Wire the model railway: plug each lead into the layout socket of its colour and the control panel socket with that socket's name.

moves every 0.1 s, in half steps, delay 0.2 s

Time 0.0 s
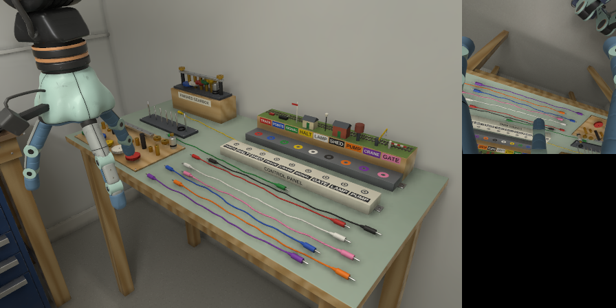C528 R448560355500600500437500577142t500418647i571541647m429541647e366488381

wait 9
R500502502500502500500t500501500i499500500m501500500
R501508514500512500500t500512500i490494500m510494500
R499518532500524500500
R501530556500542500500t500510499i491495499m509495499
R501542574500558500500t500507499i491495499m509495499
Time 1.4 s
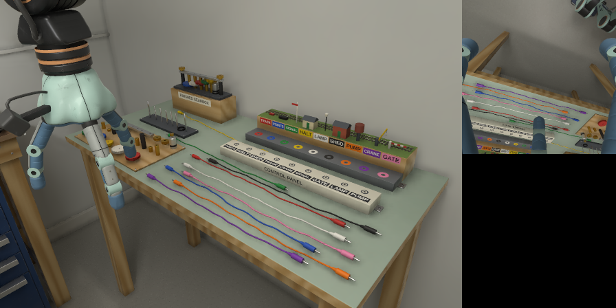C528 R448561357500600500442500581133t500425647i565537647m435537647e366488382

R502548586500566500500t500506500i490495500m510495500
R500550588502566500500t500505500i490494500m510494500
R500552588502568498500t500506500i489494500m511494500
R500550588502570500500t500507500i490494500m510494500
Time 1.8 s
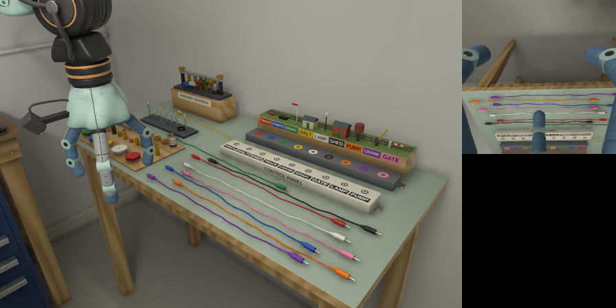C528 R449571374499600499481501598109t500435647i553531647m447531647e365488385

R500550588502570500500t500508500i490494500m510494500
R502550586502568500500t500509500i490494495m510494495
R502550586502568500500t500509500i490494492m510494492
R502546582502566500500t500509500i488493487m512493487
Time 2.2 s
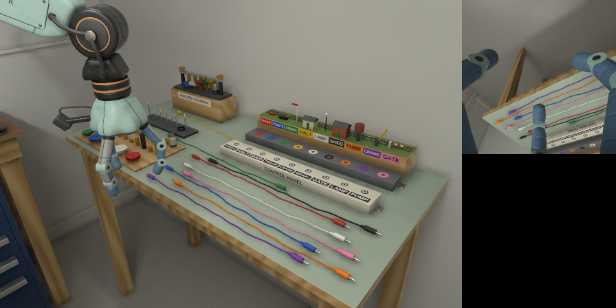C528 R448582393500600499532501595084t500444647i541524646m459524646e366489388

R501534562502550500500t500511495i490494490m510494490
R500524540502532500500t500512492i490494494m510494494
R499512520502516498500t500512489i493496498m507496498
Rt500513491
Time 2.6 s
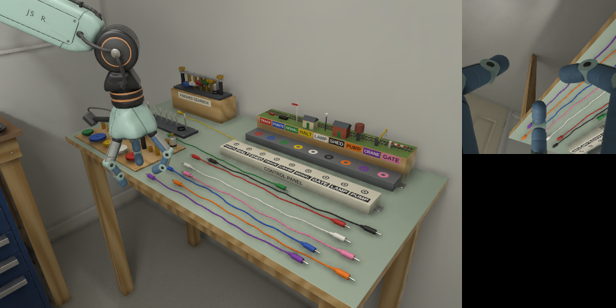C528 R449591409500600500568501574053t500457644i527515633m473515633e371491392

R500500500500500500500t500510494
Rt500507497
Rt500505499
Rt500495503i497498499m503498499 B501499500
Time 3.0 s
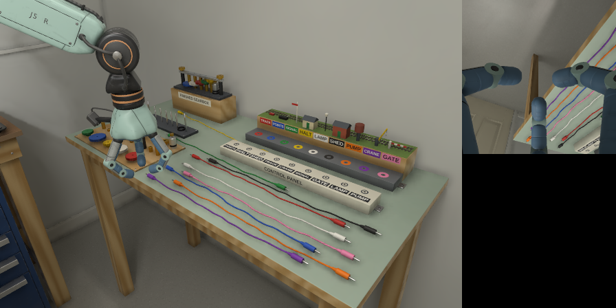C528 R448592410500600500571500570035t500472633i521512632m479512632e371492393

Rt500503498i487492492m513492492 B504497500
Rt500503499i500500501m500500501 B509492501
B514488501
Ri507504504m493504504 B519483501
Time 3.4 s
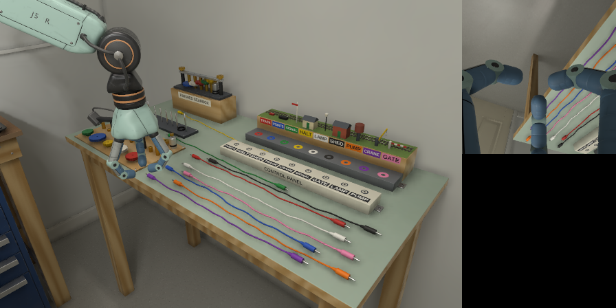C528 R450592410500600500571500571023t500474633i514508629m486508629e372492393

Ri503502501 B524479501
B528476501
B531473502
B534470502
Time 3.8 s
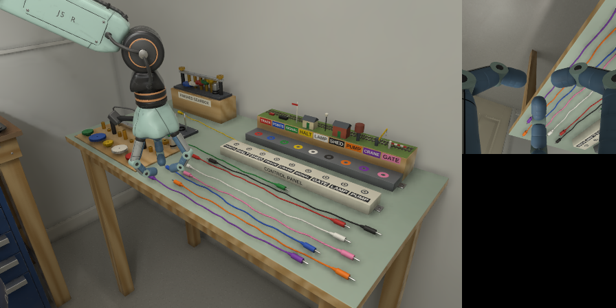C528 R462592410500600500571500571030t500477632i520511633m480512633e383492393

B537468502
B540466502
B542464502
B543462502
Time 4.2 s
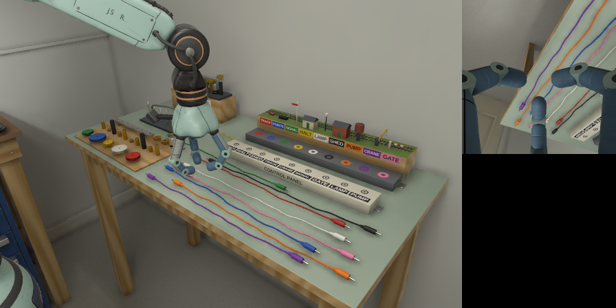C528 R482592410500600500570500571031t500477632i520512633m479512633e402492392

B544462503
B543463503
B543463502
B541464502
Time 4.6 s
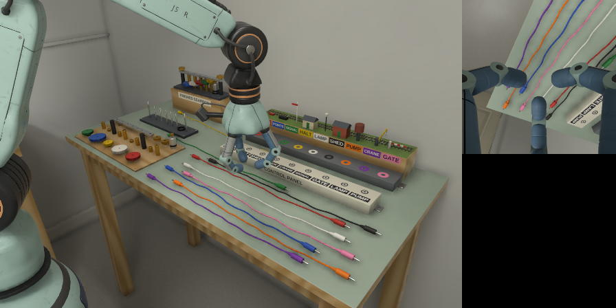C528 R507592411500600500570500572031t500477632i520512633m479512633e427492392

B540465502
B538467502
B535470502
B532472502
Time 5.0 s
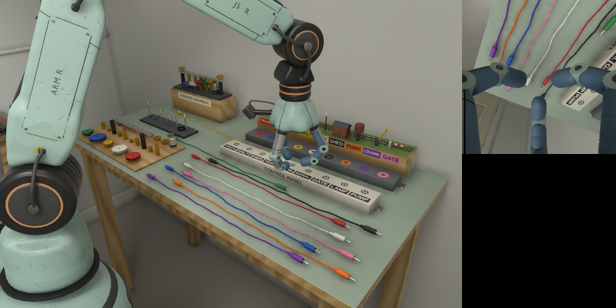C528 R531592411500600500569500572031t500477632i520512633m479512633e451492392

B528475502
B524479501
B520483501
R498498500 B516487501
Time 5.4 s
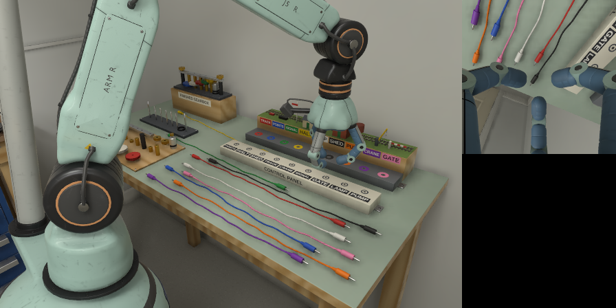C528 R548592412500600500569500573031t500477632i520512633m479512633e470492392

B511491501
B506495500
hold
hold
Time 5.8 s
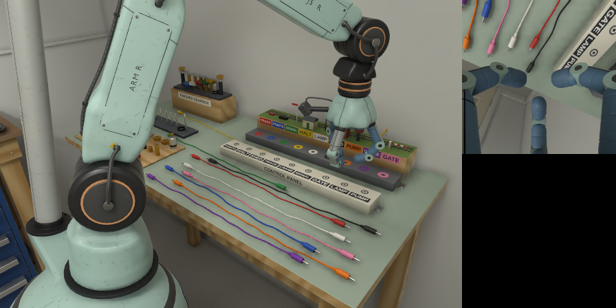C528 R556592412500600500569500573031t500477632i520512633m479512633e479492392

hold
hold
hold
R500518498
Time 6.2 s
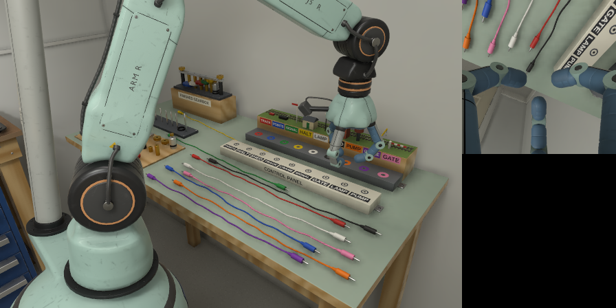C528 R556592412500600500569500573031t500477632i520512633m479512633e480492392

R498538498
R498562496
R500578496
R498586496
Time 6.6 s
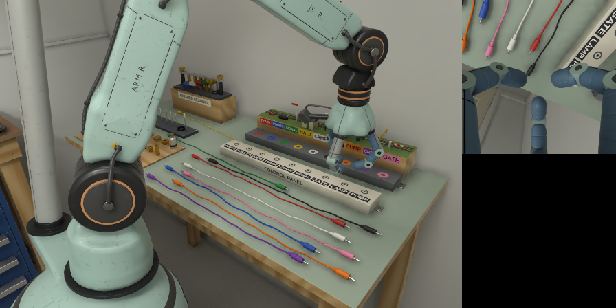C528 R556597412500600500569500573031t500477632i520512633m479512633e481492393

R498584496
R498566496
R498546496
R498524498
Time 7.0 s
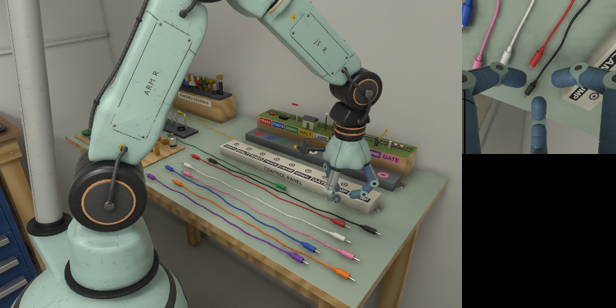C528 R556615411500600500569500573031t500477632i520512633m479512633e489497395

hold
hold
hold
R500518502t500502499i499499499m502499499
R500536506500502500500t500504499i496497498m505497498
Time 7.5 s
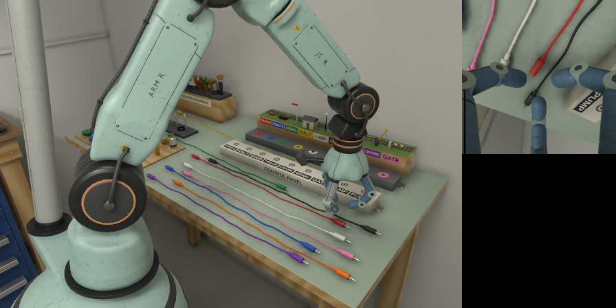C528 R555620410500600500569500573031t500477632i520512633m479512633e492499396

R500548508t500501500i499499500m501499500
R500550506500502500500t500502500i497498499m503499499
R496538500t500501501i499500501m501500501
R494524496t500501499i498499499m502499499
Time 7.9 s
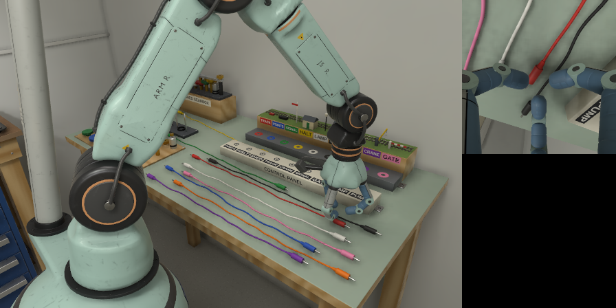C528 R555626411500600500569500572025t500479632i518510631m482510632e496501397

R496518496t500499501i501501501m499500501
R498516498t500501499i498499499m502498499
R498510500t500504499i495497498m505497498
Rt500505499i493496497m507496497
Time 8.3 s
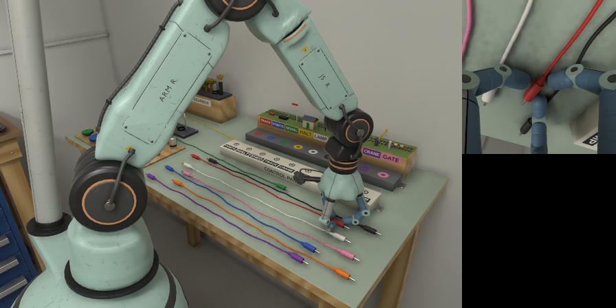C528 R554633411500600500570500572023t500480632i517510632m483510632e499504398

R500508500t500504499
Rt500503500
Rt500501501i499500500m501499500
Ri500500501
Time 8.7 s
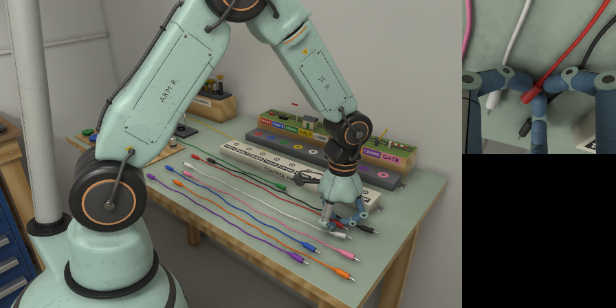C528 R554633411500600500570500572013t500484630i512507629m488507630e499504398

R502506502t500503500i498498499m503498499
R504506504i497498499
R504506506t500504500m504497499
R504504506
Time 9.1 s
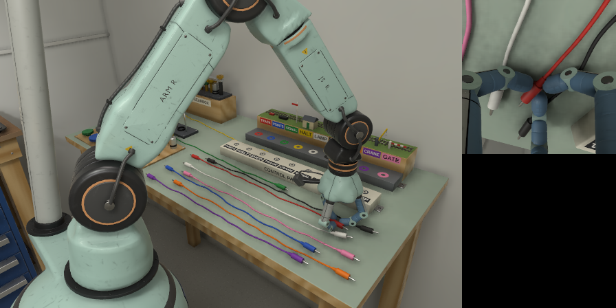C528 R554633411500600500570500572013t500484630i511507630m488507630e500504398

R500488506i498498499
R496466508502500500500
R485438527506500502500t500505498i497497498m504496497
R472418549510498508500
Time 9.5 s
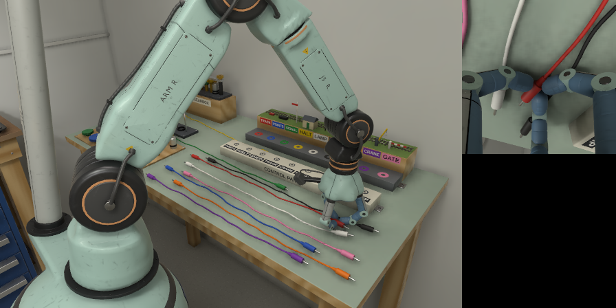C528 R555632412500600500570500572010t500484631i509507629m490507631e499504399

R462422580517496511500
R453436604523494517500
R449446618531494521500
R447456621537494524500
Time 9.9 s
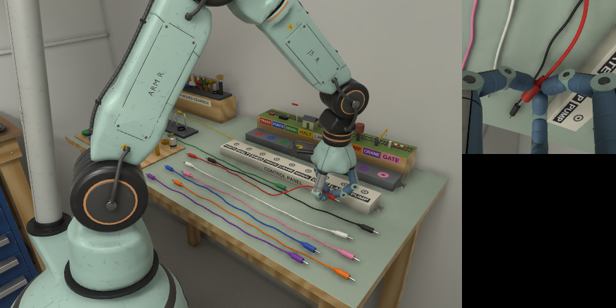C528 R549618422496600507569498572010t500485632i509507629m490507630e490498398

R449468618543494530500
R451480616552494534500
R457492608556494535500
R460502598556496535500
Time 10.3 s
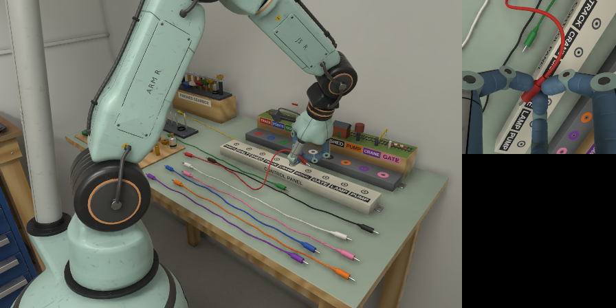C528 R537608448478592531567491574010t500485632i509507629m490507630e488497401

R462514592554498534500
R466526586549498530500
R475536565537498522500
R484540541523500513500
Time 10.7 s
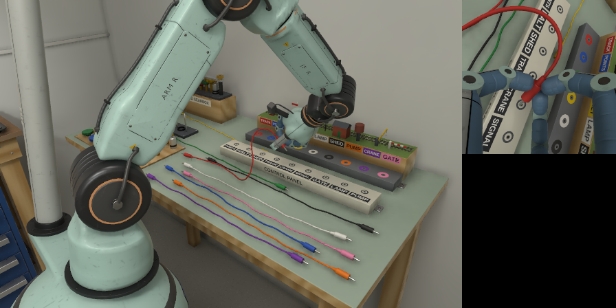C528 R527607471456566561568480571009t500485632i509507629m490507630e498506406

R491526518510502506500
hold
R500502500502500500500
hold
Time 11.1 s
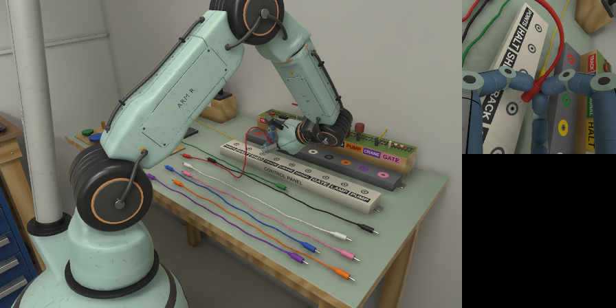C528 R523613482449548571570475567009t500485632i509507629m490507630e505515412

hold
hold
hold
hold
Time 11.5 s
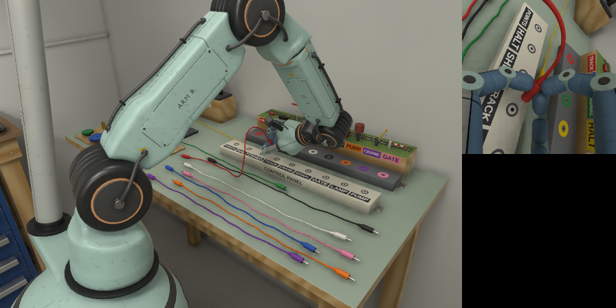C528 R523613482449548572570475567009t500485632i509507629m490507630e506516412

hold
hold
hold
hold
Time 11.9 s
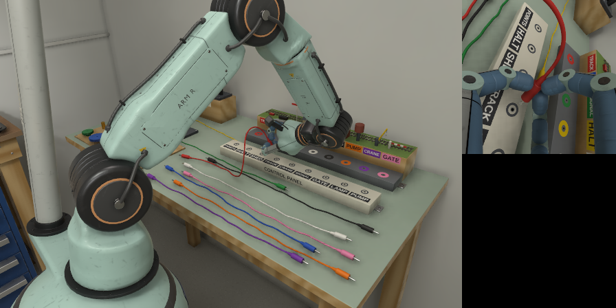C528 R523613482449548572570475567009t500485632i509507629m490507630e506516412

hold
R500510500
R502520502
R506524502
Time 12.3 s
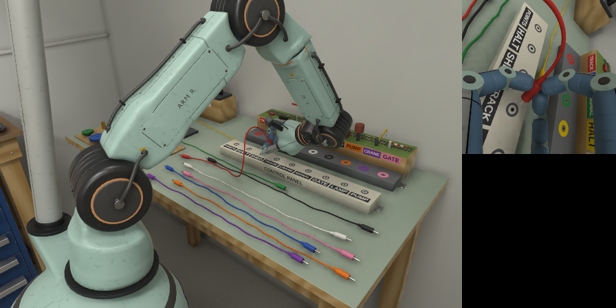C528 R523613482449548572570475567009t500485632i509507629m490507630e506516412

R506524500
R506520498
R506512496
hold
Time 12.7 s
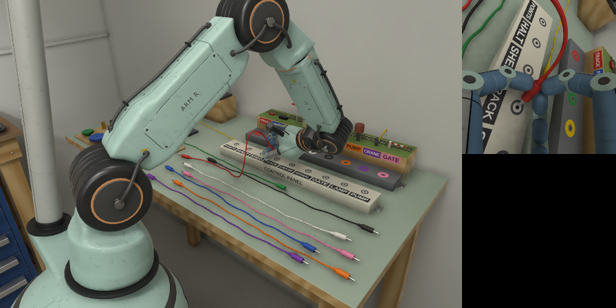C528 R524618482449547572570475567009t500485632i509507629m490507630e508519413

R502504500
R502504500
hold
hold
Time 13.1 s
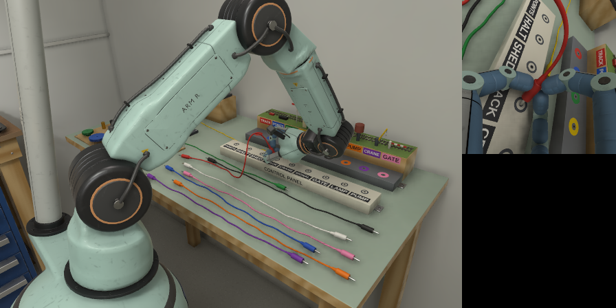C528 R524619482449547572570475567009t500485632i509507630m491507630e509520414

hold
hold
R506500496
R510500494
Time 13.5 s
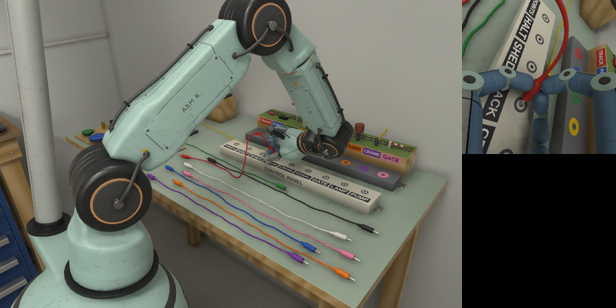C528 R524619482449548572570475567009t500485632i509507630m491507630e509520414

R514500491t500506497i496496497m501495498
R514502491
R516504489
R514504491
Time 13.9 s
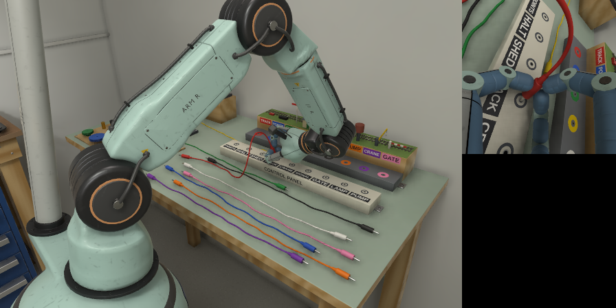C528 R525619481449548572570475567010t500485632i510507630m492507630e509520413

R512504493
R508504498m501496499
R504506500
hold
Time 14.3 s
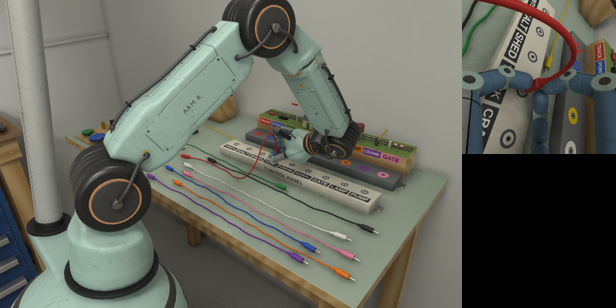C528 R528619479449547572570475567010t500483633i509507630m491507630e511521412

hold
R500504502
hold
Ri498494498
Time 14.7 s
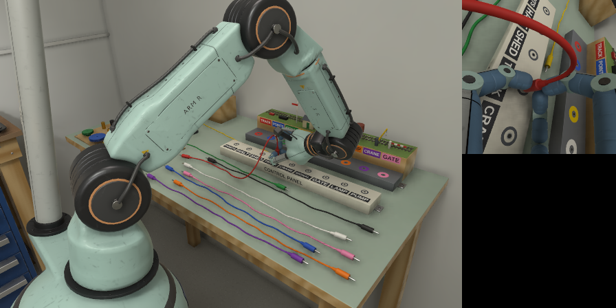C528 R528619479449547572570475567010t500483633i508508630m491506631e511521412

hold
hold
R500496500490500492500t500505497i499496499m501498500
R498492500477500483500t500501499i500499500m500499500
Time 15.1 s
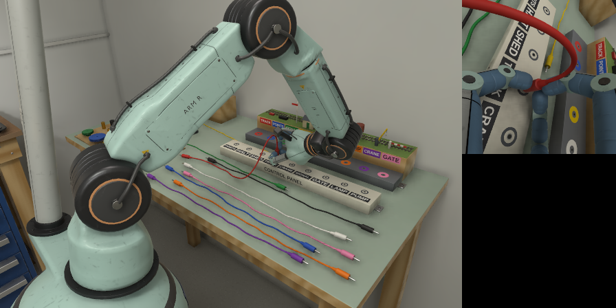C528 R528619479449547572570475567010t500483633i508507630m491506631e511521412

R496490502467500477500t500498500i501501500m499501500
R496490502461500474500t500496500i504502500m497502500
R496492500454500468500i504502500m496502500
R496494500452500466500m496502500
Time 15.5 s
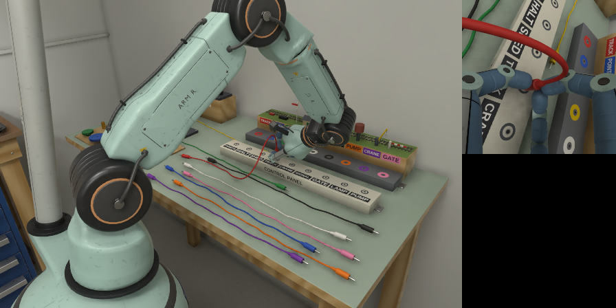C528 R528619479454562563568478570011t500482634i508507630m491506631e505515412

R496492502450500464500t500500499i504501501m496502500
R496494502450500464500t500501499i504501502m497501501
R494494502454500468500m497501501
R494496502457500472500i502500502
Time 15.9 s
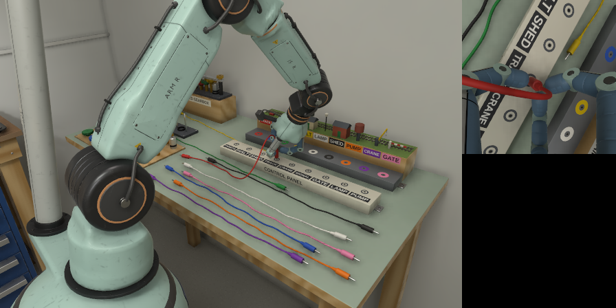C528 R528618478473589536563487577019t500479634i513509630m486509631e492506414

R498498500463500476500t500501500m499500501
R500500500471502479500i501500501
R500500500485502487500
R500500498494500496500
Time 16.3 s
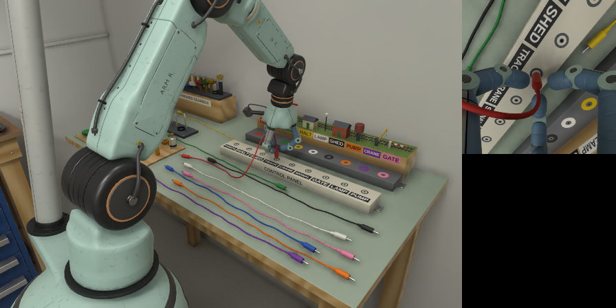C528 R527617477494600507561498579022t500480633i516510632m484510632e485504419

R500500498
hold
hold
R500500498t500503500i498498500m502499500
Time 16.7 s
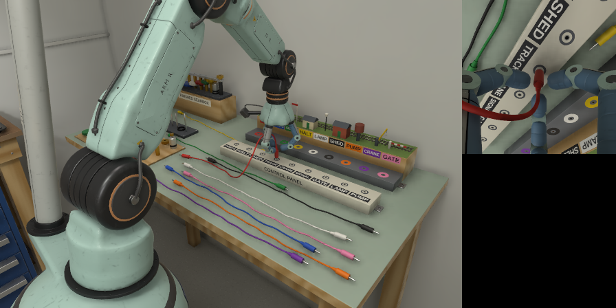C528 R528617477500600500562500579022t500481633i516510633m484509633e484505421

R500498498t500505500i496497500m504498500
Rt500505500i496497500m504497500
R500500500t500505500i495497500m504497500
R502502500t500504500i495498500m505497500
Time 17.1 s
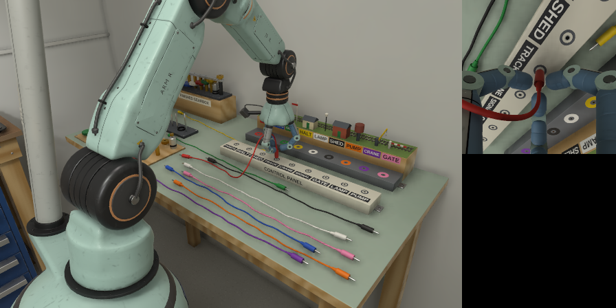C528 R528617477500600500561500579016t500484633i514508633m486508633e484505421

Rt500505500i495498500m505498500
R502502500t500505500i495497500m505498500
R500504502t500501499i499499499m501499499
R500510502t500510493i486492489m514492489
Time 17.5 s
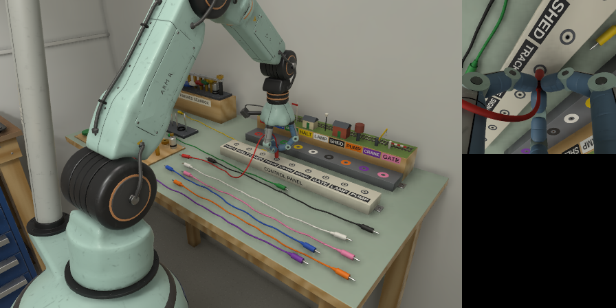C528 R528617477500600500561500579006t500489633i509506634m490506633e484505421

R500514500t500519484i476486475m524486475
R500518500t500525478i470483465m530483465
R500524500500500500500
R500528500
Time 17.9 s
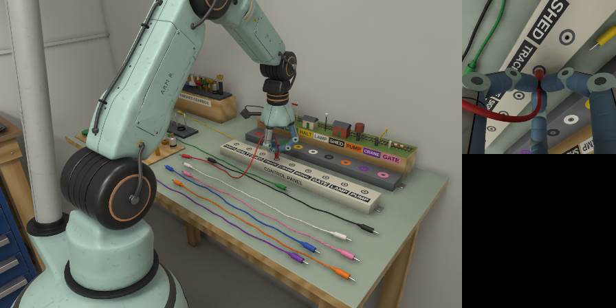C528 R528618477500600500561500579006t500490633i509506633m490506633e484505421

R500530500
R500526500
hold
R500526500
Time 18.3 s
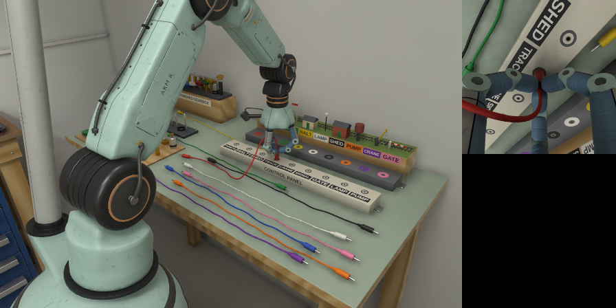C528 R528619477500600501561499579006t500490633i509507633m490506633e485506422

hold
Rt500523479i471482466m529482466
R500520500t500516486i478486477m522486477
R500512500t500500496i495496492m505496492
R500504500t500488501i509504499m491504499
R500492498t500486502i512506500m488506500
R498470498t500487501i513507502m487507502
R498450498t500495499i506504501m494504501
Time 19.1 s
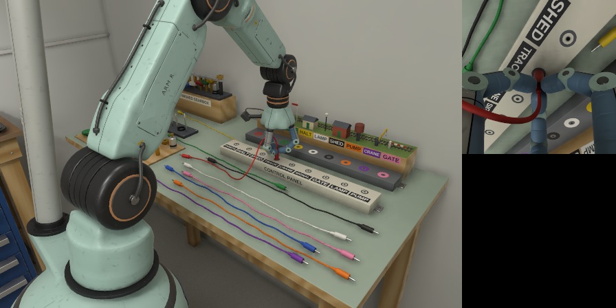C528 R528620477500600500561500579008t500487631i510506630m490506630e485506422

R500422500t500500499
R498398502500496500500m501500500
R480392505500470500500i500499500
R459404512500440500500
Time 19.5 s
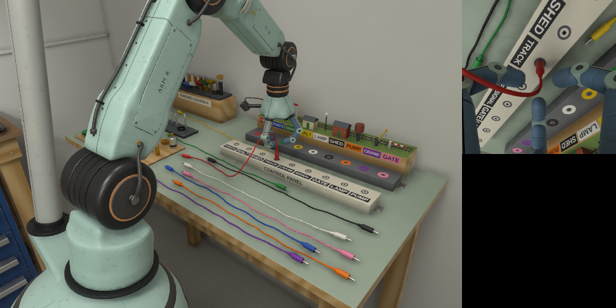C528 R528609477500600500562500579033t500476632i521512632m479512632e482502418

R441438519500414500500
R431472521498398500500
R427492523498388500500
R425498523500388500500
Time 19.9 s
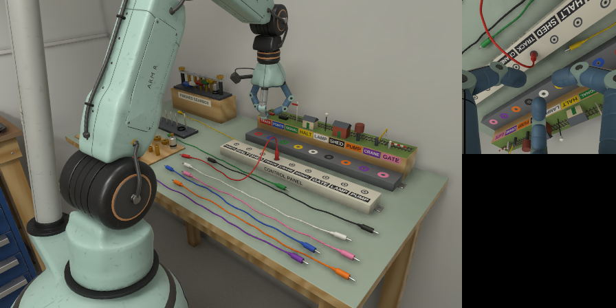C528 R520590479500600501526499597031t500476632i521512632m479512632e474496412

R425502521500388502500
R425504521500388502500
R425508523500388500500
R425512523500388500500
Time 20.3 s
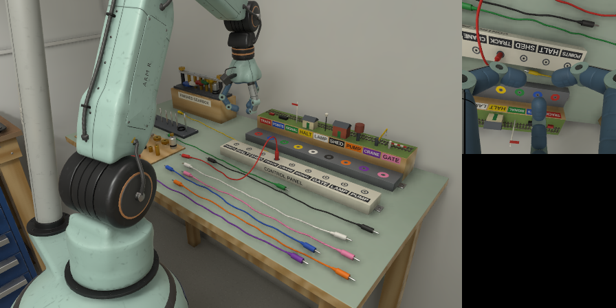C528 R504589484500600500445500583031t500476632i521511632m480512632e469494411

R425518523500388500500
R425524523500390500500
R423534524500388502500
R421544524500388502500
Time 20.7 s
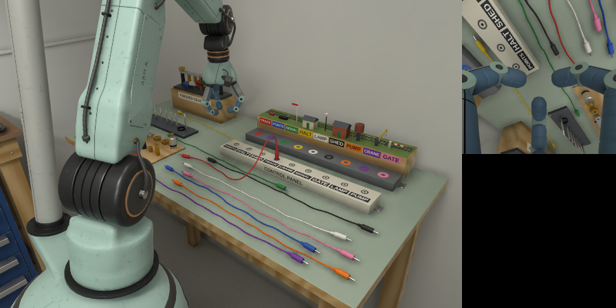C528 R488591489500600500401500514031t500476632i521511632m480512632e465493413

R421562524502396500500
R425580521502410500500
R437594519500432500500
R451596516500456500500
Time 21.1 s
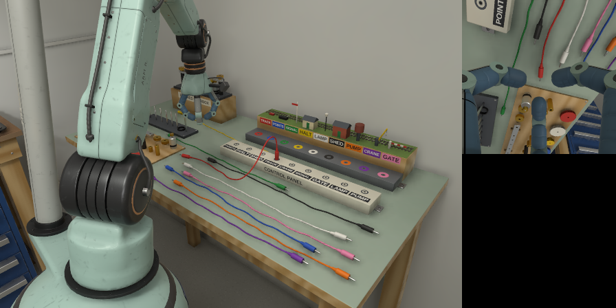C528 R470601494500600499423500437031t500476632i521511632m480512632e461495419

R468578511500476502500
R482552505502490502500
R492526500
R498508500
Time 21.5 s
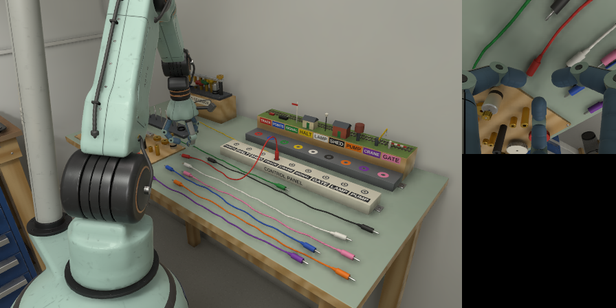C528 R459620498500600499451499413031t500476632i521511632m480512632e459502431

R500500500500500500500
hold
R502502500t500504500i496498500m504498500
R504514500500502500500
R506530500500504500500t500501500i498500500m501499500
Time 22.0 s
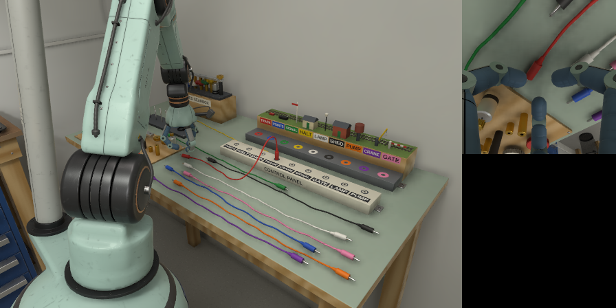C528 R458624498500600500453500412031t500477632i521511632m480512632e459503433

R506540498500504500500t500502499i496498498m504498498
R506540498502504500500t500499500i499500500m501499500
R504530500t500502499i497498498m503498498
R500522500t500499501i501501501m499501501
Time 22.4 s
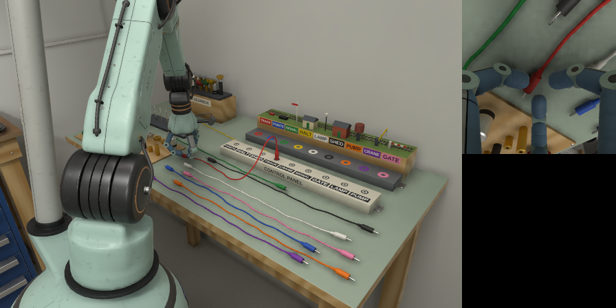C528 R459630497500600499451499413023t500480632i517510632m484510631e459506435

Rt500502500i498499500m502499500
Rt500503500i496498499m504498499
Rt500504498i494497497m506497497
Rt500504499i495497498
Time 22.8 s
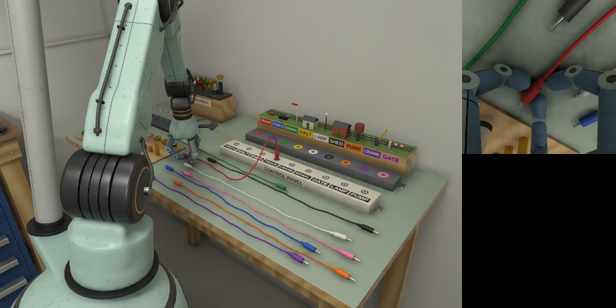C528 R460633498500600501450501414020t500481631i515509631m485509631e460508437

Rt500499502i501500502m499500502
Rt500499502i503501503
R500504498498500500500t500502500i499499500m501498500
Rt500504499i497498498m504497498
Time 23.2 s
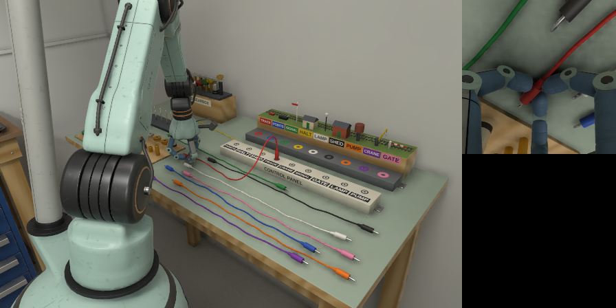C528 R460633498500600501450501413013t500484630i511507630m488508630e460508437

hold
R500502498t500504499i496497498m504497498
R502488498
R504466502500504500500
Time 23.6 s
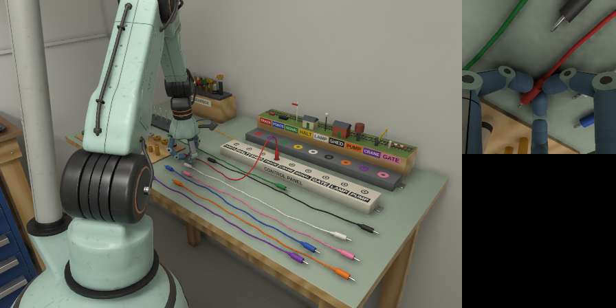C528 R460633498500600500450500414011t500484630i510507629m490507630e460508437

R517436511504522502500
R531416519506546504500t500505498m504496498
R543418524508572508500
R551430528511592512500
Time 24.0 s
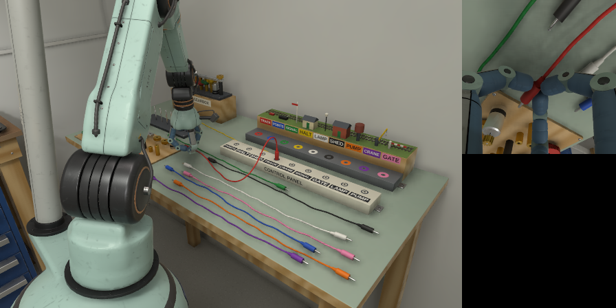C528 R462624499500600502440501420009t500484631i508506629m490507630e460505434

R554440532511602514500
R552444532511604516500
R551450530511602520500
R551456528511600526500
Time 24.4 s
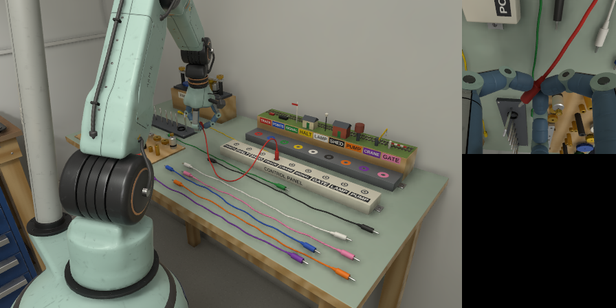C528 R473609506495599512403498477009t500485632i509506629m491507630e463500426

R551462530513598529500
R551468530513596531500
R549476528514592537500
R547482526514588541500
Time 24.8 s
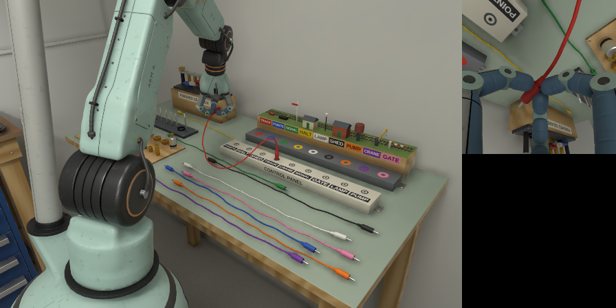C528 R484599513490596526416478549009t500485632i509506629m491507630e467499423

R547490526514584545500
R547496526516580549500
R547502526516576553500
R545508524517572557500
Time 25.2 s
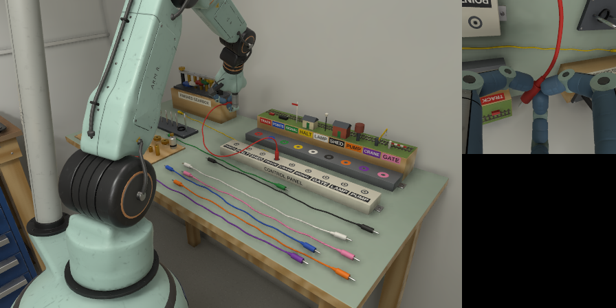C528 R494596519483588544474453584009t500485632i509506629m491507630e472500421

R545514524515568563500
R545518524515564567500
R545530526513556565500
R545546524511550564500
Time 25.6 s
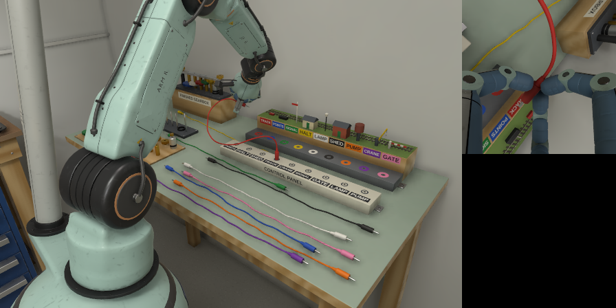C528 R504598525476573564543449574009t500485632i509506629m491507630e479503423

R535560520510536548500
R525566515507520530500
R514558509505510516500
R508546506502504506500
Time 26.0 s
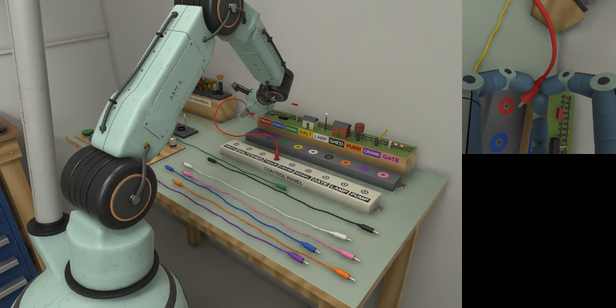C528 R512608530472557577581470551009t500485632i509506629m491507630e489513429

R504526502
R500510500
hold
hold
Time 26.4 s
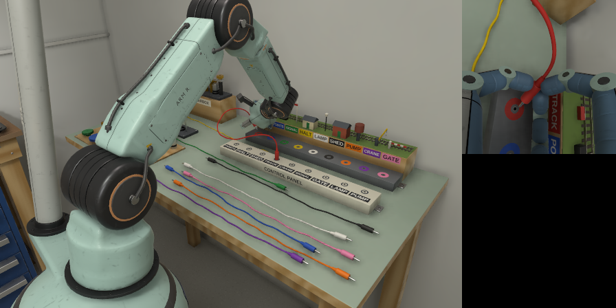C528 R514616532472555579583473548009t500485632i509506629m491507630e493521433

hold
hold
hold
R502508502
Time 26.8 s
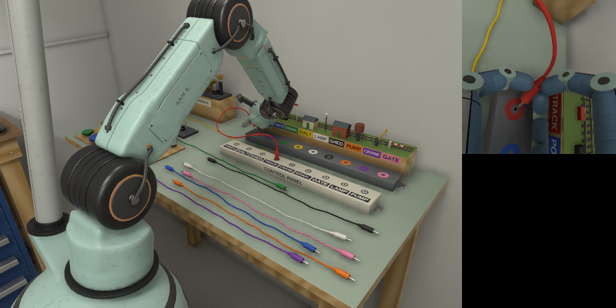C528 R514616531472555579583473548009t500485632i509506629m491507630e493521433

R504518504
R506520502
R506518498
R506512496
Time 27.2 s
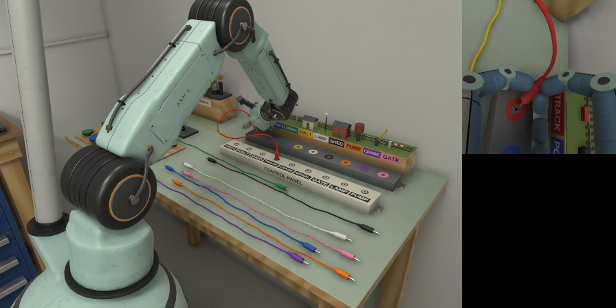C528 R514619532472555579583473548009t500485632i509506629m491507630e494522434

R504508496
hold
R502504498
hold
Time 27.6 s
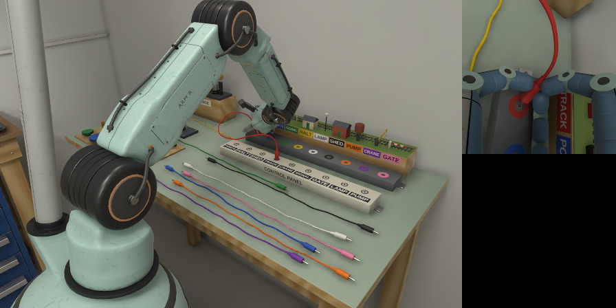C528 R515621531472555579583473548008t500485632i508506629m492507630e495524434

hold
hold
Rt500506497i498496499m501495498
hold
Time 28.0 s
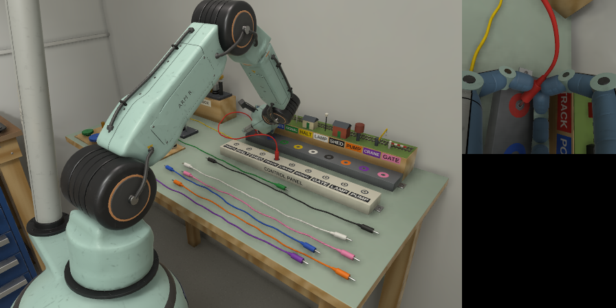C528 R515621531472555579583473548008t500485632i508507629m493507630e495524434

R504500496
R510500492
R513500487
R513502485
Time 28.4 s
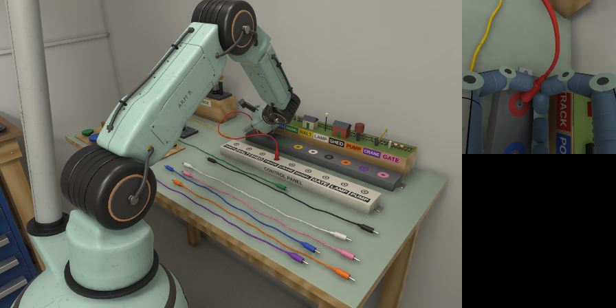C528 R516620531472555579583473548008t500485632i508506630m492507630e495524434

R515504485
R515504487
R514504489
R510504494i495495497m503496498
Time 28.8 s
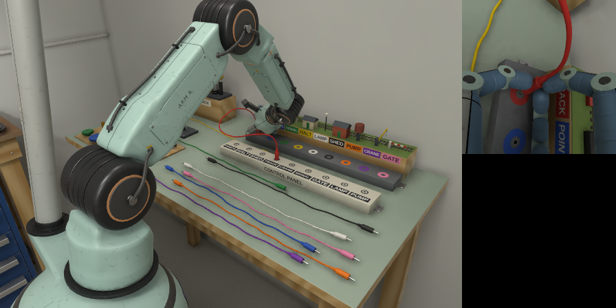C528 R518620528472555579583473548010t500483634i510507631m492506630e496523433

R506506498
hold
hold
R502504502
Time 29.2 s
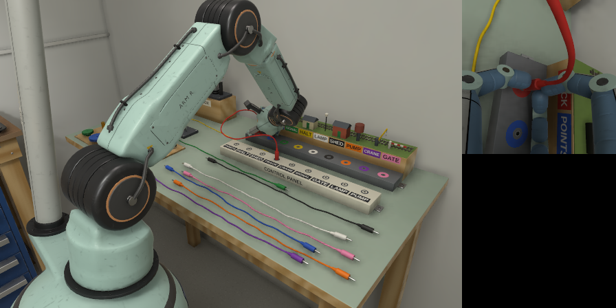C528 R519621527472555579583474548009t500482634i507507630m492506630e497524432

hold
hold
hold
hold
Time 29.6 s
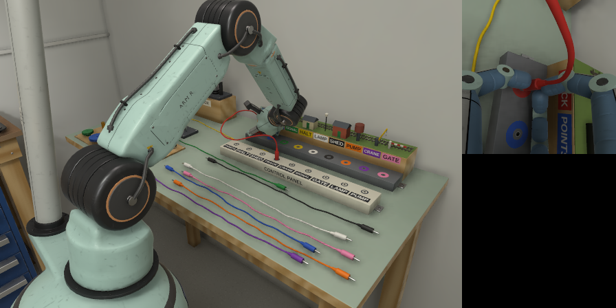C528 R519621527472555579583474548009t500482634i507507630m492506630e497524432

hold
R500498500488500497500t500507496i498497498m502498498
R500494500476500491500t500502499i499499500m501499500
R498490502465500488500t500499500i501501500m499500500
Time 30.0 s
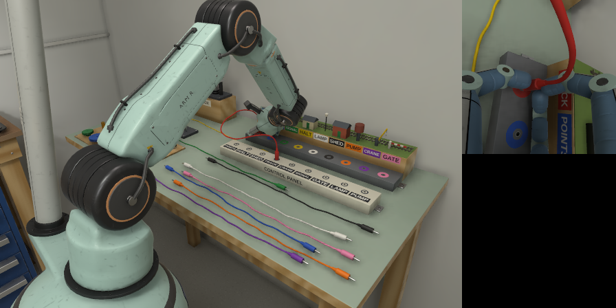C528 R519621527472556578583474549009t500482634i507507630m492506630e497524432

R498490502459500486500t500496500i503502500m497502500
R496492502453500482500t500495500i505502500m495503500
R496494502449500482500t500497500i506502501m494503501
R496496502447500482500t500501499i505501501m495502501
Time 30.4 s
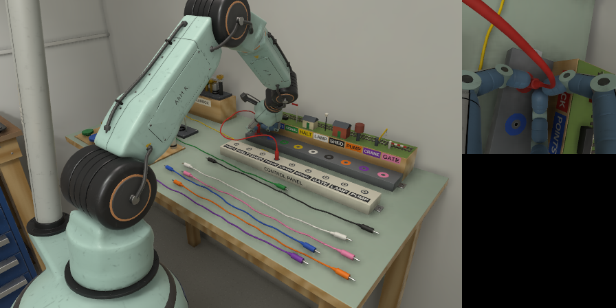C528 R519620527478577560581480555013t500480634i509508630m491507631e492520433

R498498500447500480500i504501502m496501502
R498496500449502480500t500502499i503500501
R496498498453502484500t500502499
R498500498461500486500m499501500
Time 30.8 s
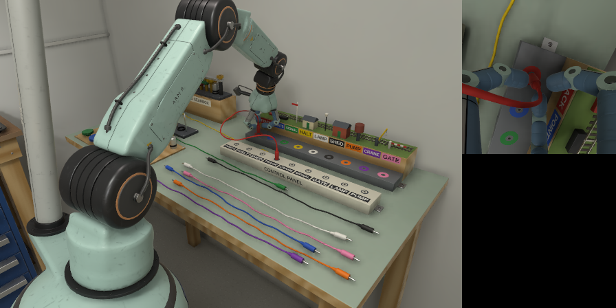C528 R519619526490596527579491561021t500479633i514510632m485509632e487522439

R500502500471500489500
R500500500482500493500
hold
hold
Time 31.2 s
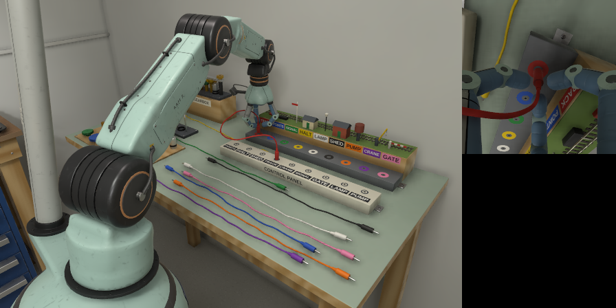C528 R519619526499600502579500562021t500481633i516509632m484510632e484532448

hold
hold
R496500500t500505500i496498500m504497500
R494498500
Rt500505500i496498500m504497500
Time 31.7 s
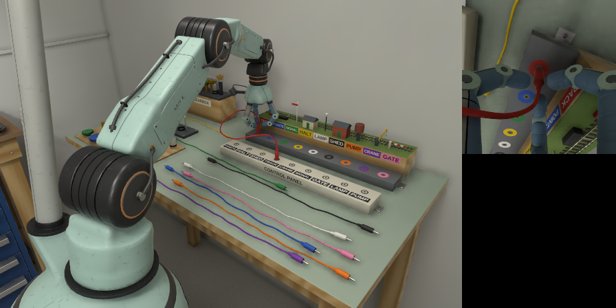C528 R519619526500600500579500562021t500481633i516509632m484510632e483533449

Rt500504500i496497500m504498500
Rt500504500i496497500m504498500
Rt500504500i496497500m504498500
R502502500t500505500i496498500m504497500
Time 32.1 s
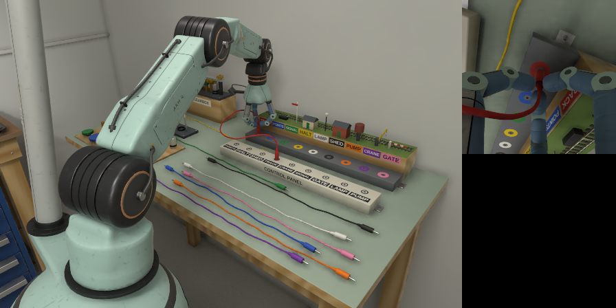C528 R518619526500600500578500562009t500488633i511506632m489506633e483533449

R502504500t500505500i498499500m502499500
R500508500t500504497i494497496m505497496
R500514500t500513490i482490485m517490485
R500522500t500520482i474485472m526485472
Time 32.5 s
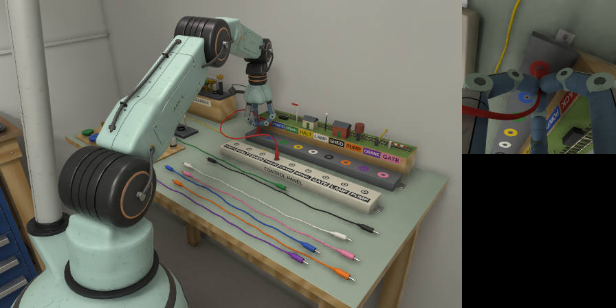C528 R518618526500600500579500562003t500492633i508505633m491505633e483533449

R500526500t500522479i471483467m529483467
R500528500
R500528500
hold
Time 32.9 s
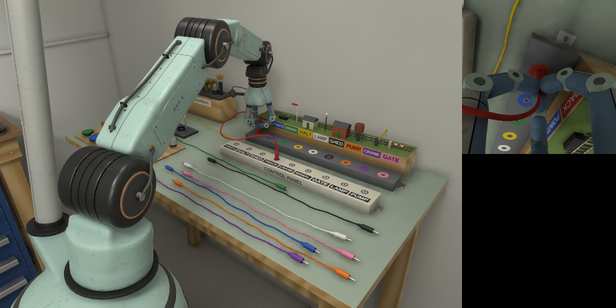C528 R518620526500600500579499562002t500492632i508505632m491505632e483534450

R500528500
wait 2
R500522500t500519482i474485471m526485471
R500516500498500502500t500506492i487492486m513492486
R500508500t500491500i505502498m495502498
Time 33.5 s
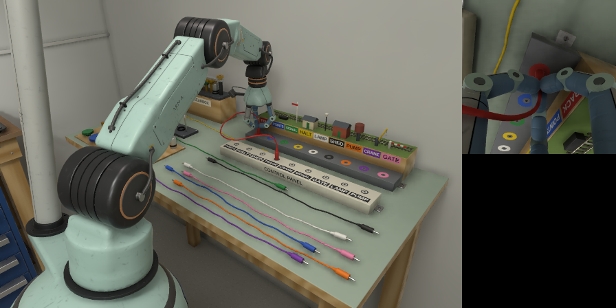C528 R518620526501600501579499562002t500492632i508505632m491505632e483534450

R500498500t500484503i512507501m488507501
R498478498t500483504i514509502m486509502
R498456498t500490501i510506502m490506502
R500428500t500498499i504502501m497502501
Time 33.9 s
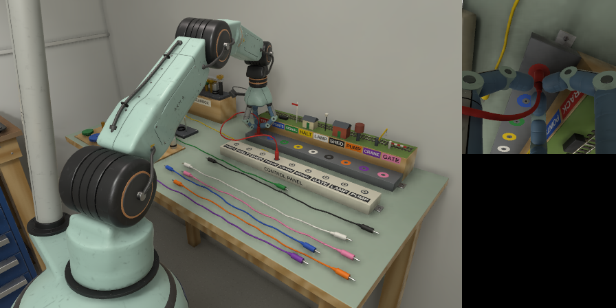C528 R518620526500600500579500562019t500481633i515508631m485508631e483534450

R498402498500498500500i500500501
R490390492500482500500i499500500
R479396483500462500500
R463426472500432500500
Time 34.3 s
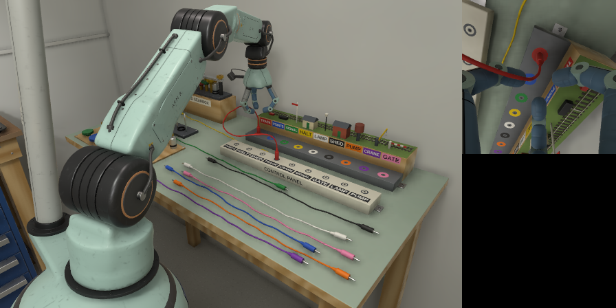C528 R518603525500600500577500564032t500476633i521512633m479512633e482529447

R450460462498406500500
R444482459498396500500
R444494459498394500500
R444500459500392500500
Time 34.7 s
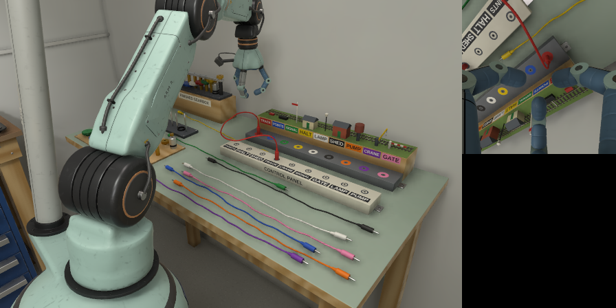C528 R509589519500600500531500595032t500476633i520512632m479512633e477517440

R444502457500392500500
R444504457498392500500
R444506459498394500500
R442510459500394500500
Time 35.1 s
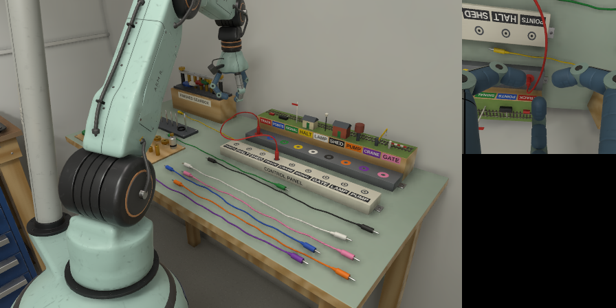C528 R497589509500600500453500588032t500476633i520512632m479512633e471505430

R442514457500394500500
R442520457498394500500
R442526457498392500500
R442534457500394500500
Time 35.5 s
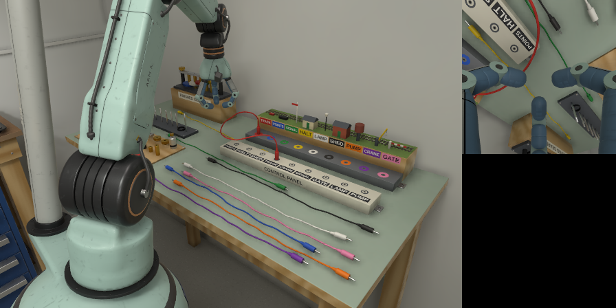C528 R484591500500600500404500528032t500476633i520512632m479512633e466498422

R440544455500396500500
R440564455500402500500
R442582457498414500500
R454590466498438500500
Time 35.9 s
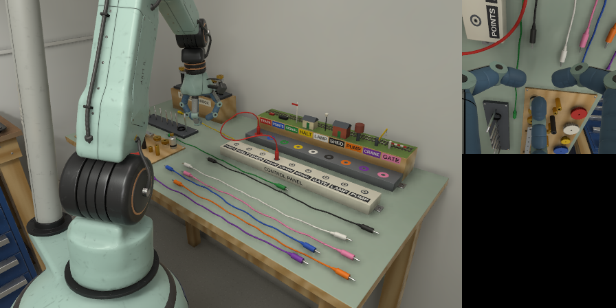C528 R471600490501600500413501451032t500476633i520512632m479512633e462494416

R463592474500460500500
R475572481500480502500
R485550489500490502500
R494524494
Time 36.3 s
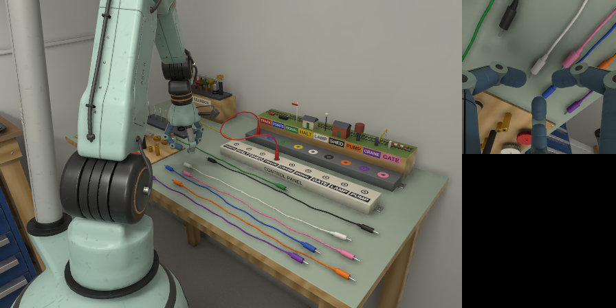C528 R462619483501600499440500420032t500476633i520512632m479512633e460495419

hold
hold
hold
R506518502502512500500t500505500i496497500m504498500
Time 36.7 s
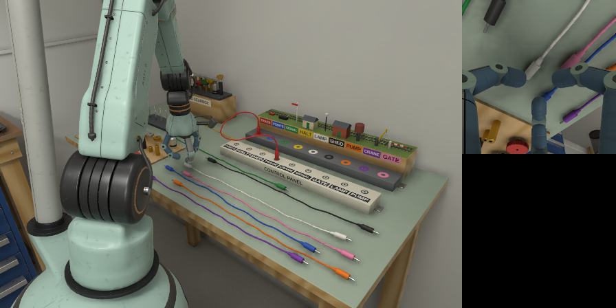C528 R461624481500600500442500418032t500476633i520512632m479512633e460497423

R510536502502522500500t500502499i498498499m503498499
R508538500500518500500t500504500i497498500m503498500
R504532500500510500500t500501499i498499499m502499499
R502526500t500502500i499499500m501499500
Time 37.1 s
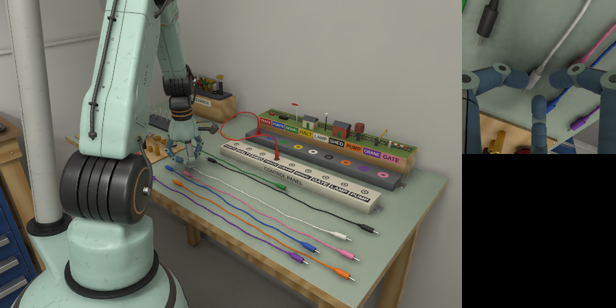C528 R462628482500600500435500424026t500479632i518510632m482510632e461499425

R502518500t500500499i498499499m503498499
R500510500t500499500i500500501m500500501
Rt500501499i498499499m502499499
Rt500503499i495498498m504498498
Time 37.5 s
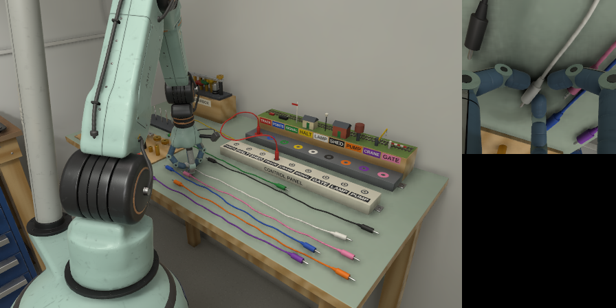C528 R462633482500600500432500426021t500481632i516509631m484509632e461501428

Rt500505498i493497497m506497497
hold
Rt500502501i499499500m502499500
Rt500502500i499499500m502498499
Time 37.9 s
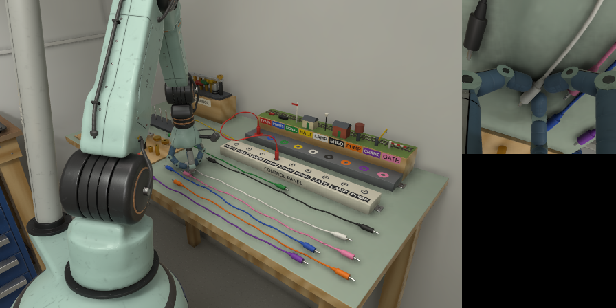C528 R462633482500600500433500426013t500484630i511507629m488507630e461501429

hold
Rt500504499i497497499m504496498
R500500498
R502484498t500504499m504497498
R504464500t500505498i497498498m504497498
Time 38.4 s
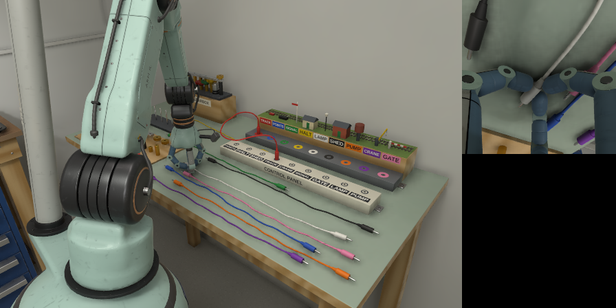C528 R462633482500600501433501426012t500484631i510507630m489507630e461501429

R506432502i497498498
R510408502500504500500t500505498m504496498
R528398503504526502500
R552402506506550504500
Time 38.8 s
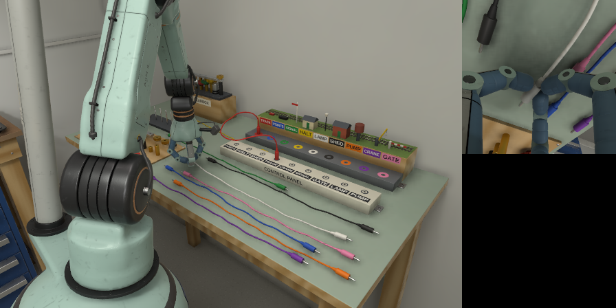C528 R463625482500600500433500426009t500485631i509506630m491507630e461498423

R572426509508574508500
R587450512511592512500
R595464512513600515500
R593470512511598518500
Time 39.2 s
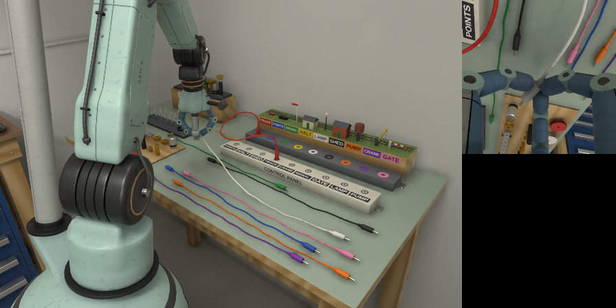C528 R473605483498600506411501454009t500485632i508507629m491507631e462491410

R591474512511598520500
R591476512513598523500
R591480510513594529500
R590486508514592533500
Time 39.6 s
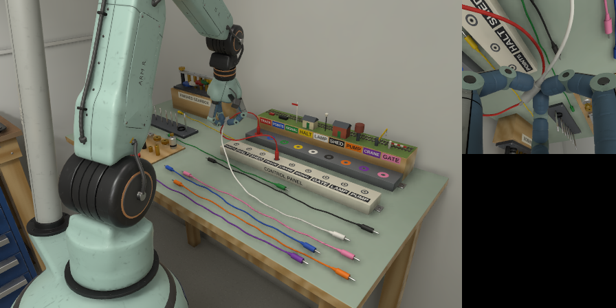C528 R493598486493598517404489526009t500485632i508507629m491507631e467491407

R589492510516588537500
R585496510518584541500
R582500508516580547500t500505497i498496499m503495497
R582504508516574551500
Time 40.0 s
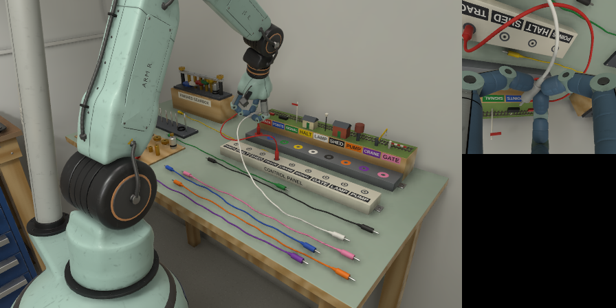C528 R512595489487593534449464578009t500485632i508507629m491507631e474494408

R580506508518570553500
R578510508519568557500
R580514508517564563500
R578520508515558565500
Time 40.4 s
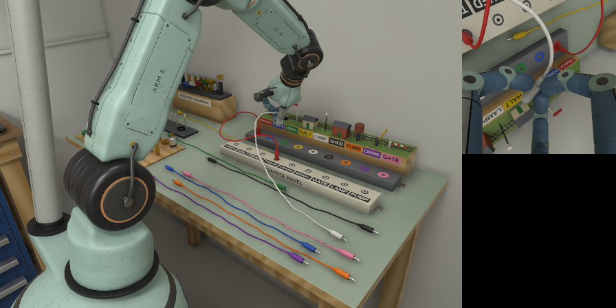C528 R530595492479581555515448584008t500485632i508506630m491507631e485499410

R572536509513548559500
R560554507510538552500
R542566504508524534500
R524568503505512518500
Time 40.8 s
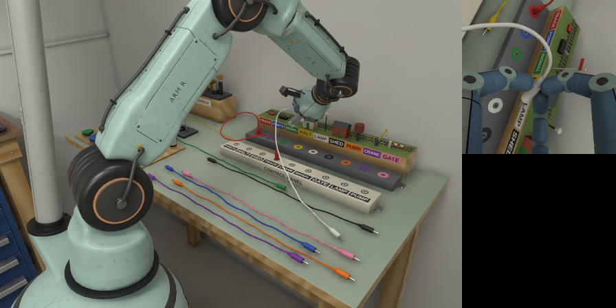C528 R547599494473563573570462560008t500485632i508506630m491507631e501511412

R512558501502506508500
R508546500
R504526500
R500510500500500500500
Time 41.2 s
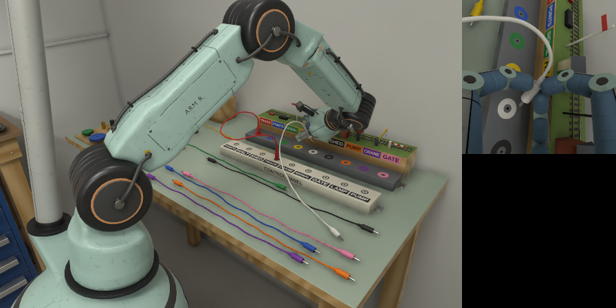C528 R553613495471555578583474549008t500485632i508506630m491507631e511523415

R500500500
hold
R500500500
R498508500
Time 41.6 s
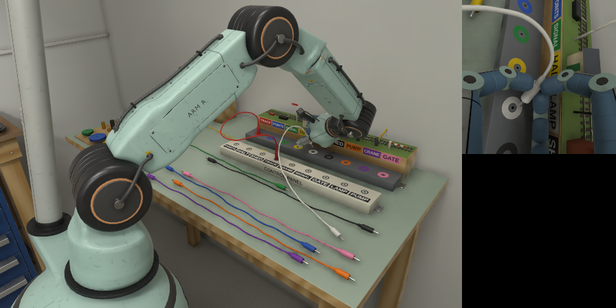C528 R554616495471555578583474549008t500485632i508506630m491507631e512526415

R496516500
R500518498
R504516496
R504514494
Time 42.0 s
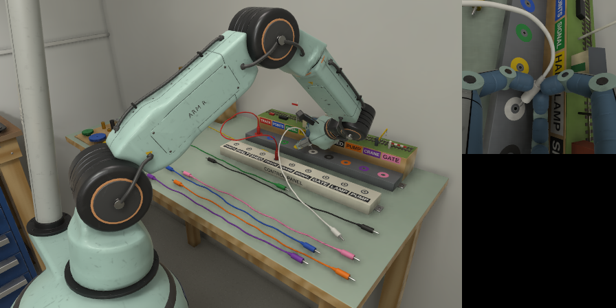C528 R553619495471555578583474549008t500485632i508506630m491507631e513526416

R504510496
hold
Ri498496497m501494497
hold
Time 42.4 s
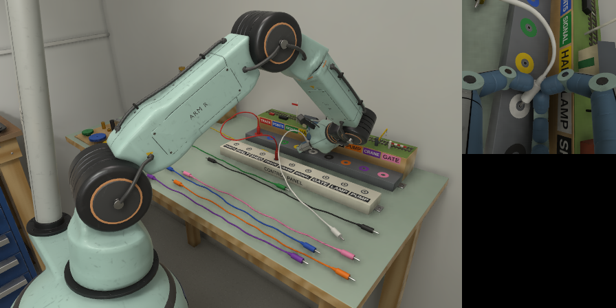C528 R554621494471555578583474549008t500485632i508506630m492507630e514528416

hold
hold
hold
R504502496
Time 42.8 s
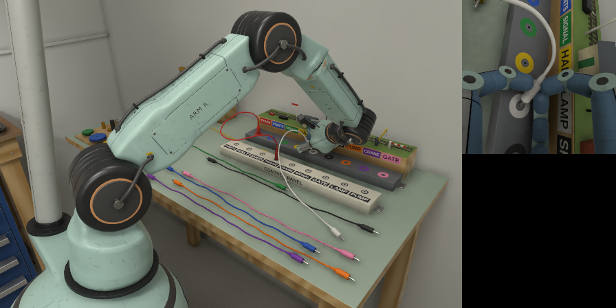C528 R554621494471555578583474549008t500485632i508506630m492507630e514528416

R506500494
R510500490m500494498
R511500487
R513502485
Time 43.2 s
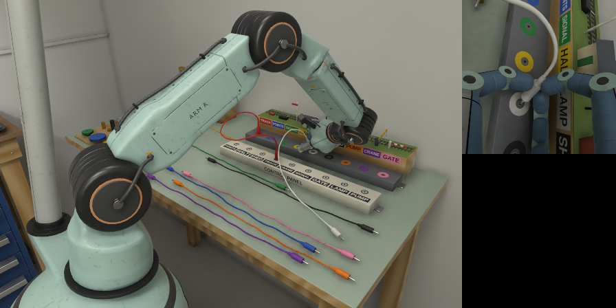C528 R555620494471555578583474549008t500485632i508506630m492507630e514528416

R515504485
R513504487
R510504492
R508506496
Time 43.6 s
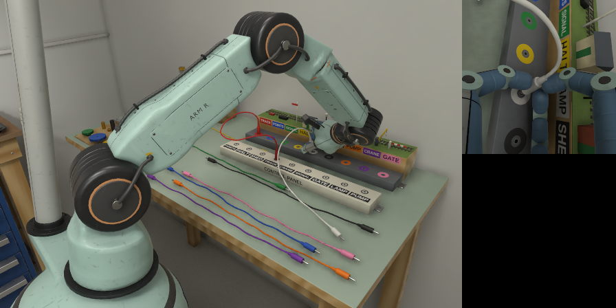C528 R557620491471555578583474549010t500483633i510506631m492506630e515528414

Rt500508496i496497498m504497498
R502504502
R500504502
hold
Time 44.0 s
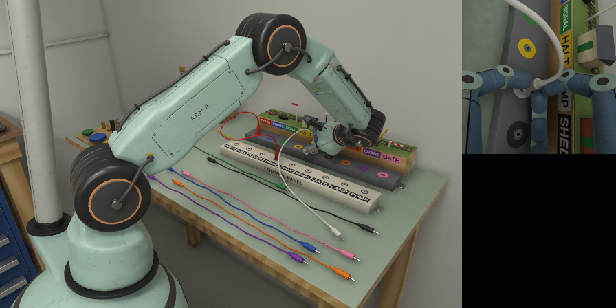C528 R558620490471555578583474549009t500483634i508507630m492506631e516529414

hold
R500500502t500506497m502497498
R500500504t500502499i499499499m501499499
R498500506t500499500i501500500m499500500
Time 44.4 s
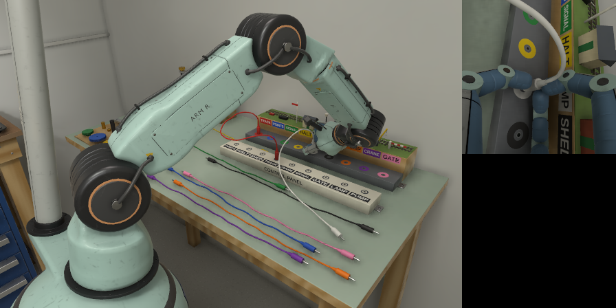C528 R558620490471555578583474549009t500483634i508507631m492507631e516529414

R496500506t500497500i503501500m497502500
R494500506t500496500i503502500
Ri503501500m497502500
R498500502t500500499i503501501m496502501
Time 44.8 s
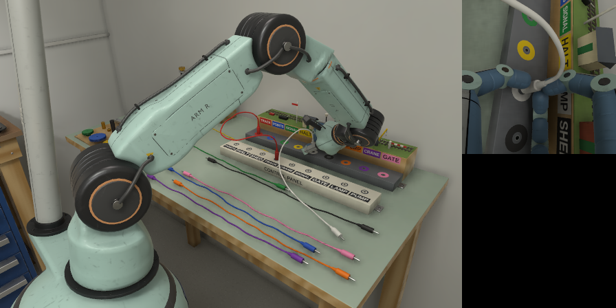C528 R557620491471555578583474549013t500481634i509508630m491507631e515529414

Rt500502499i504500501m496501501
Ri504500501
Ri503500501m498500501
Rt500506500i498498501m503497501
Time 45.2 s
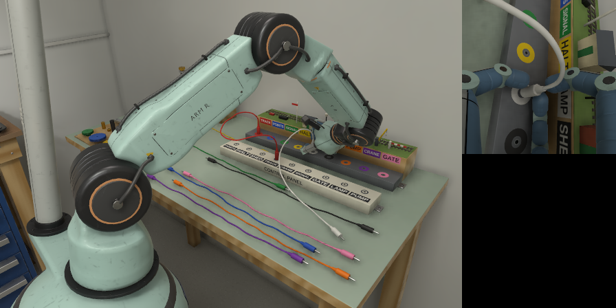C528 R557620491471555578583474549018t500480633i513509631m487509631e515529414

hold
Rt500505500i497498501
Rt500500499i499499499m501499499
Rt500502497i498498497m504497496
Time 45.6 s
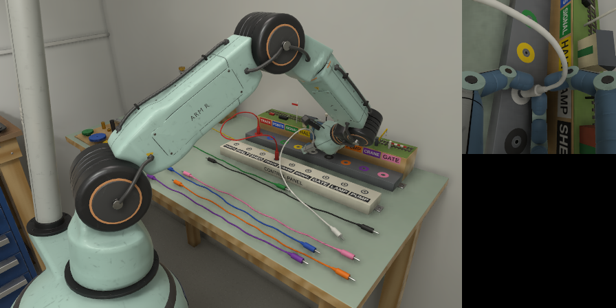C528 R557620491471555578583474549013t500485633i513508632m488508633e515529414

Rt500504496i495497495m506496494
hold
Rt500505498i496498498m506496497
hold
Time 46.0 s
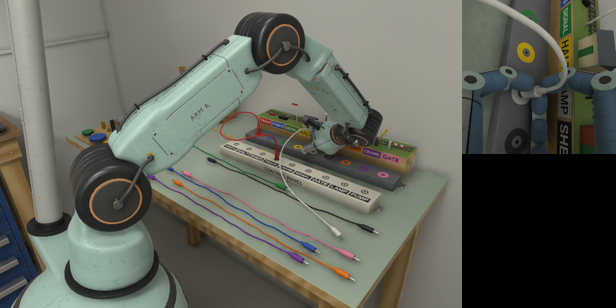C528 R557621491471555578583474549010t500486632i510506630m489507631e515529414

R502500498
R502500496t500503498i500499500m503497498
R502500498
hold
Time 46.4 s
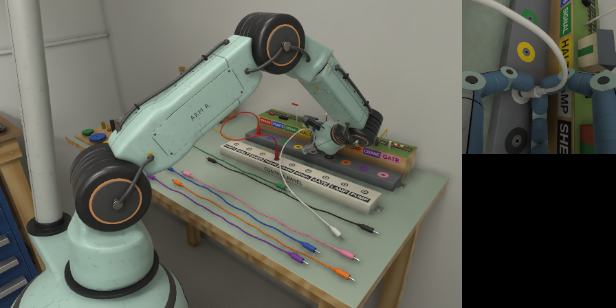C528 R557621491471555578583474549009t500486632i509506630m490507632e515529414

hold
hold
R502502498
R502506496
R504508496
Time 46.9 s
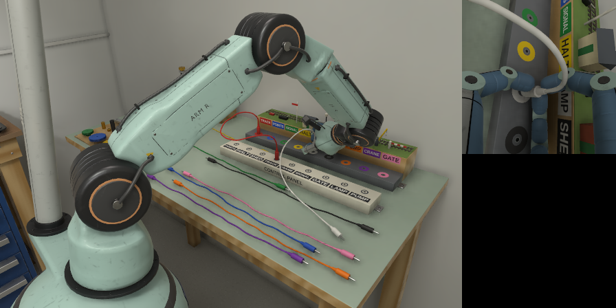C528 R557621491471555578583474549009t500486632i510506630m490507632e515529414

R504506496i498499499m503495498
R504506496t500504498i497498498m503494497
R504506494i496498497
hold
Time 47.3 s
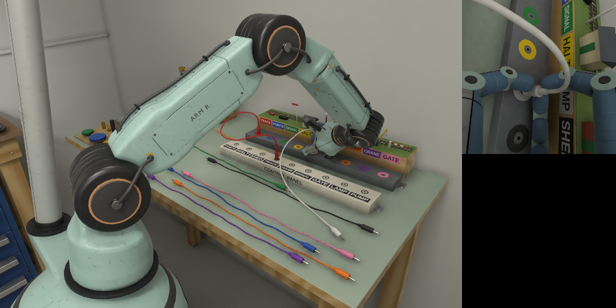C528 R557621490471555578583474549009t500486632i510506630m490507632e516529414

R504506498
hold
hold
hold
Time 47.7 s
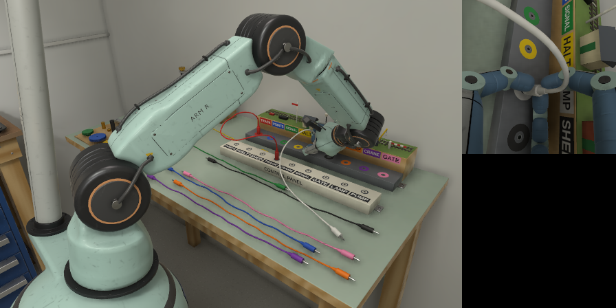C528 R557621490471555578583474549009t500486632i510505630m491507632e516529414

R506506496
hold
R506504496
R504504498
R504506502m502494497
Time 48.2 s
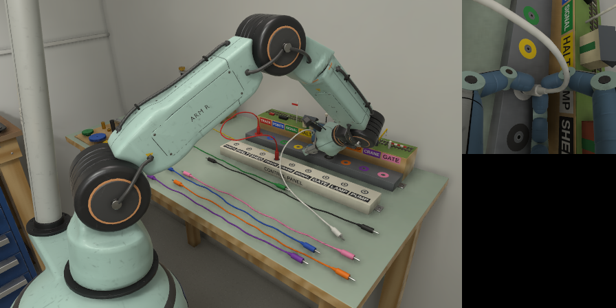C528 R558621490471555578583474549009t500486632i510505630m491507632e516529414

R502506502
hold
R504506496
hold
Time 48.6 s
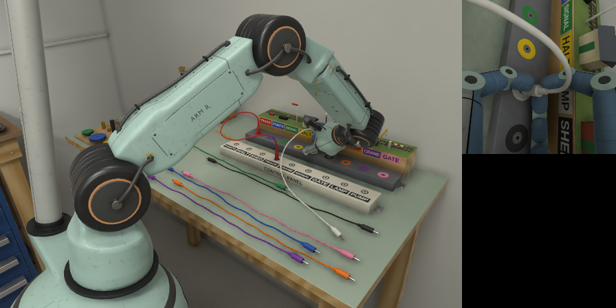C528 R558621491472555578583474549009t500486632i510506630m491506632e516529414

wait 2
R506504496
R508504496
R506506498
R502506496
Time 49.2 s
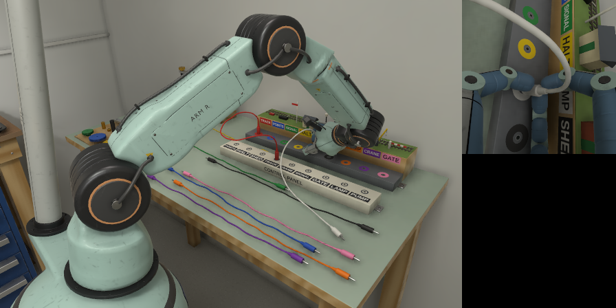C528 R558621491471555578583474549009t500485632i510506630m491506632e516529414

R498506496
R498504498
R502506498i496497498m501494497
R504506498
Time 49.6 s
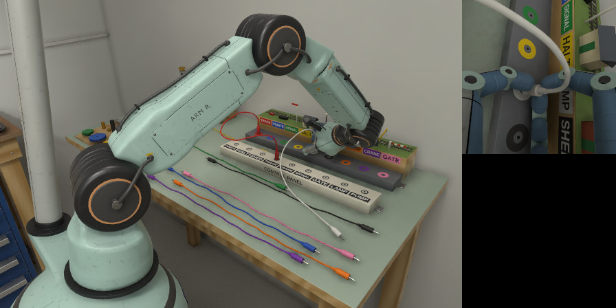C528 R557621490472555578583474549009t500486632i510505630m491506632e516529414

R504506498
hold
hold
hold
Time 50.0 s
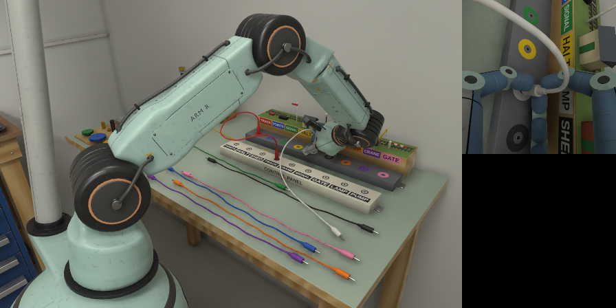C528 R557621491472555578583474549009t500485632i510505630m490506631e516529414

hold
R502506500
R500504502
R500504502
R500506502
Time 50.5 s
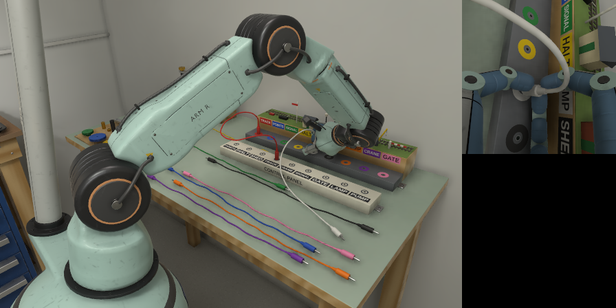C528 R557621491472555578583474549009t500485632i510505630m490506631e516529414

R500508502
hold
hold
R500506500
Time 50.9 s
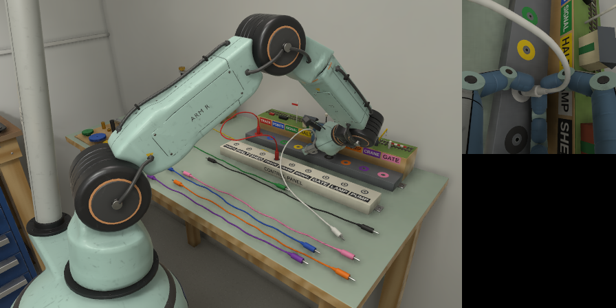C528 R557621491472555578583474549009t500486632i510505630m490506631e516529414

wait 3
R498506502
R498506504
R498506504
hold
R498506502i497497497m501495499
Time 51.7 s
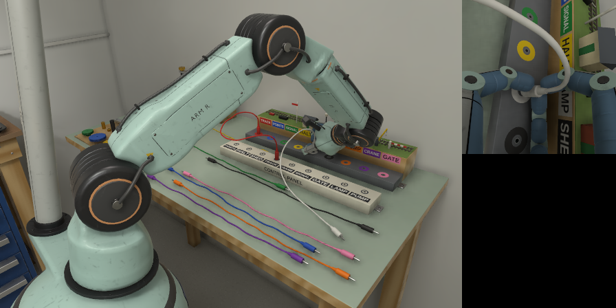C528 R557621491472555578583474549009t500486632i510505630m490506631e516529415

hold
hold
hold
hold
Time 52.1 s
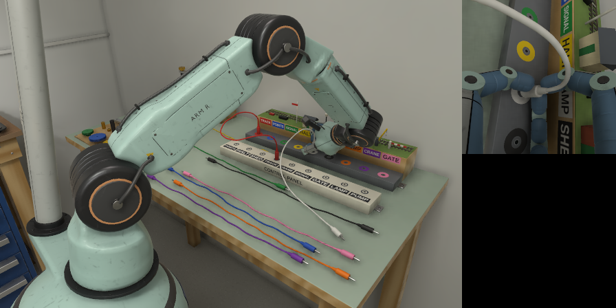C528 R557621492472555578583474549009t500486632i510505630m490506631e516529415

R500498500490500496500t500502499i498498498m501497499
R498494500476500493500t500500501i499500500m501500500
R496492502465500490500t500498500i502501500m498501500
R496490502459500486500t500496499i504502500m497502499
R498490498453500482500i504502500
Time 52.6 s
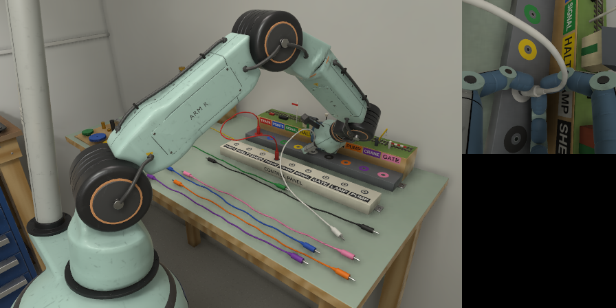C528 R557621491473562573583476551010t500485633i510505630m489506632e513527415

R498492498449500482500t500499499
R500492498447500480500i502501500m498501500
R500494498447500480500t500500501i502502501m498501501
R498494498451500482500i502502502
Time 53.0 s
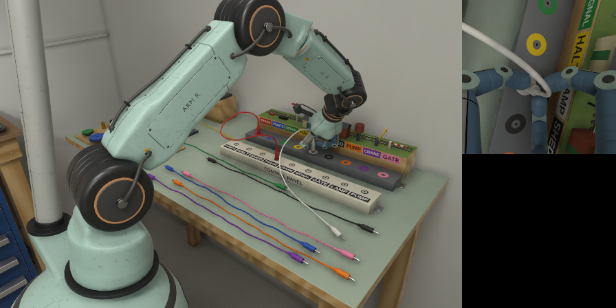C528 R557620490482586548580485558017t500481632i513507630m486508631e506521419

R498496498455500484500i502502502m498501501
R500498498461500486500
R500500500469502489500m499500501
R500500500482502495500
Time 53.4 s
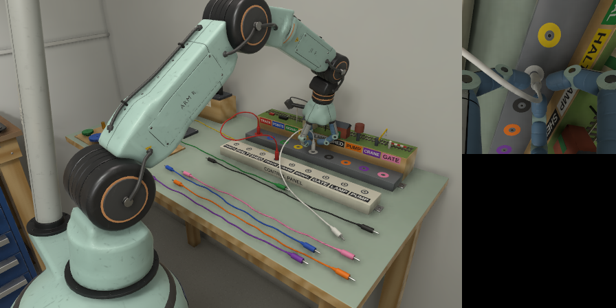C528 R557619489495599515578495562020t500481632i515509632m485509632e501522427

R500500500494500498500
hold
Ri501500500
Rt500505500i496498500m504498500
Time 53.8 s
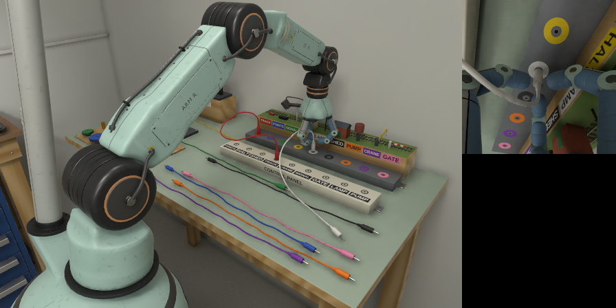C528 R557619489500600500579500562022t500481633i516509632m483509633e500525431

R500498498
R498496498t500505500i496498500m505497500
Rt500504500i496497500m505497500
Rt500504500i496497500m505497500
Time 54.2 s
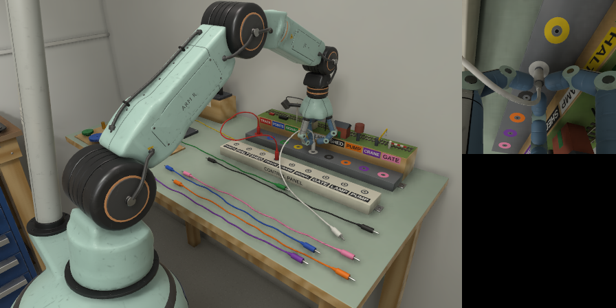C528 R557618488500600500579500562014t500485633i513508632m486508633e500525431

R500502500t500504500i496497500m505497500
Rt500504500i496498500m505497500
R500504500t500505500i496498500m501500500
Rt500505497i493497496m507496495
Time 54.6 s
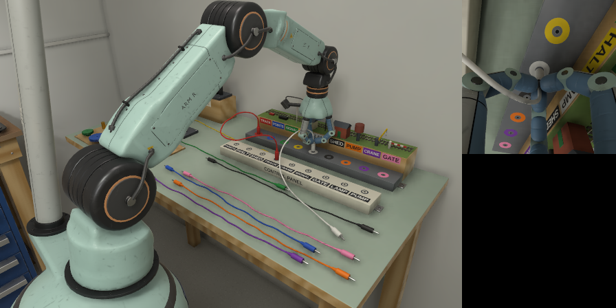C528 R557618488500600500579500562004t500490633i509505633m492505633e500524430

R500510500t500514489i482490483m519489482
R500516500t500521481i473485470m527484469
R500520500t500523479i471483466m529483465
R500524500
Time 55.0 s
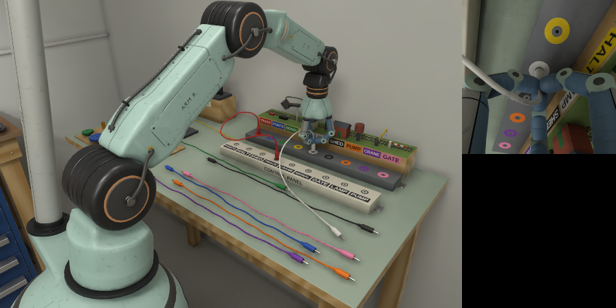C528 R557619488500600501579500562002t500492633i508505633m492505633e500525430

R500526500t500522479
R500528500
R500530500
hold
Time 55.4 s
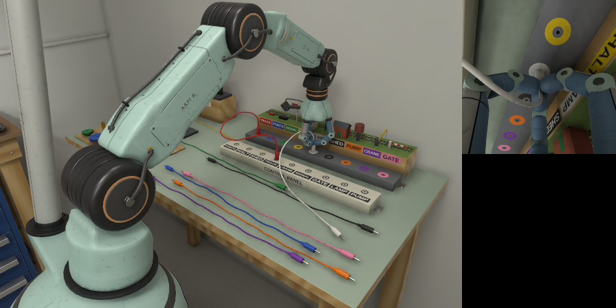C528 R557620488500600501579499562002t500492632i508505633m492505633e500525431

hold
R500522500t500519482i474484471m527484470
R500516500t500506492i487492486m514491485
R500508500t500491499i505502497m495502497
R498496500t500484502i512507500m488507500
R498476500t500483504i514509502m486509502
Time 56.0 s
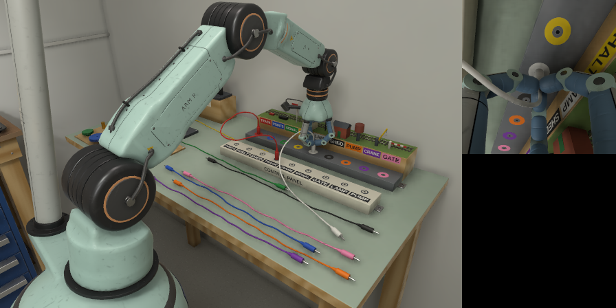C528 R557620488500600501579500562002t500491631i508504632m492504632e500525431

R500456500t500491502i510506503
R500430500t500498499i504502501m496502501
R500404498t500501499
R497392486i499500500m501499500
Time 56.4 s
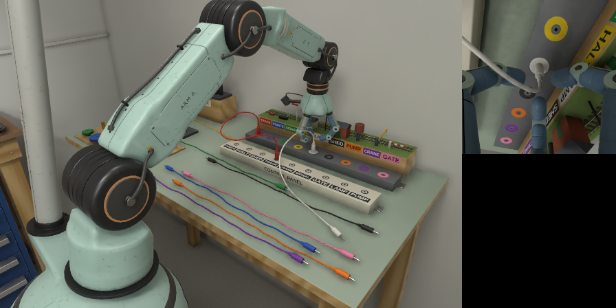C528 R557614488500600500579500562033t500475634i521512632m479512633e500524430

R497398468500502500500
R495426432500508500500
R493460396498512500500
R490482374498514500500
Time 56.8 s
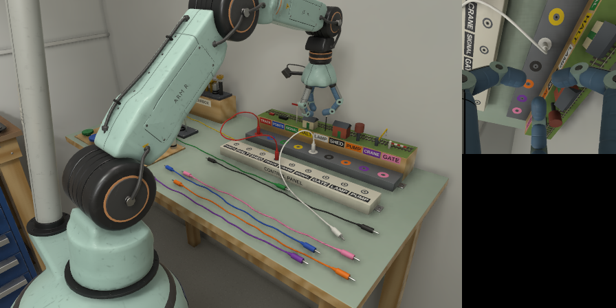C528 R557592484500600501579499561031t500476633i520512632m480512633e496515425

R490496368498514500500
R490506368498514500500
R490514370498514500500
R490522372498512500500
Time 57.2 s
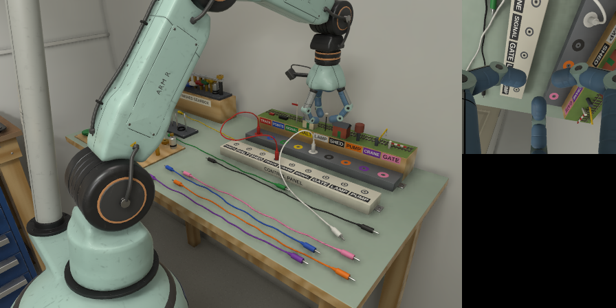C528 R555589456501600500585499552031t500476633i520512632m480512633e488501410

R490530374498512500500
R493542380498512500500
R493554388498510500500
R494570404498508500500
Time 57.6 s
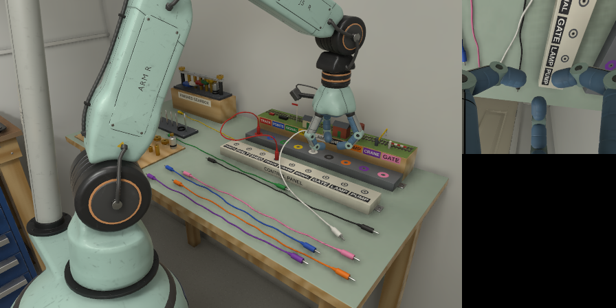C528 R553594429501600500590499544031t500476633i520512632m480512633e481493398

R494580420498508500500
R497588438
R498588454500502500500
R499570470
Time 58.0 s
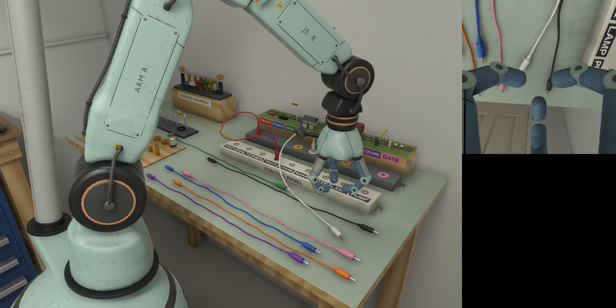C528 R551610409500600500593500538031t500476633i520512632m480512633e483493394

R499546484
R498522494
R498506498
hold
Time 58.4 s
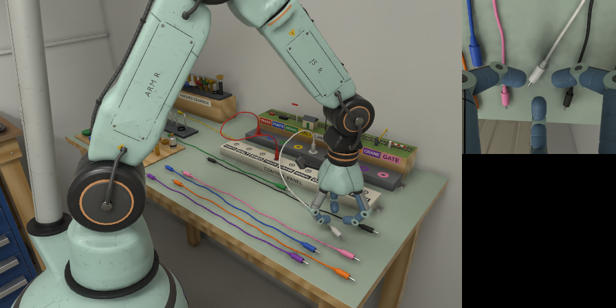C528 R551623403500600500593500538031t500476633i520512632m480512633e491497394

hold
R504518506t500505500i496498500m504498500
R506534510498502500500t500502499i497498499m503498499
R506538508t500504500i497498500m503498500
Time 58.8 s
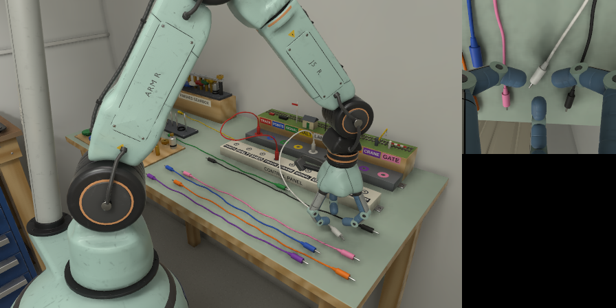C528 R551624403500600500593499538031t500476633i520512632m480512633e491497394

R502532504500500500500t500501499i498499499m502499499
R500524502t500501500i499499500m501500500
R500518500t500501499i498498499m503499499
Rt500499501i501500501m500500501
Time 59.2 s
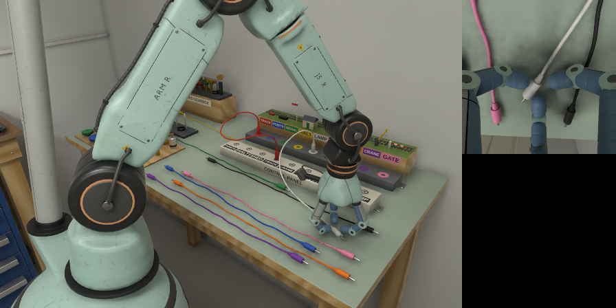C528 R552631404500600499593500537023t500480632i517510632m483510632e496501395

Rt500501499i498499499m502498499
R500502500t500500501i501501501m499500501
hold
Rm498501501
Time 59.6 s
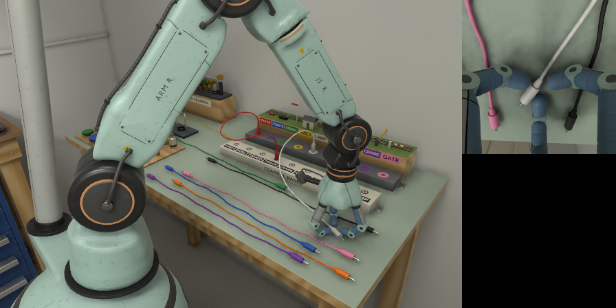C528 R552633404500600500593500537020t500481632i516509632m485509632e498502396

Rm498501501
R500506500t500499501i501501501
Rt500499502
Ri501501502m498501502
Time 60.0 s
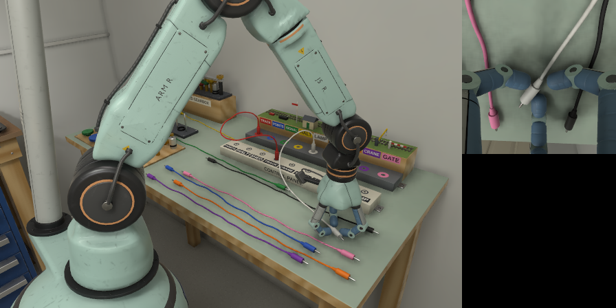C528 R552633404500600500593500537021t500481632i516509632m484509632e498502396

hold
Ri502501502
R500508500m498501502
Rt500504501i497498501m503498501
Ri496498501m504498501
Rt500504500
Rt500499500i499500500m501500500
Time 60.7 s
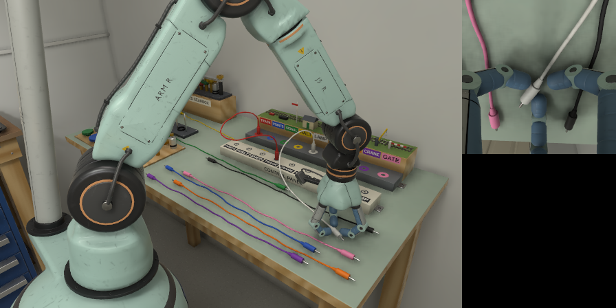C528 R552633404500600500593500537020t500482632i516509632m484509632e498502396

Rt500502499i497498498m504498498
Rt500504498i494497496m506496496
Rt500505498i493496496m507496496
Rt500505498
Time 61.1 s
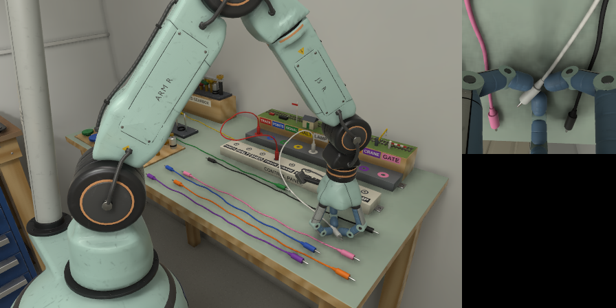C528 R552633404500600500593500537014t500485632i512507632m487508632e498502396

R502496502
R502480502
R500450504
R500416504
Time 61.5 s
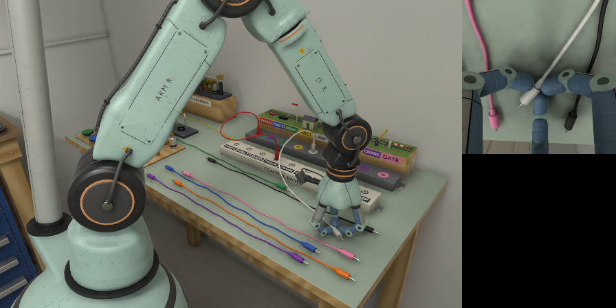C528 R552632404500600500593500537009t500485632i508506630m490508631e498502396

R502394508502498502500
R505384516504496504500
R510392534510488508500
R519406561523476515500
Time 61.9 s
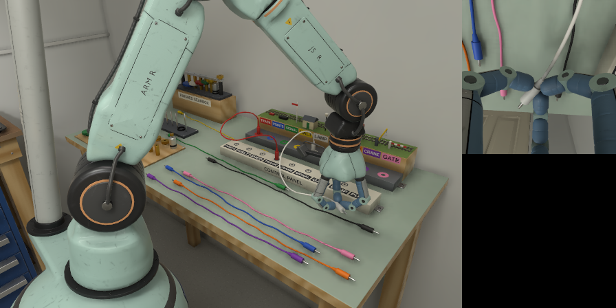C528 R552613406500600501593500538008t500485632i508506630m491508630e488496393

R526430579537468520500
R530460579547466524500
R527482571553468526500
R523500559555474526500
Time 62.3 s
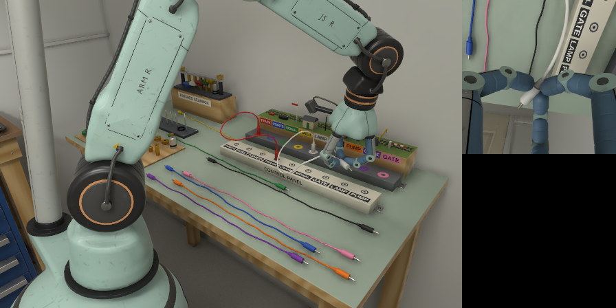C528 R556595420487597519584501554008t500485632i508506630m491508630e486494393

R520512553555478524500
R520520547557482523500
R518532545555486524500
R516550543553490520500
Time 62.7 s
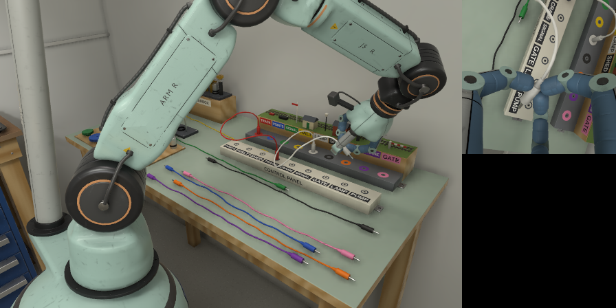C528 R560594434464579550573491568008t500485632i508506630m491508630e503505393

R514564537543492516500
R509572528529496511500
R505566520514500505500
R503554512506500502500
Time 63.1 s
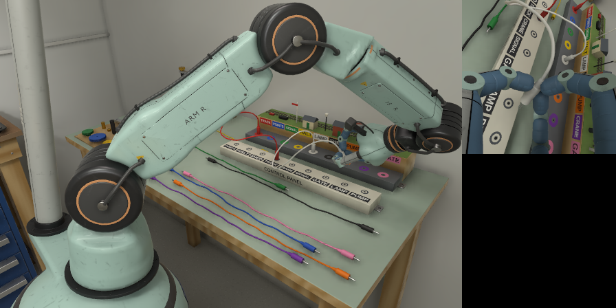C528 R563605443450552569570478568008t500485632i508506630m491508630e520523392

R502538506
R500518502
hold
R500500500
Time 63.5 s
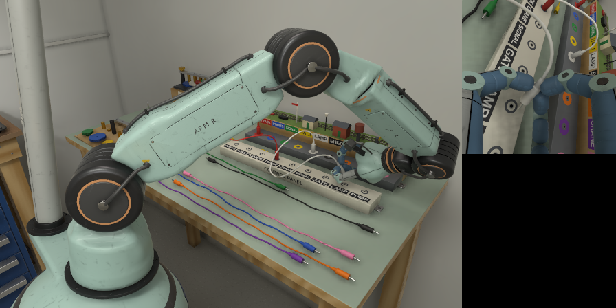C528 R563615445448548571570476567008t500485632i508506630m491508630e526533394

hold
R498504500
R494512502
R494516502
R498518500
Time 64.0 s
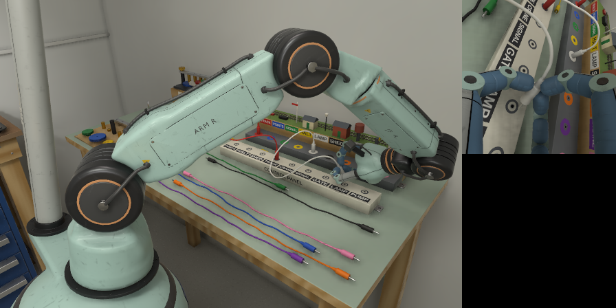C528 R563615445449548571570476567008t500485632i508506630m491508630e526533394

R502514498
R504510498
R502508498
R502506498
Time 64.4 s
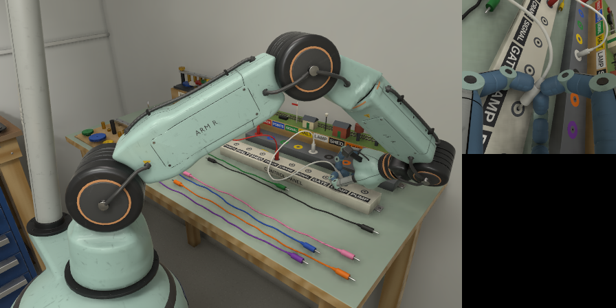C528 R562619445449548571570476567008t500485632i507506630m491508630e526535394

hold
hold
hold
Rt500506497i498496498m501495499
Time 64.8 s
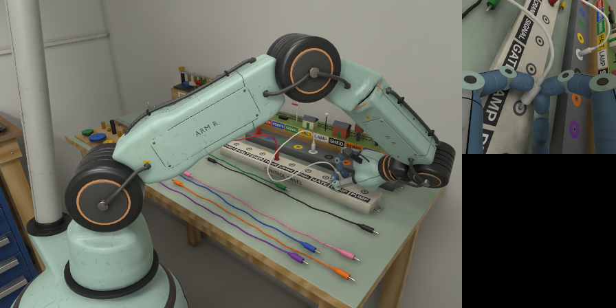C528 R563619445449548571570476567008t500485632i507507630m493508630e527535394

hold
R504502498
R508500496
R514498491
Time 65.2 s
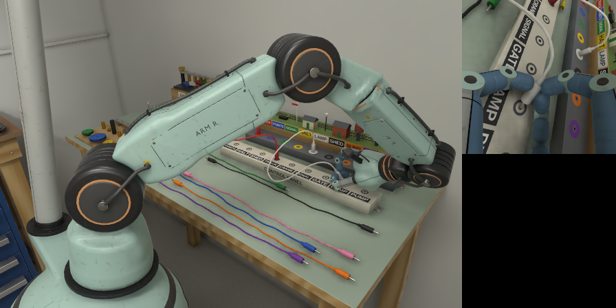C528 R563619445449548571570476567008t500485632i508507630m493508630e527535394

R516500489
R516504489
R516504489i496494496m501495497
R514504491
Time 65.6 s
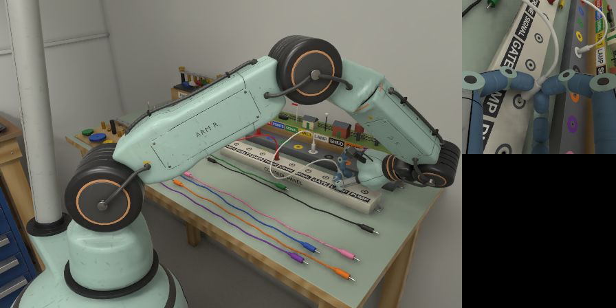C528 R564618444449548571570476567008t500485632i509507631m492508631e527536393

R512504493
R508506498
Rt500509495i495495496m503496497
R500506500
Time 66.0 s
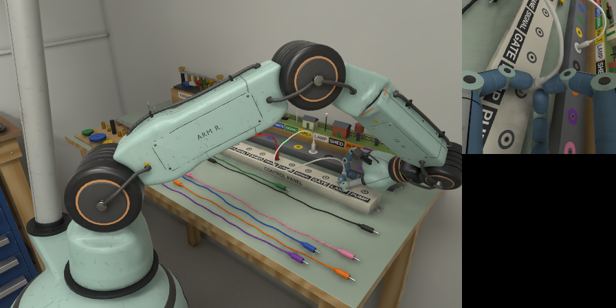C528 R567619442449548571570476567010t500483634i510507631m492507630e528538392

hold
hold
R502502502
hold
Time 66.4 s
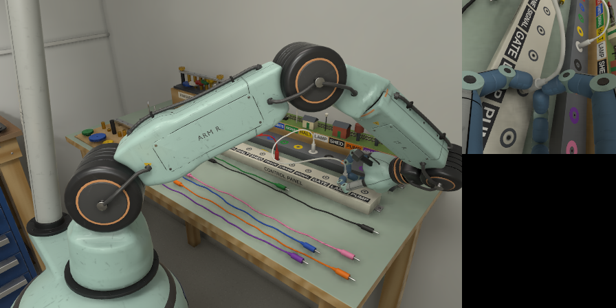C528 R567619442449548571570476567009t500484634i508507631m493507630e529538392

hold
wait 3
R500504502
hold
R502506504
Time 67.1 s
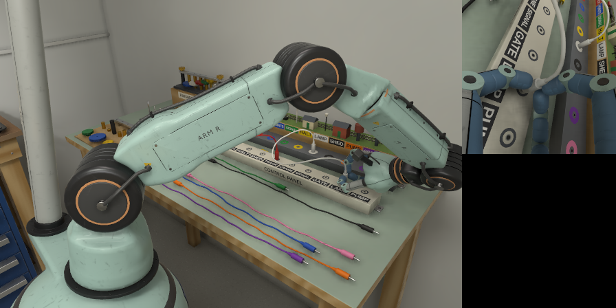C528 R567619442449548571570476567009t500484634i508507631m492507630e529538392

hold
hold
hold
hold
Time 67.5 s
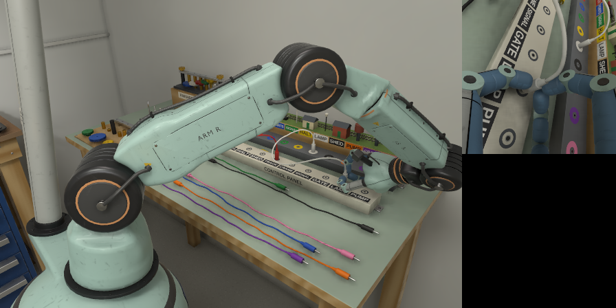C528 R567620442449548571570476567009t500484634i508508631m493507630e529539392

hold
R500496500490500492500t500505497i498497498m501498499
R500494502479500483500t500501500i500499500m500499500
R500492502469500475500t500498500i502501500m498501500
R498490500461500472500t500496500i504502501m496502500
R496490500456500468500t500496499i505502500m496503500
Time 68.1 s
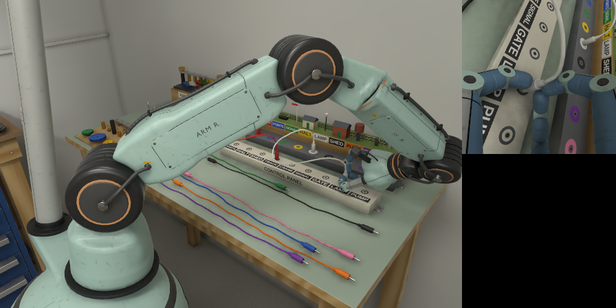C528 R567619442452556567569477569009t500483634i507508630m492507630e526534393

R496492502452500466500i504502500m496502500
R496494500450500466500t500500499i504501501m496501501
R496494500450500464500i504500502m496501502
R496494500454500466500t500502499
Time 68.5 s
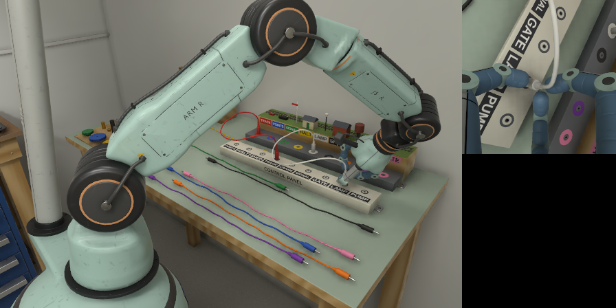C528 R567618441468583545564484575018t500479634i512510631m488509630e515519399

R496494500457500470500i502500501
R498496500465500476500m498500501
R500500500473500481500i501500500
R500500500483500489500
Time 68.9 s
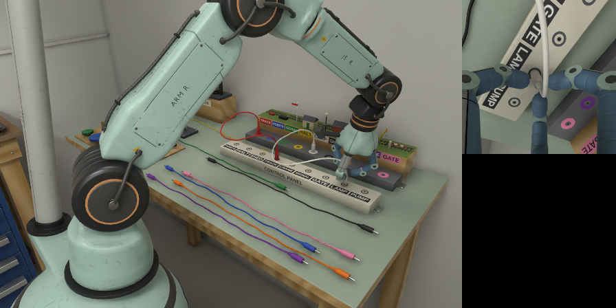C528 R567618440491599513562495579021t500480633i515510632m485510632e504510405

hold
hold
hold
R498500500t500505500i496497500m504498500
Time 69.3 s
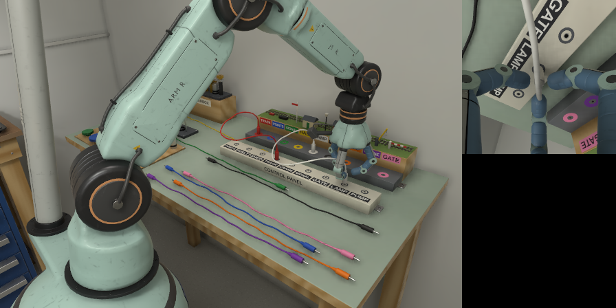C528 R567617440501600500561499579022t500481633i516510632m484510632e500509408

R496498500
Rt500505500m504498500
R500500500t500504500i496498500m504497500
Rt500504500i496498500m504497500
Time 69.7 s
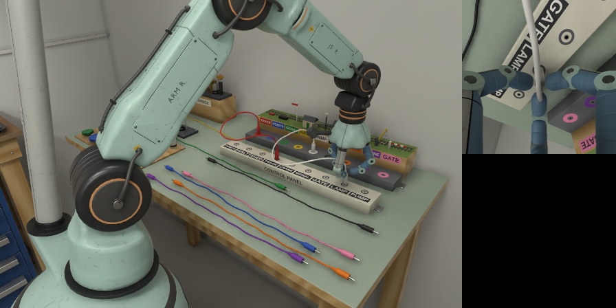C528 R567617440500600500561500579015t500485633i513507632m487508632e500508408

Rt500504500i496498500m504497500
R500502500t500504500i496498500m504498500
R500504498t500505500i496498500m504498500
R500508498t500500499i499500500m501500500
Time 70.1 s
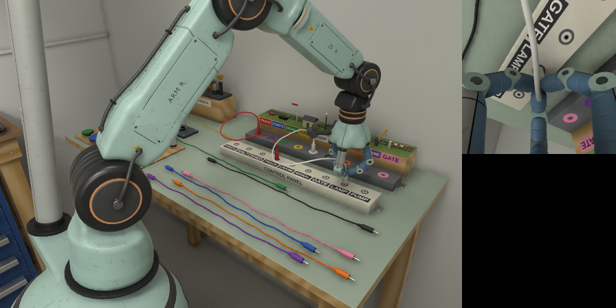C528 R567617440500600500561500579005t500490633i509505633m491505633e500508408

R500514500t500504497i494497496m506497496
R500522500t500505497i493496495m507496495
R500526500
R500528500t500506497i492495495m508495495
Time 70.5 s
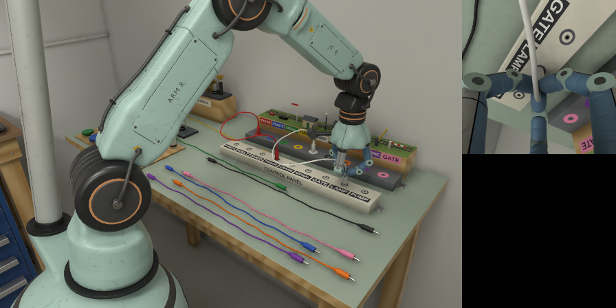C528 R567618440501600500561499579003t500491632i508505632m492504632e500509408

R500526500i491495495m509495495
Ri490494494m510494494
Rt500507497
R498526500t500508496i489494493m511494493
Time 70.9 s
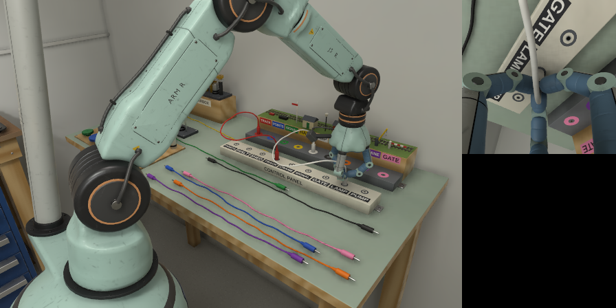C528 R567619440501600501561499579003t500491631i509505631m491505631e501509408

hold
R498524500i488493493m512493493
R500518500t500503498i494496496m507496496
R500512500t500493501i504502500m496502500
R498504500t500486502i511506501m489507501
R498492500t500485503i513508502m487508502
R500474500m488507503
R500456500t500497500i504503501m495503501
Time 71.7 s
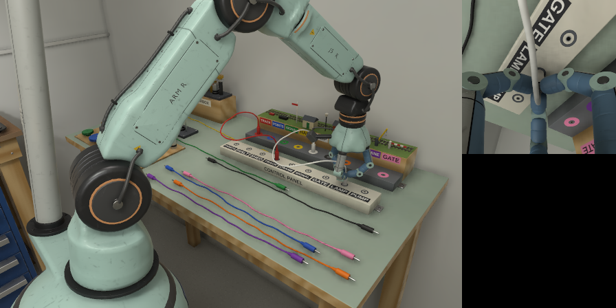C528 R567620440500600500561500579011t500486631i511506630m489506630e501509408

R500428500m499500500
R498402500
R484394503500490500500
R462400506500474500500m501500500
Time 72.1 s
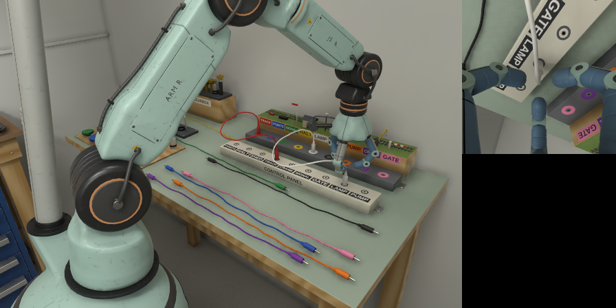C528 R567610440501600500561500579032t500476633i521512633m479512633e497506406

R425430515498444500500
R389464525498420500500
R375488528498410502500
R371496528498404502500
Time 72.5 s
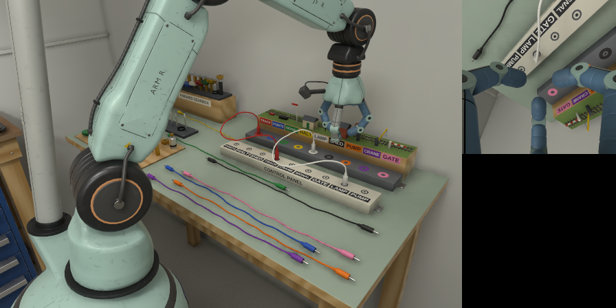C528 R558590442501600500542499591032t500477633i521512633m479512633e486497402

R369500530500402502500
R367502530500404502500
R367504528498406502500
R369508528498408502500
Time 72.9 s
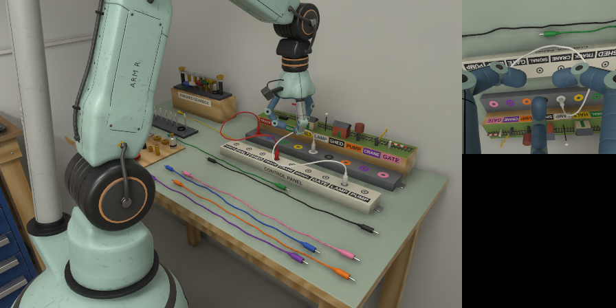C528 R530588448501600500473500596031t500477633i521512633m480512633e469489397

R369512530500410502500
R367514530500410502500
R369516528500412502500
R369520530500412502500
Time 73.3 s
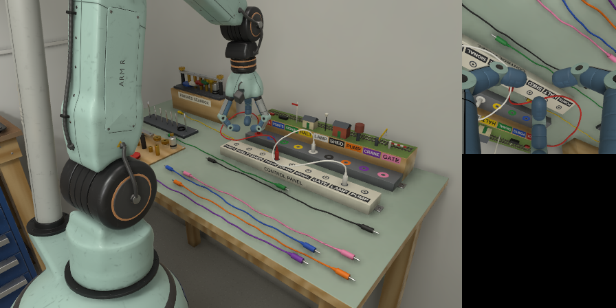C528 R502589454501600500418501557031t500477633i521512633m480512633e459485390

R371524530500418504500
R371528530500418504500
R375536528500422502500
R379544528500426502500
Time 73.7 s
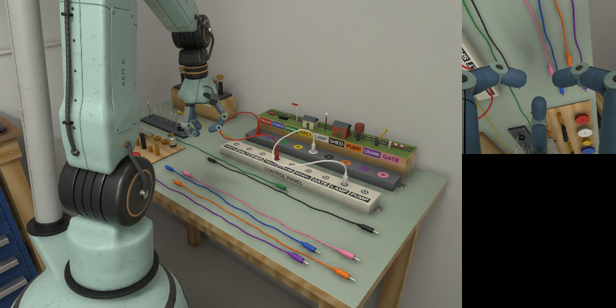C528 R474593460501600500400501495031t500477633i521512633m480512633e457485387

R393558525500438502500
R407574522500448502500
R429588517500462502500
R447592512500474504500
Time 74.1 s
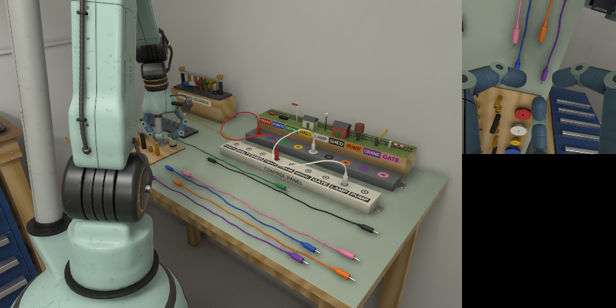C528 R449602465502600500417501444031t500477633i521512633m480512633e456486397

R466574508502486504500
R480550505502494502500
R490526502
R498510500500498500500
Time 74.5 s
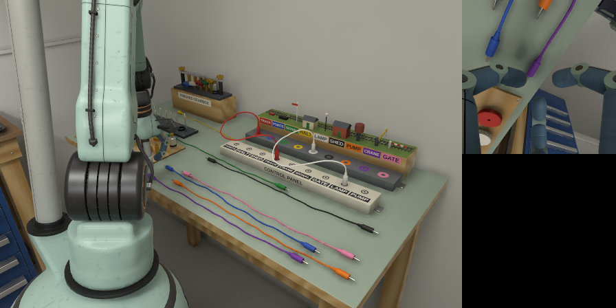C528 R437620467501600500431500428031t500477633i521512633m480512633e452491413

hold
R500500500
R500502500t500504500i496497500m504498500
R502512500t500502499i497498499m503498499
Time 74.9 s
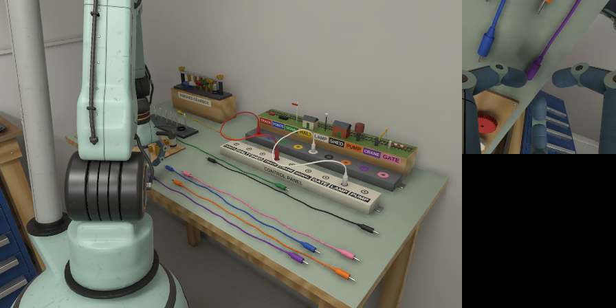C528 R436623468501600500432500427031t500477633i521512633m480512633e451492416

R506524500t500503500i497498500m503498500
R508534498t500501499i498499499m502499499
R506536498t500502500i499499500m501499500
R504530498i498498499m502499499
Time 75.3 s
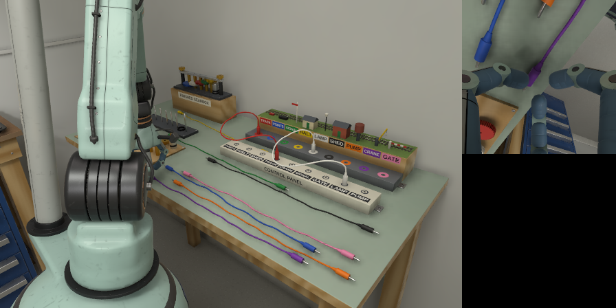C528 R436627468500600500432500427025t500480632i518510632m483510632e451493418

R502522500t500499501i500500501m500500501
R500516500502500502500t500501499i497499499m503499499
R500512500t500500501i500501501m499500501
Rm499500501
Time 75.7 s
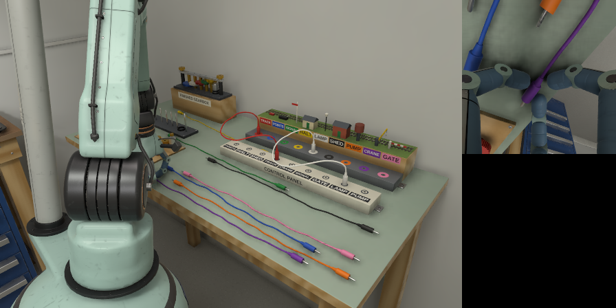C528 R437633467500600500432500427022t500480632i516509632m484509632e451496423

Ri502501502
hold
Rm498501502
Rt500504502i498498502m503498502
Rt500504501i497498501m503498501
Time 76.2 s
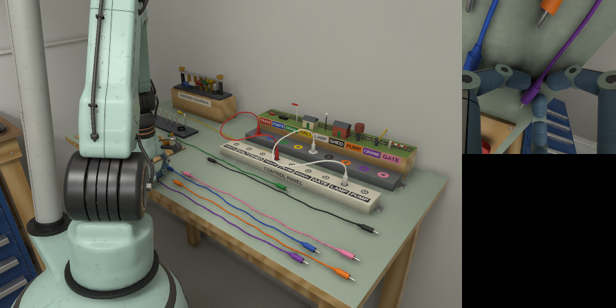C528 R437633467500600501432500427020t500481632i515509631m485509632e451496423

Rt500504501m503497501
Rt500499500m500499500
Rt500501499i498499499m503498499
Rt500503498i495497497m505497497
Rt500505498i494496496m507496496
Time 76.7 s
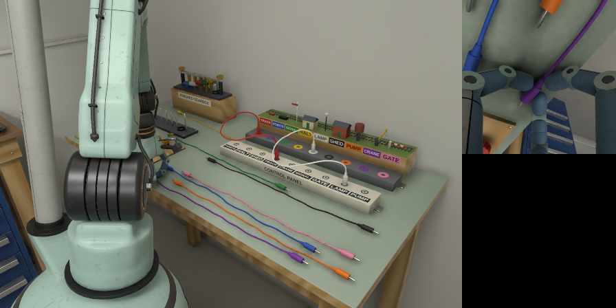C528 R437633467500600501432500427015t500484632i513508632m487508632e451496423

Rt500505498
R500502500
R502488500
R508468500500504500500
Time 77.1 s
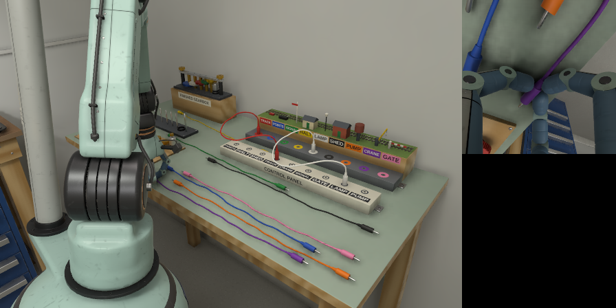C528 R437633467500600501432500427010t500485631i510506630m490508631e451496423

R524438501502516502500
R544418500504532504500
R570420501506558510500
R592428502509584514500
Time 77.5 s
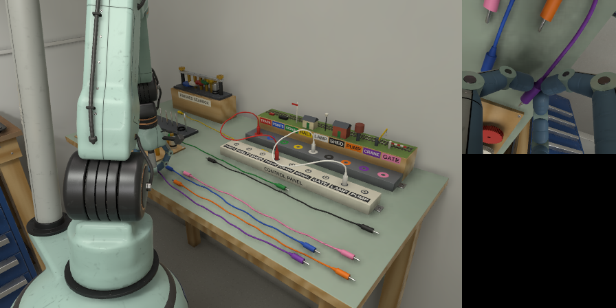C528 R441624468499600502426500433009t500485632i509506629m491508630e453493417

R602434503509596518500
R602436503507596520500
R602442503505594524500
R600450503505592528500
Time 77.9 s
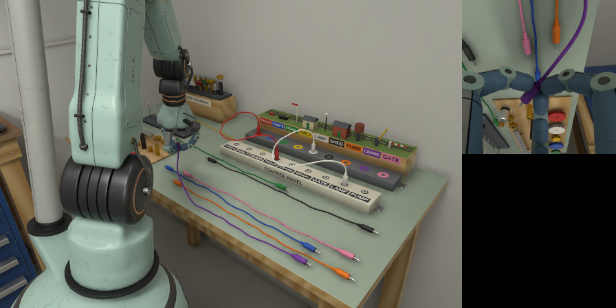C528 R460608468491599512401492489009t500485632i509506629m491508630e458487399

R598460504505590532500
R598468504506588538500
R594478504506582542500
R592484502506578546500
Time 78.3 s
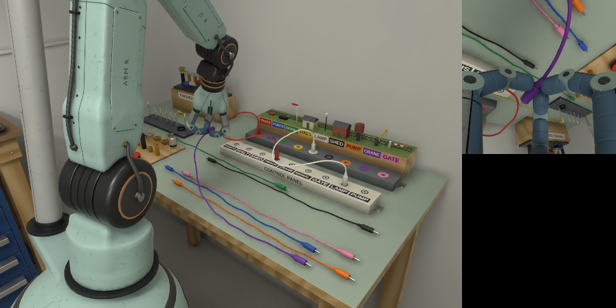C528 R482597470481595525421470553009t500485632i509506629m491508630e460486392

R590492502504574550500
R588500502504568554500
R586506502505564558500
R584510502503560562500
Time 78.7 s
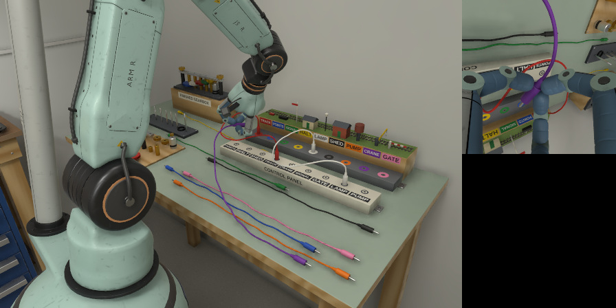C528 R501594471468584543478449583009t500485632i509506629m491508630e467488396

R584514502501556566500
R582520502499550566500
R576536503499542562500
R566554501498532554500
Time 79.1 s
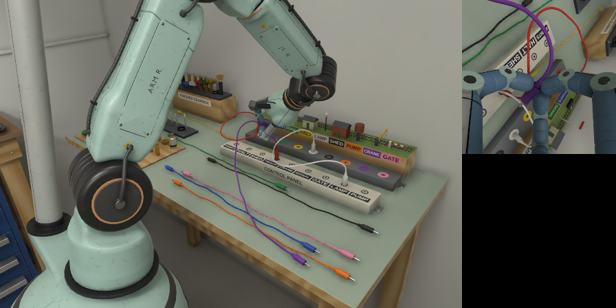C528 R519596472455565561540453579009t500485632i509506629m491508630e486497403

R544564502498520536500
R526566501499510518500
R514556501500506508500
R508544500
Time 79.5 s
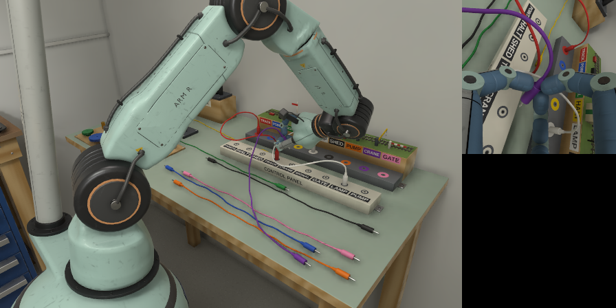C528 R532607473449550570568474568009t500485632i509506629m491508630e505512406

R504524500
R500508500500500500500
hold
hold
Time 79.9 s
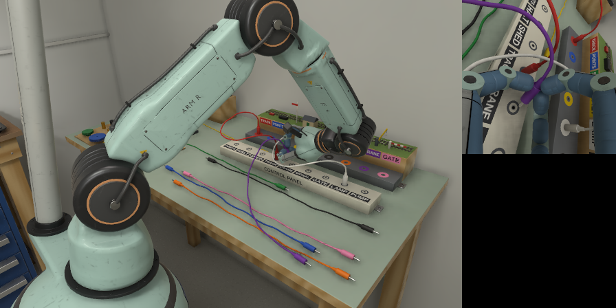C528 R533615473449548571570475567009t500485632i509506629m491508630e511519408

hold
R500510498
R498520498
R500520498
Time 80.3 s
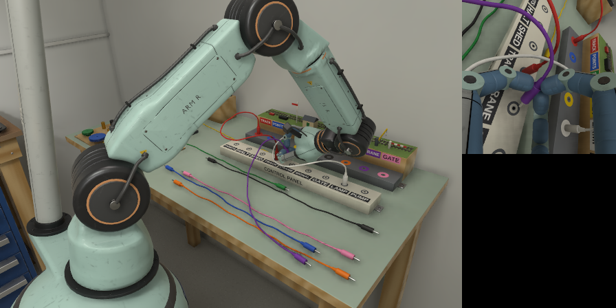C528 R533615473449548571570476567009t500485632i509506629m491508630e511519408

R504512496
R504506496
hold
hold
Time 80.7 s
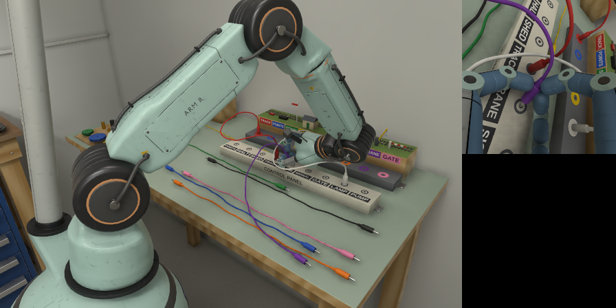C528 R533618472449548571570476567009t500485632i509506629m492508630e513521409

hold
hold
hold
R504502500
R508500498
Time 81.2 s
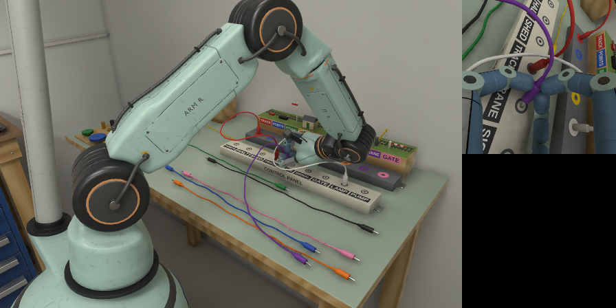C528 R533619472449548571570476567009t500485632i509506629m492508630e513521408

R512500495
R514502493
R516502493
R518504493
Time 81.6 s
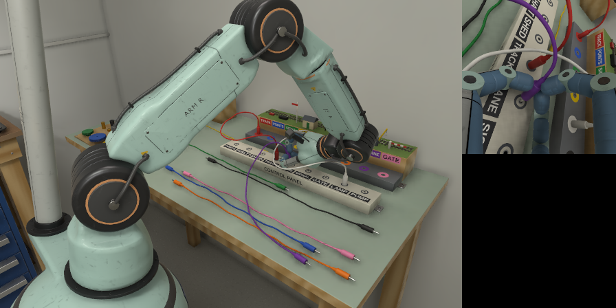C528 R535618471449548571570476567008t500485632i509506629m493508630e513522408

R516504493
R512504495t500507496i496497498m502496498
R508504498
R504506500
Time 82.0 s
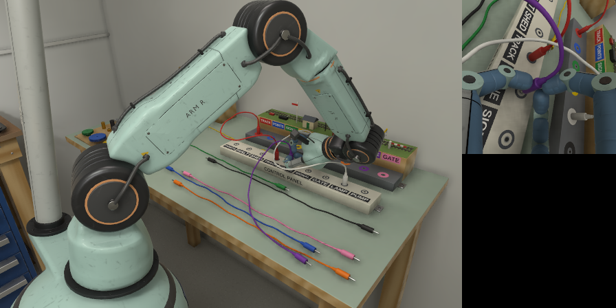C528 R537618470449548571570476567010t500483633i510507630m492507630e515523407

hold
hold
hold
hold
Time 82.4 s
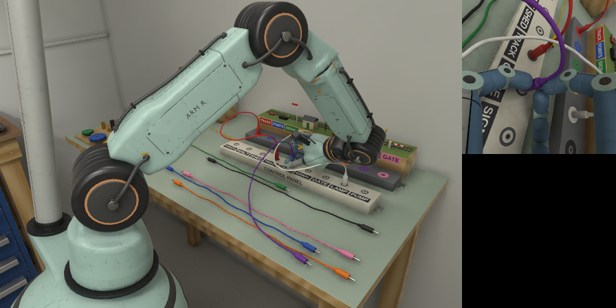C528 R538619470449548571570476567010t500483634i509508630m493507630e515524407

hold
R502502500
R504502500
hold
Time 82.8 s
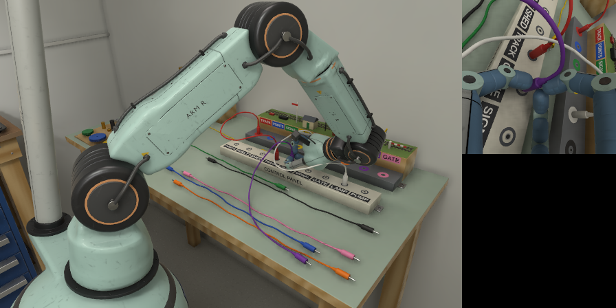C528 R538619470449548571570476567010t500483634i509508630m493507630e515524407

R500504502
R498504504
R498504504
hold
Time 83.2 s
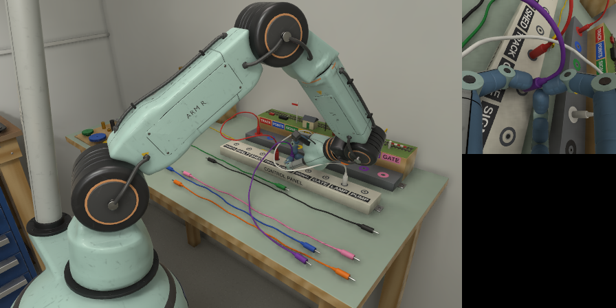C528 R538619470449548571570476567010t500483634i509508630m493507630e515524407

R502504502
R502504500
hold
hold
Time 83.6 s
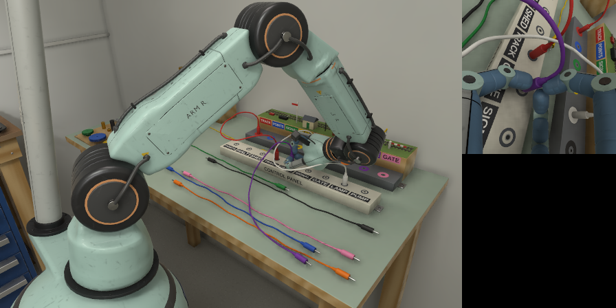C528 R538619470449548571570476567010t500483634i509508630m493507630e515524407

hold
R502504500
hold
hold
R502504502
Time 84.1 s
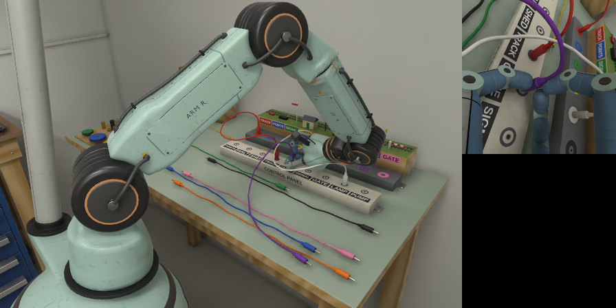C528 R538619470449548571570476567010t500483634i509508630m493507630e515524407

R500504506
hold
hold
R500504502
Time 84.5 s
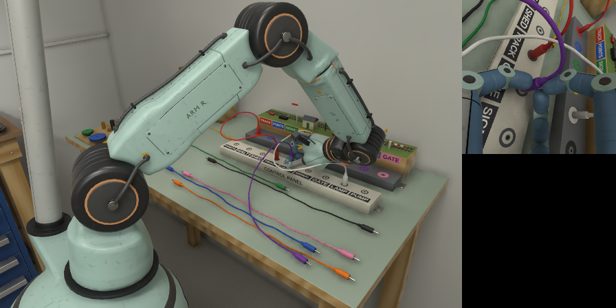C528 R538619470449548571570476567010t500483634i509508630m493507629e515524407

hold
R502504502
hold
hold
R500498502490500492500i497496498
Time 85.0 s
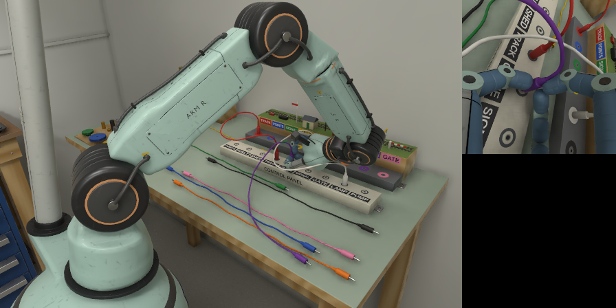C528 R538619470449548571570476567010t500483634i509508630m493507630e515524407

R500494502477500483500t500504497i500498500m498499501
R498492502469500475500t500500498i505501502m493502502
R496492502463500472500t500498499i508502503m491503503
R496492502456500468500t500497499i509502503
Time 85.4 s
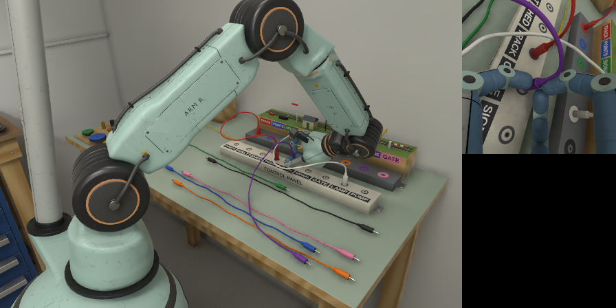C528 R538619470451556567569477569009t500483634i509508630m492506630e512520408

R496494500450500466500
R496494500450500464500t500499500i502501500
R496492500450500464500
R494494500454500466500
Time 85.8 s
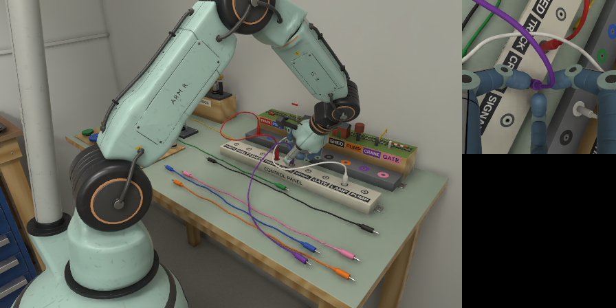C528 R538618469468584544564485575022t500481632i517509633m484509633e500509410

R496496500459502470500
R496498500465502476500
R500498502471500481500
R500498500483500489500
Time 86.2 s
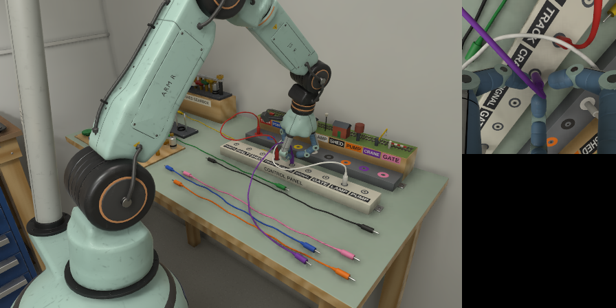C528 R537618468491599513562495578023t500481633i517510632m484509633e490504414

hold
hold
hold
R500502500
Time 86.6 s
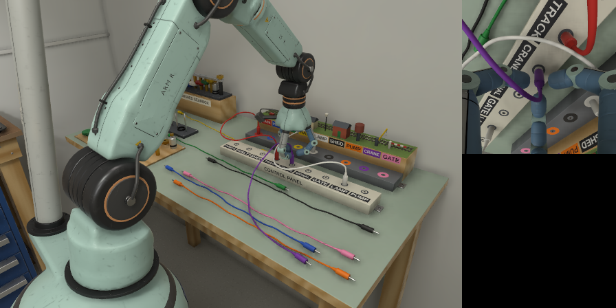C528 R538617468500600500562499579023t500481633i517510632m484509633e487504417

Rt500505500i496498500m505498500
R500500500
R500498500t500505500i496498500m505497500
Rt500504500i496497500m505497500
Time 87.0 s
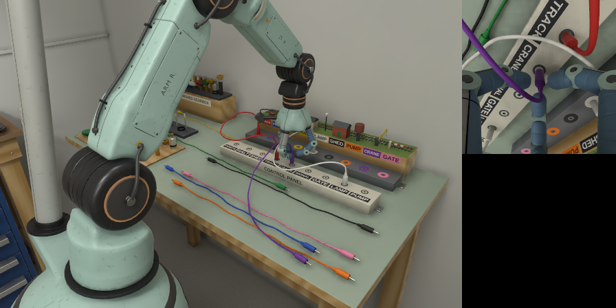C528 R538617468500600500562500579018t500483633i515509633m486508633e487504417

Rt500504500i496497500m505497500
Rt500504500i496497500m505497500
Rt500504500i496498500m505497500
Rt500505500i499500500m500500499
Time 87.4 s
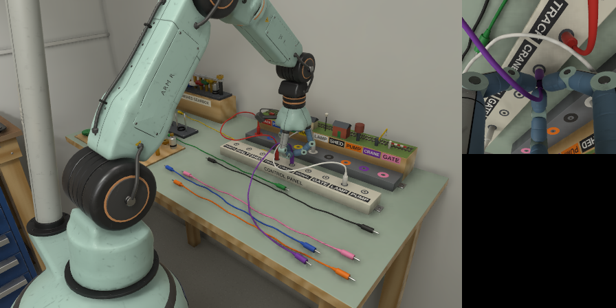C528 R538617468500600500562500579007t500489633i511506633m491505633e487504417

Rt500503498i495498497m505497496
Rt500512490i483490485m517490484
Rt500519483i474485472m526485472
Rt500522479i471484466m529483465
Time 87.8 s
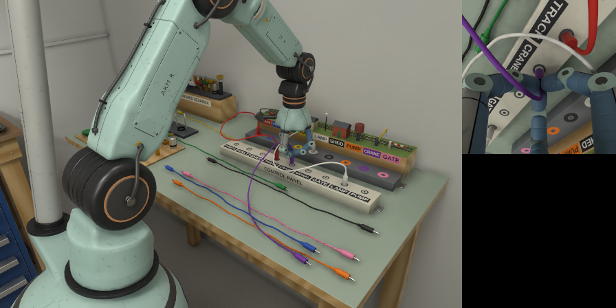C528 R538617468500600500562500579002t500492633i509505633m493504633e487504417

hold
R500502500i471483466
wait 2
R500504500
hold
R500508500
R500514500
R500520500
R500526500
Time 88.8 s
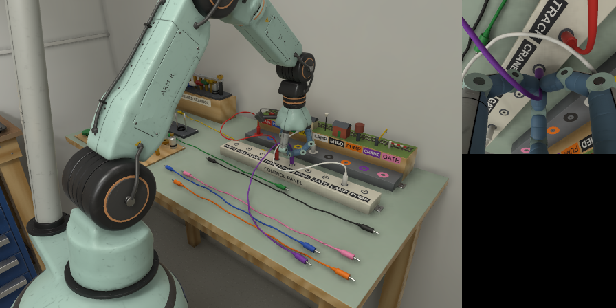C528 R538617468500600501562499579002t500492633i509505633m493504633e487504417

R500530500
R500532500
R498532500498500500500
hold
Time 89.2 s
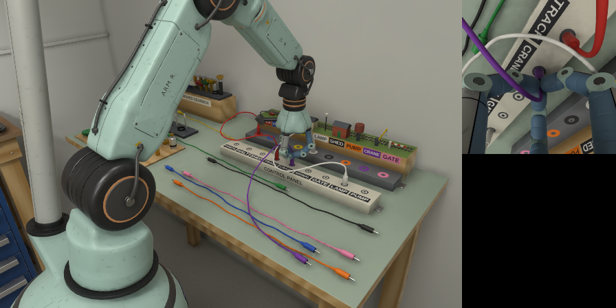C528 R538619468500600501562499579002t500492632i509505633m493504633e488505418

hold
R498524500t500521482i473484470m527484469
R498514500t500509491i484491484m515492484
R498504500t500492500i503502497m496503497
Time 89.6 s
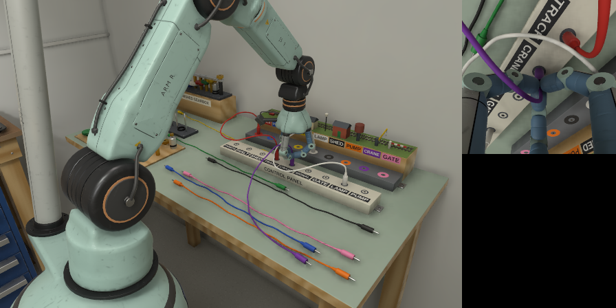C528 R538619468501600501562499579002t500492632i509505633m493504633e488505418

R498494500t500485501i511507500m487508500
R498476500t500483502i513508501m485509501
R500456500t500490501
R500430500t500498500i504502501m496503501
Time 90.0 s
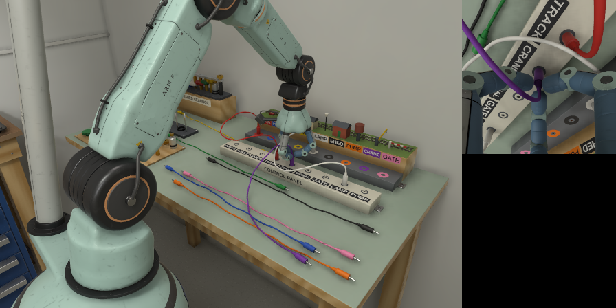C528 R538618468500600500562500579018t500481632i514508631m486508631e488505418

R500406498m500500501
R497396484
R496400466
R491430428500502500500
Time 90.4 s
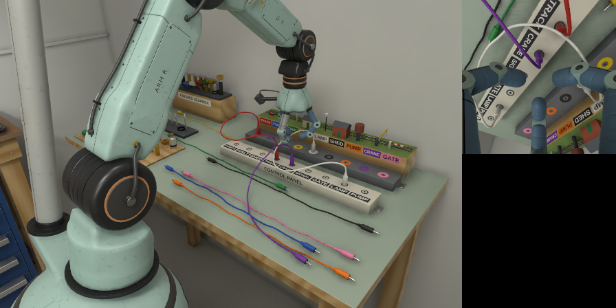C528 R538601467501600500562500579032t500476633i521512632m479512633e483500413

R485464395
R484486377498504502500
R484498373498504502500
R484508373498504500500
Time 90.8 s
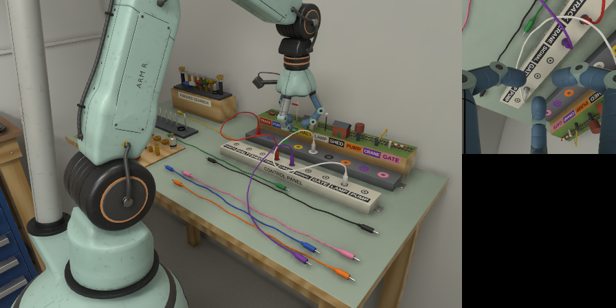C528 R535588450501600501563499578031t500476633i521512633m480512633e474491401

R482516371498504500500
R482524373498504500500
R484532377498504500500
R487544384
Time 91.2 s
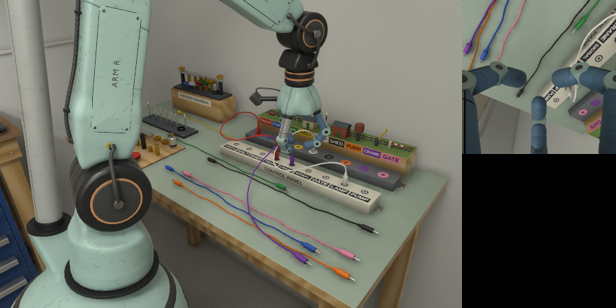C528 R532590422500600501565499576031t500476633i521512633m480512633e464486390

R487558392498502500500
R490572404
R490582420496502500500
R493590438
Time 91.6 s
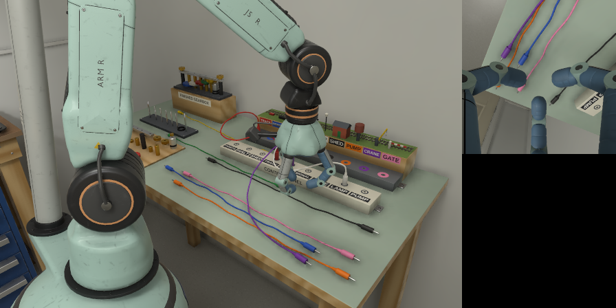C528 R529600398500600501567499575031t500476633i521512633m480512633e459485387

R496590454498502500500
R497570470
R497548480
R498524492
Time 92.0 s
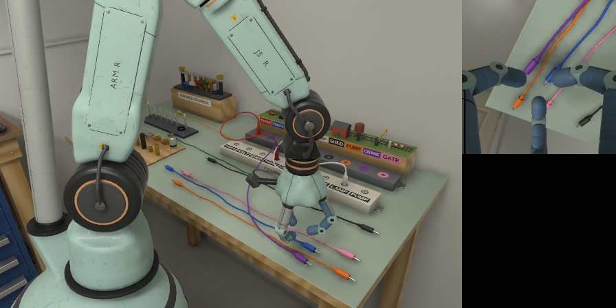C528 R527619386499600500567500574031t500476633i521512633m480512633e471488387

R500508498
hold
hold
R502514504t500501499i499499499m502499499
R504528508t500503498i496498498m505497497
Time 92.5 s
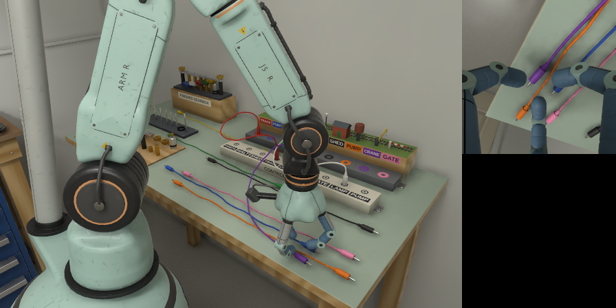C528 R527623384500600500567500574031t500476633i521512633m480512633e477489387

R506534508t500501500i499500500m501499499
R506534506500502498500t500502500i497499499m503498499
R500526500t500503501i498499501m501500501
R494516494t500501500i499499500m501500500
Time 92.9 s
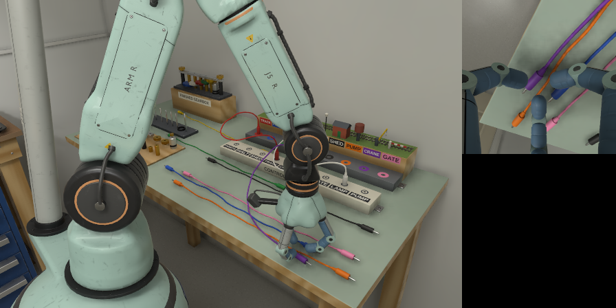C528 R528628385500600500567500574026t500478632i519511631m483510631e482491388

R489508488t500502500i499499501m500500501
R487506489t500501499i498499499m502499499
R492508492t500503499i495497498m505497498
R498512496t500505497i493496496m507496496
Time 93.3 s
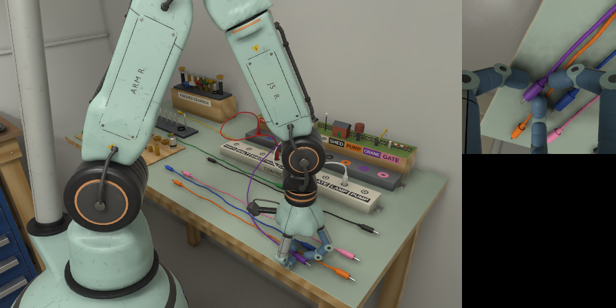C528 R527632384501600500568500573023t500480632i517510632m483510632e485493388

R500510500t500499501i501501501m498501501
Rt500497503i504502503m496502503
Rt500497504i505503504m494503504
Rt500496505i506503505
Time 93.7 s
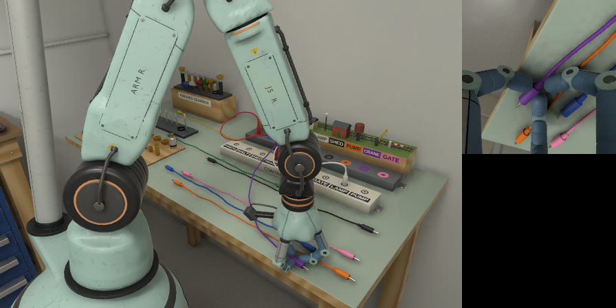C528 R526633383501600500568500573014t500483629i513507629m488507629e486493388

Rm494503504
Ri500500504m500500504
R502508502t500497502i498499502m502499502
R504508504m503498501
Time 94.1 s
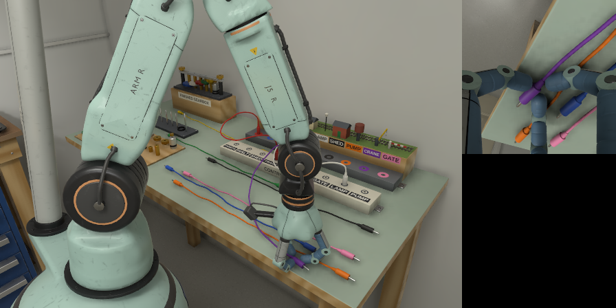C528 R526633383501600500568500573018t500483631i514508631m485509631e485493388

R504510504t500499501m502500501
R502508504t500502500i498500499m502500499
R502492504t500505499i496499498m504499498
R504470508t500506498i495498496m505498496
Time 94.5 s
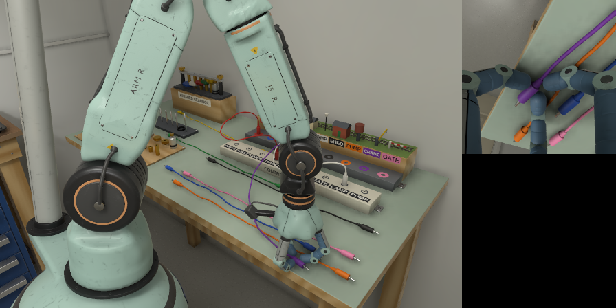C528 R526633384501600500568500573015t500481631i512506631m487506632e485493388

R513438521502500502500i496497497
R524416537506500504500t500505498i496497498m504496497
R543414560512502505500i498497500m503496499
R558422583514504507500
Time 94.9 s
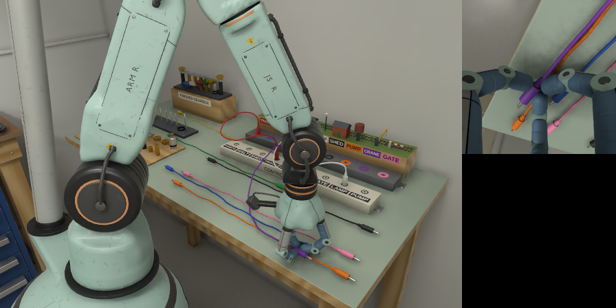C528 R528626386500600500568500573010t500484631i509506629m490507630e480491388

R568428595516504509500m503496498
R569432597521504511500t500505497i498497498
R571438601525502513500
R573446601527502513500
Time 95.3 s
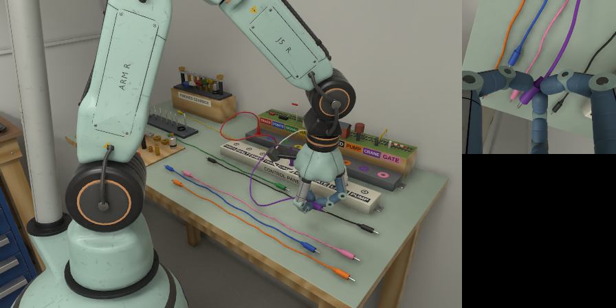C528 R539609402495599509570497571009t500484632i508506630m491507631e476490389

R577458607531504515500
R579470610537504518500
R579486610541504522500
R581500610547504524500
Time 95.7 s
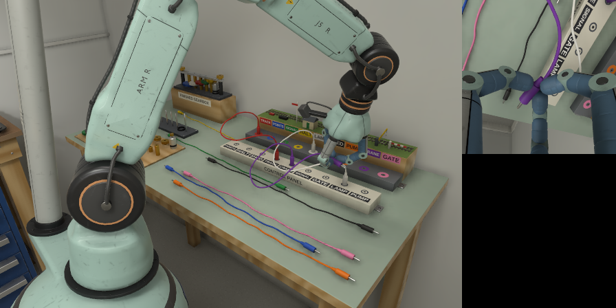C528 R554596425486595527572491568009t500484632i508506630m491507631e488495393

R581512608549504526500
R577522605549504526500t500506497i499497499m502495498
R564542587543504520500
R549562566533504515500
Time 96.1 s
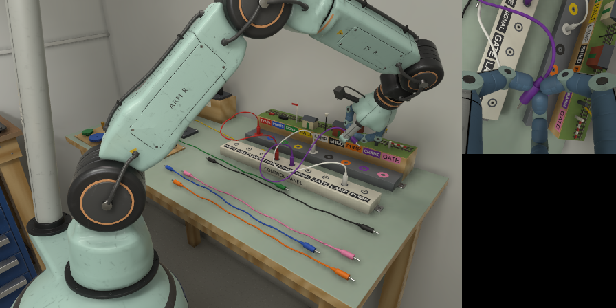C528 R571595450471578555576484563009t500484632i508506630m491507631e510513398

R532572543520502509500
R519574525512502505500
R511564514
R506550508504502500500
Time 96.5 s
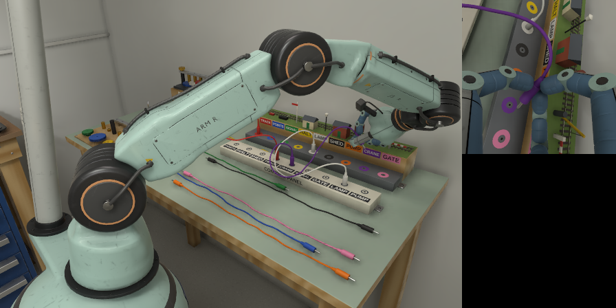C528 R581605465463560571579480558009t500485632i508506631m490506631e525536401

R502530504
R500512500
hold
hold
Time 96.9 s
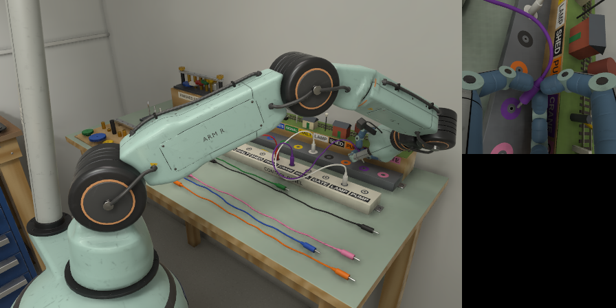C528 R583616467463557574580479556009t500485632i508506631m490506631e529545402

R500510502t500506495i500497499
R498518502
R500520500
R504516496
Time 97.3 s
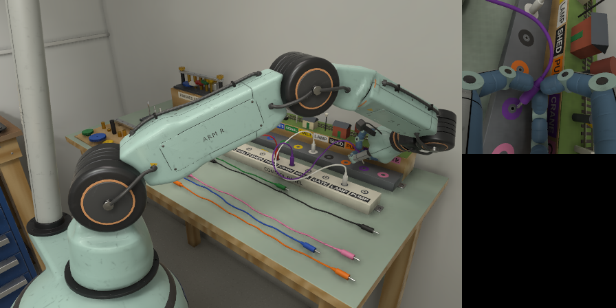C528 R583617467463557574580479556009t500485632i508506631m490506631e529545402

R504512494
R504508496
R502504498
hold
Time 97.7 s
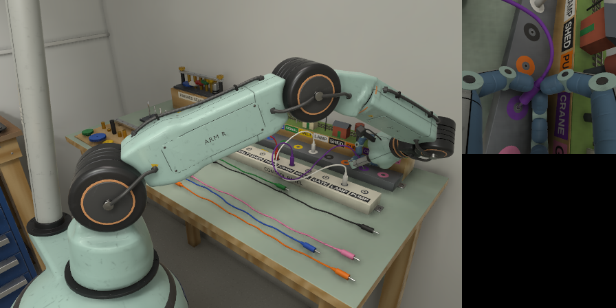C528 R583620467463557574580479556008t500485631i508506631m490507631e530547402

Rt500505497m501494498
hold
hold
hold
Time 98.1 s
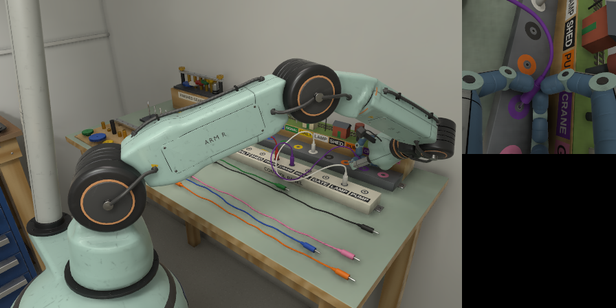C528 R583621467463557574580479556008t500485631i509506631m491507631e530548402

R502500498
R506500494
R510498492
R511498487
R513500485
R515502483
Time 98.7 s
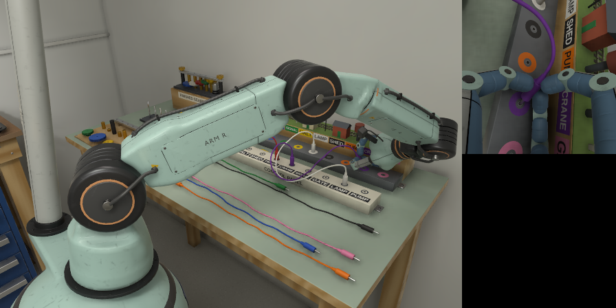C528 R584620466463557574580479556009t500485631i509506631m491507632e530548402

R515504483
R511506487
R508506494
R504506498
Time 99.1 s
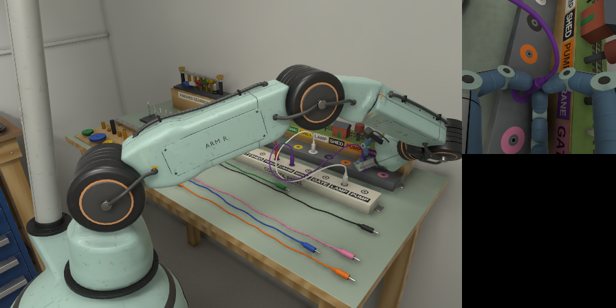C528 R586620463463557574580479556011t500483632i510506631m491506632e531550400

hold
R502506502i498495499m500496498
hold
hold
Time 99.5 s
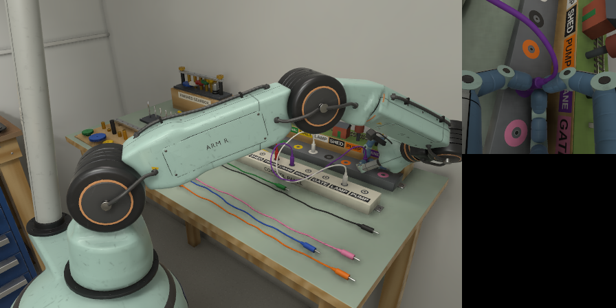C528 R587620462463557574580479556011t500483632i511506631m491505631e532551399

hold
hold
Ri496494496m501500500
R504504504
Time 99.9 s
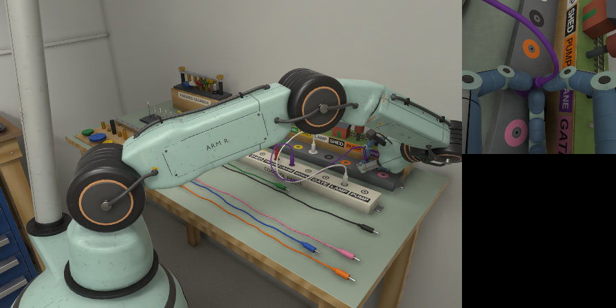C528 R587620462463557574580479556011t500483632i512506632m490503630e532552399

hold
Rm501501501
R500506506
R498506508
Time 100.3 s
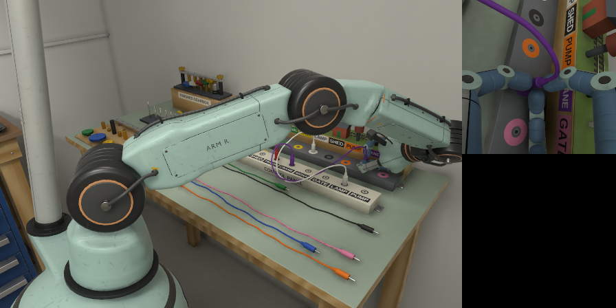C528 R588620462463557573580479556011t500483632i511507632m490503630e532552399

hold
Ri495493495m500501501
R502506504
hold
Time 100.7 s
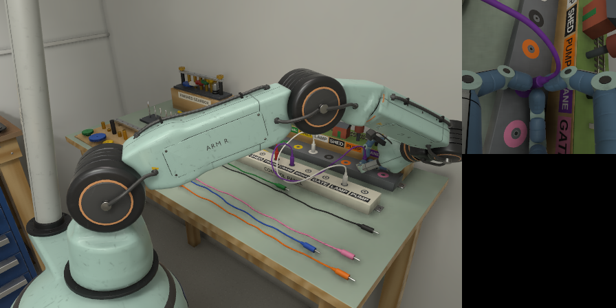C528 R587621462463557573580479556011t500483632i512507633m490503630e532552399

Rt500507496m500502502
hold
Rt500506498i493496495m504500498
hold
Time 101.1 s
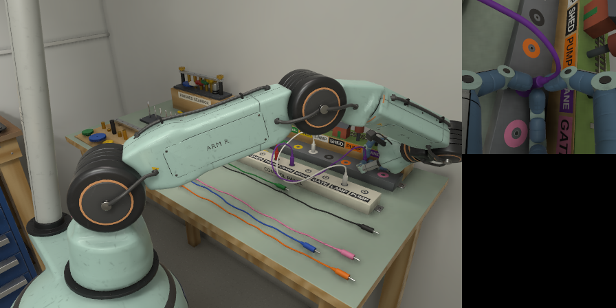C528 R587621462463557573580479556011t500483632i512507633m490503630e532552399

R502502504
R502504504
R502506504
hold
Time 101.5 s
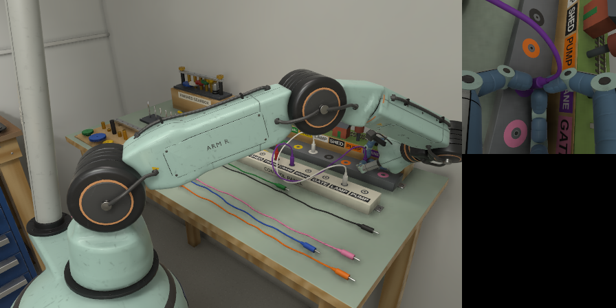C528 R588621462463557573580479556010t500483633i510508632m492505630e532552399

hold
R500506504
hold
hold
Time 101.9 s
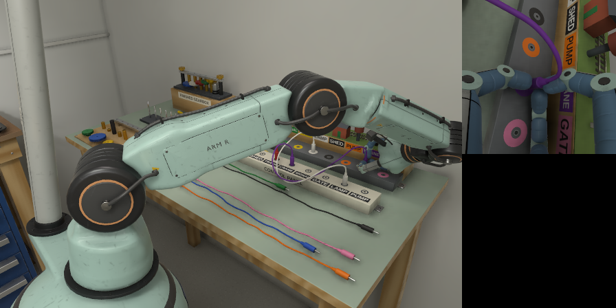C528 R588621462463557573580479556010t500483633i510508631m492505629e532553399

R500496502490500494500t500505498i497497498
R500494504477500489500t500501500i499499500m501500500
R498492504469500485500t500498499i502501500m498501500
R498490502463500482500t500496499i504502500m496502500
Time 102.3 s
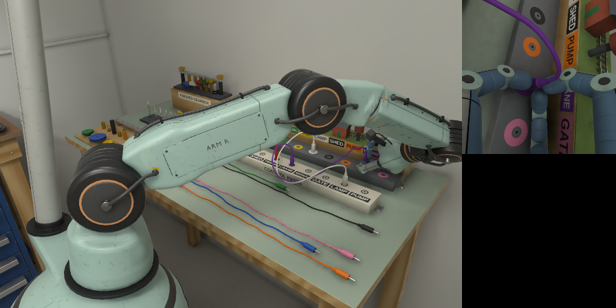C528 R588621462464560572580480557010t500483633i509508631m492505629e531551400

R496490502455500478500m496502500
R494492502451500476500t500499500i504502500m495503501
R494494502451500476500t500501500i504501501m495503502
R494494500451500474500m496502503
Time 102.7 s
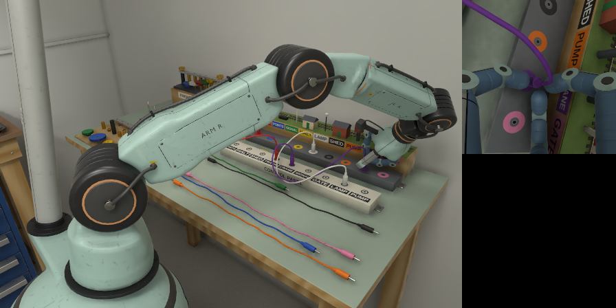C528 R588620462473581552577486562016t500479633i512509631m490506629e526540405

R494494500455500476500t500501500m497501502
R494494502459500480500
R496496502463500484500m499501501
R500498502471500485500m499501501
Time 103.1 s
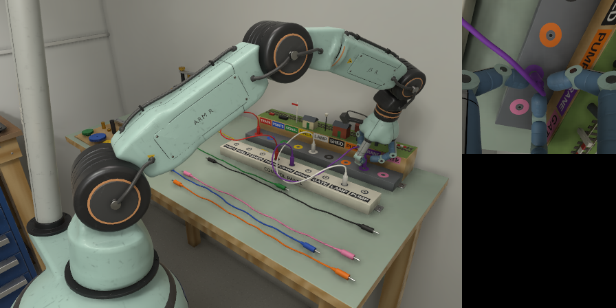C528 R587619461490597521575494565021t500480633i515510632m485509632e518532413

R500500500484500491500
Ri501500500
hold
hold
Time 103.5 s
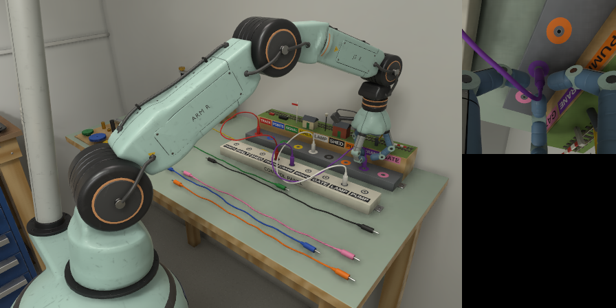C528 R587619460500600500575500566022t500481633i516510632m484509633e514531419

R498498502t500505500i496497500m504497500
R498496502
Rt500505500m505497500
Rt500504500i496498500m505498500
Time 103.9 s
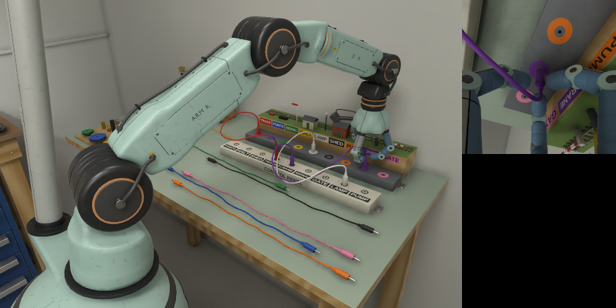C528 R587618461500600500575500566018t500483633i515509632m485508633e514531419

Rt500504500i496498500m505498500
R500502500t500504500i496498500m505497500
R500502498t500505500i496497500m505497500
R500504498t500505500i496497500m501499500
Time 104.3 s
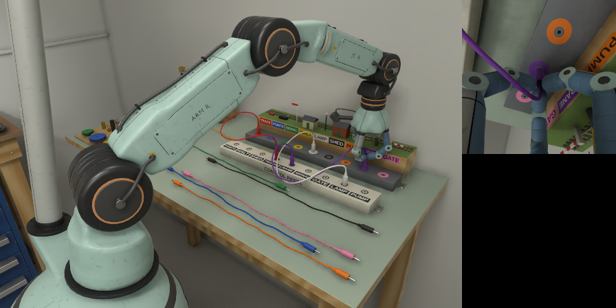C528 R587618461500600500575500566007t500489633i510506632m491506633e514531419

R500508500t500504497i495497496m506496495
R500514500t500513489i482490484m518489483
R500520500t500521481i474485471m527484470
R500526500t500523479i471484467m529483466
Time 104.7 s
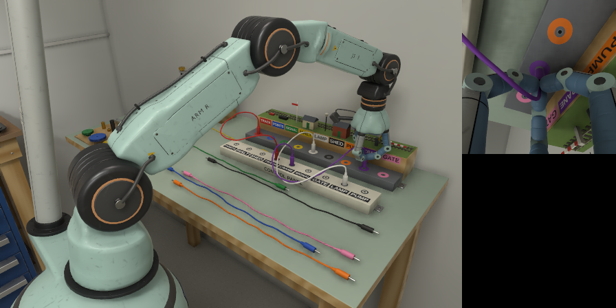C528 R587618460501600500575500566002t500491633i509505633m492504633e514531419

R498530500
R498534500
R498528500
hold
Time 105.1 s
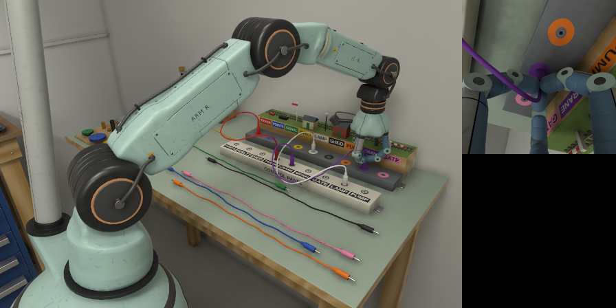C528 R587620460501600500575499566002t500492632i509505632m492505632e514531419

hold
R498522500t500520482i474485471m527484470
R498514500t500507492i487492486m513492486
R498508500t500491499i504502498m495503498
R498498500t500485502i512507500m487507500
R498478500t500483504i514508502m485509502
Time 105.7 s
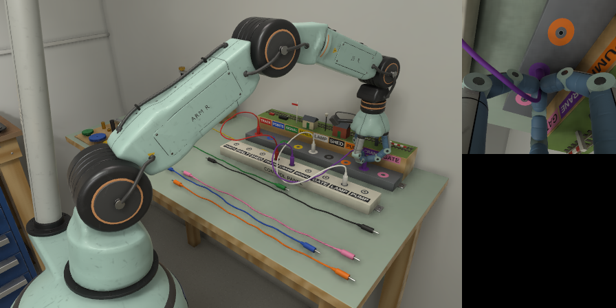C528 R587620460501600500575499566002t500491632i509505632m492505632e514531419

R498458500t500491501i510506502m489506502
R500432500t500498499i503502501m496502501
R500406498t500501499
R496392492m501500500
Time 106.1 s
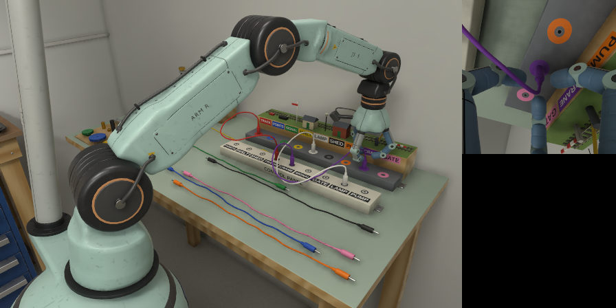C528 R586616460500600500575500566032t500475634i521512632m479512632e514530418

R489396478
R473422445500498502500
R458454412500496502500
R449478390500496500500
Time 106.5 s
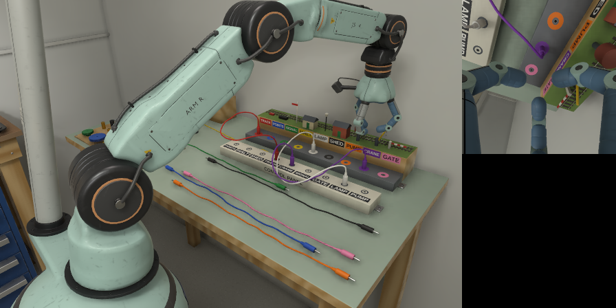C528 R586594458501600500575499566032t500476633i521512632m479512633e510522415

R445494384500496500500
R445504382498496502500
R445512384498496502500
R447522386498496502500
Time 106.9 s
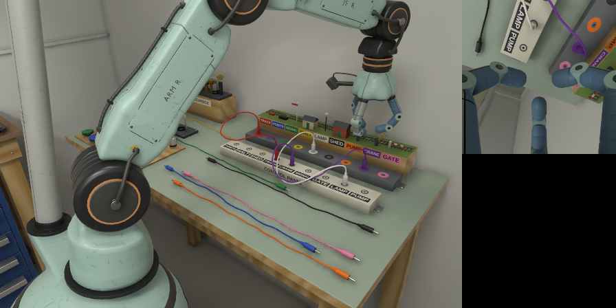C528 R575588436501600501573499568032t500476633i521512632m479512633e497504403

R447532388498496500500
R449544394498496500500
R453554402498496502500
R462570414
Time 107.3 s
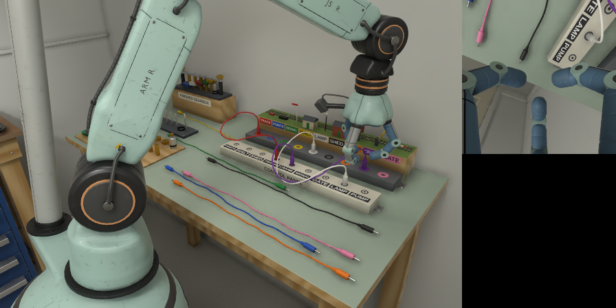C528 R563593411500600501571499571032t500476633i521512632m479512633e485494393

R469582429498498500500
R473588445
R480588459
R489568472
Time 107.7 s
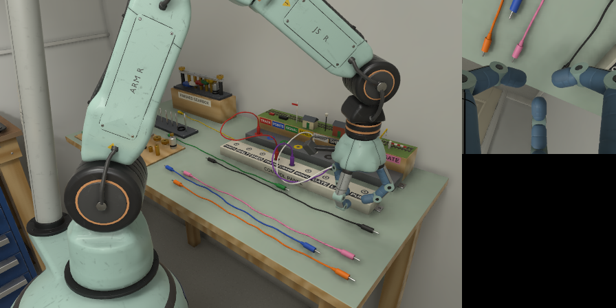C528 R554607392500600501569500572032t500476633i521512632m479512633e484493389

R493548484
R496524494500500500500
hold
hold
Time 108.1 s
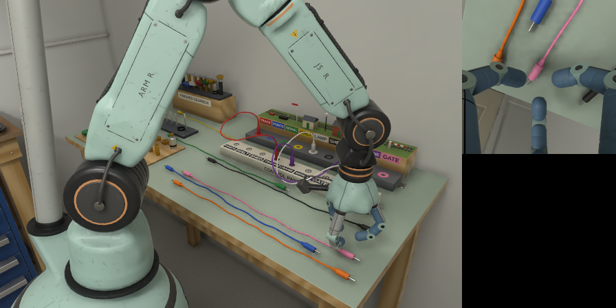C528 R551622386500600500569500572032t500476633i521512632m479512633e491496388

R502514502t500505500i496498500m504497500
R504532504t500502499i498499499m502498499
R504542506t500503500i497498500m503498500
R502540506t500501499i498499499m502499499
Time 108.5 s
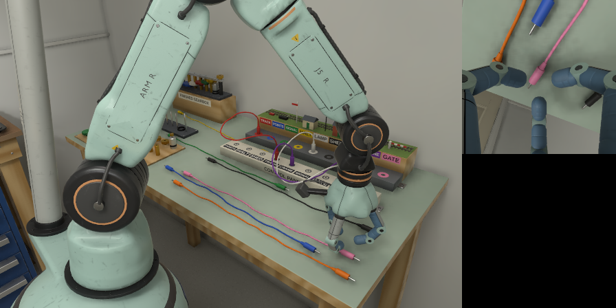C528 R551624386500600500569500572030t500477633i520512632m480512633e493497388

R502532504t500502501i498499501m502499501
R500522500t500501499i498499499m502499499
R500510500t500499500i501500500m500500501
Rt500501500i498499499m502499499
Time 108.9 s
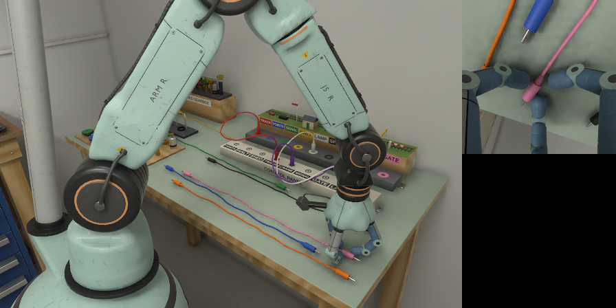C528 R552633387500600500569500572023t500480632i517510632m483510632e498501389

Rt500503499i496497498m505498498
Rt500504499i494496497m506497497
hold
Rt500503500i497498499
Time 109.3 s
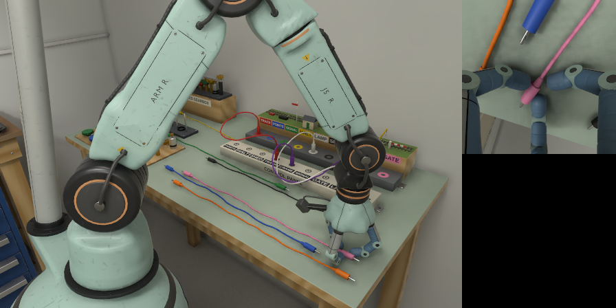C528 R552633387500600500569500572019t500482631i515509631m485508631e499501389

Rm503498499
Ri497499499
Rt500503500i497498499m503497499
R500502500m503497499
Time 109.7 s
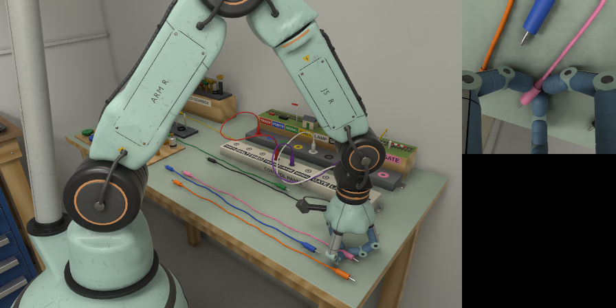C528 R552633387500600500569500572012t500484630i511506629m489508629e499502389

R500488502t500504500
R500468506i498498499m504497498
R501438514500498500500t500505498i497498499m504496498
R501414526504498502500i497497499
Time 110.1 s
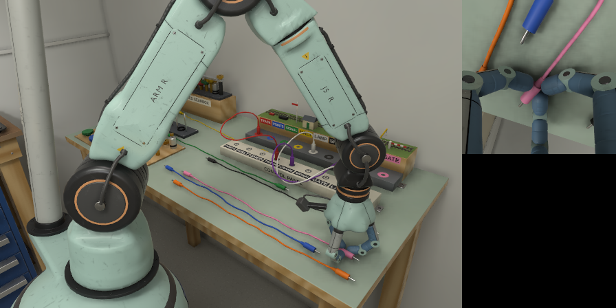C528 R552632387500600500569500572010t500485631i509506629m490507630e498501389

R500406548510498508500
R501408572517498511500
R504414592521496515500
R505418604527494519500
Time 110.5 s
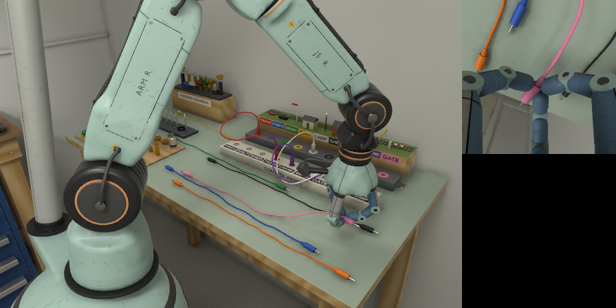C528 R552613395497600505568499573009t500485632i508506630m491507631e489495389

R505432610535494524500
R505448610543494528500
R505470606548494532500
R506490598552496534500
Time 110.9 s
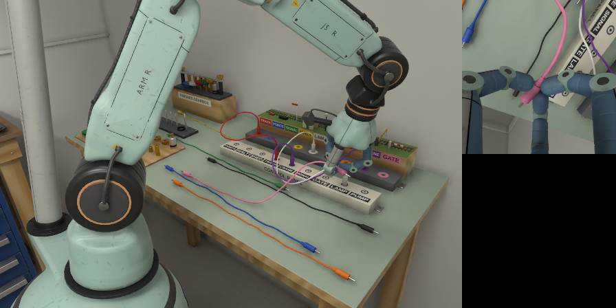C528 R552597418482595525566493575009t500485632i508506630m491507631e487495391

R506508588552498534500
R506522582552498532500
R505540574547498528500
R505558566541500524500
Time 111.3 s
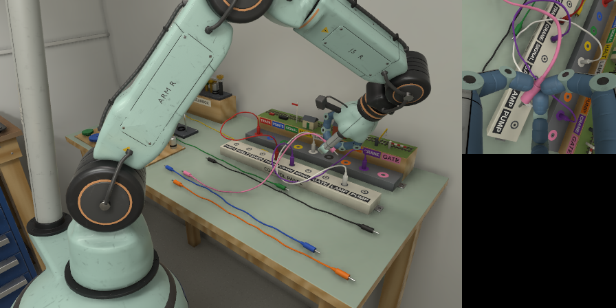C528 R552595439460573555567483572009t500485632i508506630m491507631e501504393

R502570548529500517500
R501572528516500509500
R501562516
R500548510504502502500
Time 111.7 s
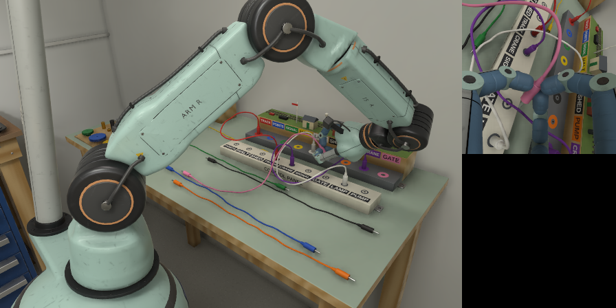C528 R553606452449550570569476568009t500485632i508506630m491507631e516519397

R500528506
hold
hold
hold
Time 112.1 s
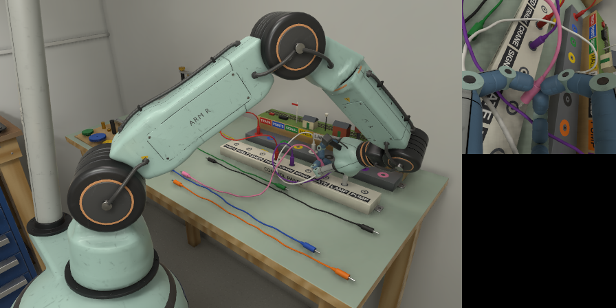C528 R553615454449548572570475567009t500485632i508506630m491507631e521527398

hold
hold
hold
hold
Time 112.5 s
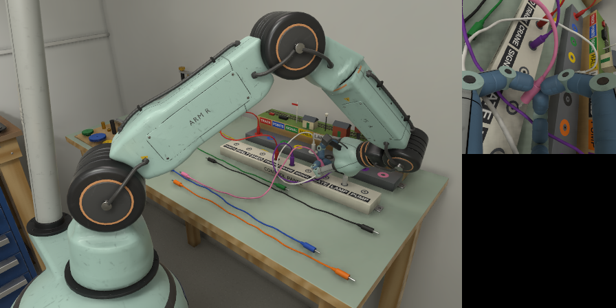C528 R553615454449548572570475567009t500485632i508506630m491507631e521527398

hold
hold
hold
R498508500
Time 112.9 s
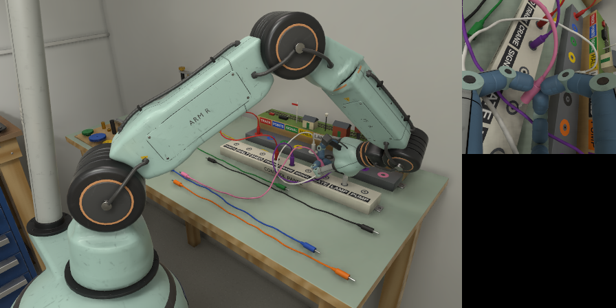C528 R553615454449548572570475567009t500485632i508506630m491507631e521527398

R496518500
R498520500
R502516498
R504512498
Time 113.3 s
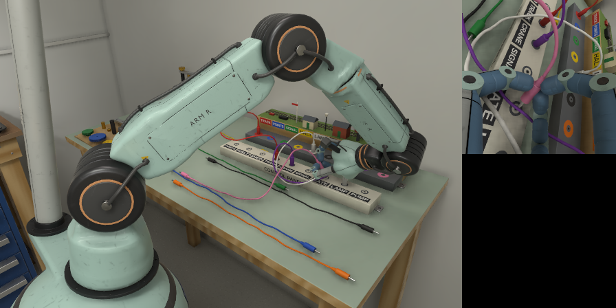C528 R552617454449548572570475567009t500485632i508506630m491507631e521528399

R504508498
Rt500506498i497497498m504496498
hold
hold
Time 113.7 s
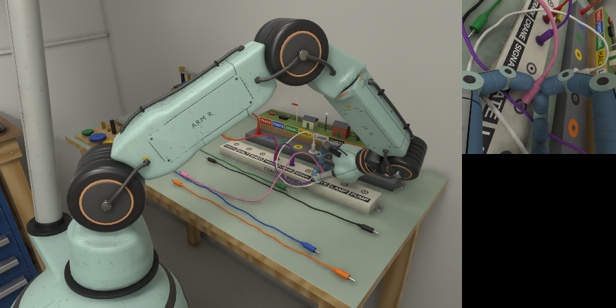C528 R553619454449548572570475567008t500485632i508506630m492507630e522529399

Rt500506497i496496497m504495497
hold
hold
R502502498
R506500496
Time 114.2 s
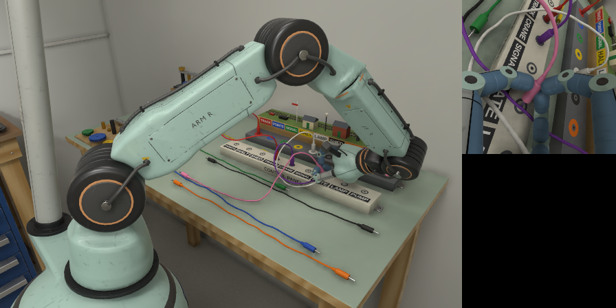C528 R553619454449548572570475567008t500485632i508507631m492508631e522529399

R512500493
R514500493
R516502491
R518504489
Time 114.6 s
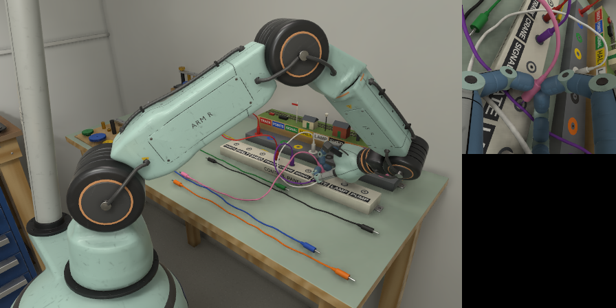C528 R554619453449548572570475567008t500485632i508507631m493508631e523530398

R518506489
R514506491t500508495m503494496
hold
hold
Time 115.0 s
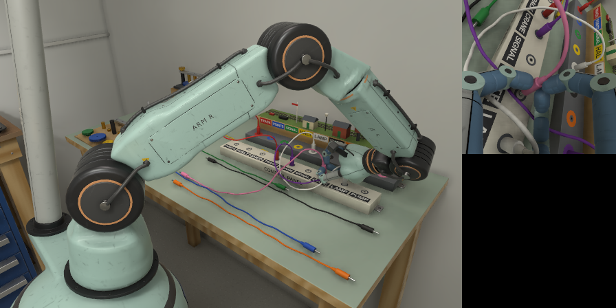C528 R556618452449548572570475567009t500484634i509507631m494507631e524531397

R502504502
R502504502
R502504500
hold
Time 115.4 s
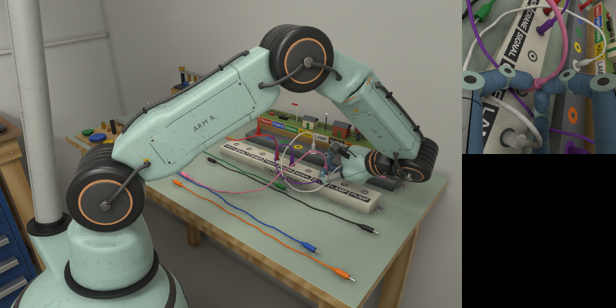C528 R557619451449548572570475567009t500484634i509507631m494507631e524532397

hold
hold
hold
hold
hold
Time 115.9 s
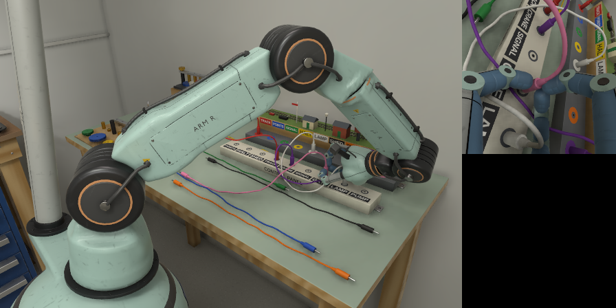C528 R557619451449548572570475567009t500484634i509508631m494507631e524532397

R500496500490500492500t500509495m503495497
R500492502477500483500t500506496i499497498m499497499
R500490504467500477500t500501498i505500501m494500501
R500490502461500472500t500498498i509502502m490502502
R498492500454500468500t500497498i509502502m490503502
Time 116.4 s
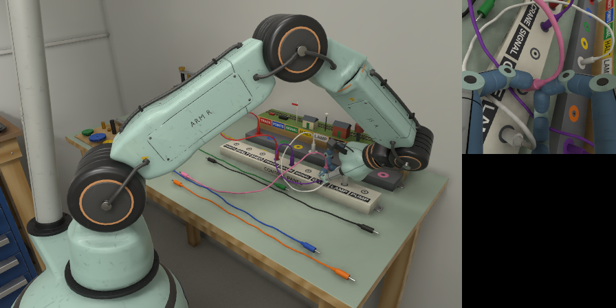C528 R557619451453559565568477570009t500484634i508507631m493507631e521528398

R496494500450500466500t500497499i507502501m494503501
R494494500450500464500i502501500
R494494500450500466500
R496494500452500468500
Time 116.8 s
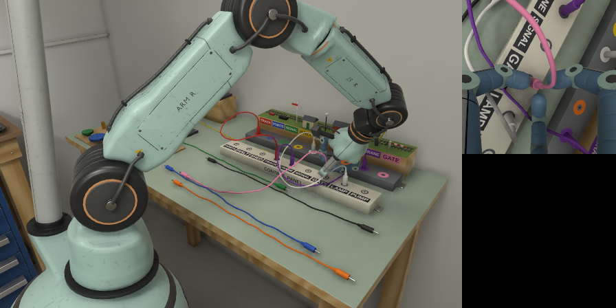C528 R557618450471587540564486576023t500481632i517509633m483509633e510515403

R498496502457500470500t500501500
R498498500465500476500
R498498500473500481500
R498500500483500489500
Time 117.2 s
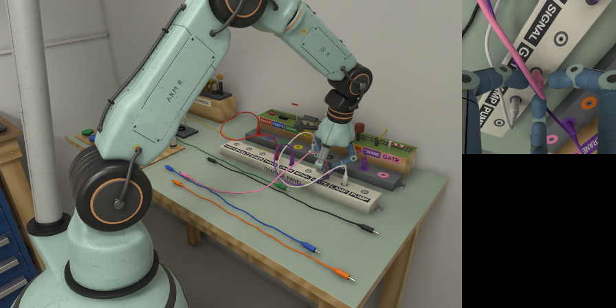C528 R557617450493599510561497579023t500481632i517510633m483510632e499507408

hold
hold
Rt500504500i496498500m504498500
R500500500
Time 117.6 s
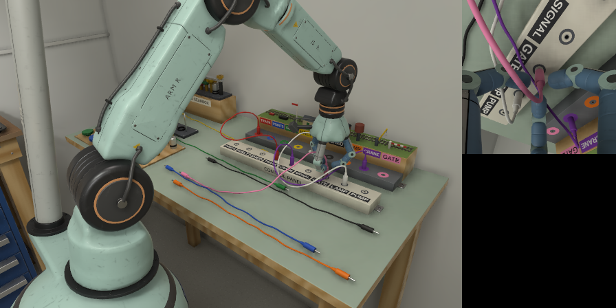C528 R557617449500600500561500579023t500481632i517510633m483510632e496506411

R500498502t500504500i496498500m504497500
Rt500504500i496497500m504497500
R500500500i496497500m504497500
Rt500504500i496497500m504498500
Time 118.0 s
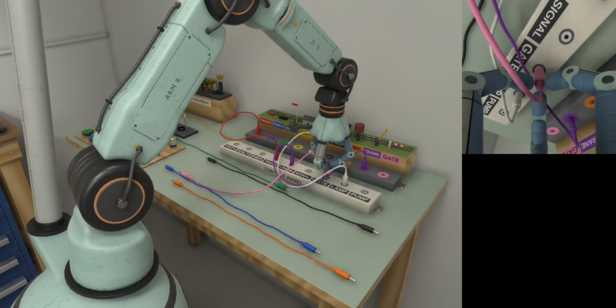C528 R557617449500600500561500579014t500486632i513508633m487508633e496506411

Rt500504500i495498500m505498500
Rt500504500i495498500m505498500
Ri499500500m502499500
Rt500509494i488493490m512493490
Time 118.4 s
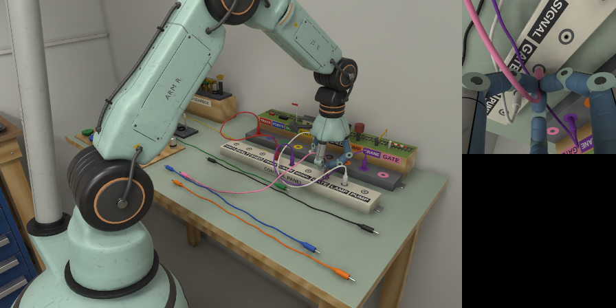C528 R557617449500600500561500579004t500490632i508505633m491505633e496506411

Rt500517486i477487477m522487477
Rt500523479i471483465m528483465
hold
Rm529483465
R500502500
hold
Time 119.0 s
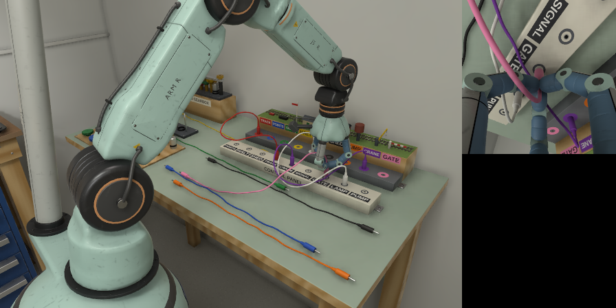C528 R557617449500600500561500579002t500492633i508505633m492505633e496506411

hold
R500504498
R502506498
R502510498
R500516500
R500522500
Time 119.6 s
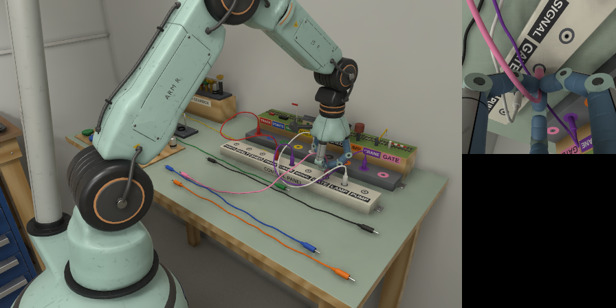C528 R557617449500600500561500579002t500492633i508505633m492505633e496506411

R500528498
R500532498
R500530500
hold
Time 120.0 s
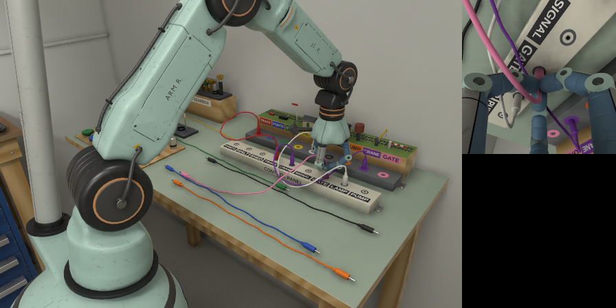C528 R557619449500600500561500579002t500492632i508505633m492505633e496507411

R500530500
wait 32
R500524500t500521482i472484469m527484469
R500514500t500509491i485491484m515491484
R500506500t500492499i503502496m497502496
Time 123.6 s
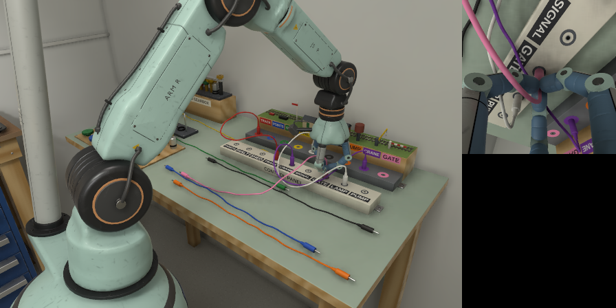C528 R557619449501600500561499579002t500492632i508505633m492505633e496507411

R500494498t500485501i512507500m488507500
R500474498t500483502i514508501m486508501
R500452498t500490501
R500426500t500498500i504503501m496502501
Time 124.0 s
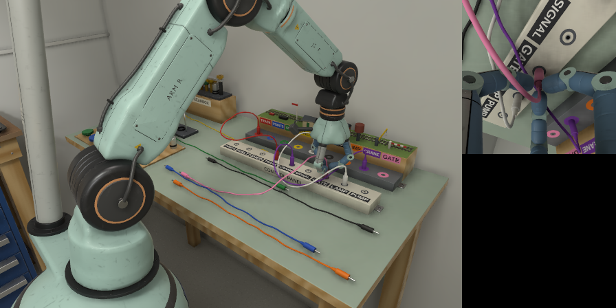C528 R558618449500600500561500579017t500482632i514508631m486508631e496507411

R496400502500496500500i501501500
R478390505500480500500i499500500
R454400508500458500500
R425434515498428500500
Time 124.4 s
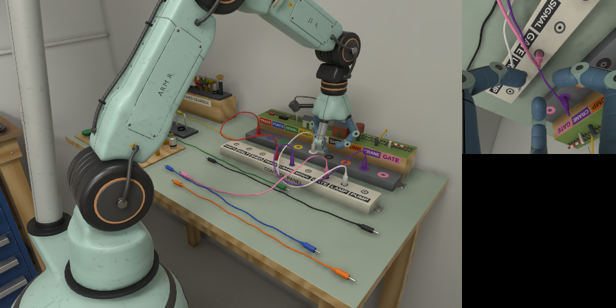C528 R557600449500600500559500581032t500476633i521512632m479512633e491502408

R401472521498404500500
R391492523500394500500
R389498523500392502500
R385502523498390502500
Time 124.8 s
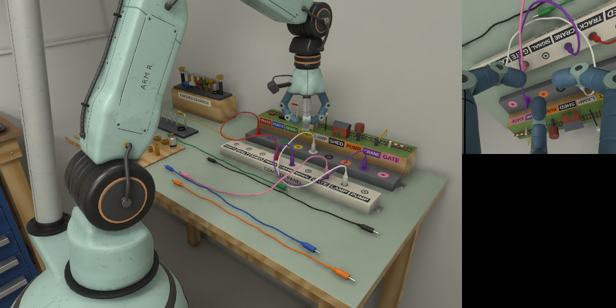C528 R539588453501600500504500600031t500477633i520512632m480512633e478493403

R387506523500392500500
R385510523500390502500
R385514523500392502500
R383522523500392502500
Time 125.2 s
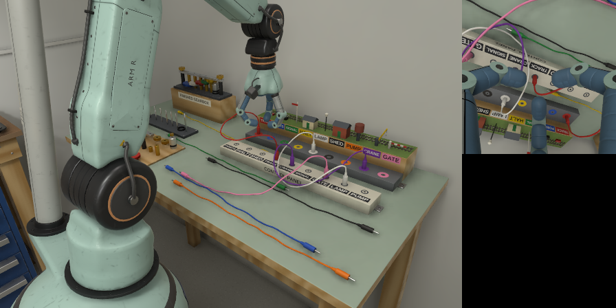C528 R514589458501600500429501570031t500477633i520512632m480512633e466488397

R381528525500392502500
R381538525500394500500
R385548523500400502500
R395564521500414502500
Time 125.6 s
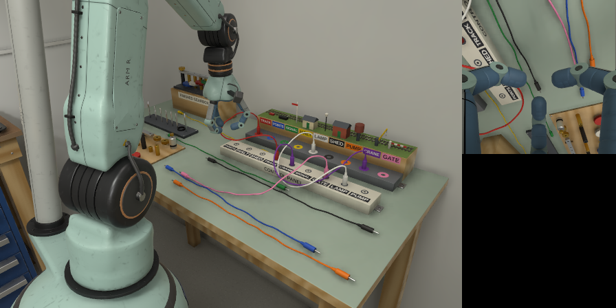C528 R488594463501600500400501496031t500477633i520512632m480512633e460486394

R409580520500430502500
R431590517500450502500
R449592512500468502500
R466576508502484502500
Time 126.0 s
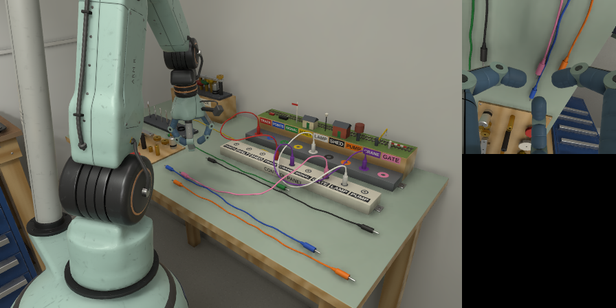C528 R467608467501600500420501440031t500477633i520512632m480512633e459487400

R480554505502492502500
R492526500
R498508500
hold
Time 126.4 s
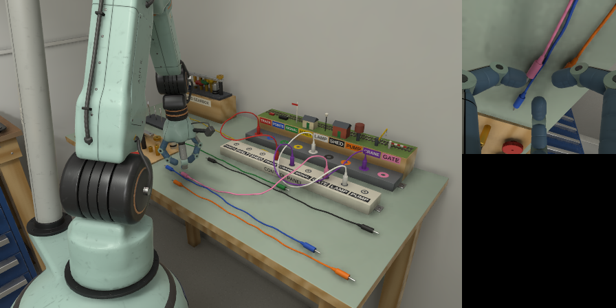C528 R460623468500600500428500431031t500477633i520512632m480512633e460492413

hold
R506518498i499499499m502499499
R510536496t500503499i496497498m505497498
R508542496t500501500i499499500m501499500
R506536498t500503499i497498499m503498499
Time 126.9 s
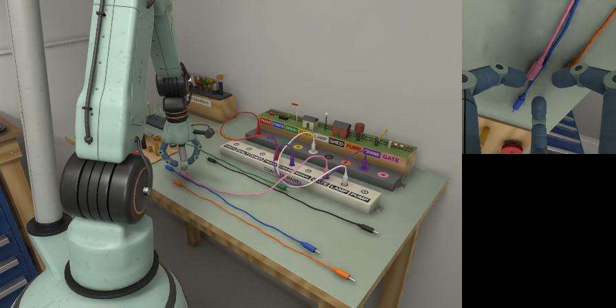C528 R460624468500600500428500431031t500477633i520512632m480512633e460493414

R502526500t500499500i500500501m500500501
R500518500t500502499i497499499m503498499
R500510500t500504498i495497497m506497497
Rt500505498i494497497m507496497
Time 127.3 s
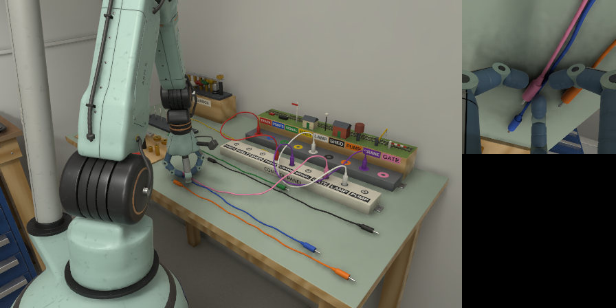C528 R462632468500600500428500431025t500479632i517510631m483510632e461496420

Rt500499501i500501501m500501501
R502504500498500498500t500500501i497500500m503500500
Rt500499501i500501501m500501501
Rt500502500i498499500m503499500
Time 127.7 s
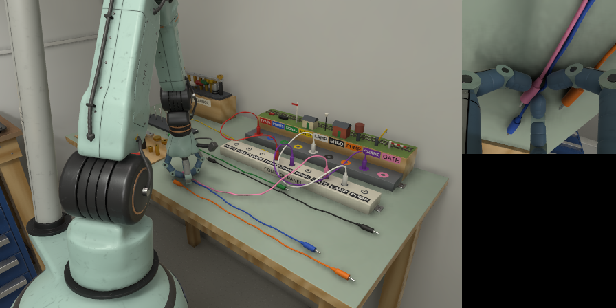C528 R462633468500600501428500431021t500482630i517508630m484508631e461496421

Rt500503501i498499502m498502502
Rt500504501
R500504500t500504501i501502502
Rt500504500
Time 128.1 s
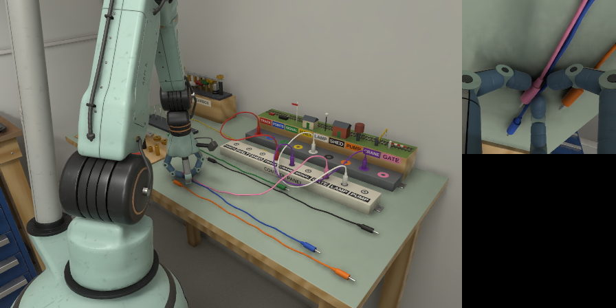C528 R462633468500600500428500431020t500483632i516509631m483509631e461496421

Rt500500499i498499500m502500500
Rt500502498i495497498m505498499
Rt500503497i492496497m507497497
hold
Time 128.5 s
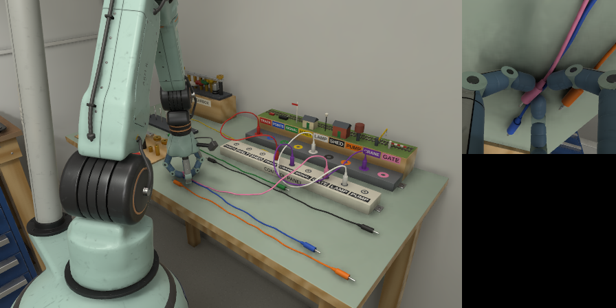C528 R462632468501600500428500431018t500486632i516509631m483509631e461496421

R500502500
R504484500
R510462500500504502500
R532436497504518502500t500504499m504497498
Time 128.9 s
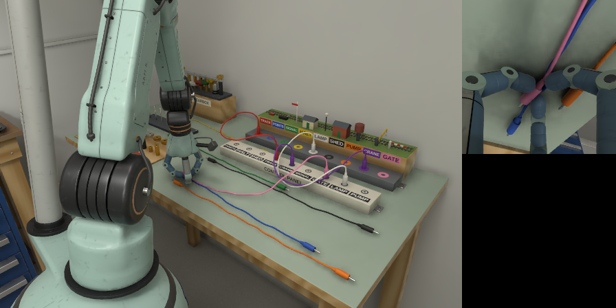C528 R462633467501600500428500431015t500487631i514507631m485508630e461496421

R558420493506534504500t500502500i500499501m501498500
R590422490508558508500t500500501i502501502m499499501
R614436489508578510500t500501500i501500501m500498500
R626444488509588514500t500502500i499499500m502498500
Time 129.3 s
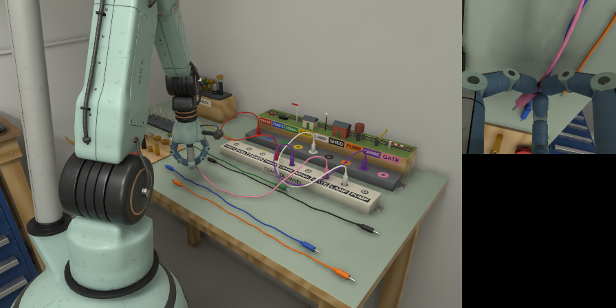C528 R469620467499600502419501441008t500489630i509506629m488508630e462491409

R628446488509590516500t500503499i498498499m503497499
R632446488509592518500t500504499i497498499m504497498
R634450488509594522500t500504498i496497498m505496497
R634460488509592528500t500505498
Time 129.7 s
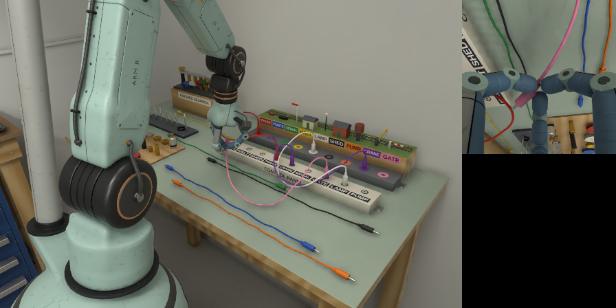C528 R494607465493599512400493500008t500489631i509506630m488508631e465488400

R635466486510592534500i496497497m504496497
R635474486512590540500t500505497i497498498
R635482486512586543500t500504498i499499499m501497499
R633492486512582547500t500503499i500499501m499498501
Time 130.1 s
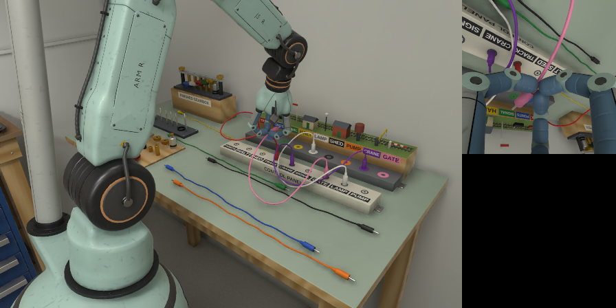C528 R523597463486595526427472563004t500490632i507505630m492507630e474491400

R629498486512578551500t500502499i501500501
R626506488513572557500t500502499m498498501
R624510488511568562500t500502499
R624516488509564566500i502499501
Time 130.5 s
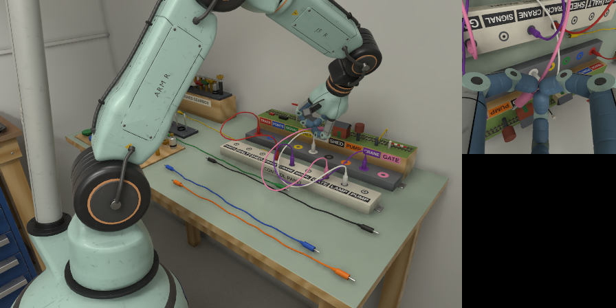C528 R552594460475585547492450586004t500490632i507505631m492507631e495502402

R620522489509558568500i502500501m498499501
R600540489509546558500
R576560493506534546500t500502499
R548570498503520530500
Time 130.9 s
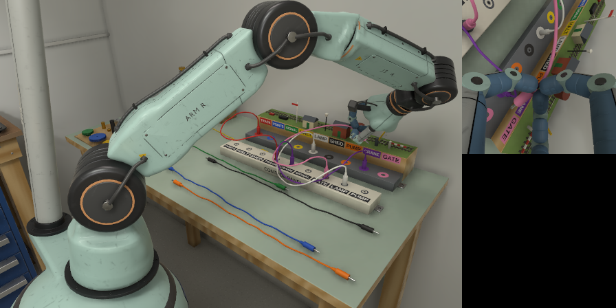C528 R579596458465566566556458571005t500490633i507506631m491507631e520527399

R526574503503510516500
R512564503502506506500
R508548502t500501499
R504526500500500500500
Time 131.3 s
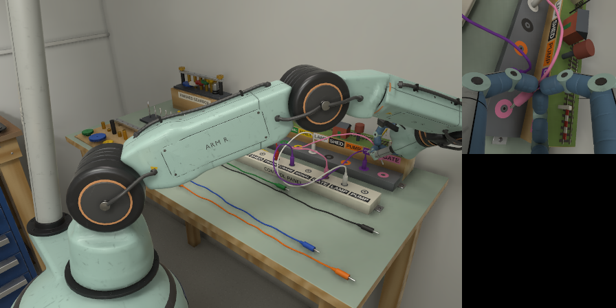C528 R591610457462556574576473559005t500490633i507506631m490507631e533551396

hold
hold
hold
R500500500
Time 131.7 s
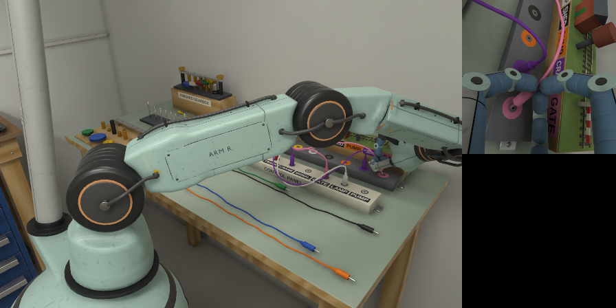C528 R592617457462555575577474558005t500490633i508506631m490507632e534557396

hold
hold
R500486500
R500466500
R500442500
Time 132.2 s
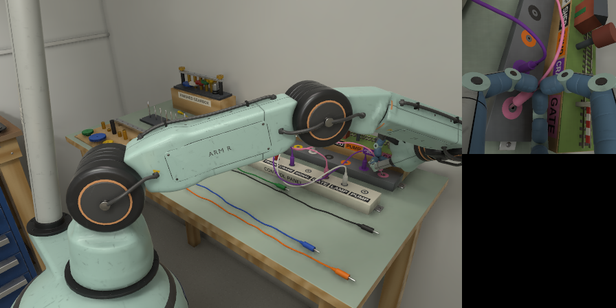C528 R592616457462555575577474558005t500490633i508506631m490507632e534556396

R498424498
R494414490496500498500
R489418476488500495500
R478436451473500487500
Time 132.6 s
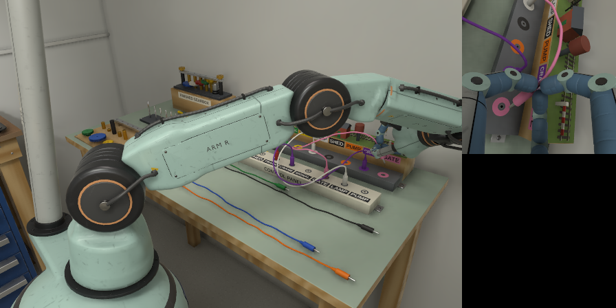C528 R592605457462555575577474558005t500490633i508506631m490507632e532550396

R463464426459500480500
R456484412453498476500
R454494408451498474500
R456506408453498476500
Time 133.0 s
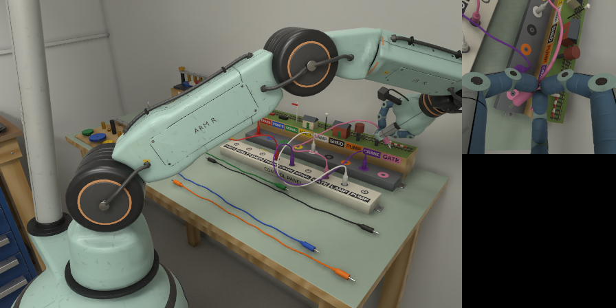C528 R588592447469571563575478562006t500490633i508506631m490507632e523529394

R456514408455498480500
R458524410459498482500i502499501
R458534412465498484500
R460544414471498487500
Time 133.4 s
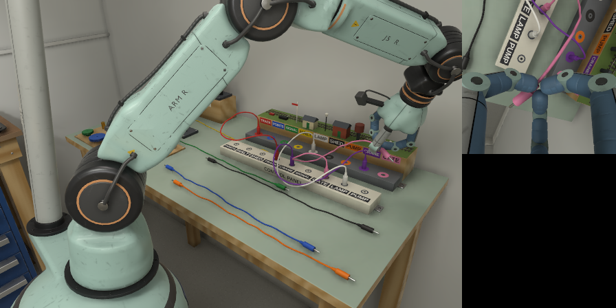C528 R578593426483592535571487569006t500490633i508506631m490507632e507509392

R462550416475498489500
R462556418478498491500
R462558420480500491500
R463560430484500493500
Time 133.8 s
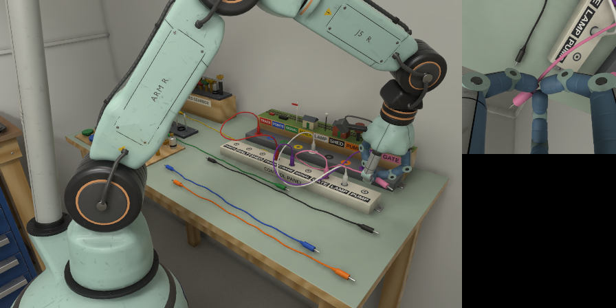C528 R570602406493599515569494572006t500489633i508506631m490507632e497500390

R459558444486498493500
R459552472490498494500
R460542506494500498500
R465538524
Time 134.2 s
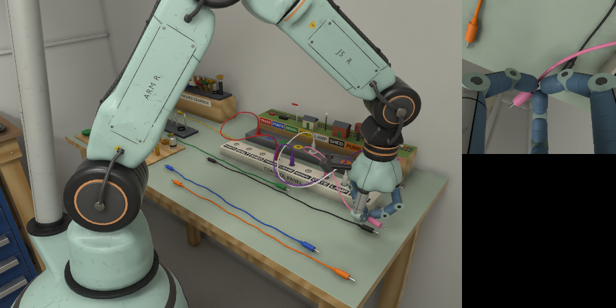C528 R561615391499600503568499573006t500489633i508506631m490507632e494498388

R473536525
R477538523
R481538517
R487536515
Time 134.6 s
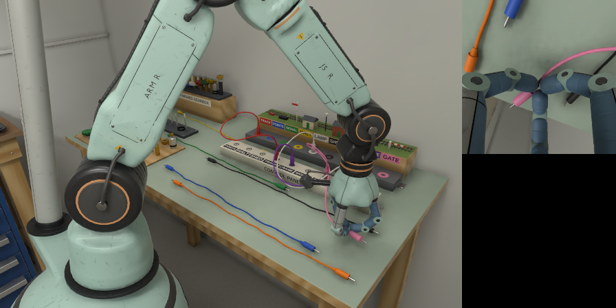C528 R554624393500600500568500573006t500489633i508506631m490507632e494498390

R488530511
R492518506
hold
R500502500
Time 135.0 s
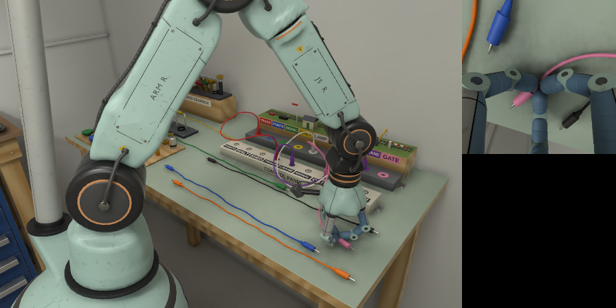C528 R550631397499600500568500573006t500489633i508506631m490507632e496500392

hold
hold
Rt500499500i503501501m497500501
Rt500493500i508504501m493502501
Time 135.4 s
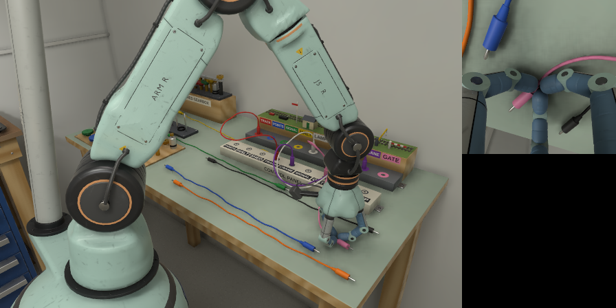C528 R550632397500600500568500573006t500490633i508506632m490507631e497501393

Rt500488500i511506501m490504501
Rt500489500i510505501m492504501
hold
hold
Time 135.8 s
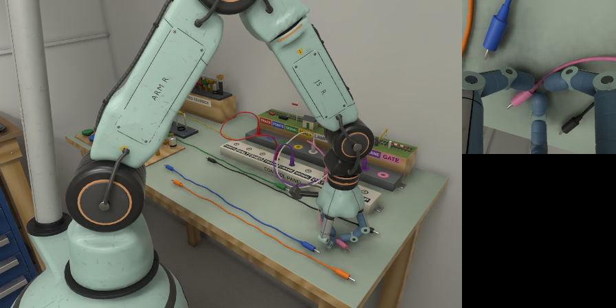C528 R550632397500600500568500573018t500483633i514509632m485509632e497501393

hold
hold
R500498500
R500494500
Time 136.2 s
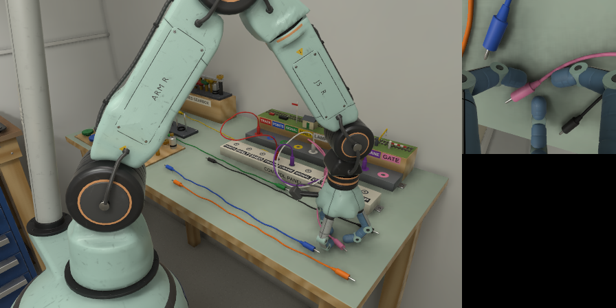C528 R550632397500600500568500573030t500477633i520512633m480511633e497501393

R498482498
R496468496
R496462496
R496462496
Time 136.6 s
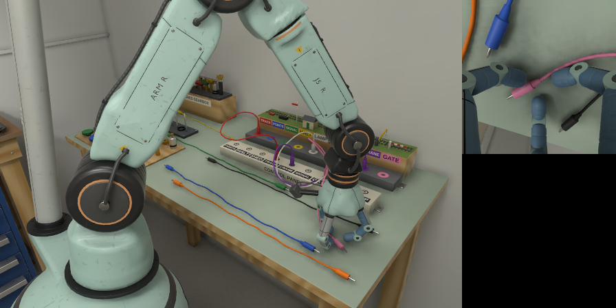C528 R550630397500600500568500573031t500477633i520512633m480511633e496500392

R498476496
R498492498
hold
hold
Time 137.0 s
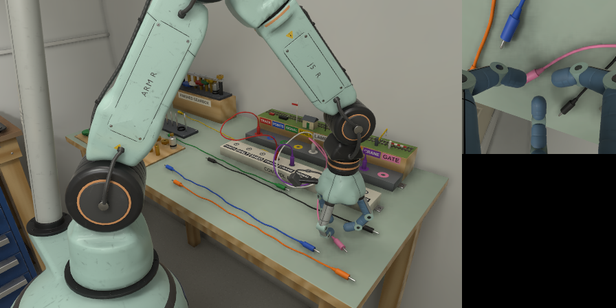C528 R549623396500600500568500573031t500477633i520512633m480511633e490496391

R502498498500512500500
R502498496500526500500
R504500494500544500500
R504500494500554500500
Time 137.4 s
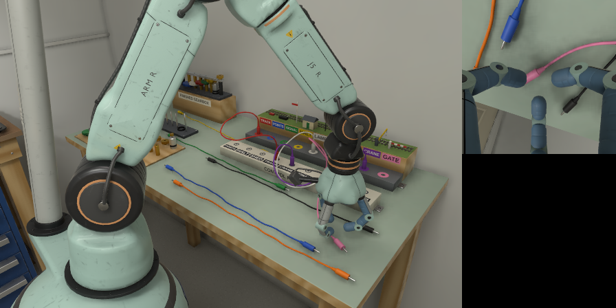C528 R549623395500600500573500569031t500477633i520512633m480511633e490496391

R504500494500548500500
R502498496500534500500
R500500498500518500500
hold
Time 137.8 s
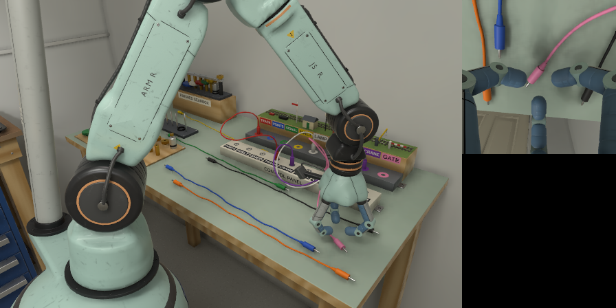C528 R550623394500600500592500540031t500477633i520512633m480511633e491496391

R500500500
hold
R500502500t500504500i496498500m503498500
R502516502t500503499i497498498m503498498
R506532504t500503500i497498500m503498500
R506540504t500502499i498499498m503499498
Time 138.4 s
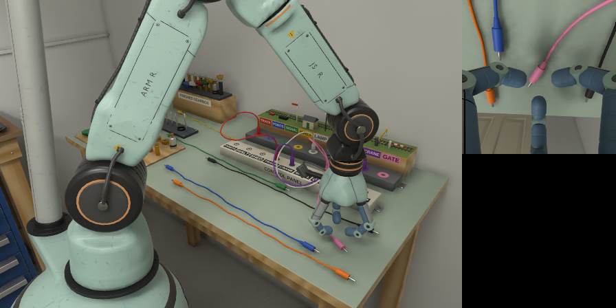C528 R550623394500600500594500535029t500477633i520511633m480511633e491496390

R504540502t500501501i499500501m501500501
R502532502t500501499i498499499m502499499
R502522500t500499501i501500501m499500501
R500510500t500500501i500500501
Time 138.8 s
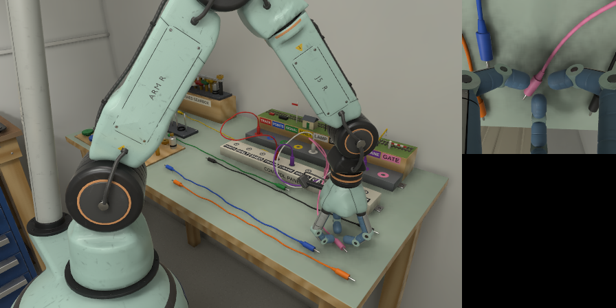C528 R551631395500600500594500535022t500481632i517510632m484509632e496500392

Rt500500501m499501501
hold
Rt500499501m499501501
Rt500504501i497498501m503498501
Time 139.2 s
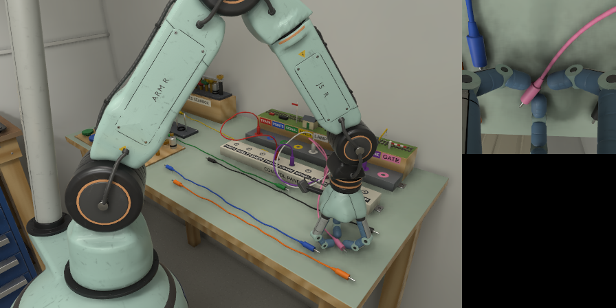C528 R551633395500600500594500535021t500482632i516509632m484509632e498501392

hold
Rt500504501i496498501m503498501
Rt500499501i496498501m499500501
Rt500501499i498498498m502498498
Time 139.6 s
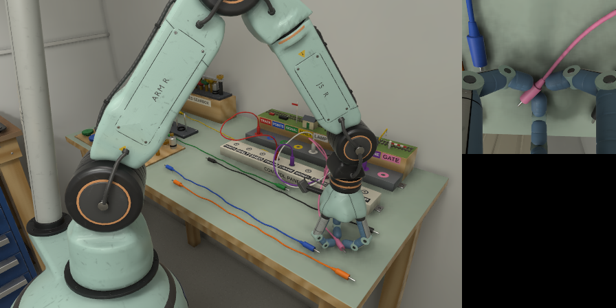C528 R551633395500600500594500535016t500484632i514508632m486508632e498501392

Rt500504498i495497497m506497497
Rt500505497i494496495m508496495
hold
R502502500i496497497m505496497
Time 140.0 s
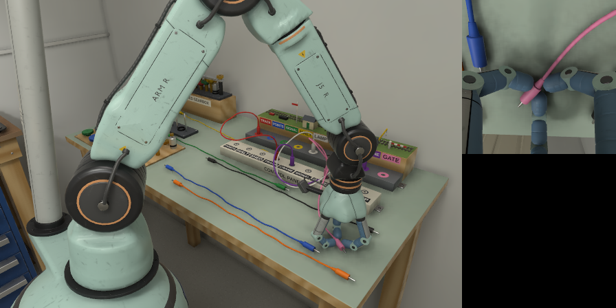C528 R551633395500600500594500535012t500485631i511507631m488508631e498501392

R502486502
R502466502
R502432504
R504408508
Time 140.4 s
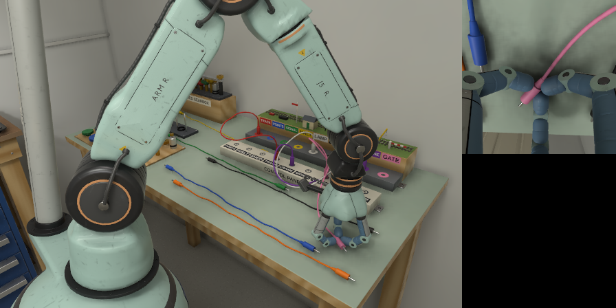C528 R551631395500600500594500535009t500485631i508506629m491508630e497501392

R513398519504498502500
R526400537508496504500
R543416560514492505500
R556434582520486507500
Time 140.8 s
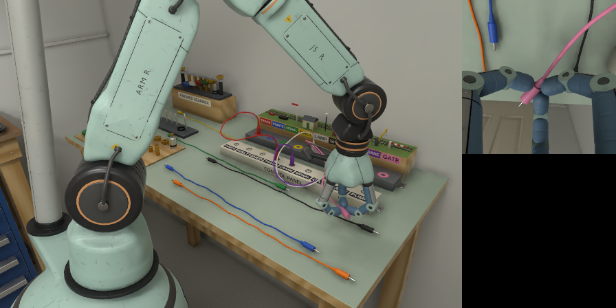C528 R553611398499600502593500536009t500485631i508506629m491508630e487495390

R564450595528484507500
R569460597534486508500
R571472597541486510500
R573484599548484510500
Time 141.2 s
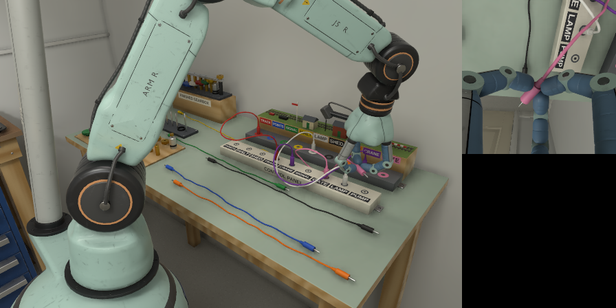C528 R565597417494598518589498545009t500485631i508506629m491508630e490497392

R568498593555486512500
R564510587559488511500
R562522579558490509500
R557532573556492509500
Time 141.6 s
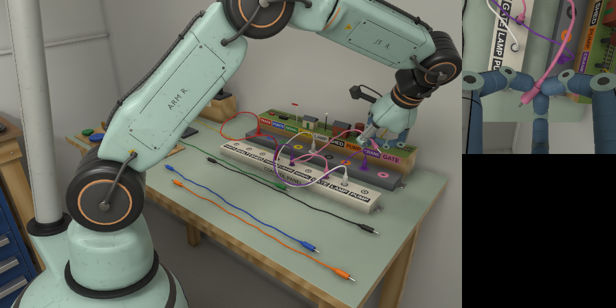C528 R580594438481585550585488552009t500485631i508506629m491508630e508510394

R545550560546496508500
R534566546532498505500
R521572531520500503500
R513570517510500502500
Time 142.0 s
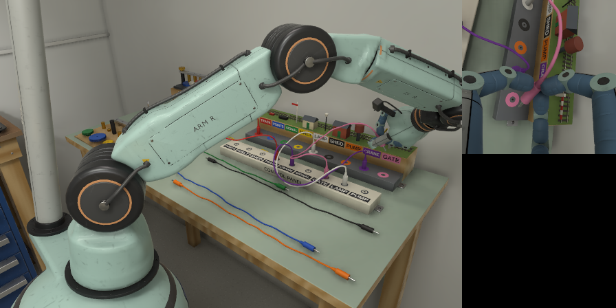C528 R590601454473561574583476550009t500485631i508506629m491508630e524531395

R506560508506500500500
R504546506
R502524504
hold
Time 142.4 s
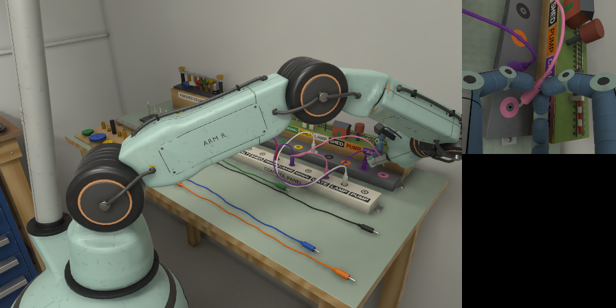C528 R593614457472555578583473549009t500485631i508506629m491508630e531545396

hold
R500500498
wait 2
R500508500
R500518500
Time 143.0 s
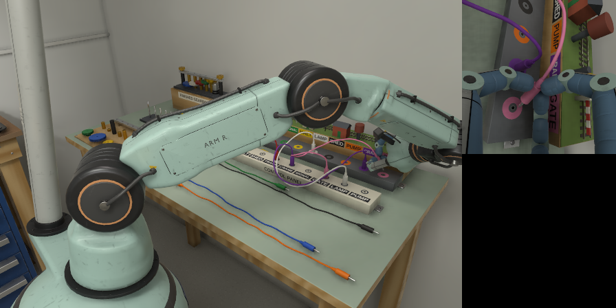C528 R593616458472555579583473549009t500485631i508506629m491508630e531547396

R500520498
R502516496
R504512496
R504508496
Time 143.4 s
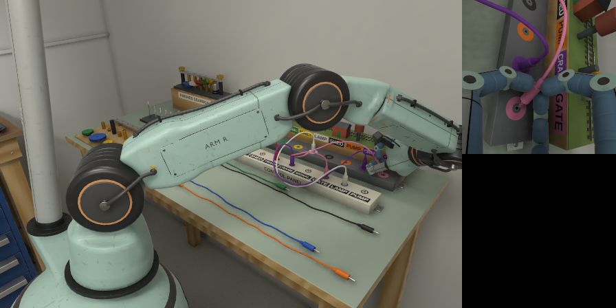C528 R593619458472555579583473549009t500485631i508506629m491508630e532549396

hold
R502504498
hold
Rt500505498i498496499m500495499
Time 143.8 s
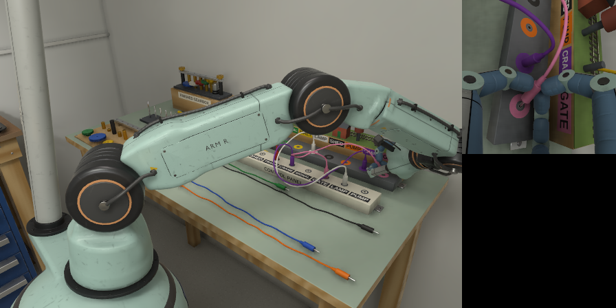C528 R593621457472555579583473549008t500485631i508507629m493508630e532550396

hold
hold
R502502498
R506502496
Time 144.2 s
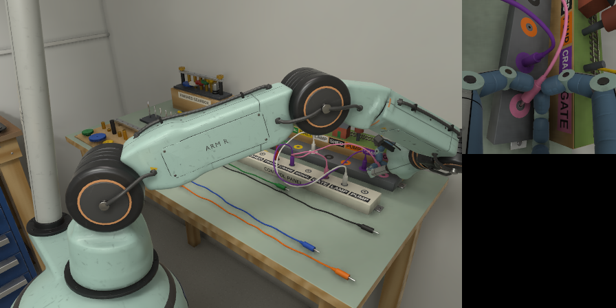C528 R593621457472555579583473549008t500485632i508507630m492508630e532550395

R508500492
R510500490i497496497
R513500487
R513504485
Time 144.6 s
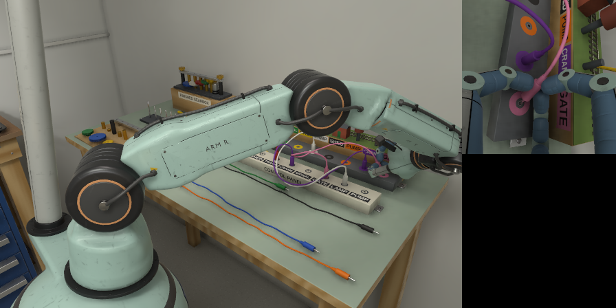C528 R594620456472555579583473549009t500485632i509507631m492507631e533551395

R513506485
R512506489
R510506492
Rt500508495i494495496m504497498
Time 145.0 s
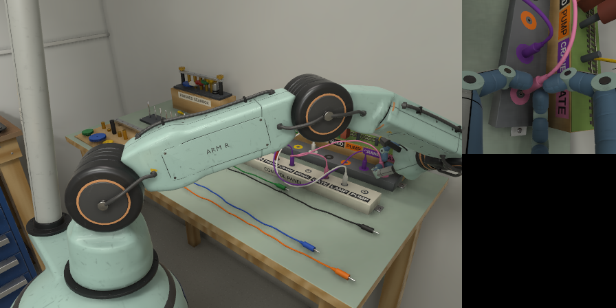C528 R596620454472555579583473549011t500484634i511508632m492507631e534553394

R504508498
R502506502
hold
R502506502
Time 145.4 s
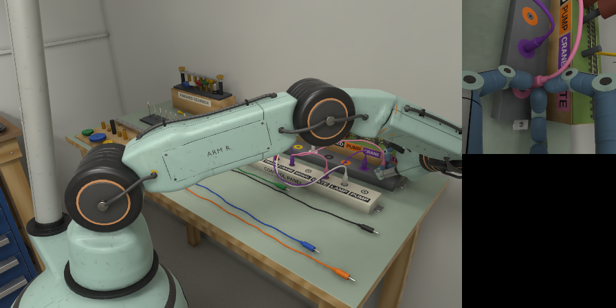C528 R597620453472555579583473549009t500484633i511509632m494503629e534555393

hold
hold
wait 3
R504504500
R502506500
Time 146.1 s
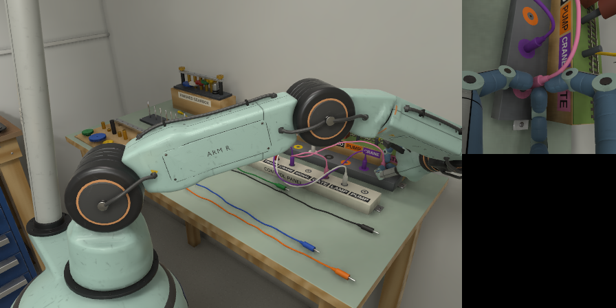C528 R597620453472555579583473549009t500484633i511509633m494503628e534555393

R500506502
R498506506
R498504506
R500504504
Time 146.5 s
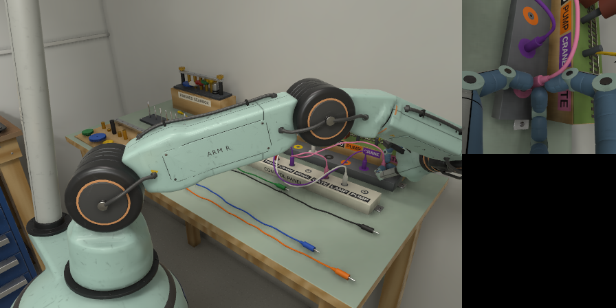C528 R597620453472555579583473549008t500484633i511509633m495503628e534554393

R502506502
hold
hold
hold
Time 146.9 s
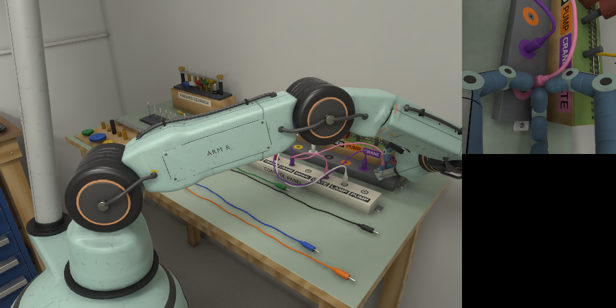C528 R597620453472555579583473549008t500485633i511510633m495503628e534554393

Rt500508496i493493494
hold
hold
hold
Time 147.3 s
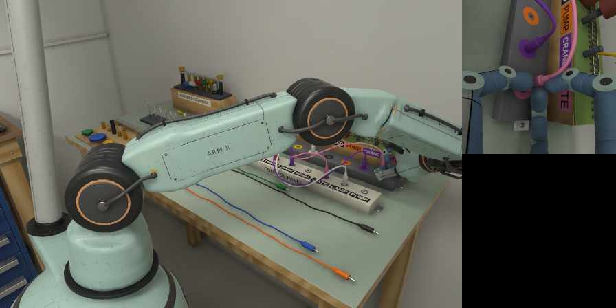C528 R597620453472555579583473549008t500485633i511510633m495503628e534554393

R502504500
hold
R502506502
R500506506
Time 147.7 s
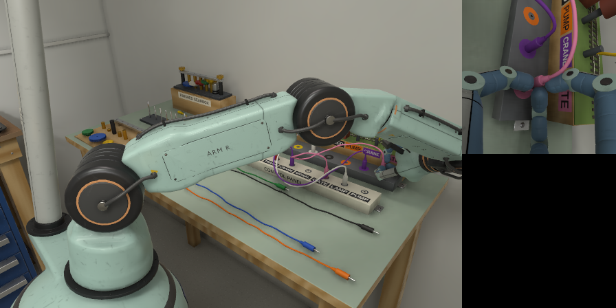C528 R597620453472555579583473549008t500485633i511510633m495503628e534554393

R498506508
hold
Rt500506497i494492495m499500501
R502506504t500505498i496493496m497501502
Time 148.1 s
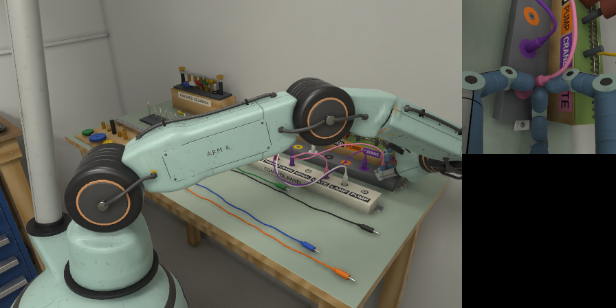C528 R597620453472555579583473549007t500486632i511510633m495503628e534554393

hold
hold
hold
R502506504
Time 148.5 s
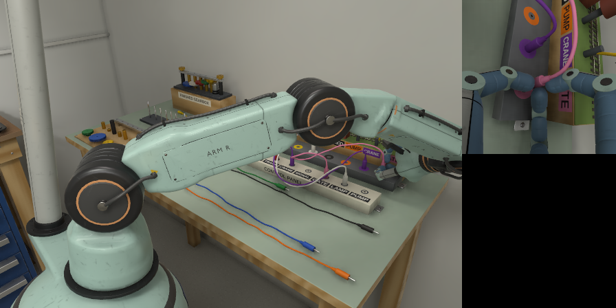C528 R597620453472555579583473549009t500486632i511510633m493504629e534554393

R504506504
R502506504
R498506504
R496506504
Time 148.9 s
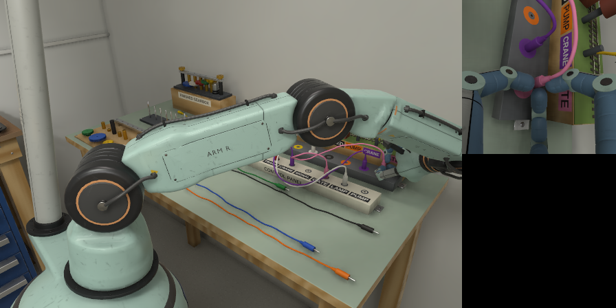C528 R597620453472555579583473549009t500486632i511510633m493504629e534555393

R494506504i495493496m501499500
R498506504t500505498i494492495m502499499
R502506504
Rt500504499i496493496m500500501
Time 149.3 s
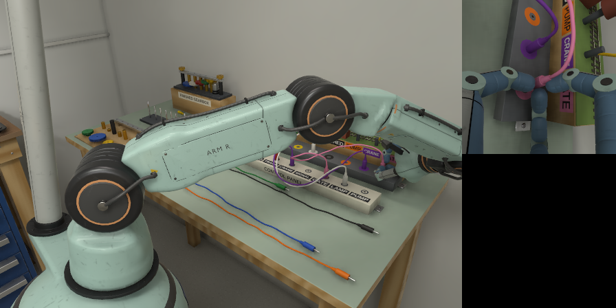C528 R596621452472555579583473548009t500486632i511510633m493504629e534553393

hold
hold
R502504504
R504504502
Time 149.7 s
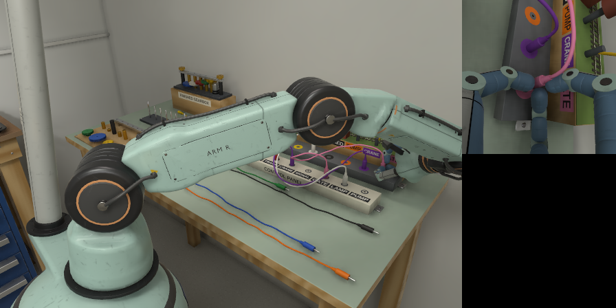C528 R596621452472555579583473549008t500486633i511510633m494504629e534554393

R506504502
R506506502
R506506502
R504506502
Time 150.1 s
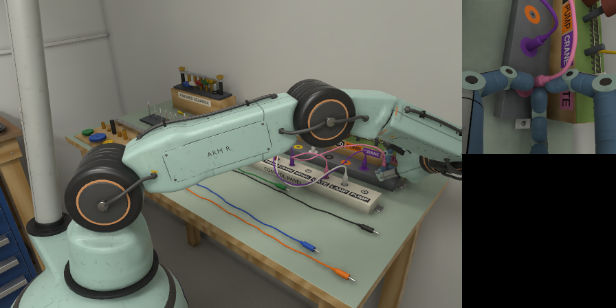C528 R597621452472555578583473549009t500485633i511510633m493504630e534555393

hold
hold
hold
R500506504
hold
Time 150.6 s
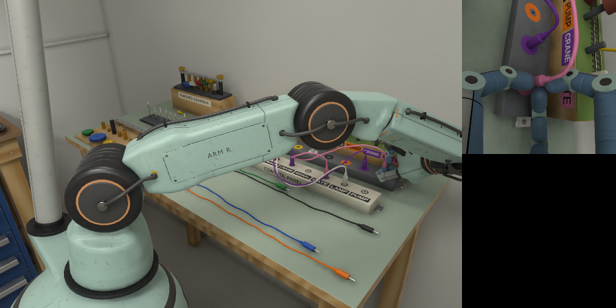C528 R598621452472555579583473549009t500485633i511510633m493504630e535556393

hold
R502496502490500496500i496495497
R500492504476500491500t500502499i498498499
R500490506465502488500t500499500i501500500
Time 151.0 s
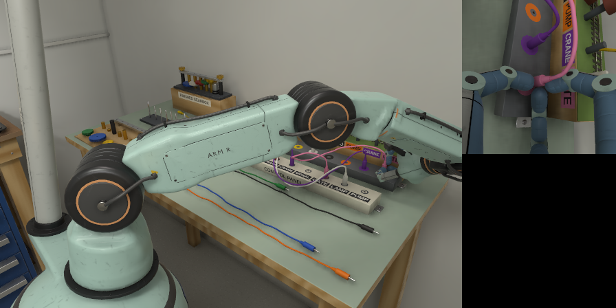C528 R597621452472556578583474549009t500485633i511510633m493504630e535556393

R498490504459500486500t500497500i504502500m497502500
R496492504453500484500t500495499i506503500m495503500
R494492504447500482500i505502500m494504500
R494492504447500480500t500498500i504500500m494503502
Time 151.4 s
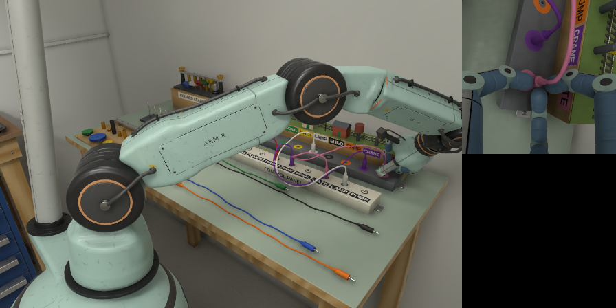C528 R597620452478577560581480555012t500483633i511511633m492505630e531546397

R496492502447500480500i502498500m495502502
R496494502449500482500
R496494502455500484500i501499500m498501501
R496496502461500486500
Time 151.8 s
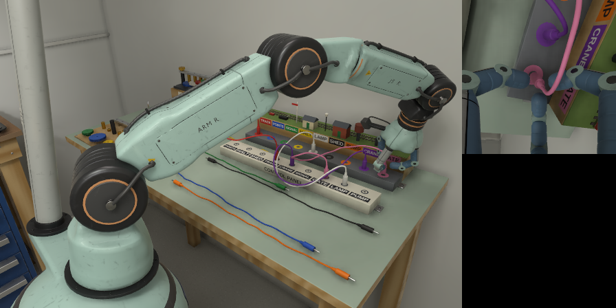C528 R597619451490596526579491561021t500480633i516511633m485508631e524537406

R498498502469502489500
R500500502484502495500
R500502500494500498500
Ri500499500
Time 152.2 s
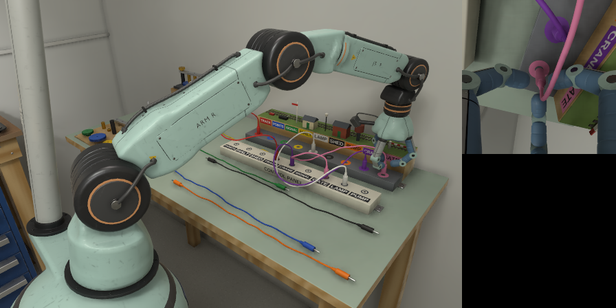C528 R596618451500600502579499562022t500480633i516510633m484509632e520536414

hold
Rt500506500i496497500m504498501
R498498502
R498496504t500505499i495497499m504498500
Rt500505500i495497500m505497500
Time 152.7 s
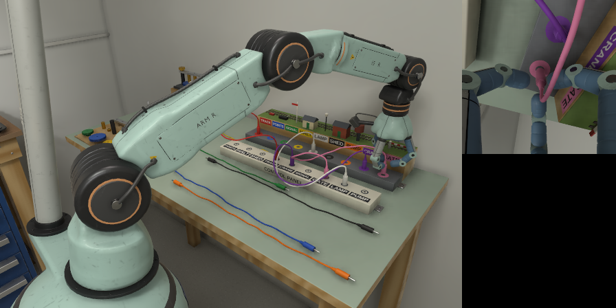C528 R597619451500600500579500562020t500482633i516509633m484509632e520536415

Rt500504500i495498500m505497500
Rt500504500i496498500m505497500
R500502498t500505500i495497500m505497500
Rt500505500i499500500m501500500
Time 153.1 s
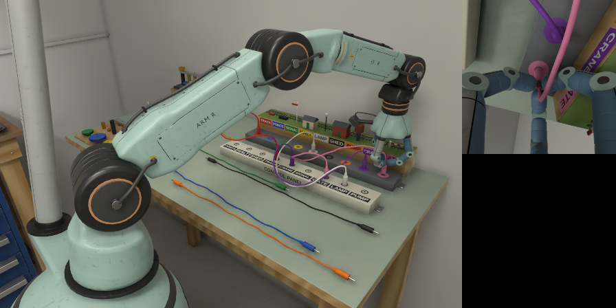C528 R596618451500600500579500562007t500489633i510506633m490506633e520536415

R500504498t500505497i494496496m507496495
R500510500t500514489i481489483m519489483
R500514500t500521481i473484470m527484469
R498520500t500523478i471483465m530483464
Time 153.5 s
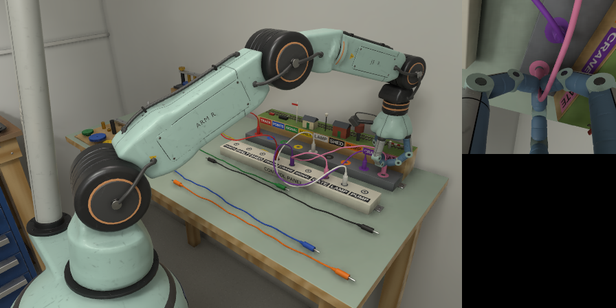C528 R596618451500600500579500562002t500492633i508505633m492505634e520536415

R500526500
R500528500
R500528500
hold
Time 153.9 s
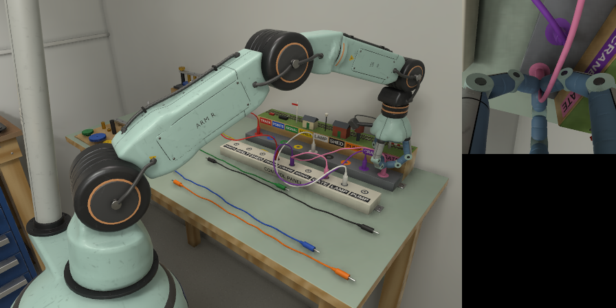C528 R596620451500600500579499562002t500493633i508505633m492505633e520536415

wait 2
R500522500t500522479i471483467m529483466
R500516500t500513487i480488479m520487478
R500508500t500496498i498498494m502498494
R498500500t500485500i511506499m489506499
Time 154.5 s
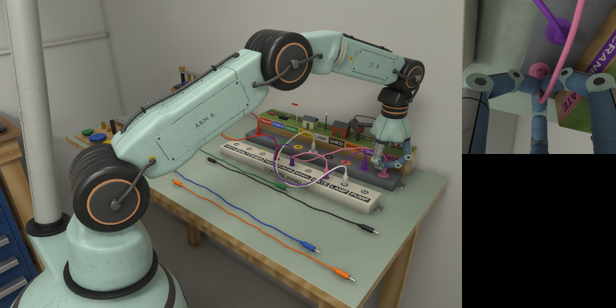C528 R596620451501600501578499562002t500493633i508505633m492505633e520536415

R498480500t500483501i513508500m486508500
R498456500i513508502m486508502
R500428500t500496500i506503501m494504501
R498404498i501501501m499501501
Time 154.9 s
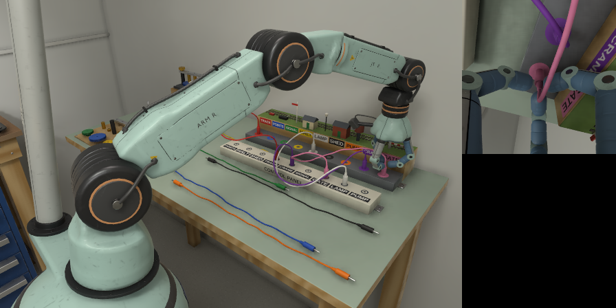C528 R596619451500600500579500562021t500480632i515509631m485509631e520536415

R492390492t500501500
R479394481500498500500
R452424456
R425456431500496500500
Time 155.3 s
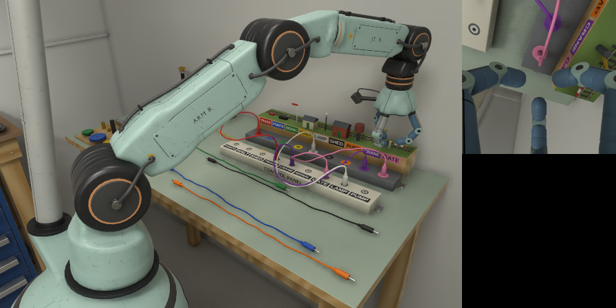C528 R596599451500600500579500562032t500476632i521512632m479512633e517530413

R408480418500494500500
R404494412500494502500
R402506410498494502500
R402512412498494502500
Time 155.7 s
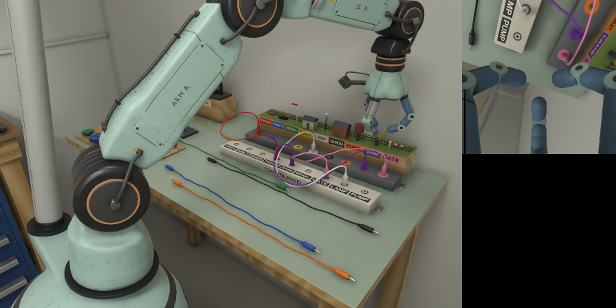C528 R581588437501600501577499564032t500476633i521512632m479512633e502508404

R402520412498494502500
R406530412498496502500
R410542418498496502500
R414554422498496502500
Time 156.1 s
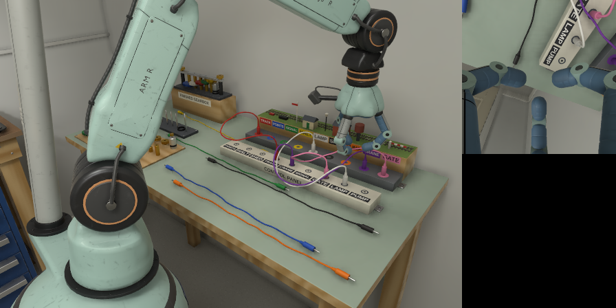C528 R560590418501600501574499568032t500476633i520512632m479512633e483493394

R425568431498496502500
R437578443
R452588456
R464590466500498500500
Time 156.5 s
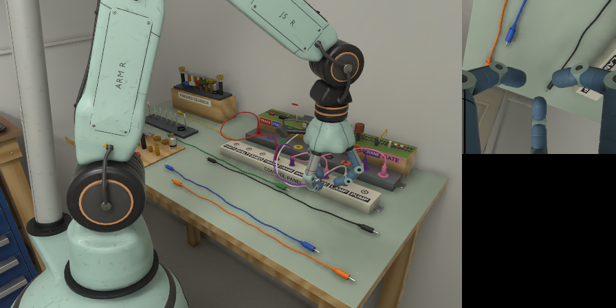C528 R542601401500600501572499570032t500476633i520512632m479512633e471488389

R477574477
R485550487
R494526494498500500500
hold
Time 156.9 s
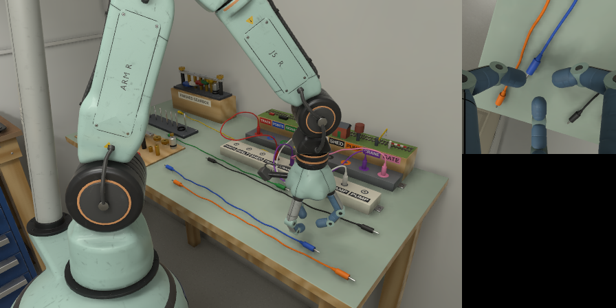C528 R533620393500600501571499571032t500476633i520512632m479512633e477490389

hold
hold
R504516504500512500500i499499500m501499500
R508534506500524500500t500502499i497498498m504498498
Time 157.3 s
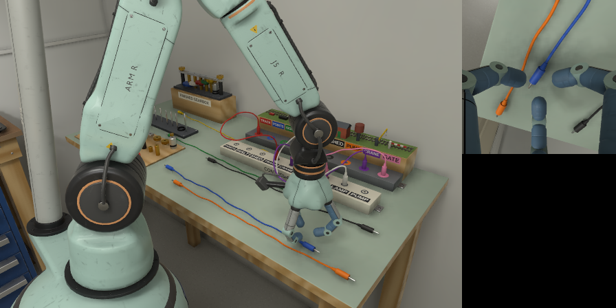C528 R532623393500600500571500571032t500476633i520512632m479512633e479491390

R508540506500524500500t500504500i496498500m504498500
R508534506500516500500t500501499i498499499m502499499
R510524508500508500500t500503499i496498498m504498498
R512514509t500499500i500499500m501499500
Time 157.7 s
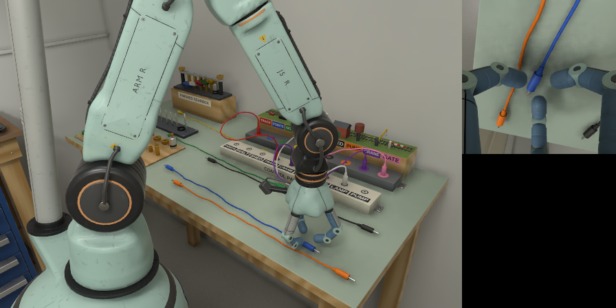C528 R534629393500600500579500561027t500478632i518511632m482511632e485493391

R510512506t500502499i498498499m503498499
R504514502t500504499i495497498m505497498
R500510500t500505498i494497497m506496497
hold
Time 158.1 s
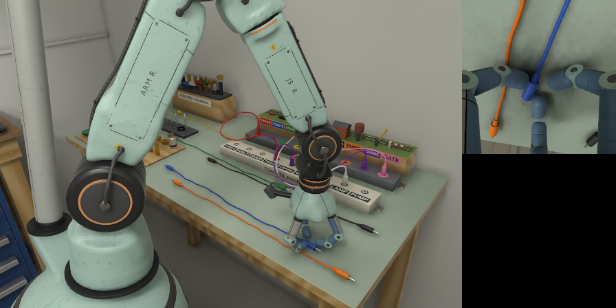C528 R536633395500600500581500558022t500479632i516509631m484509631e490496392

Rt500503500i497498499m503498499
Rt500502501i499499501m502499500
hold
Rt500503500i498499499m503498499
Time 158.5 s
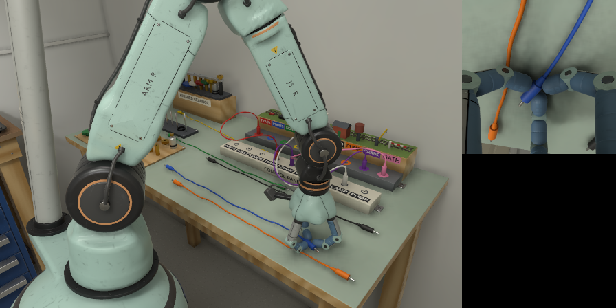C528 R536633395500600500581500558013t500483629i511506628m489507629e490497392

Rt500504500i497498499
Rm503497499
R502502502m503497499
R500488504t500504500
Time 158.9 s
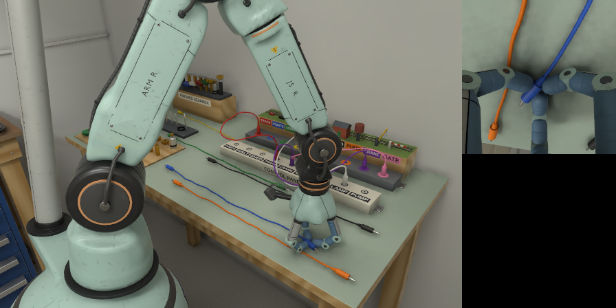C528 R536633395500600500581500558011t500484630i510506629m490507629e490497392

R498468510i497498498m504497498
R491440524502500500500t500505498i497497498
R484422543506500502500
R475424569510500504500
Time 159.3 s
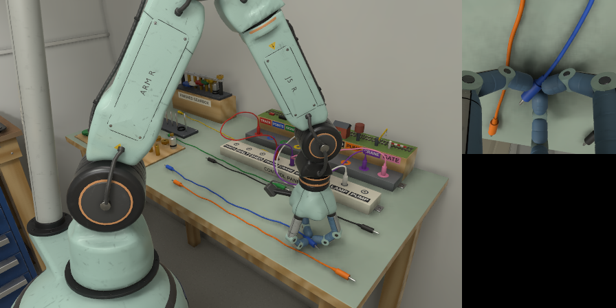C528 R536630396500600500581500558010t500484632i509506630m491507630e487495392

R468434594512498505500
R463440608514498505500
R461442612516498507500
R461444610518498507500
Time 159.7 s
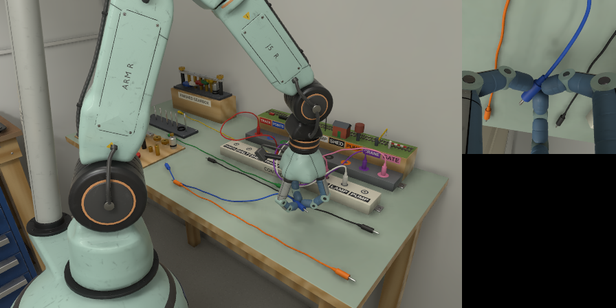C528 R531615410498600506581498558009t500484632i509506630m491507630e473489391

R461448612520498507500
R461454614522500509500
R459462616525500511500
R459468620529498511500
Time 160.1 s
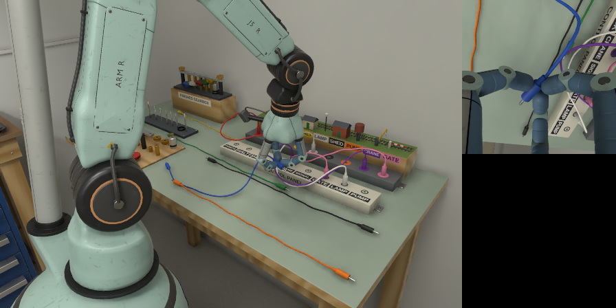C528 R522602434494598517581494559009t500484632i509506630m491507630e465487391

R457476620533498511500
R457486620537498512500
R460496622541498512500
R462504622543498514500
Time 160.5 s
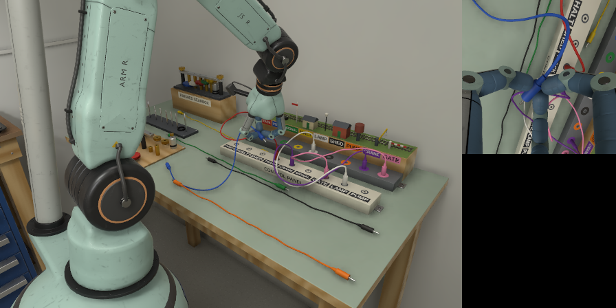C528 R513595460487593535581489558009t500484632i509506630m491507630e465487393

R459510620543500514500
R461516616543500514500
R463524610543500512500
R472542589535500510500
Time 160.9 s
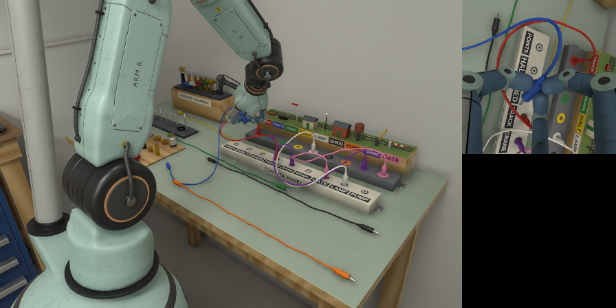C528 R503595487478577560582481554009t500484632i509506630m491507630e471490401

R481560565524500507500
R490570541514500503500
R495572522508502502500
R498560510506502502500t500505498i496497499m504496498
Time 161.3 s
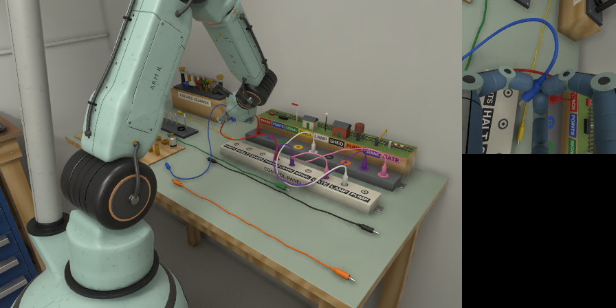C528 R496602507472559576583475550009t500484632i509506630m491507630e479499415

R498546506t500504499i499498500m501497499
R500526502m502497499
Rt500505498i498497499
hold
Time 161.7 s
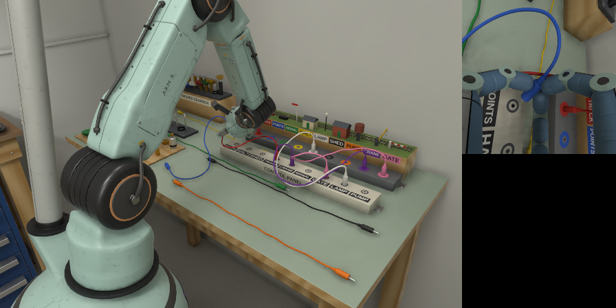C528 R495615511472555579584474548009t500484632i509506631m492507631e485507423

hold
hold
hold
hold
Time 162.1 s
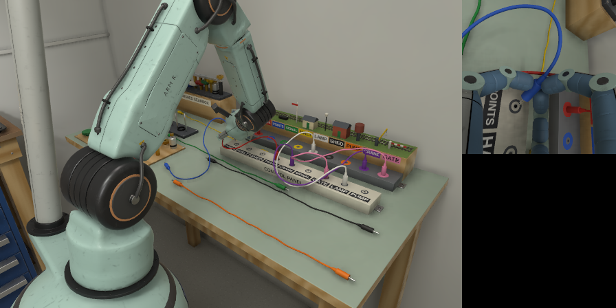C528 R495616511472555579584474548009t500485633i509507631m492507631e486508424

R500512502
R502522502
R506520498
R506514494
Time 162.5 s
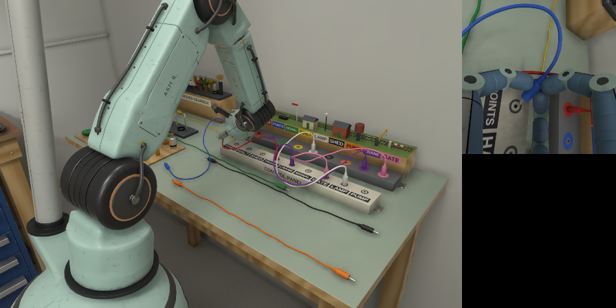C528 R495617511472555579584474548009t500485633i509506631m492507631e486508424

hold
Rt500505497i497497498m503496498
Rt500506497i496496497
Ri495496497m504495497
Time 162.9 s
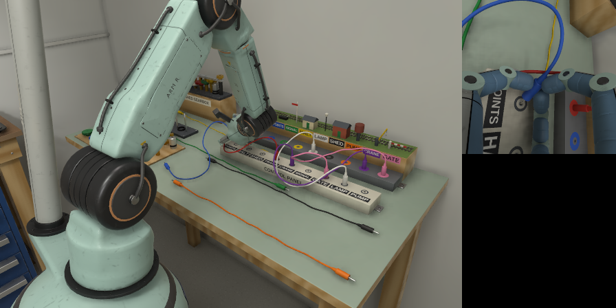C528 R496620510472555579584474548009t500485633i509507631m492508631e488510426

Rt500507496i495496496
Rm504494496
R502502498
R506500496
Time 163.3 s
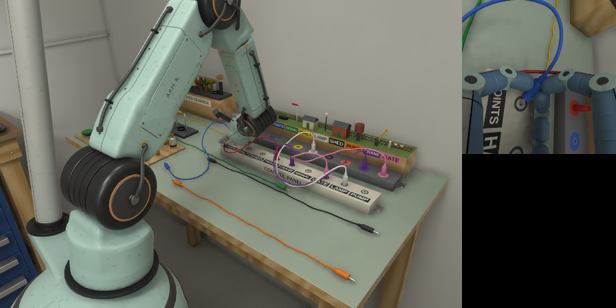C528 R496620510472555579584474548008t500485633i509507631m494508631e488510426

R510500492
R511500487
R513502485
R513504485
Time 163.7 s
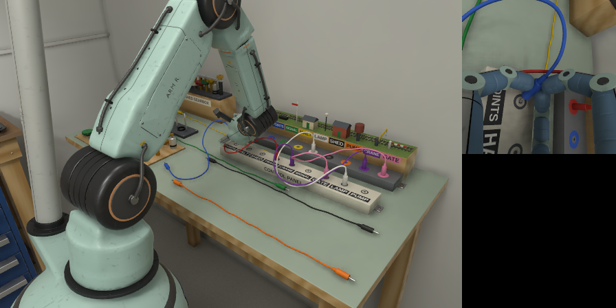C528 R497619510472555579584474548008t500485633i509507631m494508631e488510425

R513504485
R512504489
R508504494
R506504498
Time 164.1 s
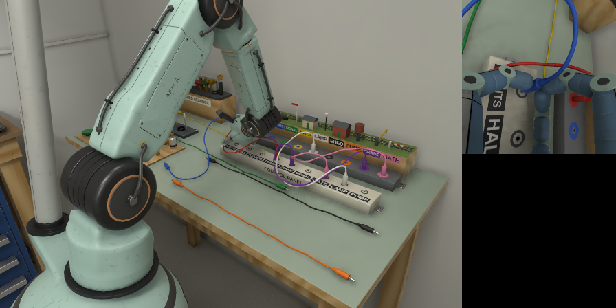C528 R499619507472555579584474548008t500484634i508507631m494507631e489509424

R504504500
R502504502
R502504502
hold
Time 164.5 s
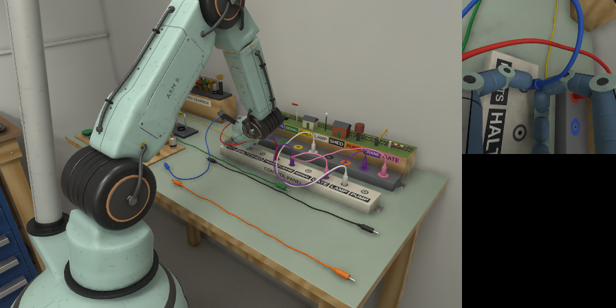C528 R499619506472555579584474548008t500483634i508507631m494507630e489510423

hold
hold
hold
hold
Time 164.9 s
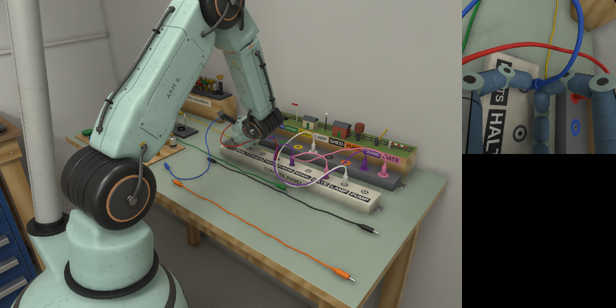C528 R499620506472555579584474548008t500483634i508507631m494507630e489510424

hold
R500498500488500495500t500505497i498497498m501497498
R500494502476500491500t500501500i500499500m500499500
R498492502465500488500t500498500i502501500m498501500
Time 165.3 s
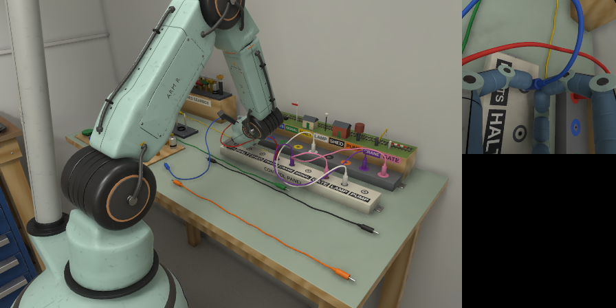C528 R499620506472555579584474548008t500483634i508507631m494507630e489510424

R498490500459500486500t500496499i504502500m496502500
R496492500455500484500t500495499i506503500m493504500
R496494502453500484500t500498499i507502501m493503501
R496494504453500484500t500501499m494501502
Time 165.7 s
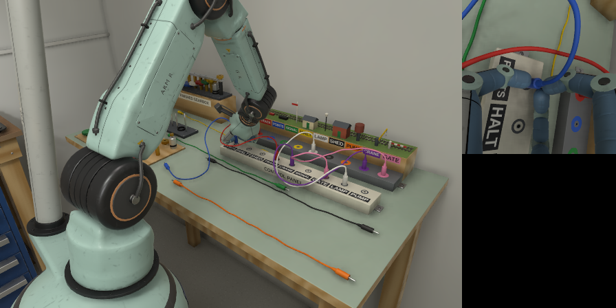C528 R499619506477574563582479554012t500481634i509508631m493507630e483504422

R496496502453500482500i503500501m496500502
R496498500453500482500
R498498500453502484500
R500498500459502486500t500501500
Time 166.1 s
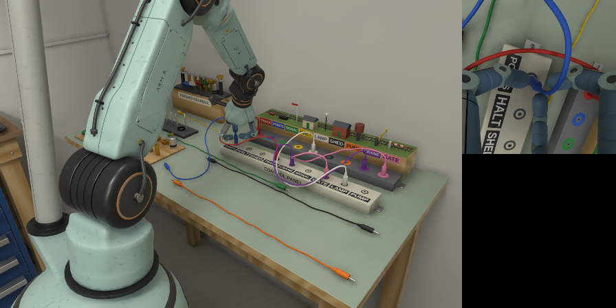C528 R498618506487593535579489560022t500480633i516510632m485510632e477504425

R500500500465500486500i500500501m499500500
R500500500475500489500
R500500500488500495500
hold
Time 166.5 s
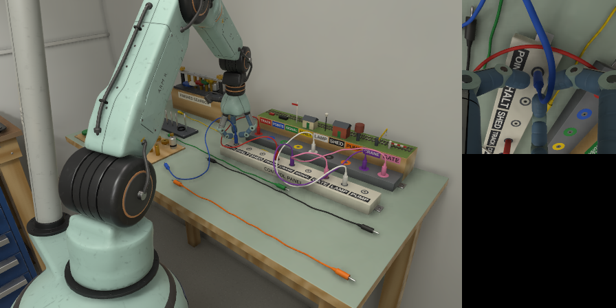C528 R499618505498600505579498562022t500481633i516510632m484510632e474508433

hold
hold
R500500500t500504500i497498500m503498500
R500498500t500505500i496497500m504497500
Rt500505500i495497500
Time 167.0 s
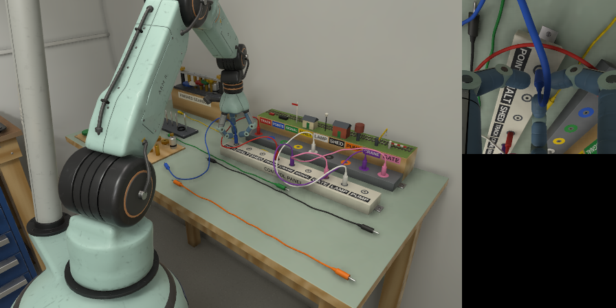C528 R499618505501600500579500562022t500481633i516510633m484510632e474510435

Rt500505500i495497500m504497500
Rt500504500i495497500m504498500
R500502500t500505500i495497500m504498500
Rt500505500i495497500m505498500
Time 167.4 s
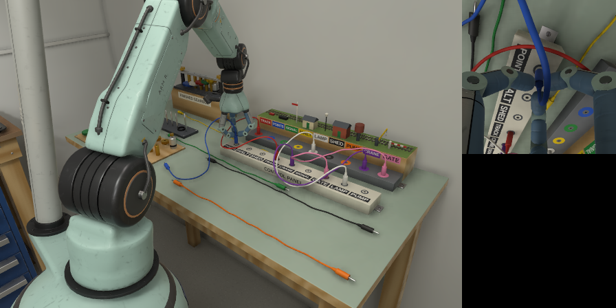C528 R499617505500600500579500562011t500487633i511507633m488507633e474510434

R502504500t500500499i500500499m504498500
R502510500t500504497i494496496m506497496
R500516500t500505497m506497496
R500520500i493496496m505497496
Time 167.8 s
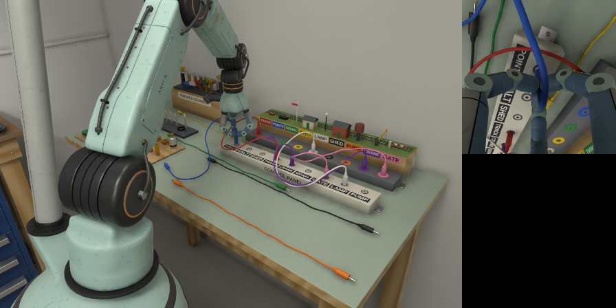C528 R499617505501600500579499562003t500491633i508505634m491505633e474510434

R500524498i492496496m506496496
R500528498t500506497i492495495m507496495
R500528500i491495495m508495495
R500528500t500507496i490494494
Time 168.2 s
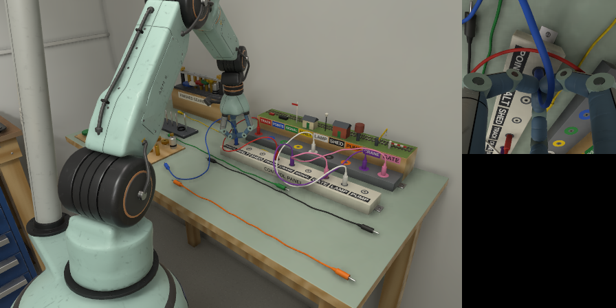C528 R499619505501600501579499562003t500491632i508505632m492505632e474511435

Rm509494495
Rt500508497i489493494m510494494
hold
Rt500509496i488493493m511494493
R500520500t500503498i494496496m505496496
R500514500t500493501i504502500m496502500
R500504498t500486501i511506501m489506501
R498492498t500485502i513508502m487507502
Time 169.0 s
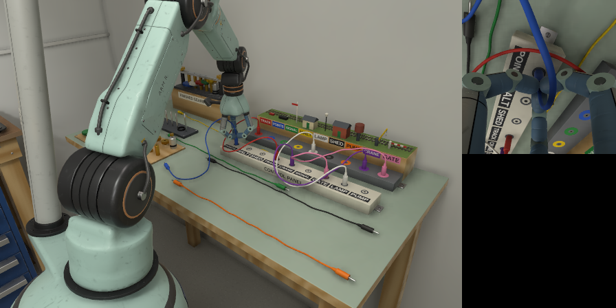C528 R499619505501600501579499562003t500491631i508505631m492505631e474511435

R498474500i512507502
R500454500t500497501i505503501m496503501
R500424500m499501500
R498398498500496500500
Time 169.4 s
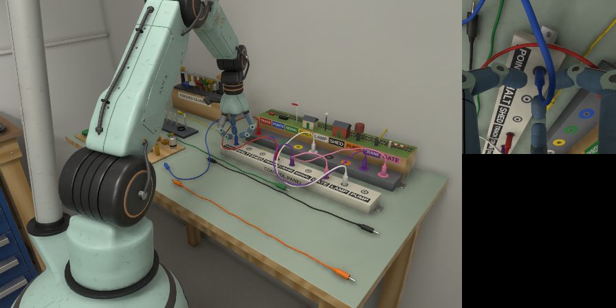C528 R499617505500600500579500562030t500476632i519511632m480511632e474510434

R486392493498474500500
R471404485498444500500
R457434480498416500500
R449466474498398500500
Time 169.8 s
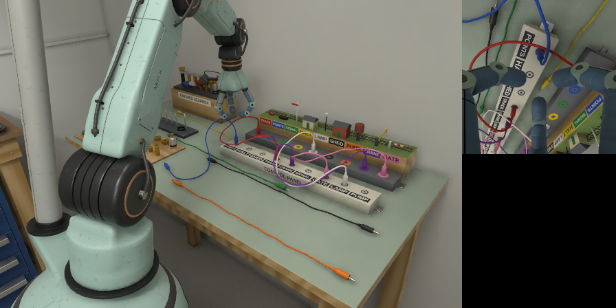C528 R498598504501600500573500568032t500476633i521512633m480512632e471503428

R445488474498392500500
R445496474498388500500
R445502474498388502500
R445504474498390502500
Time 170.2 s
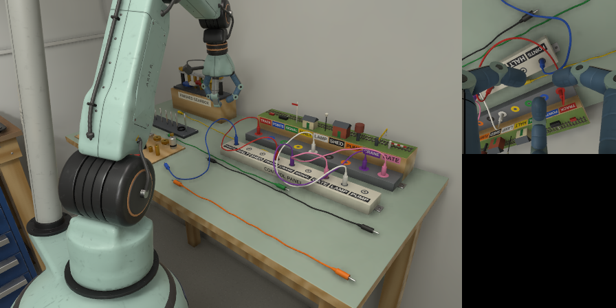C528 R487588499501600500512500599032t500476633i521512633m480512632e465497420

R445508474500390500500
R443512475500388500500
R445518474500388500500
R445524473498390500500
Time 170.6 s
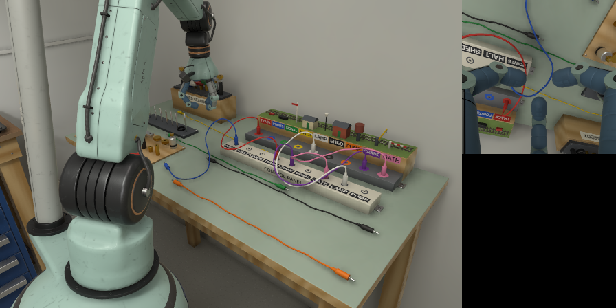C528 R475589494501600500434501575032t500476633i521512633m480512632e461493414

R445530473498390500500
R445540474500390500500
R443562473500396500500
R441584473500406500500
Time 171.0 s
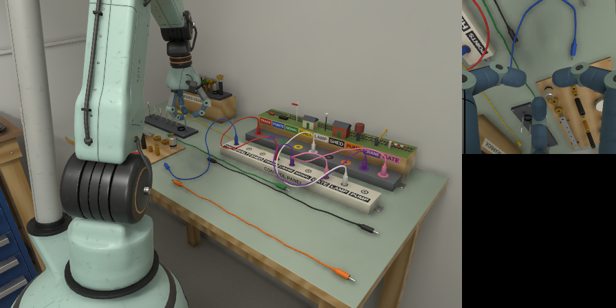C528 R463594488501600500400501501032t500476633i521512633m480512632e458491411

R449596476500430502500
R461596482500456502500
R473576487500476500500
R484552493500490500500
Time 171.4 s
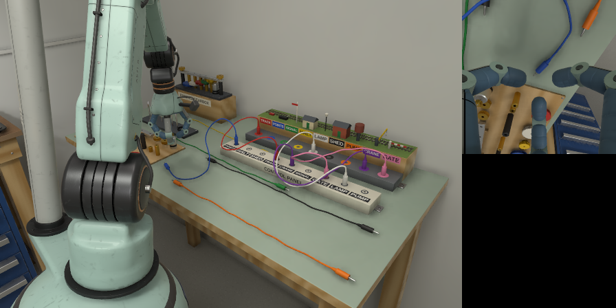C528 R451611482501600500422501437032t500476633i521512633m479512632e456492415

R492528496
hold
hold
hold
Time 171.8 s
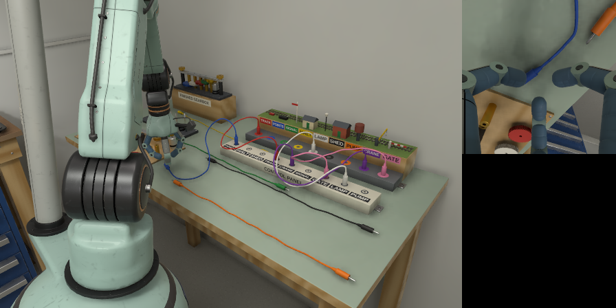C528 R447623480501600500430500429032t500476633i521512633m479512632e455496422

R498510502500514500500t500502499i499499499m501499500
R496520504500528500500t500504498i496498498m504498498
R492530508500540502500t500501500i499499500m501500500
R490536508500546502500t500502499i497498499m502499499
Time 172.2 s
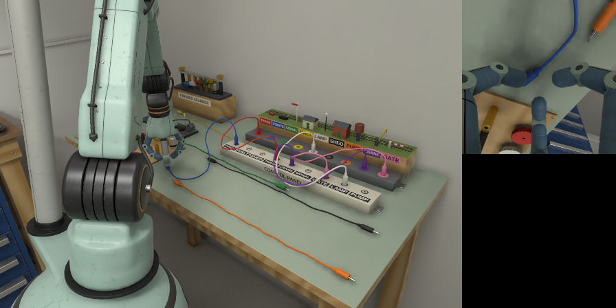C528 R446625480501600500425500434030t500477633i521512632m480512632e455496423

R494532504500532500500t500502501i498499501m502499501
R498526502502514500500t500501500i498499500m501499500
R500520500t500501501i499499501m501499501
R500516500500500500500t500501499i498499499m502499499
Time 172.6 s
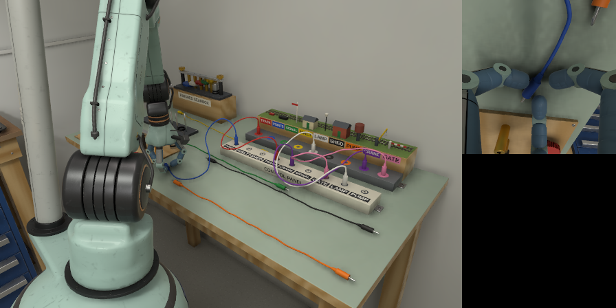C528 R445631482500600500410500456024t500480632i518510632m483510632e454500428

Rt500503499i495497498m505497498
Rt500504498i494496497m506496497
Rt500504499i495497498
Rt500503500i496498499m504498499
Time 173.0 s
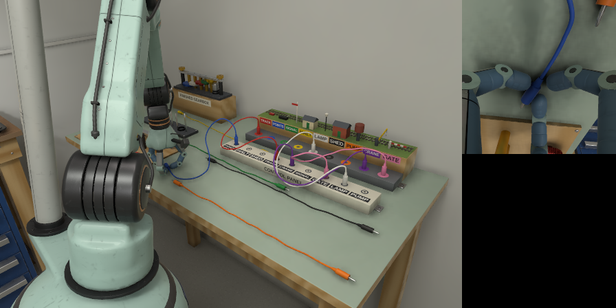C528 R445633482500600500410500457018t500482630i514508630m486509630e454501430

Ri498499500m502498500
Rt500503500i498498499m503498499
Ri498498499m503497499
Rt500504500i497498499
R500502498m503497499
R502486500
R506462502500502500500
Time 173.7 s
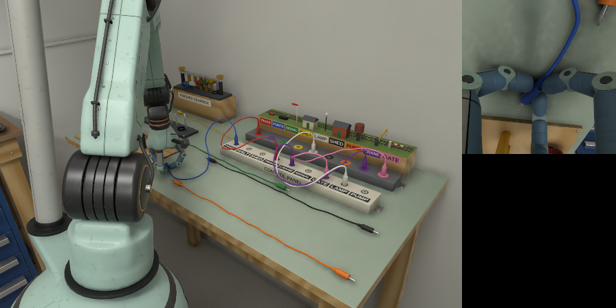C528 R445633482500600501410500457011t500485630i510506629m489507630e454501430

R522430509502516502500t500505498i497497499m504496498
R541410518504534504500
R563410531510564508500
R582422540515590511500
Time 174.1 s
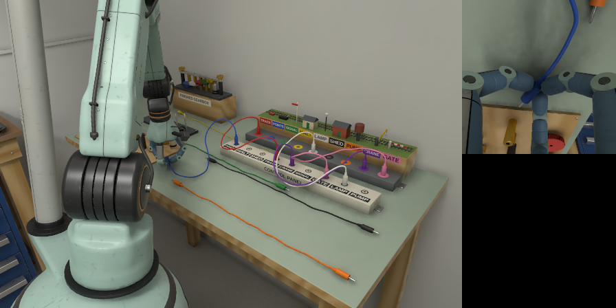C528 R447625483500600501408500461010t500485632i509506630m489507631e455497425

R592430544513600515500
R594434546513602519500
R594444546515602523500
R592452542515598529500
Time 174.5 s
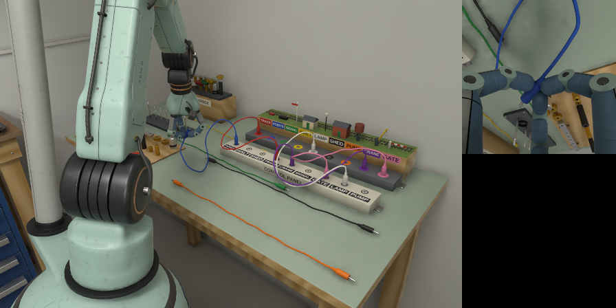C528 R464607491495599512402493521009t500485632i508506630m490507631e460493414

R590462542518594535500
R588474542520590539500
R586484540520586543500
R584492538520582549500
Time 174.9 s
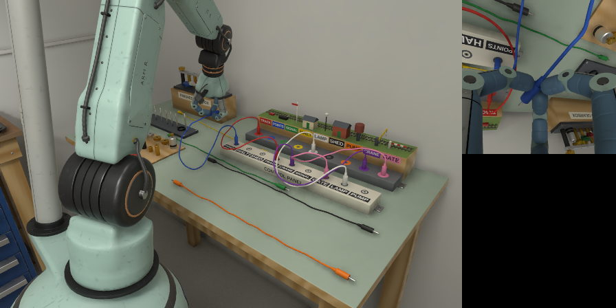C528 R483596501488595529446470579009t500485632i508506630m490507631e466493412

R580502536520574553500
R580508536523570557500
R580512536523566563500
R578520536521560565500
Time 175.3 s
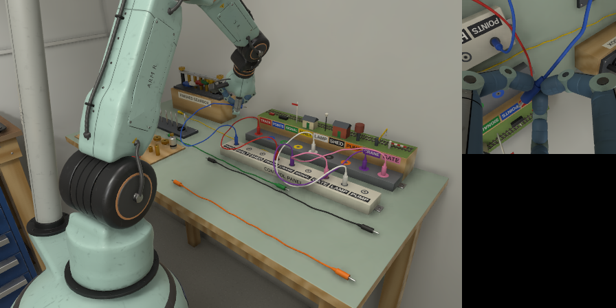C528 R501594510480584551515451586009t500485632i508506630m490507631e474497415

R570538533517550561500
R559558529514538551500
R539570520512522534500
R521574511507512518500
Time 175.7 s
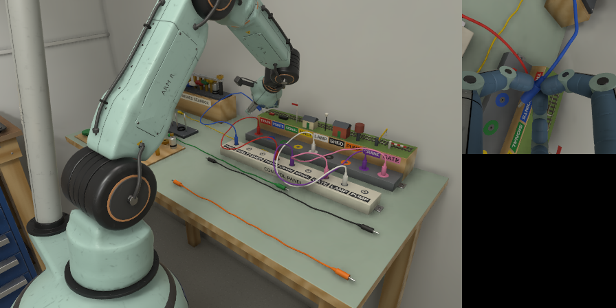C528 R518599519474564572571462560009t500485632i508506630m490507631e488507421

R508562506502504508500
R506548504502502504500
R504526502
R500510500
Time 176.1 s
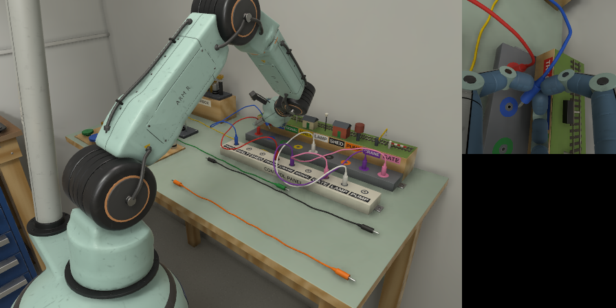C528 R524613522472556578583473549009t500485632i508506630m490507631e497519427

hold
hold
hold
hold
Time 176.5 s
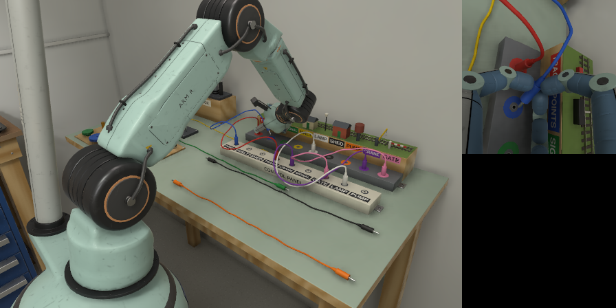C528 R524617522472555579583473548009t500485632i508506630m490507631e498521429

R500510502
R500522502
R502522498
R504514496t500505497i498496497
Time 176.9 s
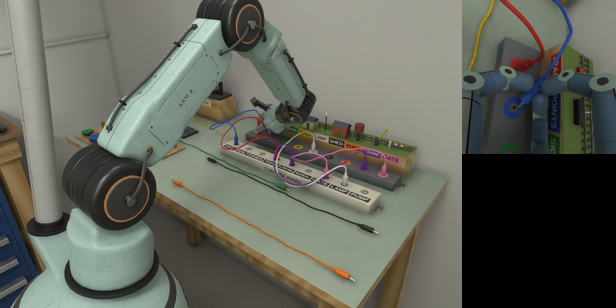C528 R524617522472555579583473549009t500485632i508506630m490507631e499521429

R502506496
hold
hold
hold
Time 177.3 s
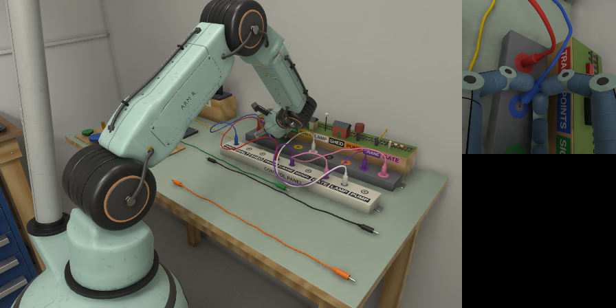C528 R525620522472555579583473548009t500485632i508506630m491507631e500523430

hold
hold
R502500498
R506498494
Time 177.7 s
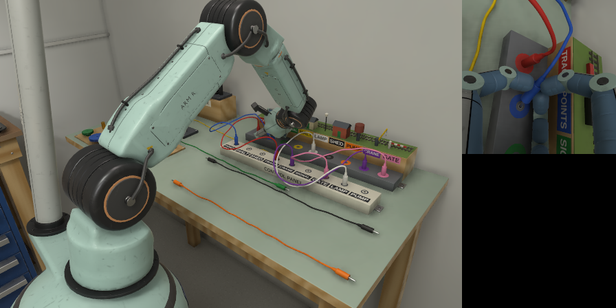C528 R525621522472555579583473548008t500485632i508506630m491507630e500523430

R512500489m501495498
R513502487
R515502485
R515504485
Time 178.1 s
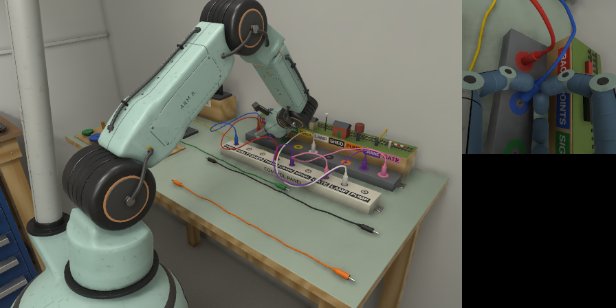C528 R526620521472555579583473548009t500485632i508507630m492507631e500523429

R515506487
R512506491t500508496i495496497m503497497
R508504496
R504504498
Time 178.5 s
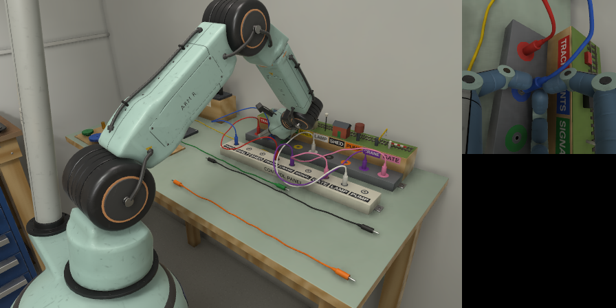C528 R528620518472555579583473548011t500483633i510507631m491506630e501523428

R502504500
R502506502
hold
hold
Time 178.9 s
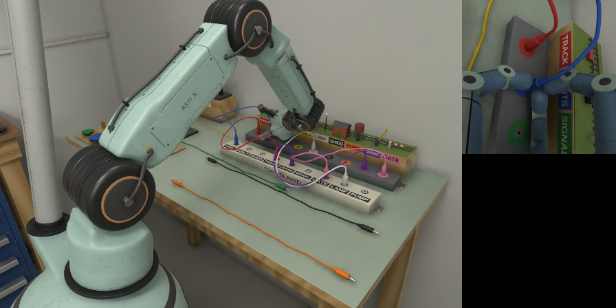C528 R529620517472555579583474549009t500483634i509509631m493505628e502523427

hold
hold
R500498502488500495500m501499500
R500494502476500491500t500504497i499496499m498501502
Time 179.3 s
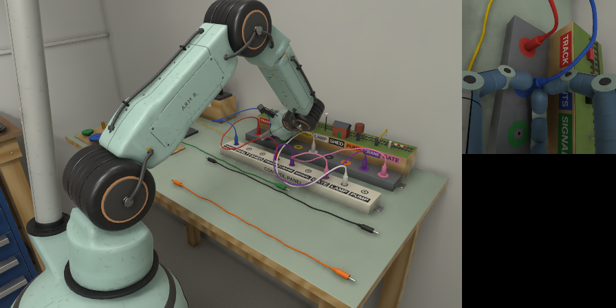C528 R529621517472555579583474549009t500484634i509509631m493505628e502524428

R498492502465500488500t500500498i505499500m493504503
R498492502459500484500t500497499i508501501m491505504
R496492504453500482500t500496500i508502502
R496492504449500482500i506502502
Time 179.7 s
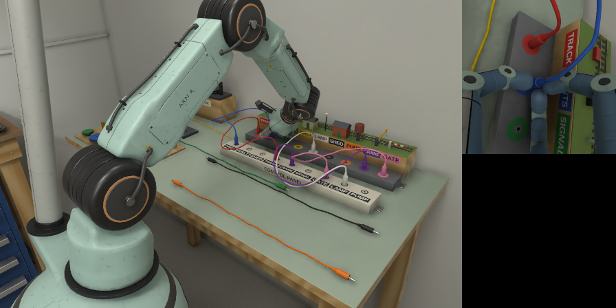C528 R529620517475568569582477553010t500484633i509508631m491505630e498520428

R496492504447500480500t500499500i502501501m498501501
R496496502445500480500
R496496502449502482500i499500500
R496498502453502482500
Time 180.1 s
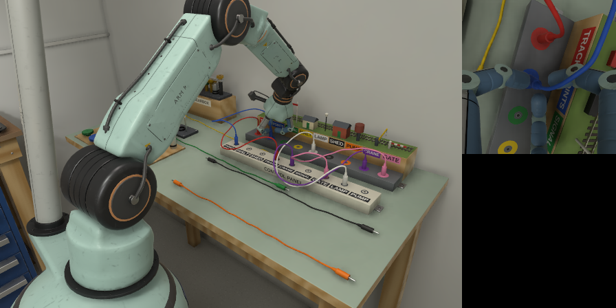C528 R528619517485591540579487560022t500481633i517510633m484509632e492519432

R498498500461500486500
R500500500469500489500
hold
R498502500494500498500
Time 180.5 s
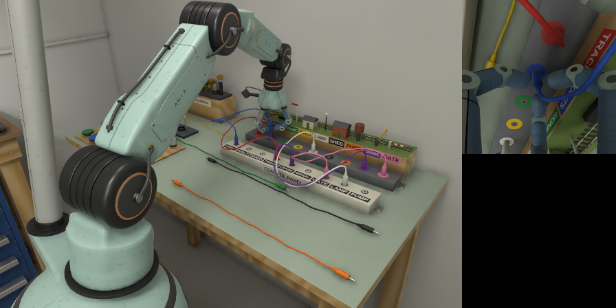C528 R528619517497600507578498562022t500481633i517510633m484509633e488526442

hold
hold
R498498500t500505500i496497500m504498500
hold
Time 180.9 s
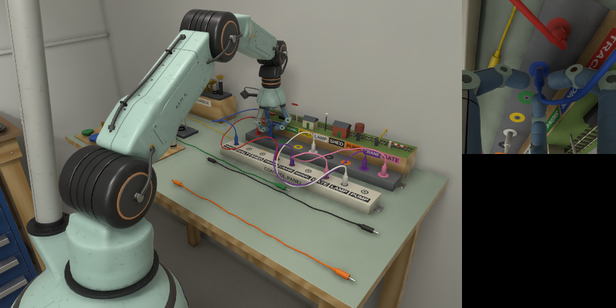C528 R528619516500600499578500562022t500481633i516510633m484509633e487529444

Rt500505500i495497500m505497500
Rt500504500i495497500m505497500
Rt500504500i495497500m505497500
Rt500504500i495497500m505497500
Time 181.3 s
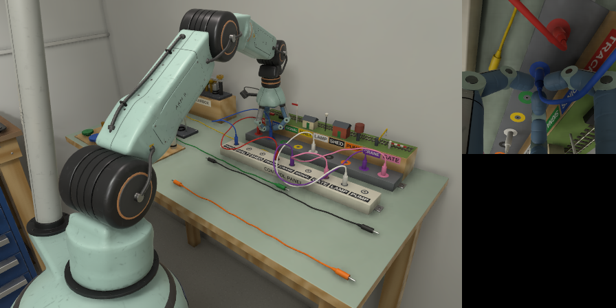C528 R528618516500600500578500562012t500486633i512507633m488507633e487529444

R500502500t500504500i495497499m505497499
R502504498t500505500i499500499m500500499
R500508498t500500499i498499499m502499499
R500514500t500509493i486492489m514492489
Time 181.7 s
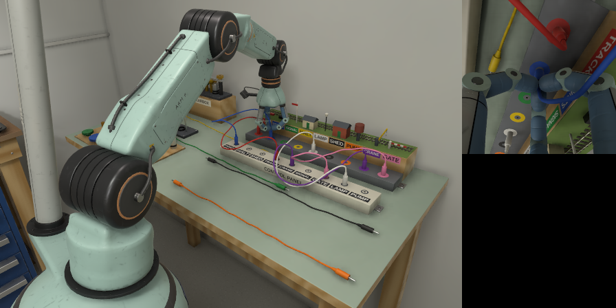C528 R528618516500600500578500562003t500491633i508504634m492504633e487529444

R500520500t500516486i476486477m524486477
R500524500t500522480i471484466m529484466
R500524500
R500526500
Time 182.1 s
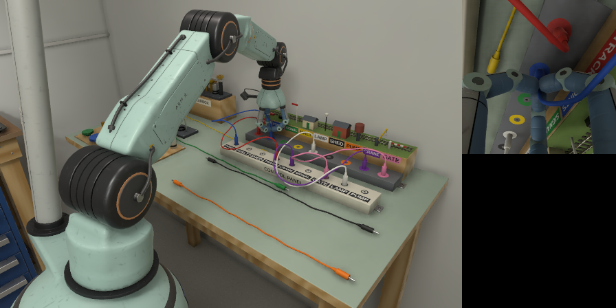C528 R528620516500600500578500562002t500491632i508504633m492504633e487530444

R500528500
hold
hold
R498520500t500519484i473485471m527485471
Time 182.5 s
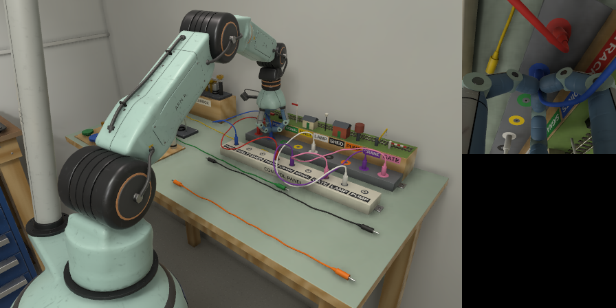C528 R528620516500600500578499562002t500492631i508505632m491505632e488530445

R498514500t500506493i486492486m514492486
R498506500t500491500i505503498m495503498
R498496498t500485502i512507500m488507500
R498476498t500483504i514509502m486509502
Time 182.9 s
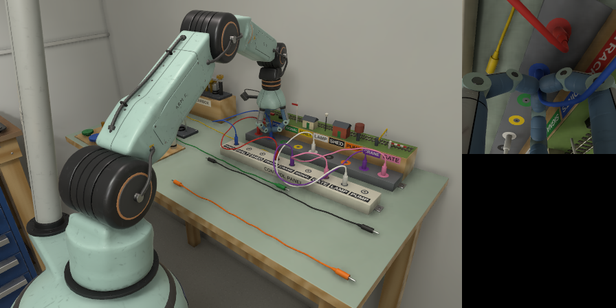C528 R528620516500600500578500562003t500491631i508504632m491504632e488530445

R500452500t500491501i510506502m490506502
R500424500t500498500i504502501m497502501
R498400500500496500500t500501499
R486390499500478500500i499500500
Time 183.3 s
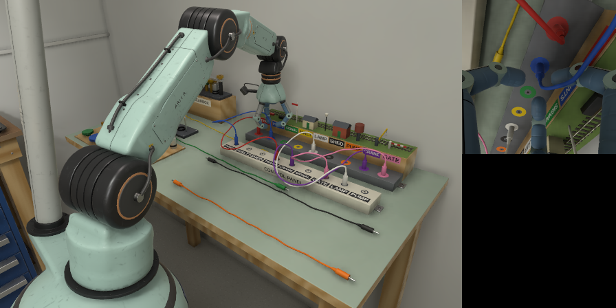C528 R528613516500600500578500562033t500475633i521512633m479512633e487528444

R472398495500454500500
R456428492500426500500
R444462491500402500500
R436484493500392500500
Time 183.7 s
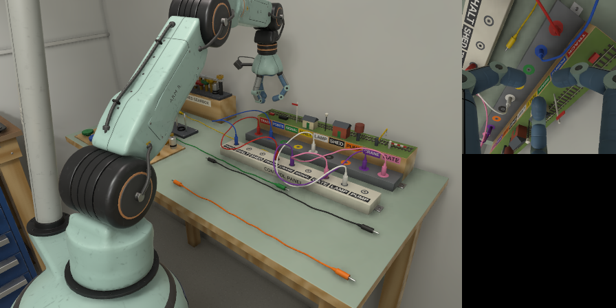C528 R524591516500600500561500579031t500476632i520512633m479512633e483520440

R436494493498392500500
R436502491500390500500
R438506491500390500500
R436506491500388500500
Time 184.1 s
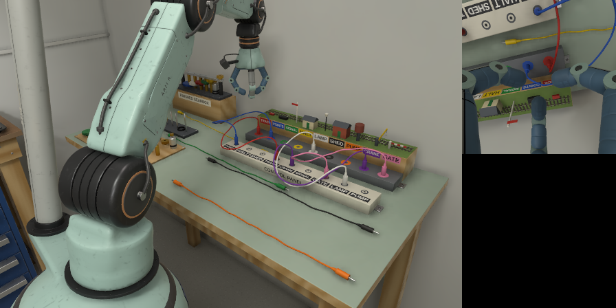C528 R510588514500600500485500599031t500476632i520512633m479512633e477512435

R438510491500392500500
R438518491500390500500
R438524491500390500500
R434532493500390500500
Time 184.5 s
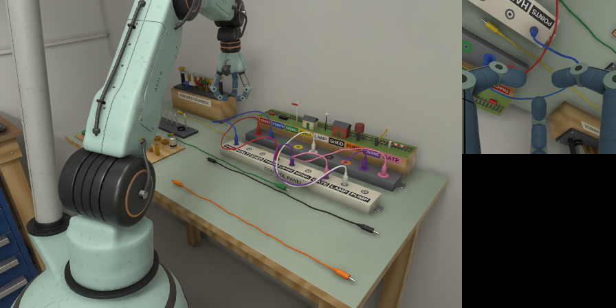C528 R496590512500600500417500556031t500476632i520512633m479512633e471506431

R434540493500392500500
R434562491500398500500
R434582491500406500500
R442594493500430500500
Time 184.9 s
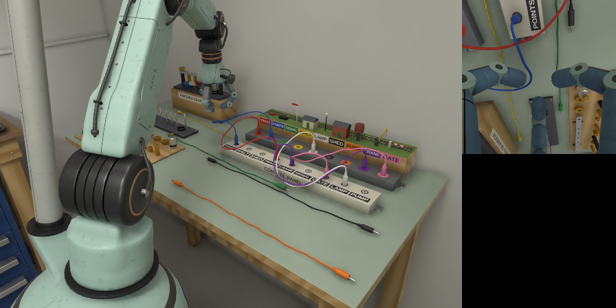C528 R482598510500600500402500478031t500476632i520512633m479512633e466503430

R454594494500454500500
R470578495500476500500
R482552497500490500500
R492526498
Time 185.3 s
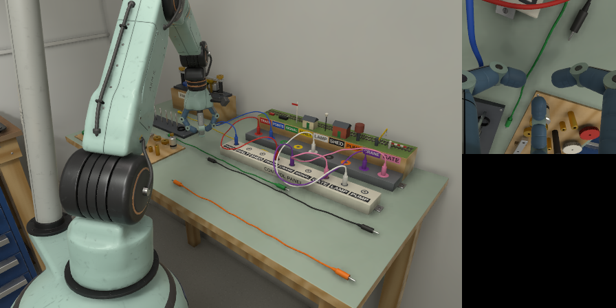C528 R470617508500600499423500436031t500476632i520512633m479512633e463506435

R498508500
hold
hold
hold
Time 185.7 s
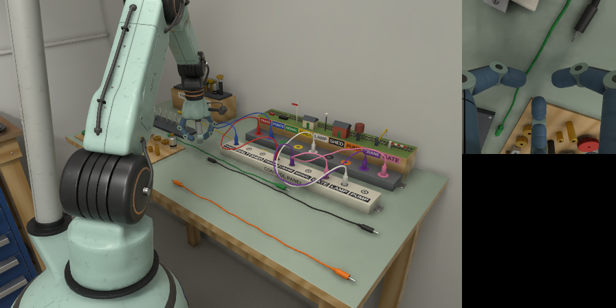C528 R469622508500600499425500434031t500476632i520512633m479512633e462509438

hold
R504514502t500503500i497498500m503498500
R506532506502500500500t500505500i496497500m505498500
R508542506i496497500m505498500
R506544506t500501500i499499500m501500500
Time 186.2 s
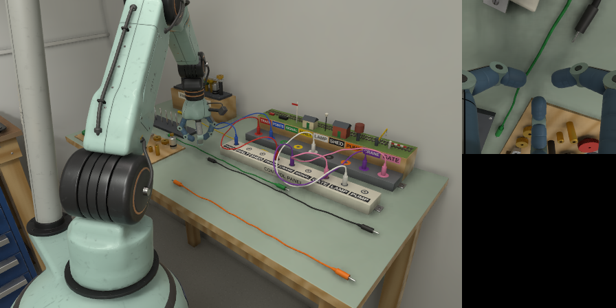C528 R469624508500600499425500434030t500477632i520512633m480511633e463509438

R504536504t500501499i496498498m504498498
R502522502t500502500i499500500m501499500
R500510500t500502499i495498498m505497498
Rt500505497i492495495m508495495
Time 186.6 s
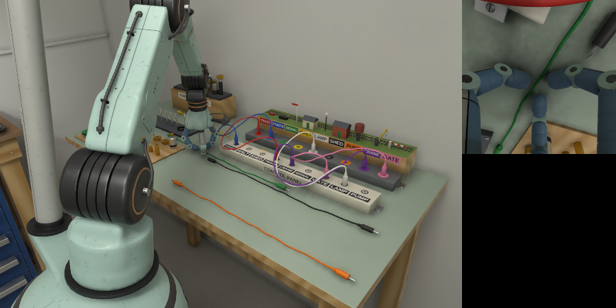C528 R470632509500600500425500434022t500481632i516509632m484510632e464514442

Rt500508495i488493492m512493492
Rt500506497i493496495m507496495
Rt500496504i507504505m492504505
R500500500
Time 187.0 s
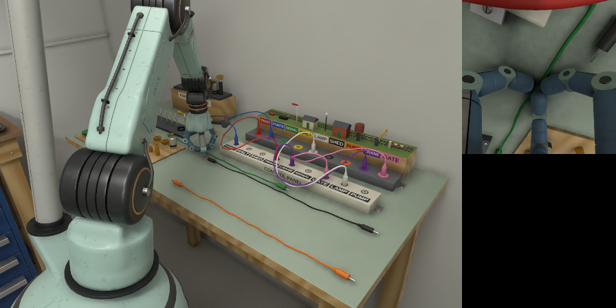C528 R470634509500600500425500434005t500486629i508505627m492505628e464514443

R500504500
Ri506504504m493505505
R500500500t500496503i505503503
Rm495503503
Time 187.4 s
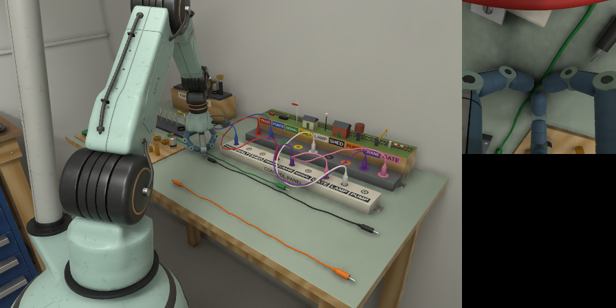C528 R470633509500600501425500434013t500485631i512507630m487507631e464514443

Rt500497502
Rt500497502i503502502
Rm497501502
Rm498501502
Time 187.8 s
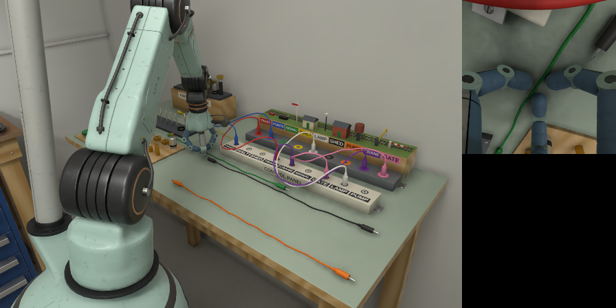C528 R470633509500600500425500434019t500483632i515509632m484509632e464514443

Rt500504501i497498501m503498501
Rt500505500i496498500m504498500
Ri496497500m505497500
Rt500505500i495497500m505497500
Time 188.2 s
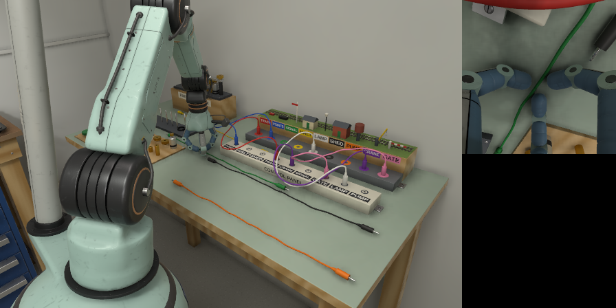C528 R470633509500600500425500434020t500483633i516509633m484509633e464514443

Rt500504500m504497500
Rt500504500i496498500m504497500
Rt500504500i496498500m504497500
Rt500504500i496498500m504498500
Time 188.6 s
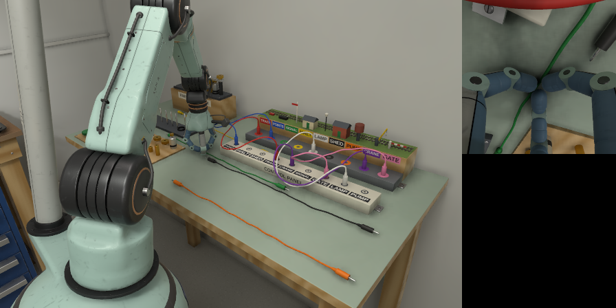C528 R470633509500600500425500434006t500489633i510506632m490506633e464514443

Rt500505500i496497500m505498500
Rt500506499i495497499m501500499
Rt500503498i496498497m504498497
Rt500507495i491495493m510494493
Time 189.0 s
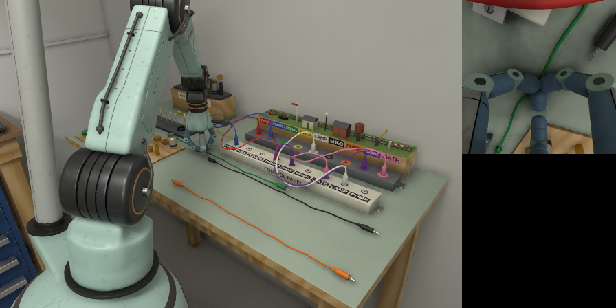C528 R470633509500600501425500434002t500492634i508505634m492504634e464514442

Rt500510492i487492489m514491489
Rt500511492i486491488m515491488
hold
hold
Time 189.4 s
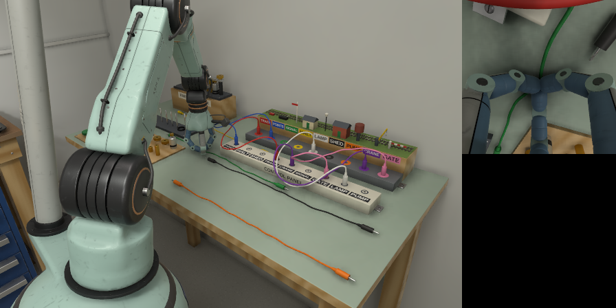C528 R470633509500600500425500434000t500494633i508505633m492505633e464514443

hold
R500502500
R500498500
R500488500t500510492
R500476500
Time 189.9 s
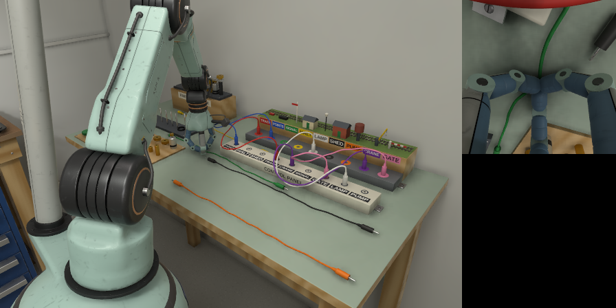C528 R470633509500600500425500434000t500494633i507505633m493505633e464514443

R500464500502500500500
R500454500504500500500
R498442500504500498500
R498432500506500498500
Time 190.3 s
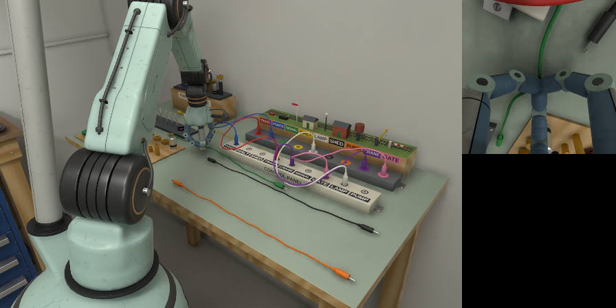C528 R470627509500600501425501434000t500494633i507505633m493505633e463511440

R498420500506500500500
R498410500508500500500
R498398500510500498500
R498388500510500498500
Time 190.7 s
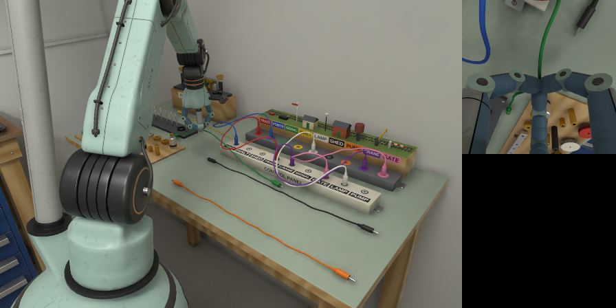C528 R470611509501600506425505434000t500494633i507505633m493505633e462504432

R496378498512504497500
R494376494512508499500
R489380488512514501500
R487384483510522502500
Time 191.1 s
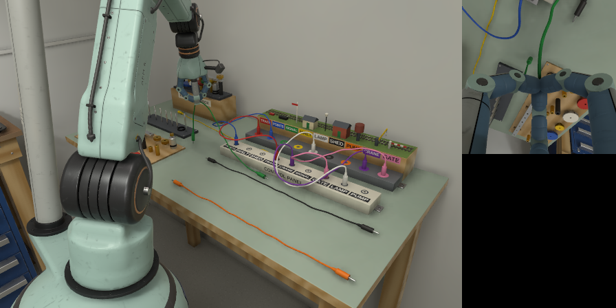C528 R469586509503599515423512437000t500494633i507505633m493505633e460496420

R483392475510532504500
R481400469508542508500
R482412461506550510500
R482422457505558512500
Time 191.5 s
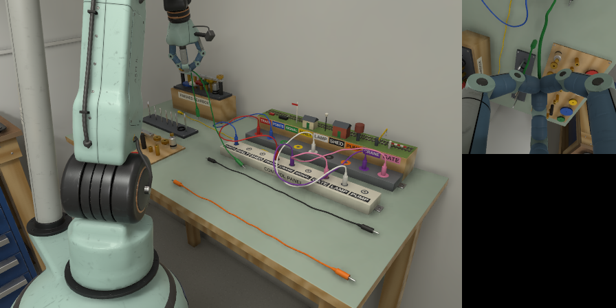C528 R466561505505597523412515455000t500494633i507505633m493505633e458489406

R486434451501566514500
R490446446499574516500
R497464442499582518500
R503478438497588520500
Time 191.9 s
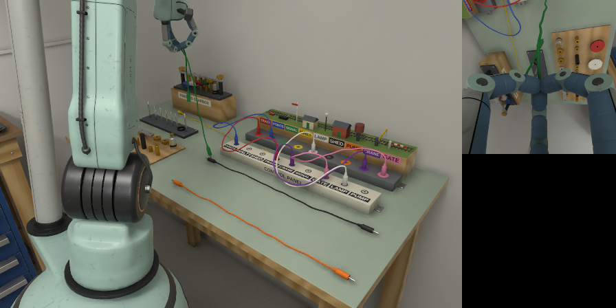C528 R463545495507597523400507499000t500494633i507505633m493505633e457486395

R513492431495590520500
R523506429495588518500
R535516426495582516500
R545522426495574514500
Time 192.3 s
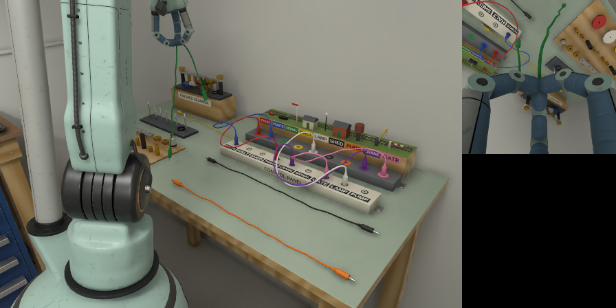C528 R465541481506598517420495560000t500494633i507505633m493505633e457484385

R555528425493568512500
R567536425492562510500
R575542427494554508500
R581546424494548506500
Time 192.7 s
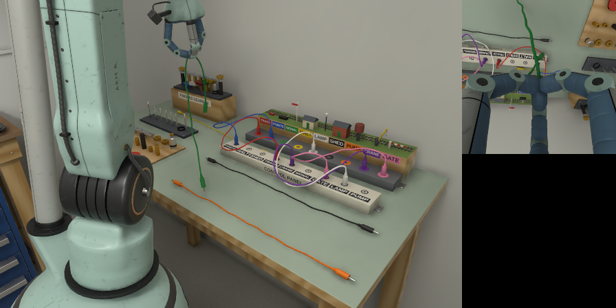C528 R475546464503599510465491593000t500494633i507505633m493505633e454483374

R587550422494542504500
R588550420494534502500
R590550418494528500500
R592552416496524498500
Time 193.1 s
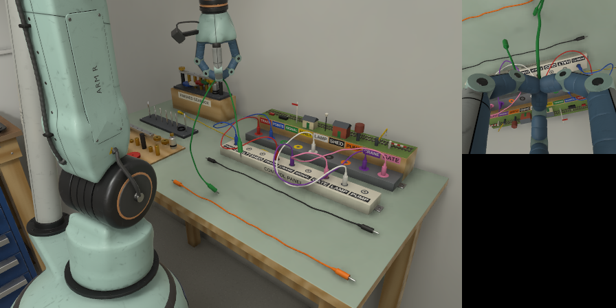C528 R493557447500600506499494600000t500494633i507505633m493505633e447483370

R594552416496522498500
R592552416496522500500
R587556422496520500500
R577558432496516498500
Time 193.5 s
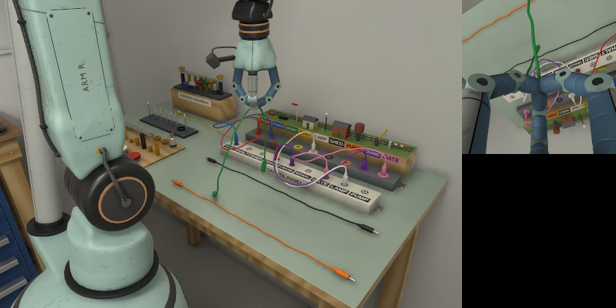C528 R513568429500600504518496598000t500494633i507504633m493505633e444483376

R563558443494512498500
R552560454496510498500
R538564466496506498500
R527568477
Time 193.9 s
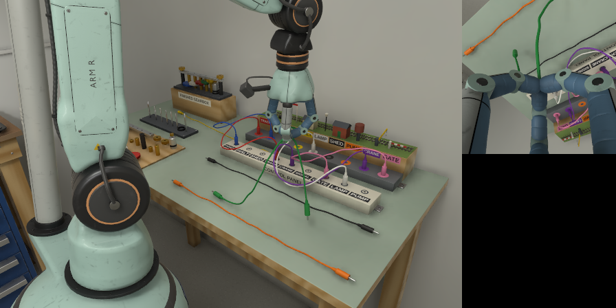C528 R528580415499600502531498595000t500494633i507504633m493505633e452484384

R516570489
R504572498498496500500
R490574510498492500500
R481576521500490498500
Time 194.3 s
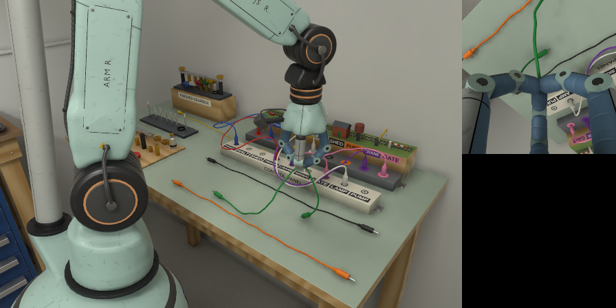C528 R533595410500600501532500595000t500494633i507504633m493505633e461485388

R469574529500488498500
R462574536500486500500
R462570536500486500500
R464562534500488500500
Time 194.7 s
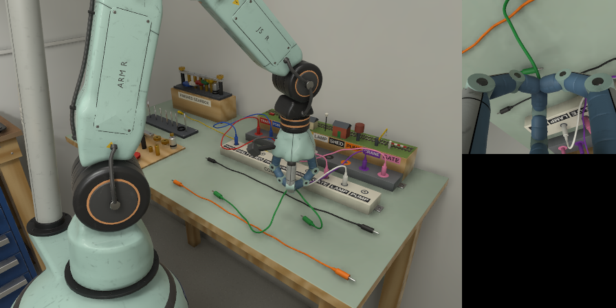C528 R528611415500600500524500597000t500494633i507504633m493505633e469488391

R467552530500488500500
R471546527502490500500
R477540523502492500500
R481534519500494500500
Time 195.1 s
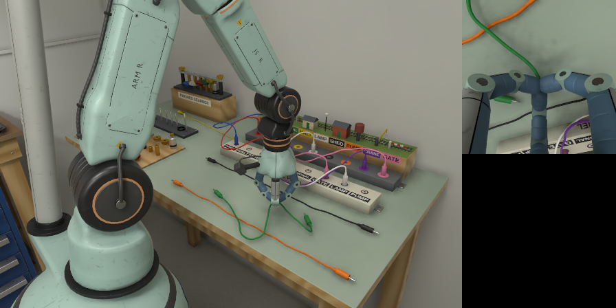C528 R520624422500600499515501599000t500494633i507504633m493505633e475491397

R485528515500496500500
R488520511502496500500
R492512506
R496508504
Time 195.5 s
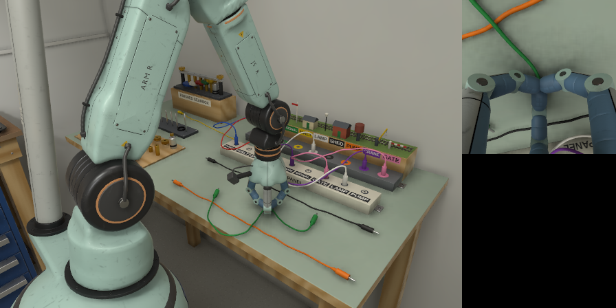C528 R516632426500600499511501599000t500494633i507504633m493505633e479493402

R498504502
hold
hold
hold
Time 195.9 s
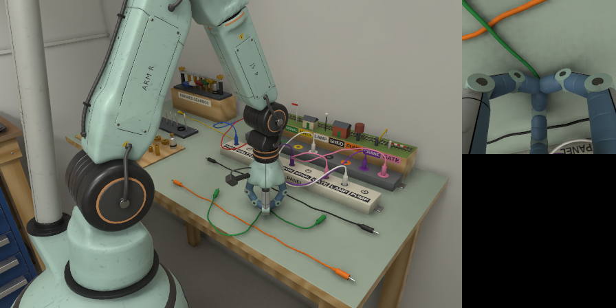C528 R515633427500600500510500600000t500494633i507504633m493504633e480494403

R500500500
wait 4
Ri486492489
hold
hold
Ri487492489
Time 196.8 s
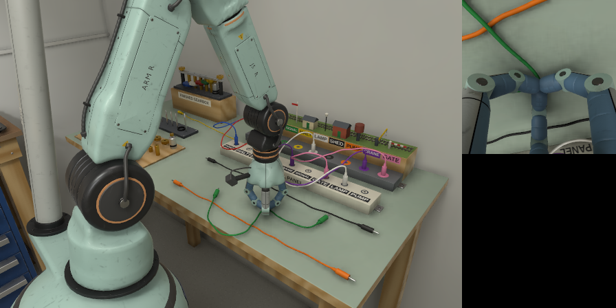C528 R515632427500600500510500600000t500494633i507504633m493505633e479494403

Rt500503495i493496492m507495492
Rt500490499i505503498m495503498
Rt500482500i514508499m486508499
Rt500481502i516510501m484510501
Rt500489501i511507502m489507502
Rt500496500i505503501m495503501
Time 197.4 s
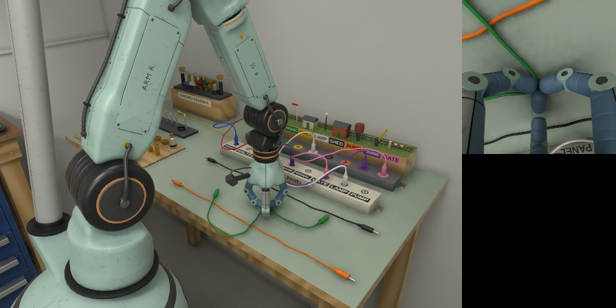C528 R515633427500600500510500600012t500485632i511506631m489507631e480494403

Rt500498500
Rt500499500
Rt500501500
Rt500501500
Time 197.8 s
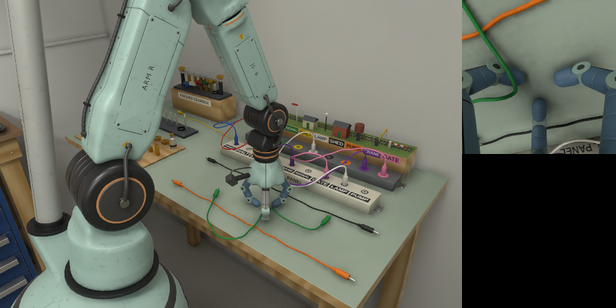C528 R515632427500600500510500600036t500474633i522513633m478513633e479494403

hold
R500500498
R498496492
R497486486
R499460488
R500438494
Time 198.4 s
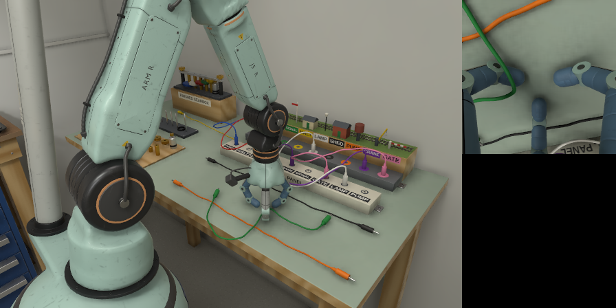C528 R515632426500600500510500600036t500474633i522513633m478513633e479494402

R498438498
R500452500
R502474500
R500492500
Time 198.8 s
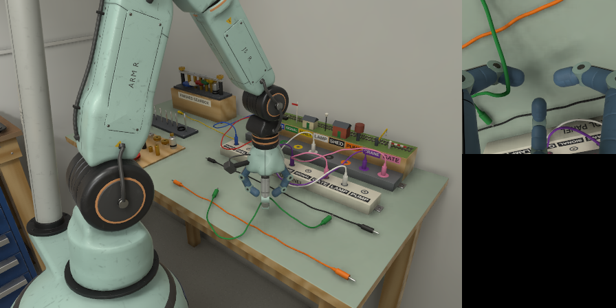C528 R515621424500600500510500600036t500474633i522513633m478513633e471489396

hold
hold
hold
R500508500t500497500i503502500m497502500
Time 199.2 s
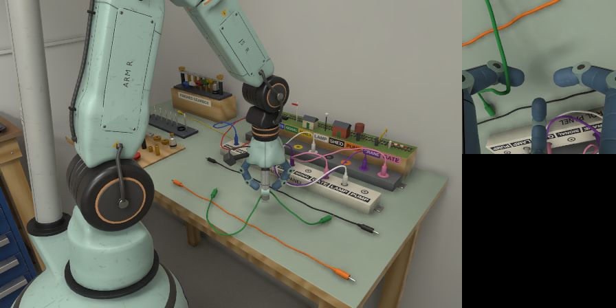C528 R515618425500600500510500600036t500474633i522513633m478513633e468488394

R500516500t500492504i514508511m487508511
R500524500t500482512i522512513m478512513
R500526500t500470513i525514511m474514511
R502524500t500476508
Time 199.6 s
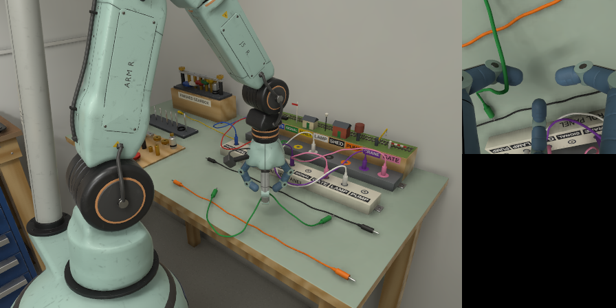C528 R515620425500600500510500600044t500471634i526515636m474516636e470488395

R500518500
R500510500m497502500
Rt500498500
Ri501501500
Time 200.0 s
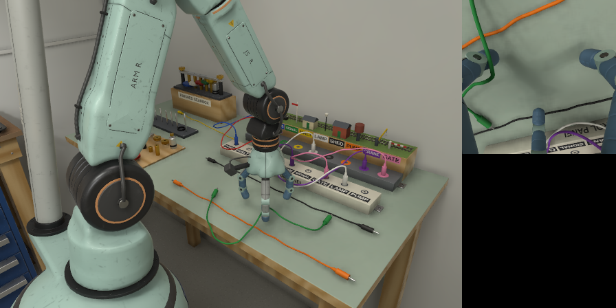C528 R515625425500600500510500600100t500442647i550529647m449529647e473490398

Rt500499500
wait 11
R500500498
R499494486
R497486474
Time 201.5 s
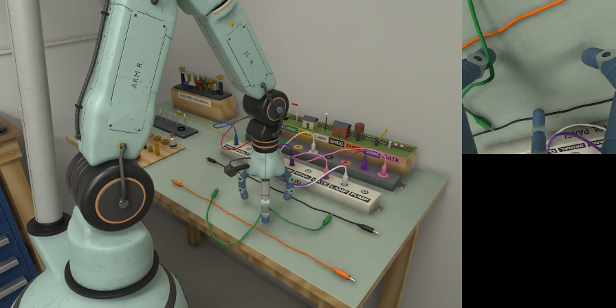C528 R515625425500600500510500600103t500440646i551530647m448530647e473490398

R497466476
R497446486
R498436492
R498436494
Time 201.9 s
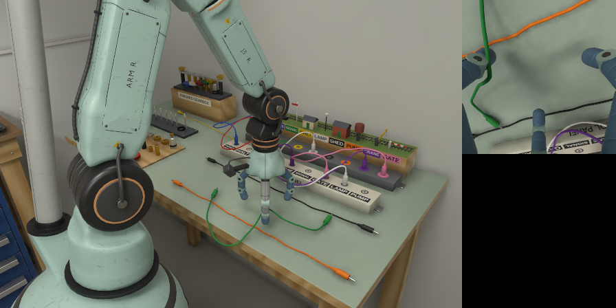C528 R514621421500600500510500600103t500440646i551530647m448530647e470488394

R500434494
R500436496
R500444496
R500456496
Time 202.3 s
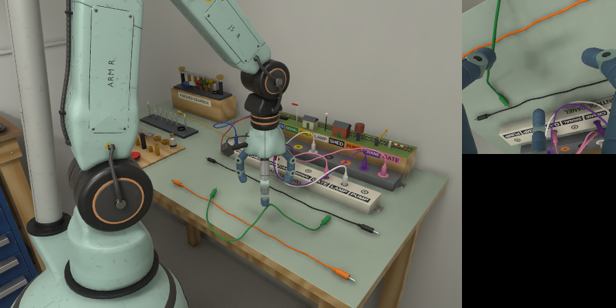C528 R514607419500600500510500599103t500440646i551530647m448530647e459485387

R500476498
hold
hold
hold
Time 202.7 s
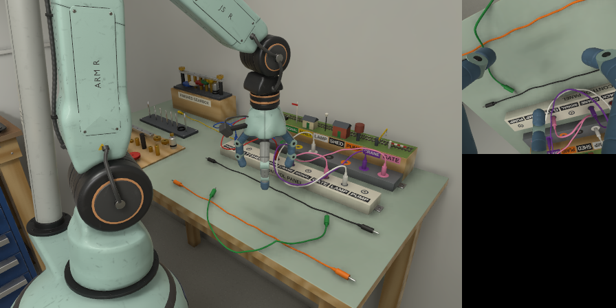C528 R514598418500600500510500599103t500440646i551530647m448530647e452484384

R502480500500498500500t500507500i495497500m505497500
R508462498500490500500t500513500i490494500m510494500
R528448493500462500500i490494500m510494500
R551448488498432500500t500507500i490494498m510494498
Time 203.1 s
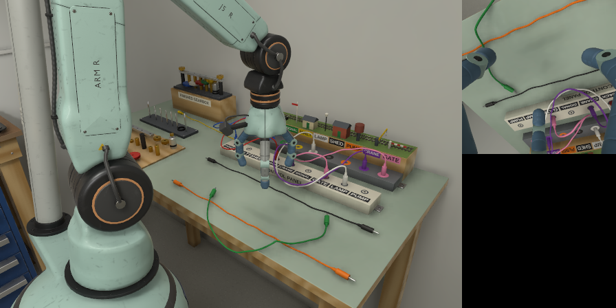C528 R514596418500600500509500600101t500442647i551529647m449529647e452484383

R571476485498412500500t500503500i490494493m510494493
R579510482498398500500t500508495i490494490m510494490
R581538480500394498500t500511490i489493488m512494488
R581558480500396498500t500512488i490494492m511494492
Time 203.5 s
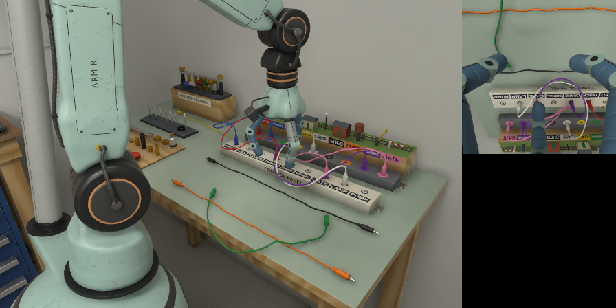C528 R524587416500600500465500594073t500453647i537522644m463521644e454484385

R569582483500414498500t500512491i490495496m510495496
R557602487500436498500i497499499m502499499
R540608492500462498500t500505498i496498500m503498500
R528602495500478498500t500504499
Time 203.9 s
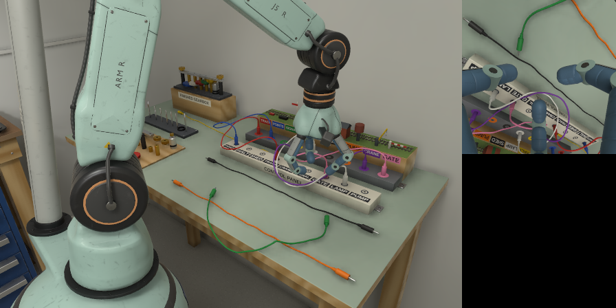C528 R541599412499600500411499546043t500468634i524514633m476514633e472488391

R516580495500490498500t500494502i498499499m502498499
R510556498500496498500t500502499i493496497m507496497
R504528500t500504498i497498498m503498498
R500508500t500510496i494496497m506497497
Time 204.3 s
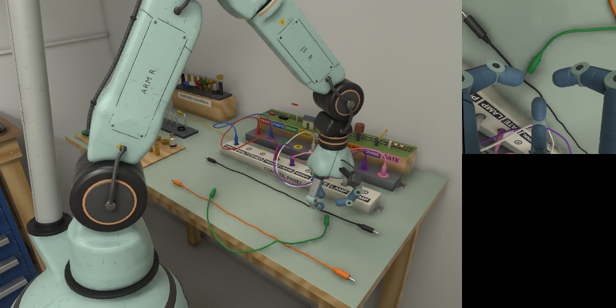C528 R548620411499600500404499527035t500473633i521512633m479512633e488496395

Rt500503501i503502502m497502502
Rt500500501m497502502
R500502500t500503501i500500502m500500502
R498516500t500501499i498498499m502499499
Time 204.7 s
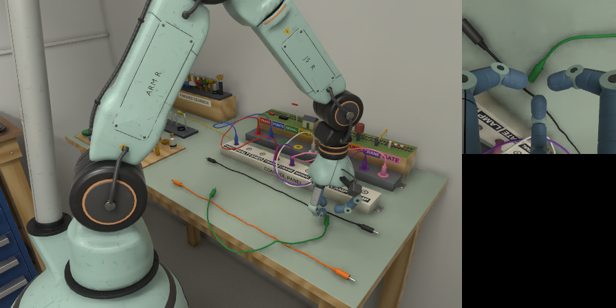C528 R548623410500600500404500526024t500478631i516509630m483510630e490497396

R496532498t500503500i498498500m503499500
R496540498500502500500t500502500i498499499m502499499
R496540500i499500501m501500501
R498532500i498499499m502499499
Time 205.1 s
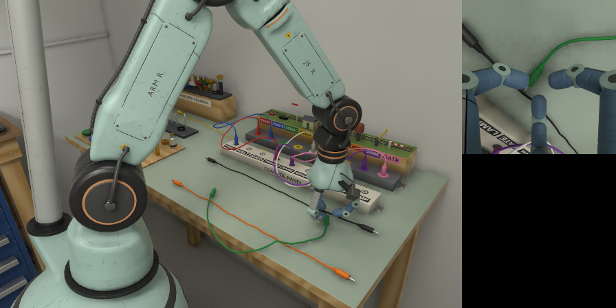C528 R548627410500600500404500526024t500479632i517510632m483510632e492499397

R500522500t500499500i500500501m500500501
R500512500t500500501
hold
Rm499500502
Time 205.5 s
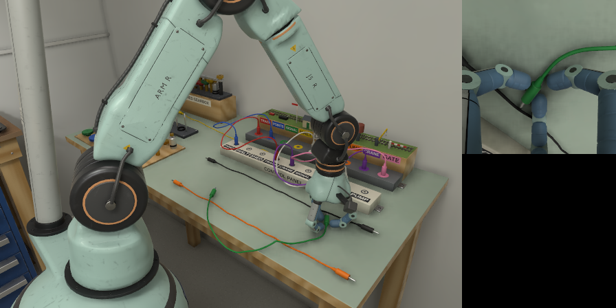C528 R547633410500600500404500527020t500481631i516509631m485509631e496501398

Rt500499502i502501502m498500502
Rt500504502i497498502m503498502
Rt500504501i497498501m503498501
Rt500504501
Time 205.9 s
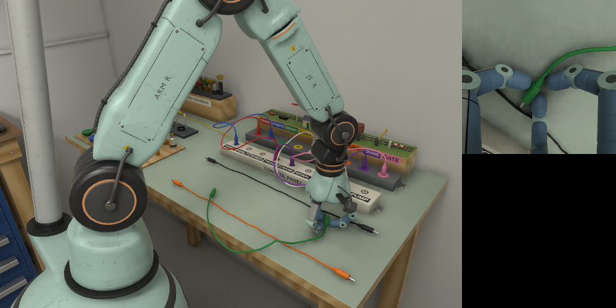C528 R547633410500600500404500527020t500482632i516509631m485509632e496501398

Rt500499500i500500501m500499500
Rt500501499i497499499m503498499
Rt500503498i495497497m505496497
Rt500505498i493496496m507496496
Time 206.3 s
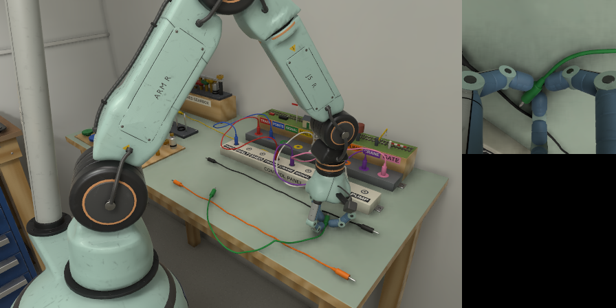C528 R547633410500600500404500527015t500484632i513508632m486508632e496501398

Ri495497497
R498502500
R498486500
R498464502
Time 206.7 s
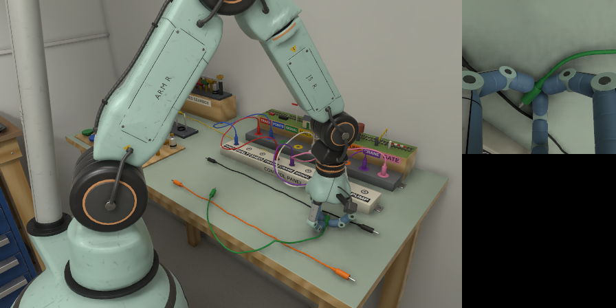C528 R548633410500600500404500527010t500485631i509507630m490508630e496501398

R500428504
R498400508500502500500
R497386518502512502500
R497392532504530506500t500505497m503496498
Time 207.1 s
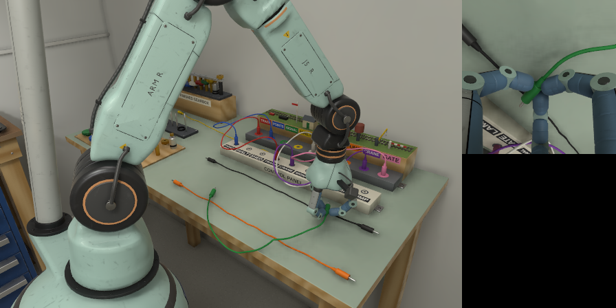C528 R547622411500600500404500528009t500485632i508506629m491508630e491498397

R497408556509558514500
R493430576513580521500
R494452584515590527500
R494470582514590533500
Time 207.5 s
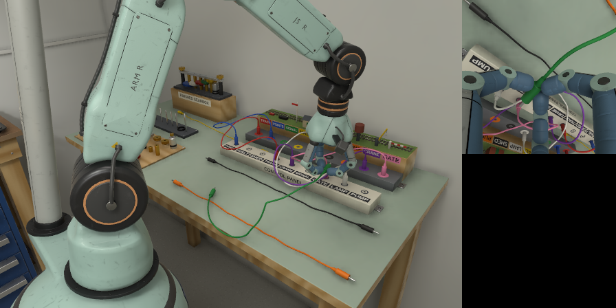C528 R546600420495600505418493556009t500485632i508506629m491508630e479492394

R496484578514586539500
R497492574514580545500
R497502568514572549500
R497510564514568553500
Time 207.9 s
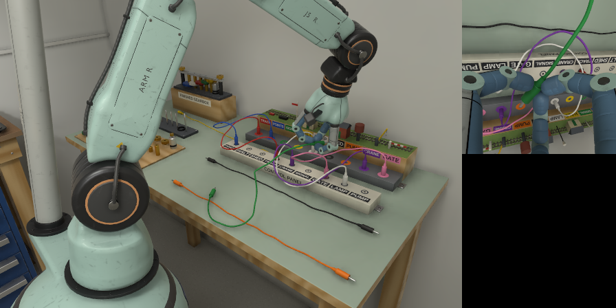C528 R544594438479595523473472592009t500485632i508506629m491508630e483494397

R497518562513562557500
R497528560511556560500
R499546556509546556500
R498562550506536550500
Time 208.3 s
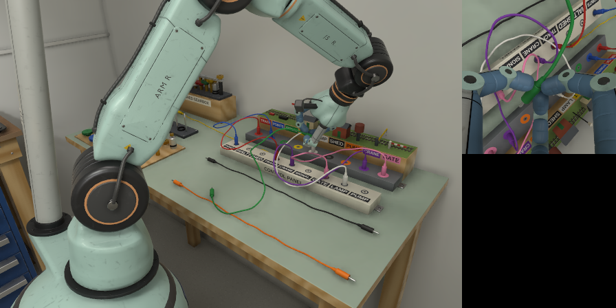C528 R543595453460580545532466589009t500485632i508506629m491508630e495501400

R500572536503522532500
R499572522503512516500
R499560512502506508500
R498546506t500506498i497497499
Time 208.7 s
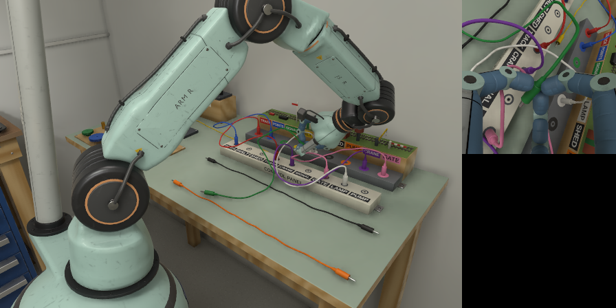C528 R542608463449565557559478578009t500485632i508506629m491508630e507513404

R500526504
hold
Rt500506497i497496498m504495498
hold
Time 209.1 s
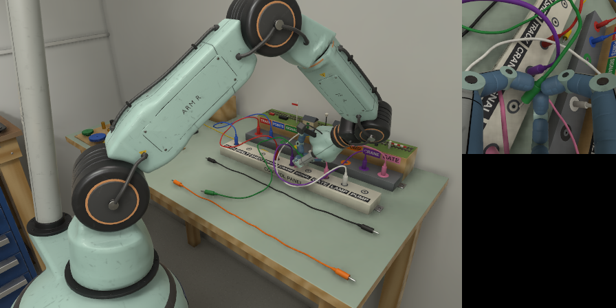C528 R542616464449563559561479576009t500486633i508507630m491508631e512519406

R500502500
R498510500t500507496i497496497m505495496
R496518500
R498518498
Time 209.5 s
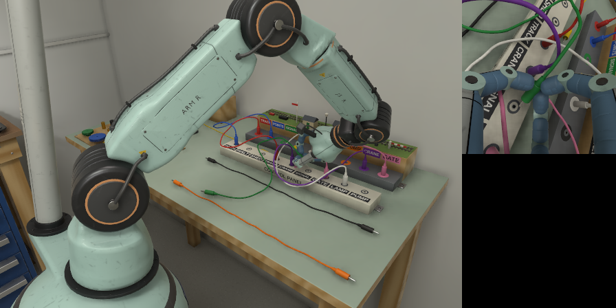C528 R542616464449563559561479576008t500485633i508507630m491507631e512519406

R504514496
R506510496
R506506496
R502504498
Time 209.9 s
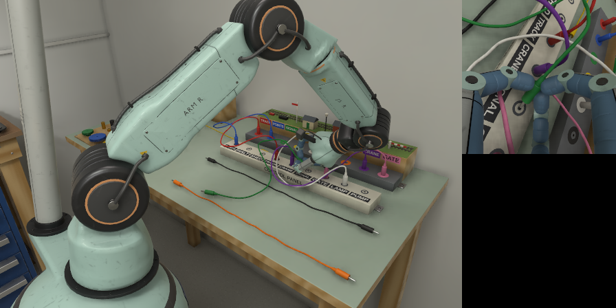C528 R542620464449563559561479576008t500486633i508507630m492508631e513521407

hold
hold
R502502500
hold
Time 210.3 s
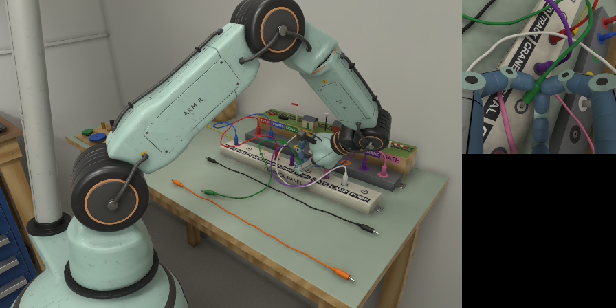C528 R542620463449563559561479576008t500486633i508507630m492508631e514521407

R508498496
R512498493
R518500491
R520502489
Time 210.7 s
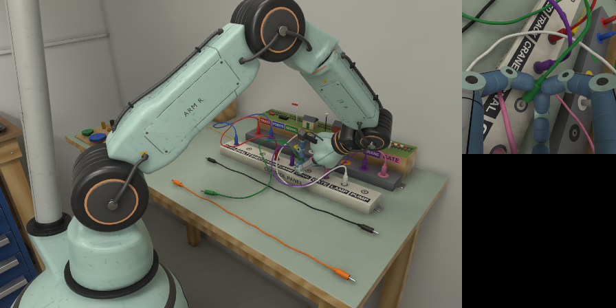C528 R543620463449563558561479576008t500486633i508507630m493508631e514521406

R521502487
R522504489
R518504491
R512504495
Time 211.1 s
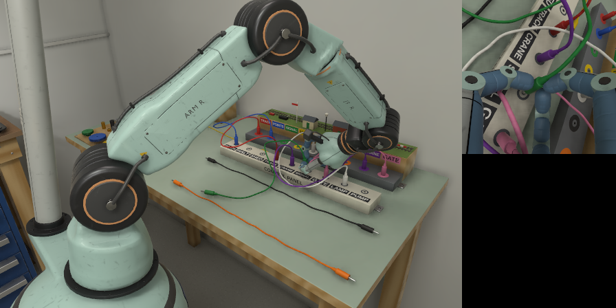C528 R546619461449563558561479576009t500485634i510508631m494508630e515522405

R506506500500500500500
hold
R500504504
hold
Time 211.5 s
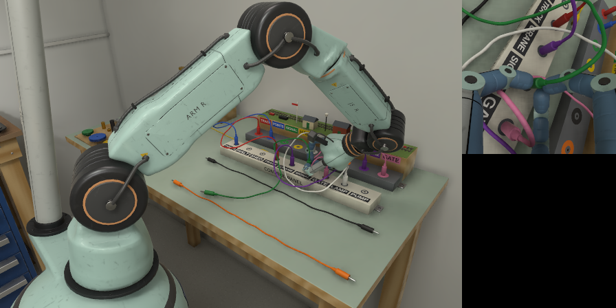C528 R548620459449563559562479576009t500484634i509508631m494507630e516524405

hold
hold
R500496502492500492500t500507495i496495497m501496499
R500494502483500485500t500503497i500498499m497499501
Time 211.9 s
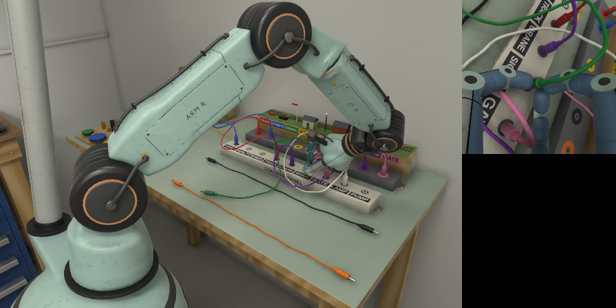C528 R548620460449563559562479576009t500484634i509508631m494507630e516524405

R498492504477498479500t500499498i506501501m492502502
R498492502471498475500t500497499i508502502m491504503
R496492502465500470500t500496499i508502501
R494492500462500468500t500497500i504501501m496502501
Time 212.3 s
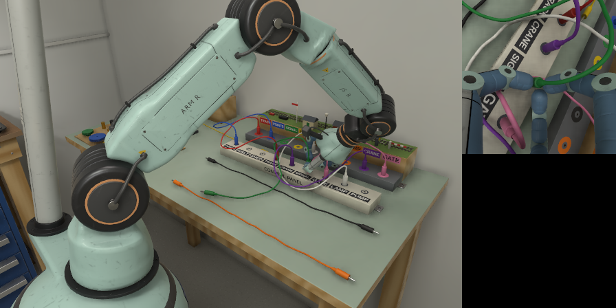C528 R548619460457576549559482579013t500484633i512508631m489507631e512518406

R494492500462500468500t500499500
R494494502462500468500
R494496502465500470500
R496496502469500473500
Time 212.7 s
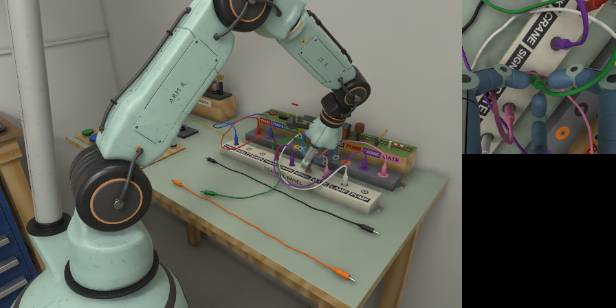C528 R548618459478594525555491583023t500480633i517510633m484510633e500509409

R498498500471502477500i499500500
R498498500477502481500
R498500500487500489500
R500500500
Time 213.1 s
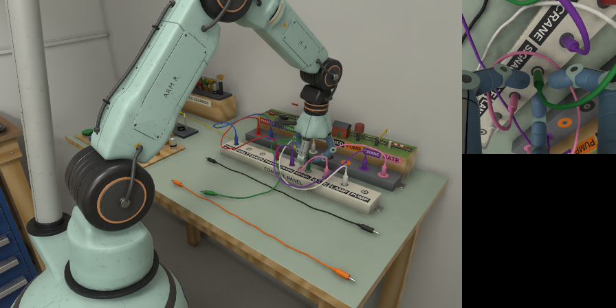C528 R547618459497600503555499584023t500480633i517510633m484510633e493505413

hold
hold
hold
Rt500501500i499499500m501499500
R500498500t500505500i496497500m504497500
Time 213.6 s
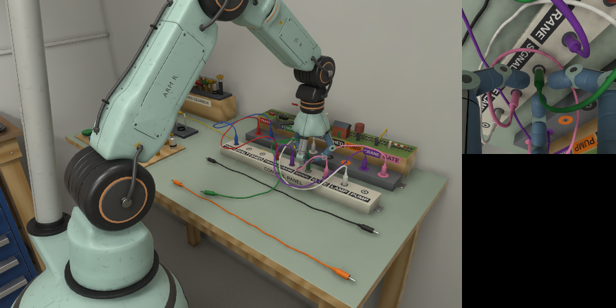C528 R547618459500600500555500584022t500480633i516510633m484510633e491505414

Ri496497500
Rt500505500i495497500m504498500
Rt500504500i495498500m505498500
Rt500504500i495498500m505498500
Rt500504500i495497500m505497500
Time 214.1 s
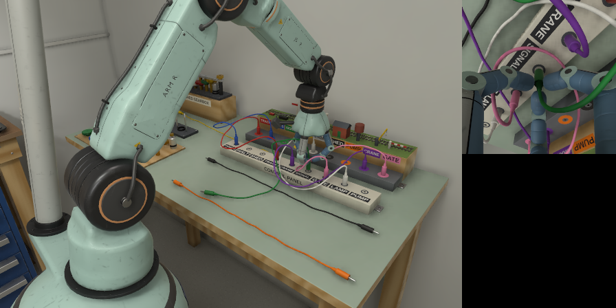C528 R547617459500600500555500584012t500486633i512506633m488507633e491505414

R500502500t500505500i498498500m505497500
R502504498t500504498i494497496m506497496
R502510498t500504497i493496495m507496495
R500516500t500505497i493496495m508495494
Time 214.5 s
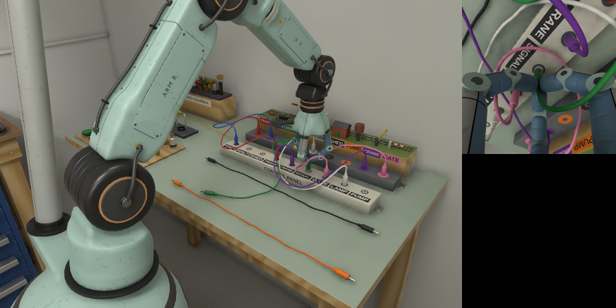C528 R547617459500600500555500584004t500490633i509505634m491506635e491505414

R498520500t500505497i492495495m508495494
R498524500t500506497m509494493
R500526500i491495494m510494492
R500526498
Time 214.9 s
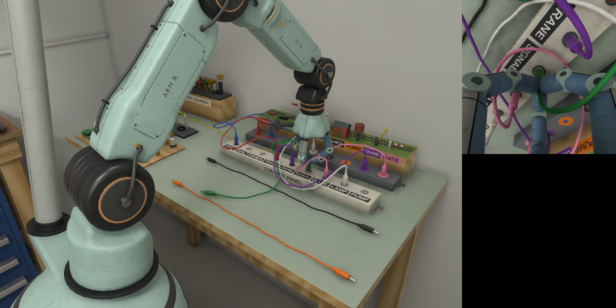C528 R548619459500600500555500584004t500490632i508505632m491506634e492506414

R500526498t500507497i490494494m512493492
Rt500507497i489493494m513492491
hold
Rt500508496i488492493m514492490
hold
R500518498t500503498i493495496m508495493
R500512498t500493501i504502500m498501498
R500504498t500486502i512506501m490505499
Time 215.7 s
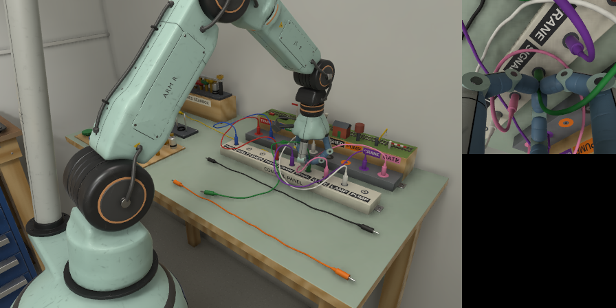C528 R548619459501600500555499584004t500491631i508505631m491506633e492506415

R500492498t500485503i514507502m488507500
R500474500t500491502i513507503m491505501
R498458500i505503501
R498432500
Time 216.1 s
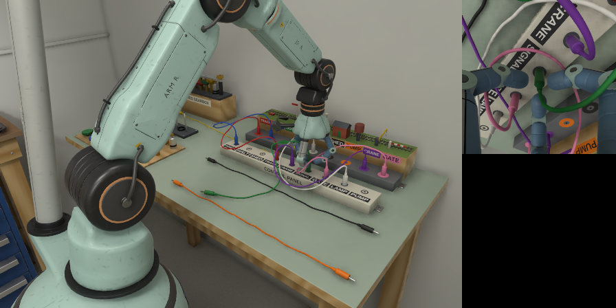C528 R548618458500600500555500584027t500477633i518510632m482511632e492506414

R498408498500498500500i499500500
R488394497500490500500
R470396493500476500500
R433426485498446500500
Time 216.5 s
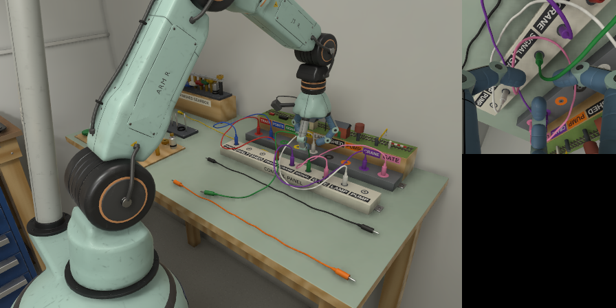C528 R547602458501600500553500585032t500476633i521512633m480512632e487501411

R399460479498418502500
R379486474498404502500
R373502472500398502500
R375518472500400502500
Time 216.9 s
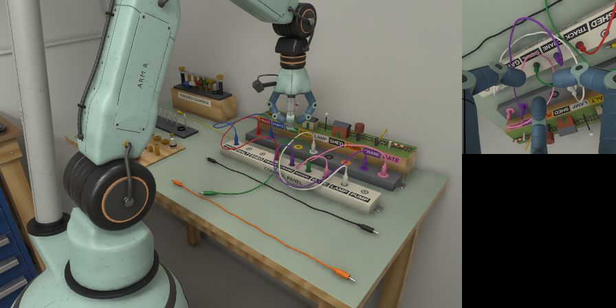C528 R531588455500600500510500600032t500476633i521512632m480512632e474492402

R377530472498402500500
R385546475498408500500
R393560477500418502500
R409574480500436502500
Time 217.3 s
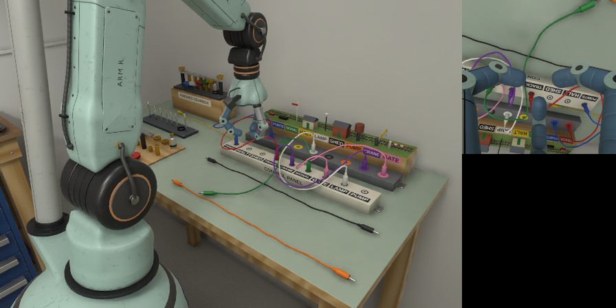C528 R504592449501600500440501580032t500476633i521512632m480512632e460485390

R427584483500454502500
R445592488500470502500
R460590492500482502500
R472570493500490502500
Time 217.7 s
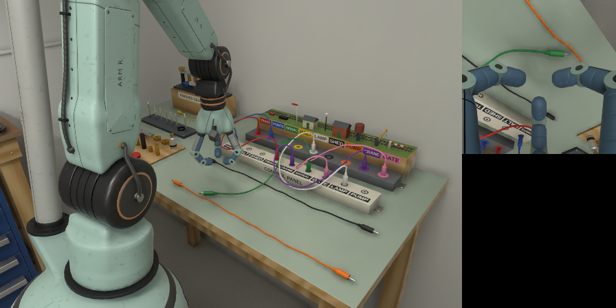C528 R485609444501600500411501546032t500476633i521512632m480512632e458485388

R484544497500496500500
R492522498
hold
hold
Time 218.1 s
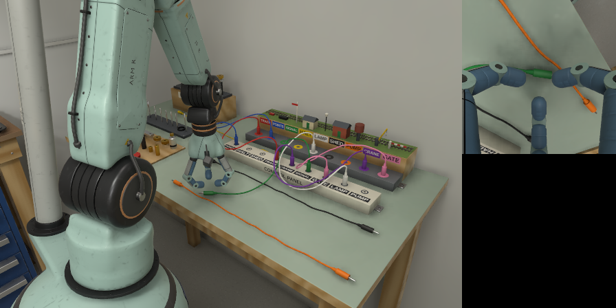C528 R480623443500600499408500540032t500476633i521512632m480512632e462487398

hold
R502500500500516500500
R502500500500536500500
R500500502500562500500
R500500502500586500500
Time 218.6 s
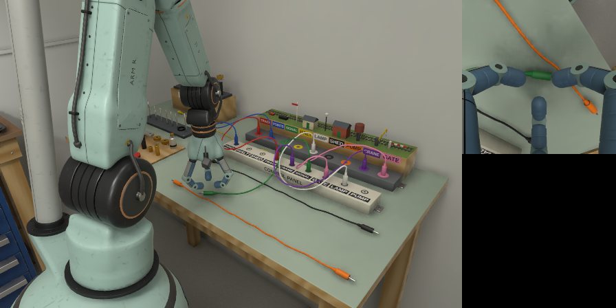C528 R480623443500600500410500545032t500476633i521512632m480512632e462488398

R500500502502602500500
R502498502502610500500
R502498502500610502500
R500500502500610502500
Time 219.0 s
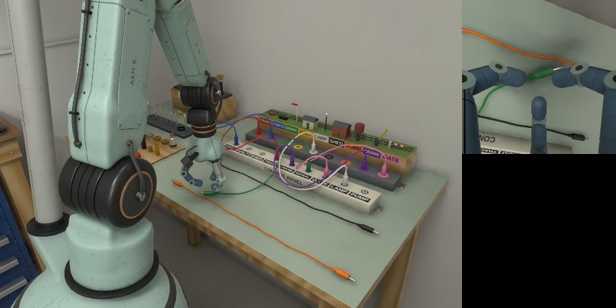C528 R480623443500600500451500587032t500476633i521512632m480512632e462488399

R500500502500610500500
R502500500500610500500
R502500500500610500500
R500500502500610500500
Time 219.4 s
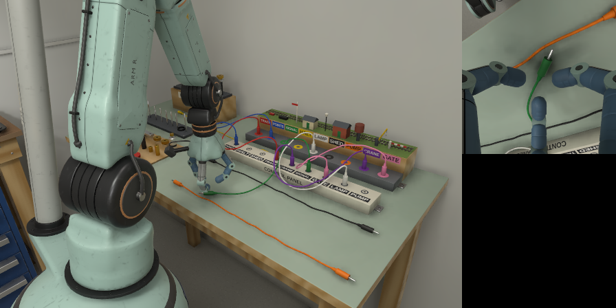C528 R480623444500600500532500595032t500476633i521512632m480512632e463488399

R500500502502610500500
R500500502502612500500
R502498502500612500500
R502498502500612500500
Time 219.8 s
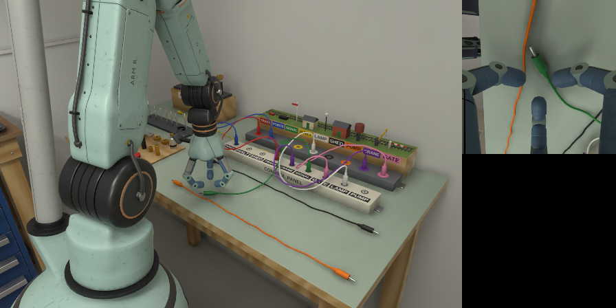C528 R480623444500600500591500541032t500476633i521512632m480512632e463488399

R500500502500612500500
R500500502500612500500
R502500502500610500500
R502500502502610500500
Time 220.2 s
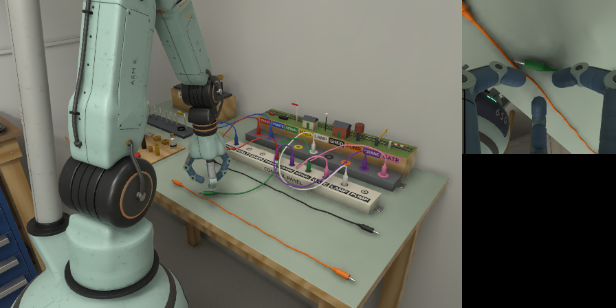C528 R481623444501600499591499459032t500476633i521512632m480512632e463488399

R500500502502608500500
R500498500500598502500
R500498502500574502500
R500500502500548500500
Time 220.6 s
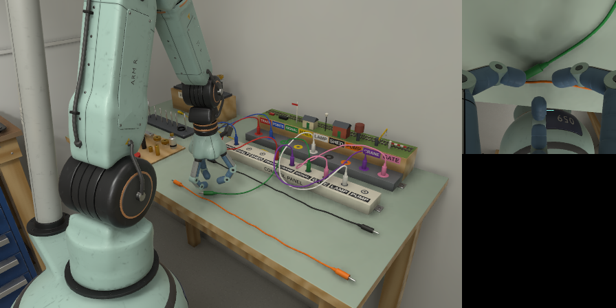C528 R481623445500600500532500405032t500476633i521512632m480512632e463488399

R500500500500524500500
hold
hold
hold
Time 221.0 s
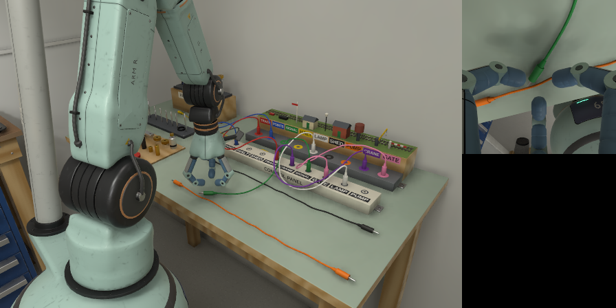C528 R481622445500600500493500400032t500476633i521512632m480512632e463488399

R500520496500502498500t500501499i499499500m501499500
R500538494500504498500t500504498i496498498m504498498
R502542494500506500500t500501500i499500500m501500500
R502536492t500502499i497498499m503498499
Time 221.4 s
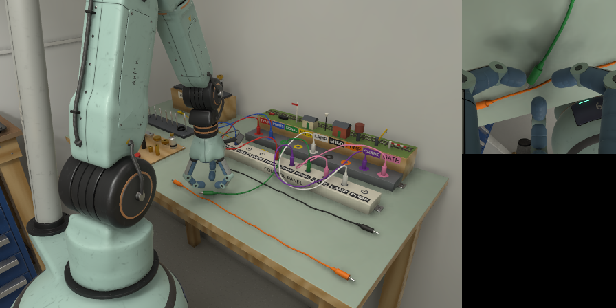C528 R481625444500600500491500400031t500476633i520512632m480511632e463488400

R497522484500502500500t500503501i498499501m502499501
R497510480t500501500i499499500m501499500
R497510486t500499501i499499501m501500501
R500514494t500501499i498498499m502499499
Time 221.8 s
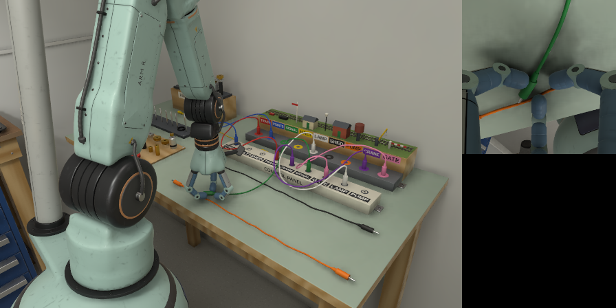C528 R481632442500600500489500401024t500480632i517510632m483510632e467491406

R500510498t500504498i495497497m505498498
Rt500505498i494497497m506498499
Rt500504498i495497497m506498499
Rt500503499i496498498
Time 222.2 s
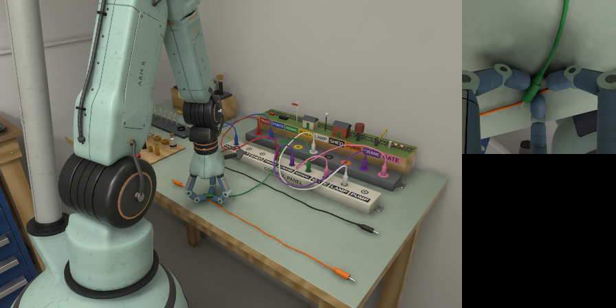C528 R480633440500600500489500401018t500482631i514508630m485508629e467491407

Rt500502500i498499500
Ri499499500m502499501
Rt500503499i498498499m504498500
Rt500504499i497498499
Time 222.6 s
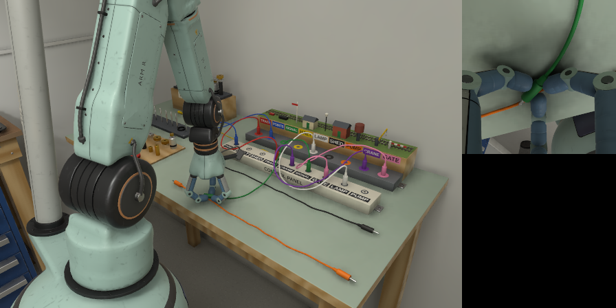C528 R480633440500600500489500401013t500483630i511507630m488507628e467491407

hold
Rm504498499
R504490502i497497498m505498499
R506472506t500504499
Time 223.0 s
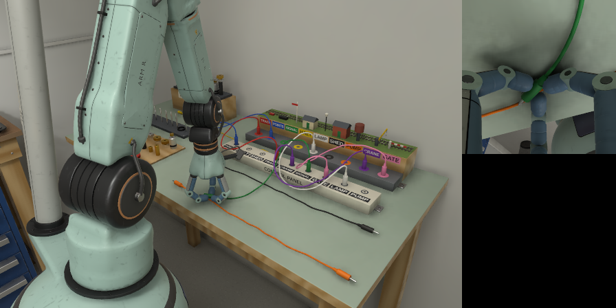C528 R480633440500600500489500401012t500484631i511507630m488507629e467491407

R511446514502494500500i497498499m503498500
R519422525504482500500t500503499i499498499m501498500
R536414546510460500500
R553420566514440499500i498497499m502497499
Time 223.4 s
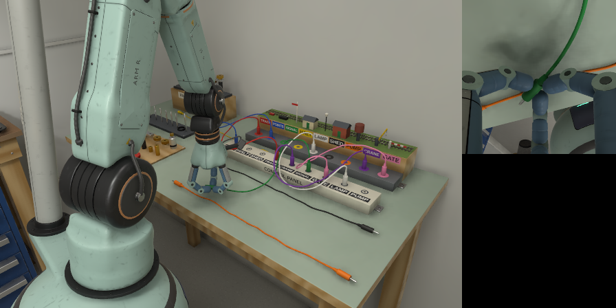C528 R482625443500600501492501400011t500484632i510507630m490507630e465489401

R564426581518426497500t500504498i497497498m503497498
R566432585522420495500i496497498
R566438585526418491500i496497497
R570444587529416487500t500506497i495496497m504496497
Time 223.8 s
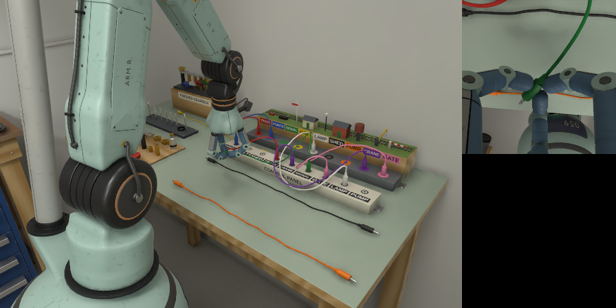C528 R494607458498599512537512408010t500484632i510507631m491507630e462487395

R570456587535418484500
R568468585539420480500
R564480581543428476500
R562492577547434474500
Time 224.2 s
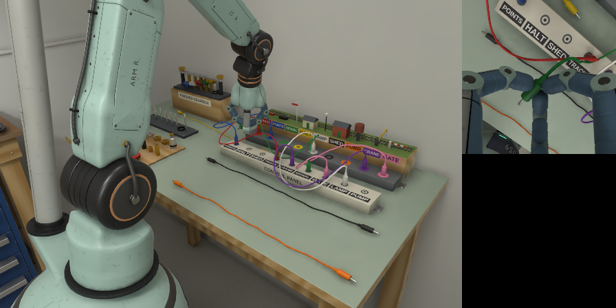C528 R508596478493594532584523451009t500485632i509507631m491507630e467489399

R561502573551438472500
R559510571553442468500
R557520569552448464500
R555528568550454462500
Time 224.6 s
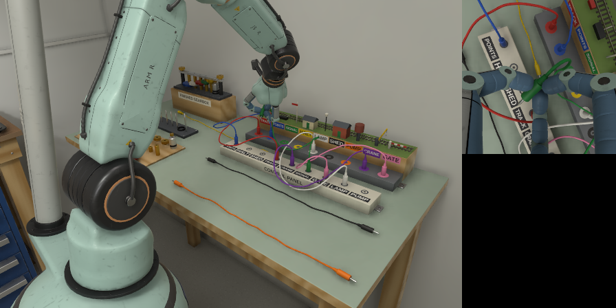C528 R521594495488580559599512504009t500485632i509507631m491507630e476494406

R547544558543466468500
R536562544533476474500
R521572529521486483500
R511572516512494493500
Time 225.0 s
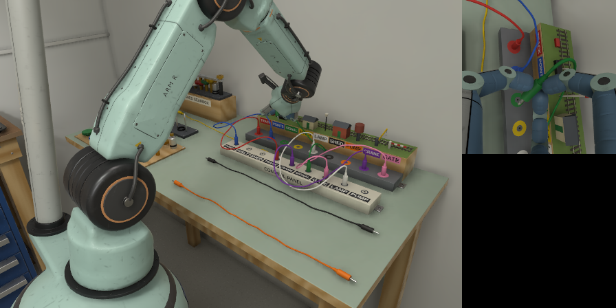C528 R532601509484560578592482534009t500485632i509507631m491507630e490505416

R504562508506498498500t500505498i498496498m503497498
R502548504t500504498i499496498m501497499
R500528502
hold
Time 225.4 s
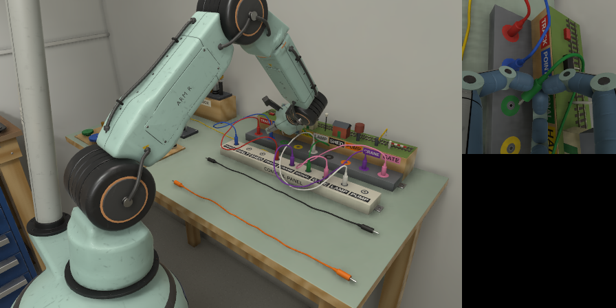C528 R535615513483555582589474536009t500485632i509507631m491507631e499517422

R500500500500500498500
hold
hold
R500510502
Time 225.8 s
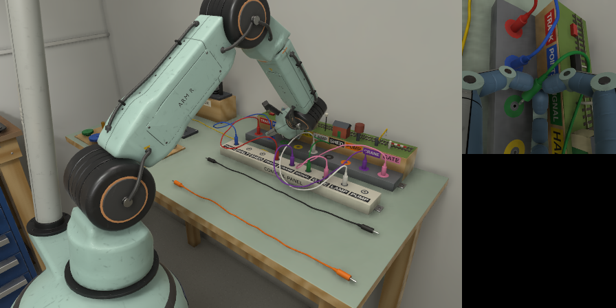C528 R535617513483555582589473536010t500485632i510507631m491507631e500519424

R500518502
R502518500
R504516496
R504512494
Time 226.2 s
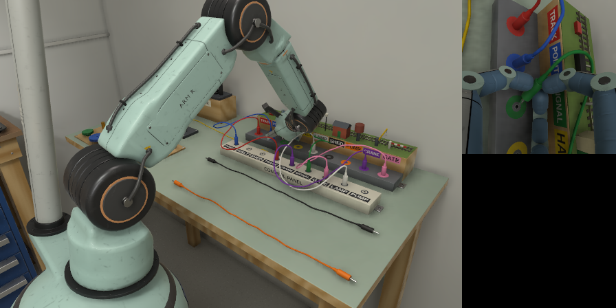C528 R535619513483555582589473536010t500485632i510507631m491507631e501520424

R504506496
R502504498
Ri497497498m502496498
Rt500505497i496496497
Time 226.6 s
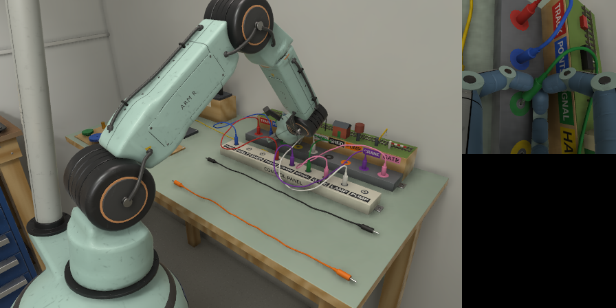C528 R536621513483555582589473536010t500485632i510507631m491507631e502521425

Rt500506497i495496497m503495497
hold
hold
R502502498
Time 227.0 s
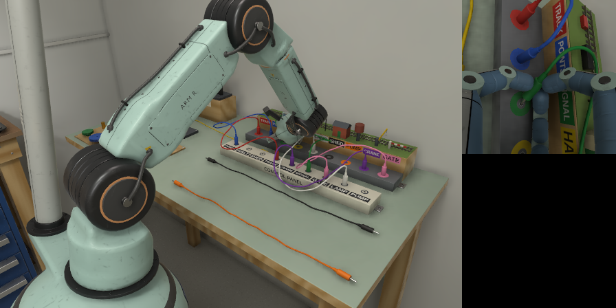C528 R536621513483555582589473536010t500485632i510507631m492507631e502521425

R504500494
R508500490
R509500488
R511502483
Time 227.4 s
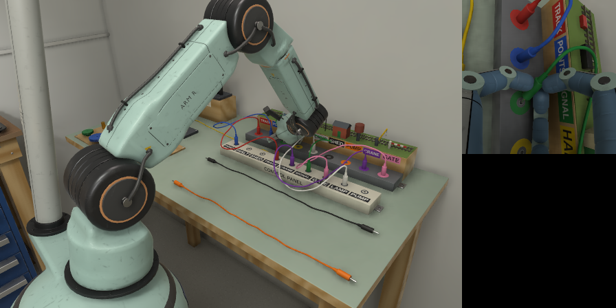C528 R536621512483555582589473536009t500485632i510507631m492507631e502521424

R511504483
R511504483
R509506488t500507495i495495496m500495498
R508506492
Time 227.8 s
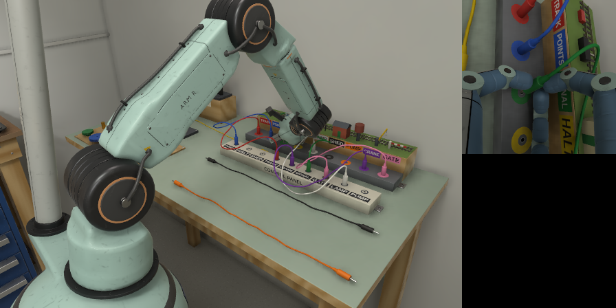C528 R538620509483555582589473536010t500483634i510508631m492507630e503521423

R504504498500500500500
R502504500i497494497m501498500
R502504502
R502504502
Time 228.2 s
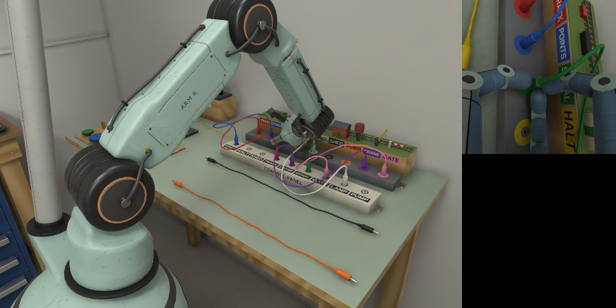C528 R539621508483555582589473536010t500483634i509508631m492504629e504521422

hold
Rt500509494i497493497m500499501
hold
hold
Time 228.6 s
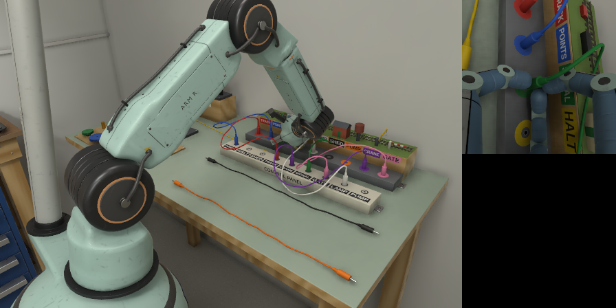C528 R539621508483555582589473536010t500483634i510507631m492504629e504521422

R500498502488500499500t500505497i499496498m500500501
R500494502476500495500t500499500i499500500m500500499
R500492502466500492500t500497500i502501500m498501499
R498492502458500492500t500495500i504502500m496502499
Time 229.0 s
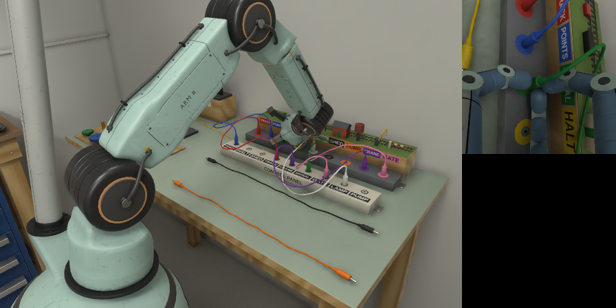C528 R539621508483560578589475538010t500483634i510507631m491505631e503520422

R496492502450500490500i504502500
R496492504445500488500t500498500
R496492504445500488500t500501500i503501501m497502502
R496496502445500488500t500502499m496503502
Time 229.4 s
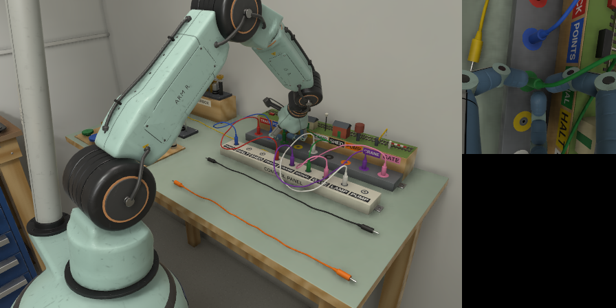C528 R538620508488583555587482546018t500478634i513509631m488506629e497516424

R496496502447502488500t500502499i503500501m496503503
R498498502452502490500t500502499
R498500500458500492500
R498502498468500493500
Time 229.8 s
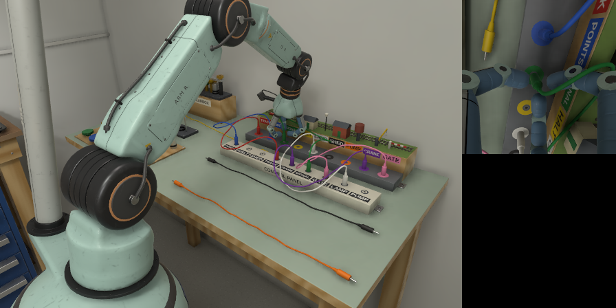C528 R538619508496598520586494550022t500480633i515510632m484509632e492519432

R498500498482500497500
R500500500
hold
hold
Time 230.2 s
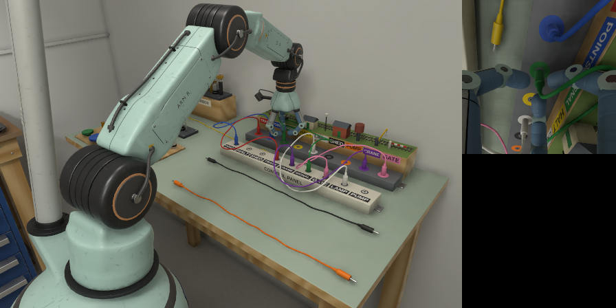C528 R538619507500600500586500551022t500481633i516509632m484509633e492526439

R498498500t500506500i496498500m504498500
R498496500
Rt500505500i496497500m504497500
Rt500505500i496497500m504497500
Rt500504500i496497500m504497500
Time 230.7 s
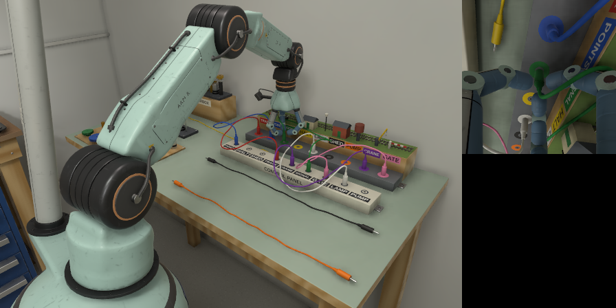C528 R538618507499600500586500551015t500485633i514508632m486508633e492526439

Rt500505500i496498500m505498500
R500502500t500505500i496498500m505498500
R502504500t500501500i499500500m501500500
R502510500t500504497i494496496m505497496
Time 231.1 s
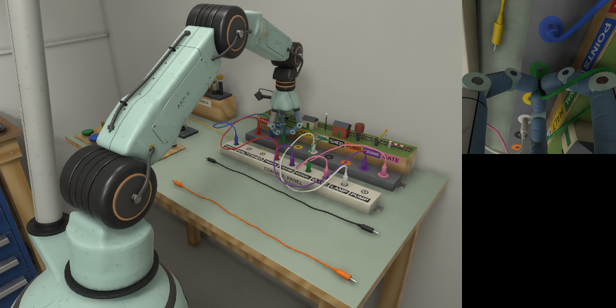C528 R538618507499600500586500551005t500490633i510505633m491505633e492526439

R500516500t500505497m506496496
R500520500
R500526500i494496496m506496496
R500530500
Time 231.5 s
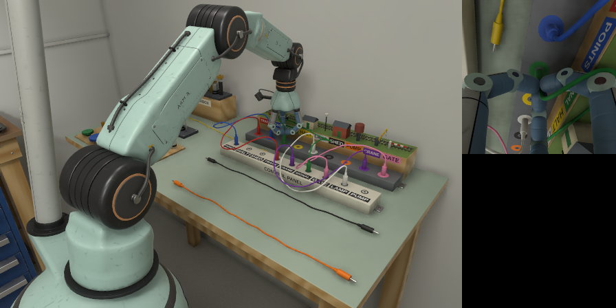C528 R538619507500600500586500551002t500492632i509505633m492505632e492527439

R500526502t500506497i492495495m508495495
R500528502
Rt500507497i491494495m509494495
Ri490494494m510494494
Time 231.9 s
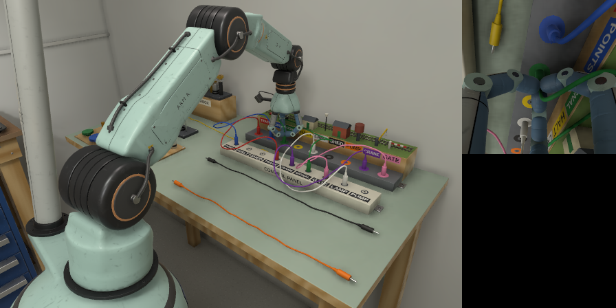C528 R538620507500600501586500551003t500492632i509505632m492505632e492527440

hold
R500526502t500508496i489494493
R500520502t500502498i494497496m505497496
R500514502t500492500i504502499m496502499
R500506502t500485503i511506501m489506501
R500494500t500484504i512507503m487508503
R500476500t500490501i511507502m488507503
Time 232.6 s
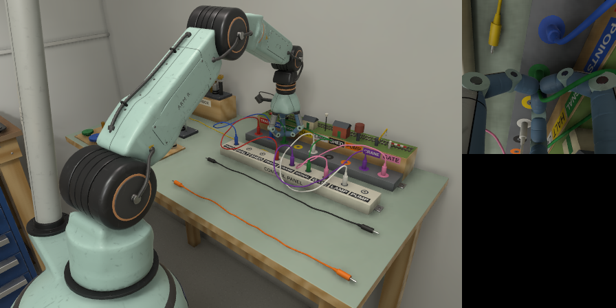C528 R538621507500600500586500551006t500489630i509505630m491505630e492527440

R500458500t500497499i508505501m495503501
R498432500i503502500m499501500
R498406502i499500500
R492392504i498499500
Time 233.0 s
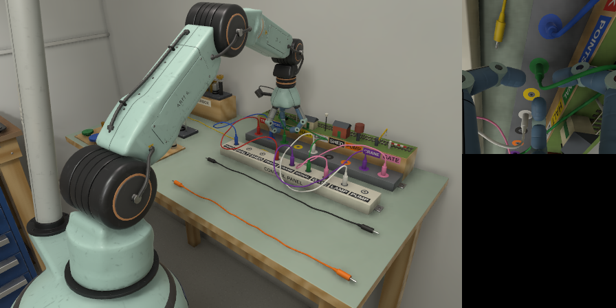C528 R538614507499600500586500551034t500476633i522513632m479512633e491526439

R479396513m501499500
R448422536500496500500
R419454558500492500500
R399482571498490500500
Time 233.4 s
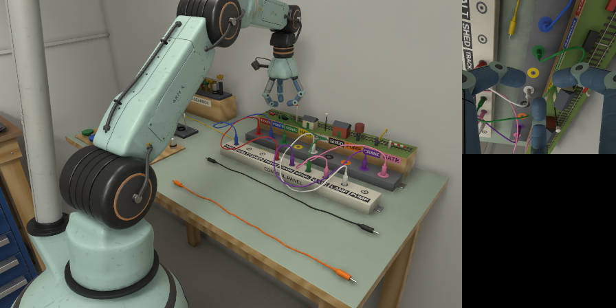C528 R534592509500600501586500551032t500476632i521512632m479512633e488520436

R395500573498490500500
R393516573500490500500
R397528571502492500500
R401542569500492500500
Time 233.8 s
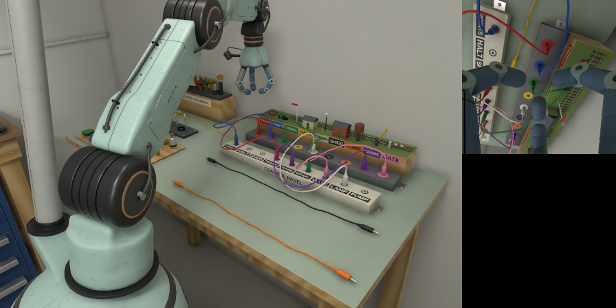C528 R512589525500600500582500557031t500476632i520512632m480512633e479522444

R407556564500492500500
R422574556502494502500
R438584545502496502500
R452590534
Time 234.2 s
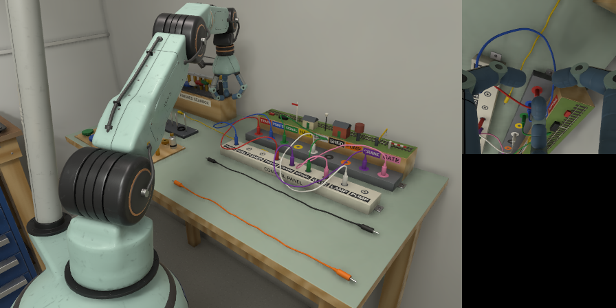C528 R491599539501600500578500562031t500476632i520512632m480512633e470531454

R463588526500498500500
R475572517
R486548511
R494522504
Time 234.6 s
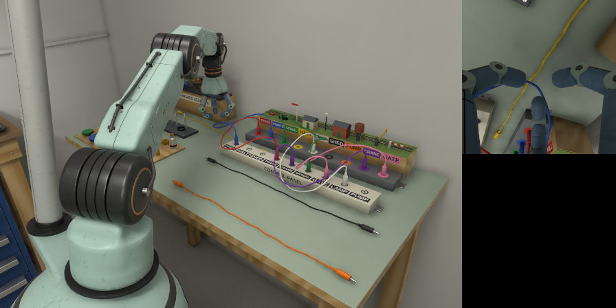C528 R481618546500600499577500564031t500476632i520512632m480512633e465543461

hold
R500500500
hold
R502504500t500505500i496497500m504498500
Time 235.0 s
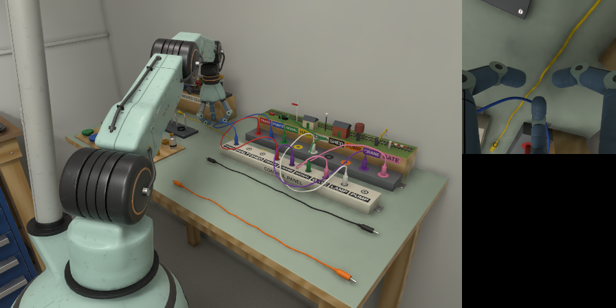C528 R480622547500600500577500564031t500476632i520512632m480512633e465546462

R506516504
R510530508i496497500m504498500
R512540509502498500500t500499499i499499499m501499499
R512544509t500502498i495497497m505497497
R506536508t500500499i498499499m502499499
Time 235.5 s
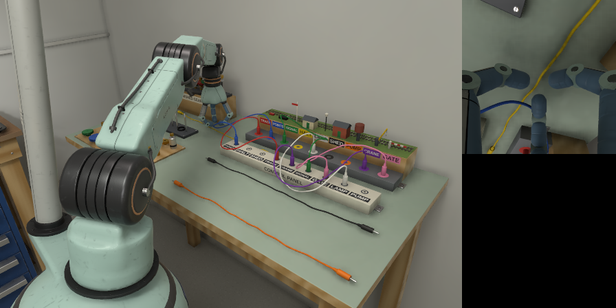C528 R481626547500600500577500564023t500481632i517510633m483510633e465549463

R502524504500500500500t500504499i494497497m506496497
R500512500t500501502i501501502m499501502
Rt500502500i497499499m503499499
Rt500505498i493496496m507496496
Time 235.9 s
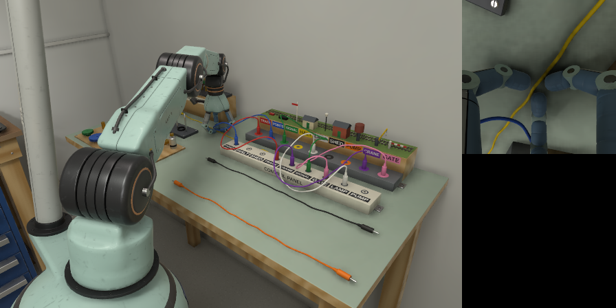C528 R483634549500600500577500564017t500482631i513508631m487508631e466555465

Rt500505498
Rt500498503i505502503m495503503
R500502500t500495504
R500504500t500493504i507504504
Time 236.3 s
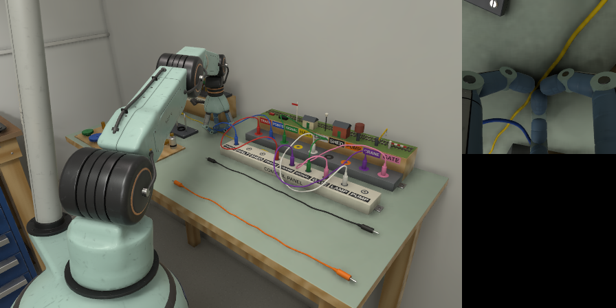C528 R483634549500600500577500564005t500487629i508505628m492504628e466555465

Rt500494504i504503502
R500500500t500494504i503502502m496502502
Ri503502502m496502503
Ri501501501
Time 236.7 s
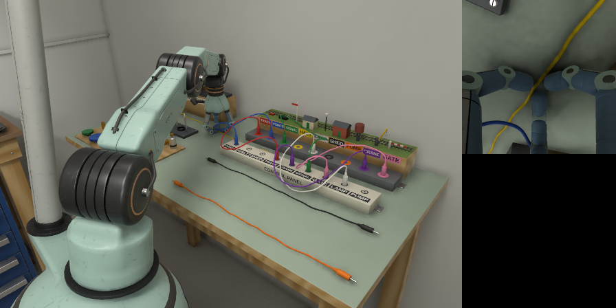C528 R483633549500600501577500564015t500484631i514508631m487508631e466555465

Rt500496503m499500501
hold
Rt500500502i498499500m502499500
Rt500505500i495497500m504497500
Rm505497500
R500506502t500505500i495497500m505497500
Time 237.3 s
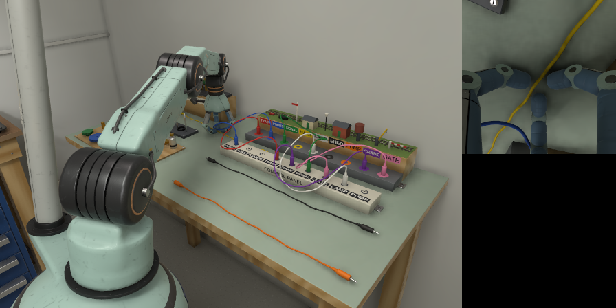C528 R483633549500600500577500564020t500482633i516509633m484509633e466555464

Rt500504500i495497500m505498500
Rt500504500m504498500
R500504500t500504500i496497500m504498500
Rt500504500i496498500m504498500
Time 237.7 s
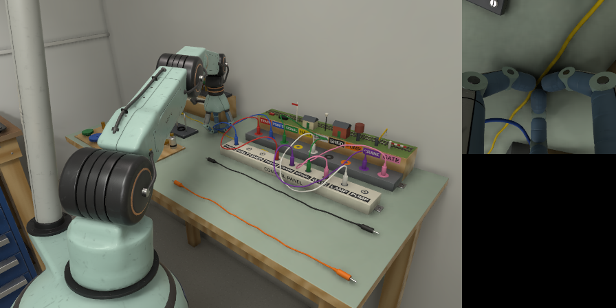C528 R483633549500600500577500564007t500488632i510506633m490505632e466555465

Rt500505500i495497500m504498500
Rt500505500m505497500
Rt500501499i499499499m505497499
Rt500504497i494497496m505497496
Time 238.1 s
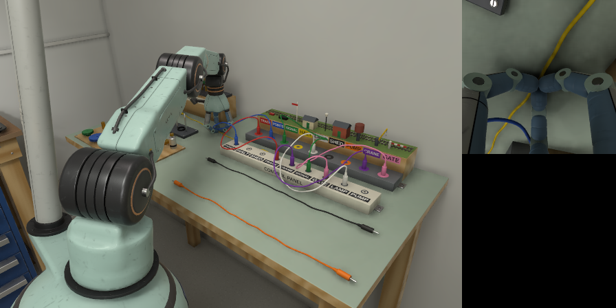C528 R483633549500600501577500564001t500491633i507504634m493504634e466555465

Rt500509494i489494491m510494491
Rt500512492i485492488m514492488
Rt500512492i485492488m515491488
hold
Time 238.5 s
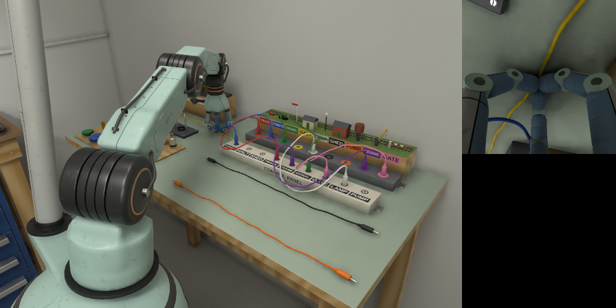C528 R483633549500600501577500564000t500492634i507504634m494504634e466555464

hold
R500502500
R500494500
R500478500
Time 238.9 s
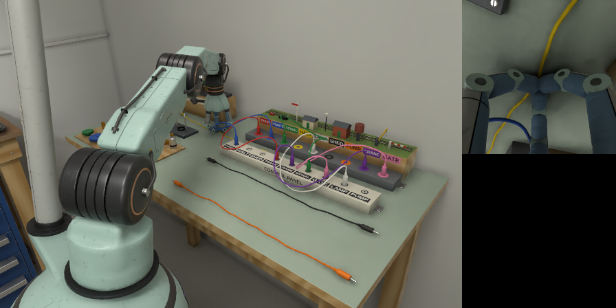C528 R483633549500600501577500564000t500492634i506504634m494504634e466555464

R500458500502500500500
R498440500504500500500
R496422500508500498500
R496408498512500497500
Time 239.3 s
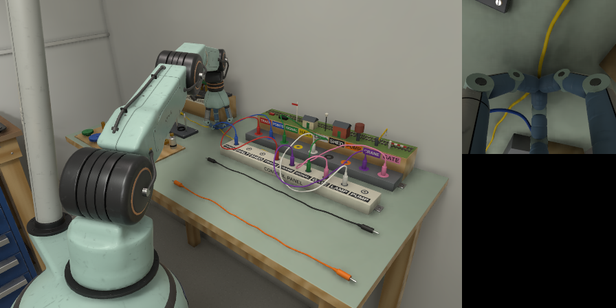C528 R483628549500600501577499564000t500492634i506504634m494504634e466552464

R496398498516500495500
R496390498520500495500
R494388500522500495500
R494390500524500495500
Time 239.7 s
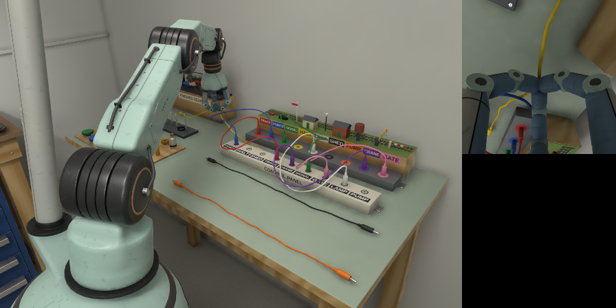C528 R482609549502599510577492564000t500492634i506504634m494504634e465536458

R492390500526500493500
R492390498526500493500
R492390498526500495500
R494398500524500495500
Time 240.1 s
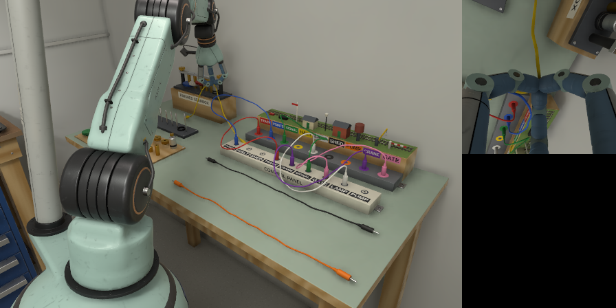C528 R481585550507596528576477561000t500492634i506504634m494504634e463518447

R496406500522500495500
R496420502518500495500
R496438500514500495500
R498460500510500498500
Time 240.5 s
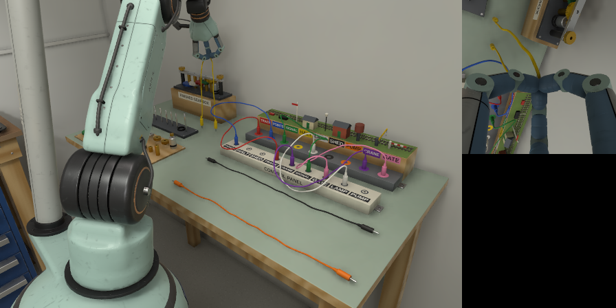C528 R480562550511589545575463556000t500492634i506504634m494504634e461507436

R498476500506500500500
R500488500
hold
R500500500
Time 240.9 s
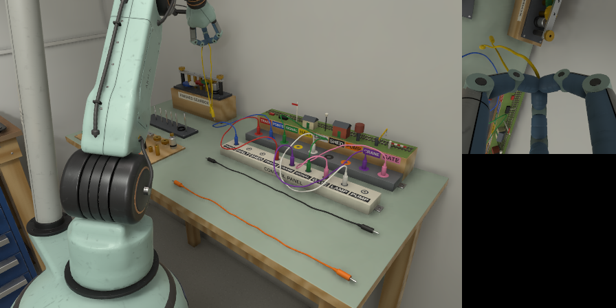C528 R479552550512585552574457552000t500492634i506504634m494504634e460503432

hold
hold
hold
hold
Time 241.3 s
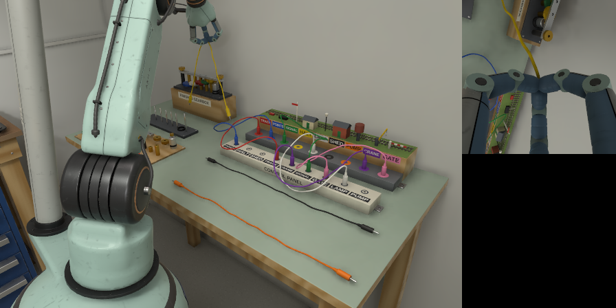C528 R479551550512585552574457552000t500492634i506504634m494504634e460503432

hold
hold
hold
hold
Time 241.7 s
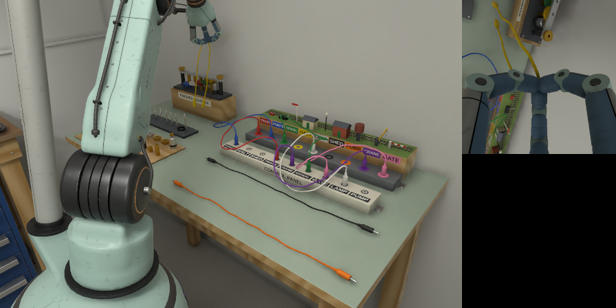C528 R479551550512585552574457552000t500492634i506504634m494504634e460503432

hold
hold
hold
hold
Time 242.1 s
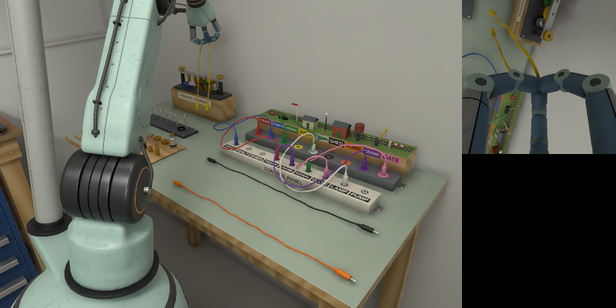C528 R479551550512585552574457552000t500492634i506504634m494504634e460503432

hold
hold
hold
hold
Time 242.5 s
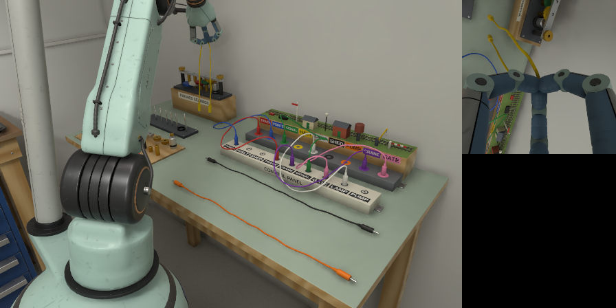C528 R479551550512585552574457552000t500492634i506504634m494504634e460503432

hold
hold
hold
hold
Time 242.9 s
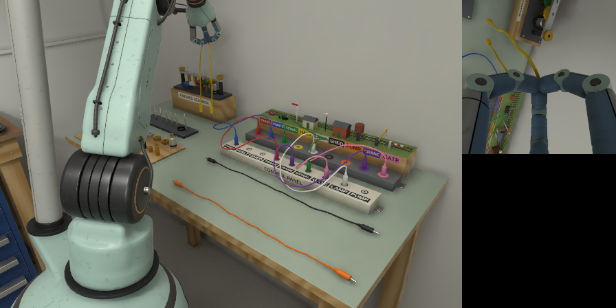C528 R479551550512585552574457552000t500492634i506504634m494504634e460503432

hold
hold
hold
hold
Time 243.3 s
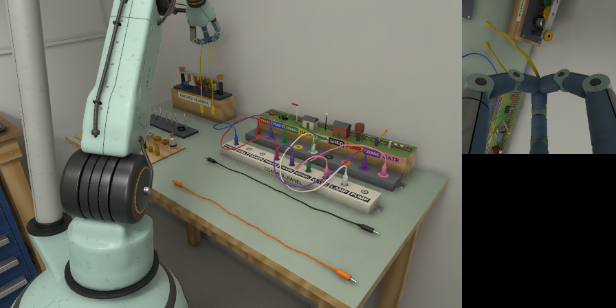C528 R479551550512585552574457552000t500492634i506504634m494504634e460503432

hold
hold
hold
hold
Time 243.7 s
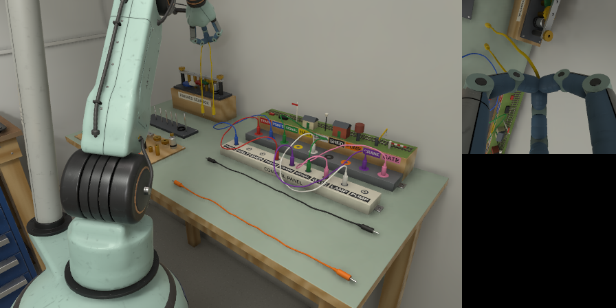C528 R479551550512585552574457552000t500492634i506504634m494504634e460503432

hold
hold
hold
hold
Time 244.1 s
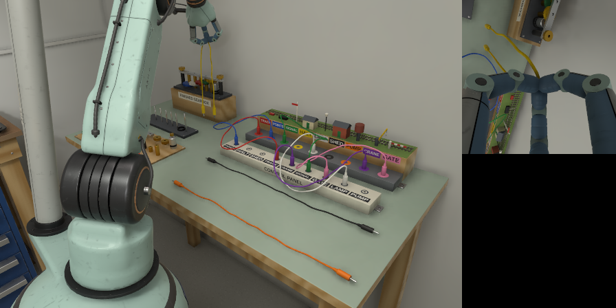C528 R479551550512585552574457552000t500492634i506504634m494504634e460503432

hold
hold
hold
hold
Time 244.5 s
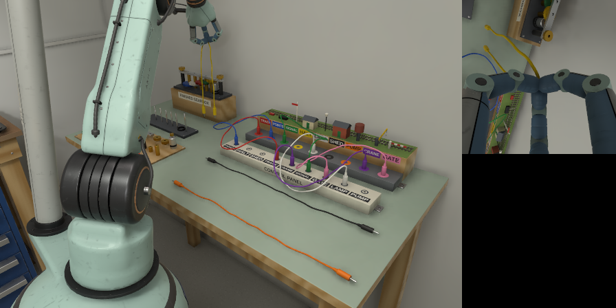C528 R479551550512585552574457552000t500492634i506504634m494504634e460503432

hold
R491496486496488492500
R483494473489478486500
R481494471489478488500
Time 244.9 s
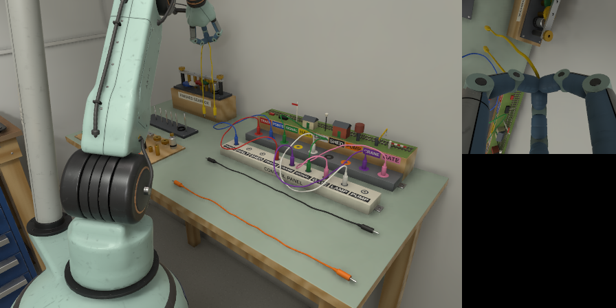C528 R479551550512585551573457553000t500492634i506504634m494504634e460503432

R485496479492482492500
R487496477492480492500
R483498469488474491500
R476496459485466489500
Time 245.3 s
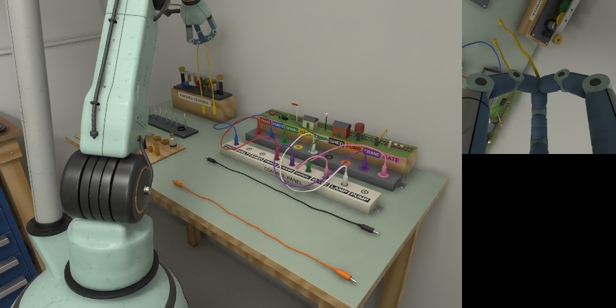C528 R475550544511587547560456567000t500492634i506504634m494504634e459501429

R474496449483460489500
R471498437483454487500
R469502427481446485500
R466504419479442485500
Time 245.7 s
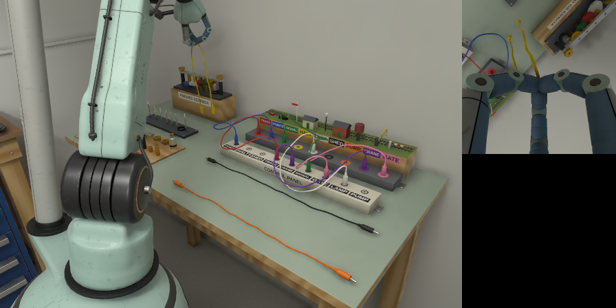C528 R470550534507591540535460585000t500492634i506504634m494504634e458497423

R468508411477438485500
R472514403475434485500
R477518399475434487500
R485526399477440489500
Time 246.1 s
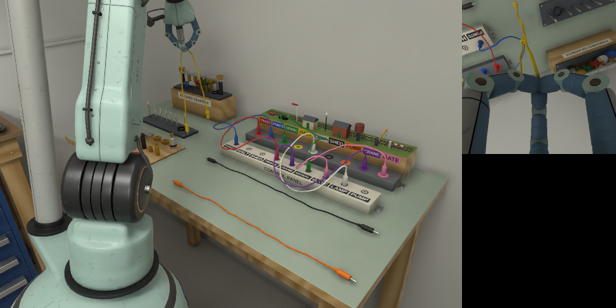C528 R463551516503596529489472595000t500492634i506504634m494504634e457491412

R496532402480446491500
R508540404480454493500
R518544409482462497500
R528550413486468499500i486491487
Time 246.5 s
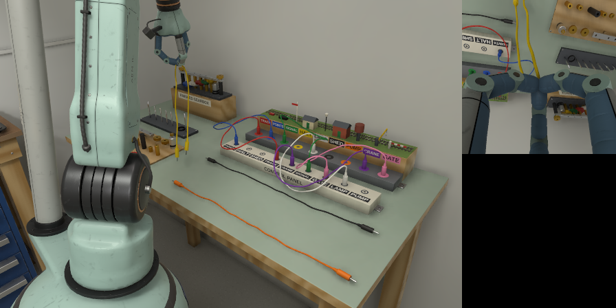C528 R461557493501599515447488584000t500492634i506504634m494504634e457487399

R538556416488476499500
R548560422490482498500
R555562427492488500500
R561566433494494500500
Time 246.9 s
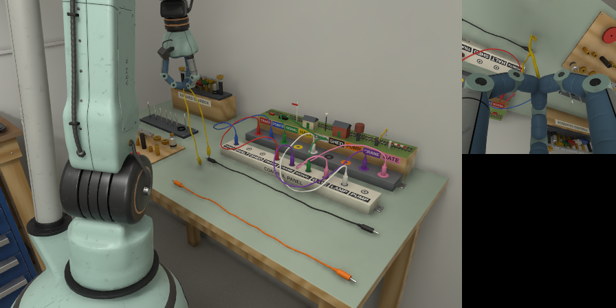C528 R468569474500600505430496571000t500492634i506504634m494504634e457485388

R565570437
R567570441496500498500
R567570443
R566572445
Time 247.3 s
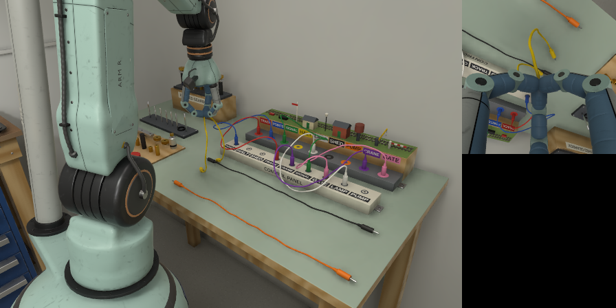C528 R481584459499600502427498568000t500492634i506504634m494504634e456484384

R564574445
R558576447
R554574451
R548574458
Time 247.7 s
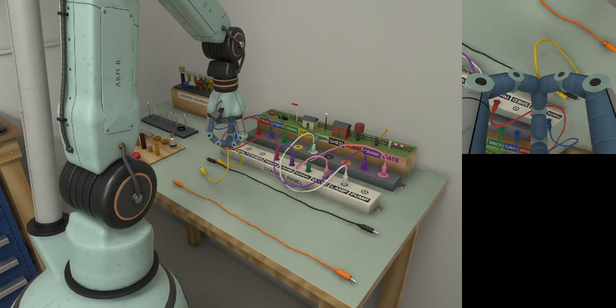C528 R495600447499600501427499568000t500492634i506504634m494504634e457485387

R542570462
R536564466
R531560471
R527552477
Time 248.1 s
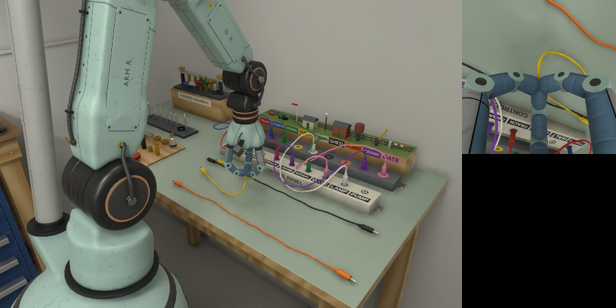C528 R505615438499600501427499568000t500492634i506504634m494504634e464487394

R521546479
R513538483
R509534486
R508526490
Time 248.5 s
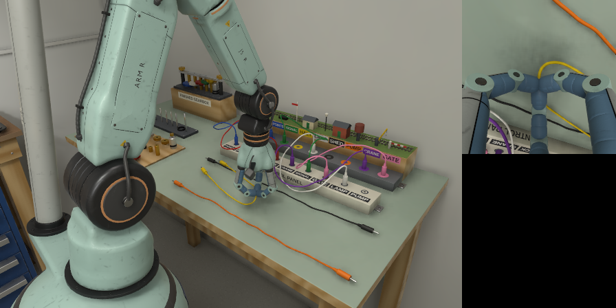C528 R510626433499600501427499568000t500492634i506504634m494504634e473491400

R504520494
R502514498
R502508498
R500504500
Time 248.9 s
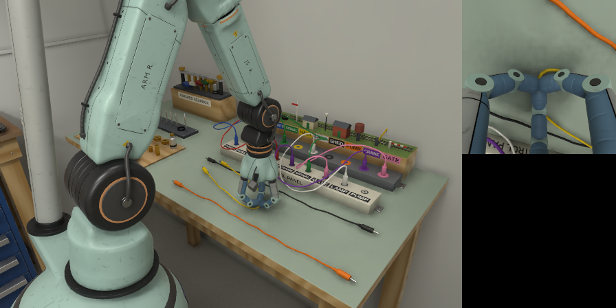C528 R512632431499600501427499568000t500492634i506504634m494504634e477493403

R500502500
hold
hold
Rm514492488
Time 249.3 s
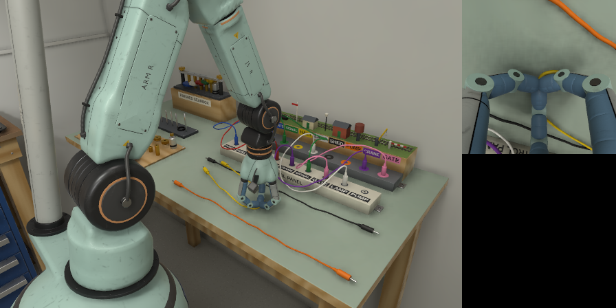C528 R512632431500600501427499568000t500492634i506504634m494504634e478494403

Rt500504495i493496492m507496492
Rt500490499i507504497m493504497
Rt500481500i517509499m483509499
Rt500479502i519511501m482510501
Rt500488501i513507501
Ri508504501m492504501
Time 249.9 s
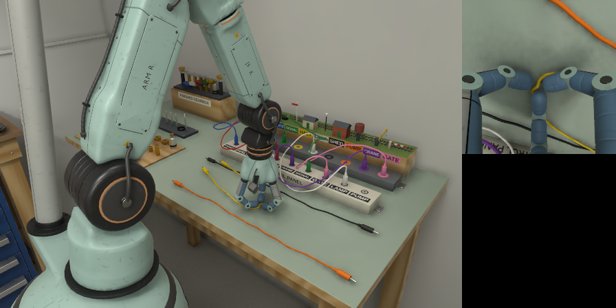C528 R512632431500600501427499568021t500479633i515509632m485509632e478494404

Rt500498500i506503501m495503501
Rm496502501
Rt500500499
Rt500501499m497501501
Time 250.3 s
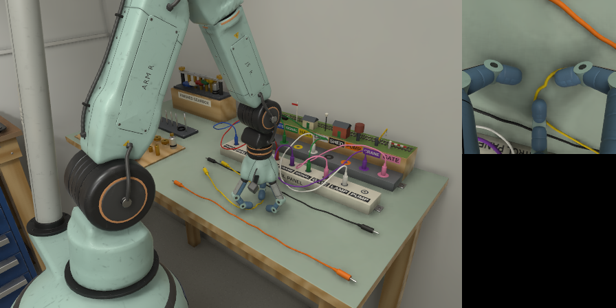C528 R512632431500600501427499568040t500471634i523514632m476514632e478494404

Ri504501501
hold
Rm497500501
Ri503501502
hold
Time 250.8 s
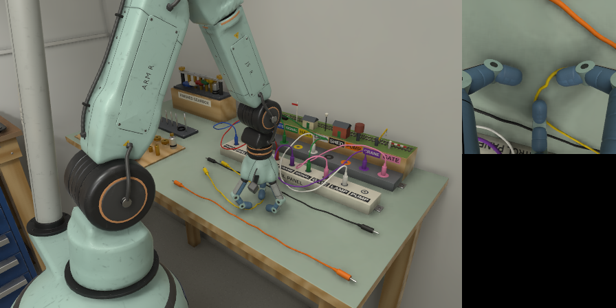C528 R512632431500600501427499568041t500472633i525515632m476515632e478494404

R500498500
R502488498i503500502
R504474496m498499501
R502454498i499499500m501499500
R500438500i498499499m502500500
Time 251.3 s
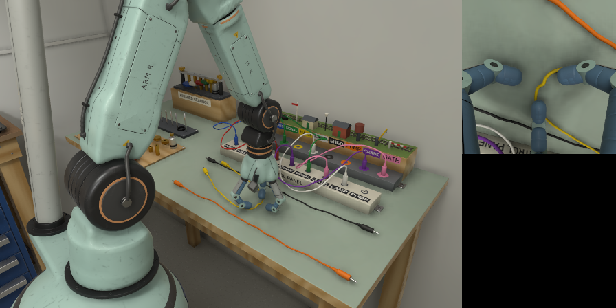C528 R512631431500600501427499568043t500472633i526515633m474515633e477493403

R500444500i497499499
R500460498i498500499m502500499
R500480500
hold
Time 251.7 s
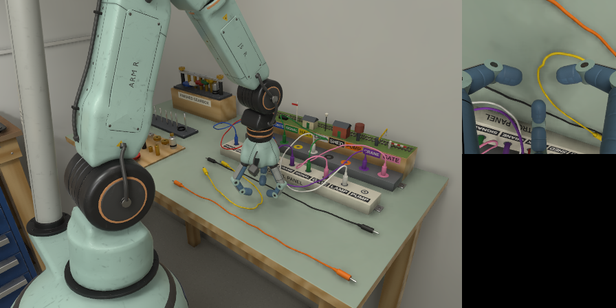C528 R512620430500600501427499568042t500472633i525514633m475514633e470489397

hold
R500500500
R500500500500496500500t500506500i495497500m505497500
R502508504500486500500t500501500i498499500m501499500
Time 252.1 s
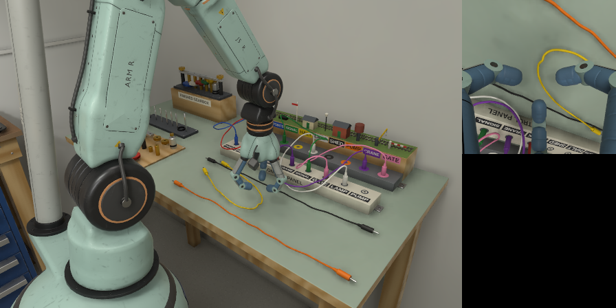C528 R512617430500600501427499568040t500472633i524514633m476514632e468488395

R502520510500470500500t500504498i494497497m505497497
R503532516498450500500t500503500i496497500m504498500
R503540522498436498500
R501544522500434498500t500503501i497498501m503499502
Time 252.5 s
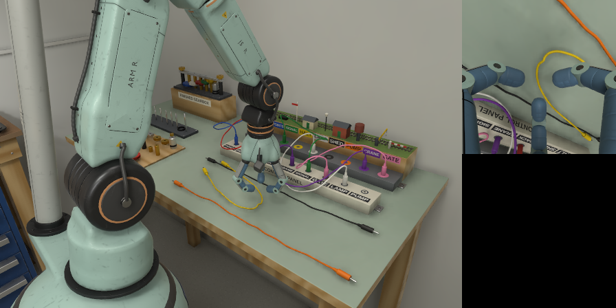C528 R512620432499600500417499556032t500475632i520512631m479512631e470489397

R501540518500442500500t500503500i497498500m503498500
R501534512500460500500t500504500m503498500
R502528506500480500500t500500499i498499499m502499499
R502522502500492500500t500504497i493496496m506496496
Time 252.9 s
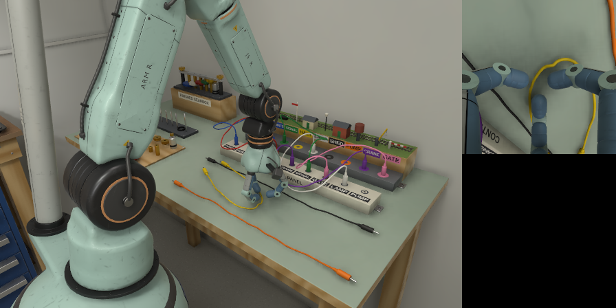C528 R513629436500600499401500513023t500480632i516509632m483510632e476493404

R500518500t500501499i498499499m502499499
Rt500504498i495497497m505497497
Rt500506498i492496495m508495495
Rt500507498i491495495m509495495
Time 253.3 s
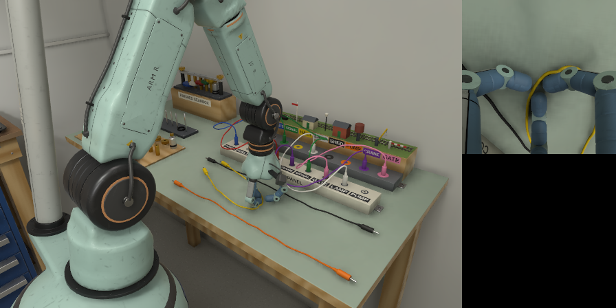C528 R513633436500600499400500507014t500483630i512507630m487507630e480496407

R500502500t500497504i506504504m495503504
Rt500494505
R500502500t500492506i510506507m491505506
R500506500t500493505i507504504m493504504
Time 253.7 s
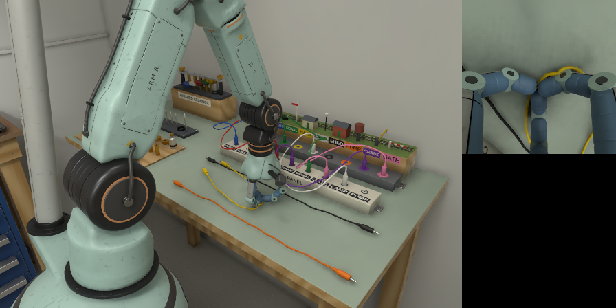C528 R513634436500600499400500507006t500487629i509505629m491505629e480496407

R500508500t500493505i506504504m494504504
R500500500t500493505i506504504m494504504
Rt500493505i506503504m494504504
Rt500494504
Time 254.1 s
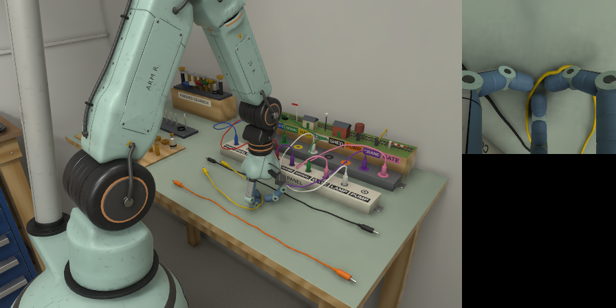C528 R513633436500600499400500507016t500484631i514508631m486508631e480496407

hold
Rm497501502
Rt500499503i500500502m499500502
R502506500t500504500i496498500m504497500
Rt500505500i495497500m505497500
Rt500505499i495497499m505497499
Rt500504500i495497500m505497500
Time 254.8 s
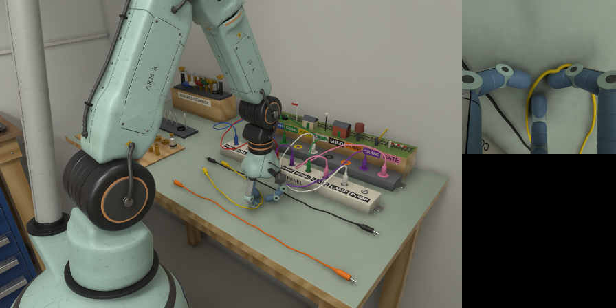C528 R513632436500600499400500507021t500482634i516509634m484510633e479495406

Rt500504500i496497500m504497500
Rt500504500i496498500m504498500
Rt500504500i496498500m504498500
Rt500504500i496498500m504498500
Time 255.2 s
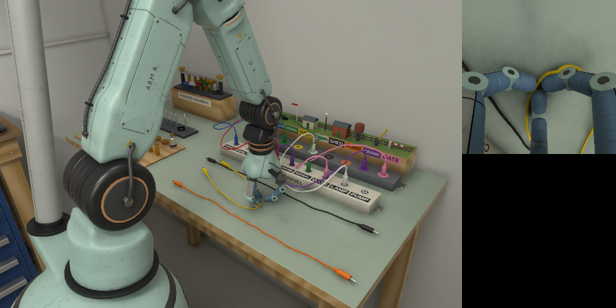C528 R513633436500600499400500507007t500488632i510506632m490506632e480495407

Rt500505500i496497500m504497500
Rt500501499i499499499m501499499
Rt500505496i493496495m507496495
Rt500509494i488493491m511493491
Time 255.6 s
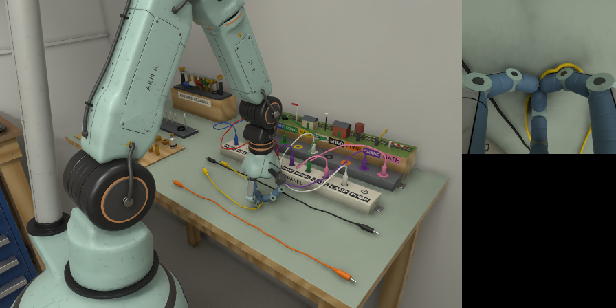C528 R513632436500600499400500507003t500491633i508505633m492505633e479495407

Rt500511493i486492489m514492489
hold
Rt500509494
hold
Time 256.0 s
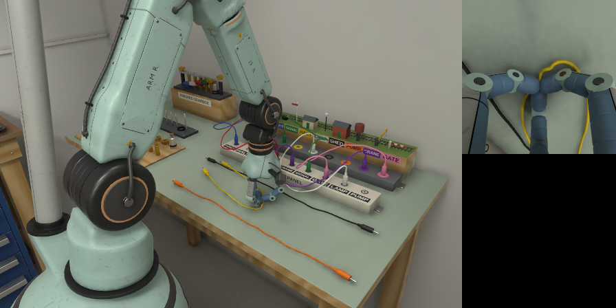C528 R513633436500600499400500507000t500493632i507504632m493504632e480496407

hold
hold
R502494494
R505480484
R513470467
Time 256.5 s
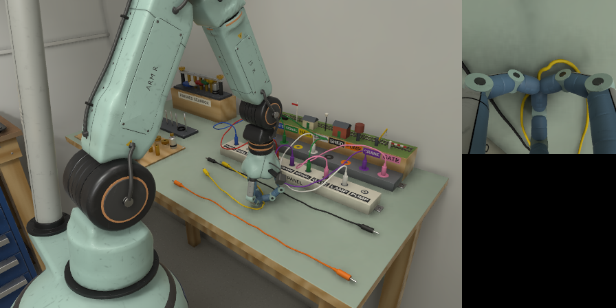C528 R513633436500600499400500507000t500493632i507504632m493504632e480496407

R518470453
R525480443
R531496439
R533504434
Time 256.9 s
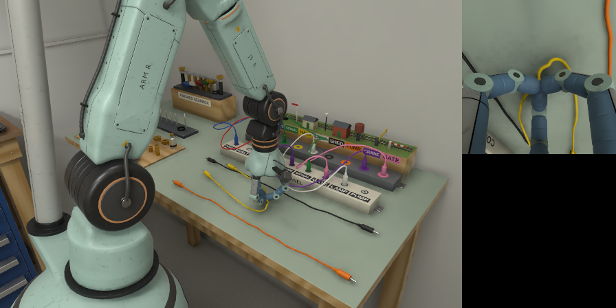C528 R515628430500600500400500507000t500493632i507504632m493504632e477492401

R533506434
R521512441
R508520452
R498524464
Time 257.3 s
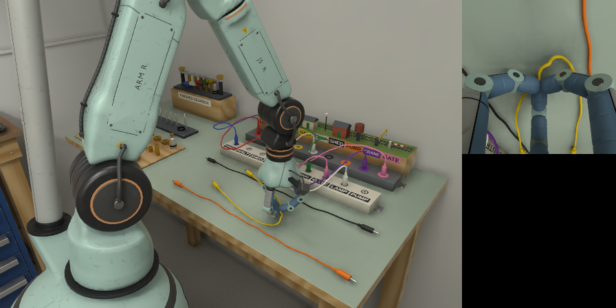C528 R522627416499600500400499507000t500493632i507505632m493504633e479492397

R493524474
R491518484
hold
R498504498
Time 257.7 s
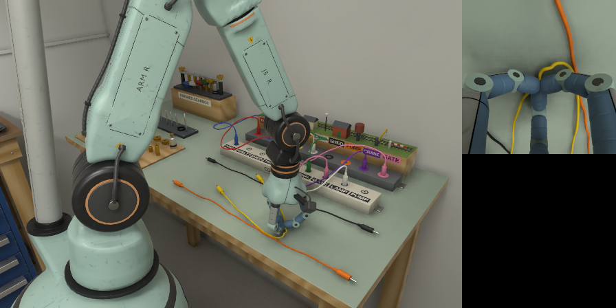C528 R523632408499600500400499507000t500493632i507505632m493504633e482493396

hold
R500500500
hold
hold
hold
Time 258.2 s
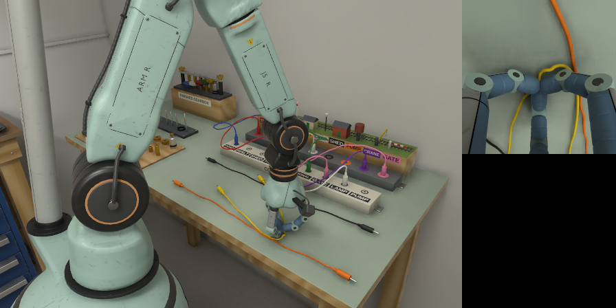C528 R522633407499600499400499508000t500493632i507505632m493504633e482493396

hold
Rt500507494i490493491m510494491
Rt500496498i501499496m499500496
Rt500484500i513507500m487508500
Rt500481502i517509501m483510501
Rt500484502i516509502m484509502
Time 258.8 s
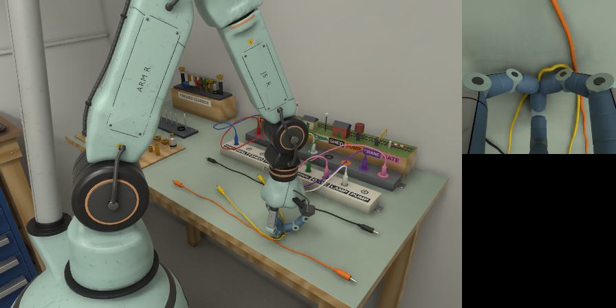C528 R522633407499600499400500507002t500490631i507504630m492504631e482493396

Ri509505501m492505501
Rt500495501i503502500
Rt500496501i495497498m505497498
Rt500501499i489494495m510494495
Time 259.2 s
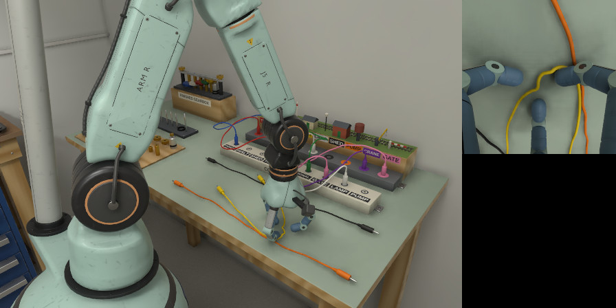C528 R522633407500600499400500507039t500472633i524514632m477513632e482493396

Rt500506498i486492493m514492492
Rt500501500i505503502m495503502
hold
hold
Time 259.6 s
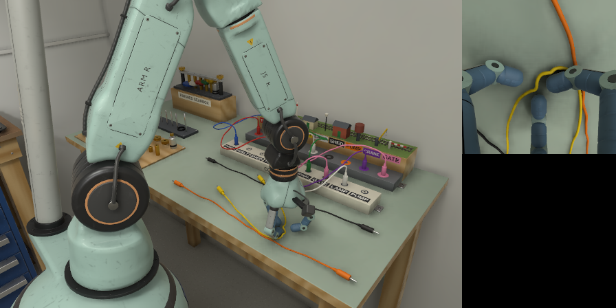C528 R522633407499600499400500507021t500474632i513508627m487507627e482493396

hold
R502494500
R504484500
R504466498
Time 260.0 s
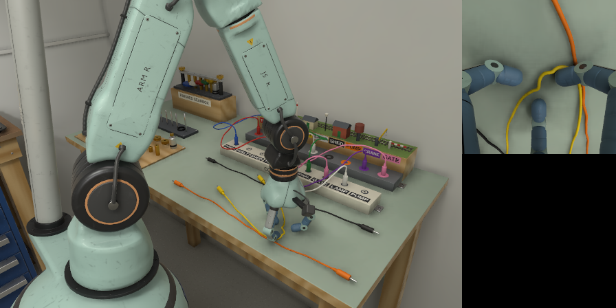C528 R522632407499600499400500507039t500472632i524514632m476513632e482493396

R502446498
R498440500
R498452500
R500470500
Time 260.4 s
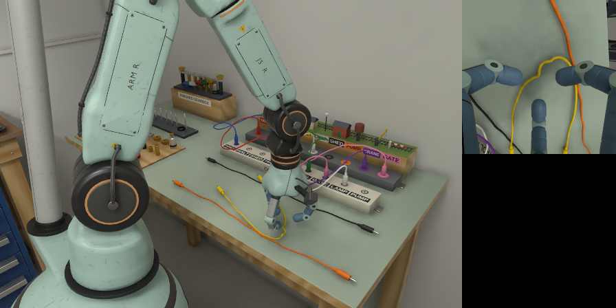C528 R523624407500600500400500508040t500472633i524514632m476514633e476490393

hold
hold
hold
R500482500t500503500i499499500m502499500
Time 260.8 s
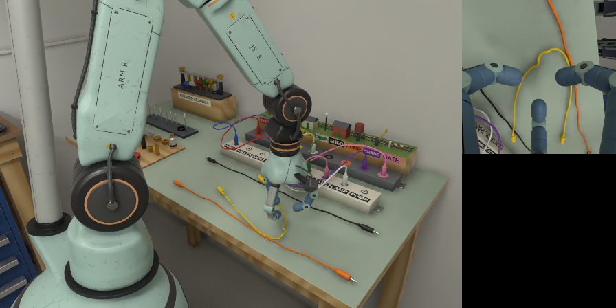C528 R523618407500600499400500508040t500472633i524514632m476514633e470488391

R500460500t500506498i495497497m506497497
R498432502t500503499i498499499m502499499
R496408506500498500500t500505498i494497497m506497497
R491398520500492500500t500499501i500500501m501500501
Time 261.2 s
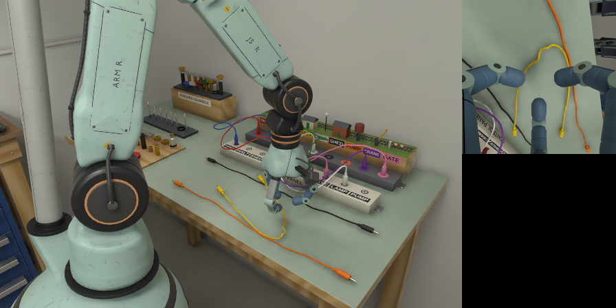C528 R523612407500600499400500507033t500476632i522512631m479512631e467487390

R482404541500486500500t500503499i495497498m505497498
R469432573500478502500t500499501i500500501m500500501
R455466600500470502500t500504499i495497499m505497498
R439498605500464502500t500498501i502501502m497502502
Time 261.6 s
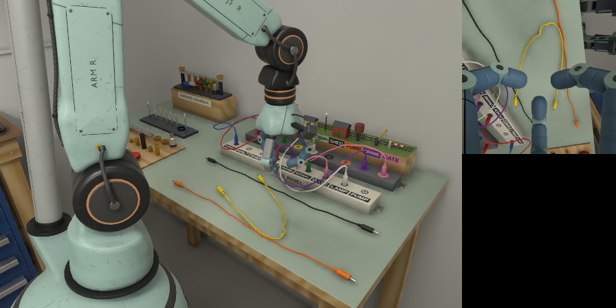C528 R520591413501600499400501500027t500478631i519511630m483510630e452484384

R424522596502464502500t500498501i502501502
R413544576502466502500
R410562556502470502500i502501501m498501501
R422580544502478502500
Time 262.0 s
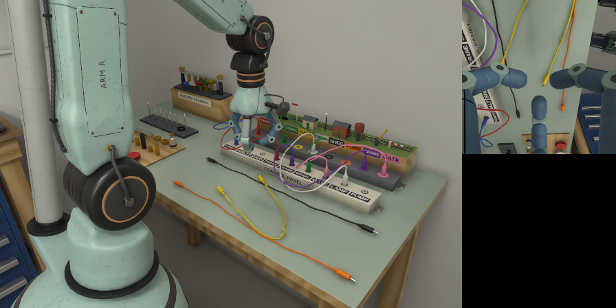C528 R506592434500600499403500474029t500477632i519511632m481511632e453484382

R440592535502484500500
R455598530502490500500
R469594523502494502500
R481574515
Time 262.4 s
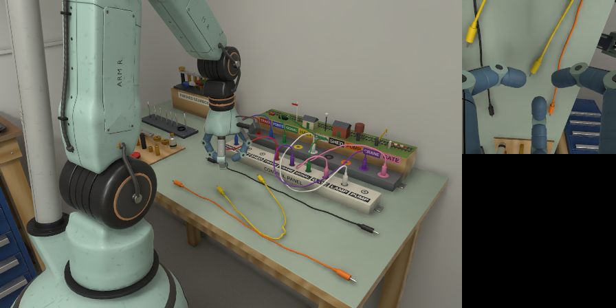C528 R491609443501600499408500460031t500476632i520512632m480512632e458485388

R488550509
R494524504
hold
R500500500
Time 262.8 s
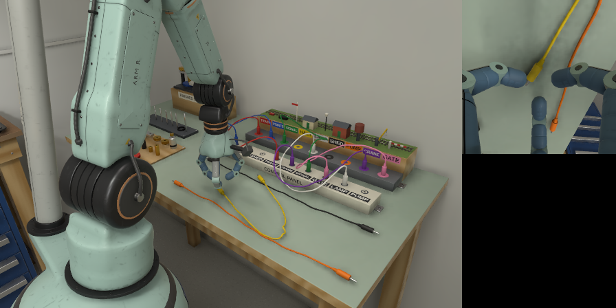C528 R487623446500600499409500458031t500476632i520512632m480512632e465489401

hold
R500504500t500505500i496498500m503498500
R502514496t500503499i497499499m502498499
R502528494t500504500i497498500m503498500
R502536494t500501499i498499499m502499499
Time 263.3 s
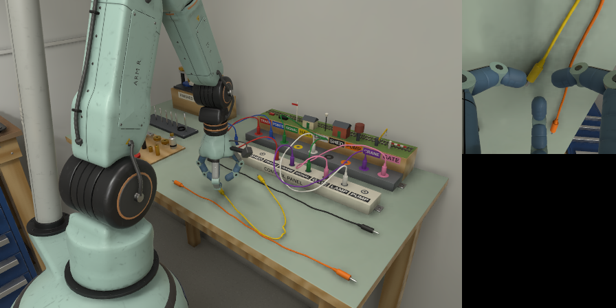C528 R487624446500600500409500458030t500477632i520511632m480512632e465489402

R502538496502502500500t500501501i499499501m501499501
R502530496t500501500i498499499m502499499
R500520498t500499501i501500501m500500501
Rt500500501i500500501
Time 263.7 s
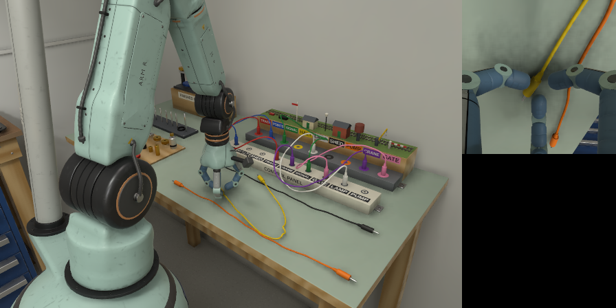C528 R487631445500600500409500459023t500481632i517510632m483510632e469492407

Rt500500501
R500506500
hold
Rt500504501i497498501m504498501
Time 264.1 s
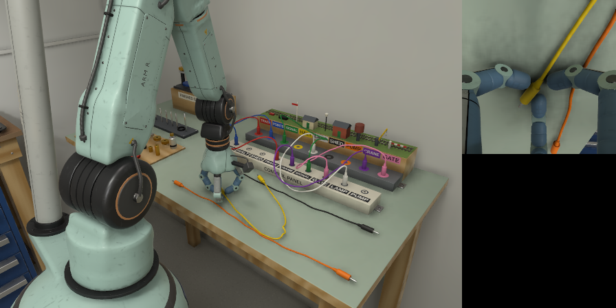C528 R487633445500600501409500459021t500481632i516509632m484509632e470493409

hold
Rt500504501i497498501
Rt500498501i497498501m499500501
Rt500501499i498499499m502498499
Rt500503498i495497497m505497497
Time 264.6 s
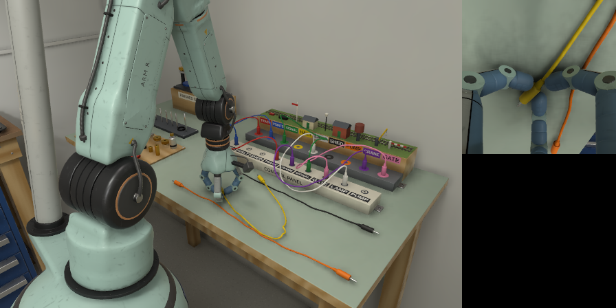C528 R487633445500600501409500459015t500485632i513508632m486508632e470493408

Rt500505498i494496496m508496496
Rt500505498
R498500500m505496497
R498484500
R494462502
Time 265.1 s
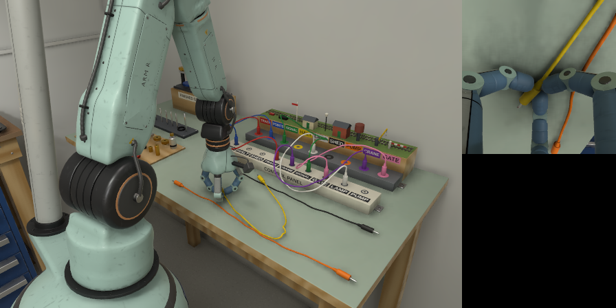C528 R487633445500600501409500459010t500485631i510506630m490507631e470493409

R482434511502502500500
R469414519506506500500t500506497i497497498m504496497
R455406528508508502500
R444404535510508502500
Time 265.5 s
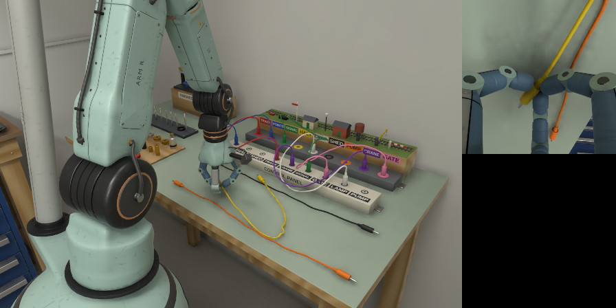C528 R486625446500600501408501460009t500485632i508506630m491507630e465489402

R440406539510510504500
R440406539510510504500
R442406537510510504500
R440404537510510504500
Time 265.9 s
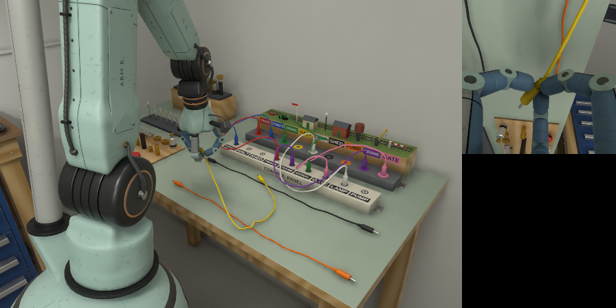C528 R474604453500600509406503466008t500485632i508506630m491508630e456484385

R440404539510510504500
R442408539510510504500
R442408539512510505500
R442408539512510505500
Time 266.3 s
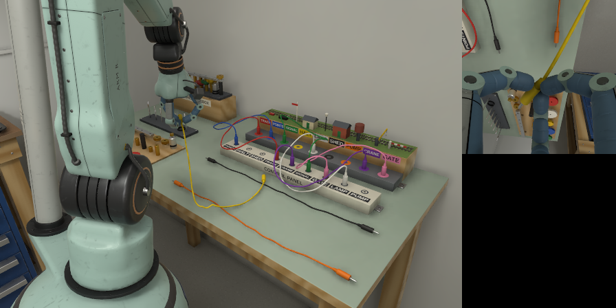C528 R462584461500599516404505473008t500485632i508506630m491508630e455484373

R442408537510508506500
R442406537510508506500
R442406537510510504500
R444412539510512506500
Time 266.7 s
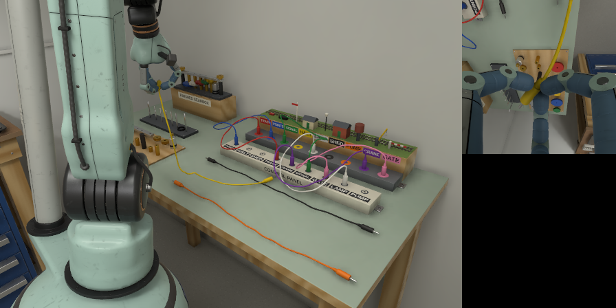C528 R449563470499597525402504481008t500485632i508506630m491508630e458484370

R464432540512520509500
R492460538513530515500
R535518528509542524500
R577570519505552528500
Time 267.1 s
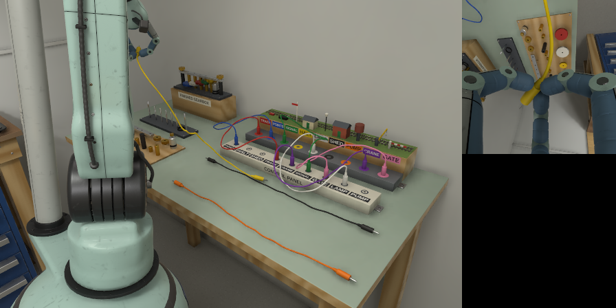C528 R438544478499595533400501492008t500485632i508506630m492508630e460484373

R597592516503556530500
R599596513501554530500
R599596513501556530500
R601594515501556532500
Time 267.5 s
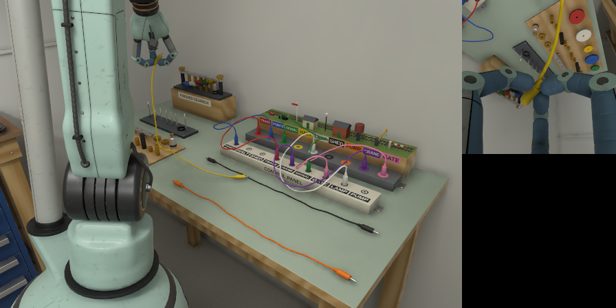C528 R451555484493592538406481528008t500485632i508506630m492508630e457484374

R605590515502558534500
R611586517500560538500
R613578519500560542500
R619570521500562548500
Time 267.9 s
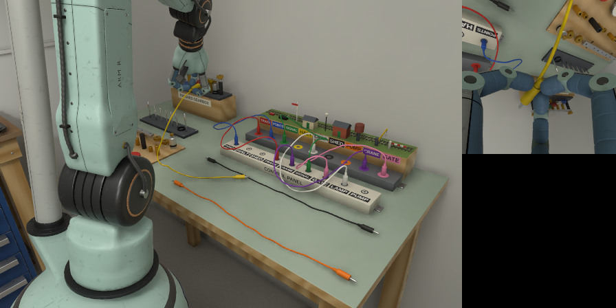C528 R472575487487589543433460563008t500485632i508506630m492508630e456484384

R623558524500562552500
R627546526499562558500
R631534528497564566500
R632524530497562570500
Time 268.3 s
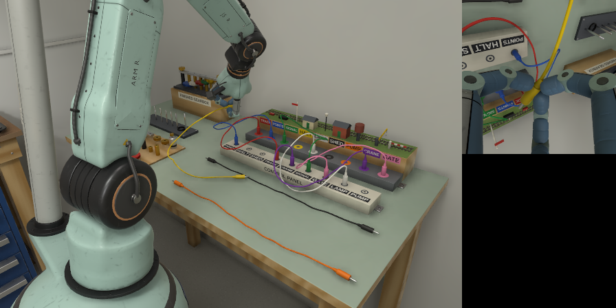C528 R497590492477583550485446583008t500485632i508506630m492508630e468490402

R628520530495556570500
R624524530493550570500
R599540525495538556500
R571560519496526540500
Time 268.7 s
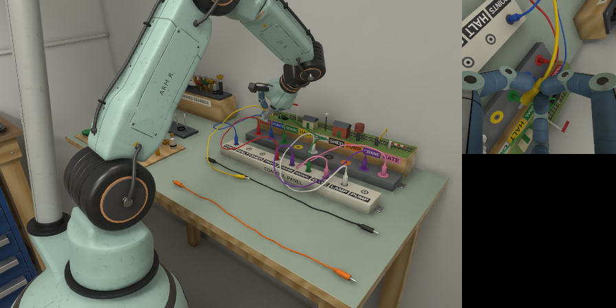C528 R525596499462570561549459577008t500485632i508506630m492508630e491505414

R541570512497516524500
R522570507498508510500
R510558504500502504500
R506544502502502502500
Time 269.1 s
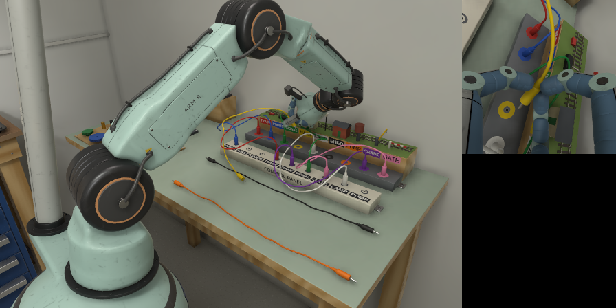C528 R542607503454559567574484565008t500485632i508506630m492508630e508524420

R504524500
R500508500
hold
hold
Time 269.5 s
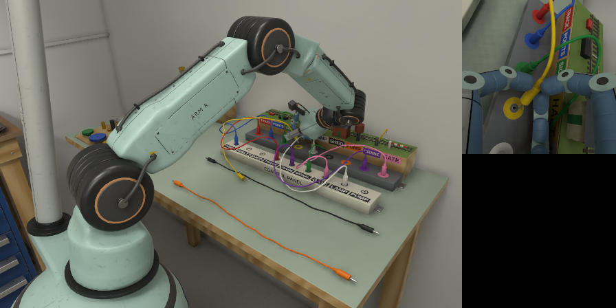C528 R544617504454557568576485563008t500485632i508506630m492508630e512531422

hold
R498506502
R496514502
R498518500
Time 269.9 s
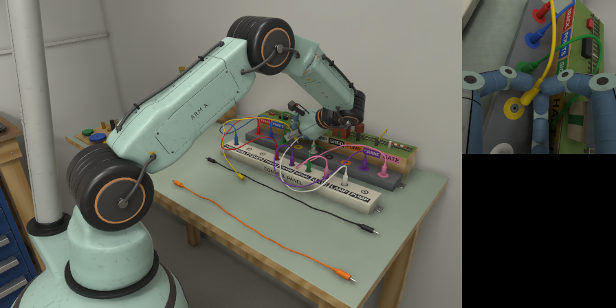C528 R543617504454557568576485563008t500485632i508506630m492508630e512531422

R502514496
R504510496
R504508498
R502504498
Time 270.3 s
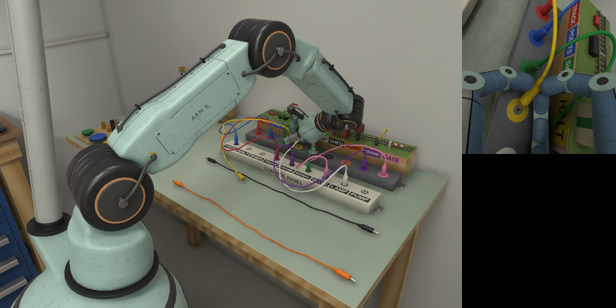C528 R543620504454557568576485563008t500485632i508506630m492508630e513533423

hold
hold
hold
hold
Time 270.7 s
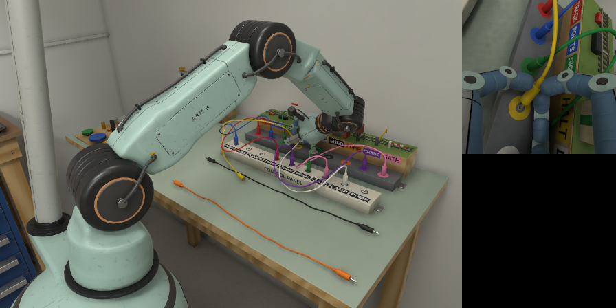C528 R543621503454557568576485563007t500485632i507506630m493508630e513533423

hold
hold
R504500498
R508498494
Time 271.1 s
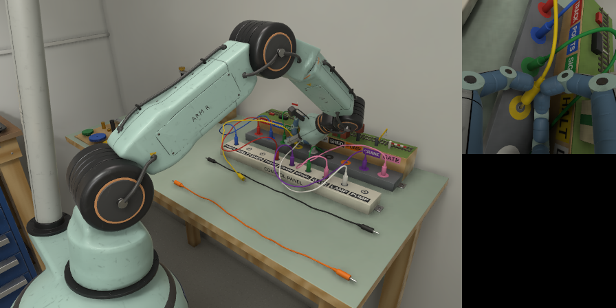C528 R543621503455557568576485563007t500485632i507506630m493508630e513533423

R512500489
R515502487
R517504487
R517504487
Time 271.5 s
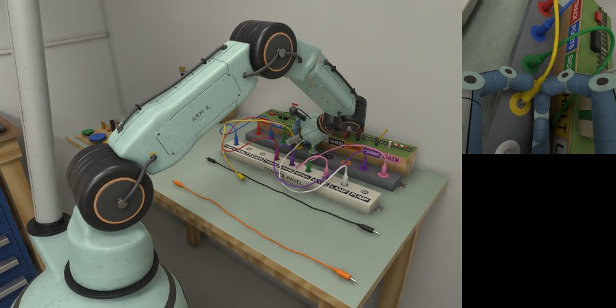C528 R544620502454557568576485563008t500485632i508506630m493508630e513533422

R514504489
R510506492
hold
hold
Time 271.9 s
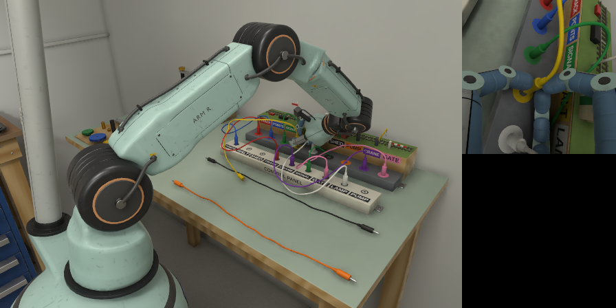C528 R547620500454557568576485563009t500484633i509507631m494508630e515534421

R502506502
hold
hold
hold
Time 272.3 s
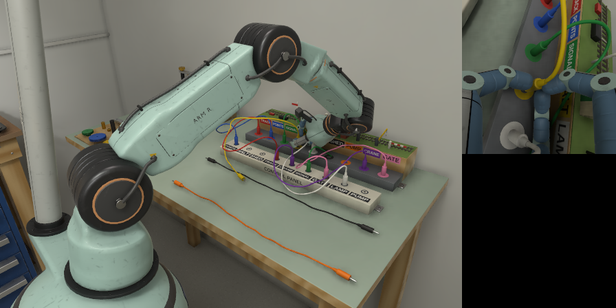C528 R548620499454557568576485563009t500484633i509507630m494508630e515534421

hold
hold
hold
hold
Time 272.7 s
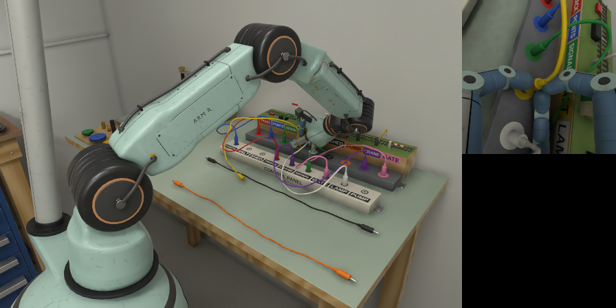C528 R548620499454557568576485563009t500484633i509507630m494508630e515534421

R502506500
R502504498
R502504500
R500502504
R496504504
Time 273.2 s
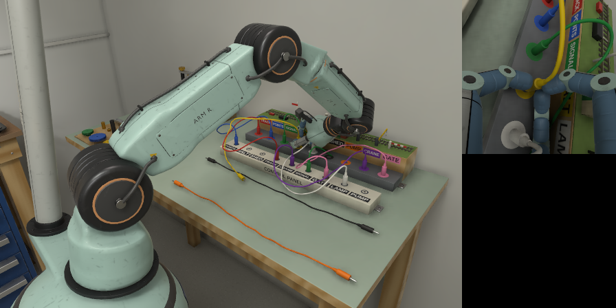C528 R548621499454557568576485563009t500484633i509507630m494507630e515534421

R496504504
R500504502
hold
hold
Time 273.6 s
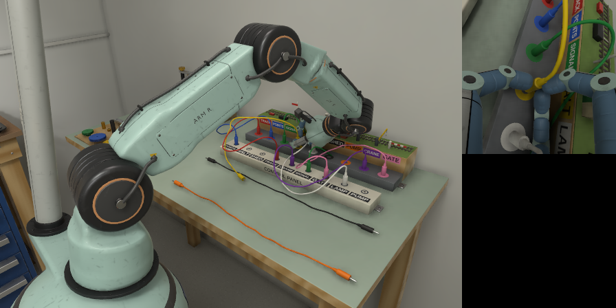C528 R547621499455557568576485563009t500484633i509507631m494507629e515534421

R500498502490500494500t500508496i496496497m502496499
R500494502477500487500t500505497i498497499m499497500
R498492502469500479500t500500498i503500501m494500502
R498492502465500476500t500497499i507502502m491502502
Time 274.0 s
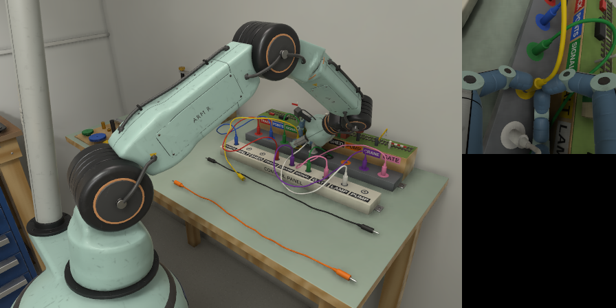C528 R548621499456562565575486564009t500484633i509507631m494507630e514533421

R496492502461500474500i508503502m491503502
R496492502457500472500t500497500i506503501
R496494500455500470500t500499500i503501500
R496494500455500470500i501500500m499500500
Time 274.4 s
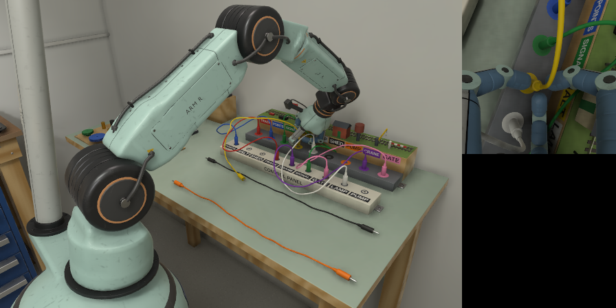C528 R547620499470584545573491568020t500482632i515509632m485509632e507526424

R496494502457500472500
R496496502461500474500
R498498500467500477500
R500500500473500483500
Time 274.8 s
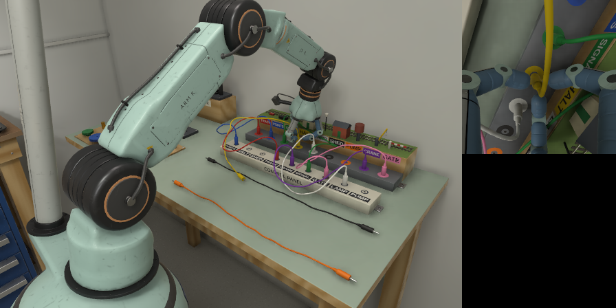C528 R547619498489598515572497570023t500481632i517510632m483510632e499523430

R500500500486500491500
hold
hold
hold
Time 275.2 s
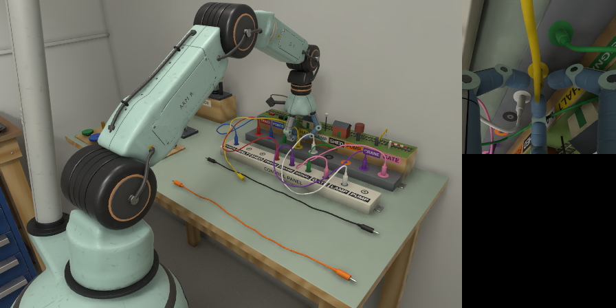C528 R548619498500600500571500570023t500481632i517510632m483510632e496525435

R498496500t500505500i496498500m504498500
R498494498
Rt500505500i496498500m504498500
Rt500504500i496498500m504498500
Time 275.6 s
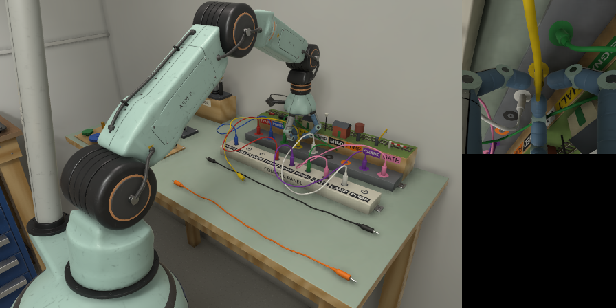C528 R547618498500600500571500570019t500483632i515509633m485509632e496525435

Rt500504500i496498500m504498500
Rt500504500i496497500m504498500
R500502500t500504500i496497500m504497500
R500504500t500504500i496497500m504497500
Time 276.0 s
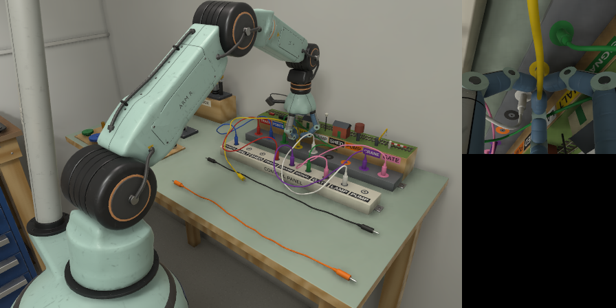C528 R547618498500600500571500570008t500489632i511506633m489506633e496525435

R500508500t500499500i499500500m504497500
R500514500t500505497i493496495m507496495
R500520500498500500500t500514489i482490483m518490483
R500526500t500522482i473485471m525486471
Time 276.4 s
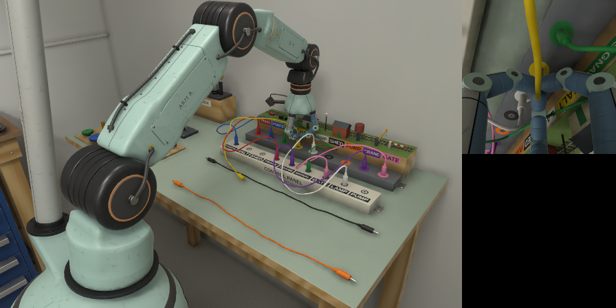C528 R547618498500600500571500570003t500490633i509504633m492504633e496525435

R500528500t500523479i471484467m528484467
R500530498t500523480
R498526500
R498526500m528484468
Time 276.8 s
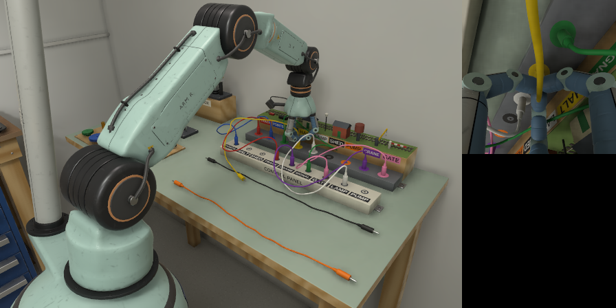C528 R548620498500600500571500570003t500491632i509505632m492505632e496526435

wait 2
R498520500t500520483i474485472m525485472
R498514500t500507493i487492487m512493487
R498506500t500491501i505503498m495503498
R498496500t500485501i512507501m488507501
R498476500t500483502i514508502m486509502
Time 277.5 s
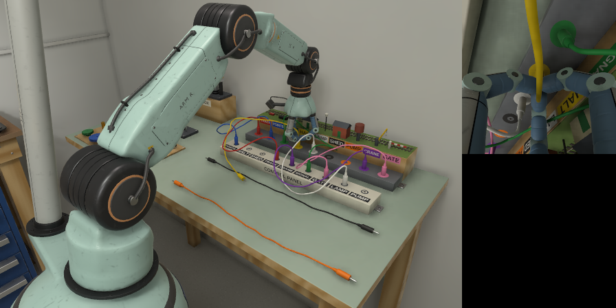C528 R548620498500600500571500570003t500491632i509505632m492505632e496526435

R500452500t500491501i510506502m490506502
R500420500t500498500i503502501m496502501
R496396498
R484384491500502500500
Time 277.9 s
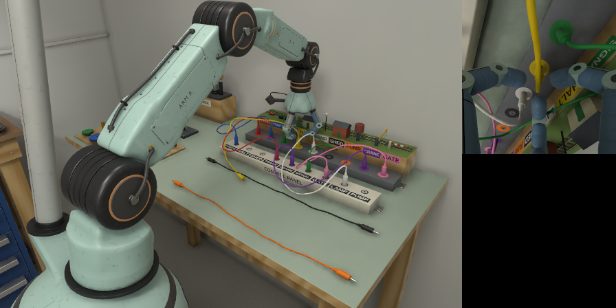C528 R547615498500600499571500570032t500475633i521512632m480512632e495524434

R461396480500506500500
R424428463500510500500
R392466451500514502500
R377494444500516502500
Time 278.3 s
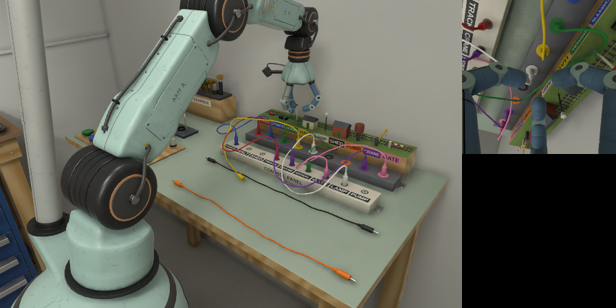C528 R544592496500600500573500569032t500476633i521512633m479512633e490514429

R371512440498518502500
R375530442498516500500
R381548445498516500500
R394566451500514502500
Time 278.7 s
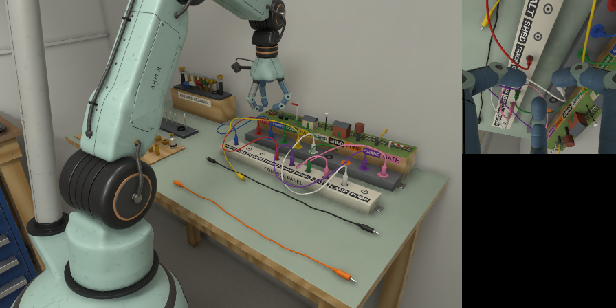C528 R518589484500600500580500560032t500476633i521512633m479512633e474497415

R410582458500510502500
R428592467498506502500
R445594476498504502500
R463578484500504502500
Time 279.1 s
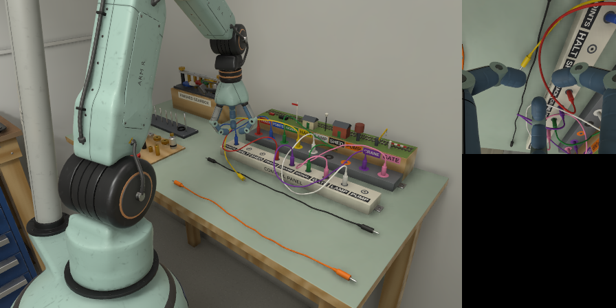C528 R495603473501600500586499551032t500476633i521512633m479512633e466491407

R477554489
R490526494
R498508498
hold
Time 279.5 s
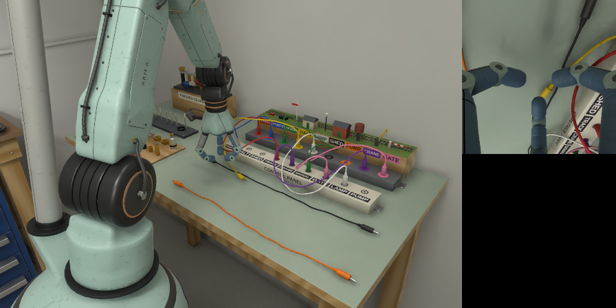C528 R486619469500600500587500549032t500476633i521512633m479512633e467493412

hold
R514502497500498500500
R528506495500494500500
R548510490500490500500
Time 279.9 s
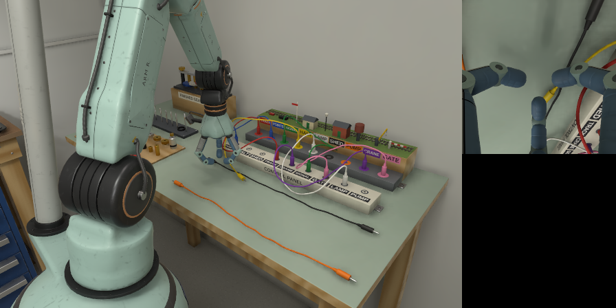C528 R486620469500600500587500549032t500476633i521512633m479512633e467493412

R559514487500488500500
R551512488500492500500
R536508492500494498500
R518504497
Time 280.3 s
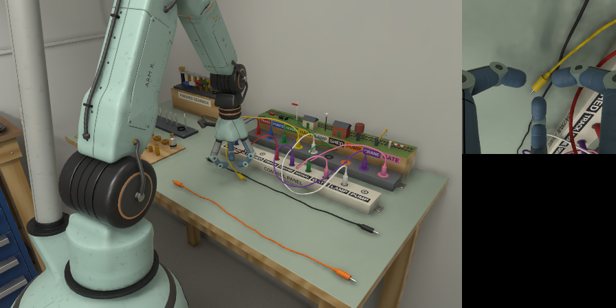C528 R497622466499600500583501555032t500476633i521512633m479512633e471495413

hold
R500500500500500500500
hold
hold
R502514502500516500500t500505500i496498500m504498500
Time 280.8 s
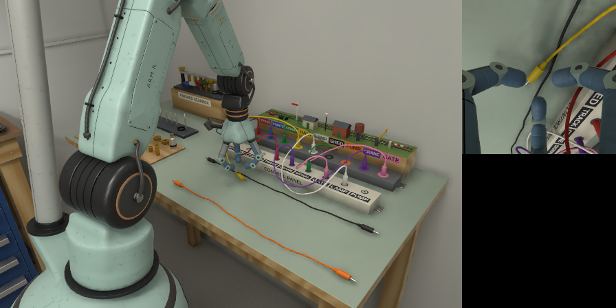C528 R500623466500600500582500557032t500476633i521512633m479512633e473496414

R504528502500530500500t500504499i497498498m503498498
R506538504500536500500t500504500i497498500m504498500
R504542504502534500500t500501500i498499499m502499499
R502534502502522500500i499499501m501499501
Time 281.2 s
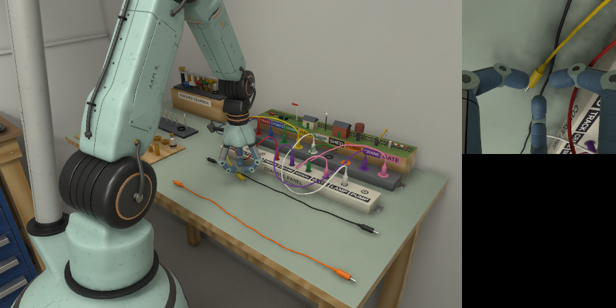C528 R501627466500600500589500545025t500480632i518510632m482510632e474497416

R500522500500508500500t500501499i497499499m502499499
R500512500500502500500t500499500i500500501m501500500
R500508498t500501499i498499500m503498498
Rt500503499i495498499m505497498
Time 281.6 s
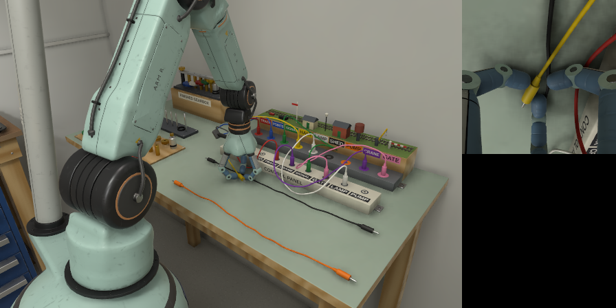C528 R501633467500600500595500532021t500481632i516509631m484509632e476501420

Rt500505498i494497498m506497497
Rm505497497
Rm503498498
Rt500503500i497499500m503497499
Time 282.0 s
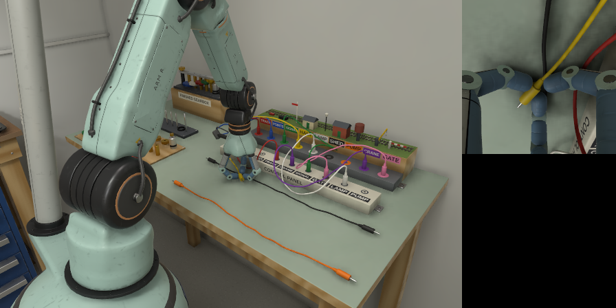C528 R501633467500600501595500532014t500484630i512507629m488507630e477501420

hold
Rt500503499i496498499m504497498
Rt500504499i496498499
R500490498
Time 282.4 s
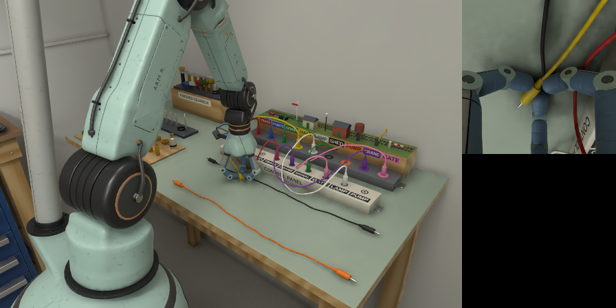C528 R501633467500600500595500532012t500484631i511506629m489507630e477501420

R500468500m504497498
R500434504
R500404504t500505498i497497499m504496498
R500388506
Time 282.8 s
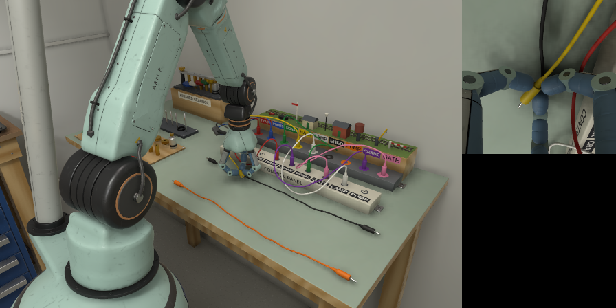C528 R501629467500600500595500532010t500485631i509506629m490508630e476499418

R500386508
R503390526510496504500
R508400550524490505500
R511436566538486506500
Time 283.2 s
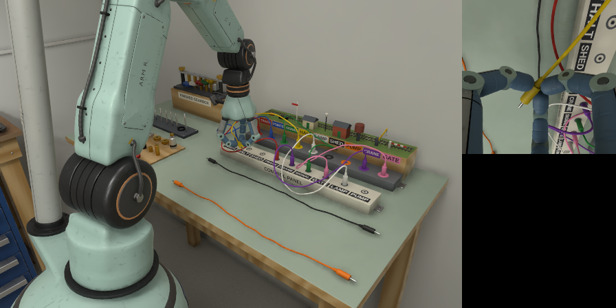C528 R502605469500600501595500532009t500485632i508506630m491507631e468492407

R509474574550486508500
R509500568558488509500
R511510556560488507500
R510516544558492505500
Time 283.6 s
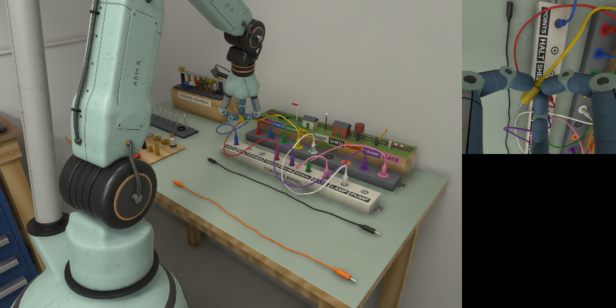C528 R503593484493595532591493540009t500485632i508506630m491508631e466489401

R510522538556494505500
R510536536552496506500
R510556536546498504500
R511570530536500502500
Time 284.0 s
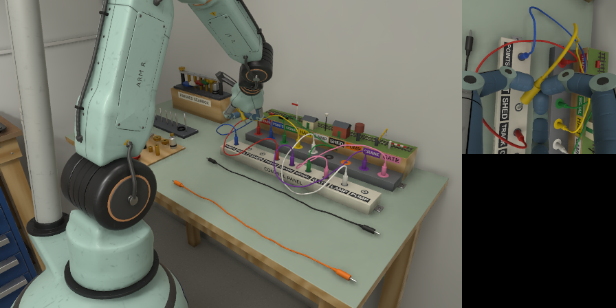C528 R504596495485573567589481541009t500485632i508506630m491508631e471491403

R509574520522500501500
R503570512512500499500
R500556508
R500536506
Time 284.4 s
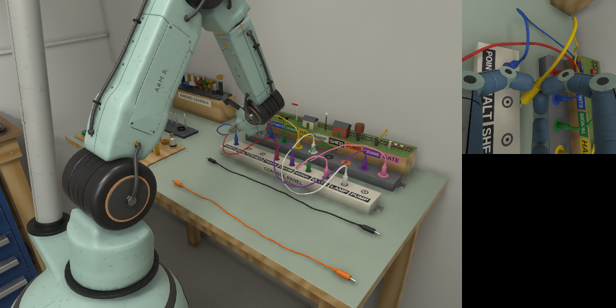C528 R506610501483556581589474536009t500485632i508506630m491508631e483500414

hold
hold
hold
hold
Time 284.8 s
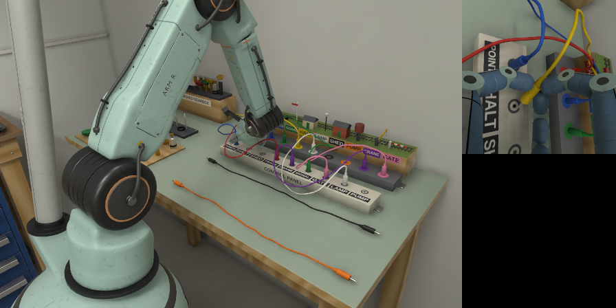C528 R506616502483555582589473536009t500485632i508506630m491508631e487506419

hold
hold
hold
hold
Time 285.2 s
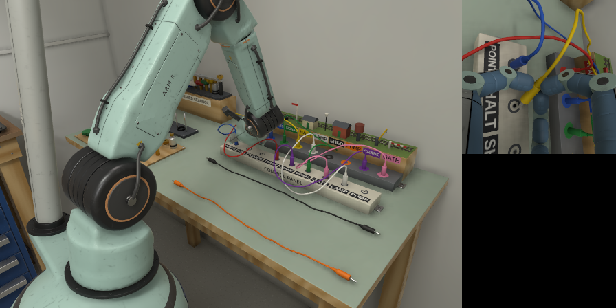C528 R506616502483555582589473536009t500485632i508506630m491508631e487505419

hold
hold
R496508504
R494516506
R498518502
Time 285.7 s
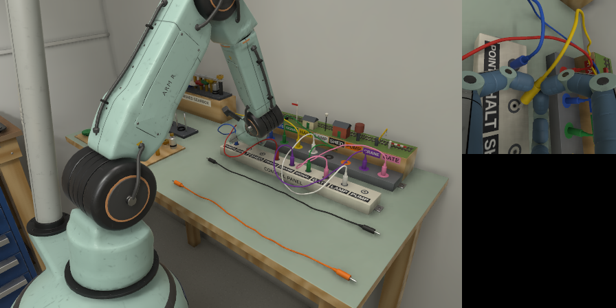C528 R506616502483555582589473536009t500485632i508506630m491508631e487505419

R502514498
R504510496
R504506496
R502504498
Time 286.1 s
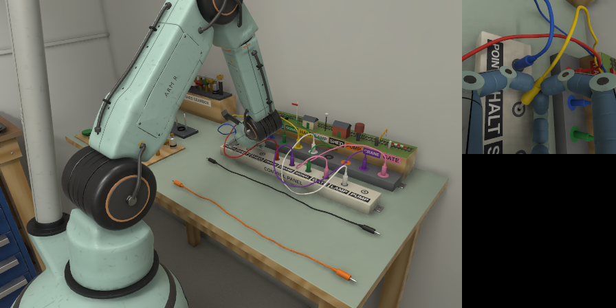C528 R505619502483555582589473536008t500485632i508506630m491508631e489507421

hold
R502502498
hold
Rm500495498
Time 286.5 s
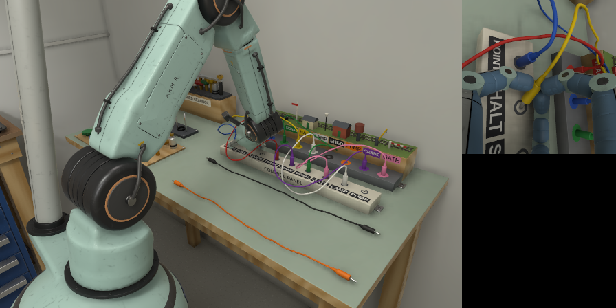C528 R506620502483555582589473536008t500485632i508506630m493508630e489508421

hold
hold
R504500496
R508498490
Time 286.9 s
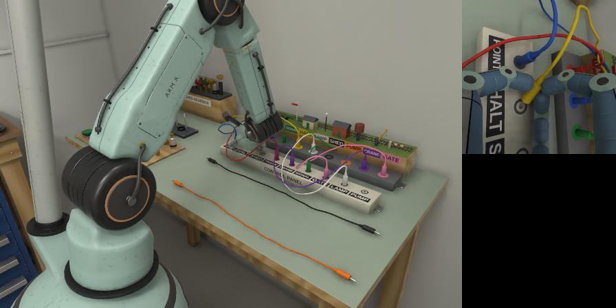C528 R506620502483555582589473536008t500485632i508506630m492508630e489508421

R509498486
R511500483t500505497i497496497
R513504483
R513504481
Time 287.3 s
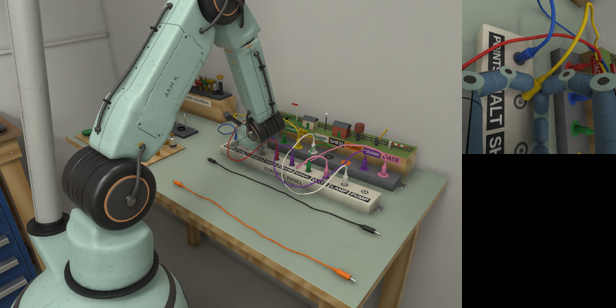C528 R507619501483555582589473536009t500485632i509507631m492508631e489507420

R511506485
R508506492
R506506496500500500500t500508495m501497499
hold
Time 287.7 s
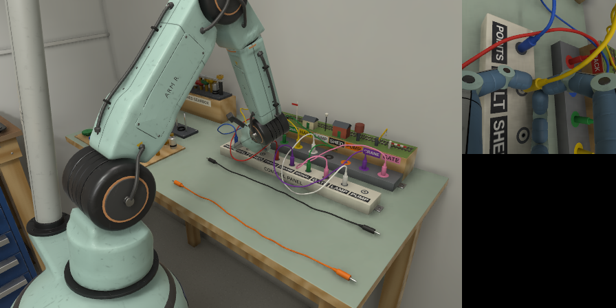C528 R509619497483555582590474536010t500483633i509507630m491506630e491507418

R502504500i499494498m501498500
hold
R502504502
hold
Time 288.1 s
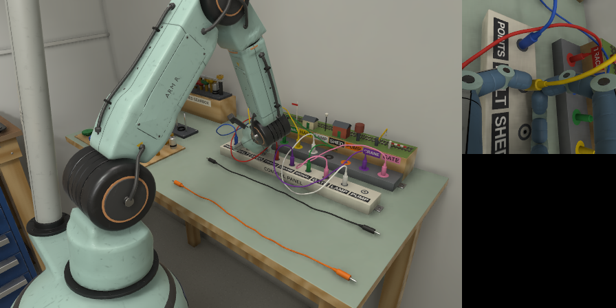C528 R509619497483555582590474536010t500483634i508508630m491506630e491507418

hold
hold
hold
hold
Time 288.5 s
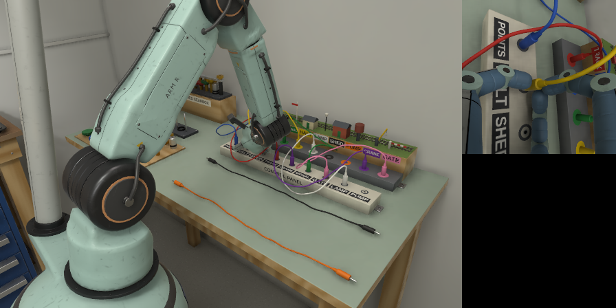C528 R509620497483555582590474536010t500483634i509507630m492506630e491508419

hold
R500496502488500499500t500506496i499496499m500499500
R500492502476500495500t500502499i500499500
R498490502466498492500t500499500i501501500m499501500
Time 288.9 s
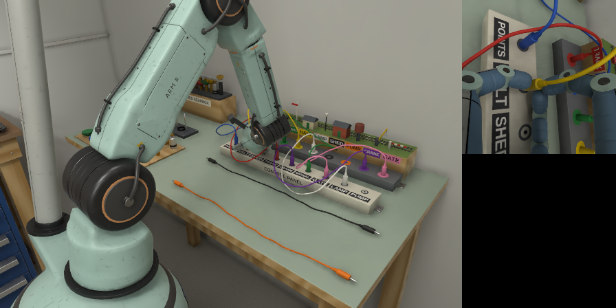C528 R509620497483555582590474536010t500483634i509507630m492506630e491508418

R498490500458498492500t500496500i503502500m497502500
R498492500456500492500t500495500i504502500m496503500
R496494502457502490500t500498500i504502500m496503500
R496494504457500490500t500501499i504501501m496502501
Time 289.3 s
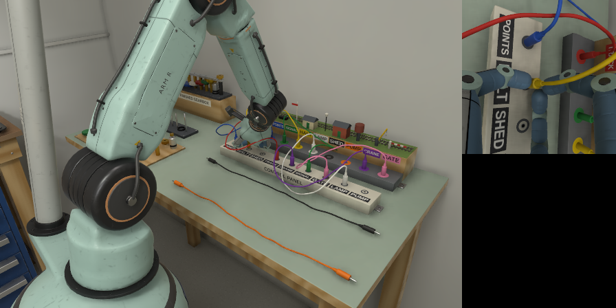C528 R509619497485574566588480543012t500481634i509508630m490506631e484502417

R496496504456500492500i504500501m496501501
R498498500454502492500i503500502m497501501
R498498500453502490500
R498496500455500490500m499500501
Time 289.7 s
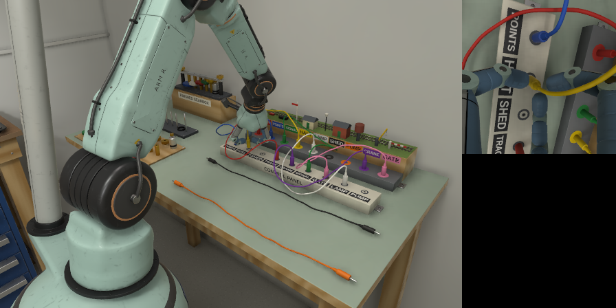C528 R508618497491591540587488548020t500480633i514509631m486509631e479501419

R500498500460500492500i501500501
R502500500468502493500
R500500500480502495500i501500500
Rt500501500
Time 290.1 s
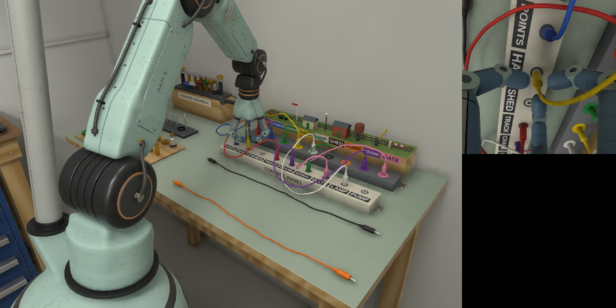C528 R508617496498600509586498550022t500480633i516510632m484509632e477505426

hold
hold
hold
Rt500505500i496498500m504498500
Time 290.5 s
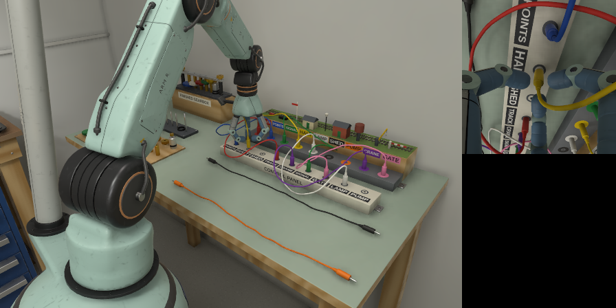C528 R508617496500600500587500550022t500481633i517510632m484509632e477507429

hold
R500500498t500505500i496498500m504498500
Rt500504500i496497500m504497500
Rt500504500i496497500m504497500
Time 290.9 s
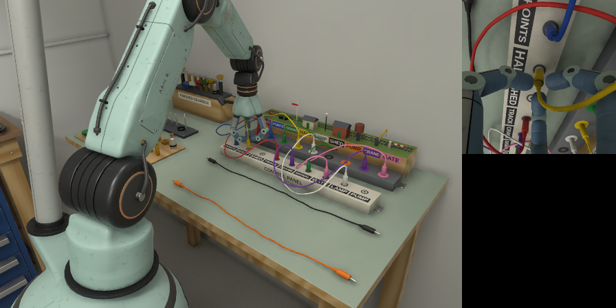C528 R508617496500600500587500550015t500485633i514508633m487508633e477507429

Rt500504500i496497500m504497500
Rt500505500i495498500m505498500
Rt500502500i495498500m505498500
Rt500501499i498499499m502499499
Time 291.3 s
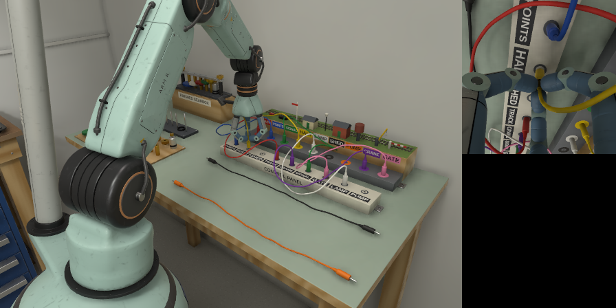C528 R508617496500600500587500550005t500490633i509505633m491505633e477507429

Rt500511492i485491488m514492488
Rt500520483i476486474m524487474
Rt500524478i471484465m528484465
Rt500521481i473484469m527485469
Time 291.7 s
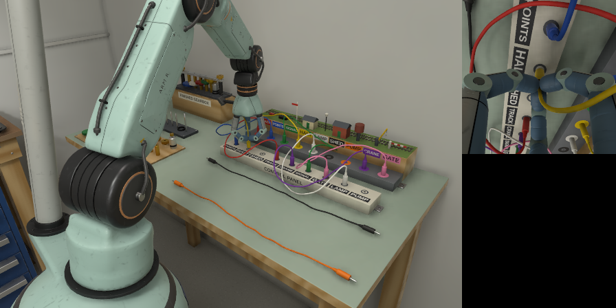C528 R508617496500600500587500550002t500492633i508505633m492504633e477507429

Rt500518484i476486475m524486475
Rt500517486i477486477m523487477
hold
R502502500
R502504500
R502506500t500519484i475485474m524486474
R500512502t500521481i473484470m526484470
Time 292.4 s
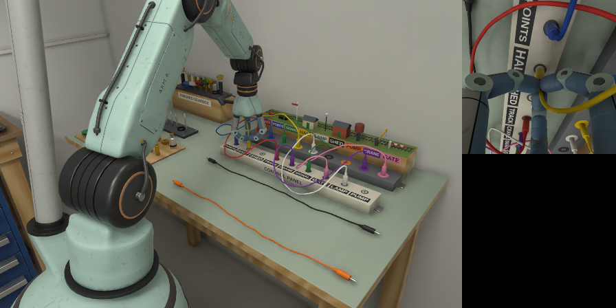C528 R508617496500600500587500550002t500492633i508505633m492505633e477507429

R500518502t500523478i471483465m528483465
R500522500
R500528500m529483465
R500530500
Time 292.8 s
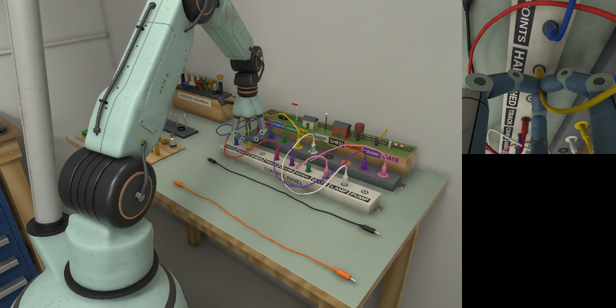C528 R509618496500600500587500550002t500492633i508506633m492505633e477508430

R500530500
hold
hold
R500524500t500522481i472483468m528484468
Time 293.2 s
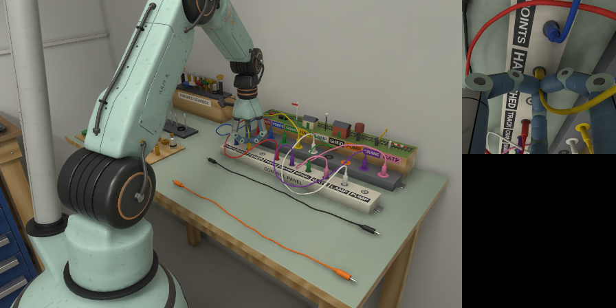C528 R509619496500600501587499550002t500492632i509506633m492505633e478508430

R500516500t500512488i481488480m518489480
R500506500t500495498i500499495m500500495
R500496500t500485501i511506499m488507499
R500476500t500483503i513508501m486508501
R500452500t500488502i512507503m487508503
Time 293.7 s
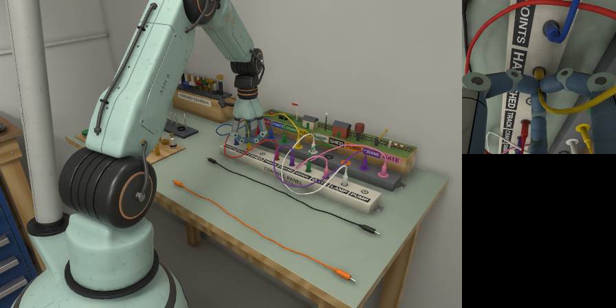C528 R509619496500600500587500550004t500490631i509505631m492504630e478508430

R500424500t500496500i505503501m495503501
R502400496t500500499
R511390483500498500500
R522400461500496500500t500501500
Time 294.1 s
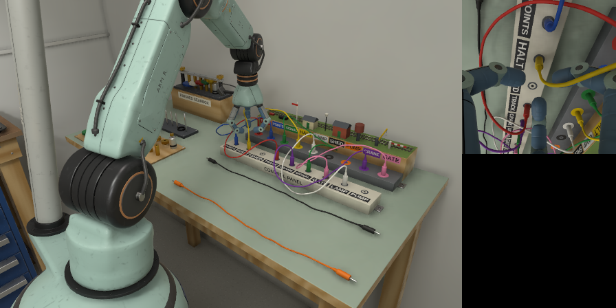C528 R509606496500600500587500550033t500475633i521512633m479512632e476505427

R545434430500492500500
R564470401498490500500
R573490389498488500500
R575498386498488500500
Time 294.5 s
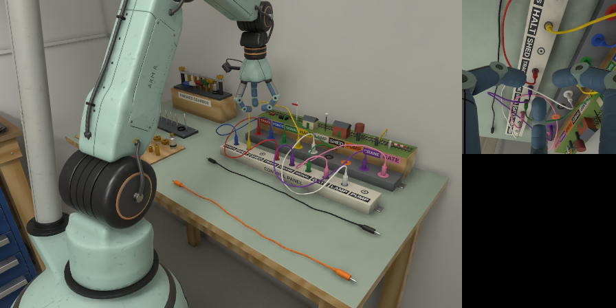C528 R516589484500600501585499553032t500476633i521512632m479512632e473497416

R575504386498490500500
R575508386498490500500
R575512386498488500500
R575518386498488498500
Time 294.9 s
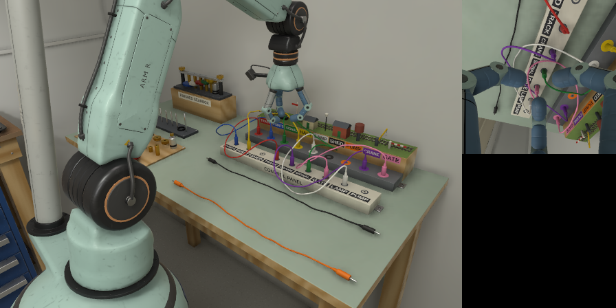C528 R532588460499600501580500560032t500477633i521512632m479512632e474493404

R573526387498490498500
R573530389498490498500
R573538391498490498500
R569548397498492498500
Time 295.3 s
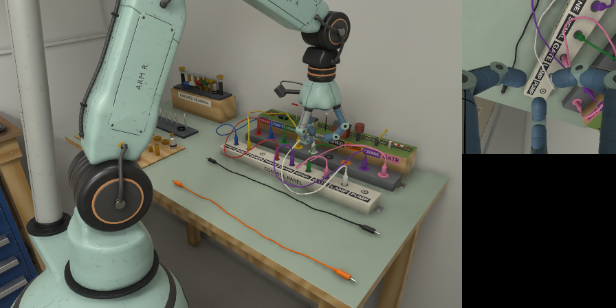C528 R548592435499600501575500567032t500477633i521512632m479512632e478492398

R562566407498492500500
R552580420498494500500
R541590438498496498500
R530592455
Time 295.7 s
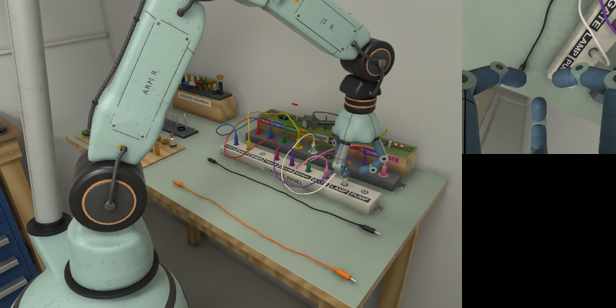C528 R562604414499600500570501571032t500477633i521512632m479512632e488496395

R519576473500498498500
R511554483
R506526492
hold
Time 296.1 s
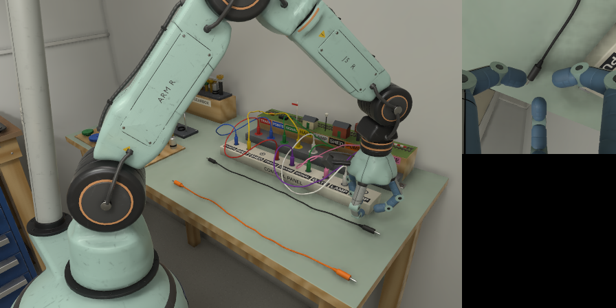C528 R568621405499600500569500573032t500477633i521512632m479512632e500503395

hold
hold
R502514504t500504500i496497500m504498500
R504528506
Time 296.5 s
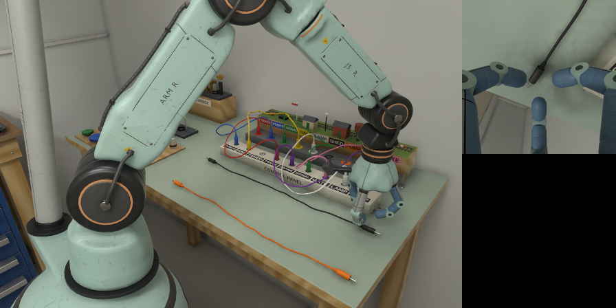C528 R568623404500600500569500573032t500477633i521512632m479512632e502505394

R504536506t500501500i499499500m501499500
R504538504t500502499i497499499m502498499
R502532502t500499500i499500500m499500500
R502524502t500501499i497498499m503498499
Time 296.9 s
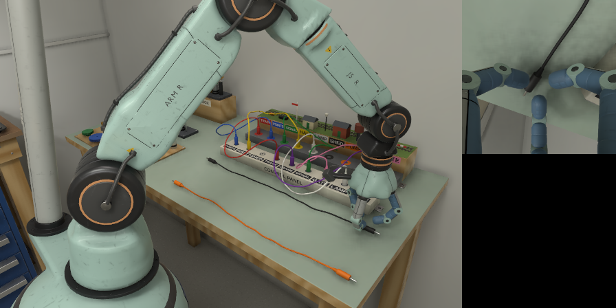C528 R569629406500600500569500573025t500479633i518510632m482511632e505507395

R500518500t500503498i495497497m506497497
R500514500t500499500i501500500m500501500
Rt500501500i499499500m501500500
Rt500502500i497498499m502499499
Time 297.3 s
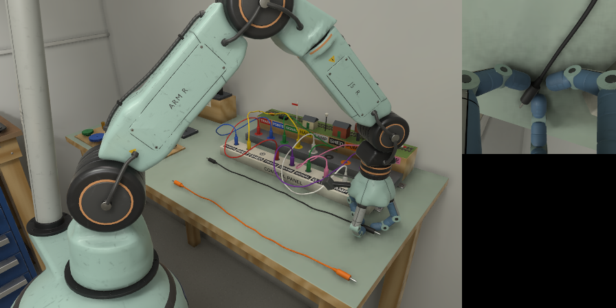C528 R569633406500600500569500573018t500482630i514508630m486508630e507510396

Rt500504500i495497498m504498498
hold
Rm503498499
Rt500503500
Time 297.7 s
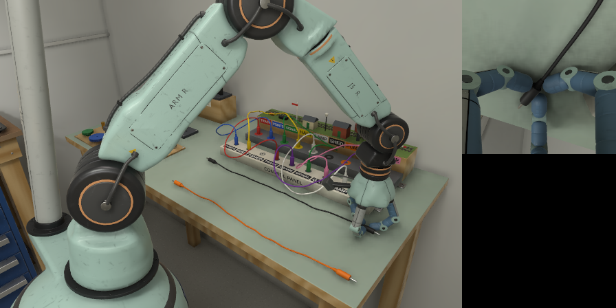C528 R569634406500600500569500573013t500484629i511506629m487508629e508510396

Ri498498500m503498500
hold
R502504500i497498499m503497499
R500488502t500504500
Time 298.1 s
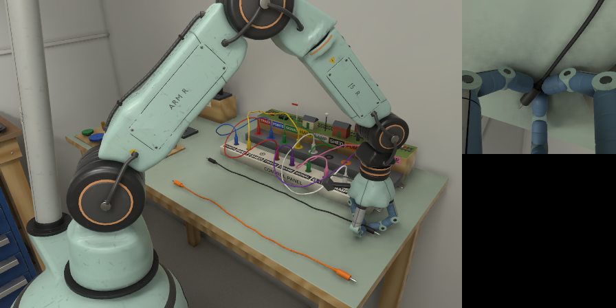C528 R569634406500600500569500573011t500484629i510506629m489508629e508510396

R500462502m503497499
R500424504
R498396506t500505498i497497499m504497498
R498382510500502500500
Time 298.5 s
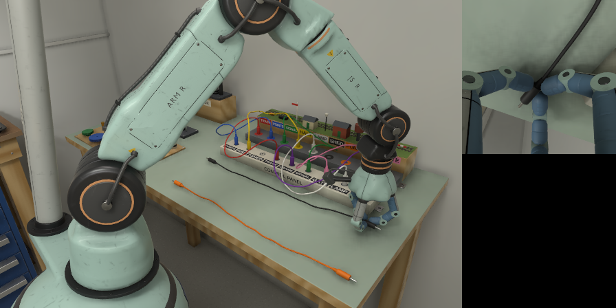C528 R569628406500600500569500573010t500485631i508506629m490507630e506509396

R499382520502502502500
R496400550508504504500
R496420584516508505500
R493450614524512507500
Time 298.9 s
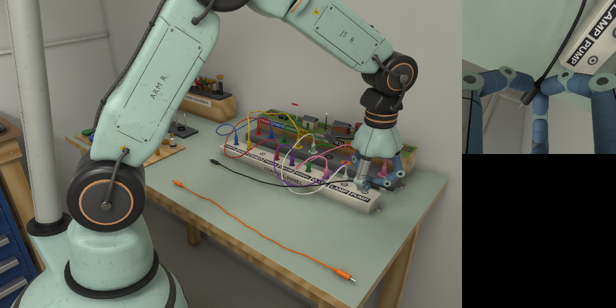C528 R569603410500600502570499572009t500485632i508506630m491508630e495500394

R492476629530514509500
R492492635537514510500
R494500634545514514500
R494506630553514516500
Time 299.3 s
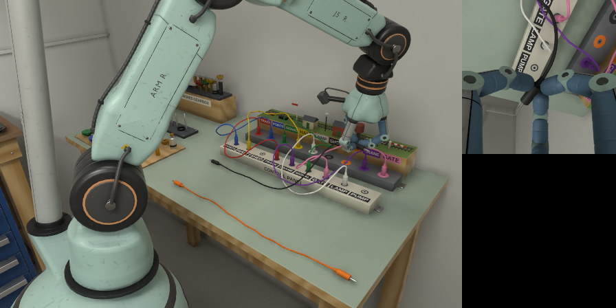C528 R567594436496598520576490564009t500485632i508506630m491508630e493499397

R494512626559514517500
R495518616561512519500
R497526608559510519500
R498546590549508516500
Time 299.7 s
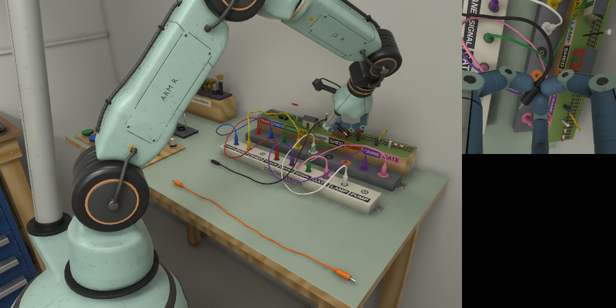C528 R565594464488582556584479550009t500485632i508506630m491508630e498504402

R497564572539506512500
R498574546524504507500
R499576524514502503500
R501566512
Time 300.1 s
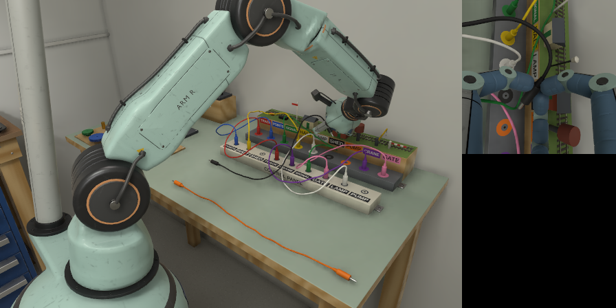C528 R564604483483559579589474538009t500485632i508506630m491508630e508515407

R500550508
R500528504
hold
hold
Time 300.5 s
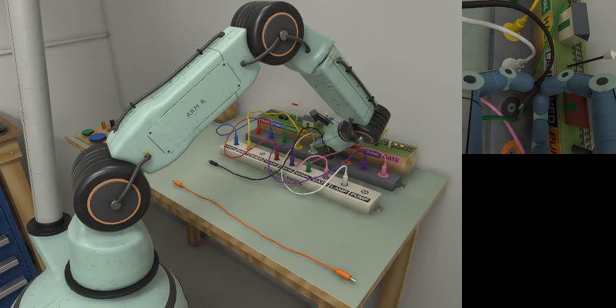C528 R564616486483555581589474537009t500485632i508506630m491508630e514524410

hold
hold
R500500500502500500500
hold
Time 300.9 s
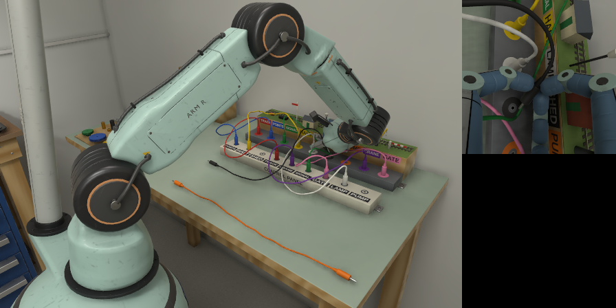C528 R564616486483556581589474536009t500485632i508506630m491508630e514524410

hold
R498508502
R498516502
R500522502
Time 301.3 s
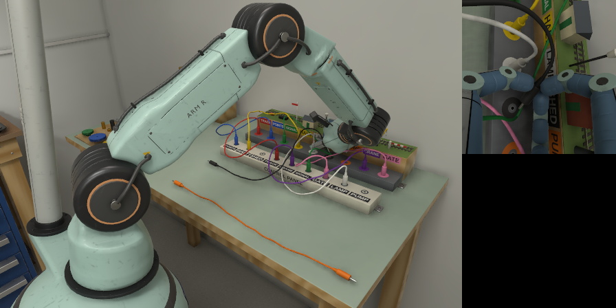C528 R564616486483555582589473536009t500485632i508506630m491508630e514524410

R502520500
R502516498
R502512496
R502506496
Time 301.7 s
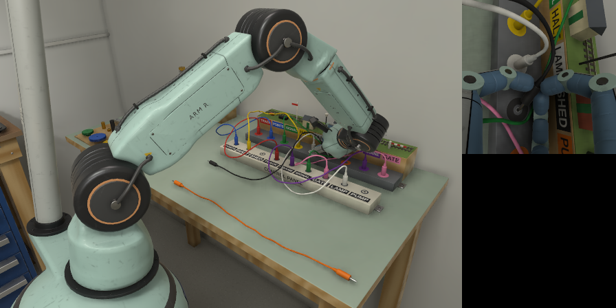C528 R564621486483555582589473536008t500485632i508506630m491508630e516527411

hold
Rt500506498i496496498m502495499
hold
hold
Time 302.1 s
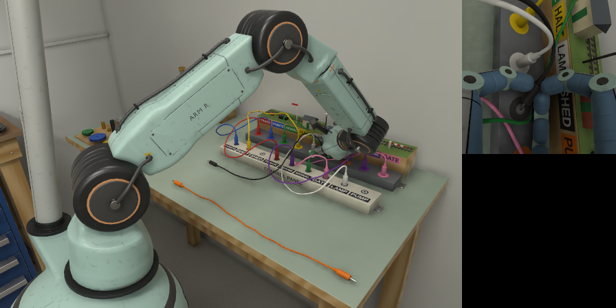C528 R564621486483555582589473536008t500485632i508506631m492508630e516527411

R506502494
R508498490t500507496i495496496m503495497
R509498486
R511500483
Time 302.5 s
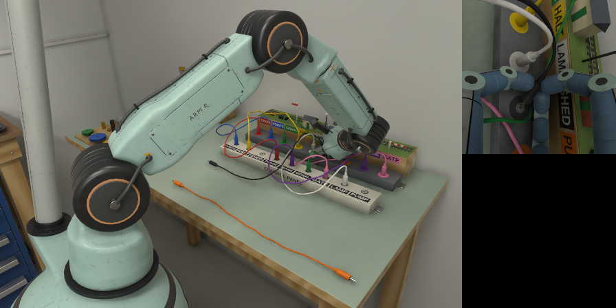C528 R565621486483555582589473536008t500485633i508506632m493508631e516527411

R513504481
R515504479
R513504481
R509506488
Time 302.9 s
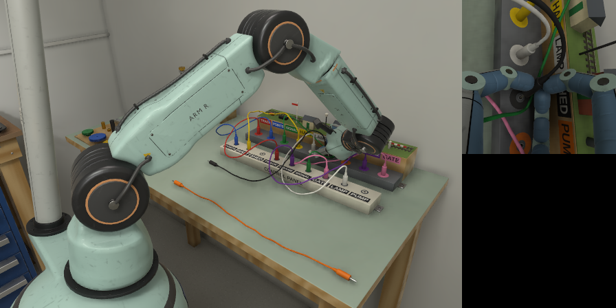C528 R566620483483555582589473536009t500485633i509508632m493508631e517527410

hold
R504504498
hold
R504506498
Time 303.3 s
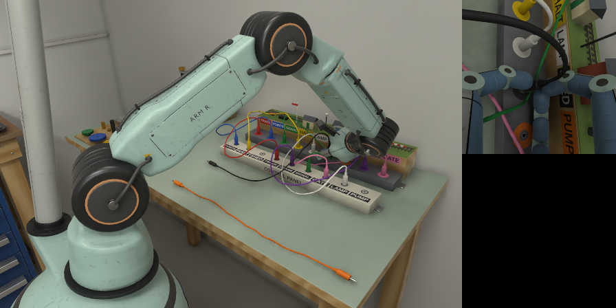C528 R568621481483555582589474536009t500484634i507508631m493507630e517528408

hold
hold
hold
hold
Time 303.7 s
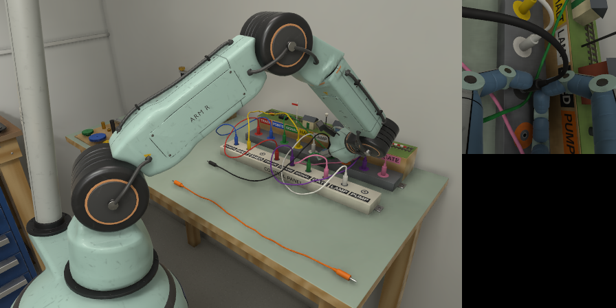C528 R568621481483555582589473536009t500484634i507508631m493507630e518528408

hold
hold
R502496500488498497500t500509495
R502492500476494491500t500506496i500497499m499497499
R500490502465490488500t500501497i506500501m494500501
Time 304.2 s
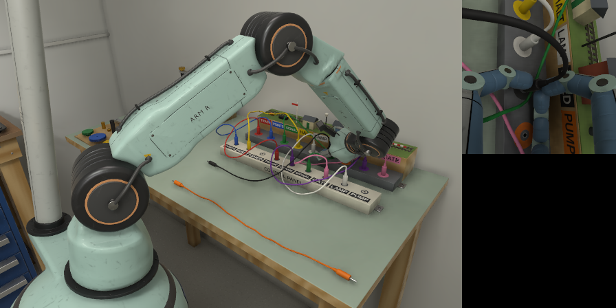C528 R568621481483555582589473536009t500484634i507508631m493507630e518528408

R498490502457490486500t500498498i510502502m491503502
R498490502453488484500t500497498i510502502m492503502
R496492502449486482500i507502501
R496494502447486482500i503501501
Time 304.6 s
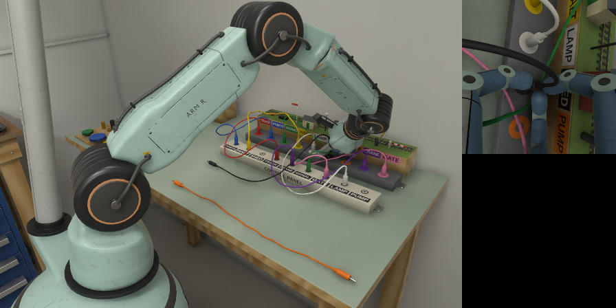C528 R568620480484574565585477548014t500483633i511508632m488507631e513523411

R496494502447488482500i501500500
R496496502451488482500i499500500
R496496500455488484500
R498498500461490488500
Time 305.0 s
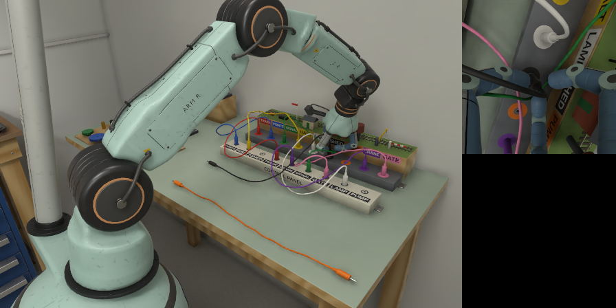C528 R567619480490594532577487563023t500480632i517510633m483509632e507521418

R500500500469494489500
R500502500484496493500
R498502500494498498500
hold
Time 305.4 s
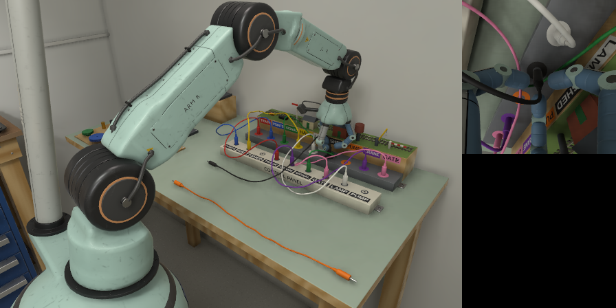C528 R567618479499600503571499570023t500480632i516510633m483510633e505525426

hold
R500498500t500505500i496497500m504498500
R500496498
Ri496497500m504498500
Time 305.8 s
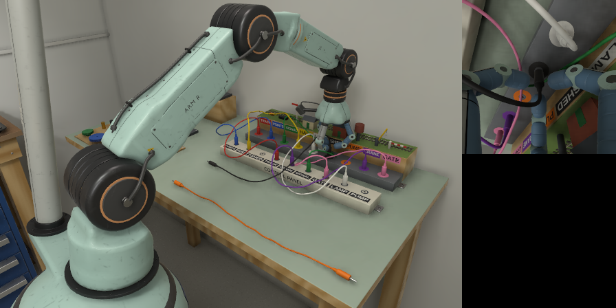C528 R567619479500600501570500571022t500481632i516510633m483509633e504526427

Rt500504500i495497500m504498500
R500502500t500504500m504498500
Rt500504500i495497500m504497500
R500502500t500504501i495497500m504497500
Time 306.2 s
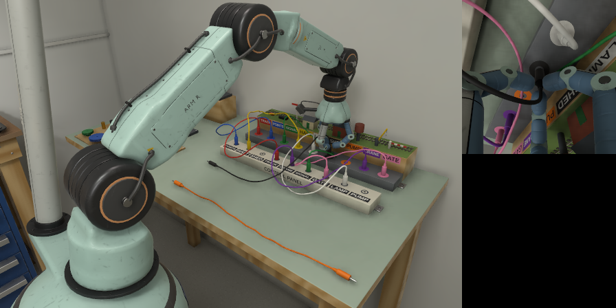C528 R567618479500600501570500571010t500487632i511506633m488507633e504525426

R500504500t500504501i495497500m504497500
R500508500t500505500i500500499m500500499
R500514500t500509493i487493489m513493490
R500520500t500517485i477487476m523487477
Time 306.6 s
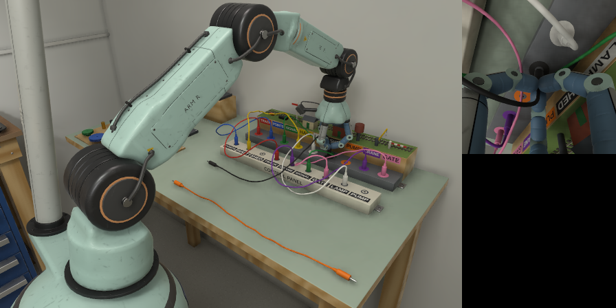C528 R567618479500600501570500571002t500491633i507504634m491504634e504525426

R500524500t500522479i471483465m530483466
R500526498
R500526498
hold
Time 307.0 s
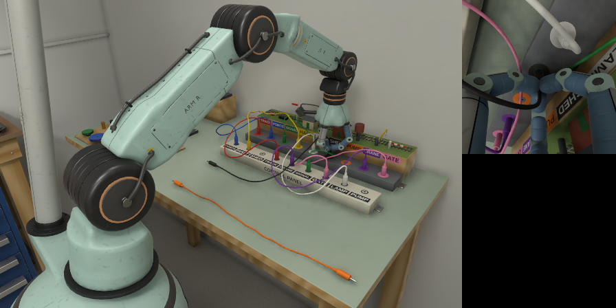C528 R567620479500600501570499571002t500492632i508505633m491505632e505526427

hold
R500520500t500519482i473484470m527484471
R500514500t500506492i487492486m514492486
R500506498t500490499i505503498m496502498
R500496498t500485501i513507500m489507500
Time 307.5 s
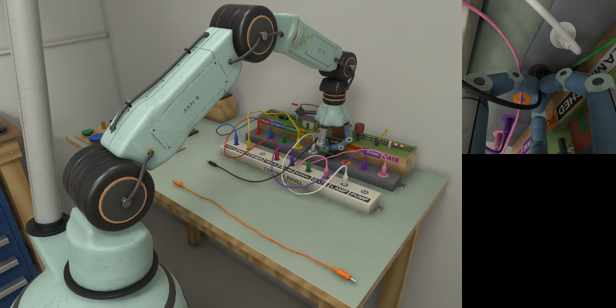C528 R567620479500600501570499571002t500492632i508505632m491505632e505526427

R500476498t500483503i515509502m487509502
R500452500t500491501i511506502m490506502
R500422500t500498500i504502501m496502501
R496398500500498500500
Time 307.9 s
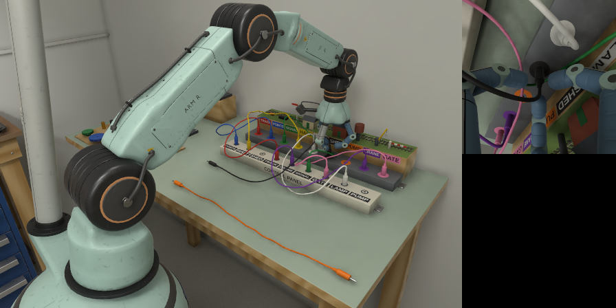C528 R567617479500600501570500571029t500476633i519511632m481511632e504525426

R482388501500482500500i499500500m501500500
R464394502500460500500
R436428503500428500500
R414466506498404498500
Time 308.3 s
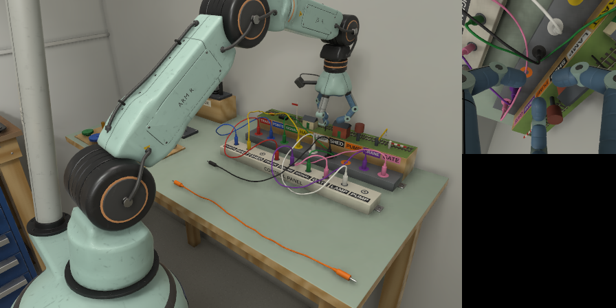C528 R565595479500600501563499577032t500476632i521512633m479512632e500518423

R402486506498392498500
R402496506500390500500
R402500504500388500500
R402504504498388500500
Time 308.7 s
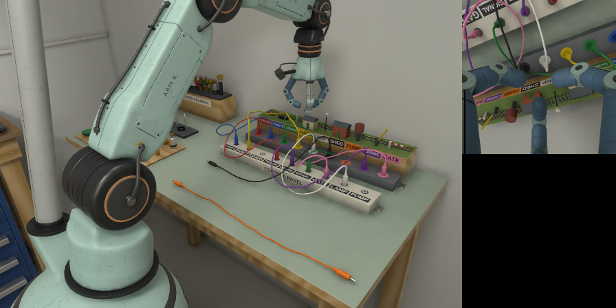C528 R546588480501600501497499600032t500476632i521512632m480512632e489506419

R400508507498390500500
R400512509500390500500
R396518507500388500500
R398524505498390500500
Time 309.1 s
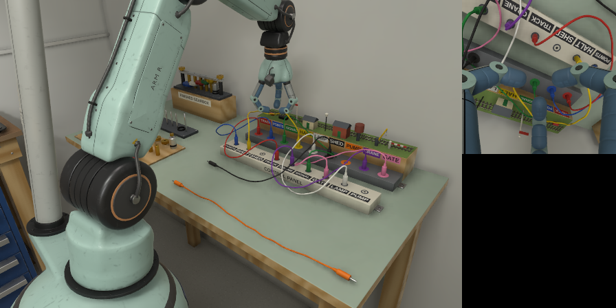C528 R524589481501600501423500564032t500476632i521512632m480512632e478498415

R396536507498390502500
R394548507500392502500
R400564507500404500500
R412578506500420500500
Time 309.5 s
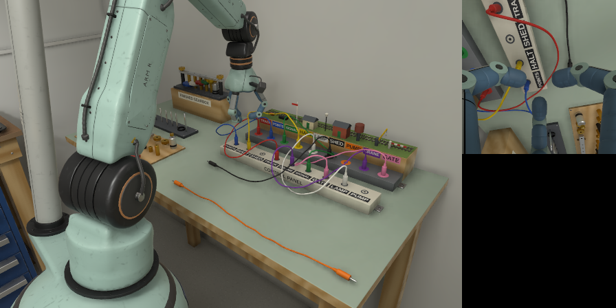C528 R502596483500600500401500487032t500476632i521512632m480512632e469494412

R430590505500442502500
R448592504500462502500
R464576502500478500500
R480552501502490500500
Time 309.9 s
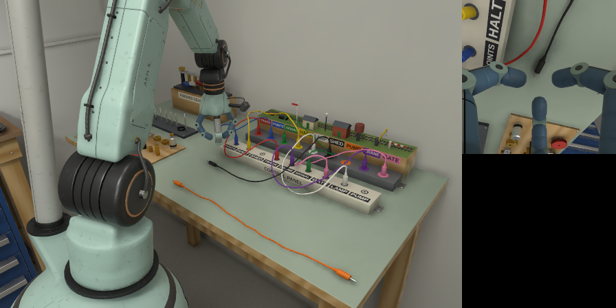C528 R484613484500600500422500437032t500476632i521512632m480512632e466495417

R492528500
hold
hold
hold
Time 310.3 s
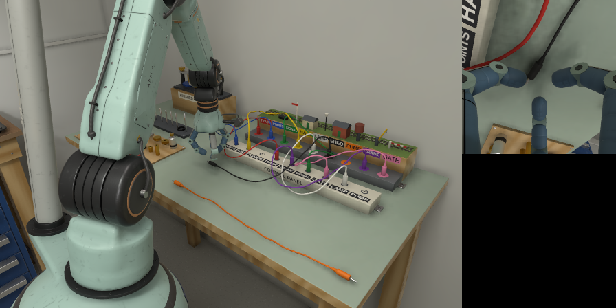C528 R480623484500600500427500432032t500476632i521512632m480512632e467499423

R502516498i499499500m501499500
R504534496t500503499i496498498m504497498
R504544496t500501500i499500500m500499500
R504544496498502500500t500502499i497498499m503498499
R502534496t500503501i498499501m502499501
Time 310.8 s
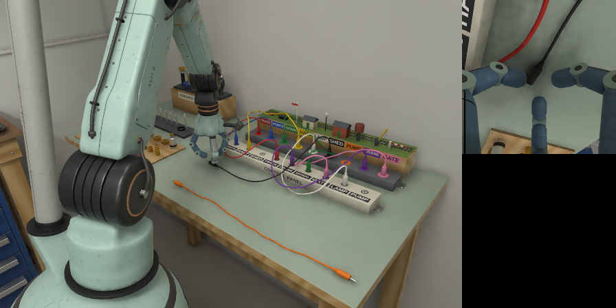C528 R480626483500600500427500432029t500477632i519511632m481511632e467500425

R500524498500500500500t500501500i499499500m502499500
R500512500t500502501i499499501m501500501
Rt500501500i498499500m502499500
Rt500502499i496497498m504498498
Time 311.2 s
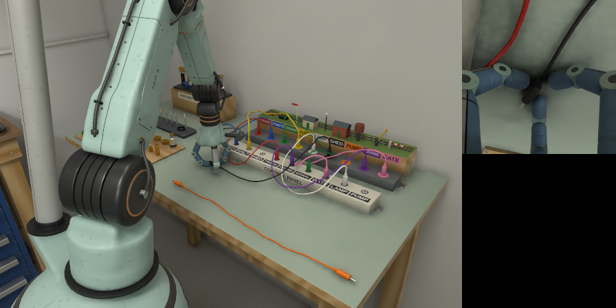C528 R481633483500600500426500432023t500480631i517510631m483510631e469503429

Rt500504498i494496497m506496497
Rt500503499
hold
Rt500502501i498499500m503498500
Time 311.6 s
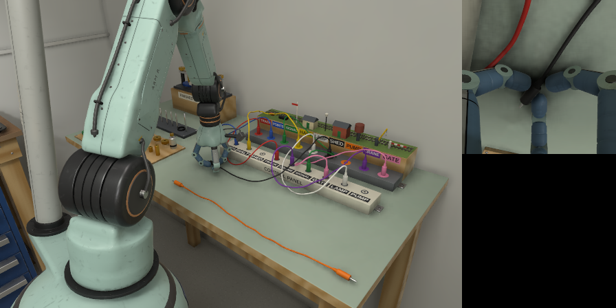C528 R481634483500600500427500432016t500482629i513508629m487508629e469504429

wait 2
R498504498t500503501i498498500
R500488498
R500466498t500504500i497498499m503498499
R502430500i497498499m504497499
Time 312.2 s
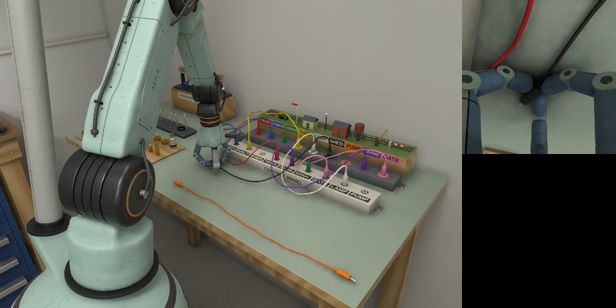C528 R481634483500600500426500432011t500484629i510506629m489507629e469503429

R504398502t500505498m504497498
R506382502500502500500i497497499m504496498
R510382502500510502500t500505498
R520396503504542506500t500505498i497497498m504496498
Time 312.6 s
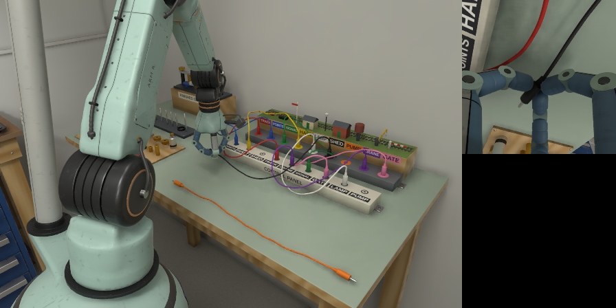C528 R481620483500600500426500432009t500484631i509506630m491507630e466498421

R530414507507576512500
R534446508507594516500
R537472510507602520500
R537488510505602524500
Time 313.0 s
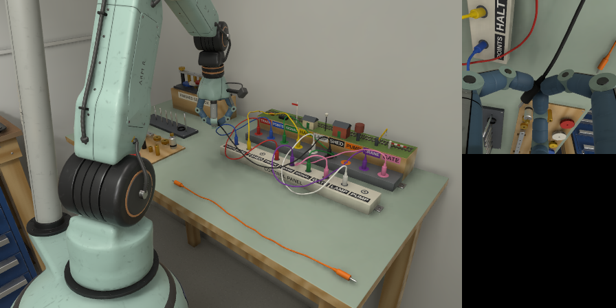C528 R485597484496600504409498458008t500485632i508506630m491507631e464491409

R536494508505600526500
R534500506503600532500
R532502507504594536500
R534504506502590540500
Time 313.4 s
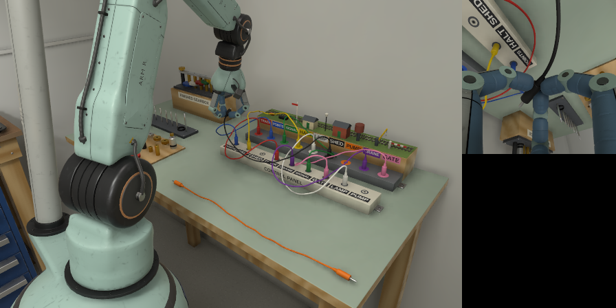C528 R493593486486598515407482532008t500485632i508506630m492507631e467491407

R534508506502588546500
R532510507502582552500
R530510505501576556500
R530516505497572558500
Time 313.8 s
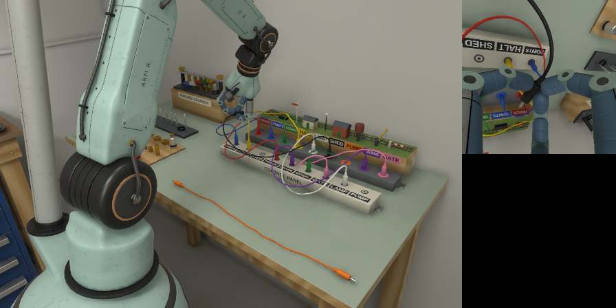C528 R500593488473591530458460582008t500485632i508506630m492507631e472493408

R530524507495568562500
R530538507495560562500
R532552507493552558500
R526564507494534542500
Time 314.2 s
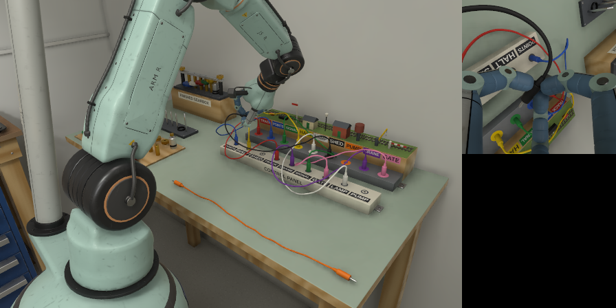C528 R506596490458577548526459588008t500485632i508506630m492507631e481498410

R518570505497518524500
R512562503500508510500
R508548502500504502500
R504528500500502500500
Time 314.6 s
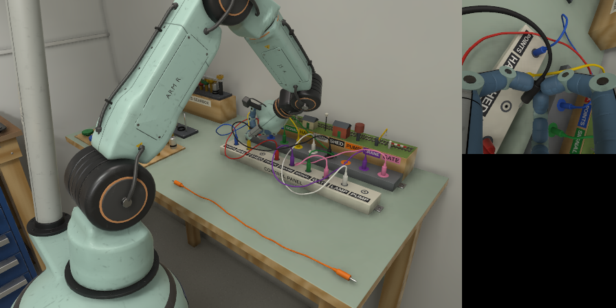C528 R511609492449564558560478577008t500485632i508506630m492507631e494508416

hold
hold
hold
R500506498504498504500
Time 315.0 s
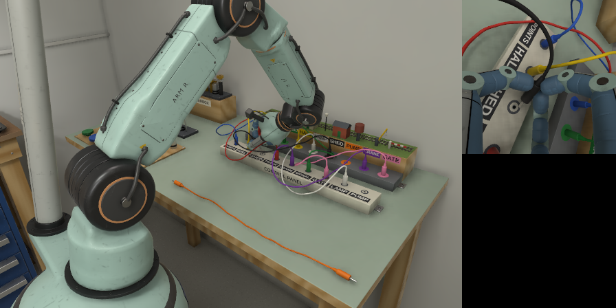C528 R512616492449563559562478576008t500485632i508506630m492507631e498512419

R500514498510496506500
R502518496510496506500
R504514496508496504500
R506512496506498502500
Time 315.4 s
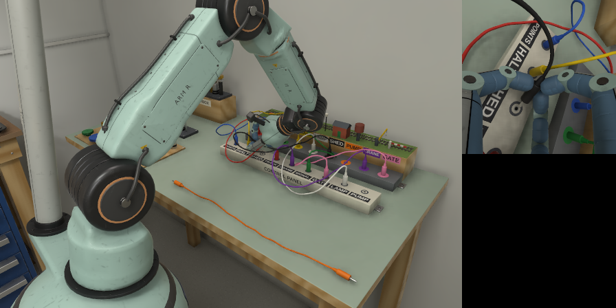C528 R512618491447559561561477576008t500485632i508506630m492507631e499514419

R506508498502500502500
R504506498
Rt500506497i497496498m503495497
hold
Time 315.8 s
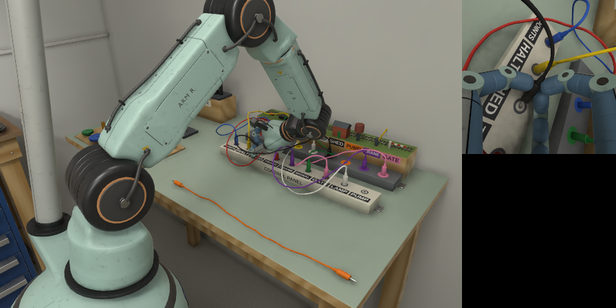C528 R513620491445556562560475576008t500485632i508506630m492507631e502517420

hold
hold
hold
R504502498
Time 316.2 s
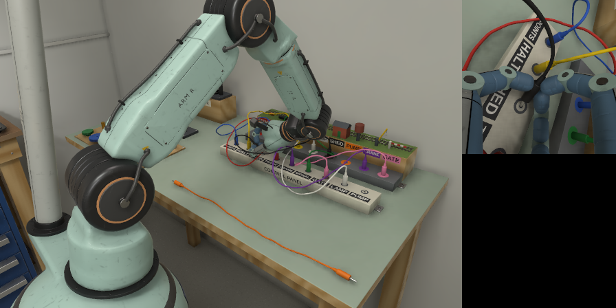C528 R513620491445556562560476576007t500485632i508506630m493507631e502518420

R510498496
R516498493
R518500491498500498500
R520504489496500496500
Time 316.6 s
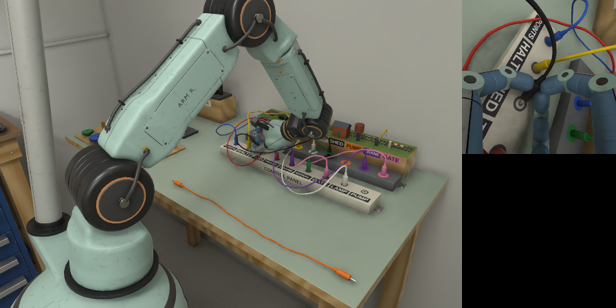C528 R514619490445556562560476576008t500485632i508506630m493507631e503517419

R520504491494500494500
R518504493492500492500
R514504495492500492500
R508504500492500492500
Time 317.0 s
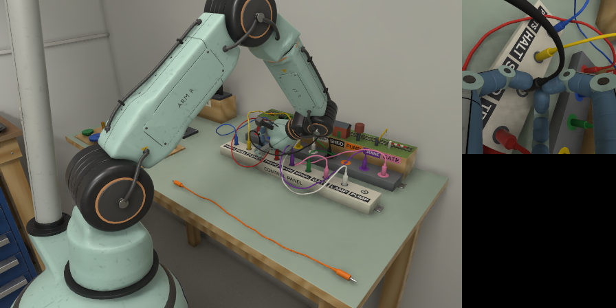C528 R518619488447559560560476577009t500483634i509507631m493507630e503517418

R502504502494500492500
R502504502496500494500
hold
R502506502
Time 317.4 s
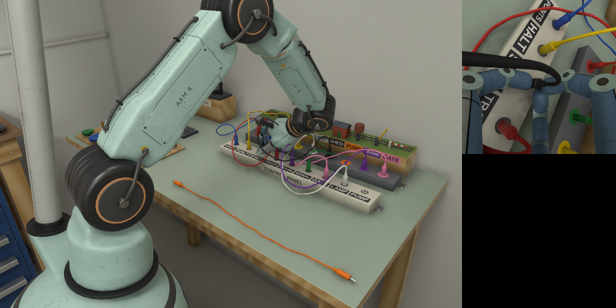C528 R519620488450565557559477578009t500483634i508507631m493506630e502516418

hold
hold
hold
R500496502492500492500t500509495i496495496m503497498
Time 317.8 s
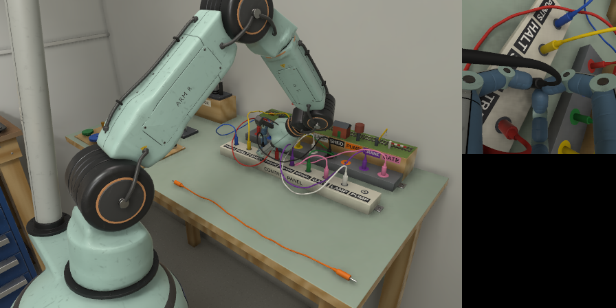C528 R519620488450566557559478578009t500483634i508507631m493505630e501515418

R500492502483500485500t500506496i498496497m500498499
R496492502477500479500t500502498i503499500m495502502
R496492502471500475500t500498499i508501501m491505503
R496492500467500471500t500497499i508502501m491505503
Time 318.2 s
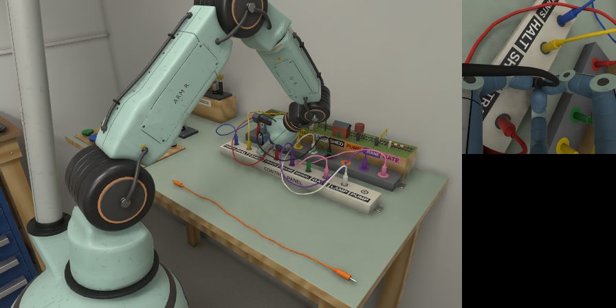C528 R519619488455573551557480580008t500484633i508508631m493504629e499513418

R494492500465500470500t500496500i507502501
R494492500462500468500t500498500i503501501
R494494500464500468500
R494496500467500469500
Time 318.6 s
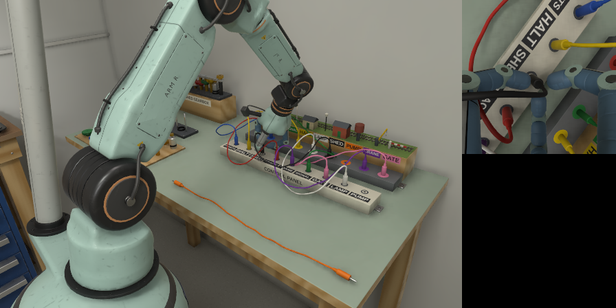C528 R519618487473591530553488584022t500481632i516509632m484509632e490507419

R494496500469500473500
R496498500473500477500
R498500500479500481500
R500500500487500489500
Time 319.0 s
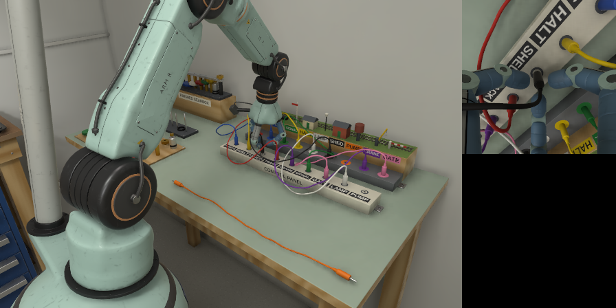C528 R518618486493600507551497586023t500480632i517510633m483509632e482505422

hold
hold
R502498500t500506500i495497499m504498500
hold
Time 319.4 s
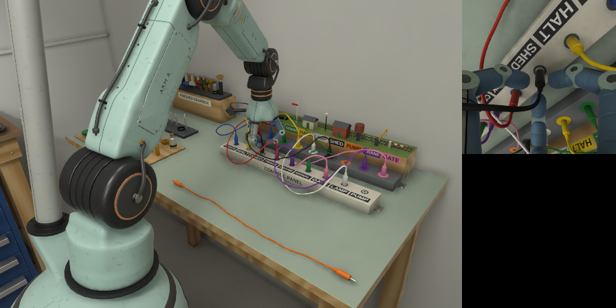C528 R518618486500600500551500586023t500480632i517510633m483509632e481506425

Ri495498500m504498500
Rt500504500i496498500m504498500
Rt500504500i496498500m504498500
Rt500504500i496497500m504498500
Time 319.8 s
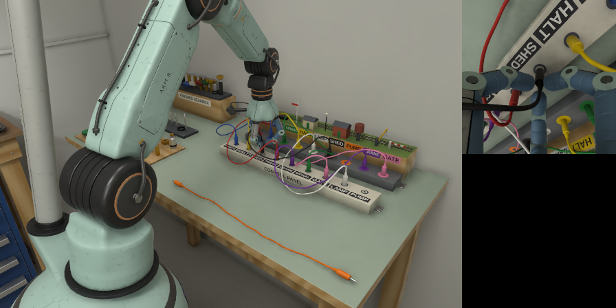C528 R518617486500600500551500586012t500486632i512507633m487507633e481506425

R500502500t500504500i496497500m504498500
Rt500504500i496497500m504498500
R502508500t500500499i499500500m501500500
R502514500t500509494i487493490m513493490
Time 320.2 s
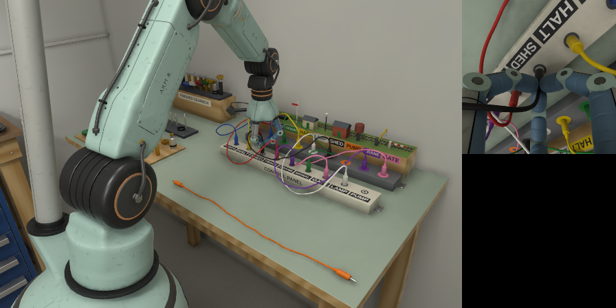C528 R518617486500600500551500586003t500491633i508505633m491505633e481506425

R500520500t500518486i477487477m523487477
R500524500t500523480i472484467m528484467
R500524500
R500526498
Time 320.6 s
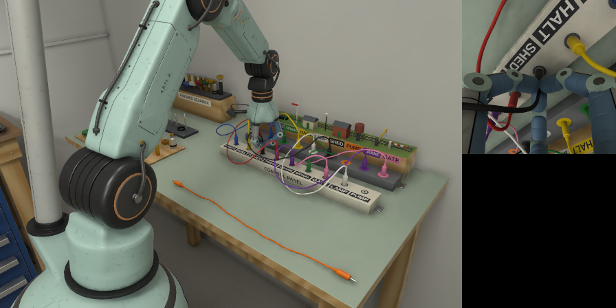C528 R518619486500600500551500586002t500492632i508505632m492505632e481506426

R500528500
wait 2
R502520500t500519483i474485472m526485472
R502512498t500507493i487492487m513492487
R500504498t500491500i505503498m495503498
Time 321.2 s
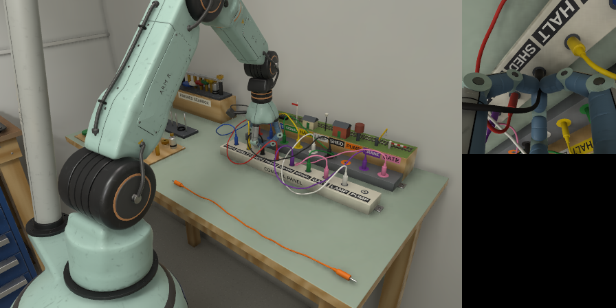C528 R518619486501600500551499586003t500492632i508505632m492505632e481506426

R500494498t500485502i512507500m488507500
R500474498t500483504i514509502m486508502
R500456500t500491501i510506502m490506502
R500430500t500498499i504502501m496502501
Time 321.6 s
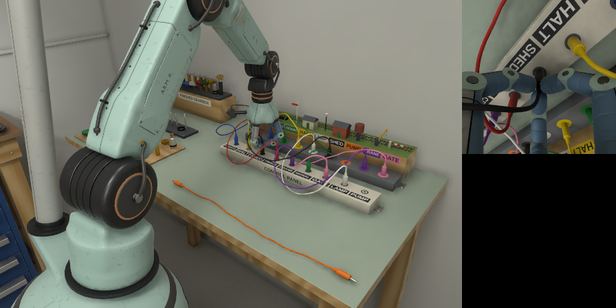C528 R519619486500600499551500586012t500484632i512507630m488507630e481506426

R498406500500498500500t500501499
R488392495500482500500
R473398487500462500500m501500500
R453428476500432500500i499500500
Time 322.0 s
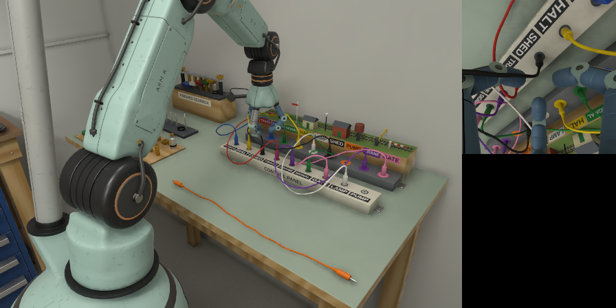C528 R518604486500600500551500586032t500476633i521512632m479512632e478501420

R439464471498408500500
R431486469498396500500
R430496467498394502500
R432500467498396502500
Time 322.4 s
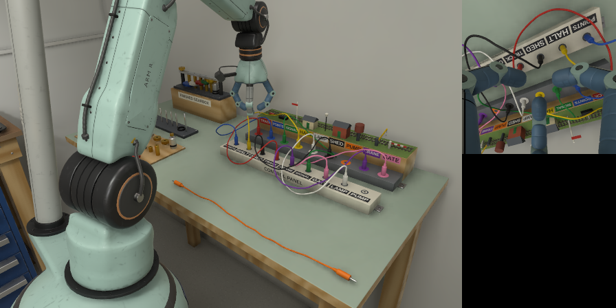C528 R509588482501600500506500600032t500476633i521512632m480512632e470493411

R432504467500396500500
R430508467500394500500
R428514465498394500500
R428520467498394500500
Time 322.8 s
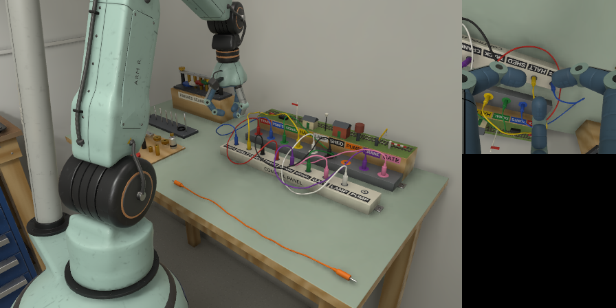C528 R494588475500600500433500574031t500476633i520512632m480512632e463489402

R430526467500396502500
R430536467500398502500
R428548465500398500500
R430568467498408500500
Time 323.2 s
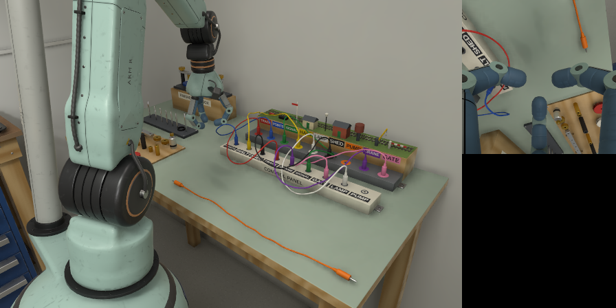C528 R479592467500600500400500504031t500476633i520512632m480512632e459486394

R439582471498426500500
R449592476500446502500
R459592482500466502500
R473572487500484502500
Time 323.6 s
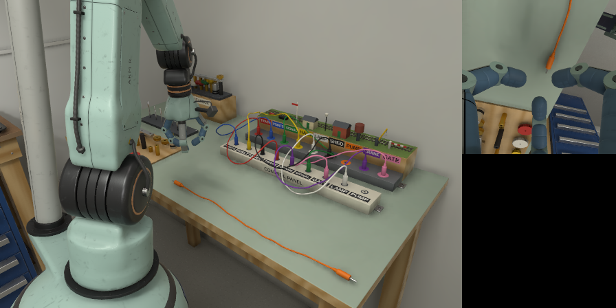C528 R464606460501600499420500440031t500476633i520512632m480512632e458486395

R484548493502492500500
R494522496
hold
hold
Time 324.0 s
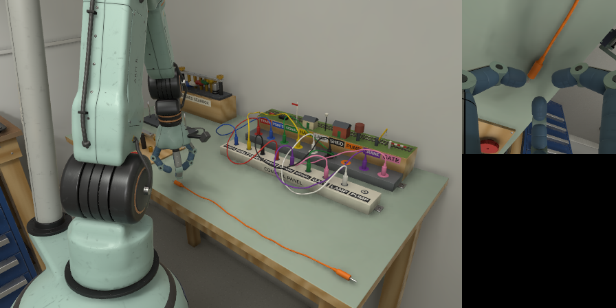C528 R457622457500600500431500427031t500476633i520512632m480512632e458489406

R500500500
R500502500t500505500i496497500m504497500
R502516498t500502499i497498499m502498499
R506532496t500504500i497498500m503498500
R506540496498502502500t500501499i498499499m502499499
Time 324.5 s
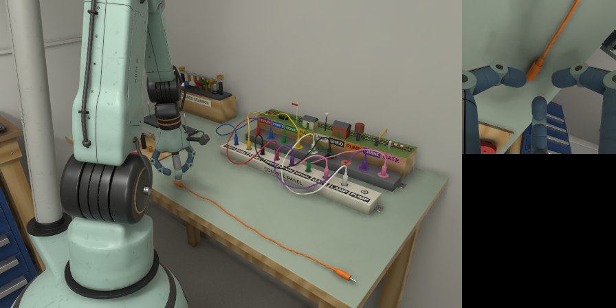C528 R457623457500600500432500427029t500477633i519512633m481512632e459489406

R504542498t500502500i499499500m501499500
R502532500t500501499i498498499m502499499
R500522500t500499501i501500501m499500501
R500510500t500500501i500500501m500500501
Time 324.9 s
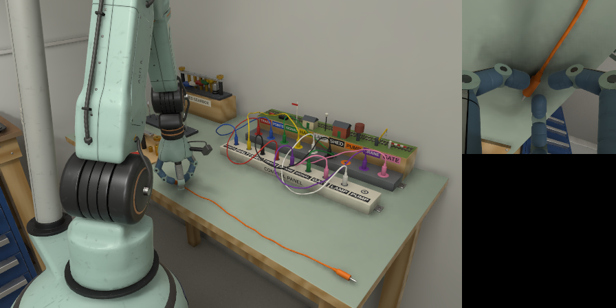C528 R458631456499600499431499428023t500481632i516510632m483510632e460492413

Rt500499501
Rt500501500i498499499m502499499
Rt500503499i495497498m505497498
Rt500504499i494497497m506496497
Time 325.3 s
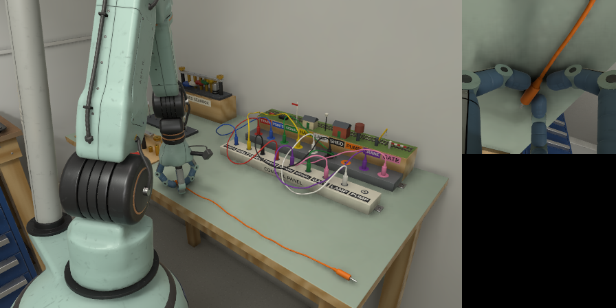C528 R458633456499600500431499428021t500481631i516509631m484509631e460493415

Ri495497498m505497498
R500504498t500503499m504498498
Rt500503500i497498499
R500500498t500503500m503498499
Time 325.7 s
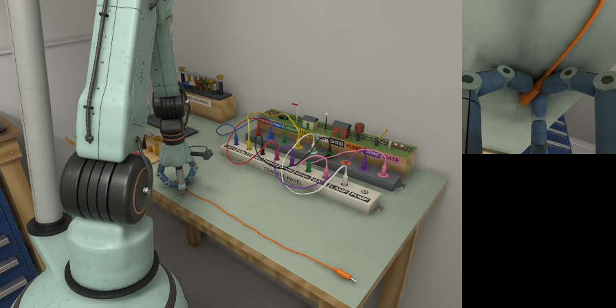C528 R458633456499600500431499428013t500484630i511507629m488507630e460493416

R502486498t500504500m503497499
R508464498500502500500i497498499
R528438495502514502500t500505499m504497499
R550420490504532504500t500505498i497497499m504496498
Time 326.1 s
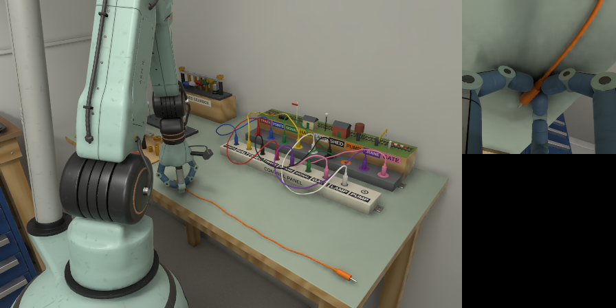C528 R458632456499600499431499428010t500484631i509506629m490507630e460493415

R579420484508558508500t500505498
R603432479509578514500t500506497i497497498m504496497
R615438477509590518500
R619438479507594520500
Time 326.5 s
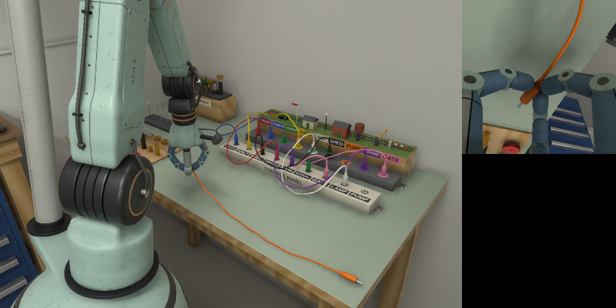C528 R469617454497600504415499447009t500485632i508506630m491507631e460487398

R621444476505594522500
R621450476505594526500
R621458476505592532500
R621466476506590538500
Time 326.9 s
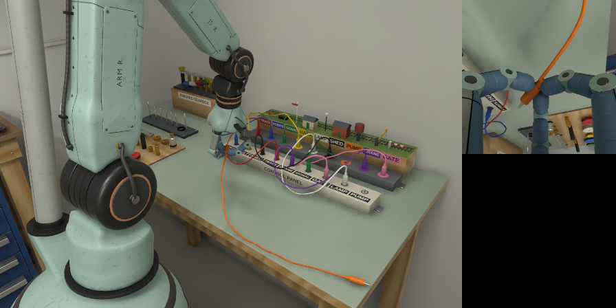C528 R494604449488598516402486513008t500486632i508507630m491508631e459485389

R619474477506586544500
R615484477506580548500
R611494477504574552500
R607500477505570556500
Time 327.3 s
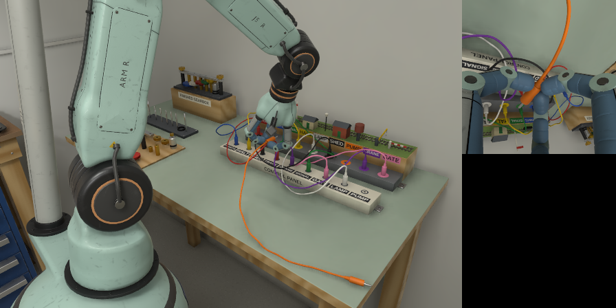C528 R520595445476592532439460569008t500486632i508507630m491508631e470488393

R605506479503566558500
R605510479503562562500
R603514479501556566500
R599520479499550568500
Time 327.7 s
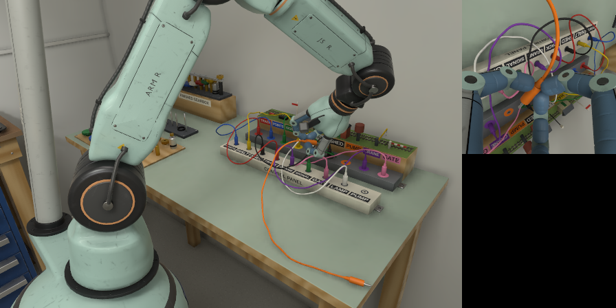C528 R543594441463578551503446584008t500486632i508507630m491508631e494499394

R589538484499542564500
R573556487498532552500
R548568494500520534500
R528570497501510518500
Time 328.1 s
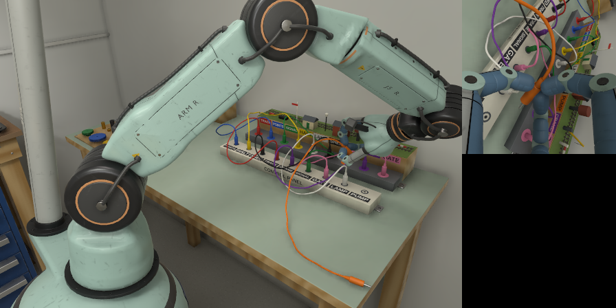C528 R565598437452557567557463573008t500486632i508507630m491508631e518521390

R514560499500506508500
R508546500500504504500
R502524500
hold
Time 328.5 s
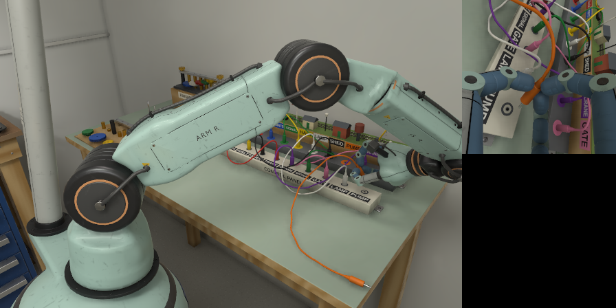C528 R572612436449548572570475567008t500486632i508507630m491508631e529538388

hold
hold
hold
R498508502
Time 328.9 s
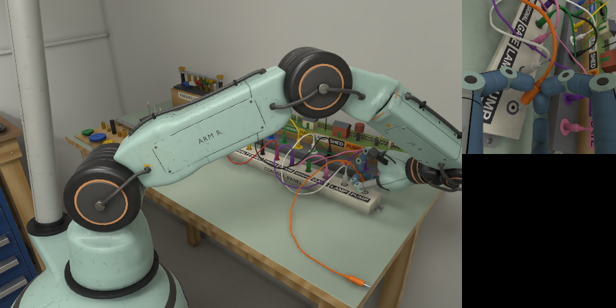C528 R573615436450548572571475566008t500486632i508507630m491508631e530540388

R494516502
R496518500
R502514498
R504510498
R504508498
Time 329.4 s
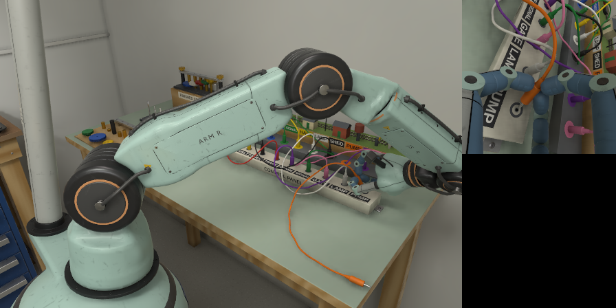C528 R572617436450548572571475566008t500486632i508507630m491508631e530540388

R502504498i497495497m503494497
hold
hold
hold
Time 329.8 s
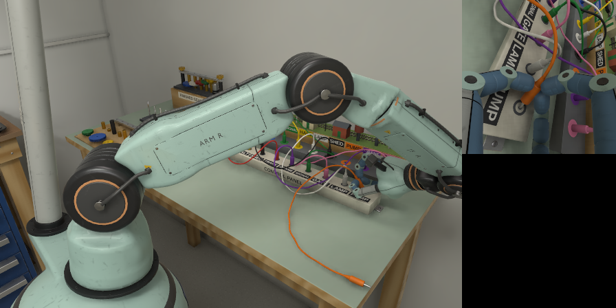C528 R572619435449548572571475566008t500486632i508507630m492508630e531542388

R504502498m501494498
R510500496
R514498491
R516500489
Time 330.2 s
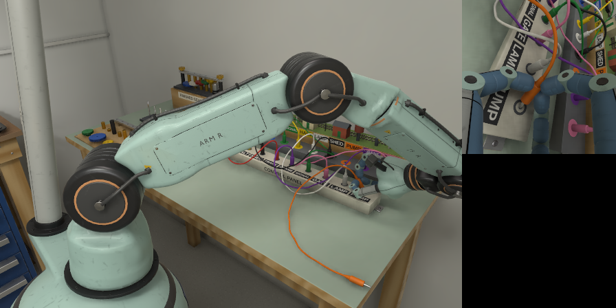C528 R572619435450548572571475566007t500486632i508507630m492508630e531542388

R518504489
R518504491
R516504491m504495497
R512506493
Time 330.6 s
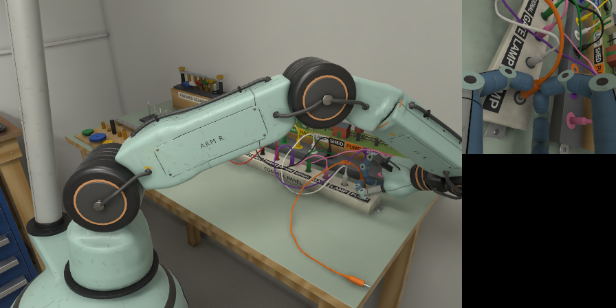C528 R575618433449548572571475566008t500485633i508507630m492507631e532544387

R508504498500500500500
R504504500
hold
R502506500
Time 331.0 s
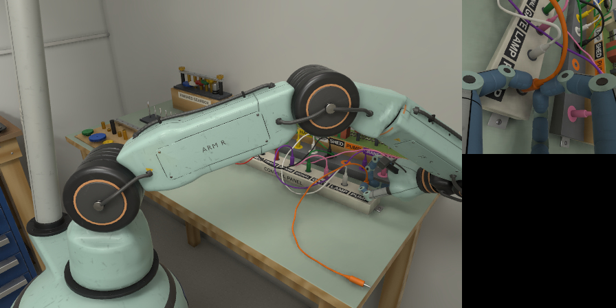C528 R577618432449548572571475566008t500483634i507506630m493506631e533547386

hold
hold
hold
hold
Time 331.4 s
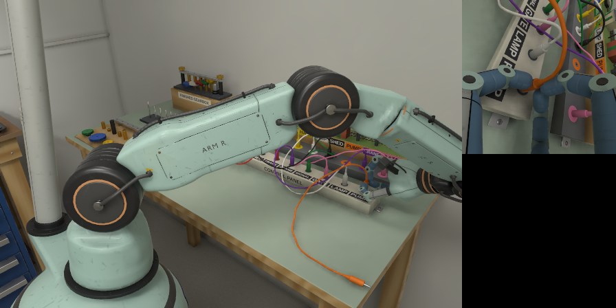C528 R577619432449547572571475566008t500483634i507506630m493507631e533547386

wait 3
R504502502
R506502502
Rt500509495i497496498m503496496
R504504502
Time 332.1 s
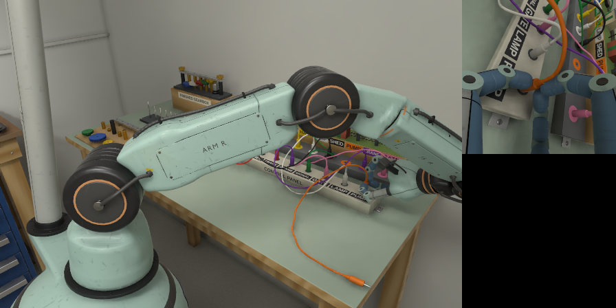C528 R577619432449548572571475566008t500483634i507506630m493507631e533547386

R502504504
R500504506
R500504504
R502504502
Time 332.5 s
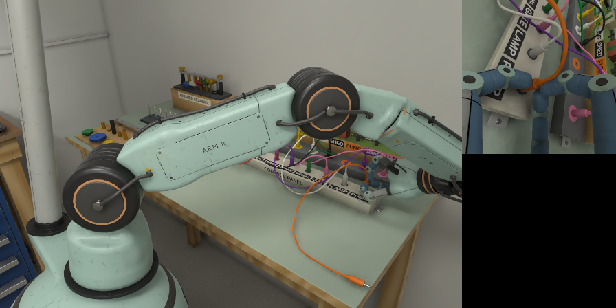C528 R577619432449547572571475566008t500483634i507507630m493506631e533548386

R504504500
hold
hold
R502498500490500492500
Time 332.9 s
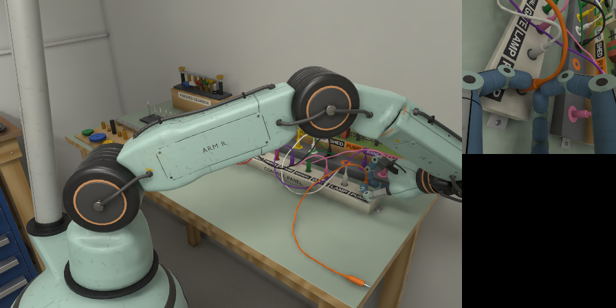C528 R577619433449548572571475566008t500483634i507507630m493506631e533547386

R502496502477500483500t500507495i499497499m501497498
R500494504467500475500t500503496i505500501m496500500
R500492502461500472500t500499498i509502503m492503502
R498492502456500468500t500498498i510503503m492504502
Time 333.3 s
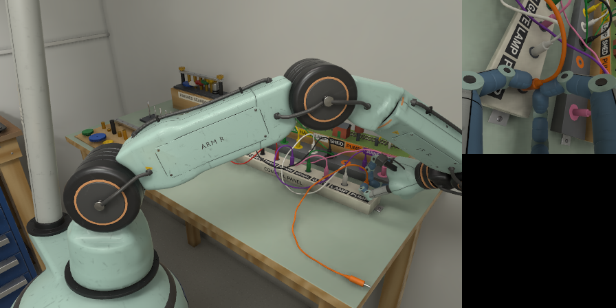C528 R578619432452556568569477568008t500483635i506507630m492506631e531542387

R496492502450500466500i509503503
R494492502448500464500i504502501
R494494500448500466500
R494496500452500468500
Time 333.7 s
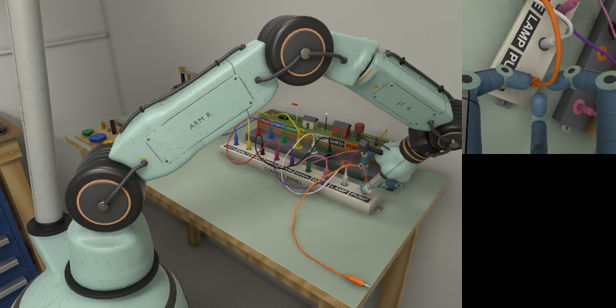C528 R578619432468583545565485575020t500481632i515509632m485509632e521526394

R494496500457500470500
R496496502463500474500
R498498502471500479500
R500500502485500489500
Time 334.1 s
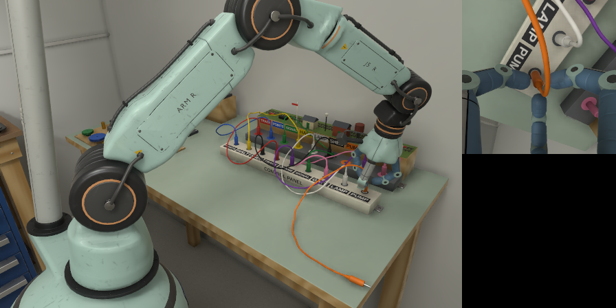C528 R577618431490599513562496578022t500481632i517510633m484509632e510514402

hold
R500500498
hold
Rt500505500i496497500m504498500
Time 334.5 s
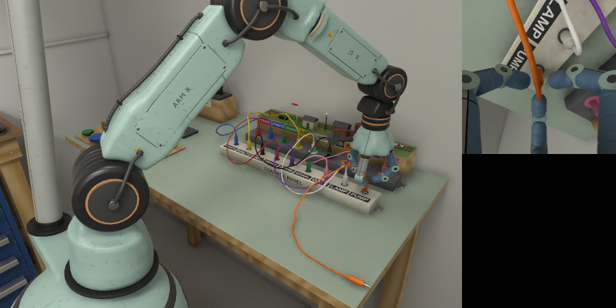C528 R577618431500600500562500578022t500481632i517510633m484509632e506512405

hold
R498500498t500505500i495497500m504498500
Rt500504500i495498499m504497500
Rt500504500i495498499m504497500
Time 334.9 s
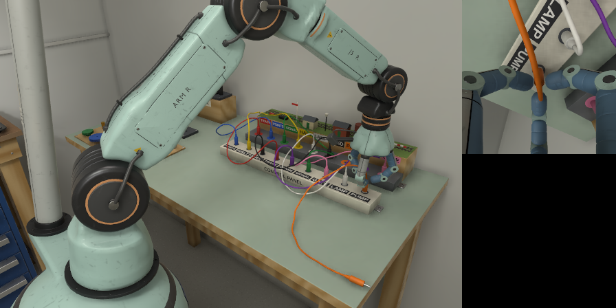C528 R577618431500600500562500578015t500485632i514508633m487508632e506512405

R500502500t500504500i496498500m504497500
Rt500504500i496498500m504498500
Rt500504500i501500500m504498500
R500504500t500500501i500499500m501500500
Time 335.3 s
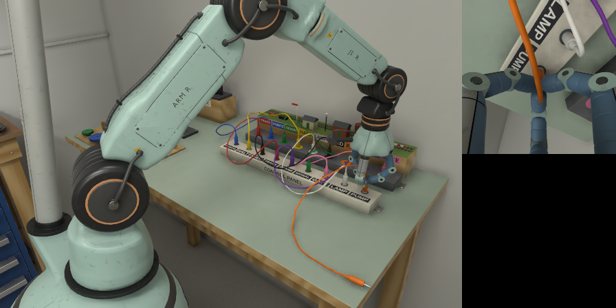C528 R577618431500600500562500578005t500490632i509506632m491505632e506512405

R500508500t500508494i487493490m512493490
R500512500t500516486i477487478m522487478
R500518500t500522480i471484467m528484467
R500522500
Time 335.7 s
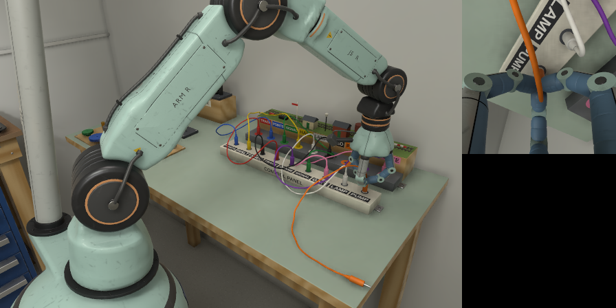C528 R577618431500600500562500578002t500492632i509505632m492504632e506512405

R500522500
R500528500498500502500
hold
hold
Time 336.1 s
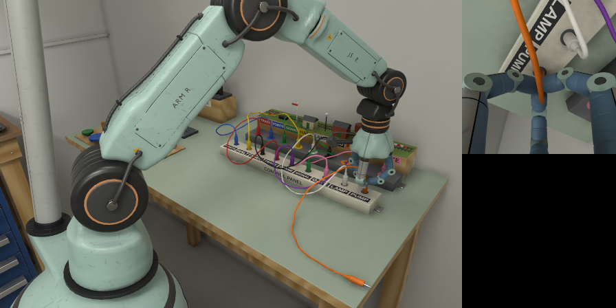C528 R577619430501600500562499578003t500492632i509505632m492505632e506512405

R498522500t500521481i472483469m528484469
R498514500t500513487i479488479m520488479
R498506500t500498497i496497494m503498494
R498496500t500486501i510506500m489506500
R498480500t500484503i512508501m487508501
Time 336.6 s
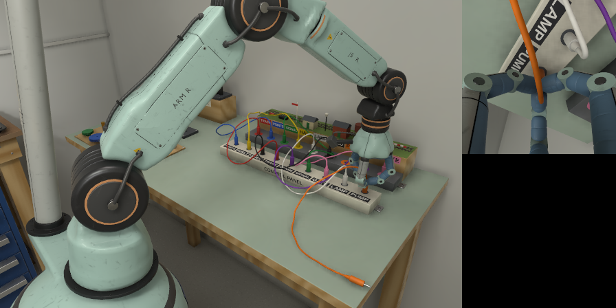C528 R577619430500600500562500579003t500492632i509505632m492505632e506512405

R500458500t500487503i514508503m486509503
R500432500t500495501i506504502m494504502
R498408498t500499499i501501500
R495396488
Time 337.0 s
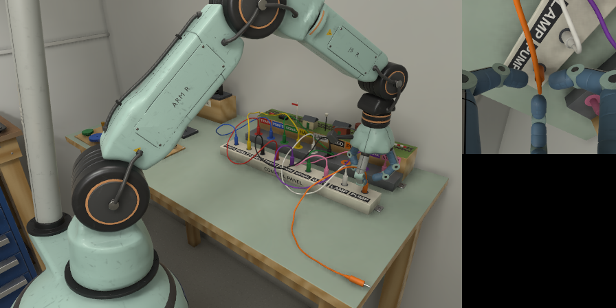C528 R577615431500600499562501579029t500477633i519511632m481511632e505511404

R489398474i499499500
R475424441t500501500m501500500
R462456408
R453484388500498500500
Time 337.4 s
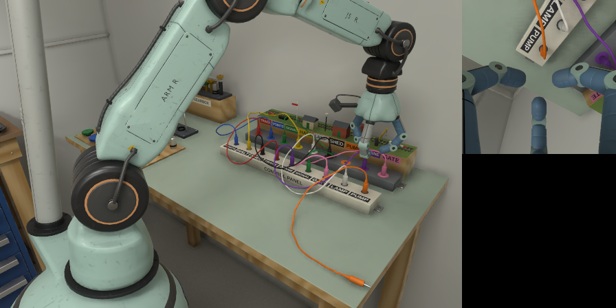C528 R576594428500600499562500578032t500476632i520512632m479512633e498504401

R450500380
R451516382
R453530386498498502500
R457546392
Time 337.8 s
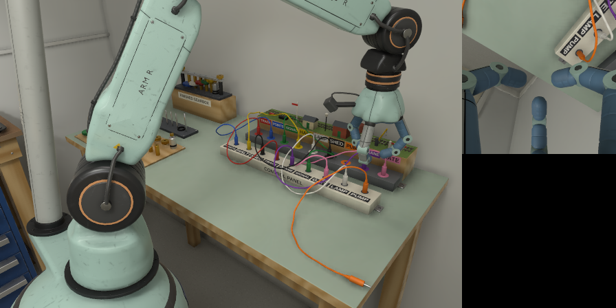C528 R566588405501600500561499579031t500477633i520512633m480512633e486494391

R459560400
R466576417
R473586433
R480590449
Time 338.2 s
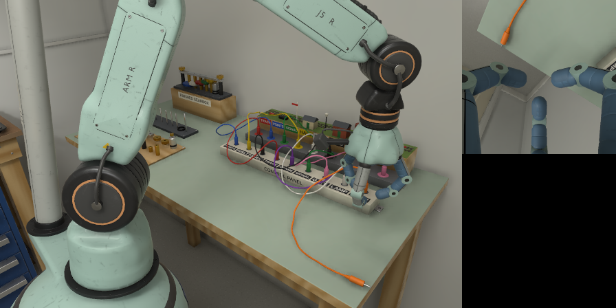C528 R557597382500600500561500580031t500477633i520512633m480512633e481491386

R484590461
R489570474
R493546484
R498522494
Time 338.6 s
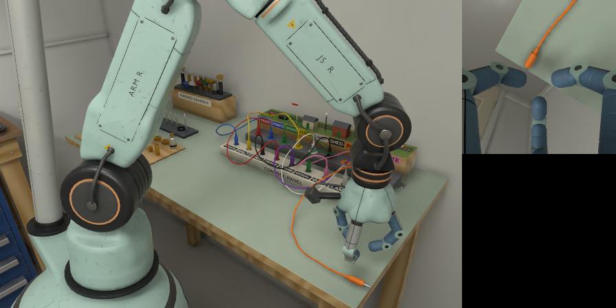C528 R552616370499600500560500580031t500477633i520512633m480512633e489495382

R500508498
hold
hold
R500512504i499499499m502499499
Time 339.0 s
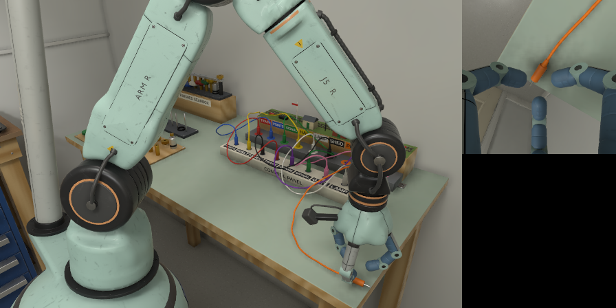C528 R551623367500600500561501580031t500477633i520512633m480512633e493497381

R498524510t500503499i496498498m504497498
R498534510t500501500i499499500m501499500
R498538508t500502499i497498499m503498499
R500532506500498498500t500499500i500500501m500500501
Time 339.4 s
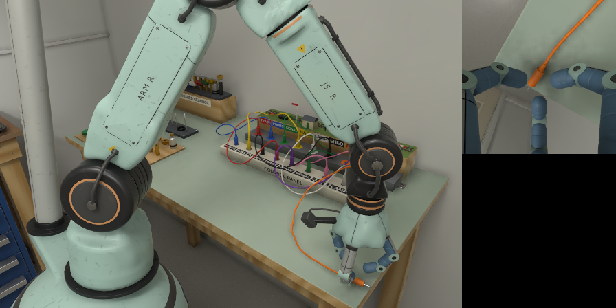C528 R551626369500600499561501580027t500478632i518510632m482511632e494498382

R500522504t500502499i497499499m503498499
R500516502t500500501i499500500m501500500
R500512500t500503499i497498498m503498498
Rt500500501i500500501m501500500
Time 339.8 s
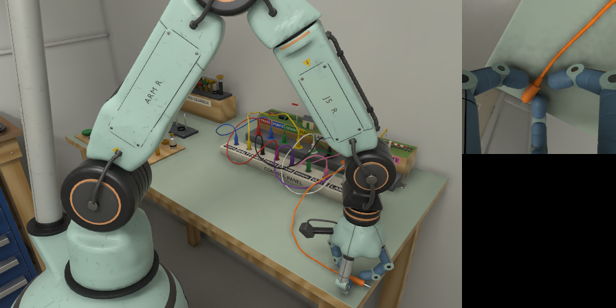C528 R550633370500600499560500580024t500479632i517510632m483510632e499500382

R500506500t500502500i498498499m503498499
Rt500503499i495497498m505497498
Rt500504499
Rt500504499i495497498m504497498
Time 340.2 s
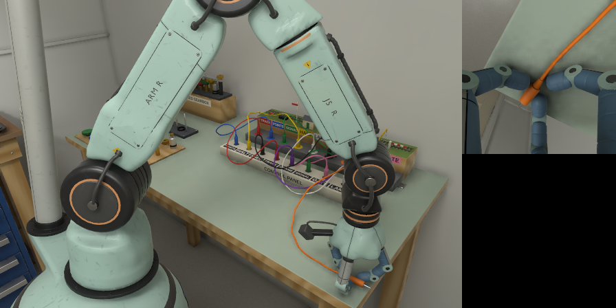C528 R550633370500600499560500580019t500481631i515508630m486508631e499501382

Rt500502501i498499500m502499500
Rt500502500m503498499
Rt500503500i498498499
Rt500504500i497498499m504497498
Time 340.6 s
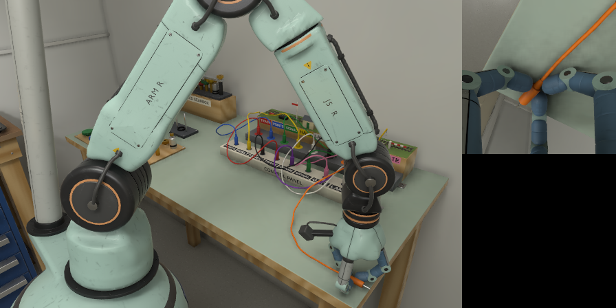C528 R550633370500600499560500580012t500484630i510506629m489507630e499501382

R500502500
R500488502i497498499
R502470506t500504499m504497498
R505444522502502502500t500505498i497497499m504496498
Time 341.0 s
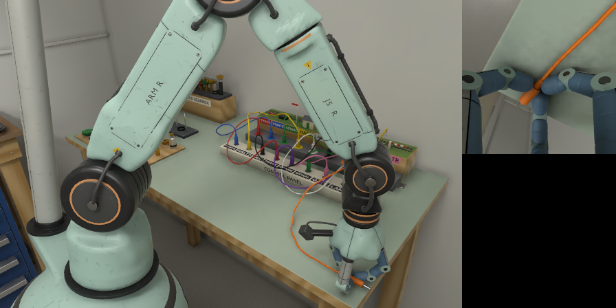C528 R550633370500600499560500580010t500484631i509506629m490507630e499501382

R508422540504502504500
R515420567508502506500
R522426593512504507500
R525434607514504509500
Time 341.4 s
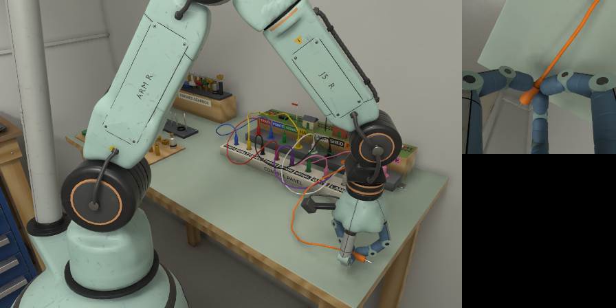C528 R552620376499600501561500579008t500485632i508506630m491507630e492496384

R525436613517504511500
R525442613517504511500
R525444617519506513500
R527454619523506517500
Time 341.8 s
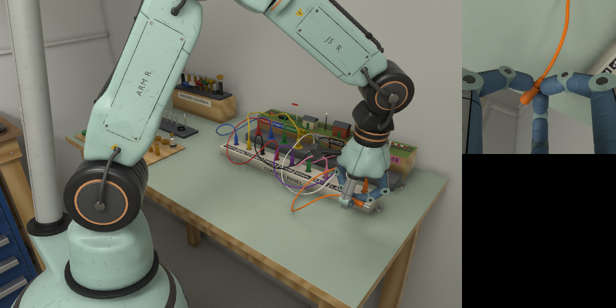C528 R557605400492599511564496577008t500485632i508506630m491507630e489495388

R530462621527504519500
R530476623531504521500
R530486627533506523500
R532498627537506526500
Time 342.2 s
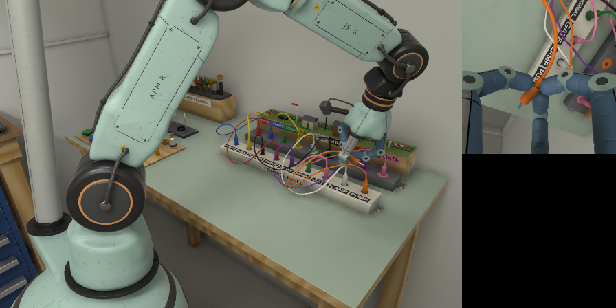C528 R562595426481594527567492574008t500485632i508506630m491507630e495500393

R532508627541504528500
R532518623541504528500
R529524617539504528500
R522542595533504523500
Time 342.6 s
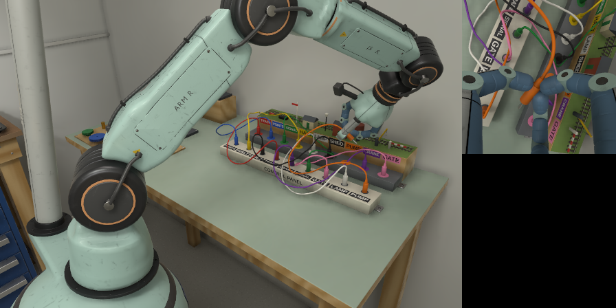C528 R568595454464578551572488569008t500485632i508506630m491507630e509513400

R517562571525504517500
R512572543517504511500
R507574524508502506500
R505564512504502502500
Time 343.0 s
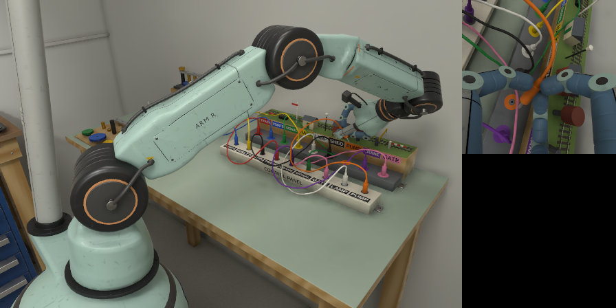C528 R572604473455560566575486565008t500485632i508506630m491507630e522533406

R502550508
R502528504502500500500
hold
hold
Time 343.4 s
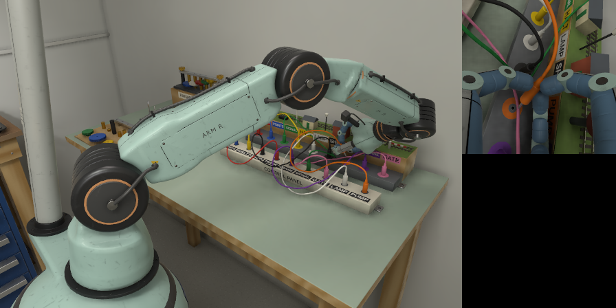C528 R573616476454558568576486564008t500485632i508506630m491507630e526543408

R500502500500502500500
R500502500
hold
hold
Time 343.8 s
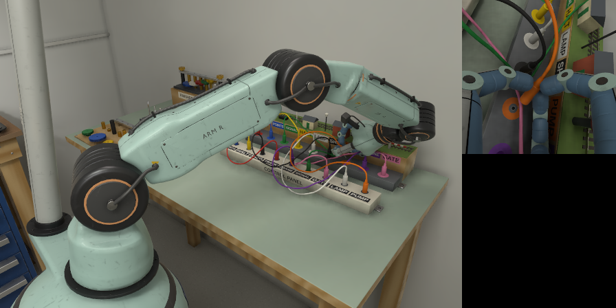C528 R573616476454557568576485563008t500485632i508506630m491507630e526545408

R498506500
R498516502
R500520500
R502518498
R504512496
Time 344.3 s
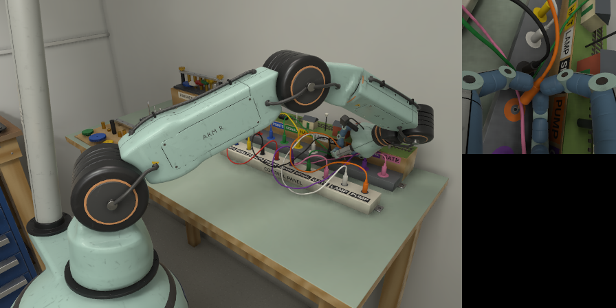C528 R572619476454557568576485563008t500485632i508506630m491507630e527545409

R504508496
R502506496
hold
Rt500506498i497497498m503495498
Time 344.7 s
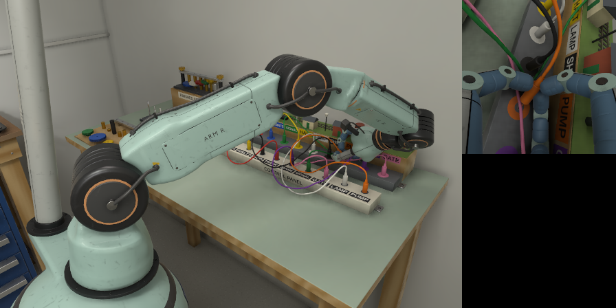C528 R573621476454557568576485563008t500485632i507506630m492507630e527547408

hold
hold
hold
hold
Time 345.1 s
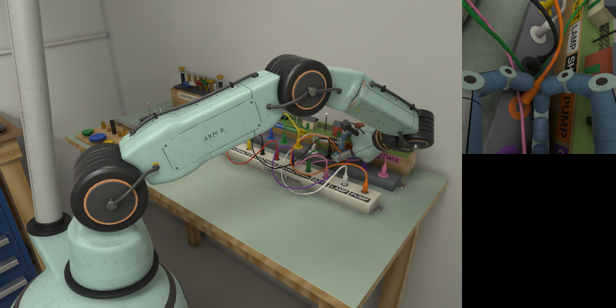C528 R573621476454557568576485563007t500485632i507506630m493507631e527547408

R504502496t500507497i496496497m504495497
R508500492
R511500487498500500500
R515500485496500498500
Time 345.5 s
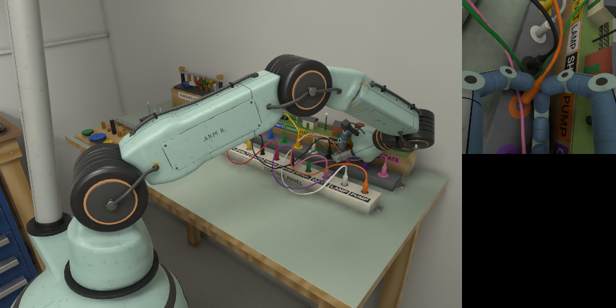C528 R573621475454557568576485563007t500485633i508506631m493508631e527547408

R517504485496500496500
R515506485494500496500
R511506487492500494500t500506497i495495497m501494498
R508504492492500494500i496496497m500495498
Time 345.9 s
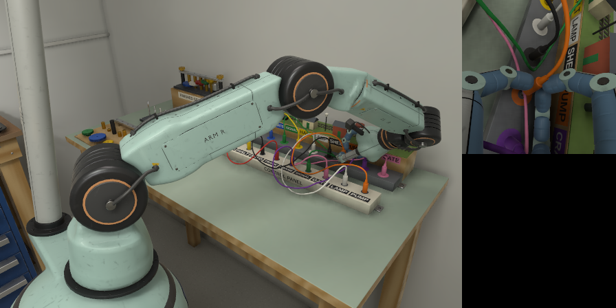C528 R576620473455560567576485564008t500485634i509507632m495508631e528548407

R504504498492500494500t500506496i497496498m500495499
R502504500492500494500t500506497i498497499m499496500
R500504502t500505497i499497499m499497500
R500506502m499498500
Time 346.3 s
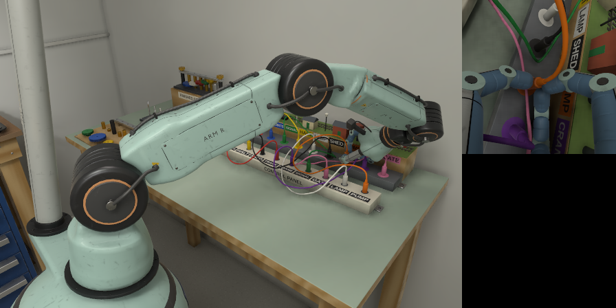C528 R578621471458566563575486565008t500484635i509507632m494507631e528546407

Ri499498499m499498500
hold
Ri498497499
Rt500505497i497496498m501498499
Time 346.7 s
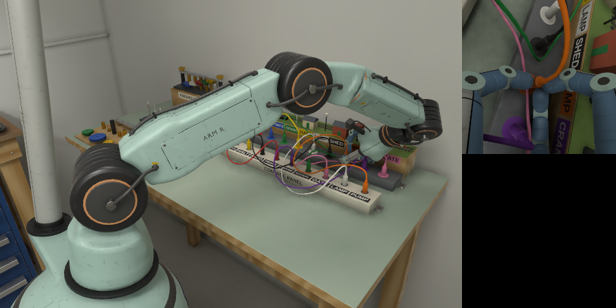C528 R578621471459567562575487565009t500484634i510508632m493506632e527546407

R500500500
R500500502t500504497i498497498m500498499
R498498504t500501498i501499499m496501500
R494498504t500498498i505501500m493503501
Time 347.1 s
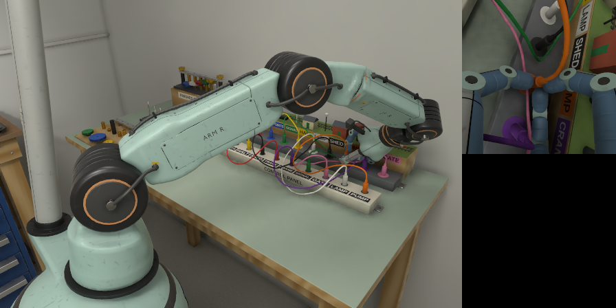C528 R578621471459567562575487565009t500485634i510507632m492506632e527546407

R492498504t500498499i506502501m493503502
R492498504t500498499i506501501m495503501
R494498504t500499500i503501500
Ri501500500
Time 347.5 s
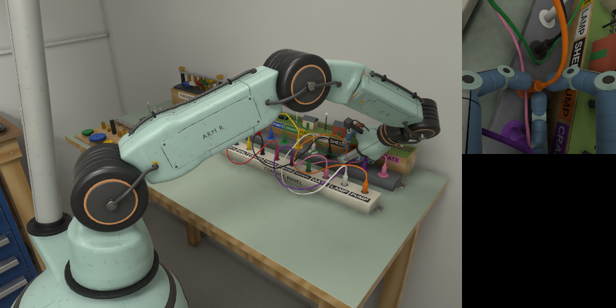C528 R576621472459567562575487565017t500483633i514509632m486508633e527544408

R498500502
hold
R500500500
Rt500503500i498499500m502499500
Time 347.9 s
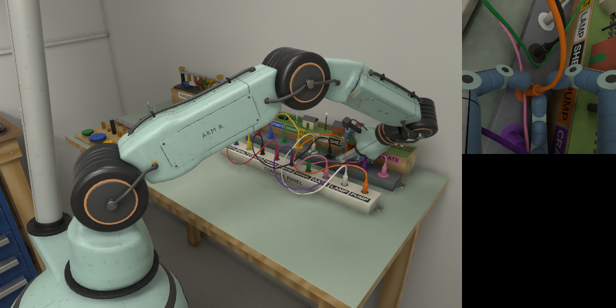C528 R576621472459567562575487565020t500482633i516509633m485509633e526544408

Rt500505500i496498500m504497500
Rt500505500i496498500m504497500
Rt500500499i499500500m501499500
Rt500502498i497498498m504497497
Rt500505497i494497496m507495495
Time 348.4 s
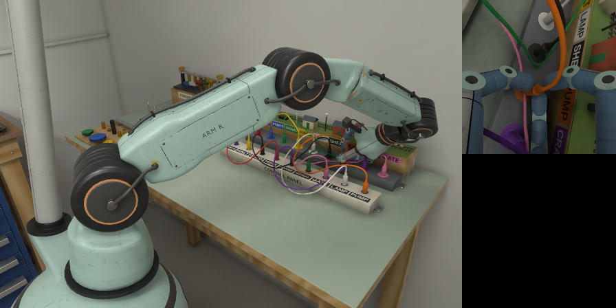C528 R576621472459567562575487565014t500486633i513507633m487508634e526544408

Rt500506497i493496495m508494494
Ri495497497
hold
R502500498t500503499i499499500m504496497
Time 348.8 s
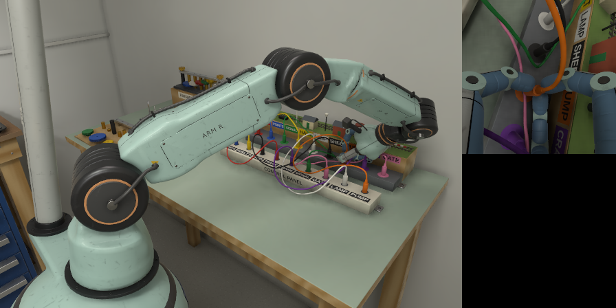C528 R576621472459567562575487565009t500487632i509506630m489508632e526544408

hold
R502502498i498499499
R502502498t500504498m504495497
hold
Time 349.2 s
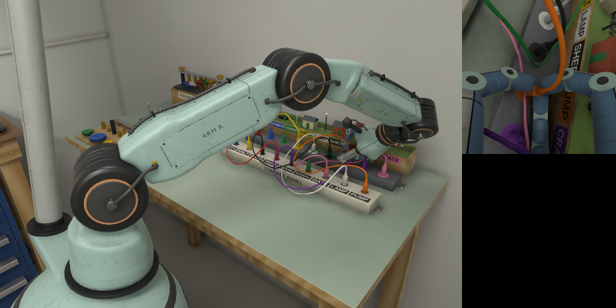C528 R576621472459567562575487565009t500487632i509505631m489509632e526544408

Rt500505498i497498498m505494496
Rt500505497i496497497m506494495
R502502498t500506497
R504504498
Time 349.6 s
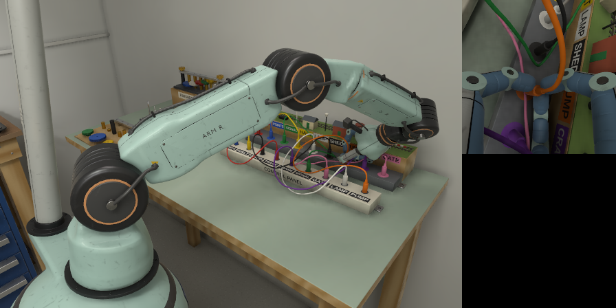C528 R576621472459567562575487565008t500487632i509506631m490509632e526544408

R506506498
R506506496
R506506496
R508506496
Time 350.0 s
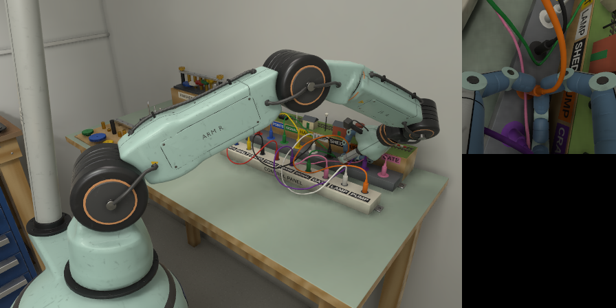C528 R576621472458567562575487565008t500487632i509505630m491509632e527545408

hold
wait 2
R504506498
R502504498
R500504500
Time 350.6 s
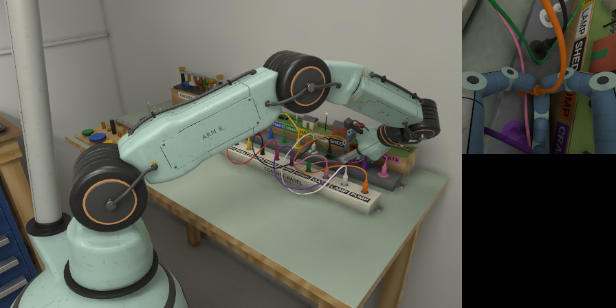C528 R577621471458567562575487565008t500487633i509505630m491509632e527545408

R498504502
R498504502
R498506502
hold
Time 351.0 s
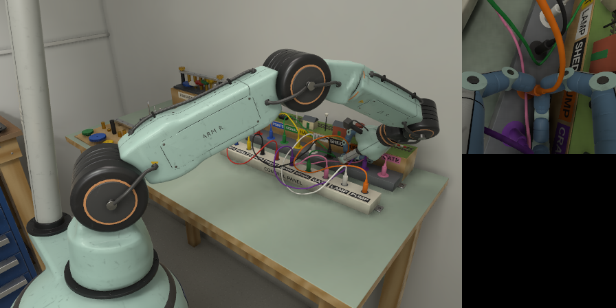C528 R576621472459567562575487565008t500487632i509505630m491509632e527544408

hold
R500506500
hold
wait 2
R500504504
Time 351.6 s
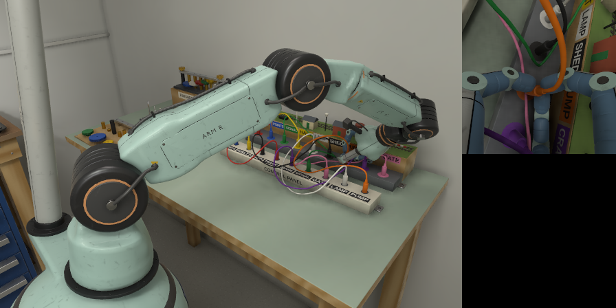C528 R576621472459567562575486565008t500487632i509505630m492509632e526544408

hold
R498506504
R498506504
hold
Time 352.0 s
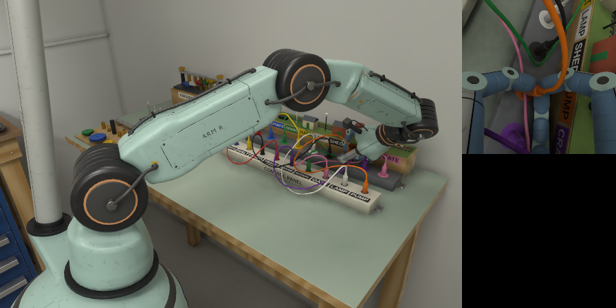C528 R576621472459567562575487565008t500487632i509505630m492509631e526544408

hold
R500506502
hold
hold
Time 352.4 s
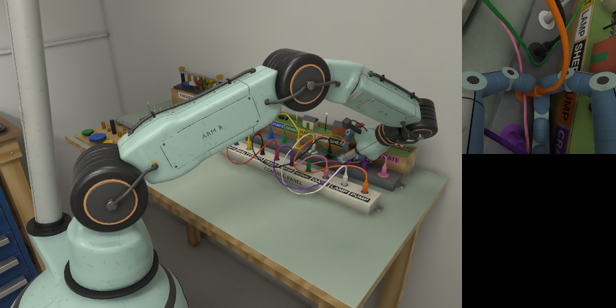C528 R576621472459567562575486565008t500487632i509505630m492509631e526544408

R500498502492500494500
R500496502481500489500t500502498i499499499m501496498
R498494502475500483500t500497500i505502501m496499500
R498492500469500479500t500494501i508504503m493501501
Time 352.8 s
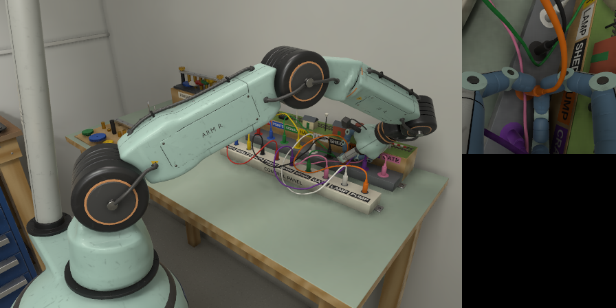C528 R576621472461571559575487565008t500487632i509505630m491509632e526543409

R498490498463500476500m493501501
R498492498461500476500t500496500m494501500
R500494498461500474500t500499500i502501500m498501500
R500494498461500474500
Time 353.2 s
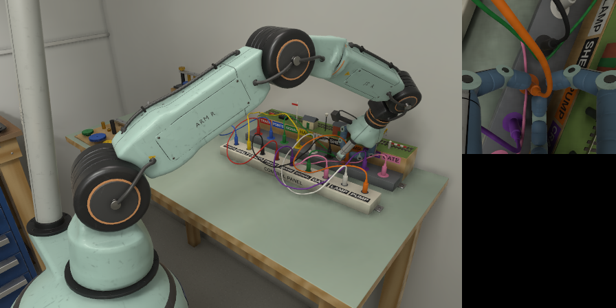C528 R576620471473588539573492568020t500481633i516509633m484509633e520535413

R498494498463500476500
R500494498467500477500
R500498498473500481500
R500500500477500485500
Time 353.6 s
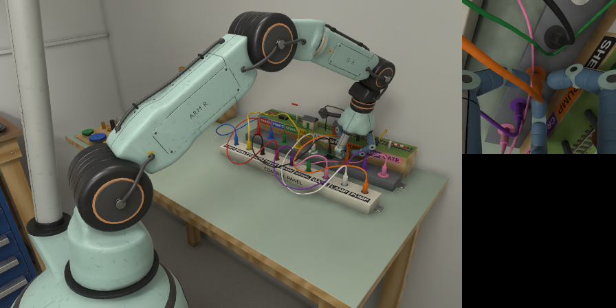C528 R577619470491599513572497570023t500481633i517509632m483510632e513529419

hold
R500500500496500496500
hold
hold
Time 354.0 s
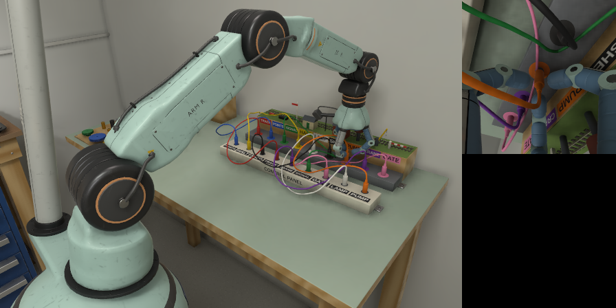C528 R577619470500600500571500570023t500481633i517509632m483510632e509528423

hold
hold
R498508500
R498514502
R498516502
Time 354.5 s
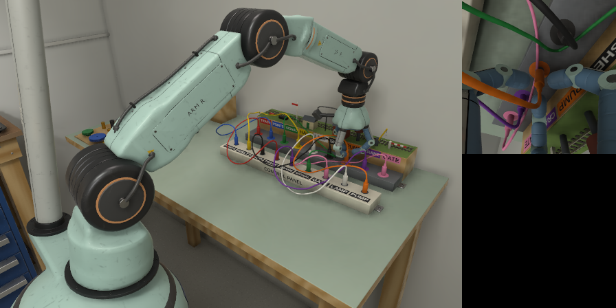C528 R577619470501600500571499570023t500481633i517509632m483510632e509527423

R500514502
R500508500
hold
hold
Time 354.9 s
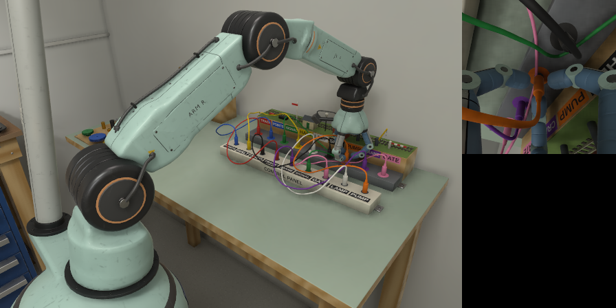C528 R577622470501600500571500570023t500481633i517509632m483510632e510529423

Rt500506500i496498500m504497500
hold
Rt500505500i496498500m504497500
Rt500505500i496498500m504498500
Rt500504500i496498500m504498500
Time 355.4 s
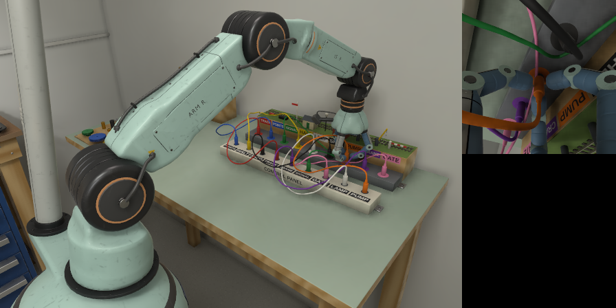C528 R577622470501600500571500570016t500485633i514508633m486508633e510529423

Rt500502500i496498500m501500500
Rt500501499i499500499m501499499
Rt500507495i492495493m509495493
Rt500511491i486492488m515491487
Rt500511491i486492488m516491487
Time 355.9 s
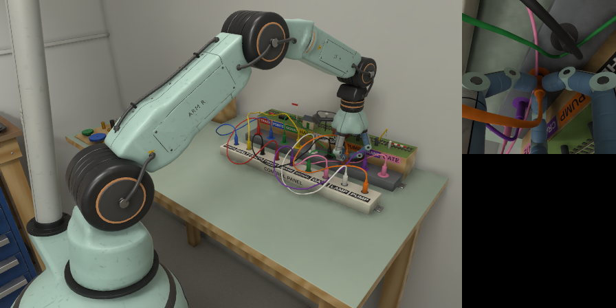C528 R577622470501600500571500570009t500489633i511506633m488507633e510529423

Rt500511492i486492489m515491488
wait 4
R500494500
R500490500
R500486500i485492488m516491487
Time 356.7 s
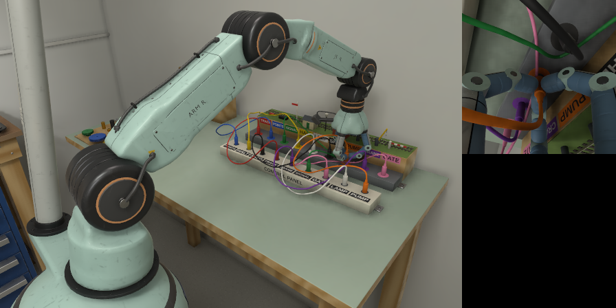C528 R577623470500600500571500570007t500490632i510506632m489506632e510529423

R498486500i486492489m515491488
R498484500
R500484500
R500488500
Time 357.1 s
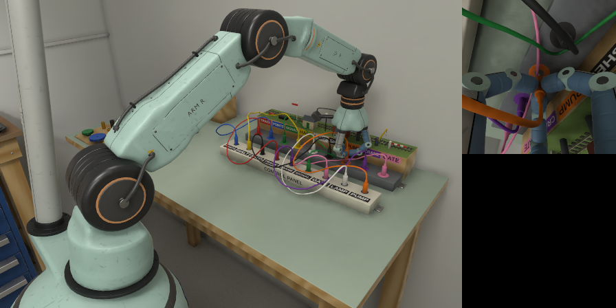C528 R576620470501600500571499570007t500490632i510506632m489506632e509528423

R500496500
hold
hold
R502498506
R504494510
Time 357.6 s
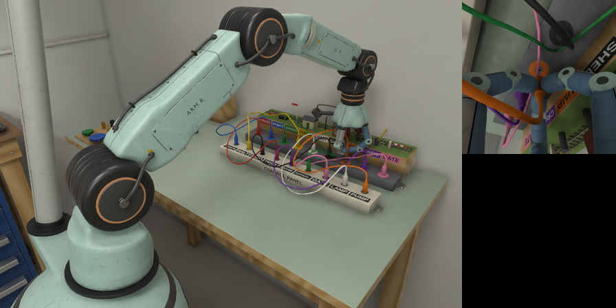C528 R577618470501600500571500570007t500490632i510506632m489506632e509527423

R505496514
R505500514
R504506510
R504512506
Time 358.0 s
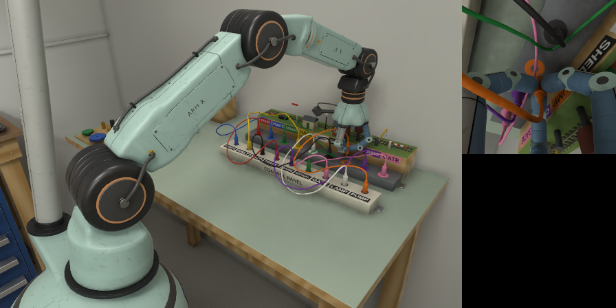C528 R577617472500600500571500570007t500490632i510506632m489506632e509528423

R502514502i485492488m516490487
R500512500t500513491i483491486m517489485
R498508494t500514489i482490484m519488483
R495502488t500511492i485492488m515491487
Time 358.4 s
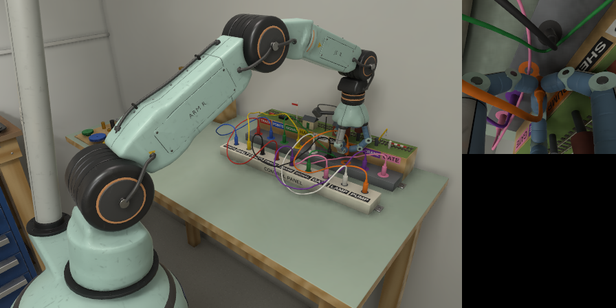C528 R578619473501600500571499570007t500490632i510506632m489506632e510530424

R495500484t500510493i486493489m515491488
R495500484
R496500490498500502500
hold
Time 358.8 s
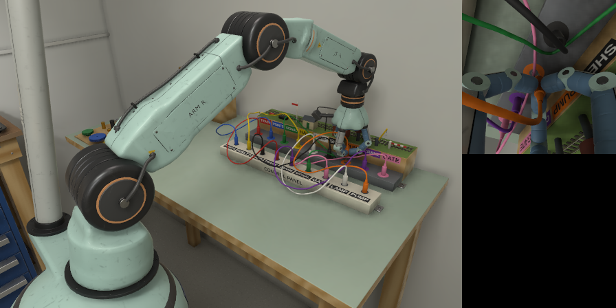C528 R577620471501600500571499570007t500490632i510506632m489506632e509529423

hold
hold
R500502500
R500506500
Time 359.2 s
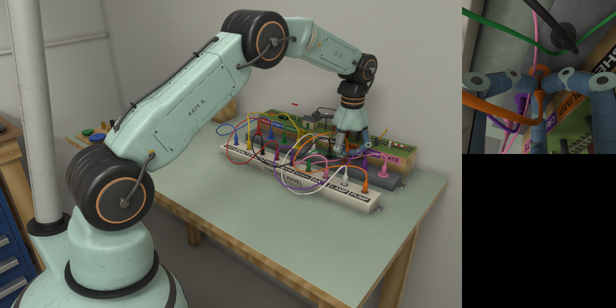C528 R576620470500600499571501570007t500490632i510506632m489506632e509528423

R500508500
R500508500
R500510500
R500512500t500512491i484492487m517490486
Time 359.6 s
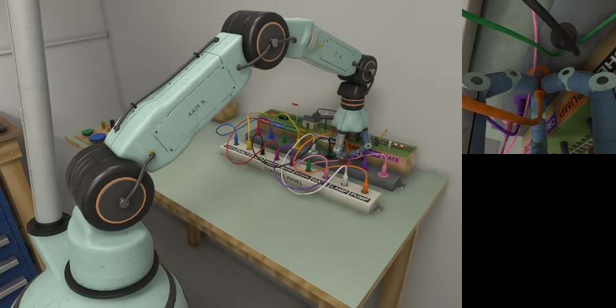C528 R577621470500600499571500570007t500490632i510506632m489506632e510529423

R500512500t500513490i482490485m518489484
R500512500t500515489i481489483m520488482
hold
Rt500516488i480489482m521488482
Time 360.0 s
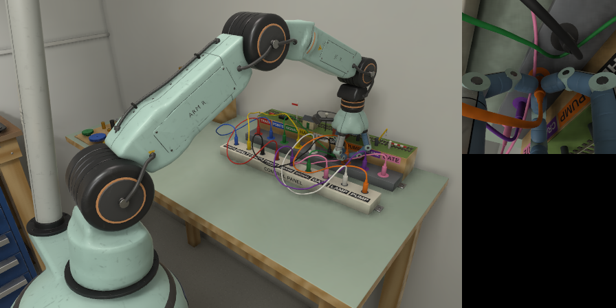C528 R577623470500600500571500570007t500490632i510506632m489506632e510529423

hold
hold
R498508500t500518485i477486478m524486477
R496510500t500519484i476486476m525485475
R496514500
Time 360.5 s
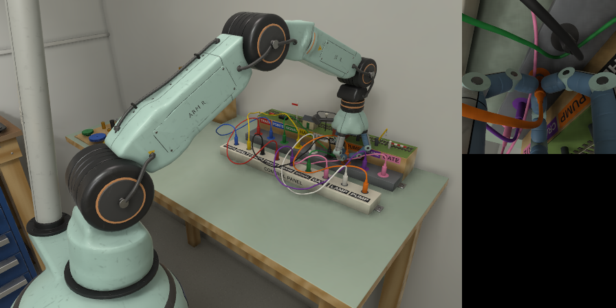C528 R577623470500600500571500570007t500491632i510506632m489506632e510529423

R496518498
R496522498
R498524500
R498524500
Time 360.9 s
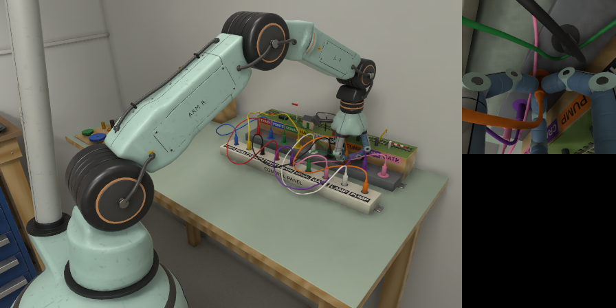C528 R576624470501600500571500570007t500491632i510506632m489507632e510529423

R496528500
hold
hold
hold
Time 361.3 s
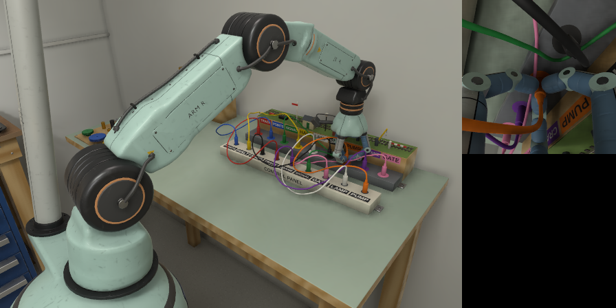C528 R576624470501600500571499570007t500491631i510507631m489507632e510530424

R498520500t500515490i479487482m523486481
R498514500t500499505i494496501m507496500
R496508500t500476514i518510513m483510513
R496500500t500466514i526515513m473516514
R498482500t500465509i532518511m469518511
R498464498t500468504i518510504
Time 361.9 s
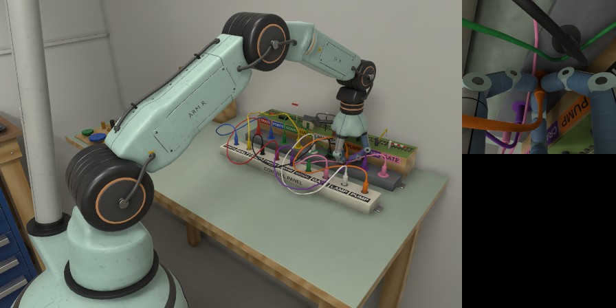C528 R576624470500600500571500570012t500486637i512507636m487508636e510529424

R500432500t500490500i507504501m490505501
R500406500t500502500m500500499
R500394500m503498499
R498392498
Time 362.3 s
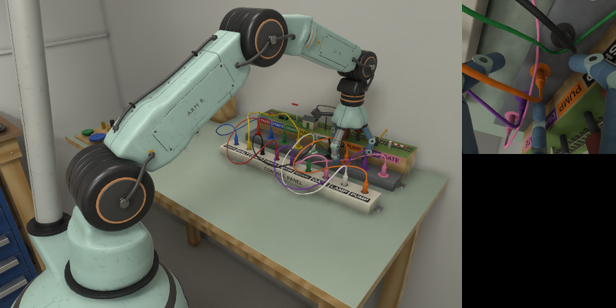C528 R576616470500600499571500570081t500449646i540523647m458525647e508526422

R492394494500500500500
R481398487
R456418466
R429442443
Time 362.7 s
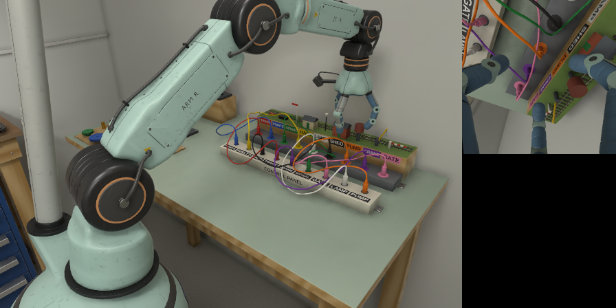C528 R576592469500600500571500570075t500455646i539523646m460523646e505520420

R411458430
R404470424
R402478422
R402480424
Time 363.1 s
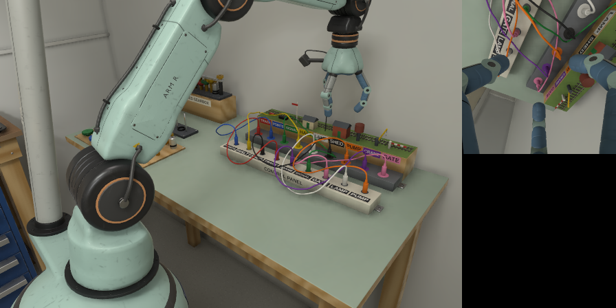C528 R562578459501600500571499570075t500455646i539523646m460523646e491503410

R402478424
R402478422
R405480426
R411480430
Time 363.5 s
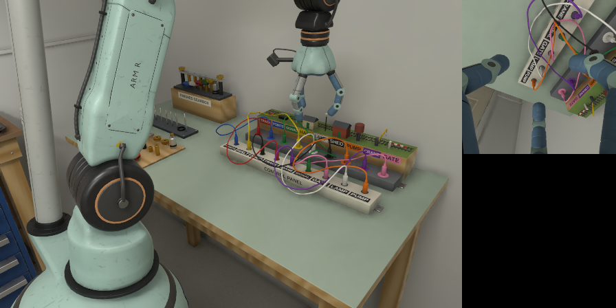C528 R541573442501600500571499570075t500455646i539523646m460523646e470489395

R434486447
R458492466
R481496485
hold
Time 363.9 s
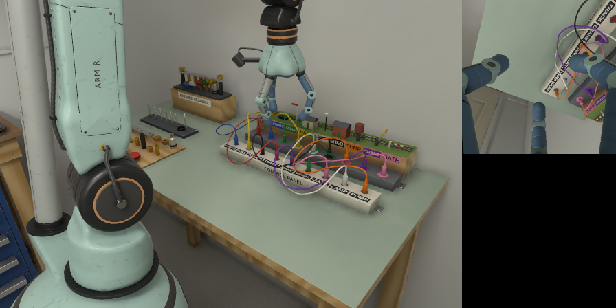C528 R522569427501600500571499570075t500455646i539523646m460523646e451483383

hold
hold
hold
hold
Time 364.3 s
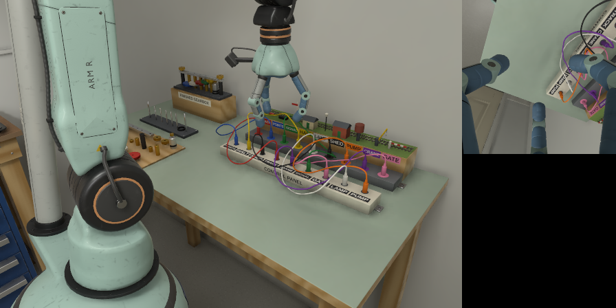C528 R520569425500600500571500570075t500455646i539523646m460523646e448483381

hold
hold
hold
hold
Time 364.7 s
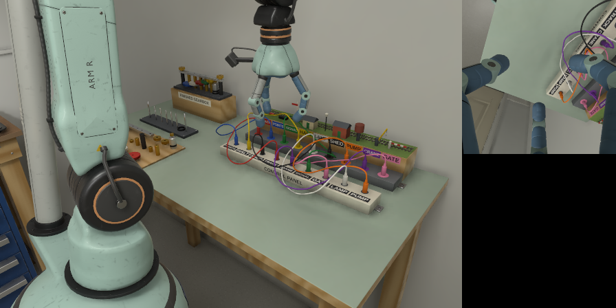C528 R520569425500600500571500570075t500455646i539523646m460523646e449483381

hold
hold
hold
hold
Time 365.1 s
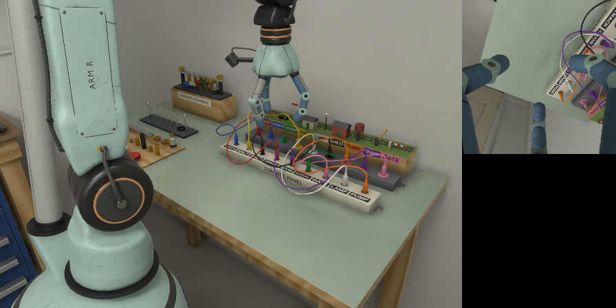C528 R520569425500600500571500570075t500455646i539523646m460523646e449483381

done
